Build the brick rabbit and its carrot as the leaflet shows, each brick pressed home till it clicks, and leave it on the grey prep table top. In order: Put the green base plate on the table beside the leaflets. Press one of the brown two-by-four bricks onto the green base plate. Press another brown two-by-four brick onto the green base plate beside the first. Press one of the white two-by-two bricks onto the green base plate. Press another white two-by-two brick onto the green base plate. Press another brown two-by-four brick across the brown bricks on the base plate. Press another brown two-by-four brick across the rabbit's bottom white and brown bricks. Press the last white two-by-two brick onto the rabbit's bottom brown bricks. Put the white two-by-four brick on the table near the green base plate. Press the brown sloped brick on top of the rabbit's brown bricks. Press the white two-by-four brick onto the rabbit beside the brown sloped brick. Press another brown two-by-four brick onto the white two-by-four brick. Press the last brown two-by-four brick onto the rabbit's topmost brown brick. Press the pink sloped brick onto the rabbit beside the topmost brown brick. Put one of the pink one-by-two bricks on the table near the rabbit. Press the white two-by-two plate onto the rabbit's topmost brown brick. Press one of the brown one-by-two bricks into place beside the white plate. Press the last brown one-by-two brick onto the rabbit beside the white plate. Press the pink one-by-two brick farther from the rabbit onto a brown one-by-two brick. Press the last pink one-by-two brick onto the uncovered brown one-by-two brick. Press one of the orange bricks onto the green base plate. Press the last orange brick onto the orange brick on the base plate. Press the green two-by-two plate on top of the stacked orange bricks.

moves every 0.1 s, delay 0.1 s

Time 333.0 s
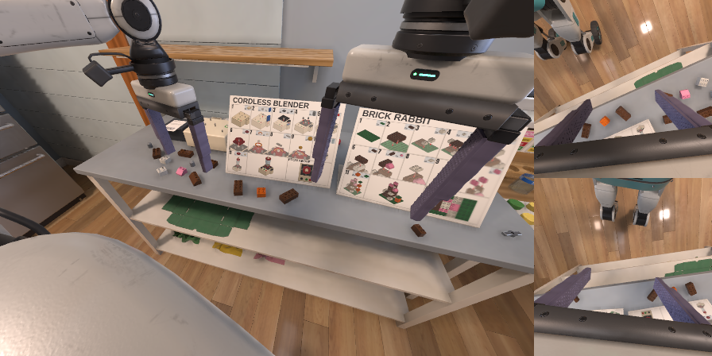C542 R536549296500600500415500552128e589494243 L451566340500600500415500552128e390506297 E532542

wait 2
L498500498
L495500494e496500494
L492500491501500501500e494498489
L490499488e492499487
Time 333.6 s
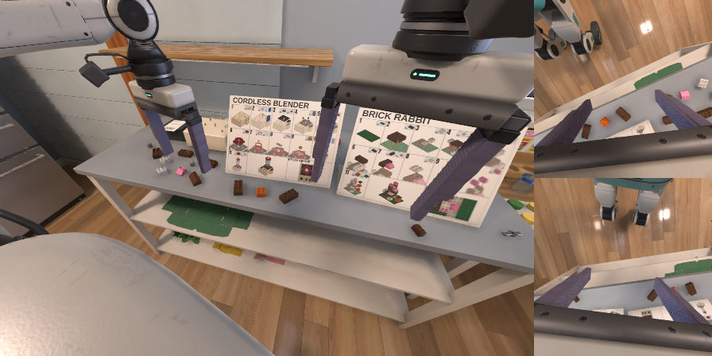C542 R536549296500600500415500552128e589494243 L450566338500600500415500552128e388506294 E532542

L489500485e491501486
L489502483e490502485
L490504483e490504485
L491504484499500500500e491504486
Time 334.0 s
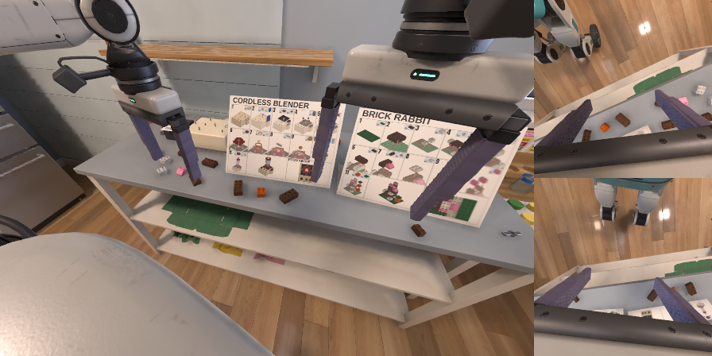C542 R536550296500600500415500552128e589494243 L445567332499600501415499552128e383508288 E532542

L493504486
L495503488499500500500
L497502492
L498501496
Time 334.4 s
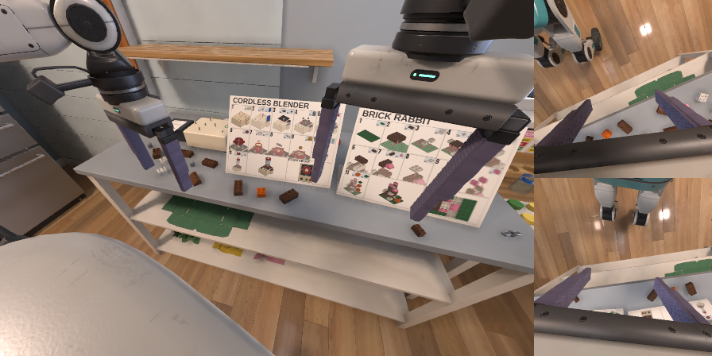C542 R536550296500600500415500552128e589494243 L442569326500600500415500552128e381509283 E532542

hold
hold
hold
R500495500e500496500 L500495500e499498500
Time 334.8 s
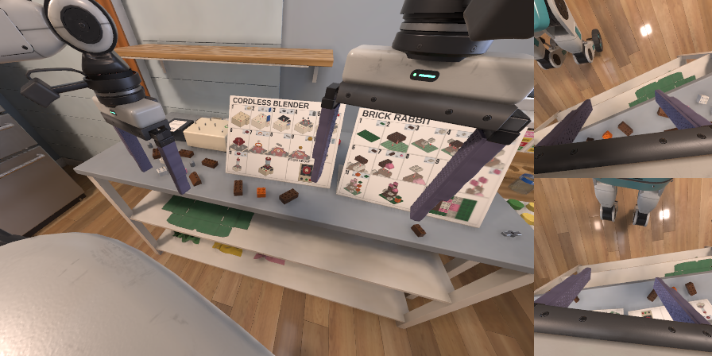C542 R536550296500600500415500552128e589494243 L442569325500600500415500552128e381509283 E532542

R500487500e500488500 L500487500e499490500
R500480500e500481500 L500480500e500482500
R500477500e499478500 L500477500e500479500
R500477500e499478500 L500477500e500479500
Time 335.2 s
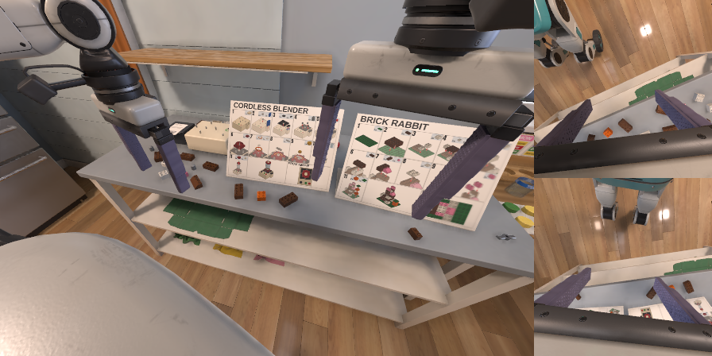C542 R536548296500600500415500552128e588494243 L442567325500600500415500552128e381509283 E532542

R500480500e500480500 L500480500e500480499
R500486500e501483501 L500487500e499482499
R500495500
hold
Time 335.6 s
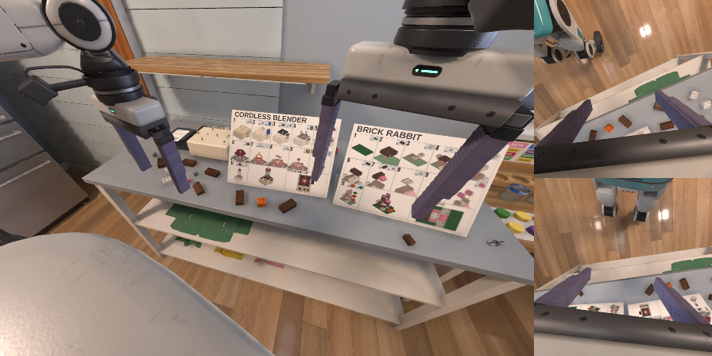C542 R536549296500600500415500552128e589494243 L442569325500600500415500552128e381509283 E532542

hold
hold
L500499500
B500500502
B500500513
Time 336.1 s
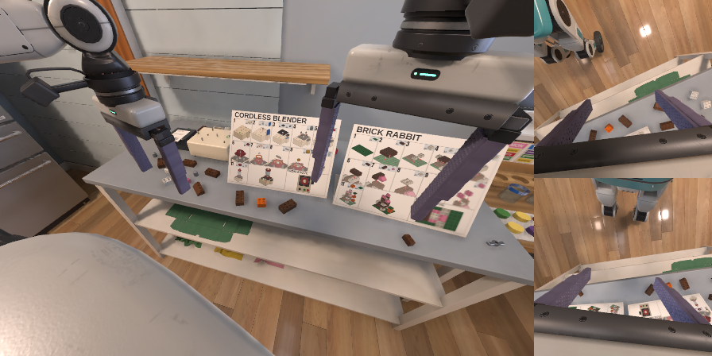C542 R536549296500600500415500552128e589494244 L442569325500600500415500552128e381509283 E532542

B500500530
B500500546
R498500500 L498500499 B500500556
B500500561
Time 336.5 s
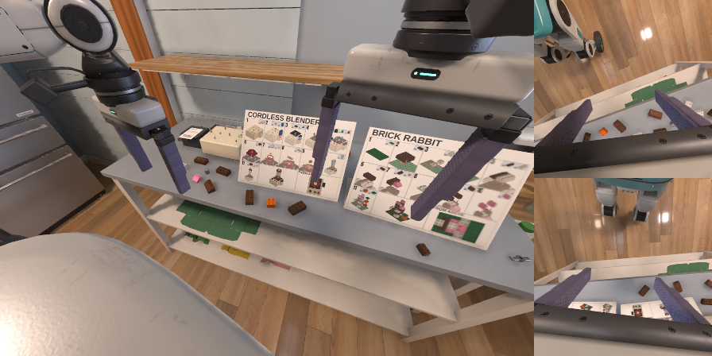C542 R536549296500600500415500552128e588494246 L442569325500600500415500552128e379509280 E532542

B500500560
B500500551
B500500538
L501500500500500500500 B500500521
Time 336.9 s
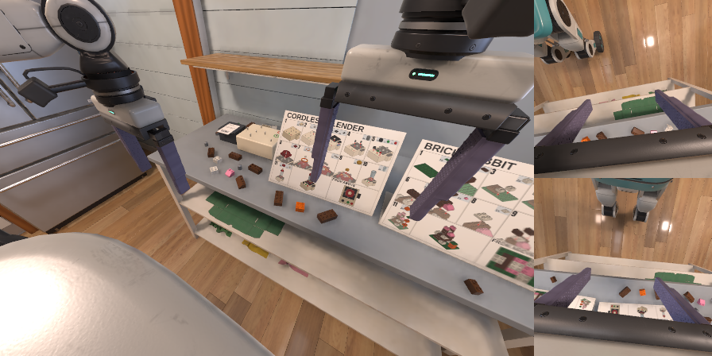C542 R536549296500600500415500552128e588494245 L442569325500600500415500552128e380509281 E532542

B504500505
R502500500 L501500501 B514500498
L502500502 B528500499
B541500500
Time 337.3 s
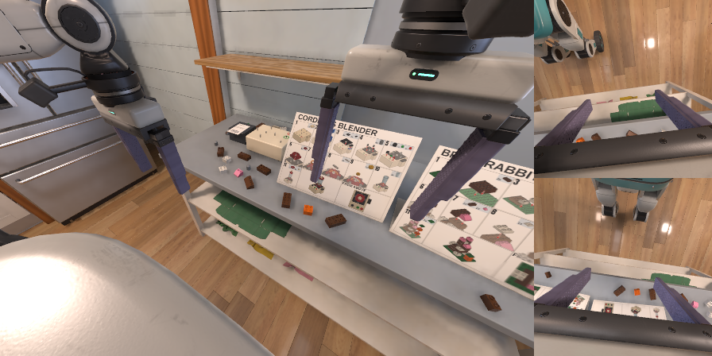C542 R536549296500600501415500552128e590494246 L442568326500600501415500552128e382509285 E532542

B551500501
B557500501
B558500501
B554500500
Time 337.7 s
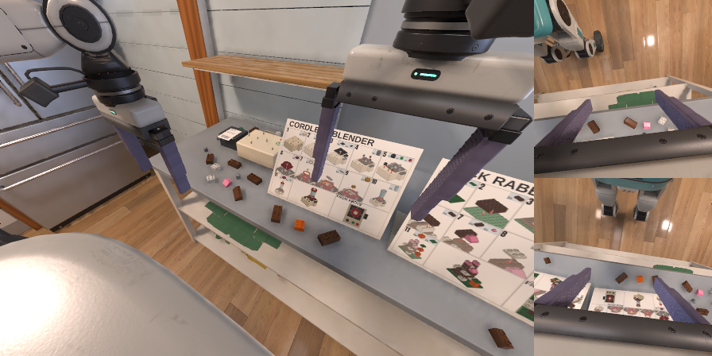C542 R536549296500600500415500552128e591494246 L442569325500600500415500552128e382509286 E532542

B546500500
B535500500
B521500500
B508500500
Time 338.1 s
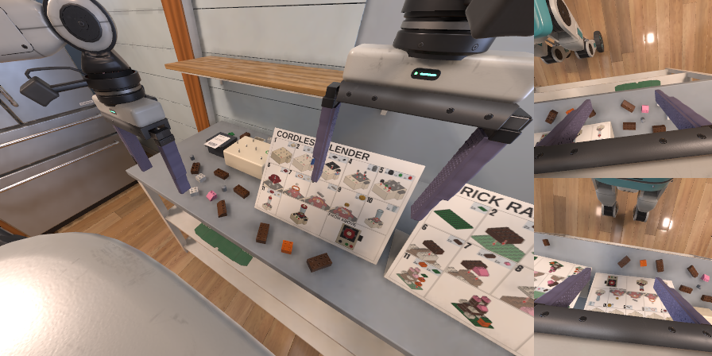C542 R536549296500600500415500552128e589494243 L442569325500600500415500552128e381509283 E532542

hold
hold
hold
hold
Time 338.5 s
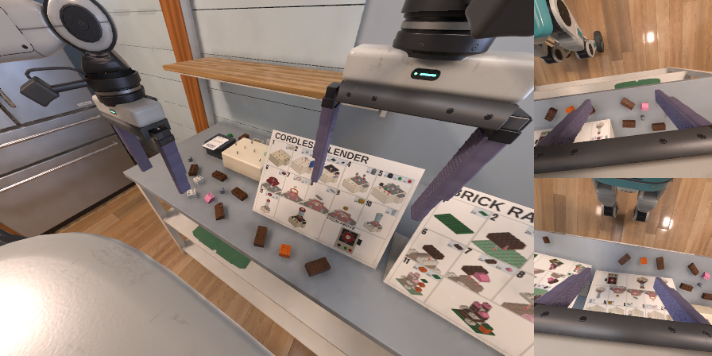C542 R536549296500600500415500552128e589494244 L442569325500600500415500552128e381509283 E532542

hold
hold
R508501504499510501500
R518501508498521502500
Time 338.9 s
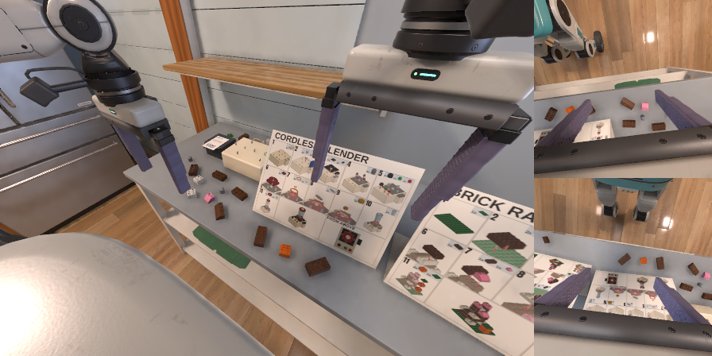C542 R537549296500600500416500554128e589494243 L442569325500600500415500552128e381509283 E532542

R528502512497529503500
R533502515497534504500
R535503516497536504500
R535503517498536504500e510503494
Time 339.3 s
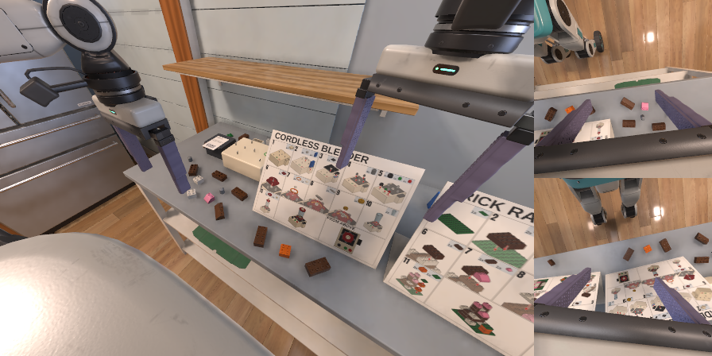C542 R549550302494600497450500587128e594497241 L442569325500600500415500552128e381509283 E532542

R535502518499536504500e509502493
R536501518500536505500e510504493
R536502518500535505500e510505493
R536503518501535505500
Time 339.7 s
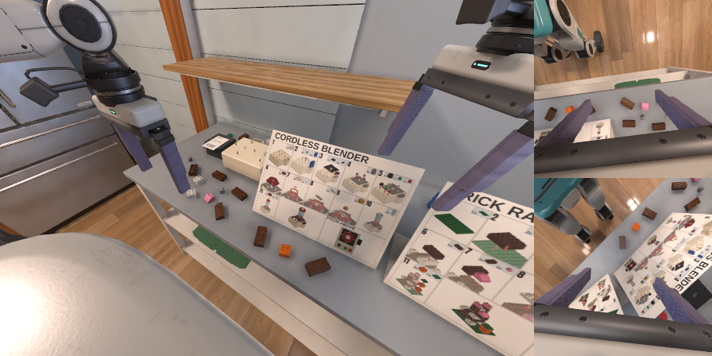C542 R565551310485599501504500600128e598498239 L442568325500600500415500552128e381509283 E532542

R535503519502536504500
R536502520502536504500
R537501520503536504500
R537502519504536503500
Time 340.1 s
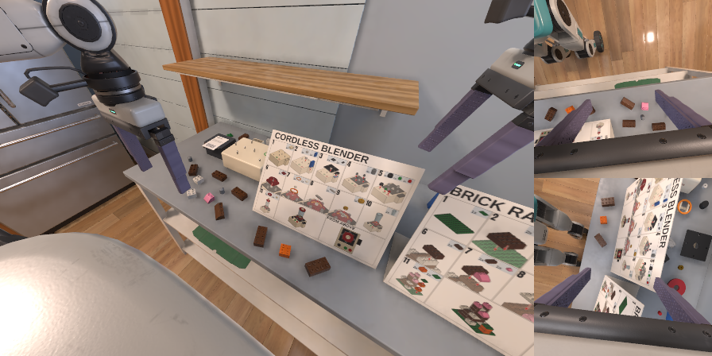C542 R581552318481597512557500582128e602501236 L442568325500600500415500552128e381509283 E532542

R538502519504536503500
R536502518504533502500
R522501511502520501500e500497498
R506500504501506500500
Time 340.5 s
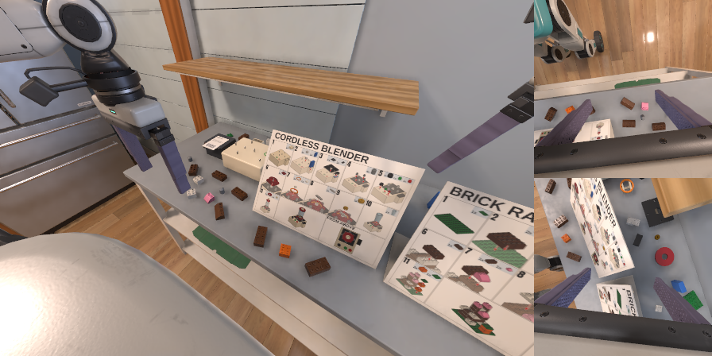C542 R597553326487596526590500544128e604501235 L442568325500600500415500552128e380509283 E532542

hold
hold
R517501508502515501500
R534504516504531501500
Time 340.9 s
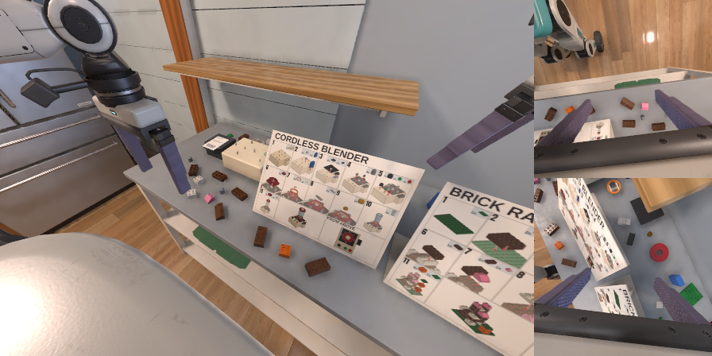C542 R598553327488595527592500539128e604501235 L442569325500600500415500552128e381509283 E532542

R539509518505536501500
R537515517505536500500
R530522513505536499500
R523527509505535498500
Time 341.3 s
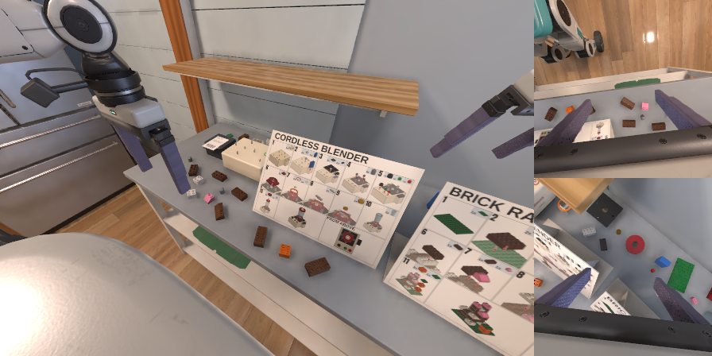C542 R615559335505593536599500485128e603502236 L442569325500600500415500552128e381509283 E532542

R514524505505529498500
R506518502504522499500e498501503
R502510500502512499500
hold
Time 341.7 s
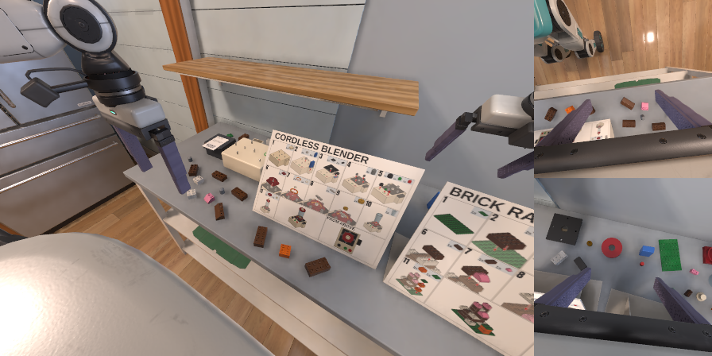C542 R620568337522591536585500448128e602502237 L442569325500600500415500552128e381509283 E532542

hold
hold
R498487497498500502500 L498515499500500500484
R494475493496500503500 L499530498
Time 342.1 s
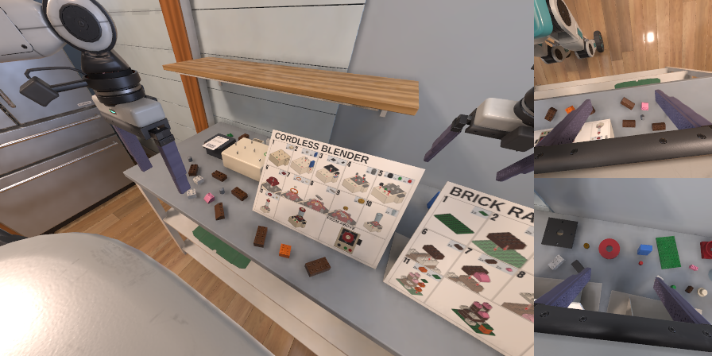C542 R620568336522591536585500447128e602502237 L442569325500600500415500552128e380510283 E532542

R485471483495500503500 L514533498
R478473473494500503500 L531530497e508526537
R472482465493500504500 L528530498501492499500e507527531
R467492459493500504500 L513532500503482498500e501513509
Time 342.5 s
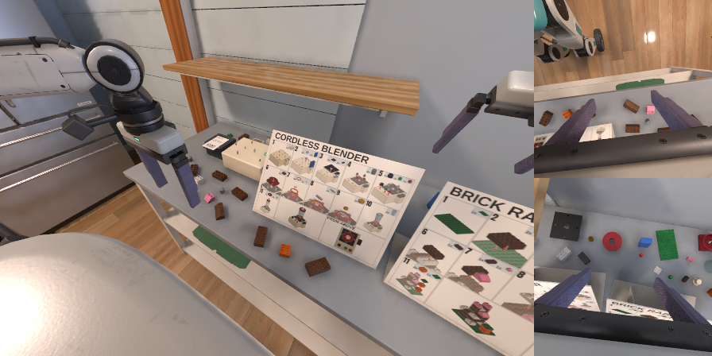C542 R613556327518594529585500447128e601495232 L450584324500600500414500551112e382519293 E532542

R471498464495500503500 L507525500503482498500
R481500476496500503500 L511515500502488499500
R488502485 L514511501502491499500
R490501487497500502500 L514510501502492499500e508504512
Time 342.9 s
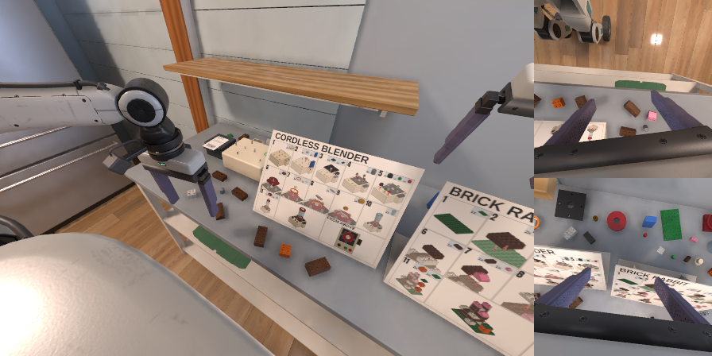C542 R602554314514597522585500447128e603491224 L455594324501600504404500530112e383526298 E532542

R489500486 L513509499501493500500e511484511
R489500486498500501500 L514509498501493500500
R488501484497500502500 L517508499501492499500
R478505473495500503500 L528499499502490499500
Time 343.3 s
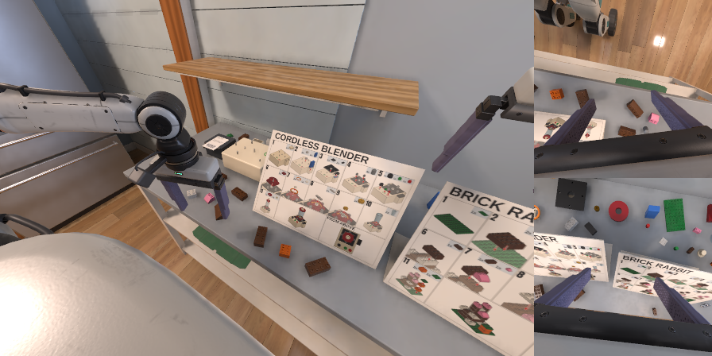C542 R597555308512597519585500447128e603489221 L461598324500600506402499518112e390516303 E532542

R469511463494500504500 L541488498502488499500
R472525464494500505500e504499487 L548483497502488499500
R478539472493500505500 L548481497502487499500
R487547484493500504500 L547476498503482499500e549474510
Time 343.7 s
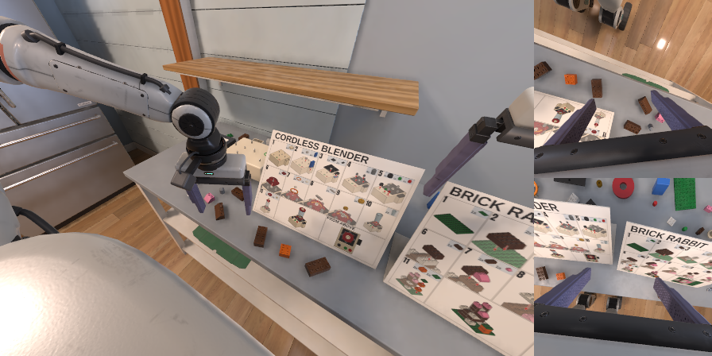C542 R586563293507599511585500447128e605489216 L479593323499600510400499500112e414494310 E532542

R494548493493500504500 L544472498503479499500e541488511
R498540497494500504500 L526481498502486499500e522497507
R499528499496500503500 L508493500
R498514499
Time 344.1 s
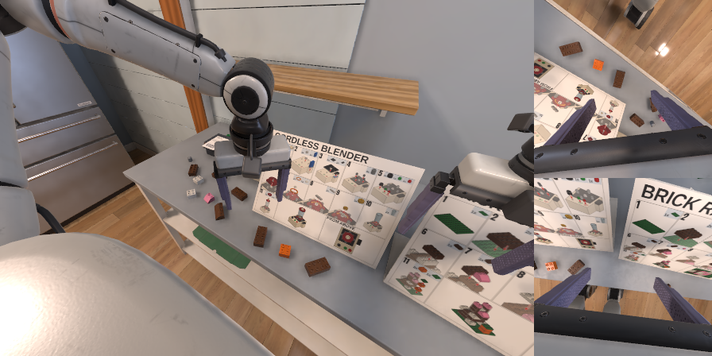C542 R583582290501600501585500447128e608495222 L494584322497599513403500477112e425491313 E532542

hold
L499500500500500500500
hold
hold
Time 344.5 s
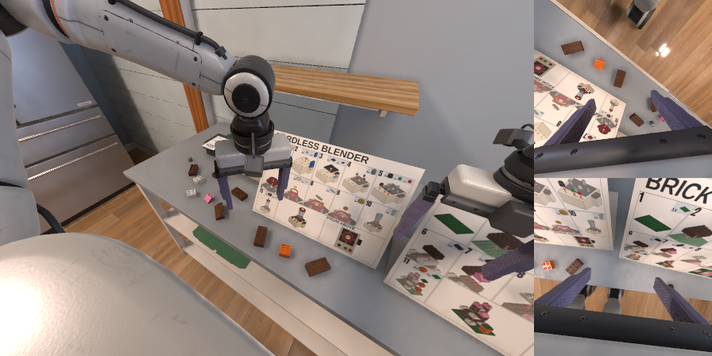C542 R583584290500600501585500447128e608496222 L494584322497599513403500477112e425491313 E532542

hold
hold
L499500500
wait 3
B497500505
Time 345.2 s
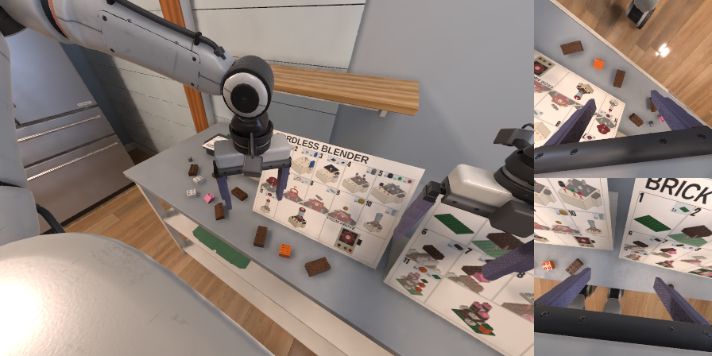C542 R583584290500600501585500447128e608496222 L493584322497599513403500477112e425491313 E532542

B489500519
R499499500 B479499536
R498498500500500500500 L498499499 B473499547
R498499499 L498499499 B473499548
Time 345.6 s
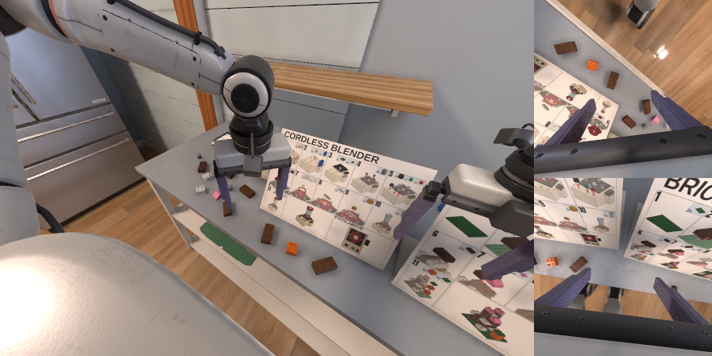C542 R583584290500600500585500447128e607496223 L493584322497599513403500477112e422491310 E532542

B479499539
B488500522
B497500503
R502501500 L502501501 B501500489
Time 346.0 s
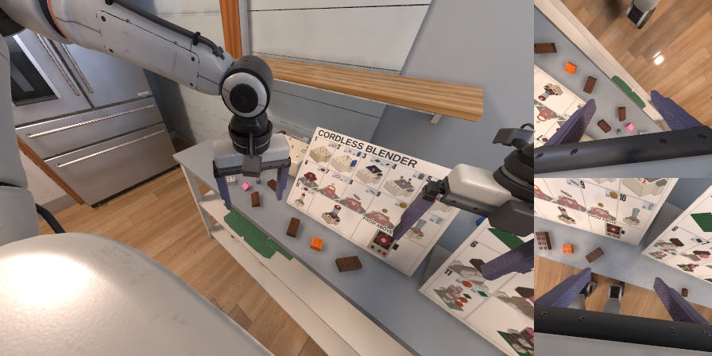C542 R583584290500600500585500447128e608496222 L493584322498599513403501477112e425491314 E532542

R502501500 B502500480
B501500471
L500499500 B500500463
R501500499 L501500500 B499500455
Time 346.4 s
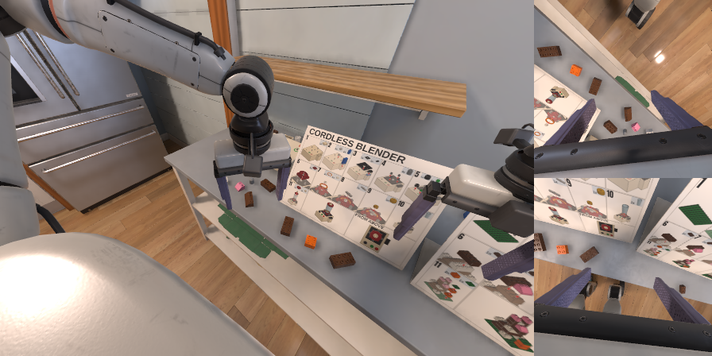C542 R583584290500600500585500447128e608496220 L493584322497599513403500477112e426491314 E532542

B500500448
B500500441
L501500500 B500500435
B500500431
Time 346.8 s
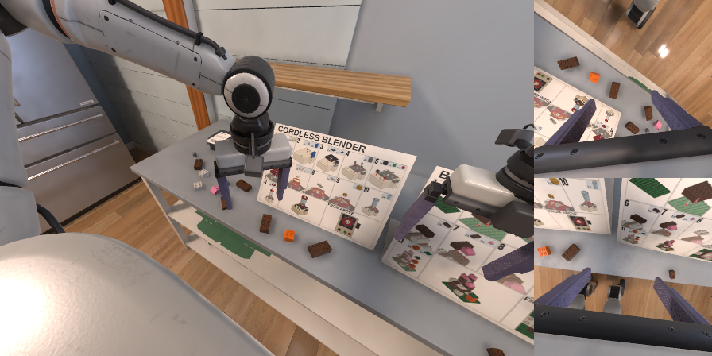C542 R583584290500600500585500447128e609496218 L493584322497599513403500477112e428491315 E532542

B500500427
B500500424
B500500422
R500500499 B500500421
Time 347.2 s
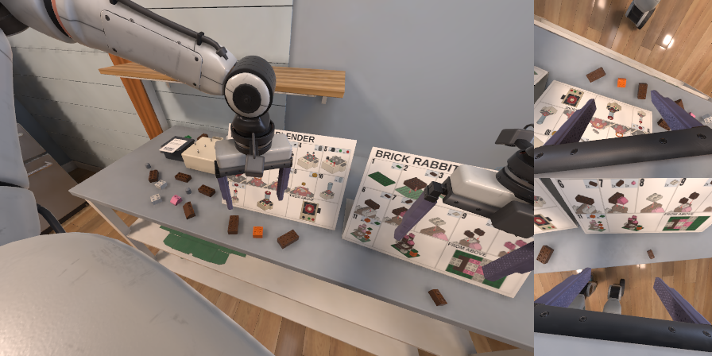C542 R583584290500600501585500447128e609496218 L494584322497599513403500477112e428491315 E532542

B500500422
B500500424
B500500426
B500500430
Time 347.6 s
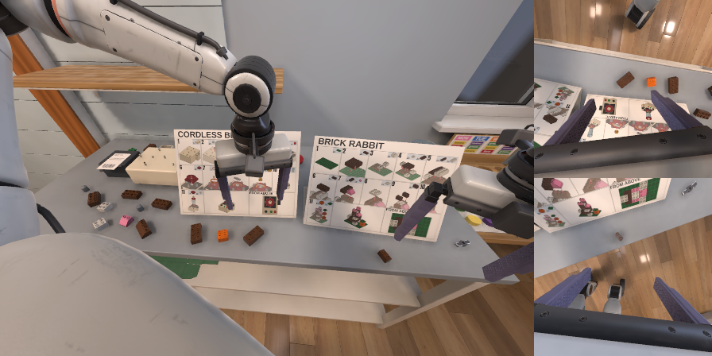C542 R583584289500600501585500447128e609496218 L494584322497599513403500477112e428491315 E532542

B500500435
B500500441
B500500448
R500500501 B500500455
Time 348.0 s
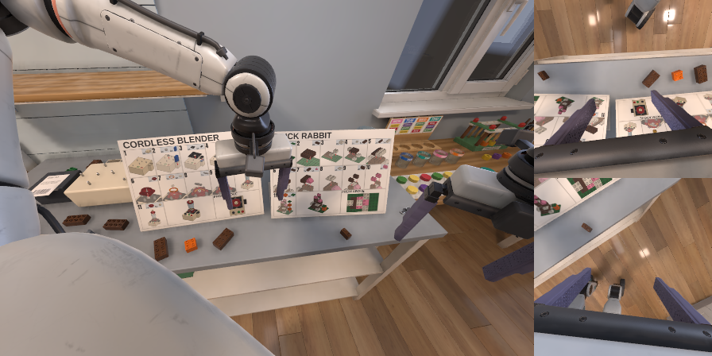C542 R583584289500600501585500447128e609496219 L494584322497599513403500477112e427491314 E532542

B500500463
L499500500 B500500472
R499500500 B500500481
B500500490
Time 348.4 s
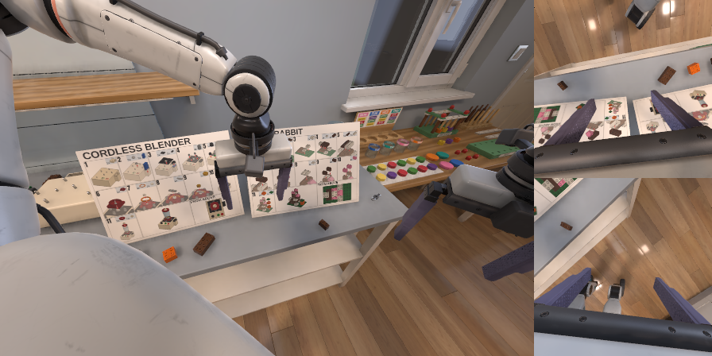C542 R583584290500600501585500447128e608496221 L493584322497599513403500477112e425491314 E532542

R499500501 L499500500 B503500494
B512499486
L500500501 B525499470
R503501501 L503501502 B538499454
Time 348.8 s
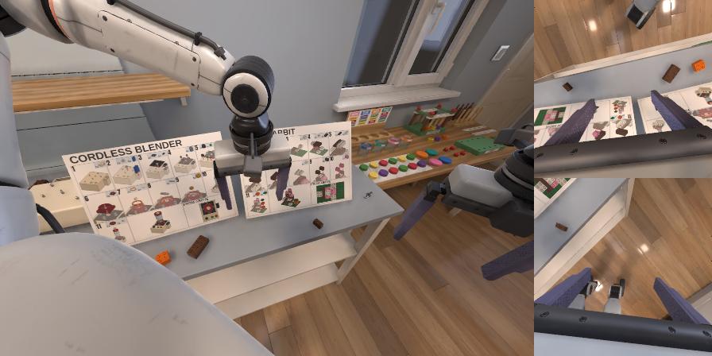C542 R583584290500600501585500447128e610496222 L494584322498599513403501477112e428491316 E532542

L503501502 B547498443
R501501500 B553497436
B556496432
B555496433
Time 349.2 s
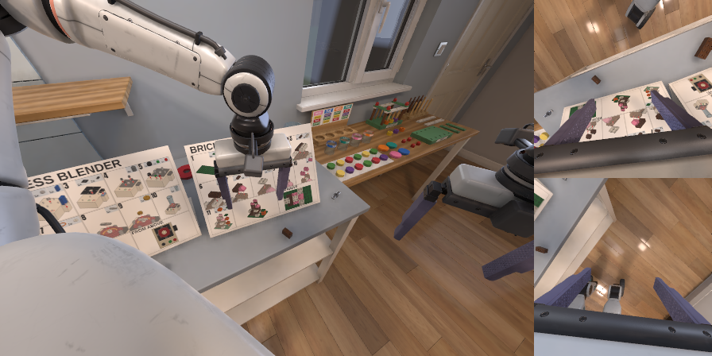C542 R583584290500600501585500447128e611496221 L494584322497599513403500477112e430491318 E532542

L501500500 B551497438
B543498447
B533499458
B522499473
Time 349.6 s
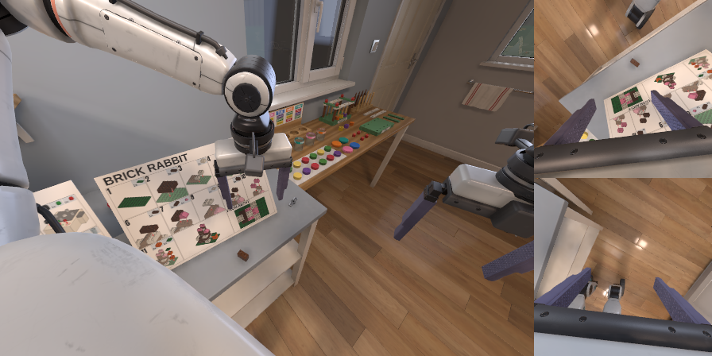C542 R583584289500600500585500447128e609496221 L493584322497599513403500477112e427491315 E532542

B509499489
R498499500 L498499499
hold
hold
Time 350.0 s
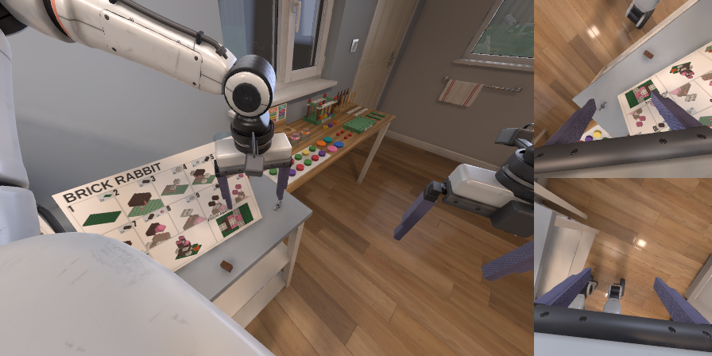C542 R583584290500600500585500447128e608496222 L493584322497599513403500477112e425491313 E532542

hold
hold
hold
hold
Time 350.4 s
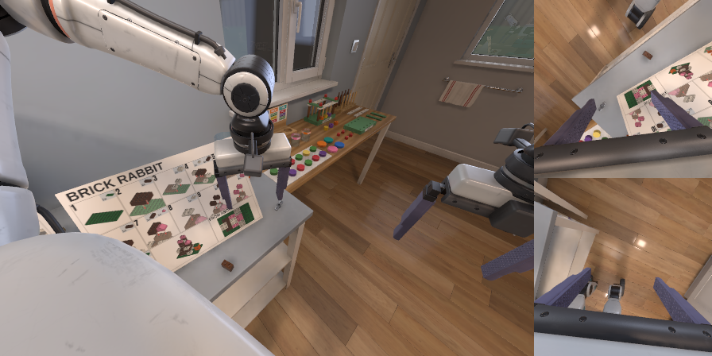C542 R583584290500600500585500447128e608496222 L493584322497599513403500477112e425491313 E532542

L500500501
L498499502500499500500
L495497504501498500500
L493495507502498499500
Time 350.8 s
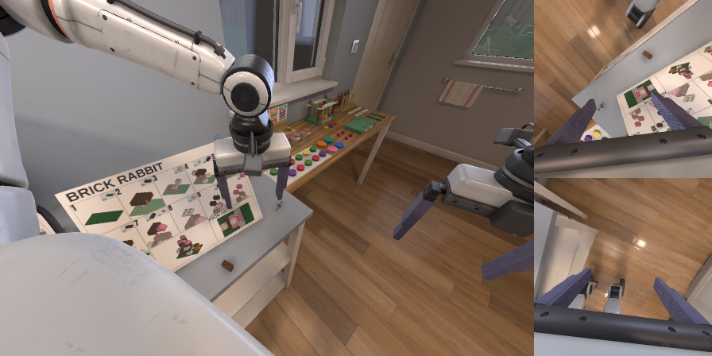C542 R583584290500600500585500447128e608496222 L493583323497599513403500476112e423491313 E532542

L491494509502497499500e489498494
L488492510502496499500e488497491
L486490511502495499500e485499491
L484490512502494499500e482501490
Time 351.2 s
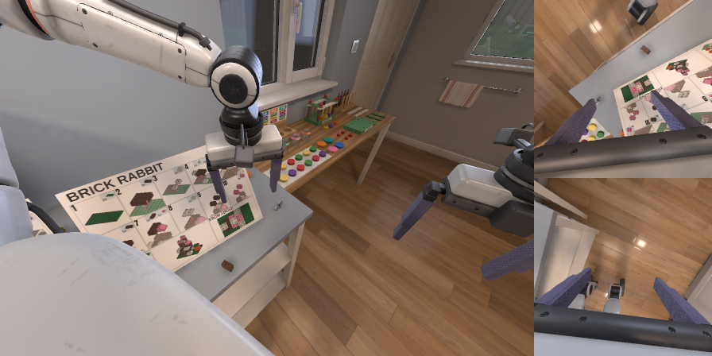C542 R583584290500600500585500447128e608496222 L488580327498599516404503471112e417491309 E532542

L482490514502494498500e481501489
L481489513502493498500e478503488
L479488512502493497500e477505487
L478489511501493497500e475507486
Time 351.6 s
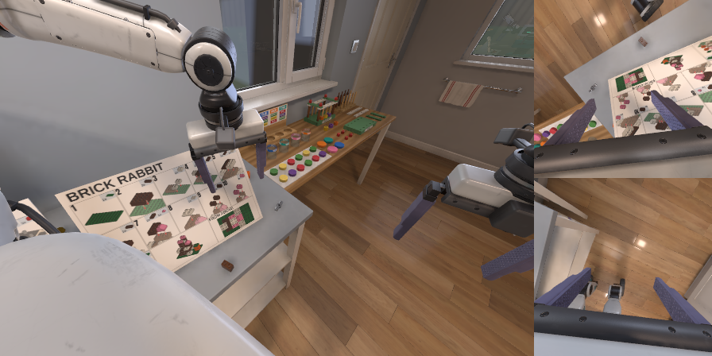C542 R583584290500600500585500447128e608496222 L480575333500598519408507461112e407492304 E532542

L478490510501493496500e475509485
L479491508501493496500e475512486
L480492506500494495500e475516487
L482495504499494494500e476519487
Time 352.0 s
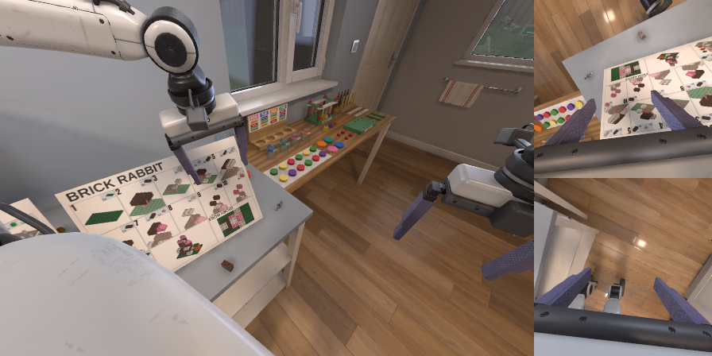C542 R583584290500600500585500447128e608496222 L470571337505598520413514452112e395499297 E532542

L484497502498495494500e478521489
L487499500498496494500e479524491
L491500498498498493500e481527493
L496502496497500493500
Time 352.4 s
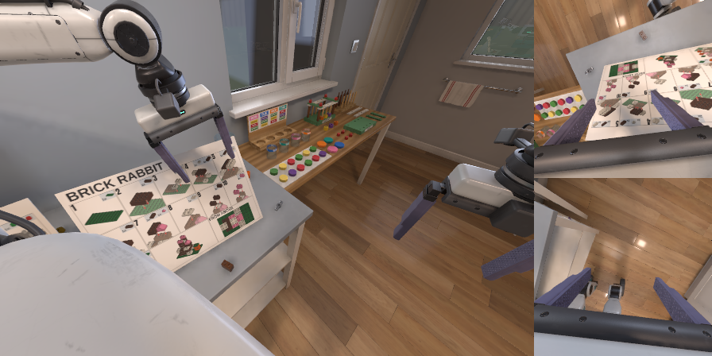C542 R583584290500600500585500447128e608496222 L464570337515597518419522446112e385510293 E532542

L500503495496501493500
L504504494497503492500e491532501
L509504492497505492500e495533505
L514503491497506493500e501531511
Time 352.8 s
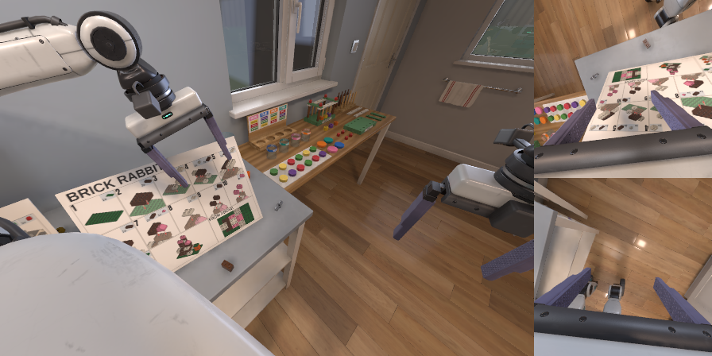C542 R583584290500600500585500447128e608496222 L465571335527595512420530447112e381525294 E532542

L517502491497508494500e505531516
L520501490498510495500e508529518
L523499489499511495500e512526520
Re500500500 L524498488500513496500e515521521
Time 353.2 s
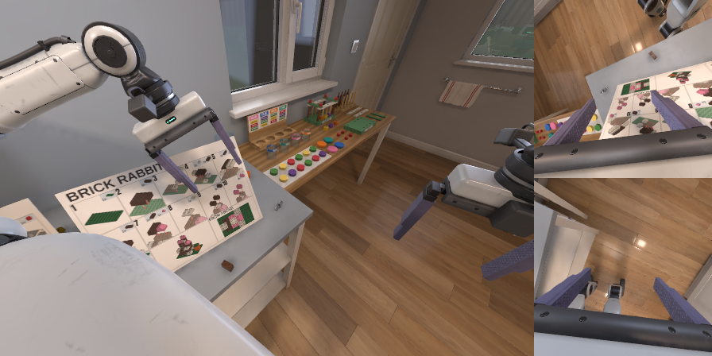C542 R583584290500600500585500447128e608496222 L473572330537593504417535457112e384538301 E532542

L525496487501514498500e517515523
L525494487502514499500e520510524
L524494487503515500500e521507523
L522493487504515501500e524503523
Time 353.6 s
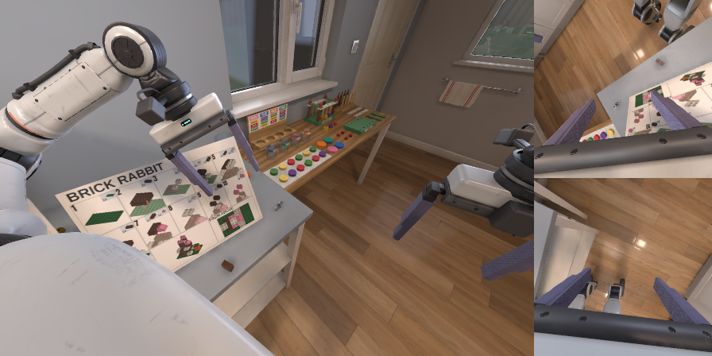C542 R583584290500600500585500447128e608496222 L484570325540592498411538477112e394542312 E532542

L521492488505514502500e523496521
L519492488506514503500e525491520
L516492489507514504500e523488518
Re500500500 L513493490507513504500e523486515
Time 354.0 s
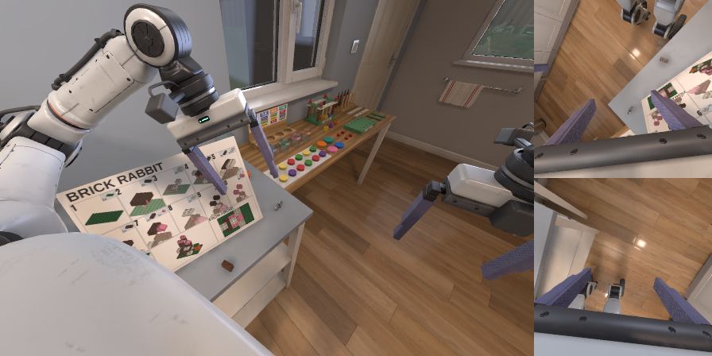C542 R583584290500600500585500447128e608496222 L493566319535594497406535501112e405539321 E532542

L511493491507512505500e522483512
L509493493508511506500e521482511
L508492495509510506500e520481509
L506493496509509506500e518479506
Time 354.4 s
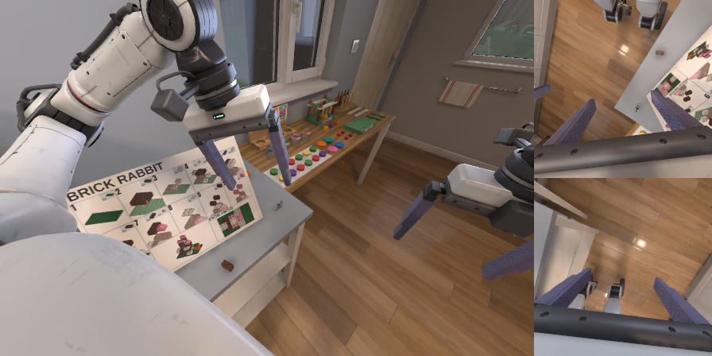C542 R583584290500600500585500447128e608496222 L498563316527596503406525522112e415531326 E532542

L504494496508507506500e515480504
L503494497507506505500e514481502
L502494499507506505500e513482501
L501494500507505505500e512483500
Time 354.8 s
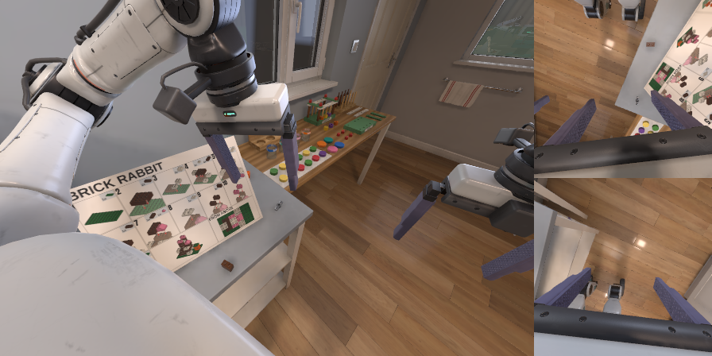C542 R583584290500600500585500447128e608496222 L500560314519597513407513535112e421522327 E532542

L501495500506504505500e510485500
L500496500505503504500e508487499
L500497500504502503500e506490499
L500497500503502502500
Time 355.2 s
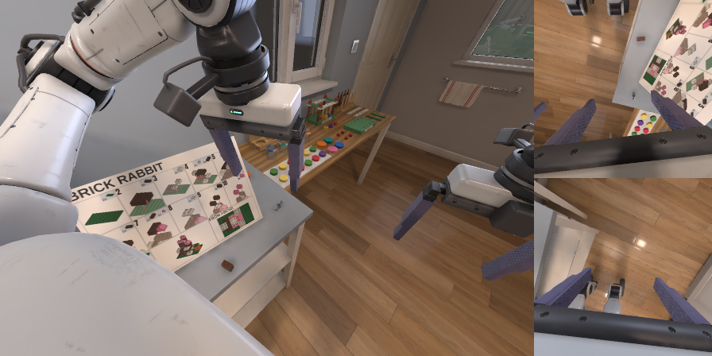C542 R583584290500600500585500447128e608496222 L500558315513597521409503541112e425516327 E532542

L500498501502501501500
L500499501502501501500
hold
L500500500500500500500
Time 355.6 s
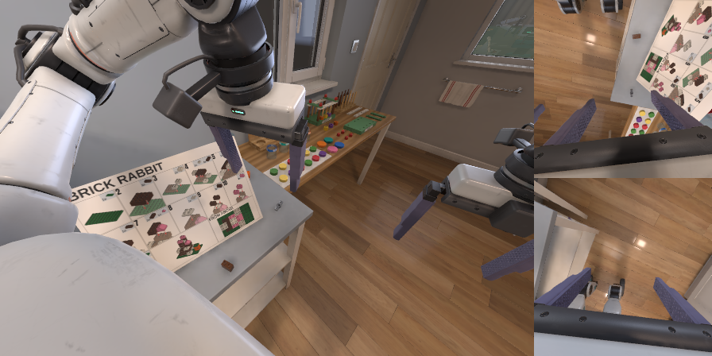C542 R583584290500600500585500447128e608496222 L500558315511597524410500543112e427515327 E532542

hold
hold
L491500511500496500500e485496494
L481500524499492500500e473498490
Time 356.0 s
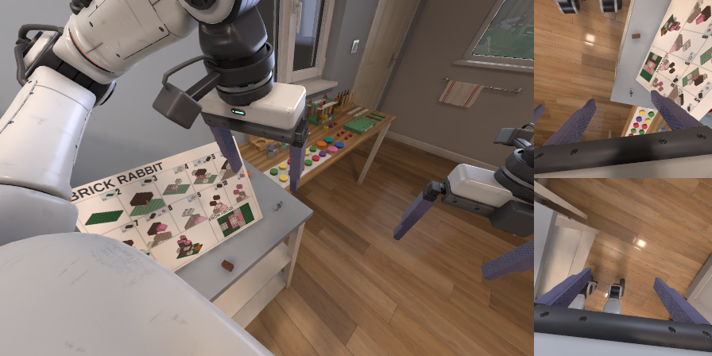C542 R583584290500600500585500447128e608496222 L499558315511597524409500542112e424515326 E532542

L472500536499489500500e469507490
L466500545499487500500
L463500548499486501500
L462500548499486501500
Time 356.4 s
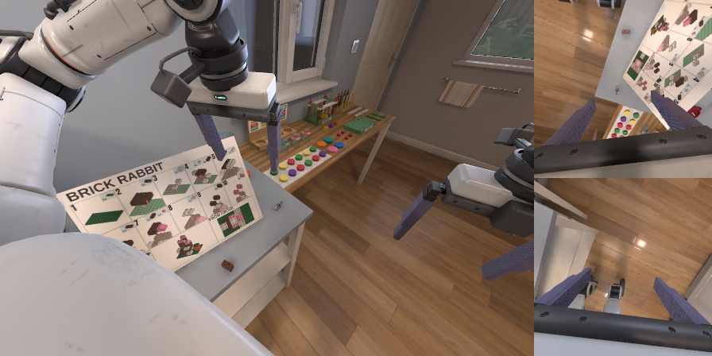C542 R583584290500600500585500447128e608496222 L486558332507597523403501525112e410520322 E532542

L463500548499486501500
L463501548500486501500
L462502547500486501500
L461503546500486500500e490504494
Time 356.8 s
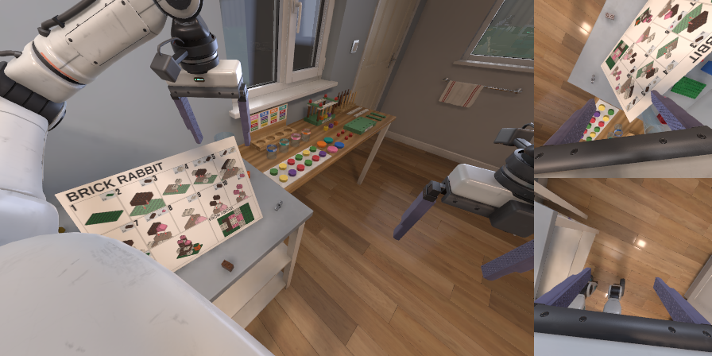C542 R583584290500600501585500447128e608496222 L469558354501598522400500504112e403525318 E532542

L459507543500486500500
L457511540500486500500
L455518535500486501500
L457520529500487501500
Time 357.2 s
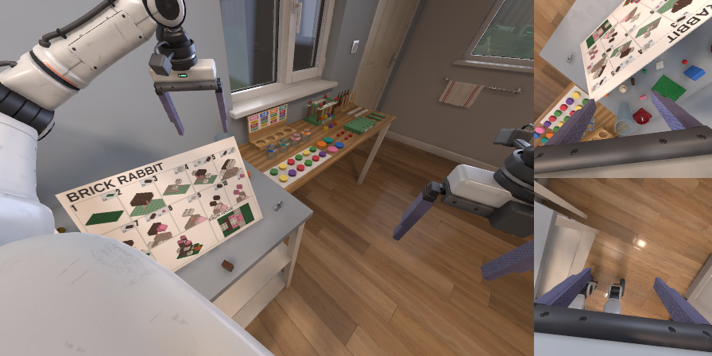C542 R583584290500600500585500447128e608496222 L450562372497598519402500482112e399528316 E532542

L473513517500492500500
L492504506501497500500
hold
hold
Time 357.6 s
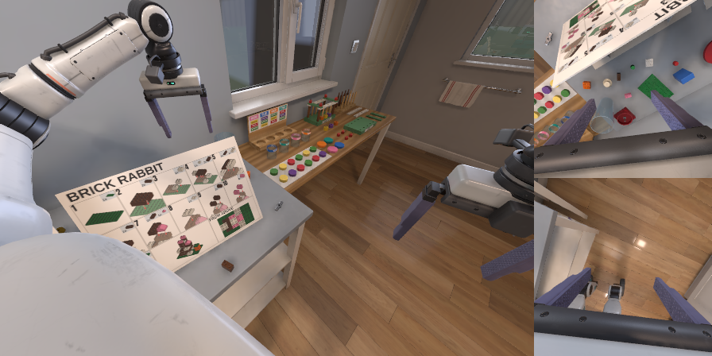C542 R583584290500600500585500447128e608496222 L440567378495598519404500472112e397530314 E532542

hold
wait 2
L501500500
L501500500
hold
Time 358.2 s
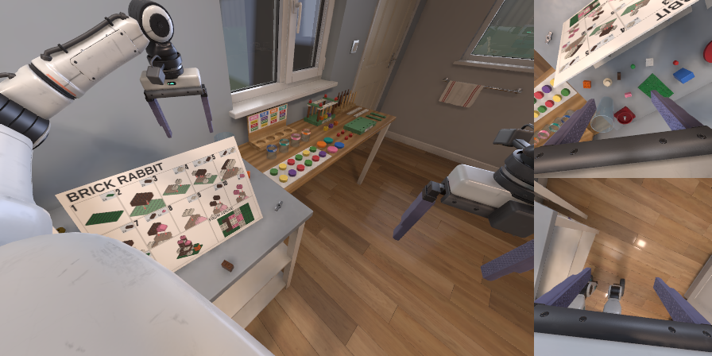C542 R583584290500600500585500447128e608496222 L441567378495598519404500472112e397530314 E532542

hold
L479512510499494500500
L459523521499488500500
L451528526499486499500
L451527525499486499500
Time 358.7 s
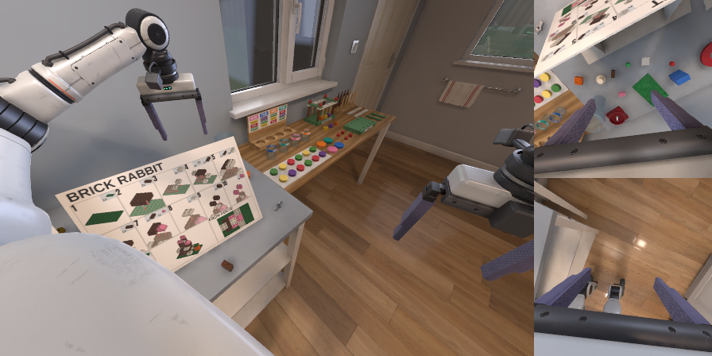C542 R583584290500600500585500447128e608496222 L429574384493598517408500461112e395532313 E532542

L452527524500486500500
L453527525500486500500e504500503
L455531524500486500500
L459535522500486500500
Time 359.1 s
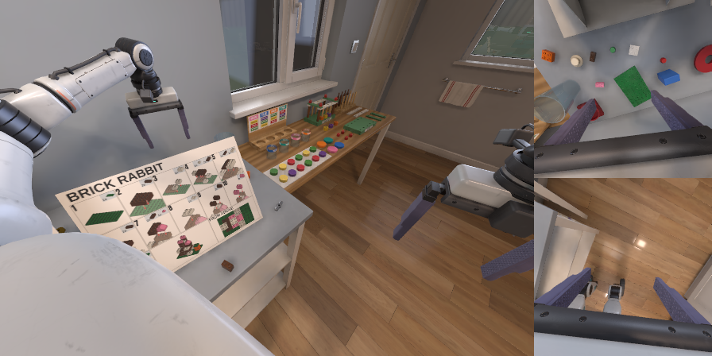C542 R583584290500600500585500447128e608496222 L408586395491599513418500442112e397533315 E532542

L468545517500487500500
L478552513500487500500
L488554507500486500500
L496552502500486500500
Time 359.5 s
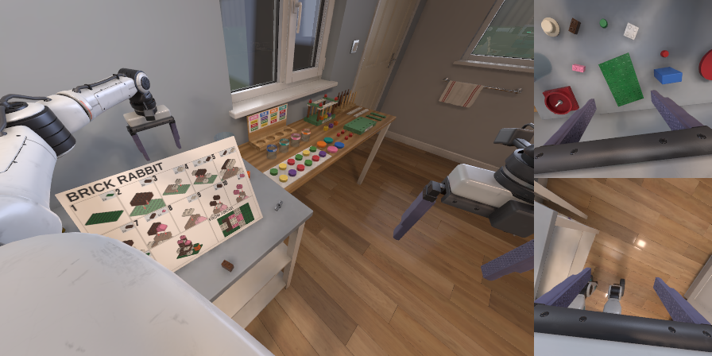C542 R583584290500600501585500447128e608496222 L395607401489599509432499426112e403539320 E532542

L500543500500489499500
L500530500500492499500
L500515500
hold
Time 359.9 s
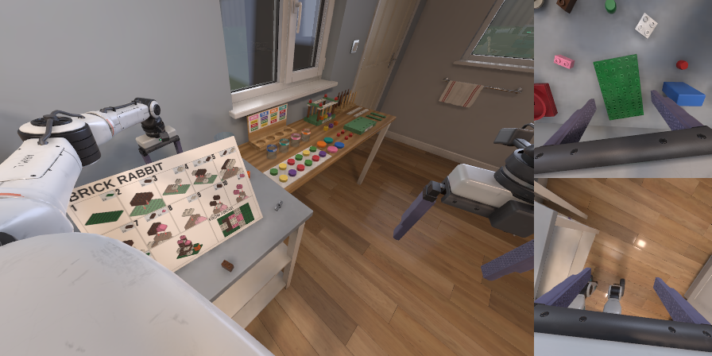C542 R583584290500600500585500447128e608496222 L394623401489599507444500417112e407545322 E532542

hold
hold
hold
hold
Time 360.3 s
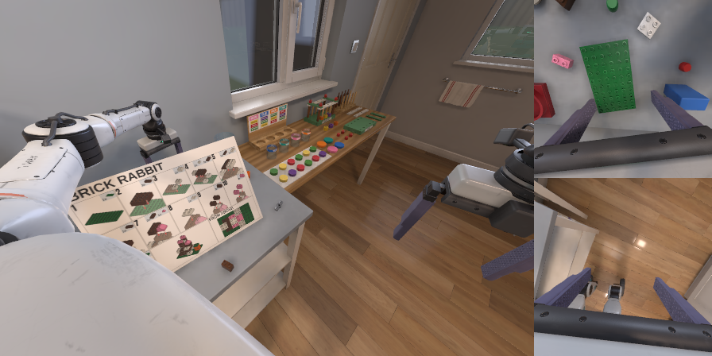C542 R583584290500600500585500447128e608496222 L394624401489599507444500417112e407544322 E532542

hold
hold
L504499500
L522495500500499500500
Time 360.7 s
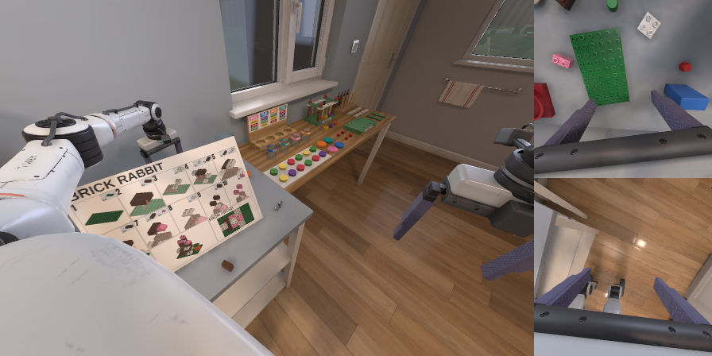C542 R583584290500600500585500447128e608496222 L395624401489599507444500417112e407544322 E532542

L539492500e500490500
L537498500e504493502
L524506499500500500500e504501503
L511508499
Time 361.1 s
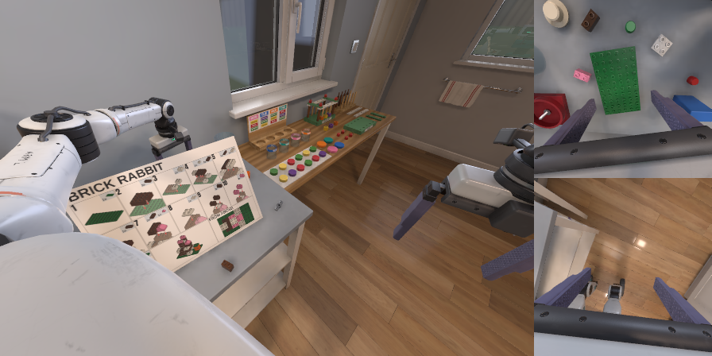C542 R583584290500600500585500447128e608496222 L408622401488599508445500416112e407543323 E532542

hold
hold
hold
L500509500
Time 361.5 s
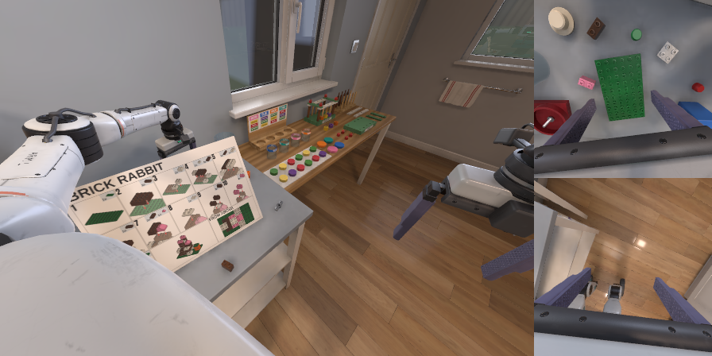C542 R583584290500600500585500447128e608496222 L410624401488599508445500417112e408543323 E532542

L499517500
L499520500
L500518500
L500513500
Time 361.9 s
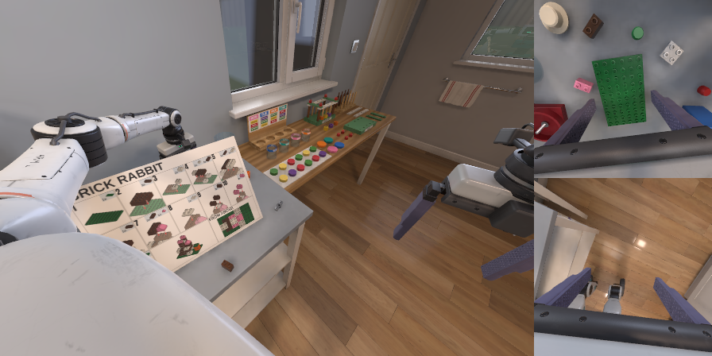C542 R583584290500600500585500447128e608496222 L410631401489599507445500416112e410546323 E532542

L500507500
hold
hold
L500500500500500500460
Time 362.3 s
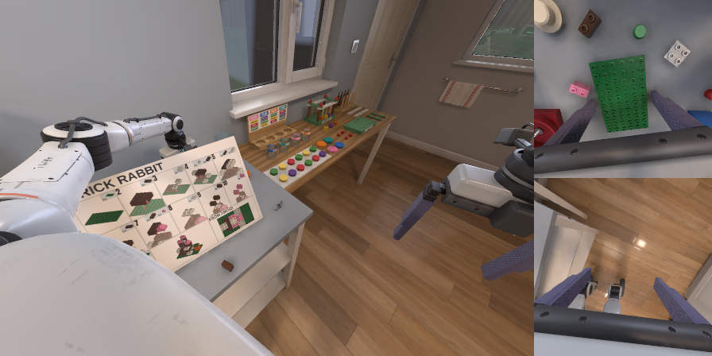C542 R583584290500600500585500447128e608496222 L410633401489599508445500417112e410547323 E532542

L500500500500500500460
L500500500500500500460
L500500500500500500460
L500500500500500500490
L500500500500500500490
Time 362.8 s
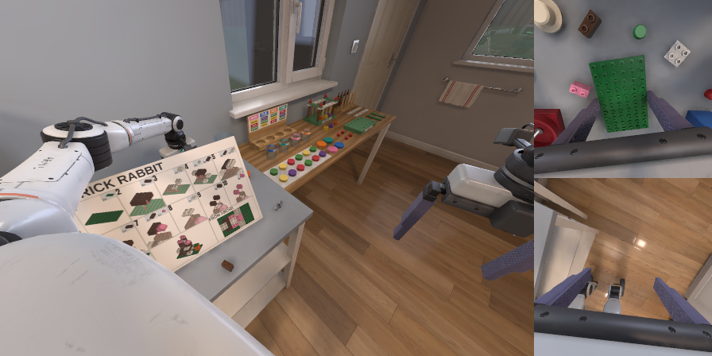C542 R583584290500600500585500447128e608496222 L410633401489599508445500417095e410547323 E532542

L500500500500500500490
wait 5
L500488500
L500475500500501500500
L500460500500504500500
L501450500500506500500
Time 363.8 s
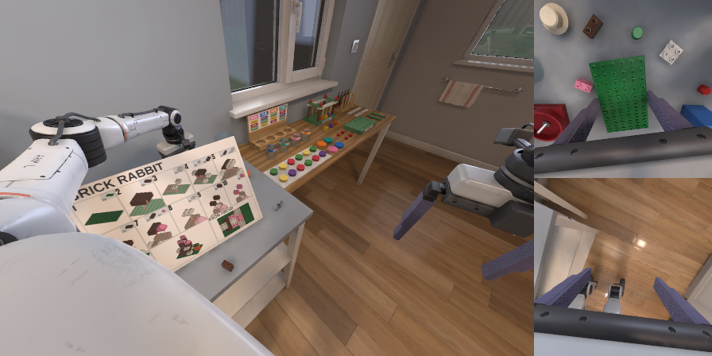C542 R583584290500600500585500447128e608496222 L410623401489599508443500418095e407543322 E532542

L500444500500509500500
L500441500500511501500e495479496
L500441500500511501500
L501441501499512500500
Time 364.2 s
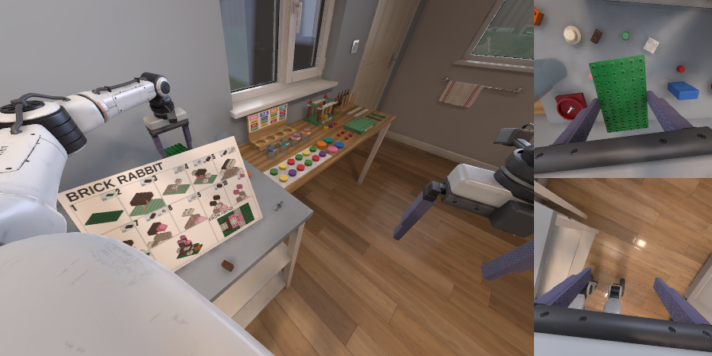C542 R583584290500600500585500447128e608496222 L410597401490599510430500428095e404534320 E532542

L501441500499512500500
L504442498500511500500
L512446490500511501500
L522454480500512501500
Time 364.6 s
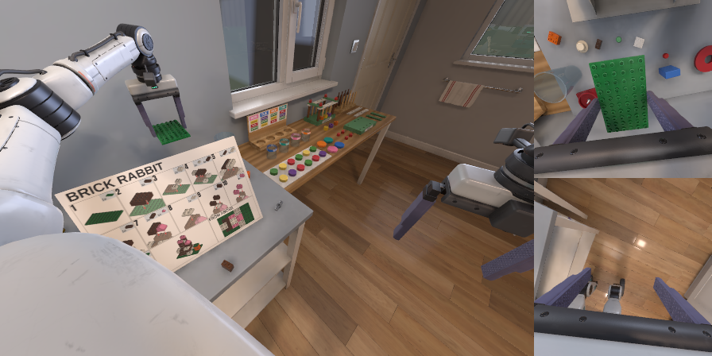C542 R583584290500600500585500447128e608496222 L413571399492599512419500442095e406527320 E532542

L532470470500512500500e485494489
L539486463499511499500e483500488
L542496459499511499500e485505490
L544500458499512500500e488505491
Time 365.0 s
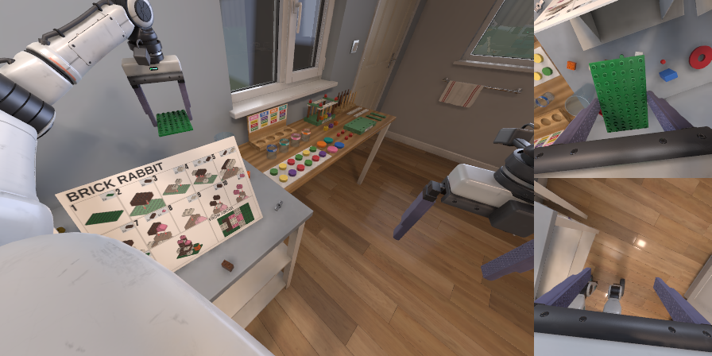C542 R583584290500600500585500447128e608496222 L429562384493599514409500458095e399526315 E532542

L545502458498512499500
L545502458498511499500
L545502458498511499500
L545502457499512499500
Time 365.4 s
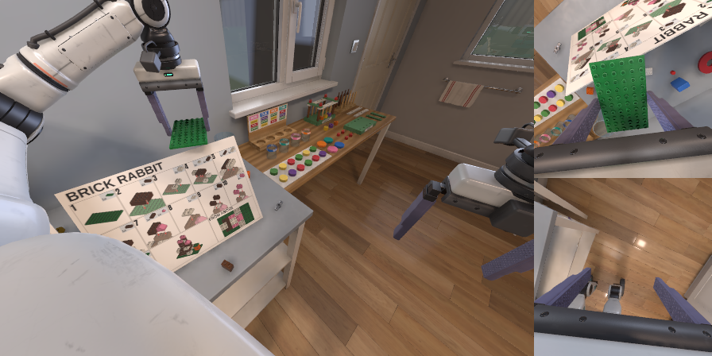C542 R583584290500600500585500447128e608496222 L448562366496599515403499475095e397527314 E532542

L545502457499512499500
L546502458498512499500e512492508
L546502458498512499500e516489510
L545502457499511499500e520488511
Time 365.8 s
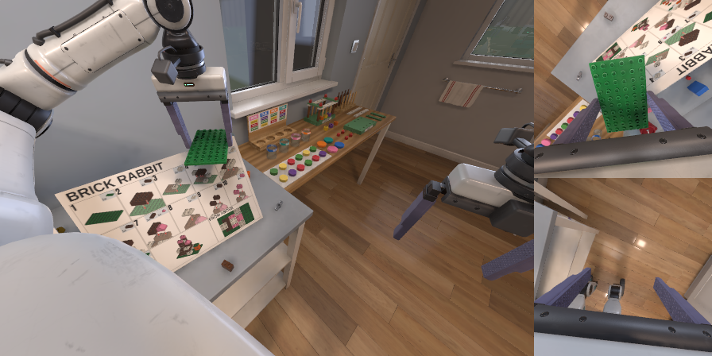C542 R583584290500600500585500447128e608496222 L468562347498599515400499493095e402524318 E532542

L545503457499511499500
L545505458498512500500
L542516460498512500500
L537529464498512499500
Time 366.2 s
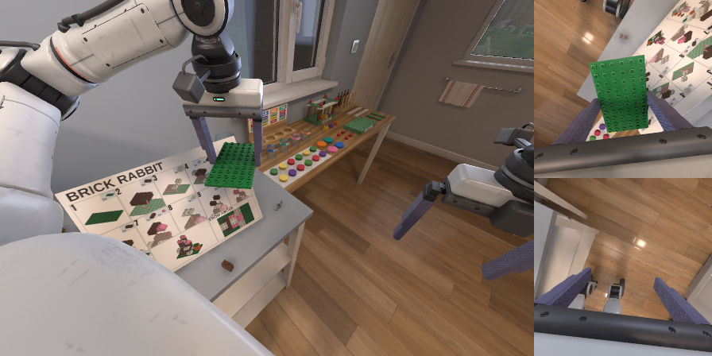C542 R583584290500600500585500447128e608496222 L487565330500599515401498511095e415519324 E532542

L525543476498512499500
L513555487499512499500e503516505
L506560494499511499500
L502560497499511499500
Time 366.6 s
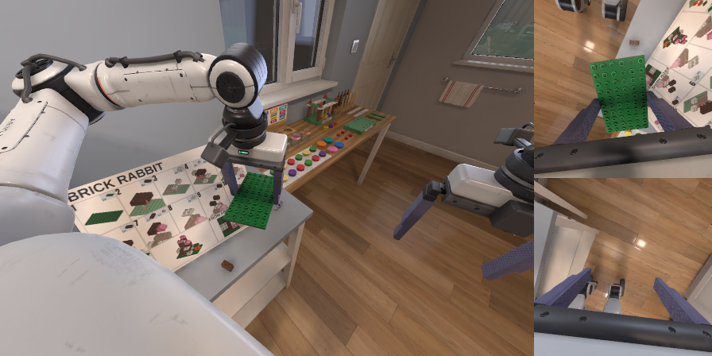C542 R583584290500600500585500447128e608496222 L494587323503599514404499529095e418526327 E532542

L501558499499512499500
L500553499500512499500
L500542499500509500500
L500529500500507500500
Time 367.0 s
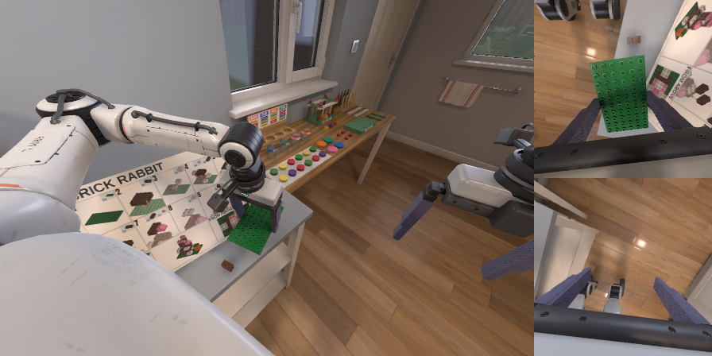C542 R583584290500600500585500447128e608496222 L494611322506599512411500545095e417537327 E532542

L500514500
L500504500
hold
hold
B499500500
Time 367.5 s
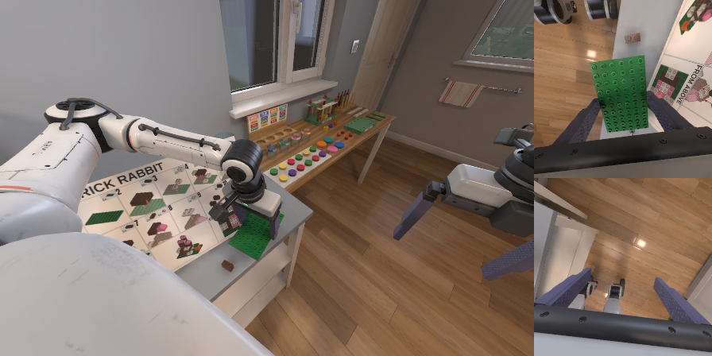C542 R583584290500600500585500447128e608496222 L494614323506599512412500548095e417538327 E532542

B493500496
B481500490
B468500483
B457501476
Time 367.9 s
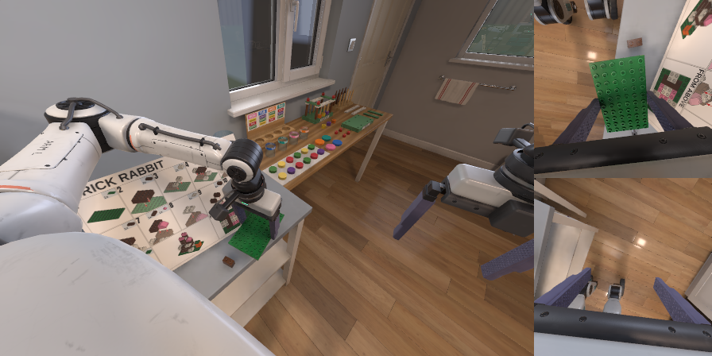C542 R583584290500600500585500447128e608496221 L494614322506599512412500548095e416538327 E532542

B449502471
R500500499 L500499499 B443502468
B440502466
B439502466
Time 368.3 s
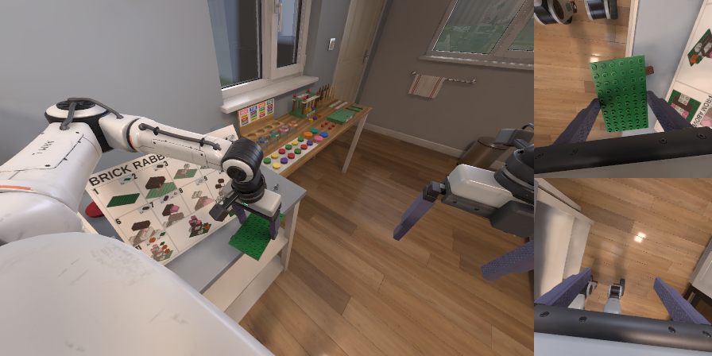C542 R583584290500600500585500447128e608496222 L495614322506599512412500548095e417538327 E532542

L500500500 B442502467
B448501470
B457501475
B467501481
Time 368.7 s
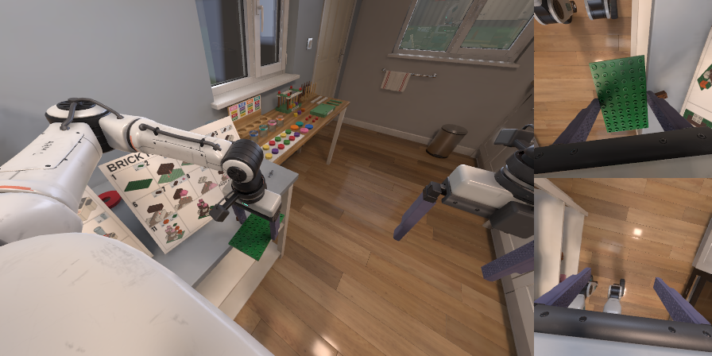C542 R583584290500600501585500447128e608496222 L495614323506599513412500548095e417538328 E532542

R500500502 L499501501 B479500488
B491500495
B499500503
B501500511
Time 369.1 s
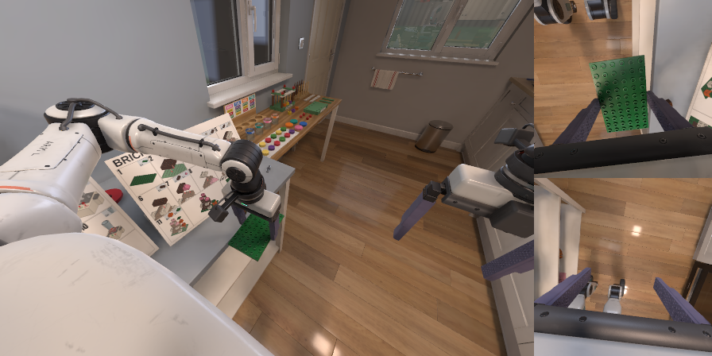C542 R583584290500600501585500447128e608496222 L494614322506599512412500548095e416538327 E532542

B501500519
B500500527
R499500500 B499500534
B499500541
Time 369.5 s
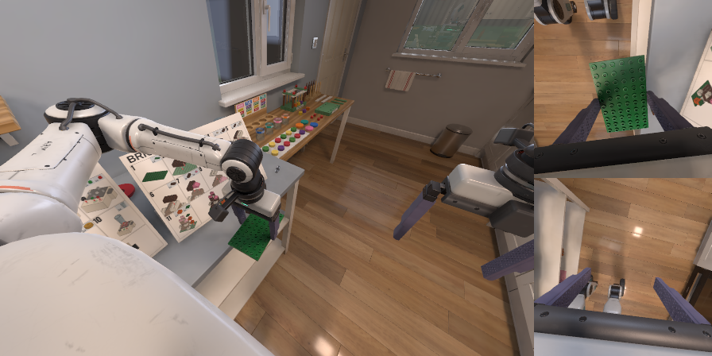C542 R583584290500600500585500447128e608496222 L494614322506599512412500548095e416538327 E532542

L499500500 B500500548
R500500501 B500500554
B500500560
R499500500 B500500565
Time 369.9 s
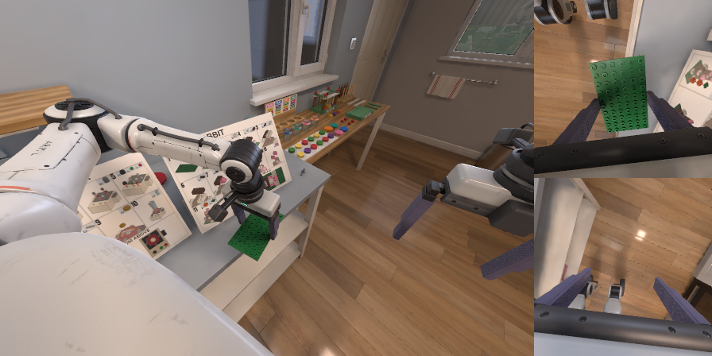C542 R583584290500600500585500447128e608496222 L494614322507599512412500548095e416538327 E532542

B500500569
B500500573
B500500576
L499499500 B500500578
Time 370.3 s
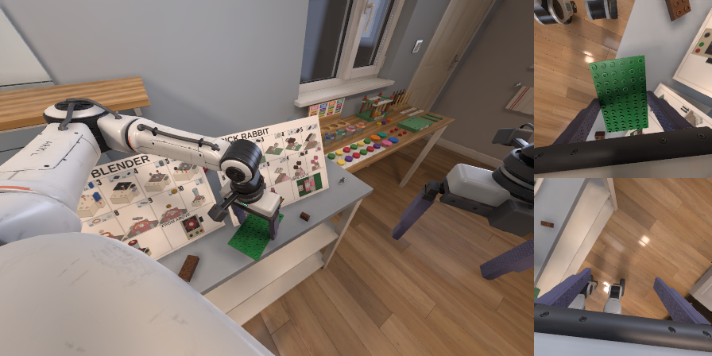C542 R583584290500600500585500447128e608496222 L494614322507599512412500548095e416538327 E532542

B500500579
B500500580
B500500580
B500500579
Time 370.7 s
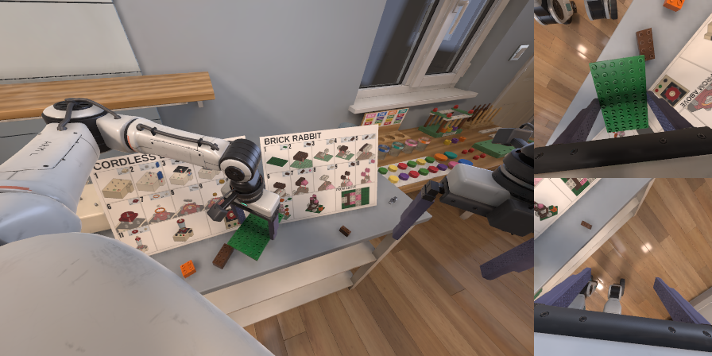C542 R583584290500600500585500447128e608496222 L494614322507599512412500548095e416538327 E532542

L500500500 B500500577
B500500575
B500500572
B500500567
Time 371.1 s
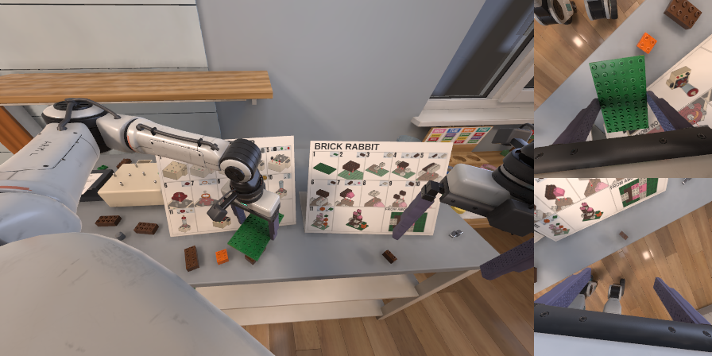C542 R583584290500600500585500447128e608496222 L494614322507599512412500548095e416538327 E532542

B500500562
B500500557
L501500500 B500500551
B500500545
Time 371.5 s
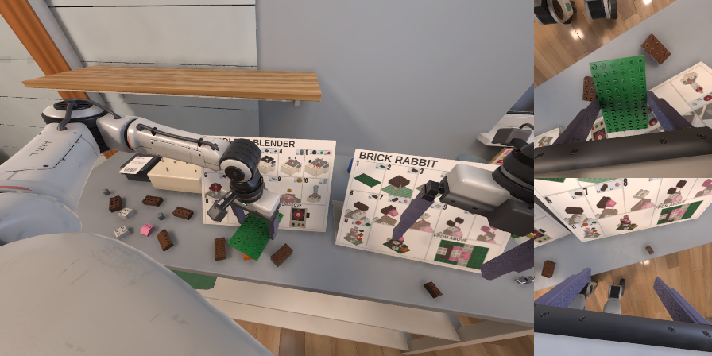C542 R583584290500600500585500447128e608496222 L494614322507599512412500548095e416538327 E532542

B500500538
B500500530
B500500523
R501500499 B500500515
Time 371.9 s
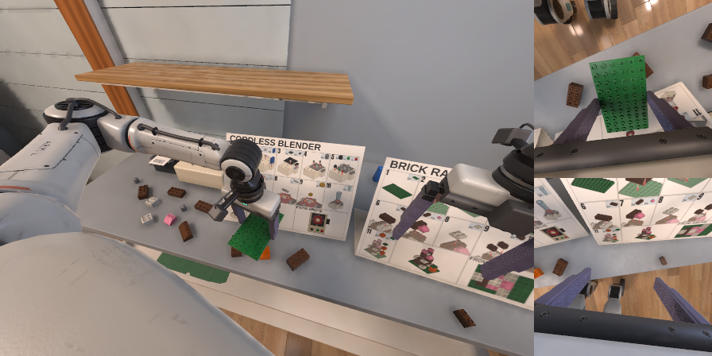C542 R583584290500600500585500447128e608496222 L494614322507599512412500548095e416538327 E532542

L501500500 B500500507
hold
hold
hold
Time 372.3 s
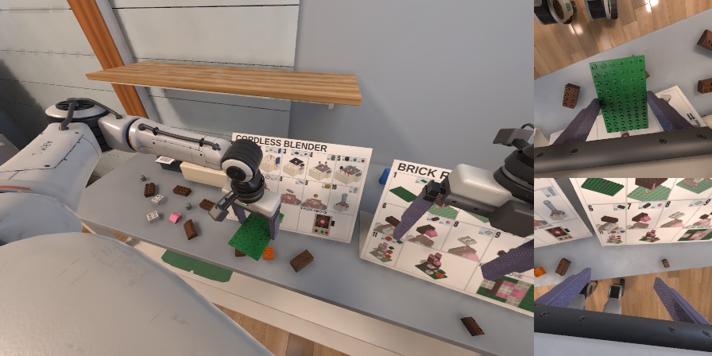C542 R583584290500600500585500447128e608496222 L494614323506599512412500548095e417538327 E532542

R500500500
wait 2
R504501487 L512500495500509500500
R509503473e516507474 L526500490500518500500
R515504460e522513461 L540500484500524500500
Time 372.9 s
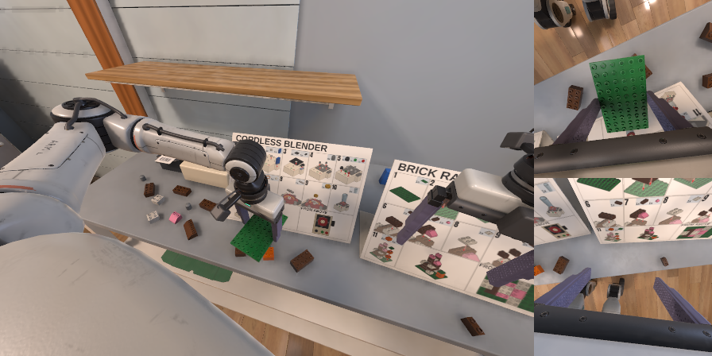C542 R585585284500600501585500447128e612497216 L500614320508599511419500559095e422538329 E532542

R518506451e524519451 L549500481500529500500
R518507449e522524448 L551501480500531500500
R516508453e517527453 L551500480500530499500
R512509464e512526464 L551500480500530499500
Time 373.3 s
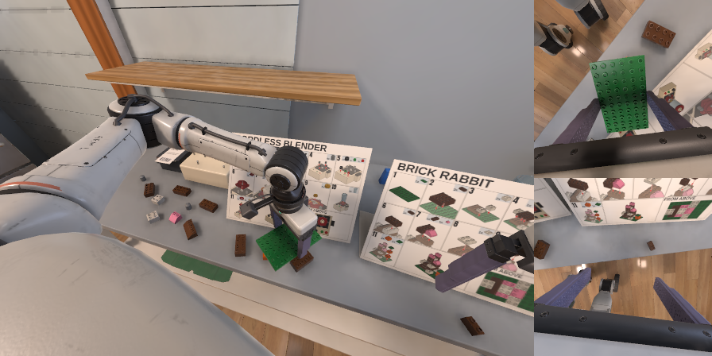C542 R592588263500600501585501447128e621507194 L522615312512599506454500589095e444538333 E532542

R508511477e507520477 L551501481500531499500
R504508489 L551502480500531499500
R501502496 L550504480500530499500
L545511482500530499500
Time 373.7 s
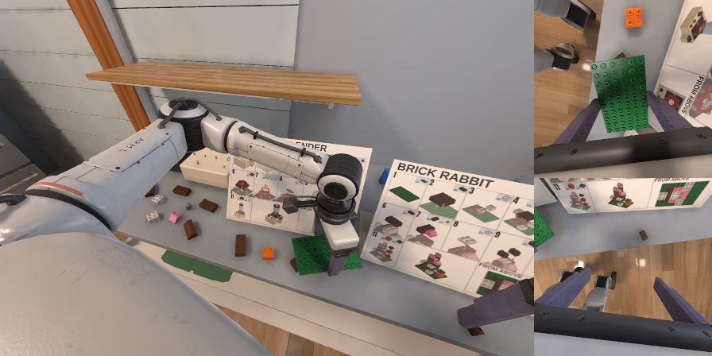C542 R595591256500600501585500447128e623513187 L545616303513599500500500600095e467540331 E532542

L538518485500530499500
L524522491500525499500e522510491
L511522496500518499500
L503513499500510499500
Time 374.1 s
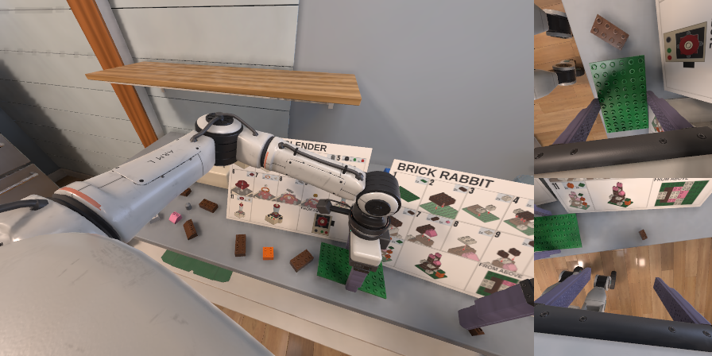C542 R594590256500600500585500447128e623513187 L557625298512599494538501593095e478545327 E532542

L500504501
hold
L499500500
L499501500
L499509500
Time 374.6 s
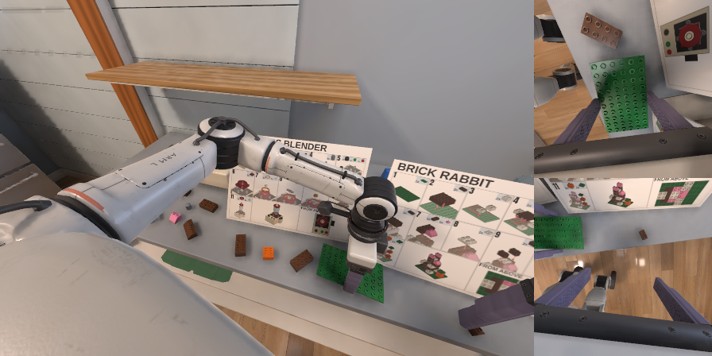C542 R595590256500600500585500447128e623513187 L557626298513599494540500592095e478546327 E532542

L499517500
L500516500
L500511500501500500500
L500506500
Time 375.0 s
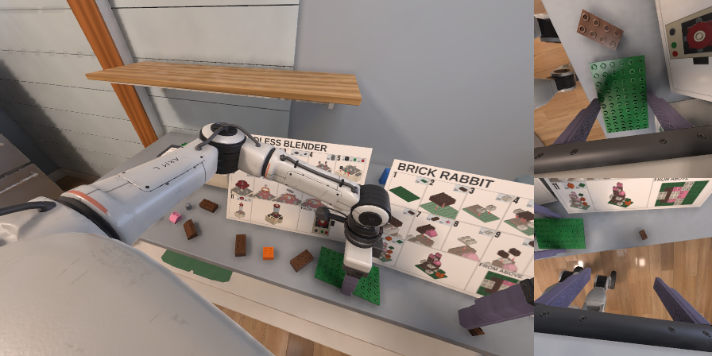C542 R595590256500600500585500447128e623513187 L556632298513599494540500592095e479550326 E532542

L500503500
hold
hold
L500500500500500499511
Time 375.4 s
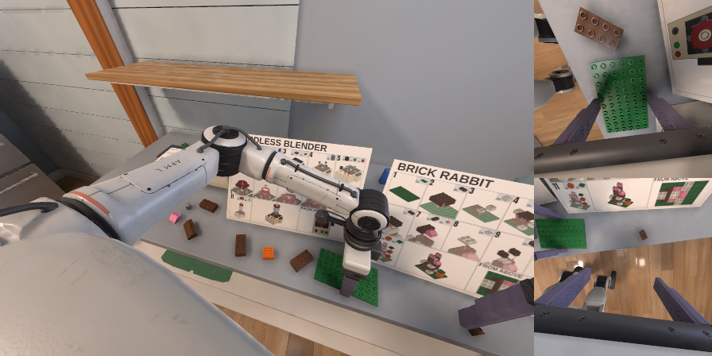C542 R595590256500600500585500447128e623513187 L556633298512599495540500592095e479550326 E532542

hold
hold
hold
hold
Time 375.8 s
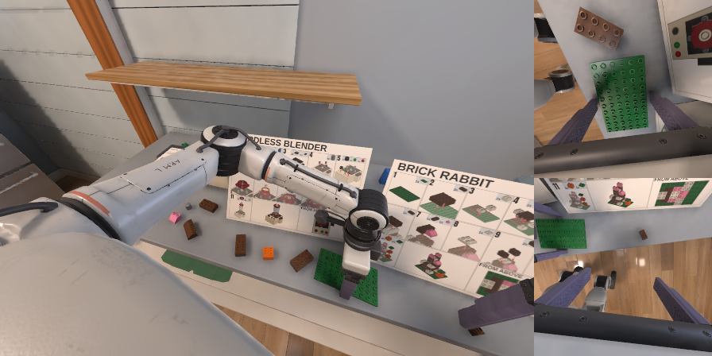C542 R595590256500600500585500447128e623513187 L556633298513599495540500592106e478550326 E532542

hold
R492504507500489500460 L500488500
R482508514500478500460 L497477501500499501474
R474511520500470500460 L483474507500495501500
R468513524500464500500 L466478512500491501500
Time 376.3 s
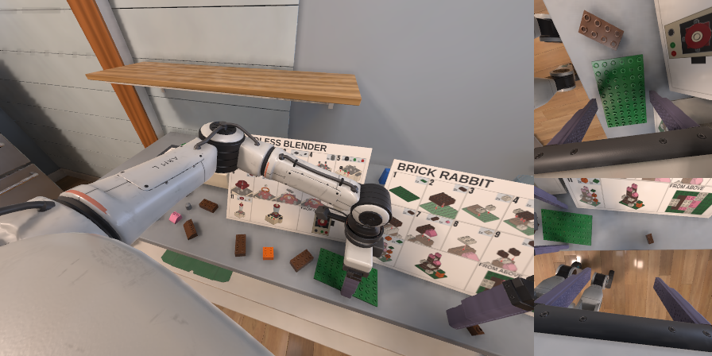C542 R589593260500600500594500467128e622511197 L555627299513599495539500592106e475546328 E532542

R465514526500462500500e492495547 L454485516500487501500e456486515
R464515526500463500460e489497547 L448494518500485501500e451490512
R465515526501463501460e487502545 L446499518500484502500e448494508
R466515526501462501460e486506543 L446500518500484502500
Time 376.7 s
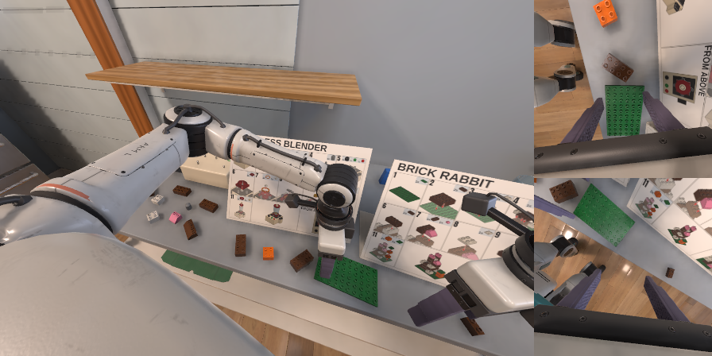C542 R574599271501600499597500525088e618510218 L534621306513599498519499598080e453541333 E532542

R466515527501463500500e483508543 L447499519500484502500
R465515526500463500500e481510542 L446500518499484502500
R465515526500462501500e479512539 L445501518499484503500
R466515526501462501500 L446500519500484503500
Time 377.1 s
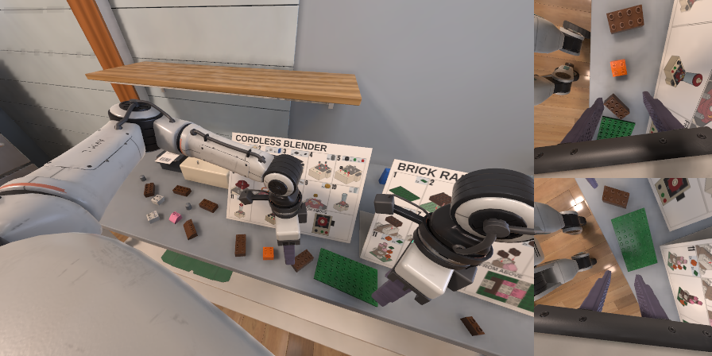C542 R558606283501600499567500574048e609515238 L510621314511599501493500600080e428540331 E532542

R466515526501462500500 L447500519500484502500
R466514526501462500500 L447499520500484502500
R466514526500463501500 L447500522499484502500
R466515526500463501500 L449500525499484502500
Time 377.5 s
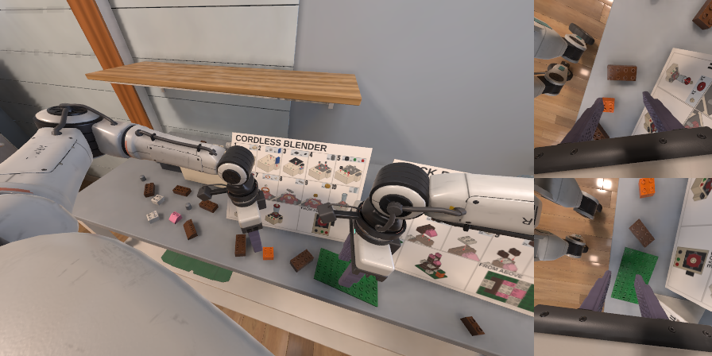C542 R543613295501600500514500599048e597522253 L486621323508600503469500595080e404540320 E532542

R467516525501462500500 L451500529499484502500
R471516523501463500500 L453499532500484502500
R479516517501469500500e478513514 L454499533500484502500
R487514510501477501500e485509509 L456500535499484502500
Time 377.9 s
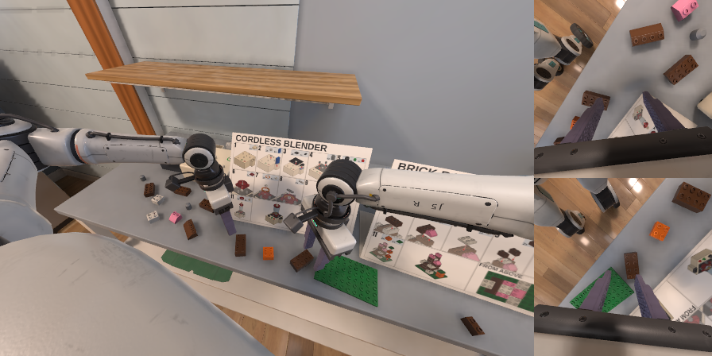C542 R529620305501600499459501591048e584530262 L464620336505600503446500584080e390539308 E532542

R494508505501488501500 L457500536499484502500
L456500536500484502500
L456499536500484501500
L456499536499484501500
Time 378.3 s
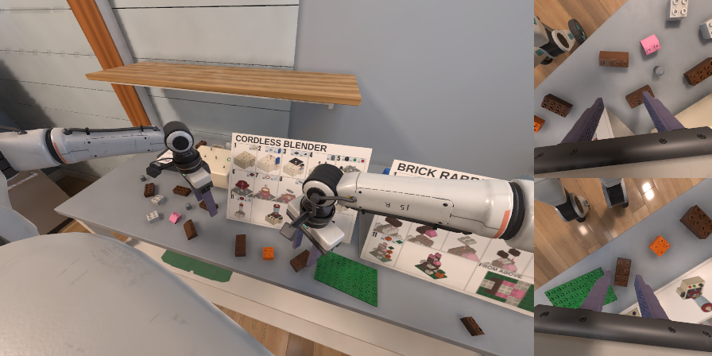C542 R526623307500600500445500584048e582532263 L444621352503600502427500568080e385539302 E532542

L457499536499484501500
R500500500 L457500535500484502500
L458501534500484502500
L462502532500484501500
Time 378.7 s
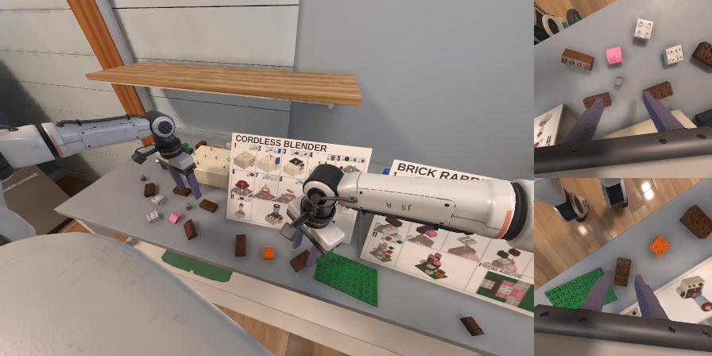C542 R526623307500600500445500584048e582532263 L424620367501600501412501548080e386539304 E532542

L471506524500487501500
L481509516500490501500
L490506508
hold
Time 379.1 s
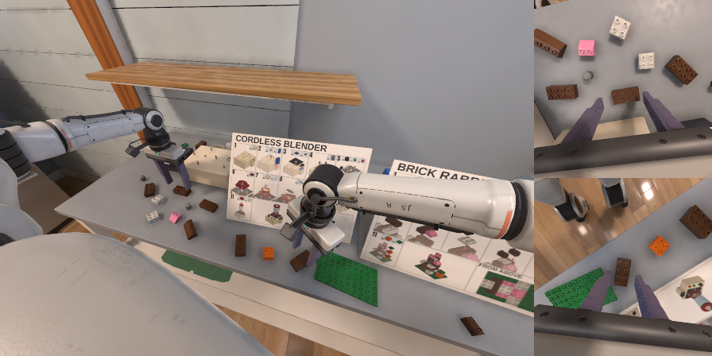C542 R526623307500600500445500584048e582532263 L413623377501600500405501531080e389540307 E532542

hold
hold
R500509499
R500518499
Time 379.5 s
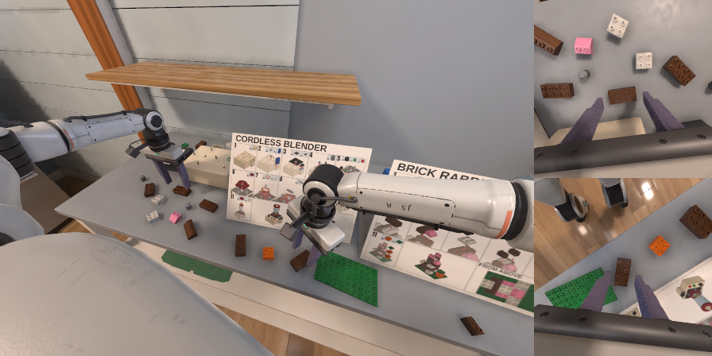C542 R526624307500600500446500584048e582532263 L413623377500600500405500531080e389540307 E532542

R500521499
R500518500
R500512500
R501507499
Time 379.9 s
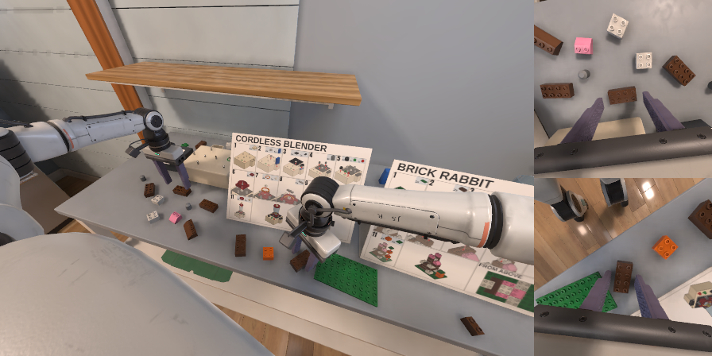C542 R526632307500600500445500584048e581537264 L413623377500600501405500531080e389540307 E532542

hold
hold
hold
R500500501500500499460
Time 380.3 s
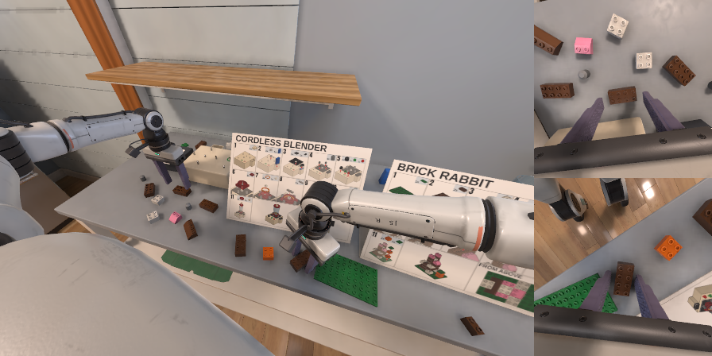C542 R527633307500600500446500584048e581537264 L413623377500600501405500531080e389540307 E532542

R500500501500500499460
R500500500500500500460
hold
hold
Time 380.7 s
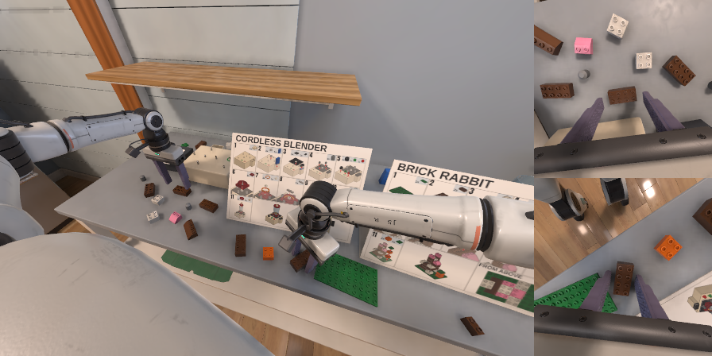C542 R527633307500600500446500584031e581537264 L413623377500600501405500531080e389540307 E532542

R499500500500500500469
hold
R500500500
hold
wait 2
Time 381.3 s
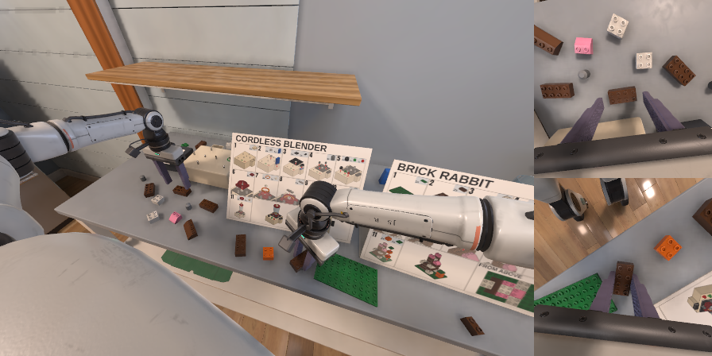C542 R526633307500600500446500584031e581537264 L413623377500600501405500531080e389540307 E532542

hold
R500488500
R501477499500501500500
R507476497499508500500
R512481495499517500500
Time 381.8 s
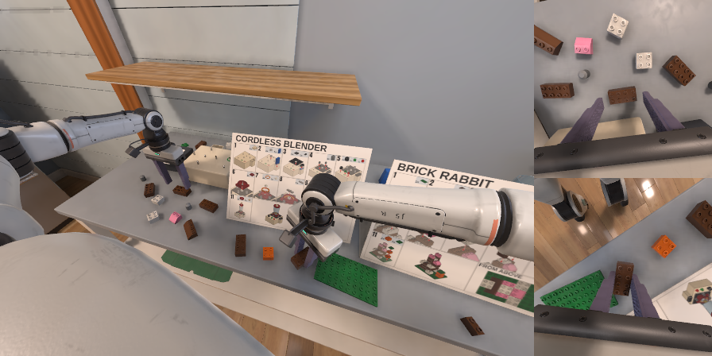C542 R528626306500600500450500587031e583533263 L413623377500600501405500531080e389540307 E532542

R519487492500524500500
R524493490500528500500
R526497489500530500500
R526500489499530500500
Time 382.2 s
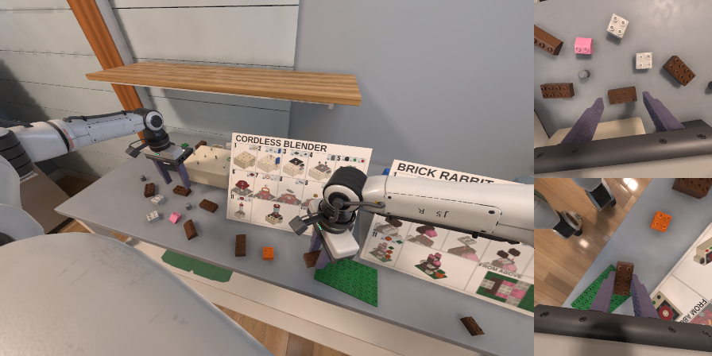C542 R537622302500600500489500599031e592528257 L413623377500600501405500531080e389540307 E532542

R524503490500530500500e517494487
R521506490500529500500e513494489
R516508493499524500500
R509509496499518500500
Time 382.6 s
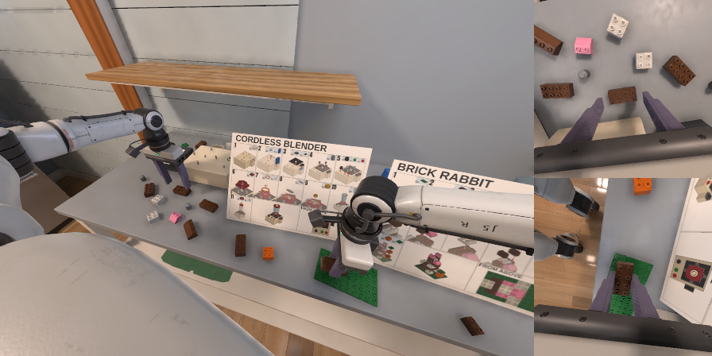C542 R547624298500600500532500595031e598527252 L413623377500600501405500531080e389540307 E532542

R504506499500510499500
hold
hold
R499506499500500500500 L501510501499499500500
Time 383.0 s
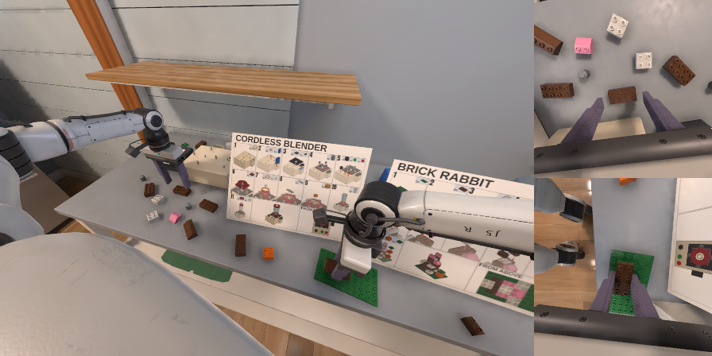C542 R548625298501600500540500592031e598527252 L413623377500600501405500531080e389540307 E532542

R498512499500501501500 L502519502
R498512500 L502521502
R499508500 L501518501
R500505500 L500512500
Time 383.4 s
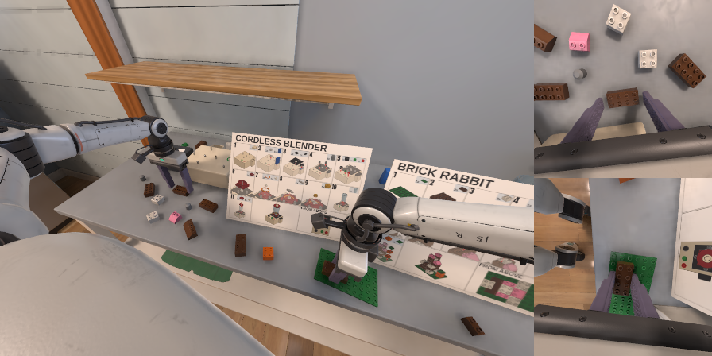C542 R547630298500600500541500591031e598530253 L413631377500600500405500530080e391542309 E532542

R500504500 L500507499
R500507500
R500512500
R500516500
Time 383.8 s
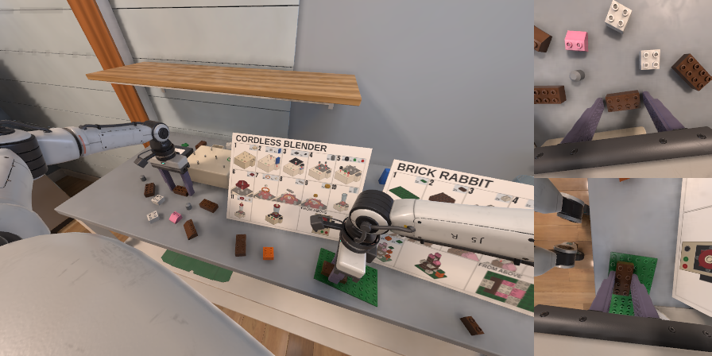C542 R547631298500600500541500591031e598531254 L413633378500600500405500530080e392542310 E532542

R500519499 L500501502500500500460
R500520499 L500501502500500500460
L501501502500500501460
hold
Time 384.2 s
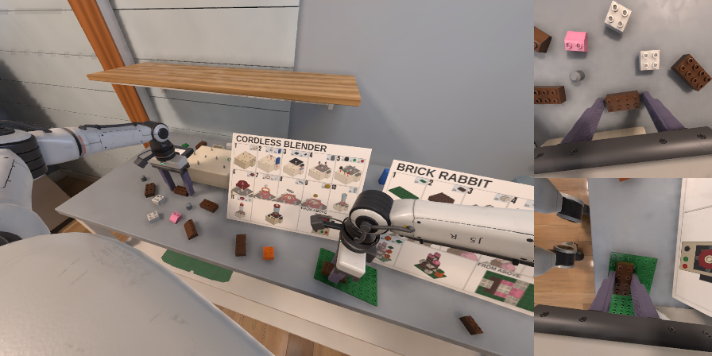C542 R547631299500600500541500591031e598531254 L413633378500600500405500530066e392542310 E532542

L501501501499500500460
L501501501499500500490
L501501502500500500490
L501501502500500500490
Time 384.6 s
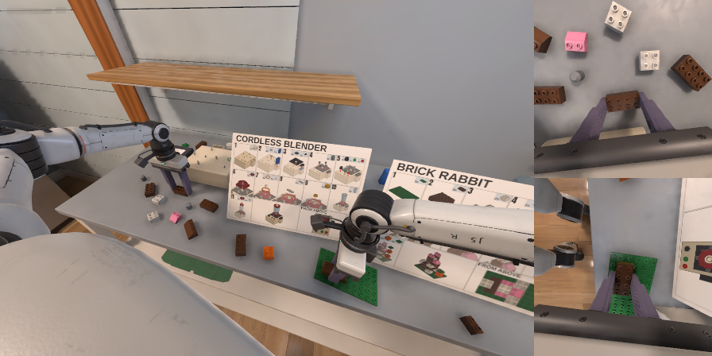C542 R547631299500600500541500591031e598531254 L413633378500600500405500530063e392542310 E532542

hold
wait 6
L501502503
L502503504
hold
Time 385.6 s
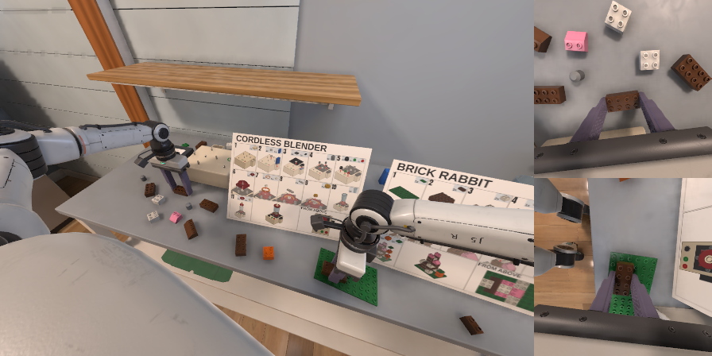C542 R547631299500600500541500591031e598531254 L414633378500600500405500530063e392543311 E532542

hold
R500511500
R500503499
R500502499
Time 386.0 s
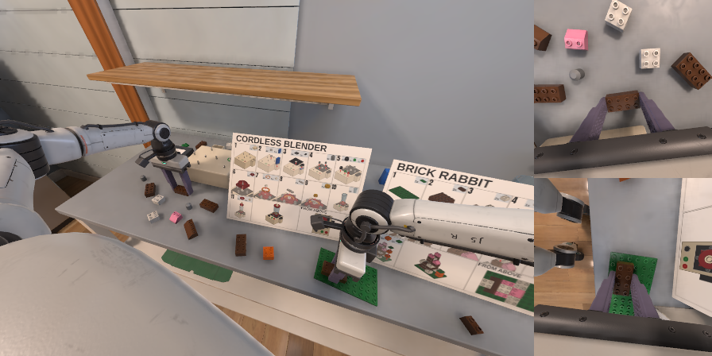C542 R547630298500600500541500591031e598530254 L414633378500600500405500530063e392542310 E532542

R501502500
hold
R501502501500500500500
hold
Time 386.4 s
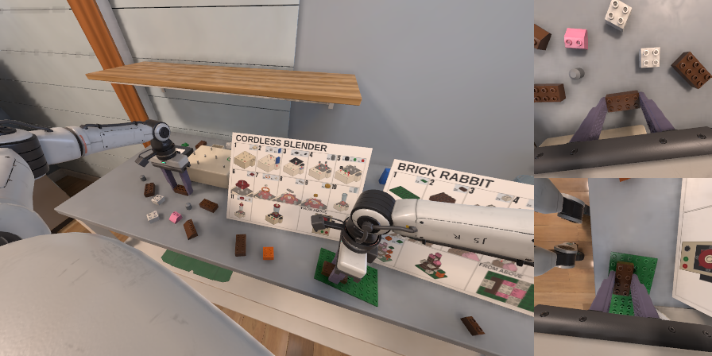C542 R547630298500600500541500591031e598530253 L414633378500600500405500530063e392542310 E532542

R500502500
hold
R500502499
hold
R501502499
hold
R500503500
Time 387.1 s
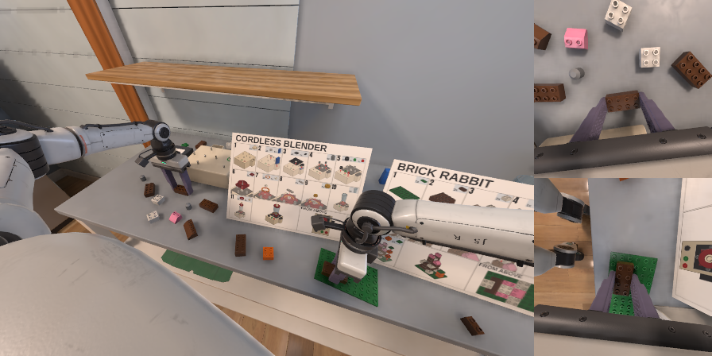C542 R547630298500600500541500591031e598530253 L414633378500600500405500530063e392542310 E532542

R500507500
R500512500
R500516500
R500519500
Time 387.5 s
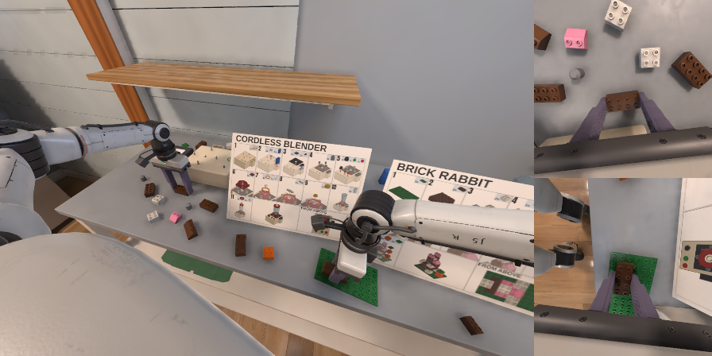C542 R548631298500600500541500591031e598531254 L414633379500600500405500530063e392543311 E532542

R500520500
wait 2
R500511500
R500503500
R500502500
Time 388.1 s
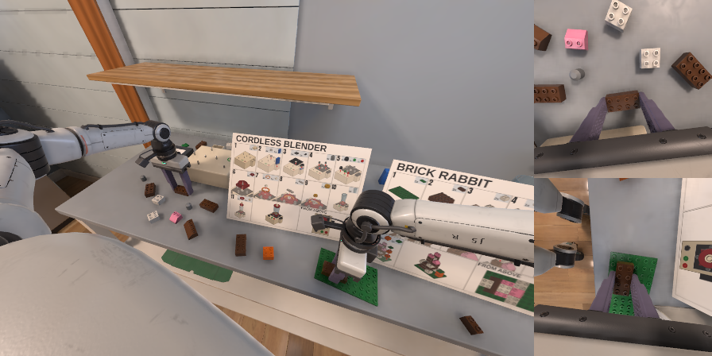C542 R547630298500600500541500591031e598531254 L414633378500600500405500530063e392542310 E532542

hold
hold
R501502501
R500502501
hold
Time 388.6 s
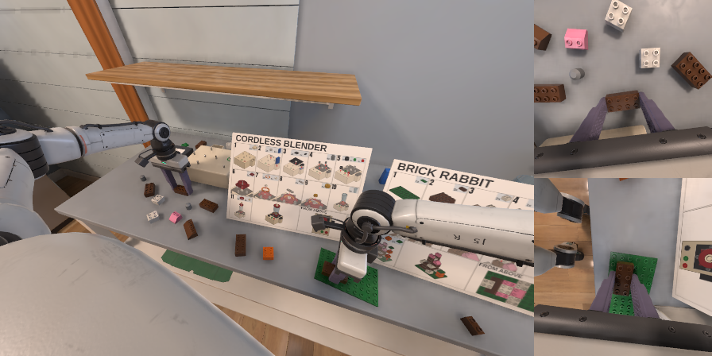C542 R548630298500600500541500591031e598531253 L414633378500600500405500530063e392542310 E532542

R499502499
hold
R500502499
R501502499
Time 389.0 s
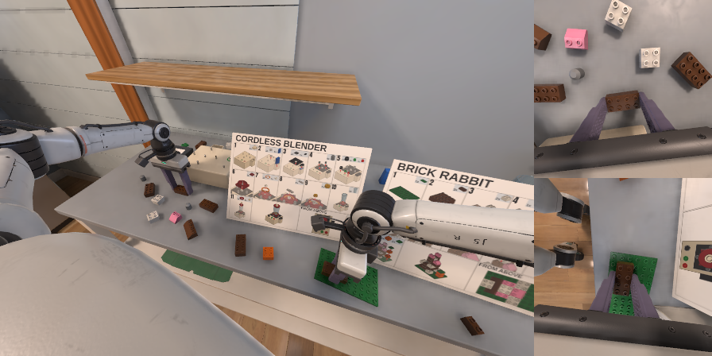C542 R547630298500600500541500591031e598531253 L414633378500600500405500530063e392542310 E532542

R501502500
R501502501
R500502501
R500503500
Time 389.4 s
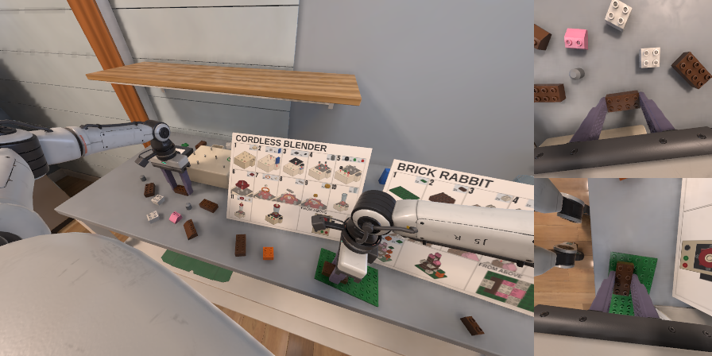C542 R548630298500600500541500591031e598531253 L414633378500600500405500530063e392542310 E532542

R499507500
R500512500
R500516500
R500519500
R500520500
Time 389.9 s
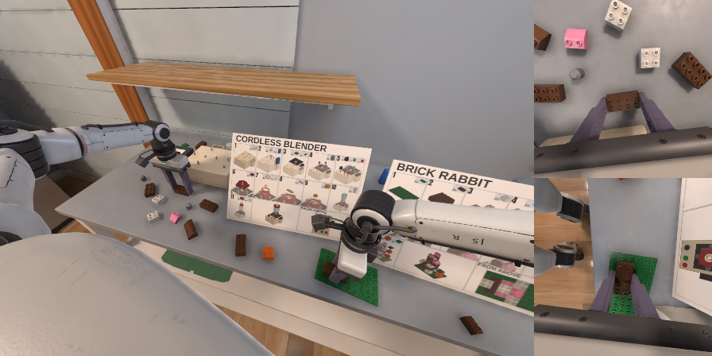C542 R548631299500600500541500591031e599531254 L414633379500600500405500530063e392543311 E532542

hold
hold
R500511500
R500503500
R500502500
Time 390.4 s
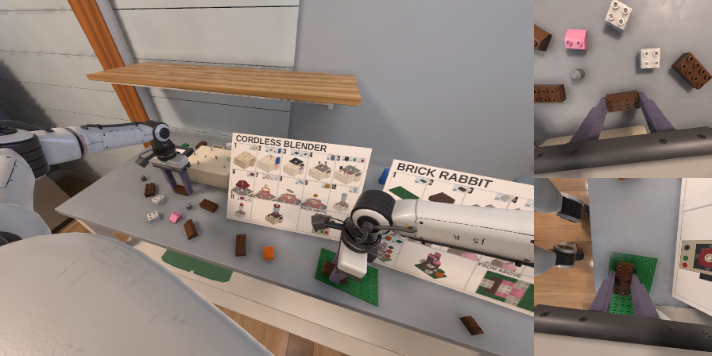C542 R548630298500600500541500591031e598531253 L414633378500600500405500530063e391542310 E532542

R500501500
hold
R501501501
R500501501
R499501500
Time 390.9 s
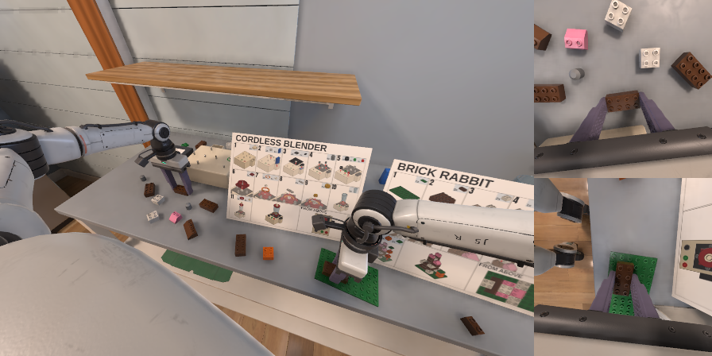C542 R548630298500600500541500591031e599531253 L413633378500600500405500530063e392542310 E532542

R498501499
R499501499
R501501499
R502501500
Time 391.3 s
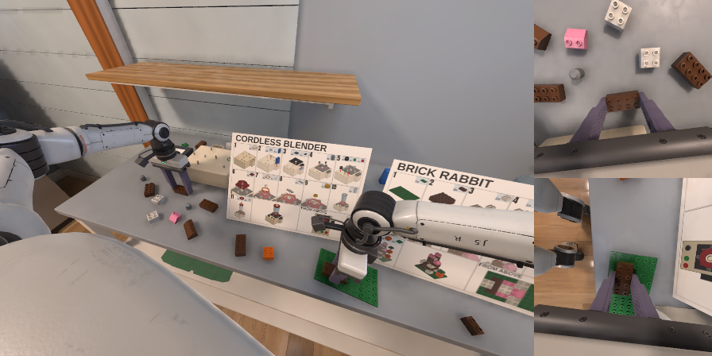C542 R548631297500600500541500591031e599531253 L413633378500600500405500530063e392542310 E532542

R501501502
hold
hold
R499502500
R499506500
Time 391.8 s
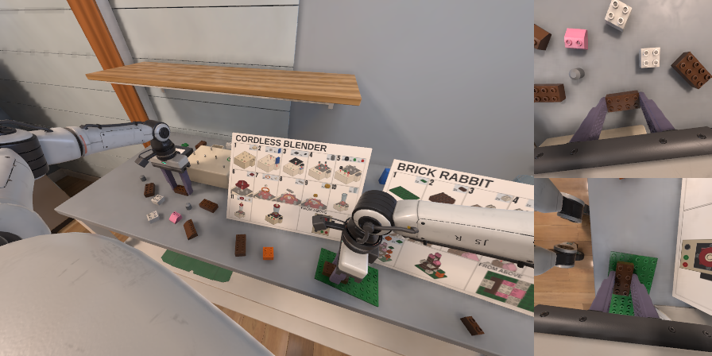C542 R548631298500600500541500591031e599531253 L413633378500600500405500530063e392542310 E532542

R499511500e498503502
R499515500e497505503
R499517500
R499516500
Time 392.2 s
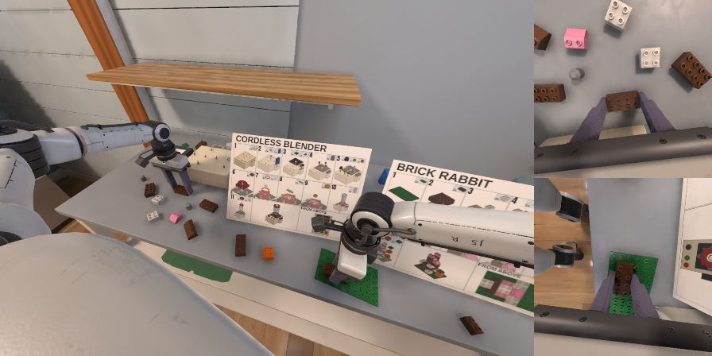C542 R548632298500600500541500591031e598531254 L414633378500600500405500530063e392543311 E532542

hold
hold
R499508500
R499501500500500500510
R499500500
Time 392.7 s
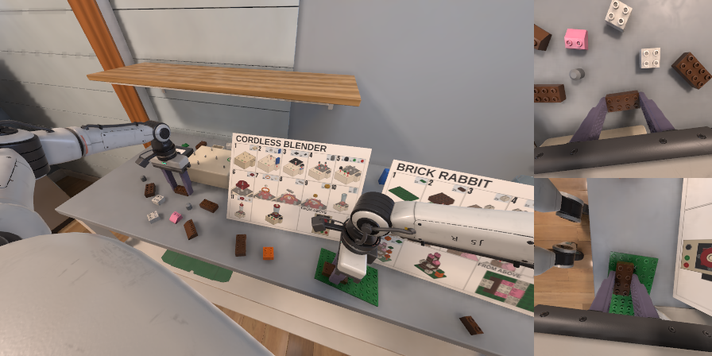C542 R548632298500600500541500591031e598531253 L414633378500600500405500530063e391542310 E532542

hold
hold
hold
R500500500
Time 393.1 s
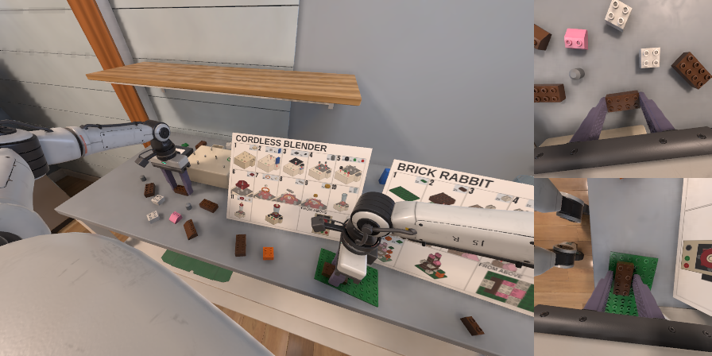C542 R548631298500600500541500591041e598531253 L413633378500600500405500530063e392542310 E532542

hold
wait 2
R500488501 L500491500
R501476499 L502479498
R506468489 L512474486
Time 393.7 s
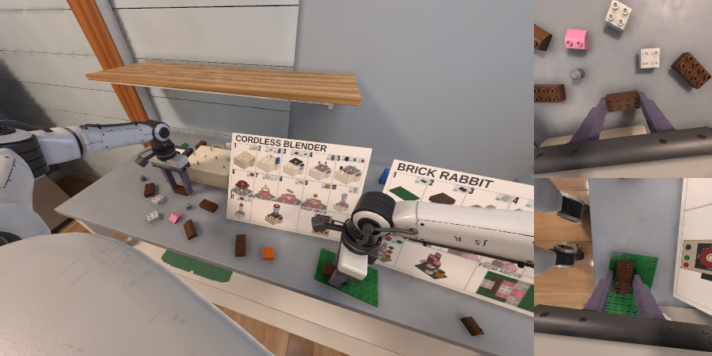C542 R548628297500600500541500591041e599528251 L414630378500600500405500530063e391541309 E532542

R511465478 L523477472500501500500
R515466470 L531485463
R517468464 L535494458
R519470461e522479462 L537499456499501500500
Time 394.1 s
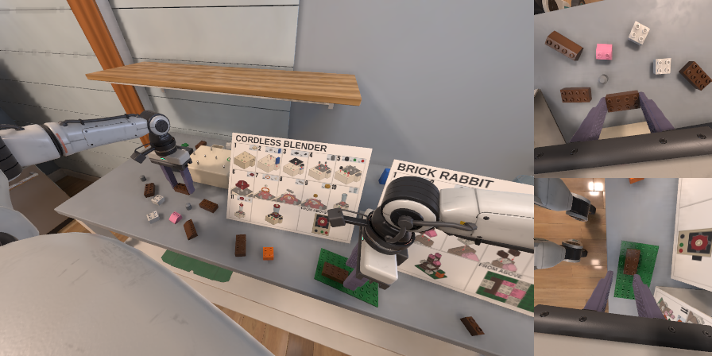C542 R553613287500600501541499591041e609518239 L425622365499600501405499531063e385539302 E532542

R519471461e521482459 L537500456
R520472461e519485456 L536500456499501499500
R519472460e518489453 L537500456499502499500
R519473461e515492452 L537500456
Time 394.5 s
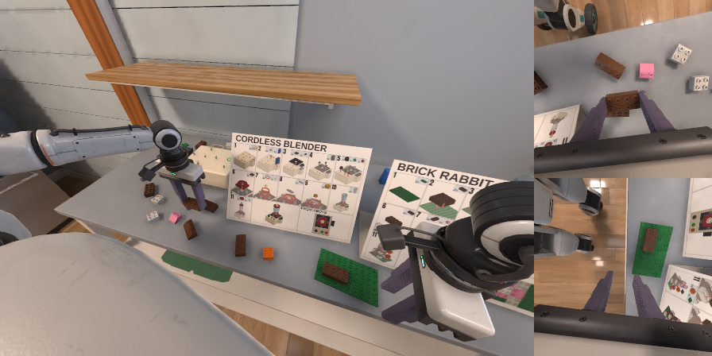C542 R562599270500600501541499591041e618511219 L441621345499600501406499533063e383539300 E532542

R518477464e512496454 L537500456
R514485471e509501463 L538500457499501499500
R510494480e506503475 L539500459
R506499490e503502488 L542500463499501500500
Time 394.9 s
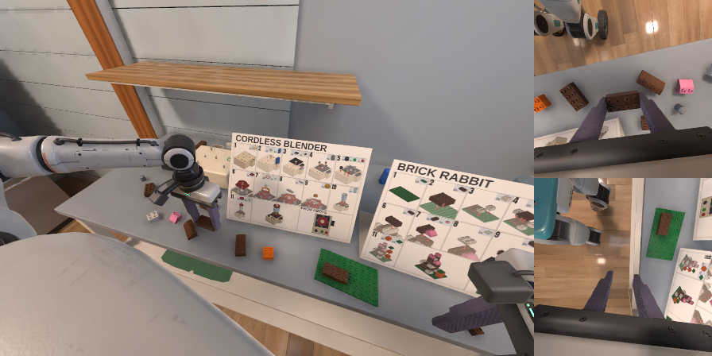C542 R569590256500600501541499591041e622511202 L458621326500600501406500534063e388541307 E532542

L547500469e537505537
L551500477499501500500e549505540
R500500500 L554500484e554507537
L556500490500501499500e559507531
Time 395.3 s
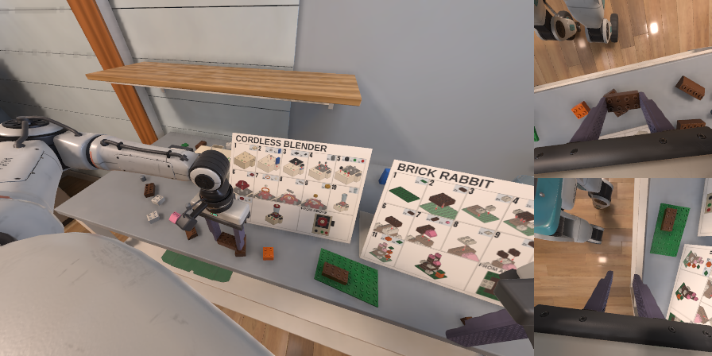C542 R570591254500600500541500591041e622511201 L480621314499600500407499536063e410544323 E532542

L557500494500502499500e560505525
L557499495e561505518
L557499495500501499500e559504512
L557500495e557502507
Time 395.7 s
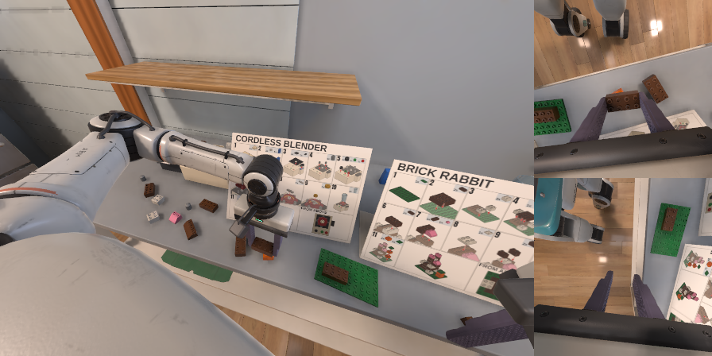C542 R570590254500600500541500591041e622511201 L505621311499600500407499537063e437546332 E532542

L557500495500501499500
L557499496500502499500
L557499496
L555501495
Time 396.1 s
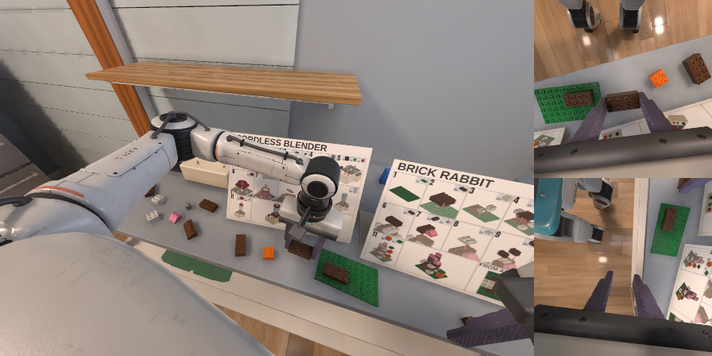C542 R570590254500600500541500591041e622511201 L530620309499600499408499539063e463547331 E532542

L550503496501501499500
L539506498
L526508499500501498500
L512506500
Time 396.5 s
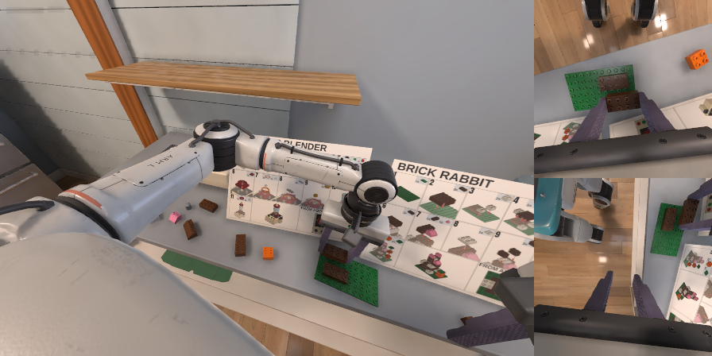C542 R570590254500600500541500591041e622511201 L550622307499600500408499540063e479549326 E532542

hold
hold
hold
L500501500
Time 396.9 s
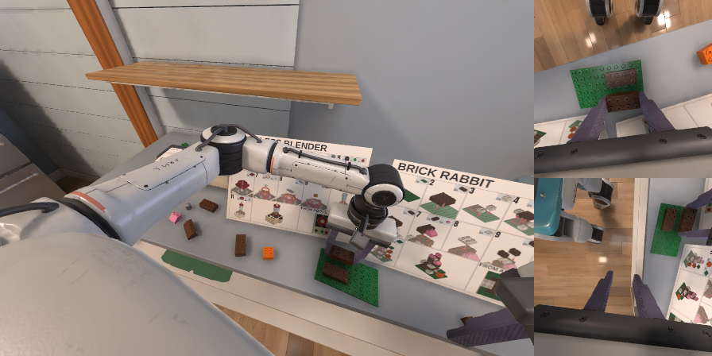C542 R570590254500600500541500591041e622511201 L552623307500600500409500540063e479549326 E532542

L500500499
L498500496
L498499496501501500500
L499500498
hold
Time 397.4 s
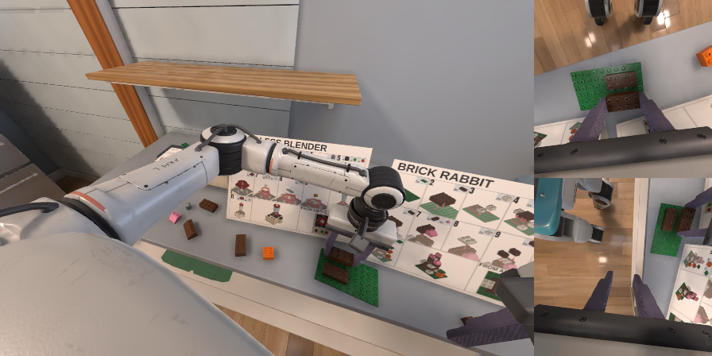C542 R570590254500600500541500591041e622511201 L552623306500600501409500541063e479549326 E532542

L500500500
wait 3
L500499499
hold
L500499499
hold
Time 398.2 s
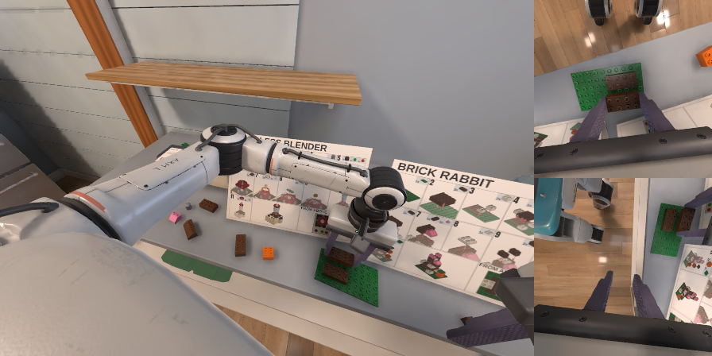C542 R570590254500600500541500591041e622511201 L551623305500600501409500541063e479549326 E532542

hold
L498501500499500501500
L497503500499499501500e498497501
L498509500
L500514500
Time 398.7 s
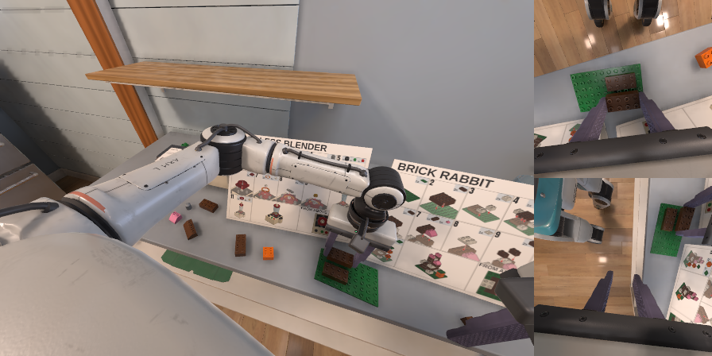C542 R570590254500600500541500591041e622511201 L551624305499600500409500540063e479549326 E532542

L500514500
L500511500
L500507499
L500504499
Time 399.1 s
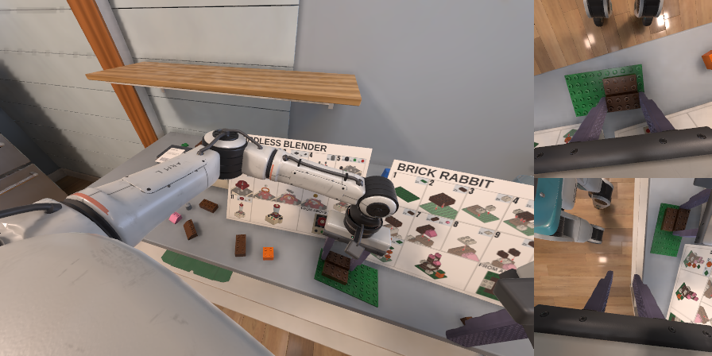C542 R570591254500600500541500591041e622511201 L551630305499600500409499540063e479552325 E532542

L499502499
L499503499
L500506500
L500511500
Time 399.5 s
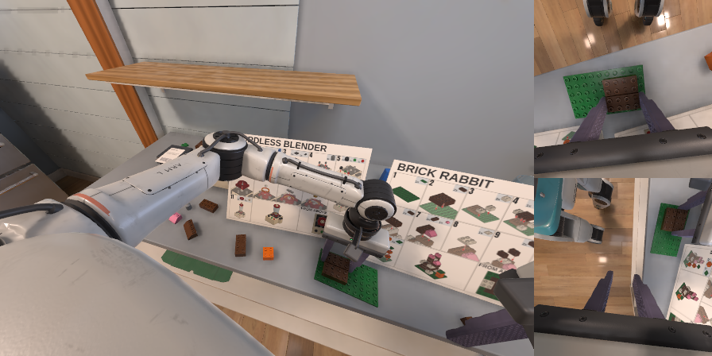C542 R570591254500600500541500591041e622511201 L551631305500600500409500540063e480553325 E532542

L500515500
L499518500
hold
L499516500
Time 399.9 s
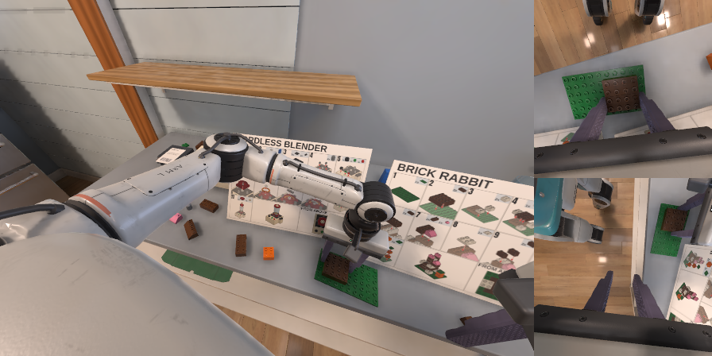C542 R570591254500600500541499591041e623511202 L551632305500600500409500540063e480554325 E532542

hold
hold
L499508500
L499502500500500500510
L500500500
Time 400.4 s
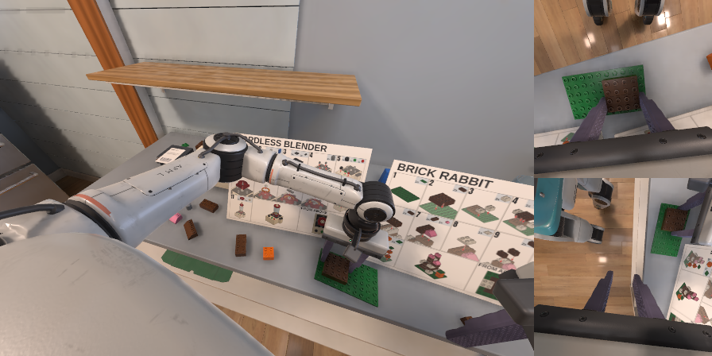C542 R570591254500600500541500591041e622511201 L550631305500600500409500540063e479553325 E532542

hold
hold
hold
L500500500
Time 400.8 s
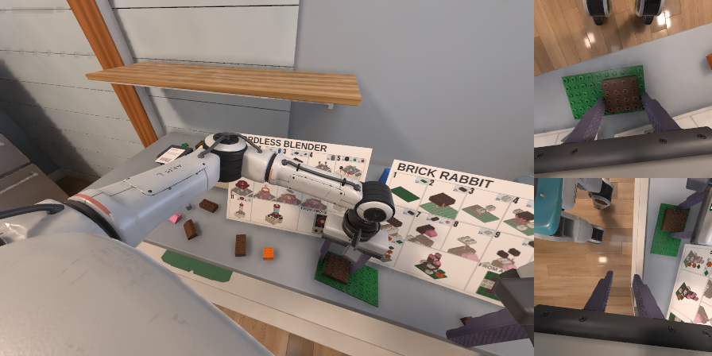C542 R570590254500600500541500591041e622511201 L551631305500600500409500540073e479553325 E532542

hold
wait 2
L500488500
L496477501500501500475
L481475504500504500500
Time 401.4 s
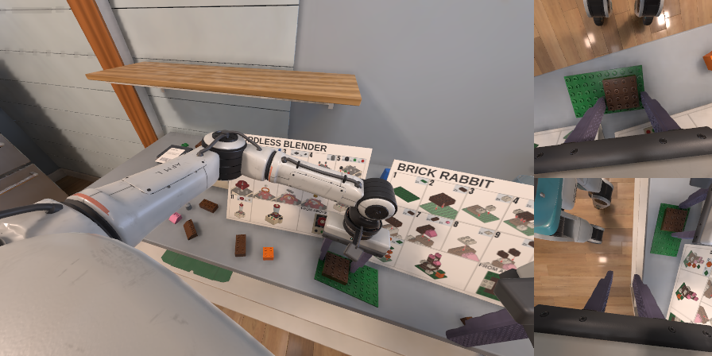C542 R570591254500600500541500591041e622511201 L550626305500600500409500541073e478551326 E532542

L463480507500508500500e466485515
L451488510500512500500
L445495512501514500500
L442499512501515500500
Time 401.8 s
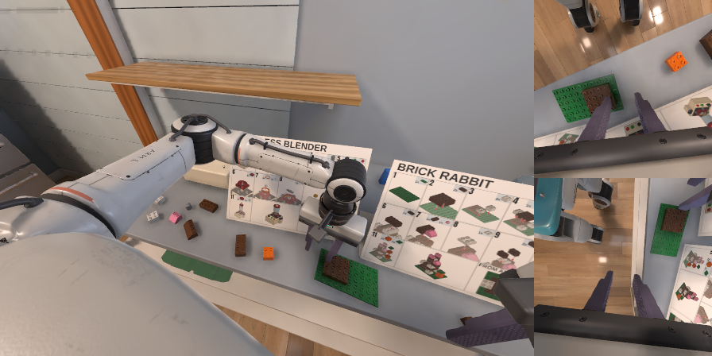C542 R570591254500600500541500591041e622511201 L530620309501600501417500555048e458546332 E532542

L442500512501516500500
L442501511501515500500e439492498
L442501511501515500500
L443500512500515500500
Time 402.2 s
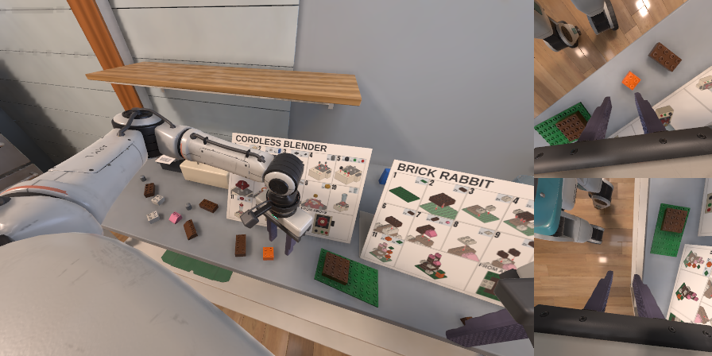C542 R570591254500600500541500591041e622511201 L504620314504600503432500574048e430544331 E532542

L443501511500515500500
L443500512501515500500
L444500513501515500500
L444500515501515500500
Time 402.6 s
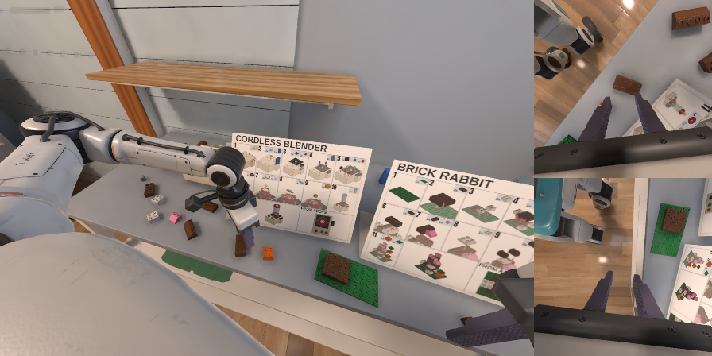C542 R570591254500600500541500591041e622511201 L479620319506600503451500587048e401542318 E532542

L445500519500515500500
L447500523500515500500
L448500525501515499500
L449500528501515499500
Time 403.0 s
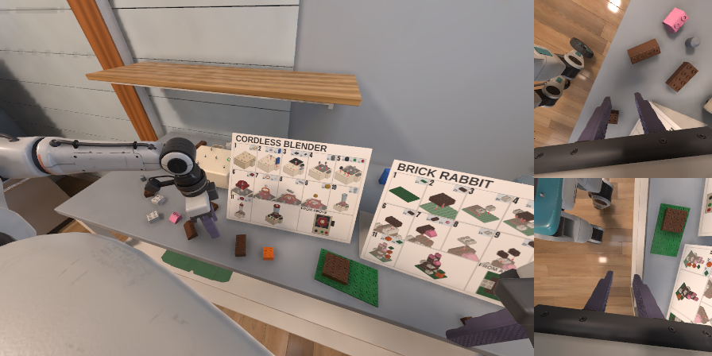C542 R570591254500600500541500591041e622511201 L455620329508600502472501596048e382539298 E532542

L450500530500516500500
L451499530500516500500e489499480
L451499530501515499500e491501483
L451500530501515499500e494501489
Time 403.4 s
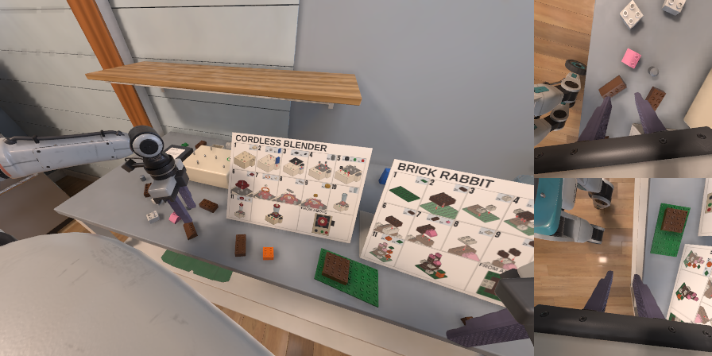C542 R570590254500600500541500591041e622511201 L432619342510599500495501600048e376538287 E532542

L451500530500516499500e497500497
L451500530500516499500e501500502
L451500530501515500500e503501507
L453501529501515500500e506501512
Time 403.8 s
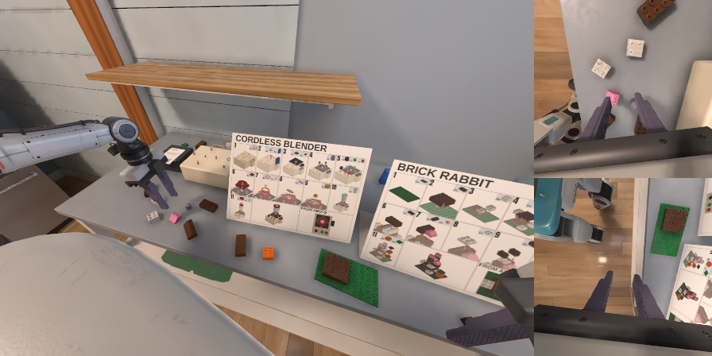C542 R570590254500600500541500591041e622511201 L410619355512599497519501598048e377538288 E532542

L457502527500515499500e509501516
L466506520500513500500e508501516
L477509513501509500500e507502512
L489506507501505501500
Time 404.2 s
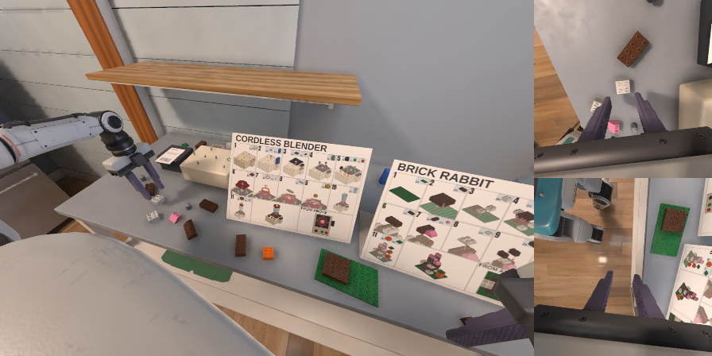C542 R570590254500600500541500591041e622511201 L395622364513599494537500593048e380539295 E532542

R500500500
hold
L500500500500500500500
hold
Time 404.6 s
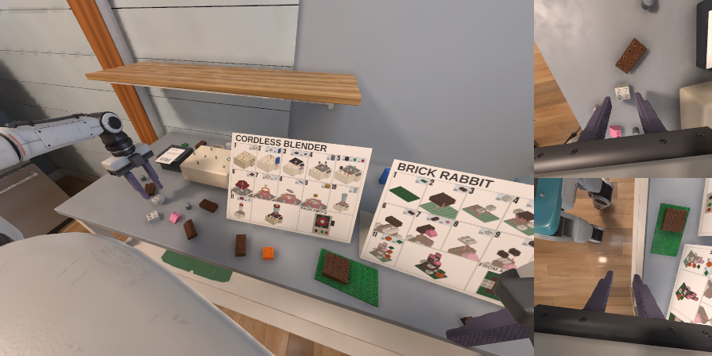C542 R570590254500600500541500591041e622511201 L394622365512599495538500592048e380539295 E532542

hold
L501511499
L501521499
L500523500
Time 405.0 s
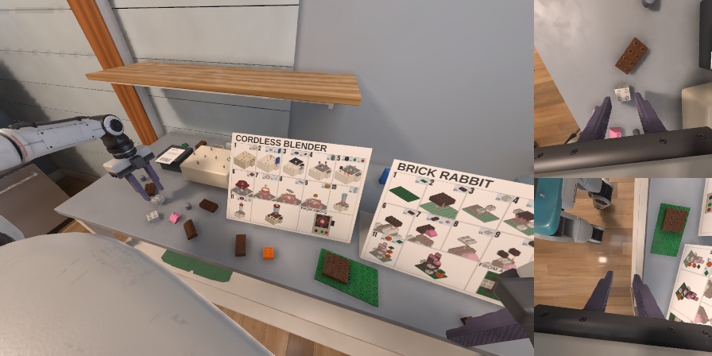C542 R570590254500600500541500591041e622511201 L394627365512599494538500592048e381539296 E532542

L500519500
L500512499
L500506500
hold
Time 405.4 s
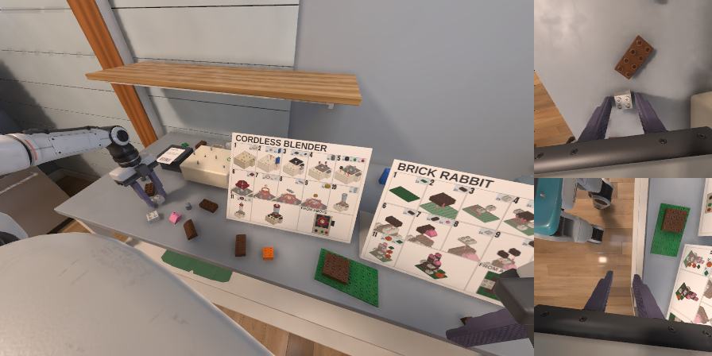C542 R570590254500600500541500591041e622511201 L394633365512599494538500592048e382540298 E532542

L500501500
L500500500500500500460
L500500500500500500460
L500500500500500500460
L500500500500500500462
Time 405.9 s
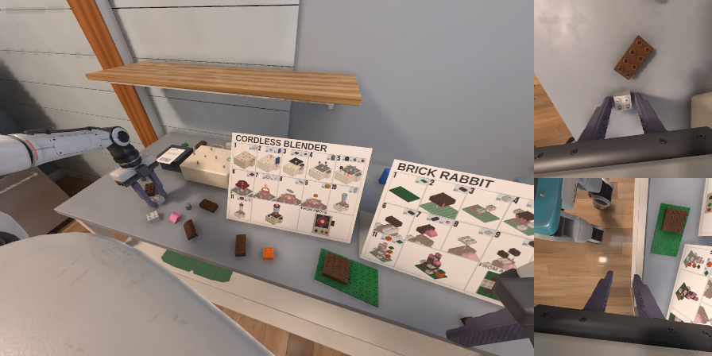C542 R570590254500600500541500591041e622511201 L394633365512599494538500592031e382540298 E532542

hold
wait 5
L500488500
L503477498
L517475492
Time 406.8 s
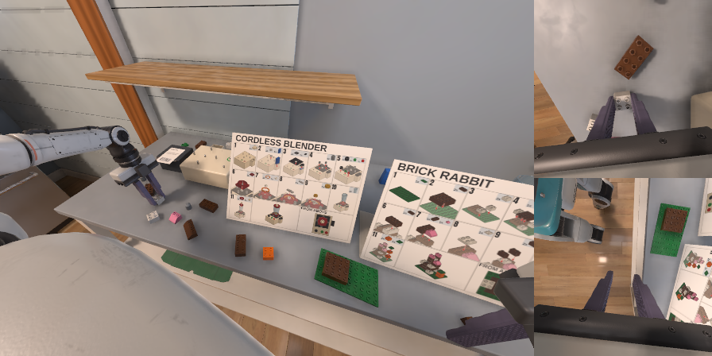C542 R570590254500600500541500591041e622511201 L395629364512599495538500592031e381539296 E532542

L534479484
L544487479
L549495477
L552499476
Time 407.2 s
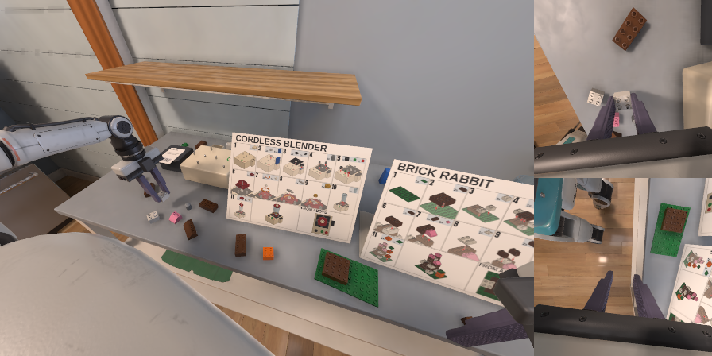C542 R570590254500600500541500591041e622511201 L410622357512599495538500592031e378538291 E532542

L552500476
L552500476
L552500476
L552499476
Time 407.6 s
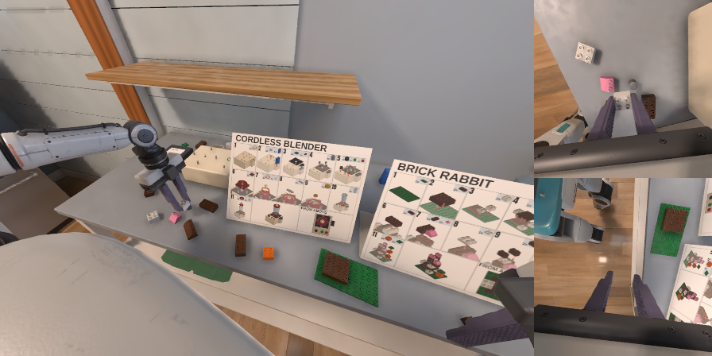C542 R570590254500600500541500591041e622511201 L434621347512599495538500592031e380538294 E532542

L551499475
L551500476
L552500476500501499500
Re500499500 L552500476e523502529
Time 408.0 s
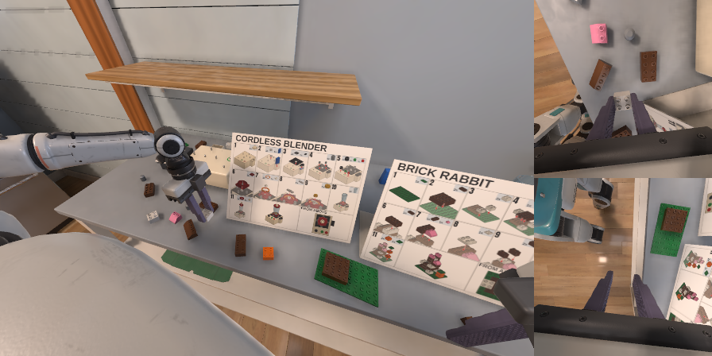C542 R570590254500600500541500591041e622511201 L457621336512599495538500592031e386540304 E532542

L551500476e528500531
L551499477
L551500475
L551499476
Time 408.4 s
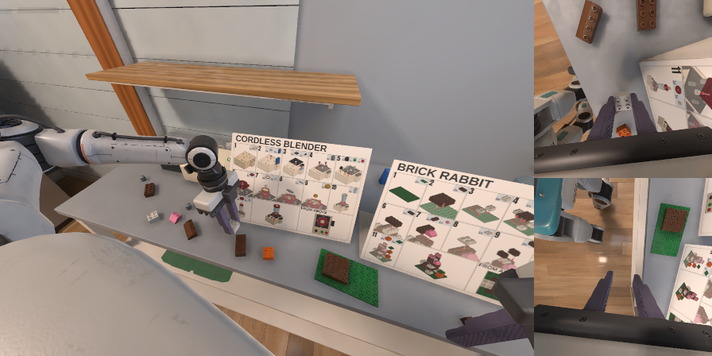C542 R570591254500600500541500591041e622511201 L480621325512599495539500592031e401541318 E532542

L552499476
L552500476e554501526
L551500476e556502521
L551499476e556503516
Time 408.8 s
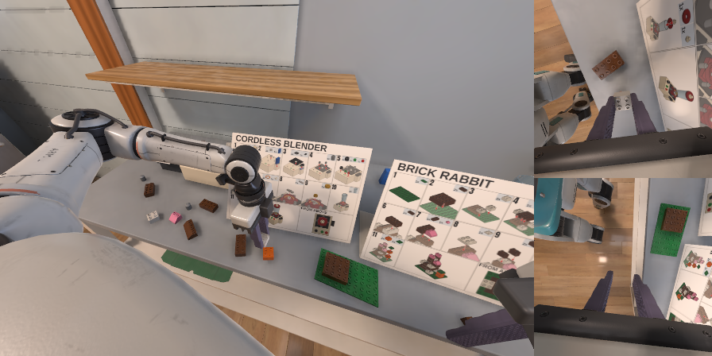C542 R570590254500600500541500591041e622510201 L503621314512599495539500592031e425542330 E532542

L551500476500501499500
L552499476
L552499476
L551500476
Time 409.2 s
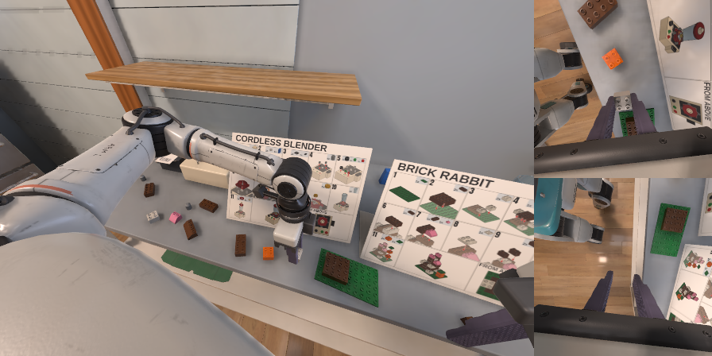C542 R570590254500600500541500591041e622511201 L526621304512599495540500592031e452545333 E532542

L551500476e556501491
L549501477
L545502479
L535505484
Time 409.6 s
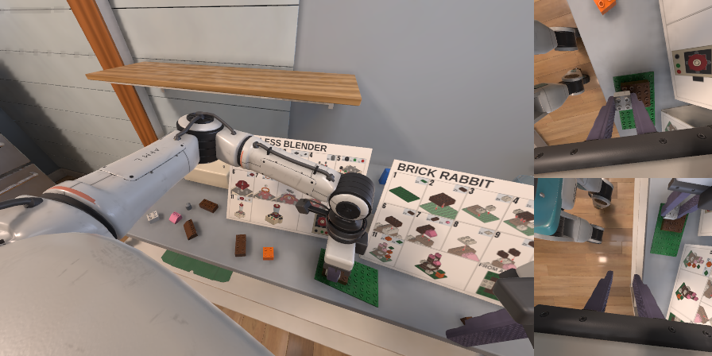C542 R570591254500600500541500591041e622511201 L549621293512599495540500592031e475546328 E532542

L523508490
L511506495
hold
hold
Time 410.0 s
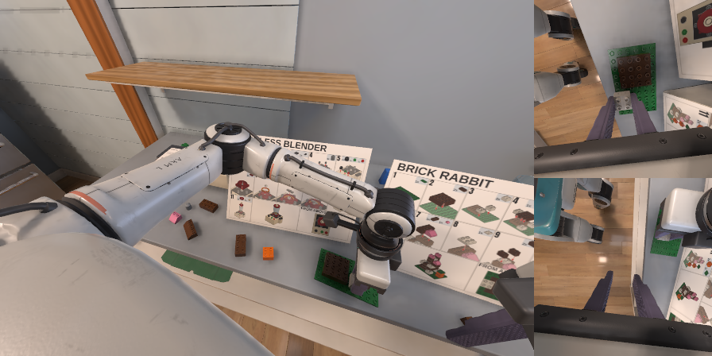C542 R570591254500600500541500591041e622511201 L558624289513599495540500592031e482548325 E532542

hold
L500508500499501500500
L499515499
L499514499
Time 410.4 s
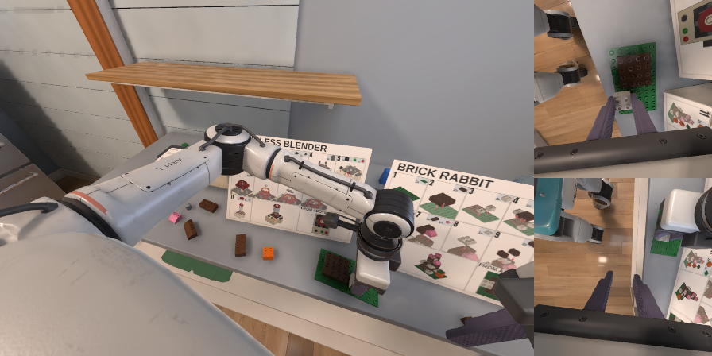C542 R570591254500600500541500591041e622511201 L557626289513599494541500591031e481550325 E532542

L499510501
L499507501
L499504501
hold
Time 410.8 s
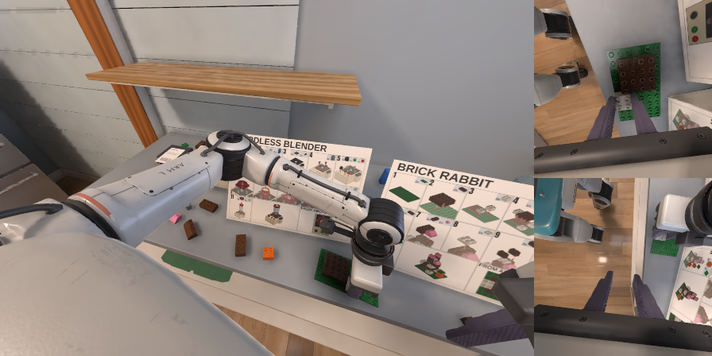C542 R570591254500600500541500591041e622511201 L557630289513599494541500591031e481552324 E532542

L500502500
L500505500
L500508500
L500510500500500501500
L500510499
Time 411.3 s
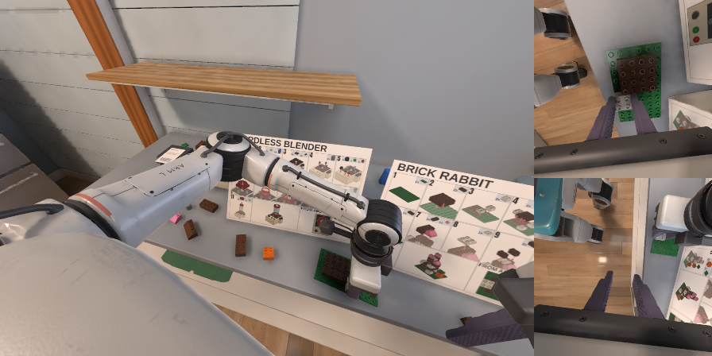C542 R570591254500600500541500591041e622511201 L557631289513599494541500591031e481553324 E532542

hold
L500510499
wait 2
L500505500
L500501500499500500510
hold
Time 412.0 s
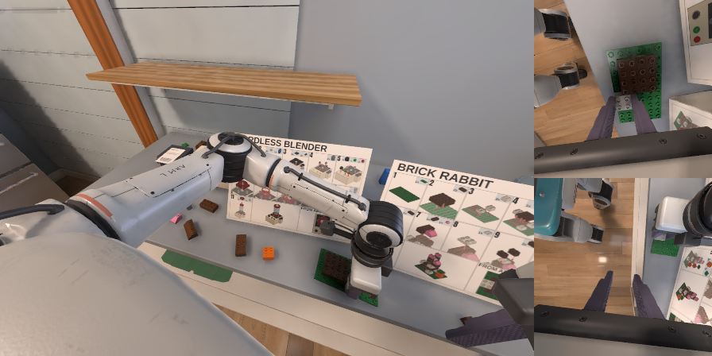C542 R570591254500600500541500591041e622511201 L557631289512599495541500591031e481553324 E532542

L500500500
hold
hold
hold
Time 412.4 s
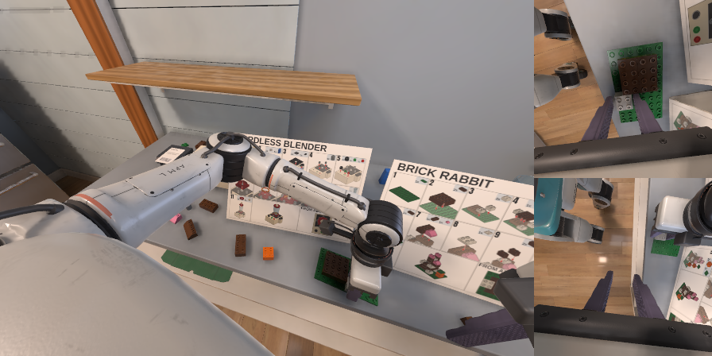C542 R570590254500600500541500591041e622511201 L557631289512599494541500591041e481553324 E532542

hold
hold
L500489500e500489502
L497478501500501500507e498483504
L482475506500502500500e483486510
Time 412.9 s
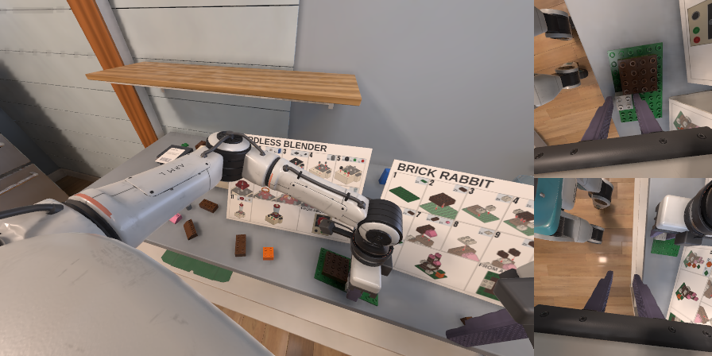C542 R570591254500600500541500591041e622511201 L557628289513599494541501591041e480549325 E532542

L465479512500503500500e467489515
L454487518500503500500e453492517
L449495519500504500500e448494514
L446500519500505501500
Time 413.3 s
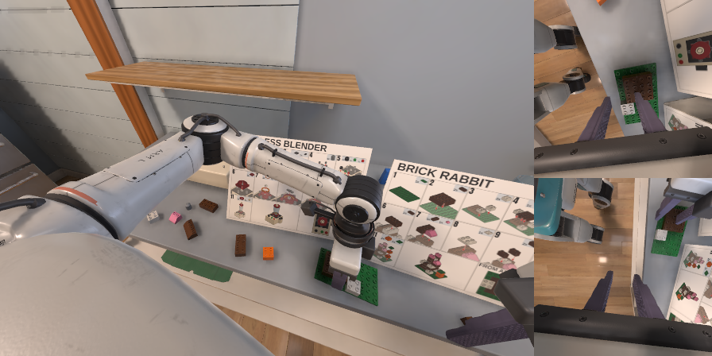C542 R570590254500600500541500591041e622511201 L540620295513599494545500590048e461545332 E532542

L446501519500505501500
L446501519499505501500
L446500520499505501500
L446500520500505501500
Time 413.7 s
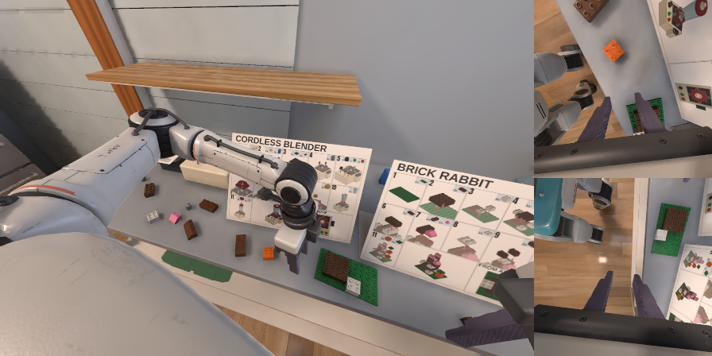C542 R570591254500600500541500591041e622511201 L516620304512599492551500586048e434544332 E532542

L446500519500505501500e441494484
L446500519500504501500e443491479
L446500519500504501500
L447500519500505501500
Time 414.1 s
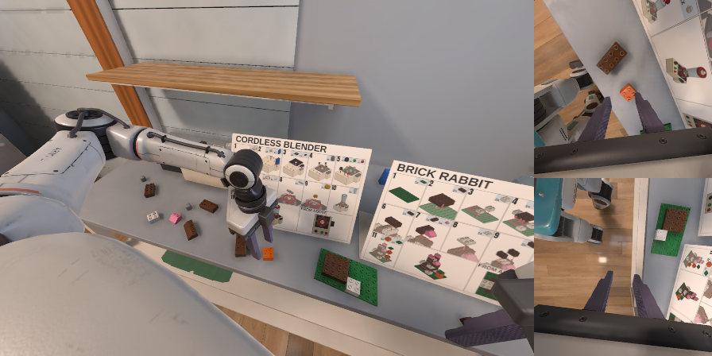C542 R570591254500600500541500591041e622511201 L492620312512599492557500582048e407541322 E532542

L447500519500505501500
L446500520500504501500
L446500520500504501500
L447500520500505500500
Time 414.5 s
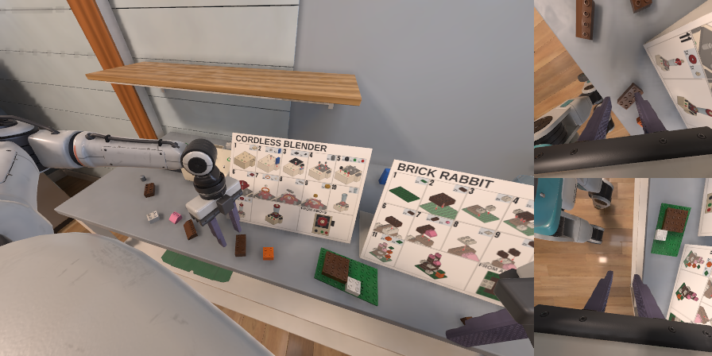C542 R570591254500600500541500591041e622511201 L468620321511599491563501578048e387540305 E532542

L447500520501505500500
L446500519501505501500
L446500519500505501500
L447500520500505501500e488500476
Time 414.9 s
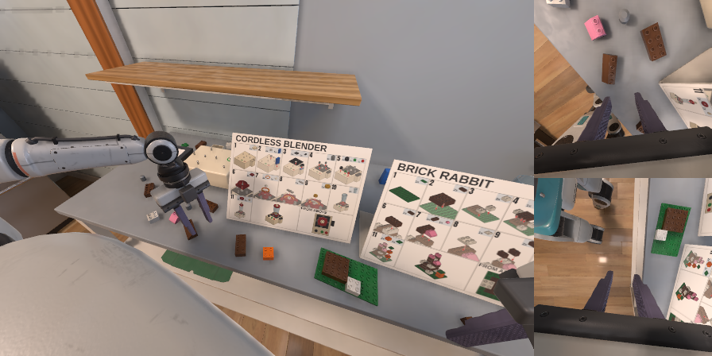C542 R570591254500600500541500591041e622511201 L444620329510599490568500573048e378538290 E532542

Re501502499 L447500520500505501500e491502479
L447500519500505500500e493500484
L447500519500505500500e495498488
L448501518500505501500e497500493
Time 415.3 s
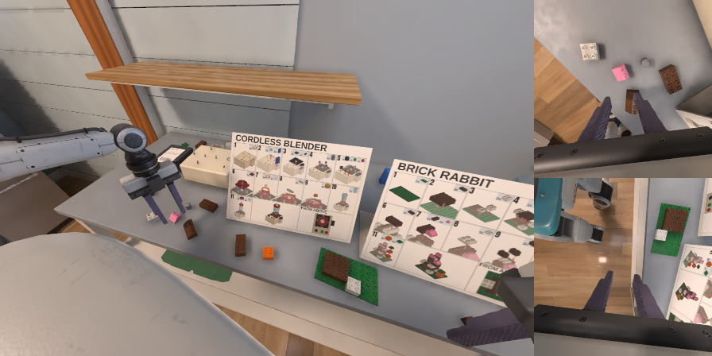C542 R570590254500600500541500591041e622511201 L420620338510599489573500568048e374538282 E532542

L453503518501505501500e498500497
L464506514501504501500e500500502
L476508509501503501500e500500503
L488506504e501501502
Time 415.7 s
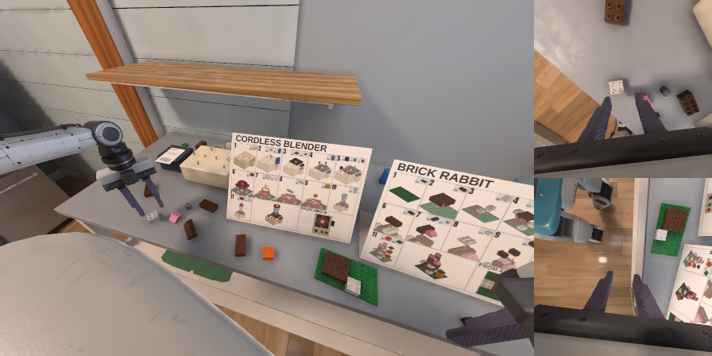C542 R570590254500600500541500591041e622511201 L401621345509599489578500563048e374538282 E532542

hold
hold
hold
L500510498
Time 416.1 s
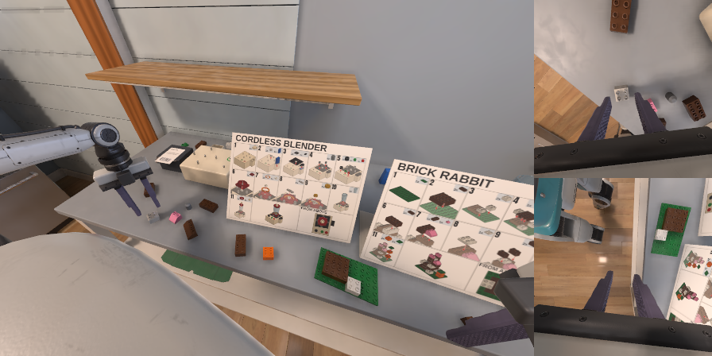C542 R570590254500600500541500591041e622511201 L399622345509599489578500562048e374538282 E532542

L500520496500501500500
L501522497
L501518500
L500512500
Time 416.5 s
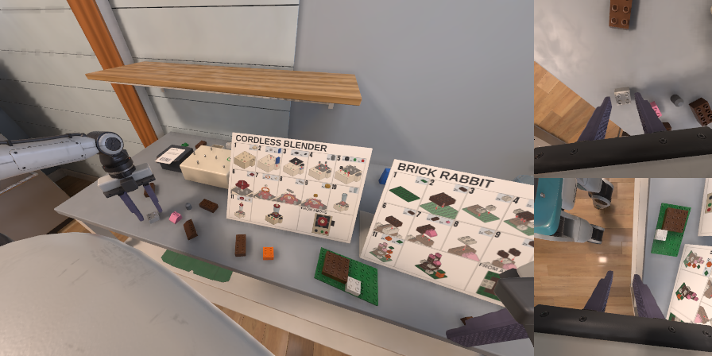C542 R570590254500600500541500591041e622511201 L399630344508599489579500562048e375538284 E532542

L500507500
hold
hold
L500500500500500500460
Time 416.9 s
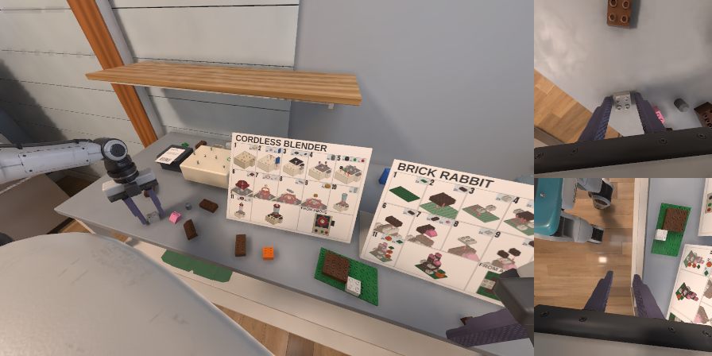C542 R570590254500600500541500591041e622511201 L400633344508599489579500562048e375538285 E532542

L500500500500500500460
L500500500500500500460
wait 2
L500500500500500500469
hold
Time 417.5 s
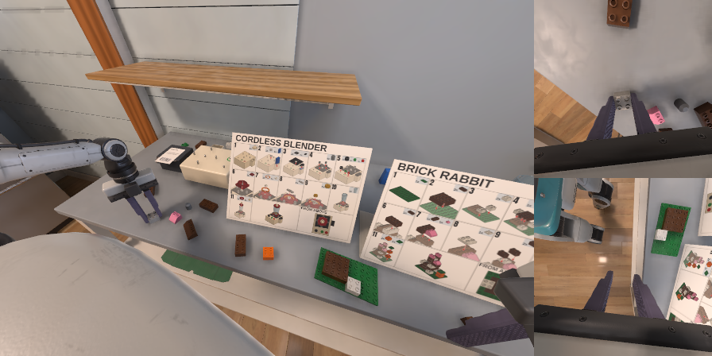C542 R570590254500600500541500591041e622511201 L400633344508599489579500562031e375538285 E532542

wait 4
L500488500
L503477499
L519475495500499500500
L536479491500497500500
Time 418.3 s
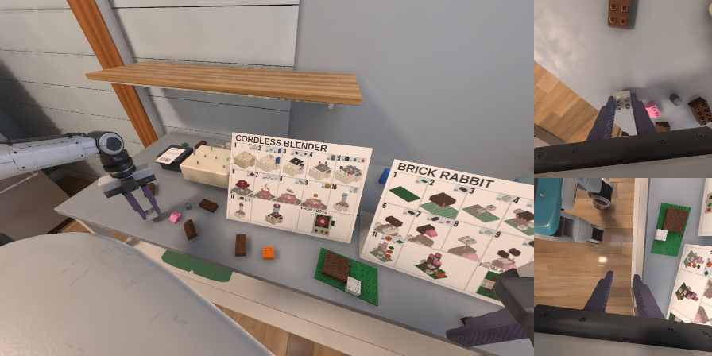C542 R570590254500600500541500591041e622511201 L403625343509599489578500562031e374538282 E532542

L548487488499496500500
L554495486499496500500e503503511
L556499486500495500500e506503516
L556500486500495499500e509502519
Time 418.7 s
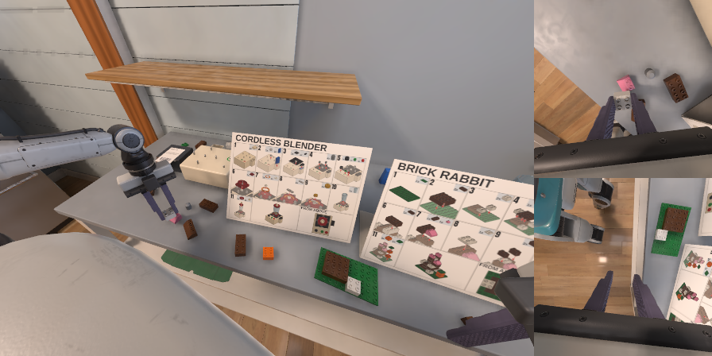C542 R570590254500600500541500591041e622511201 L426621338508599490574501567031e376538286 E532542

L557500486499495499500
L556500486499495499500
L556500486500495499500
L556499485500495499500
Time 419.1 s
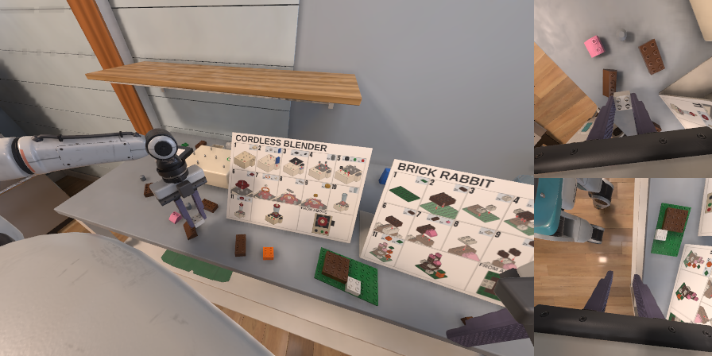C542 R570590254500600500541500591041e622511201 L451621331509599490569501573031e383539299 E532542

L556499486500495500500
L556500486500495500500e533501538
L556500486500495499500e538499536
L556499487500495499500
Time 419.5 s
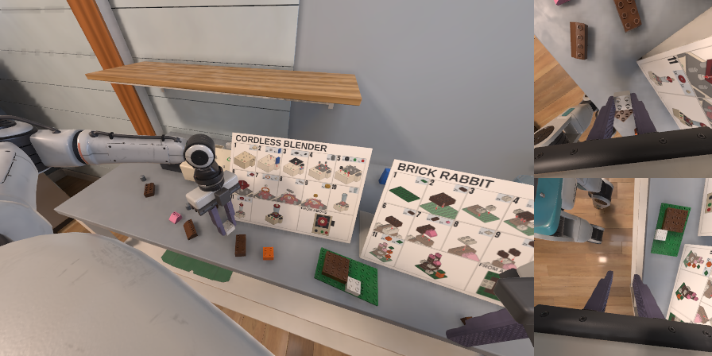C542 R570590254500600500541500591041e622511201 L477621325510599491563500577031e398540316 E532542

L555500486500495500500
L556500486500495499500
L556499486500495499500
L555499486500495499500e554500519
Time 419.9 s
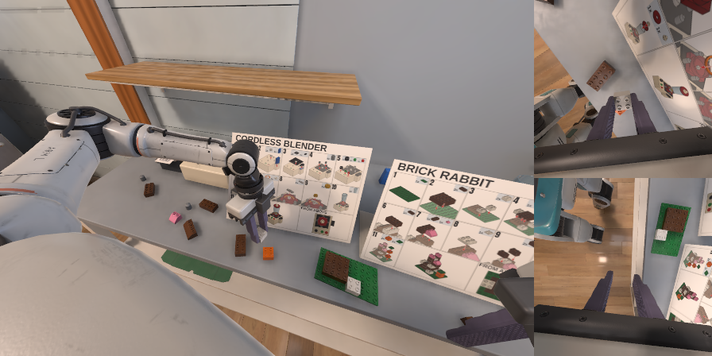C542 R570590254500600500541500591041e622511201 L502621319510599492557501582031e421542329 E532542

L556499486500495499500
L556500486500495499500
L556500485500496499500
L556499486500496499500
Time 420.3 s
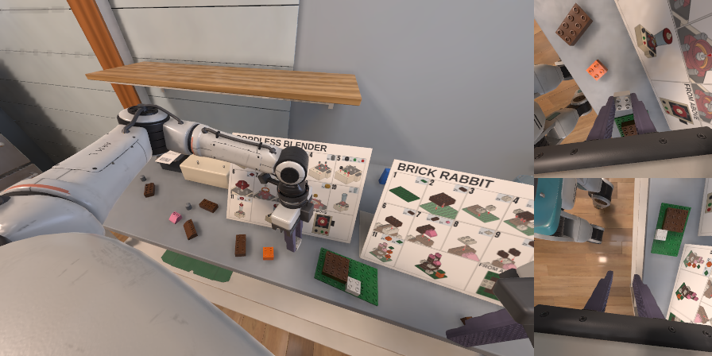C542 R570590254500600500541500591041e622511201 L527621313511599492551501586031e447543333 E532542

L556499486500495500500
L556500486500495499500e556501490
L554501487501495499500e550500487
L549503489501496499500e547501484
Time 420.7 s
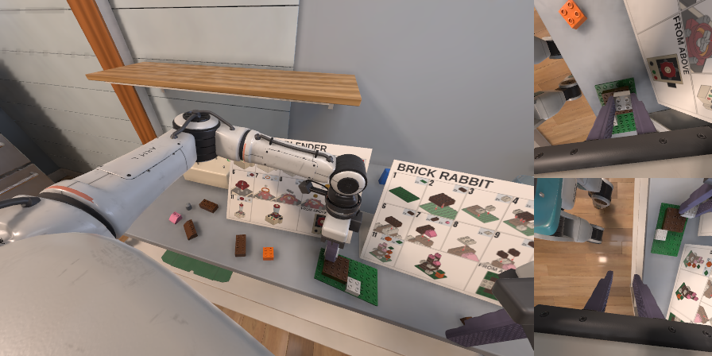C542 R570591254500600500541500591041e622511202 L552621307511599493544501590031e472545329 E532542

L538506491500496499500e533504486
L525507495e522507489
L512505498501499499500e508505495
L503502500e502500499
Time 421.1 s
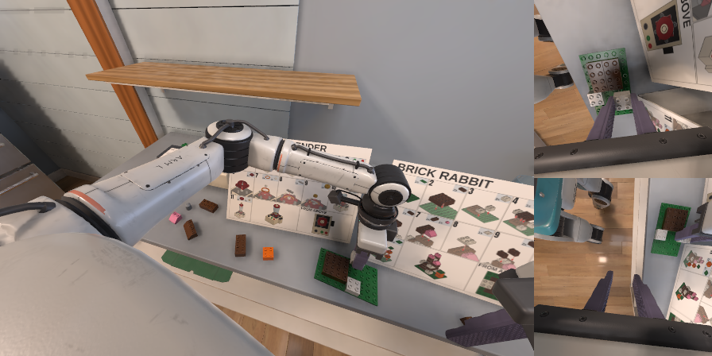C542 R570591254500600500541500591041e622511201 L564624304512599494541501591031e483547324 E532542

hold
hold
L500501501
L500503502499499500500
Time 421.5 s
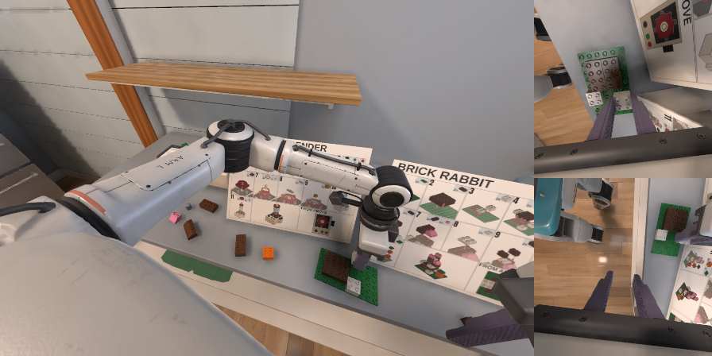C542 R570590254500600500541500591041e622511201 L564624304512599494541500591031e483546324 E532542

L500508502
L500512501
L500512500
L499510500
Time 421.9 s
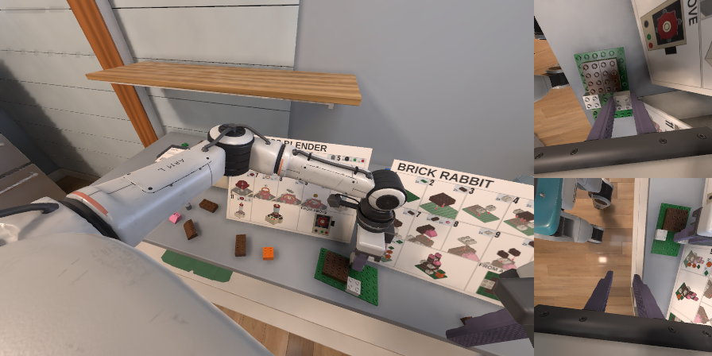C542 R570590254500600500541500591041e622511201 L564628304512599493540501592031e483549324 E532542

L499507500
L499504501
L499503501
L499503500
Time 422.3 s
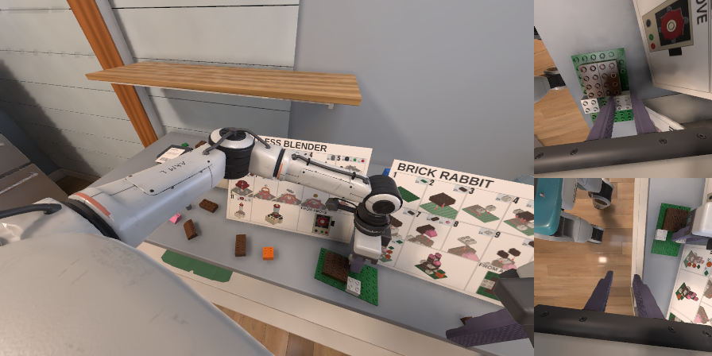C542 R570590254500600500541500591041e622511201 L564630305512599494540501592031e483550324 E532542

L499505500
L500508500
L500510500
L500511500
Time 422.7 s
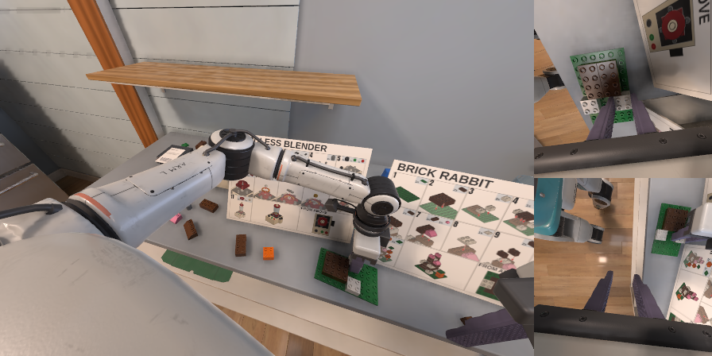C542 R570590254500600500541500591041e622511202 L564631305513599494540501592031e483551324 E532542

hold
hold
L500505500
L500501500500500500510
L500500500
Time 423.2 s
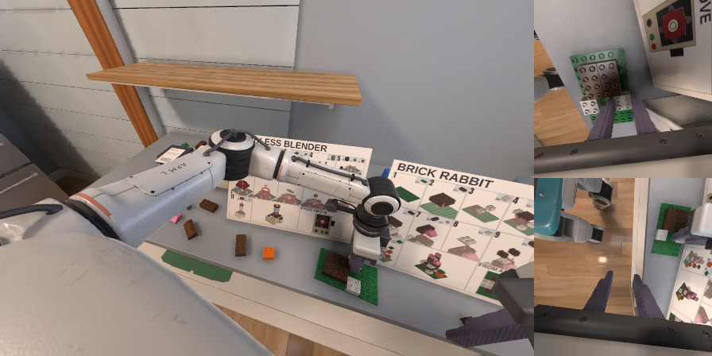C542 R570591254500600500541500591041e622511201 L564631305513599494540501592031e483551324 E532542

hold
hold
hold
hold
L500488500
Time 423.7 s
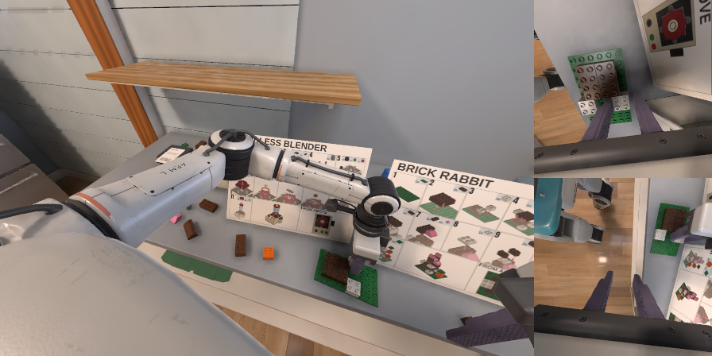C542 R570590254500600500541500591041e622511201 L564631305513599494540501592041e483551324 E532542

L496477501500500500507
L480475505500495500500
L463479510500489501500e464484517
L450488513500484501500e456487517
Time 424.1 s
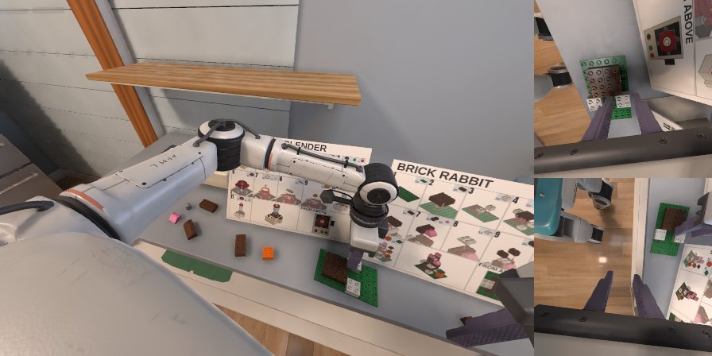C542 R570591254500600500541500591041e622511201 L555621307513599495532500595048e474545328 E532542

L444496514500481502500e448493515
L442500515500480502500e445496511
L442501515500480502500e446497506
L441501514500480502500e444495502
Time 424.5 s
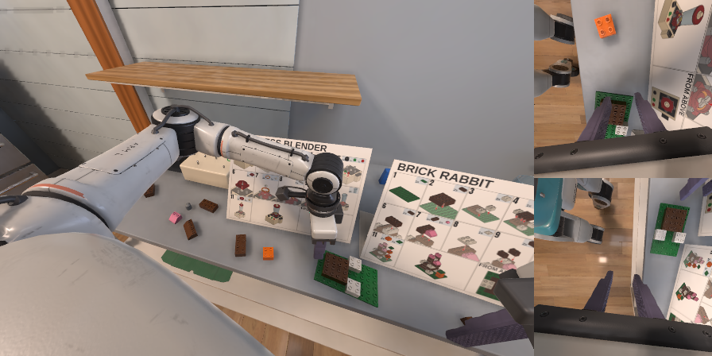C542 R570591254500600500541500591041e622511201 L530620313513599499503500600048e450543333 E532542

L441501514500479502500
L442500514499479503500
L441500515499480503500
L441501515499480502500
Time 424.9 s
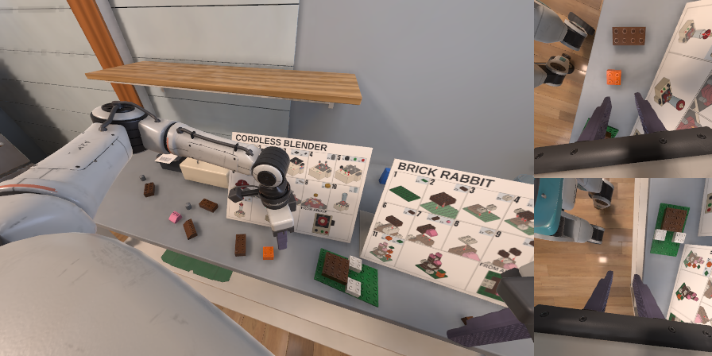C542 R570590254500600500541500591041e622511201 L504620319510599503471500596048e424541330 E532542

L442501514499480502500
L442500514499480502500e449495472
L442500515500480502500
L443500518500480502500
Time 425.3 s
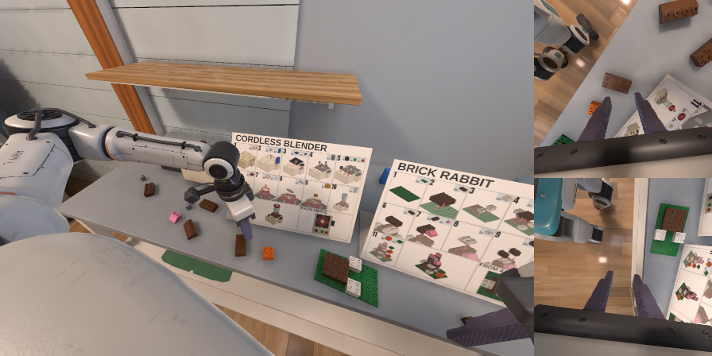C542 R570590254500600500541500591041e622511201 L477620326507600504443501582048e399540316 E532542

L444501520499480502500
L446500524499480502500
L447500526499480502500
L448500528499480501500
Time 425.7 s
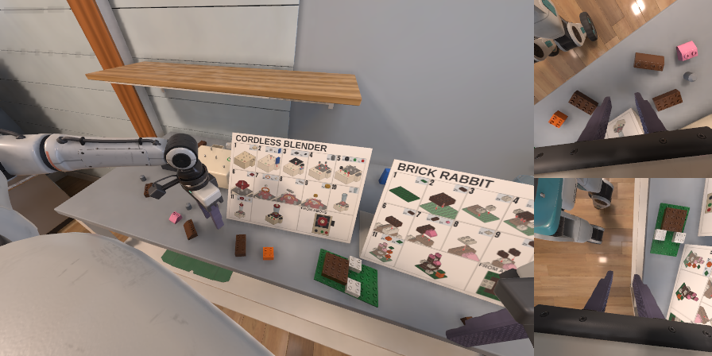C542 R570590254500600500541500591041e622511201 L453620336504600504420501560048e384539301 E532542

L448500529499480501500
L449500530499480502500
L449500530499480502500
L449500530499480501500
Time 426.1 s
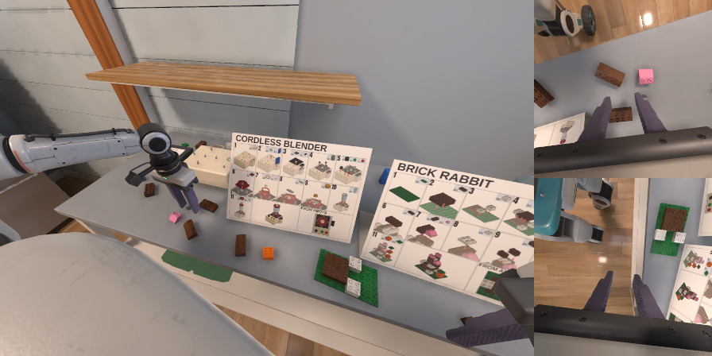C542 R570590254500600500541500591041e622511201 L430620349502600503406501533048e379538292 E532542

L449500530500481501500
L450501530500481501500
L450500530499480501500
L449500531499480501500
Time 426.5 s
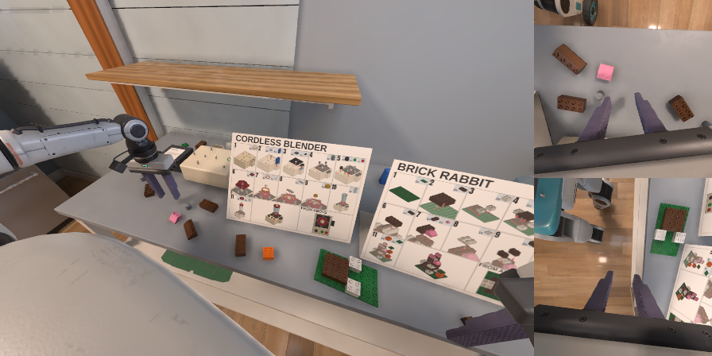C542 R570590254500600500541500591041e622511201 L407620362501600501400501503048e379538293 E532542

L450501530500480501500
L452502528500480501500
L455503527499481501500
L466506521499484501500
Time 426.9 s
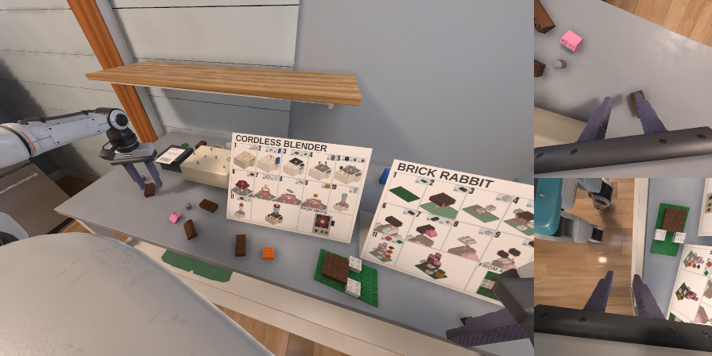C542 R570590254500600500541500591041e622511201 L385621375500600499404500472048e384539301 E532542

L478508514500488501500
L489506507501493501500
L496502503
hold
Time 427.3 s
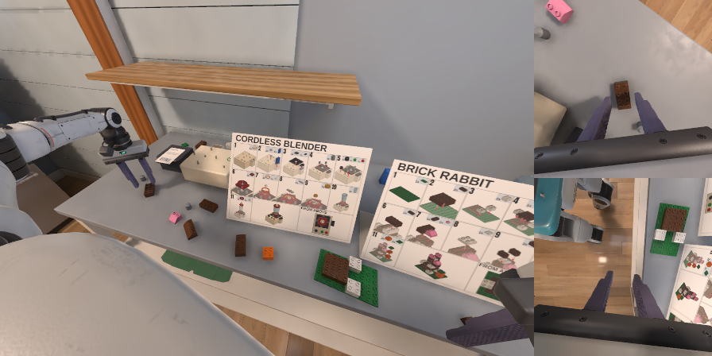C542 R570590254500600500541500591041e622511201 L379623378500600499408500461048e388541306 E532542

hold
hold
hold
L501509500500501500500
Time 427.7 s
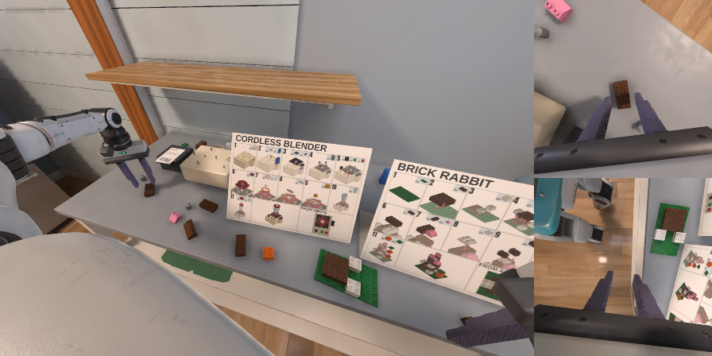C542 R570590254500600500541500591041e622511201 L379623378500600500408500461048e388541305 E532542

L502517500
L501520501
L500518501
L500513500
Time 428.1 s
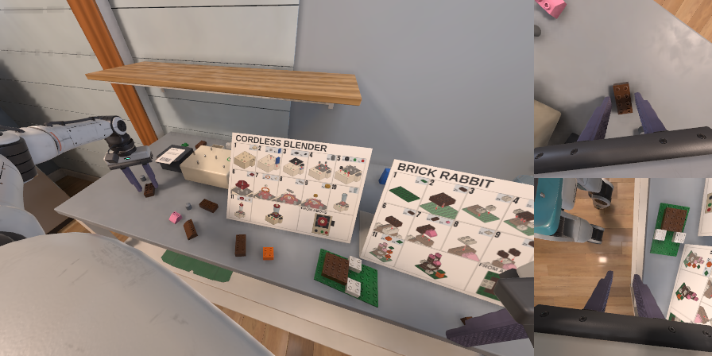C542 R570590254500600500541500591041e622511201 L379631378500600499408500462048e389543307 E532542

L501507500
hold
hold
L499500499500500500460
L499500500500500500460
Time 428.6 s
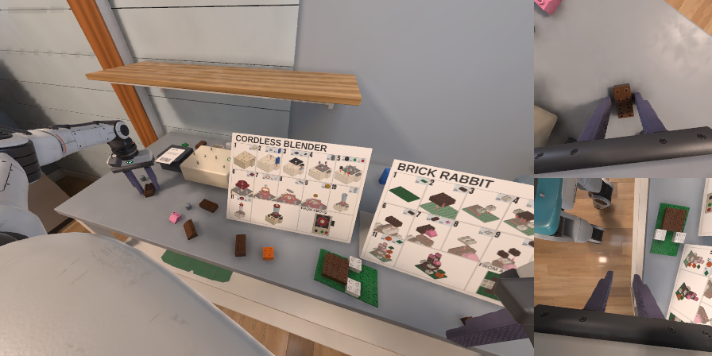C542 R570590254500600500541500591041e622511201 L379633378500600500408500462048e390543308 E532542

L500500500500500500460
hold
L500500500500500500462
hold
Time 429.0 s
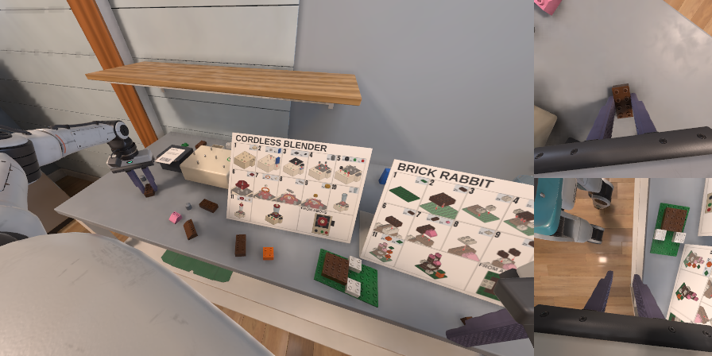C542 R570590254500600500541500591041e622511201 L379633378500600499408500462031e390543308 E532542

hold
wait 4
L500488500
L503477498500502500500
L517474489500510500500
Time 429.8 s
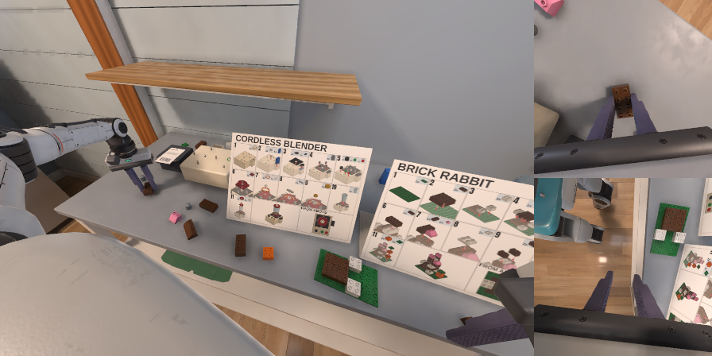C542 R570590254500600500541500591041e622511201 L380628378500600500407500463031e388542306 E532542

L531477478500519500500
L542485471500528499500
L548493468499534499500
L550498467499536499500
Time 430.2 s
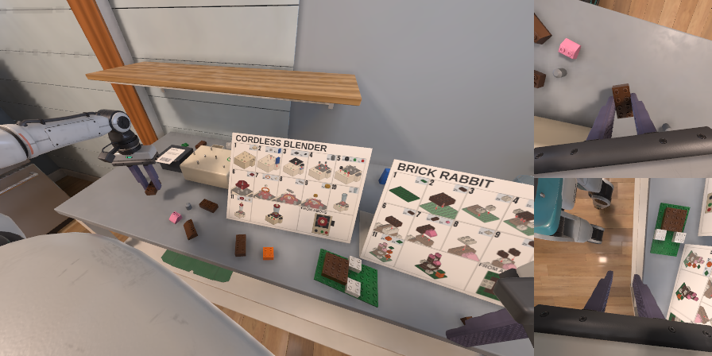C542 R570590254500600500541500591041e622511201 L397621367499600501400499502031e380538295 E532542

L551499466499536499500
L551499466499536499500
L551500466499536499500
L551500466499536499500
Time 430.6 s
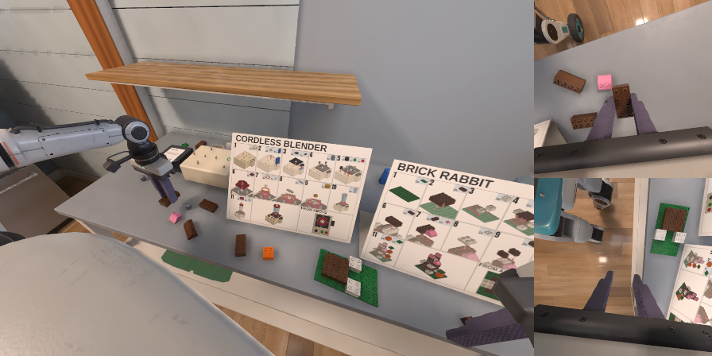C542 R570590254500600500541500591041e622511201 L420620352500600501416499555031e378536291 E532542

L550499466499536500500
L550499466499535500500
L551499467499535499500
L551499468499536499500
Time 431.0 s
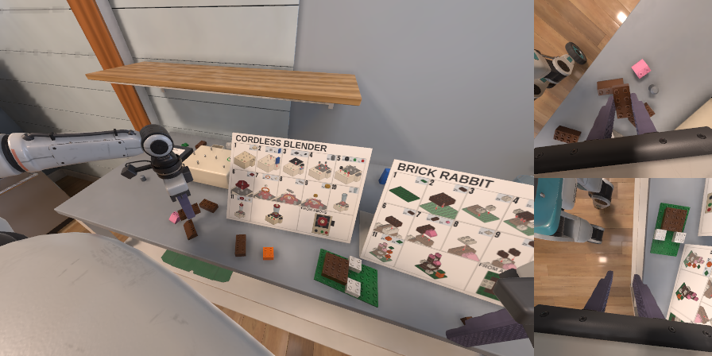C542 R570590254500600500541500591041e622511201 L442620337500600501458499591031e381538296 E532542

L551499469499536500500
Re500500500 L553499473499535500500e527509535
L555499477499535499500
L556498480500535499500
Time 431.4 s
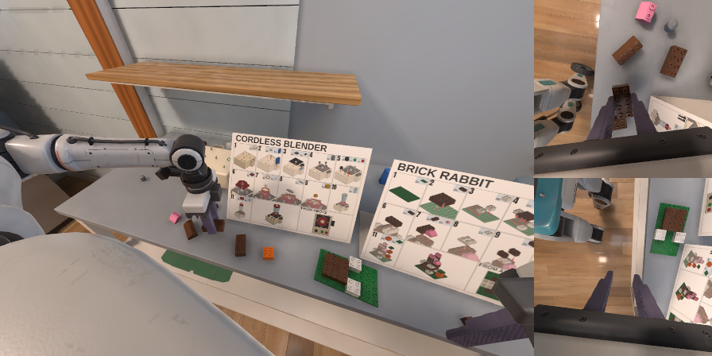C542 R570590254500600500541500591041e622511201 L466619325500600500512500599031e393542311 E532542

L557500481500535499500
L557499483500535500500e556506536
L558498484500535500500
L558498484500535499500
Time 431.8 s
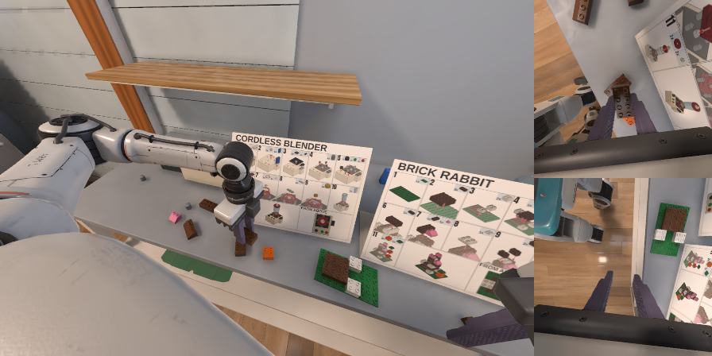C542 R570590254500600500541500591041e622511201 L492618317499600500563501578031e418545328 E532542

L558499484499535499500
L558499485500536499500
L558498484500536499500
L558498484500535498500e559497500
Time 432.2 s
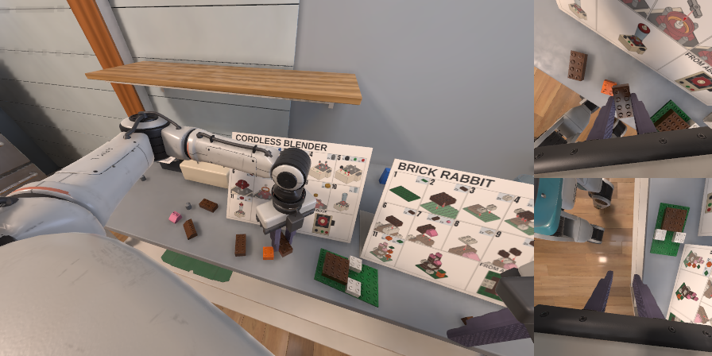C542 R570590254500600500541500591041e622511201 L518618310499600500594501533031e447547333 E532542

L558499484500535498500
L556500485500535499500
L551502486500534499500
L539505490500529498500
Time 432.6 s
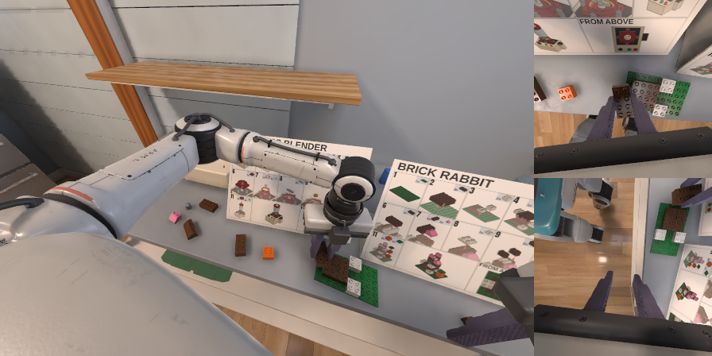C542 R570590254500600500541500591041e622511201 L542618303499600500598501479031e472546329 E532542

L526508493500521498500
L513506497500511499500
hold
hold
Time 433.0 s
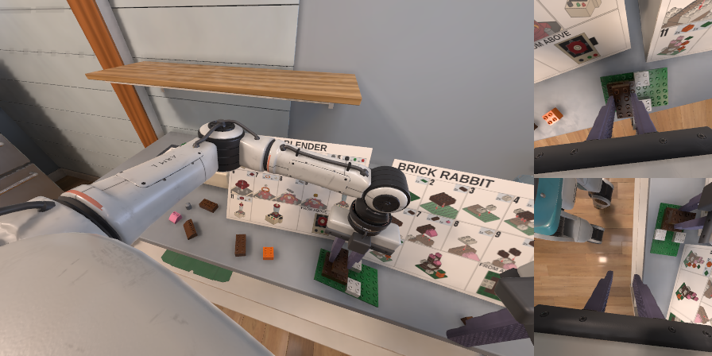C542 R570590254500600500541500591041e622511201 L549620302500600500592500460031e479547326 E532542

hold
L499507500500500500500
L498513499500501500500
L499512499
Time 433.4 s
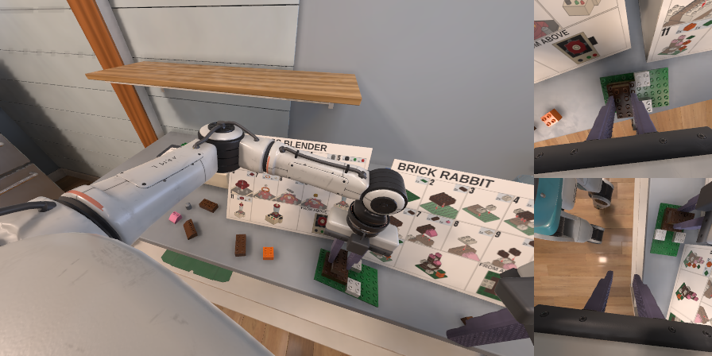C542 R570590254500600500541500591041e622511201 L549623301500600500591500460031e478549326 E532542

L500508500
L500506500
L500505500
L500507500
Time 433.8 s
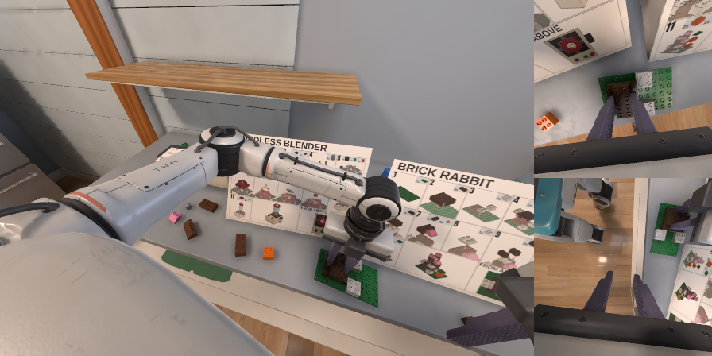C542 R570590254500600500541500591041e622511201 L549626301500600500591500459031e478550326 E532542

L500511500
L500515500
L500518500
hold
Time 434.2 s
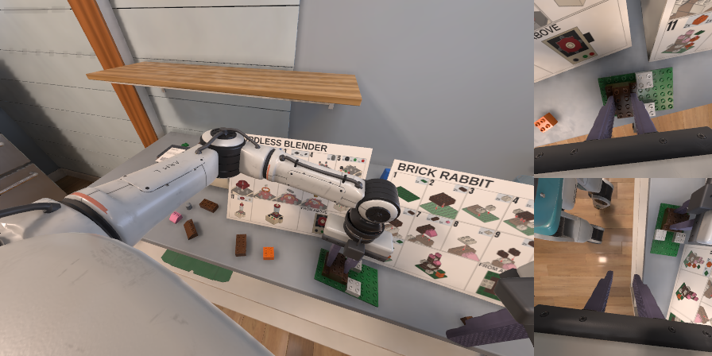C542 R570590254500600500541499591041e623511202 L549627302500600500591500459031e479551326 E532542

hold
hold
L500508500
L500502500500500500510
L500500500
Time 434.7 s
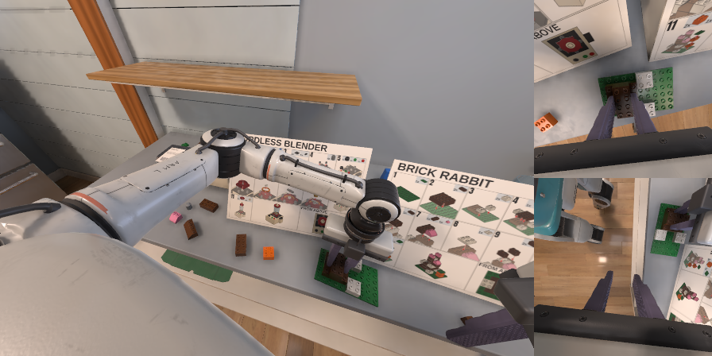C542 R570590254500600500541500591041e622511201 L549626301500600500591500459031e479551326 E532542

hold
hold
hold
hold
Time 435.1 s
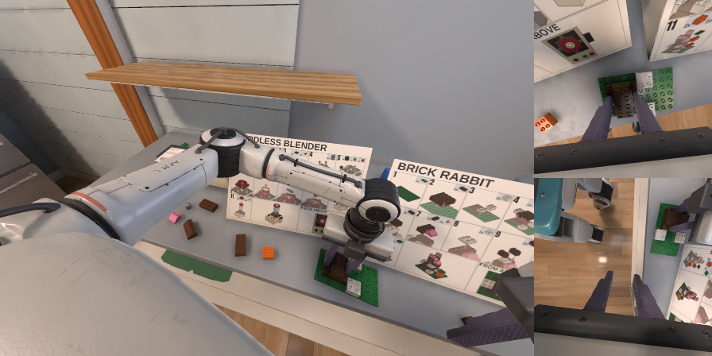C542 R570590254500600500541500591041e622511201 L549626301500600500591500459041e478551326 E532542

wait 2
L500488500e501491501
L497477501500498500539e498486503
L485477504500490500500e485487508
L472483508500480500500
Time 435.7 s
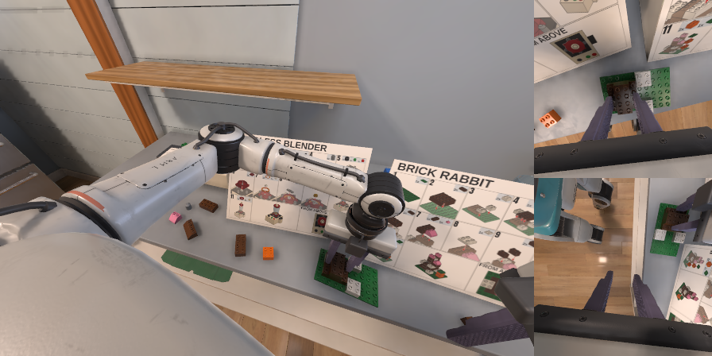C542 R570590254500600500541500591041e622511201 L548620302500600500593500462041e475547328 E532542

L463491510499471500500
L458497511499465500500
L456501511500464501500
L457503511500464501500
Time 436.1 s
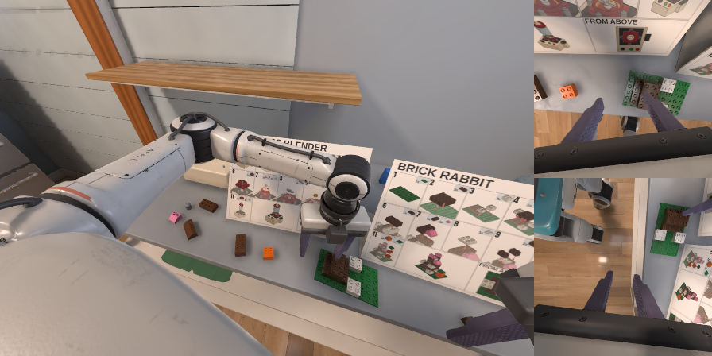C542 R570590254500600500541500591041e622511201 L531617306501600500600499508080e457546332 E532542

L457504511499463501500
L457503511499463501500e454499500
L457503511500463501500e454497497
L456503511500463501500
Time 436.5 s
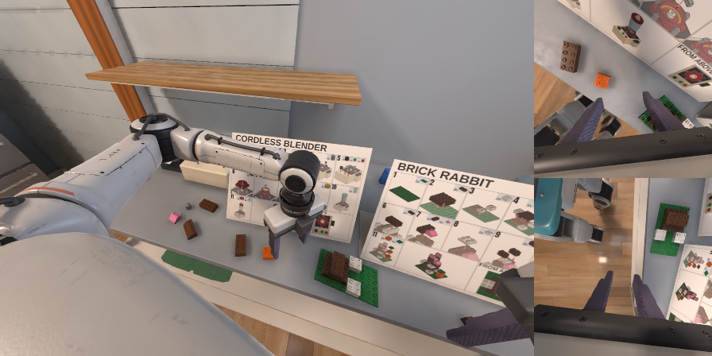C542 R570590254500600500541500591041e622511201 L511618311501600500579499561080e436547332 E532542

L456503511500464501500
L457503511500464501500
L459505511500463501500
L463507510499465501500
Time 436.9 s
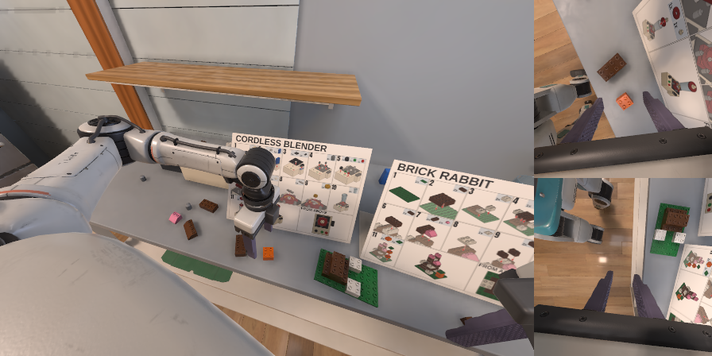C542 R570591254500600500541500591041e622511201 L492620316500600500534499594080e415547326 E532542

L472508508499471500500
L481509505500478500500
L491506502500489501500
L498502500500497501500
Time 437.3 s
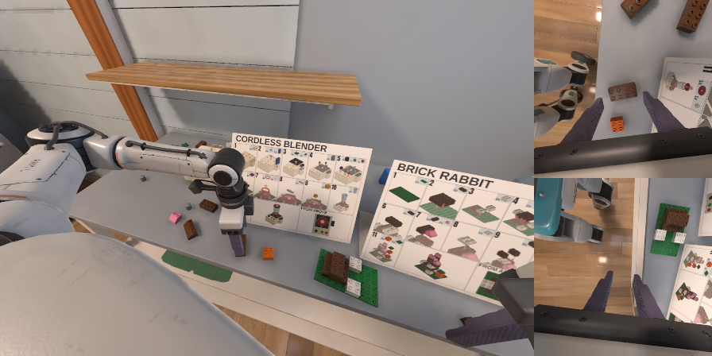C542 R570591254500600500541500591041e622511201 L481623319501600500494500600080e406547321 E532542

hold
hold
L500509500500500500500
L500517500
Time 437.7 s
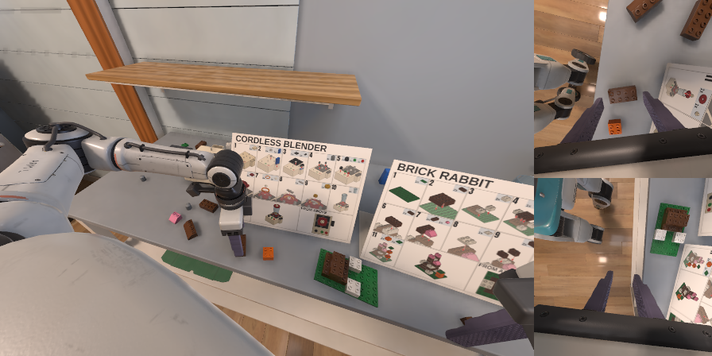C542 R570591254500600500541500591041e622511201 L481624319500600500493500600080e406547321 E532542

L500520500
L500518500
L500512500
L500507500
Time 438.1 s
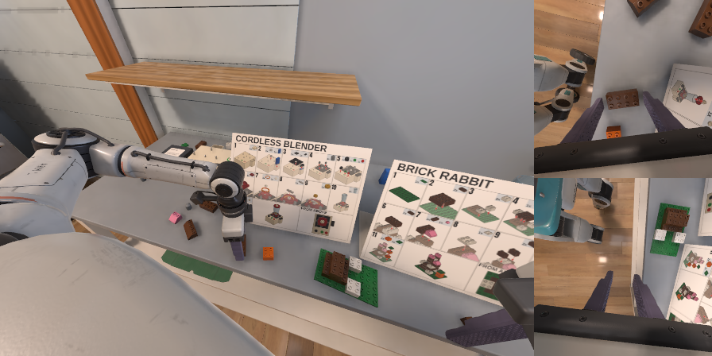C542 R570591254500600500541500591041e622511201 L480632319500600500493500600080e407550321 E532542

Le502499501
hold
hold
L500500500500499500460
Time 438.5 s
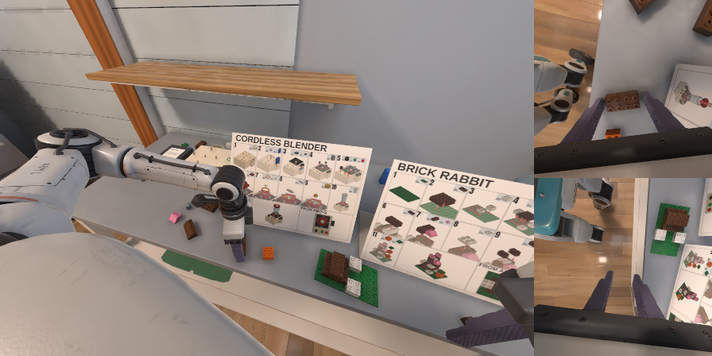C542 R570590254500600500541500591041e622511201 L480633319500600500493500600080e407550321 E532542

L500500500500499500460
L500500500500500500460
hold
hold
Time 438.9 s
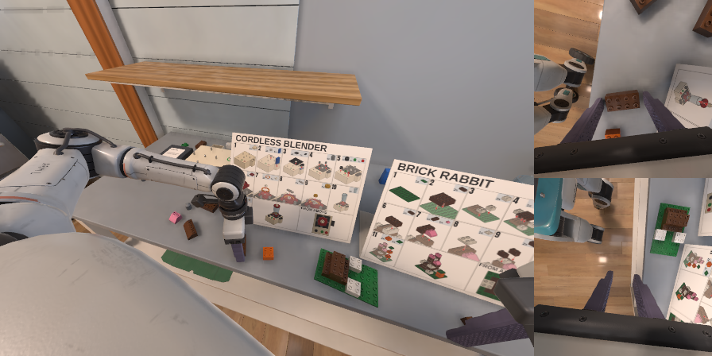C542 R570590254500600500541500591041e622511201 L480633319500600500492500600075e407550321 E532542

L500500500500500500460
L500500500500500500490
L500500500500500500490
L500500500500500500490
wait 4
L500488500
L503477499
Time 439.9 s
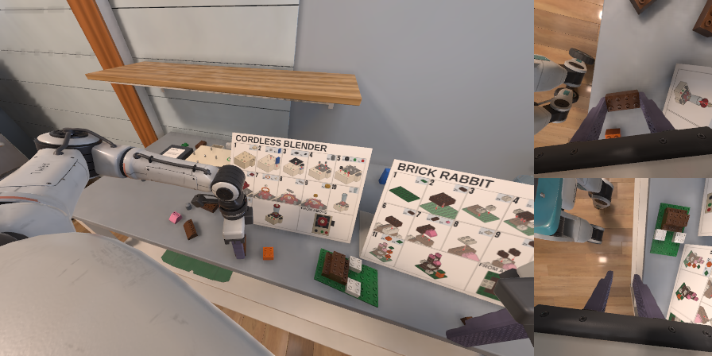C542 R570590254500600500541500591041e622511201 L480632319500600500492500600063e407549321 E532542

L518473495500503500500
L535476490500506500500
L547483487500508501500e551500523
L554491485500510500500e559500521
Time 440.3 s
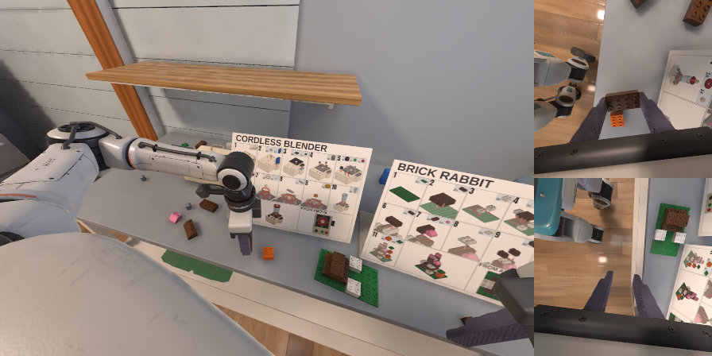C542 R570590254500600500541500591041e622511201 L491621316500600500498500600063e421548328 E532542

L556494484500510499500
L556495484500510499500
L557496484500511499500
L557496484500510499500
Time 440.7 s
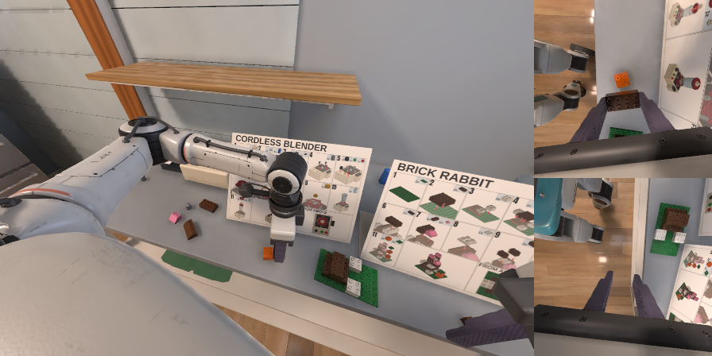C542 R570590254500600500541500591041e622511201 L516619309500600500515500599063e449549333 E532542

L556495484500510499500
L556495484500510499500e556495489
L554497485501510499500
L550499486501510499500
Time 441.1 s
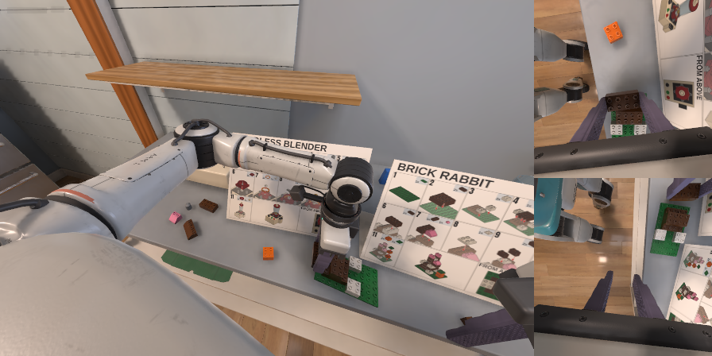C542 R570590254500600500541500591041e622511201 L541617302499600500530501596063e475548328 E532542

L539503490500509499500
L526506494500506499500
L512505497500503498500
L503502499
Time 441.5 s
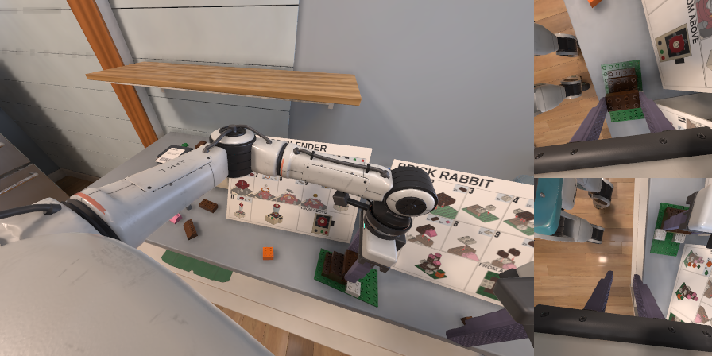C542 R570590254500600500541500591041e622511201 L556618298499600500540500591063e486549322 E532542

hold
hold
L501501501500500501500
L501503502
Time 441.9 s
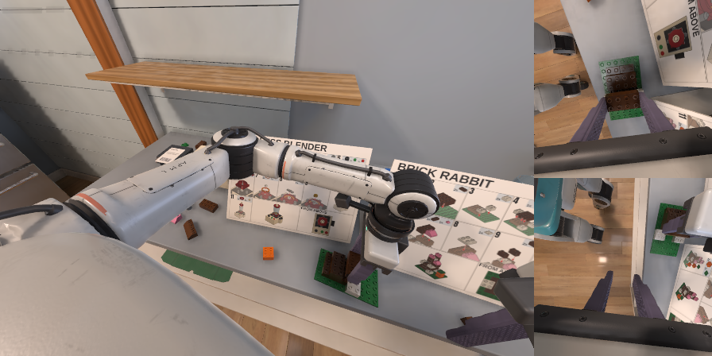C542 R570590254500600500541500591041e622511201 L557618298500600500541500591063e486549322 E532542

L501509501
L500514501500499500500
L500514500
L500511500
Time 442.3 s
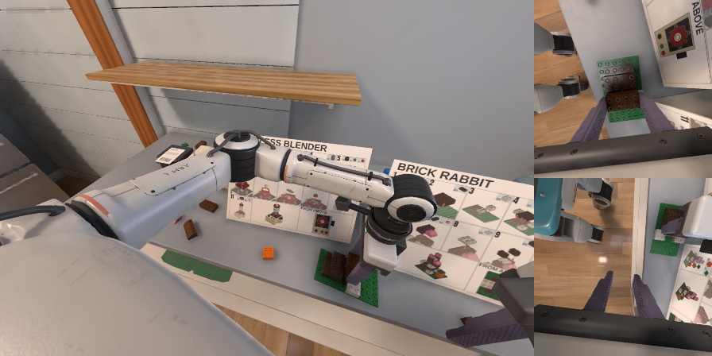C542 R570590254500600500541500591041e622511201 L557623298499600500540500592063e486552322 E532542

L499507500
L499504501
L499502501
L499503501
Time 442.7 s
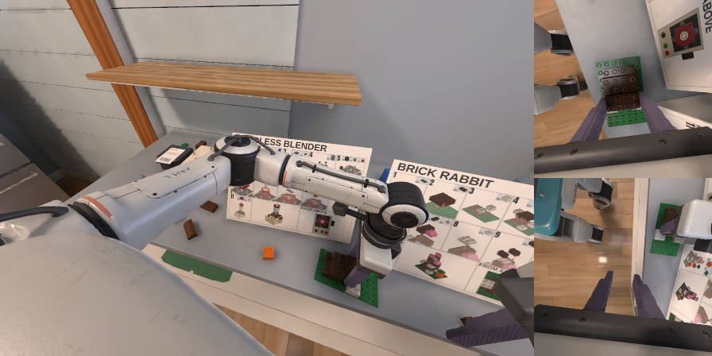C542 R570590254500600500541500591041e622511201 L557625298500600500540500592063e486553322 E532542

L499507500
L499511500
L499515500
L499518500
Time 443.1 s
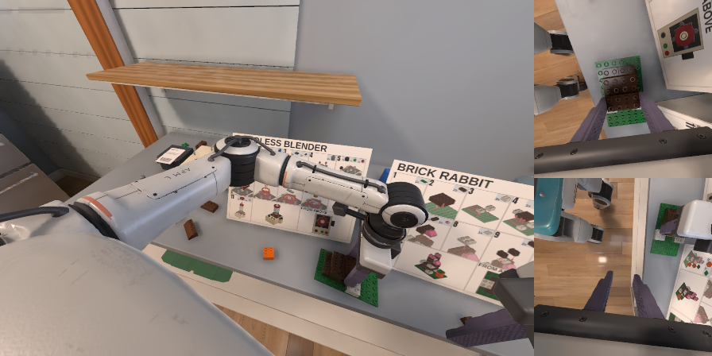C542 R570590254500600500541500591041e623511202 L557626298500600500540500592063e486553322 E532542

hold
hold
L499510500
L499504500
L499502500
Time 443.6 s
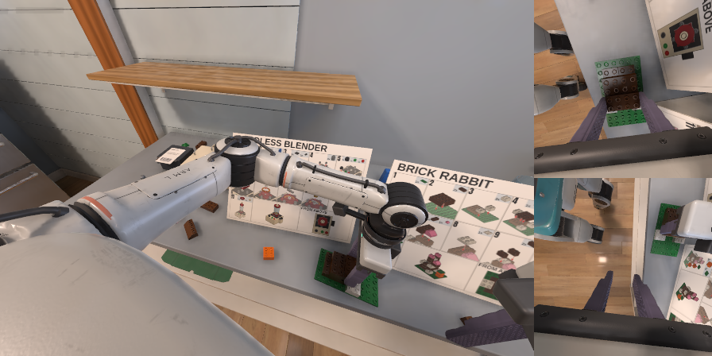C542 R570591254500600500541500591041e622511202 L557625298500600500540500592063e486553322 E532542

hold
hold
L499502501
L499502500
L498502500
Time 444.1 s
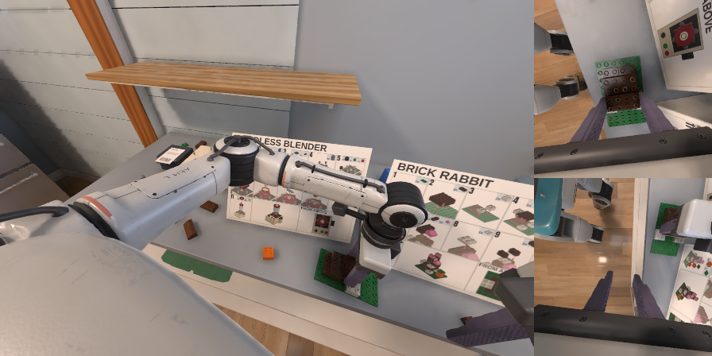C542 R570590254500600500541500591041e622511201 L557625298500600500540500592063e486553322 E532542

hold
L499502500
L500506500
L500510500
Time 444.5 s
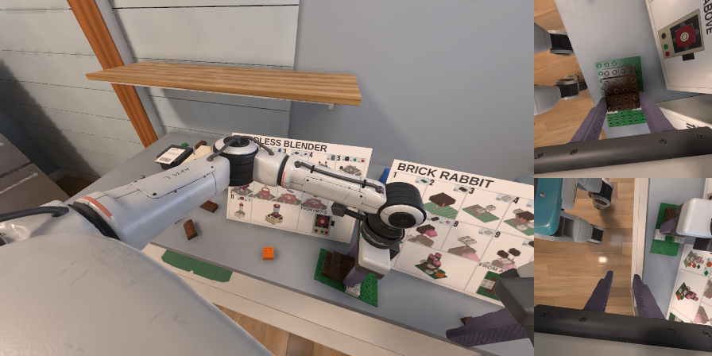C542 R570590254500600500541500591041e622511201 L556626298500600500540500592063e486554322 E532542

L500513500
L500515500
L500514500
hold
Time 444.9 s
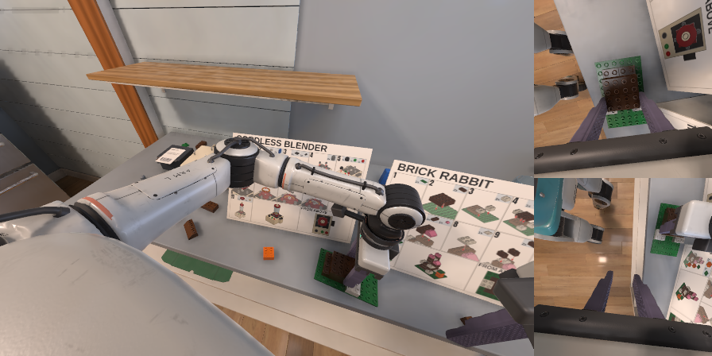C542 R570590254500600500541500591041e623511202 L557627299500600500540500592063e486554322 E532542

hold
L500508500e501499500
L500502500500500501510
L500501500
hold
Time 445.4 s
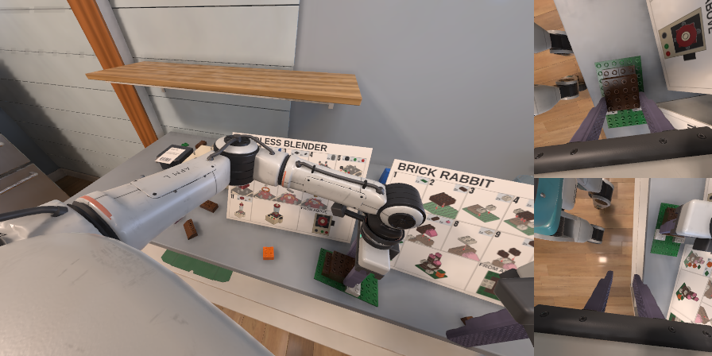C542 R570590254500600500541500591041e622511201 L556626298500600500540500592063e486553322 E532542

hold
L500500500
hold
hold
L500488500
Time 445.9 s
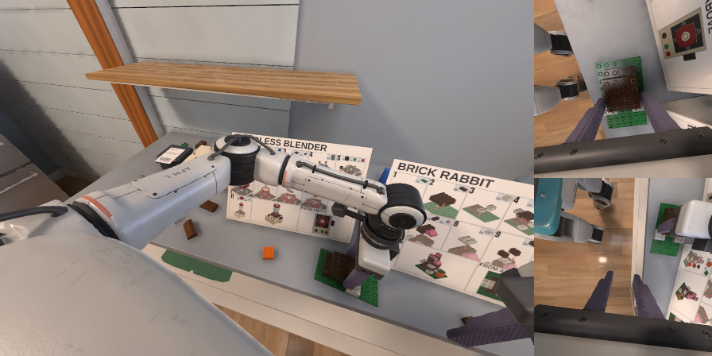C542 R570590254500600500541500591041e622511201 L556626298499600500540500592073e486553322 E532542

L497477501
L482473507501503501500
L466474512501505503500
L453480517502506506500
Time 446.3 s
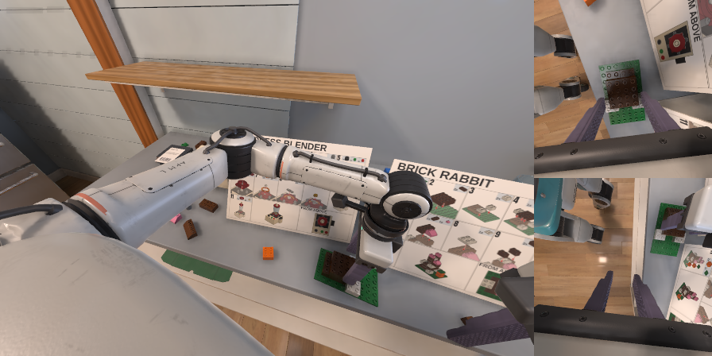C542 R570590254500600500541500591041e622511201 L551617300498600501543500590073e479547326 E532542

L446486519503508507500
L444489520504509507500e460488514
L444490520504508507500e458487512
L443491520503508507500e459488508
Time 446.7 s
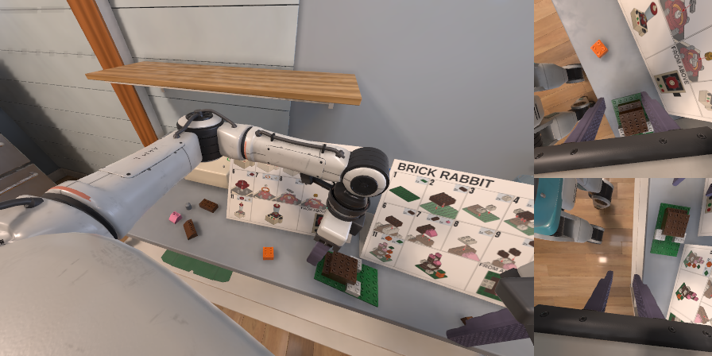C542 R570590254500600500541500591041e622511201 L527610308490599507553499585073e462542332 E532542

L443491521504508507500
L444490521504508507500
L444491521504508507500
L444491521505509507500e452483496
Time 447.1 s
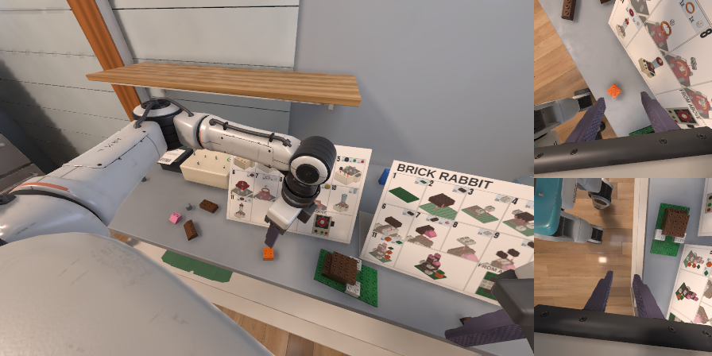C542 R570591254500600500541500591041e622511201 L502607317482597515564500577073e441539333 E532542

L444490521505509506500e451479491
L446489523505508506500
L448489528505508506500
L452490534505508506500
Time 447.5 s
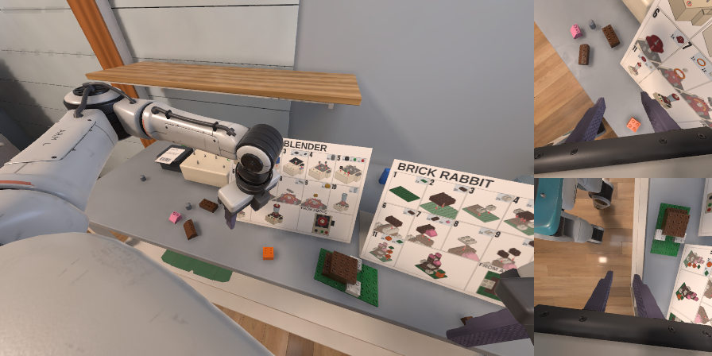C542 R570590254500600500541500591041e622511201 L478601327477594525573500568073e417533327 E532542

L457490540505508505500
L463489546506508505500
L468489550507508505500
L471490552507508505500
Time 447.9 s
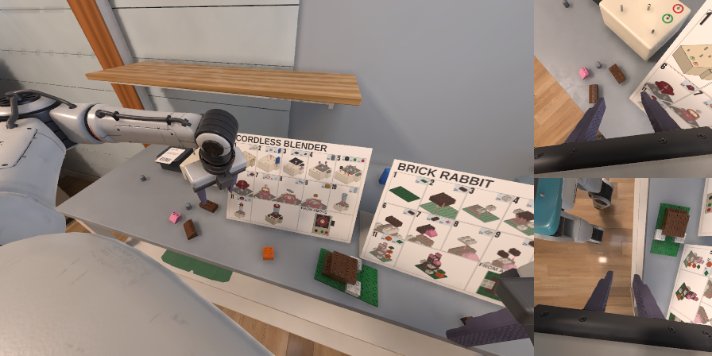C542 R570590254500600500541500591041e622511201 L460597346475590535581500558073e400534318 E532542

L474490549506508504500
L484493530504505502500
L496498511
hold
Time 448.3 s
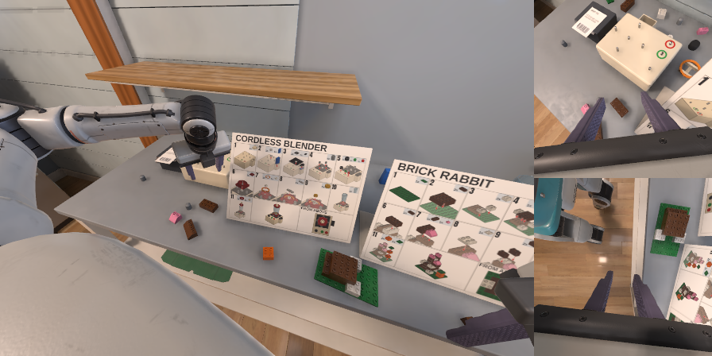C542 R570590254500600500541500591041e622511201 L450593362474586543586500551073e395535313 E532542

L501500500
L498499503501501501500
L489495523503504502500
L478492543505506502500
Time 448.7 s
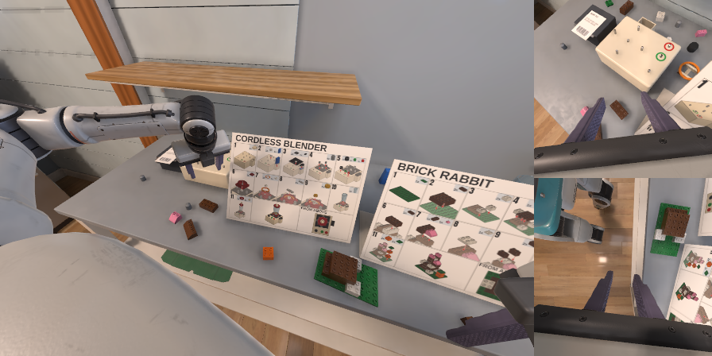C542 R570590254500600500541500591041e622511201 L449593364474585545587501549073e394535313 E532542

L473490551506508503500
L472489553507509503500
L473489553507509503500
L473490552507508502500
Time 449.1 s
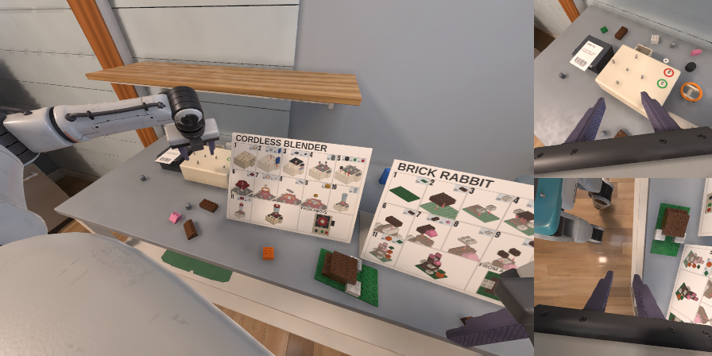C542 R570590254500600500541500591041e622511201 L438588387476580555592501538073e390537309 E532542

L474490551508508502500
L476492547508509502500
L482498537507507502500
L488503525505505501500
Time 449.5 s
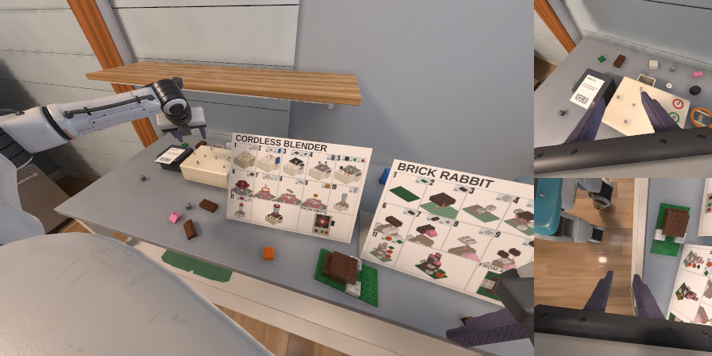C542 R570590254500600500541500591041e622511201 L426585408481573566596501527073e389537307 E532542

L494503513
L498501504501501500500
hold
hold
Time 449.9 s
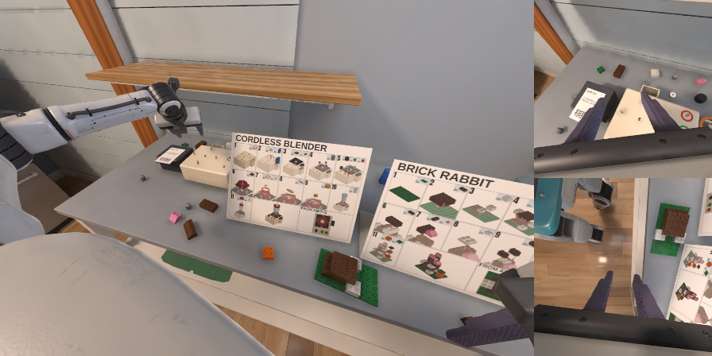C542 R570590254500600500541500591041e622511201 L424586413483571568597501523073e389537307 E532542

hold
hold
L506500488496500499472
L514499474492500498500
L520498461489500498500
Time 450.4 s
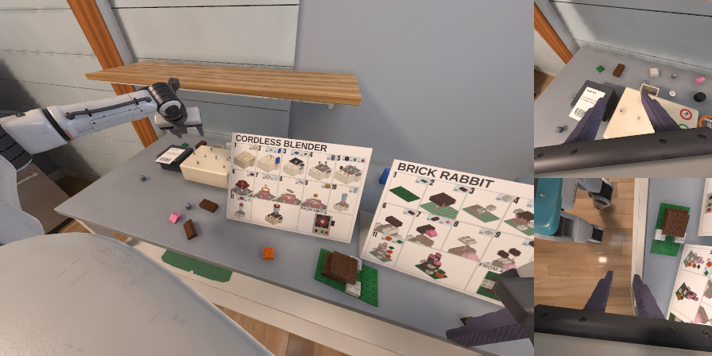C542 R570590254500600500541500591041e622511201 L426586409484574566597500523073e389537307 E532542

L525498452487500497500
L527498449486500497500
L527497448486500497500
L527497448485500497500
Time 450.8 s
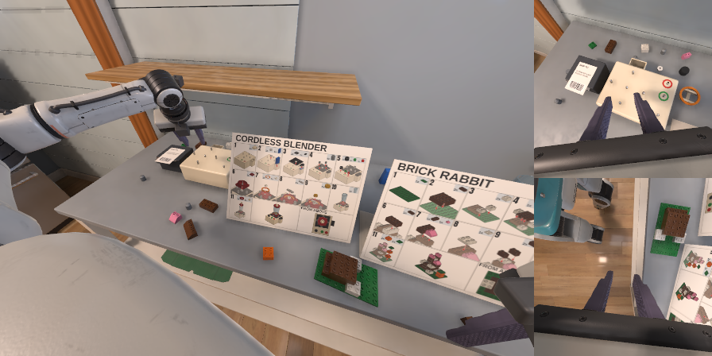C542 R570590254500600500541500591041e622511201 L437585388487585551597501523045e388537306 E532542

L527498448485499497500
L528497447485499496500
L528496447485500496500
L528496447485500497500
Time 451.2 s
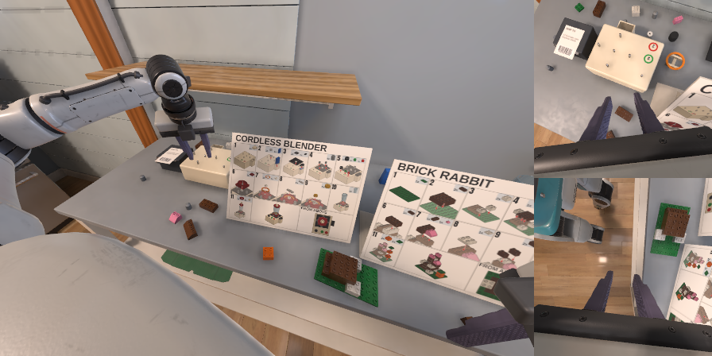C542 R570590254500600500541500591041e622511201 L449583365492595531597500523045e390535309 E532542

L528497447485500497500e509492508
L527498449485500496500
L524499453486500497500
L519503463488500497500
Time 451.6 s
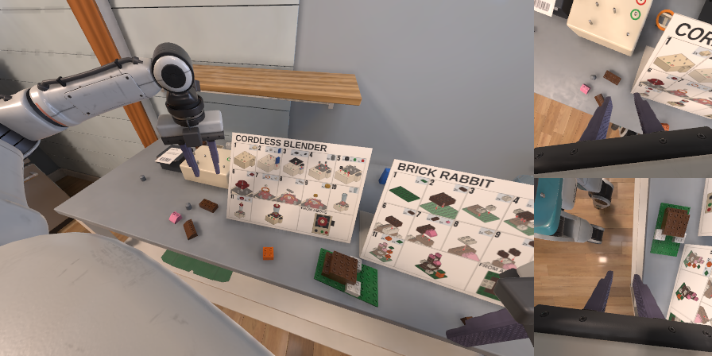C542 R570590254500600500541500591041e622511201 L461582342497599511597500523045e394533312 E532542

L514506475491500498500
L507505487494500499500
hold
hold
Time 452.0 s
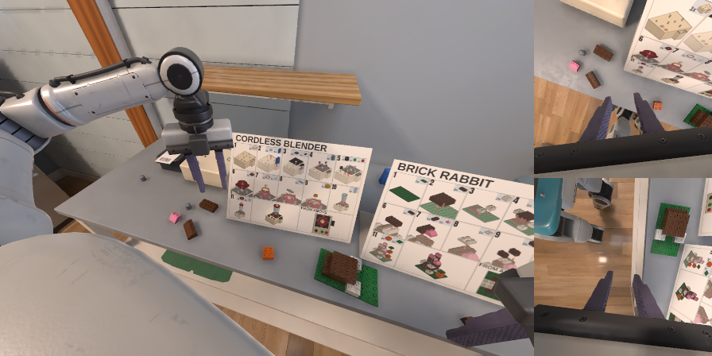C542 R570590254500600500541500591041e622511201 L466584333499600500597501523045e396533314 E532542

hold
B500500498
B500500493
B500500486
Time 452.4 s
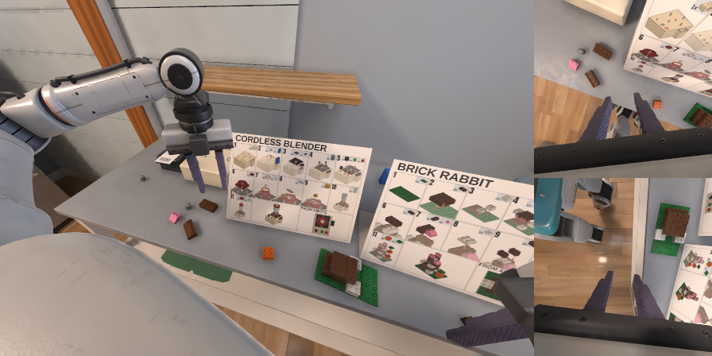C542 R570590254500600500541500591041e622511201 L466584333499600500597501523045e396533314 E532542

B500500479
L501500500 B500500472
B500500465
L501500500 B500500459
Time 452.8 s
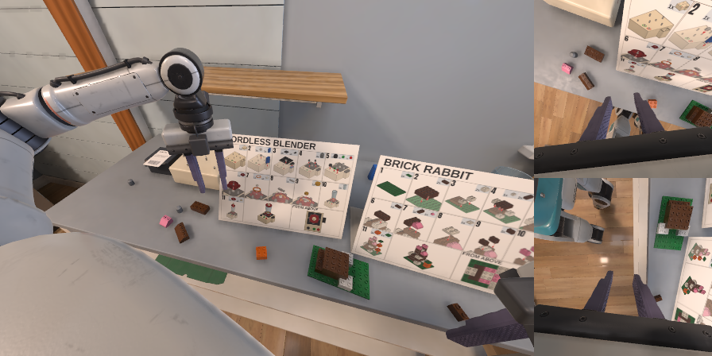C542 R570590254500600500541500591041e622511199 L466584333499600500597501523045e397533315 E532542

R500500499 B500500453
B500500447
B500500441
R501500500 L501500500 B500500437
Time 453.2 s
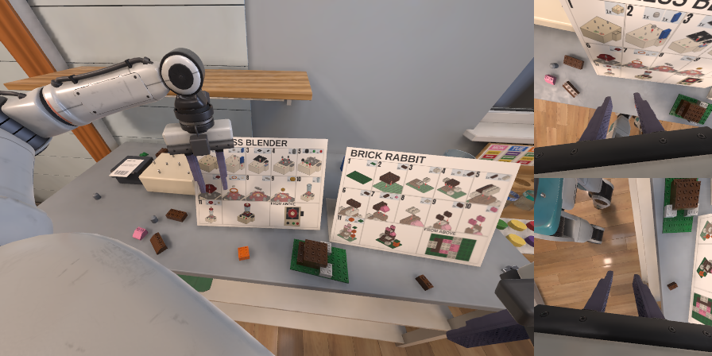C542 R570590253500600500541500591041e622511198 L466584333499600500597501523045e398533316 E532542

B500500433
B500500429
B500500425
B500500423
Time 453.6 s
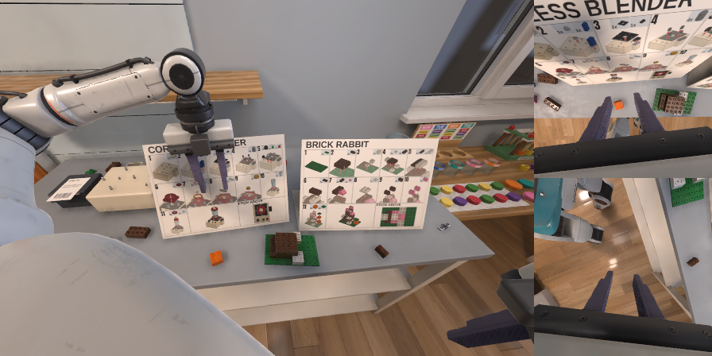C542 R570590254500600500541500591041e622511197 L466584333499600499597501523045e399533317 E532542

B500500421
B500500420
B500500419
R500500499 B500500419
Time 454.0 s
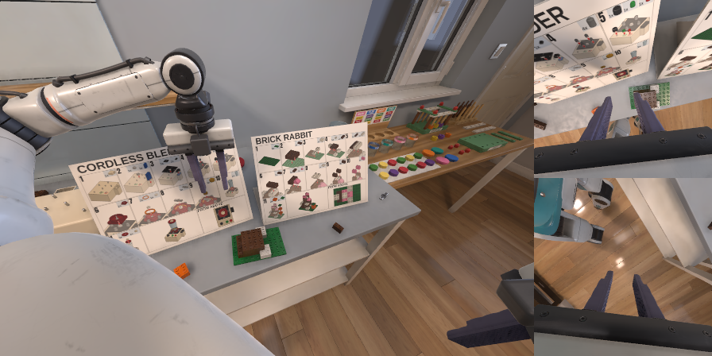C542 R570590254500600500541500591041e622511197 L466584333499600499597501523045e399533317 E532542

B500500419
B500500420
B500500422
B500500425
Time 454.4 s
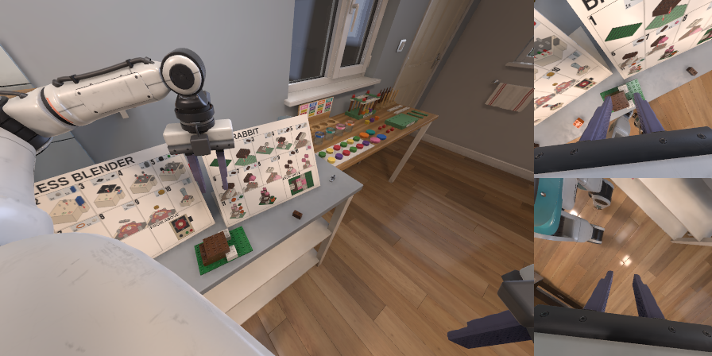C542 R570590253500600500541500591041e622511197 L466584333499600499597501523045e399533317 E532542

B500500429
B500500432
B500500436
B500500440
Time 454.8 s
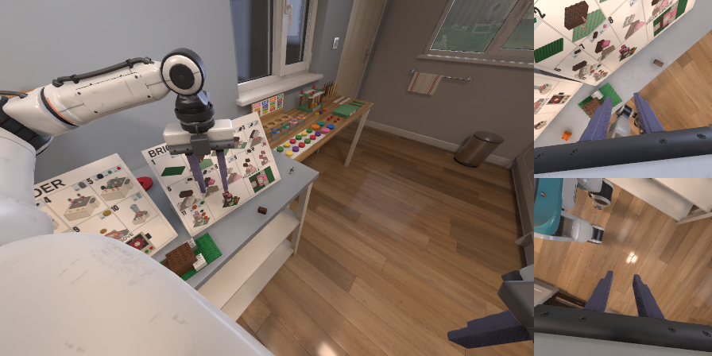C542 R570590253500600500541500591041e622511197 L466584333499600499597501523045e399533316 E532542

B500500446
R500500501 B500500452
L499500500 B500500458
B500500464
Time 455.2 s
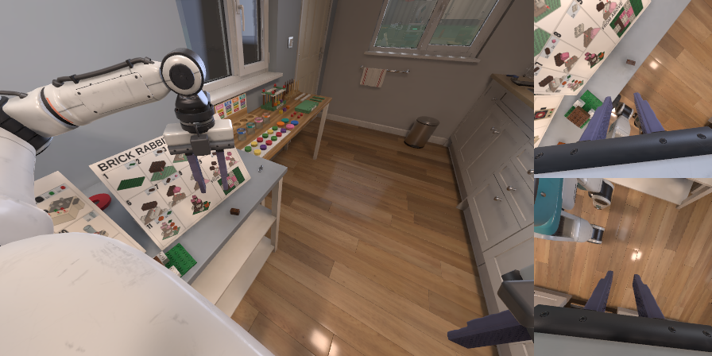C542 R570590254500600500541500591041e622511199 L466584333499600499597501523045e398533315 E532542

R499500500 B500500470
B500500477
B500500484
L499500500 B500500492
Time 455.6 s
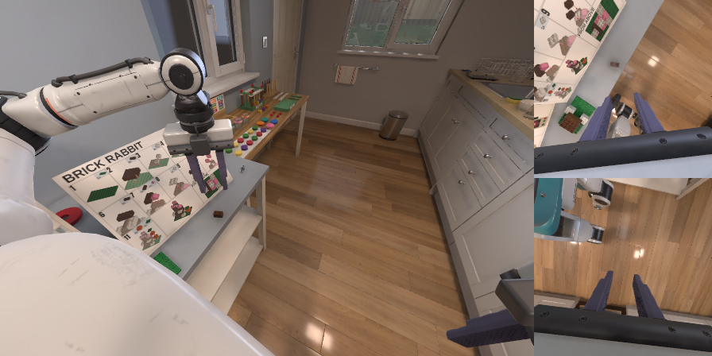C542 R570590254500600500541500591041e622511200 L466584333499600500597501523045e396533314 E532542

B498500498
B491500503
B481500506
R499499499 B471500508
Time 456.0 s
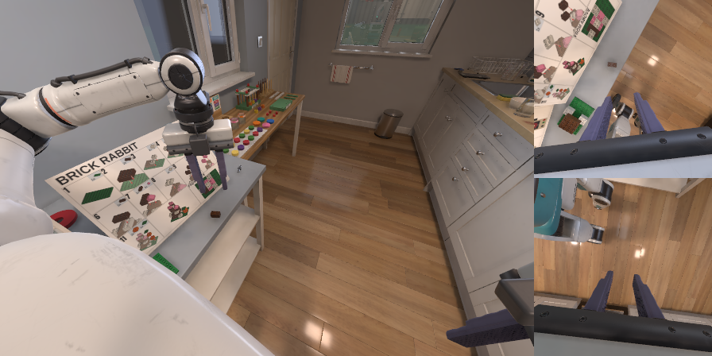C542 R570590253500600500541500591041e621511200 L466584333499600499597501523045e394533312 E532542

B461500511
B453499513
B446499515
B441499517
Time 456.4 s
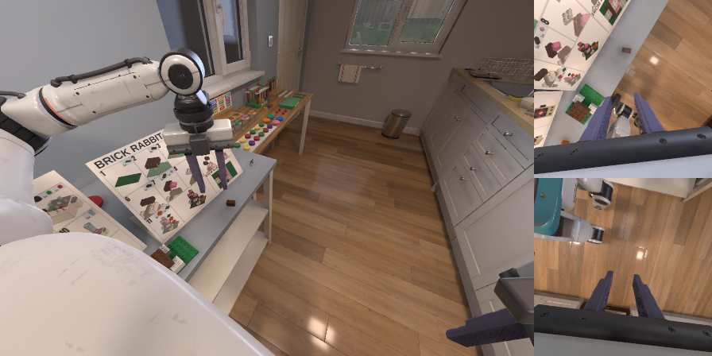C542 R570590254500600500541500591041e620511199 L466584333499600499597501523045e393533310 E532542

B438499518
B436499518
B435499518
B436499518
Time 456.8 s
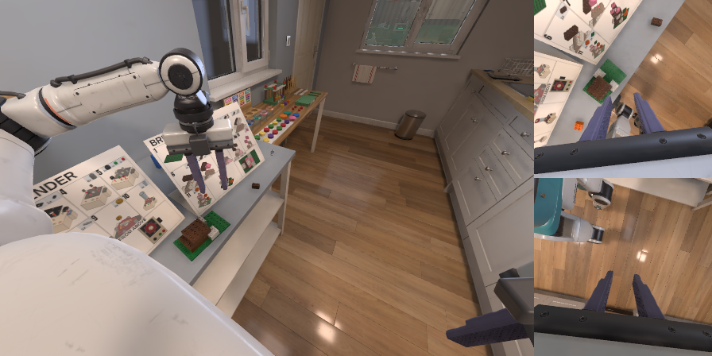C542 R570590254500600500541500591041e620511199 L466584333499600500597501523045e393533310 E532542

B439499518
B443499517
B449499515
B457499512
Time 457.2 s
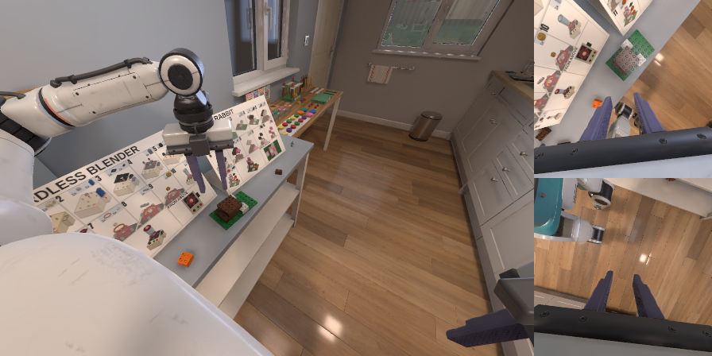C542 R570590254500600500541500591041e621511200 L466584333499600500597501523045e394533311 E532542

B466500509
B475500507
B485500505
B495500503
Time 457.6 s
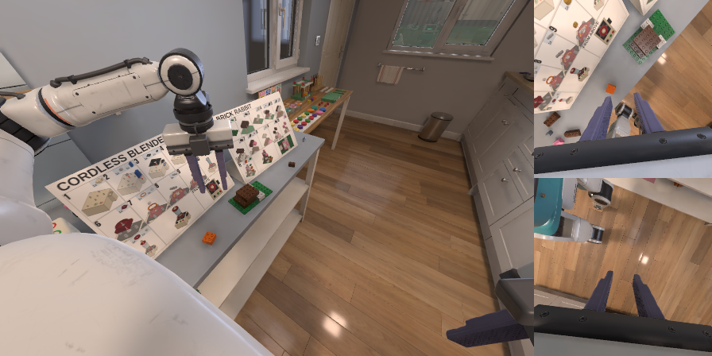C542 R570590254500600500541500591041e622511201 L466584333499600500597501523045e396533313 E532542

B500500507
B501500517
B500500530
R499500500 L498500499 B499500541
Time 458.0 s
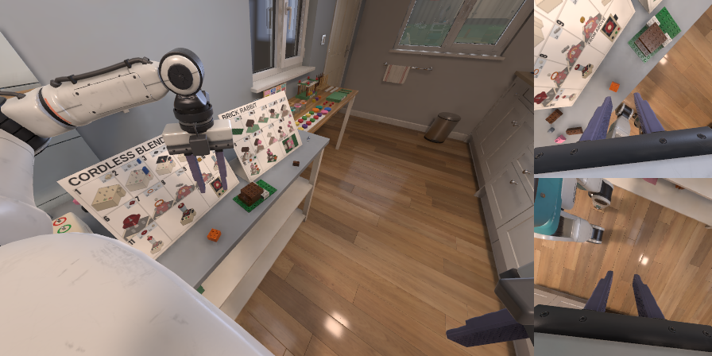C542 R570590254500600500541500591041e622511203 L466584333499600500597501523045e394533312 E532542

B499500551
B500500559
L499500500500499500500 B500500566
R499500501 B500500571
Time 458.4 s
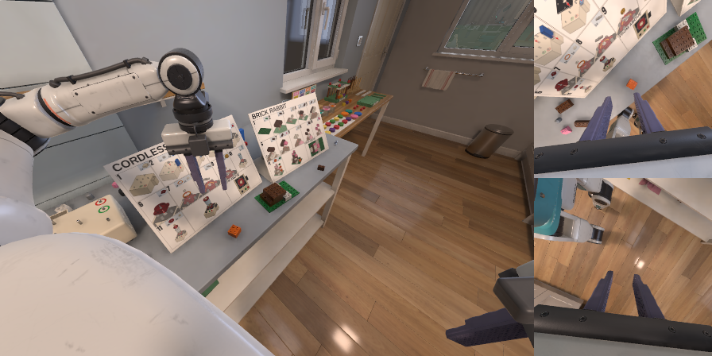C542 R570590254500600500541500591041e622511205 L465584333499600500597501523045e393533311 E532542

B500500574
B500500575
B500500573
B500500570
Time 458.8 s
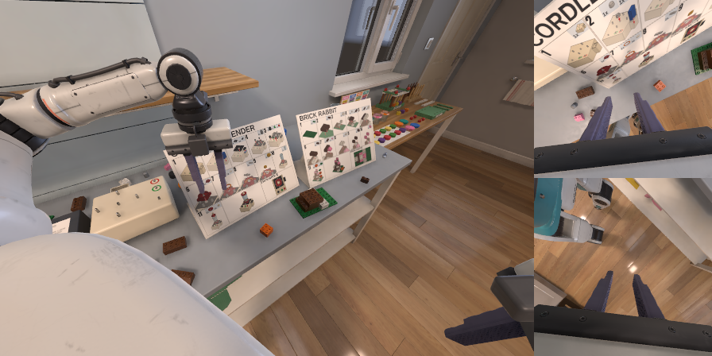C542 R569590254500600500541500591041e622511205 L465584333499600500597501524045e392533310 E532542

B500500566
B500500560
B500500552
R501500499 L501500500 B500500542
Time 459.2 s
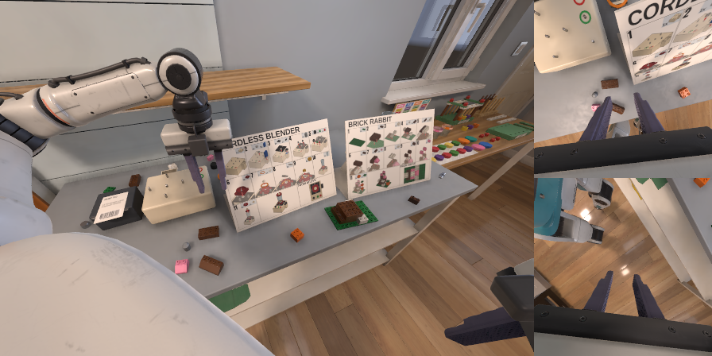C542 R569590254500600500541500591041e622511204 L465584333499600500597501524045e393533311 E532542

B500500531
B500500520
B500500509
L501500500500501500500
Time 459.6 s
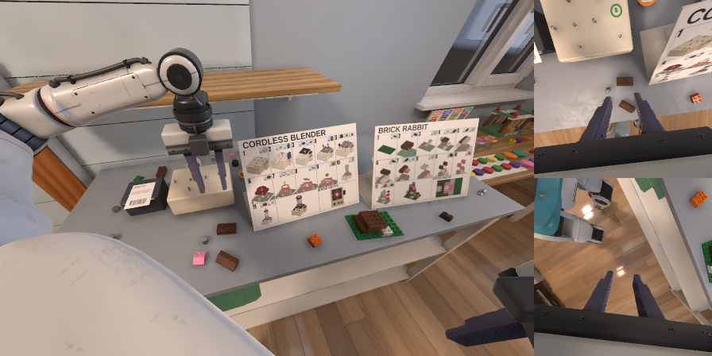C542 R570590254500600500541500591041e622511202 L466584333499600500597501524045e395533313 E532542

hold
hold
hold
L489501511507498502500
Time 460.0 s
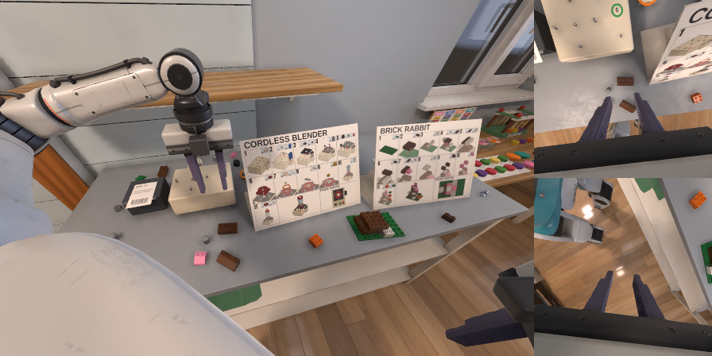C542 R570590254500600500541500591041e622511201 L466584333499600500597501523045e396533314 E532542

L478502524514495503500
L467502535519493505500
L459502543522492507500
L456501546523492508500
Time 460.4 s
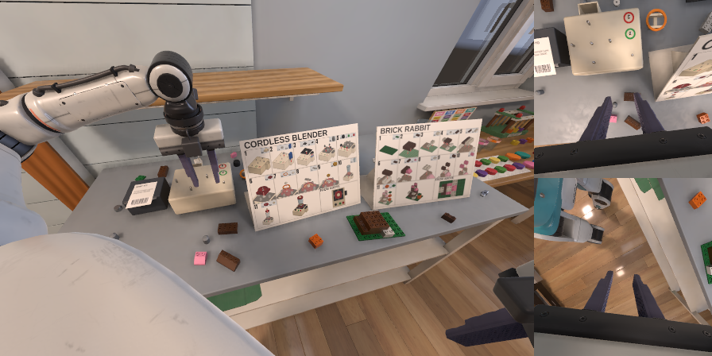C542 R570590254500600500541500591041e622511201 L454585345492597522595501531045e389535307 E532542

L456501546524492509500
L456501544524492510500
L459502540522492510500
L469504531518493509500
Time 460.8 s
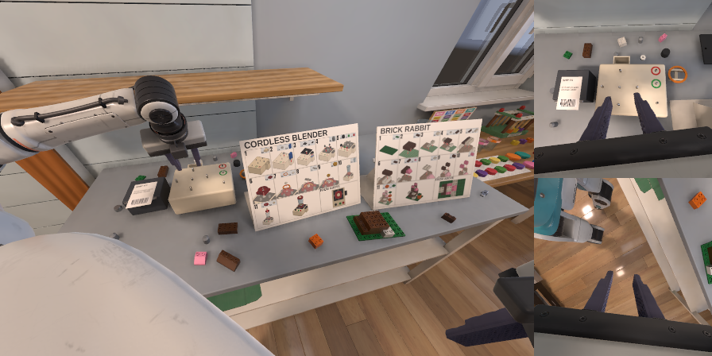C542 R570590254500600500541500591041e622511201 L435585365475582552590500543045e383538299 E532542

L480507521514495507500
L490505510508498504500
hold
L500500500
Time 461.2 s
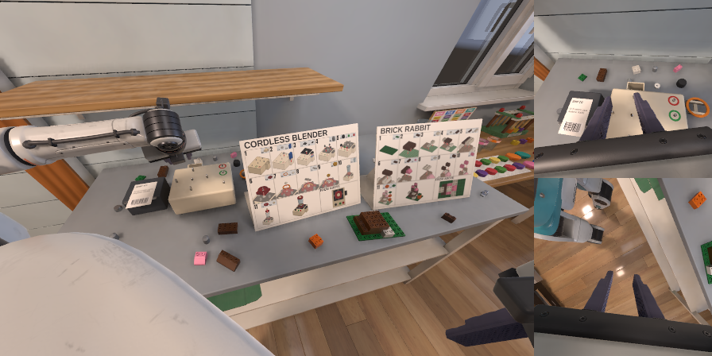C542 R570590254500600500541500591041e622511201 L427587372465570563588500548045e382538298 E532542

hold
L501501501500499501500
L504502504500493505500
L508504507500489508500
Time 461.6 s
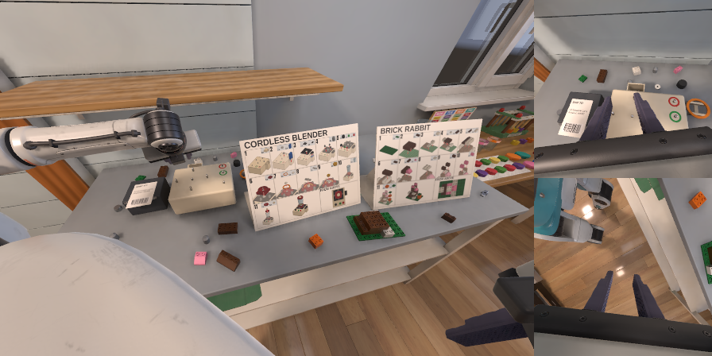C542 R570590254500600500541500591041e622511202 L427588373463569562586502550045e386539303 E532542

L509505509501491507500
L506505508501495505500e518499520
L503505509502499503500e511498512
L502504512503501503500
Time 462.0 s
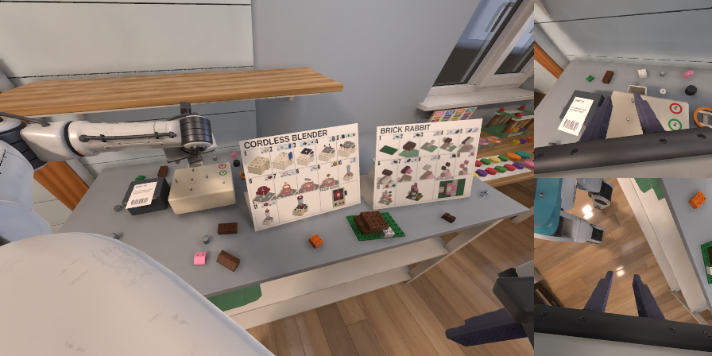C542 R570591254500600500541500591041e622511202 L430590376449564558580509560045e394539313 E532542

L500504514504503504500
L499504516506504506500
L496502519508503506500
L493501522510501506500
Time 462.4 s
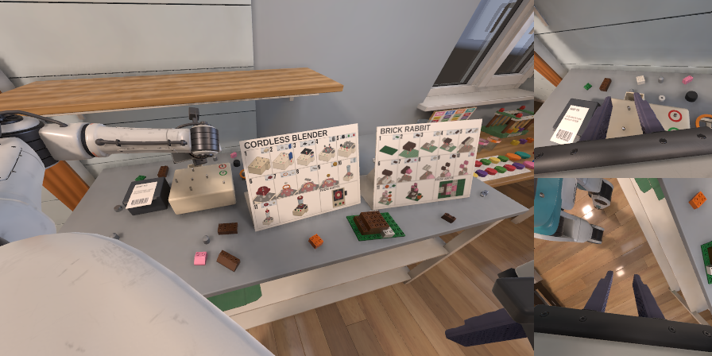C542 R570591254500600500541500591041e622511202 L430592383447555565581511557045e397540315 E532542

L491501523511500506500
L491501523510500506500
L490502523508500505500
L491504522506499503500
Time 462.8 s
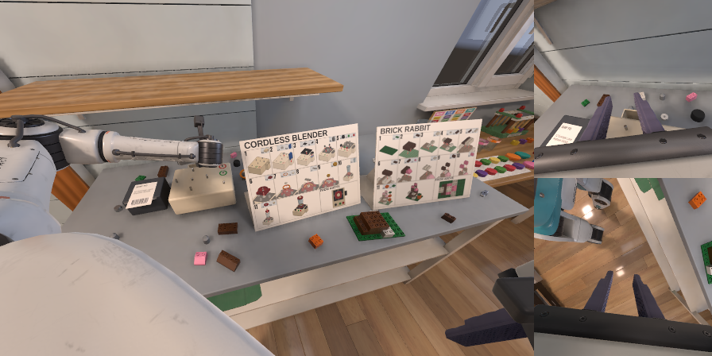C542 R570591254500600500541500591041e622511201 L426592393443540572580510559045e399542317 E532542

L491507522504499501500
L490510522502500499500
L491511521500501496500
L492512521498500494500
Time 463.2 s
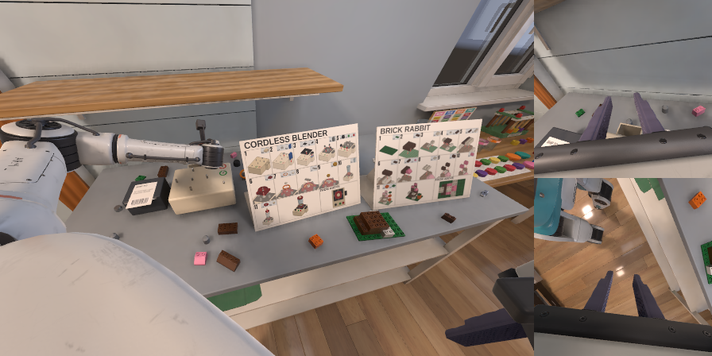C542 R570591254500600500541500591041e622511201 L422596403442536573580507560045e401544318 E532542

L492513520496500493500
L494514518495501493500
L494515517495501494500
L494516517494501494500
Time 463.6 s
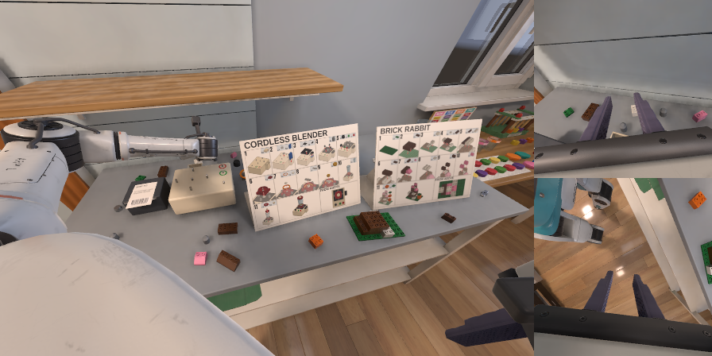C542 R570591254500600500541500591041e622511201 L418602412446546571580502560045e402544319 E532542

L495517516493501494500e505496504
L496517516493500494500e508498505
L496516516493500494500e509501506
L497517515492501494500
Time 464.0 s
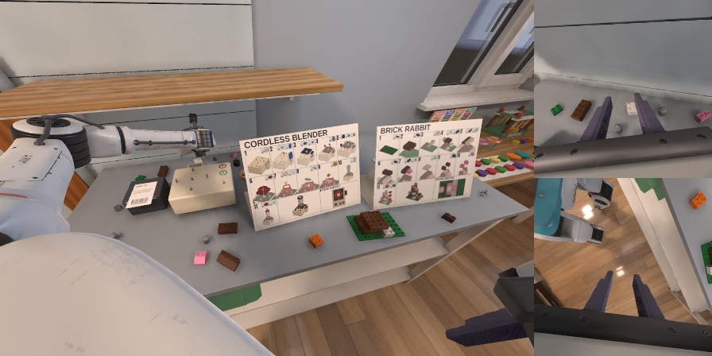C542 R570591254500600500541500591041e622511201 L416610420451558565580501559045e406544321 E532542

L498515514492501494500
L499515513492501494500
L498516511492501494500
L499517508491500493500
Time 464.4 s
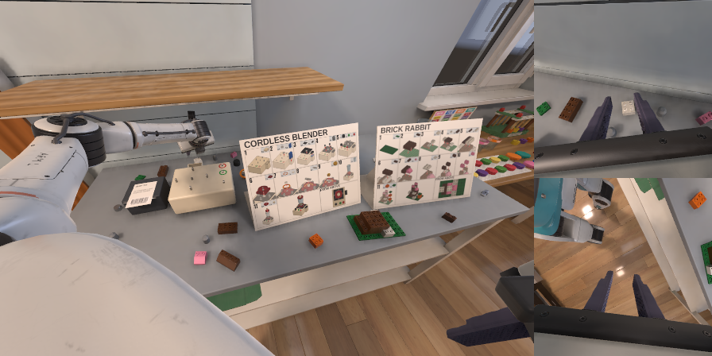C542 R570590254500600500541500591041e622511201 L415616426458570558581501558045e411545324 E532542

L500520506490499492500
L501521503491499492500
L501514501495500495500
hold
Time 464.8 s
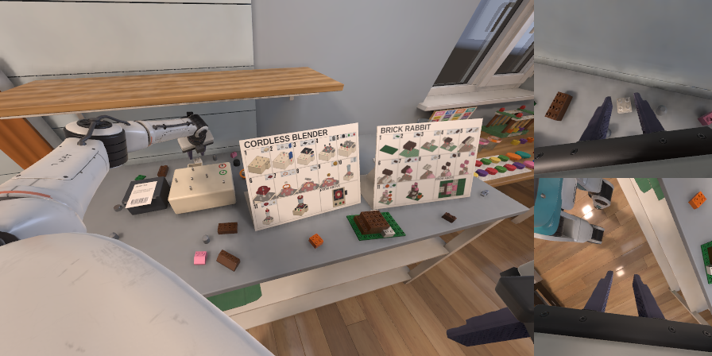C542 R570590254500600500541500591041e622511201 L415625428466581547581500559045e418548327 E532542

hold
L500499500500500500500
hold
hold
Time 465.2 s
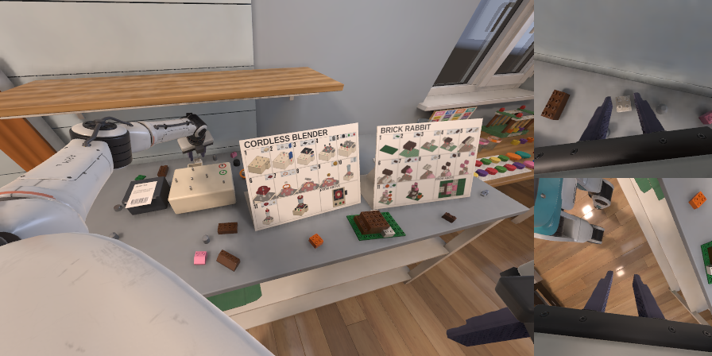C542 R570590254500600500541500591041e622511201 L415625428466582546581500559045e418548327 E532542

L499501500
L499503499
L500510499500501500500
L500515500
L500513500
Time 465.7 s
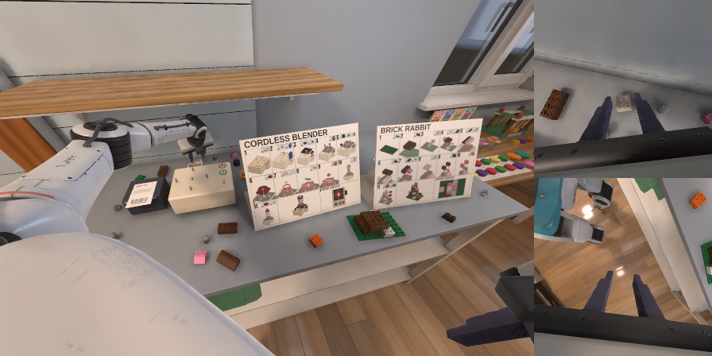C542 R570590254500600500541500591041e622511201 L415628428467582547581500558045e419550327 E532542

L500507500
hold
hold
L500500500500500500460
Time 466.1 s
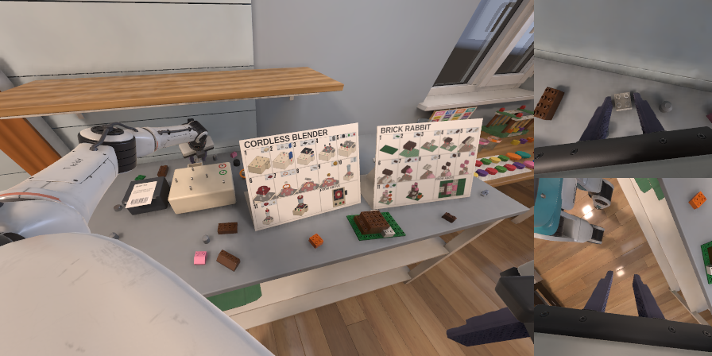C542 R570590254500600500541500591041e622511201 L415631428467582547581500558045e420551327 E532542

L500500500500500500460
L500500500500500500460
hold
L500500500500500500490
L500500500500500500490
L500500500500500500490
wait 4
L500496500
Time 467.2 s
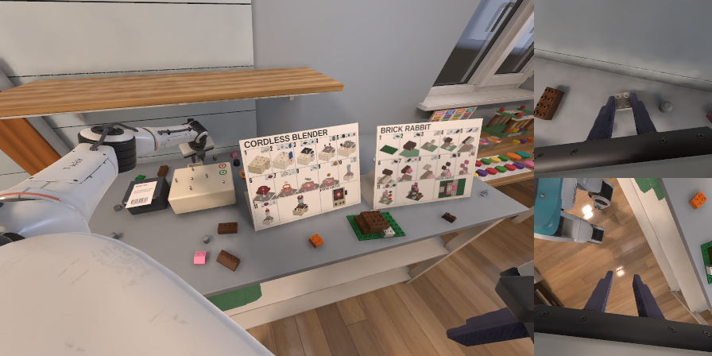C542 R570590254500600500541500591041e622511201 L415631428467582547581500558031e420551327 E532542

L500491500
L500486500
L500484500501500501500
L498481499505500505500
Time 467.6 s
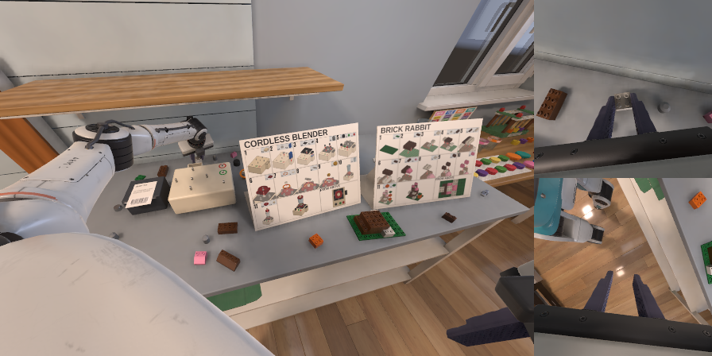C542 R570590254500600500541500591041e622511201 L415626428467582547581500558031e417548327 E532542

L498479497510501509500
L499479495511501509500
L501480493509500508500
L502482490508500506500
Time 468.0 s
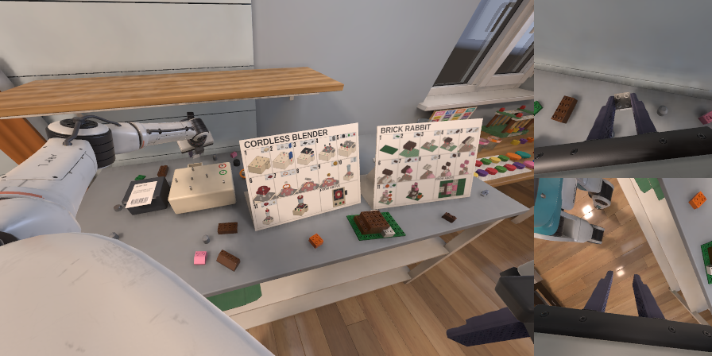C542 R570590254500600500541500591041e622511201 L414617426458570558582502557031e410545323 E532542

L503484488507500505500e489494495
L503484487507499505500e492493496
L503484487507499505500
L504485486507499505500
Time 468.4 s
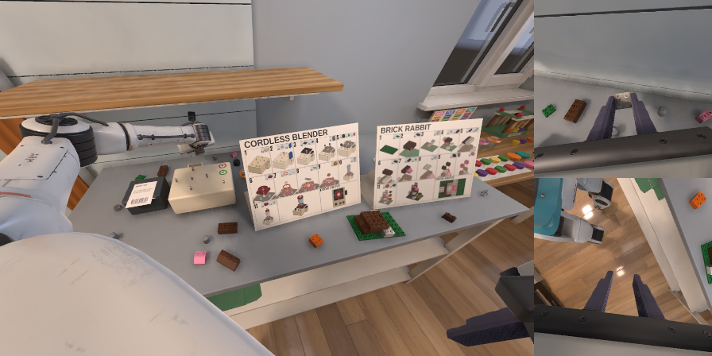C542 R570590254500600500541500591041e622511201 L416609421453559565582502558031e405543321 E532542

L504485484507498505500
L505485482506498505500
L505485482506499506500
L505485482505499507500
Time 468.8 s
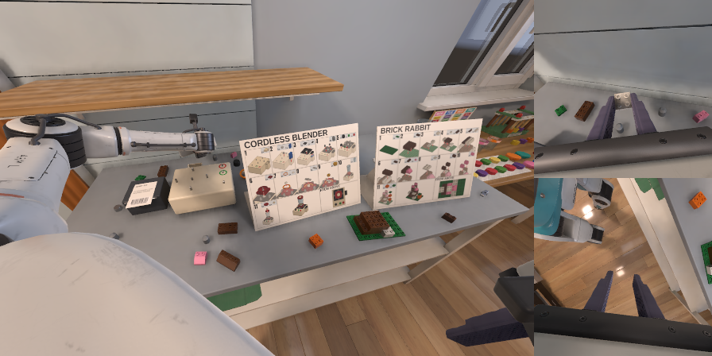C542 R570590254500600500541500591041e622511201 L418603413447548570580502560031e402542319 E532542

L506485481504499508500
L507485480504499507500
L507486479503499506500
L507488478500499505500
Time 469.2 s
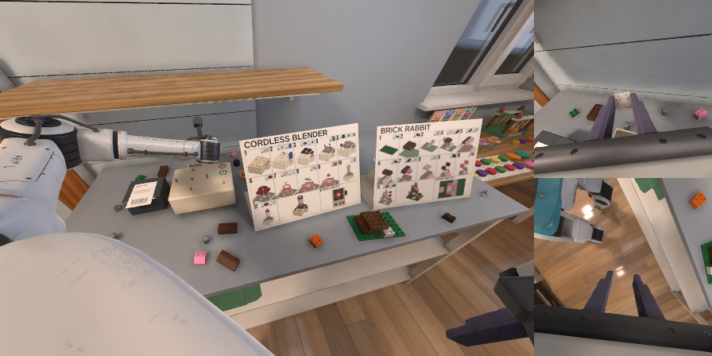C542 R570590254500600500541500591041e622511201 L421596404442537572579506561031e401542318 E532542

L508490478498499503500
L509492477497499500500
L510494477495499498500
L510496478493500496500
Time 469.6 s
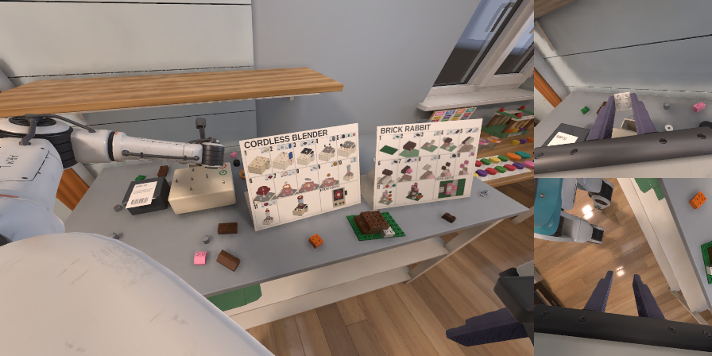C542 R570590254500600500541500591041e622511201 L425592394440538571579510561031e400541317 E532542

L508498479492500495500
L506497479492499495500
L506497479492498495500
L504498480492496495500
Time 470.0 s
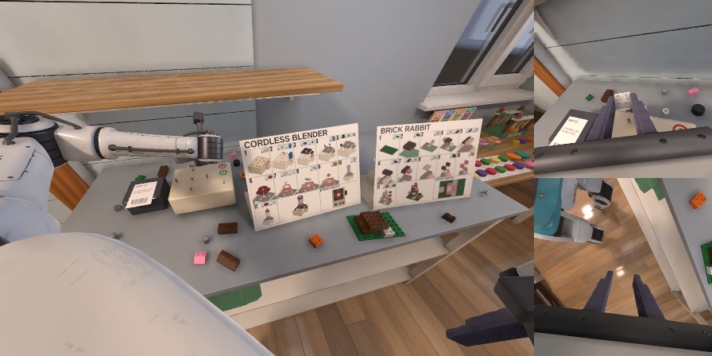C542 R570590254500600500541500591041e622511201 L428590384443551565579512560031e398540315 E532542

L503499481493494496500
L505498485496494497500
L506497490499495498500
L502496493500497497500
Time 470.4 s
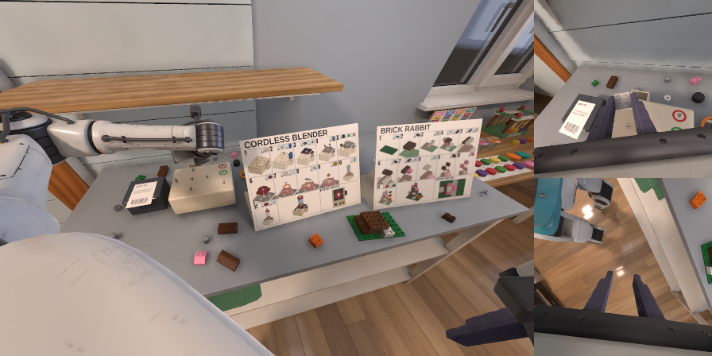C542 R570590254500600500541500591041e622511201 L430589377442559556575512565031e399539317 E532542

L497496493499501496500
L491497492497512490500
L488497492496520486500
L492497494498515489500
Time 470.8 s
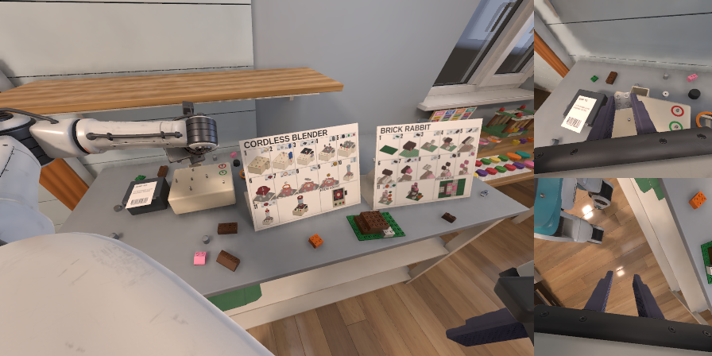C542 R570590254500600500541500591041e622511201 L428588373455567559582505557031e385538303 E532542

L498499498500506496500
hold
hold
L521496490500504500500
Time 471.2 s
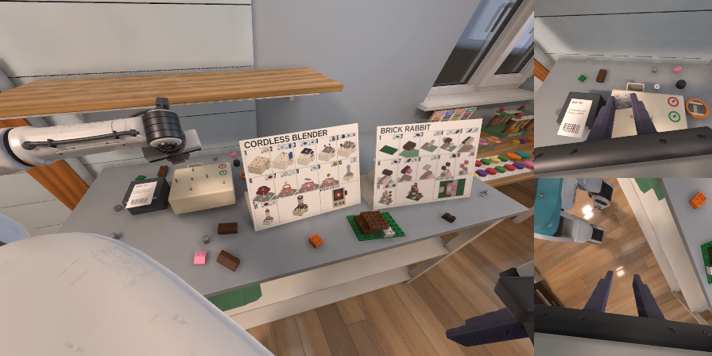C542 R570590254500600500541500591041e622511201 L427587372465570563588500548031e382539298 E532542

L543493479499509500500
L550492476499511500500
L550492477499511500500
L549492477498511499500e525492526
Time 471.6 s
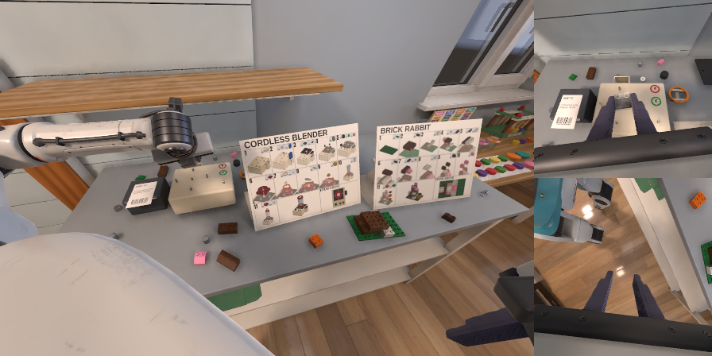C542 R570590254500600500541500591041e622511201 L445584364474570566593500536031e390538308 E532542

L549493476498511499500e528489526
L550493476499511500500
L550492477499511500500
L550492477498512499500
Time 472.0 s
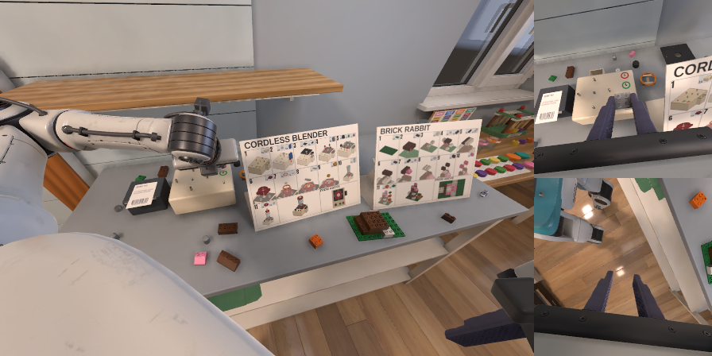C542 R570591254500600500541500591041e622511202 L467581353486571569598500520031e405534321 E532542

L550494477498513499500e540485520
L552505485498517500500e534484514
L554517493498522500500
L554521497497524500500
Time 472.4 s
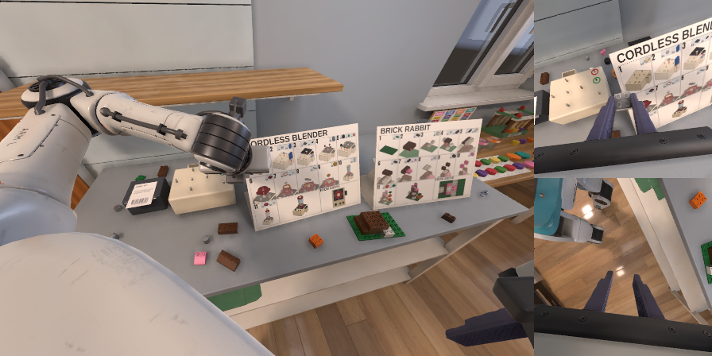C542 R570590254500600500541500591041e622511202 L490581346502573568600501496031e421529328 E532542

L554522497497525500500
L555522496498526499500
L555522495498526500500
L554522495498526500500
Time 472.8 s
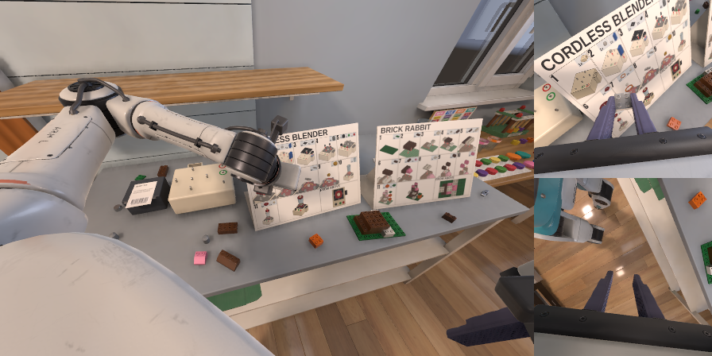C542 R570590254500600500541500591041e622511201 L515590344526576560591501460031e429533331 E532542

L554522495497525500500e518507504
L554522495498525501500e522506504
L553521495498526501500e524507503
L552521494498525501500
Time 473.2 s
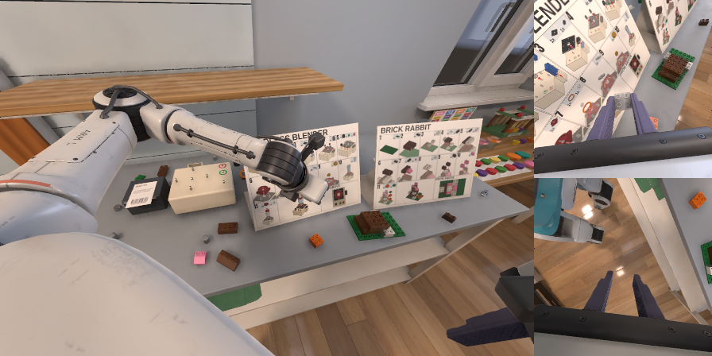C542 R570590254500600500541500591041e622510201 L539600341544579543570501428031e440535333 E532542

L552521494499525501500
L552522495499525501500
L551522495499525501500
L550522495500525501500
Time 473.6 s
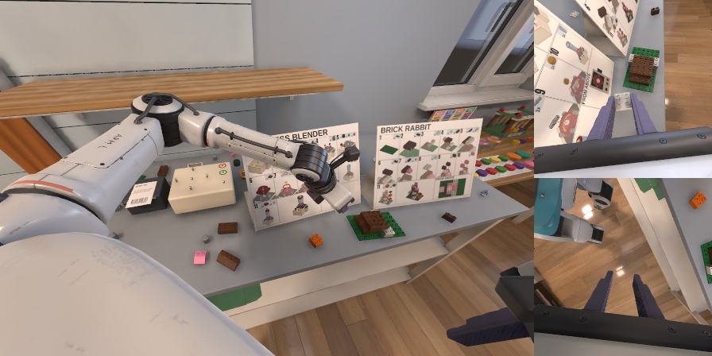C542 R570590254500600500541500591041e622511201 L562609338554581522538500407031e455539333 E532542

L546520496500523501500
L528512498500514500500
L509504501
hold
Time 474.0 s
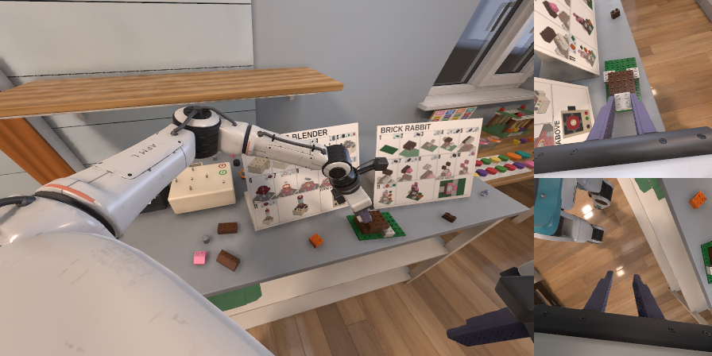C542 R570590254500600500541500591041e622511201 L578616335557582507512500401031e467543331 E532542

L499501502500500500500
hold
hold
L499508501
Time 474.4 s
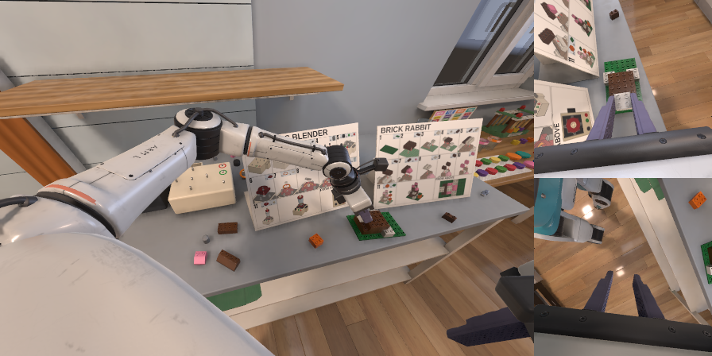C542 R570590254500600500541500591041e622511201 L578616336557582507512500401031e467543331 E532542

L499516501500501500500
L500515500
L500510500
L500507500
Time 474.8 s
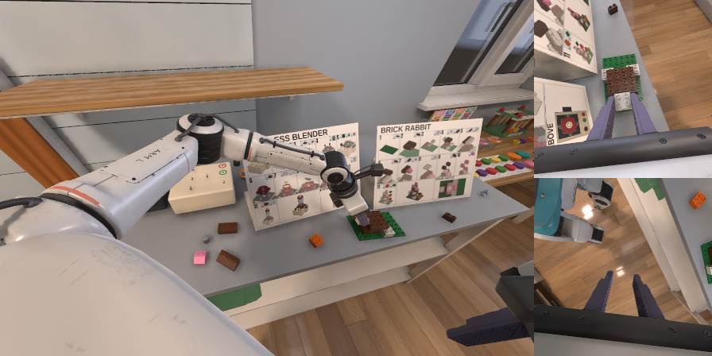C542 R570590254500600500541500591041e622511201 L578621336557582506511500401031e467547330 E532542

L501504500
L501502500
L501502500e503498499
L501505500
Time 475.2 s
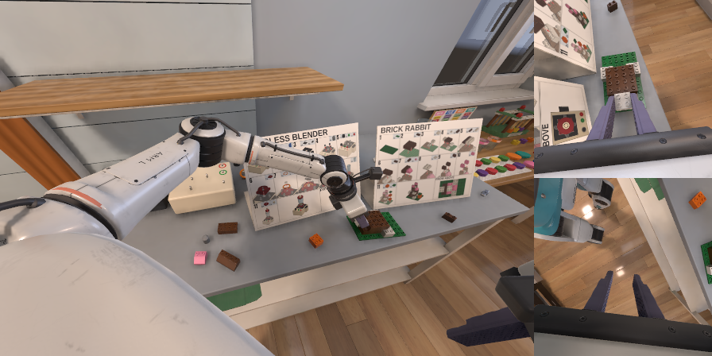C542 R570590254500600500541500591041e622510201 L578623336557582506511500401031e468547330 E532542

L501508500500500501500
hold
hold
hold
L498505500
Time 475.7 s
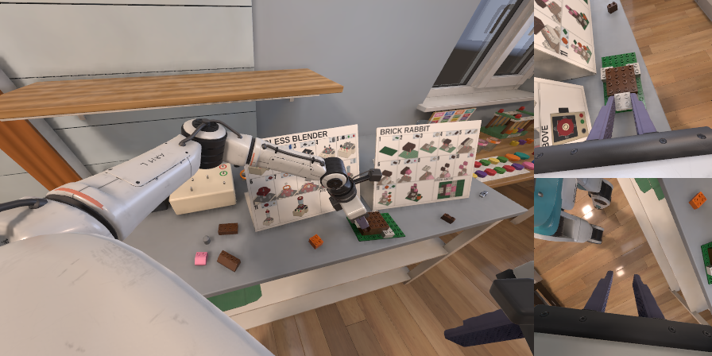C542 R570591254500600500541500591041e622511202 L579624336558582506511500401031e469548330 E532542

L498502500501500501500
L497502499
hold
hold
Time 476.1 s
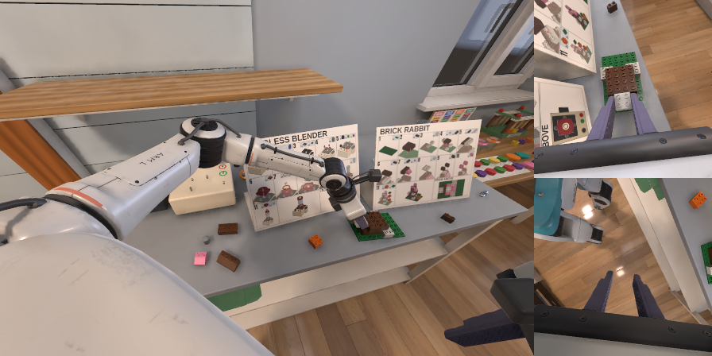C542 R570591254500600500541500591041e622511202 L578625336557582507511501401031e468548330 E532542

L500501499
L500501500
L500501501
hold
L501501500
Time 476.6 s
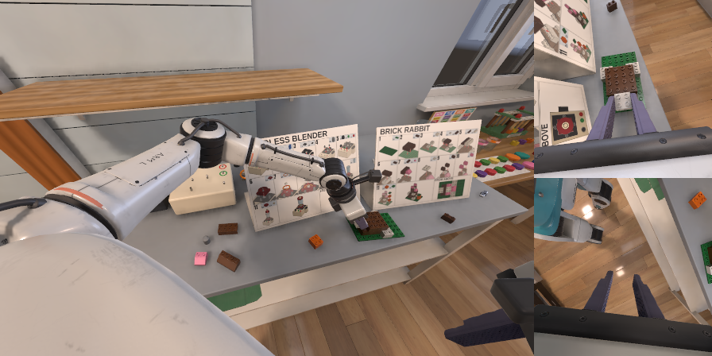C542 R570591254500600500541500591041e622511202 L578625336557582506511500401031e468548330 E532542

L501504500
L501507500500500501500
hold
hold
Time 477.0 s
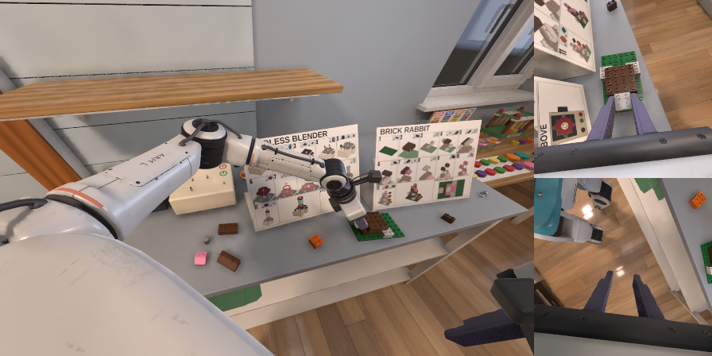C542 R570591254500600500541500591041e622511202 L579625336557582507511501401031e469548330 E532542

L499502500
L499500500499500500510
hold
L500500500500500500500
hold
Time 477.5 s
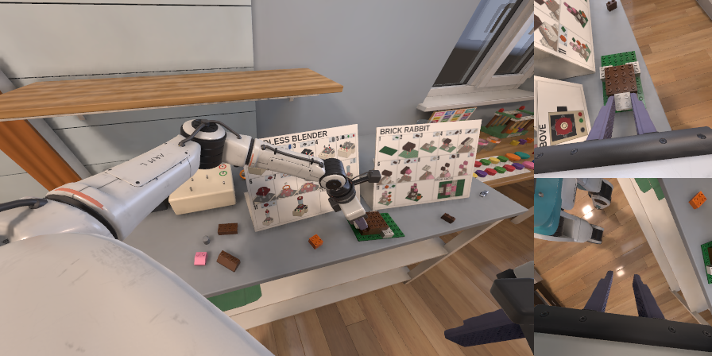C542 R570591254500600500541500591041e622511202 L578625336557582506511500401041e468549330 E532542

hold
L500499501
hold
hold
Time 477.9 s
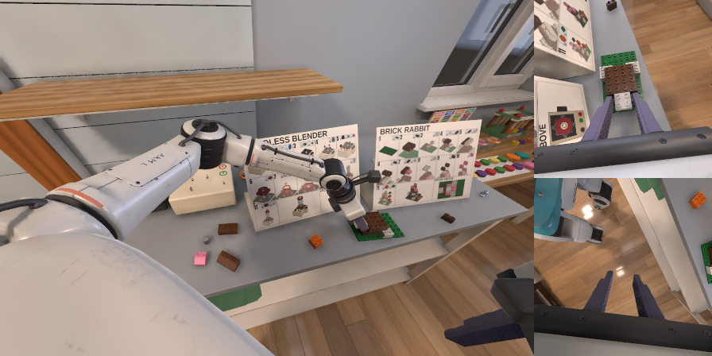C542 R570591254500600500541500591041e622511202 L578625336557582506511500401041e468548330 E532542

L500500500
L500498500
L500488500
L501478500
L507484500
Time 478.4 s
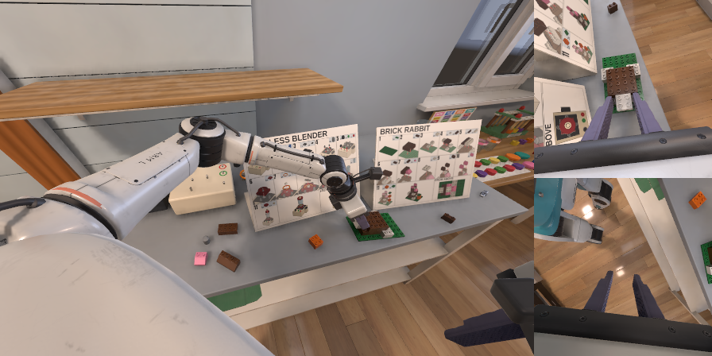C542 R570591254500600500541500591041e622511202 L578620336557582506511500401041e467546330 E532542

L512495501
L509500501
L503500501
hold
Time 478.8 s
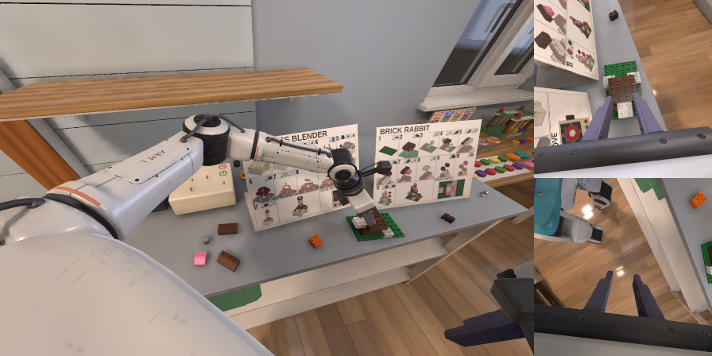C542 R570591254500600500541500591041e622511202 L582619337557582506511500401041e470546330 E532542

L500501500500500500460
L500501500
hold
hold
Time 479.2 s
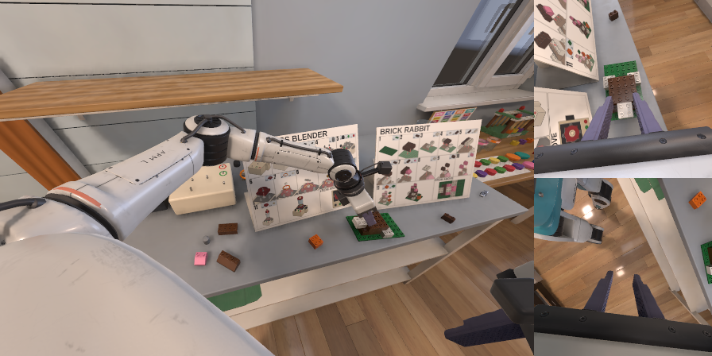C542 R570591254500600500541500591041e622511202 L582619337557582506511500401027e470546330 E532542

hold
hold
hold
L500503500
L500506500
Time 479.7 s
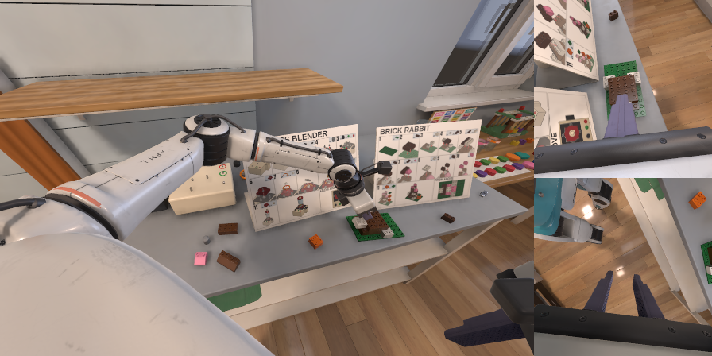C542 R570591254500600500541500591041e622511202 L582619337557582506511500401000e470546329 E532542

L501508500
L502508501
L501507500
hold
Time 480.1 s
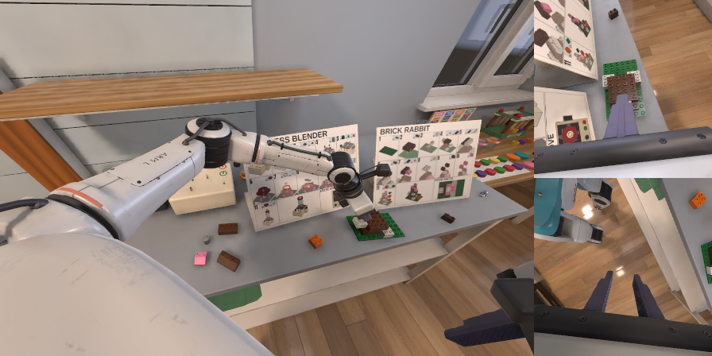C542 R570591254500600500541500591041e622511202 L583621337557582506511500401000e471548329 E532542

hold
L499506500
hold
L499507500
L500509500
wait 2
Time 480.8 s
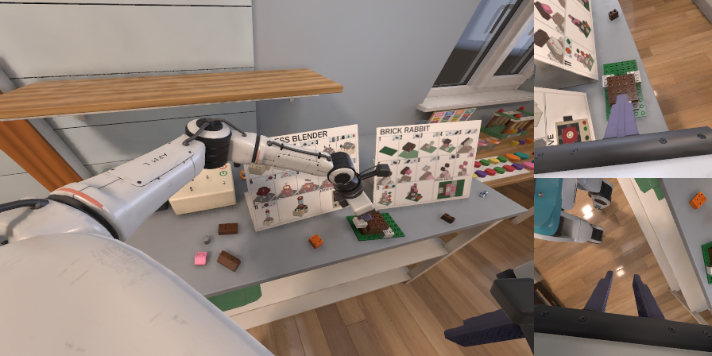C542 R570591254500600500541500591041e623511202 L583621337558581506511500401000e471548329 E532542

L497494500500499502500e501490501
L494479500500497502500
L489462499500494502500
L479458498499490504500
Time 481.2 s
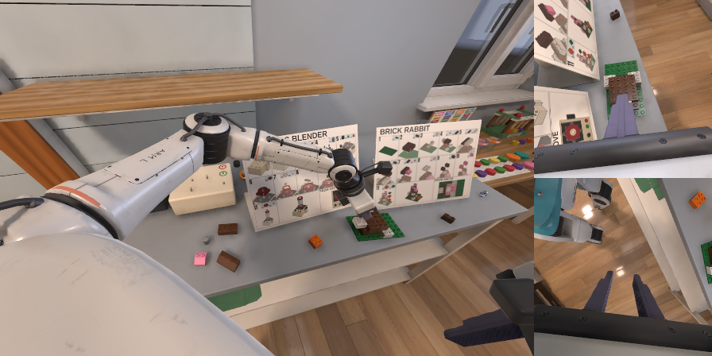C542 R570591254500600500541500591041e622511202 L580615337556583508514500401000e469541330 E532542

L469463498499488505500
L460472497498487506540e478470503
L454478498497485507540e474474502
L451483497497485507540e473480501
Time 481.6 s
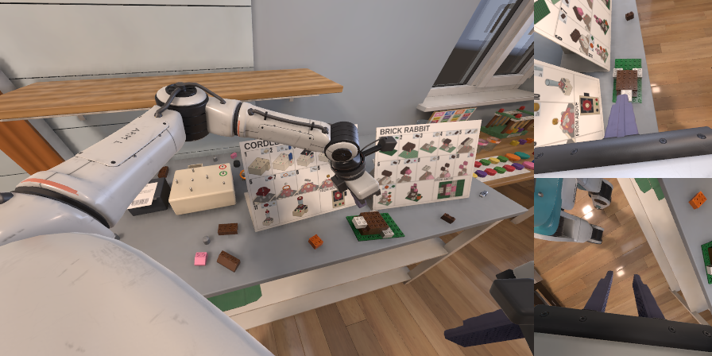C542 R570591254500600500541500591041e622511201 L566599336547587516533500405000e458528332 E532542

L450487497497485507540
L449491498497485507540
L448493498496485506540
L448494498496486506500
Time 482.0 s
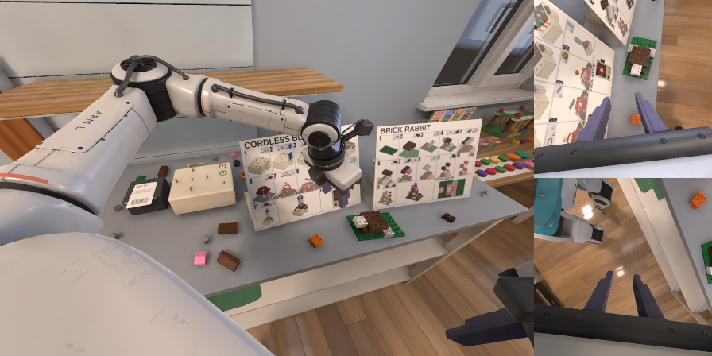C542 R570590254500600500541500591041e622511201 L543593334535591522554500416070e444522332 E532542

L448495499496486506500
L448497499496486505500e464495494
L448499500496486504500e463497492
L448500502496486504500e462500490
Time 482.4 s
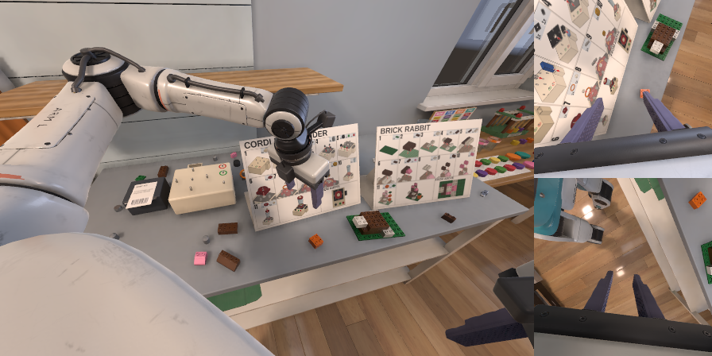C542 R570590254500600500541500591041e622511201 L520591334524594523570500429080e428520329 E532542

L448501504496486504500
L448502505497485503500
L449502506497486502500
L450501508498488502500
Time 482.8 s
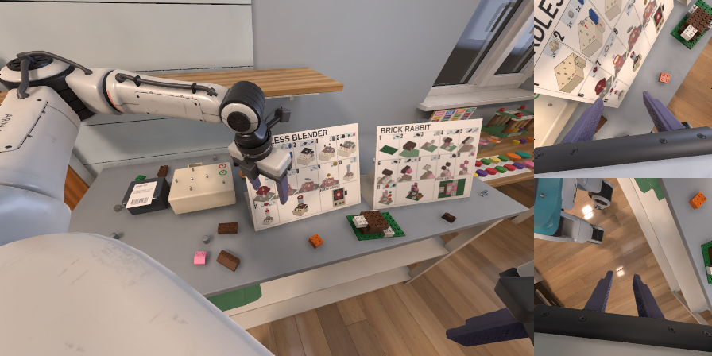C542 R570590254500600500541500591041e622511201 L497591336515596523584500446080e410524322 E532542

L450501509498491502500
L452502512499494502500
L458503522502497500500
L464504532504499499500
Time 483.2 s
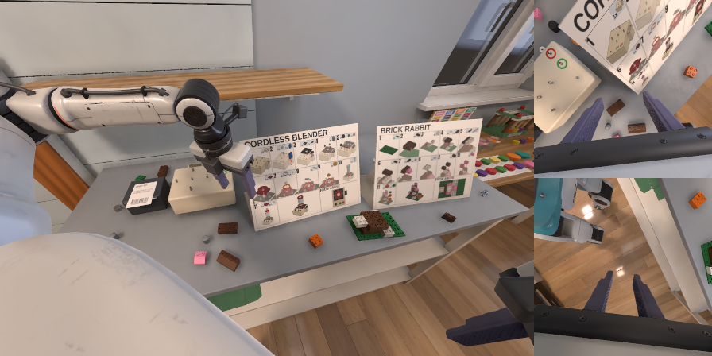C542 R570590254500600500541500591041e622511201 L476592341511597523590500457080e393532311 E532542

L472505540506499498500
L480505545508500497500
L488505548510504496500
L494505548511506495500
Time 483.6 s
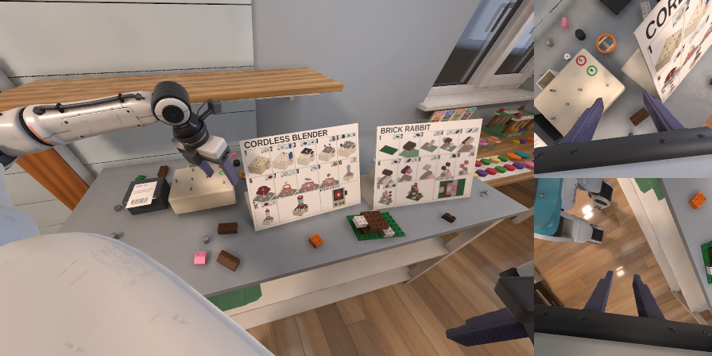C542 R570590254500600500541500591041e622511201 L464594359516593532590500457080e386536304 E532542

L498504540509506495500
L501502528507506496500
L502501514
hold
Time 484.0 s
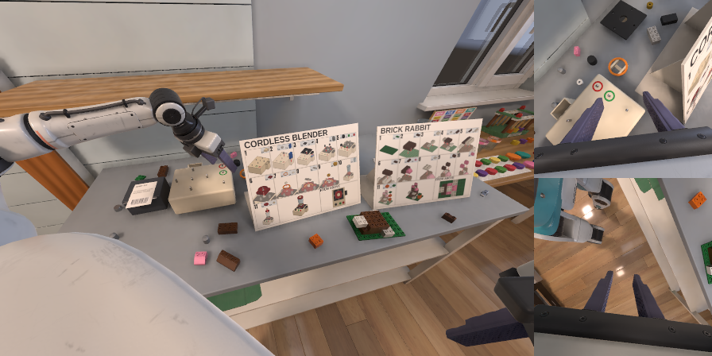C542 R570590254500600500541500591041e622511201 L463596374525588541586500448080e386537303 E532542

L501500500501500500500
hold
hold
L502501507502506509500
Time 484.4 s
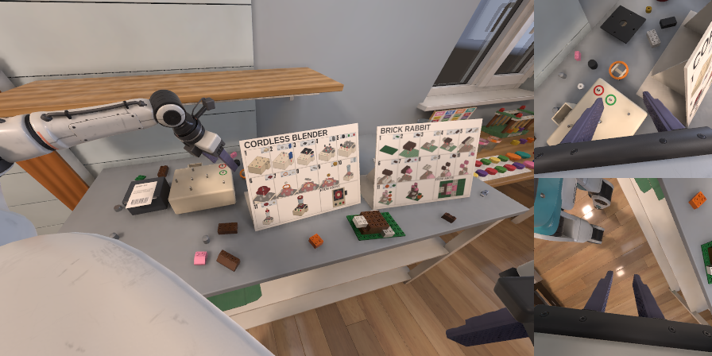C542 R570590254500600500541500591041e622511201 L464596375525587542586500448080e386537303 E532542

L504501515505511517500e519488521
L505500518506512516500e519488520
L502499519507510511500e511493511
L501500519509507504500
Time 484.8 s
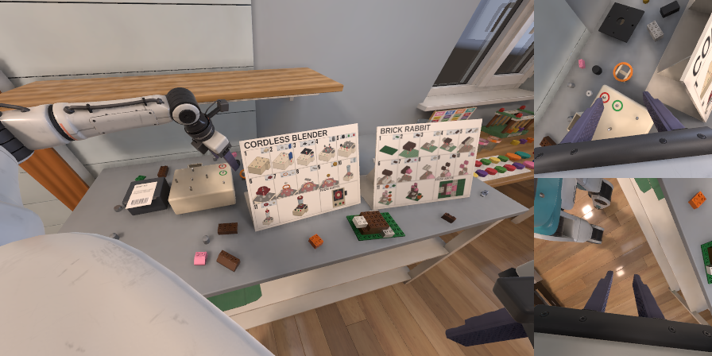C542 R570591254500600500541500591041e622511201 L465596381513588545575521437080e393533311 E532542

L503500520510505499500
L505501524512504496500
L508502528513504493500
L512503528513505490500
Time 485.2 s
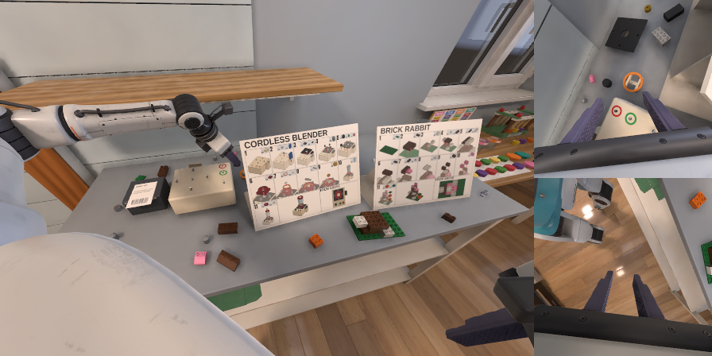C542 R570590254500600500541500591041e622511201 L467596391519579558570530436080e392535310 E532542

L515503526513504488500
L515504522511502486500
L514505517509500485500
L512506512506498485500
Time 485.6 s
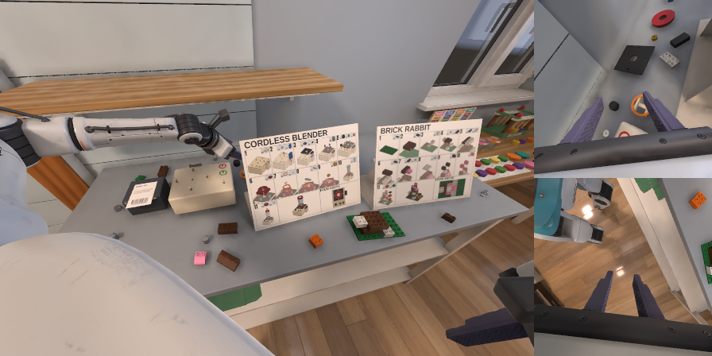C542 R570590254500600500541500591041e622511201 L473598402535563570573529438080e392538311 E532542

L512506508503498484500
L513506506502498485500
L513505504503498486500
L514501503505501487500
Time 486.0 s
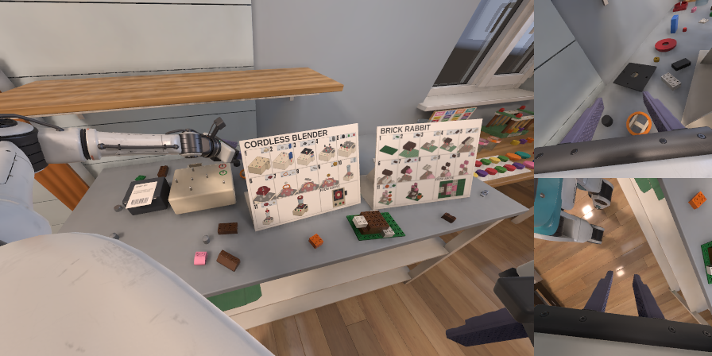C542 R570590254500600500541500591041e622511201 L479601406545550574580514441080e394541312 E532542

L515497501506504488500
L516494500506506490500
L518492500506508490500
L517492499505508491500
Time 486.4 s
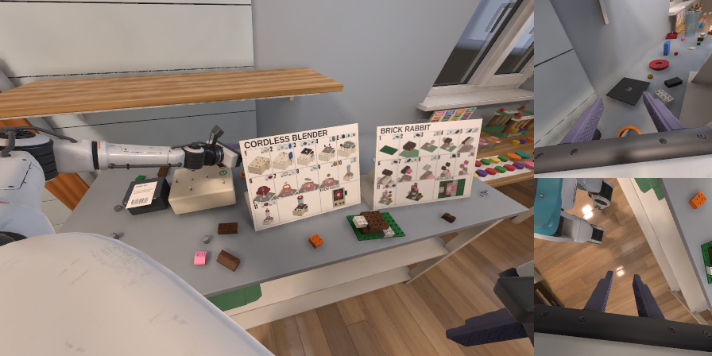C542 R570590254500600500541500591041e622511201 L486599406558535574577506437080e394547312 E532542

L513495498502506494500
L509496499501505497500
L510495498501506498500
L509497498500506498500
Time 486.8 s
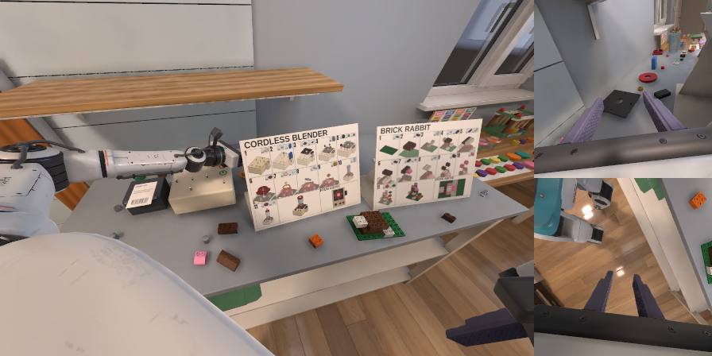C542 R570590254500600500541500591041e622511201 L491597406567527569571502429080e394554311 E532542

L511498498500506498500
L511497499501505498500e506533492
L507498500500505498500e508539489
L510500501499509500500e516540493
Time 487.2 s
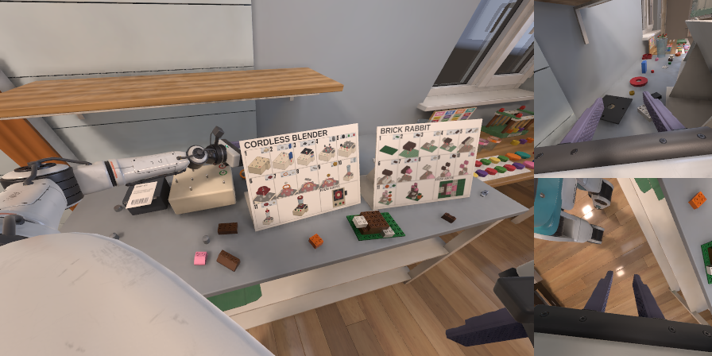C542 R570591254500600500541500591041e622511201 L496597405574526562564500423080e397567307 E532542

L519501499499514501500e524532502
L522502499499514502500
L521504500499511504500
L519509503499507505500
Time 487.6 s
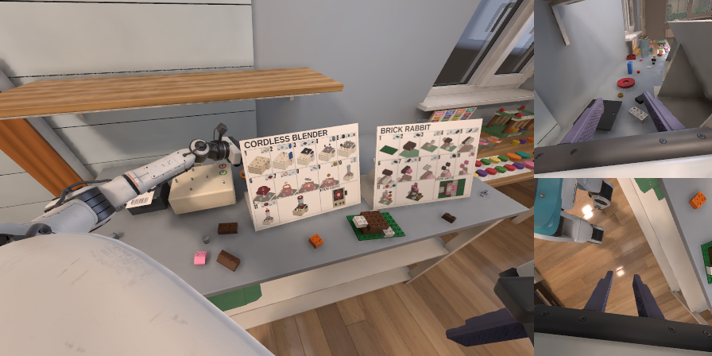C542 R570590254500600500541500591041e622511201 L503598404584529546549499413080e407576311 E532542

L519512506499504505500
L519514508499502504500
L519515509499500503500
L519516510500499502500
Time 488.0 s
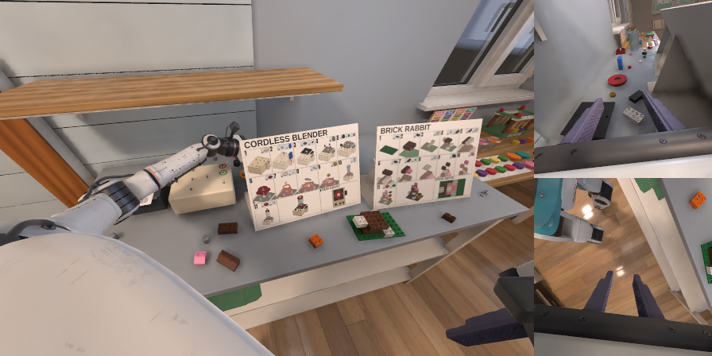C542 R570590254500600500541500591041e622511201 L512604407584535541543501410080e418577316 E532542

L519517509501498502500
L520522507500499504500
L521527504497500508500
L522536497492502514500
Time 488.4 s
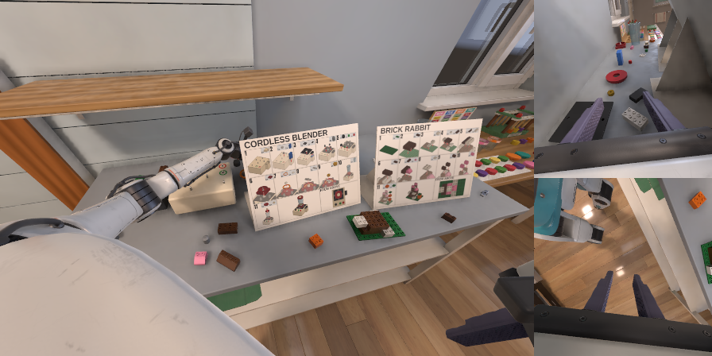C542 R570590254500600500541500591041e622511201 L521613411582540541544503410080e429579319 E532542

L517537494490503516500
L508521497493501510500
hold
L499500500
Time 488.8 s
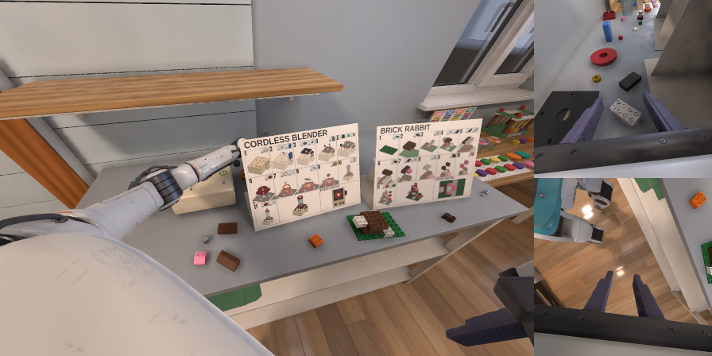C542 R570590254500600500541500591041e622511201 L527624409575557534541500409080e437575323 E532542

hold
L500500500
L499501499
L499505499
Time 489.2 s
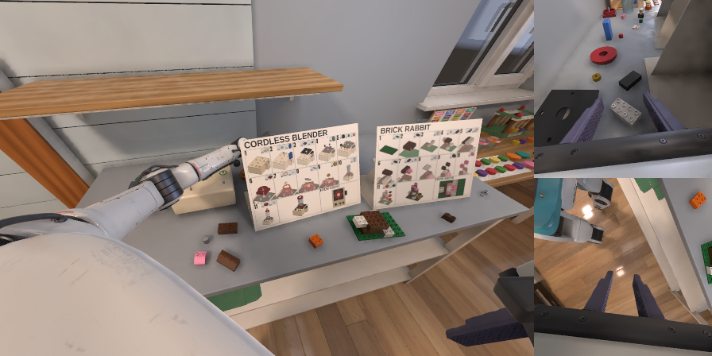C542 R570590254500600500541500591041e622511201 L527625409575557534541500409080e437575323 E532542

L499512500500501500500
L500515500
L500512500
L500506500
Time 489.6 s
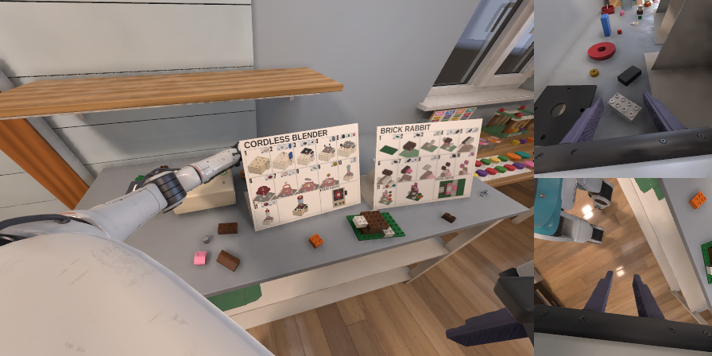C542 R570590254500600500541500591041e622511201 L527630409575557533540500409080e439577323 E532542

L500502500
hold
L500500500500500500460
L500500500500500500460
L500500500500500500460
hold
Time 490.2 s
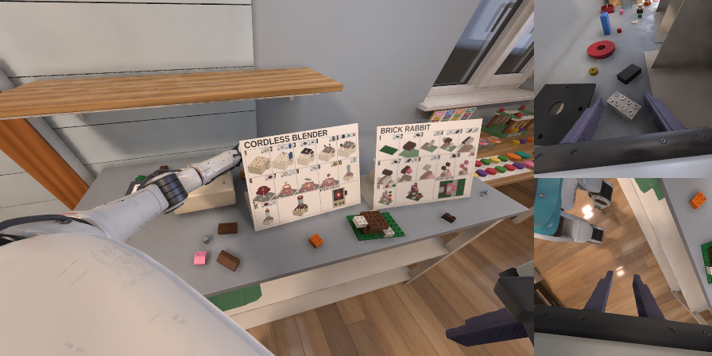C542 R570590254500600500541500591041e622511201 L527630409575557533541500409080e440577323 E532542

hold
L500500500500500500490
L500500500500500500490
L500500500500500500490
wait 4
L500495500
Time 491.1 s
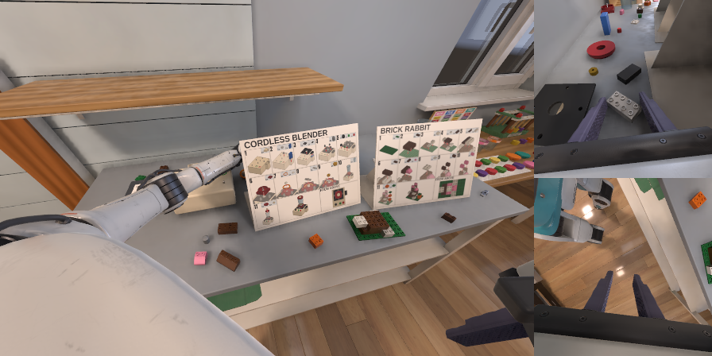C542 R570590254500600500541500591041e622511201 L527630409575557533541500409066e440577323 E532542

L500490500
L499487500
L498485500
L491481501502500499500
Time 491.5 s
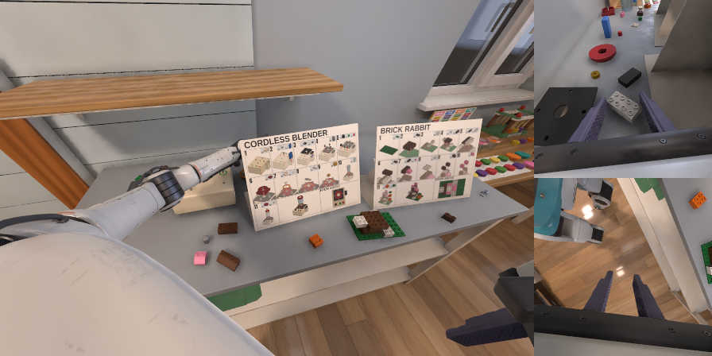C542 R570590254500600500541500591041e622511201 L526625409575557533541500409066e437575323 E532542

L483479501503501497500
L479480499502501496500
L478481496501500496500
L478483493501498497500
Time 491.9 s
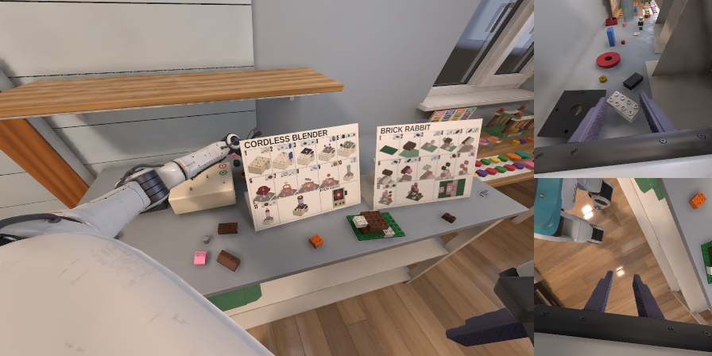C542 R570590254500600500541500591041e622511201 L518616408577553535541501409066e426574321 E532542

L478484492501498497500
L477485492501498497500
L476486493501497498500
L476487494500496498500
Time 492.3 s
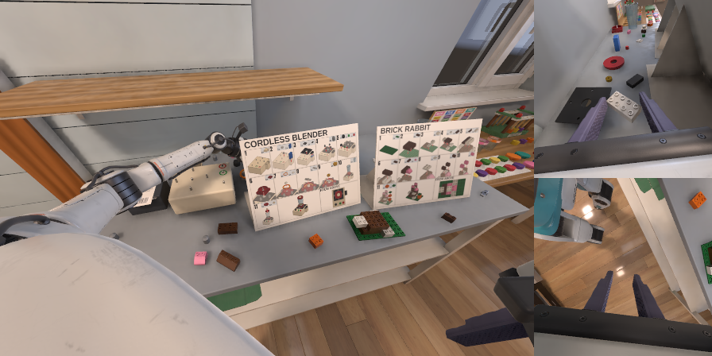C542 R570590254500600500541500591041e622511201 L507609405578549540545501411066e412571317 E532542

L476487494500495497500
L477488495500494496500
L478489497500493497500
L479491498500491498500
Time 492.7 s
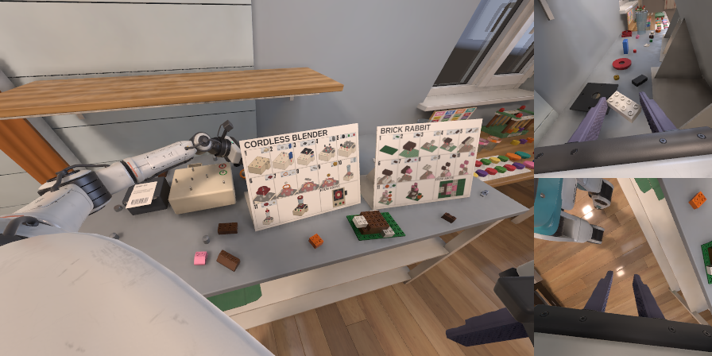C542 R570590254500600500541500591041e622511201 L497604403576546547553499415066e401566311 E532542

L480492499500490498500
L479493500501489499500
L479495500501489501500
L481495499501490502500
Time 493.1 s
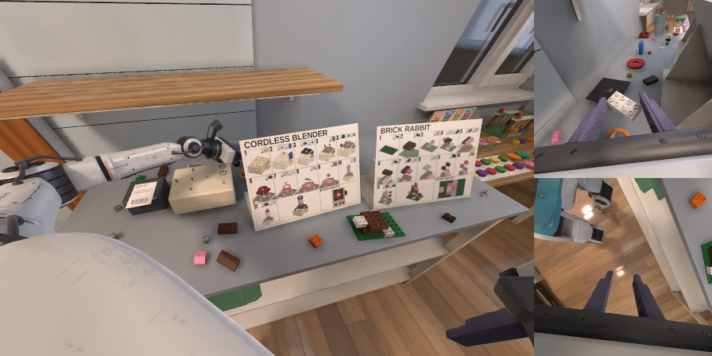C542 R570590254500600500541500591041e622511201 L487601402567544559566500425066e392557308 E532542

L481495499501491503500
L482497499501492505500
L484497499501493507500
L487496497501495508500
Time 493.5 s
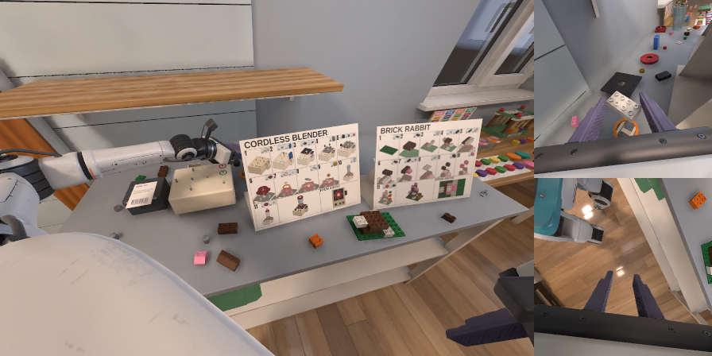C542 R570590254500600500541500591041e622511201 L480599402556548568575506434066e389553305 E532542

L489495494500497508500
L490494492499499510500
L491494491499500511500
L491495490497500512500
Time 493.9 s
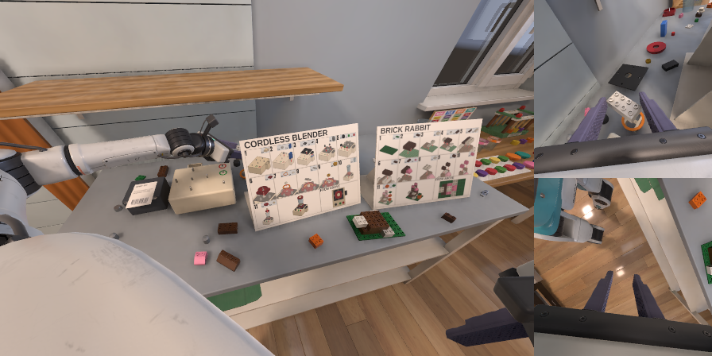C542 R570590254500600500541500591041e622511201 L475596398546556569575517436066e387548304 E532542

L490495488495499512500
L489496486493498512500
L489497485491497512500
L490498484490497510500
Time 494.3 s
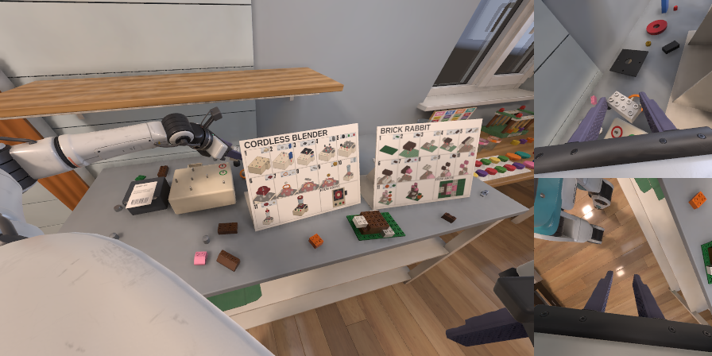C542 R570590254500600500541500591041e622511201 L470594392533570564573524436066e388547305 E532542

L491500483490497509500
L491501481489495505500
L492501480489492501500
L493502480490492498500
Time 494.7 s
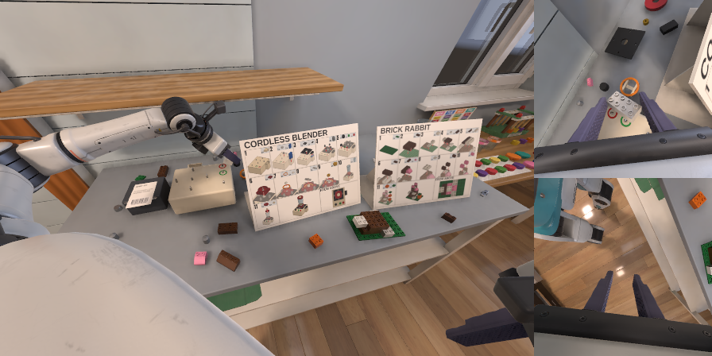C542 R570590254500600500541500591041e622511201 L466595384522582553576520438066e389548306 E532542

L494502480490492496500
L495502480489491493500
L496502482489491491500
L498502489493494494500
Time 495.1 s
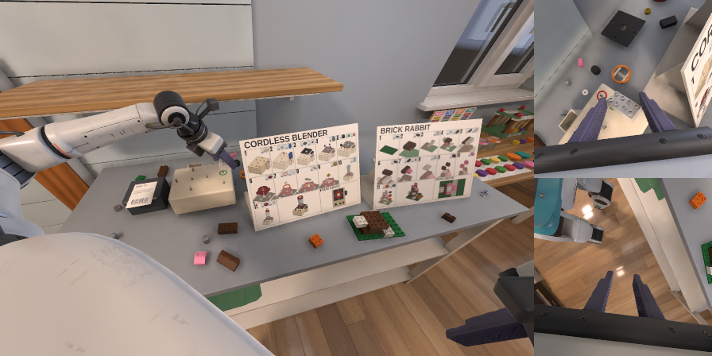C542 R570590254500600500541500591041e622511201 L464595375524587543585502447066e386543304 E532542

L499501496
hold
hold
L499498489497499502500
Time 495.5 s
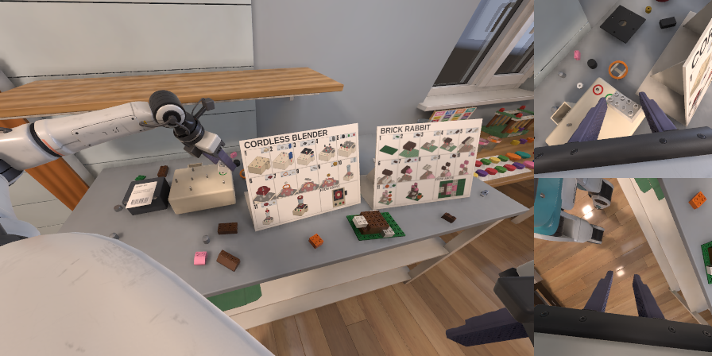C542 R570590254500600500541500591041e622511201 L464596374525587541586500449066e386542303 E532542

L498496476494497504500
L500495463491496505500
L502497453489496506500
L507500450489497506500
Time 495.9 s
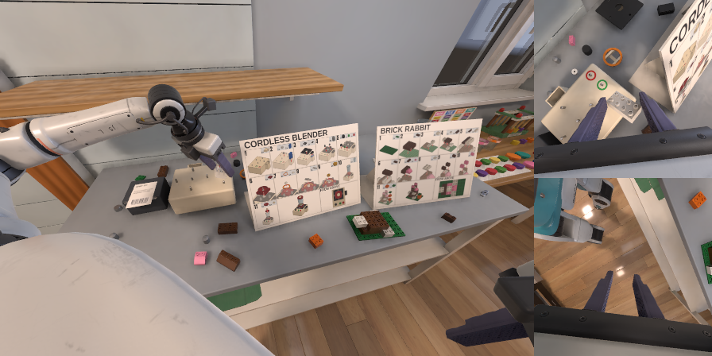C542 R570590254500600500541500591041e622511201 L464594359517593532589500453066e386543304 E532542

L514503450490500505500
L523505455492502505500
L531507462493503504500
L540508474496505502500e542530528
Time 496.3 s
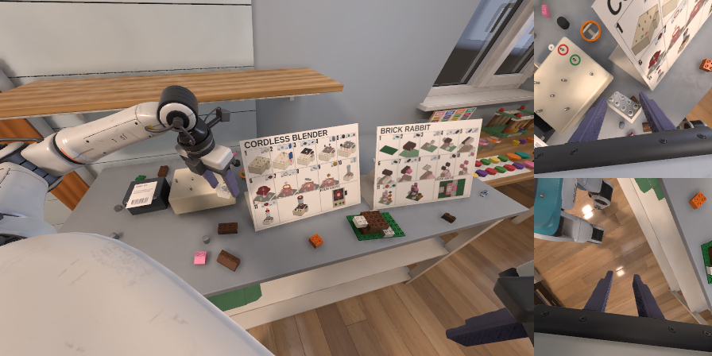C542 R570590254500600500541500591041e622511201 L474596339510598520588500452066e397554313 E532542

L546509485500506499500e541520524
L549510491503508497500e537510520
L550510494504510496500e535507517
L550510495505511496500e535511513
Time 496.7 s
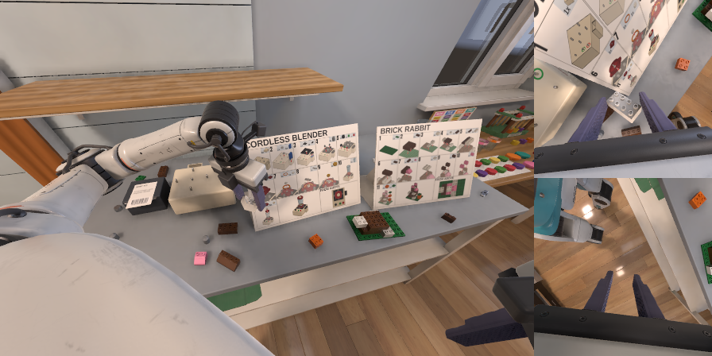C542 R570590254500600500541500591041e622511202 L495600334515597521581500442066e415561323 E532542

L551511496506512495500e534514509
L551512496506513494500
L550512496506513493500
L549513496507514491500
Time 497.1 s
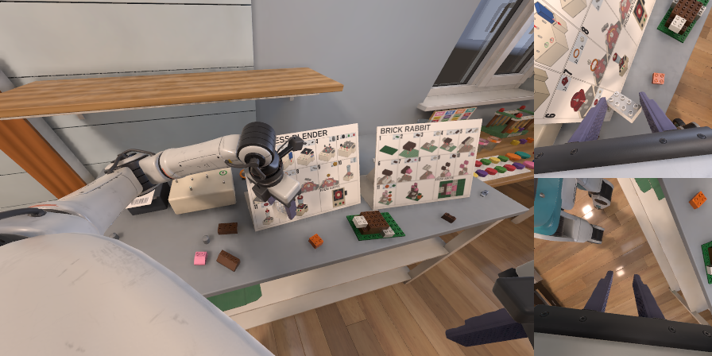C542 R570590254500600500541500591041e622511201 L518606332526593525569501427066e430567326 E532542

L547514497507514490500
L543514497507513490500
L539514498507512489500
L534514498507512488500
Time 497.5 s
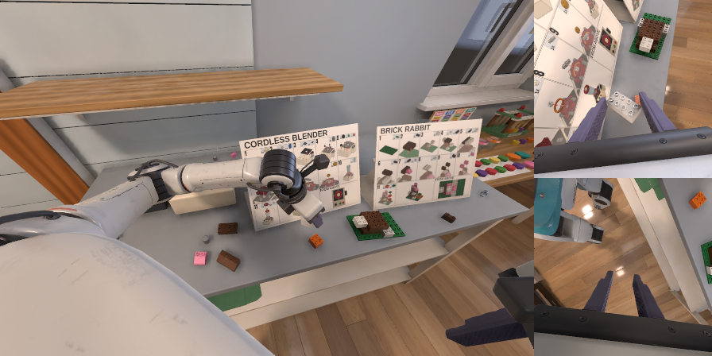C542 R570590254500600500541500591041e622511201 L537612331545585528553500415066e435574324 E532542

L531514498506512487500
L528513498506511486500
L526513498506510486500
L525513499505510486500
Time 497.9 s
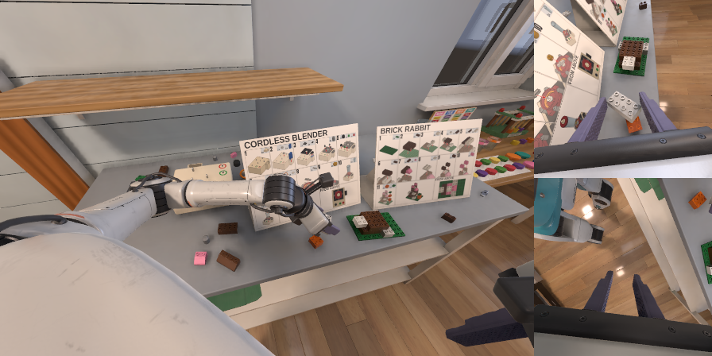C542 R570590254500600500541500591041e622511201 L551618330565572526537500407066e433580320 E532542

L523512499504510486500
L516510499504508489500
L510507499503505492500
L505504500
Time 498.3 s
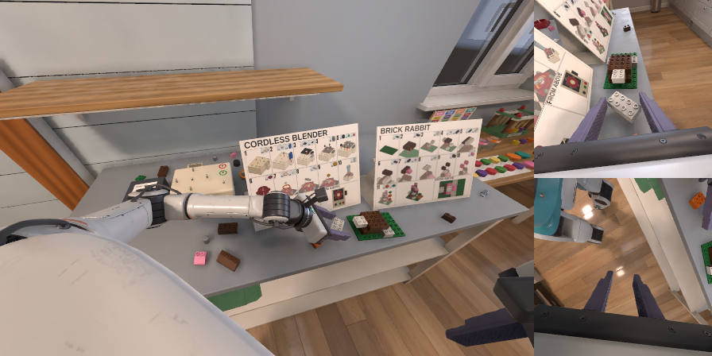C542 R570590254500600500541500591041e622511201 L559622329578558521526500403066e431584316 E532542

L501501501500501498500
hold
hold
L499511500500499501500
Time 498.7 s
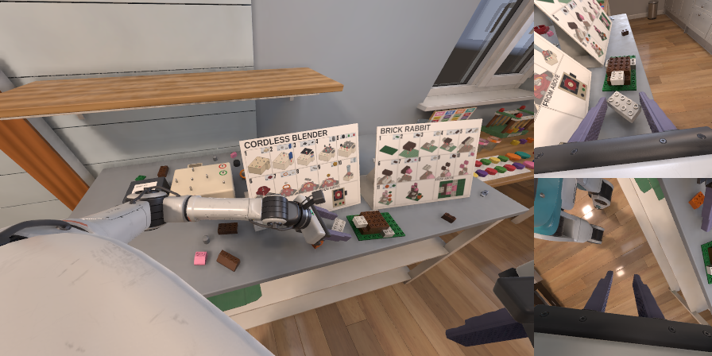C542 R570590254500600500541500591041e622511201 L559622329580557520525500403066e430585316 E532542

L500521500
L500519500
L500511500
L500505500
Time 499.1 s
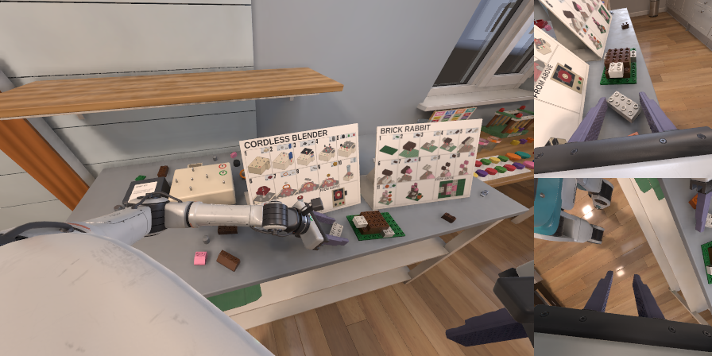C542 R570590254500600500541500591041e622511201 L559630329579558521526500403066e431588313 E532542

L500502500
L500501500
hold
hold
L500500500500500500510
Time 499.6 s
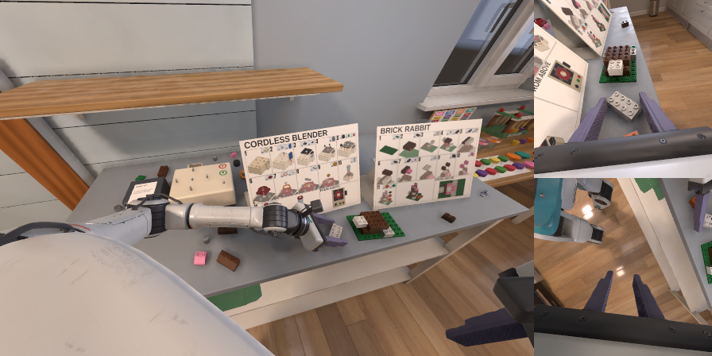C542 R570590254500600500541500591041e622511201 L559630329579558521526500403066e431588313 E532542

hold
hold
hold
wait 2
L498489500
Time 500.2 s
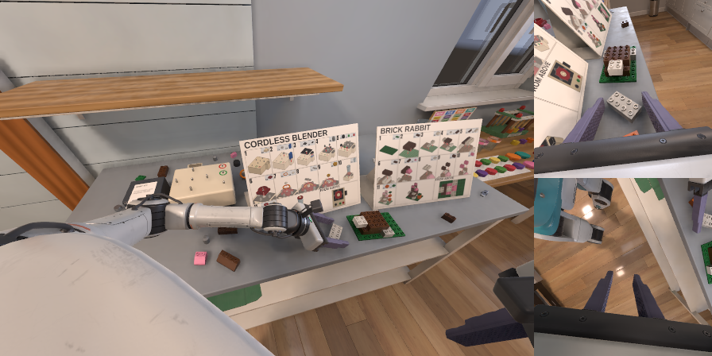C542 R570590254500600500541500591041e622511201 L559630329579558521526500403076e431588313 E532542

L494479499500498501504
L483476498498494506500
L471479497497491510500
L464486496496490512500
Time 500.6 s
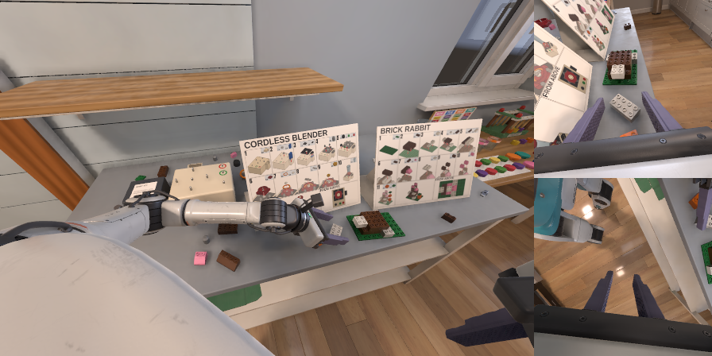C542 R570590254500600500541500591041e622511201 L554622328574562525532500405080e428585315 E532542

L462493495495489512500
L461497494494489513500
L460500494494489513500
L459502493493489512500
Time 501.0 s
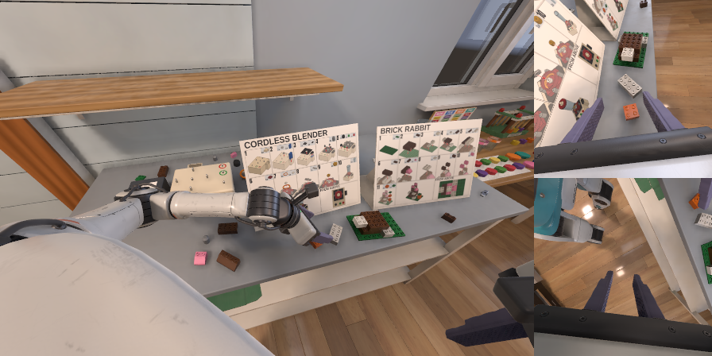C542 R570590254500600500541500591041e622511201 L537618326557577530547500412080e425581317 E532542

L457503492492489512500
L456503491492488512500e491490503
L456502490492488512500
L456502489492489511500
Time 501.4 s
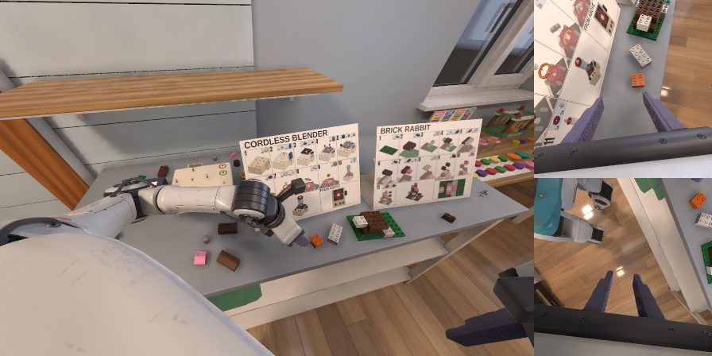C542 R570590254500600500541500591041e622511201 L518619322537588529561500421080e421577317 E532542

L456503488491489511500
L457503488490488510500
L458503487490488509500
L458503486490488509500
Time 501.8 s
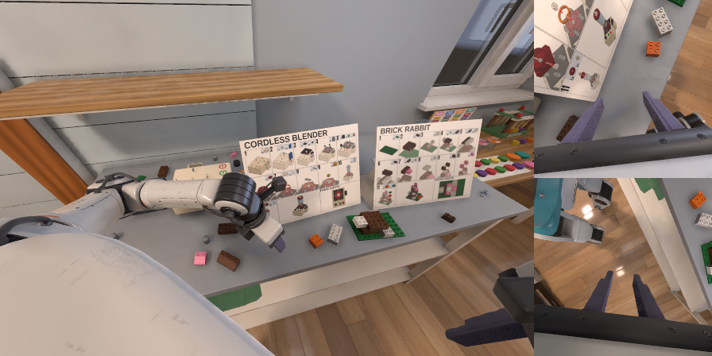C542 R570591254500600500541500591041e622511201 L499620317520596521574500433080e413573316 E532542

L459504485490488509500
L460505485489488508500
L462505485489489507500
L470504487492491506500
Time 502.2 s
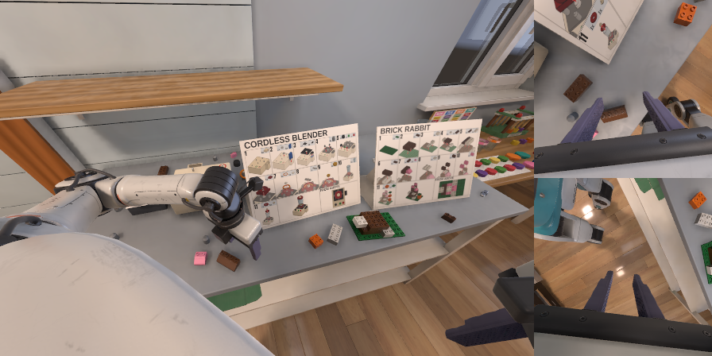C542 R570591254500600500541500591041e622511201 L480622310505600507585500448080e402567312 E532542

L479503491494493504500
L489502495
hold
L500500500
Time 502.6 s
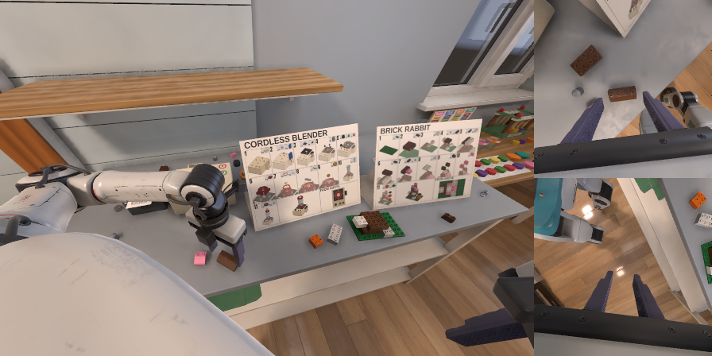C542 R570590254500600500541500591041e622511201 L473623306500600500589500455080e398564310 E532542

hold
L500501501
L499509501
L499518501
L499521500
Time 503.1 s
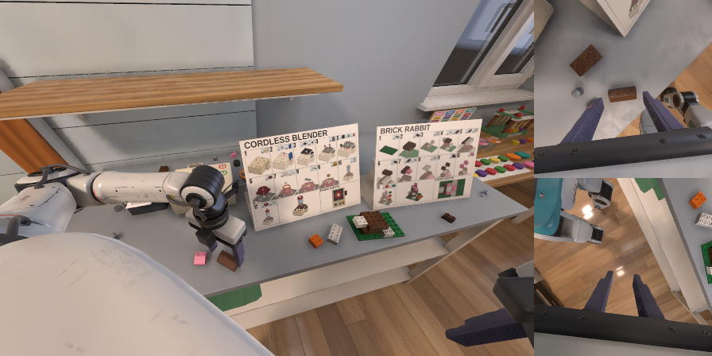C542 R570590254500600500541500591041e622511201 L472626307500600500589500455080e397565309 E532542

L500518500
L500512500
L500507500
L500503500500500500500
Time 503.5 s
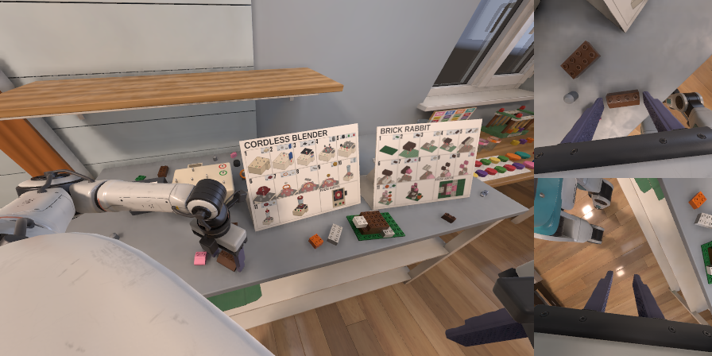C542 R570590254500600500541500591041e622511201 L472633307500600500589500455080e397566308 E532542

hold
L500499500500500500460
L500499500500500500460
L500500500500500500460
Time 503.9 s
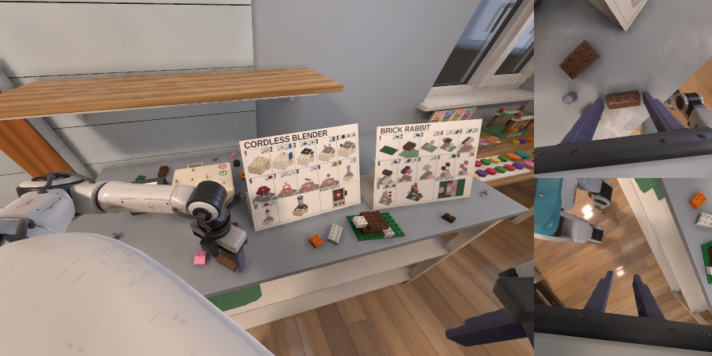C542 R570590254500600500541500591041e622511201 L472633307500600500589500455080e397566308 E532542

hold
L500500500500500500460
L500500500500500500490
L501500500500500500490
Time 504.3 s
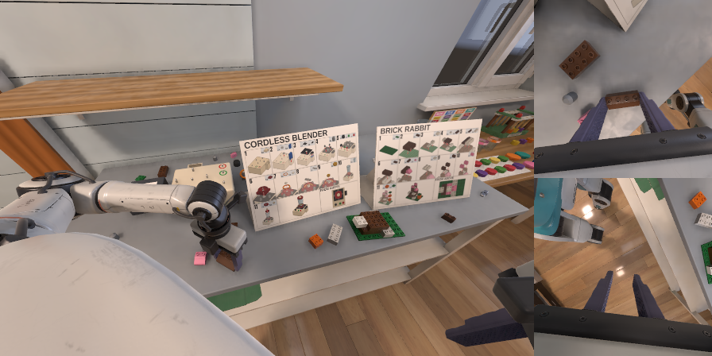C542 R570590254500600500541500591041e622511201 L472633307500600500589500455063e397566308 E532542

L501500500500500500490
L500500500
hold
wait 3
L500488500
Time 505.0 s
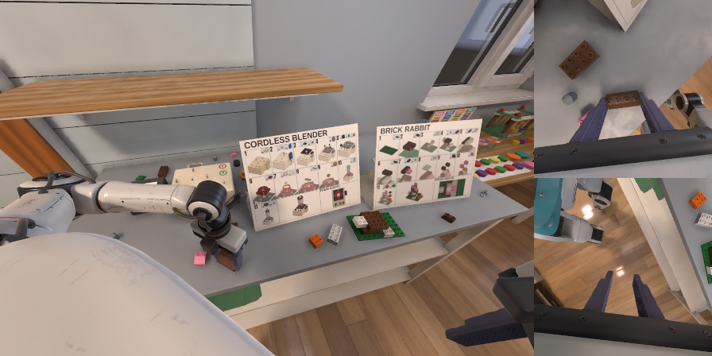C542 R570590254500600500541500591041e622511201 L472633307500600500589500455063e397566308 E532542

L503476501500501500500
L515471505500505500500
L530471508499510500500e537514522
L542476512499513501500e550507531
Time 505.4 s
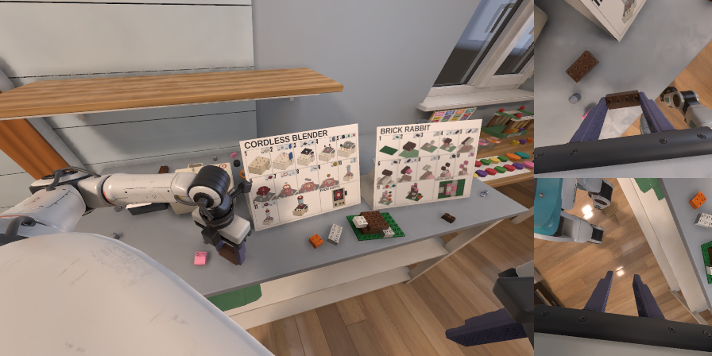C542 R570590254500600500541500591041e622511202 L479621309500600500585500448063e406568314 E532542

L549482514500516500500e554496532
L551485515500517500500e552486529
L551486515500517499500e551478524
L552486516501517499500e547474520
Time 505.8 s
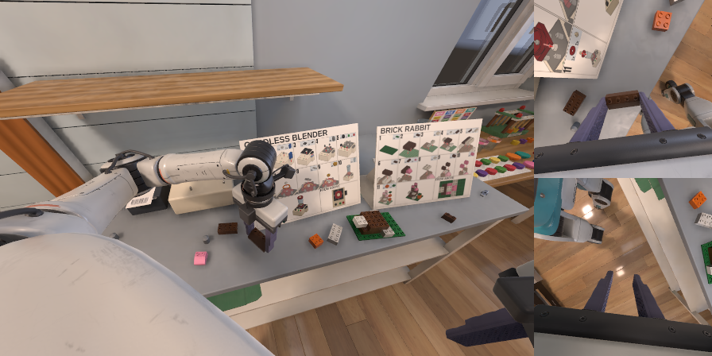C542 R570590254500600500541500591041e622511202 L501614315499600499569500428063e430563327 E532542

L552487516501517499500e546474515
L550488515500517499500e545478509
L546491514500517498500e539484504
L536497511500514498500e531493500
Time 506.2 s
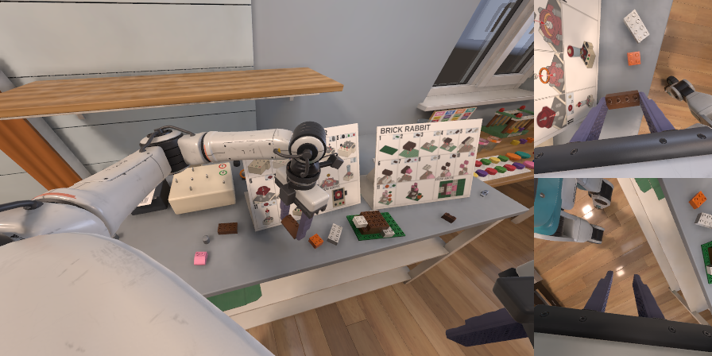C542 R570590254500600500541500591041e622511202 L523609322499600499548500412063e451553332 E532542

L524502507500510499500
L512503504501505499500
hold
L500500500
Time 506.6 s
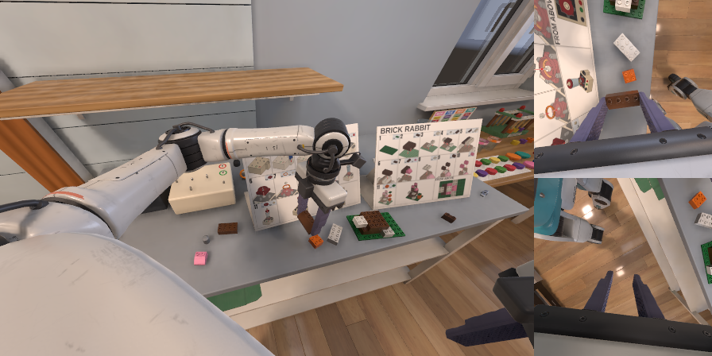C542 R570590254500600500541500591041e622511201 L530609324500600500539500408063e456553332 E532542

hold
B499500500
B490500500
L500500500 B475500500
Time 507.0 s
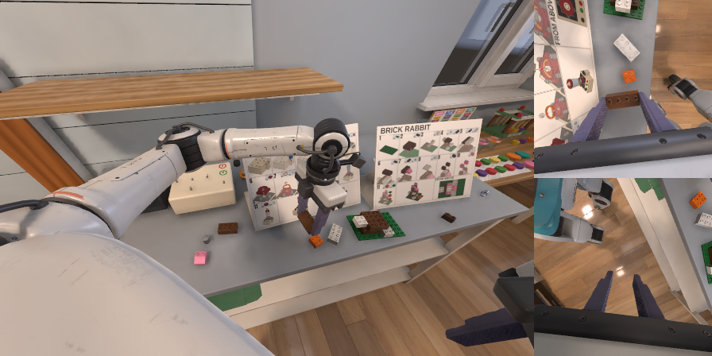C542 R569591254500600500541500591041e622511201 L530610324500600500539500408063e456553331 E532542

B461500501
B454500501
B456500501
B466500501
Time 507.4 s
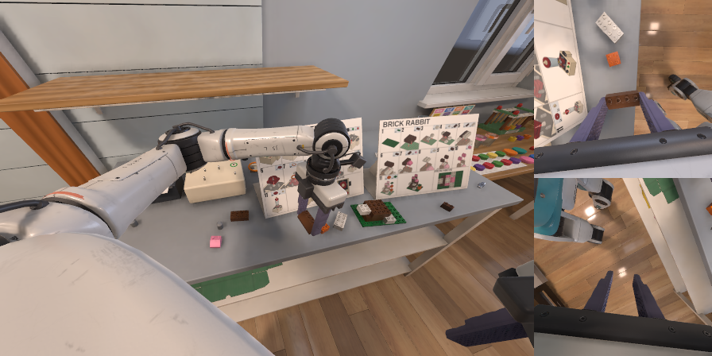C542 R570590254500600500541500591041e622511202 L530609324500600500539500408063e457553332 E532542

B482500501
B496500496
B502500485
B502500470
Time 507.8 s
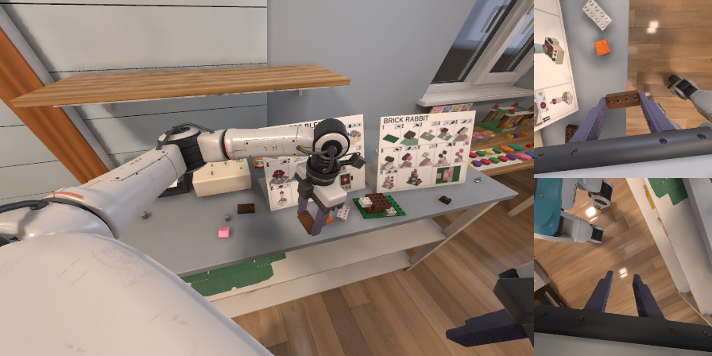C542 R570590254500600500541500591041e622511201 L530610324500600500540500408063e456553331 E532542

R500500498 L501499498 B501500456
L501499498500501500500 B500500445
B499500437
B499500431
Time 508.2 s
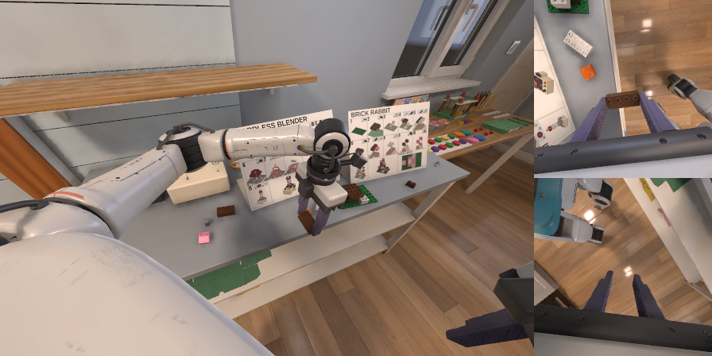C542 R570590254500600500541500591041e622511201 L530609324500600500539500408063e457553331 E532542

R500500499 B500500430
L501500500 B500500432
B500500437
B500500445
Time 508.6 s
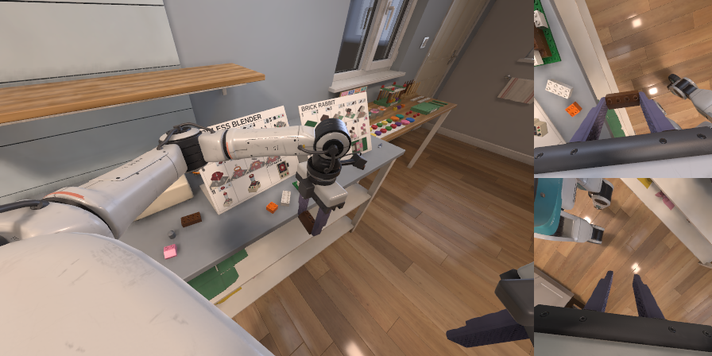C542 R570591254500600500541500591041e622511201 L531609324499600500539500408063e457553331 E532542

B500500456
L499500500 B500500469
B500500484
R499499501 L498500501 B503500496
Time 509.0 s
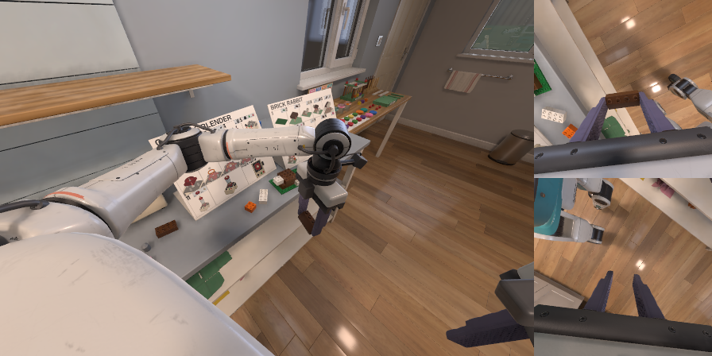C542 R570591254500600500541500591041e622511201 L530609324500600500539500408063e457553332 E532542

B513500501
B528500501
B541500500
R502502502 B550500500
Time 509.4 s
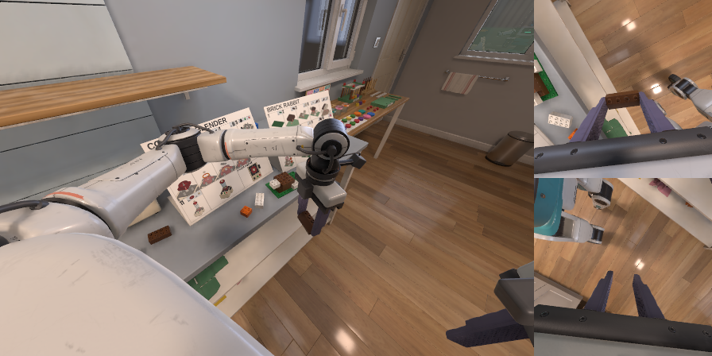C542 R570590254500600500541499591041e622511202 L530609324500600500539500408063e456553332 E532542

B556500500
B559500500
B557500500
B551500500
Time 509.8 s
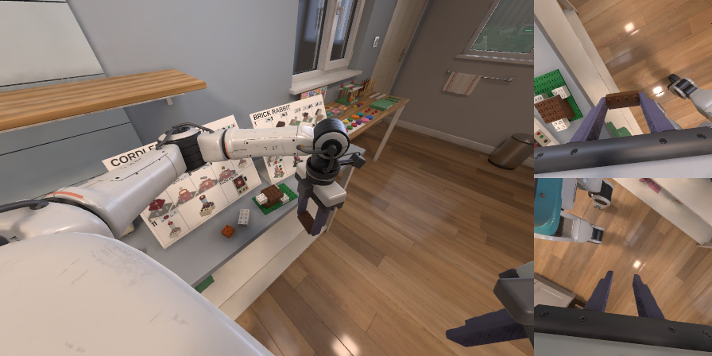C542 R570591254500600500541500591041e622511201 L530610324500600500539500408063e456553331 E532542

B542500500
R499499499 B530500501
B516500501
B504500503
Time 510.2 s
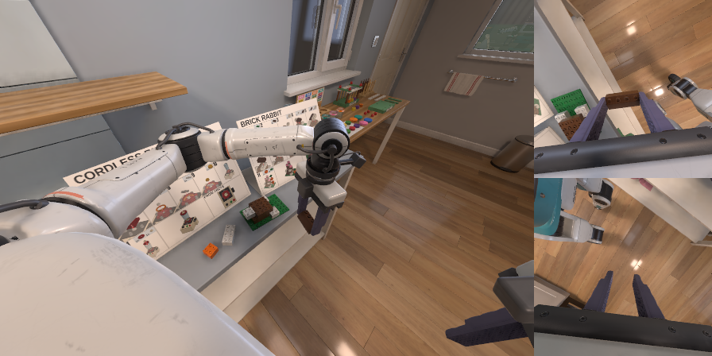C542 R569590254500600500541500591041e622511201 L530610324499600499539500408063e456553331 E532542

B499500512
B499500526
L499501501500499500500 B500500540
R500500502 B500500552
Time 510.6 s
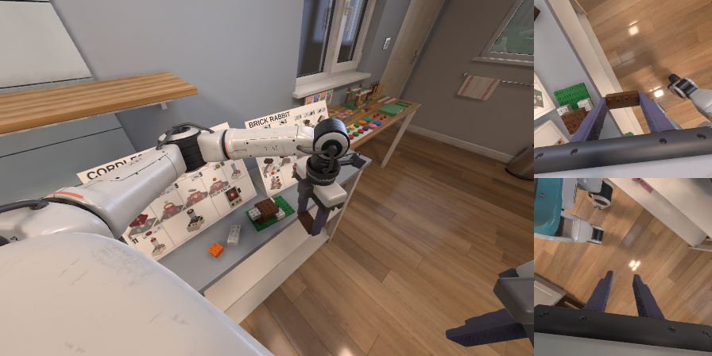C542 R570590254500600500541500591041e622511201 L530609324500600500539500408063e456553332 E532542

B500500561
R499500500 L499499500 B501500567
B501500570
B500500569
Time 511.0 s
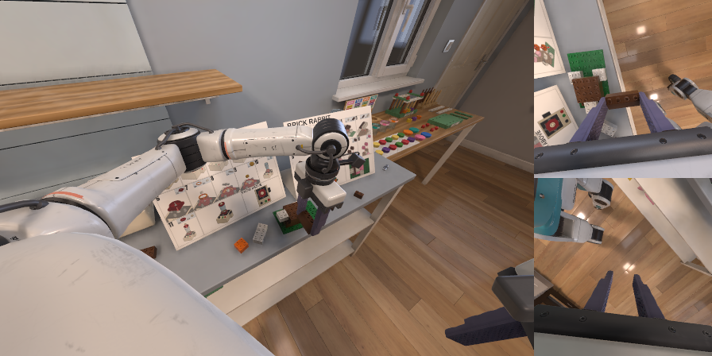C542 R569590254500600500541500591041e622511202 L530609324500600500540500408063e456553331 E532542

B500500565
B500500559
B500500549
B500500537
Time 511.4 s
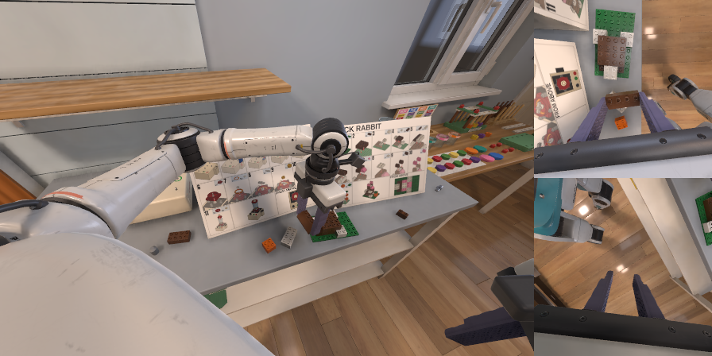C542 R570590254500600500541500591041e622511202 L530609324500600500540500408063e456553331 E532542

L501500499 B500500523
R501500499 B500500509
L501500500
L501500500
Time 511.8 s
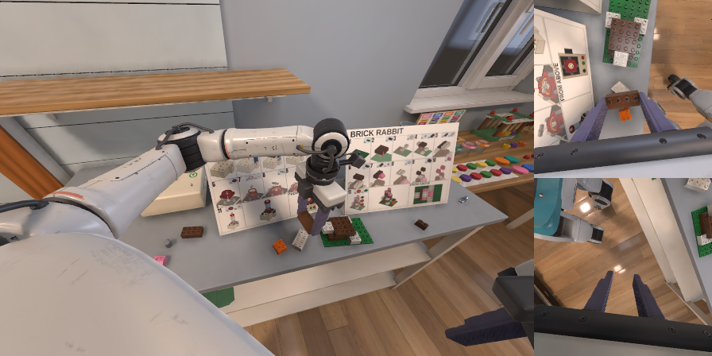C542 R570590254500600500541500591041e622511202 L530609324500600500540500408063e456553332 E532542

hold
hold
L510501503500504500500
L522503506500507500500
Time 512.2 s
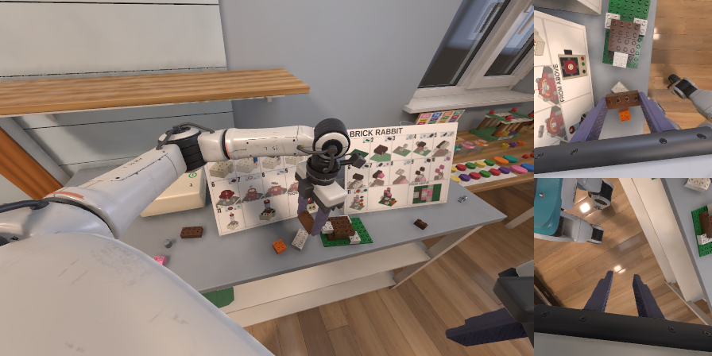C542 R570590254500600500541500591041e622511201 L532610325500600500537500407063e458553331 E532542

L533504508500510500500
L539505510500512499500
L540507511501512499500
L538508510501512499500
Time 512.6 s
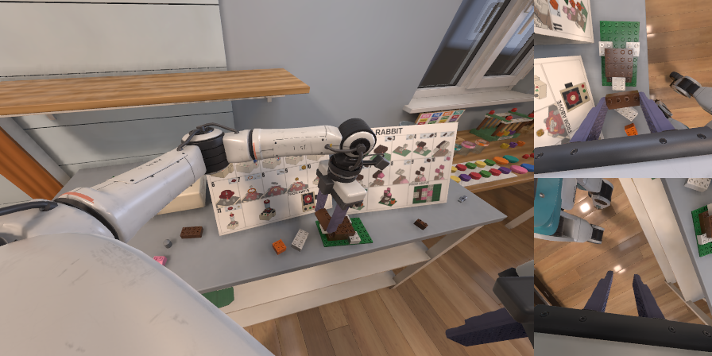C542 R570590254500600500541500591041e622511202 L548612329499600499521499402063e474552328 E532542

L529509508501510499500
L518510505501507499500
L508507503501504499500
L503502501
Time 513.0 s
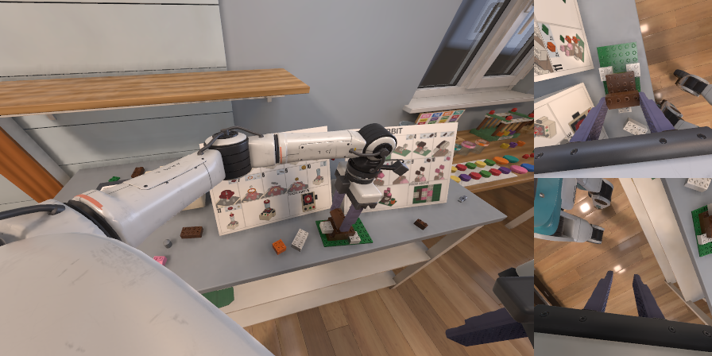C542 R570590254500600500541500591041e622511202 L557616331500600500510500400063e482552324 E532542

hold
hold
L499506500
L499512500499500500500
L500512500
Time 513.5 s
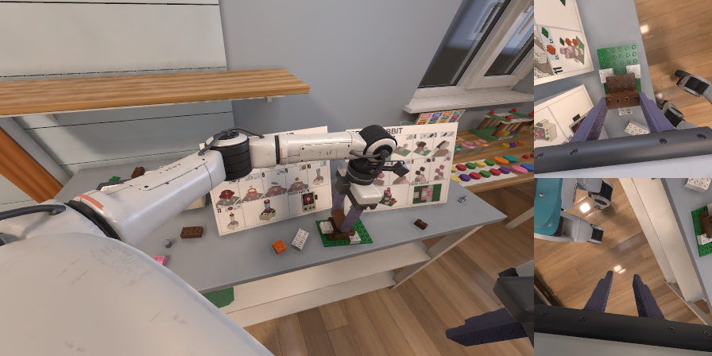C542 R570590254500600500541500591041e622511201 L557618331500600500510500400063e482553324 E532542

L501508500
L500505500
L500504500
L500507500
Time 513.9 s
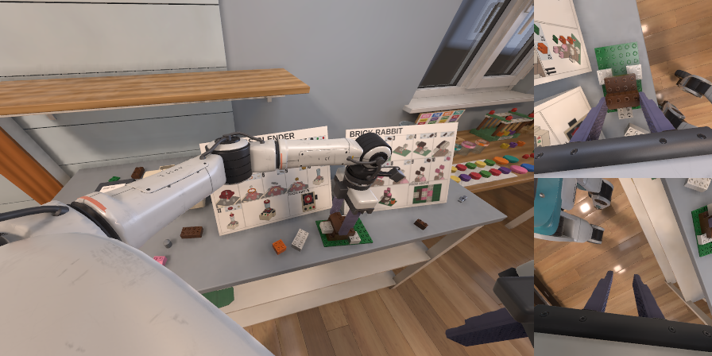C542 R570590254500600500541500591041e622511201 L557621331500600500509500400063e482554323 E532542

L500511500
L500515500
L500518500
L499516500
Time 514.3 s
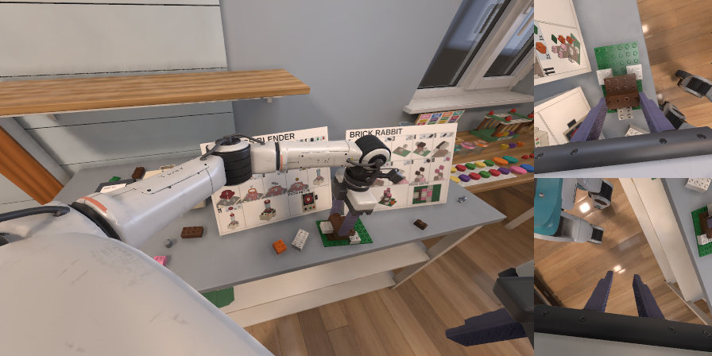C542 R570590254500600500541500591041e623511202 L557622332500600500509500400063e483555324 E532542

hold
hold
L499507500
L500501500500500501510
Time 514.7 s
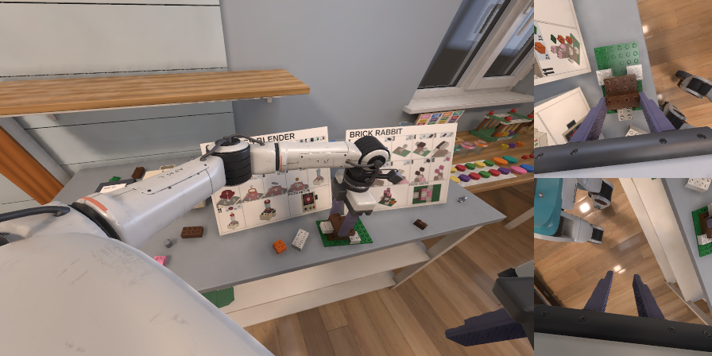C542 R570591254500600500541500591041e623511202 L557622332501600500509500400063e482555324 E532542

L500499500
hold
hold
hold
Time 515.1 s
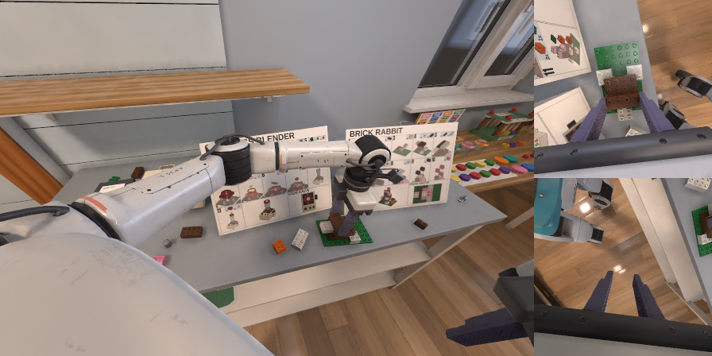C542 R570590254500600500541500591041e622511201 L557622331500600500509500400063e482554323 E532542

hold
hold
hold
hold
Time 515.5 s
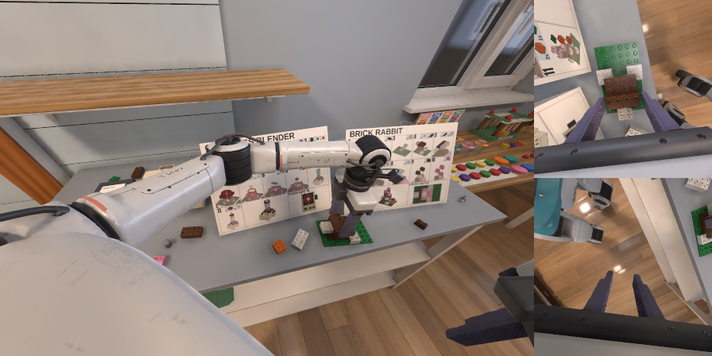C542 R570590254500600500541500591041e622511201 L557622331500600500509500400073e482554323 E532542

hold
L500489500
L497478499500501500507
L483480495500507500500
L470489492500513500500
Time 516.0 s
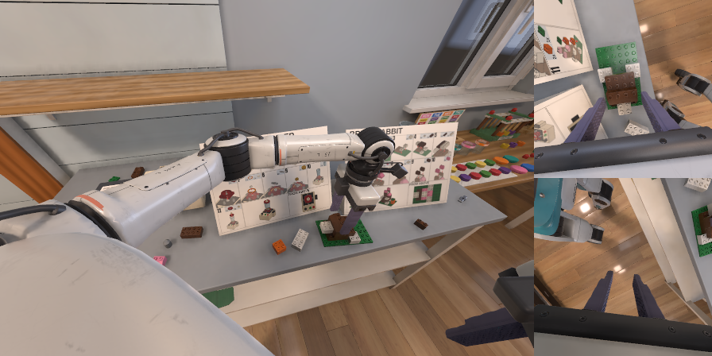C542 R570590254500600500541500591041e622511202 L554615330500600500505500400073e478552326 E532542

L461500490499519500500
L458509488499523500500
L459514488499525500500
L462515490499525501500
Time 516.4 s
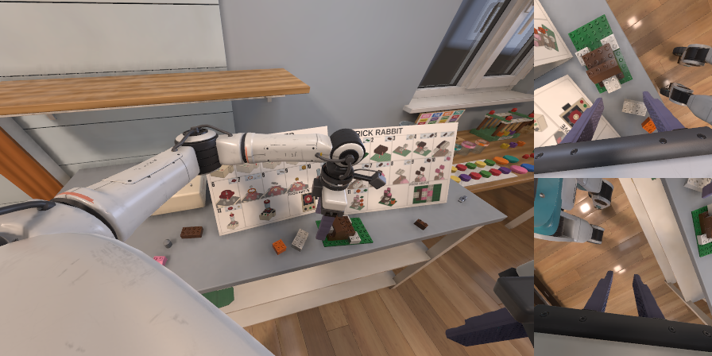C542 R570590254500600500541500591041e622511201 L536617325501600500472501404080e461554331 E532542

L471515492500520501500
L482514495500514501500
L492509497499508501500
hold
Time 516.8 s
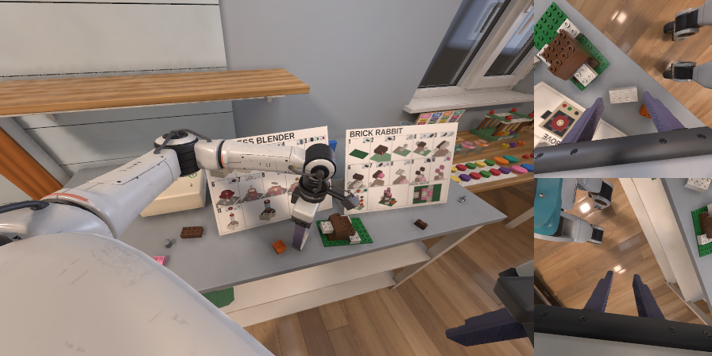C542 R570590254500600500541500591041e622511201 L527623323500600500450500413080e452556331 E532542

L500500500
hold
L500501500
L500509501500501500500
L500518501
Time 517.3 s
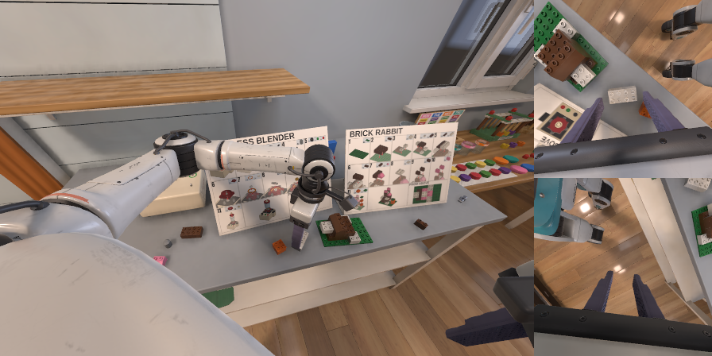C542 R570590254500600500541500591041e622511202 L527624323500600500450500414080e452557331 E532542

L500521500500501500500
L500518500
L500512501
L500507500
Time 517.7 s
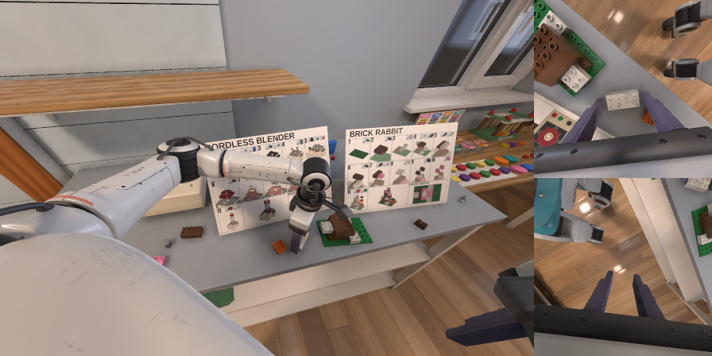C542 R570590254500600500541500591041e622511201 L527632323500600499449499414080e453560330 E532542

hold
hold
L500500500501500500460
L500500501501500500460
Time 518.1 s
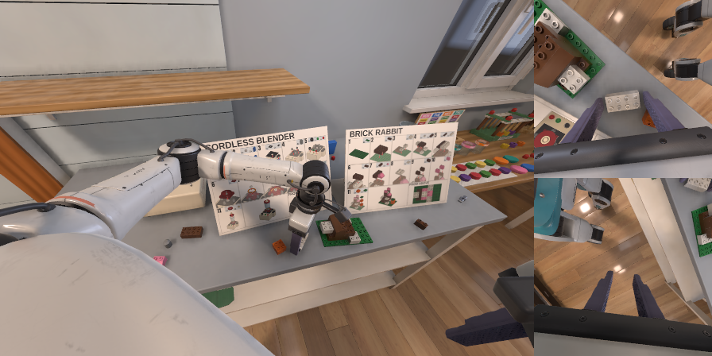C542 R570590254500600500541500591041e622511201 L527633323500600500449500414080e453560330 E532542

L500500500500500500460
hold
L500500500500500500460
L500500500500500500490
L500500500500500500490
L500500500500500500490
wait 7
L500488500
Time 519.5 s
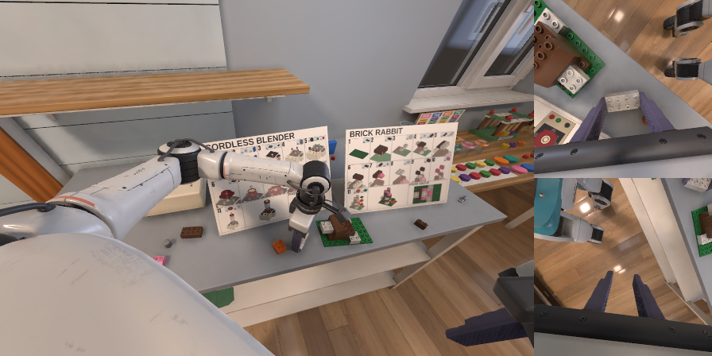C542 R570590254500600500541500591041e622511201 L527633323500600500449500414063e453560330 E532542

L501475501500499500500
L507467502500495500500
L516465503500489500500
L529470506500485500500
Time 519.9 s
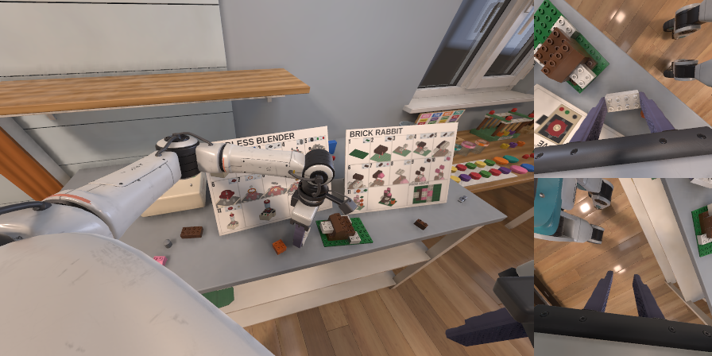C542 R570590254500600500541500591041e622511201 L530622324500600500454500411063e456555331 E532542

L539478509500482500500
L545486511500481500500
L547492511500481499500
L546496511501481499500
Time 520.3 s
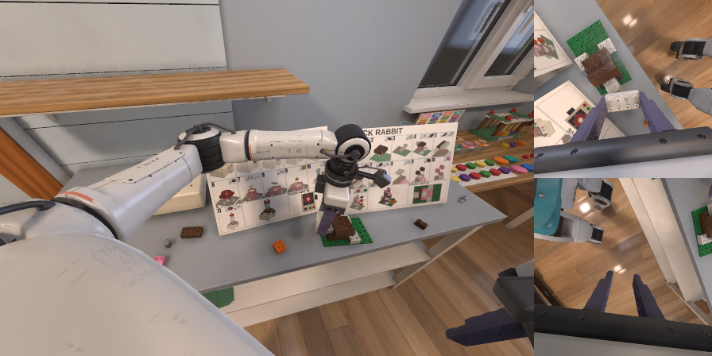C542 R570590254500600500541500591041e622511202 L547613328499600499480499402063e475551327 E532542

L542499510501481499500
L533503508501485499500
L522506506501489499500
L511505503501494499500
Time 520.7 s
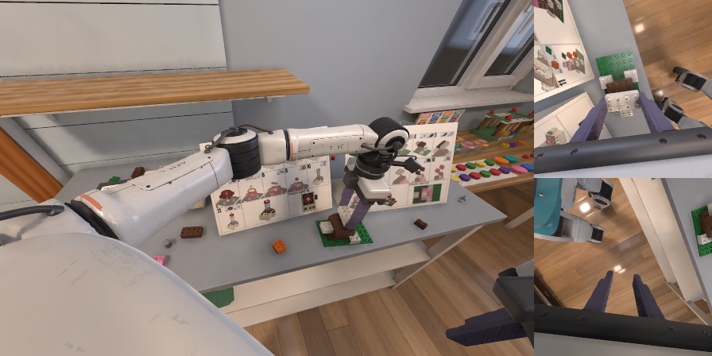C542 R570590254500600500541500591041e622511202 L563613332500600499506499400063e490549320 E532542

L503502501501498500500
hold
hold
L501508500
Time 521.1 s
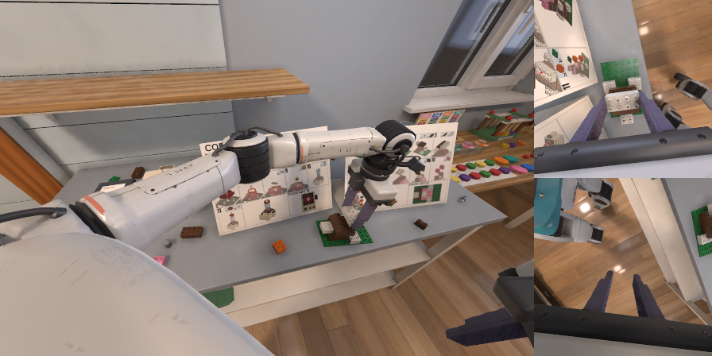C542 R570590254500600500541500591041e622511201 L565614332500600500510500400063e491549319 E532542

L501516500
L500516499
L499511500
L499507500500500499500
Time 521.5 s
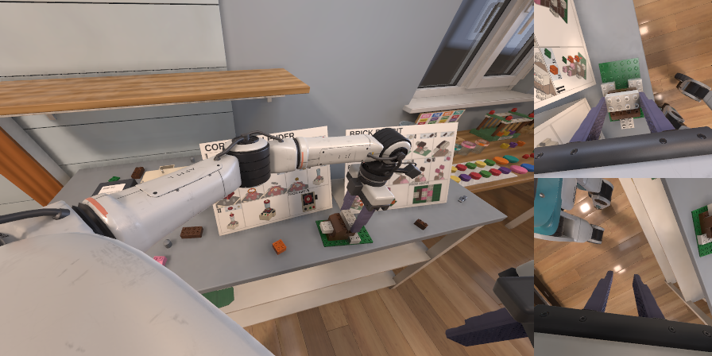C542 R570590254500600500541500591041e622511201 L565619332500600500509500400063e491552318 E532542

L499504500
L499502500
L499503500
L499507500
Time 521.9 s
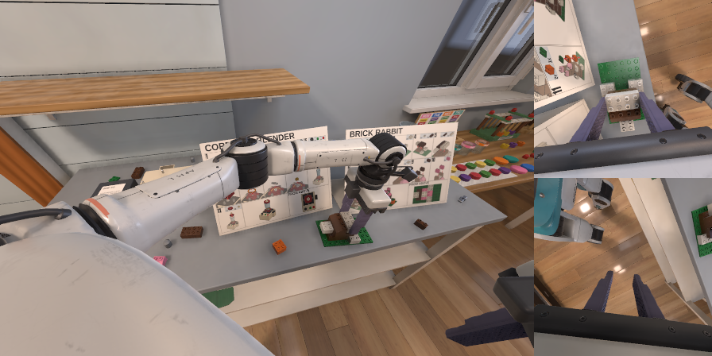C542 R570590254500600500541500591041e622511202 L565621332501600500509500400063e490552319 E532542

L499512500
L499516500
L499520500
L499520500
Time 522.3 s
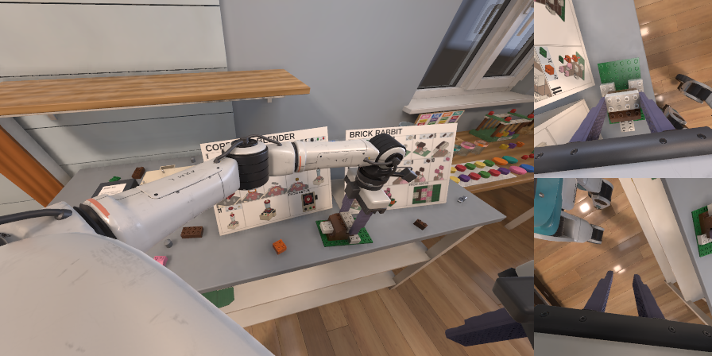C542 R570590254500600500541499591041e623511202 L565622333501600501509500400063e491553319 E532542

hold
hold
L500507500
L500501500499500501510
L500500500500500501509
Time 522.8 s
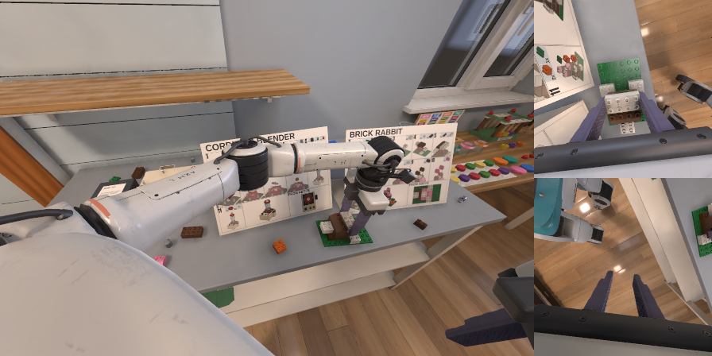C542 R570590254500600500541500591041e622511202 L565622332501600500509500400063e491553319 E532542

hold
hold
L501499499
L501496499
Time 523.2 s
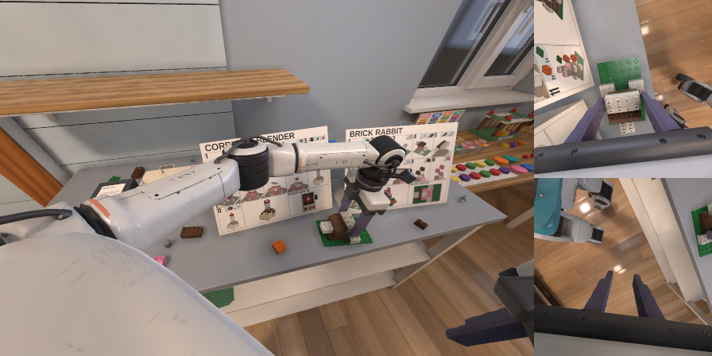C542 R570590254500600500541500591041e622511201 L565622332500600500509500400072e491553318 E532542

L500493500
L500495501
L500498500
hold
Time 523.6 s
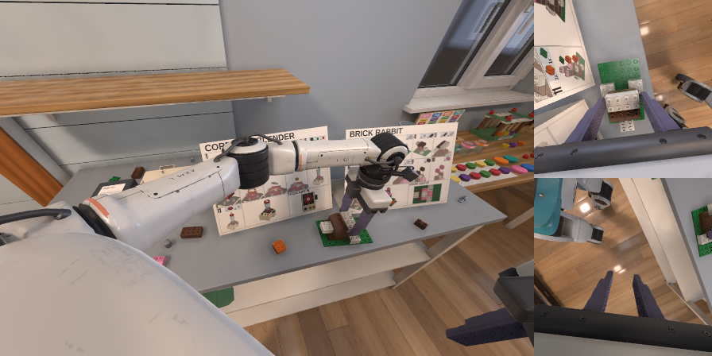C542 R570590254500600500541500591041e622511201 L565620332500600500509500400072e491552319 E532542

hold
L499501501500500500460
L500501501500500500460
L500500500500500500460
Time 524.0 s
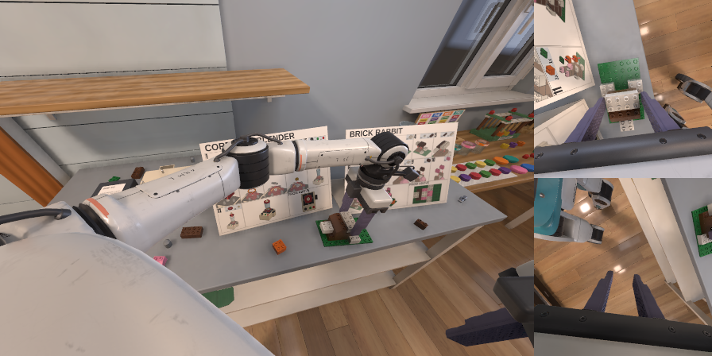C542 R570590254500600500541500591041e622511201 L565620332500600500509500400072e491552319 E532542

hold
hold
L500500500499500500490
L500501500499500500490
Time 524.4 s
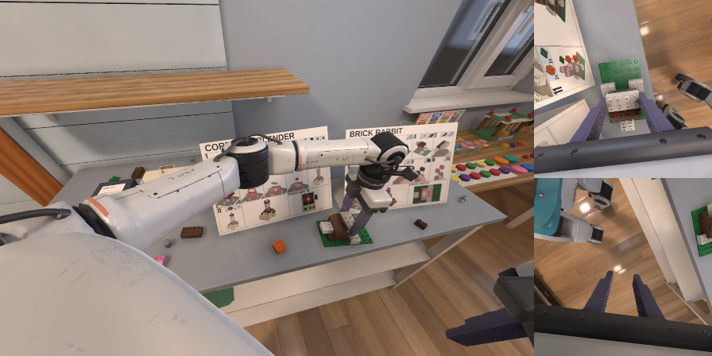C542 R570590254500600500541500591041e622511201 L565620332500600500509500400063e491552319 E532542

L500501500500500500490
hold
hold
hold
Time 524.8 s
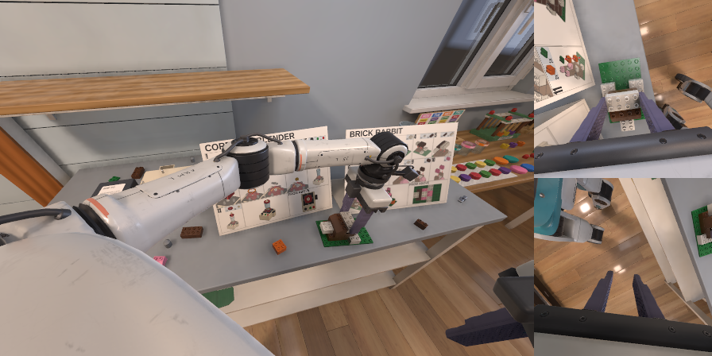C542 R570590254500600500541500591041e622511202 L565620332500600500509500400063e491552319 E532542

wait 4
L500502500
L499502500
hold
hold
L499502499
hold
L499502500
L499507500
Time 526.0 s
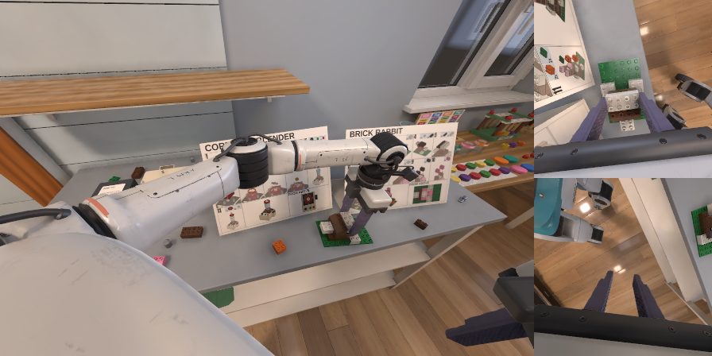C542 R570590254500600500541500591041e622511202 L565620332500600500509500400063e491552319 E532542

L499512500
L500515500
L500518500
L499517500
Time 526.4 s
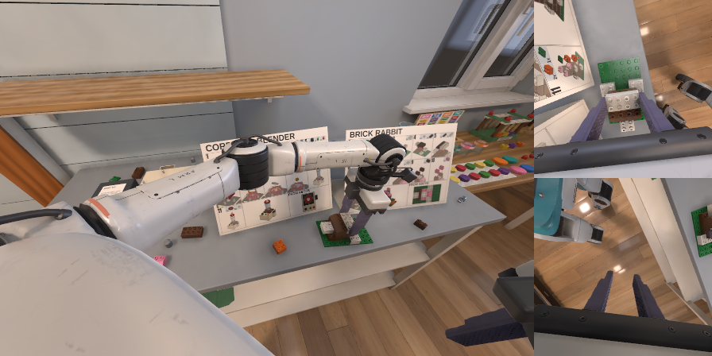C542 R570590254500600500541499591041e623511202 L565622332501600500509500400063e491553319 E532542

hold
hold
L500508500
L500501500499500501510
L500500500
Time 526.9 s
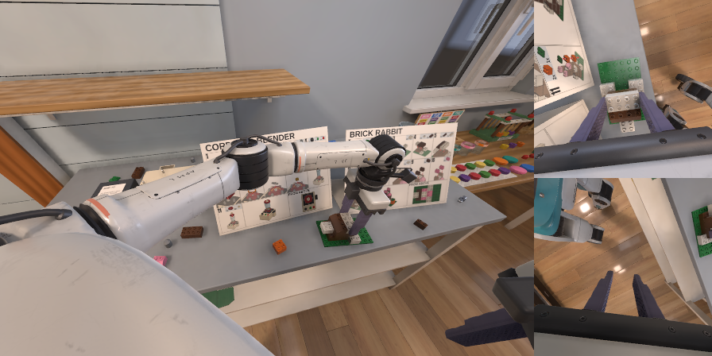C542 R570590254500600500541500591041e622511202 L565621332501600500509500400063e491552319 E532542

hold
L500500500500500500500
hold
hold
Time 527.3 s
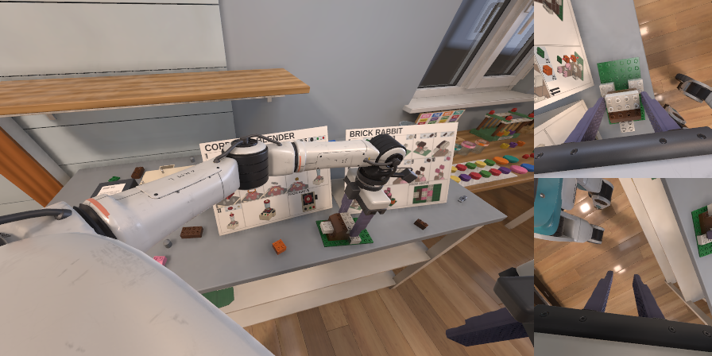C542 R570590254500600500541500591041e622511201 L565621332500600500509500400073e491552319 E532542

L500487500
L500477500
L499483500
hold
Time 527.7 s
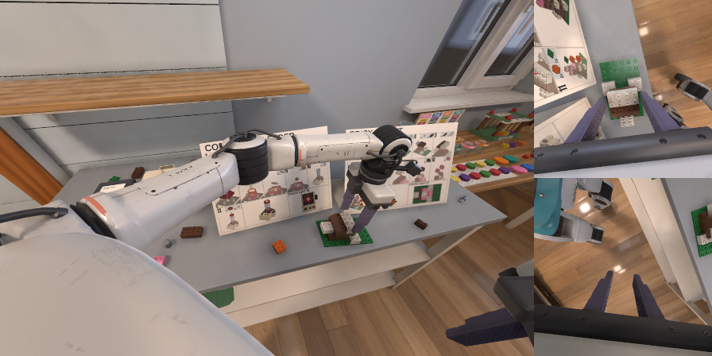C542 R570590254500600500541500591041e622511202 L565615332501600500509500400073e490549320 E532542

hold
L500501500500500500460
L500500500500500500460
L500500500500500500460
L500500500500500500460
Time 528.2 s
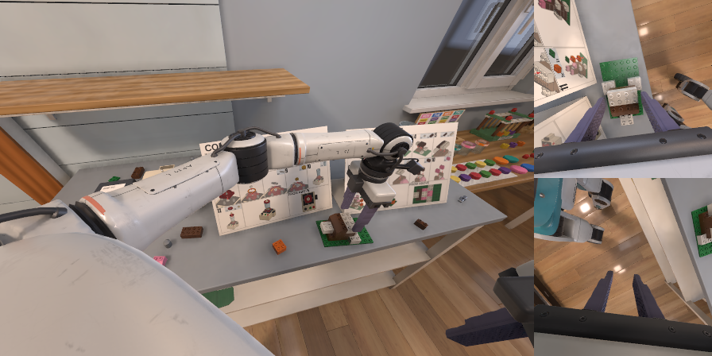C542 R570590254500600500541500591041e622511201 L565615332501600500509500400052e490549320 E532542

L500500500500500500460
hold
hold
hold
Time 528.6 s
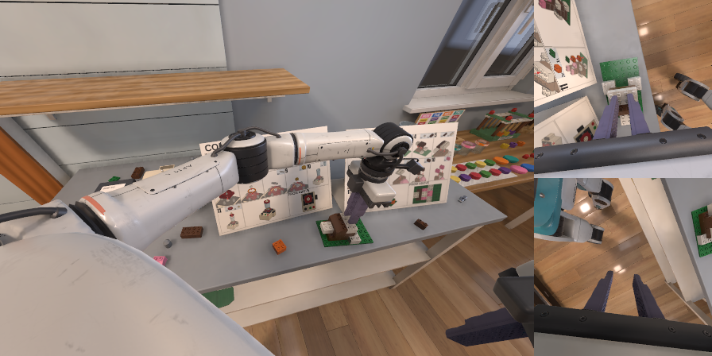C542 R570590254500600500541500591041e622511201 L565615332501600500509500400000e490549320 E532542

L500501500
L500503500
L500507500
L501511499
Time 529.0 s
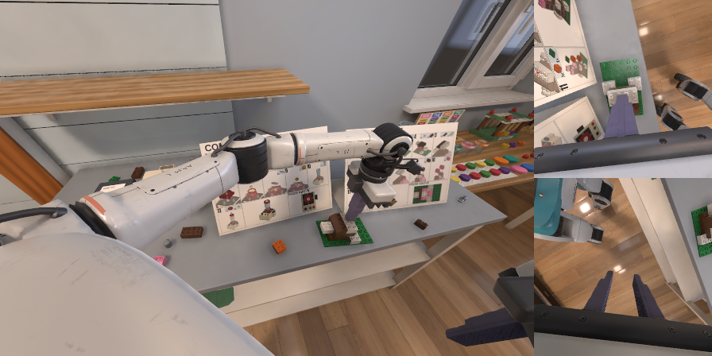C542 R570590254500600500541500591041e622511201 L565616332501600500509500400000e490550319 E532542

L501513499
L500516500
L500521500
L500522500
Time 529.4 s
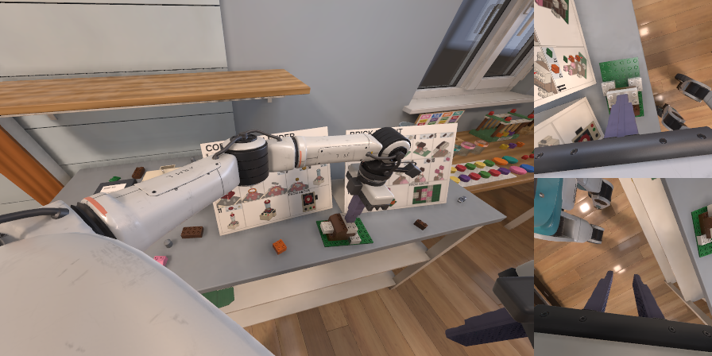C542 R570590254500600500541499591041e623511202 L565617333501600501509500400000e491551320 E532542

hold
hold
L500518500
L500516500
L500520500
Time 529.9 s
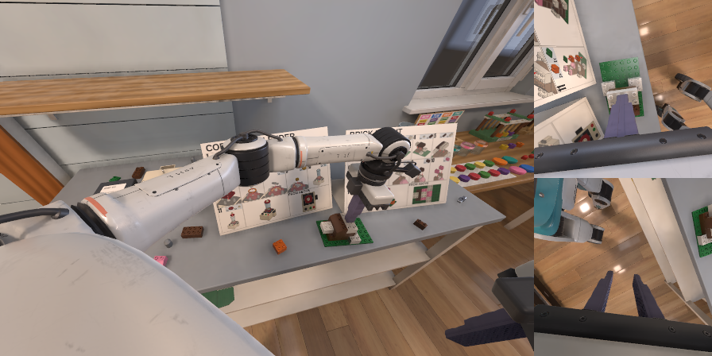C542 R570591254500600500541500591041e623511202 L565617333500600500509500400000e491550320 E532542

L501525500
L501526500
hold
hold
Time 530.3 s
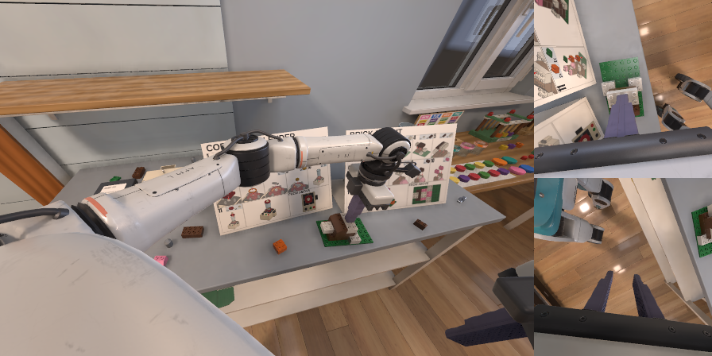C542 R570590254501600501541499591041e623511203 L566617333500600501509500400000e492551320 E532542

L495504498499499500500
L486484497499497500500
L470475501500495499500e466496521
L456477503501494498540e453499524
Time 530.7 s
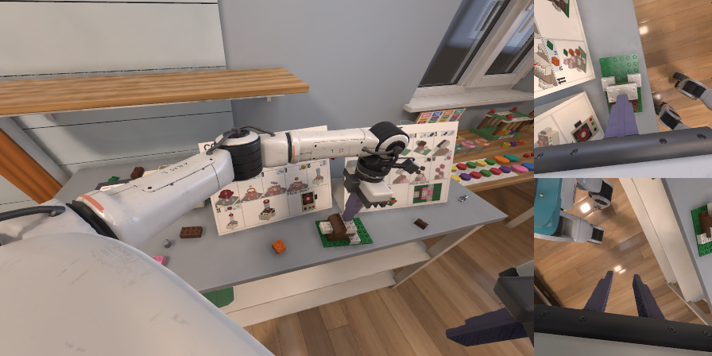C542 R570590254500600500541500591041e622511201 L558611331500600500513500401000e483549324 E532542

L449489505500493498540e448505521
L448495506499493499540e445506516
L448497506500494499540e445503512
L447496505500494499540
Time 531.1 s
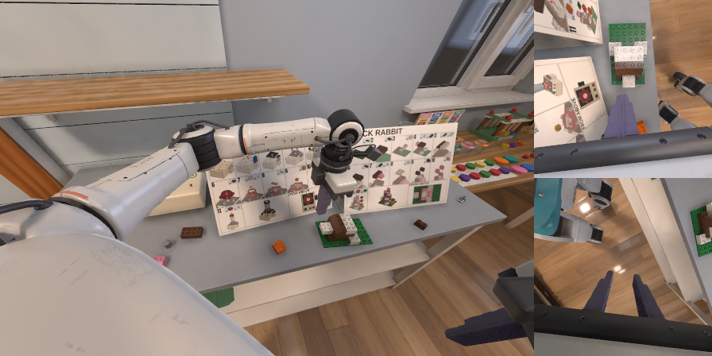C542 R570591254500600500541500591041e622511201 L535608334504600501523500403020e458551331 E532542

L447496505499492499528
L447496504499491500500
L447495501500490501500
L447494498500488501500
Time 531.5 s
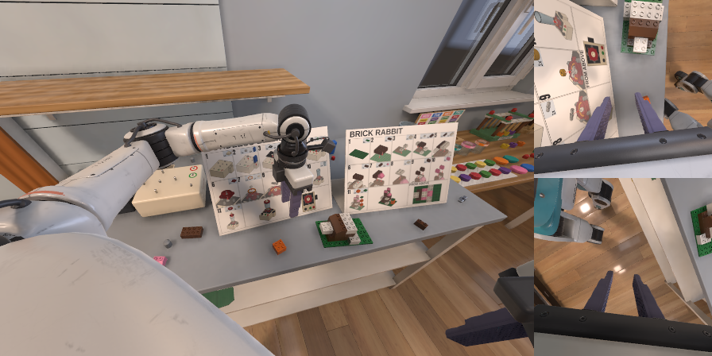C542 R570590254500600500541500591041e622511201 L512606335505600502536500407048e434551331 E532542

L447493496499486501500
L447494494499484501500
L448494493499484500500
L448494492499484500500
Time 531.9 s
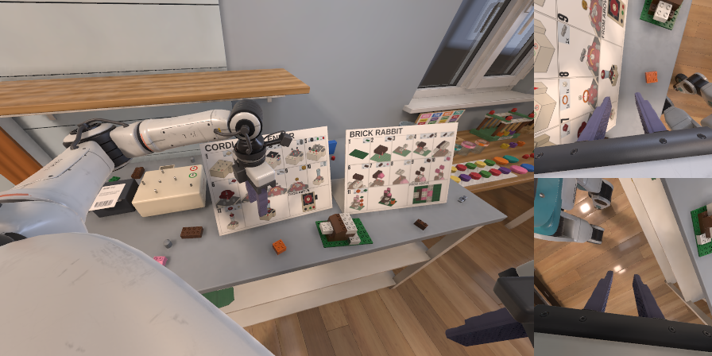C542 R570590254500600500541500591041e622511201 L488603332505600503557500418048e411548324 E532542

L448494493499484501500
L448494495500484501500
L448496497500486501500
L448496500499488501500
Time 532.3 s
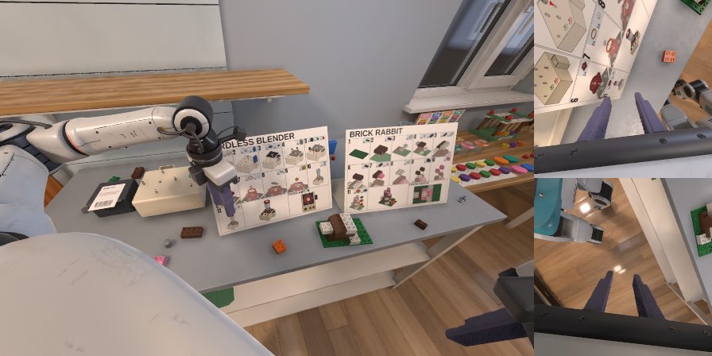C542 R570590254500600500541500591041e622511201 L465600330504600504575500433048e390541308 E532542

L447497503500490500500
L448498506501491499500
L448497507502492499500e475483450
L448497509503493499500e480488451
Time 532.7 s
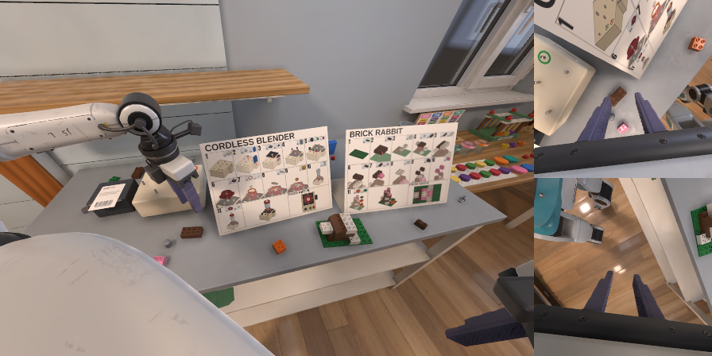C542 R570590254500600500541500591041e622511201 L442599332505600506583499445048e376532286 E532542

L449497510504493498500
L449498511504493498500
L449498513505493498500
L449498514506493497500
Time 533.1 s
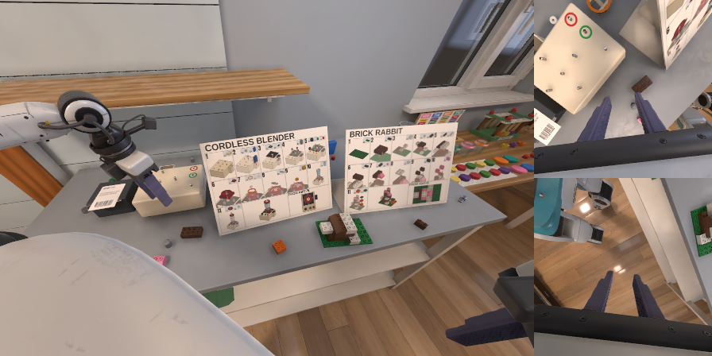C542 R570590254500600500541500591041e622511201 L419598337508599513589499454048e371527266 E532542

L449498515507494497500e497500468
L450498517508493497500e498505474
L451498519509492497500e499505479
L452499521510492497500e500506484
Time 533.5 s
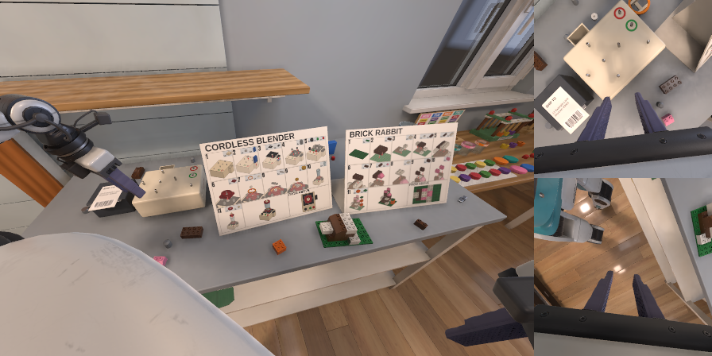C542 R570591254500600500541500591041e622511201 L396597344511596526593499464048e370529254 E532542

L457501524513492497500e500509487
L463503527515492496500e499515488
L470505530517493496500e499518491
L475507531517494496500
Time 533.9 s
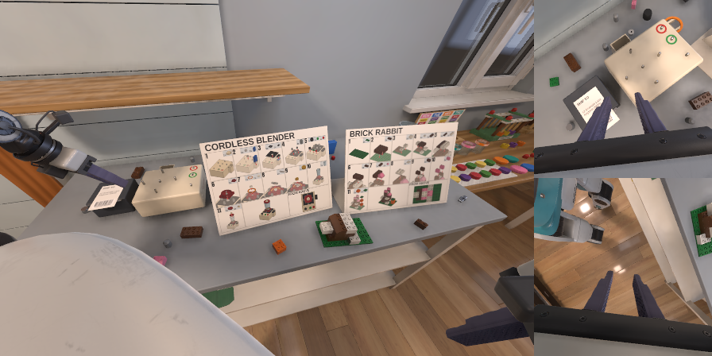C542 R570590254500600500541500591041e622511201 L379598356513587547597499475048e370535249 E532542

L478508533517494497500
L479510535517494497500
L478512539517493497500e500524511
L477514542515492498500e501524518
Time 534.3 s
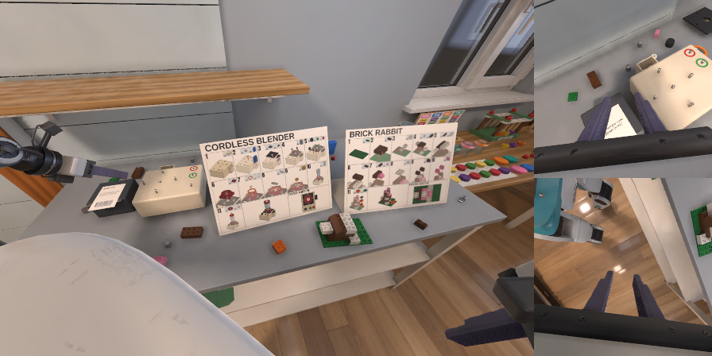C542 R570590254500600500541500591041e622511201 L368602372512572569599499484048e370543251 E532542

L478516544509490499500e502515529
L478518545503489500500
L480522544497488501500
L483525541491487500500
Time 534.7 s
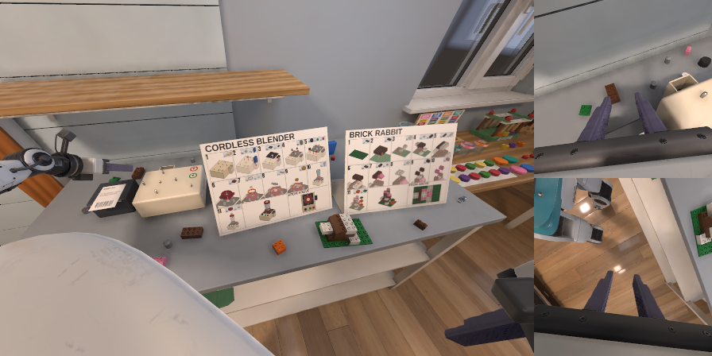C542 R570591254500600500541500591041e622511202 L358612391500567574600499500048e371547269 E532542

L486525537488487499500
L489522532487488499500
L493516523488490500500
L497510516491493500500
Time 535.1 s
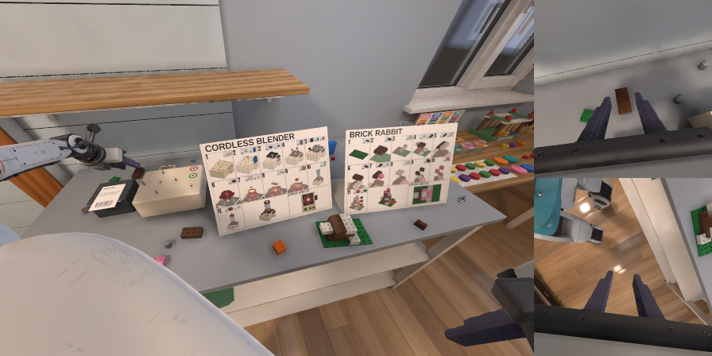C542 R570591254500600500541500591041e622511201 L352621404490579560599499517048e381541296 E532542

L500505508
L501502503498499500500
hold
hold
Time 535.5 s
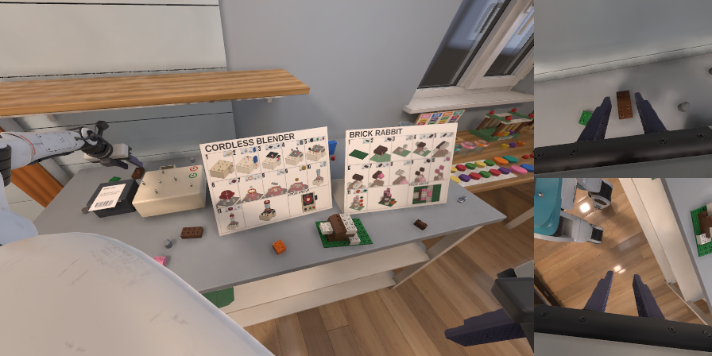C542 R570591254500600500541500591041e622511202 L352622406489582556598500520048e386540303 E532542

L501508500e502504501
L501516500501501500500e504506504
L500519500e506507507
Re501500500 L500518500e506508507
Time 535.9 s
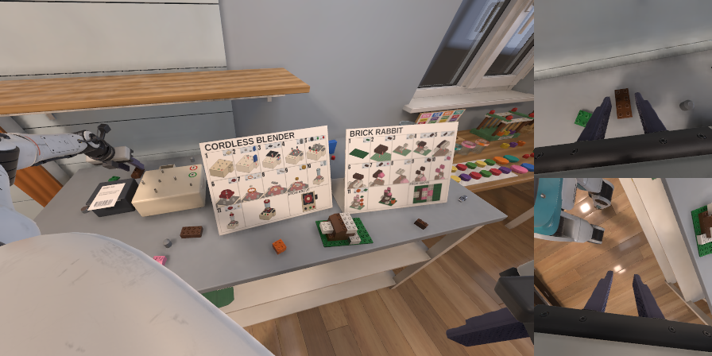C542 R570590254500600500541500591041e622511201 L352627406489582557598500519048e387541305 E532542

L501513500
L500508499
L500503500
hold
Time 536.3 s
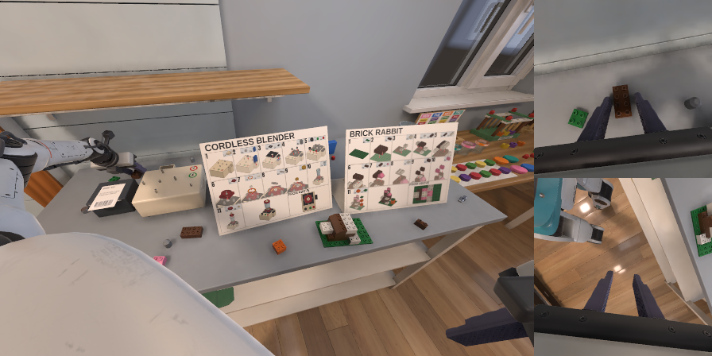C542 R570590254500600500541500591041e622511201 L353631406489582557598500519048e389544306 E532542

hold
L500500499500500500460
L500500499500500500460
L499500500500500500460
hold
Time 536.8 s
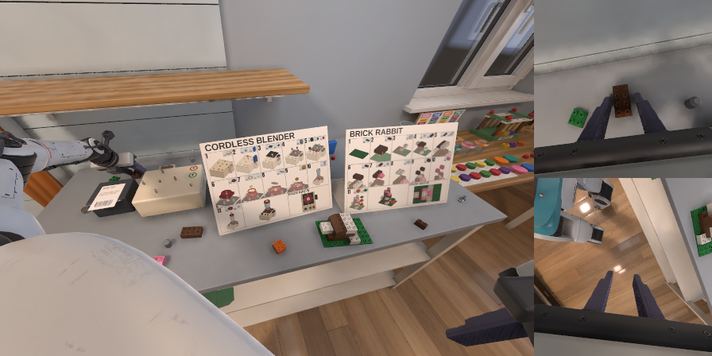C542 R570590254500600500541500591041e622511202 L352631406489582557598500519046e388544306 E532542

L500500500500500500465
hold
hold
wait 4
L501488499
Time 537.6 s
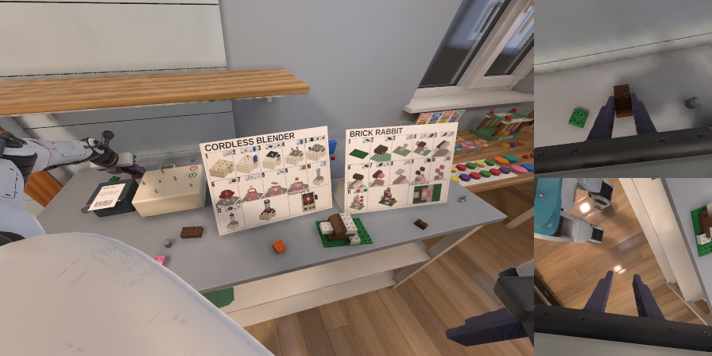C542 R570590254500600500541500591041e622511201 L352631406489582557598500519031e388544306 E532542

L502477497500501500500
L506471489503503500500
L511467482506506501500
Re500500500 L515466475510509501500e470492444
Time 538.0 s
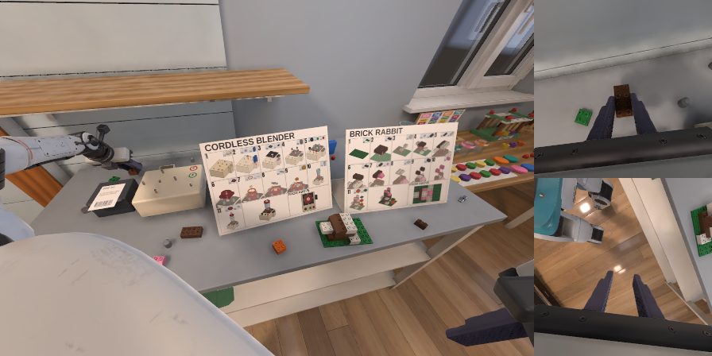C542 R570590254500600500541500591041e622511201 L354621403490580559599500517031e379540292 E532542

L519470468512512501500
L524472462512514500500
L528474460510514499500
L530477458504514500500e493503447
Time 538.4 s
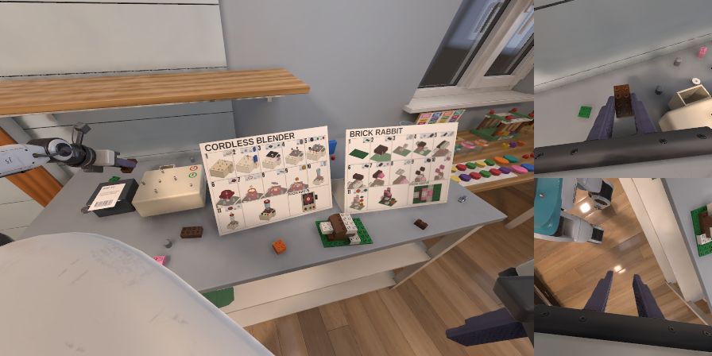C542 R570590254500600500541500591041e622511202 L363607388501568573600500499031e370537265 E532542

L530480457495514501500
L530483458489513501500
L529486460485512502500
L531487463485512503500
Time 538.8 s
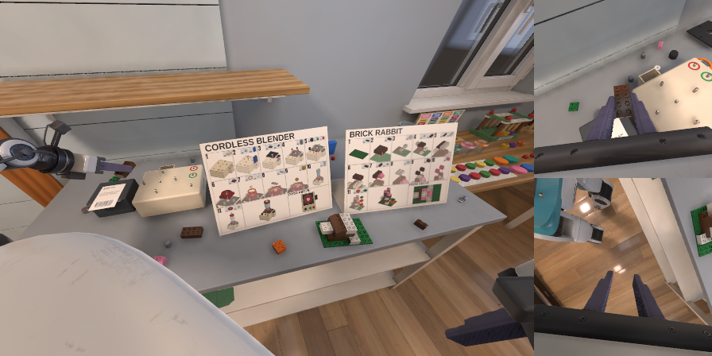C542 R570591254500600500541500591041e622511202 L376599370513574566598500480031e370533251 E532542

L536487467486513503500e502484496
L542486471488515503500e501490499
L546486474490517503500e501492503
L548486477492518503500e501492507
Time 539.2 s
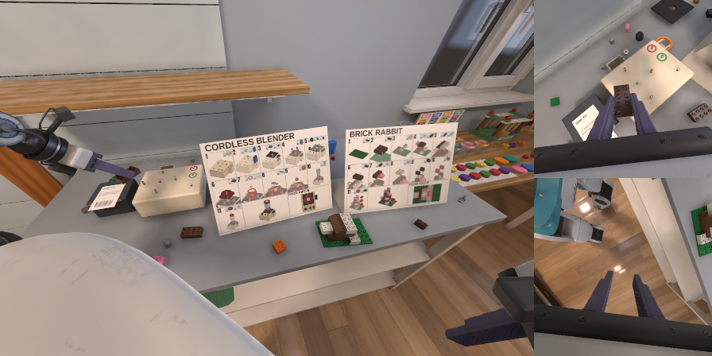C542 R570591254500600500541500591041e622512202 L393592356520585548592501461031e371527249 E532542

L549486479493519503500e500495510
L549486480494519503500e500496514
L551486482495518503500e500497519
L552487484496517502500e500500523
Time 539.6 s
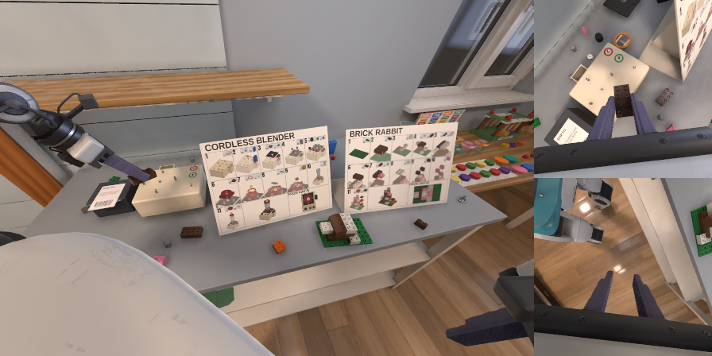C542 R570590254500600500541500591041e622511202 L415585347526591533578501437031e371525255 E532542

L553489485496517502500e501502530
L553491487497516502500
L553494489498514501500
L554496492499511501500
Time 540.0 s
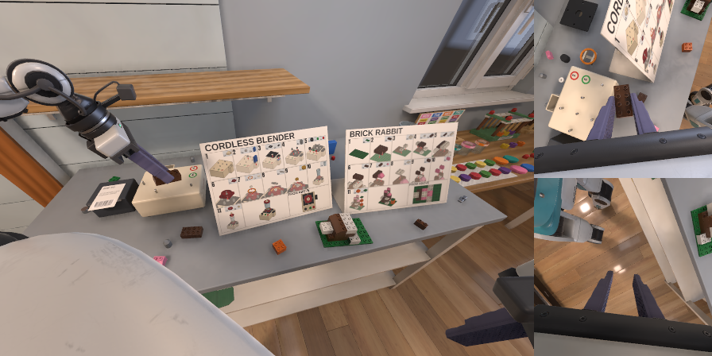C542 R570590254500600500541500591041e622511202 L438580340529593522560501420031e372526270 E532542

L555499494500509500500
L555503497500507499500
L554506498500505499500
L554508499500504500500
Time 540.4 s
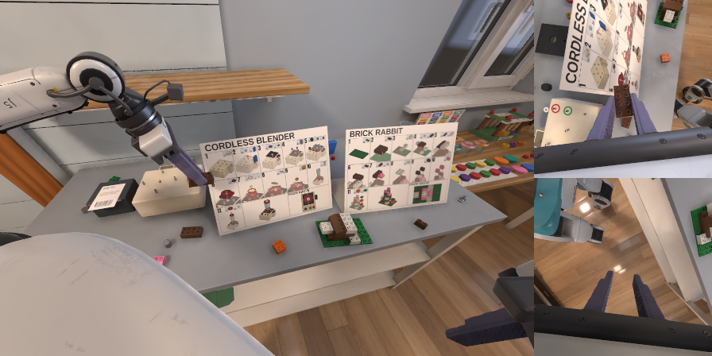C542 R570590254500600500541500591041e622511202 L463581338531594518549500413031e379533293 E532542

L554509499500504500500
L553511500500504499500e541525547
L553513501500503499500e544521541
L553514501501503500500
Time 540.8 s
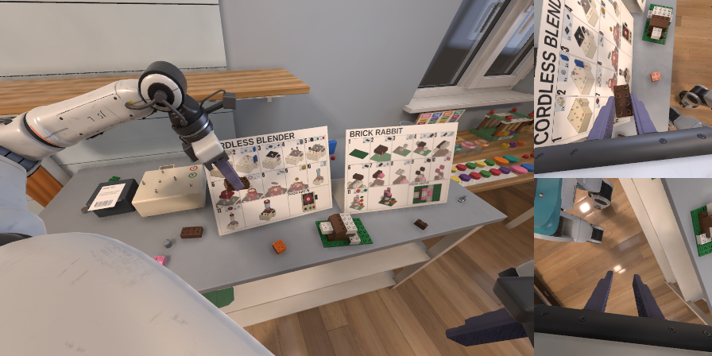C542 R570590254500600500541500591041e622511201 L487585338532594515544500410031e398545315 E532542

L553515500501503500500
L552516500500503499500
L552516500500504499500
L552516500500504499500
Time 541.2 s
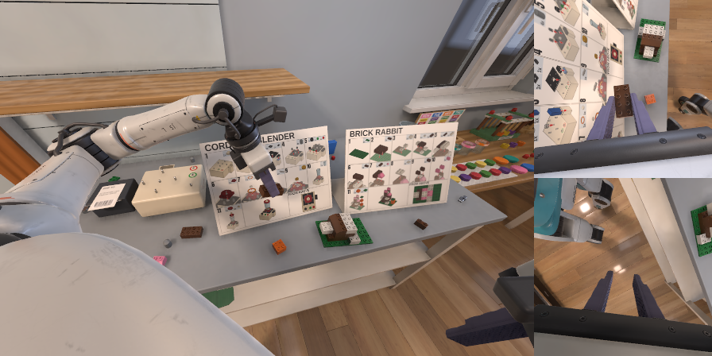C542 R570590254500600500541500591041e622511202 L510592339532594514540500408031e420553327 E532542

L552515499501504499500
L552515498501506499500
L553515496501507497500
L550513493502509493500
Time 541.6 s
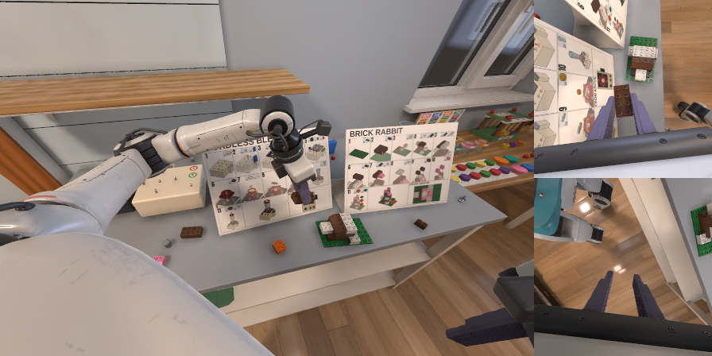C542 R570590254500600500541500591041e622511202 L534599338533594511532500405031e441558331 E532542

L544511490503510489500
L541510488503511485500
L542511487503512485500
L538512491502510488500
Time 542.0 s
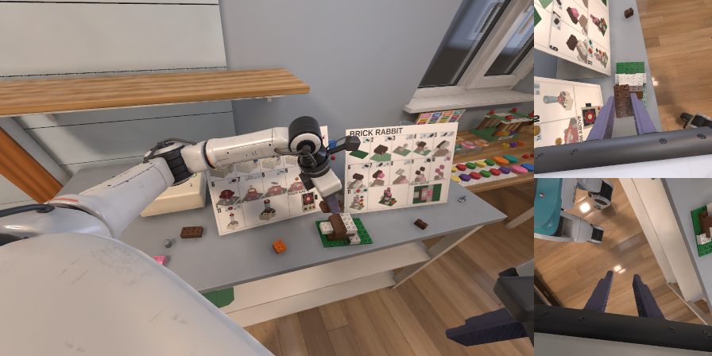C542 R570590254500600500541500591041e622511202 L554604333550586508517500401031e448565329 E532542

L530513497501506494500
L519510501
L507504501500501499500
hold
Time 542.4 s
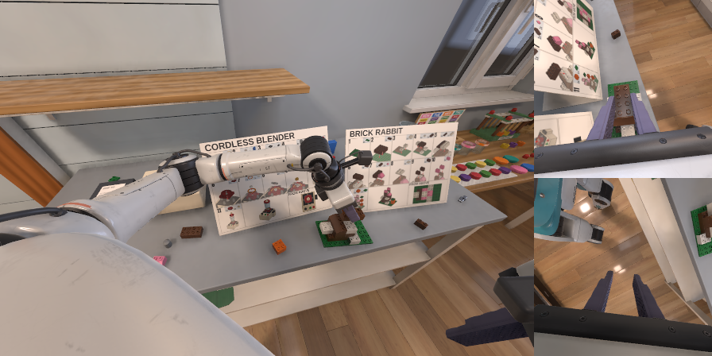C542 R570590254500600500541500591041e622511201 L565609331557582505509500400031e453568327 E532542

hold
L500500500
L500504500
L499510500500499500500
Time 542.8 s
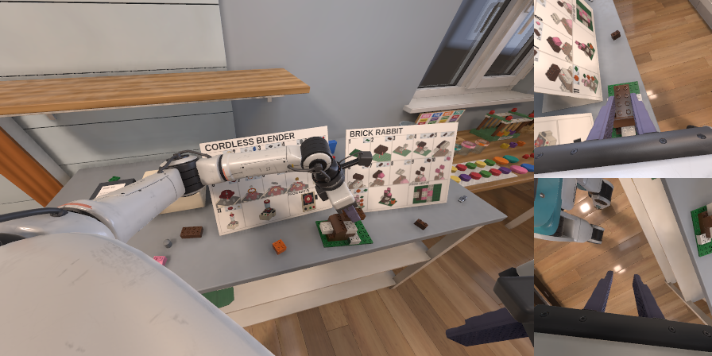C542 R570590254500600500541500591041e622511201 L565609332557582505509500400031e453568327 E532542

L499512500
L499510500500499500500
L500507500
L500504500
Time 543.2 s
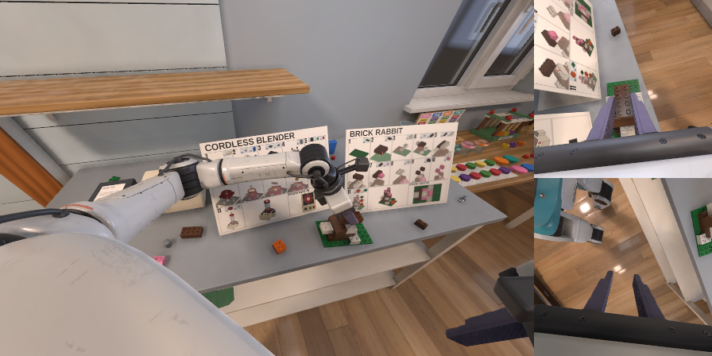C542 R570590254500600500541500591041e622511201 L565614332557582506510500401031e452570327 E532542

L500504500
L501508500500500501500
L501511501500500502500
L501513501500500503500
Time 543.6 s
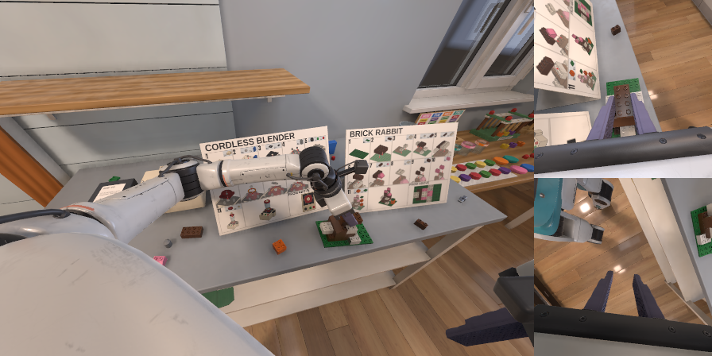C542 R570590254500600500541500591041e623511202 L566615332557582506510500401031e453570327 E532542

L501514500
L500512500
L500512500
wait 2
L499506500499500501500
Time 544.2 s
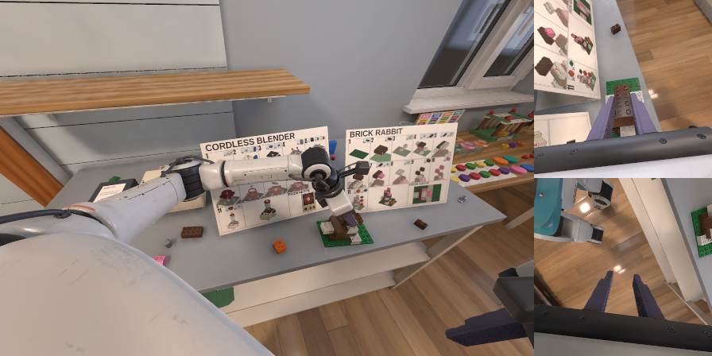C542 R570590254500600500541500591041e623511202 L566615332557582506510501401031e454570327 E532542

L499501500499500500510
L499500500500500500500
hold
hold
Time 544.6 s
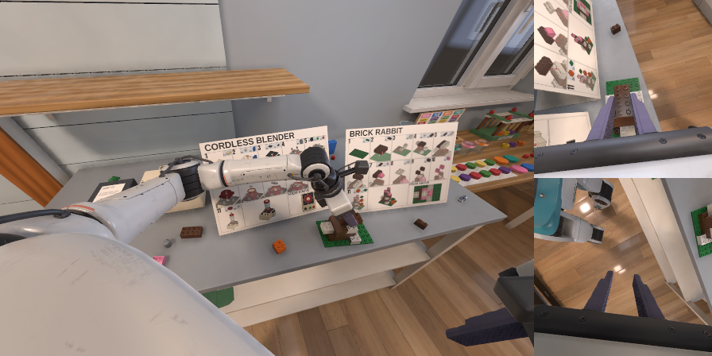C542 R570590254500600500541500591041e622511201 L565615332557582506510500401031e453570326 E532542

hold
hold
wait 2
L500488500
L497477499500500500507
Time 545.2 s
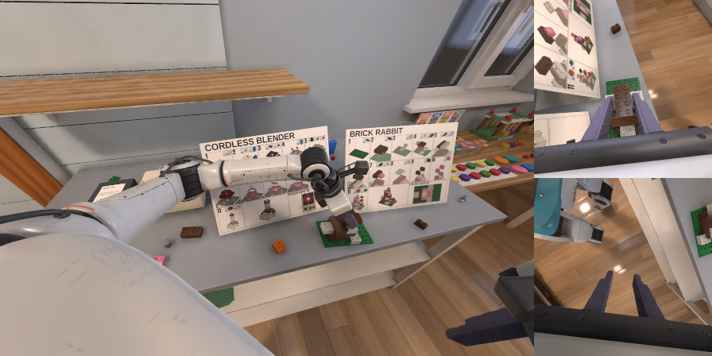C542 R570590254500600500541500591041e622511201 L565615332557582506510500401041e453570327 E532542

L480475495500500502500
L461480490499500504500
L449489487499500506500
L443497486499501507500
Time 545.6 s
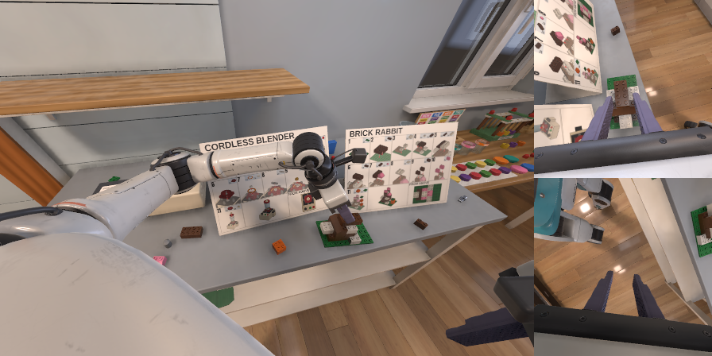C542 R570590254500600500541500591041e622511201 L553605329554584506510500401041e442565329 E532542

L441501485499501508500e457488498
L440502484499501509500
L440502484498501509500
L440503485498500509500
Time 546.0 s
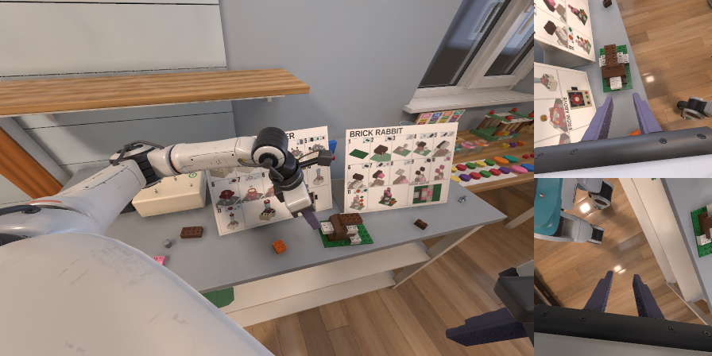C542 R570590254500600500541500591041e622511201 L527605322544590505509501400048e423560326 E532542

L439503489499500509500
L438502493499501508500
L438502499498501508500
L438503504498501509500
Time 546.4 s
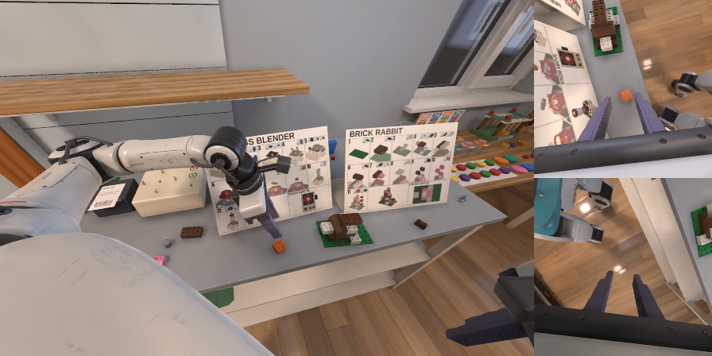C542 R570590254500600500541500591041e622511201 L500605318533594504509501400048e401551317 E532542

L439503508499501509500
L440503511499500509500
L440503513499500508500
L440503514499501508500
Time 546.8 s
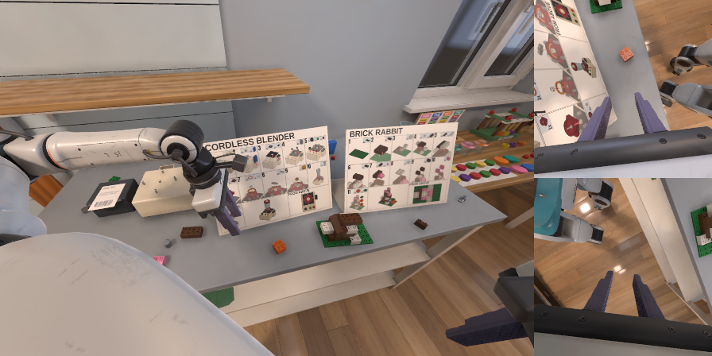C542 R570590254500600500541500591041e622511201 L473606322521598502508500400048e384539301 E532542

L440505513499501508500
L442509513500500509500
L451521511500500509500e492489483
L462531509499500508500e499498496
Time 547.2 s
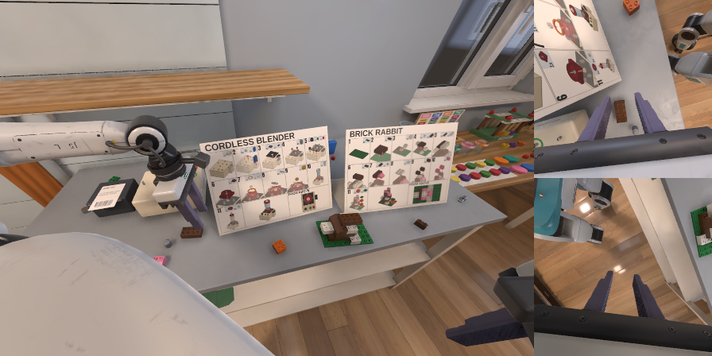C542 R570590254500600500541500591041e622511202 L447610328509600501508500400048e377530289 E532542

L477532506500500506500e502504504
L490527502500501505500
L498514500
L500505499
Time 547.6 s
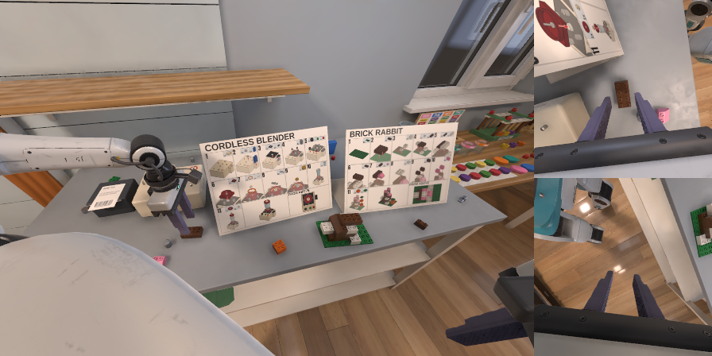C542 R570591254500600500541500591041e622511202 L439623329501600500506499400048e378532291 E532542

L500500500
hold
L500501500
L500508501500499501500
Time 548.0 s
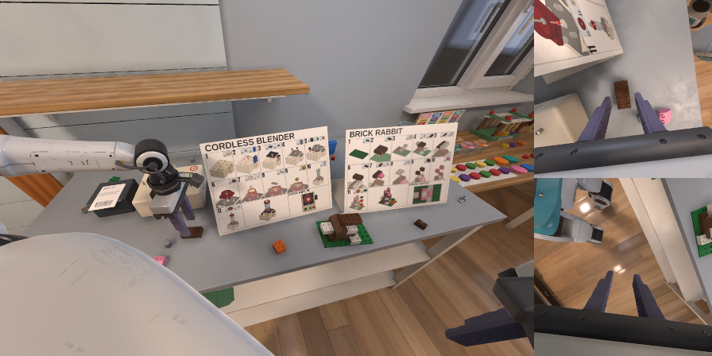C542 R570591254500600500541500591041e622511202 L439623329501600500507500400048e378532291 E532542

L500516501
L500520501
L500519500
L500512500
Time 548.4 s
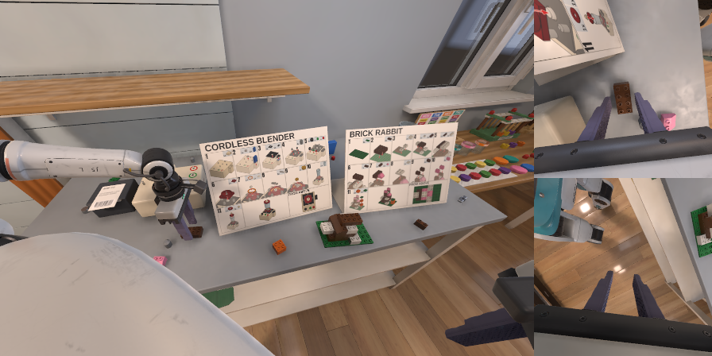C542 R570591254500600500541500591041e622511202 L439631330500600500507500400048e380534294 E532542

L500506499
L500503500
hold
hold
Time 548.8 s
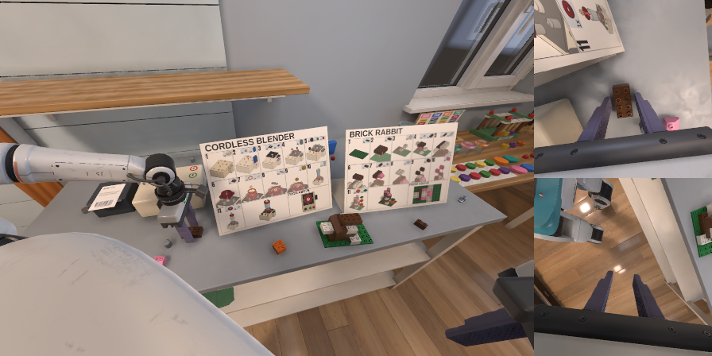C542 R570591254500600500541500591041e622511202 L439633330500600500507500400048e380535295 E532542

L500499500501500500460
L500499500501500500460
L500500500500500500460
hold
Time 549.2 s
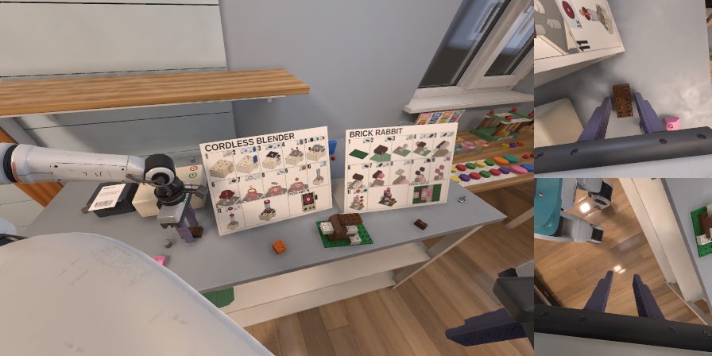C542 R570591254500600500541500591041e622511202 L439633330500600500507501400031e380534294 E532542

L500500500500500500469
hold
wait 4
L500488500
L503477499500501500500
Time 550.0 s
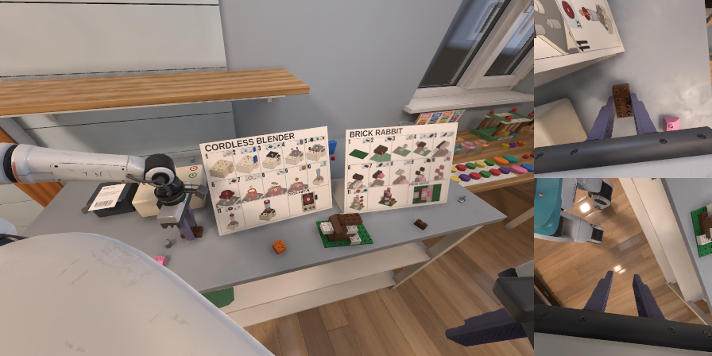C542 R570591254500600500541500591041e622511201 L439631330500600501507501400031e380534294 E532542

L516473492500505500500
L530474485500510500500
L540481479499514500500
L546488476499517500500
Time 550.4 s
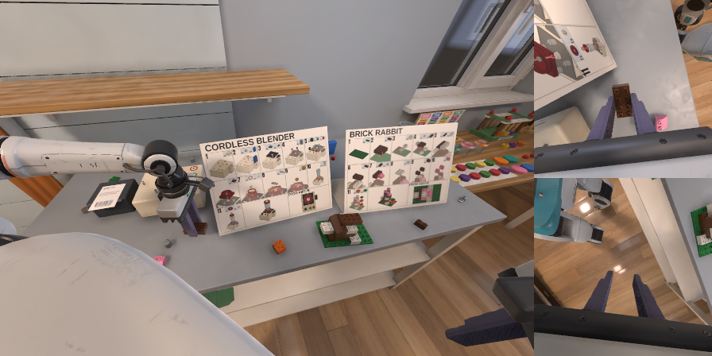C542 R570591254500600500541500591041e622511202 L450620324500600501493501400031e382537298 E532542

L549492475500518500500
L549493475500517500500
L549493475499517500500
L550493475499518500500e553530537
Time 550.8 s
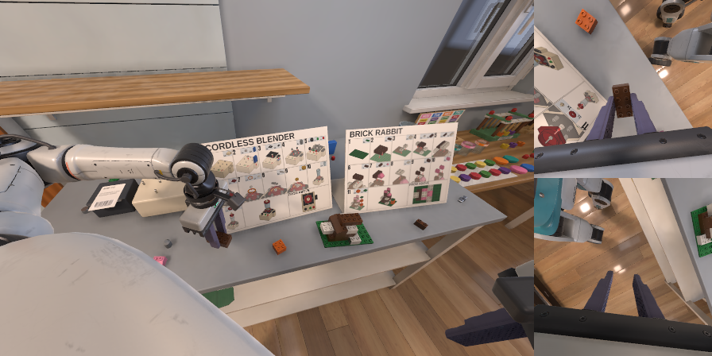C542 R570591254500600500541500591041e622511202 L472616312499600500467500406031e398552314 E532542

L550493476500518500500
L550493478500518500500
L552493484499517499500e563508523
L554493492499517499500e561495519
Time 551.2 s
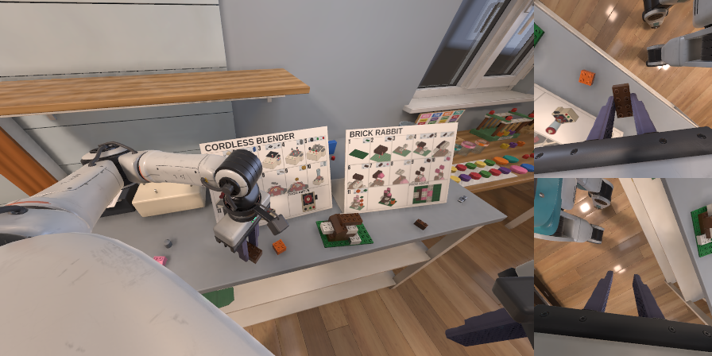C542 R570590254500600500541500591041e622511202 L495613303499600500442500418031e426560327 E532542

L554492502500518499500e555484515
L553492512500518499500e548485509
L551492520500518499500e542490504
L549493525500518499500
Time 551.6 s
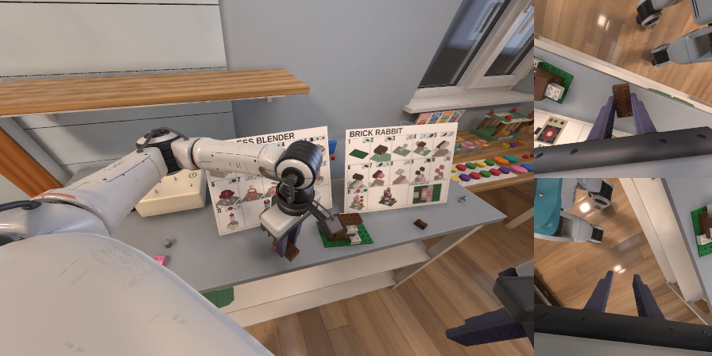C542 R570590254500600500541500591041e622511202 L518610308499600500422499438031e449554332 E532542

L548493527500517499500
L548493527500517499500
L549493527501518498500
L549493527501518498500
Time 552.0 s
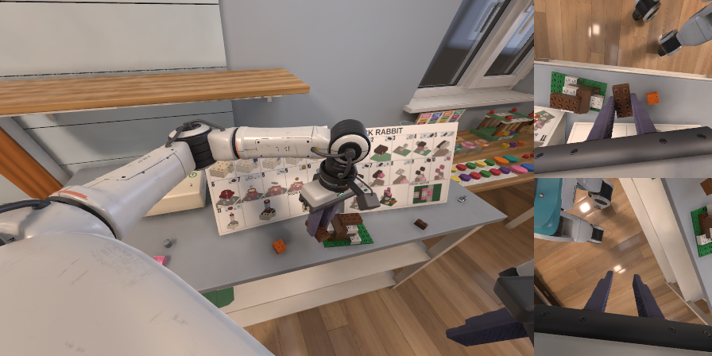C542 R570590254500600500541500591041e622511202 L540606320499600500408499461031e467550330 E532542

L546495527501518499500
L543497525501517499500
L533501519500514499500
L522505513500510499500
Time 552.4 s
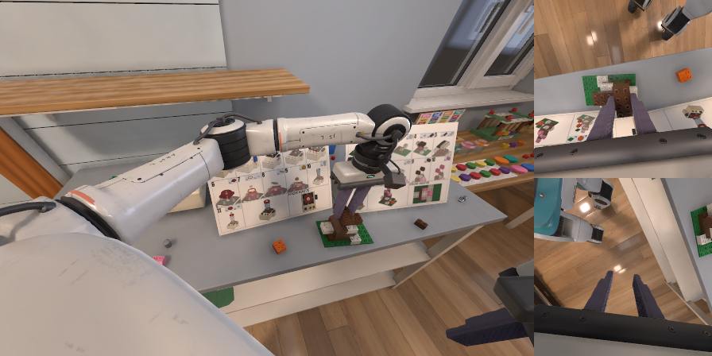C542 R570590254500600500541500591041e622511202 L558605330499600499401499485031e485545324 E532542

L511505508501506499500
L503503503501502499500
L500501501
hold
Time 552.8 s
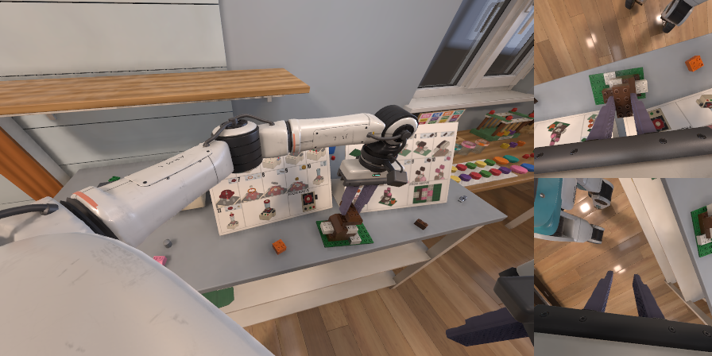C542 R570590254500600500541500591041e622511201 L561606332500600501400500490031e487545322 E532542

L500501500
L499506499
L498511499
L499510500
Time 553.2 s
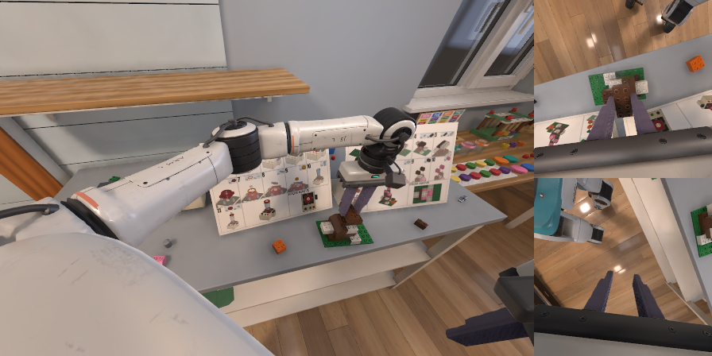C542 R570590254500600500541500591041e622511201 L561608332500600500400500490031e487546322 E532542

L500507500
L500506499
L500505500
L500505501
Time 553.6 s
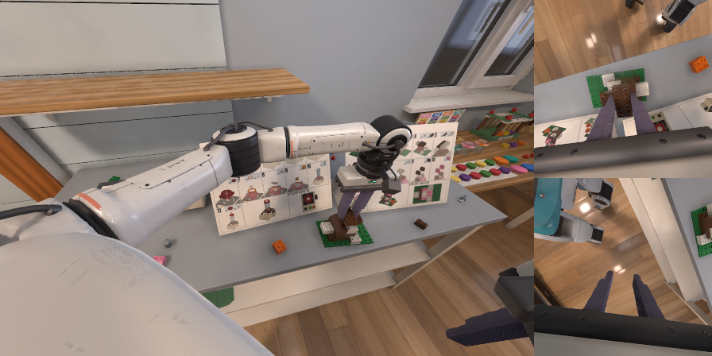C542 R570590254500600500541500591041e622511202 L561611331500600500400500490031e487548322 E532542

L500508500
L500510500
L500510500
hold
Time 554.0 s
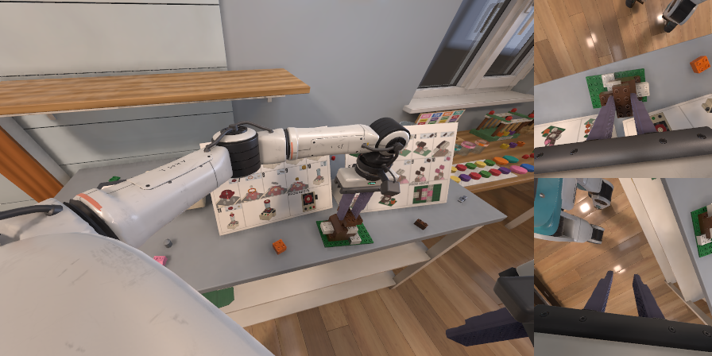C542 R570590254500600500541500591041e623511202 L561612332500600500400500490031e487548322 E532542

L500509501499500500500
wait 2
L500505500
L500501500500500500510
L500500500
hold
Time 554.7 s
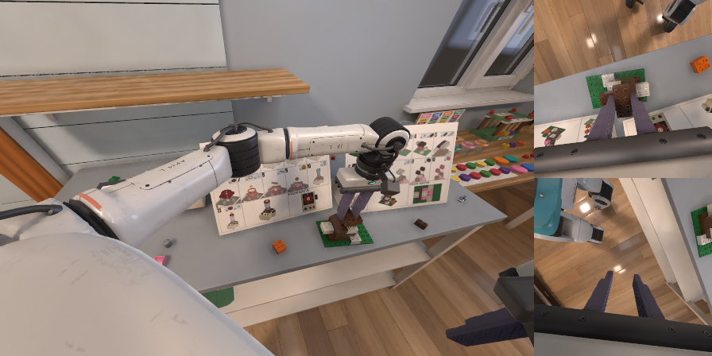C542 R570590254500600500541500591041e622511201 L561612331500600500400500490041e486548322 E532542

hold
hold
hold
L500488500
L496477500499500500507
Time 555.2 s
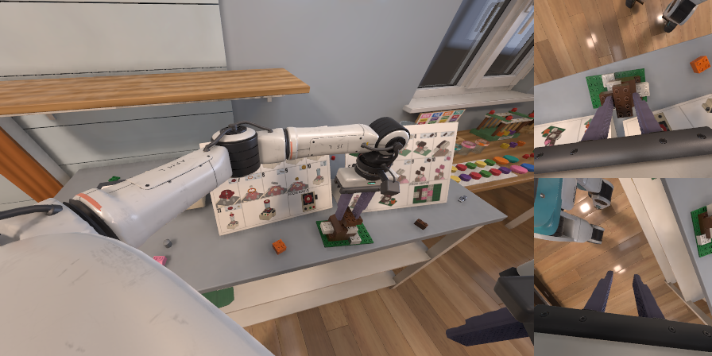C542 R570590254500600500541500591041e622511201 L561610331500600500400500490041e486547322 E532542

L480477497
L462485493
L450495491499501500500
L444504489498501500500
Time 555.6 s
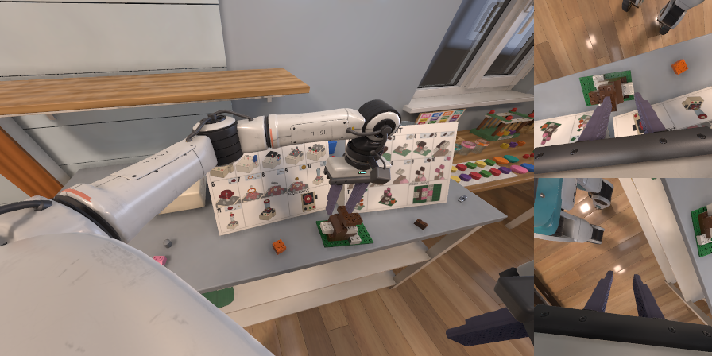C542 R570590254500600500541500591041e622511201 L546603329501600500400501491048e471546329 E532542

L443508488497501500500
L443509488497501501500
L443510489497501501500
L443510489
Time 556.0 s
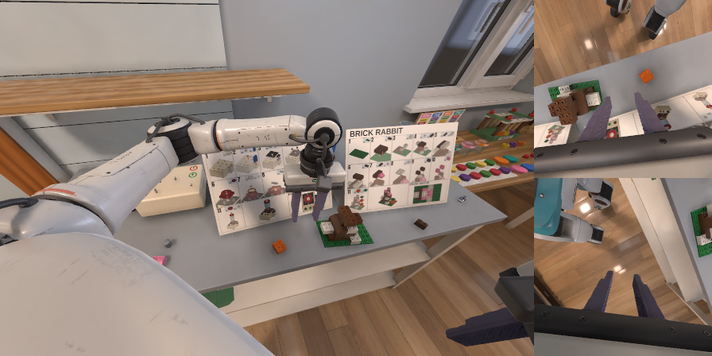C542 R570590254500600500541500591041e622511201 L521606324501600497400501492048e446550333 E532542

L443509488498501501500
L443508488497502501500
L443509489
L443509489498501501500
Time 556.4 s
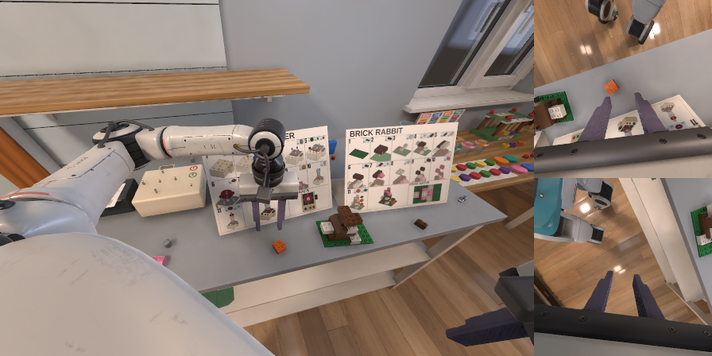C542 R570590254500600500541500591041e622511201 L496610319501600494400501494048e420550328 E532542

L443509489498501501500
L444509489498501501500
L444508489497501501500
L444508489
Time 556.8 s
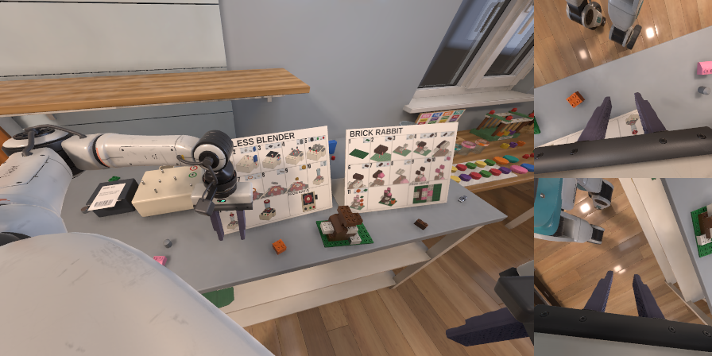C542 R570590254500600500541500591041e622511201 L470614314501600491400500496048e395545313 E532542

L443508489498501500500
L443508489498502500500
L444508489498501501500
L444509489498501501500
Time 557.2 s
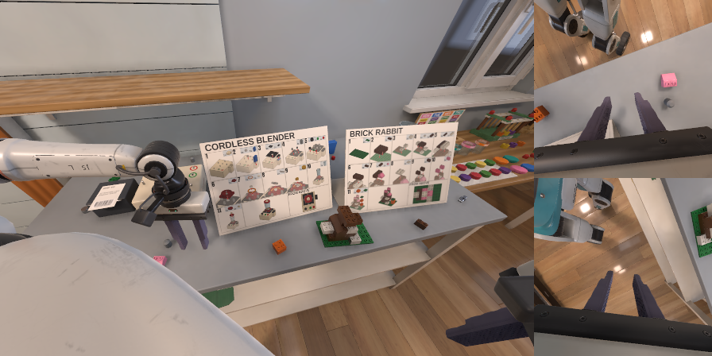C542 R570590254500600500541500591041e622511201 L445618309501599489400501498048e377533289 E532542

L446511490
L451513491499501501500e491480459
L465515494498501501500
L479516497
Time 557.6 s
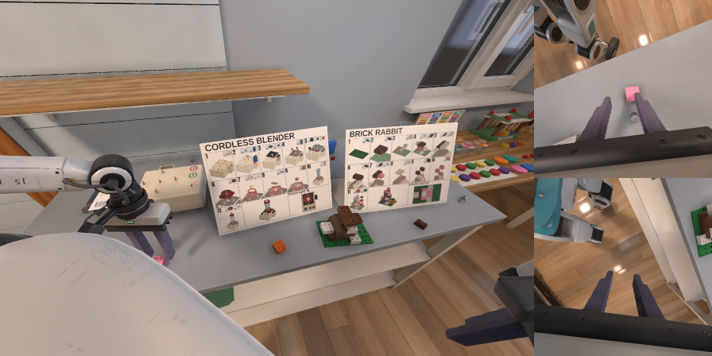C542 R570590254500600500541500591041e622511202 L425624305501599486400501499048e373523271 E532542

L490510499
L497503499
hold
hold
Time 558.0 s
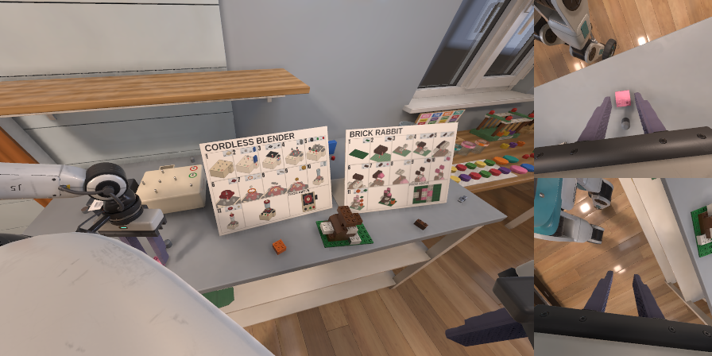C542 R570591254500600500541500591041e622511202 L422626304500599486400500499048e373523271 E532542

L501501501500501500500
L501504502500502500500
L500511502
L500516501
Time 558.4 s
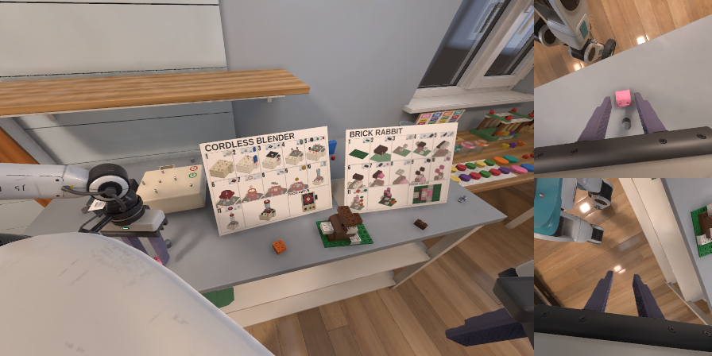C542 R570591254500600500541500591041e622511202 L422629305500599486400500501048e373524273 E532542

L500512500
L500506500
hold
L500501500
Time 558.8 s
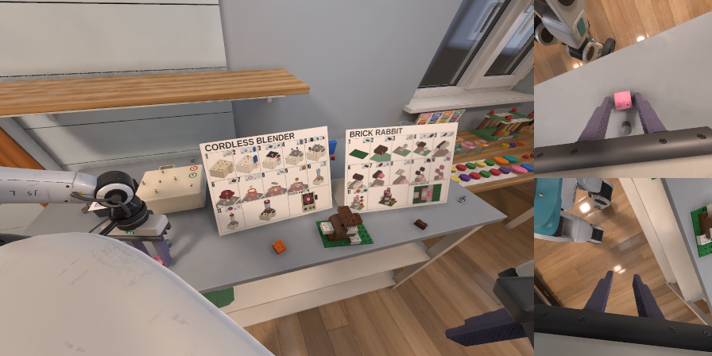C542 R570590254500600500541500591041e622511202 L422632305500599486400500501048e373524275 E532542

L500500500500500500460
L500500500500500500460
L500500500500500500460
hold
L500500500500500500460
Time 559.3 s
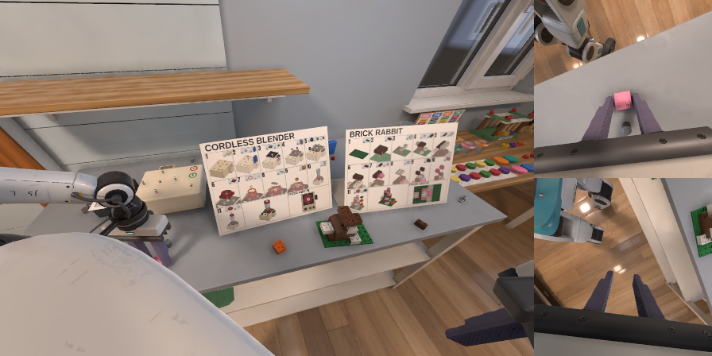C542 R570590254500600500541500591041e622511202 L422633305500599486400500501031e373524275 E532542

hold
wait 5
L500488500
L502475500
L511466501500495500500
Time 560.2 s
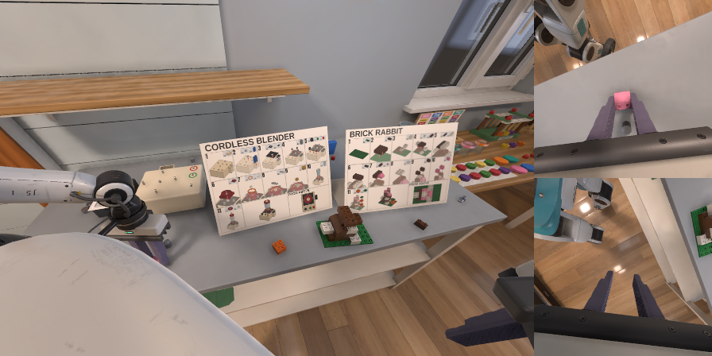C542 R570590254500600500541500591041e622511201 L423629305500599486400500501031e373523272 E532542

L522463504500490500500e499505498
L537470507499486500500e501515518
L549481509499484500500e506522539
L555489510500483500500
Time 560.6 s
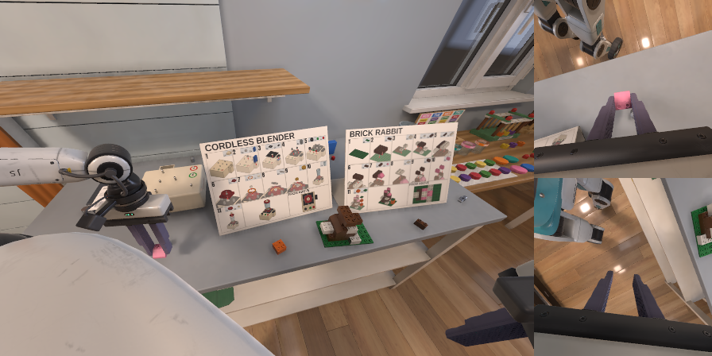C542 R570590254500600500541500591041e622511202 L435614307502599486401500484031e374528280 E532542

L557493510500482499500
L558495509500482499500
L557495510500482499500
L556495511500482499500
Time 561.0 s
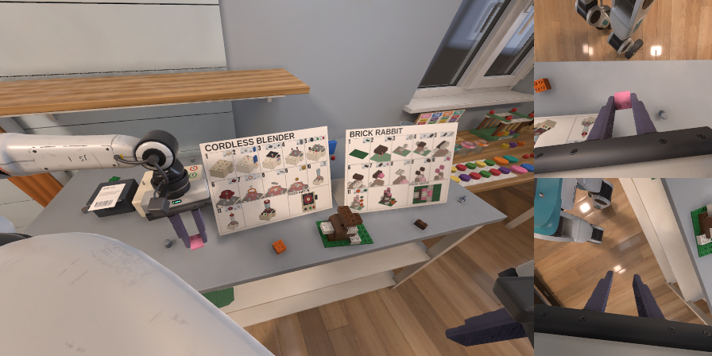C542 R570590254500600500541500591041e622511202 L460611311505599487409499458031e386541304 E532542

L557495510500482499500
L557494510501482500500
L556494510501482500500e550513534
L556495510500482499500
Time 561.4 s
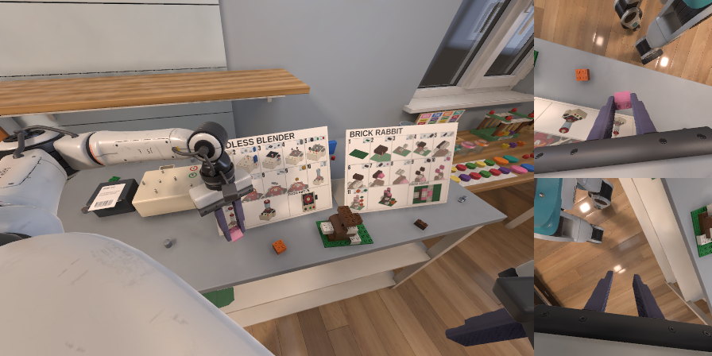C542 R570590254500600500541500591041e622511202 L485609316508599489424499435031e408549322 E532542

L557495510500482499500
L556495510501482499500
L556494510501482499500
L556494511501482499500
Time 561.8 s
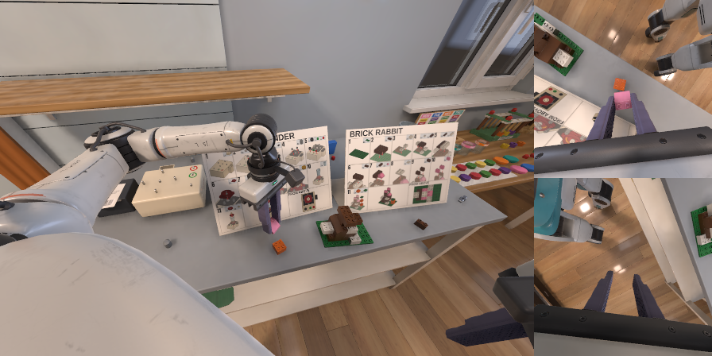C542 R570590254500600500541500591041e622511202 L511606321511599492445499417031e432552331 E532542

L556495511500482499500
L556495511500482499500
L556495510501483499500
L556495511501483499500
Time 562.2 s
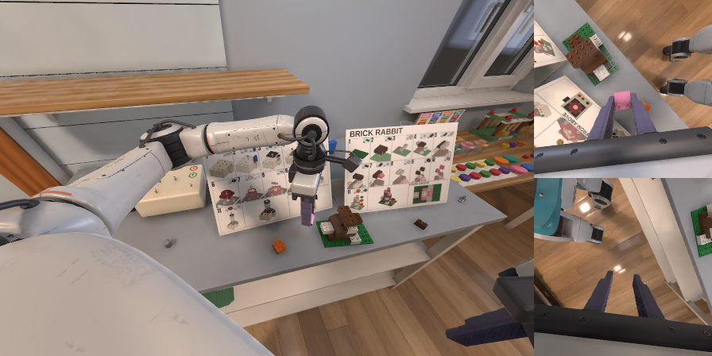C542 R570590254500600500541500591041e622511202 L536604326512599495470499405031e457551332 E532542

L555495511501482499500
L553496511501482499500
L549498510501483499500
L538503509501486499500
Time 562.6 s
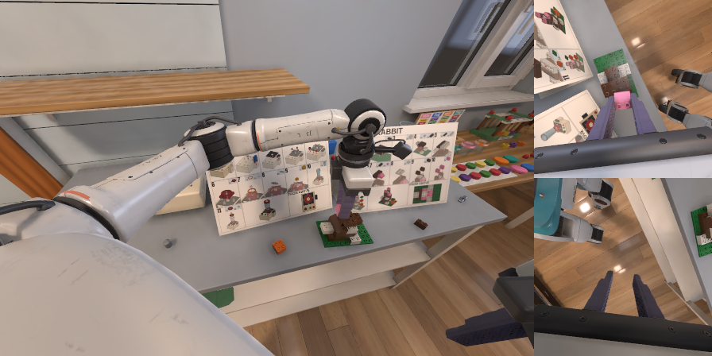C542 R570590254500600500541500591041e622511202 L560602330513599499496499400031e480547326 E532542

L526507507501489499500
L513505504
hold
hold
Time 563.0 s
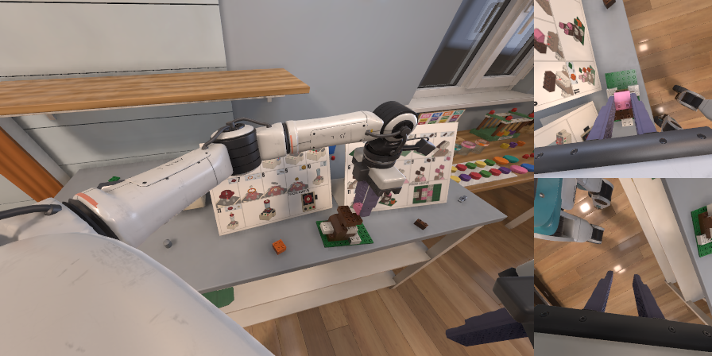C542 R570590254500600500541500591041e622511202 L569604332513599501509500400031e486547322 E532542

hold
L499509501
L499516501
L499516501
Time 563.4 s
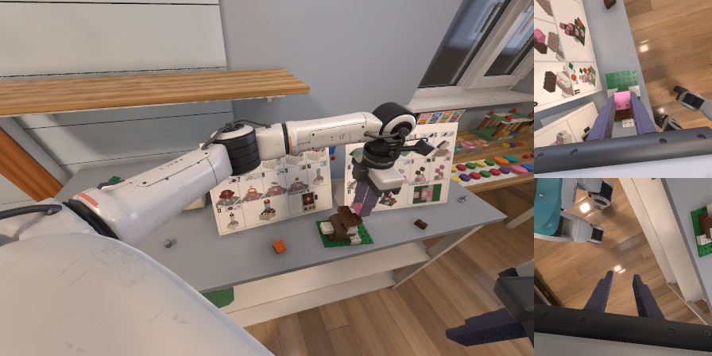C542 R570590254500600500541500591041e622511202 L569606332514599501509500400031e486549322 E532542

L499511500
L499507499
L499504499
L499502500
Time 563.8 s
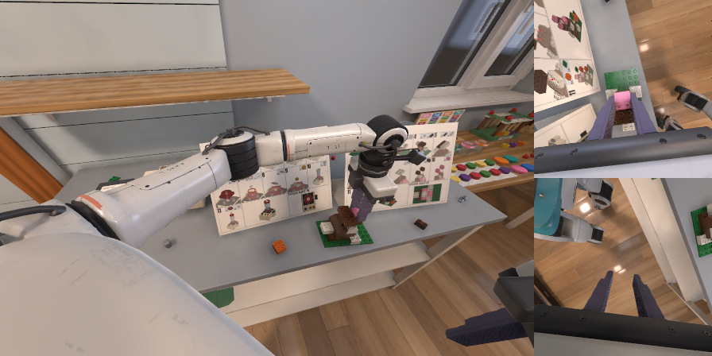C542 R570590254500600500541500591041e622511201 L569611332514599501509500400031e485551323 E532542

L499502500
L500505500
L500508500
L500510500
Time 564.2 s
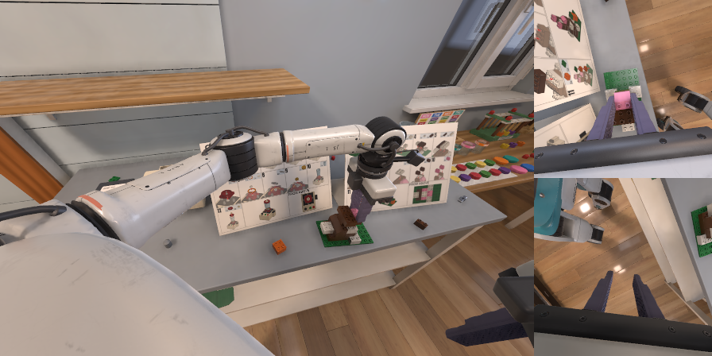C542 R570590254500600500541500591041e622511202 L569611332514599501509500400031e485551323 E532542

L500512500
hold
hold
hold
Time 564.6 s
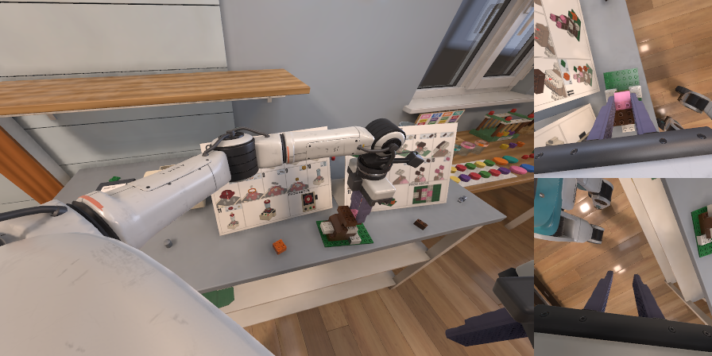C542 R570590254500600500541500591041e623511202 L569612332514599501509500400031e485551323 E532542

L500505500
L500501501500501500510
hold
L500500500500500500500
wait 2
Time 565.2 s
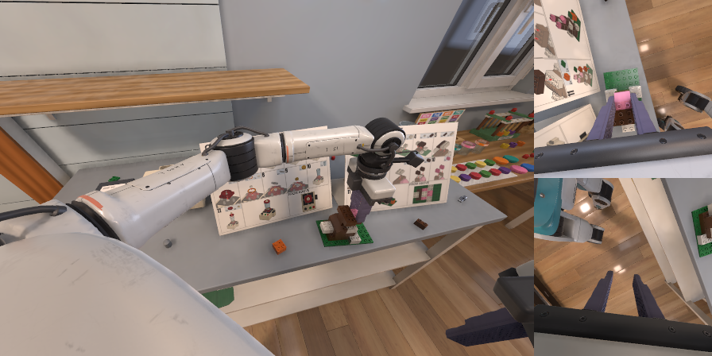C542 R570590254500600500541500591041e622511202 L569612332514599501509500400031e485551323 E532542

hold
hold
hold
hold
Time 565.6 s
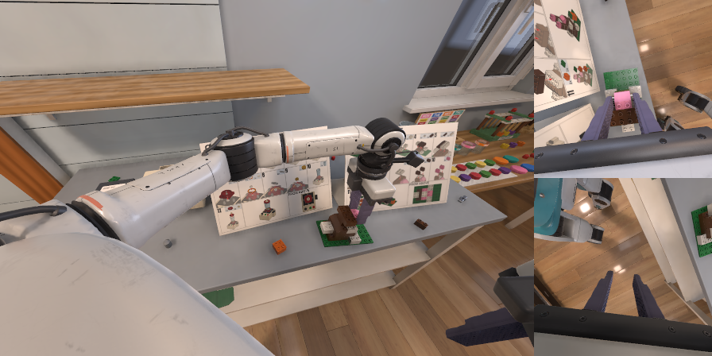C542 R570590254500600500541500591041e622511201 L569612332514599501509500400041e485551323 E532542

L500500500
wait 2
L499489500
L496477500
L481472498500499499500
L465473496500498498500
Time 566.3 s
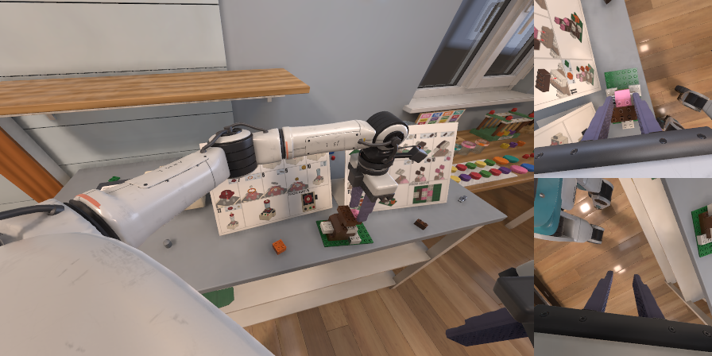C542 R570590254500600500541500591041e622511201 L567605332514599502509500400041e481548325 E532542

L455480496500499498500
L450487495500499498500
L448491495499499498500
L447492497499499498500
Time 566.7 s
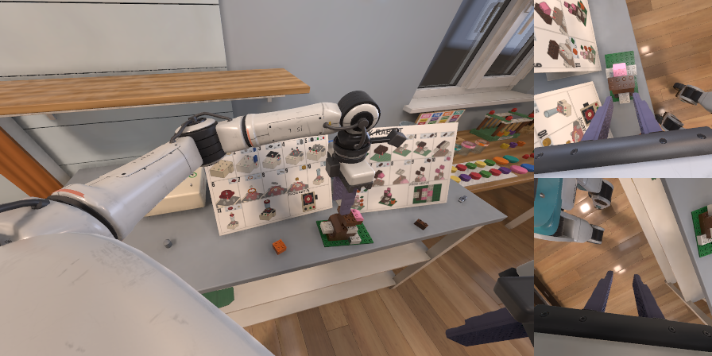C542 R570590254500600500541500591041e622511201 L547597330519598503511501401041e458548332 E532542

L447493499499499498500
L448493502500498498500
L447493503500496499500
L447492504499493499500
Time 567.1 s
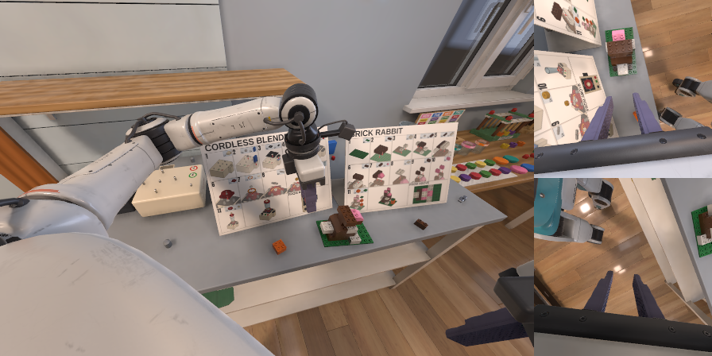C542 R570590254500600500541500591041e622511201 L524593330523597504514501401041e433548332 E532542

L447492505499491499500
L447493506499489500500
L447493506500488500500
L447493506500486499500
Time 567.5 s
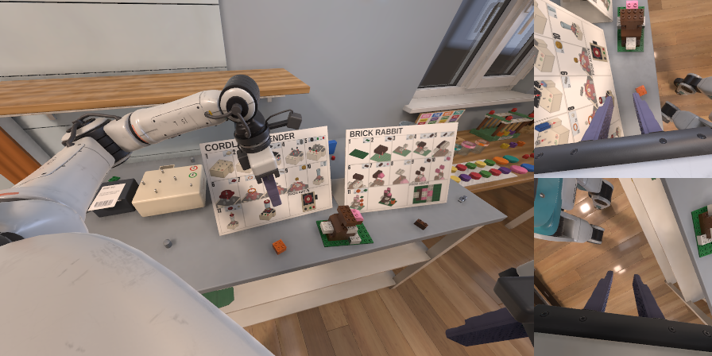C542 R570590254500600500541500591041e622511201 L500590332524597507528500404041e409545323 E532542

L447494507500485499500
L448494508500484500500
L448494508500483500500
L448495508501482499500
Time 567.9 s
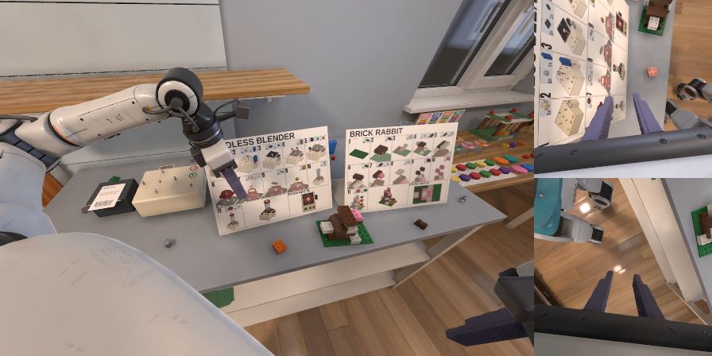C542 R570590254500600500541500591041e622511201 L477587335523596514550500414041e388539306 E532542

L450495508501482499500
L451496510501482498500
L454497511502482498500e478486453
L457499513504483497500e484491456
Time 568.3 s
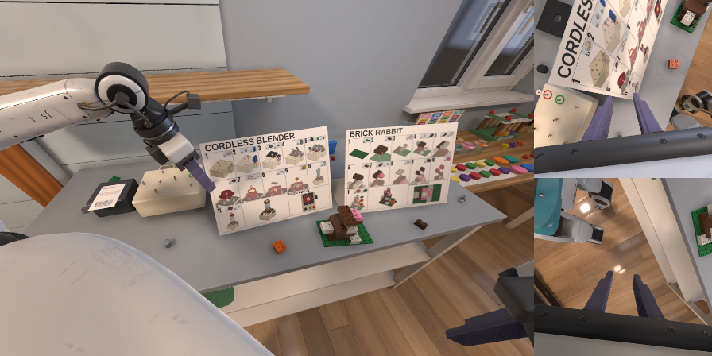C542 R570590254500600500541500591041e622511201 L454585339521595522572499431041e375531284 E532542

L465502520507485495500e488494461
L474504527511487493500
L480506531513489493500
L483507533513491493500
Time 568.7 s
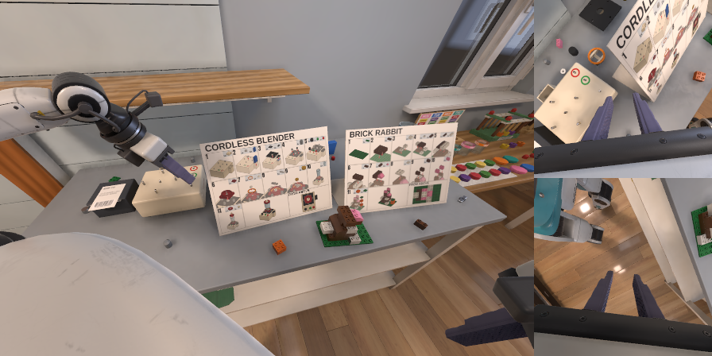C542 R570591254500600500541500591041e622511202 L440586349523589539586500449041e371529269 E532542

L486508535514491493500
L487508537515491493500
L488508539516492493500
L489509542516493494500e500511507
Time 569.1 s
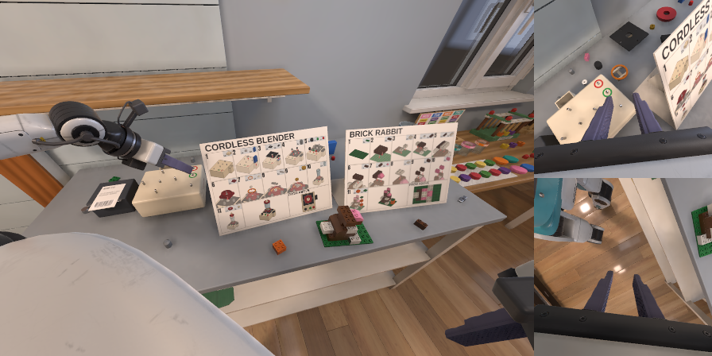C542 R570591254500600500541500591041e622511202 L433590365526576560592500461041e371529265 E532542

L490510545516493494500
L490511548516493495500
L491513550515494496500
L493514551512495496500
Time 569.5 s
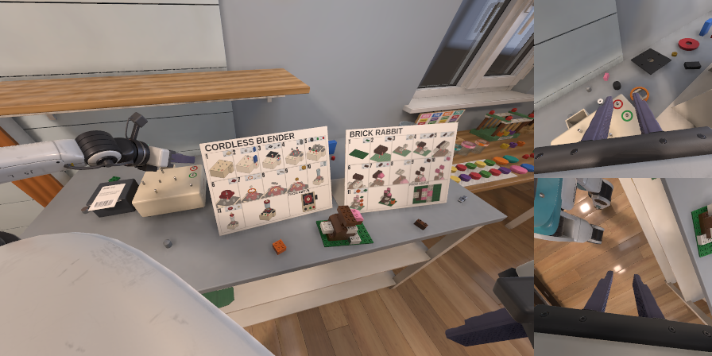C542 R570590254500600500541500591041e622511201 L428595385524557578596500471041e372537274 E532542

L494515552507497498500
L495515550502499500500
L496513543497501502500
L498512536493501503500
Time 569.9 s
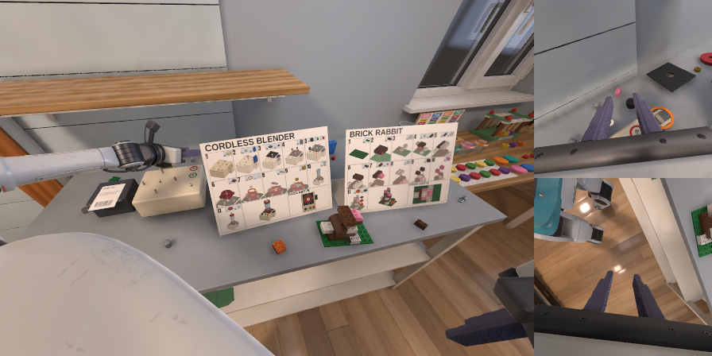C542 R570590254500600500541500591041e622511201 L425602407523551583596500473041e378540291 E532542

L500512533492501502500
L500515535492501502500
L501518538491501503500
L505521539492502503500e537514539
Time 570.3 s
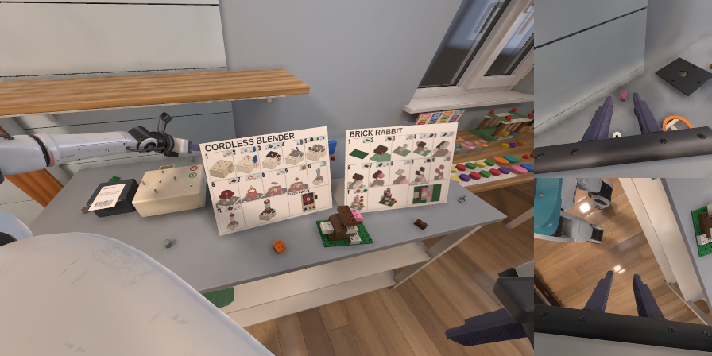C542 R570590254500600500541500591041e622511202 L424608423523561576596500471041e389541307 E532542

L510527538493501503500
L511531532494500503500
L512525524496500502500
L508518514497500501500
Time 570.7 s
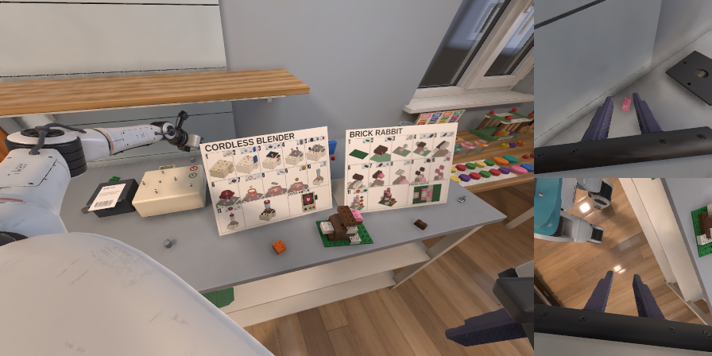C542 R570591254500600500541500591041e622511201 L428619438522569569595500470041e408551321 E532542

L504508506
hold
hold
hold
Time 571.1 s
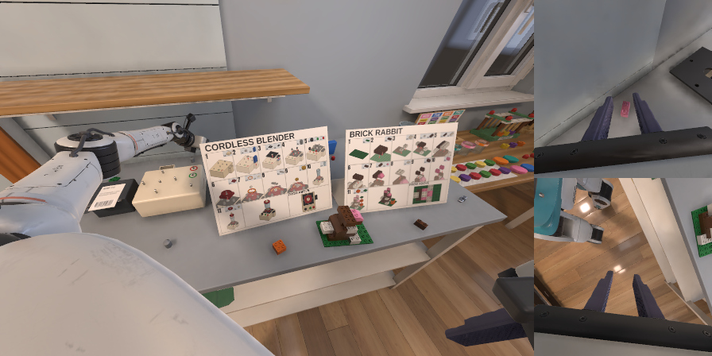C542 R570591254500600500541500591041e622511202 L430623440522571567595500470041e412552323 E532542

L501506501
L501512501500499500500
L501517501
L500518500
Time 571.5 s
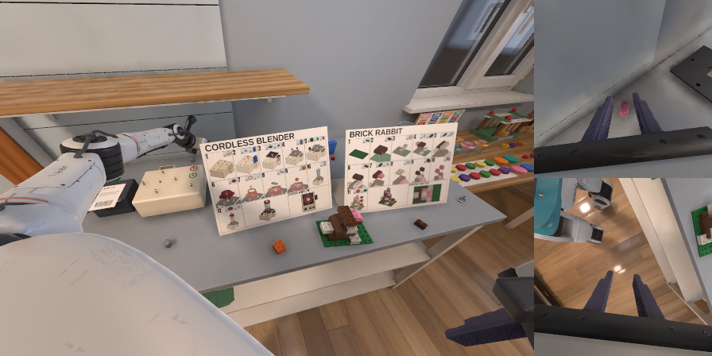C542 R570591254500600500541500591041e622511202 L430626441521571567596500470041e414555324 E532542

L501513500
L500506500
L500502500
hold
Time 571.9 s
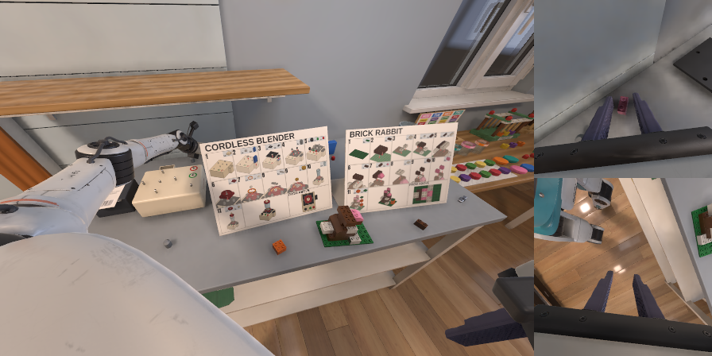C542 R570591254500600500541500591041e622511202 L430631441521571567596500471041e416558324 E532542

hold
L500500500500500500460
hold
hold
hold
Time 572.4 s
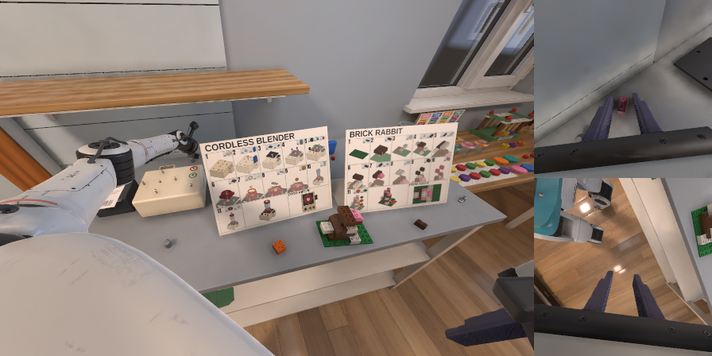C542 R570591254500600500541500591041e622511202 L430631441521571567596500471018e417558324 E532542

hold
hold
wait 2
L499488499
L501476498
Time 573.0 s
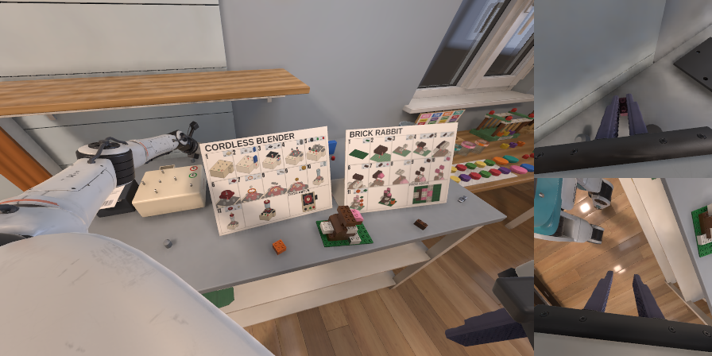C542 R570591254500600500541500591041e622511201 L430629441521571568596500471015e415556324 E532542

L514468494502500500500
L528465489504502499500
L525465479506503498500
L515467468507503497500
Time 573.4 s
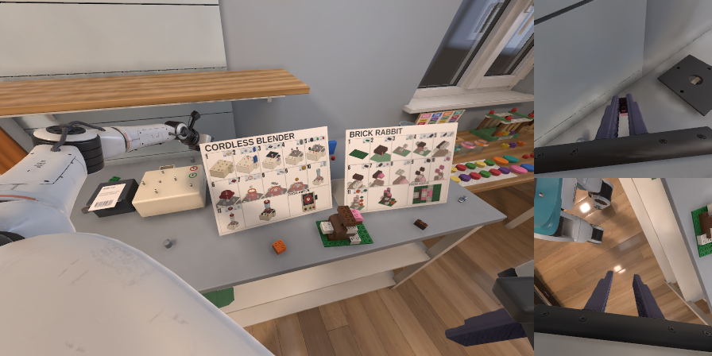C542 R570591254500600500541500591041e622511201 L438614436522566571595501469015e403545319 E532542

L505473457508503496500
L499480451508503496500
L497483448507503496500
L496483448506503497500
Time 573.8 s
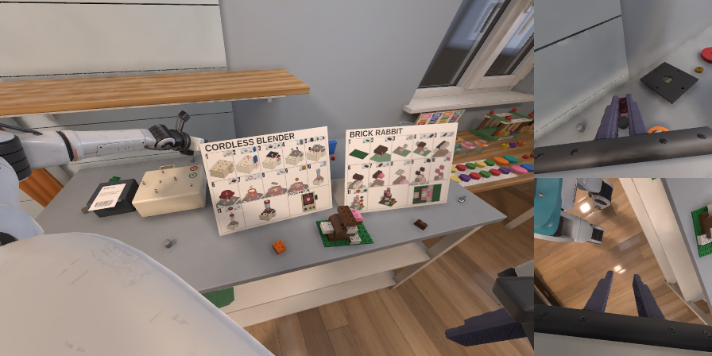C542 R570591254500600500541500591041e622511202 L439604415528556578594501465015e384540301 E532542

L496482449504504498500
L496480450502505498500e476494454
L495475454499506500500
L495470457496507501500
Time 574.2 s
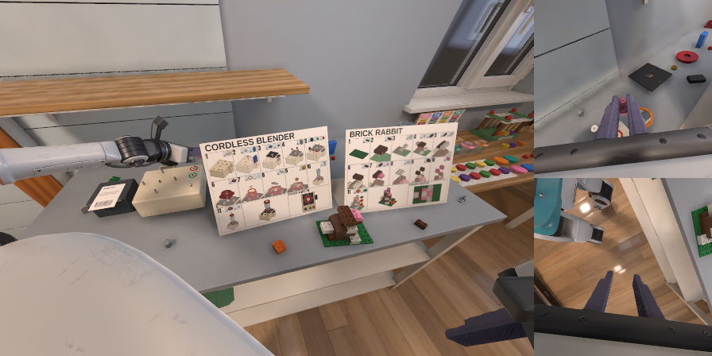C542 R570590254500600500541500591041e622511202 L437594393535552578591500459015e374536281 E532542

L496469462495509503500
L497469467494510504500e496475471
L498468468493511504500e497488473
L499465464493513505500e497499474
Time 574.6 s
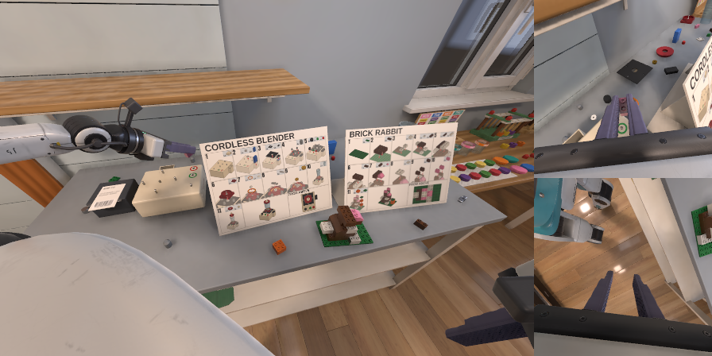C542 R570591254500600500541500591041e622511202 L435580377542561568585500447015e371526266 E532542

L499464461493516505500
L498466461493517505500
L502475463494518504500
L508489466497520502500
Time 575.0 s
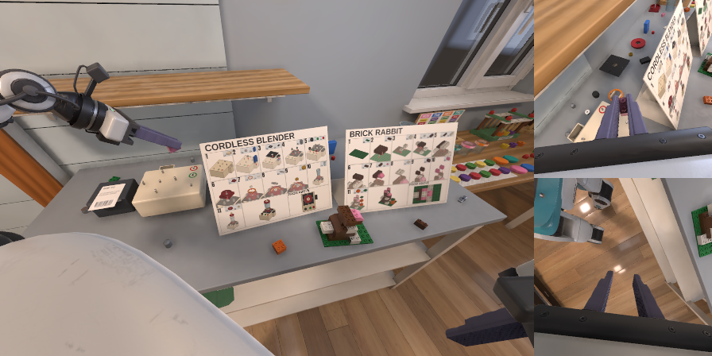C542 R570590254500600500541500591041e622511202 L435566360551570550570500429015e370528258 E532542

L518501470499520501500
L531510473500519500500
L543515476500519500500
L548518479500517499500
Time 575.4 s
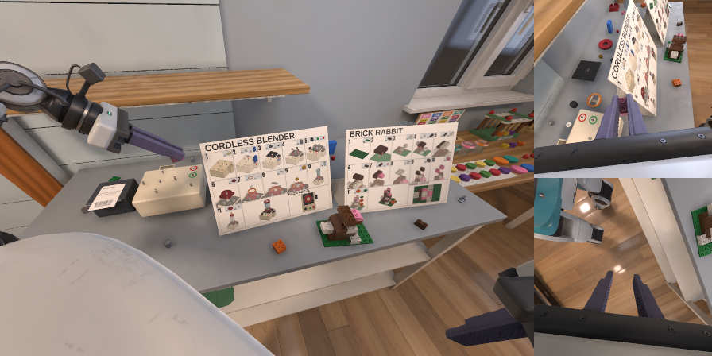C542 R570590254500600500541500591041e622511202 L448570347562571533546501411015e370530260 E532542

L549520481500514499500e502504524
L548520483500513499500e504506530
L548520485500512500500
L549521486500511500500
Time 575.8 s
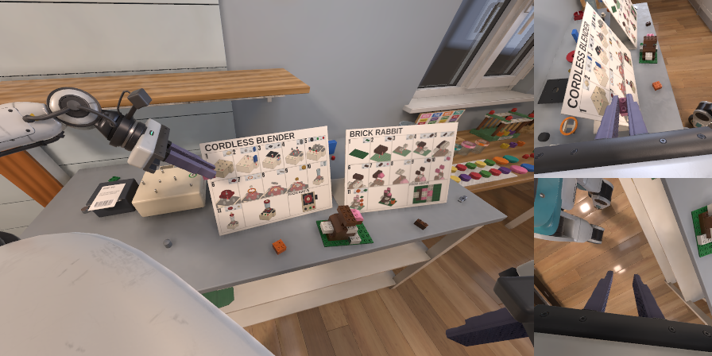C542 R570590254500600500541500591041e622511202 L470579340568570519527500404015e372532273 E532542

L549523486500510499500
L547523487500509499500
L546523487500508499500
L547524488500506499500
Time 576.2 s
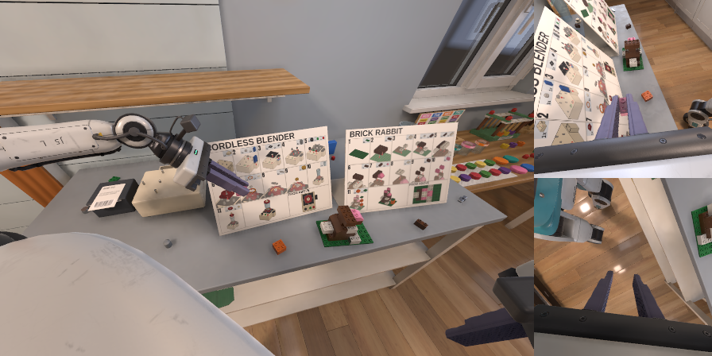C542 R570590254500600500541500591041e622511202 L492590334571570509512500401015e378535292 E532542

L546526488500505500500
L544527488501504500500
L542530489501502500500
L540533489500501500500
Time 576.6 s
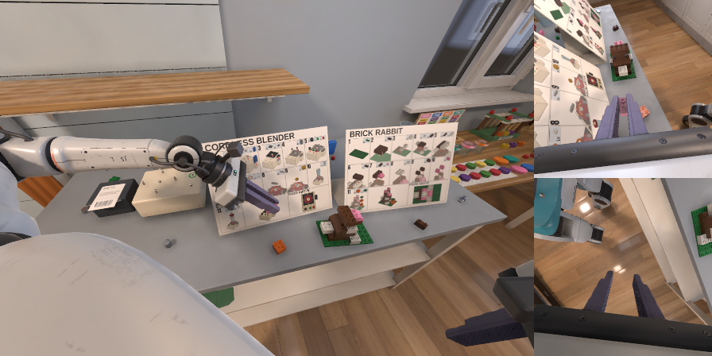C542 R570590254500600500541500591041e622511202 L512602328572570504506500400015e391544309 E532542

L537537490e533522527
L534540492500500501500e535524523
L529536493e532523517
L521529495
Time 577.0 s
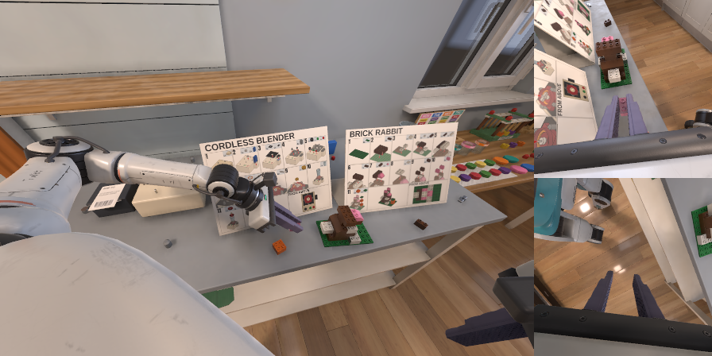C542 R570590254500600500541500591041e622511201 L528619324571570503504500400015e407555320 E532542

L512518498
L505507500
hold
hold
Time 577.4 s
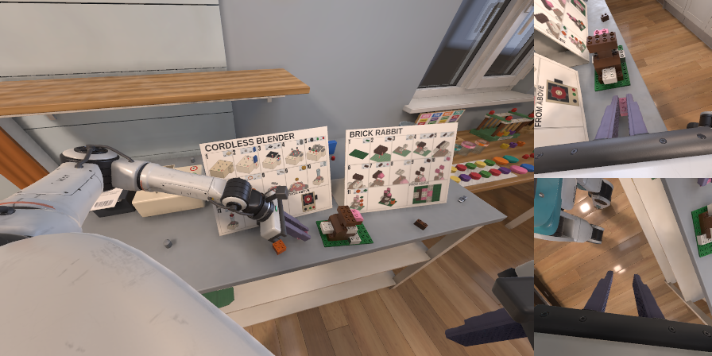C542 R570591254500600500541500591041e622511202 L531624323571570503505500400015e410559321 E532542

L498509500500500501500
L498517499
L499516499
L499510500
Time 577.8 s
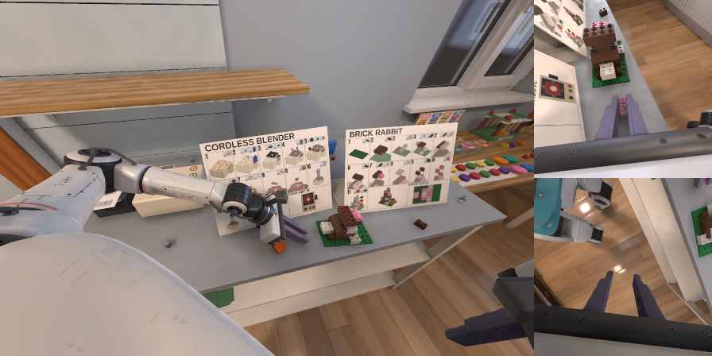C542 R570591254500600500541500591041e622511202 L531629323571571503505500400015e411561321 E532542

L499506500
hold
L500501500
hold
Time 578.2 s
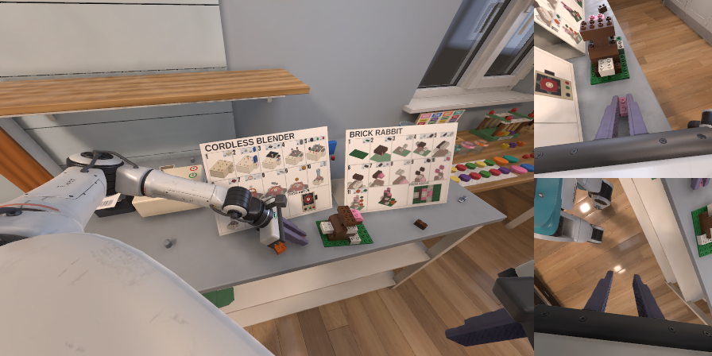C542 R570591254500600500541500591041e622511202 L531631323570571503505500400015e411562320 E532542

hold
hold
L500500500500500500510
hold
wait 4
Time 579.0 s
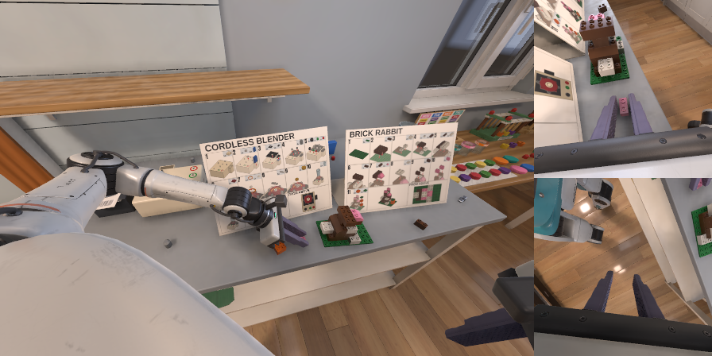C542 R570591254500600500541500591041e622511202 L531631323570571503505500400025e411562320 E532542

hold
hold
R506493498500501500500 L499488500
R513484495500502500507 L499476499500500502500
R521476492500504500500 L496473492500500509500
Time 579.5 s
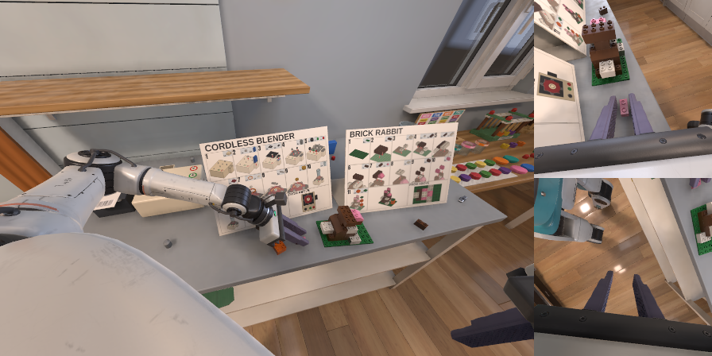C542 R573587253500600500542500591041e623512197 L530625323570572504505500400025e410559321 E532542

R527470491500505500500 L491476483499500517500
R529467490500505500500 L486480475499500525500e535483520
R528466490499505500500 L482484470499500530500e549480524
R528467490499505500500 L479488468498500532500
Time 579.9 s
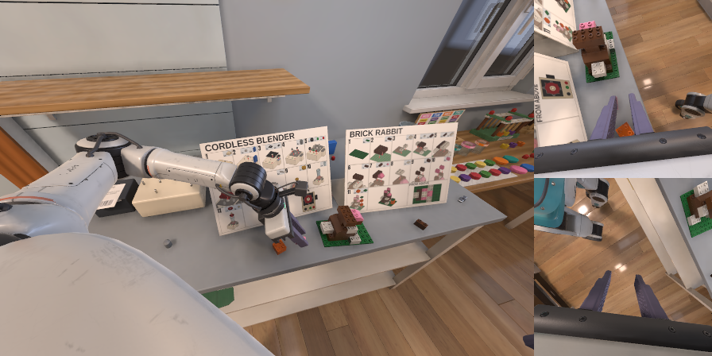C542 R585573249500600500549500587048e623513184 L525616313541591503505500400025e424552329 E532542

R527469491500505499500 L478491469498500532500
R522475492500504499500e497498488 L482496476499500527500
R516482495499503500500 L488501483499500520500
R508490498 L493502491499500511500
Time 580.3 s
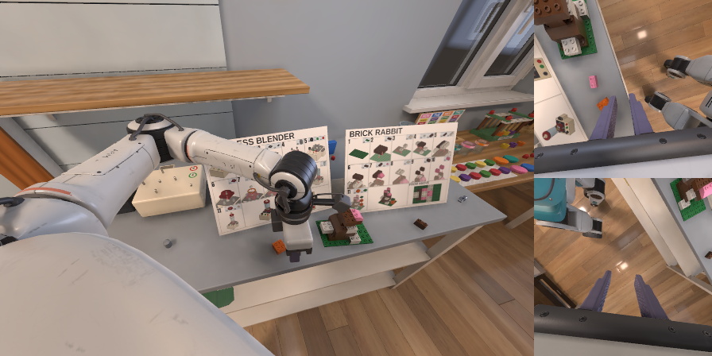C542 R595561245499600500555500584048e622514178 L517614302503600501505500400025e447547333 E532542

hold
R500500500500500499500 L500501500500500501500
hold
hold
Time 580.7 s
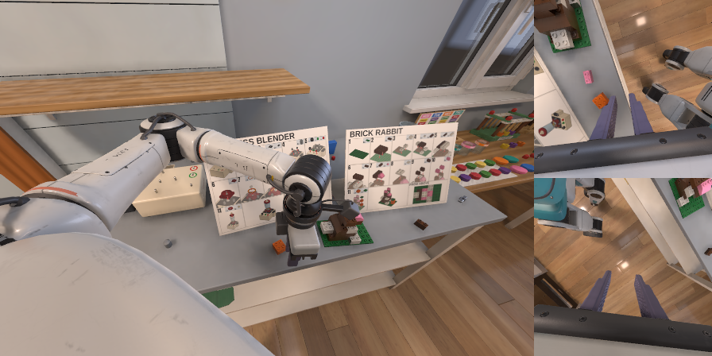C542 R595560245500600500555500584048e622513178 L516614301499600500505500400025e449547333 E532542

hold
B500500502
B500500506
B500500512
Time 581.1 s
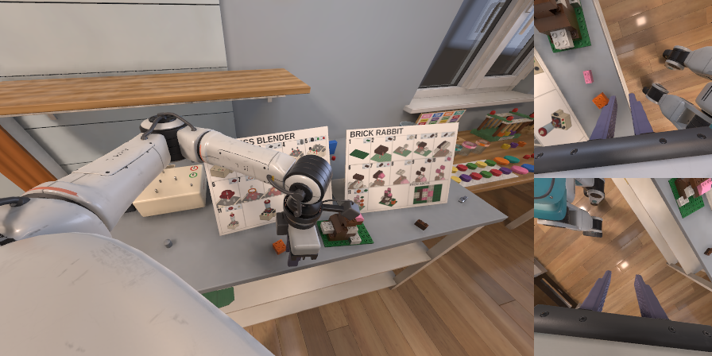C542 R595560245500600500555500584048e622513178 L516614301499600500505500400025e449547333 E532542

B500500517
B500500521
B500500525
B500500530
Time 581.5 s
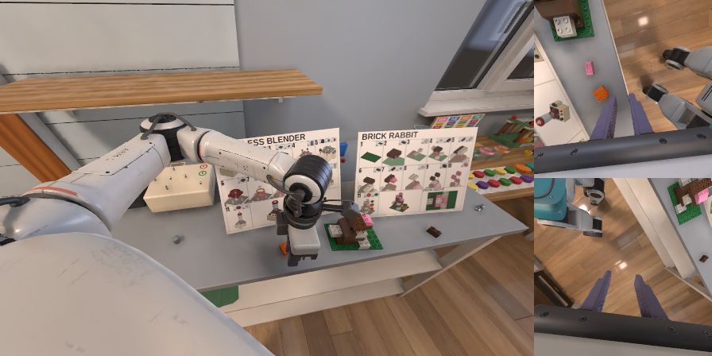C542 R595560245500600500555500584048e622513178 L516614301499600500505500400025e449547333 E532542

L499500500 B500500534
R499500501 B500500538
B500500542
B500500547
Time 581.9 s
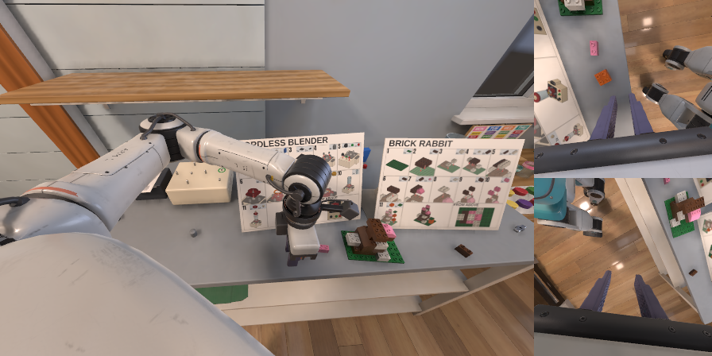C542 R595560245500600500555500584048e622513178 L516614301499600500505500400025e449547333 E532542

B500500551
B500500554
B500500557
B500500561
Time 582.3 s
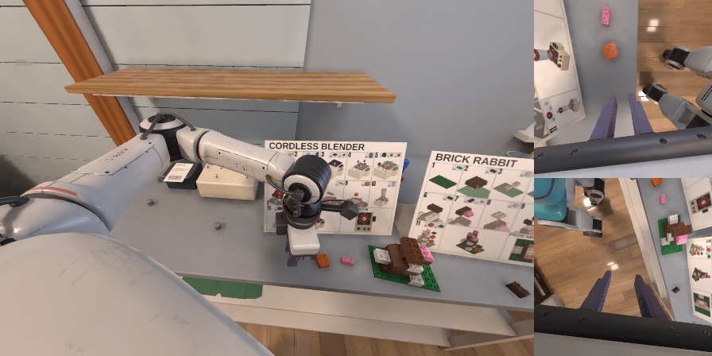C542 R595561245500600500555500584048e622513178 L516614301499600500505500400025e449547333 E532542

B500500564
B500500567
B500500570
B500500573
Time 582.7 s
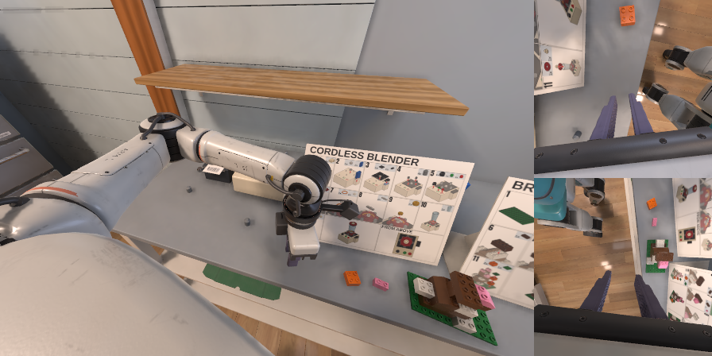C542 R595561245500600500555500584048e622513178 L516614301499600500505500400025e449547333 E532542

R500500501 B500500575
B500500576
L499500500 B500500578
B500500580
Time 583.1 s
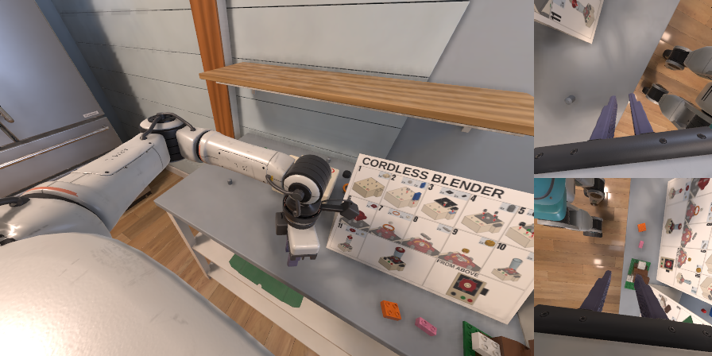C542 R595561246500600500555500584048e622513179 L516614301499600500505500400025e448547333 E532542

B500500582
B500500583
B500500583
B500500583
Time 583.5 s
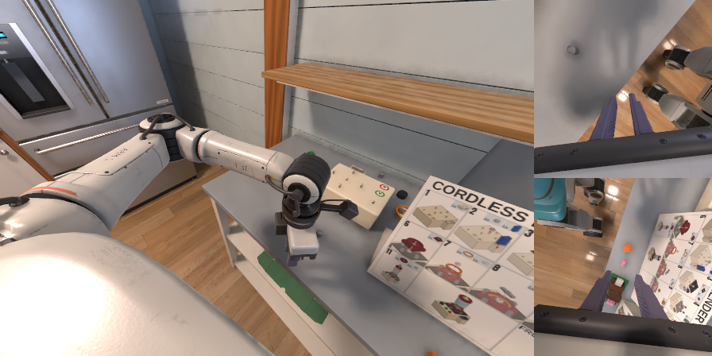C542 R595561246500600500555500584048e622513179 L516614301499600500505500400025e448547333 E532542

B500500584
B500500584
B500500584
B500500583
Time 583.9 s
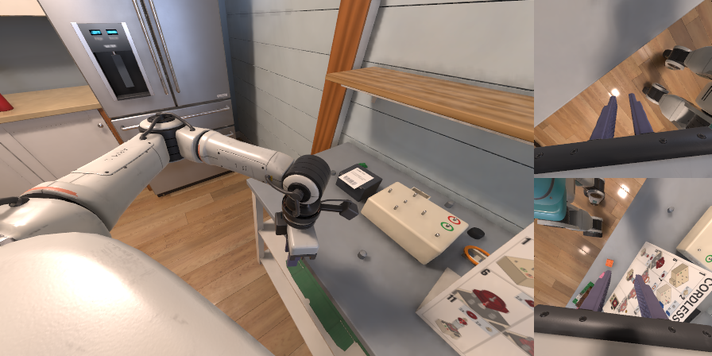C542 R595561246500600500555500584048e622513179 L516614301500600500505500400025e448547333 E532542

B500500583
B500500582
B500500580
B500500578
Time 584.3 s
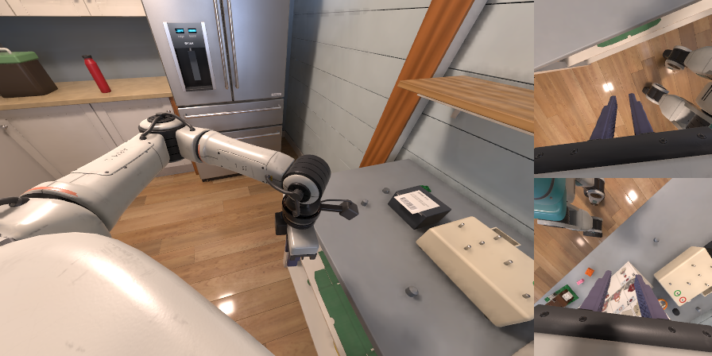C542 R595561246500600500555500584048e622513179 L516614301500600500505500400025e448547333 E532542

B500500577
B500500575
B500500572
B500500569
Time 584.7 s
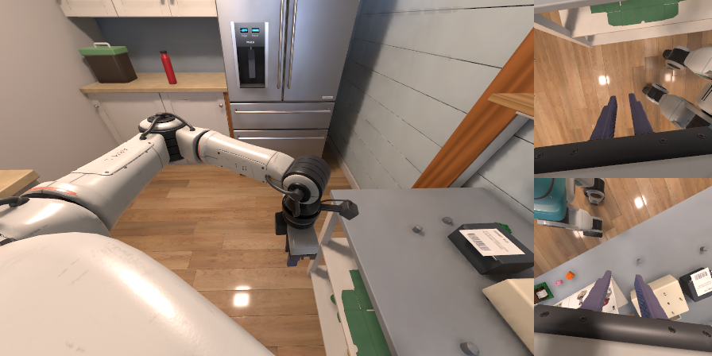C542 R595561246500600500555500584048e622513179 L516614301500600500505500400025e448547333 E532542

B500500567
B500500565
B500500561
B500500557
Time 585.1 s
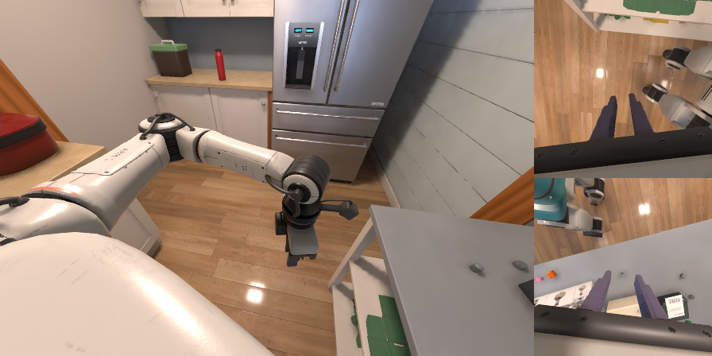C542 R595561246500600500555500584048e622513179 L516614301500600500505500400025e448547333 E532542

R500500499 B500500554
L501500500 B500500551
B500500547
B500500542
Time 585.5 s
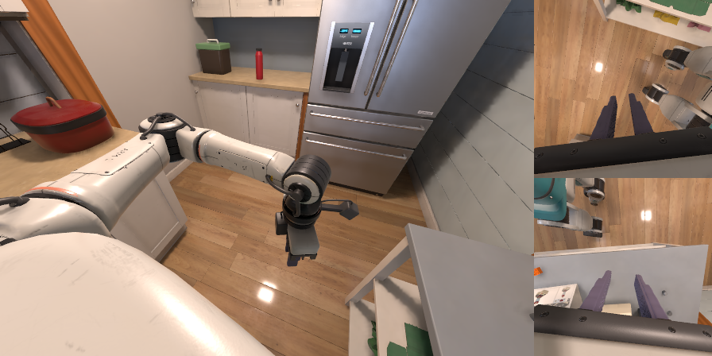C542 R595561245500600500555500584048e622513178 L516614301499600500505500400025e449547333 E532542

B500500538
B500500534
B500500530
B500500526
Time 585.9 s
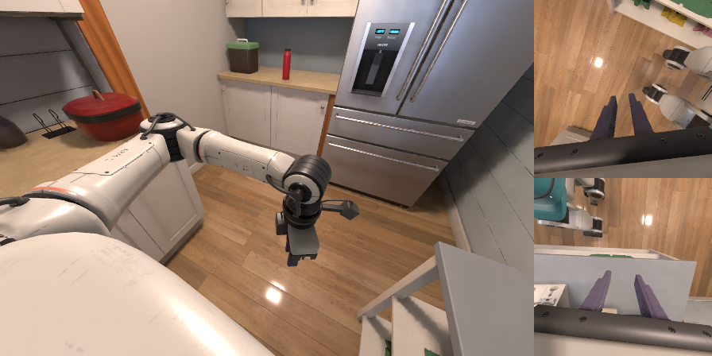C542 R595561245500600500555500584048e622513178 L516614301499600500505500400025e449547333 E532542

R501500499 B500500521
B500500516
L501500499 B500500511
B500500507
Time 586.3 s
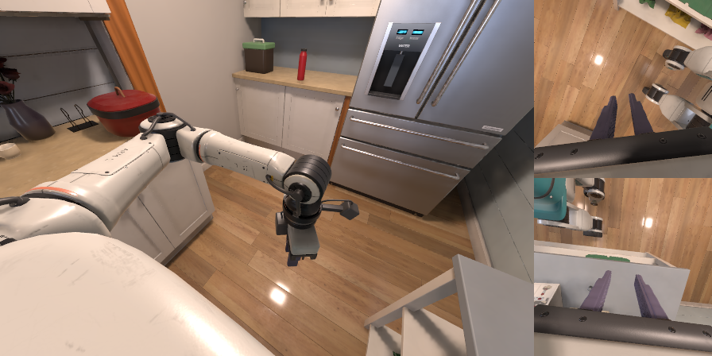C542 R595561245500600500555500584048e622513178 L516614301499600500505500400025e449547333 E532542

hold
B497500500
B492500500
B486500500
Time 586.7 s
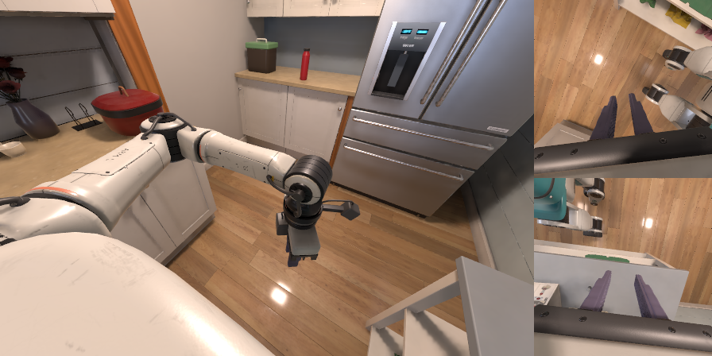C542 R595561245500600500555500584048e622513178 L516614301499600500505500400025e449547333 E532542

B481500500
B476500500
B472500500
B467500500
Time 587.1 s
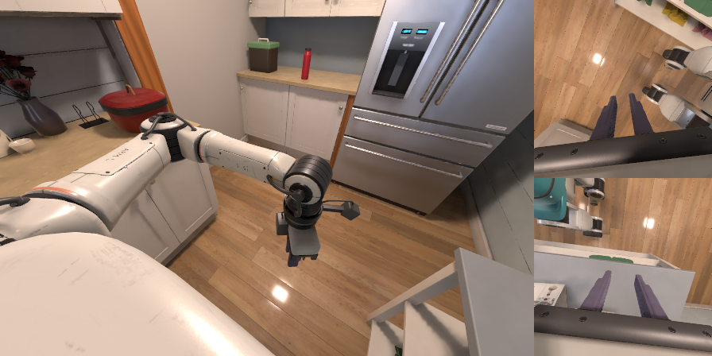C542 R595561245500600500555500584048e622513178 L516614301499600500505500400025e449547333 E532542

B462500499
B457500499
B454500500
B450500500
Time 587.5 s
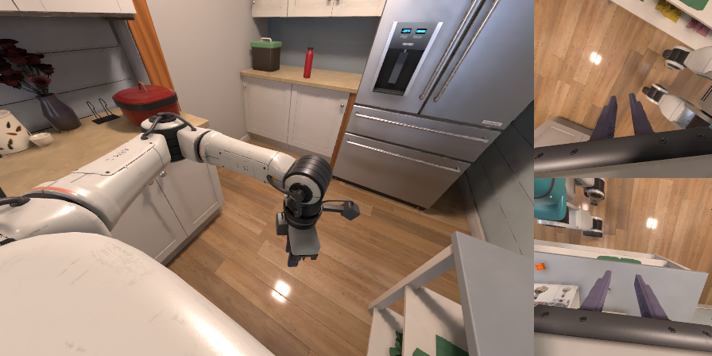C542 R595561245500600500555500584048e622513178 L516614301499600500505500400025e449547333 E532542

B446500499
B443500499
B440500500
B437500500
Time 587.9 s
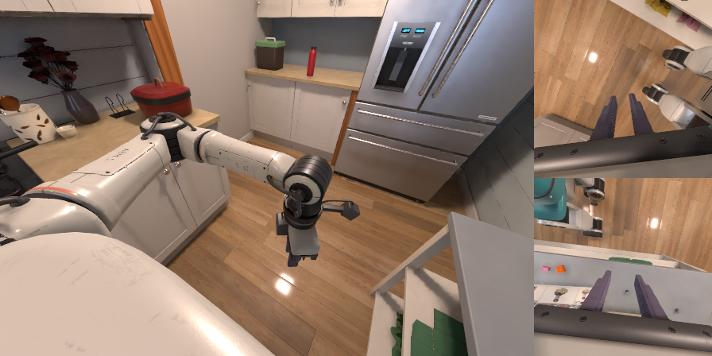C542 R595561245500600500555500584048e622513178 L516614301499600500505500400025e449547333 E532542

B434500499
B432500499
B431500499
B430500500
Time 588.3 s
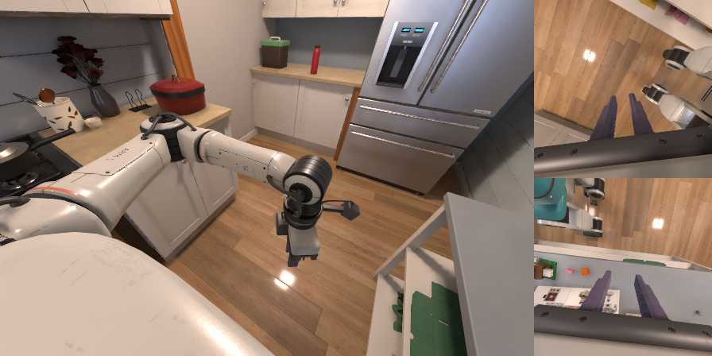C542 R595561245500600500555500584048e622513178 L517614301499600500505500400025e449547333 E532542

B429500500
B428500499
B428500499
B428500499
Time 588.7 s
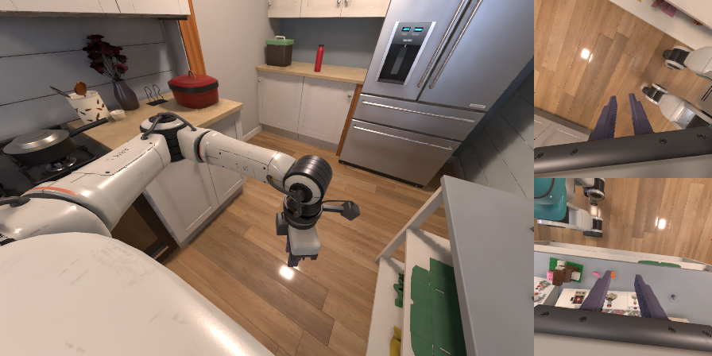C542 R595561245500600500555500584048e622513178 L517614301499600500505500400025e449547333 E532542

B429500499
B430500500
B432500500
R500500500 B433500499
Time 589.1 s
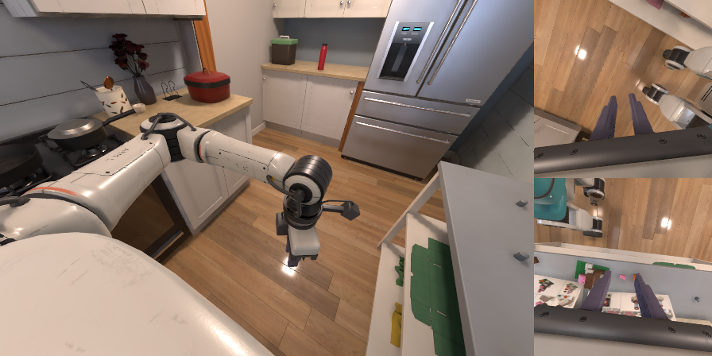C542 R595560245500600500555500584048e622514178 L517614301499600500505500400025e449547333 E532542

B435500499
B437500500
B440500500
B444500499
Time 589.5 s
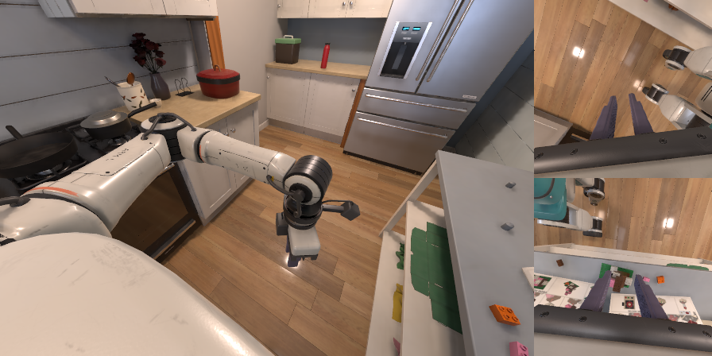C542 R595560245500600500555500584048e622514178 L517614301499600500505500400025e449547333 E532542

B447500499
B451500500
B455500500
B459500499
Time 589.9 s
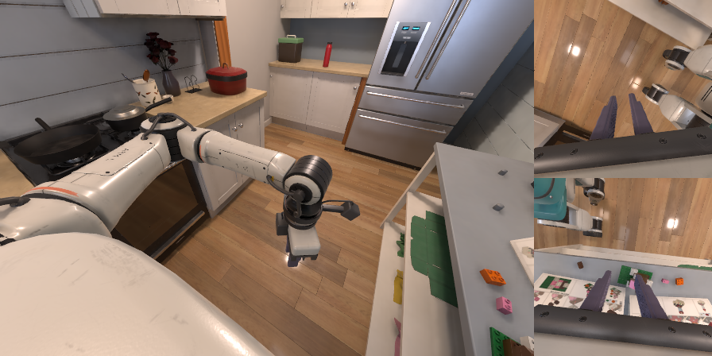C542 R595560245500600500555500584048e622514178 L517614301499600500505500400025e449547333 E532542

B463500499
B467500500
B472500500
L500500501 B477500500
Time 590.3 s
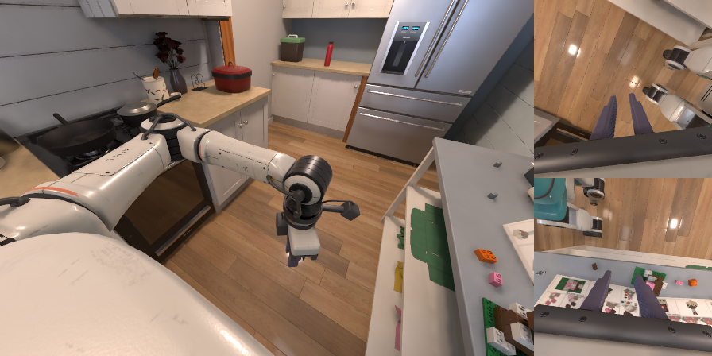C542 R595560245500600500555500584048e622514178 L517614301499600500505500400025e449547333 E532542

B483500500
B488500500
B493500500
B498500498
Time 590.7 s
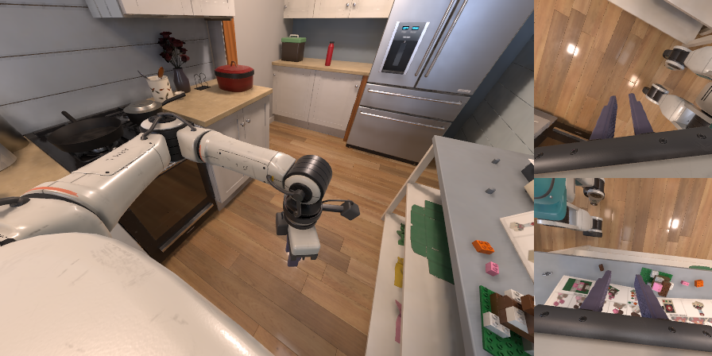C542 R595560245500600500555500584048e622514178 L517614301499600500505500400025e449547333 E532542

B500500487
B500500470
L501500499 B500500454
R500500498 B500500444
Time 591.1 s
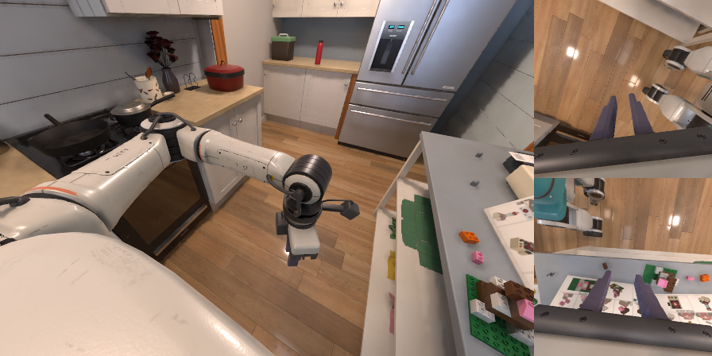C542 R595560245500600500555500584048e622513178 L517614301499600500505500400025e449547333 E532542

B500500441
L500500500 B499500446
B499500457
B500500473
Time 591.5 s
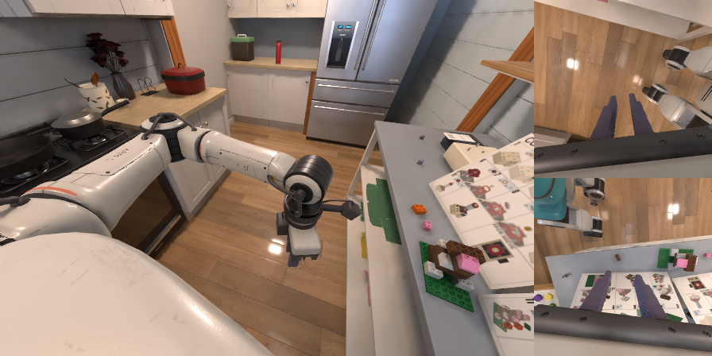C542 R595561245500600500555500584048e622514178 L517614301499600500505500400025e449547333 E532542

hold
R500500502 L499500501
hold
hold
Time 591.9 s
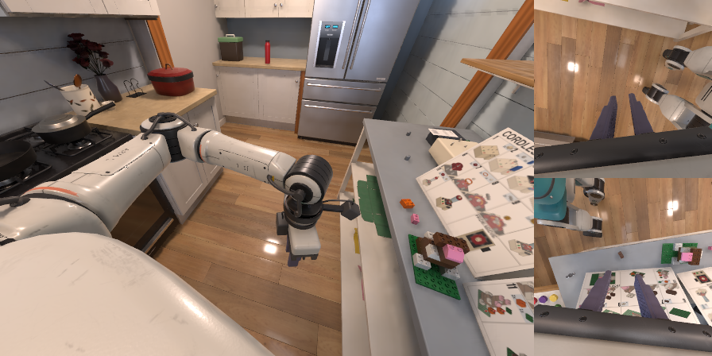C542 R595560245500600500555500584048e622513178 L517614301499600500505500400025e449547333 E532542

hold
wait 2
E497500
E483500
E458501
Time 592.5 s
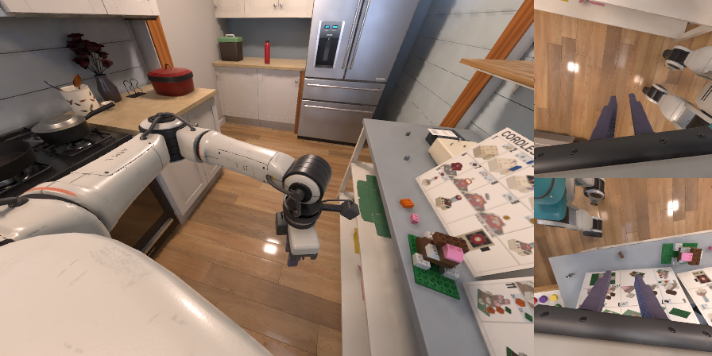C542 R595561247500600500553500585048e623514181 L515614302499600500507500400025e447547332 E531542

E428501
E398502
E373502
E355502
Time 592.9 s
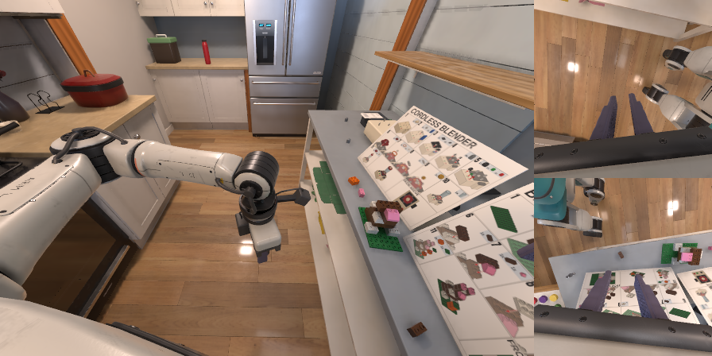C542 R580560282500600500516500599048e632513231 L486614301499600500545500411025e411547303 E508542

E344502
E341503
E346503
E359502
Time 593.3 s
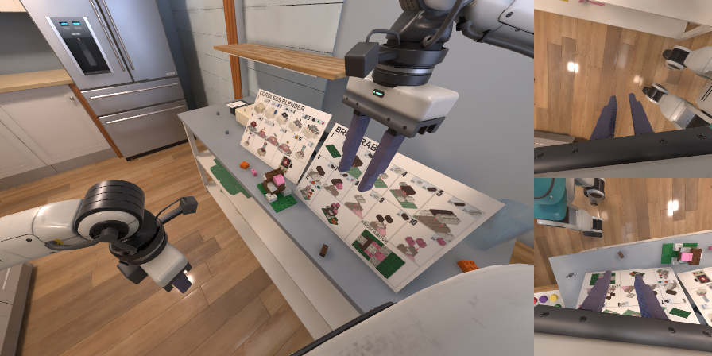C543 R528560320500600500450500586048e600513314 L443614275499600500592500460025e384547228 E468543

E380502
E407501
E440501
hold
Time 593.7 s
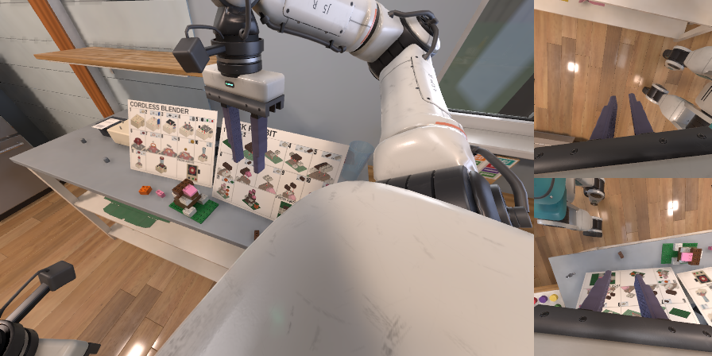C543 R485560323500600500417500555048e552513349 L429614244500600499600500505025e396546177 E442543

hold
hold
hold
hold
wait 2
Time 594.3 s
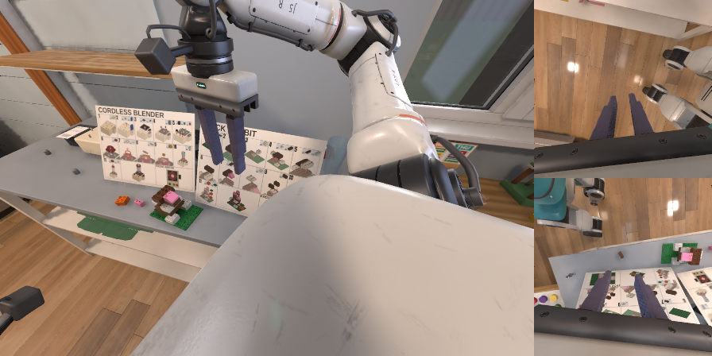C544 R481560322500600500414500552048e547513351 L428614241500600499600500509025e399546173 E440543

R504500514
R507501529500501500500
R511502543500502500500
R514501553500502500500
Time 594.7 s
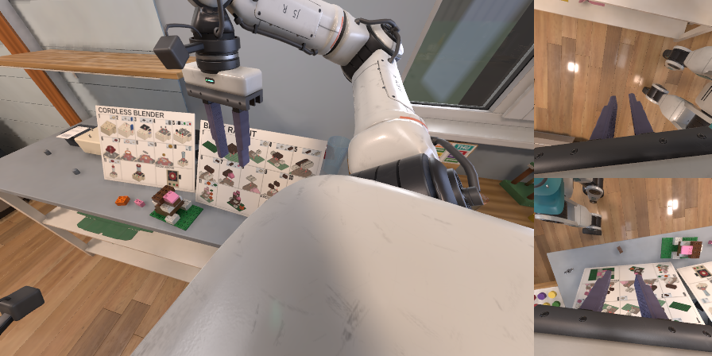C544 R484560334500600500415500553048e552518352 L428614241500600499600500509025e399546173 E440543

R515501557500502500500
R515502558501502500500
R514502557501502500500
R514501557501502500500e505503499
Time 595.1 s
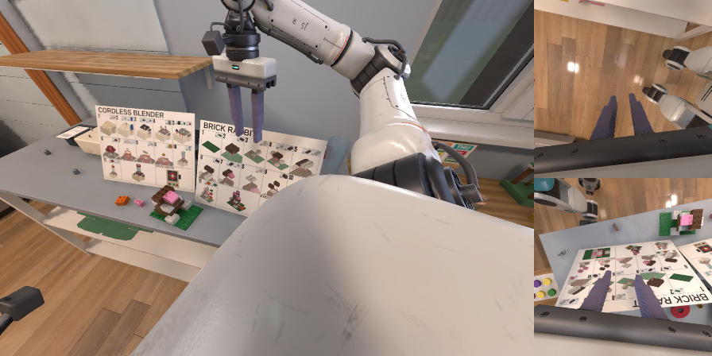C544 R490561359500600499417500556048e558525352 L428614241500600499600500509025e399546173 E440543

R515501558502502499500e502499499
R514501559502502500500
R514501558501502500500
R514502558501502500500
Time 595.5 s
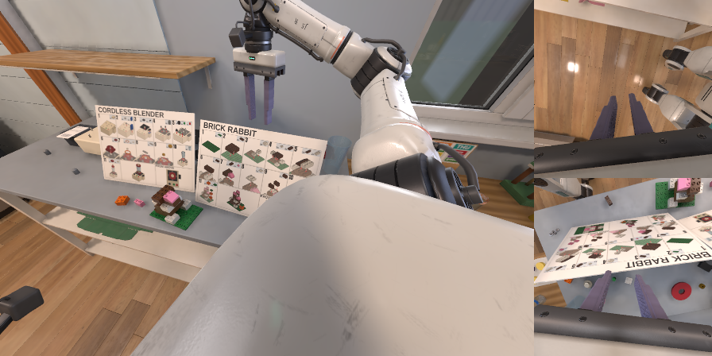C544 R497561385500600498419501558048e557524352 L428613241500600499600500509025e399546173 E440543

R513510556502502500500
R512520551502502500500
R508535538502502500500
R505549524502502500500
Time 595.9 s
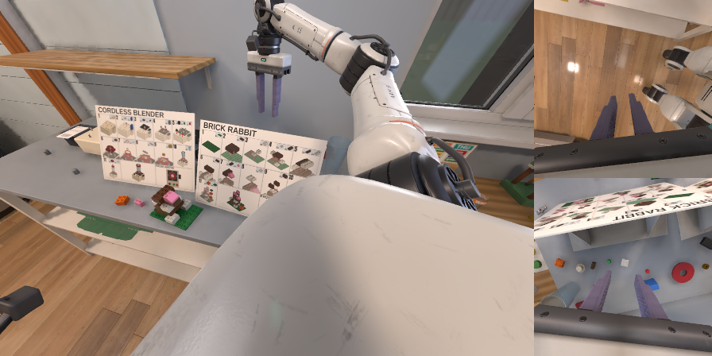C544 R502571406500600498421501561048e551524354 L428613241500600499600500509025e399546173 E440543

R502556512502502500500e507513501
R500558504
R499559501501502500500
R499559500
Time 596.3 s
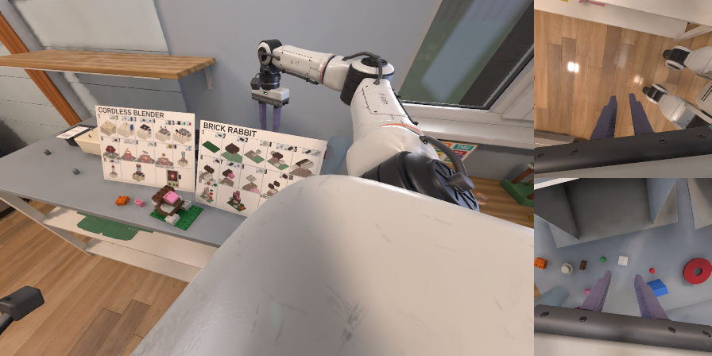C544 R503597409501600500422501563048e554531354 L428614241500600499600500509025e399546173 E440543

R499556500500502501500
R500551500500502501500
R500540500501502500500
R500528500
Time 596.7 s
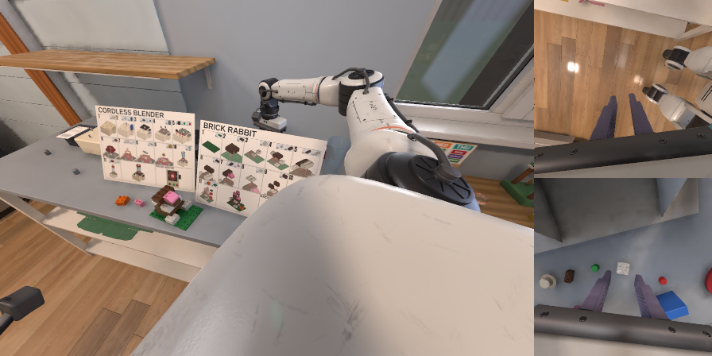C544 R503619409501600500424501565048e552535355 L428614241500600499600500509025e399546173 E440543

R500514500
R500504500500500501500
hold
hold
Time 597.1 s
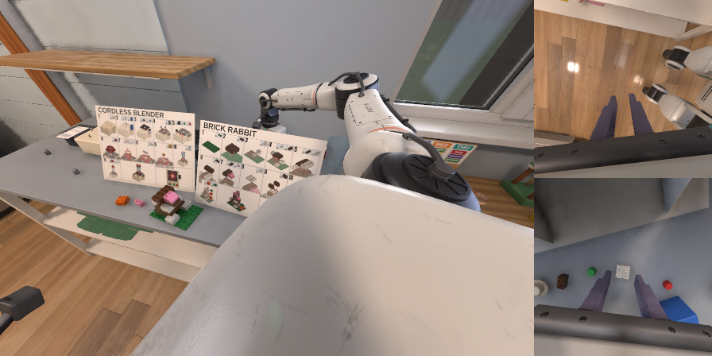C544 R503623409500600500425500566048e552536355 L428614241500600499600500509025e399546173 E440543

R499509500
R499518500
R500521500e493502502
R500518500e494502501
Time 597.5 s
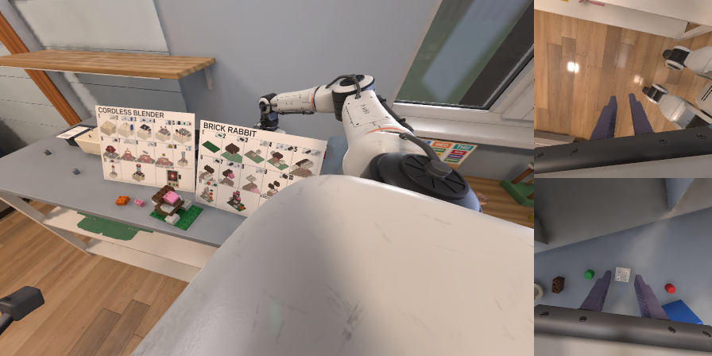C544 R503630409500600500425500566048e549538355 L428614241500600499600500509025e399547172 E440543

R500512500e496502502
R500506500e498502500
R500502500e500500501
hold
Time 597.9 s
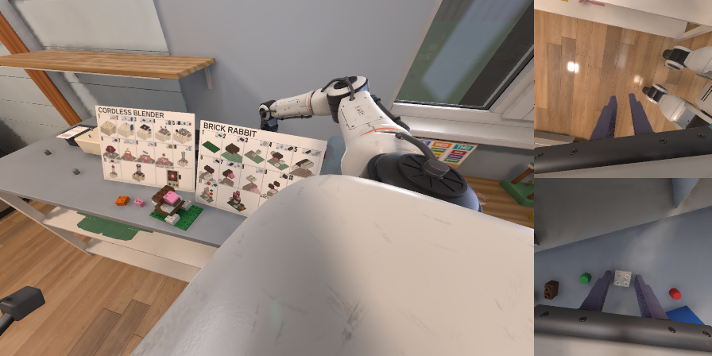C544 R503633409500600500425500566048e548538355 L428614241500600499600500509025e399547173 E440543

hold
R500500500500500500460
R500500500500500500460
R500500500500500500460
R500500500500500500460
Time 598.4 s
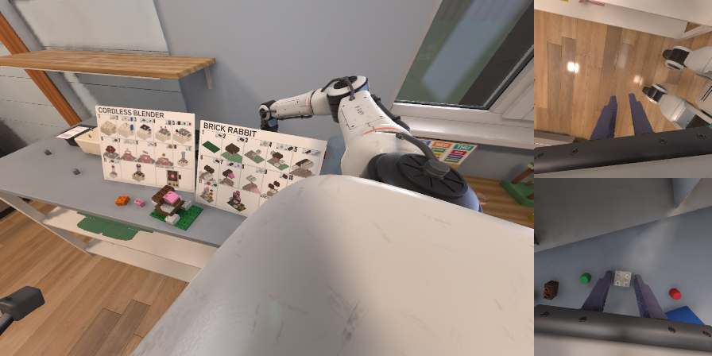C544 R503633409500600500425500566031e548538355 L428614241500600499600500509025e399547173 E440543

R500500500500500500490
R500500500500500500490
R500500500500500500490
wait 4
R500488500
R500475500
R500462500
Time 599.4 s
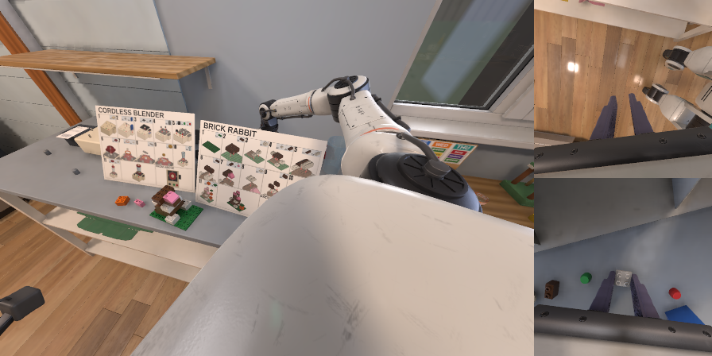C544 R503630409500600500425500566031e550537355 L428614241500600499600500509025e399546172 E440543

R501452500499499500500
R500446500499497499500
R501443500500497499500
R500442499500497499500
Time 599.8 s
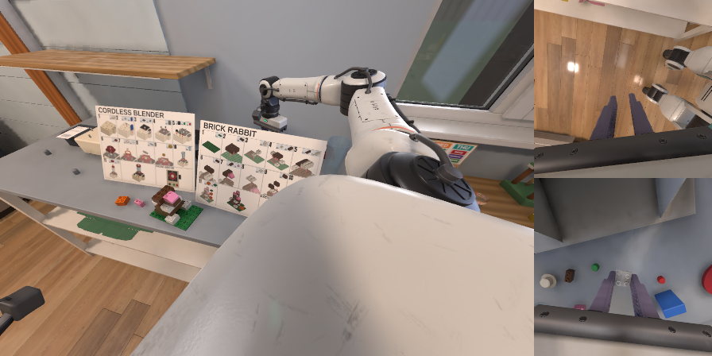C544 R503608409500600500423500564031e554533354 L428614241500600499600500509025e399547173 E440543

R500442499500497500500
R500443500500497500500e492482501
R498444499499497499500
R490445493500497499500
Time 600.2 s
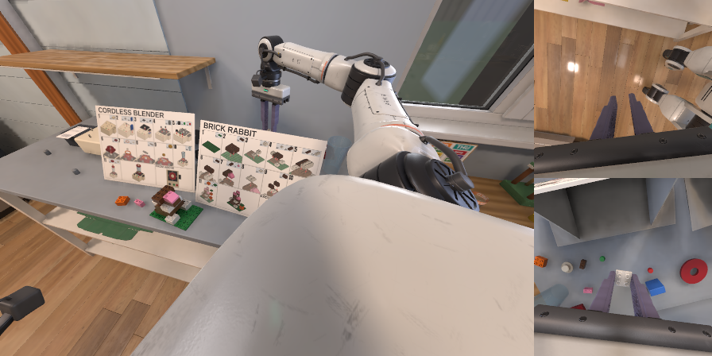C544 R503581409499600500420499560031e552525354 L428613241500600499600500509025e399546173 E440543

R480452486500497499500
R468466478
R459481471500497500500
R454493468500497500500
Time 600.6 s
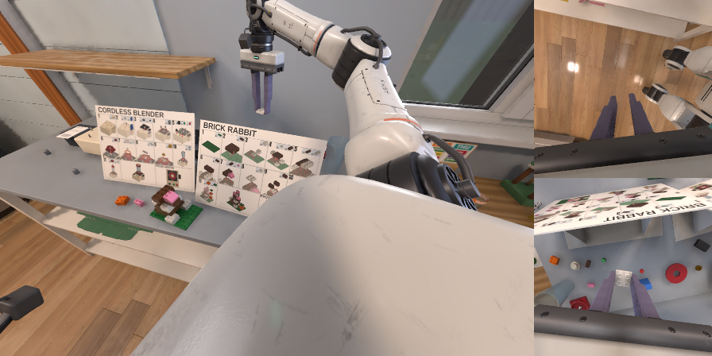C544 R492563401500600500418500557031e544518354 L428613241500600499600500509025e399546173 E440543

R452499467499497500500
R452501467499497500500e476489498
R452500467500497501500
R453499467500497501500
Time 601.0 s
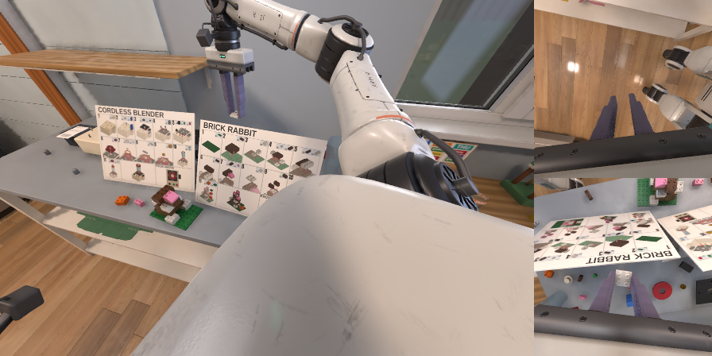C544 R471562386501600500415501553031e533514353 L428613241500600499600500509025e399546173 E440543

R453500467499497501500
R452501467499497501500
R452500467500497501500
R453500468
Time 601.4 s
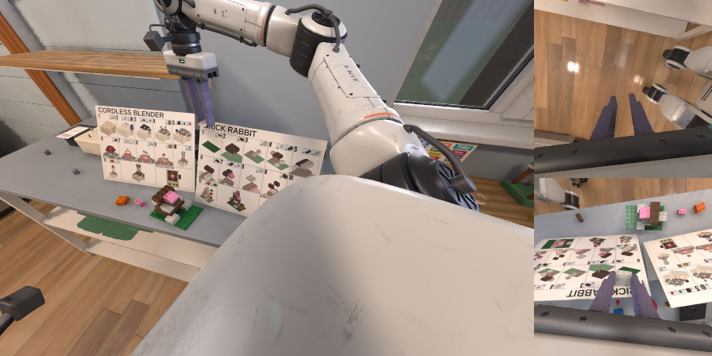C544 R449562371500600500413500549031e517512350 L428614241500600499600500509025e399546173 E440543

R453500467500498500500
R452501467500497500500e458494479
R453505468500497501500
R458517472500497501500
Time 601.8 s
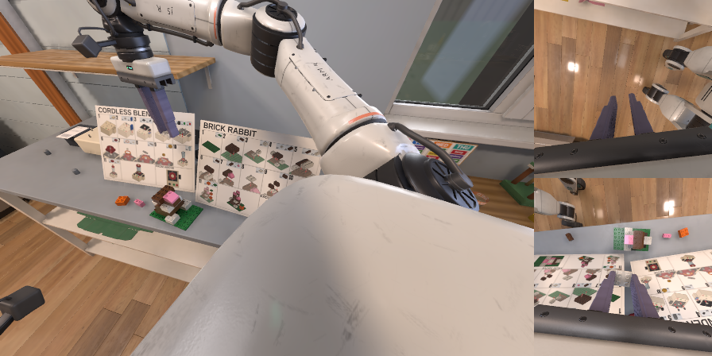C544 R428562356501600500411501546031e498510341 L428613241500600499600500509025e399546173 E440543

R466532477500497501500
R478546486500497501500
R490553494500497501500
R498555498500497501500
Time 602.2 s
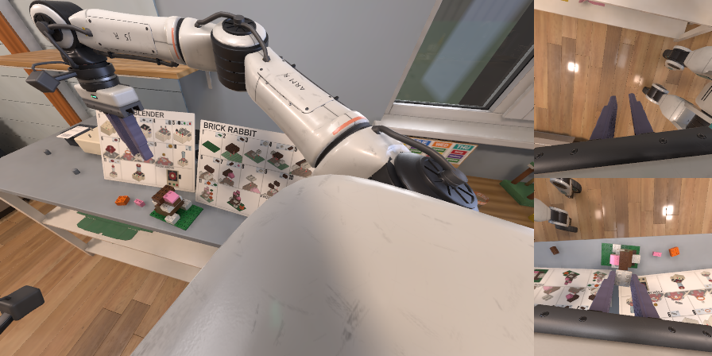C544 R415579347500600500409500541031e490518338 L428613241500600499600500509025e399546173 E440543

R500551500500497501500
R500540501500498500500
R500528500500498500500
R500514500
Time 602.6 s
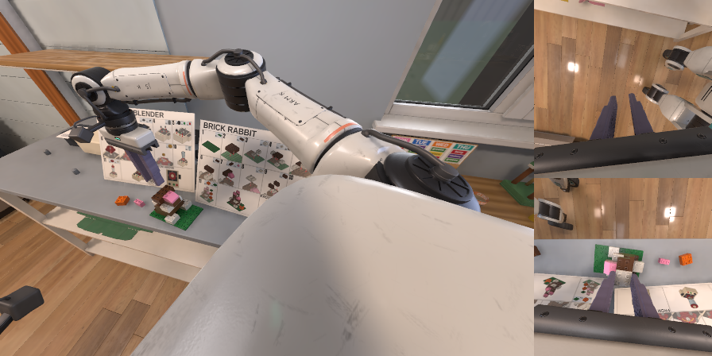C544 R415599347500600500407500538031e490526341 L428613241500600499600500509025e399546173 E440543

R500504500
R500500500
hold
R500501500
R501506500
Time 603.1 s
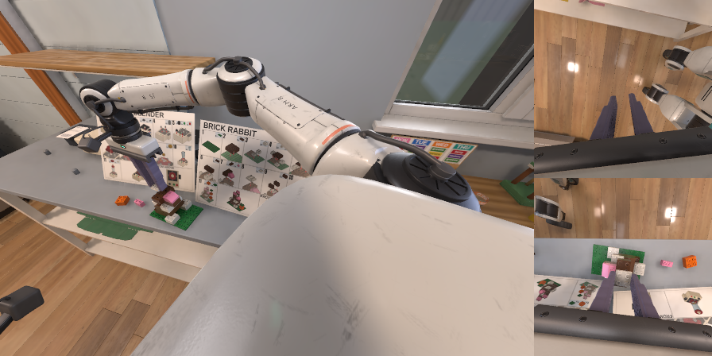C544 R415601347500600500407500537031e490527341 L428613241500600499600500509025e399546173 E440543

R502511499
R502511499
R501508500
R500506500
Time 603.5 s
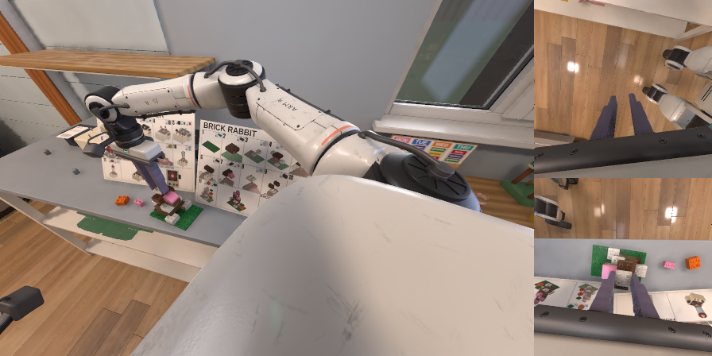C544 R416605347500600500407500537031e490529341 L428613241500600499600500509025e399546173 E440543

R499504500
R500503500
hold
hold
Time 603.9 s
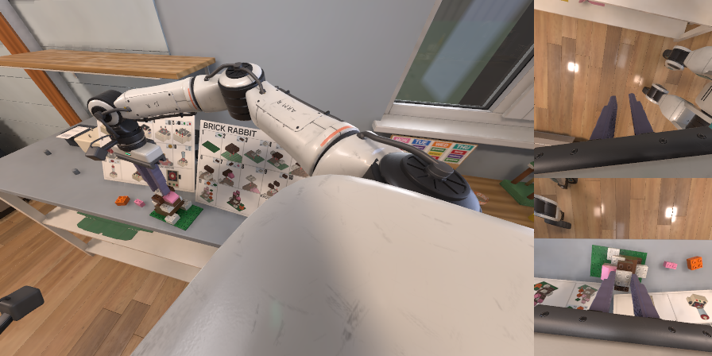C544 R415606347499600500407499537031e490529342 L428613241500600499600500509025e399546173 E440543

R500502500
R500500500499500499510
hold
R500500500500500500500
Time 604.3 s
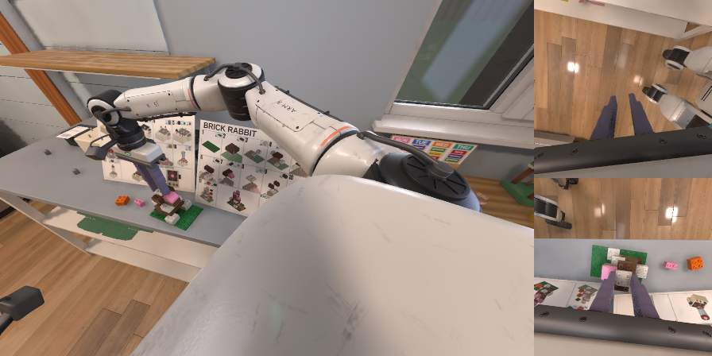C544 R416606347500600500407500537031e490529341 L428613241500600499600500509025e399546173 E440543

hold
hold
hold
R500493500
R500488500e501491499
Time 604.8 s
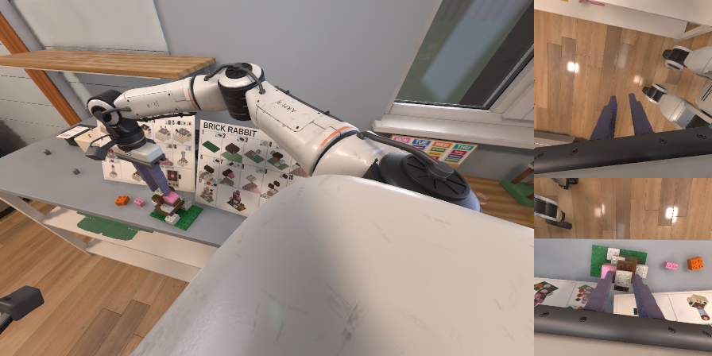C544 R416606347500600500407500537041e490529341 L428613241500600499600500509025e399546173 E440543

R500491501
hold
hold
R500500500500500500460
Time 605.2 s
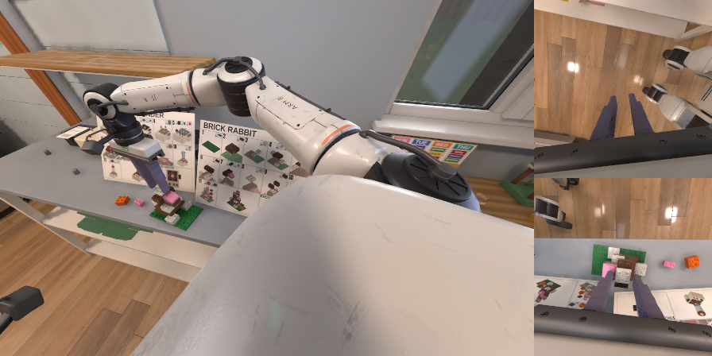C544 R416603347500600500407500537041e490527341 L428613241500600499600500509025e399546173 E440543

R500500500
hold
hold
hold
hold
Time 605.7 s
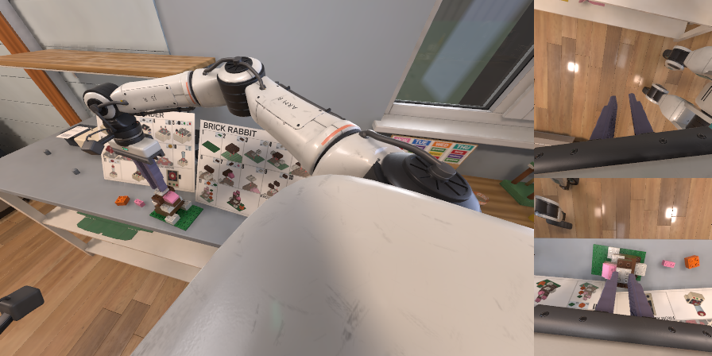C544 R416603347500600500407500537000e490527341 L428613241500600499600500509025e399546173 E440543

hold
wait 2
R500503500
R500506500
R500509500
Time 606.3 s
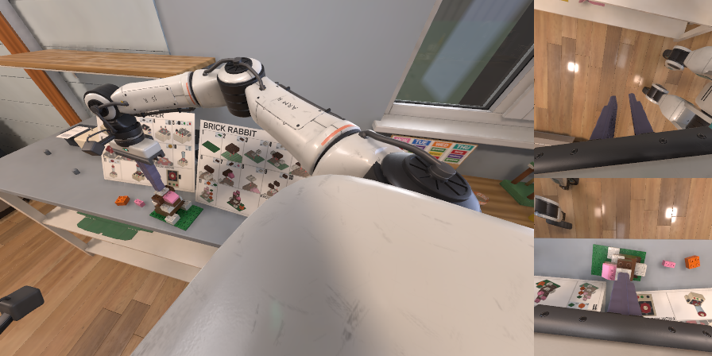C544 R416604347500600500407500537000e490528341 L428613241500600499600500509025e399546173 E440543

R500510500
R500513500
R500514500
R500514500
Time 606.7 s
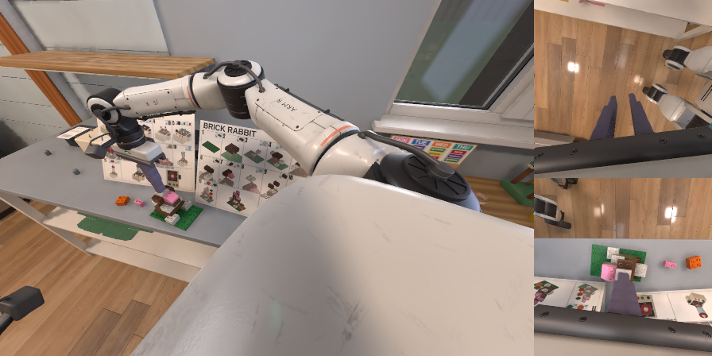C543 R415606348500600500407499537000e489529342 L428613241500600500600501509025e398547173 E440543

hold
hold
R500495500
R503479499500501500540
R518475492500507501540
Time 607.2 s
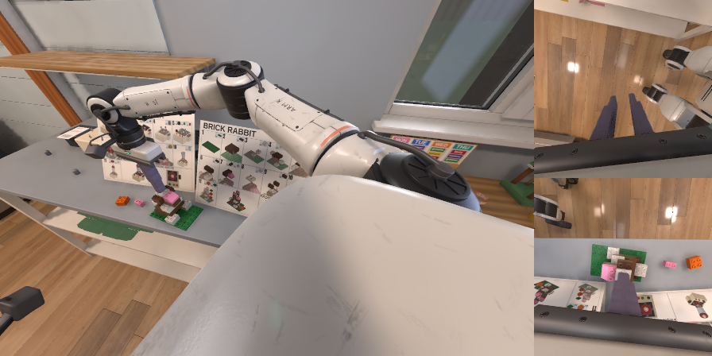C544 R416603347500600500407500537000e491526341 L428614241500600499600500509025e399546172 E440543

R536486485500512500540
R545503483500517500540
R548514481499521500528e542495518
R550518480499522499500
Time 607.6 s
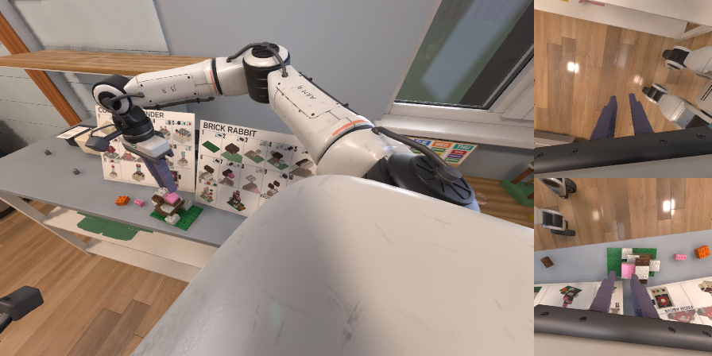C544 R431600341499600501417499556048e508522350 L428613241500600499600500509025e399546172 E440543

R551518479499522499500
R550518480499522499500
R549518480499522499500
R549518480500523499500
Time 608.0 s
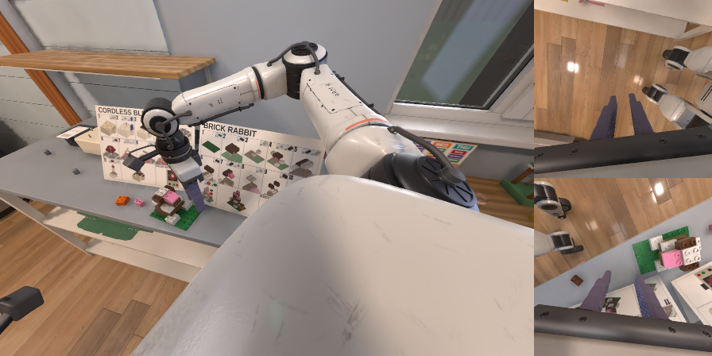C544 R454608332499600500441499580048e526525355 L428613241500600499600500509025e399546172 E440543

R549518480500523499500e537508504
R547518481499522500500e535509501
R542519483499521500500
R532518487499518499500
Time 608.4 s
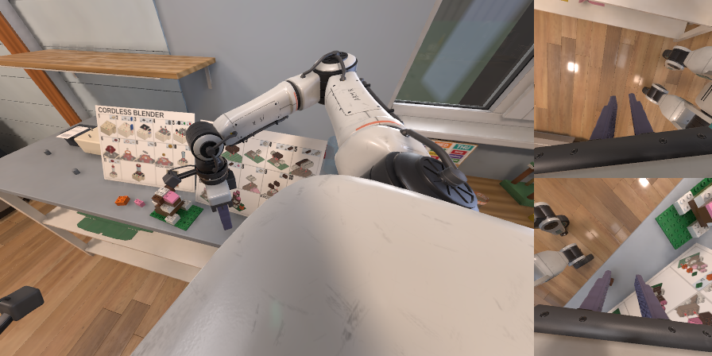C544 R475616323499600500471499596048e542530356 L428614241500600499600500509025e399546173 E440543

R521515491500513499500
R510509496500507499500
R502503499
hold
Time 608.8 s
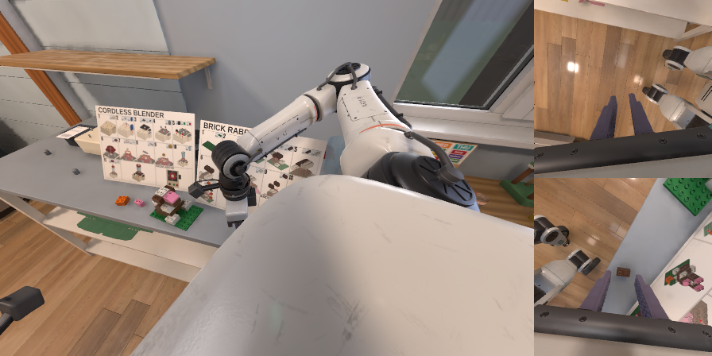C544 R483622320500600500488500599048e545532356 L428614241500600499600500509025e399547173 E440543

R500500500
R500501500
R500510501
R501518501
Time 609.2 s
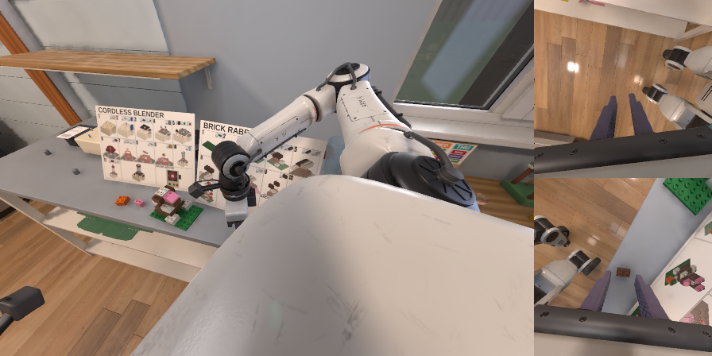C544 R483623320500600500488500599048e545532356 L428614241500600499600500509025e399547173 E440543

R500520500e495510501
R500519500
R500513500
R500506500
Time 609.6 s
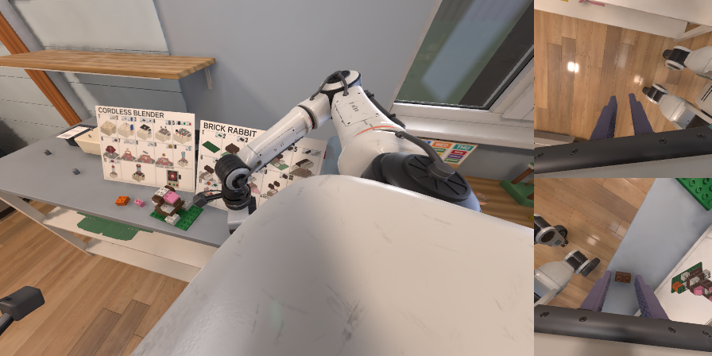C544 R483631320500600500487500599048e543536356 L428614241500600499600500509025e399546173 E440543

R500502500
hold
hold
R500500500500501500460
R500500500500501500460
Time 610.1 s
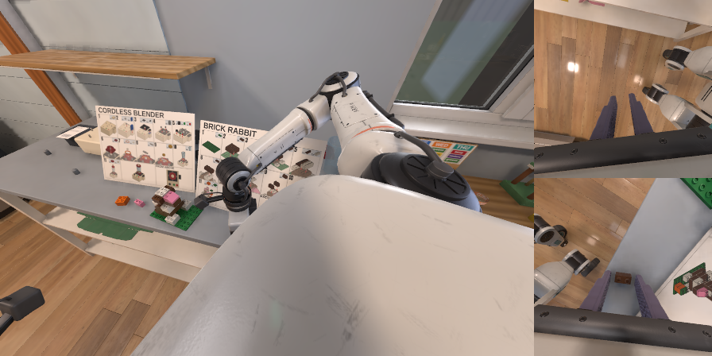C544 R483632320500600500488500599048e543536356 L428614241500600499600500509025e399547173 E440543

R500500500500500500460
hold
hold
R500500500500500500465
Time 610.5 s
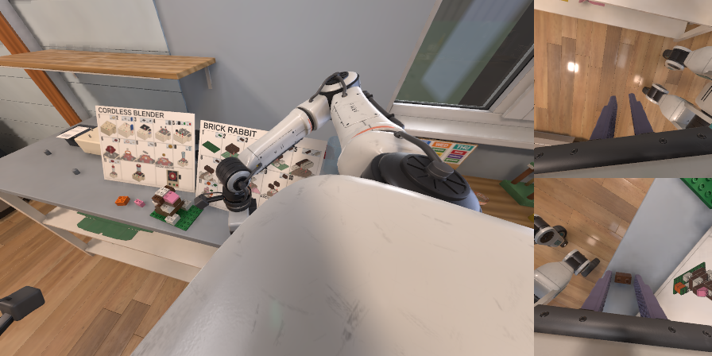C544 R483632320500600500488500599031e543536356 L428614241500600499600500509025e399547173 E440543

hold
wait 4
R499488500
R497476502500499500500
R486470508500494500500
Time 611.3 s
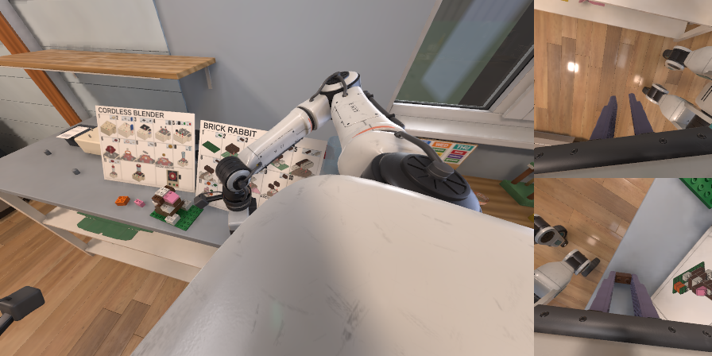C544 R483628321500600500488500599031e544535356 L428614241500600499600500509025e399547173 E440543

R472469514500488500500
R461473519500482499500
R455478523500479499500
R452480525500478500500e465486498
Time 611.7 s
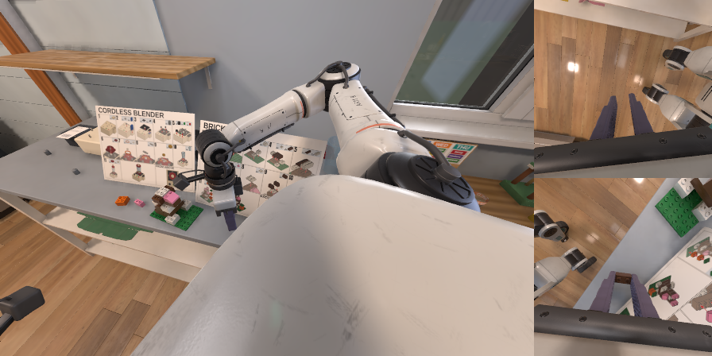C544 R469616327501600500467501594031e534530356 L428614241500600499600500509025e399547173 E440543

R452481525500478501500
R452481525501478501500
R453482524501478501500
R452482525501478501500
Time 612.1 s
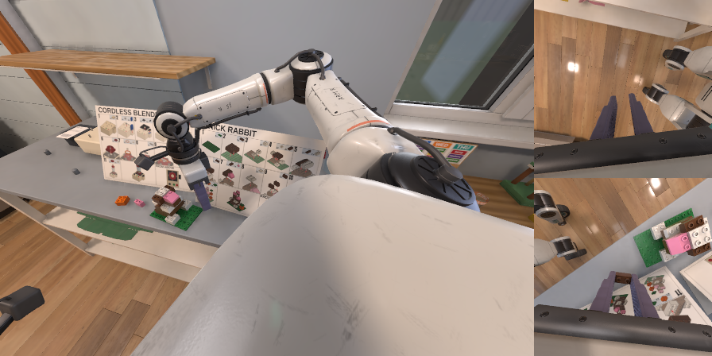C544 R448607338501600499437501578031e517526353 L428613241500600499600500509025e399546173 E440543

R452482525500478501500
R454483524500477501500
R457486523501478501500
R466494518502482501500
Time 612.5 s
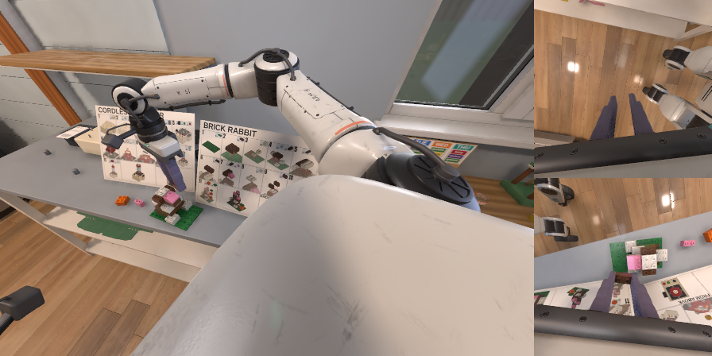C544 R427599349501600498415501552031e499526346 L428613241500600499600501509025e399546173 E440543

R477500514502487501500
R489502508501493500500
R497501503
R500500501
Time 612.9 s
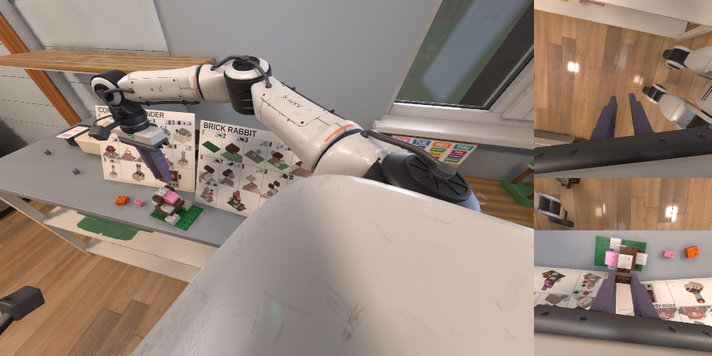C544 R418598353501600500407501537031e492527342 L428613241500600499600500509025e399546173 E440543

hold
R500501500
R500508500500501501500
R501515500e502502502
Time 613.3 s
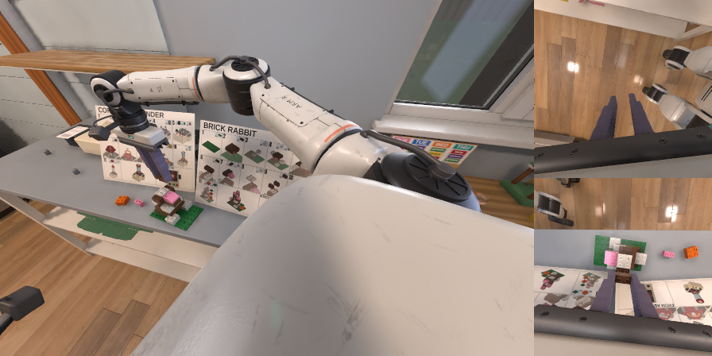C544 R418600353500600500407500538031e492528343 L428614241500600499600500509025e399546173 E440543

R501515500
R500510499
R500507499
R500504500
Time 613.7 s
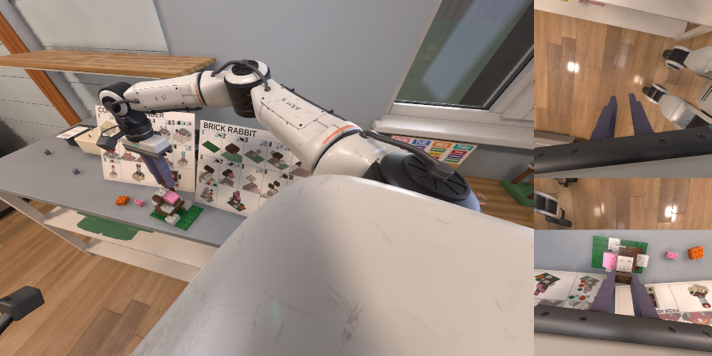C544 R418605353500600500408500538031e492529343 L428614241500600499600500509025e399546173 E440543

R499502499
R499502499
R500505500
R500507500
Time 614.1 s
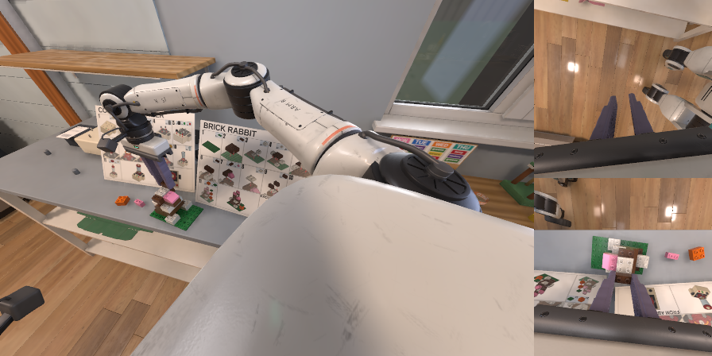C544 R418606353500600500408500538031e492529343 L428614241500600499600500509025e399546173 E440543

R500507500
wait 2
R500502500
R500500501500500500510
hold
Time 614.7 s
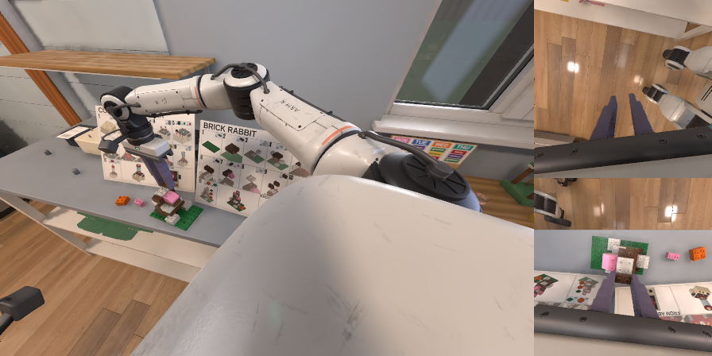C544 R418606353500600500407500538031e492530343 L428614241500600499600500509025e399546173 E440543

hold
R500500500
hold
hold
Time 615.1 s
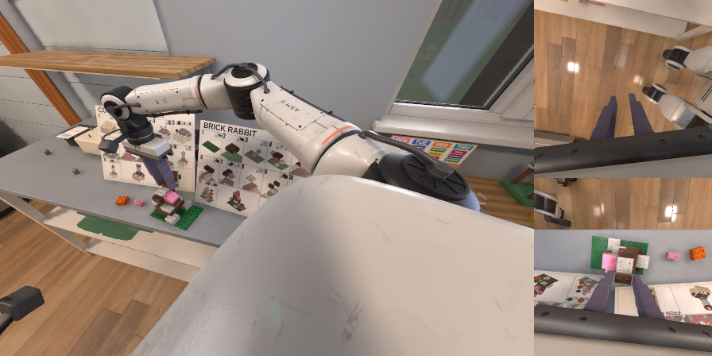C544 R418606353500600500408500538041e492530343 L428613241500600499600500509025e399546173 E440543

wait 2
R500488500
R501474500500501500500
R503460502500503500500
R506452504500506500500
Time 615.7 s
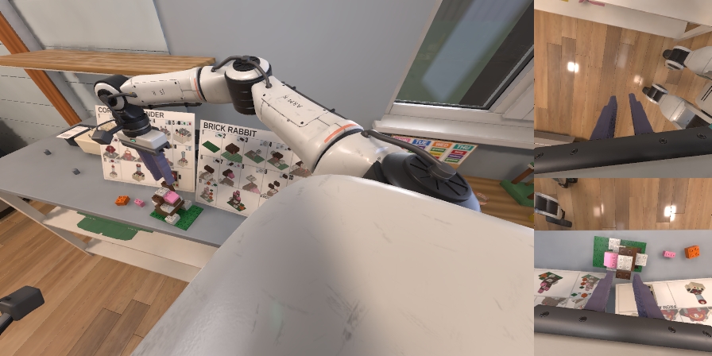C544 R419596353499600500408499540041e493525343 L428614241500600499600500509025e399546173 E440543

R510449508500509500500
R514450512500511499504
R518452515500513499500
R522455518500514500500
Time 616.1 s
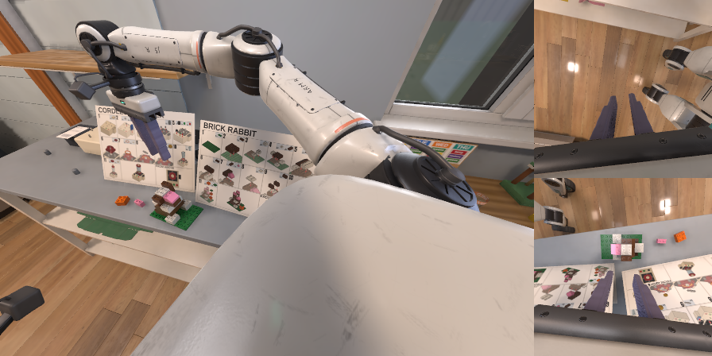C544 R425573358500600500416500555045e498516343 L428614241500600499600500509025e399546173 E440543

R526461522500516500500
R529468525500518499500
R532481529500518499500
R535493533500518500500
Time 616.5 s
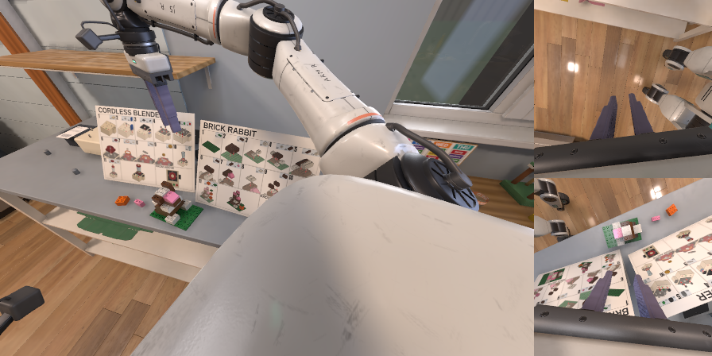C544 R437559370500600500434500575045e506511346 L428614241500600499600500509025e399546173 E440543

R537500537500516500500e524500510
R537502538500514500500e522500508
R537503538500514500500
R537504539500514499500
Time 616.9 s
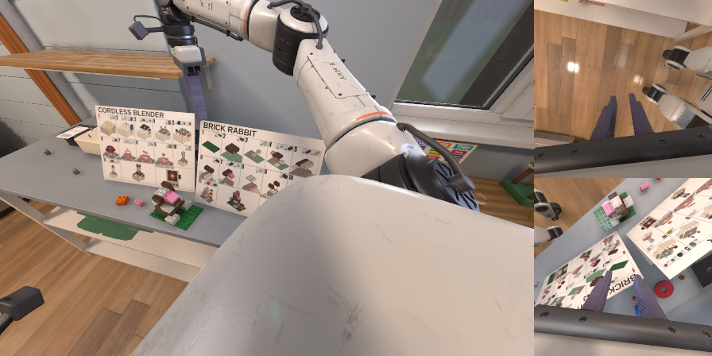C544 R454559386499600500453500588045e517511350 L428614241500600499600500509025e399546173 E440543

R539504538500514499500
R540506535501515500500
R539508528501517500500
R537511520500518499500
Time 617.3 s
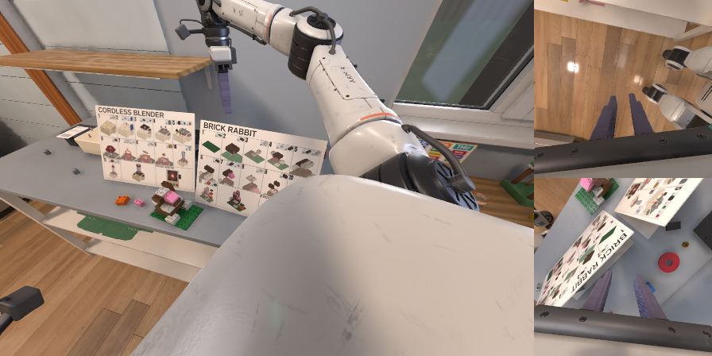C544 R471562402499600500476500597045e525514352 L428613241500600499600500509025e399546173 E440543

R535520511500518500500
R535529504500518500500
R536536500500518500500
R536538497500518500500
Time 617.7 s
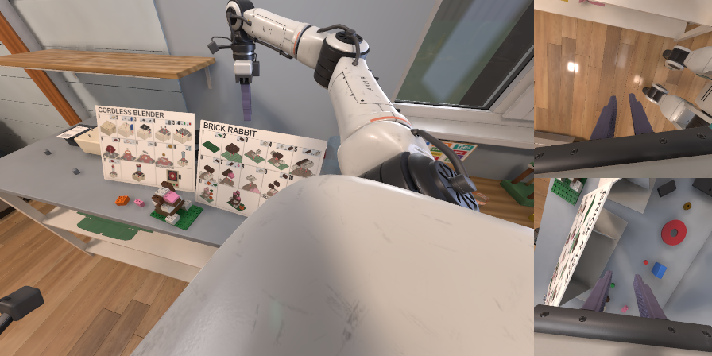C544 R487574404500600500504500600045e542522354 L428613241500600499600500509025e399546172 E440543

R538536495500519500500
R540531495500519500500
R543527493500518500500
R546524491499518500500
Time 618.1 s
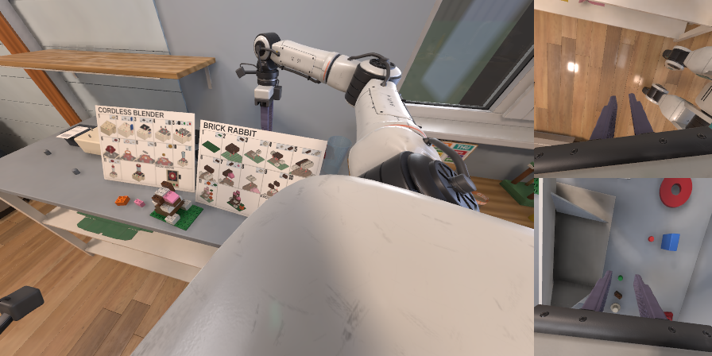C544 R506589402500600501533499595045e561532352 L428613241500600499600500509025e399546172 E440543

R547523490499518500500
R547524490500518500500
R545527489500518500500e533527479
R541531489499518500500e528525479
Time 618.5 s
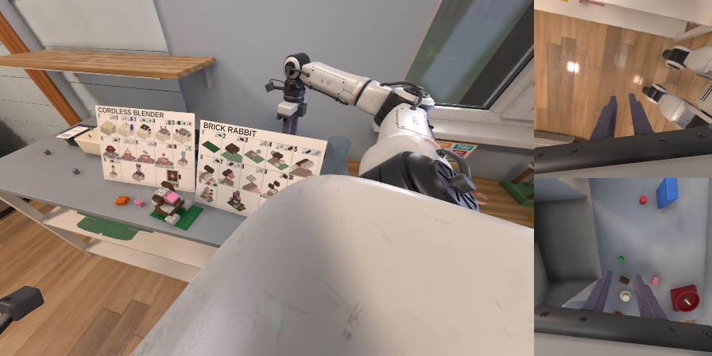C544 R526600398499600501558500582045e578544343 L428613241500600499600500509025e399546173 E440543

R530540491499517499500e520520482
R519545493499514499500
R509539495500510500500
R503529496500505500500
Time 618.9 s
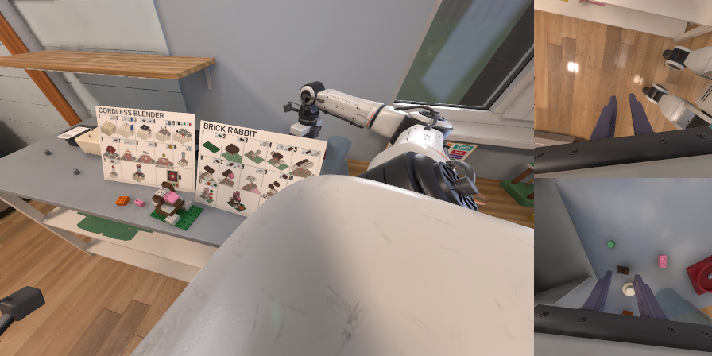C544 R536618394500600500574500567045e585550337 L428614241500600499600500509025e399547172 E440543

R500515498500502500500
hold
hold
hold
R500500500
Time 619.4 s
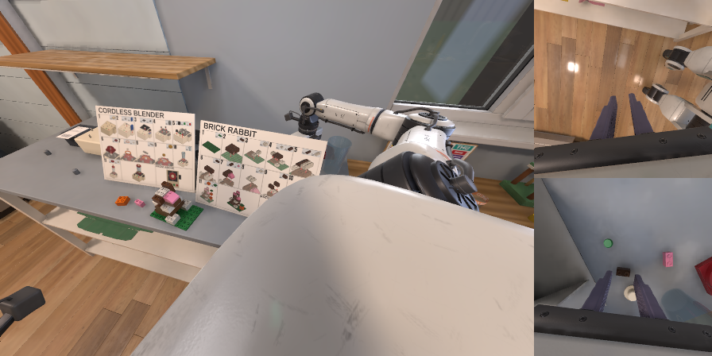C544 R536622394500600500575500566045e585550337 L428614241500600499600500509025e399547173 E440543

R500502500
R500509501
R499517502
R499519501
R500518500
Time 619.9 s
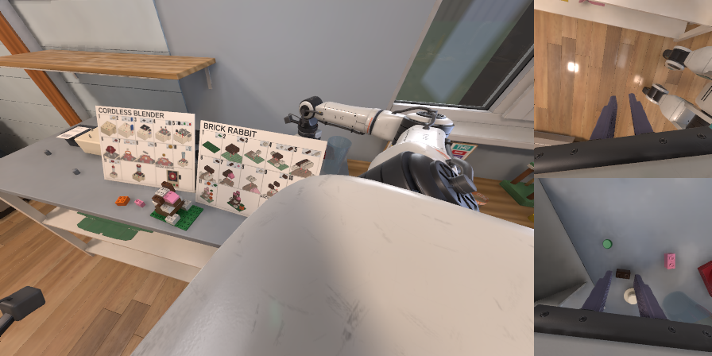C544 R536627394500600500575500566045e584549338 L428614241500600499600500509025e399547173 E440543

R500512500e499494502
R500506500e499494502
R500503500e500498500
Re500499500
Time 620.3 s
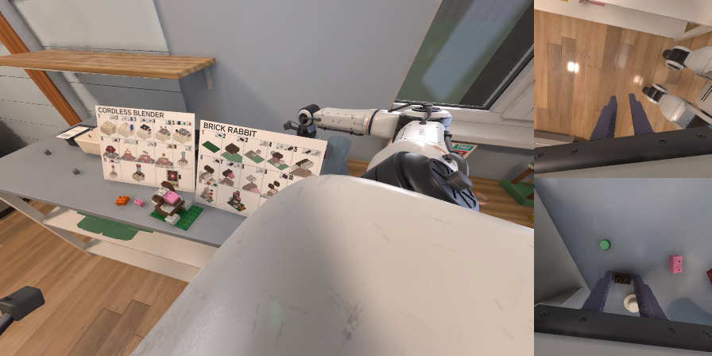C544 R536632394500600500575500566045e584547339 L428614241500600499600500509025e399546173 E440543

hold
R500499500500500500460
R500499500500500500460
R500500500500500500460
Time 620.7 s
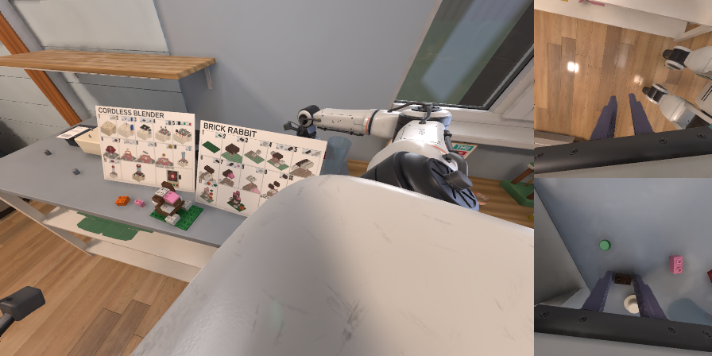C544 R536632394500600500575500566045e584547339 L428614241500600499600500509025e399547173 E440543

hold
R500500500500500500460
hold
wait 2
R501489500500499500500
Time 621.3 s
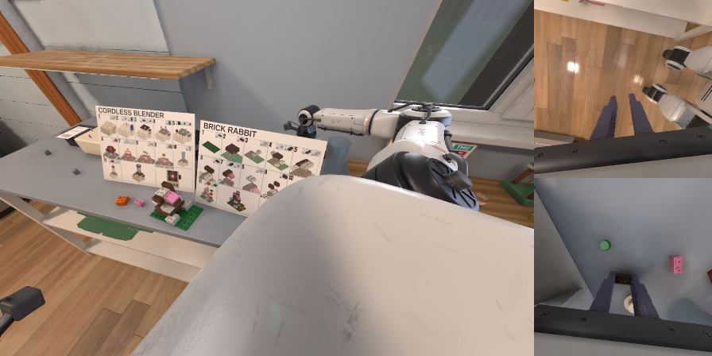C544 R536632394500600500575500566031e584547339 L428614241500600499600500509025e399547173 E440543

R500475501500498500500
R495463502500495500500
R489458505500490499500
R477466511500486499500
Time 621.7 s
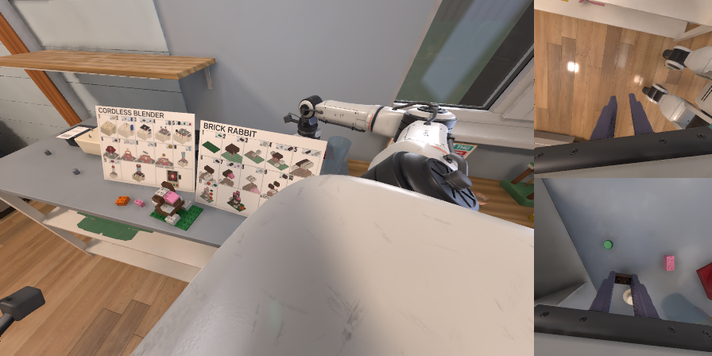C544 R534619395499600501571500570031e584546339 L428614241500600499600500509025e399547173 E440543

R466478516500483500500
R460485518500481500500
R458488518500481500500
R458490517501482500500
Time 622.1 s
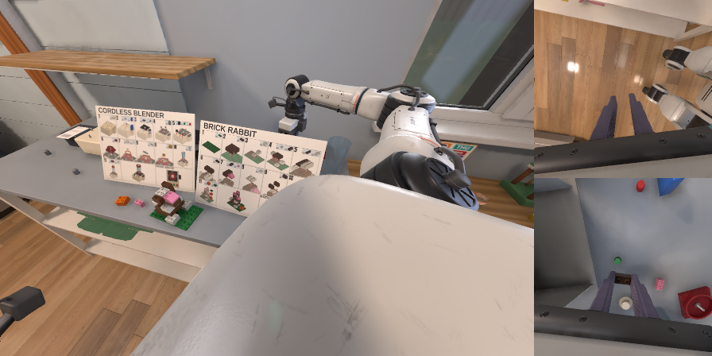C544 R519610402500600500550500587031e569538349 L428614241500600499600500509025e399547173 E440543

R458490517501482501500
R458488516500481501500
R459485514501481501500e458484510
R460478510501482501500
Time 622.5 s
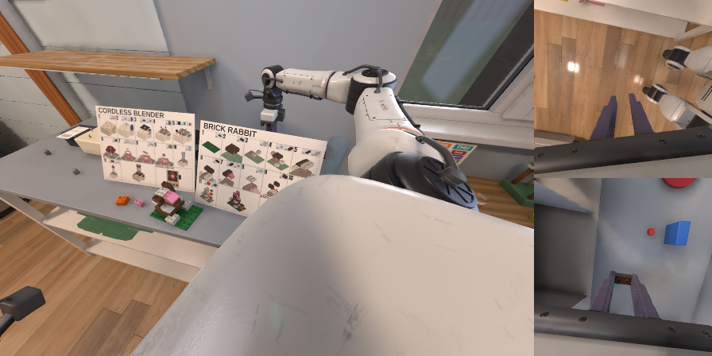C544 R500605409499600499523501597031e550531355 L428614241500600499600500509025e399547173 E440543

R462469506501483501500
R464464500500485500500
R465460496500486500500
R466459493501488500500
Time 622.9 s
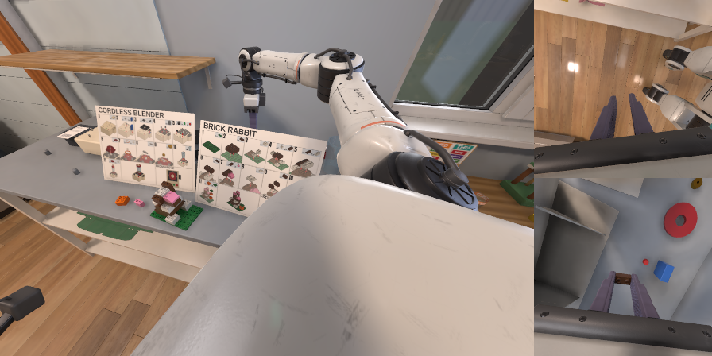C544 R483590410499600500498500600031e533524355 L428614241500600499600500509025e399546173 E440543

R468459490501489500500
R469459488500489500500
R468460485499489500500
R467462481500489500500
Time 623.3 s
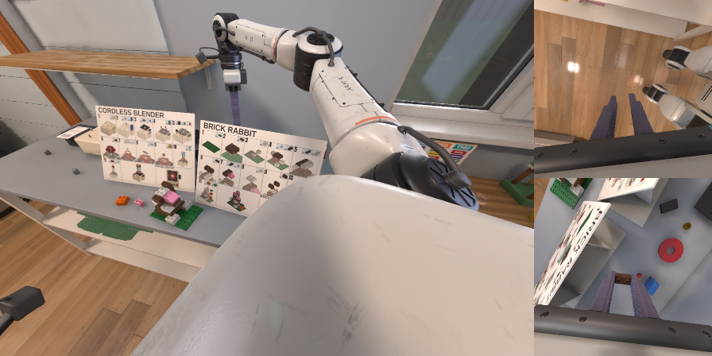C544 R469572406498600500480500598031e519517352 L428614241500600499600500509025e399547173 E440543

R466466477500488500500
R466476471500486500500
R466487465500484500500
R469501461500485500500e498494497
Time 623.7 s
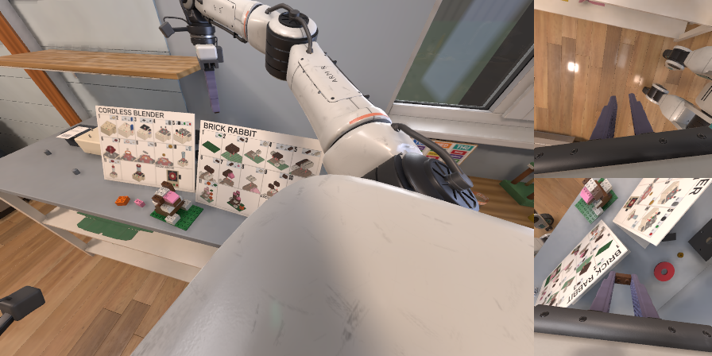C544 R454559394498600500460500592031e509511347 L428614241500600499600500509025e399546173 E440543

R471514459500487500500e501498500
R472521460500487500500
R473524460500487500500
R473524460499487500500
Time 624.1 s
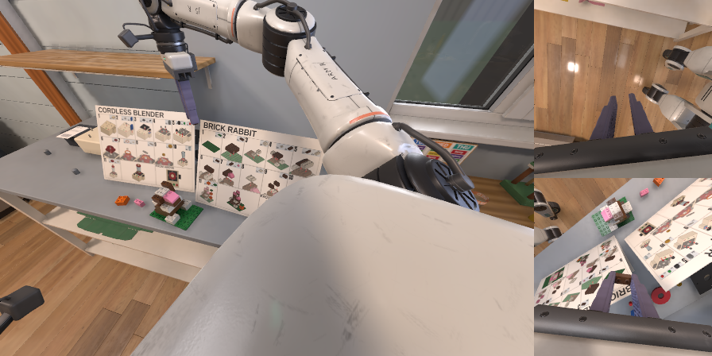C544 R440565376499600501441499581031e509512347 L428613241500600499600500509025e399546173 E440543

R472523461499486500500
R470522461500484500500
R469521461500482500500
R469522462500482500500
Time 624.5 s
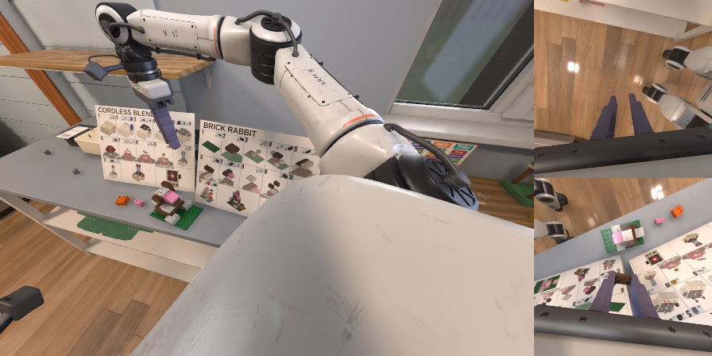C544 R428575358500600500424500565031e500515344 L428613241500600499600500509025e399546173 E440543

R470526464500482500500
R474533470500484501500e478511490
R480538477500487501500
R488536487499491500500
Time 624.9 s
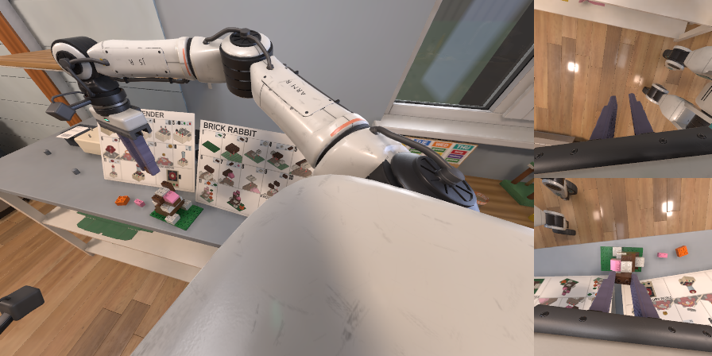C544 R415588343500600501410500543031e490520339 L428614241500600499600500509025e399546173 E440543

R495528496499496500500
R499515500500499501500
R500504500
hold
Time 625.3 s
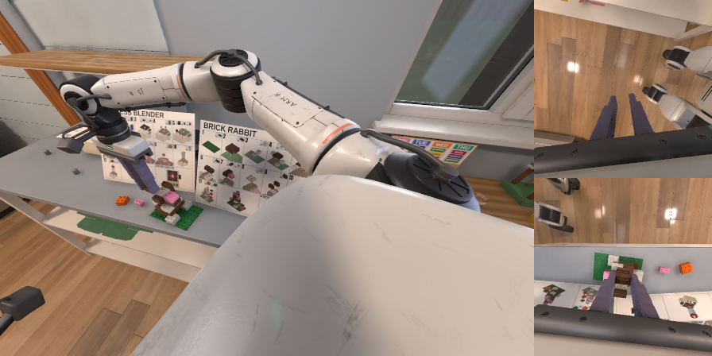C544 R413598341500600500407500537031e488524339 L428614241500600499600500509025e399546173 E440543

R500499500500500500500
R500501500
R500508500
R500515500
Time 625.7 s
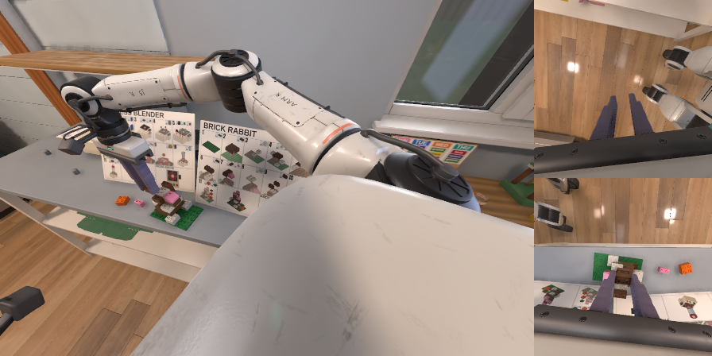C544 R413600341500600500407500537031e488525339 L428614241500600499600500509025e399547173 E440543

R500515501
R501511501
R500506501
R500504501
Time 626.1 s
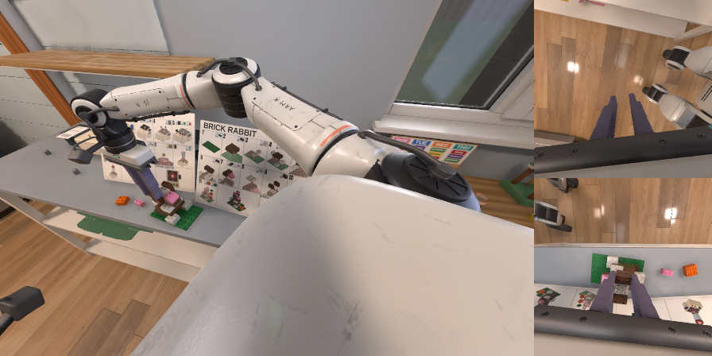C544 R413605341500600500407500537031e488527340 L428614241500600499600500509025e399547173 E440543

hold
R501502501
R501505501
R500508500
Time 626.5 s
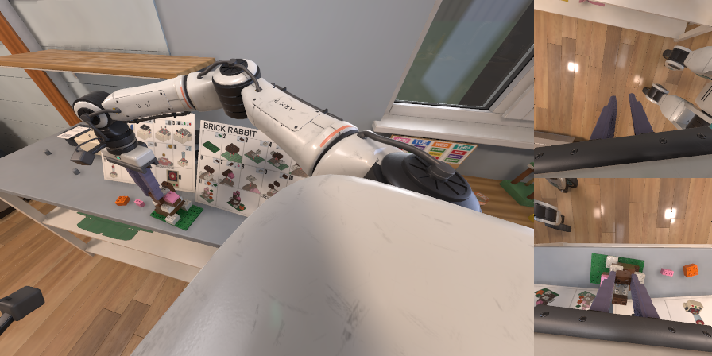C544 R413605341499600500407499537031e488528340 L428614241500600499600500509025e399547173 E440543

R500509500500500499500
hold
hold
hold
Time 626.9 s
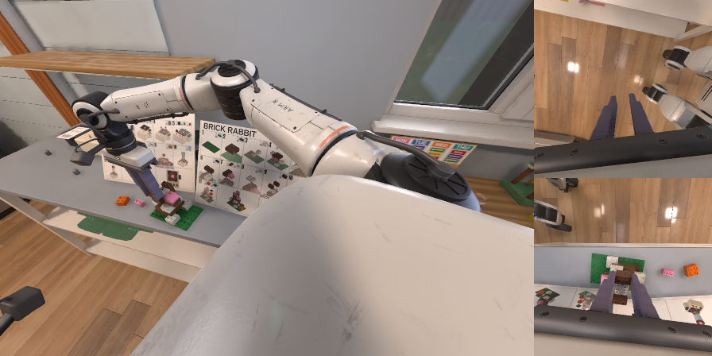C543 R413605341500600500407500537031e487528339 L428614241500600499600500509025e399547173 E440543

R501505500
R501502500
hold
hold
hold
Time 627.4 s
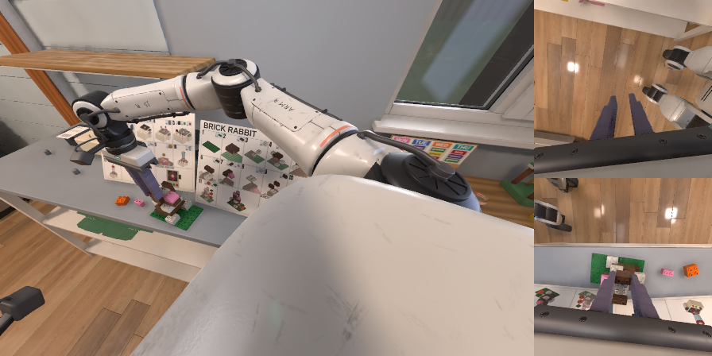C544 R413605341500600500407500537031e488528340 L428614241500600499600500509025e399547173 E440543

R502502501
R501502501
R500501501
hold
R500501500
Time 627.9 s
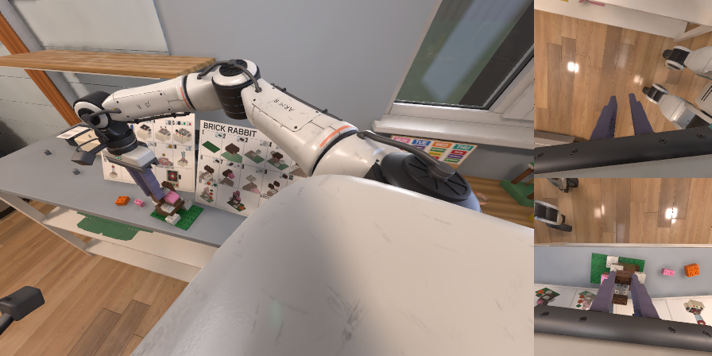C544 R414605342500600500407500537031e488528340 L428614241500600499600500509025e399546173 E440543

R500504500
R500507500
R500507500
hold
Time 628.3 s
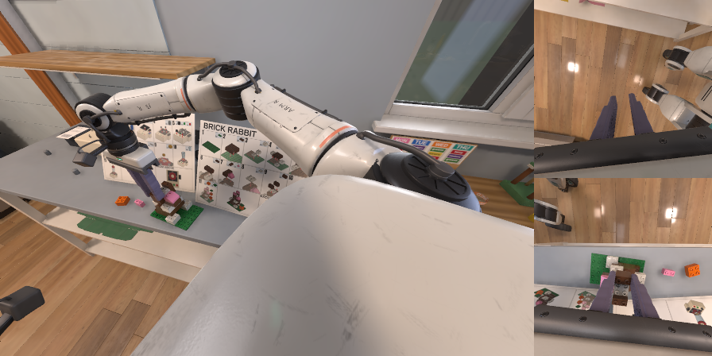C544 R413606342500600500407500537031e488528340 L428614241500600499600500509025e399547173 E440543

hold
R500502500
R500500500500500500510
hold
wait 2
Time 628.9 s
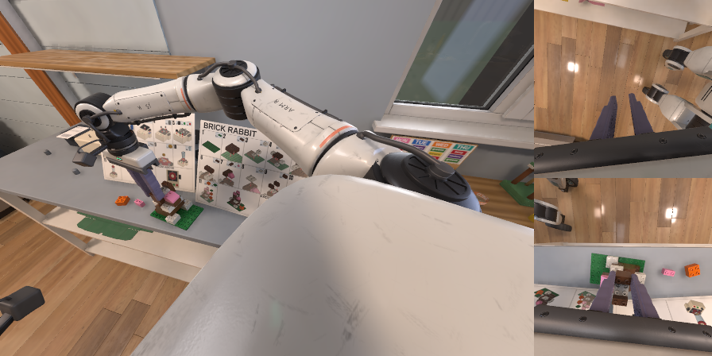C544 R414606341500600500407500537038e488528340 L428614241500600499600500509025e399547173 E440543

hold
hold
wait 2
R500488500
R500474500500501500500
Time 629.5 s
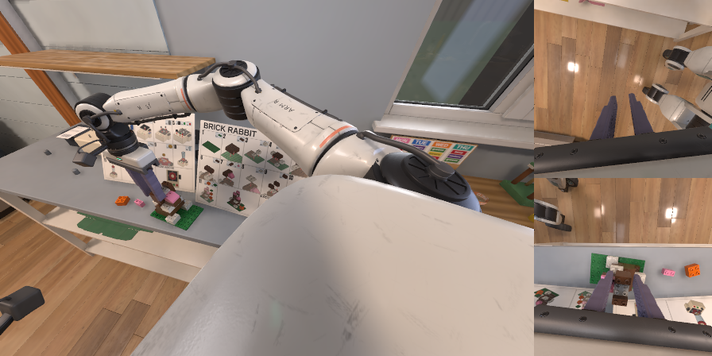C544 R414604341500600500407500537041e488527340 L428614241500600499600500509025e399546172 E440543

R501460502500503500500
R504451505500506500500
R509448509500507500500e508474499
R513449513500508500491
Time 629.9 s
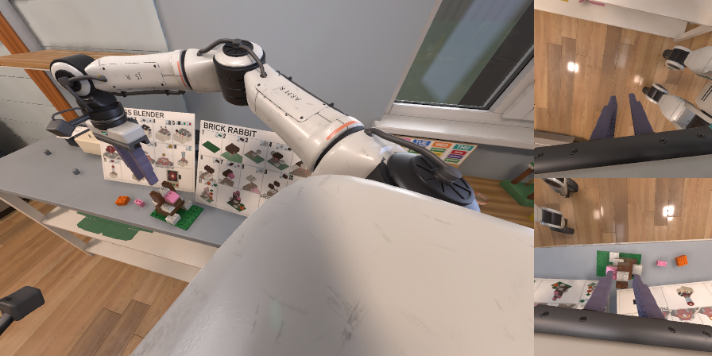C544 R416584344500600500410500544041e491518339 L428614241500600499600500509025e399546173 E440543

R517452517500509500500
R520455520500510499500
R523458523500512499500
R527462526500513500500
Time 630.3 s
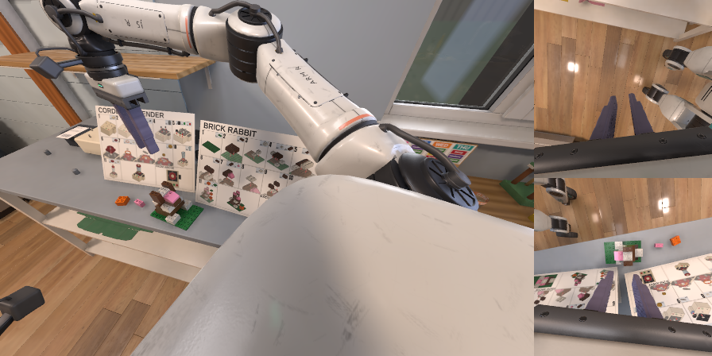C544 R424563353500600500419500558032e497509340 L428614241500600499600500509025e399547173 E440543

R532473530500515500500
R536485534500517499500
R538496536500518499500
R540502536500519500500e532501513
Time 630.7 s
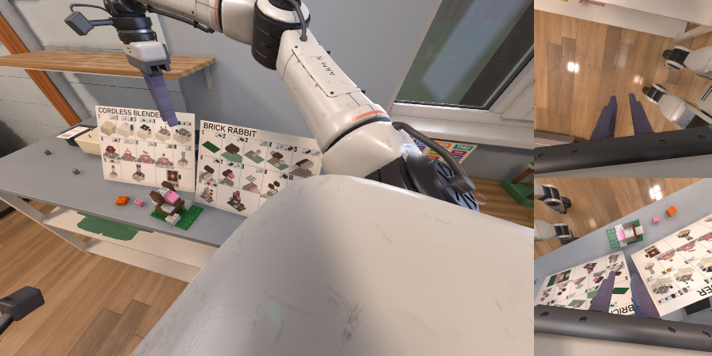C544 R440555367500600500436500577032e509507345 L428614241500600499600500509025e399547173 E440543

R541504536500518500500
R541505536500517499500
R541507535500517499500
R541508534501517499500
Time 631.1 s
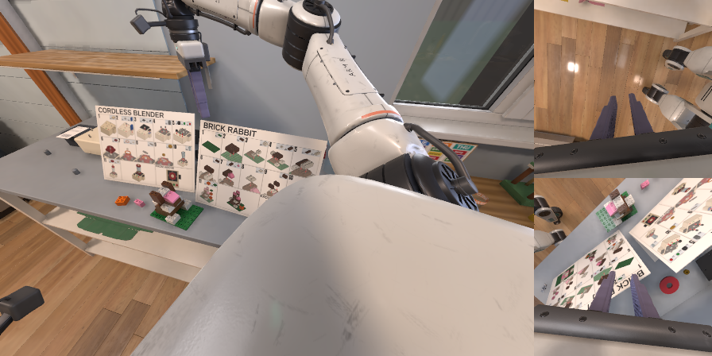C544 R458558383500600499460500592032e523510350 L428614241500600499600500509025e399546173 E440543

R542508533501516499500
R543508533500515500500
R543510532500514500500
R543513530501513499500
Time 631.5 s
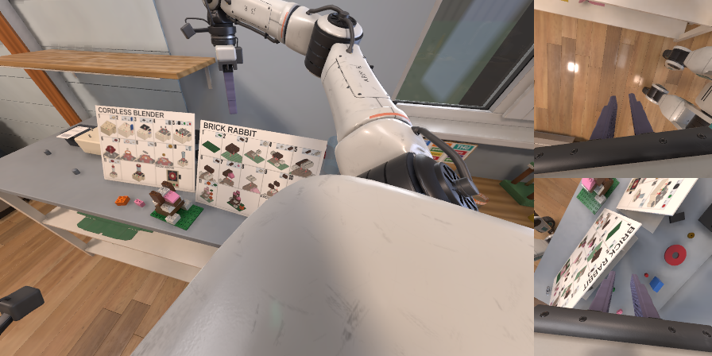C544 R477561398500600499483501598032e534514353 L428614241500600499600500509025e399546172 E440543

R542517529501511499500
R541521527500510500500e519509502
R541525525500509500500
R541526523501509500500
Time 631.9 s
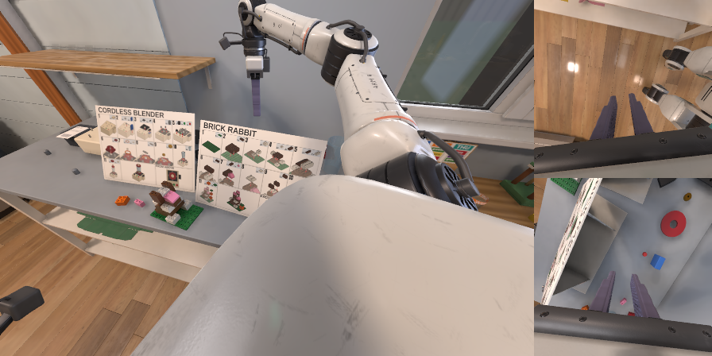C544 R496571410500600500499500600032e543519354 L428613241500600499600500509025e399546173 E440543

R541529520500510500500
R541531517500511500500
R542533512501513499500
R542533507501515499500
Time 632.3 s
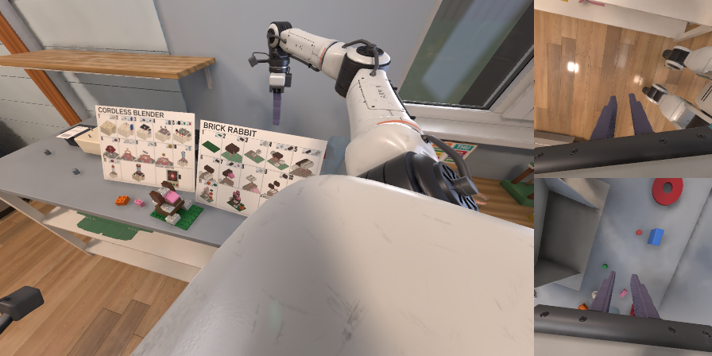C544 R515584418501600500517500599032e552526354 L428613241500600499600500509025e399546172 E440543

R542533502500517500500
R541534500500518500500
R539537499500517500500
R537539499500515500500
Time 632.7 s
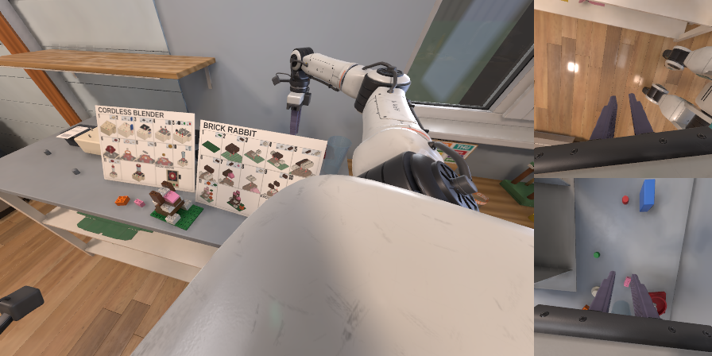C544 R533600418500600500542500591032e565535351 L428613241500600499600500509025e399546173 E440543

R533542500500512500500
R527543501501508500500
R519537501501504500500
R511527501
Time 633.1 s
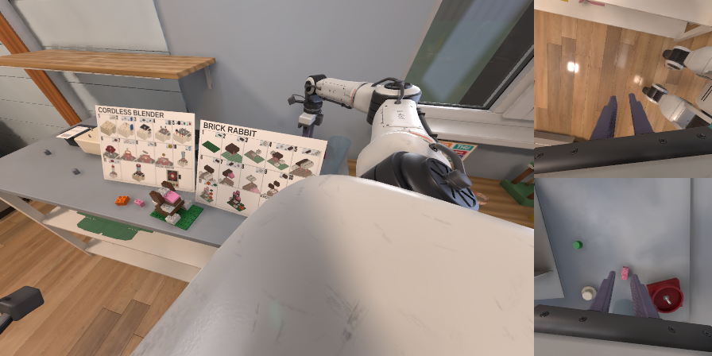C544 R545618418500600500554500584032e570539348 L428613241500600499600500509025e399546172 E440543

R504514501
R501504501500500500500
hold
hold
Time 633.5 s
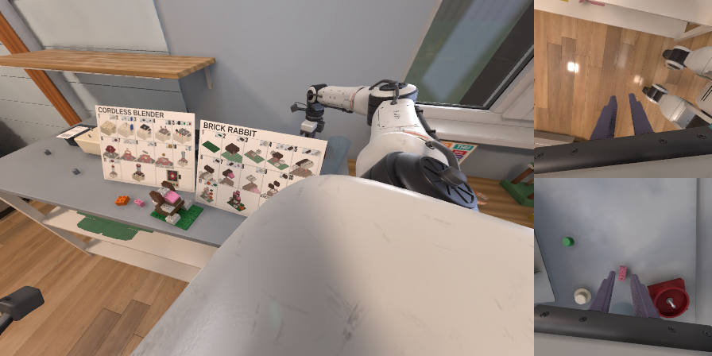C544 R547622419500600500554500584032e569539349 L428613241500600499600500509025e399546173 E440543

R500509498500501500500
R501519497
R500521499
R500518500
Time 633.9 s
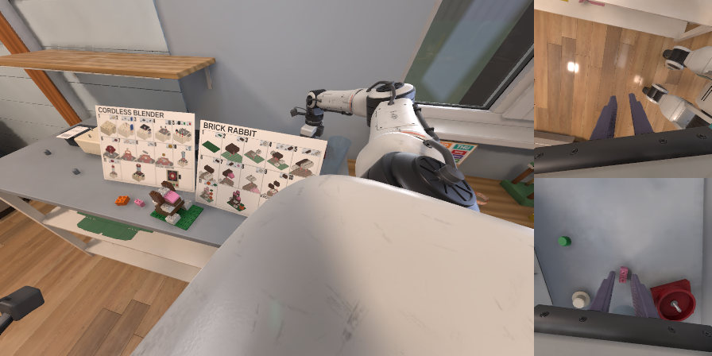C544 R547629418500600500555500584032e568539349 L428613241500600499600500509025e399546173 E440543

R500512500
R500507500
R500503500
hold
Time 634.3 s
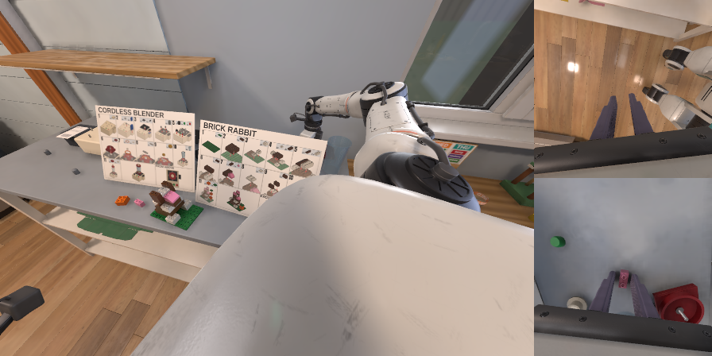C544 R547632418500600500555500584032e566539350 L428613241500600499600500509025e399546173 E440543

hold
R500500500500500500468
R500500500
hold
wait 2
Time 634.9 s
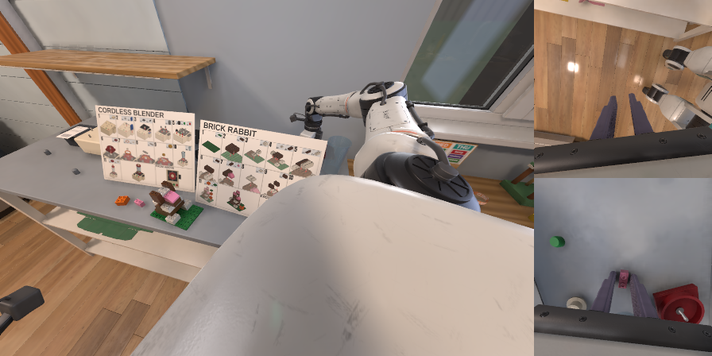C544 R547632418500600500555500584015e566539350 L428613241500600499600500509025e399546173 E440543

hold
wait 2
R499488500
R498475500
R495462500
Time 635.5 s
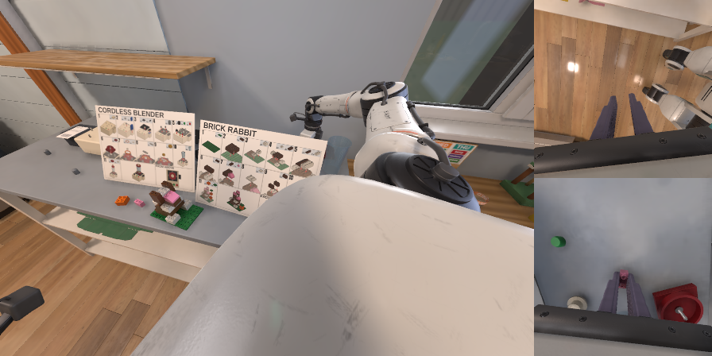C544 R546629418500600500555500584015e568539349 L428613241500600499600500509025e399546172 E440543

R489454501500499500500
R477456503500498500500
R465463506
R457469508499499499500
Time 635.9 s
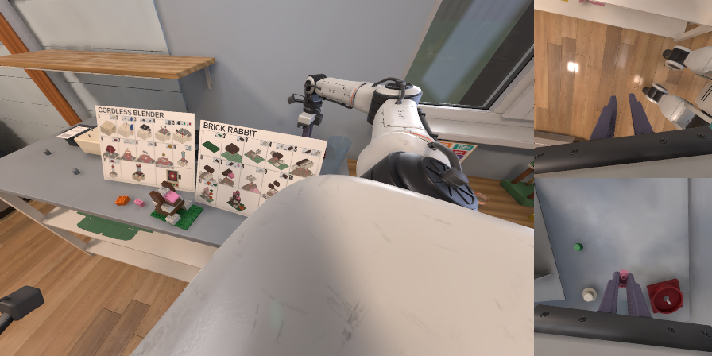C544 R539610419499600501553500585015e566537350 L428613241500600499600500509025e399546173 E440543

R453474508499498500500
R452477507500498500500
R452477506
R452477504500498500500
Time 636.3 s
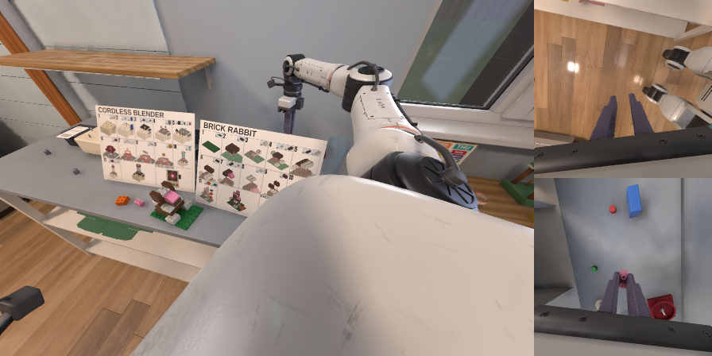C544 R518598422500600500551500586015e548531355 L428613241500600499600500509025e399546173 E440543

R452476501
R455473494501498500500
R460469487501497500500
R465466479
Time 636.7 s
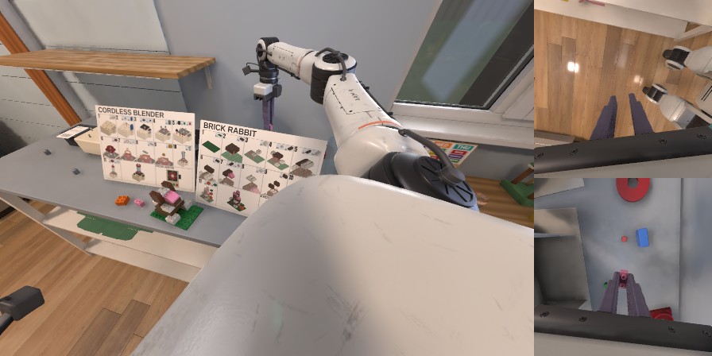C544 R497586421500600500549500587015e533525355 L428614241500600499600500509025e399546173 E440543

R468466473500498501500e500481497
R471468470500497501500
R471469467
R471471466499498501500
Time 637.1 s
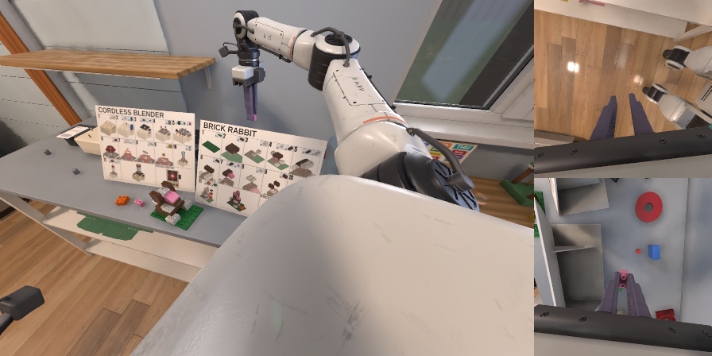C544 R483572409499600501545499589015e534518354 L428613241500600499600500509025e399546173 E440543

R470473465499497501500
R469477463
R468481461500498500500
R467489460500497500500
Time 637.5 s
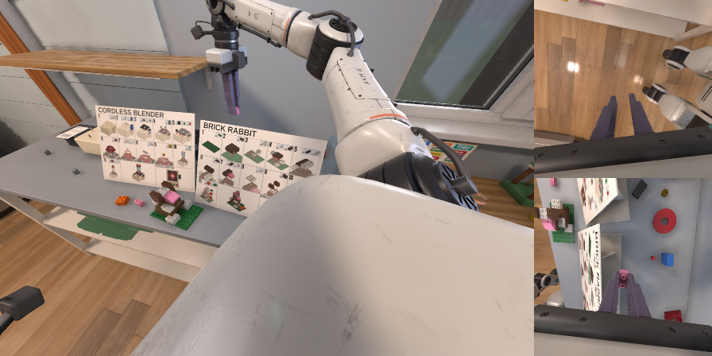C544 R469560393498600501543500590015e530513352 L428614241500600499600500509025e399546173 E440543

R466498461
R467511462499498500500e486497497
R469522464499498500500e487500498
R471529466499498500500
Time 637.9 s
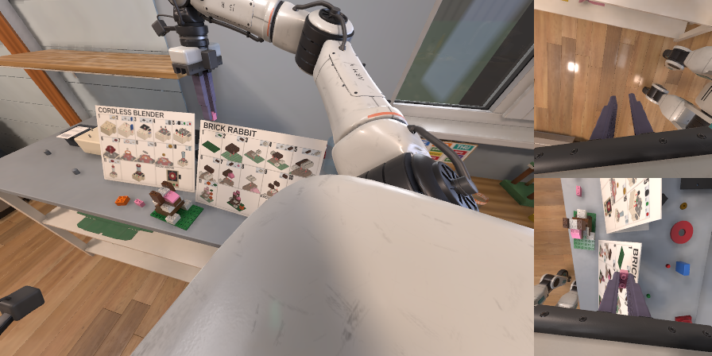C544 R455561375499600501539499592015e524511351 L428613241500600499600500509025e399546173 E440543

R471532468
R466529472499499500500
R461525475
R457523480
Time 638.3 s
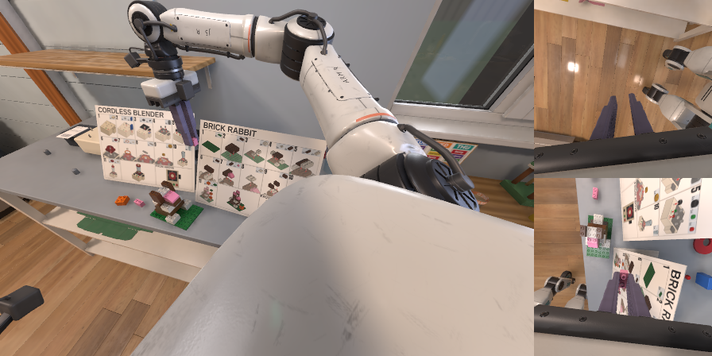C544 R440575362500600500538500593015e512514349 L428613241500600499600500509025e399546173 E440543

R455523484
R459528486500499500500
R466533488
R479532493
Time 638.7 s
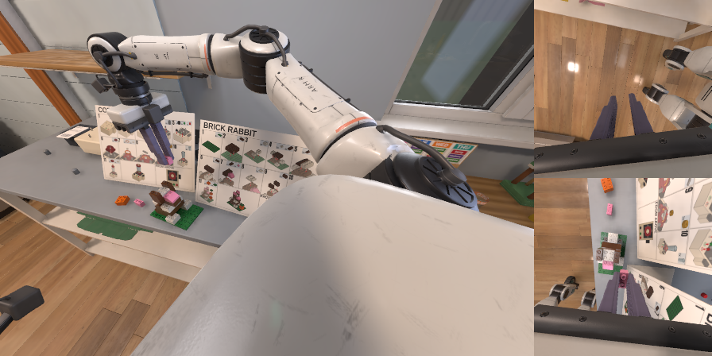C544 R422587354501600500537500593015e494520342 L428613241500600499600500509025e399546173 E440543

R492526497
R499514500
R500504501
hold
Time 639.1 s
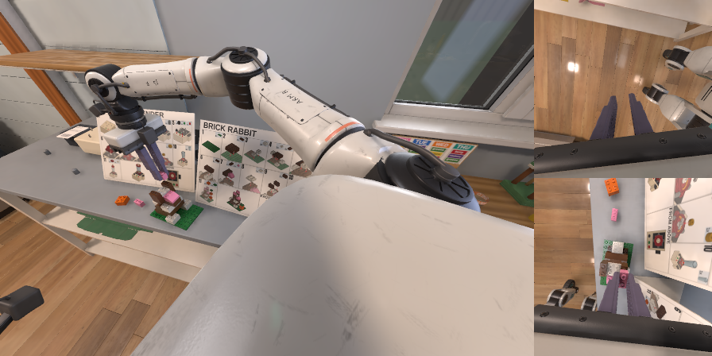C544 R418596353500600500537500593015e492524342 L428613241500600499600500509025e399546173 E440543

hold
R501506500
R501512501
R500512501
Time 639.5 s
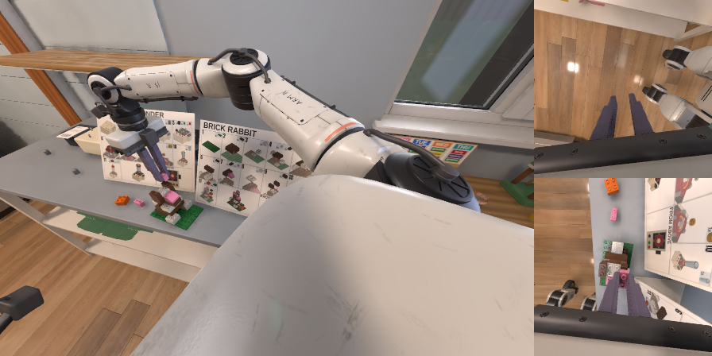C544 R418599353500600500537500593015e492525342 L428613241500600499600500509025e399546173 E440543

R500508501
R500505500
R500504500
R500505500
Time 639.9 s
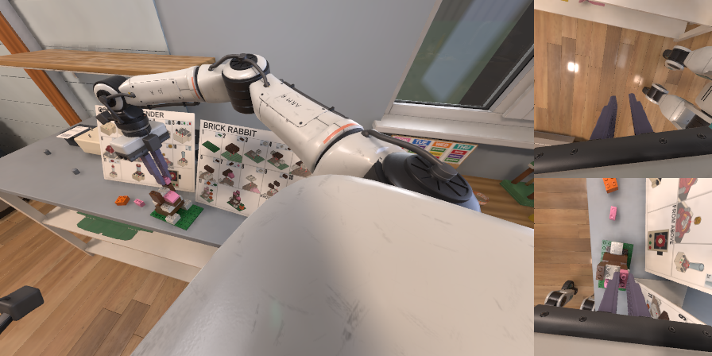C544 R418601353500600500537500593015e492526342 L428613241500600499600500509025e399546173 E440543

R500508500
hold
hold
R500502500
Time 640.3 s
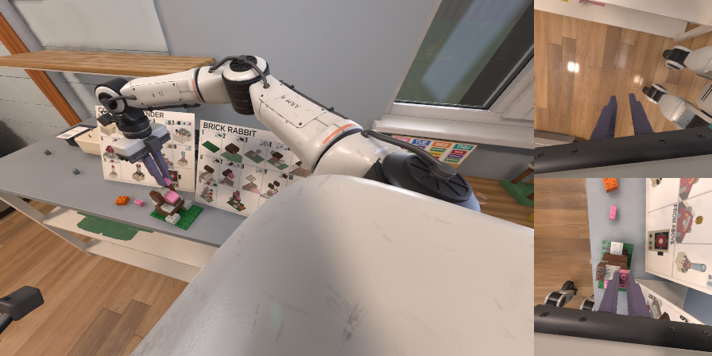C544 R418602353500600500537500593015e492527343 L428613241500600499600500509025e399546173 E440543

R500500500500500500510
hold
hold
hold
hold
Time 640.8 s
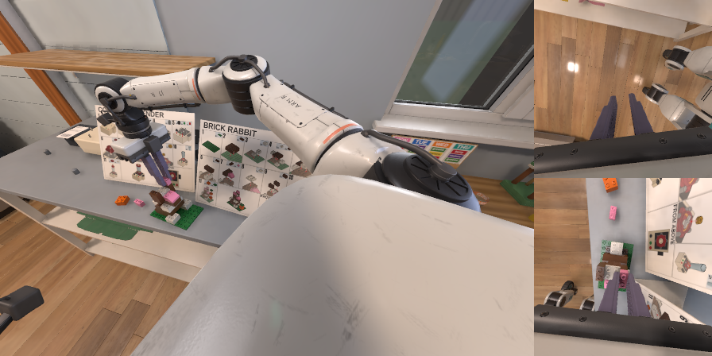C544 R418602353500600500537500593022e492527342 L428613241500600499600500509025e399546173 E440543

hold
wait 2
R501488500 L494500501500504500500
R503476499 L488500502500509500507
R510467494 L481500503500513500500
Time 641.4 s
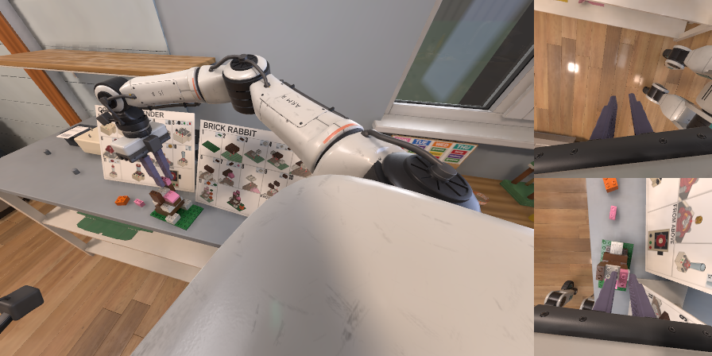C544 R418598353500600500537500593025e493524343 L426613242500600499600500504025e399546172 E440543

R520464488500499500523 L476500504500517500500
R533472483500497500500 L474500505500518500500
R542483479499496500500 L474500505500518500500
R546489477499496499500 L474500505501519500500
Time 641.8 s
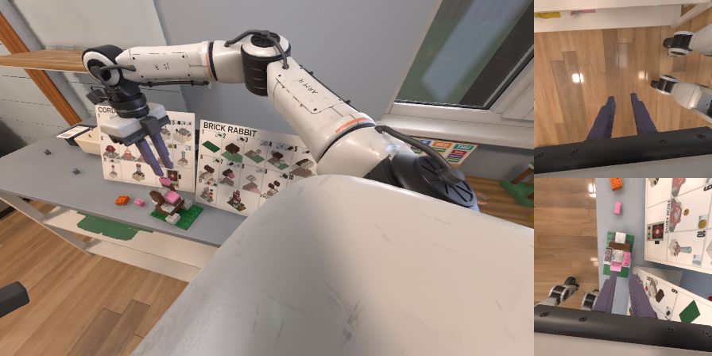C544 R430585347499600501534500594035e508517349 L416613243500600499598500479032e399545171 E440543

R546492476499495499500 L474500505501519500500
R546495475499495499500e540497509 L474500504500519500500
R547497475500495499500e539500507 L474500504500519501500
R548498475500495499500e537503505 L474500505500518501500
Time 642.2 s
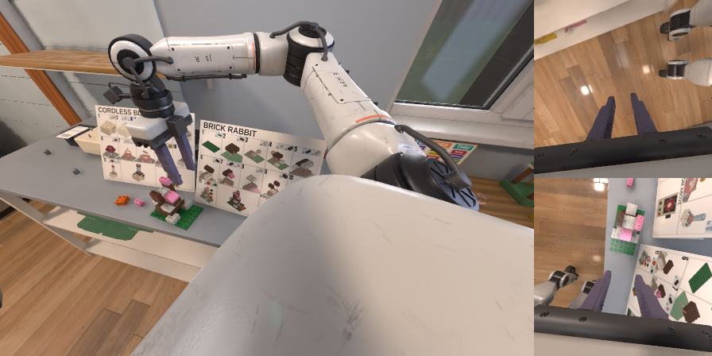C544 R450582336499600501527500596048e526517353 L404614245501600500587499452032e399545171 E440543

R547498476499495499500e536505503 L474500505500518500500
R547499476499495499500 L474500505500519500500
R546500476499495498500 L474500505501519501500
R537500481499496498500 L474500505501519501500
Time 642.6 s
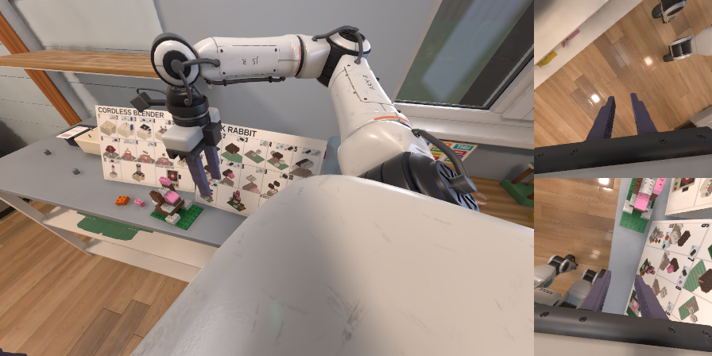C544 R471581326499600501520499598048e543520354 L392614247501600499570499429032e399544173 E440543

R526500487499497499500 L474500504500519501500
R513501492 L474500504500518500500
R504501497 L475501505500518500500
L479501504500515501500
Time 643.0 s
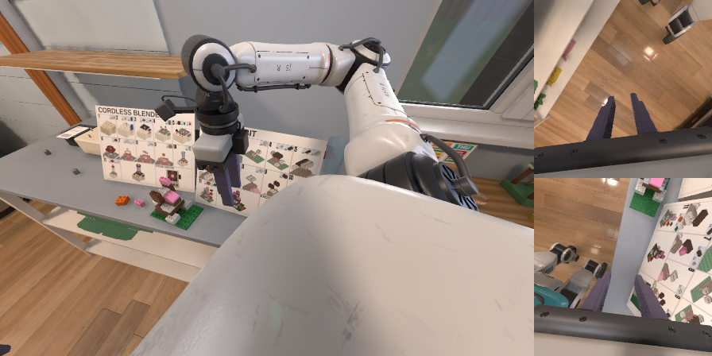C544 R480581321499600500516500599048e548522354 L380613249501600500547500412032e398544177 E440543

L486500502500510501500
L493499501500505501500
L498500501
hold
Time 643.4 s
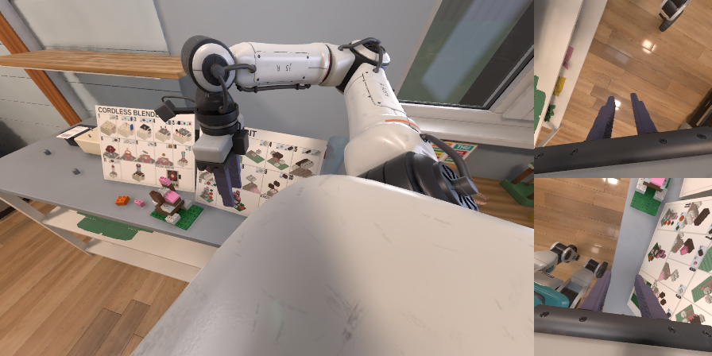C544 R480581321500600500516500599048e548522354 L375613250500600500535500406032e399543179 E440543

L500500500500500500500
hold
B501500501
B505500508
B514500520
L499501499 B524501534
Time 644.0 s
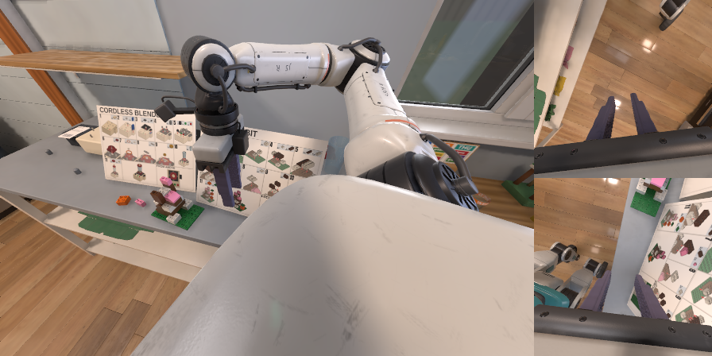C544 R480581321499600500516500599048e544522355 L375613250499600500535500406032e398543179 E440543

L498502499 B533501546
R498500500 B540502556
B545503564
R498500500 L499501499 B548503569
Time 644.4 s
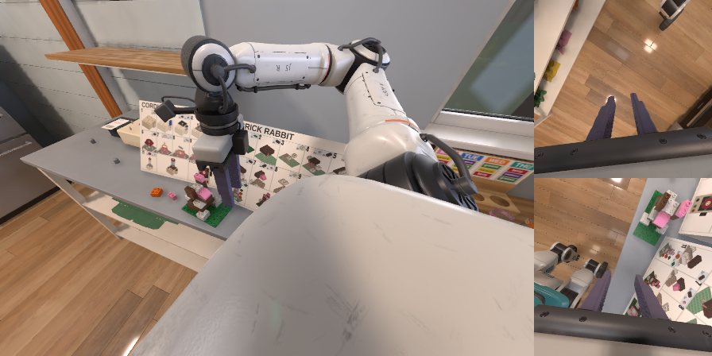C544 R480581321500600500516500599048e541522356 L375613250499600500535500406032e397543177 E440543

B550503571
B549503570
B546503567
B542503560
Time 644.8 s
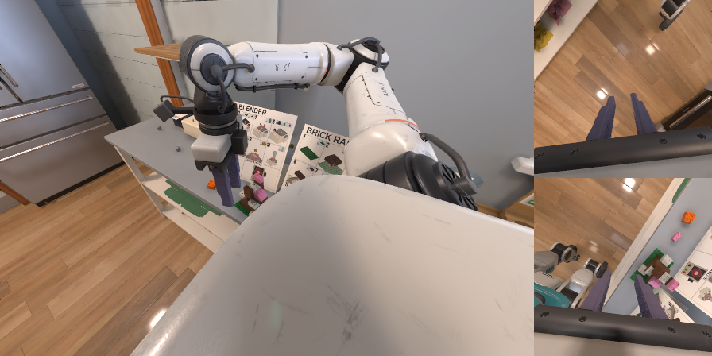C544 R480581321500600500516500599048e542522356 L375614250500600500535500406032e398543177 E440543

B535502551
B527501539
L502499501 B518501526
R503499500 B509500512
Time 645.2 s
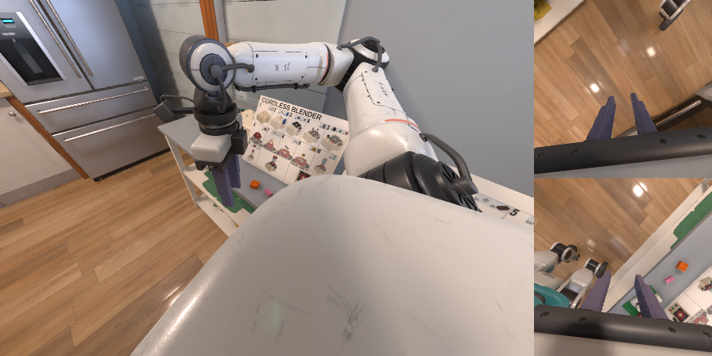C544 R480581321500600500516500599048e546522354 L375614250500600500535500406032e399543178 E440543

L501499501 B502500500
B499500491
B499500484
B500500476
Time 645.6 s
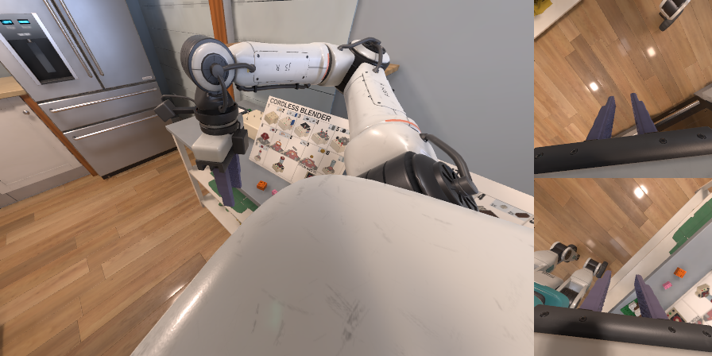C544 R480581321500600500516500599048e548522354 L375614250500600500535500406032e398543180 E440543

L500500501 B500500469
R501501500 B500500462
B501500456
R501500500 B501500450
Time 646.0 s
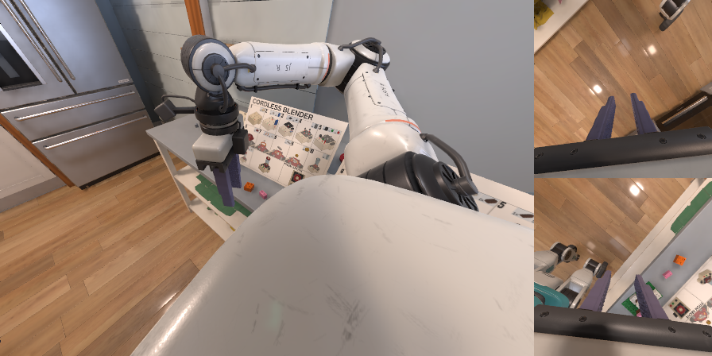C544 R481581321500600500516500599048e550522353 L375614251500600500535500406032e398543182 E440543

R500500501 B500500444
L500500501 B500500438
B500500434
B500500430
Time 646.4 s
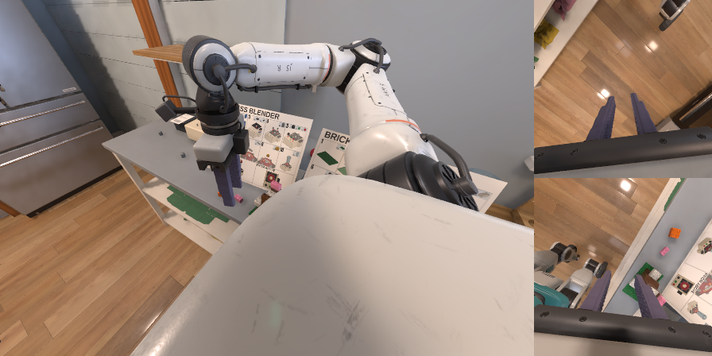C544 R481581321500600500516500599048e551522353 L375614251500600500535500406032e398543183 E440543

B500500426
R501500500 B500500423
B500500422
B500500420
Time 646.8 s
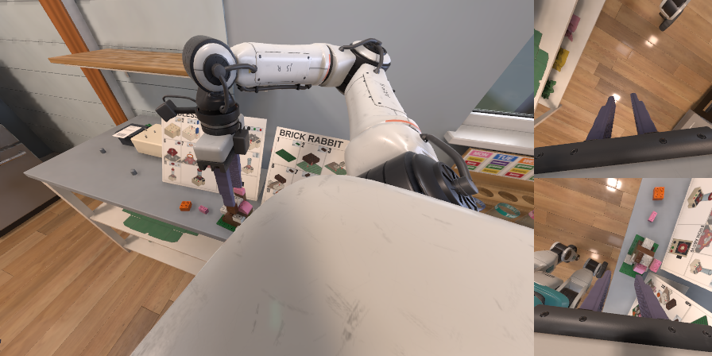C544 R481581321500600500516500599048e552523353 L375614251500600500535500406032e398543183 E440543

B500500419
B500500419
B500500421
B500500422
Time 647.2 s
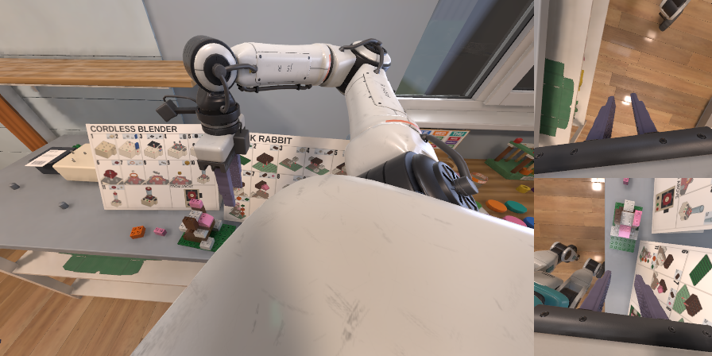C544 R481581321500600500516500599048e552522353 L375614251500600500535500406032e398543183 E440543

B500500424
B500500426
B500500430
B500500434
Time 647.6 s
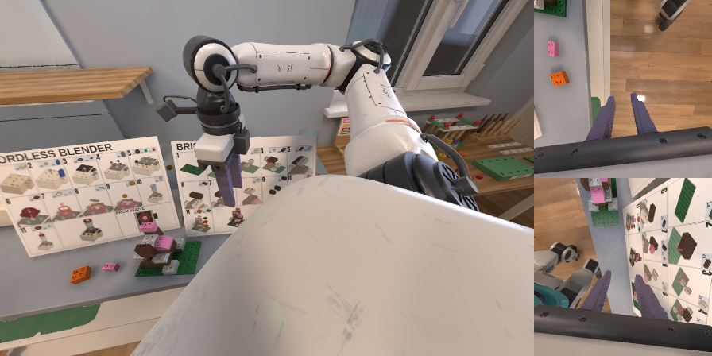C544 R481581321500600500516500599048e552522353 L375614251500600499535500406032e398543183 E440543

B500500439
B500500445
B500500450
B500500456
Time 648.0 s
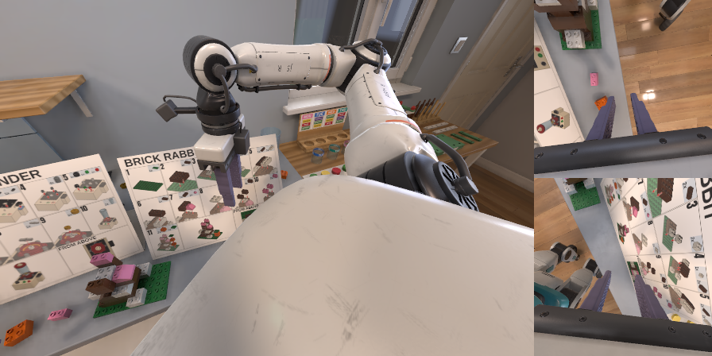C544 R481581321500600500516500599048e551522353 L375614251500600499535500406032e398543182 E440543

R499500500 L500500499 B500500463
B500500470
B500500477
B500500484
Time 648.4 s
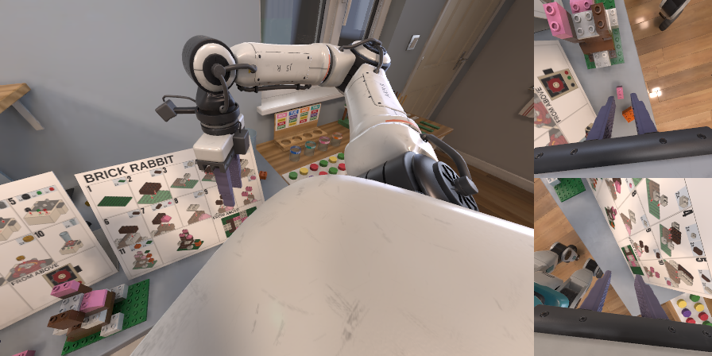C544 R481581321500600500516500599048e549522354 L375614251500600500535500406032e398543180 E440543

R499500499 L500500499 B500500492
hold
hold
hold
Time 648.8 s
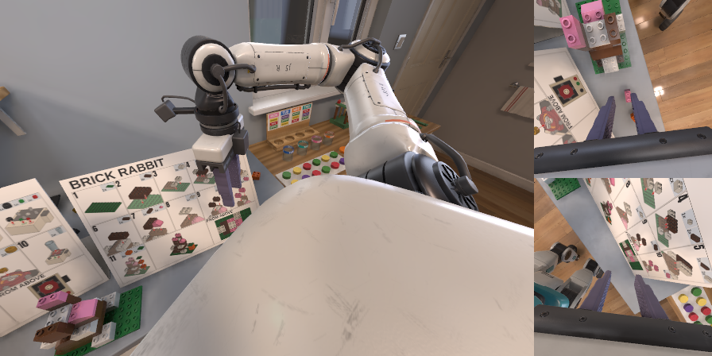C544 R480581321500600500516500599048e547522354 L375614250500600500535500406032e399543179 E440543

hold
L497512496
L494524492
L493528491500499500500
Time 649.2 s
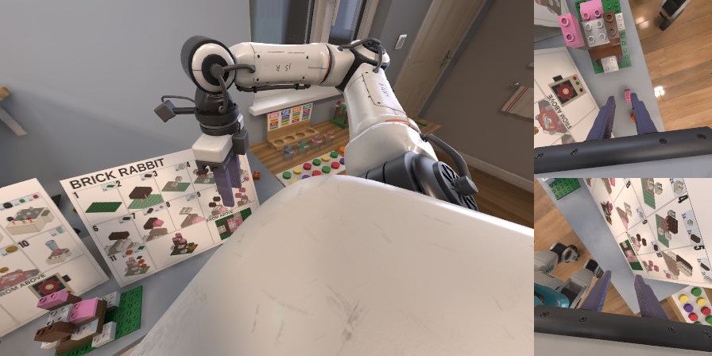C544 R480581321500600500516500599048e547522354 L374617249500600499535500406032e399546178 E440543

L494527492
L496526495
L498523498
L500515500
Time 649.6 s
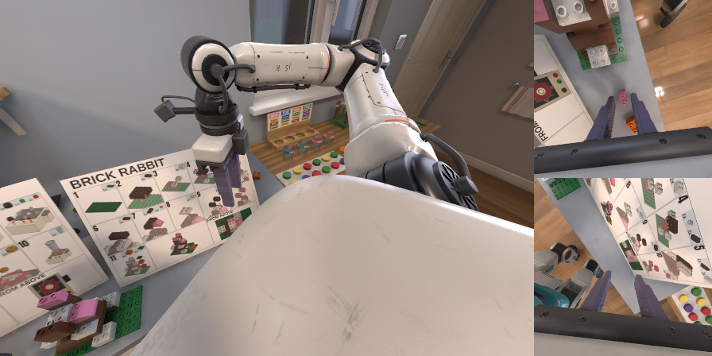C544 R480581321500600500516500599048e547522354 L372629246500600500536500407032e400551178 E440543

L501508501
hold
hold
L499500500500500500468
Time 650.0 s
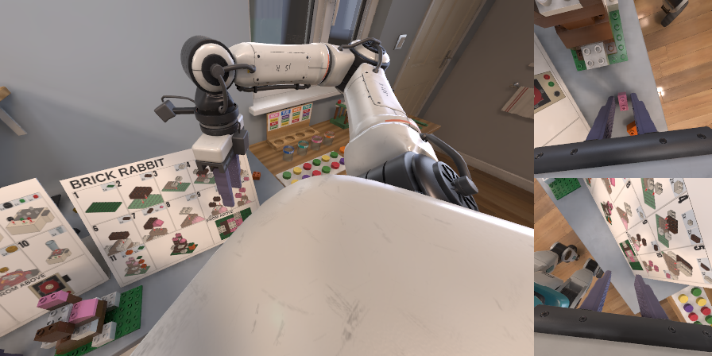C544 R480581321500600500516500599048e547522354 L372632246500600500536500407032e400552178 E440543

hold
hold
hold
hold
hold
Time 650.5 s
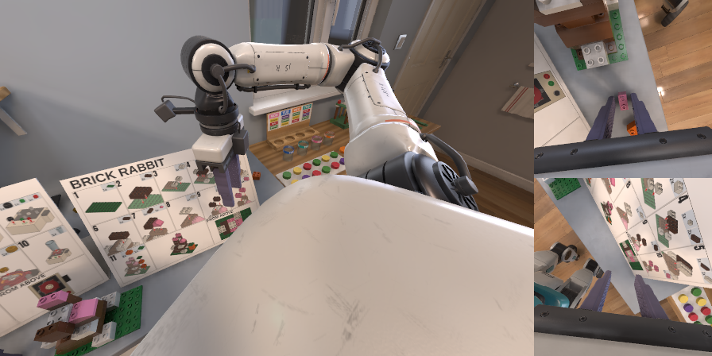C544 R480581321500600500516500599048e547522354 L372632246500600500536500407032e400552178 E440543

hold
hold
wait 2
R509505508500500501500 L500488500
R520510518 L502475500
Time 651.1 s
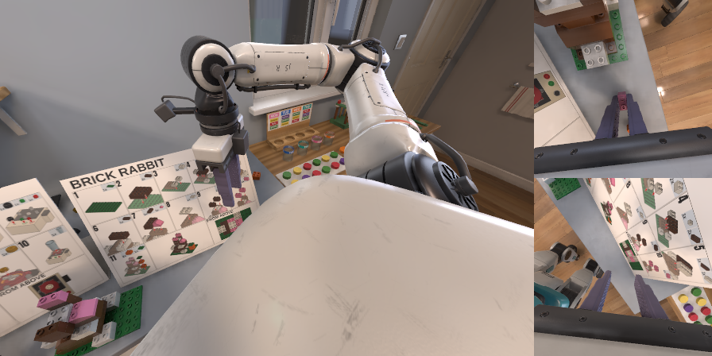C544 R481582321500600500516500599048e550524354 L372632246500600500536500407015e400551178 E440543

R531516526500500502500 L510466504
R537519532501499502500 L519464508500499500500
R540520534501499502500 L526464512
R540521535 L532466514500499499500
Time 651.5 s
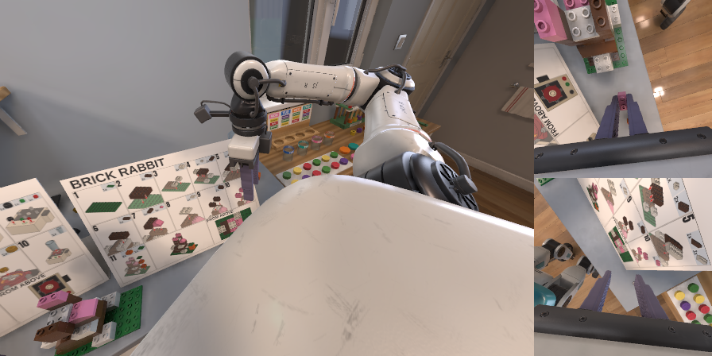C544 R495589334496600500515500599048e573539347 L378617249499600500537501407015e399544177 E440543

R537522537501500501500e540531471 L535468516500498499500
R531522540501500502500e530527473 L535469516
R518523545501499502500 L535471515500498499500
R504525549501499502500 L533475514
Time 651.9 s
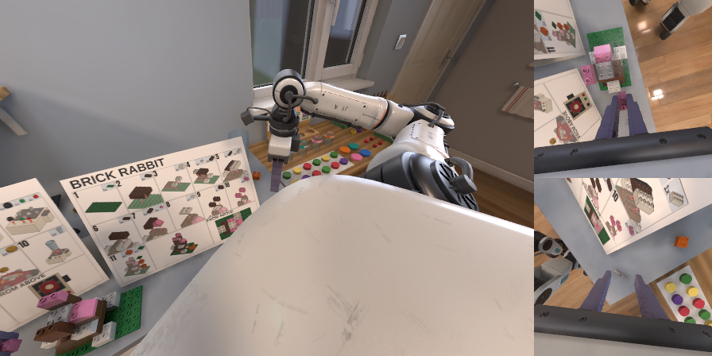C544 R510599351493600500515501599048e586549336 L393602256499600500539501408015e399538182 E440543

R488524549 L526484512499499499500
R475522547501500502500 L518492509
R469521546502500502500 L510498505
R468520545502500502500
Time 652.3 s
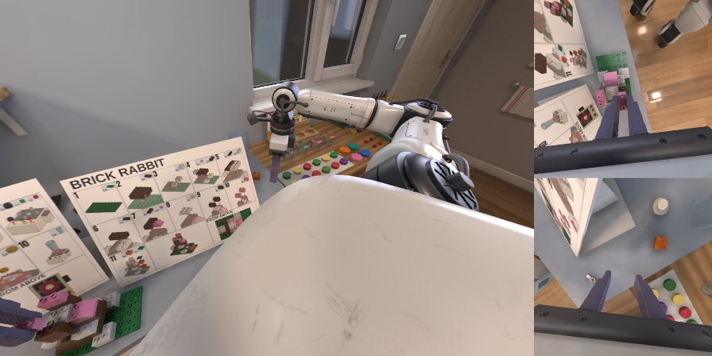C544 R504610371491600500514502599048e577543344 L404596260500600499540500409015e399536186 E440543

R468519542502500503500 L500500500
R471520539502500503500
R477519530
R484516519501499502500
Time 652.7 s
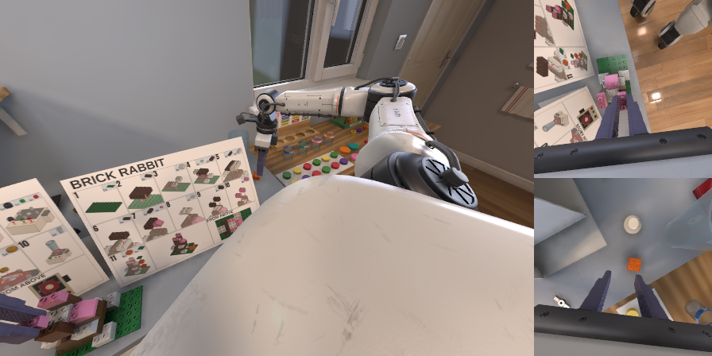C544 R492619389488599501514501599048e562536352 L404596261500600500540500409015e399536186 E440543

R491509509
R496502503
R498499500501501501500
hold
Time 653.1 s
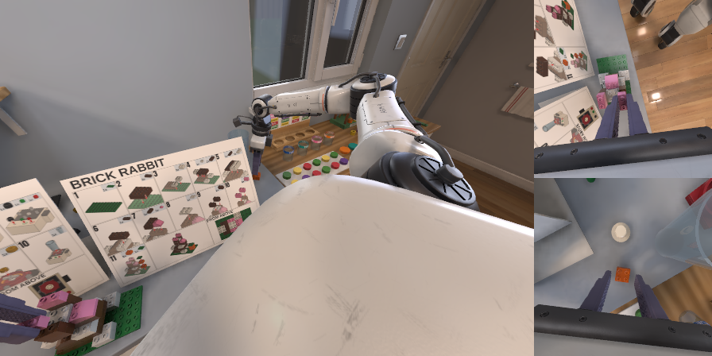C544 R489622393487599501513500599048e559536353 L404596261500600500540500408015e399536186 E440543

hold
hold
hold
R500509500 L499506499
R501518500500501500500 L499512498501499500500
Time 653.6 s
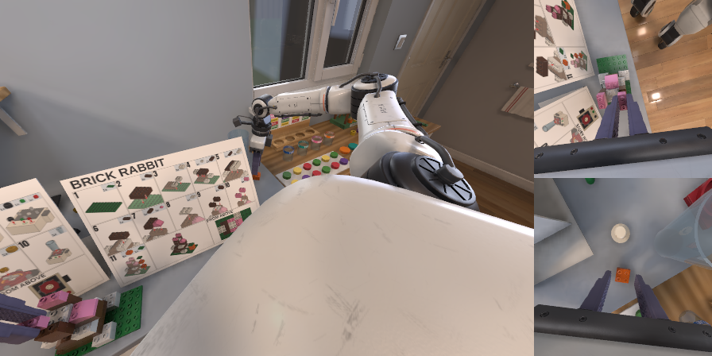C544 R489622393486599502514500599048e559536353 L404596261500600500540500408015e399537186 E440543

R501521500 L500512499
R500519500 L500508500
R500513500 L500505500
R500506501 L500504500
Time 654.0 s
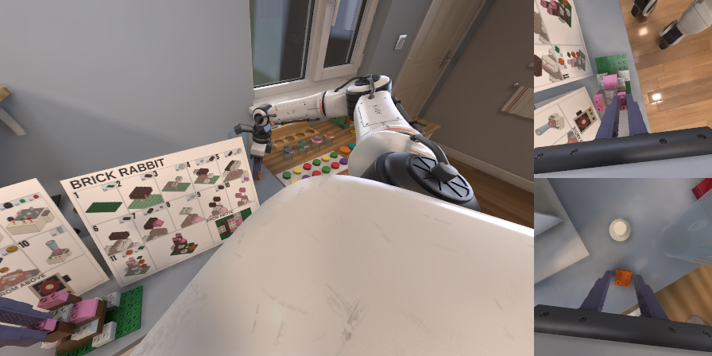C544 R489631393486599502515500599048e557537353 L404601260500600500541500409015e399539185 E440543

R501502500 L500505500
L500507500
L500507500
hold
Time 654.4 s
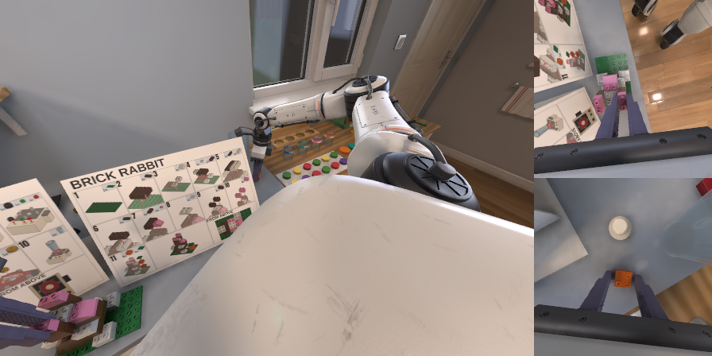C544 R489632393486599502515500599048e557537354 L403602260500600501541501409015e399539185 E440543

R499500501500500500460
R499500501500500500460
R499500500500500500460
hold
hold
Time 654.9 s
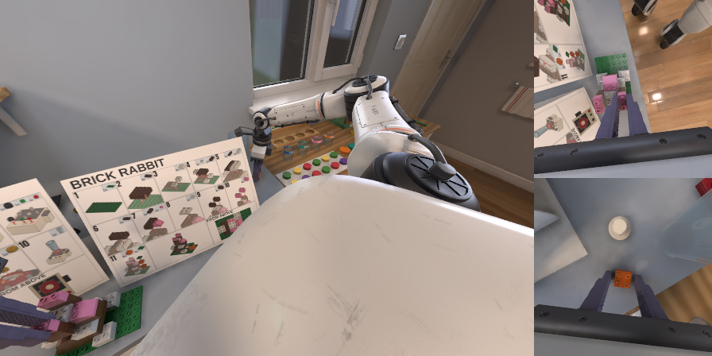C544 R489632393486599502515500599048e557537354 L403602260500600500541500409015e399539185 E440543

R500500501500500500460
hold
hold
R499501500
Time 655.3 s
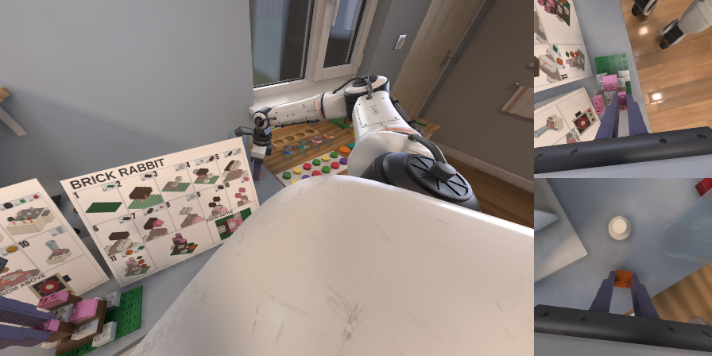C544 R489632393486599502515500599031e557537354 L403602260500600500541500409015e399539185 E440543

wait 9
L500503500
L500501500500500500510
L500500500
hold
hold
hold
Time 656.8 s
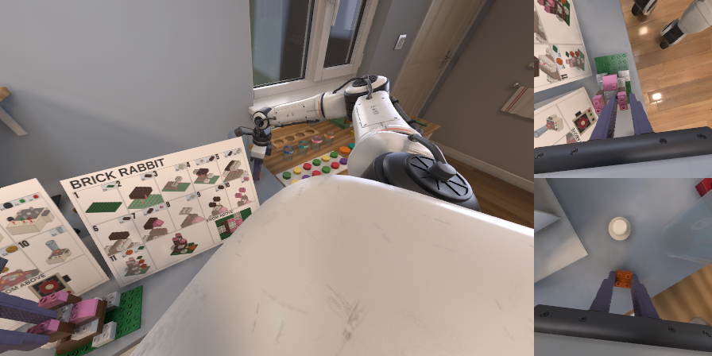C544 R489632393486599502515500599031e557537353 L404602260500600500541500409025e399539185 E440543

hold
R500490499 L500488500
R503479496500499500500 L497479498500500500523
R517475487 L484485491500497500500
R532478478 L470498484500494500500
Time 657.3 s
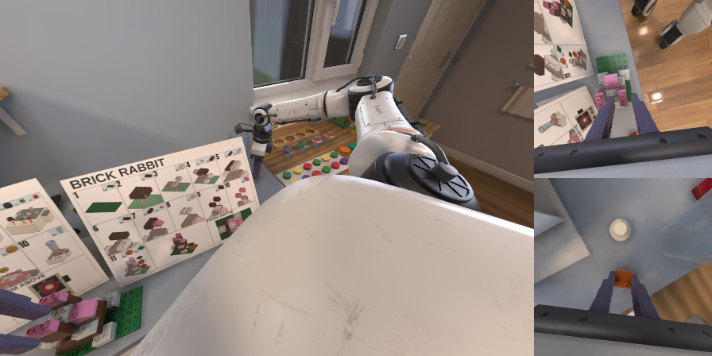C544 R490626391486599502514500599031e564537351 L402597259500600501542501409048e399537183 E440543

R540485472 L463511480500492500500
R543491469499500499500 L460520479500490500500
R541494466e541517469 L459525479500489500500
R536492462498500498500e535515469 L460525479500489500500
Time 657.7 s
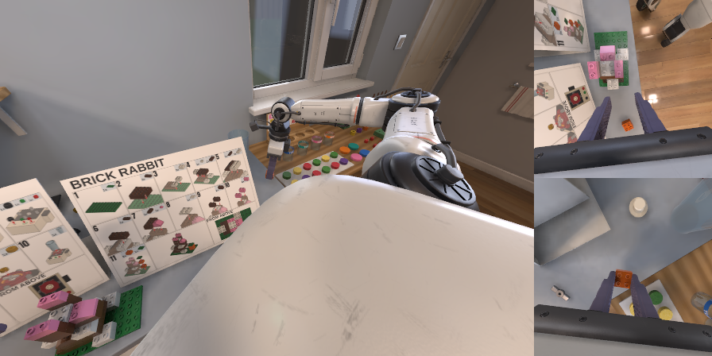C544 R508620379486599503514499599031e585544338 L385602251500600501554500416048e398540176 E440543

R522485458498500496500e522509478 L460524479500489501500
R507479454498499493500e506502493 L460525479500489501500
R493476454498499489500 L462526480500490501500
R484476456497500488500 L466525482500490501500
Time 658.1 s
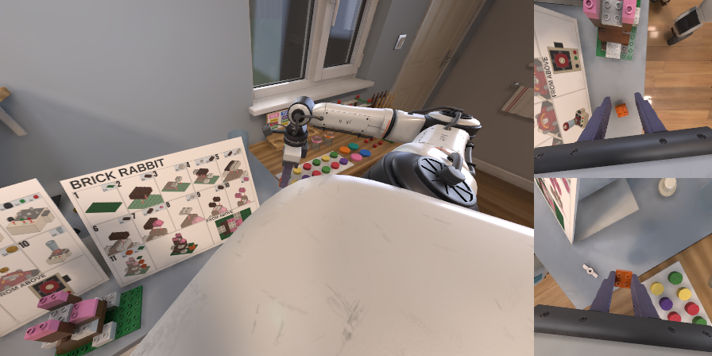C544 R515612360493600502514499599031e589546334 L368614241500600500567500426048e398545172 E440543

R478478457497500488500 L475521487500491501500
R473482458497500490500 L485517492500494500500
R468489460498499494500 L492509497500497500500
R463497462499498498500 L498503500
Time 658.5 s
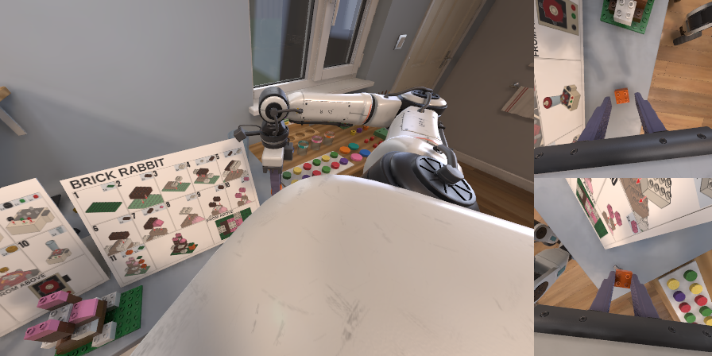C544 R505603342509600499514499599031e571538348 L358622236501600500575500434048e399548173 E440543

R458501466499495501500
R455503469499493503500e449484516
R453505471500492505500e447486511
R452506473500490506500e449489507
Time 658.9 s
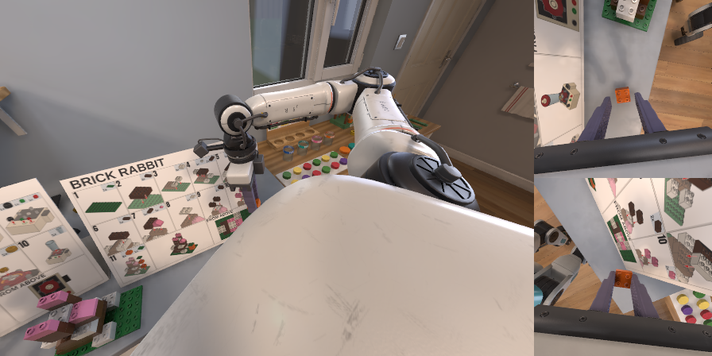C544 R486603327509600500505500600031e547531355 L358622236500600500576500434048e399548173 E440543

R452507473499489505500e447492503 L500500500
R451507474499489505500e449494500
R451507473499489506500e451497496
R453508472499490506500e454498493
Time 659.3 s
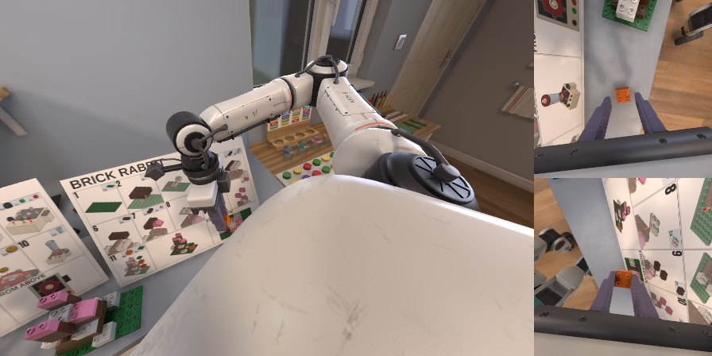C544 R465607314502600500489500599031e523529355 L358623236500600500576500434048e399548173 E440543

R455508469499490506500
R456508467499491505500
R458508464499492505500
R461508462498493506500
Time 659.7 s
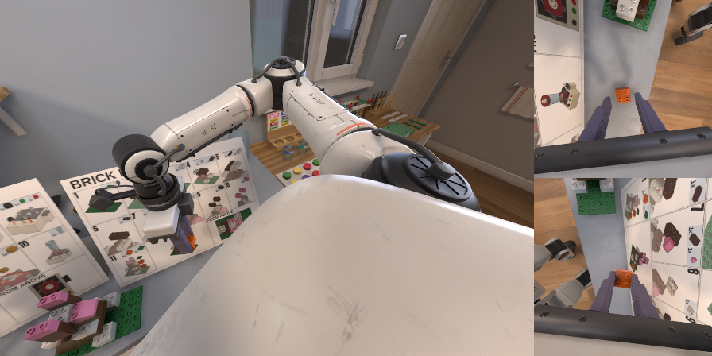C544 R446610300495600499475500597031e502530348 L358622236500600500576500434048e399548173 E440543

R463509461498493506500e462506479
R463512461498493505500e462507476
R463516463499494504500e463510473
R465520468499494503500e468513473
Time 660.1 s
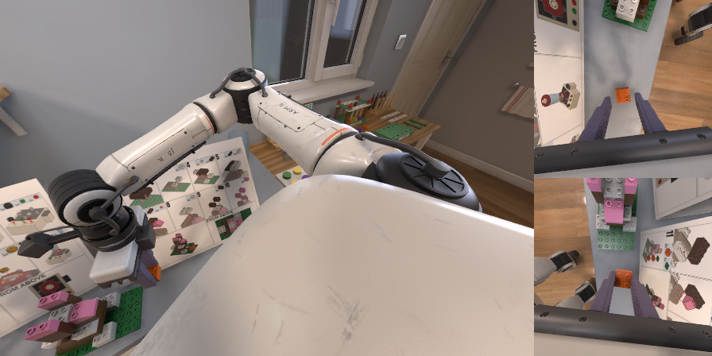C544 R429615282489599496465500594031e484534337 L358623236500600500576500434048e399548173 E440543

R474522479499495502500 Le499498501
R484521490500497501500
R493513498500498501500
hold
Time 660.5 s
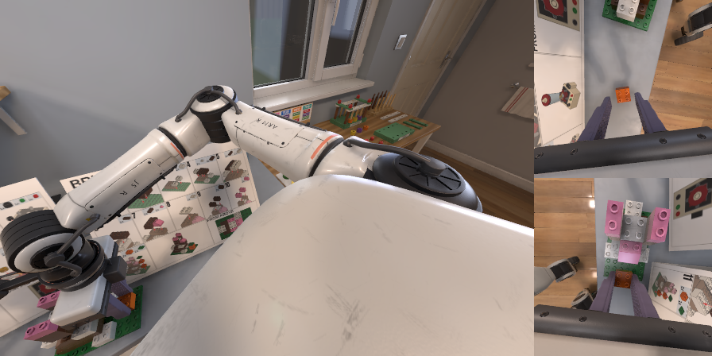C544 R420624274488599495459500591031e477538331 L358622236500600500576500434048e399547173 E440543

R499500501500500501500
hold
hold
hold
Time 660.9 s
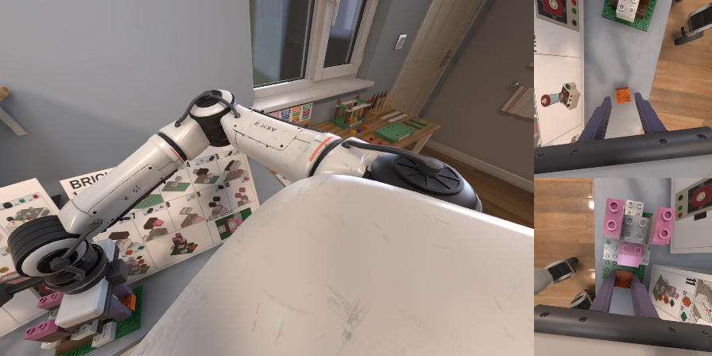C544 R420624274487599494459500591031e478538331 L358622236500600500576500434048e399547173 E440543

hold
R500499500
hold
R500499500
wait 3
R500507501 L499509500
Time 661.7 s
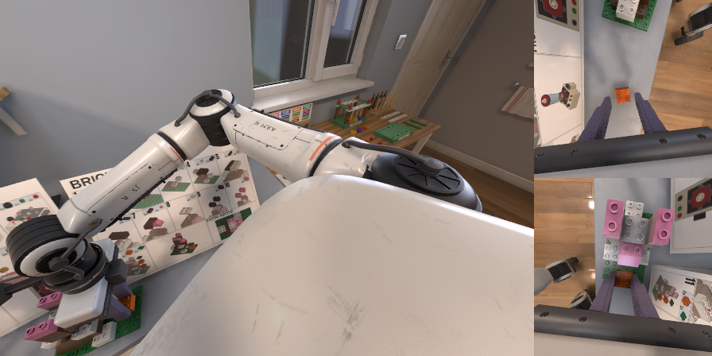C544 R420624274487599494459500591031e478538331 L358622236500600500576500434048e399547173 E440543

R501513502 L499518500500499500500
R500513501 L500521500
R500509500 L500519500
R500505500 L500513500
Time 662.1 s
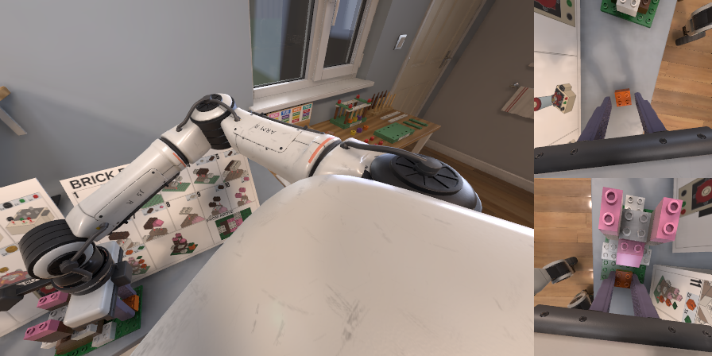C544 R420629274487599494459500591031e477540331 L358630236500600500576500435048e399551174 E440543

R500504500 L500507500
R500505500
R500508500
R500510500500501499500 L500500500
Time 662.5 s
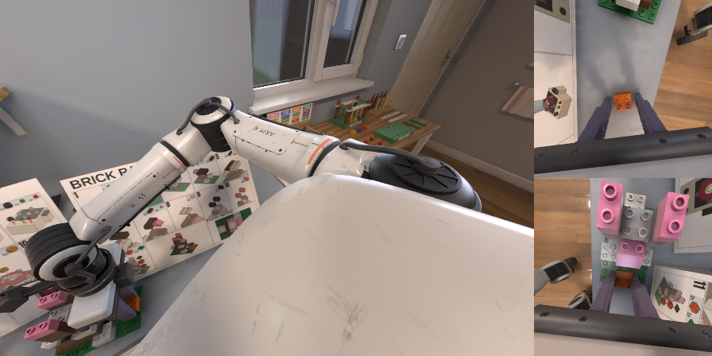C544 R419630274487599494459500591031e477541331 L358632236500600500576500435048e399552175 E440543

R500510500 L500501500500500500460
L499501500500500500460
R501510500500500499500 L499501500499500500460
hold
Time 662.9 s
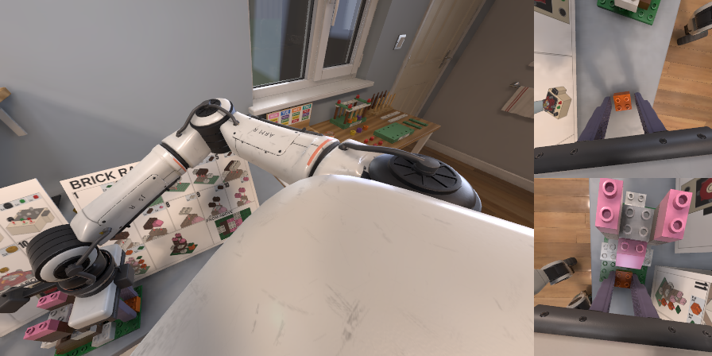C544 R419630274487599494459500591031e477541330 L357632236500600500576500435038e399552175 E440543

L499500501500500500469
L499500500
hold
hold
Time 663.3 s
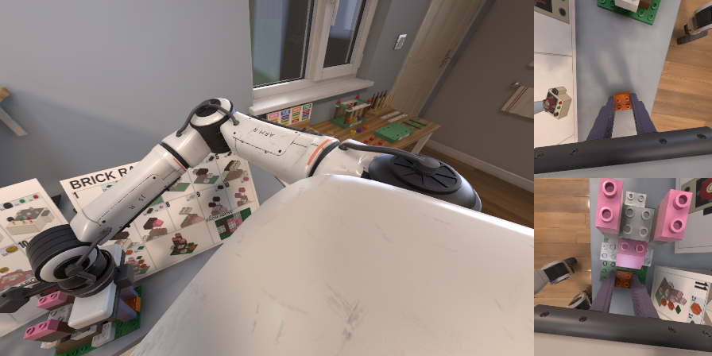C544 R419630274487599494459500591031e477541330 L358632236500600500576500435031e399552175 E440543

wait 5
L499502501
hold
L499502500
hold
hold
R501505500
R501501500500500500510
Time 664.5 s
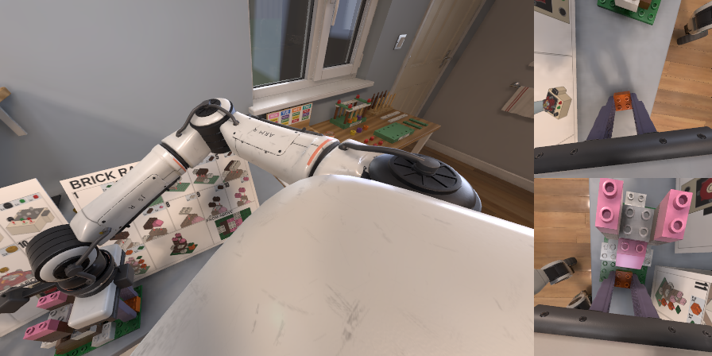C544 R419630274487599494459500591031e477541330 L357632236500600500576500435031e399552175 E440543

R501500500
hold
hold
hold
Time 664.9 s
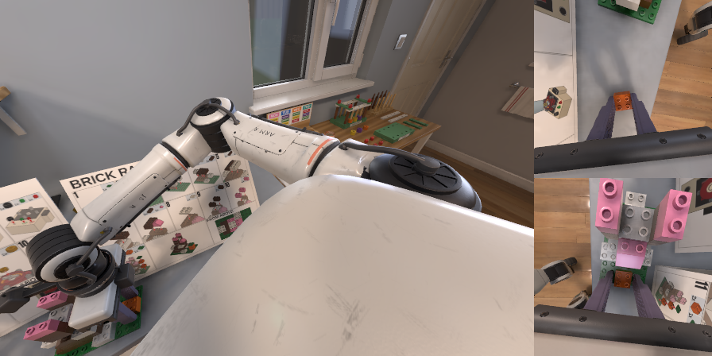C544 R420630274487599495459500591041e477541330 L358632236500600500576500435031e399551175 E440543

hold
R501490500 L500490500
R503479500 L500476500
R510468502500501499500 L500460500500502500500
R519463505501501498500 L501451500500504500500
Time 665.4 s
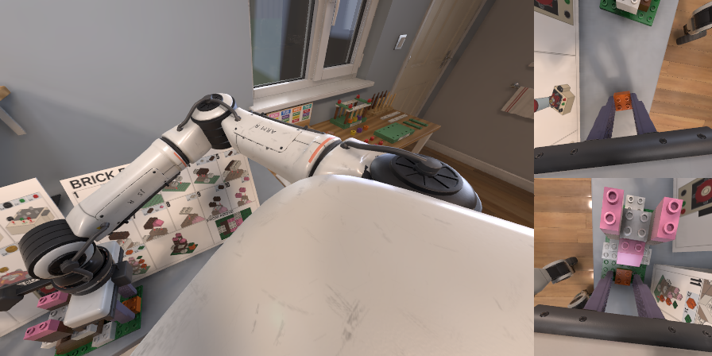C544 R421624274487599494459500591041e479537332 L358625236500600500576500435031e399547173 E440543

R529466508501500497500 L502445501500505500500
R536470510501500496500 L507445504500506500500
R539473512502500495500 L519451512500506499500
R539475512502500496500 L531461519499506499500
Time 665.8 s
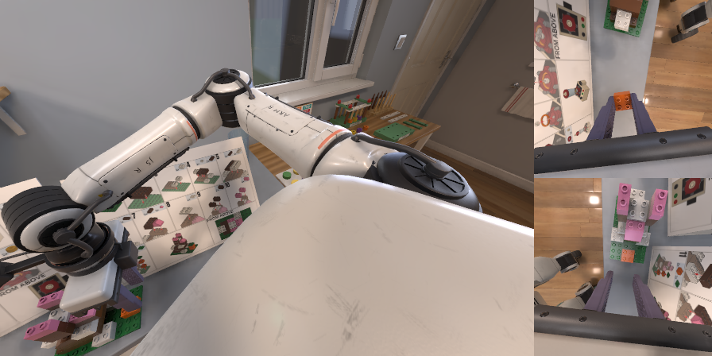C544 R434609278491600496460500592041e488528339 L360601237499600501570501429031e398537172 E440543

R539476514501500496500 L541477526499506500500
R539477517501500496500 L547491530500506500500
R539479518501500497500 L550499531500506499500
R540481519501500497500 L550501531500506499500
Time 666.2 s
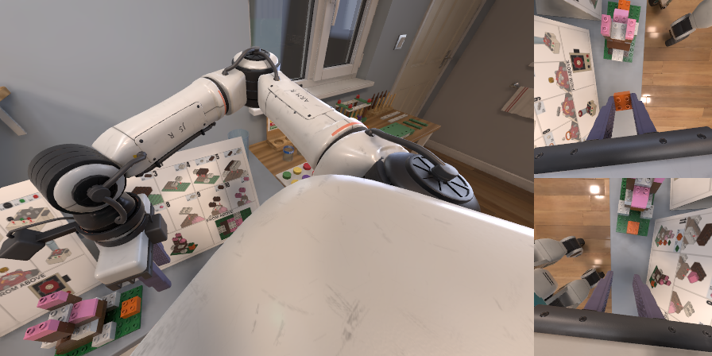C544 R452598285496600498460500592041e501523347 L379592249499600500563501422031e398534178 E440543

R540483521501500497500 L550501531500506499500
R539486521501500497500e540495512 L550501531500506499500
R532490517e534497508 L549502530500506500500
R523494512500500498500e525500505 L548507530500506500500
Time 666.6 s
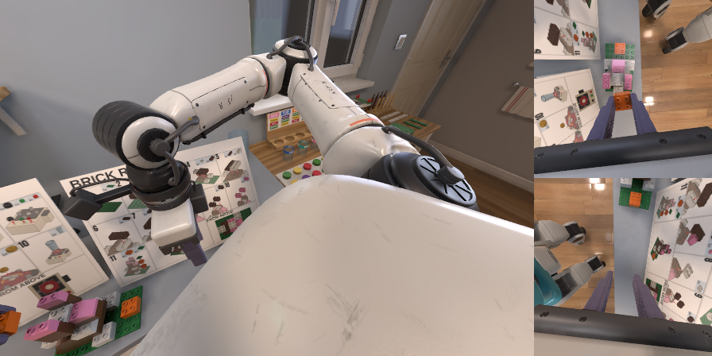C544 R469591294498600500460500592041e519521353 L401593263499600499556500417031e400534190 E440543

R512497507 L542521527501506499500
L534535521501507499500
L520545512501507500500
L508548506501506500500
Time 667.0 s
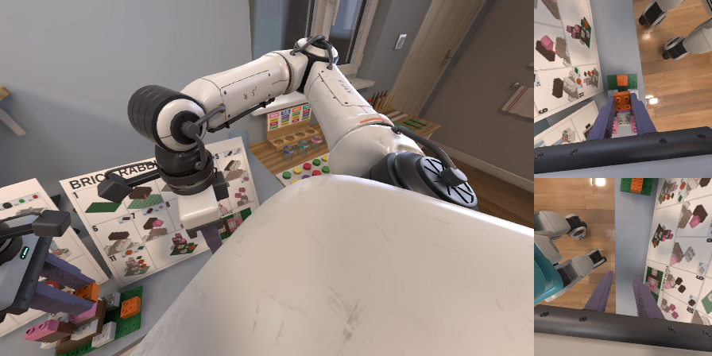C544 R473590296500600499460500592041e523521354 L418604274500600500547500412031e403541201 E440543

L502541502500505499500
L500529500500503500500
L500515500
hold
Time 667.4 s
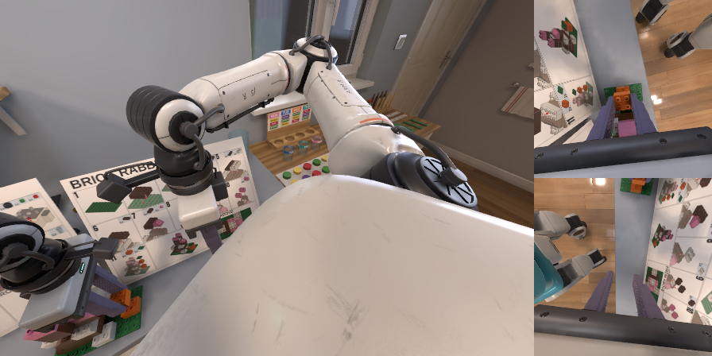C544 R473590296500600500460500592041e522521354 L420620274500600500541500409031e404548201 E440543

hold
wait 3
L500499500
hold
hold
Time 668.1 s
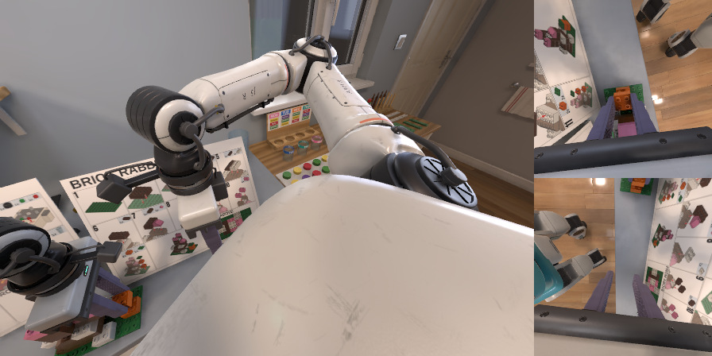C544 R473590296500600500460500592041e522521354 L420620274500600500541500409031e404548201 E440543

hold
L500506499500501500500
L500512498
L500512498
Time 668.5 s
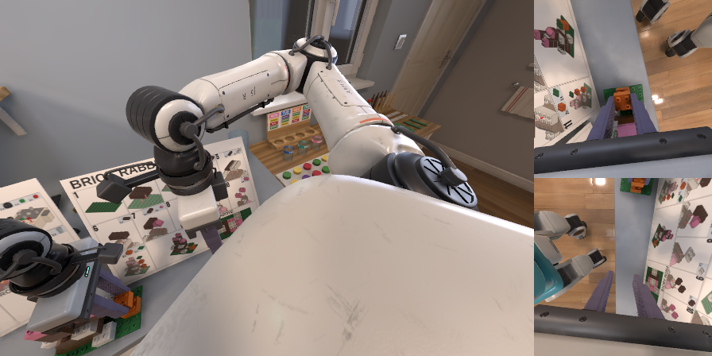C544 R473590296500600500460500592041e522521354 L420622274500600500541500409031e404549201 E440543

L500508499
L500505500
L500504501
L501505501
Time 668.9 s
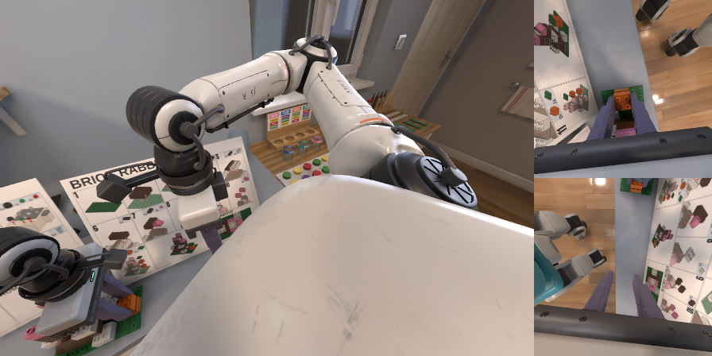C544 R473590296500600500460500592041e522521354 L419625274500600500541500409031e404550201 E440543

L501508500
L501509500
L501509500500500499500
L501509500
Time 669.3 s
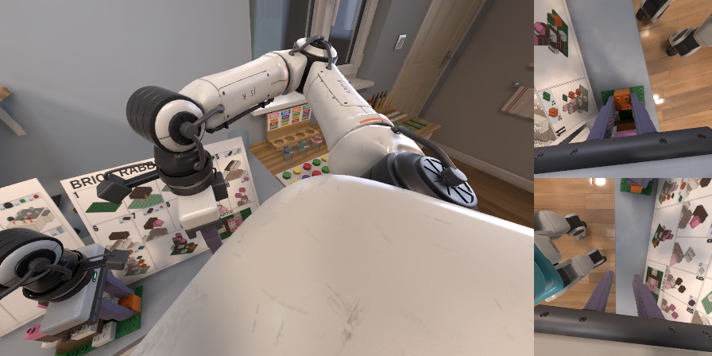C543 R473590296500600500460500592041e522521354 L419626274500600500541500409031e404551201 E440543

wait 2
L501505500
L500501500500500500510
L500500500
hold
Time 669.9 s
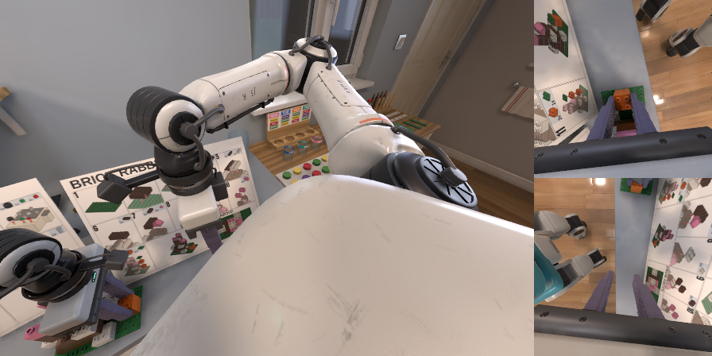C544 R473590296500600499460500592041e522521354 L420626274500600500541500409031e404551201 E440543

R500500500
hold
hold
hold
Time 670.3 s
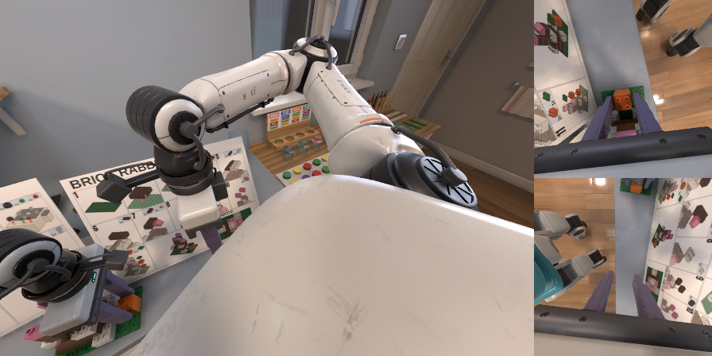C544 R473590296500600500460500592041e522521354 L419626274500600500541500409041e404551201 E440543

hold
L501488500
L502476499500499500500
L504469496500495500500
L506467491500490500500
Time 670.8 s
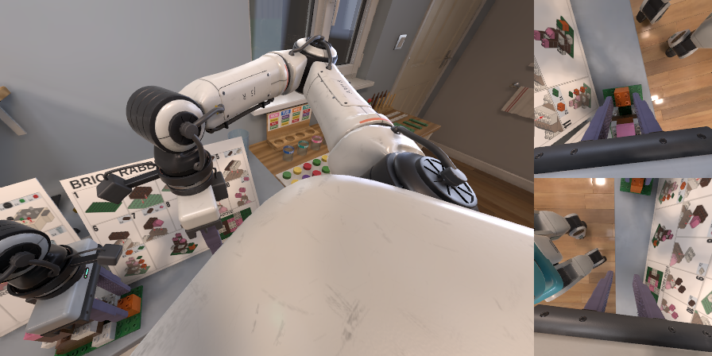C544 R473590296500600499460500592041e522521354 L420617273499600500544501410041e403546200 E440543

L508474486500486499500
L508485481499484499500
L508490479499483500500
L507490480500482500507
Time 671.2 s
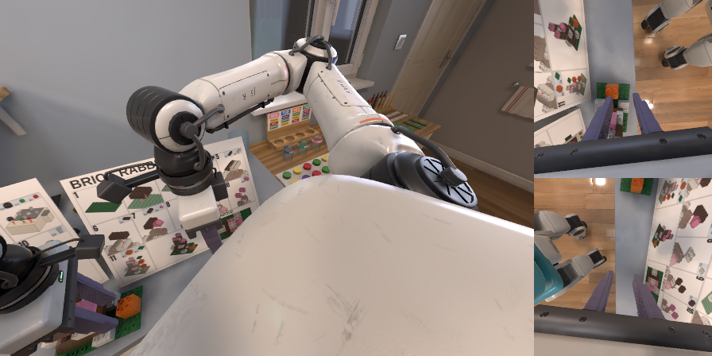C544 R473590296500600499460500592041e522521354 L424608266500600500564500423041e401543194 E440543

L506486479500482500500
L504481477500483500500
L496474475499483499500
L486468474499483499500e496481472
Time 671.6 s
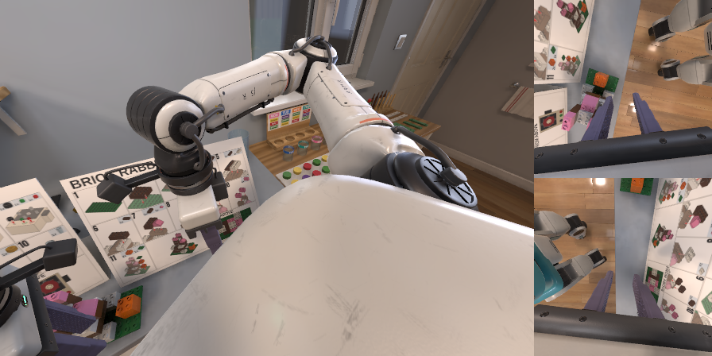C544 R473590296500600499460500592041e522521354 L425600255500600500582501443048e399539185 E440543

L478465475500486500500
L474466477499489500500
L477473482499492499500
L482481488500495500500
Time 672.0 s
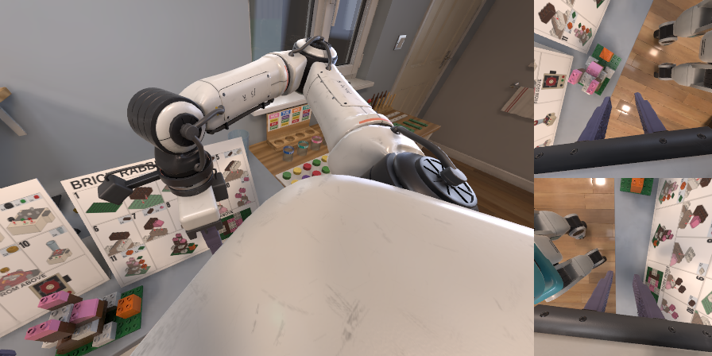C544 R473590296500600499460500592041e522521354 L415586245500600501591500459048e399532173 E440543

L490491494
L497497499499500500500
hold
hold
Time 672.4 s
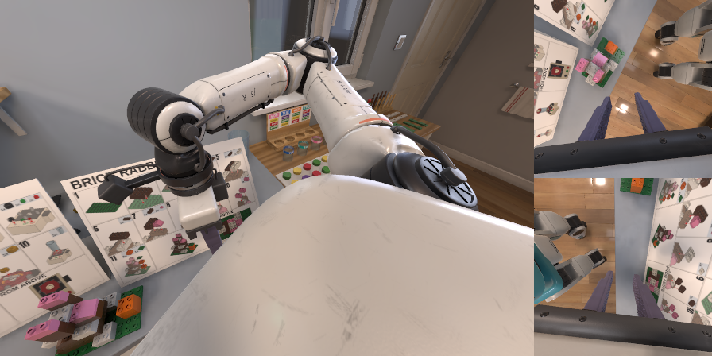C544 R473590296500600499460500592041e522521354 L412583244500600500592500461048e399531171 E440543

hold
hold
hold
L500501500
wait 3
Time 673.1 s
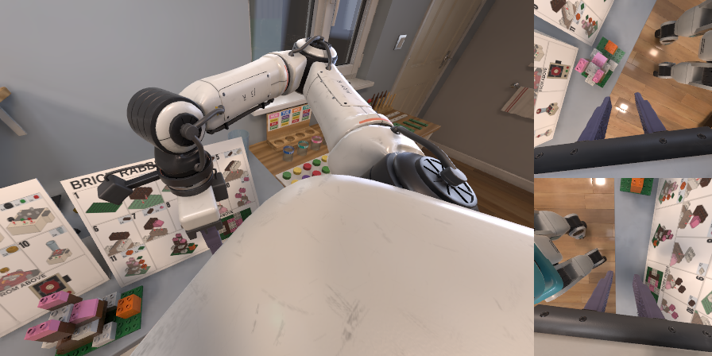C544 R473590296500600500460500592041e522521354 L412583244500600500592500460048e399531172 E440543

B500500499
B500500495
B500500490
B500500485
B500500480
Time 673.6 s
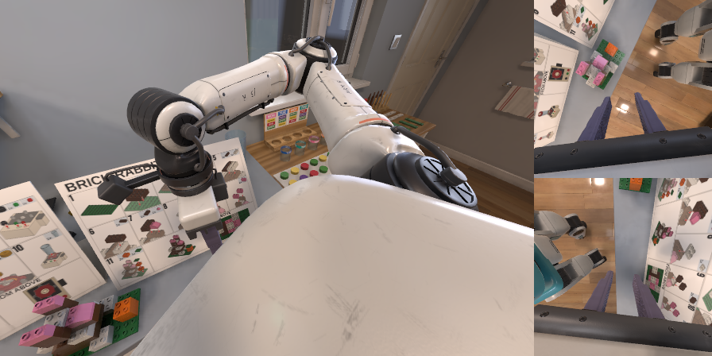C544 R473590296500600500460500592041e522521354 L412583244500600500592500460048e399531172 E440543

L501500501 B500500475
B500500469
B500500464
B500500460
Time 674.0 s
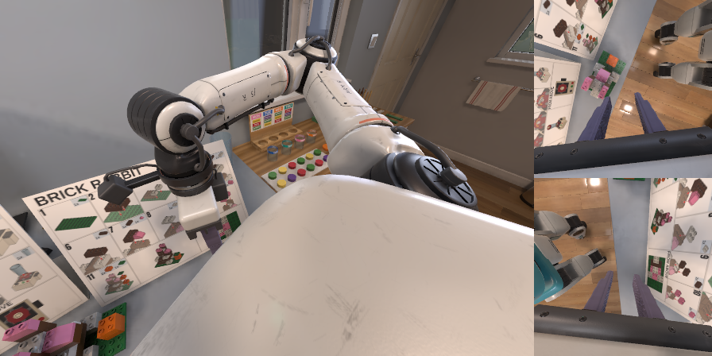C544 R473590296500600500460500592041e522521354 L413583244500600500592500460048e399531172 E440543

R501500500 B500500456
B500500452
B500500447
B500500443
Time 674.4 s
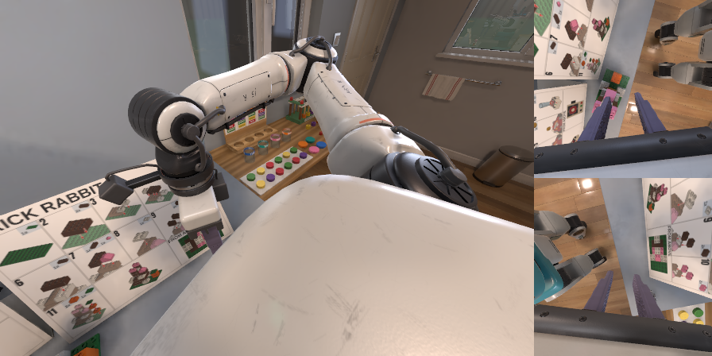C544 R474590296500600500460500592041e523521354 L413583244500600500592500460048e399531172 E440543

L500500501 B500500440
B500500436
R500500501 B500500433
B500500430
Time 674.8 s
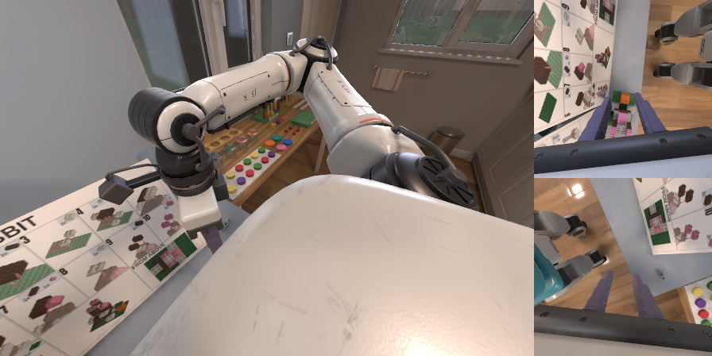C544 R474590296500600499460500592041e523521354 L413583244500600500592500460048e399531172 E440543

B500500427
B500500425
B500500423
B500500421
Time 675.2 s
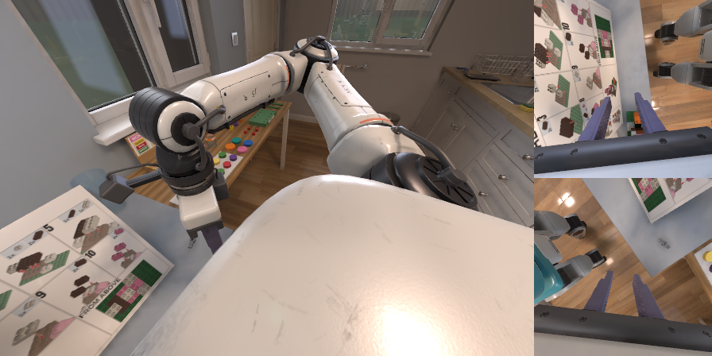C544 R474590296500600499460500592041e523521354 L413583244500600500592500460048e399531172 E440543

B500500419
B500500418
B500500417
B500500416
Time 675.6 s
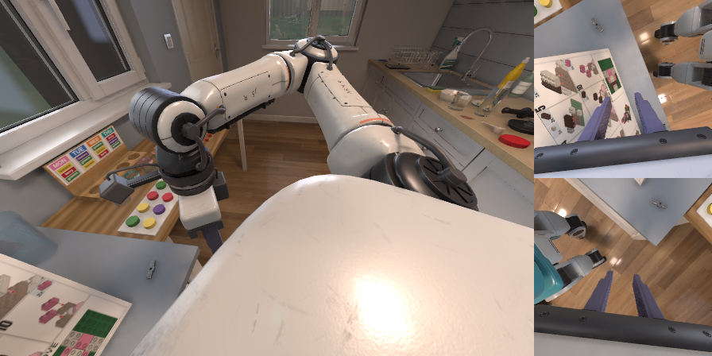C544 R474590296500600499460500592041e523521354 L413583244500600500592500460048e399531172 E440543

B500500416
B500500417
B500500417
B500500418
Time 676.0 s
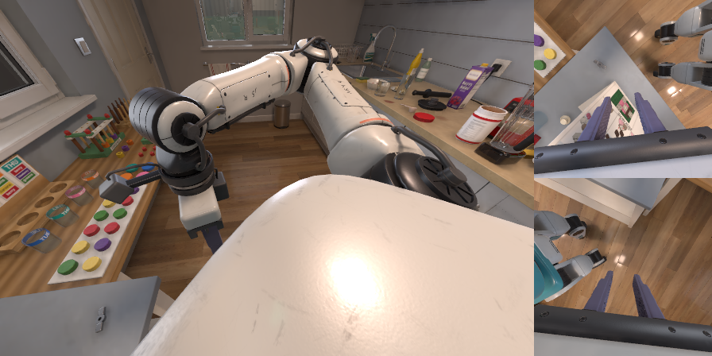C544 R474590296500600499460500592041e523521354 L413583244500600500592500460048e399531172 E440543

B500500419
B500500420
B500500422
B500500424
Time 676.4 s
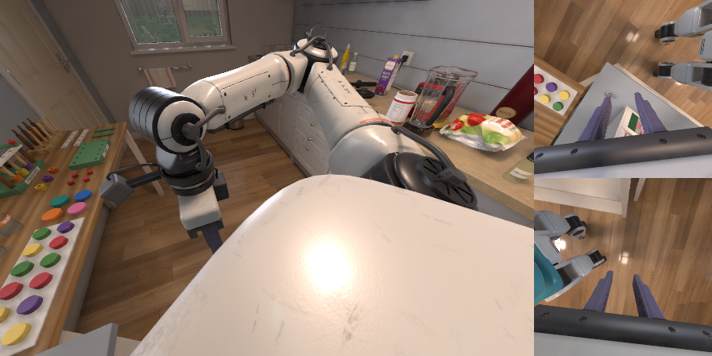C544 R474590296500600499460500592041e523521354 L413583244500600500592500460048e399531172 E440543

B500500426
B500500429
B500500432
B500500434
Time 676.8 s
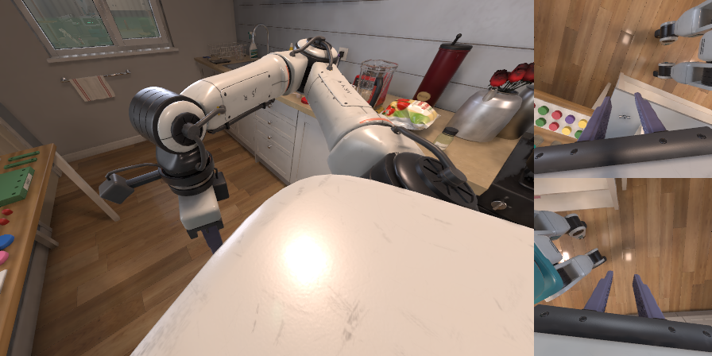C544 R474590296500600499460500592041e523521354 L413583244500600500592500460048e399531172 E440543

B500500438
B500500442
B500500446
B500500449
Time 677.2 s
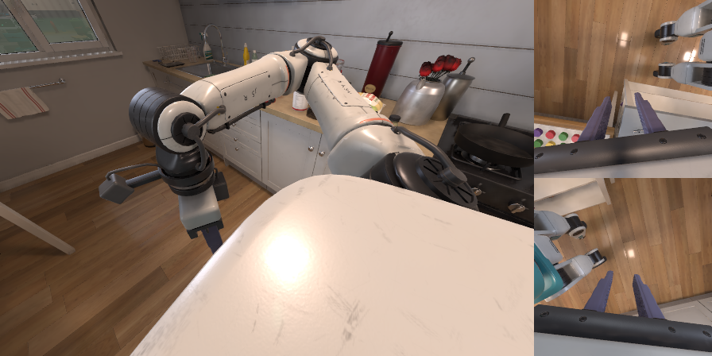C544 R474590296500600499460500592041e523521354 L413583244500600500592500460048e399531172 E440543

B500500454
B500500458
R500500499 L500500499 B500500463
B500500468
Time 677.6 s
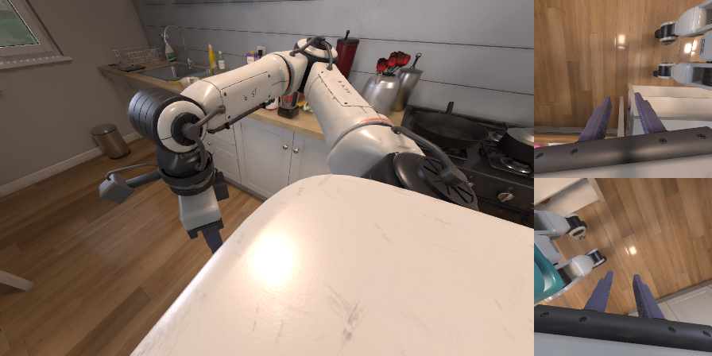C544 R474590296500600499460500592041e523521354 L413583244500600500592500460048e399531172 E440543

B500500473
B500500477
B500500482
R499500500 L500500499 B500500488
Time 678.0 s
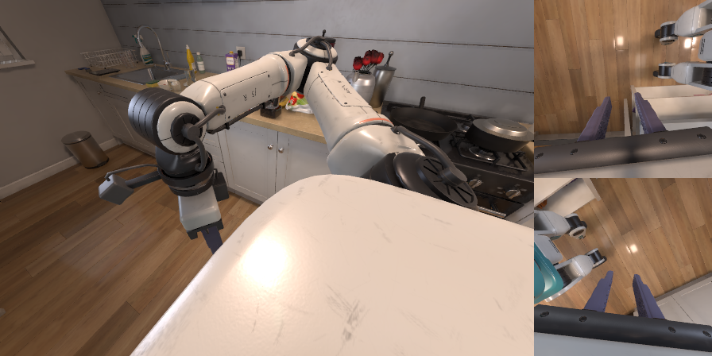C544 R474590296500600499460500592041e523521354 L413583244500600500592500460048e399531172 E440543

B500500493
hold
B497500500
B491500502
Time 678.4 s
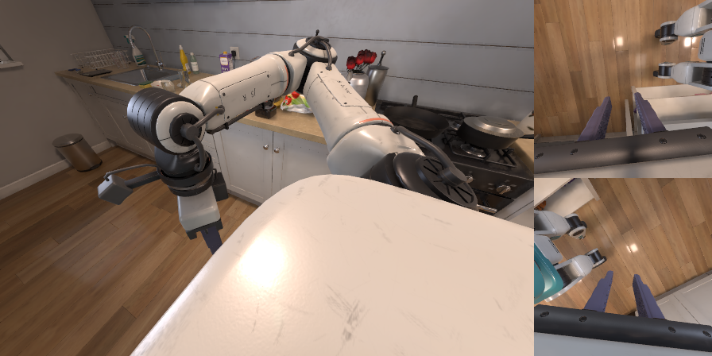C544 R473590296500600499460501592041e523521353 L413583244500600500592500460048e399531171 E440543

B486500502
B481500502
L500500500 B476500502
B471500503
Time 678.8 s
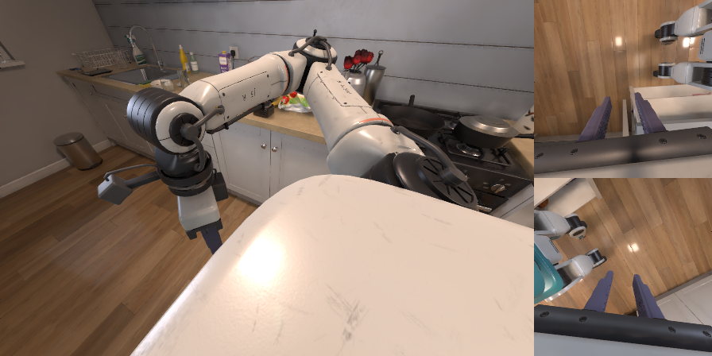C544 R474590296500600499460501592041e523521353 L413583244500600500592500460048e399531171 E440543

B467500503
B462500504
B458500505
B454500505
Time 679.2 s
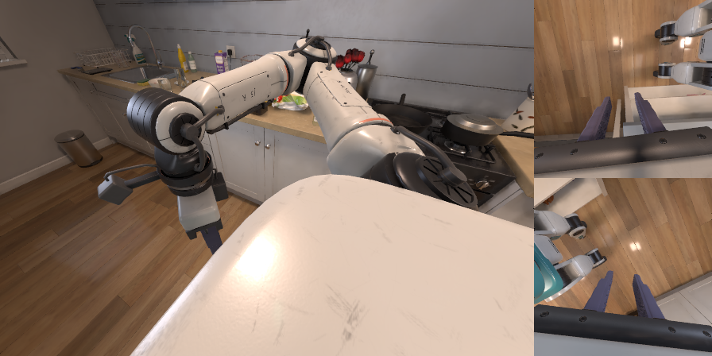C544 R473590296500600499460501592041e523521353 L413583244500600500592500460048e399531171 E440543

B450499505
B446499505
B443500506
B440500507
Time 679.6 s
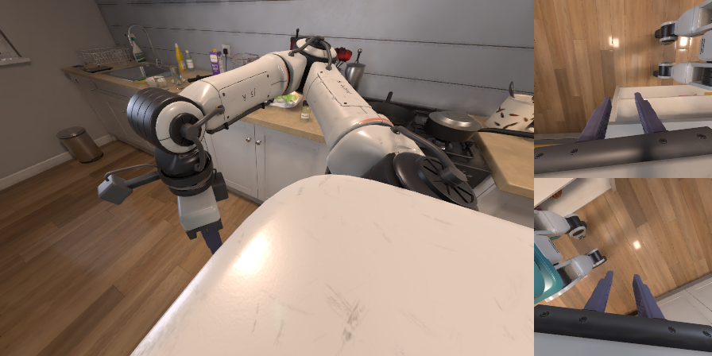C544 R473590296500600499460501592041e522521353 L412583244500600500592500460048e399531171 E440543

B437500507
B435500507
B433499507
B431499507
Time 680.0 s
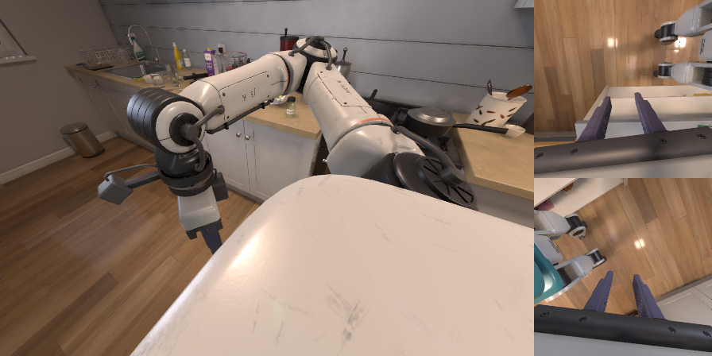C544 R473590296500600500460500592041e522521354 L413583244500600500592500460048e399531172 E440543

B430500507
B429500507
B428499508
B428499508
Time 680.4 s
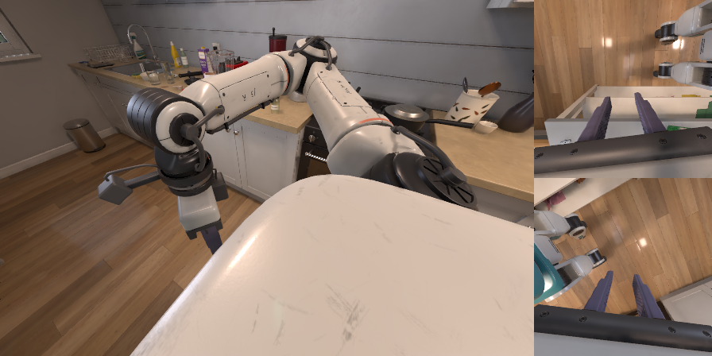C544 R473590296500600500460500592041e523521354 L413583244500600500592500460048e399531172 E440543

B428500507
B428500507
B429499508
B430499508
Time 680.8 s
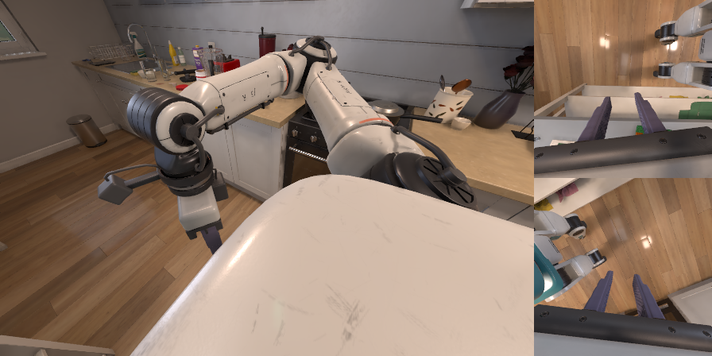C543 R473590296500600500460500592041e522521354 L412583244500600500592500460048e399531172 E440543

B432500507
B434500507
B437500507
B439499506
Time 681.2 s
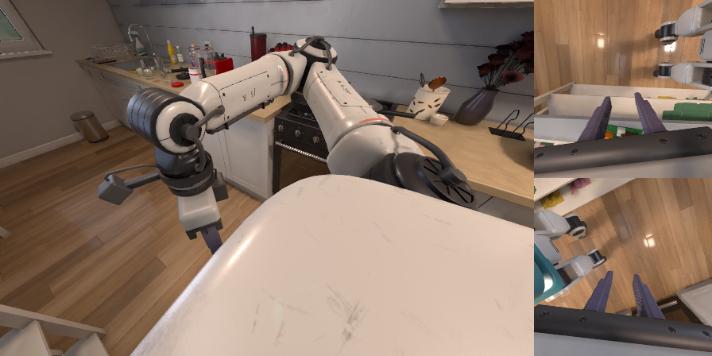C544 R473590296500600500460500592041e522521354 L412583244500600500592500460048e399531172 E440543

B442499506
B445500506
B448500505
B452500505
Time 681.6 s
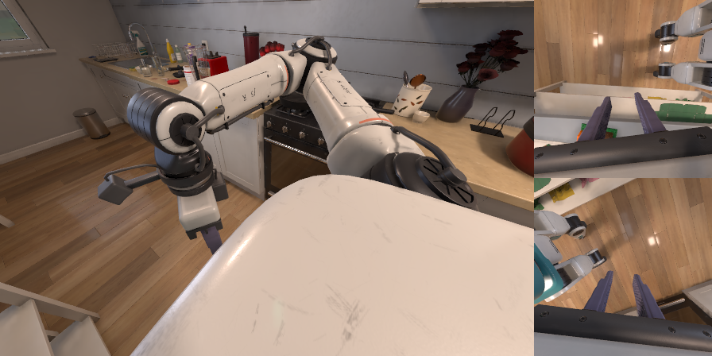C544 R473590296500600500460500592041e522521354 L412583244500600500592500460048e399531172 E440543

B456500505
B461500504
B465500503
B470500503
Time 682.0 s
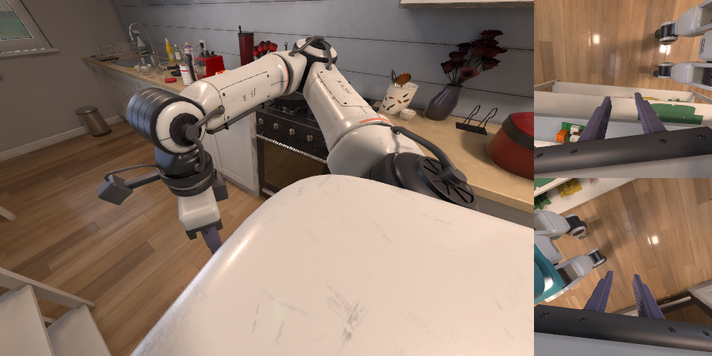C544 R473590296500600500460500592041e522521354 L412583244500600500592500460048e399531172 E440543

B474500503
B479500503
B484500502
B490500501
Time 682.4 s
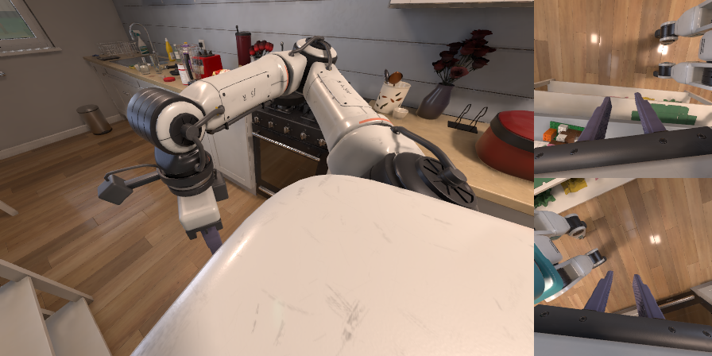C544 R473590296500600500460500592041e522521354 L412583244500600500592500460048e398531172 E440543

B495500500
B499500503
B500500511
B500500523
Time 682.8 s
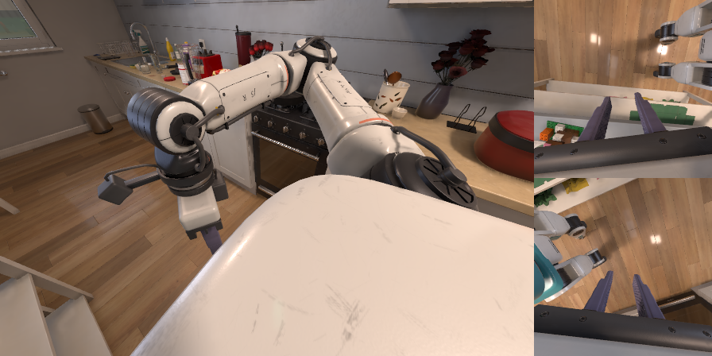C544 R473590296500600499460500592041e522521353 L412583244500600500592500460048e399531171 E440543

B500500535
B500500546
R499500499 L499500499 B500500556
B499500563
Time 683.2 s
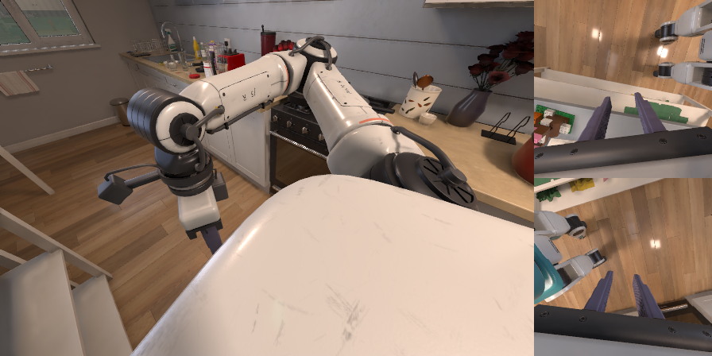C544 R473590296500600499460500592041e522521353 L412583244500600500592500460048e399531171 E440543

B499500569
B500500572
R500500500501499500500 B500500574
B500500574
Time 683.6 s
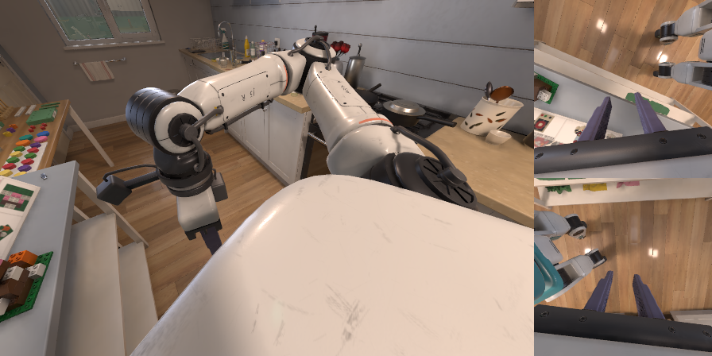C544 R473590296500600500459500591041e522521353 L412583244500600500592500460048e399531171 E440543

R500500500500500500500 L500500499 B500500572
B500500568
B500500561
B500500553
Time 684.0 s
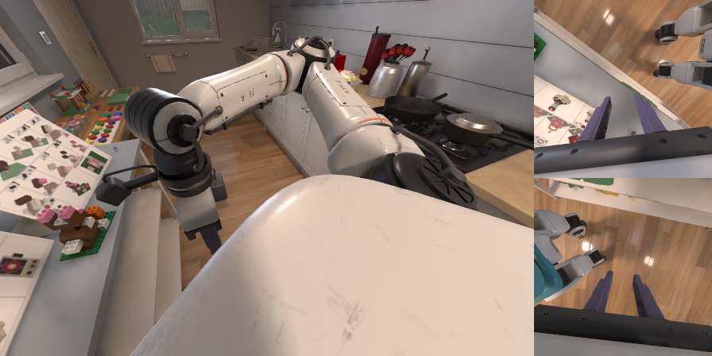C544 R473590296500600500459500591041e522521353 L412583243500600500592500460048e399531171 E440543

B500500544
B500500533
L501500501 B500500522
B500500510
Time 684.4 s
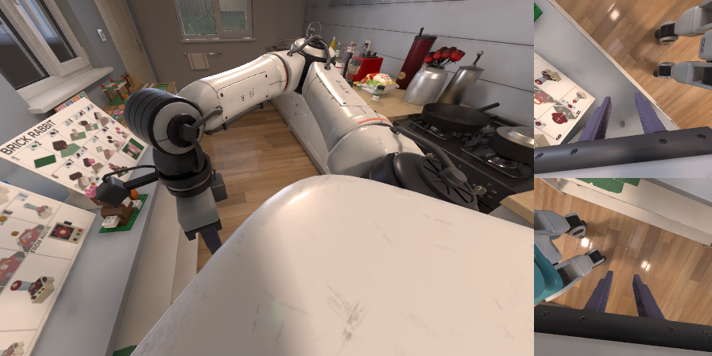C544 R473590296500600500459500591041e522521354 L412583244500600500592500460048e399531171 E440543

R501500501 L500500501
L500500501
hold
hold
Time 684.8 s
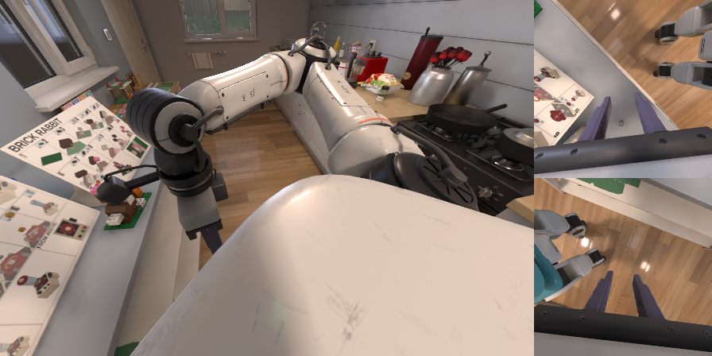C544 R473590296500600500459500591041e522521354 L412583244500600500592500460048e399531172 E440543

hold
B507500495
B521500486
B533499478
B535499477
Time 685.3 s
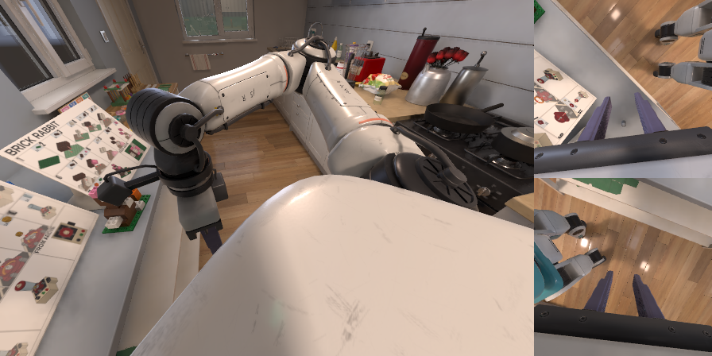C543 R473590296500600500459500591041e521521355 L412583244500600500592500460048e396531174 E440543

B526500484
hold
hold
hold
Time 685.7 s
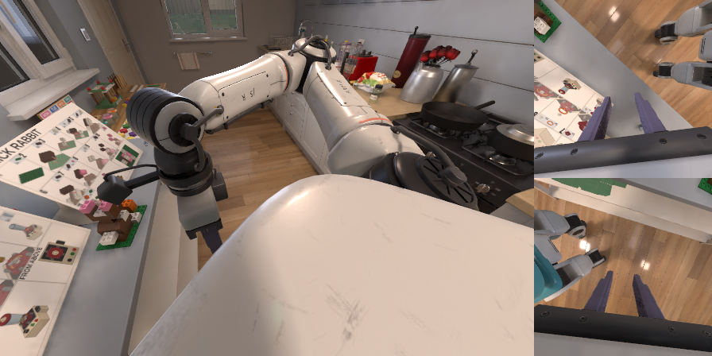C544 R474590296500600500459500591041e523521353 L413584244500600500592499460048e399531171 E440543

hold
hold
hold
hold
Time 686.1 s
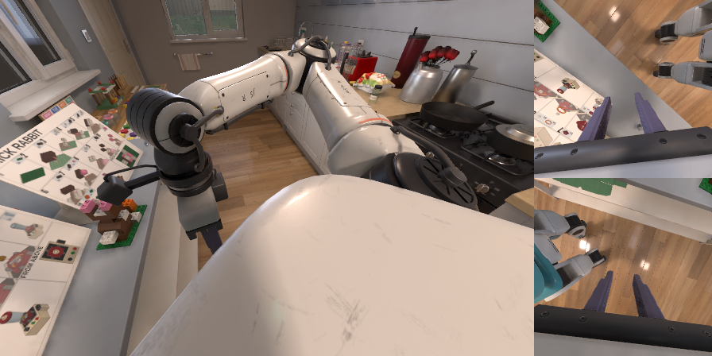C544 R473590296500600500459500591041e522521353 L412583244500600500592500460048e399531172 E440543

E502500
E515499
E537498
E564497
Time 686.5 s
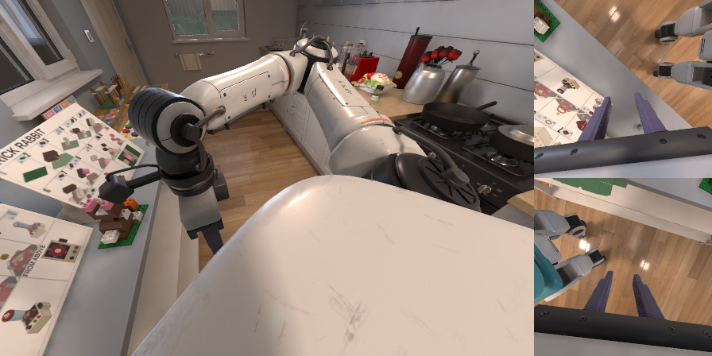C543 R476590297500600500462500593041e526521353 L413583247500600500590500457048e397531175 E442543

E591496
E616495
E637494
E654493
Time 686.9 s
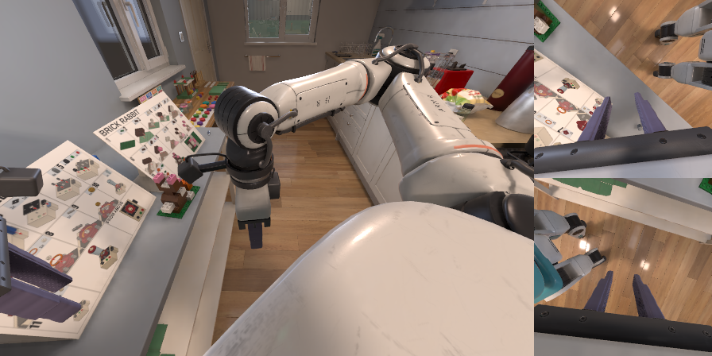C542 R505591301500600500503500600041e574522332 L428584280500600500566500425048e384531221 E465542

E664493
E669493
E667493
E660493
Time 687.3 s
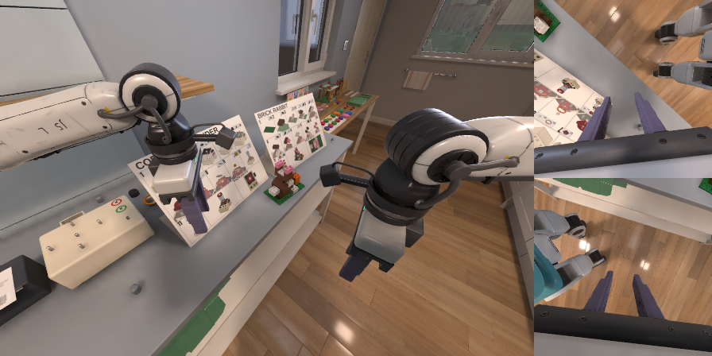C541 R553591280500600500568500573041e624522258 L481585316500600500499500400048e409532301 E507540

E646493
E628494
E604495
E578497
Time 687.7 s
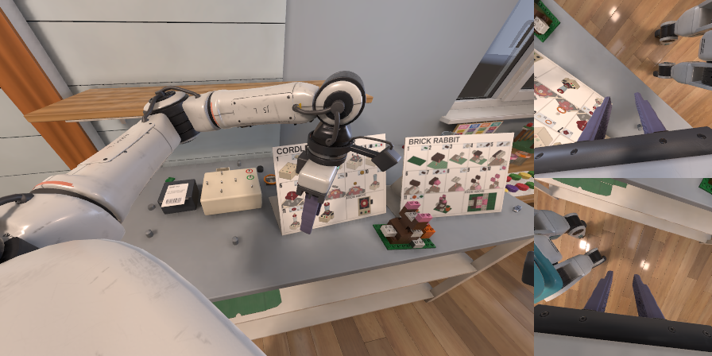C539 R573592239500600500598500518041e618523178 L537585311500600500440500420048e470533341 E543539

E548498
hold
hold
hold
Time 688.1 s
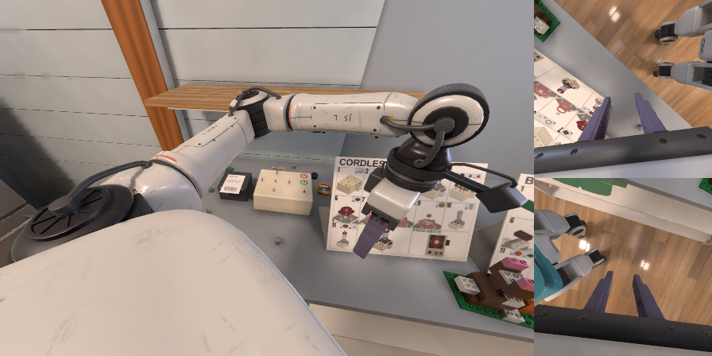C538 R574592223500600500600500497041e604523155 L554585301500600500424500435048e495533345 E556538

hold
hold
hold
L491501507500497500500
L481502516500493500500
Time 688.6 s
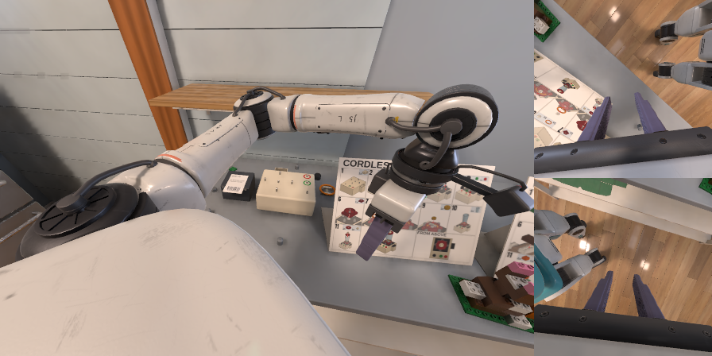C538 R574592223500600500600500496041e604523154 L552586302500600500425500434048e493533346 E556538

L470503526499489499500
L462505532499487498500
L459505534498486498500
L459505534498486498500
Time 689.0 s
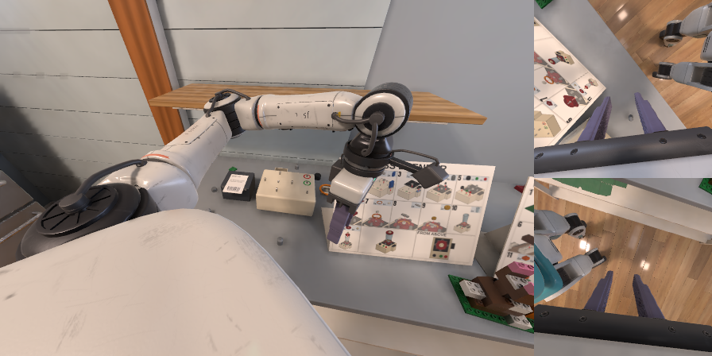C538 R574592223500600500600500496041e604523154 L537587315503600498439501421048e471536352 E556538

L460506533498486498500
L460506533498486498500
L459505533498486497500
L459506533498486496500
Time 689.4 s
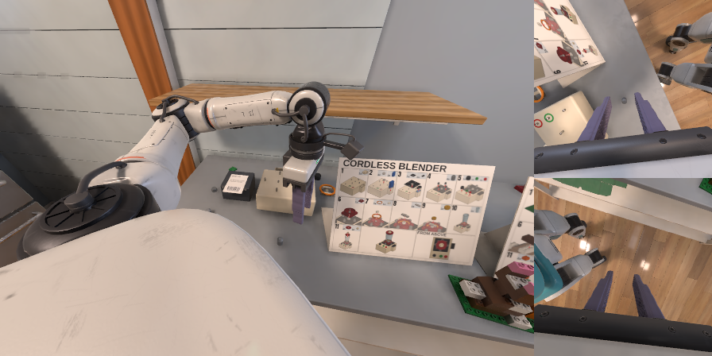C538 R574592223500600500600500496041e604523154 L519590330509600496458500409048e441539349 E556538

L460506533498486495500
L460506533498486495500
L459506534499486495500
L459507534499486495500e454500465
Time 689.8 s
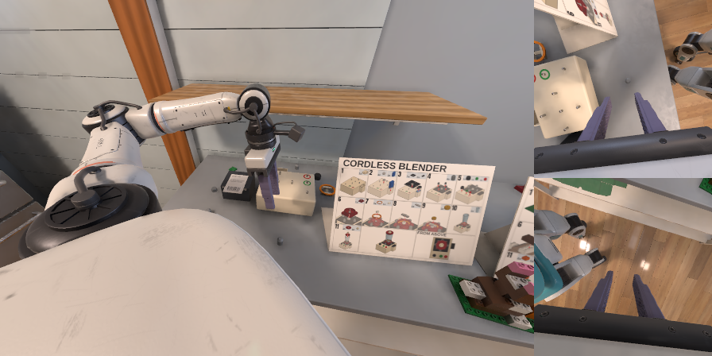C538 R574592223500600500600500496041e604523154 L500593345518598496478500402048e415538336 E556538

L459507533499486494500e461501464
L460506533500487494500e467501465
L460506533500487492500e470503464
L459506532500487490500
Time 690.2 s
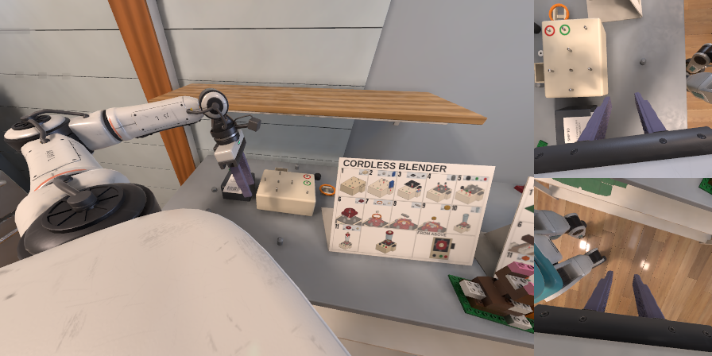C538 R574592223500600500600500496041e604523154 L482596359529596499499500400048e400539320 E556538

L459506532501487489500
L459506532502488489500e483509468
L460507533502487489500e488511475
L461509535502486491500e493511483
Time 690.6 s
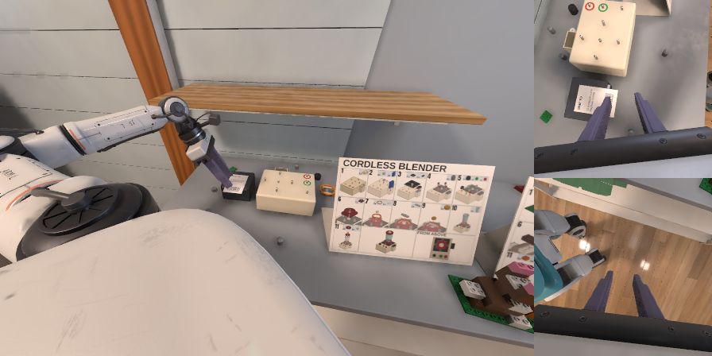C538 R574592223500600500600500496041e604523154 L464598374545589508519500402048e392542306 E556538

L462514536502485495500e498508494
L464519537501484498500e501503502
L468525538501484500500e504504509
L472528538501485501500e506504513
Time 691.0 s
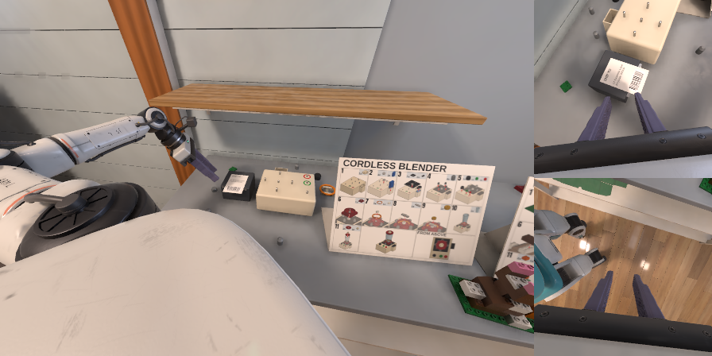C538 R574592223500600500600500496041e604523154 L447607390547586520541499409048e392545305 E556538

L476530539500484501500e509507518
L481531541500483501500
L492528545501483500500
L503524547501483500500
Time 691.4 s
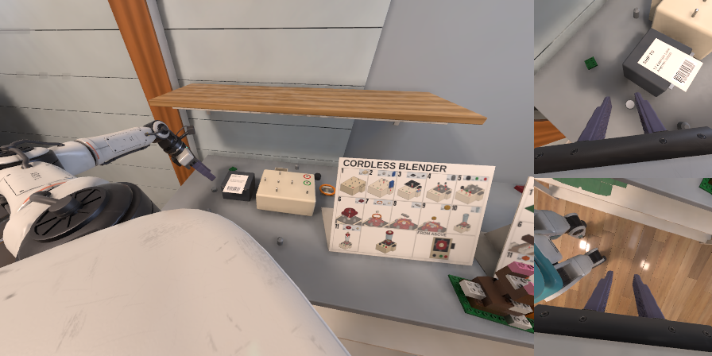C538 R574592223500600500600500496041e604523154 L439620409540586531562499422048e397548315 E556538

L515516549501484501500
L524510549500486501500
L530506547500489501500
L531503545500491501500
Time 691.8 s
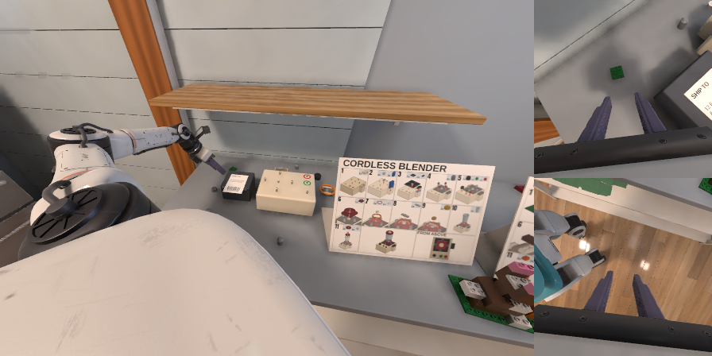C538 R574592223500600500600500496041e604523154 L447626430532586538577499436048e412544333 E556538

L527501536500493501500
L521501525501495501500
L512501512
hold
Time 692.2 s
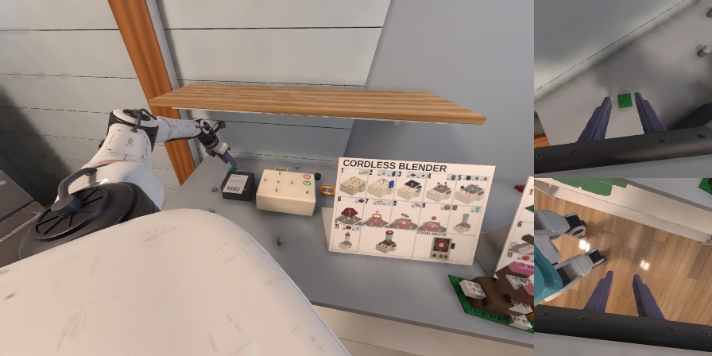C538 R574592223500600500600500496041e604523154 L455626441528587541582500442048e427542344 E556538

hold
hold
L502505500
L502510499500500499500
L501515499
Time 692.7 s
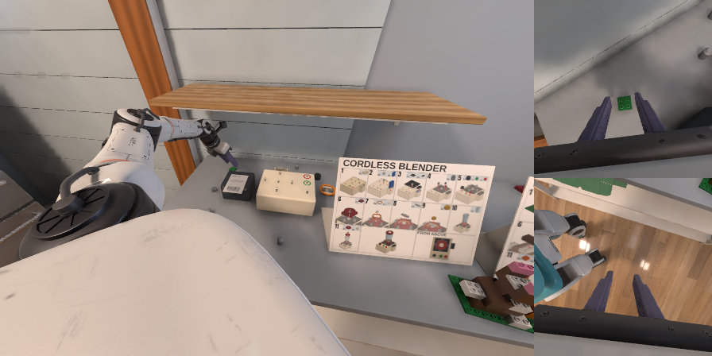C538 R574592223500600500600500496041e604523154 L456628441529587541582500442048e428542344 E556538

L500517500
L500513500
L500507500
hold
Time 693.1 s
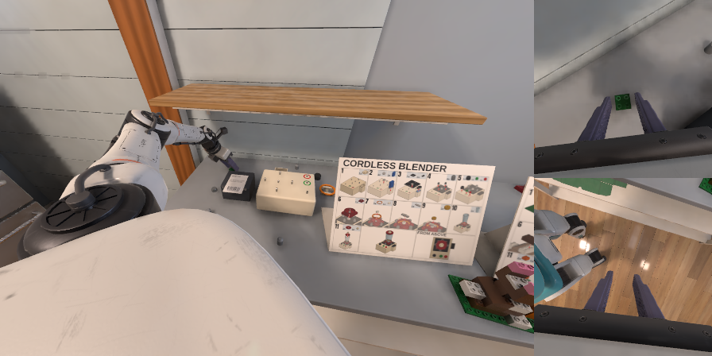C538 R574592223500600500600500496041e604523154 L456634441529586541582500442048e431543346 E556538

hold
L500500500500501500460
L500500500500500500460
L500500500500500500460
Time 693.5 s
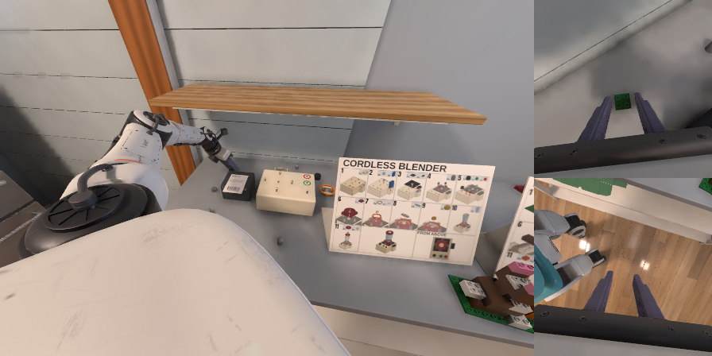C538 R574592223500600500600500496041e604523154 L456634441529586541581500442048e431543346 E556538

hold
hold
L500500500500500500469
hold
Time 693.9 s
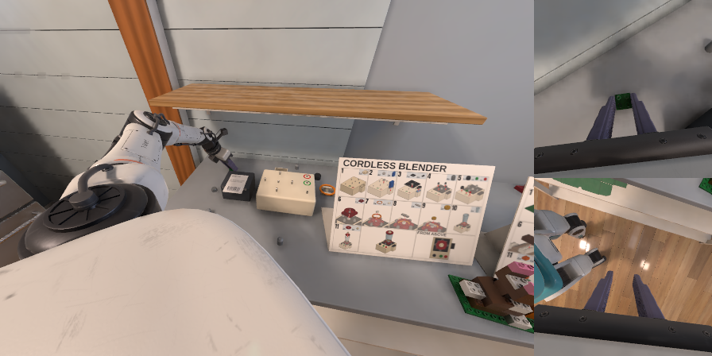C538 R574592223500600500600500496041e604523154 L456634441530586541581500442031e431543346 E556538

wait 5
L499489499
L496479494499501500500
L486480479500504499500
L477485465501507499500e447501466
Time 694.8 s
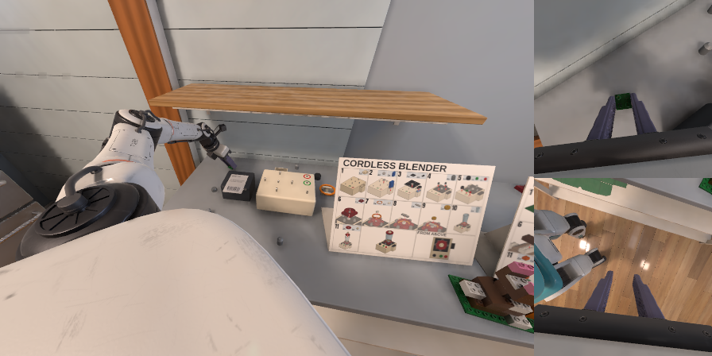C538 R574592223500600500600500496041e604523154 L453628437530586540580500440031e421542340 E556538

L473489457502510498500e449500461
L473492455501512499500e458499461
L477491454500516499500e466502462
L483487453500519499500e472505465
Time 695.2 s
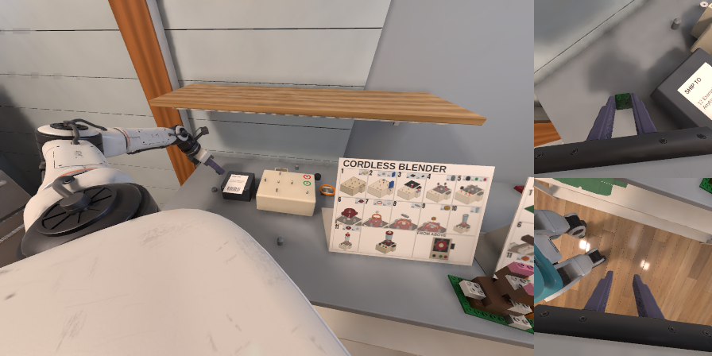C538 R574592223500600500600500496041e604523154 L442623417539585536568500426031e402543323 E556538

L492483455500521499500
L500480457499523500500
L507478460499524501500
L511479462499524501500
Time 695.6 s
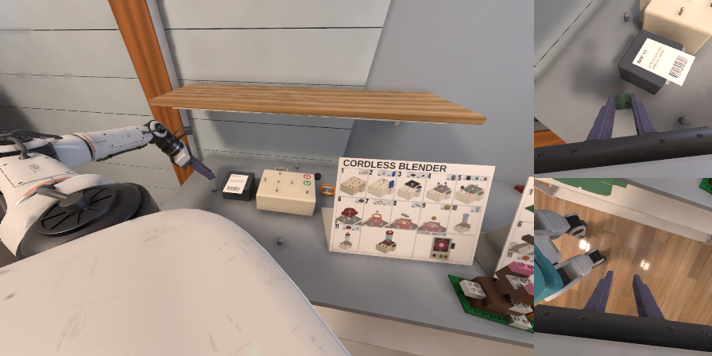C538 R574592223500600500600500496041e604523154 L441614399548585522540501408031e395542311 E556538

L514480464499524500500
L516482467499524500500e499500498
L517484469499523502500
L517485470499523503500
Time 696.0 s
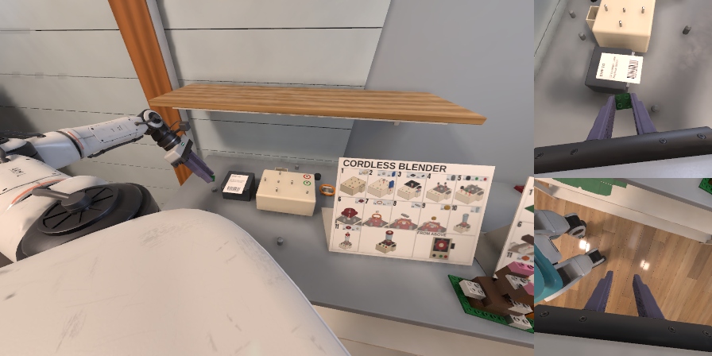C538 R574592223500600500600500496041e604523154 L448606384551586504506501400031e393541309 E556538

L518486470499523504500
L520487471500522505500
L521488473501522506500e504498508
L523488473501522507500
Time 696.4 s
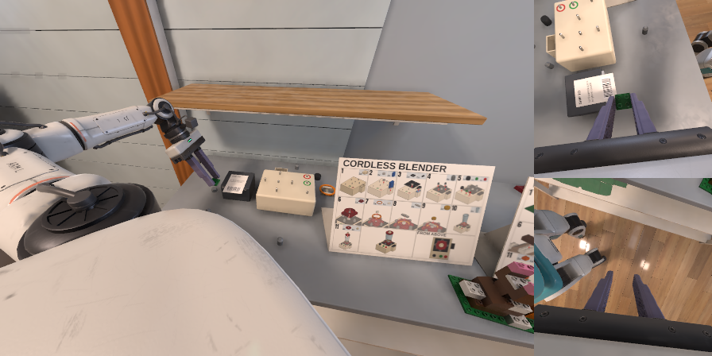C538 R574592223500600500600500496041e604523154 L456600371542590488471501404031e395539311 E556538

L523489474502521507500
L524491475503521506500
L525491475504521506500
L525492475504522506500
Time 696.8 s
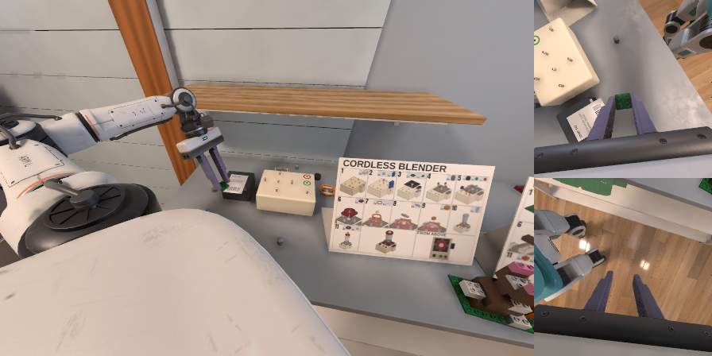C538 R574592223500600500600500496041e604523154 L467595359527595482442501419031e398537317 E556538

L526494475503522504500
L527495476503522503500
L528496475503522502500e517504521
L528497474503522502500e519505522
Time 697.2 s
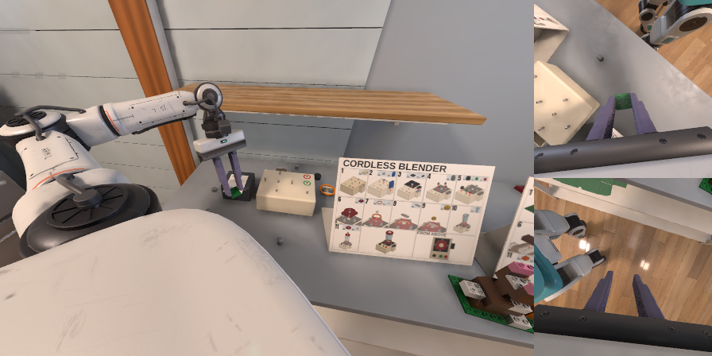C538 R574592223500600500600500496041e604523154 L479593348514597480417500444031e404537326 E556538

L529497475503522502500
L530498475503522501500
L531498475502522500500
L531498475502522500500
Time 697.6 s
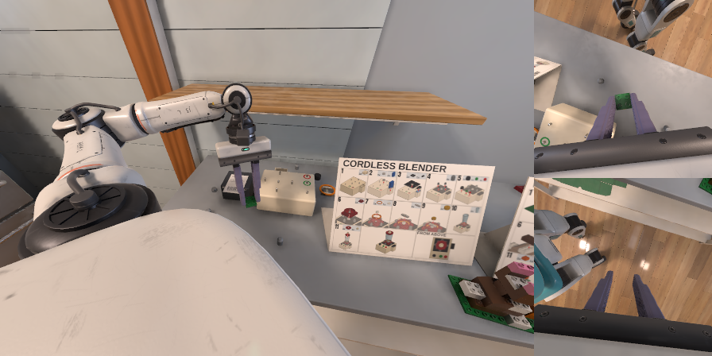C538 R574592223500600500600500496041e604523154 L492592337505598482403500475031e416538337 E556538

L532498475503522500500
L533498475503523500500
L534499475502523500500
Re500501500 L534499476501521500500e548499518
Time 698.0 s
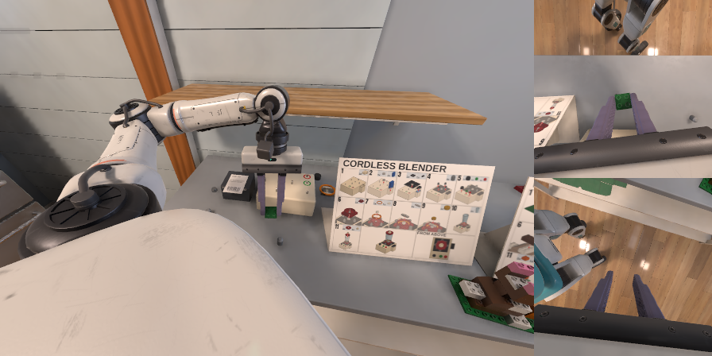C538 R574592223500600500600500496041e604523154 L507591326498599486401500511031e436539348 E556538

L528499480500517499500
L520499486500512499500
L511500493500506499500
hold
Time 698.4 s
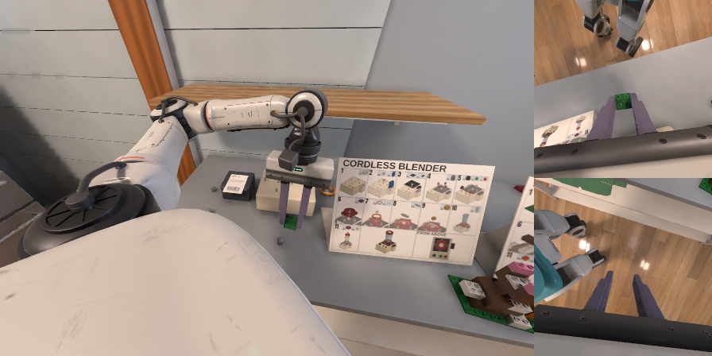C538 R574592223500600500600500496041e604523154 L516591319496599487405500530031e449539351 E556538

hold
hold
hold
B500500494
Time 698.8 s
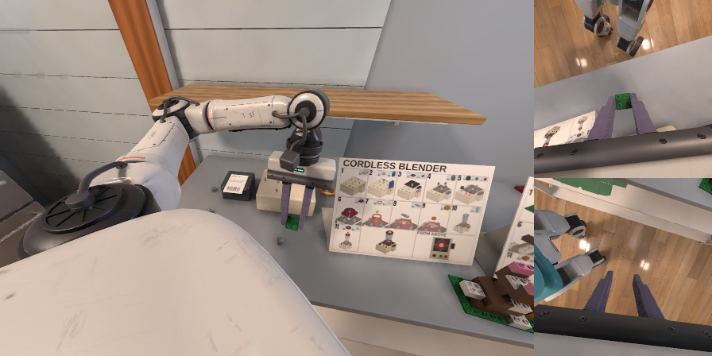C538 R574592223500600500600500496041e604523154 L517591319496599487405500530031e449539351 E556538

B500500484
B500500472
B500500461
R500500499 L501500499 B500500451
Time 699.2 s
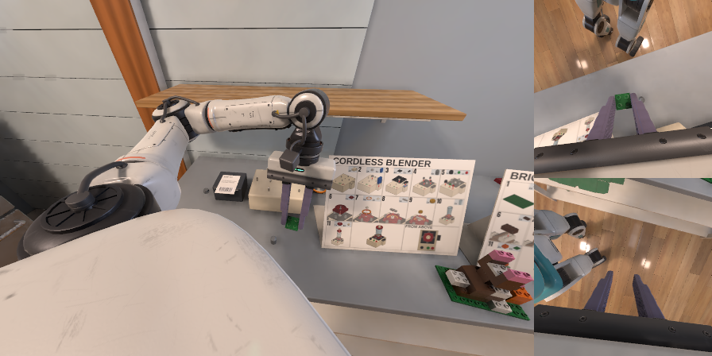C538 R574592223500600500600500496041e604523154 L517591319496599486405500530031e449539351 E556538

L501500499500501500500 B500500443
B500500436
B500500431
B500500427
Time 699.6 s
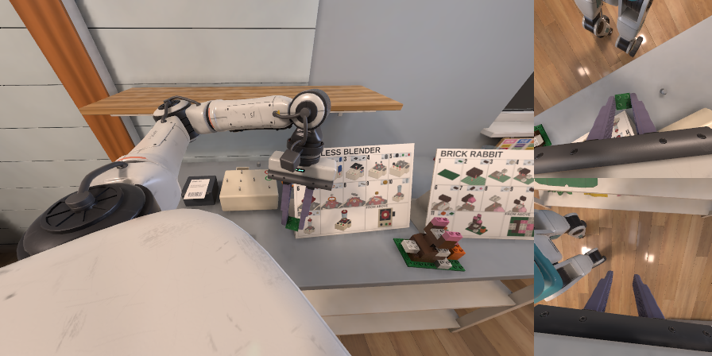C538 R574592223500600500600500496041e604523154 L517591319496599486405500531031e449539351 E556538

R500500499 B500500425
B500500425
B500500426
B500500430
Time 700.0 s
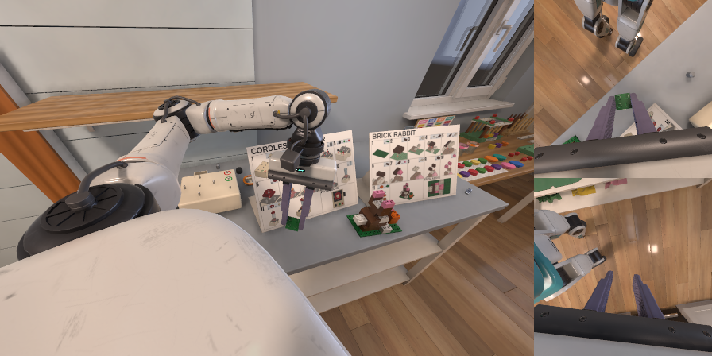C538 R574592223500600500600500496041e604523153 L517591319496599486405500531031e449539351 E556538

B500500435
B500500442
R500500501 B500500450
B500500459
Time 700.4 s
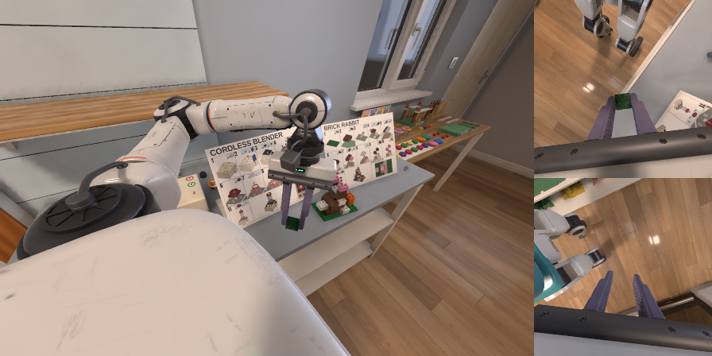C538 R574592223500600500600500496041e604523154 L517591319496599486405500531031e449539351 E556538

B500500469
B500500481
L499500501 B500500492
R500500501 B505500499
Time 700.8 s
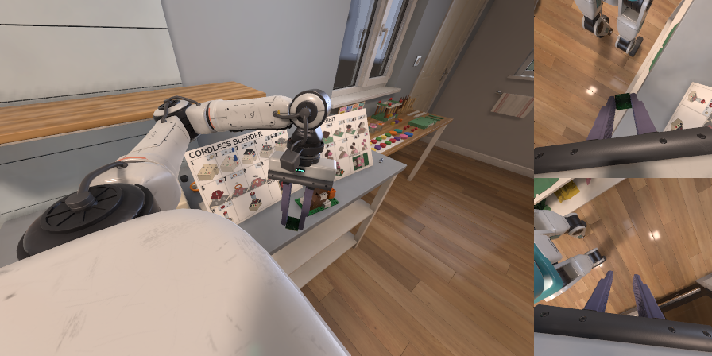C538 R574592223500600500600500496041e604523154 L517591319496599487405500531031e449539351 E556538

B515500500
B528500500
B539500499
B548500499
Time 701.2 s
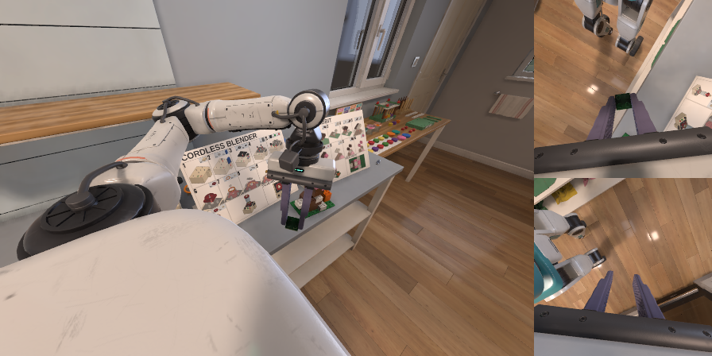C538 R574592223500600500600500496041e604523154 L517591319496599487405501530031e449539351 E556538

B555500498
B560500498
B562500498
B563500498
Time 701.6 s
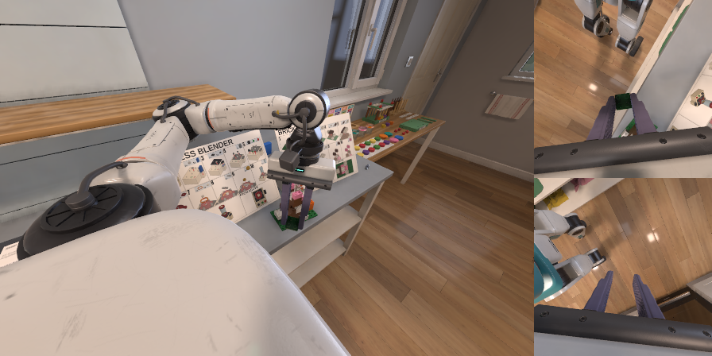C538 R574592223500600500600500496041e604523154 L517591319496599486405500531031e449539351 E556538

B561499499
B557499499
B551500499
B544500499
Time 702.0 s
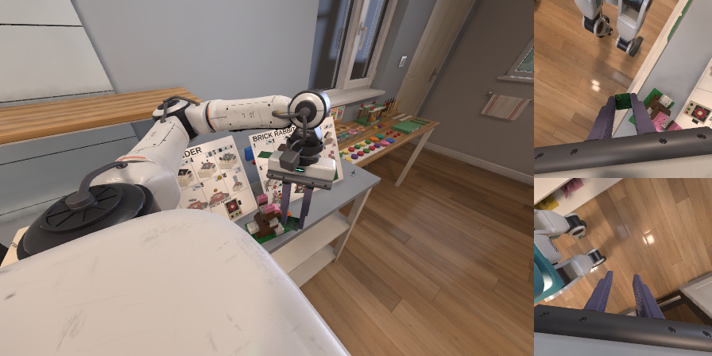C538 R574592223500600500600500496041e604523154 L516591319496599486405500531031e449539351 E556538

B534500499
B523500499
B511500499
hold
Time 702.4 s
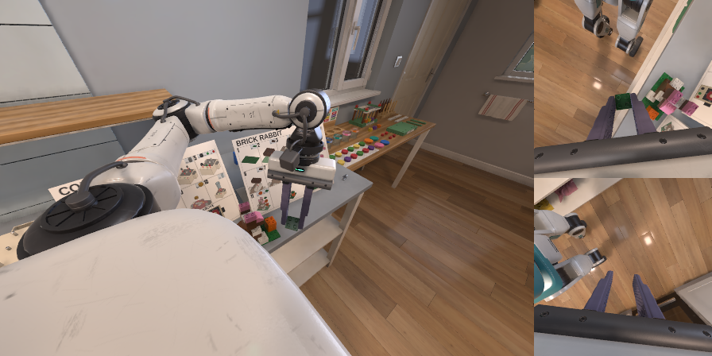C538 R574592223500600500600500496041e603523154 L516591319496599486405500530031e449539351 E556538

hold
hold
hold
hold
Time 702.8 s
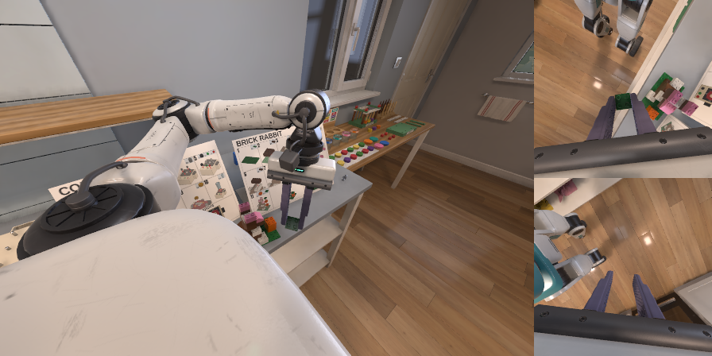C538 R574592223500600500600500496041e604523154 L517591319496599486405500531031e449539351 E556538

hold
L500500501
L500500507498504501500
L500501515496508502500
L499503523494513503500
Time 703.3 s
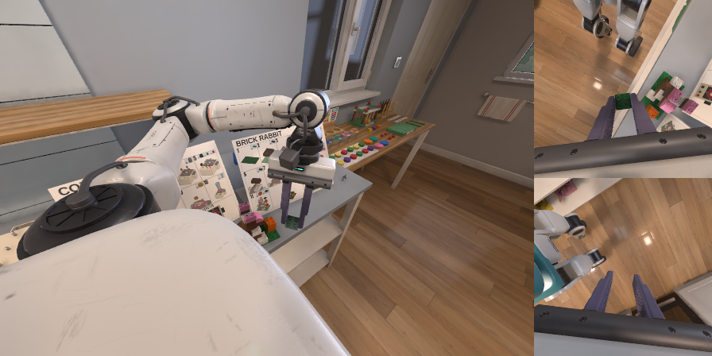C538 R574592223500600500600500496041e604523154 L517591322495599484406500535031e449539351 E556538

L498505529493516504500
L496508530493517505500
L495510529494518505500
L493513528494519505500
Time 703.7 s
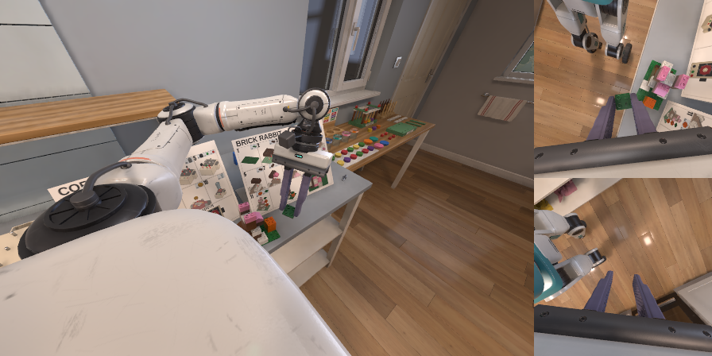C538 R574592223500600500600500496041e604523154 L515594334483596476417500556031e453541352 E556538

L492516526494519505500
L491520523495518506500e515504501
L490524520495518506500e515501501
L485531514496517506500e509504500
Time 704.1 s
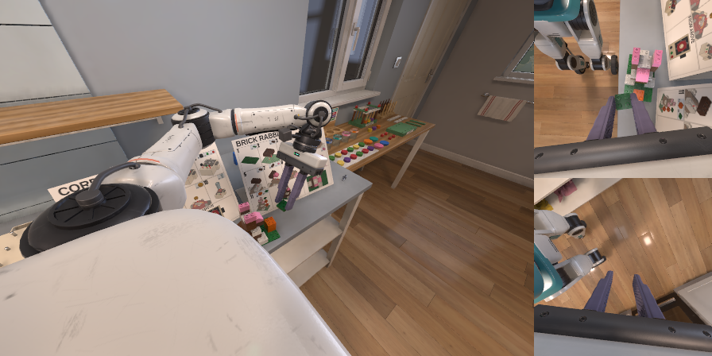C538 R574593223500600500600500496041e604524154 L511602345468591473436500577031e460544352 E556538

L481535509497515505500e504507500
L482530504498512504500
L486521500499507502500
L492511499500503501500
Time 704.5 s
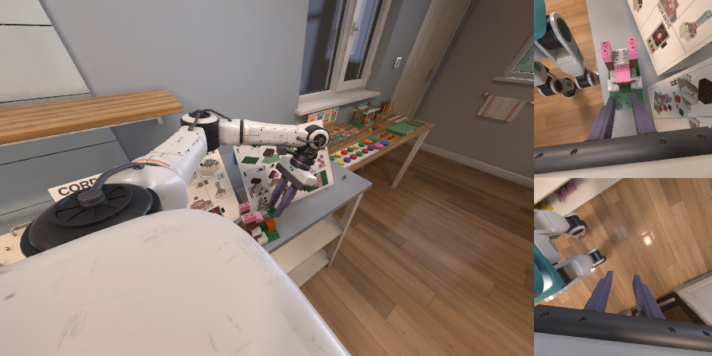C538 R574592223500600500600500496041e604523154 L504615348456587477453500588031e460546352 E556538

hold
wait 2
L500500500
L500501500
L500507500
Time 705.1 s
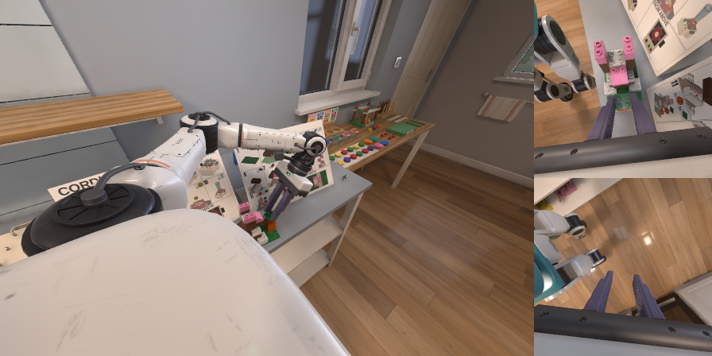C538 R574592223500600500600500496041e604523154 L503617348455586477455500589031e460546352 E556538

L501512500
L501511500
L500508500
L500505500
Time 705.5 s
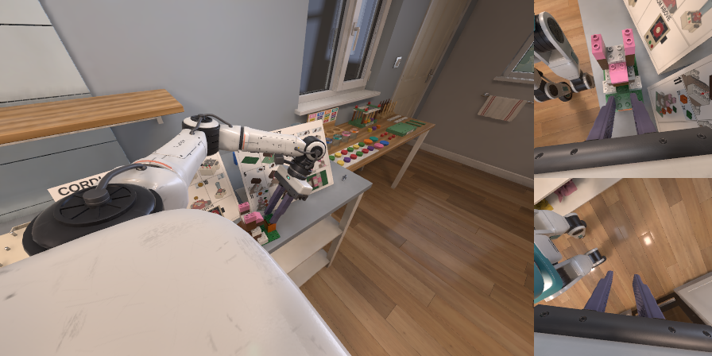C538 R574592223500600500600500496041e604523154 L503621348455586477455500589031e460548352 E556538

L500504500500499499500
L500505500
L499507500501500499500
L499509500
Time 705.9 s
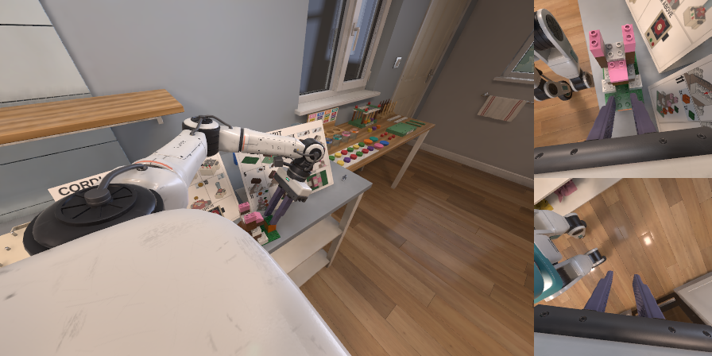C538 R574592223500600500600500496041e604523154 L503623348456587477454500589031e460548352 E556538

L499509499
L498509499
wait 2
L499504500
L500501500499500500510
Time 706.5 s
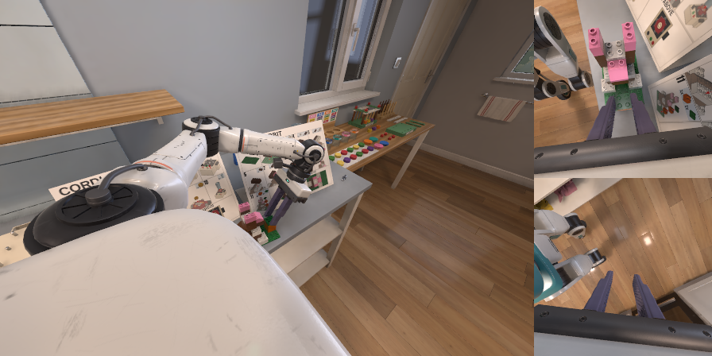C538 R574593223500600500600500496041e604524154 L503623349456587478455499589031e460549352 E556538

L500500500
hold
hold
hold
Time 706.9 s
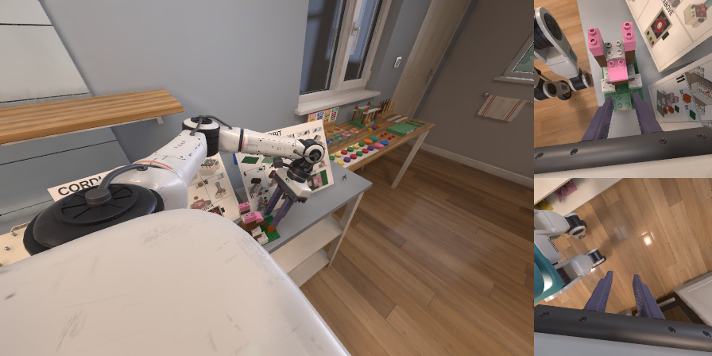C538 R574592223500600500600500496041e604523154 L503623348456587477455500589041e460549352 E556538

hold
L500492500
L500486500501500499500
L500491500504500492500
L500499500508499484460
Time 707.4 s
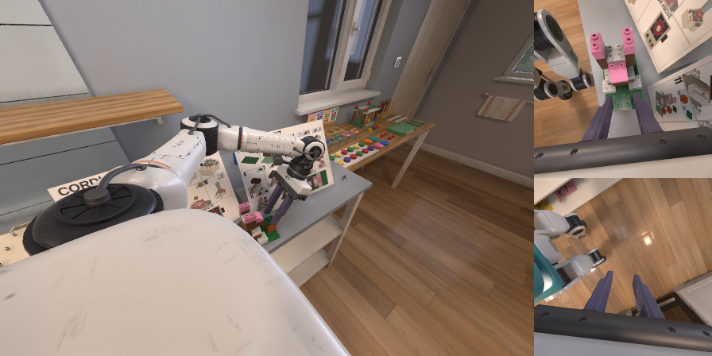C538 R574592223500600500600500496041e604523154 L503620348458588479455500589041e456547352 E556538

L500502500510499481500
L501502500510500480500
L502501501510500480500
L501501501509500481500
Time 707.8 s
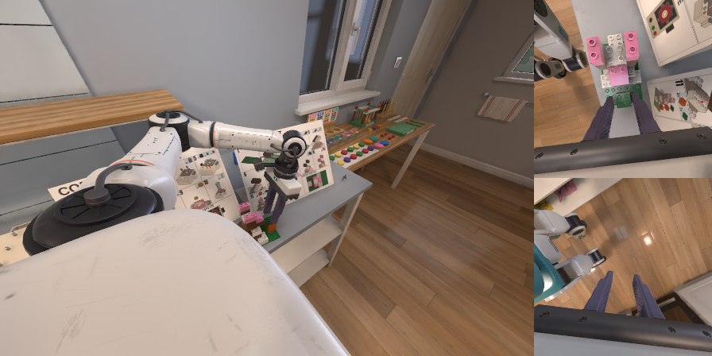C538 R574592223500600500600500496041e604523154 L503620348486599493454499589016e436543347 E556538

L500503500505500488500
L500506500
L501508500
L500509500
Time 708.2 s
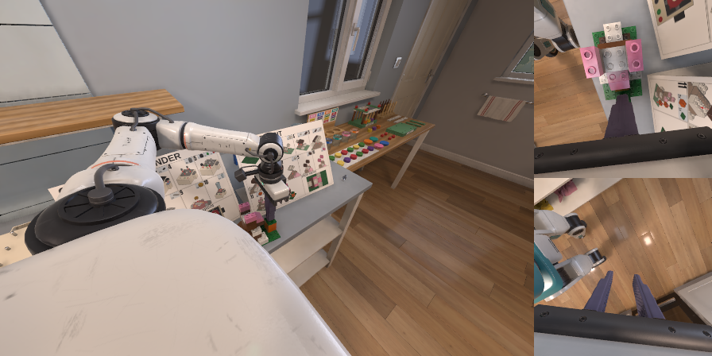C538 R574592223500600500600500496041e604523154 L503622348501600500454500589000e429542345 E556538

L500509500
L500512500
hold
hold
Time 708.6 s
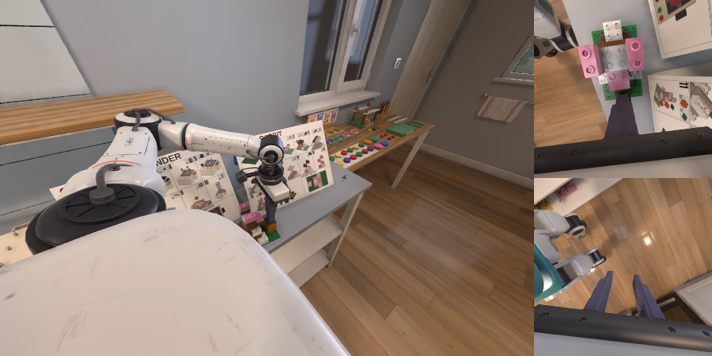C538 R574593223500600500600500496041e604523155 L504622349500600500454500589000e430542345 E556538

L500510500
hold
L500512500
L500515500
hold
L500516500
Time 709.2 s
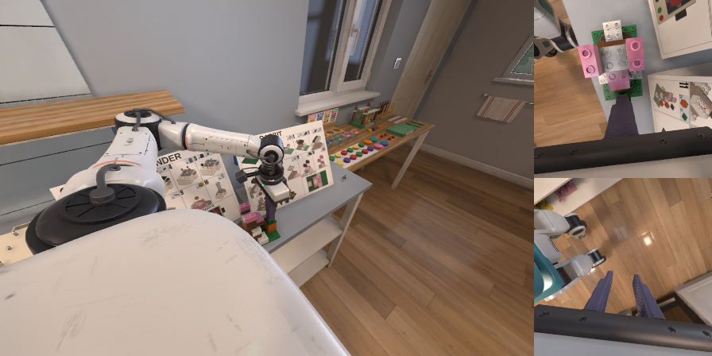C538 R574593223500600500600500496041e604524155 L504622349500600501454500589000e430543346 E556538

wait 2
L500496500
L501477499500500500540
L507461497500500500540
L513457493500500500540
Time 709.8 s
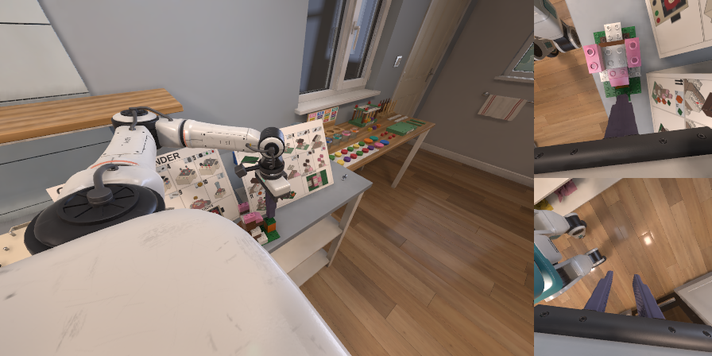C538 R574592223500600500600500496041e604523154 L505613348500600500454500589007e430541345 E556538

L520458491500500500540
L524460490500500500540
Re500500500 L525462489500500500540e531492511
L524466488500500501522e531490509
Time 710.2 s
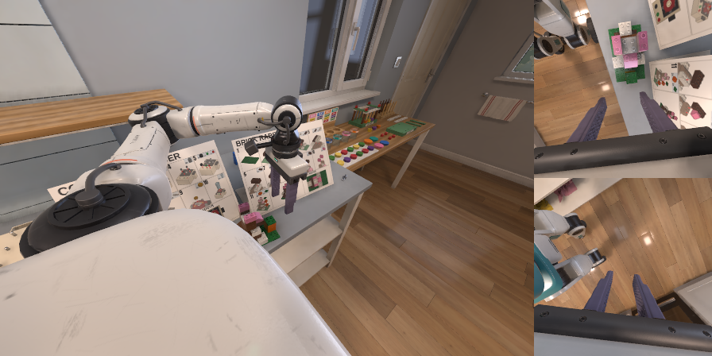C538 R574592223500600500600500496041e604523154 L515595343501600501454500589088e440539349 E556538

L521476490
L516487493
L508494497
hold
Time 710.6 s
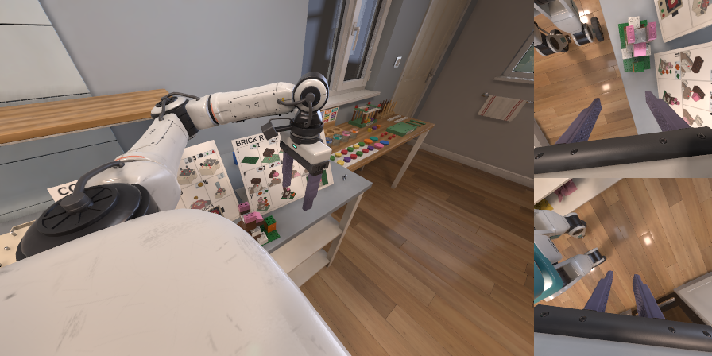C538 R574592223500600500600500496041e604523154 L521587340500600501454499589090e450537351 E556538

hold
L500501500
hold
hold
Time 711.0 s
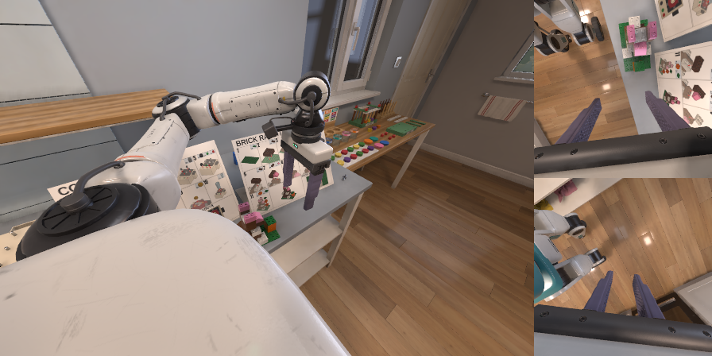C538 R574592223500600500600500496041e604523154 L522587340500600501454499589090e450537351 E556538

hold
hold
hold
hold
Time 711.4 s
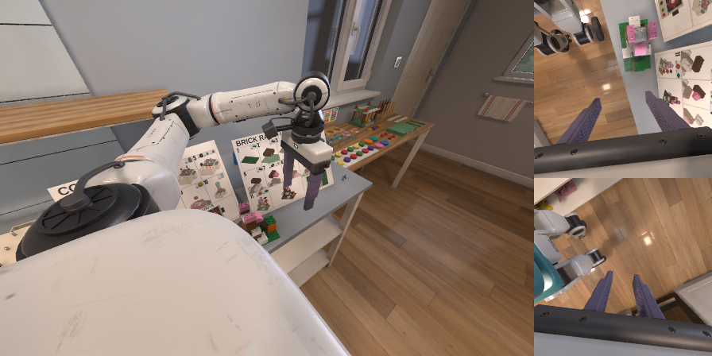C538 R574592223500600500600500496041e604523154 L522587340500600501454499589090e450537351 E556538

done
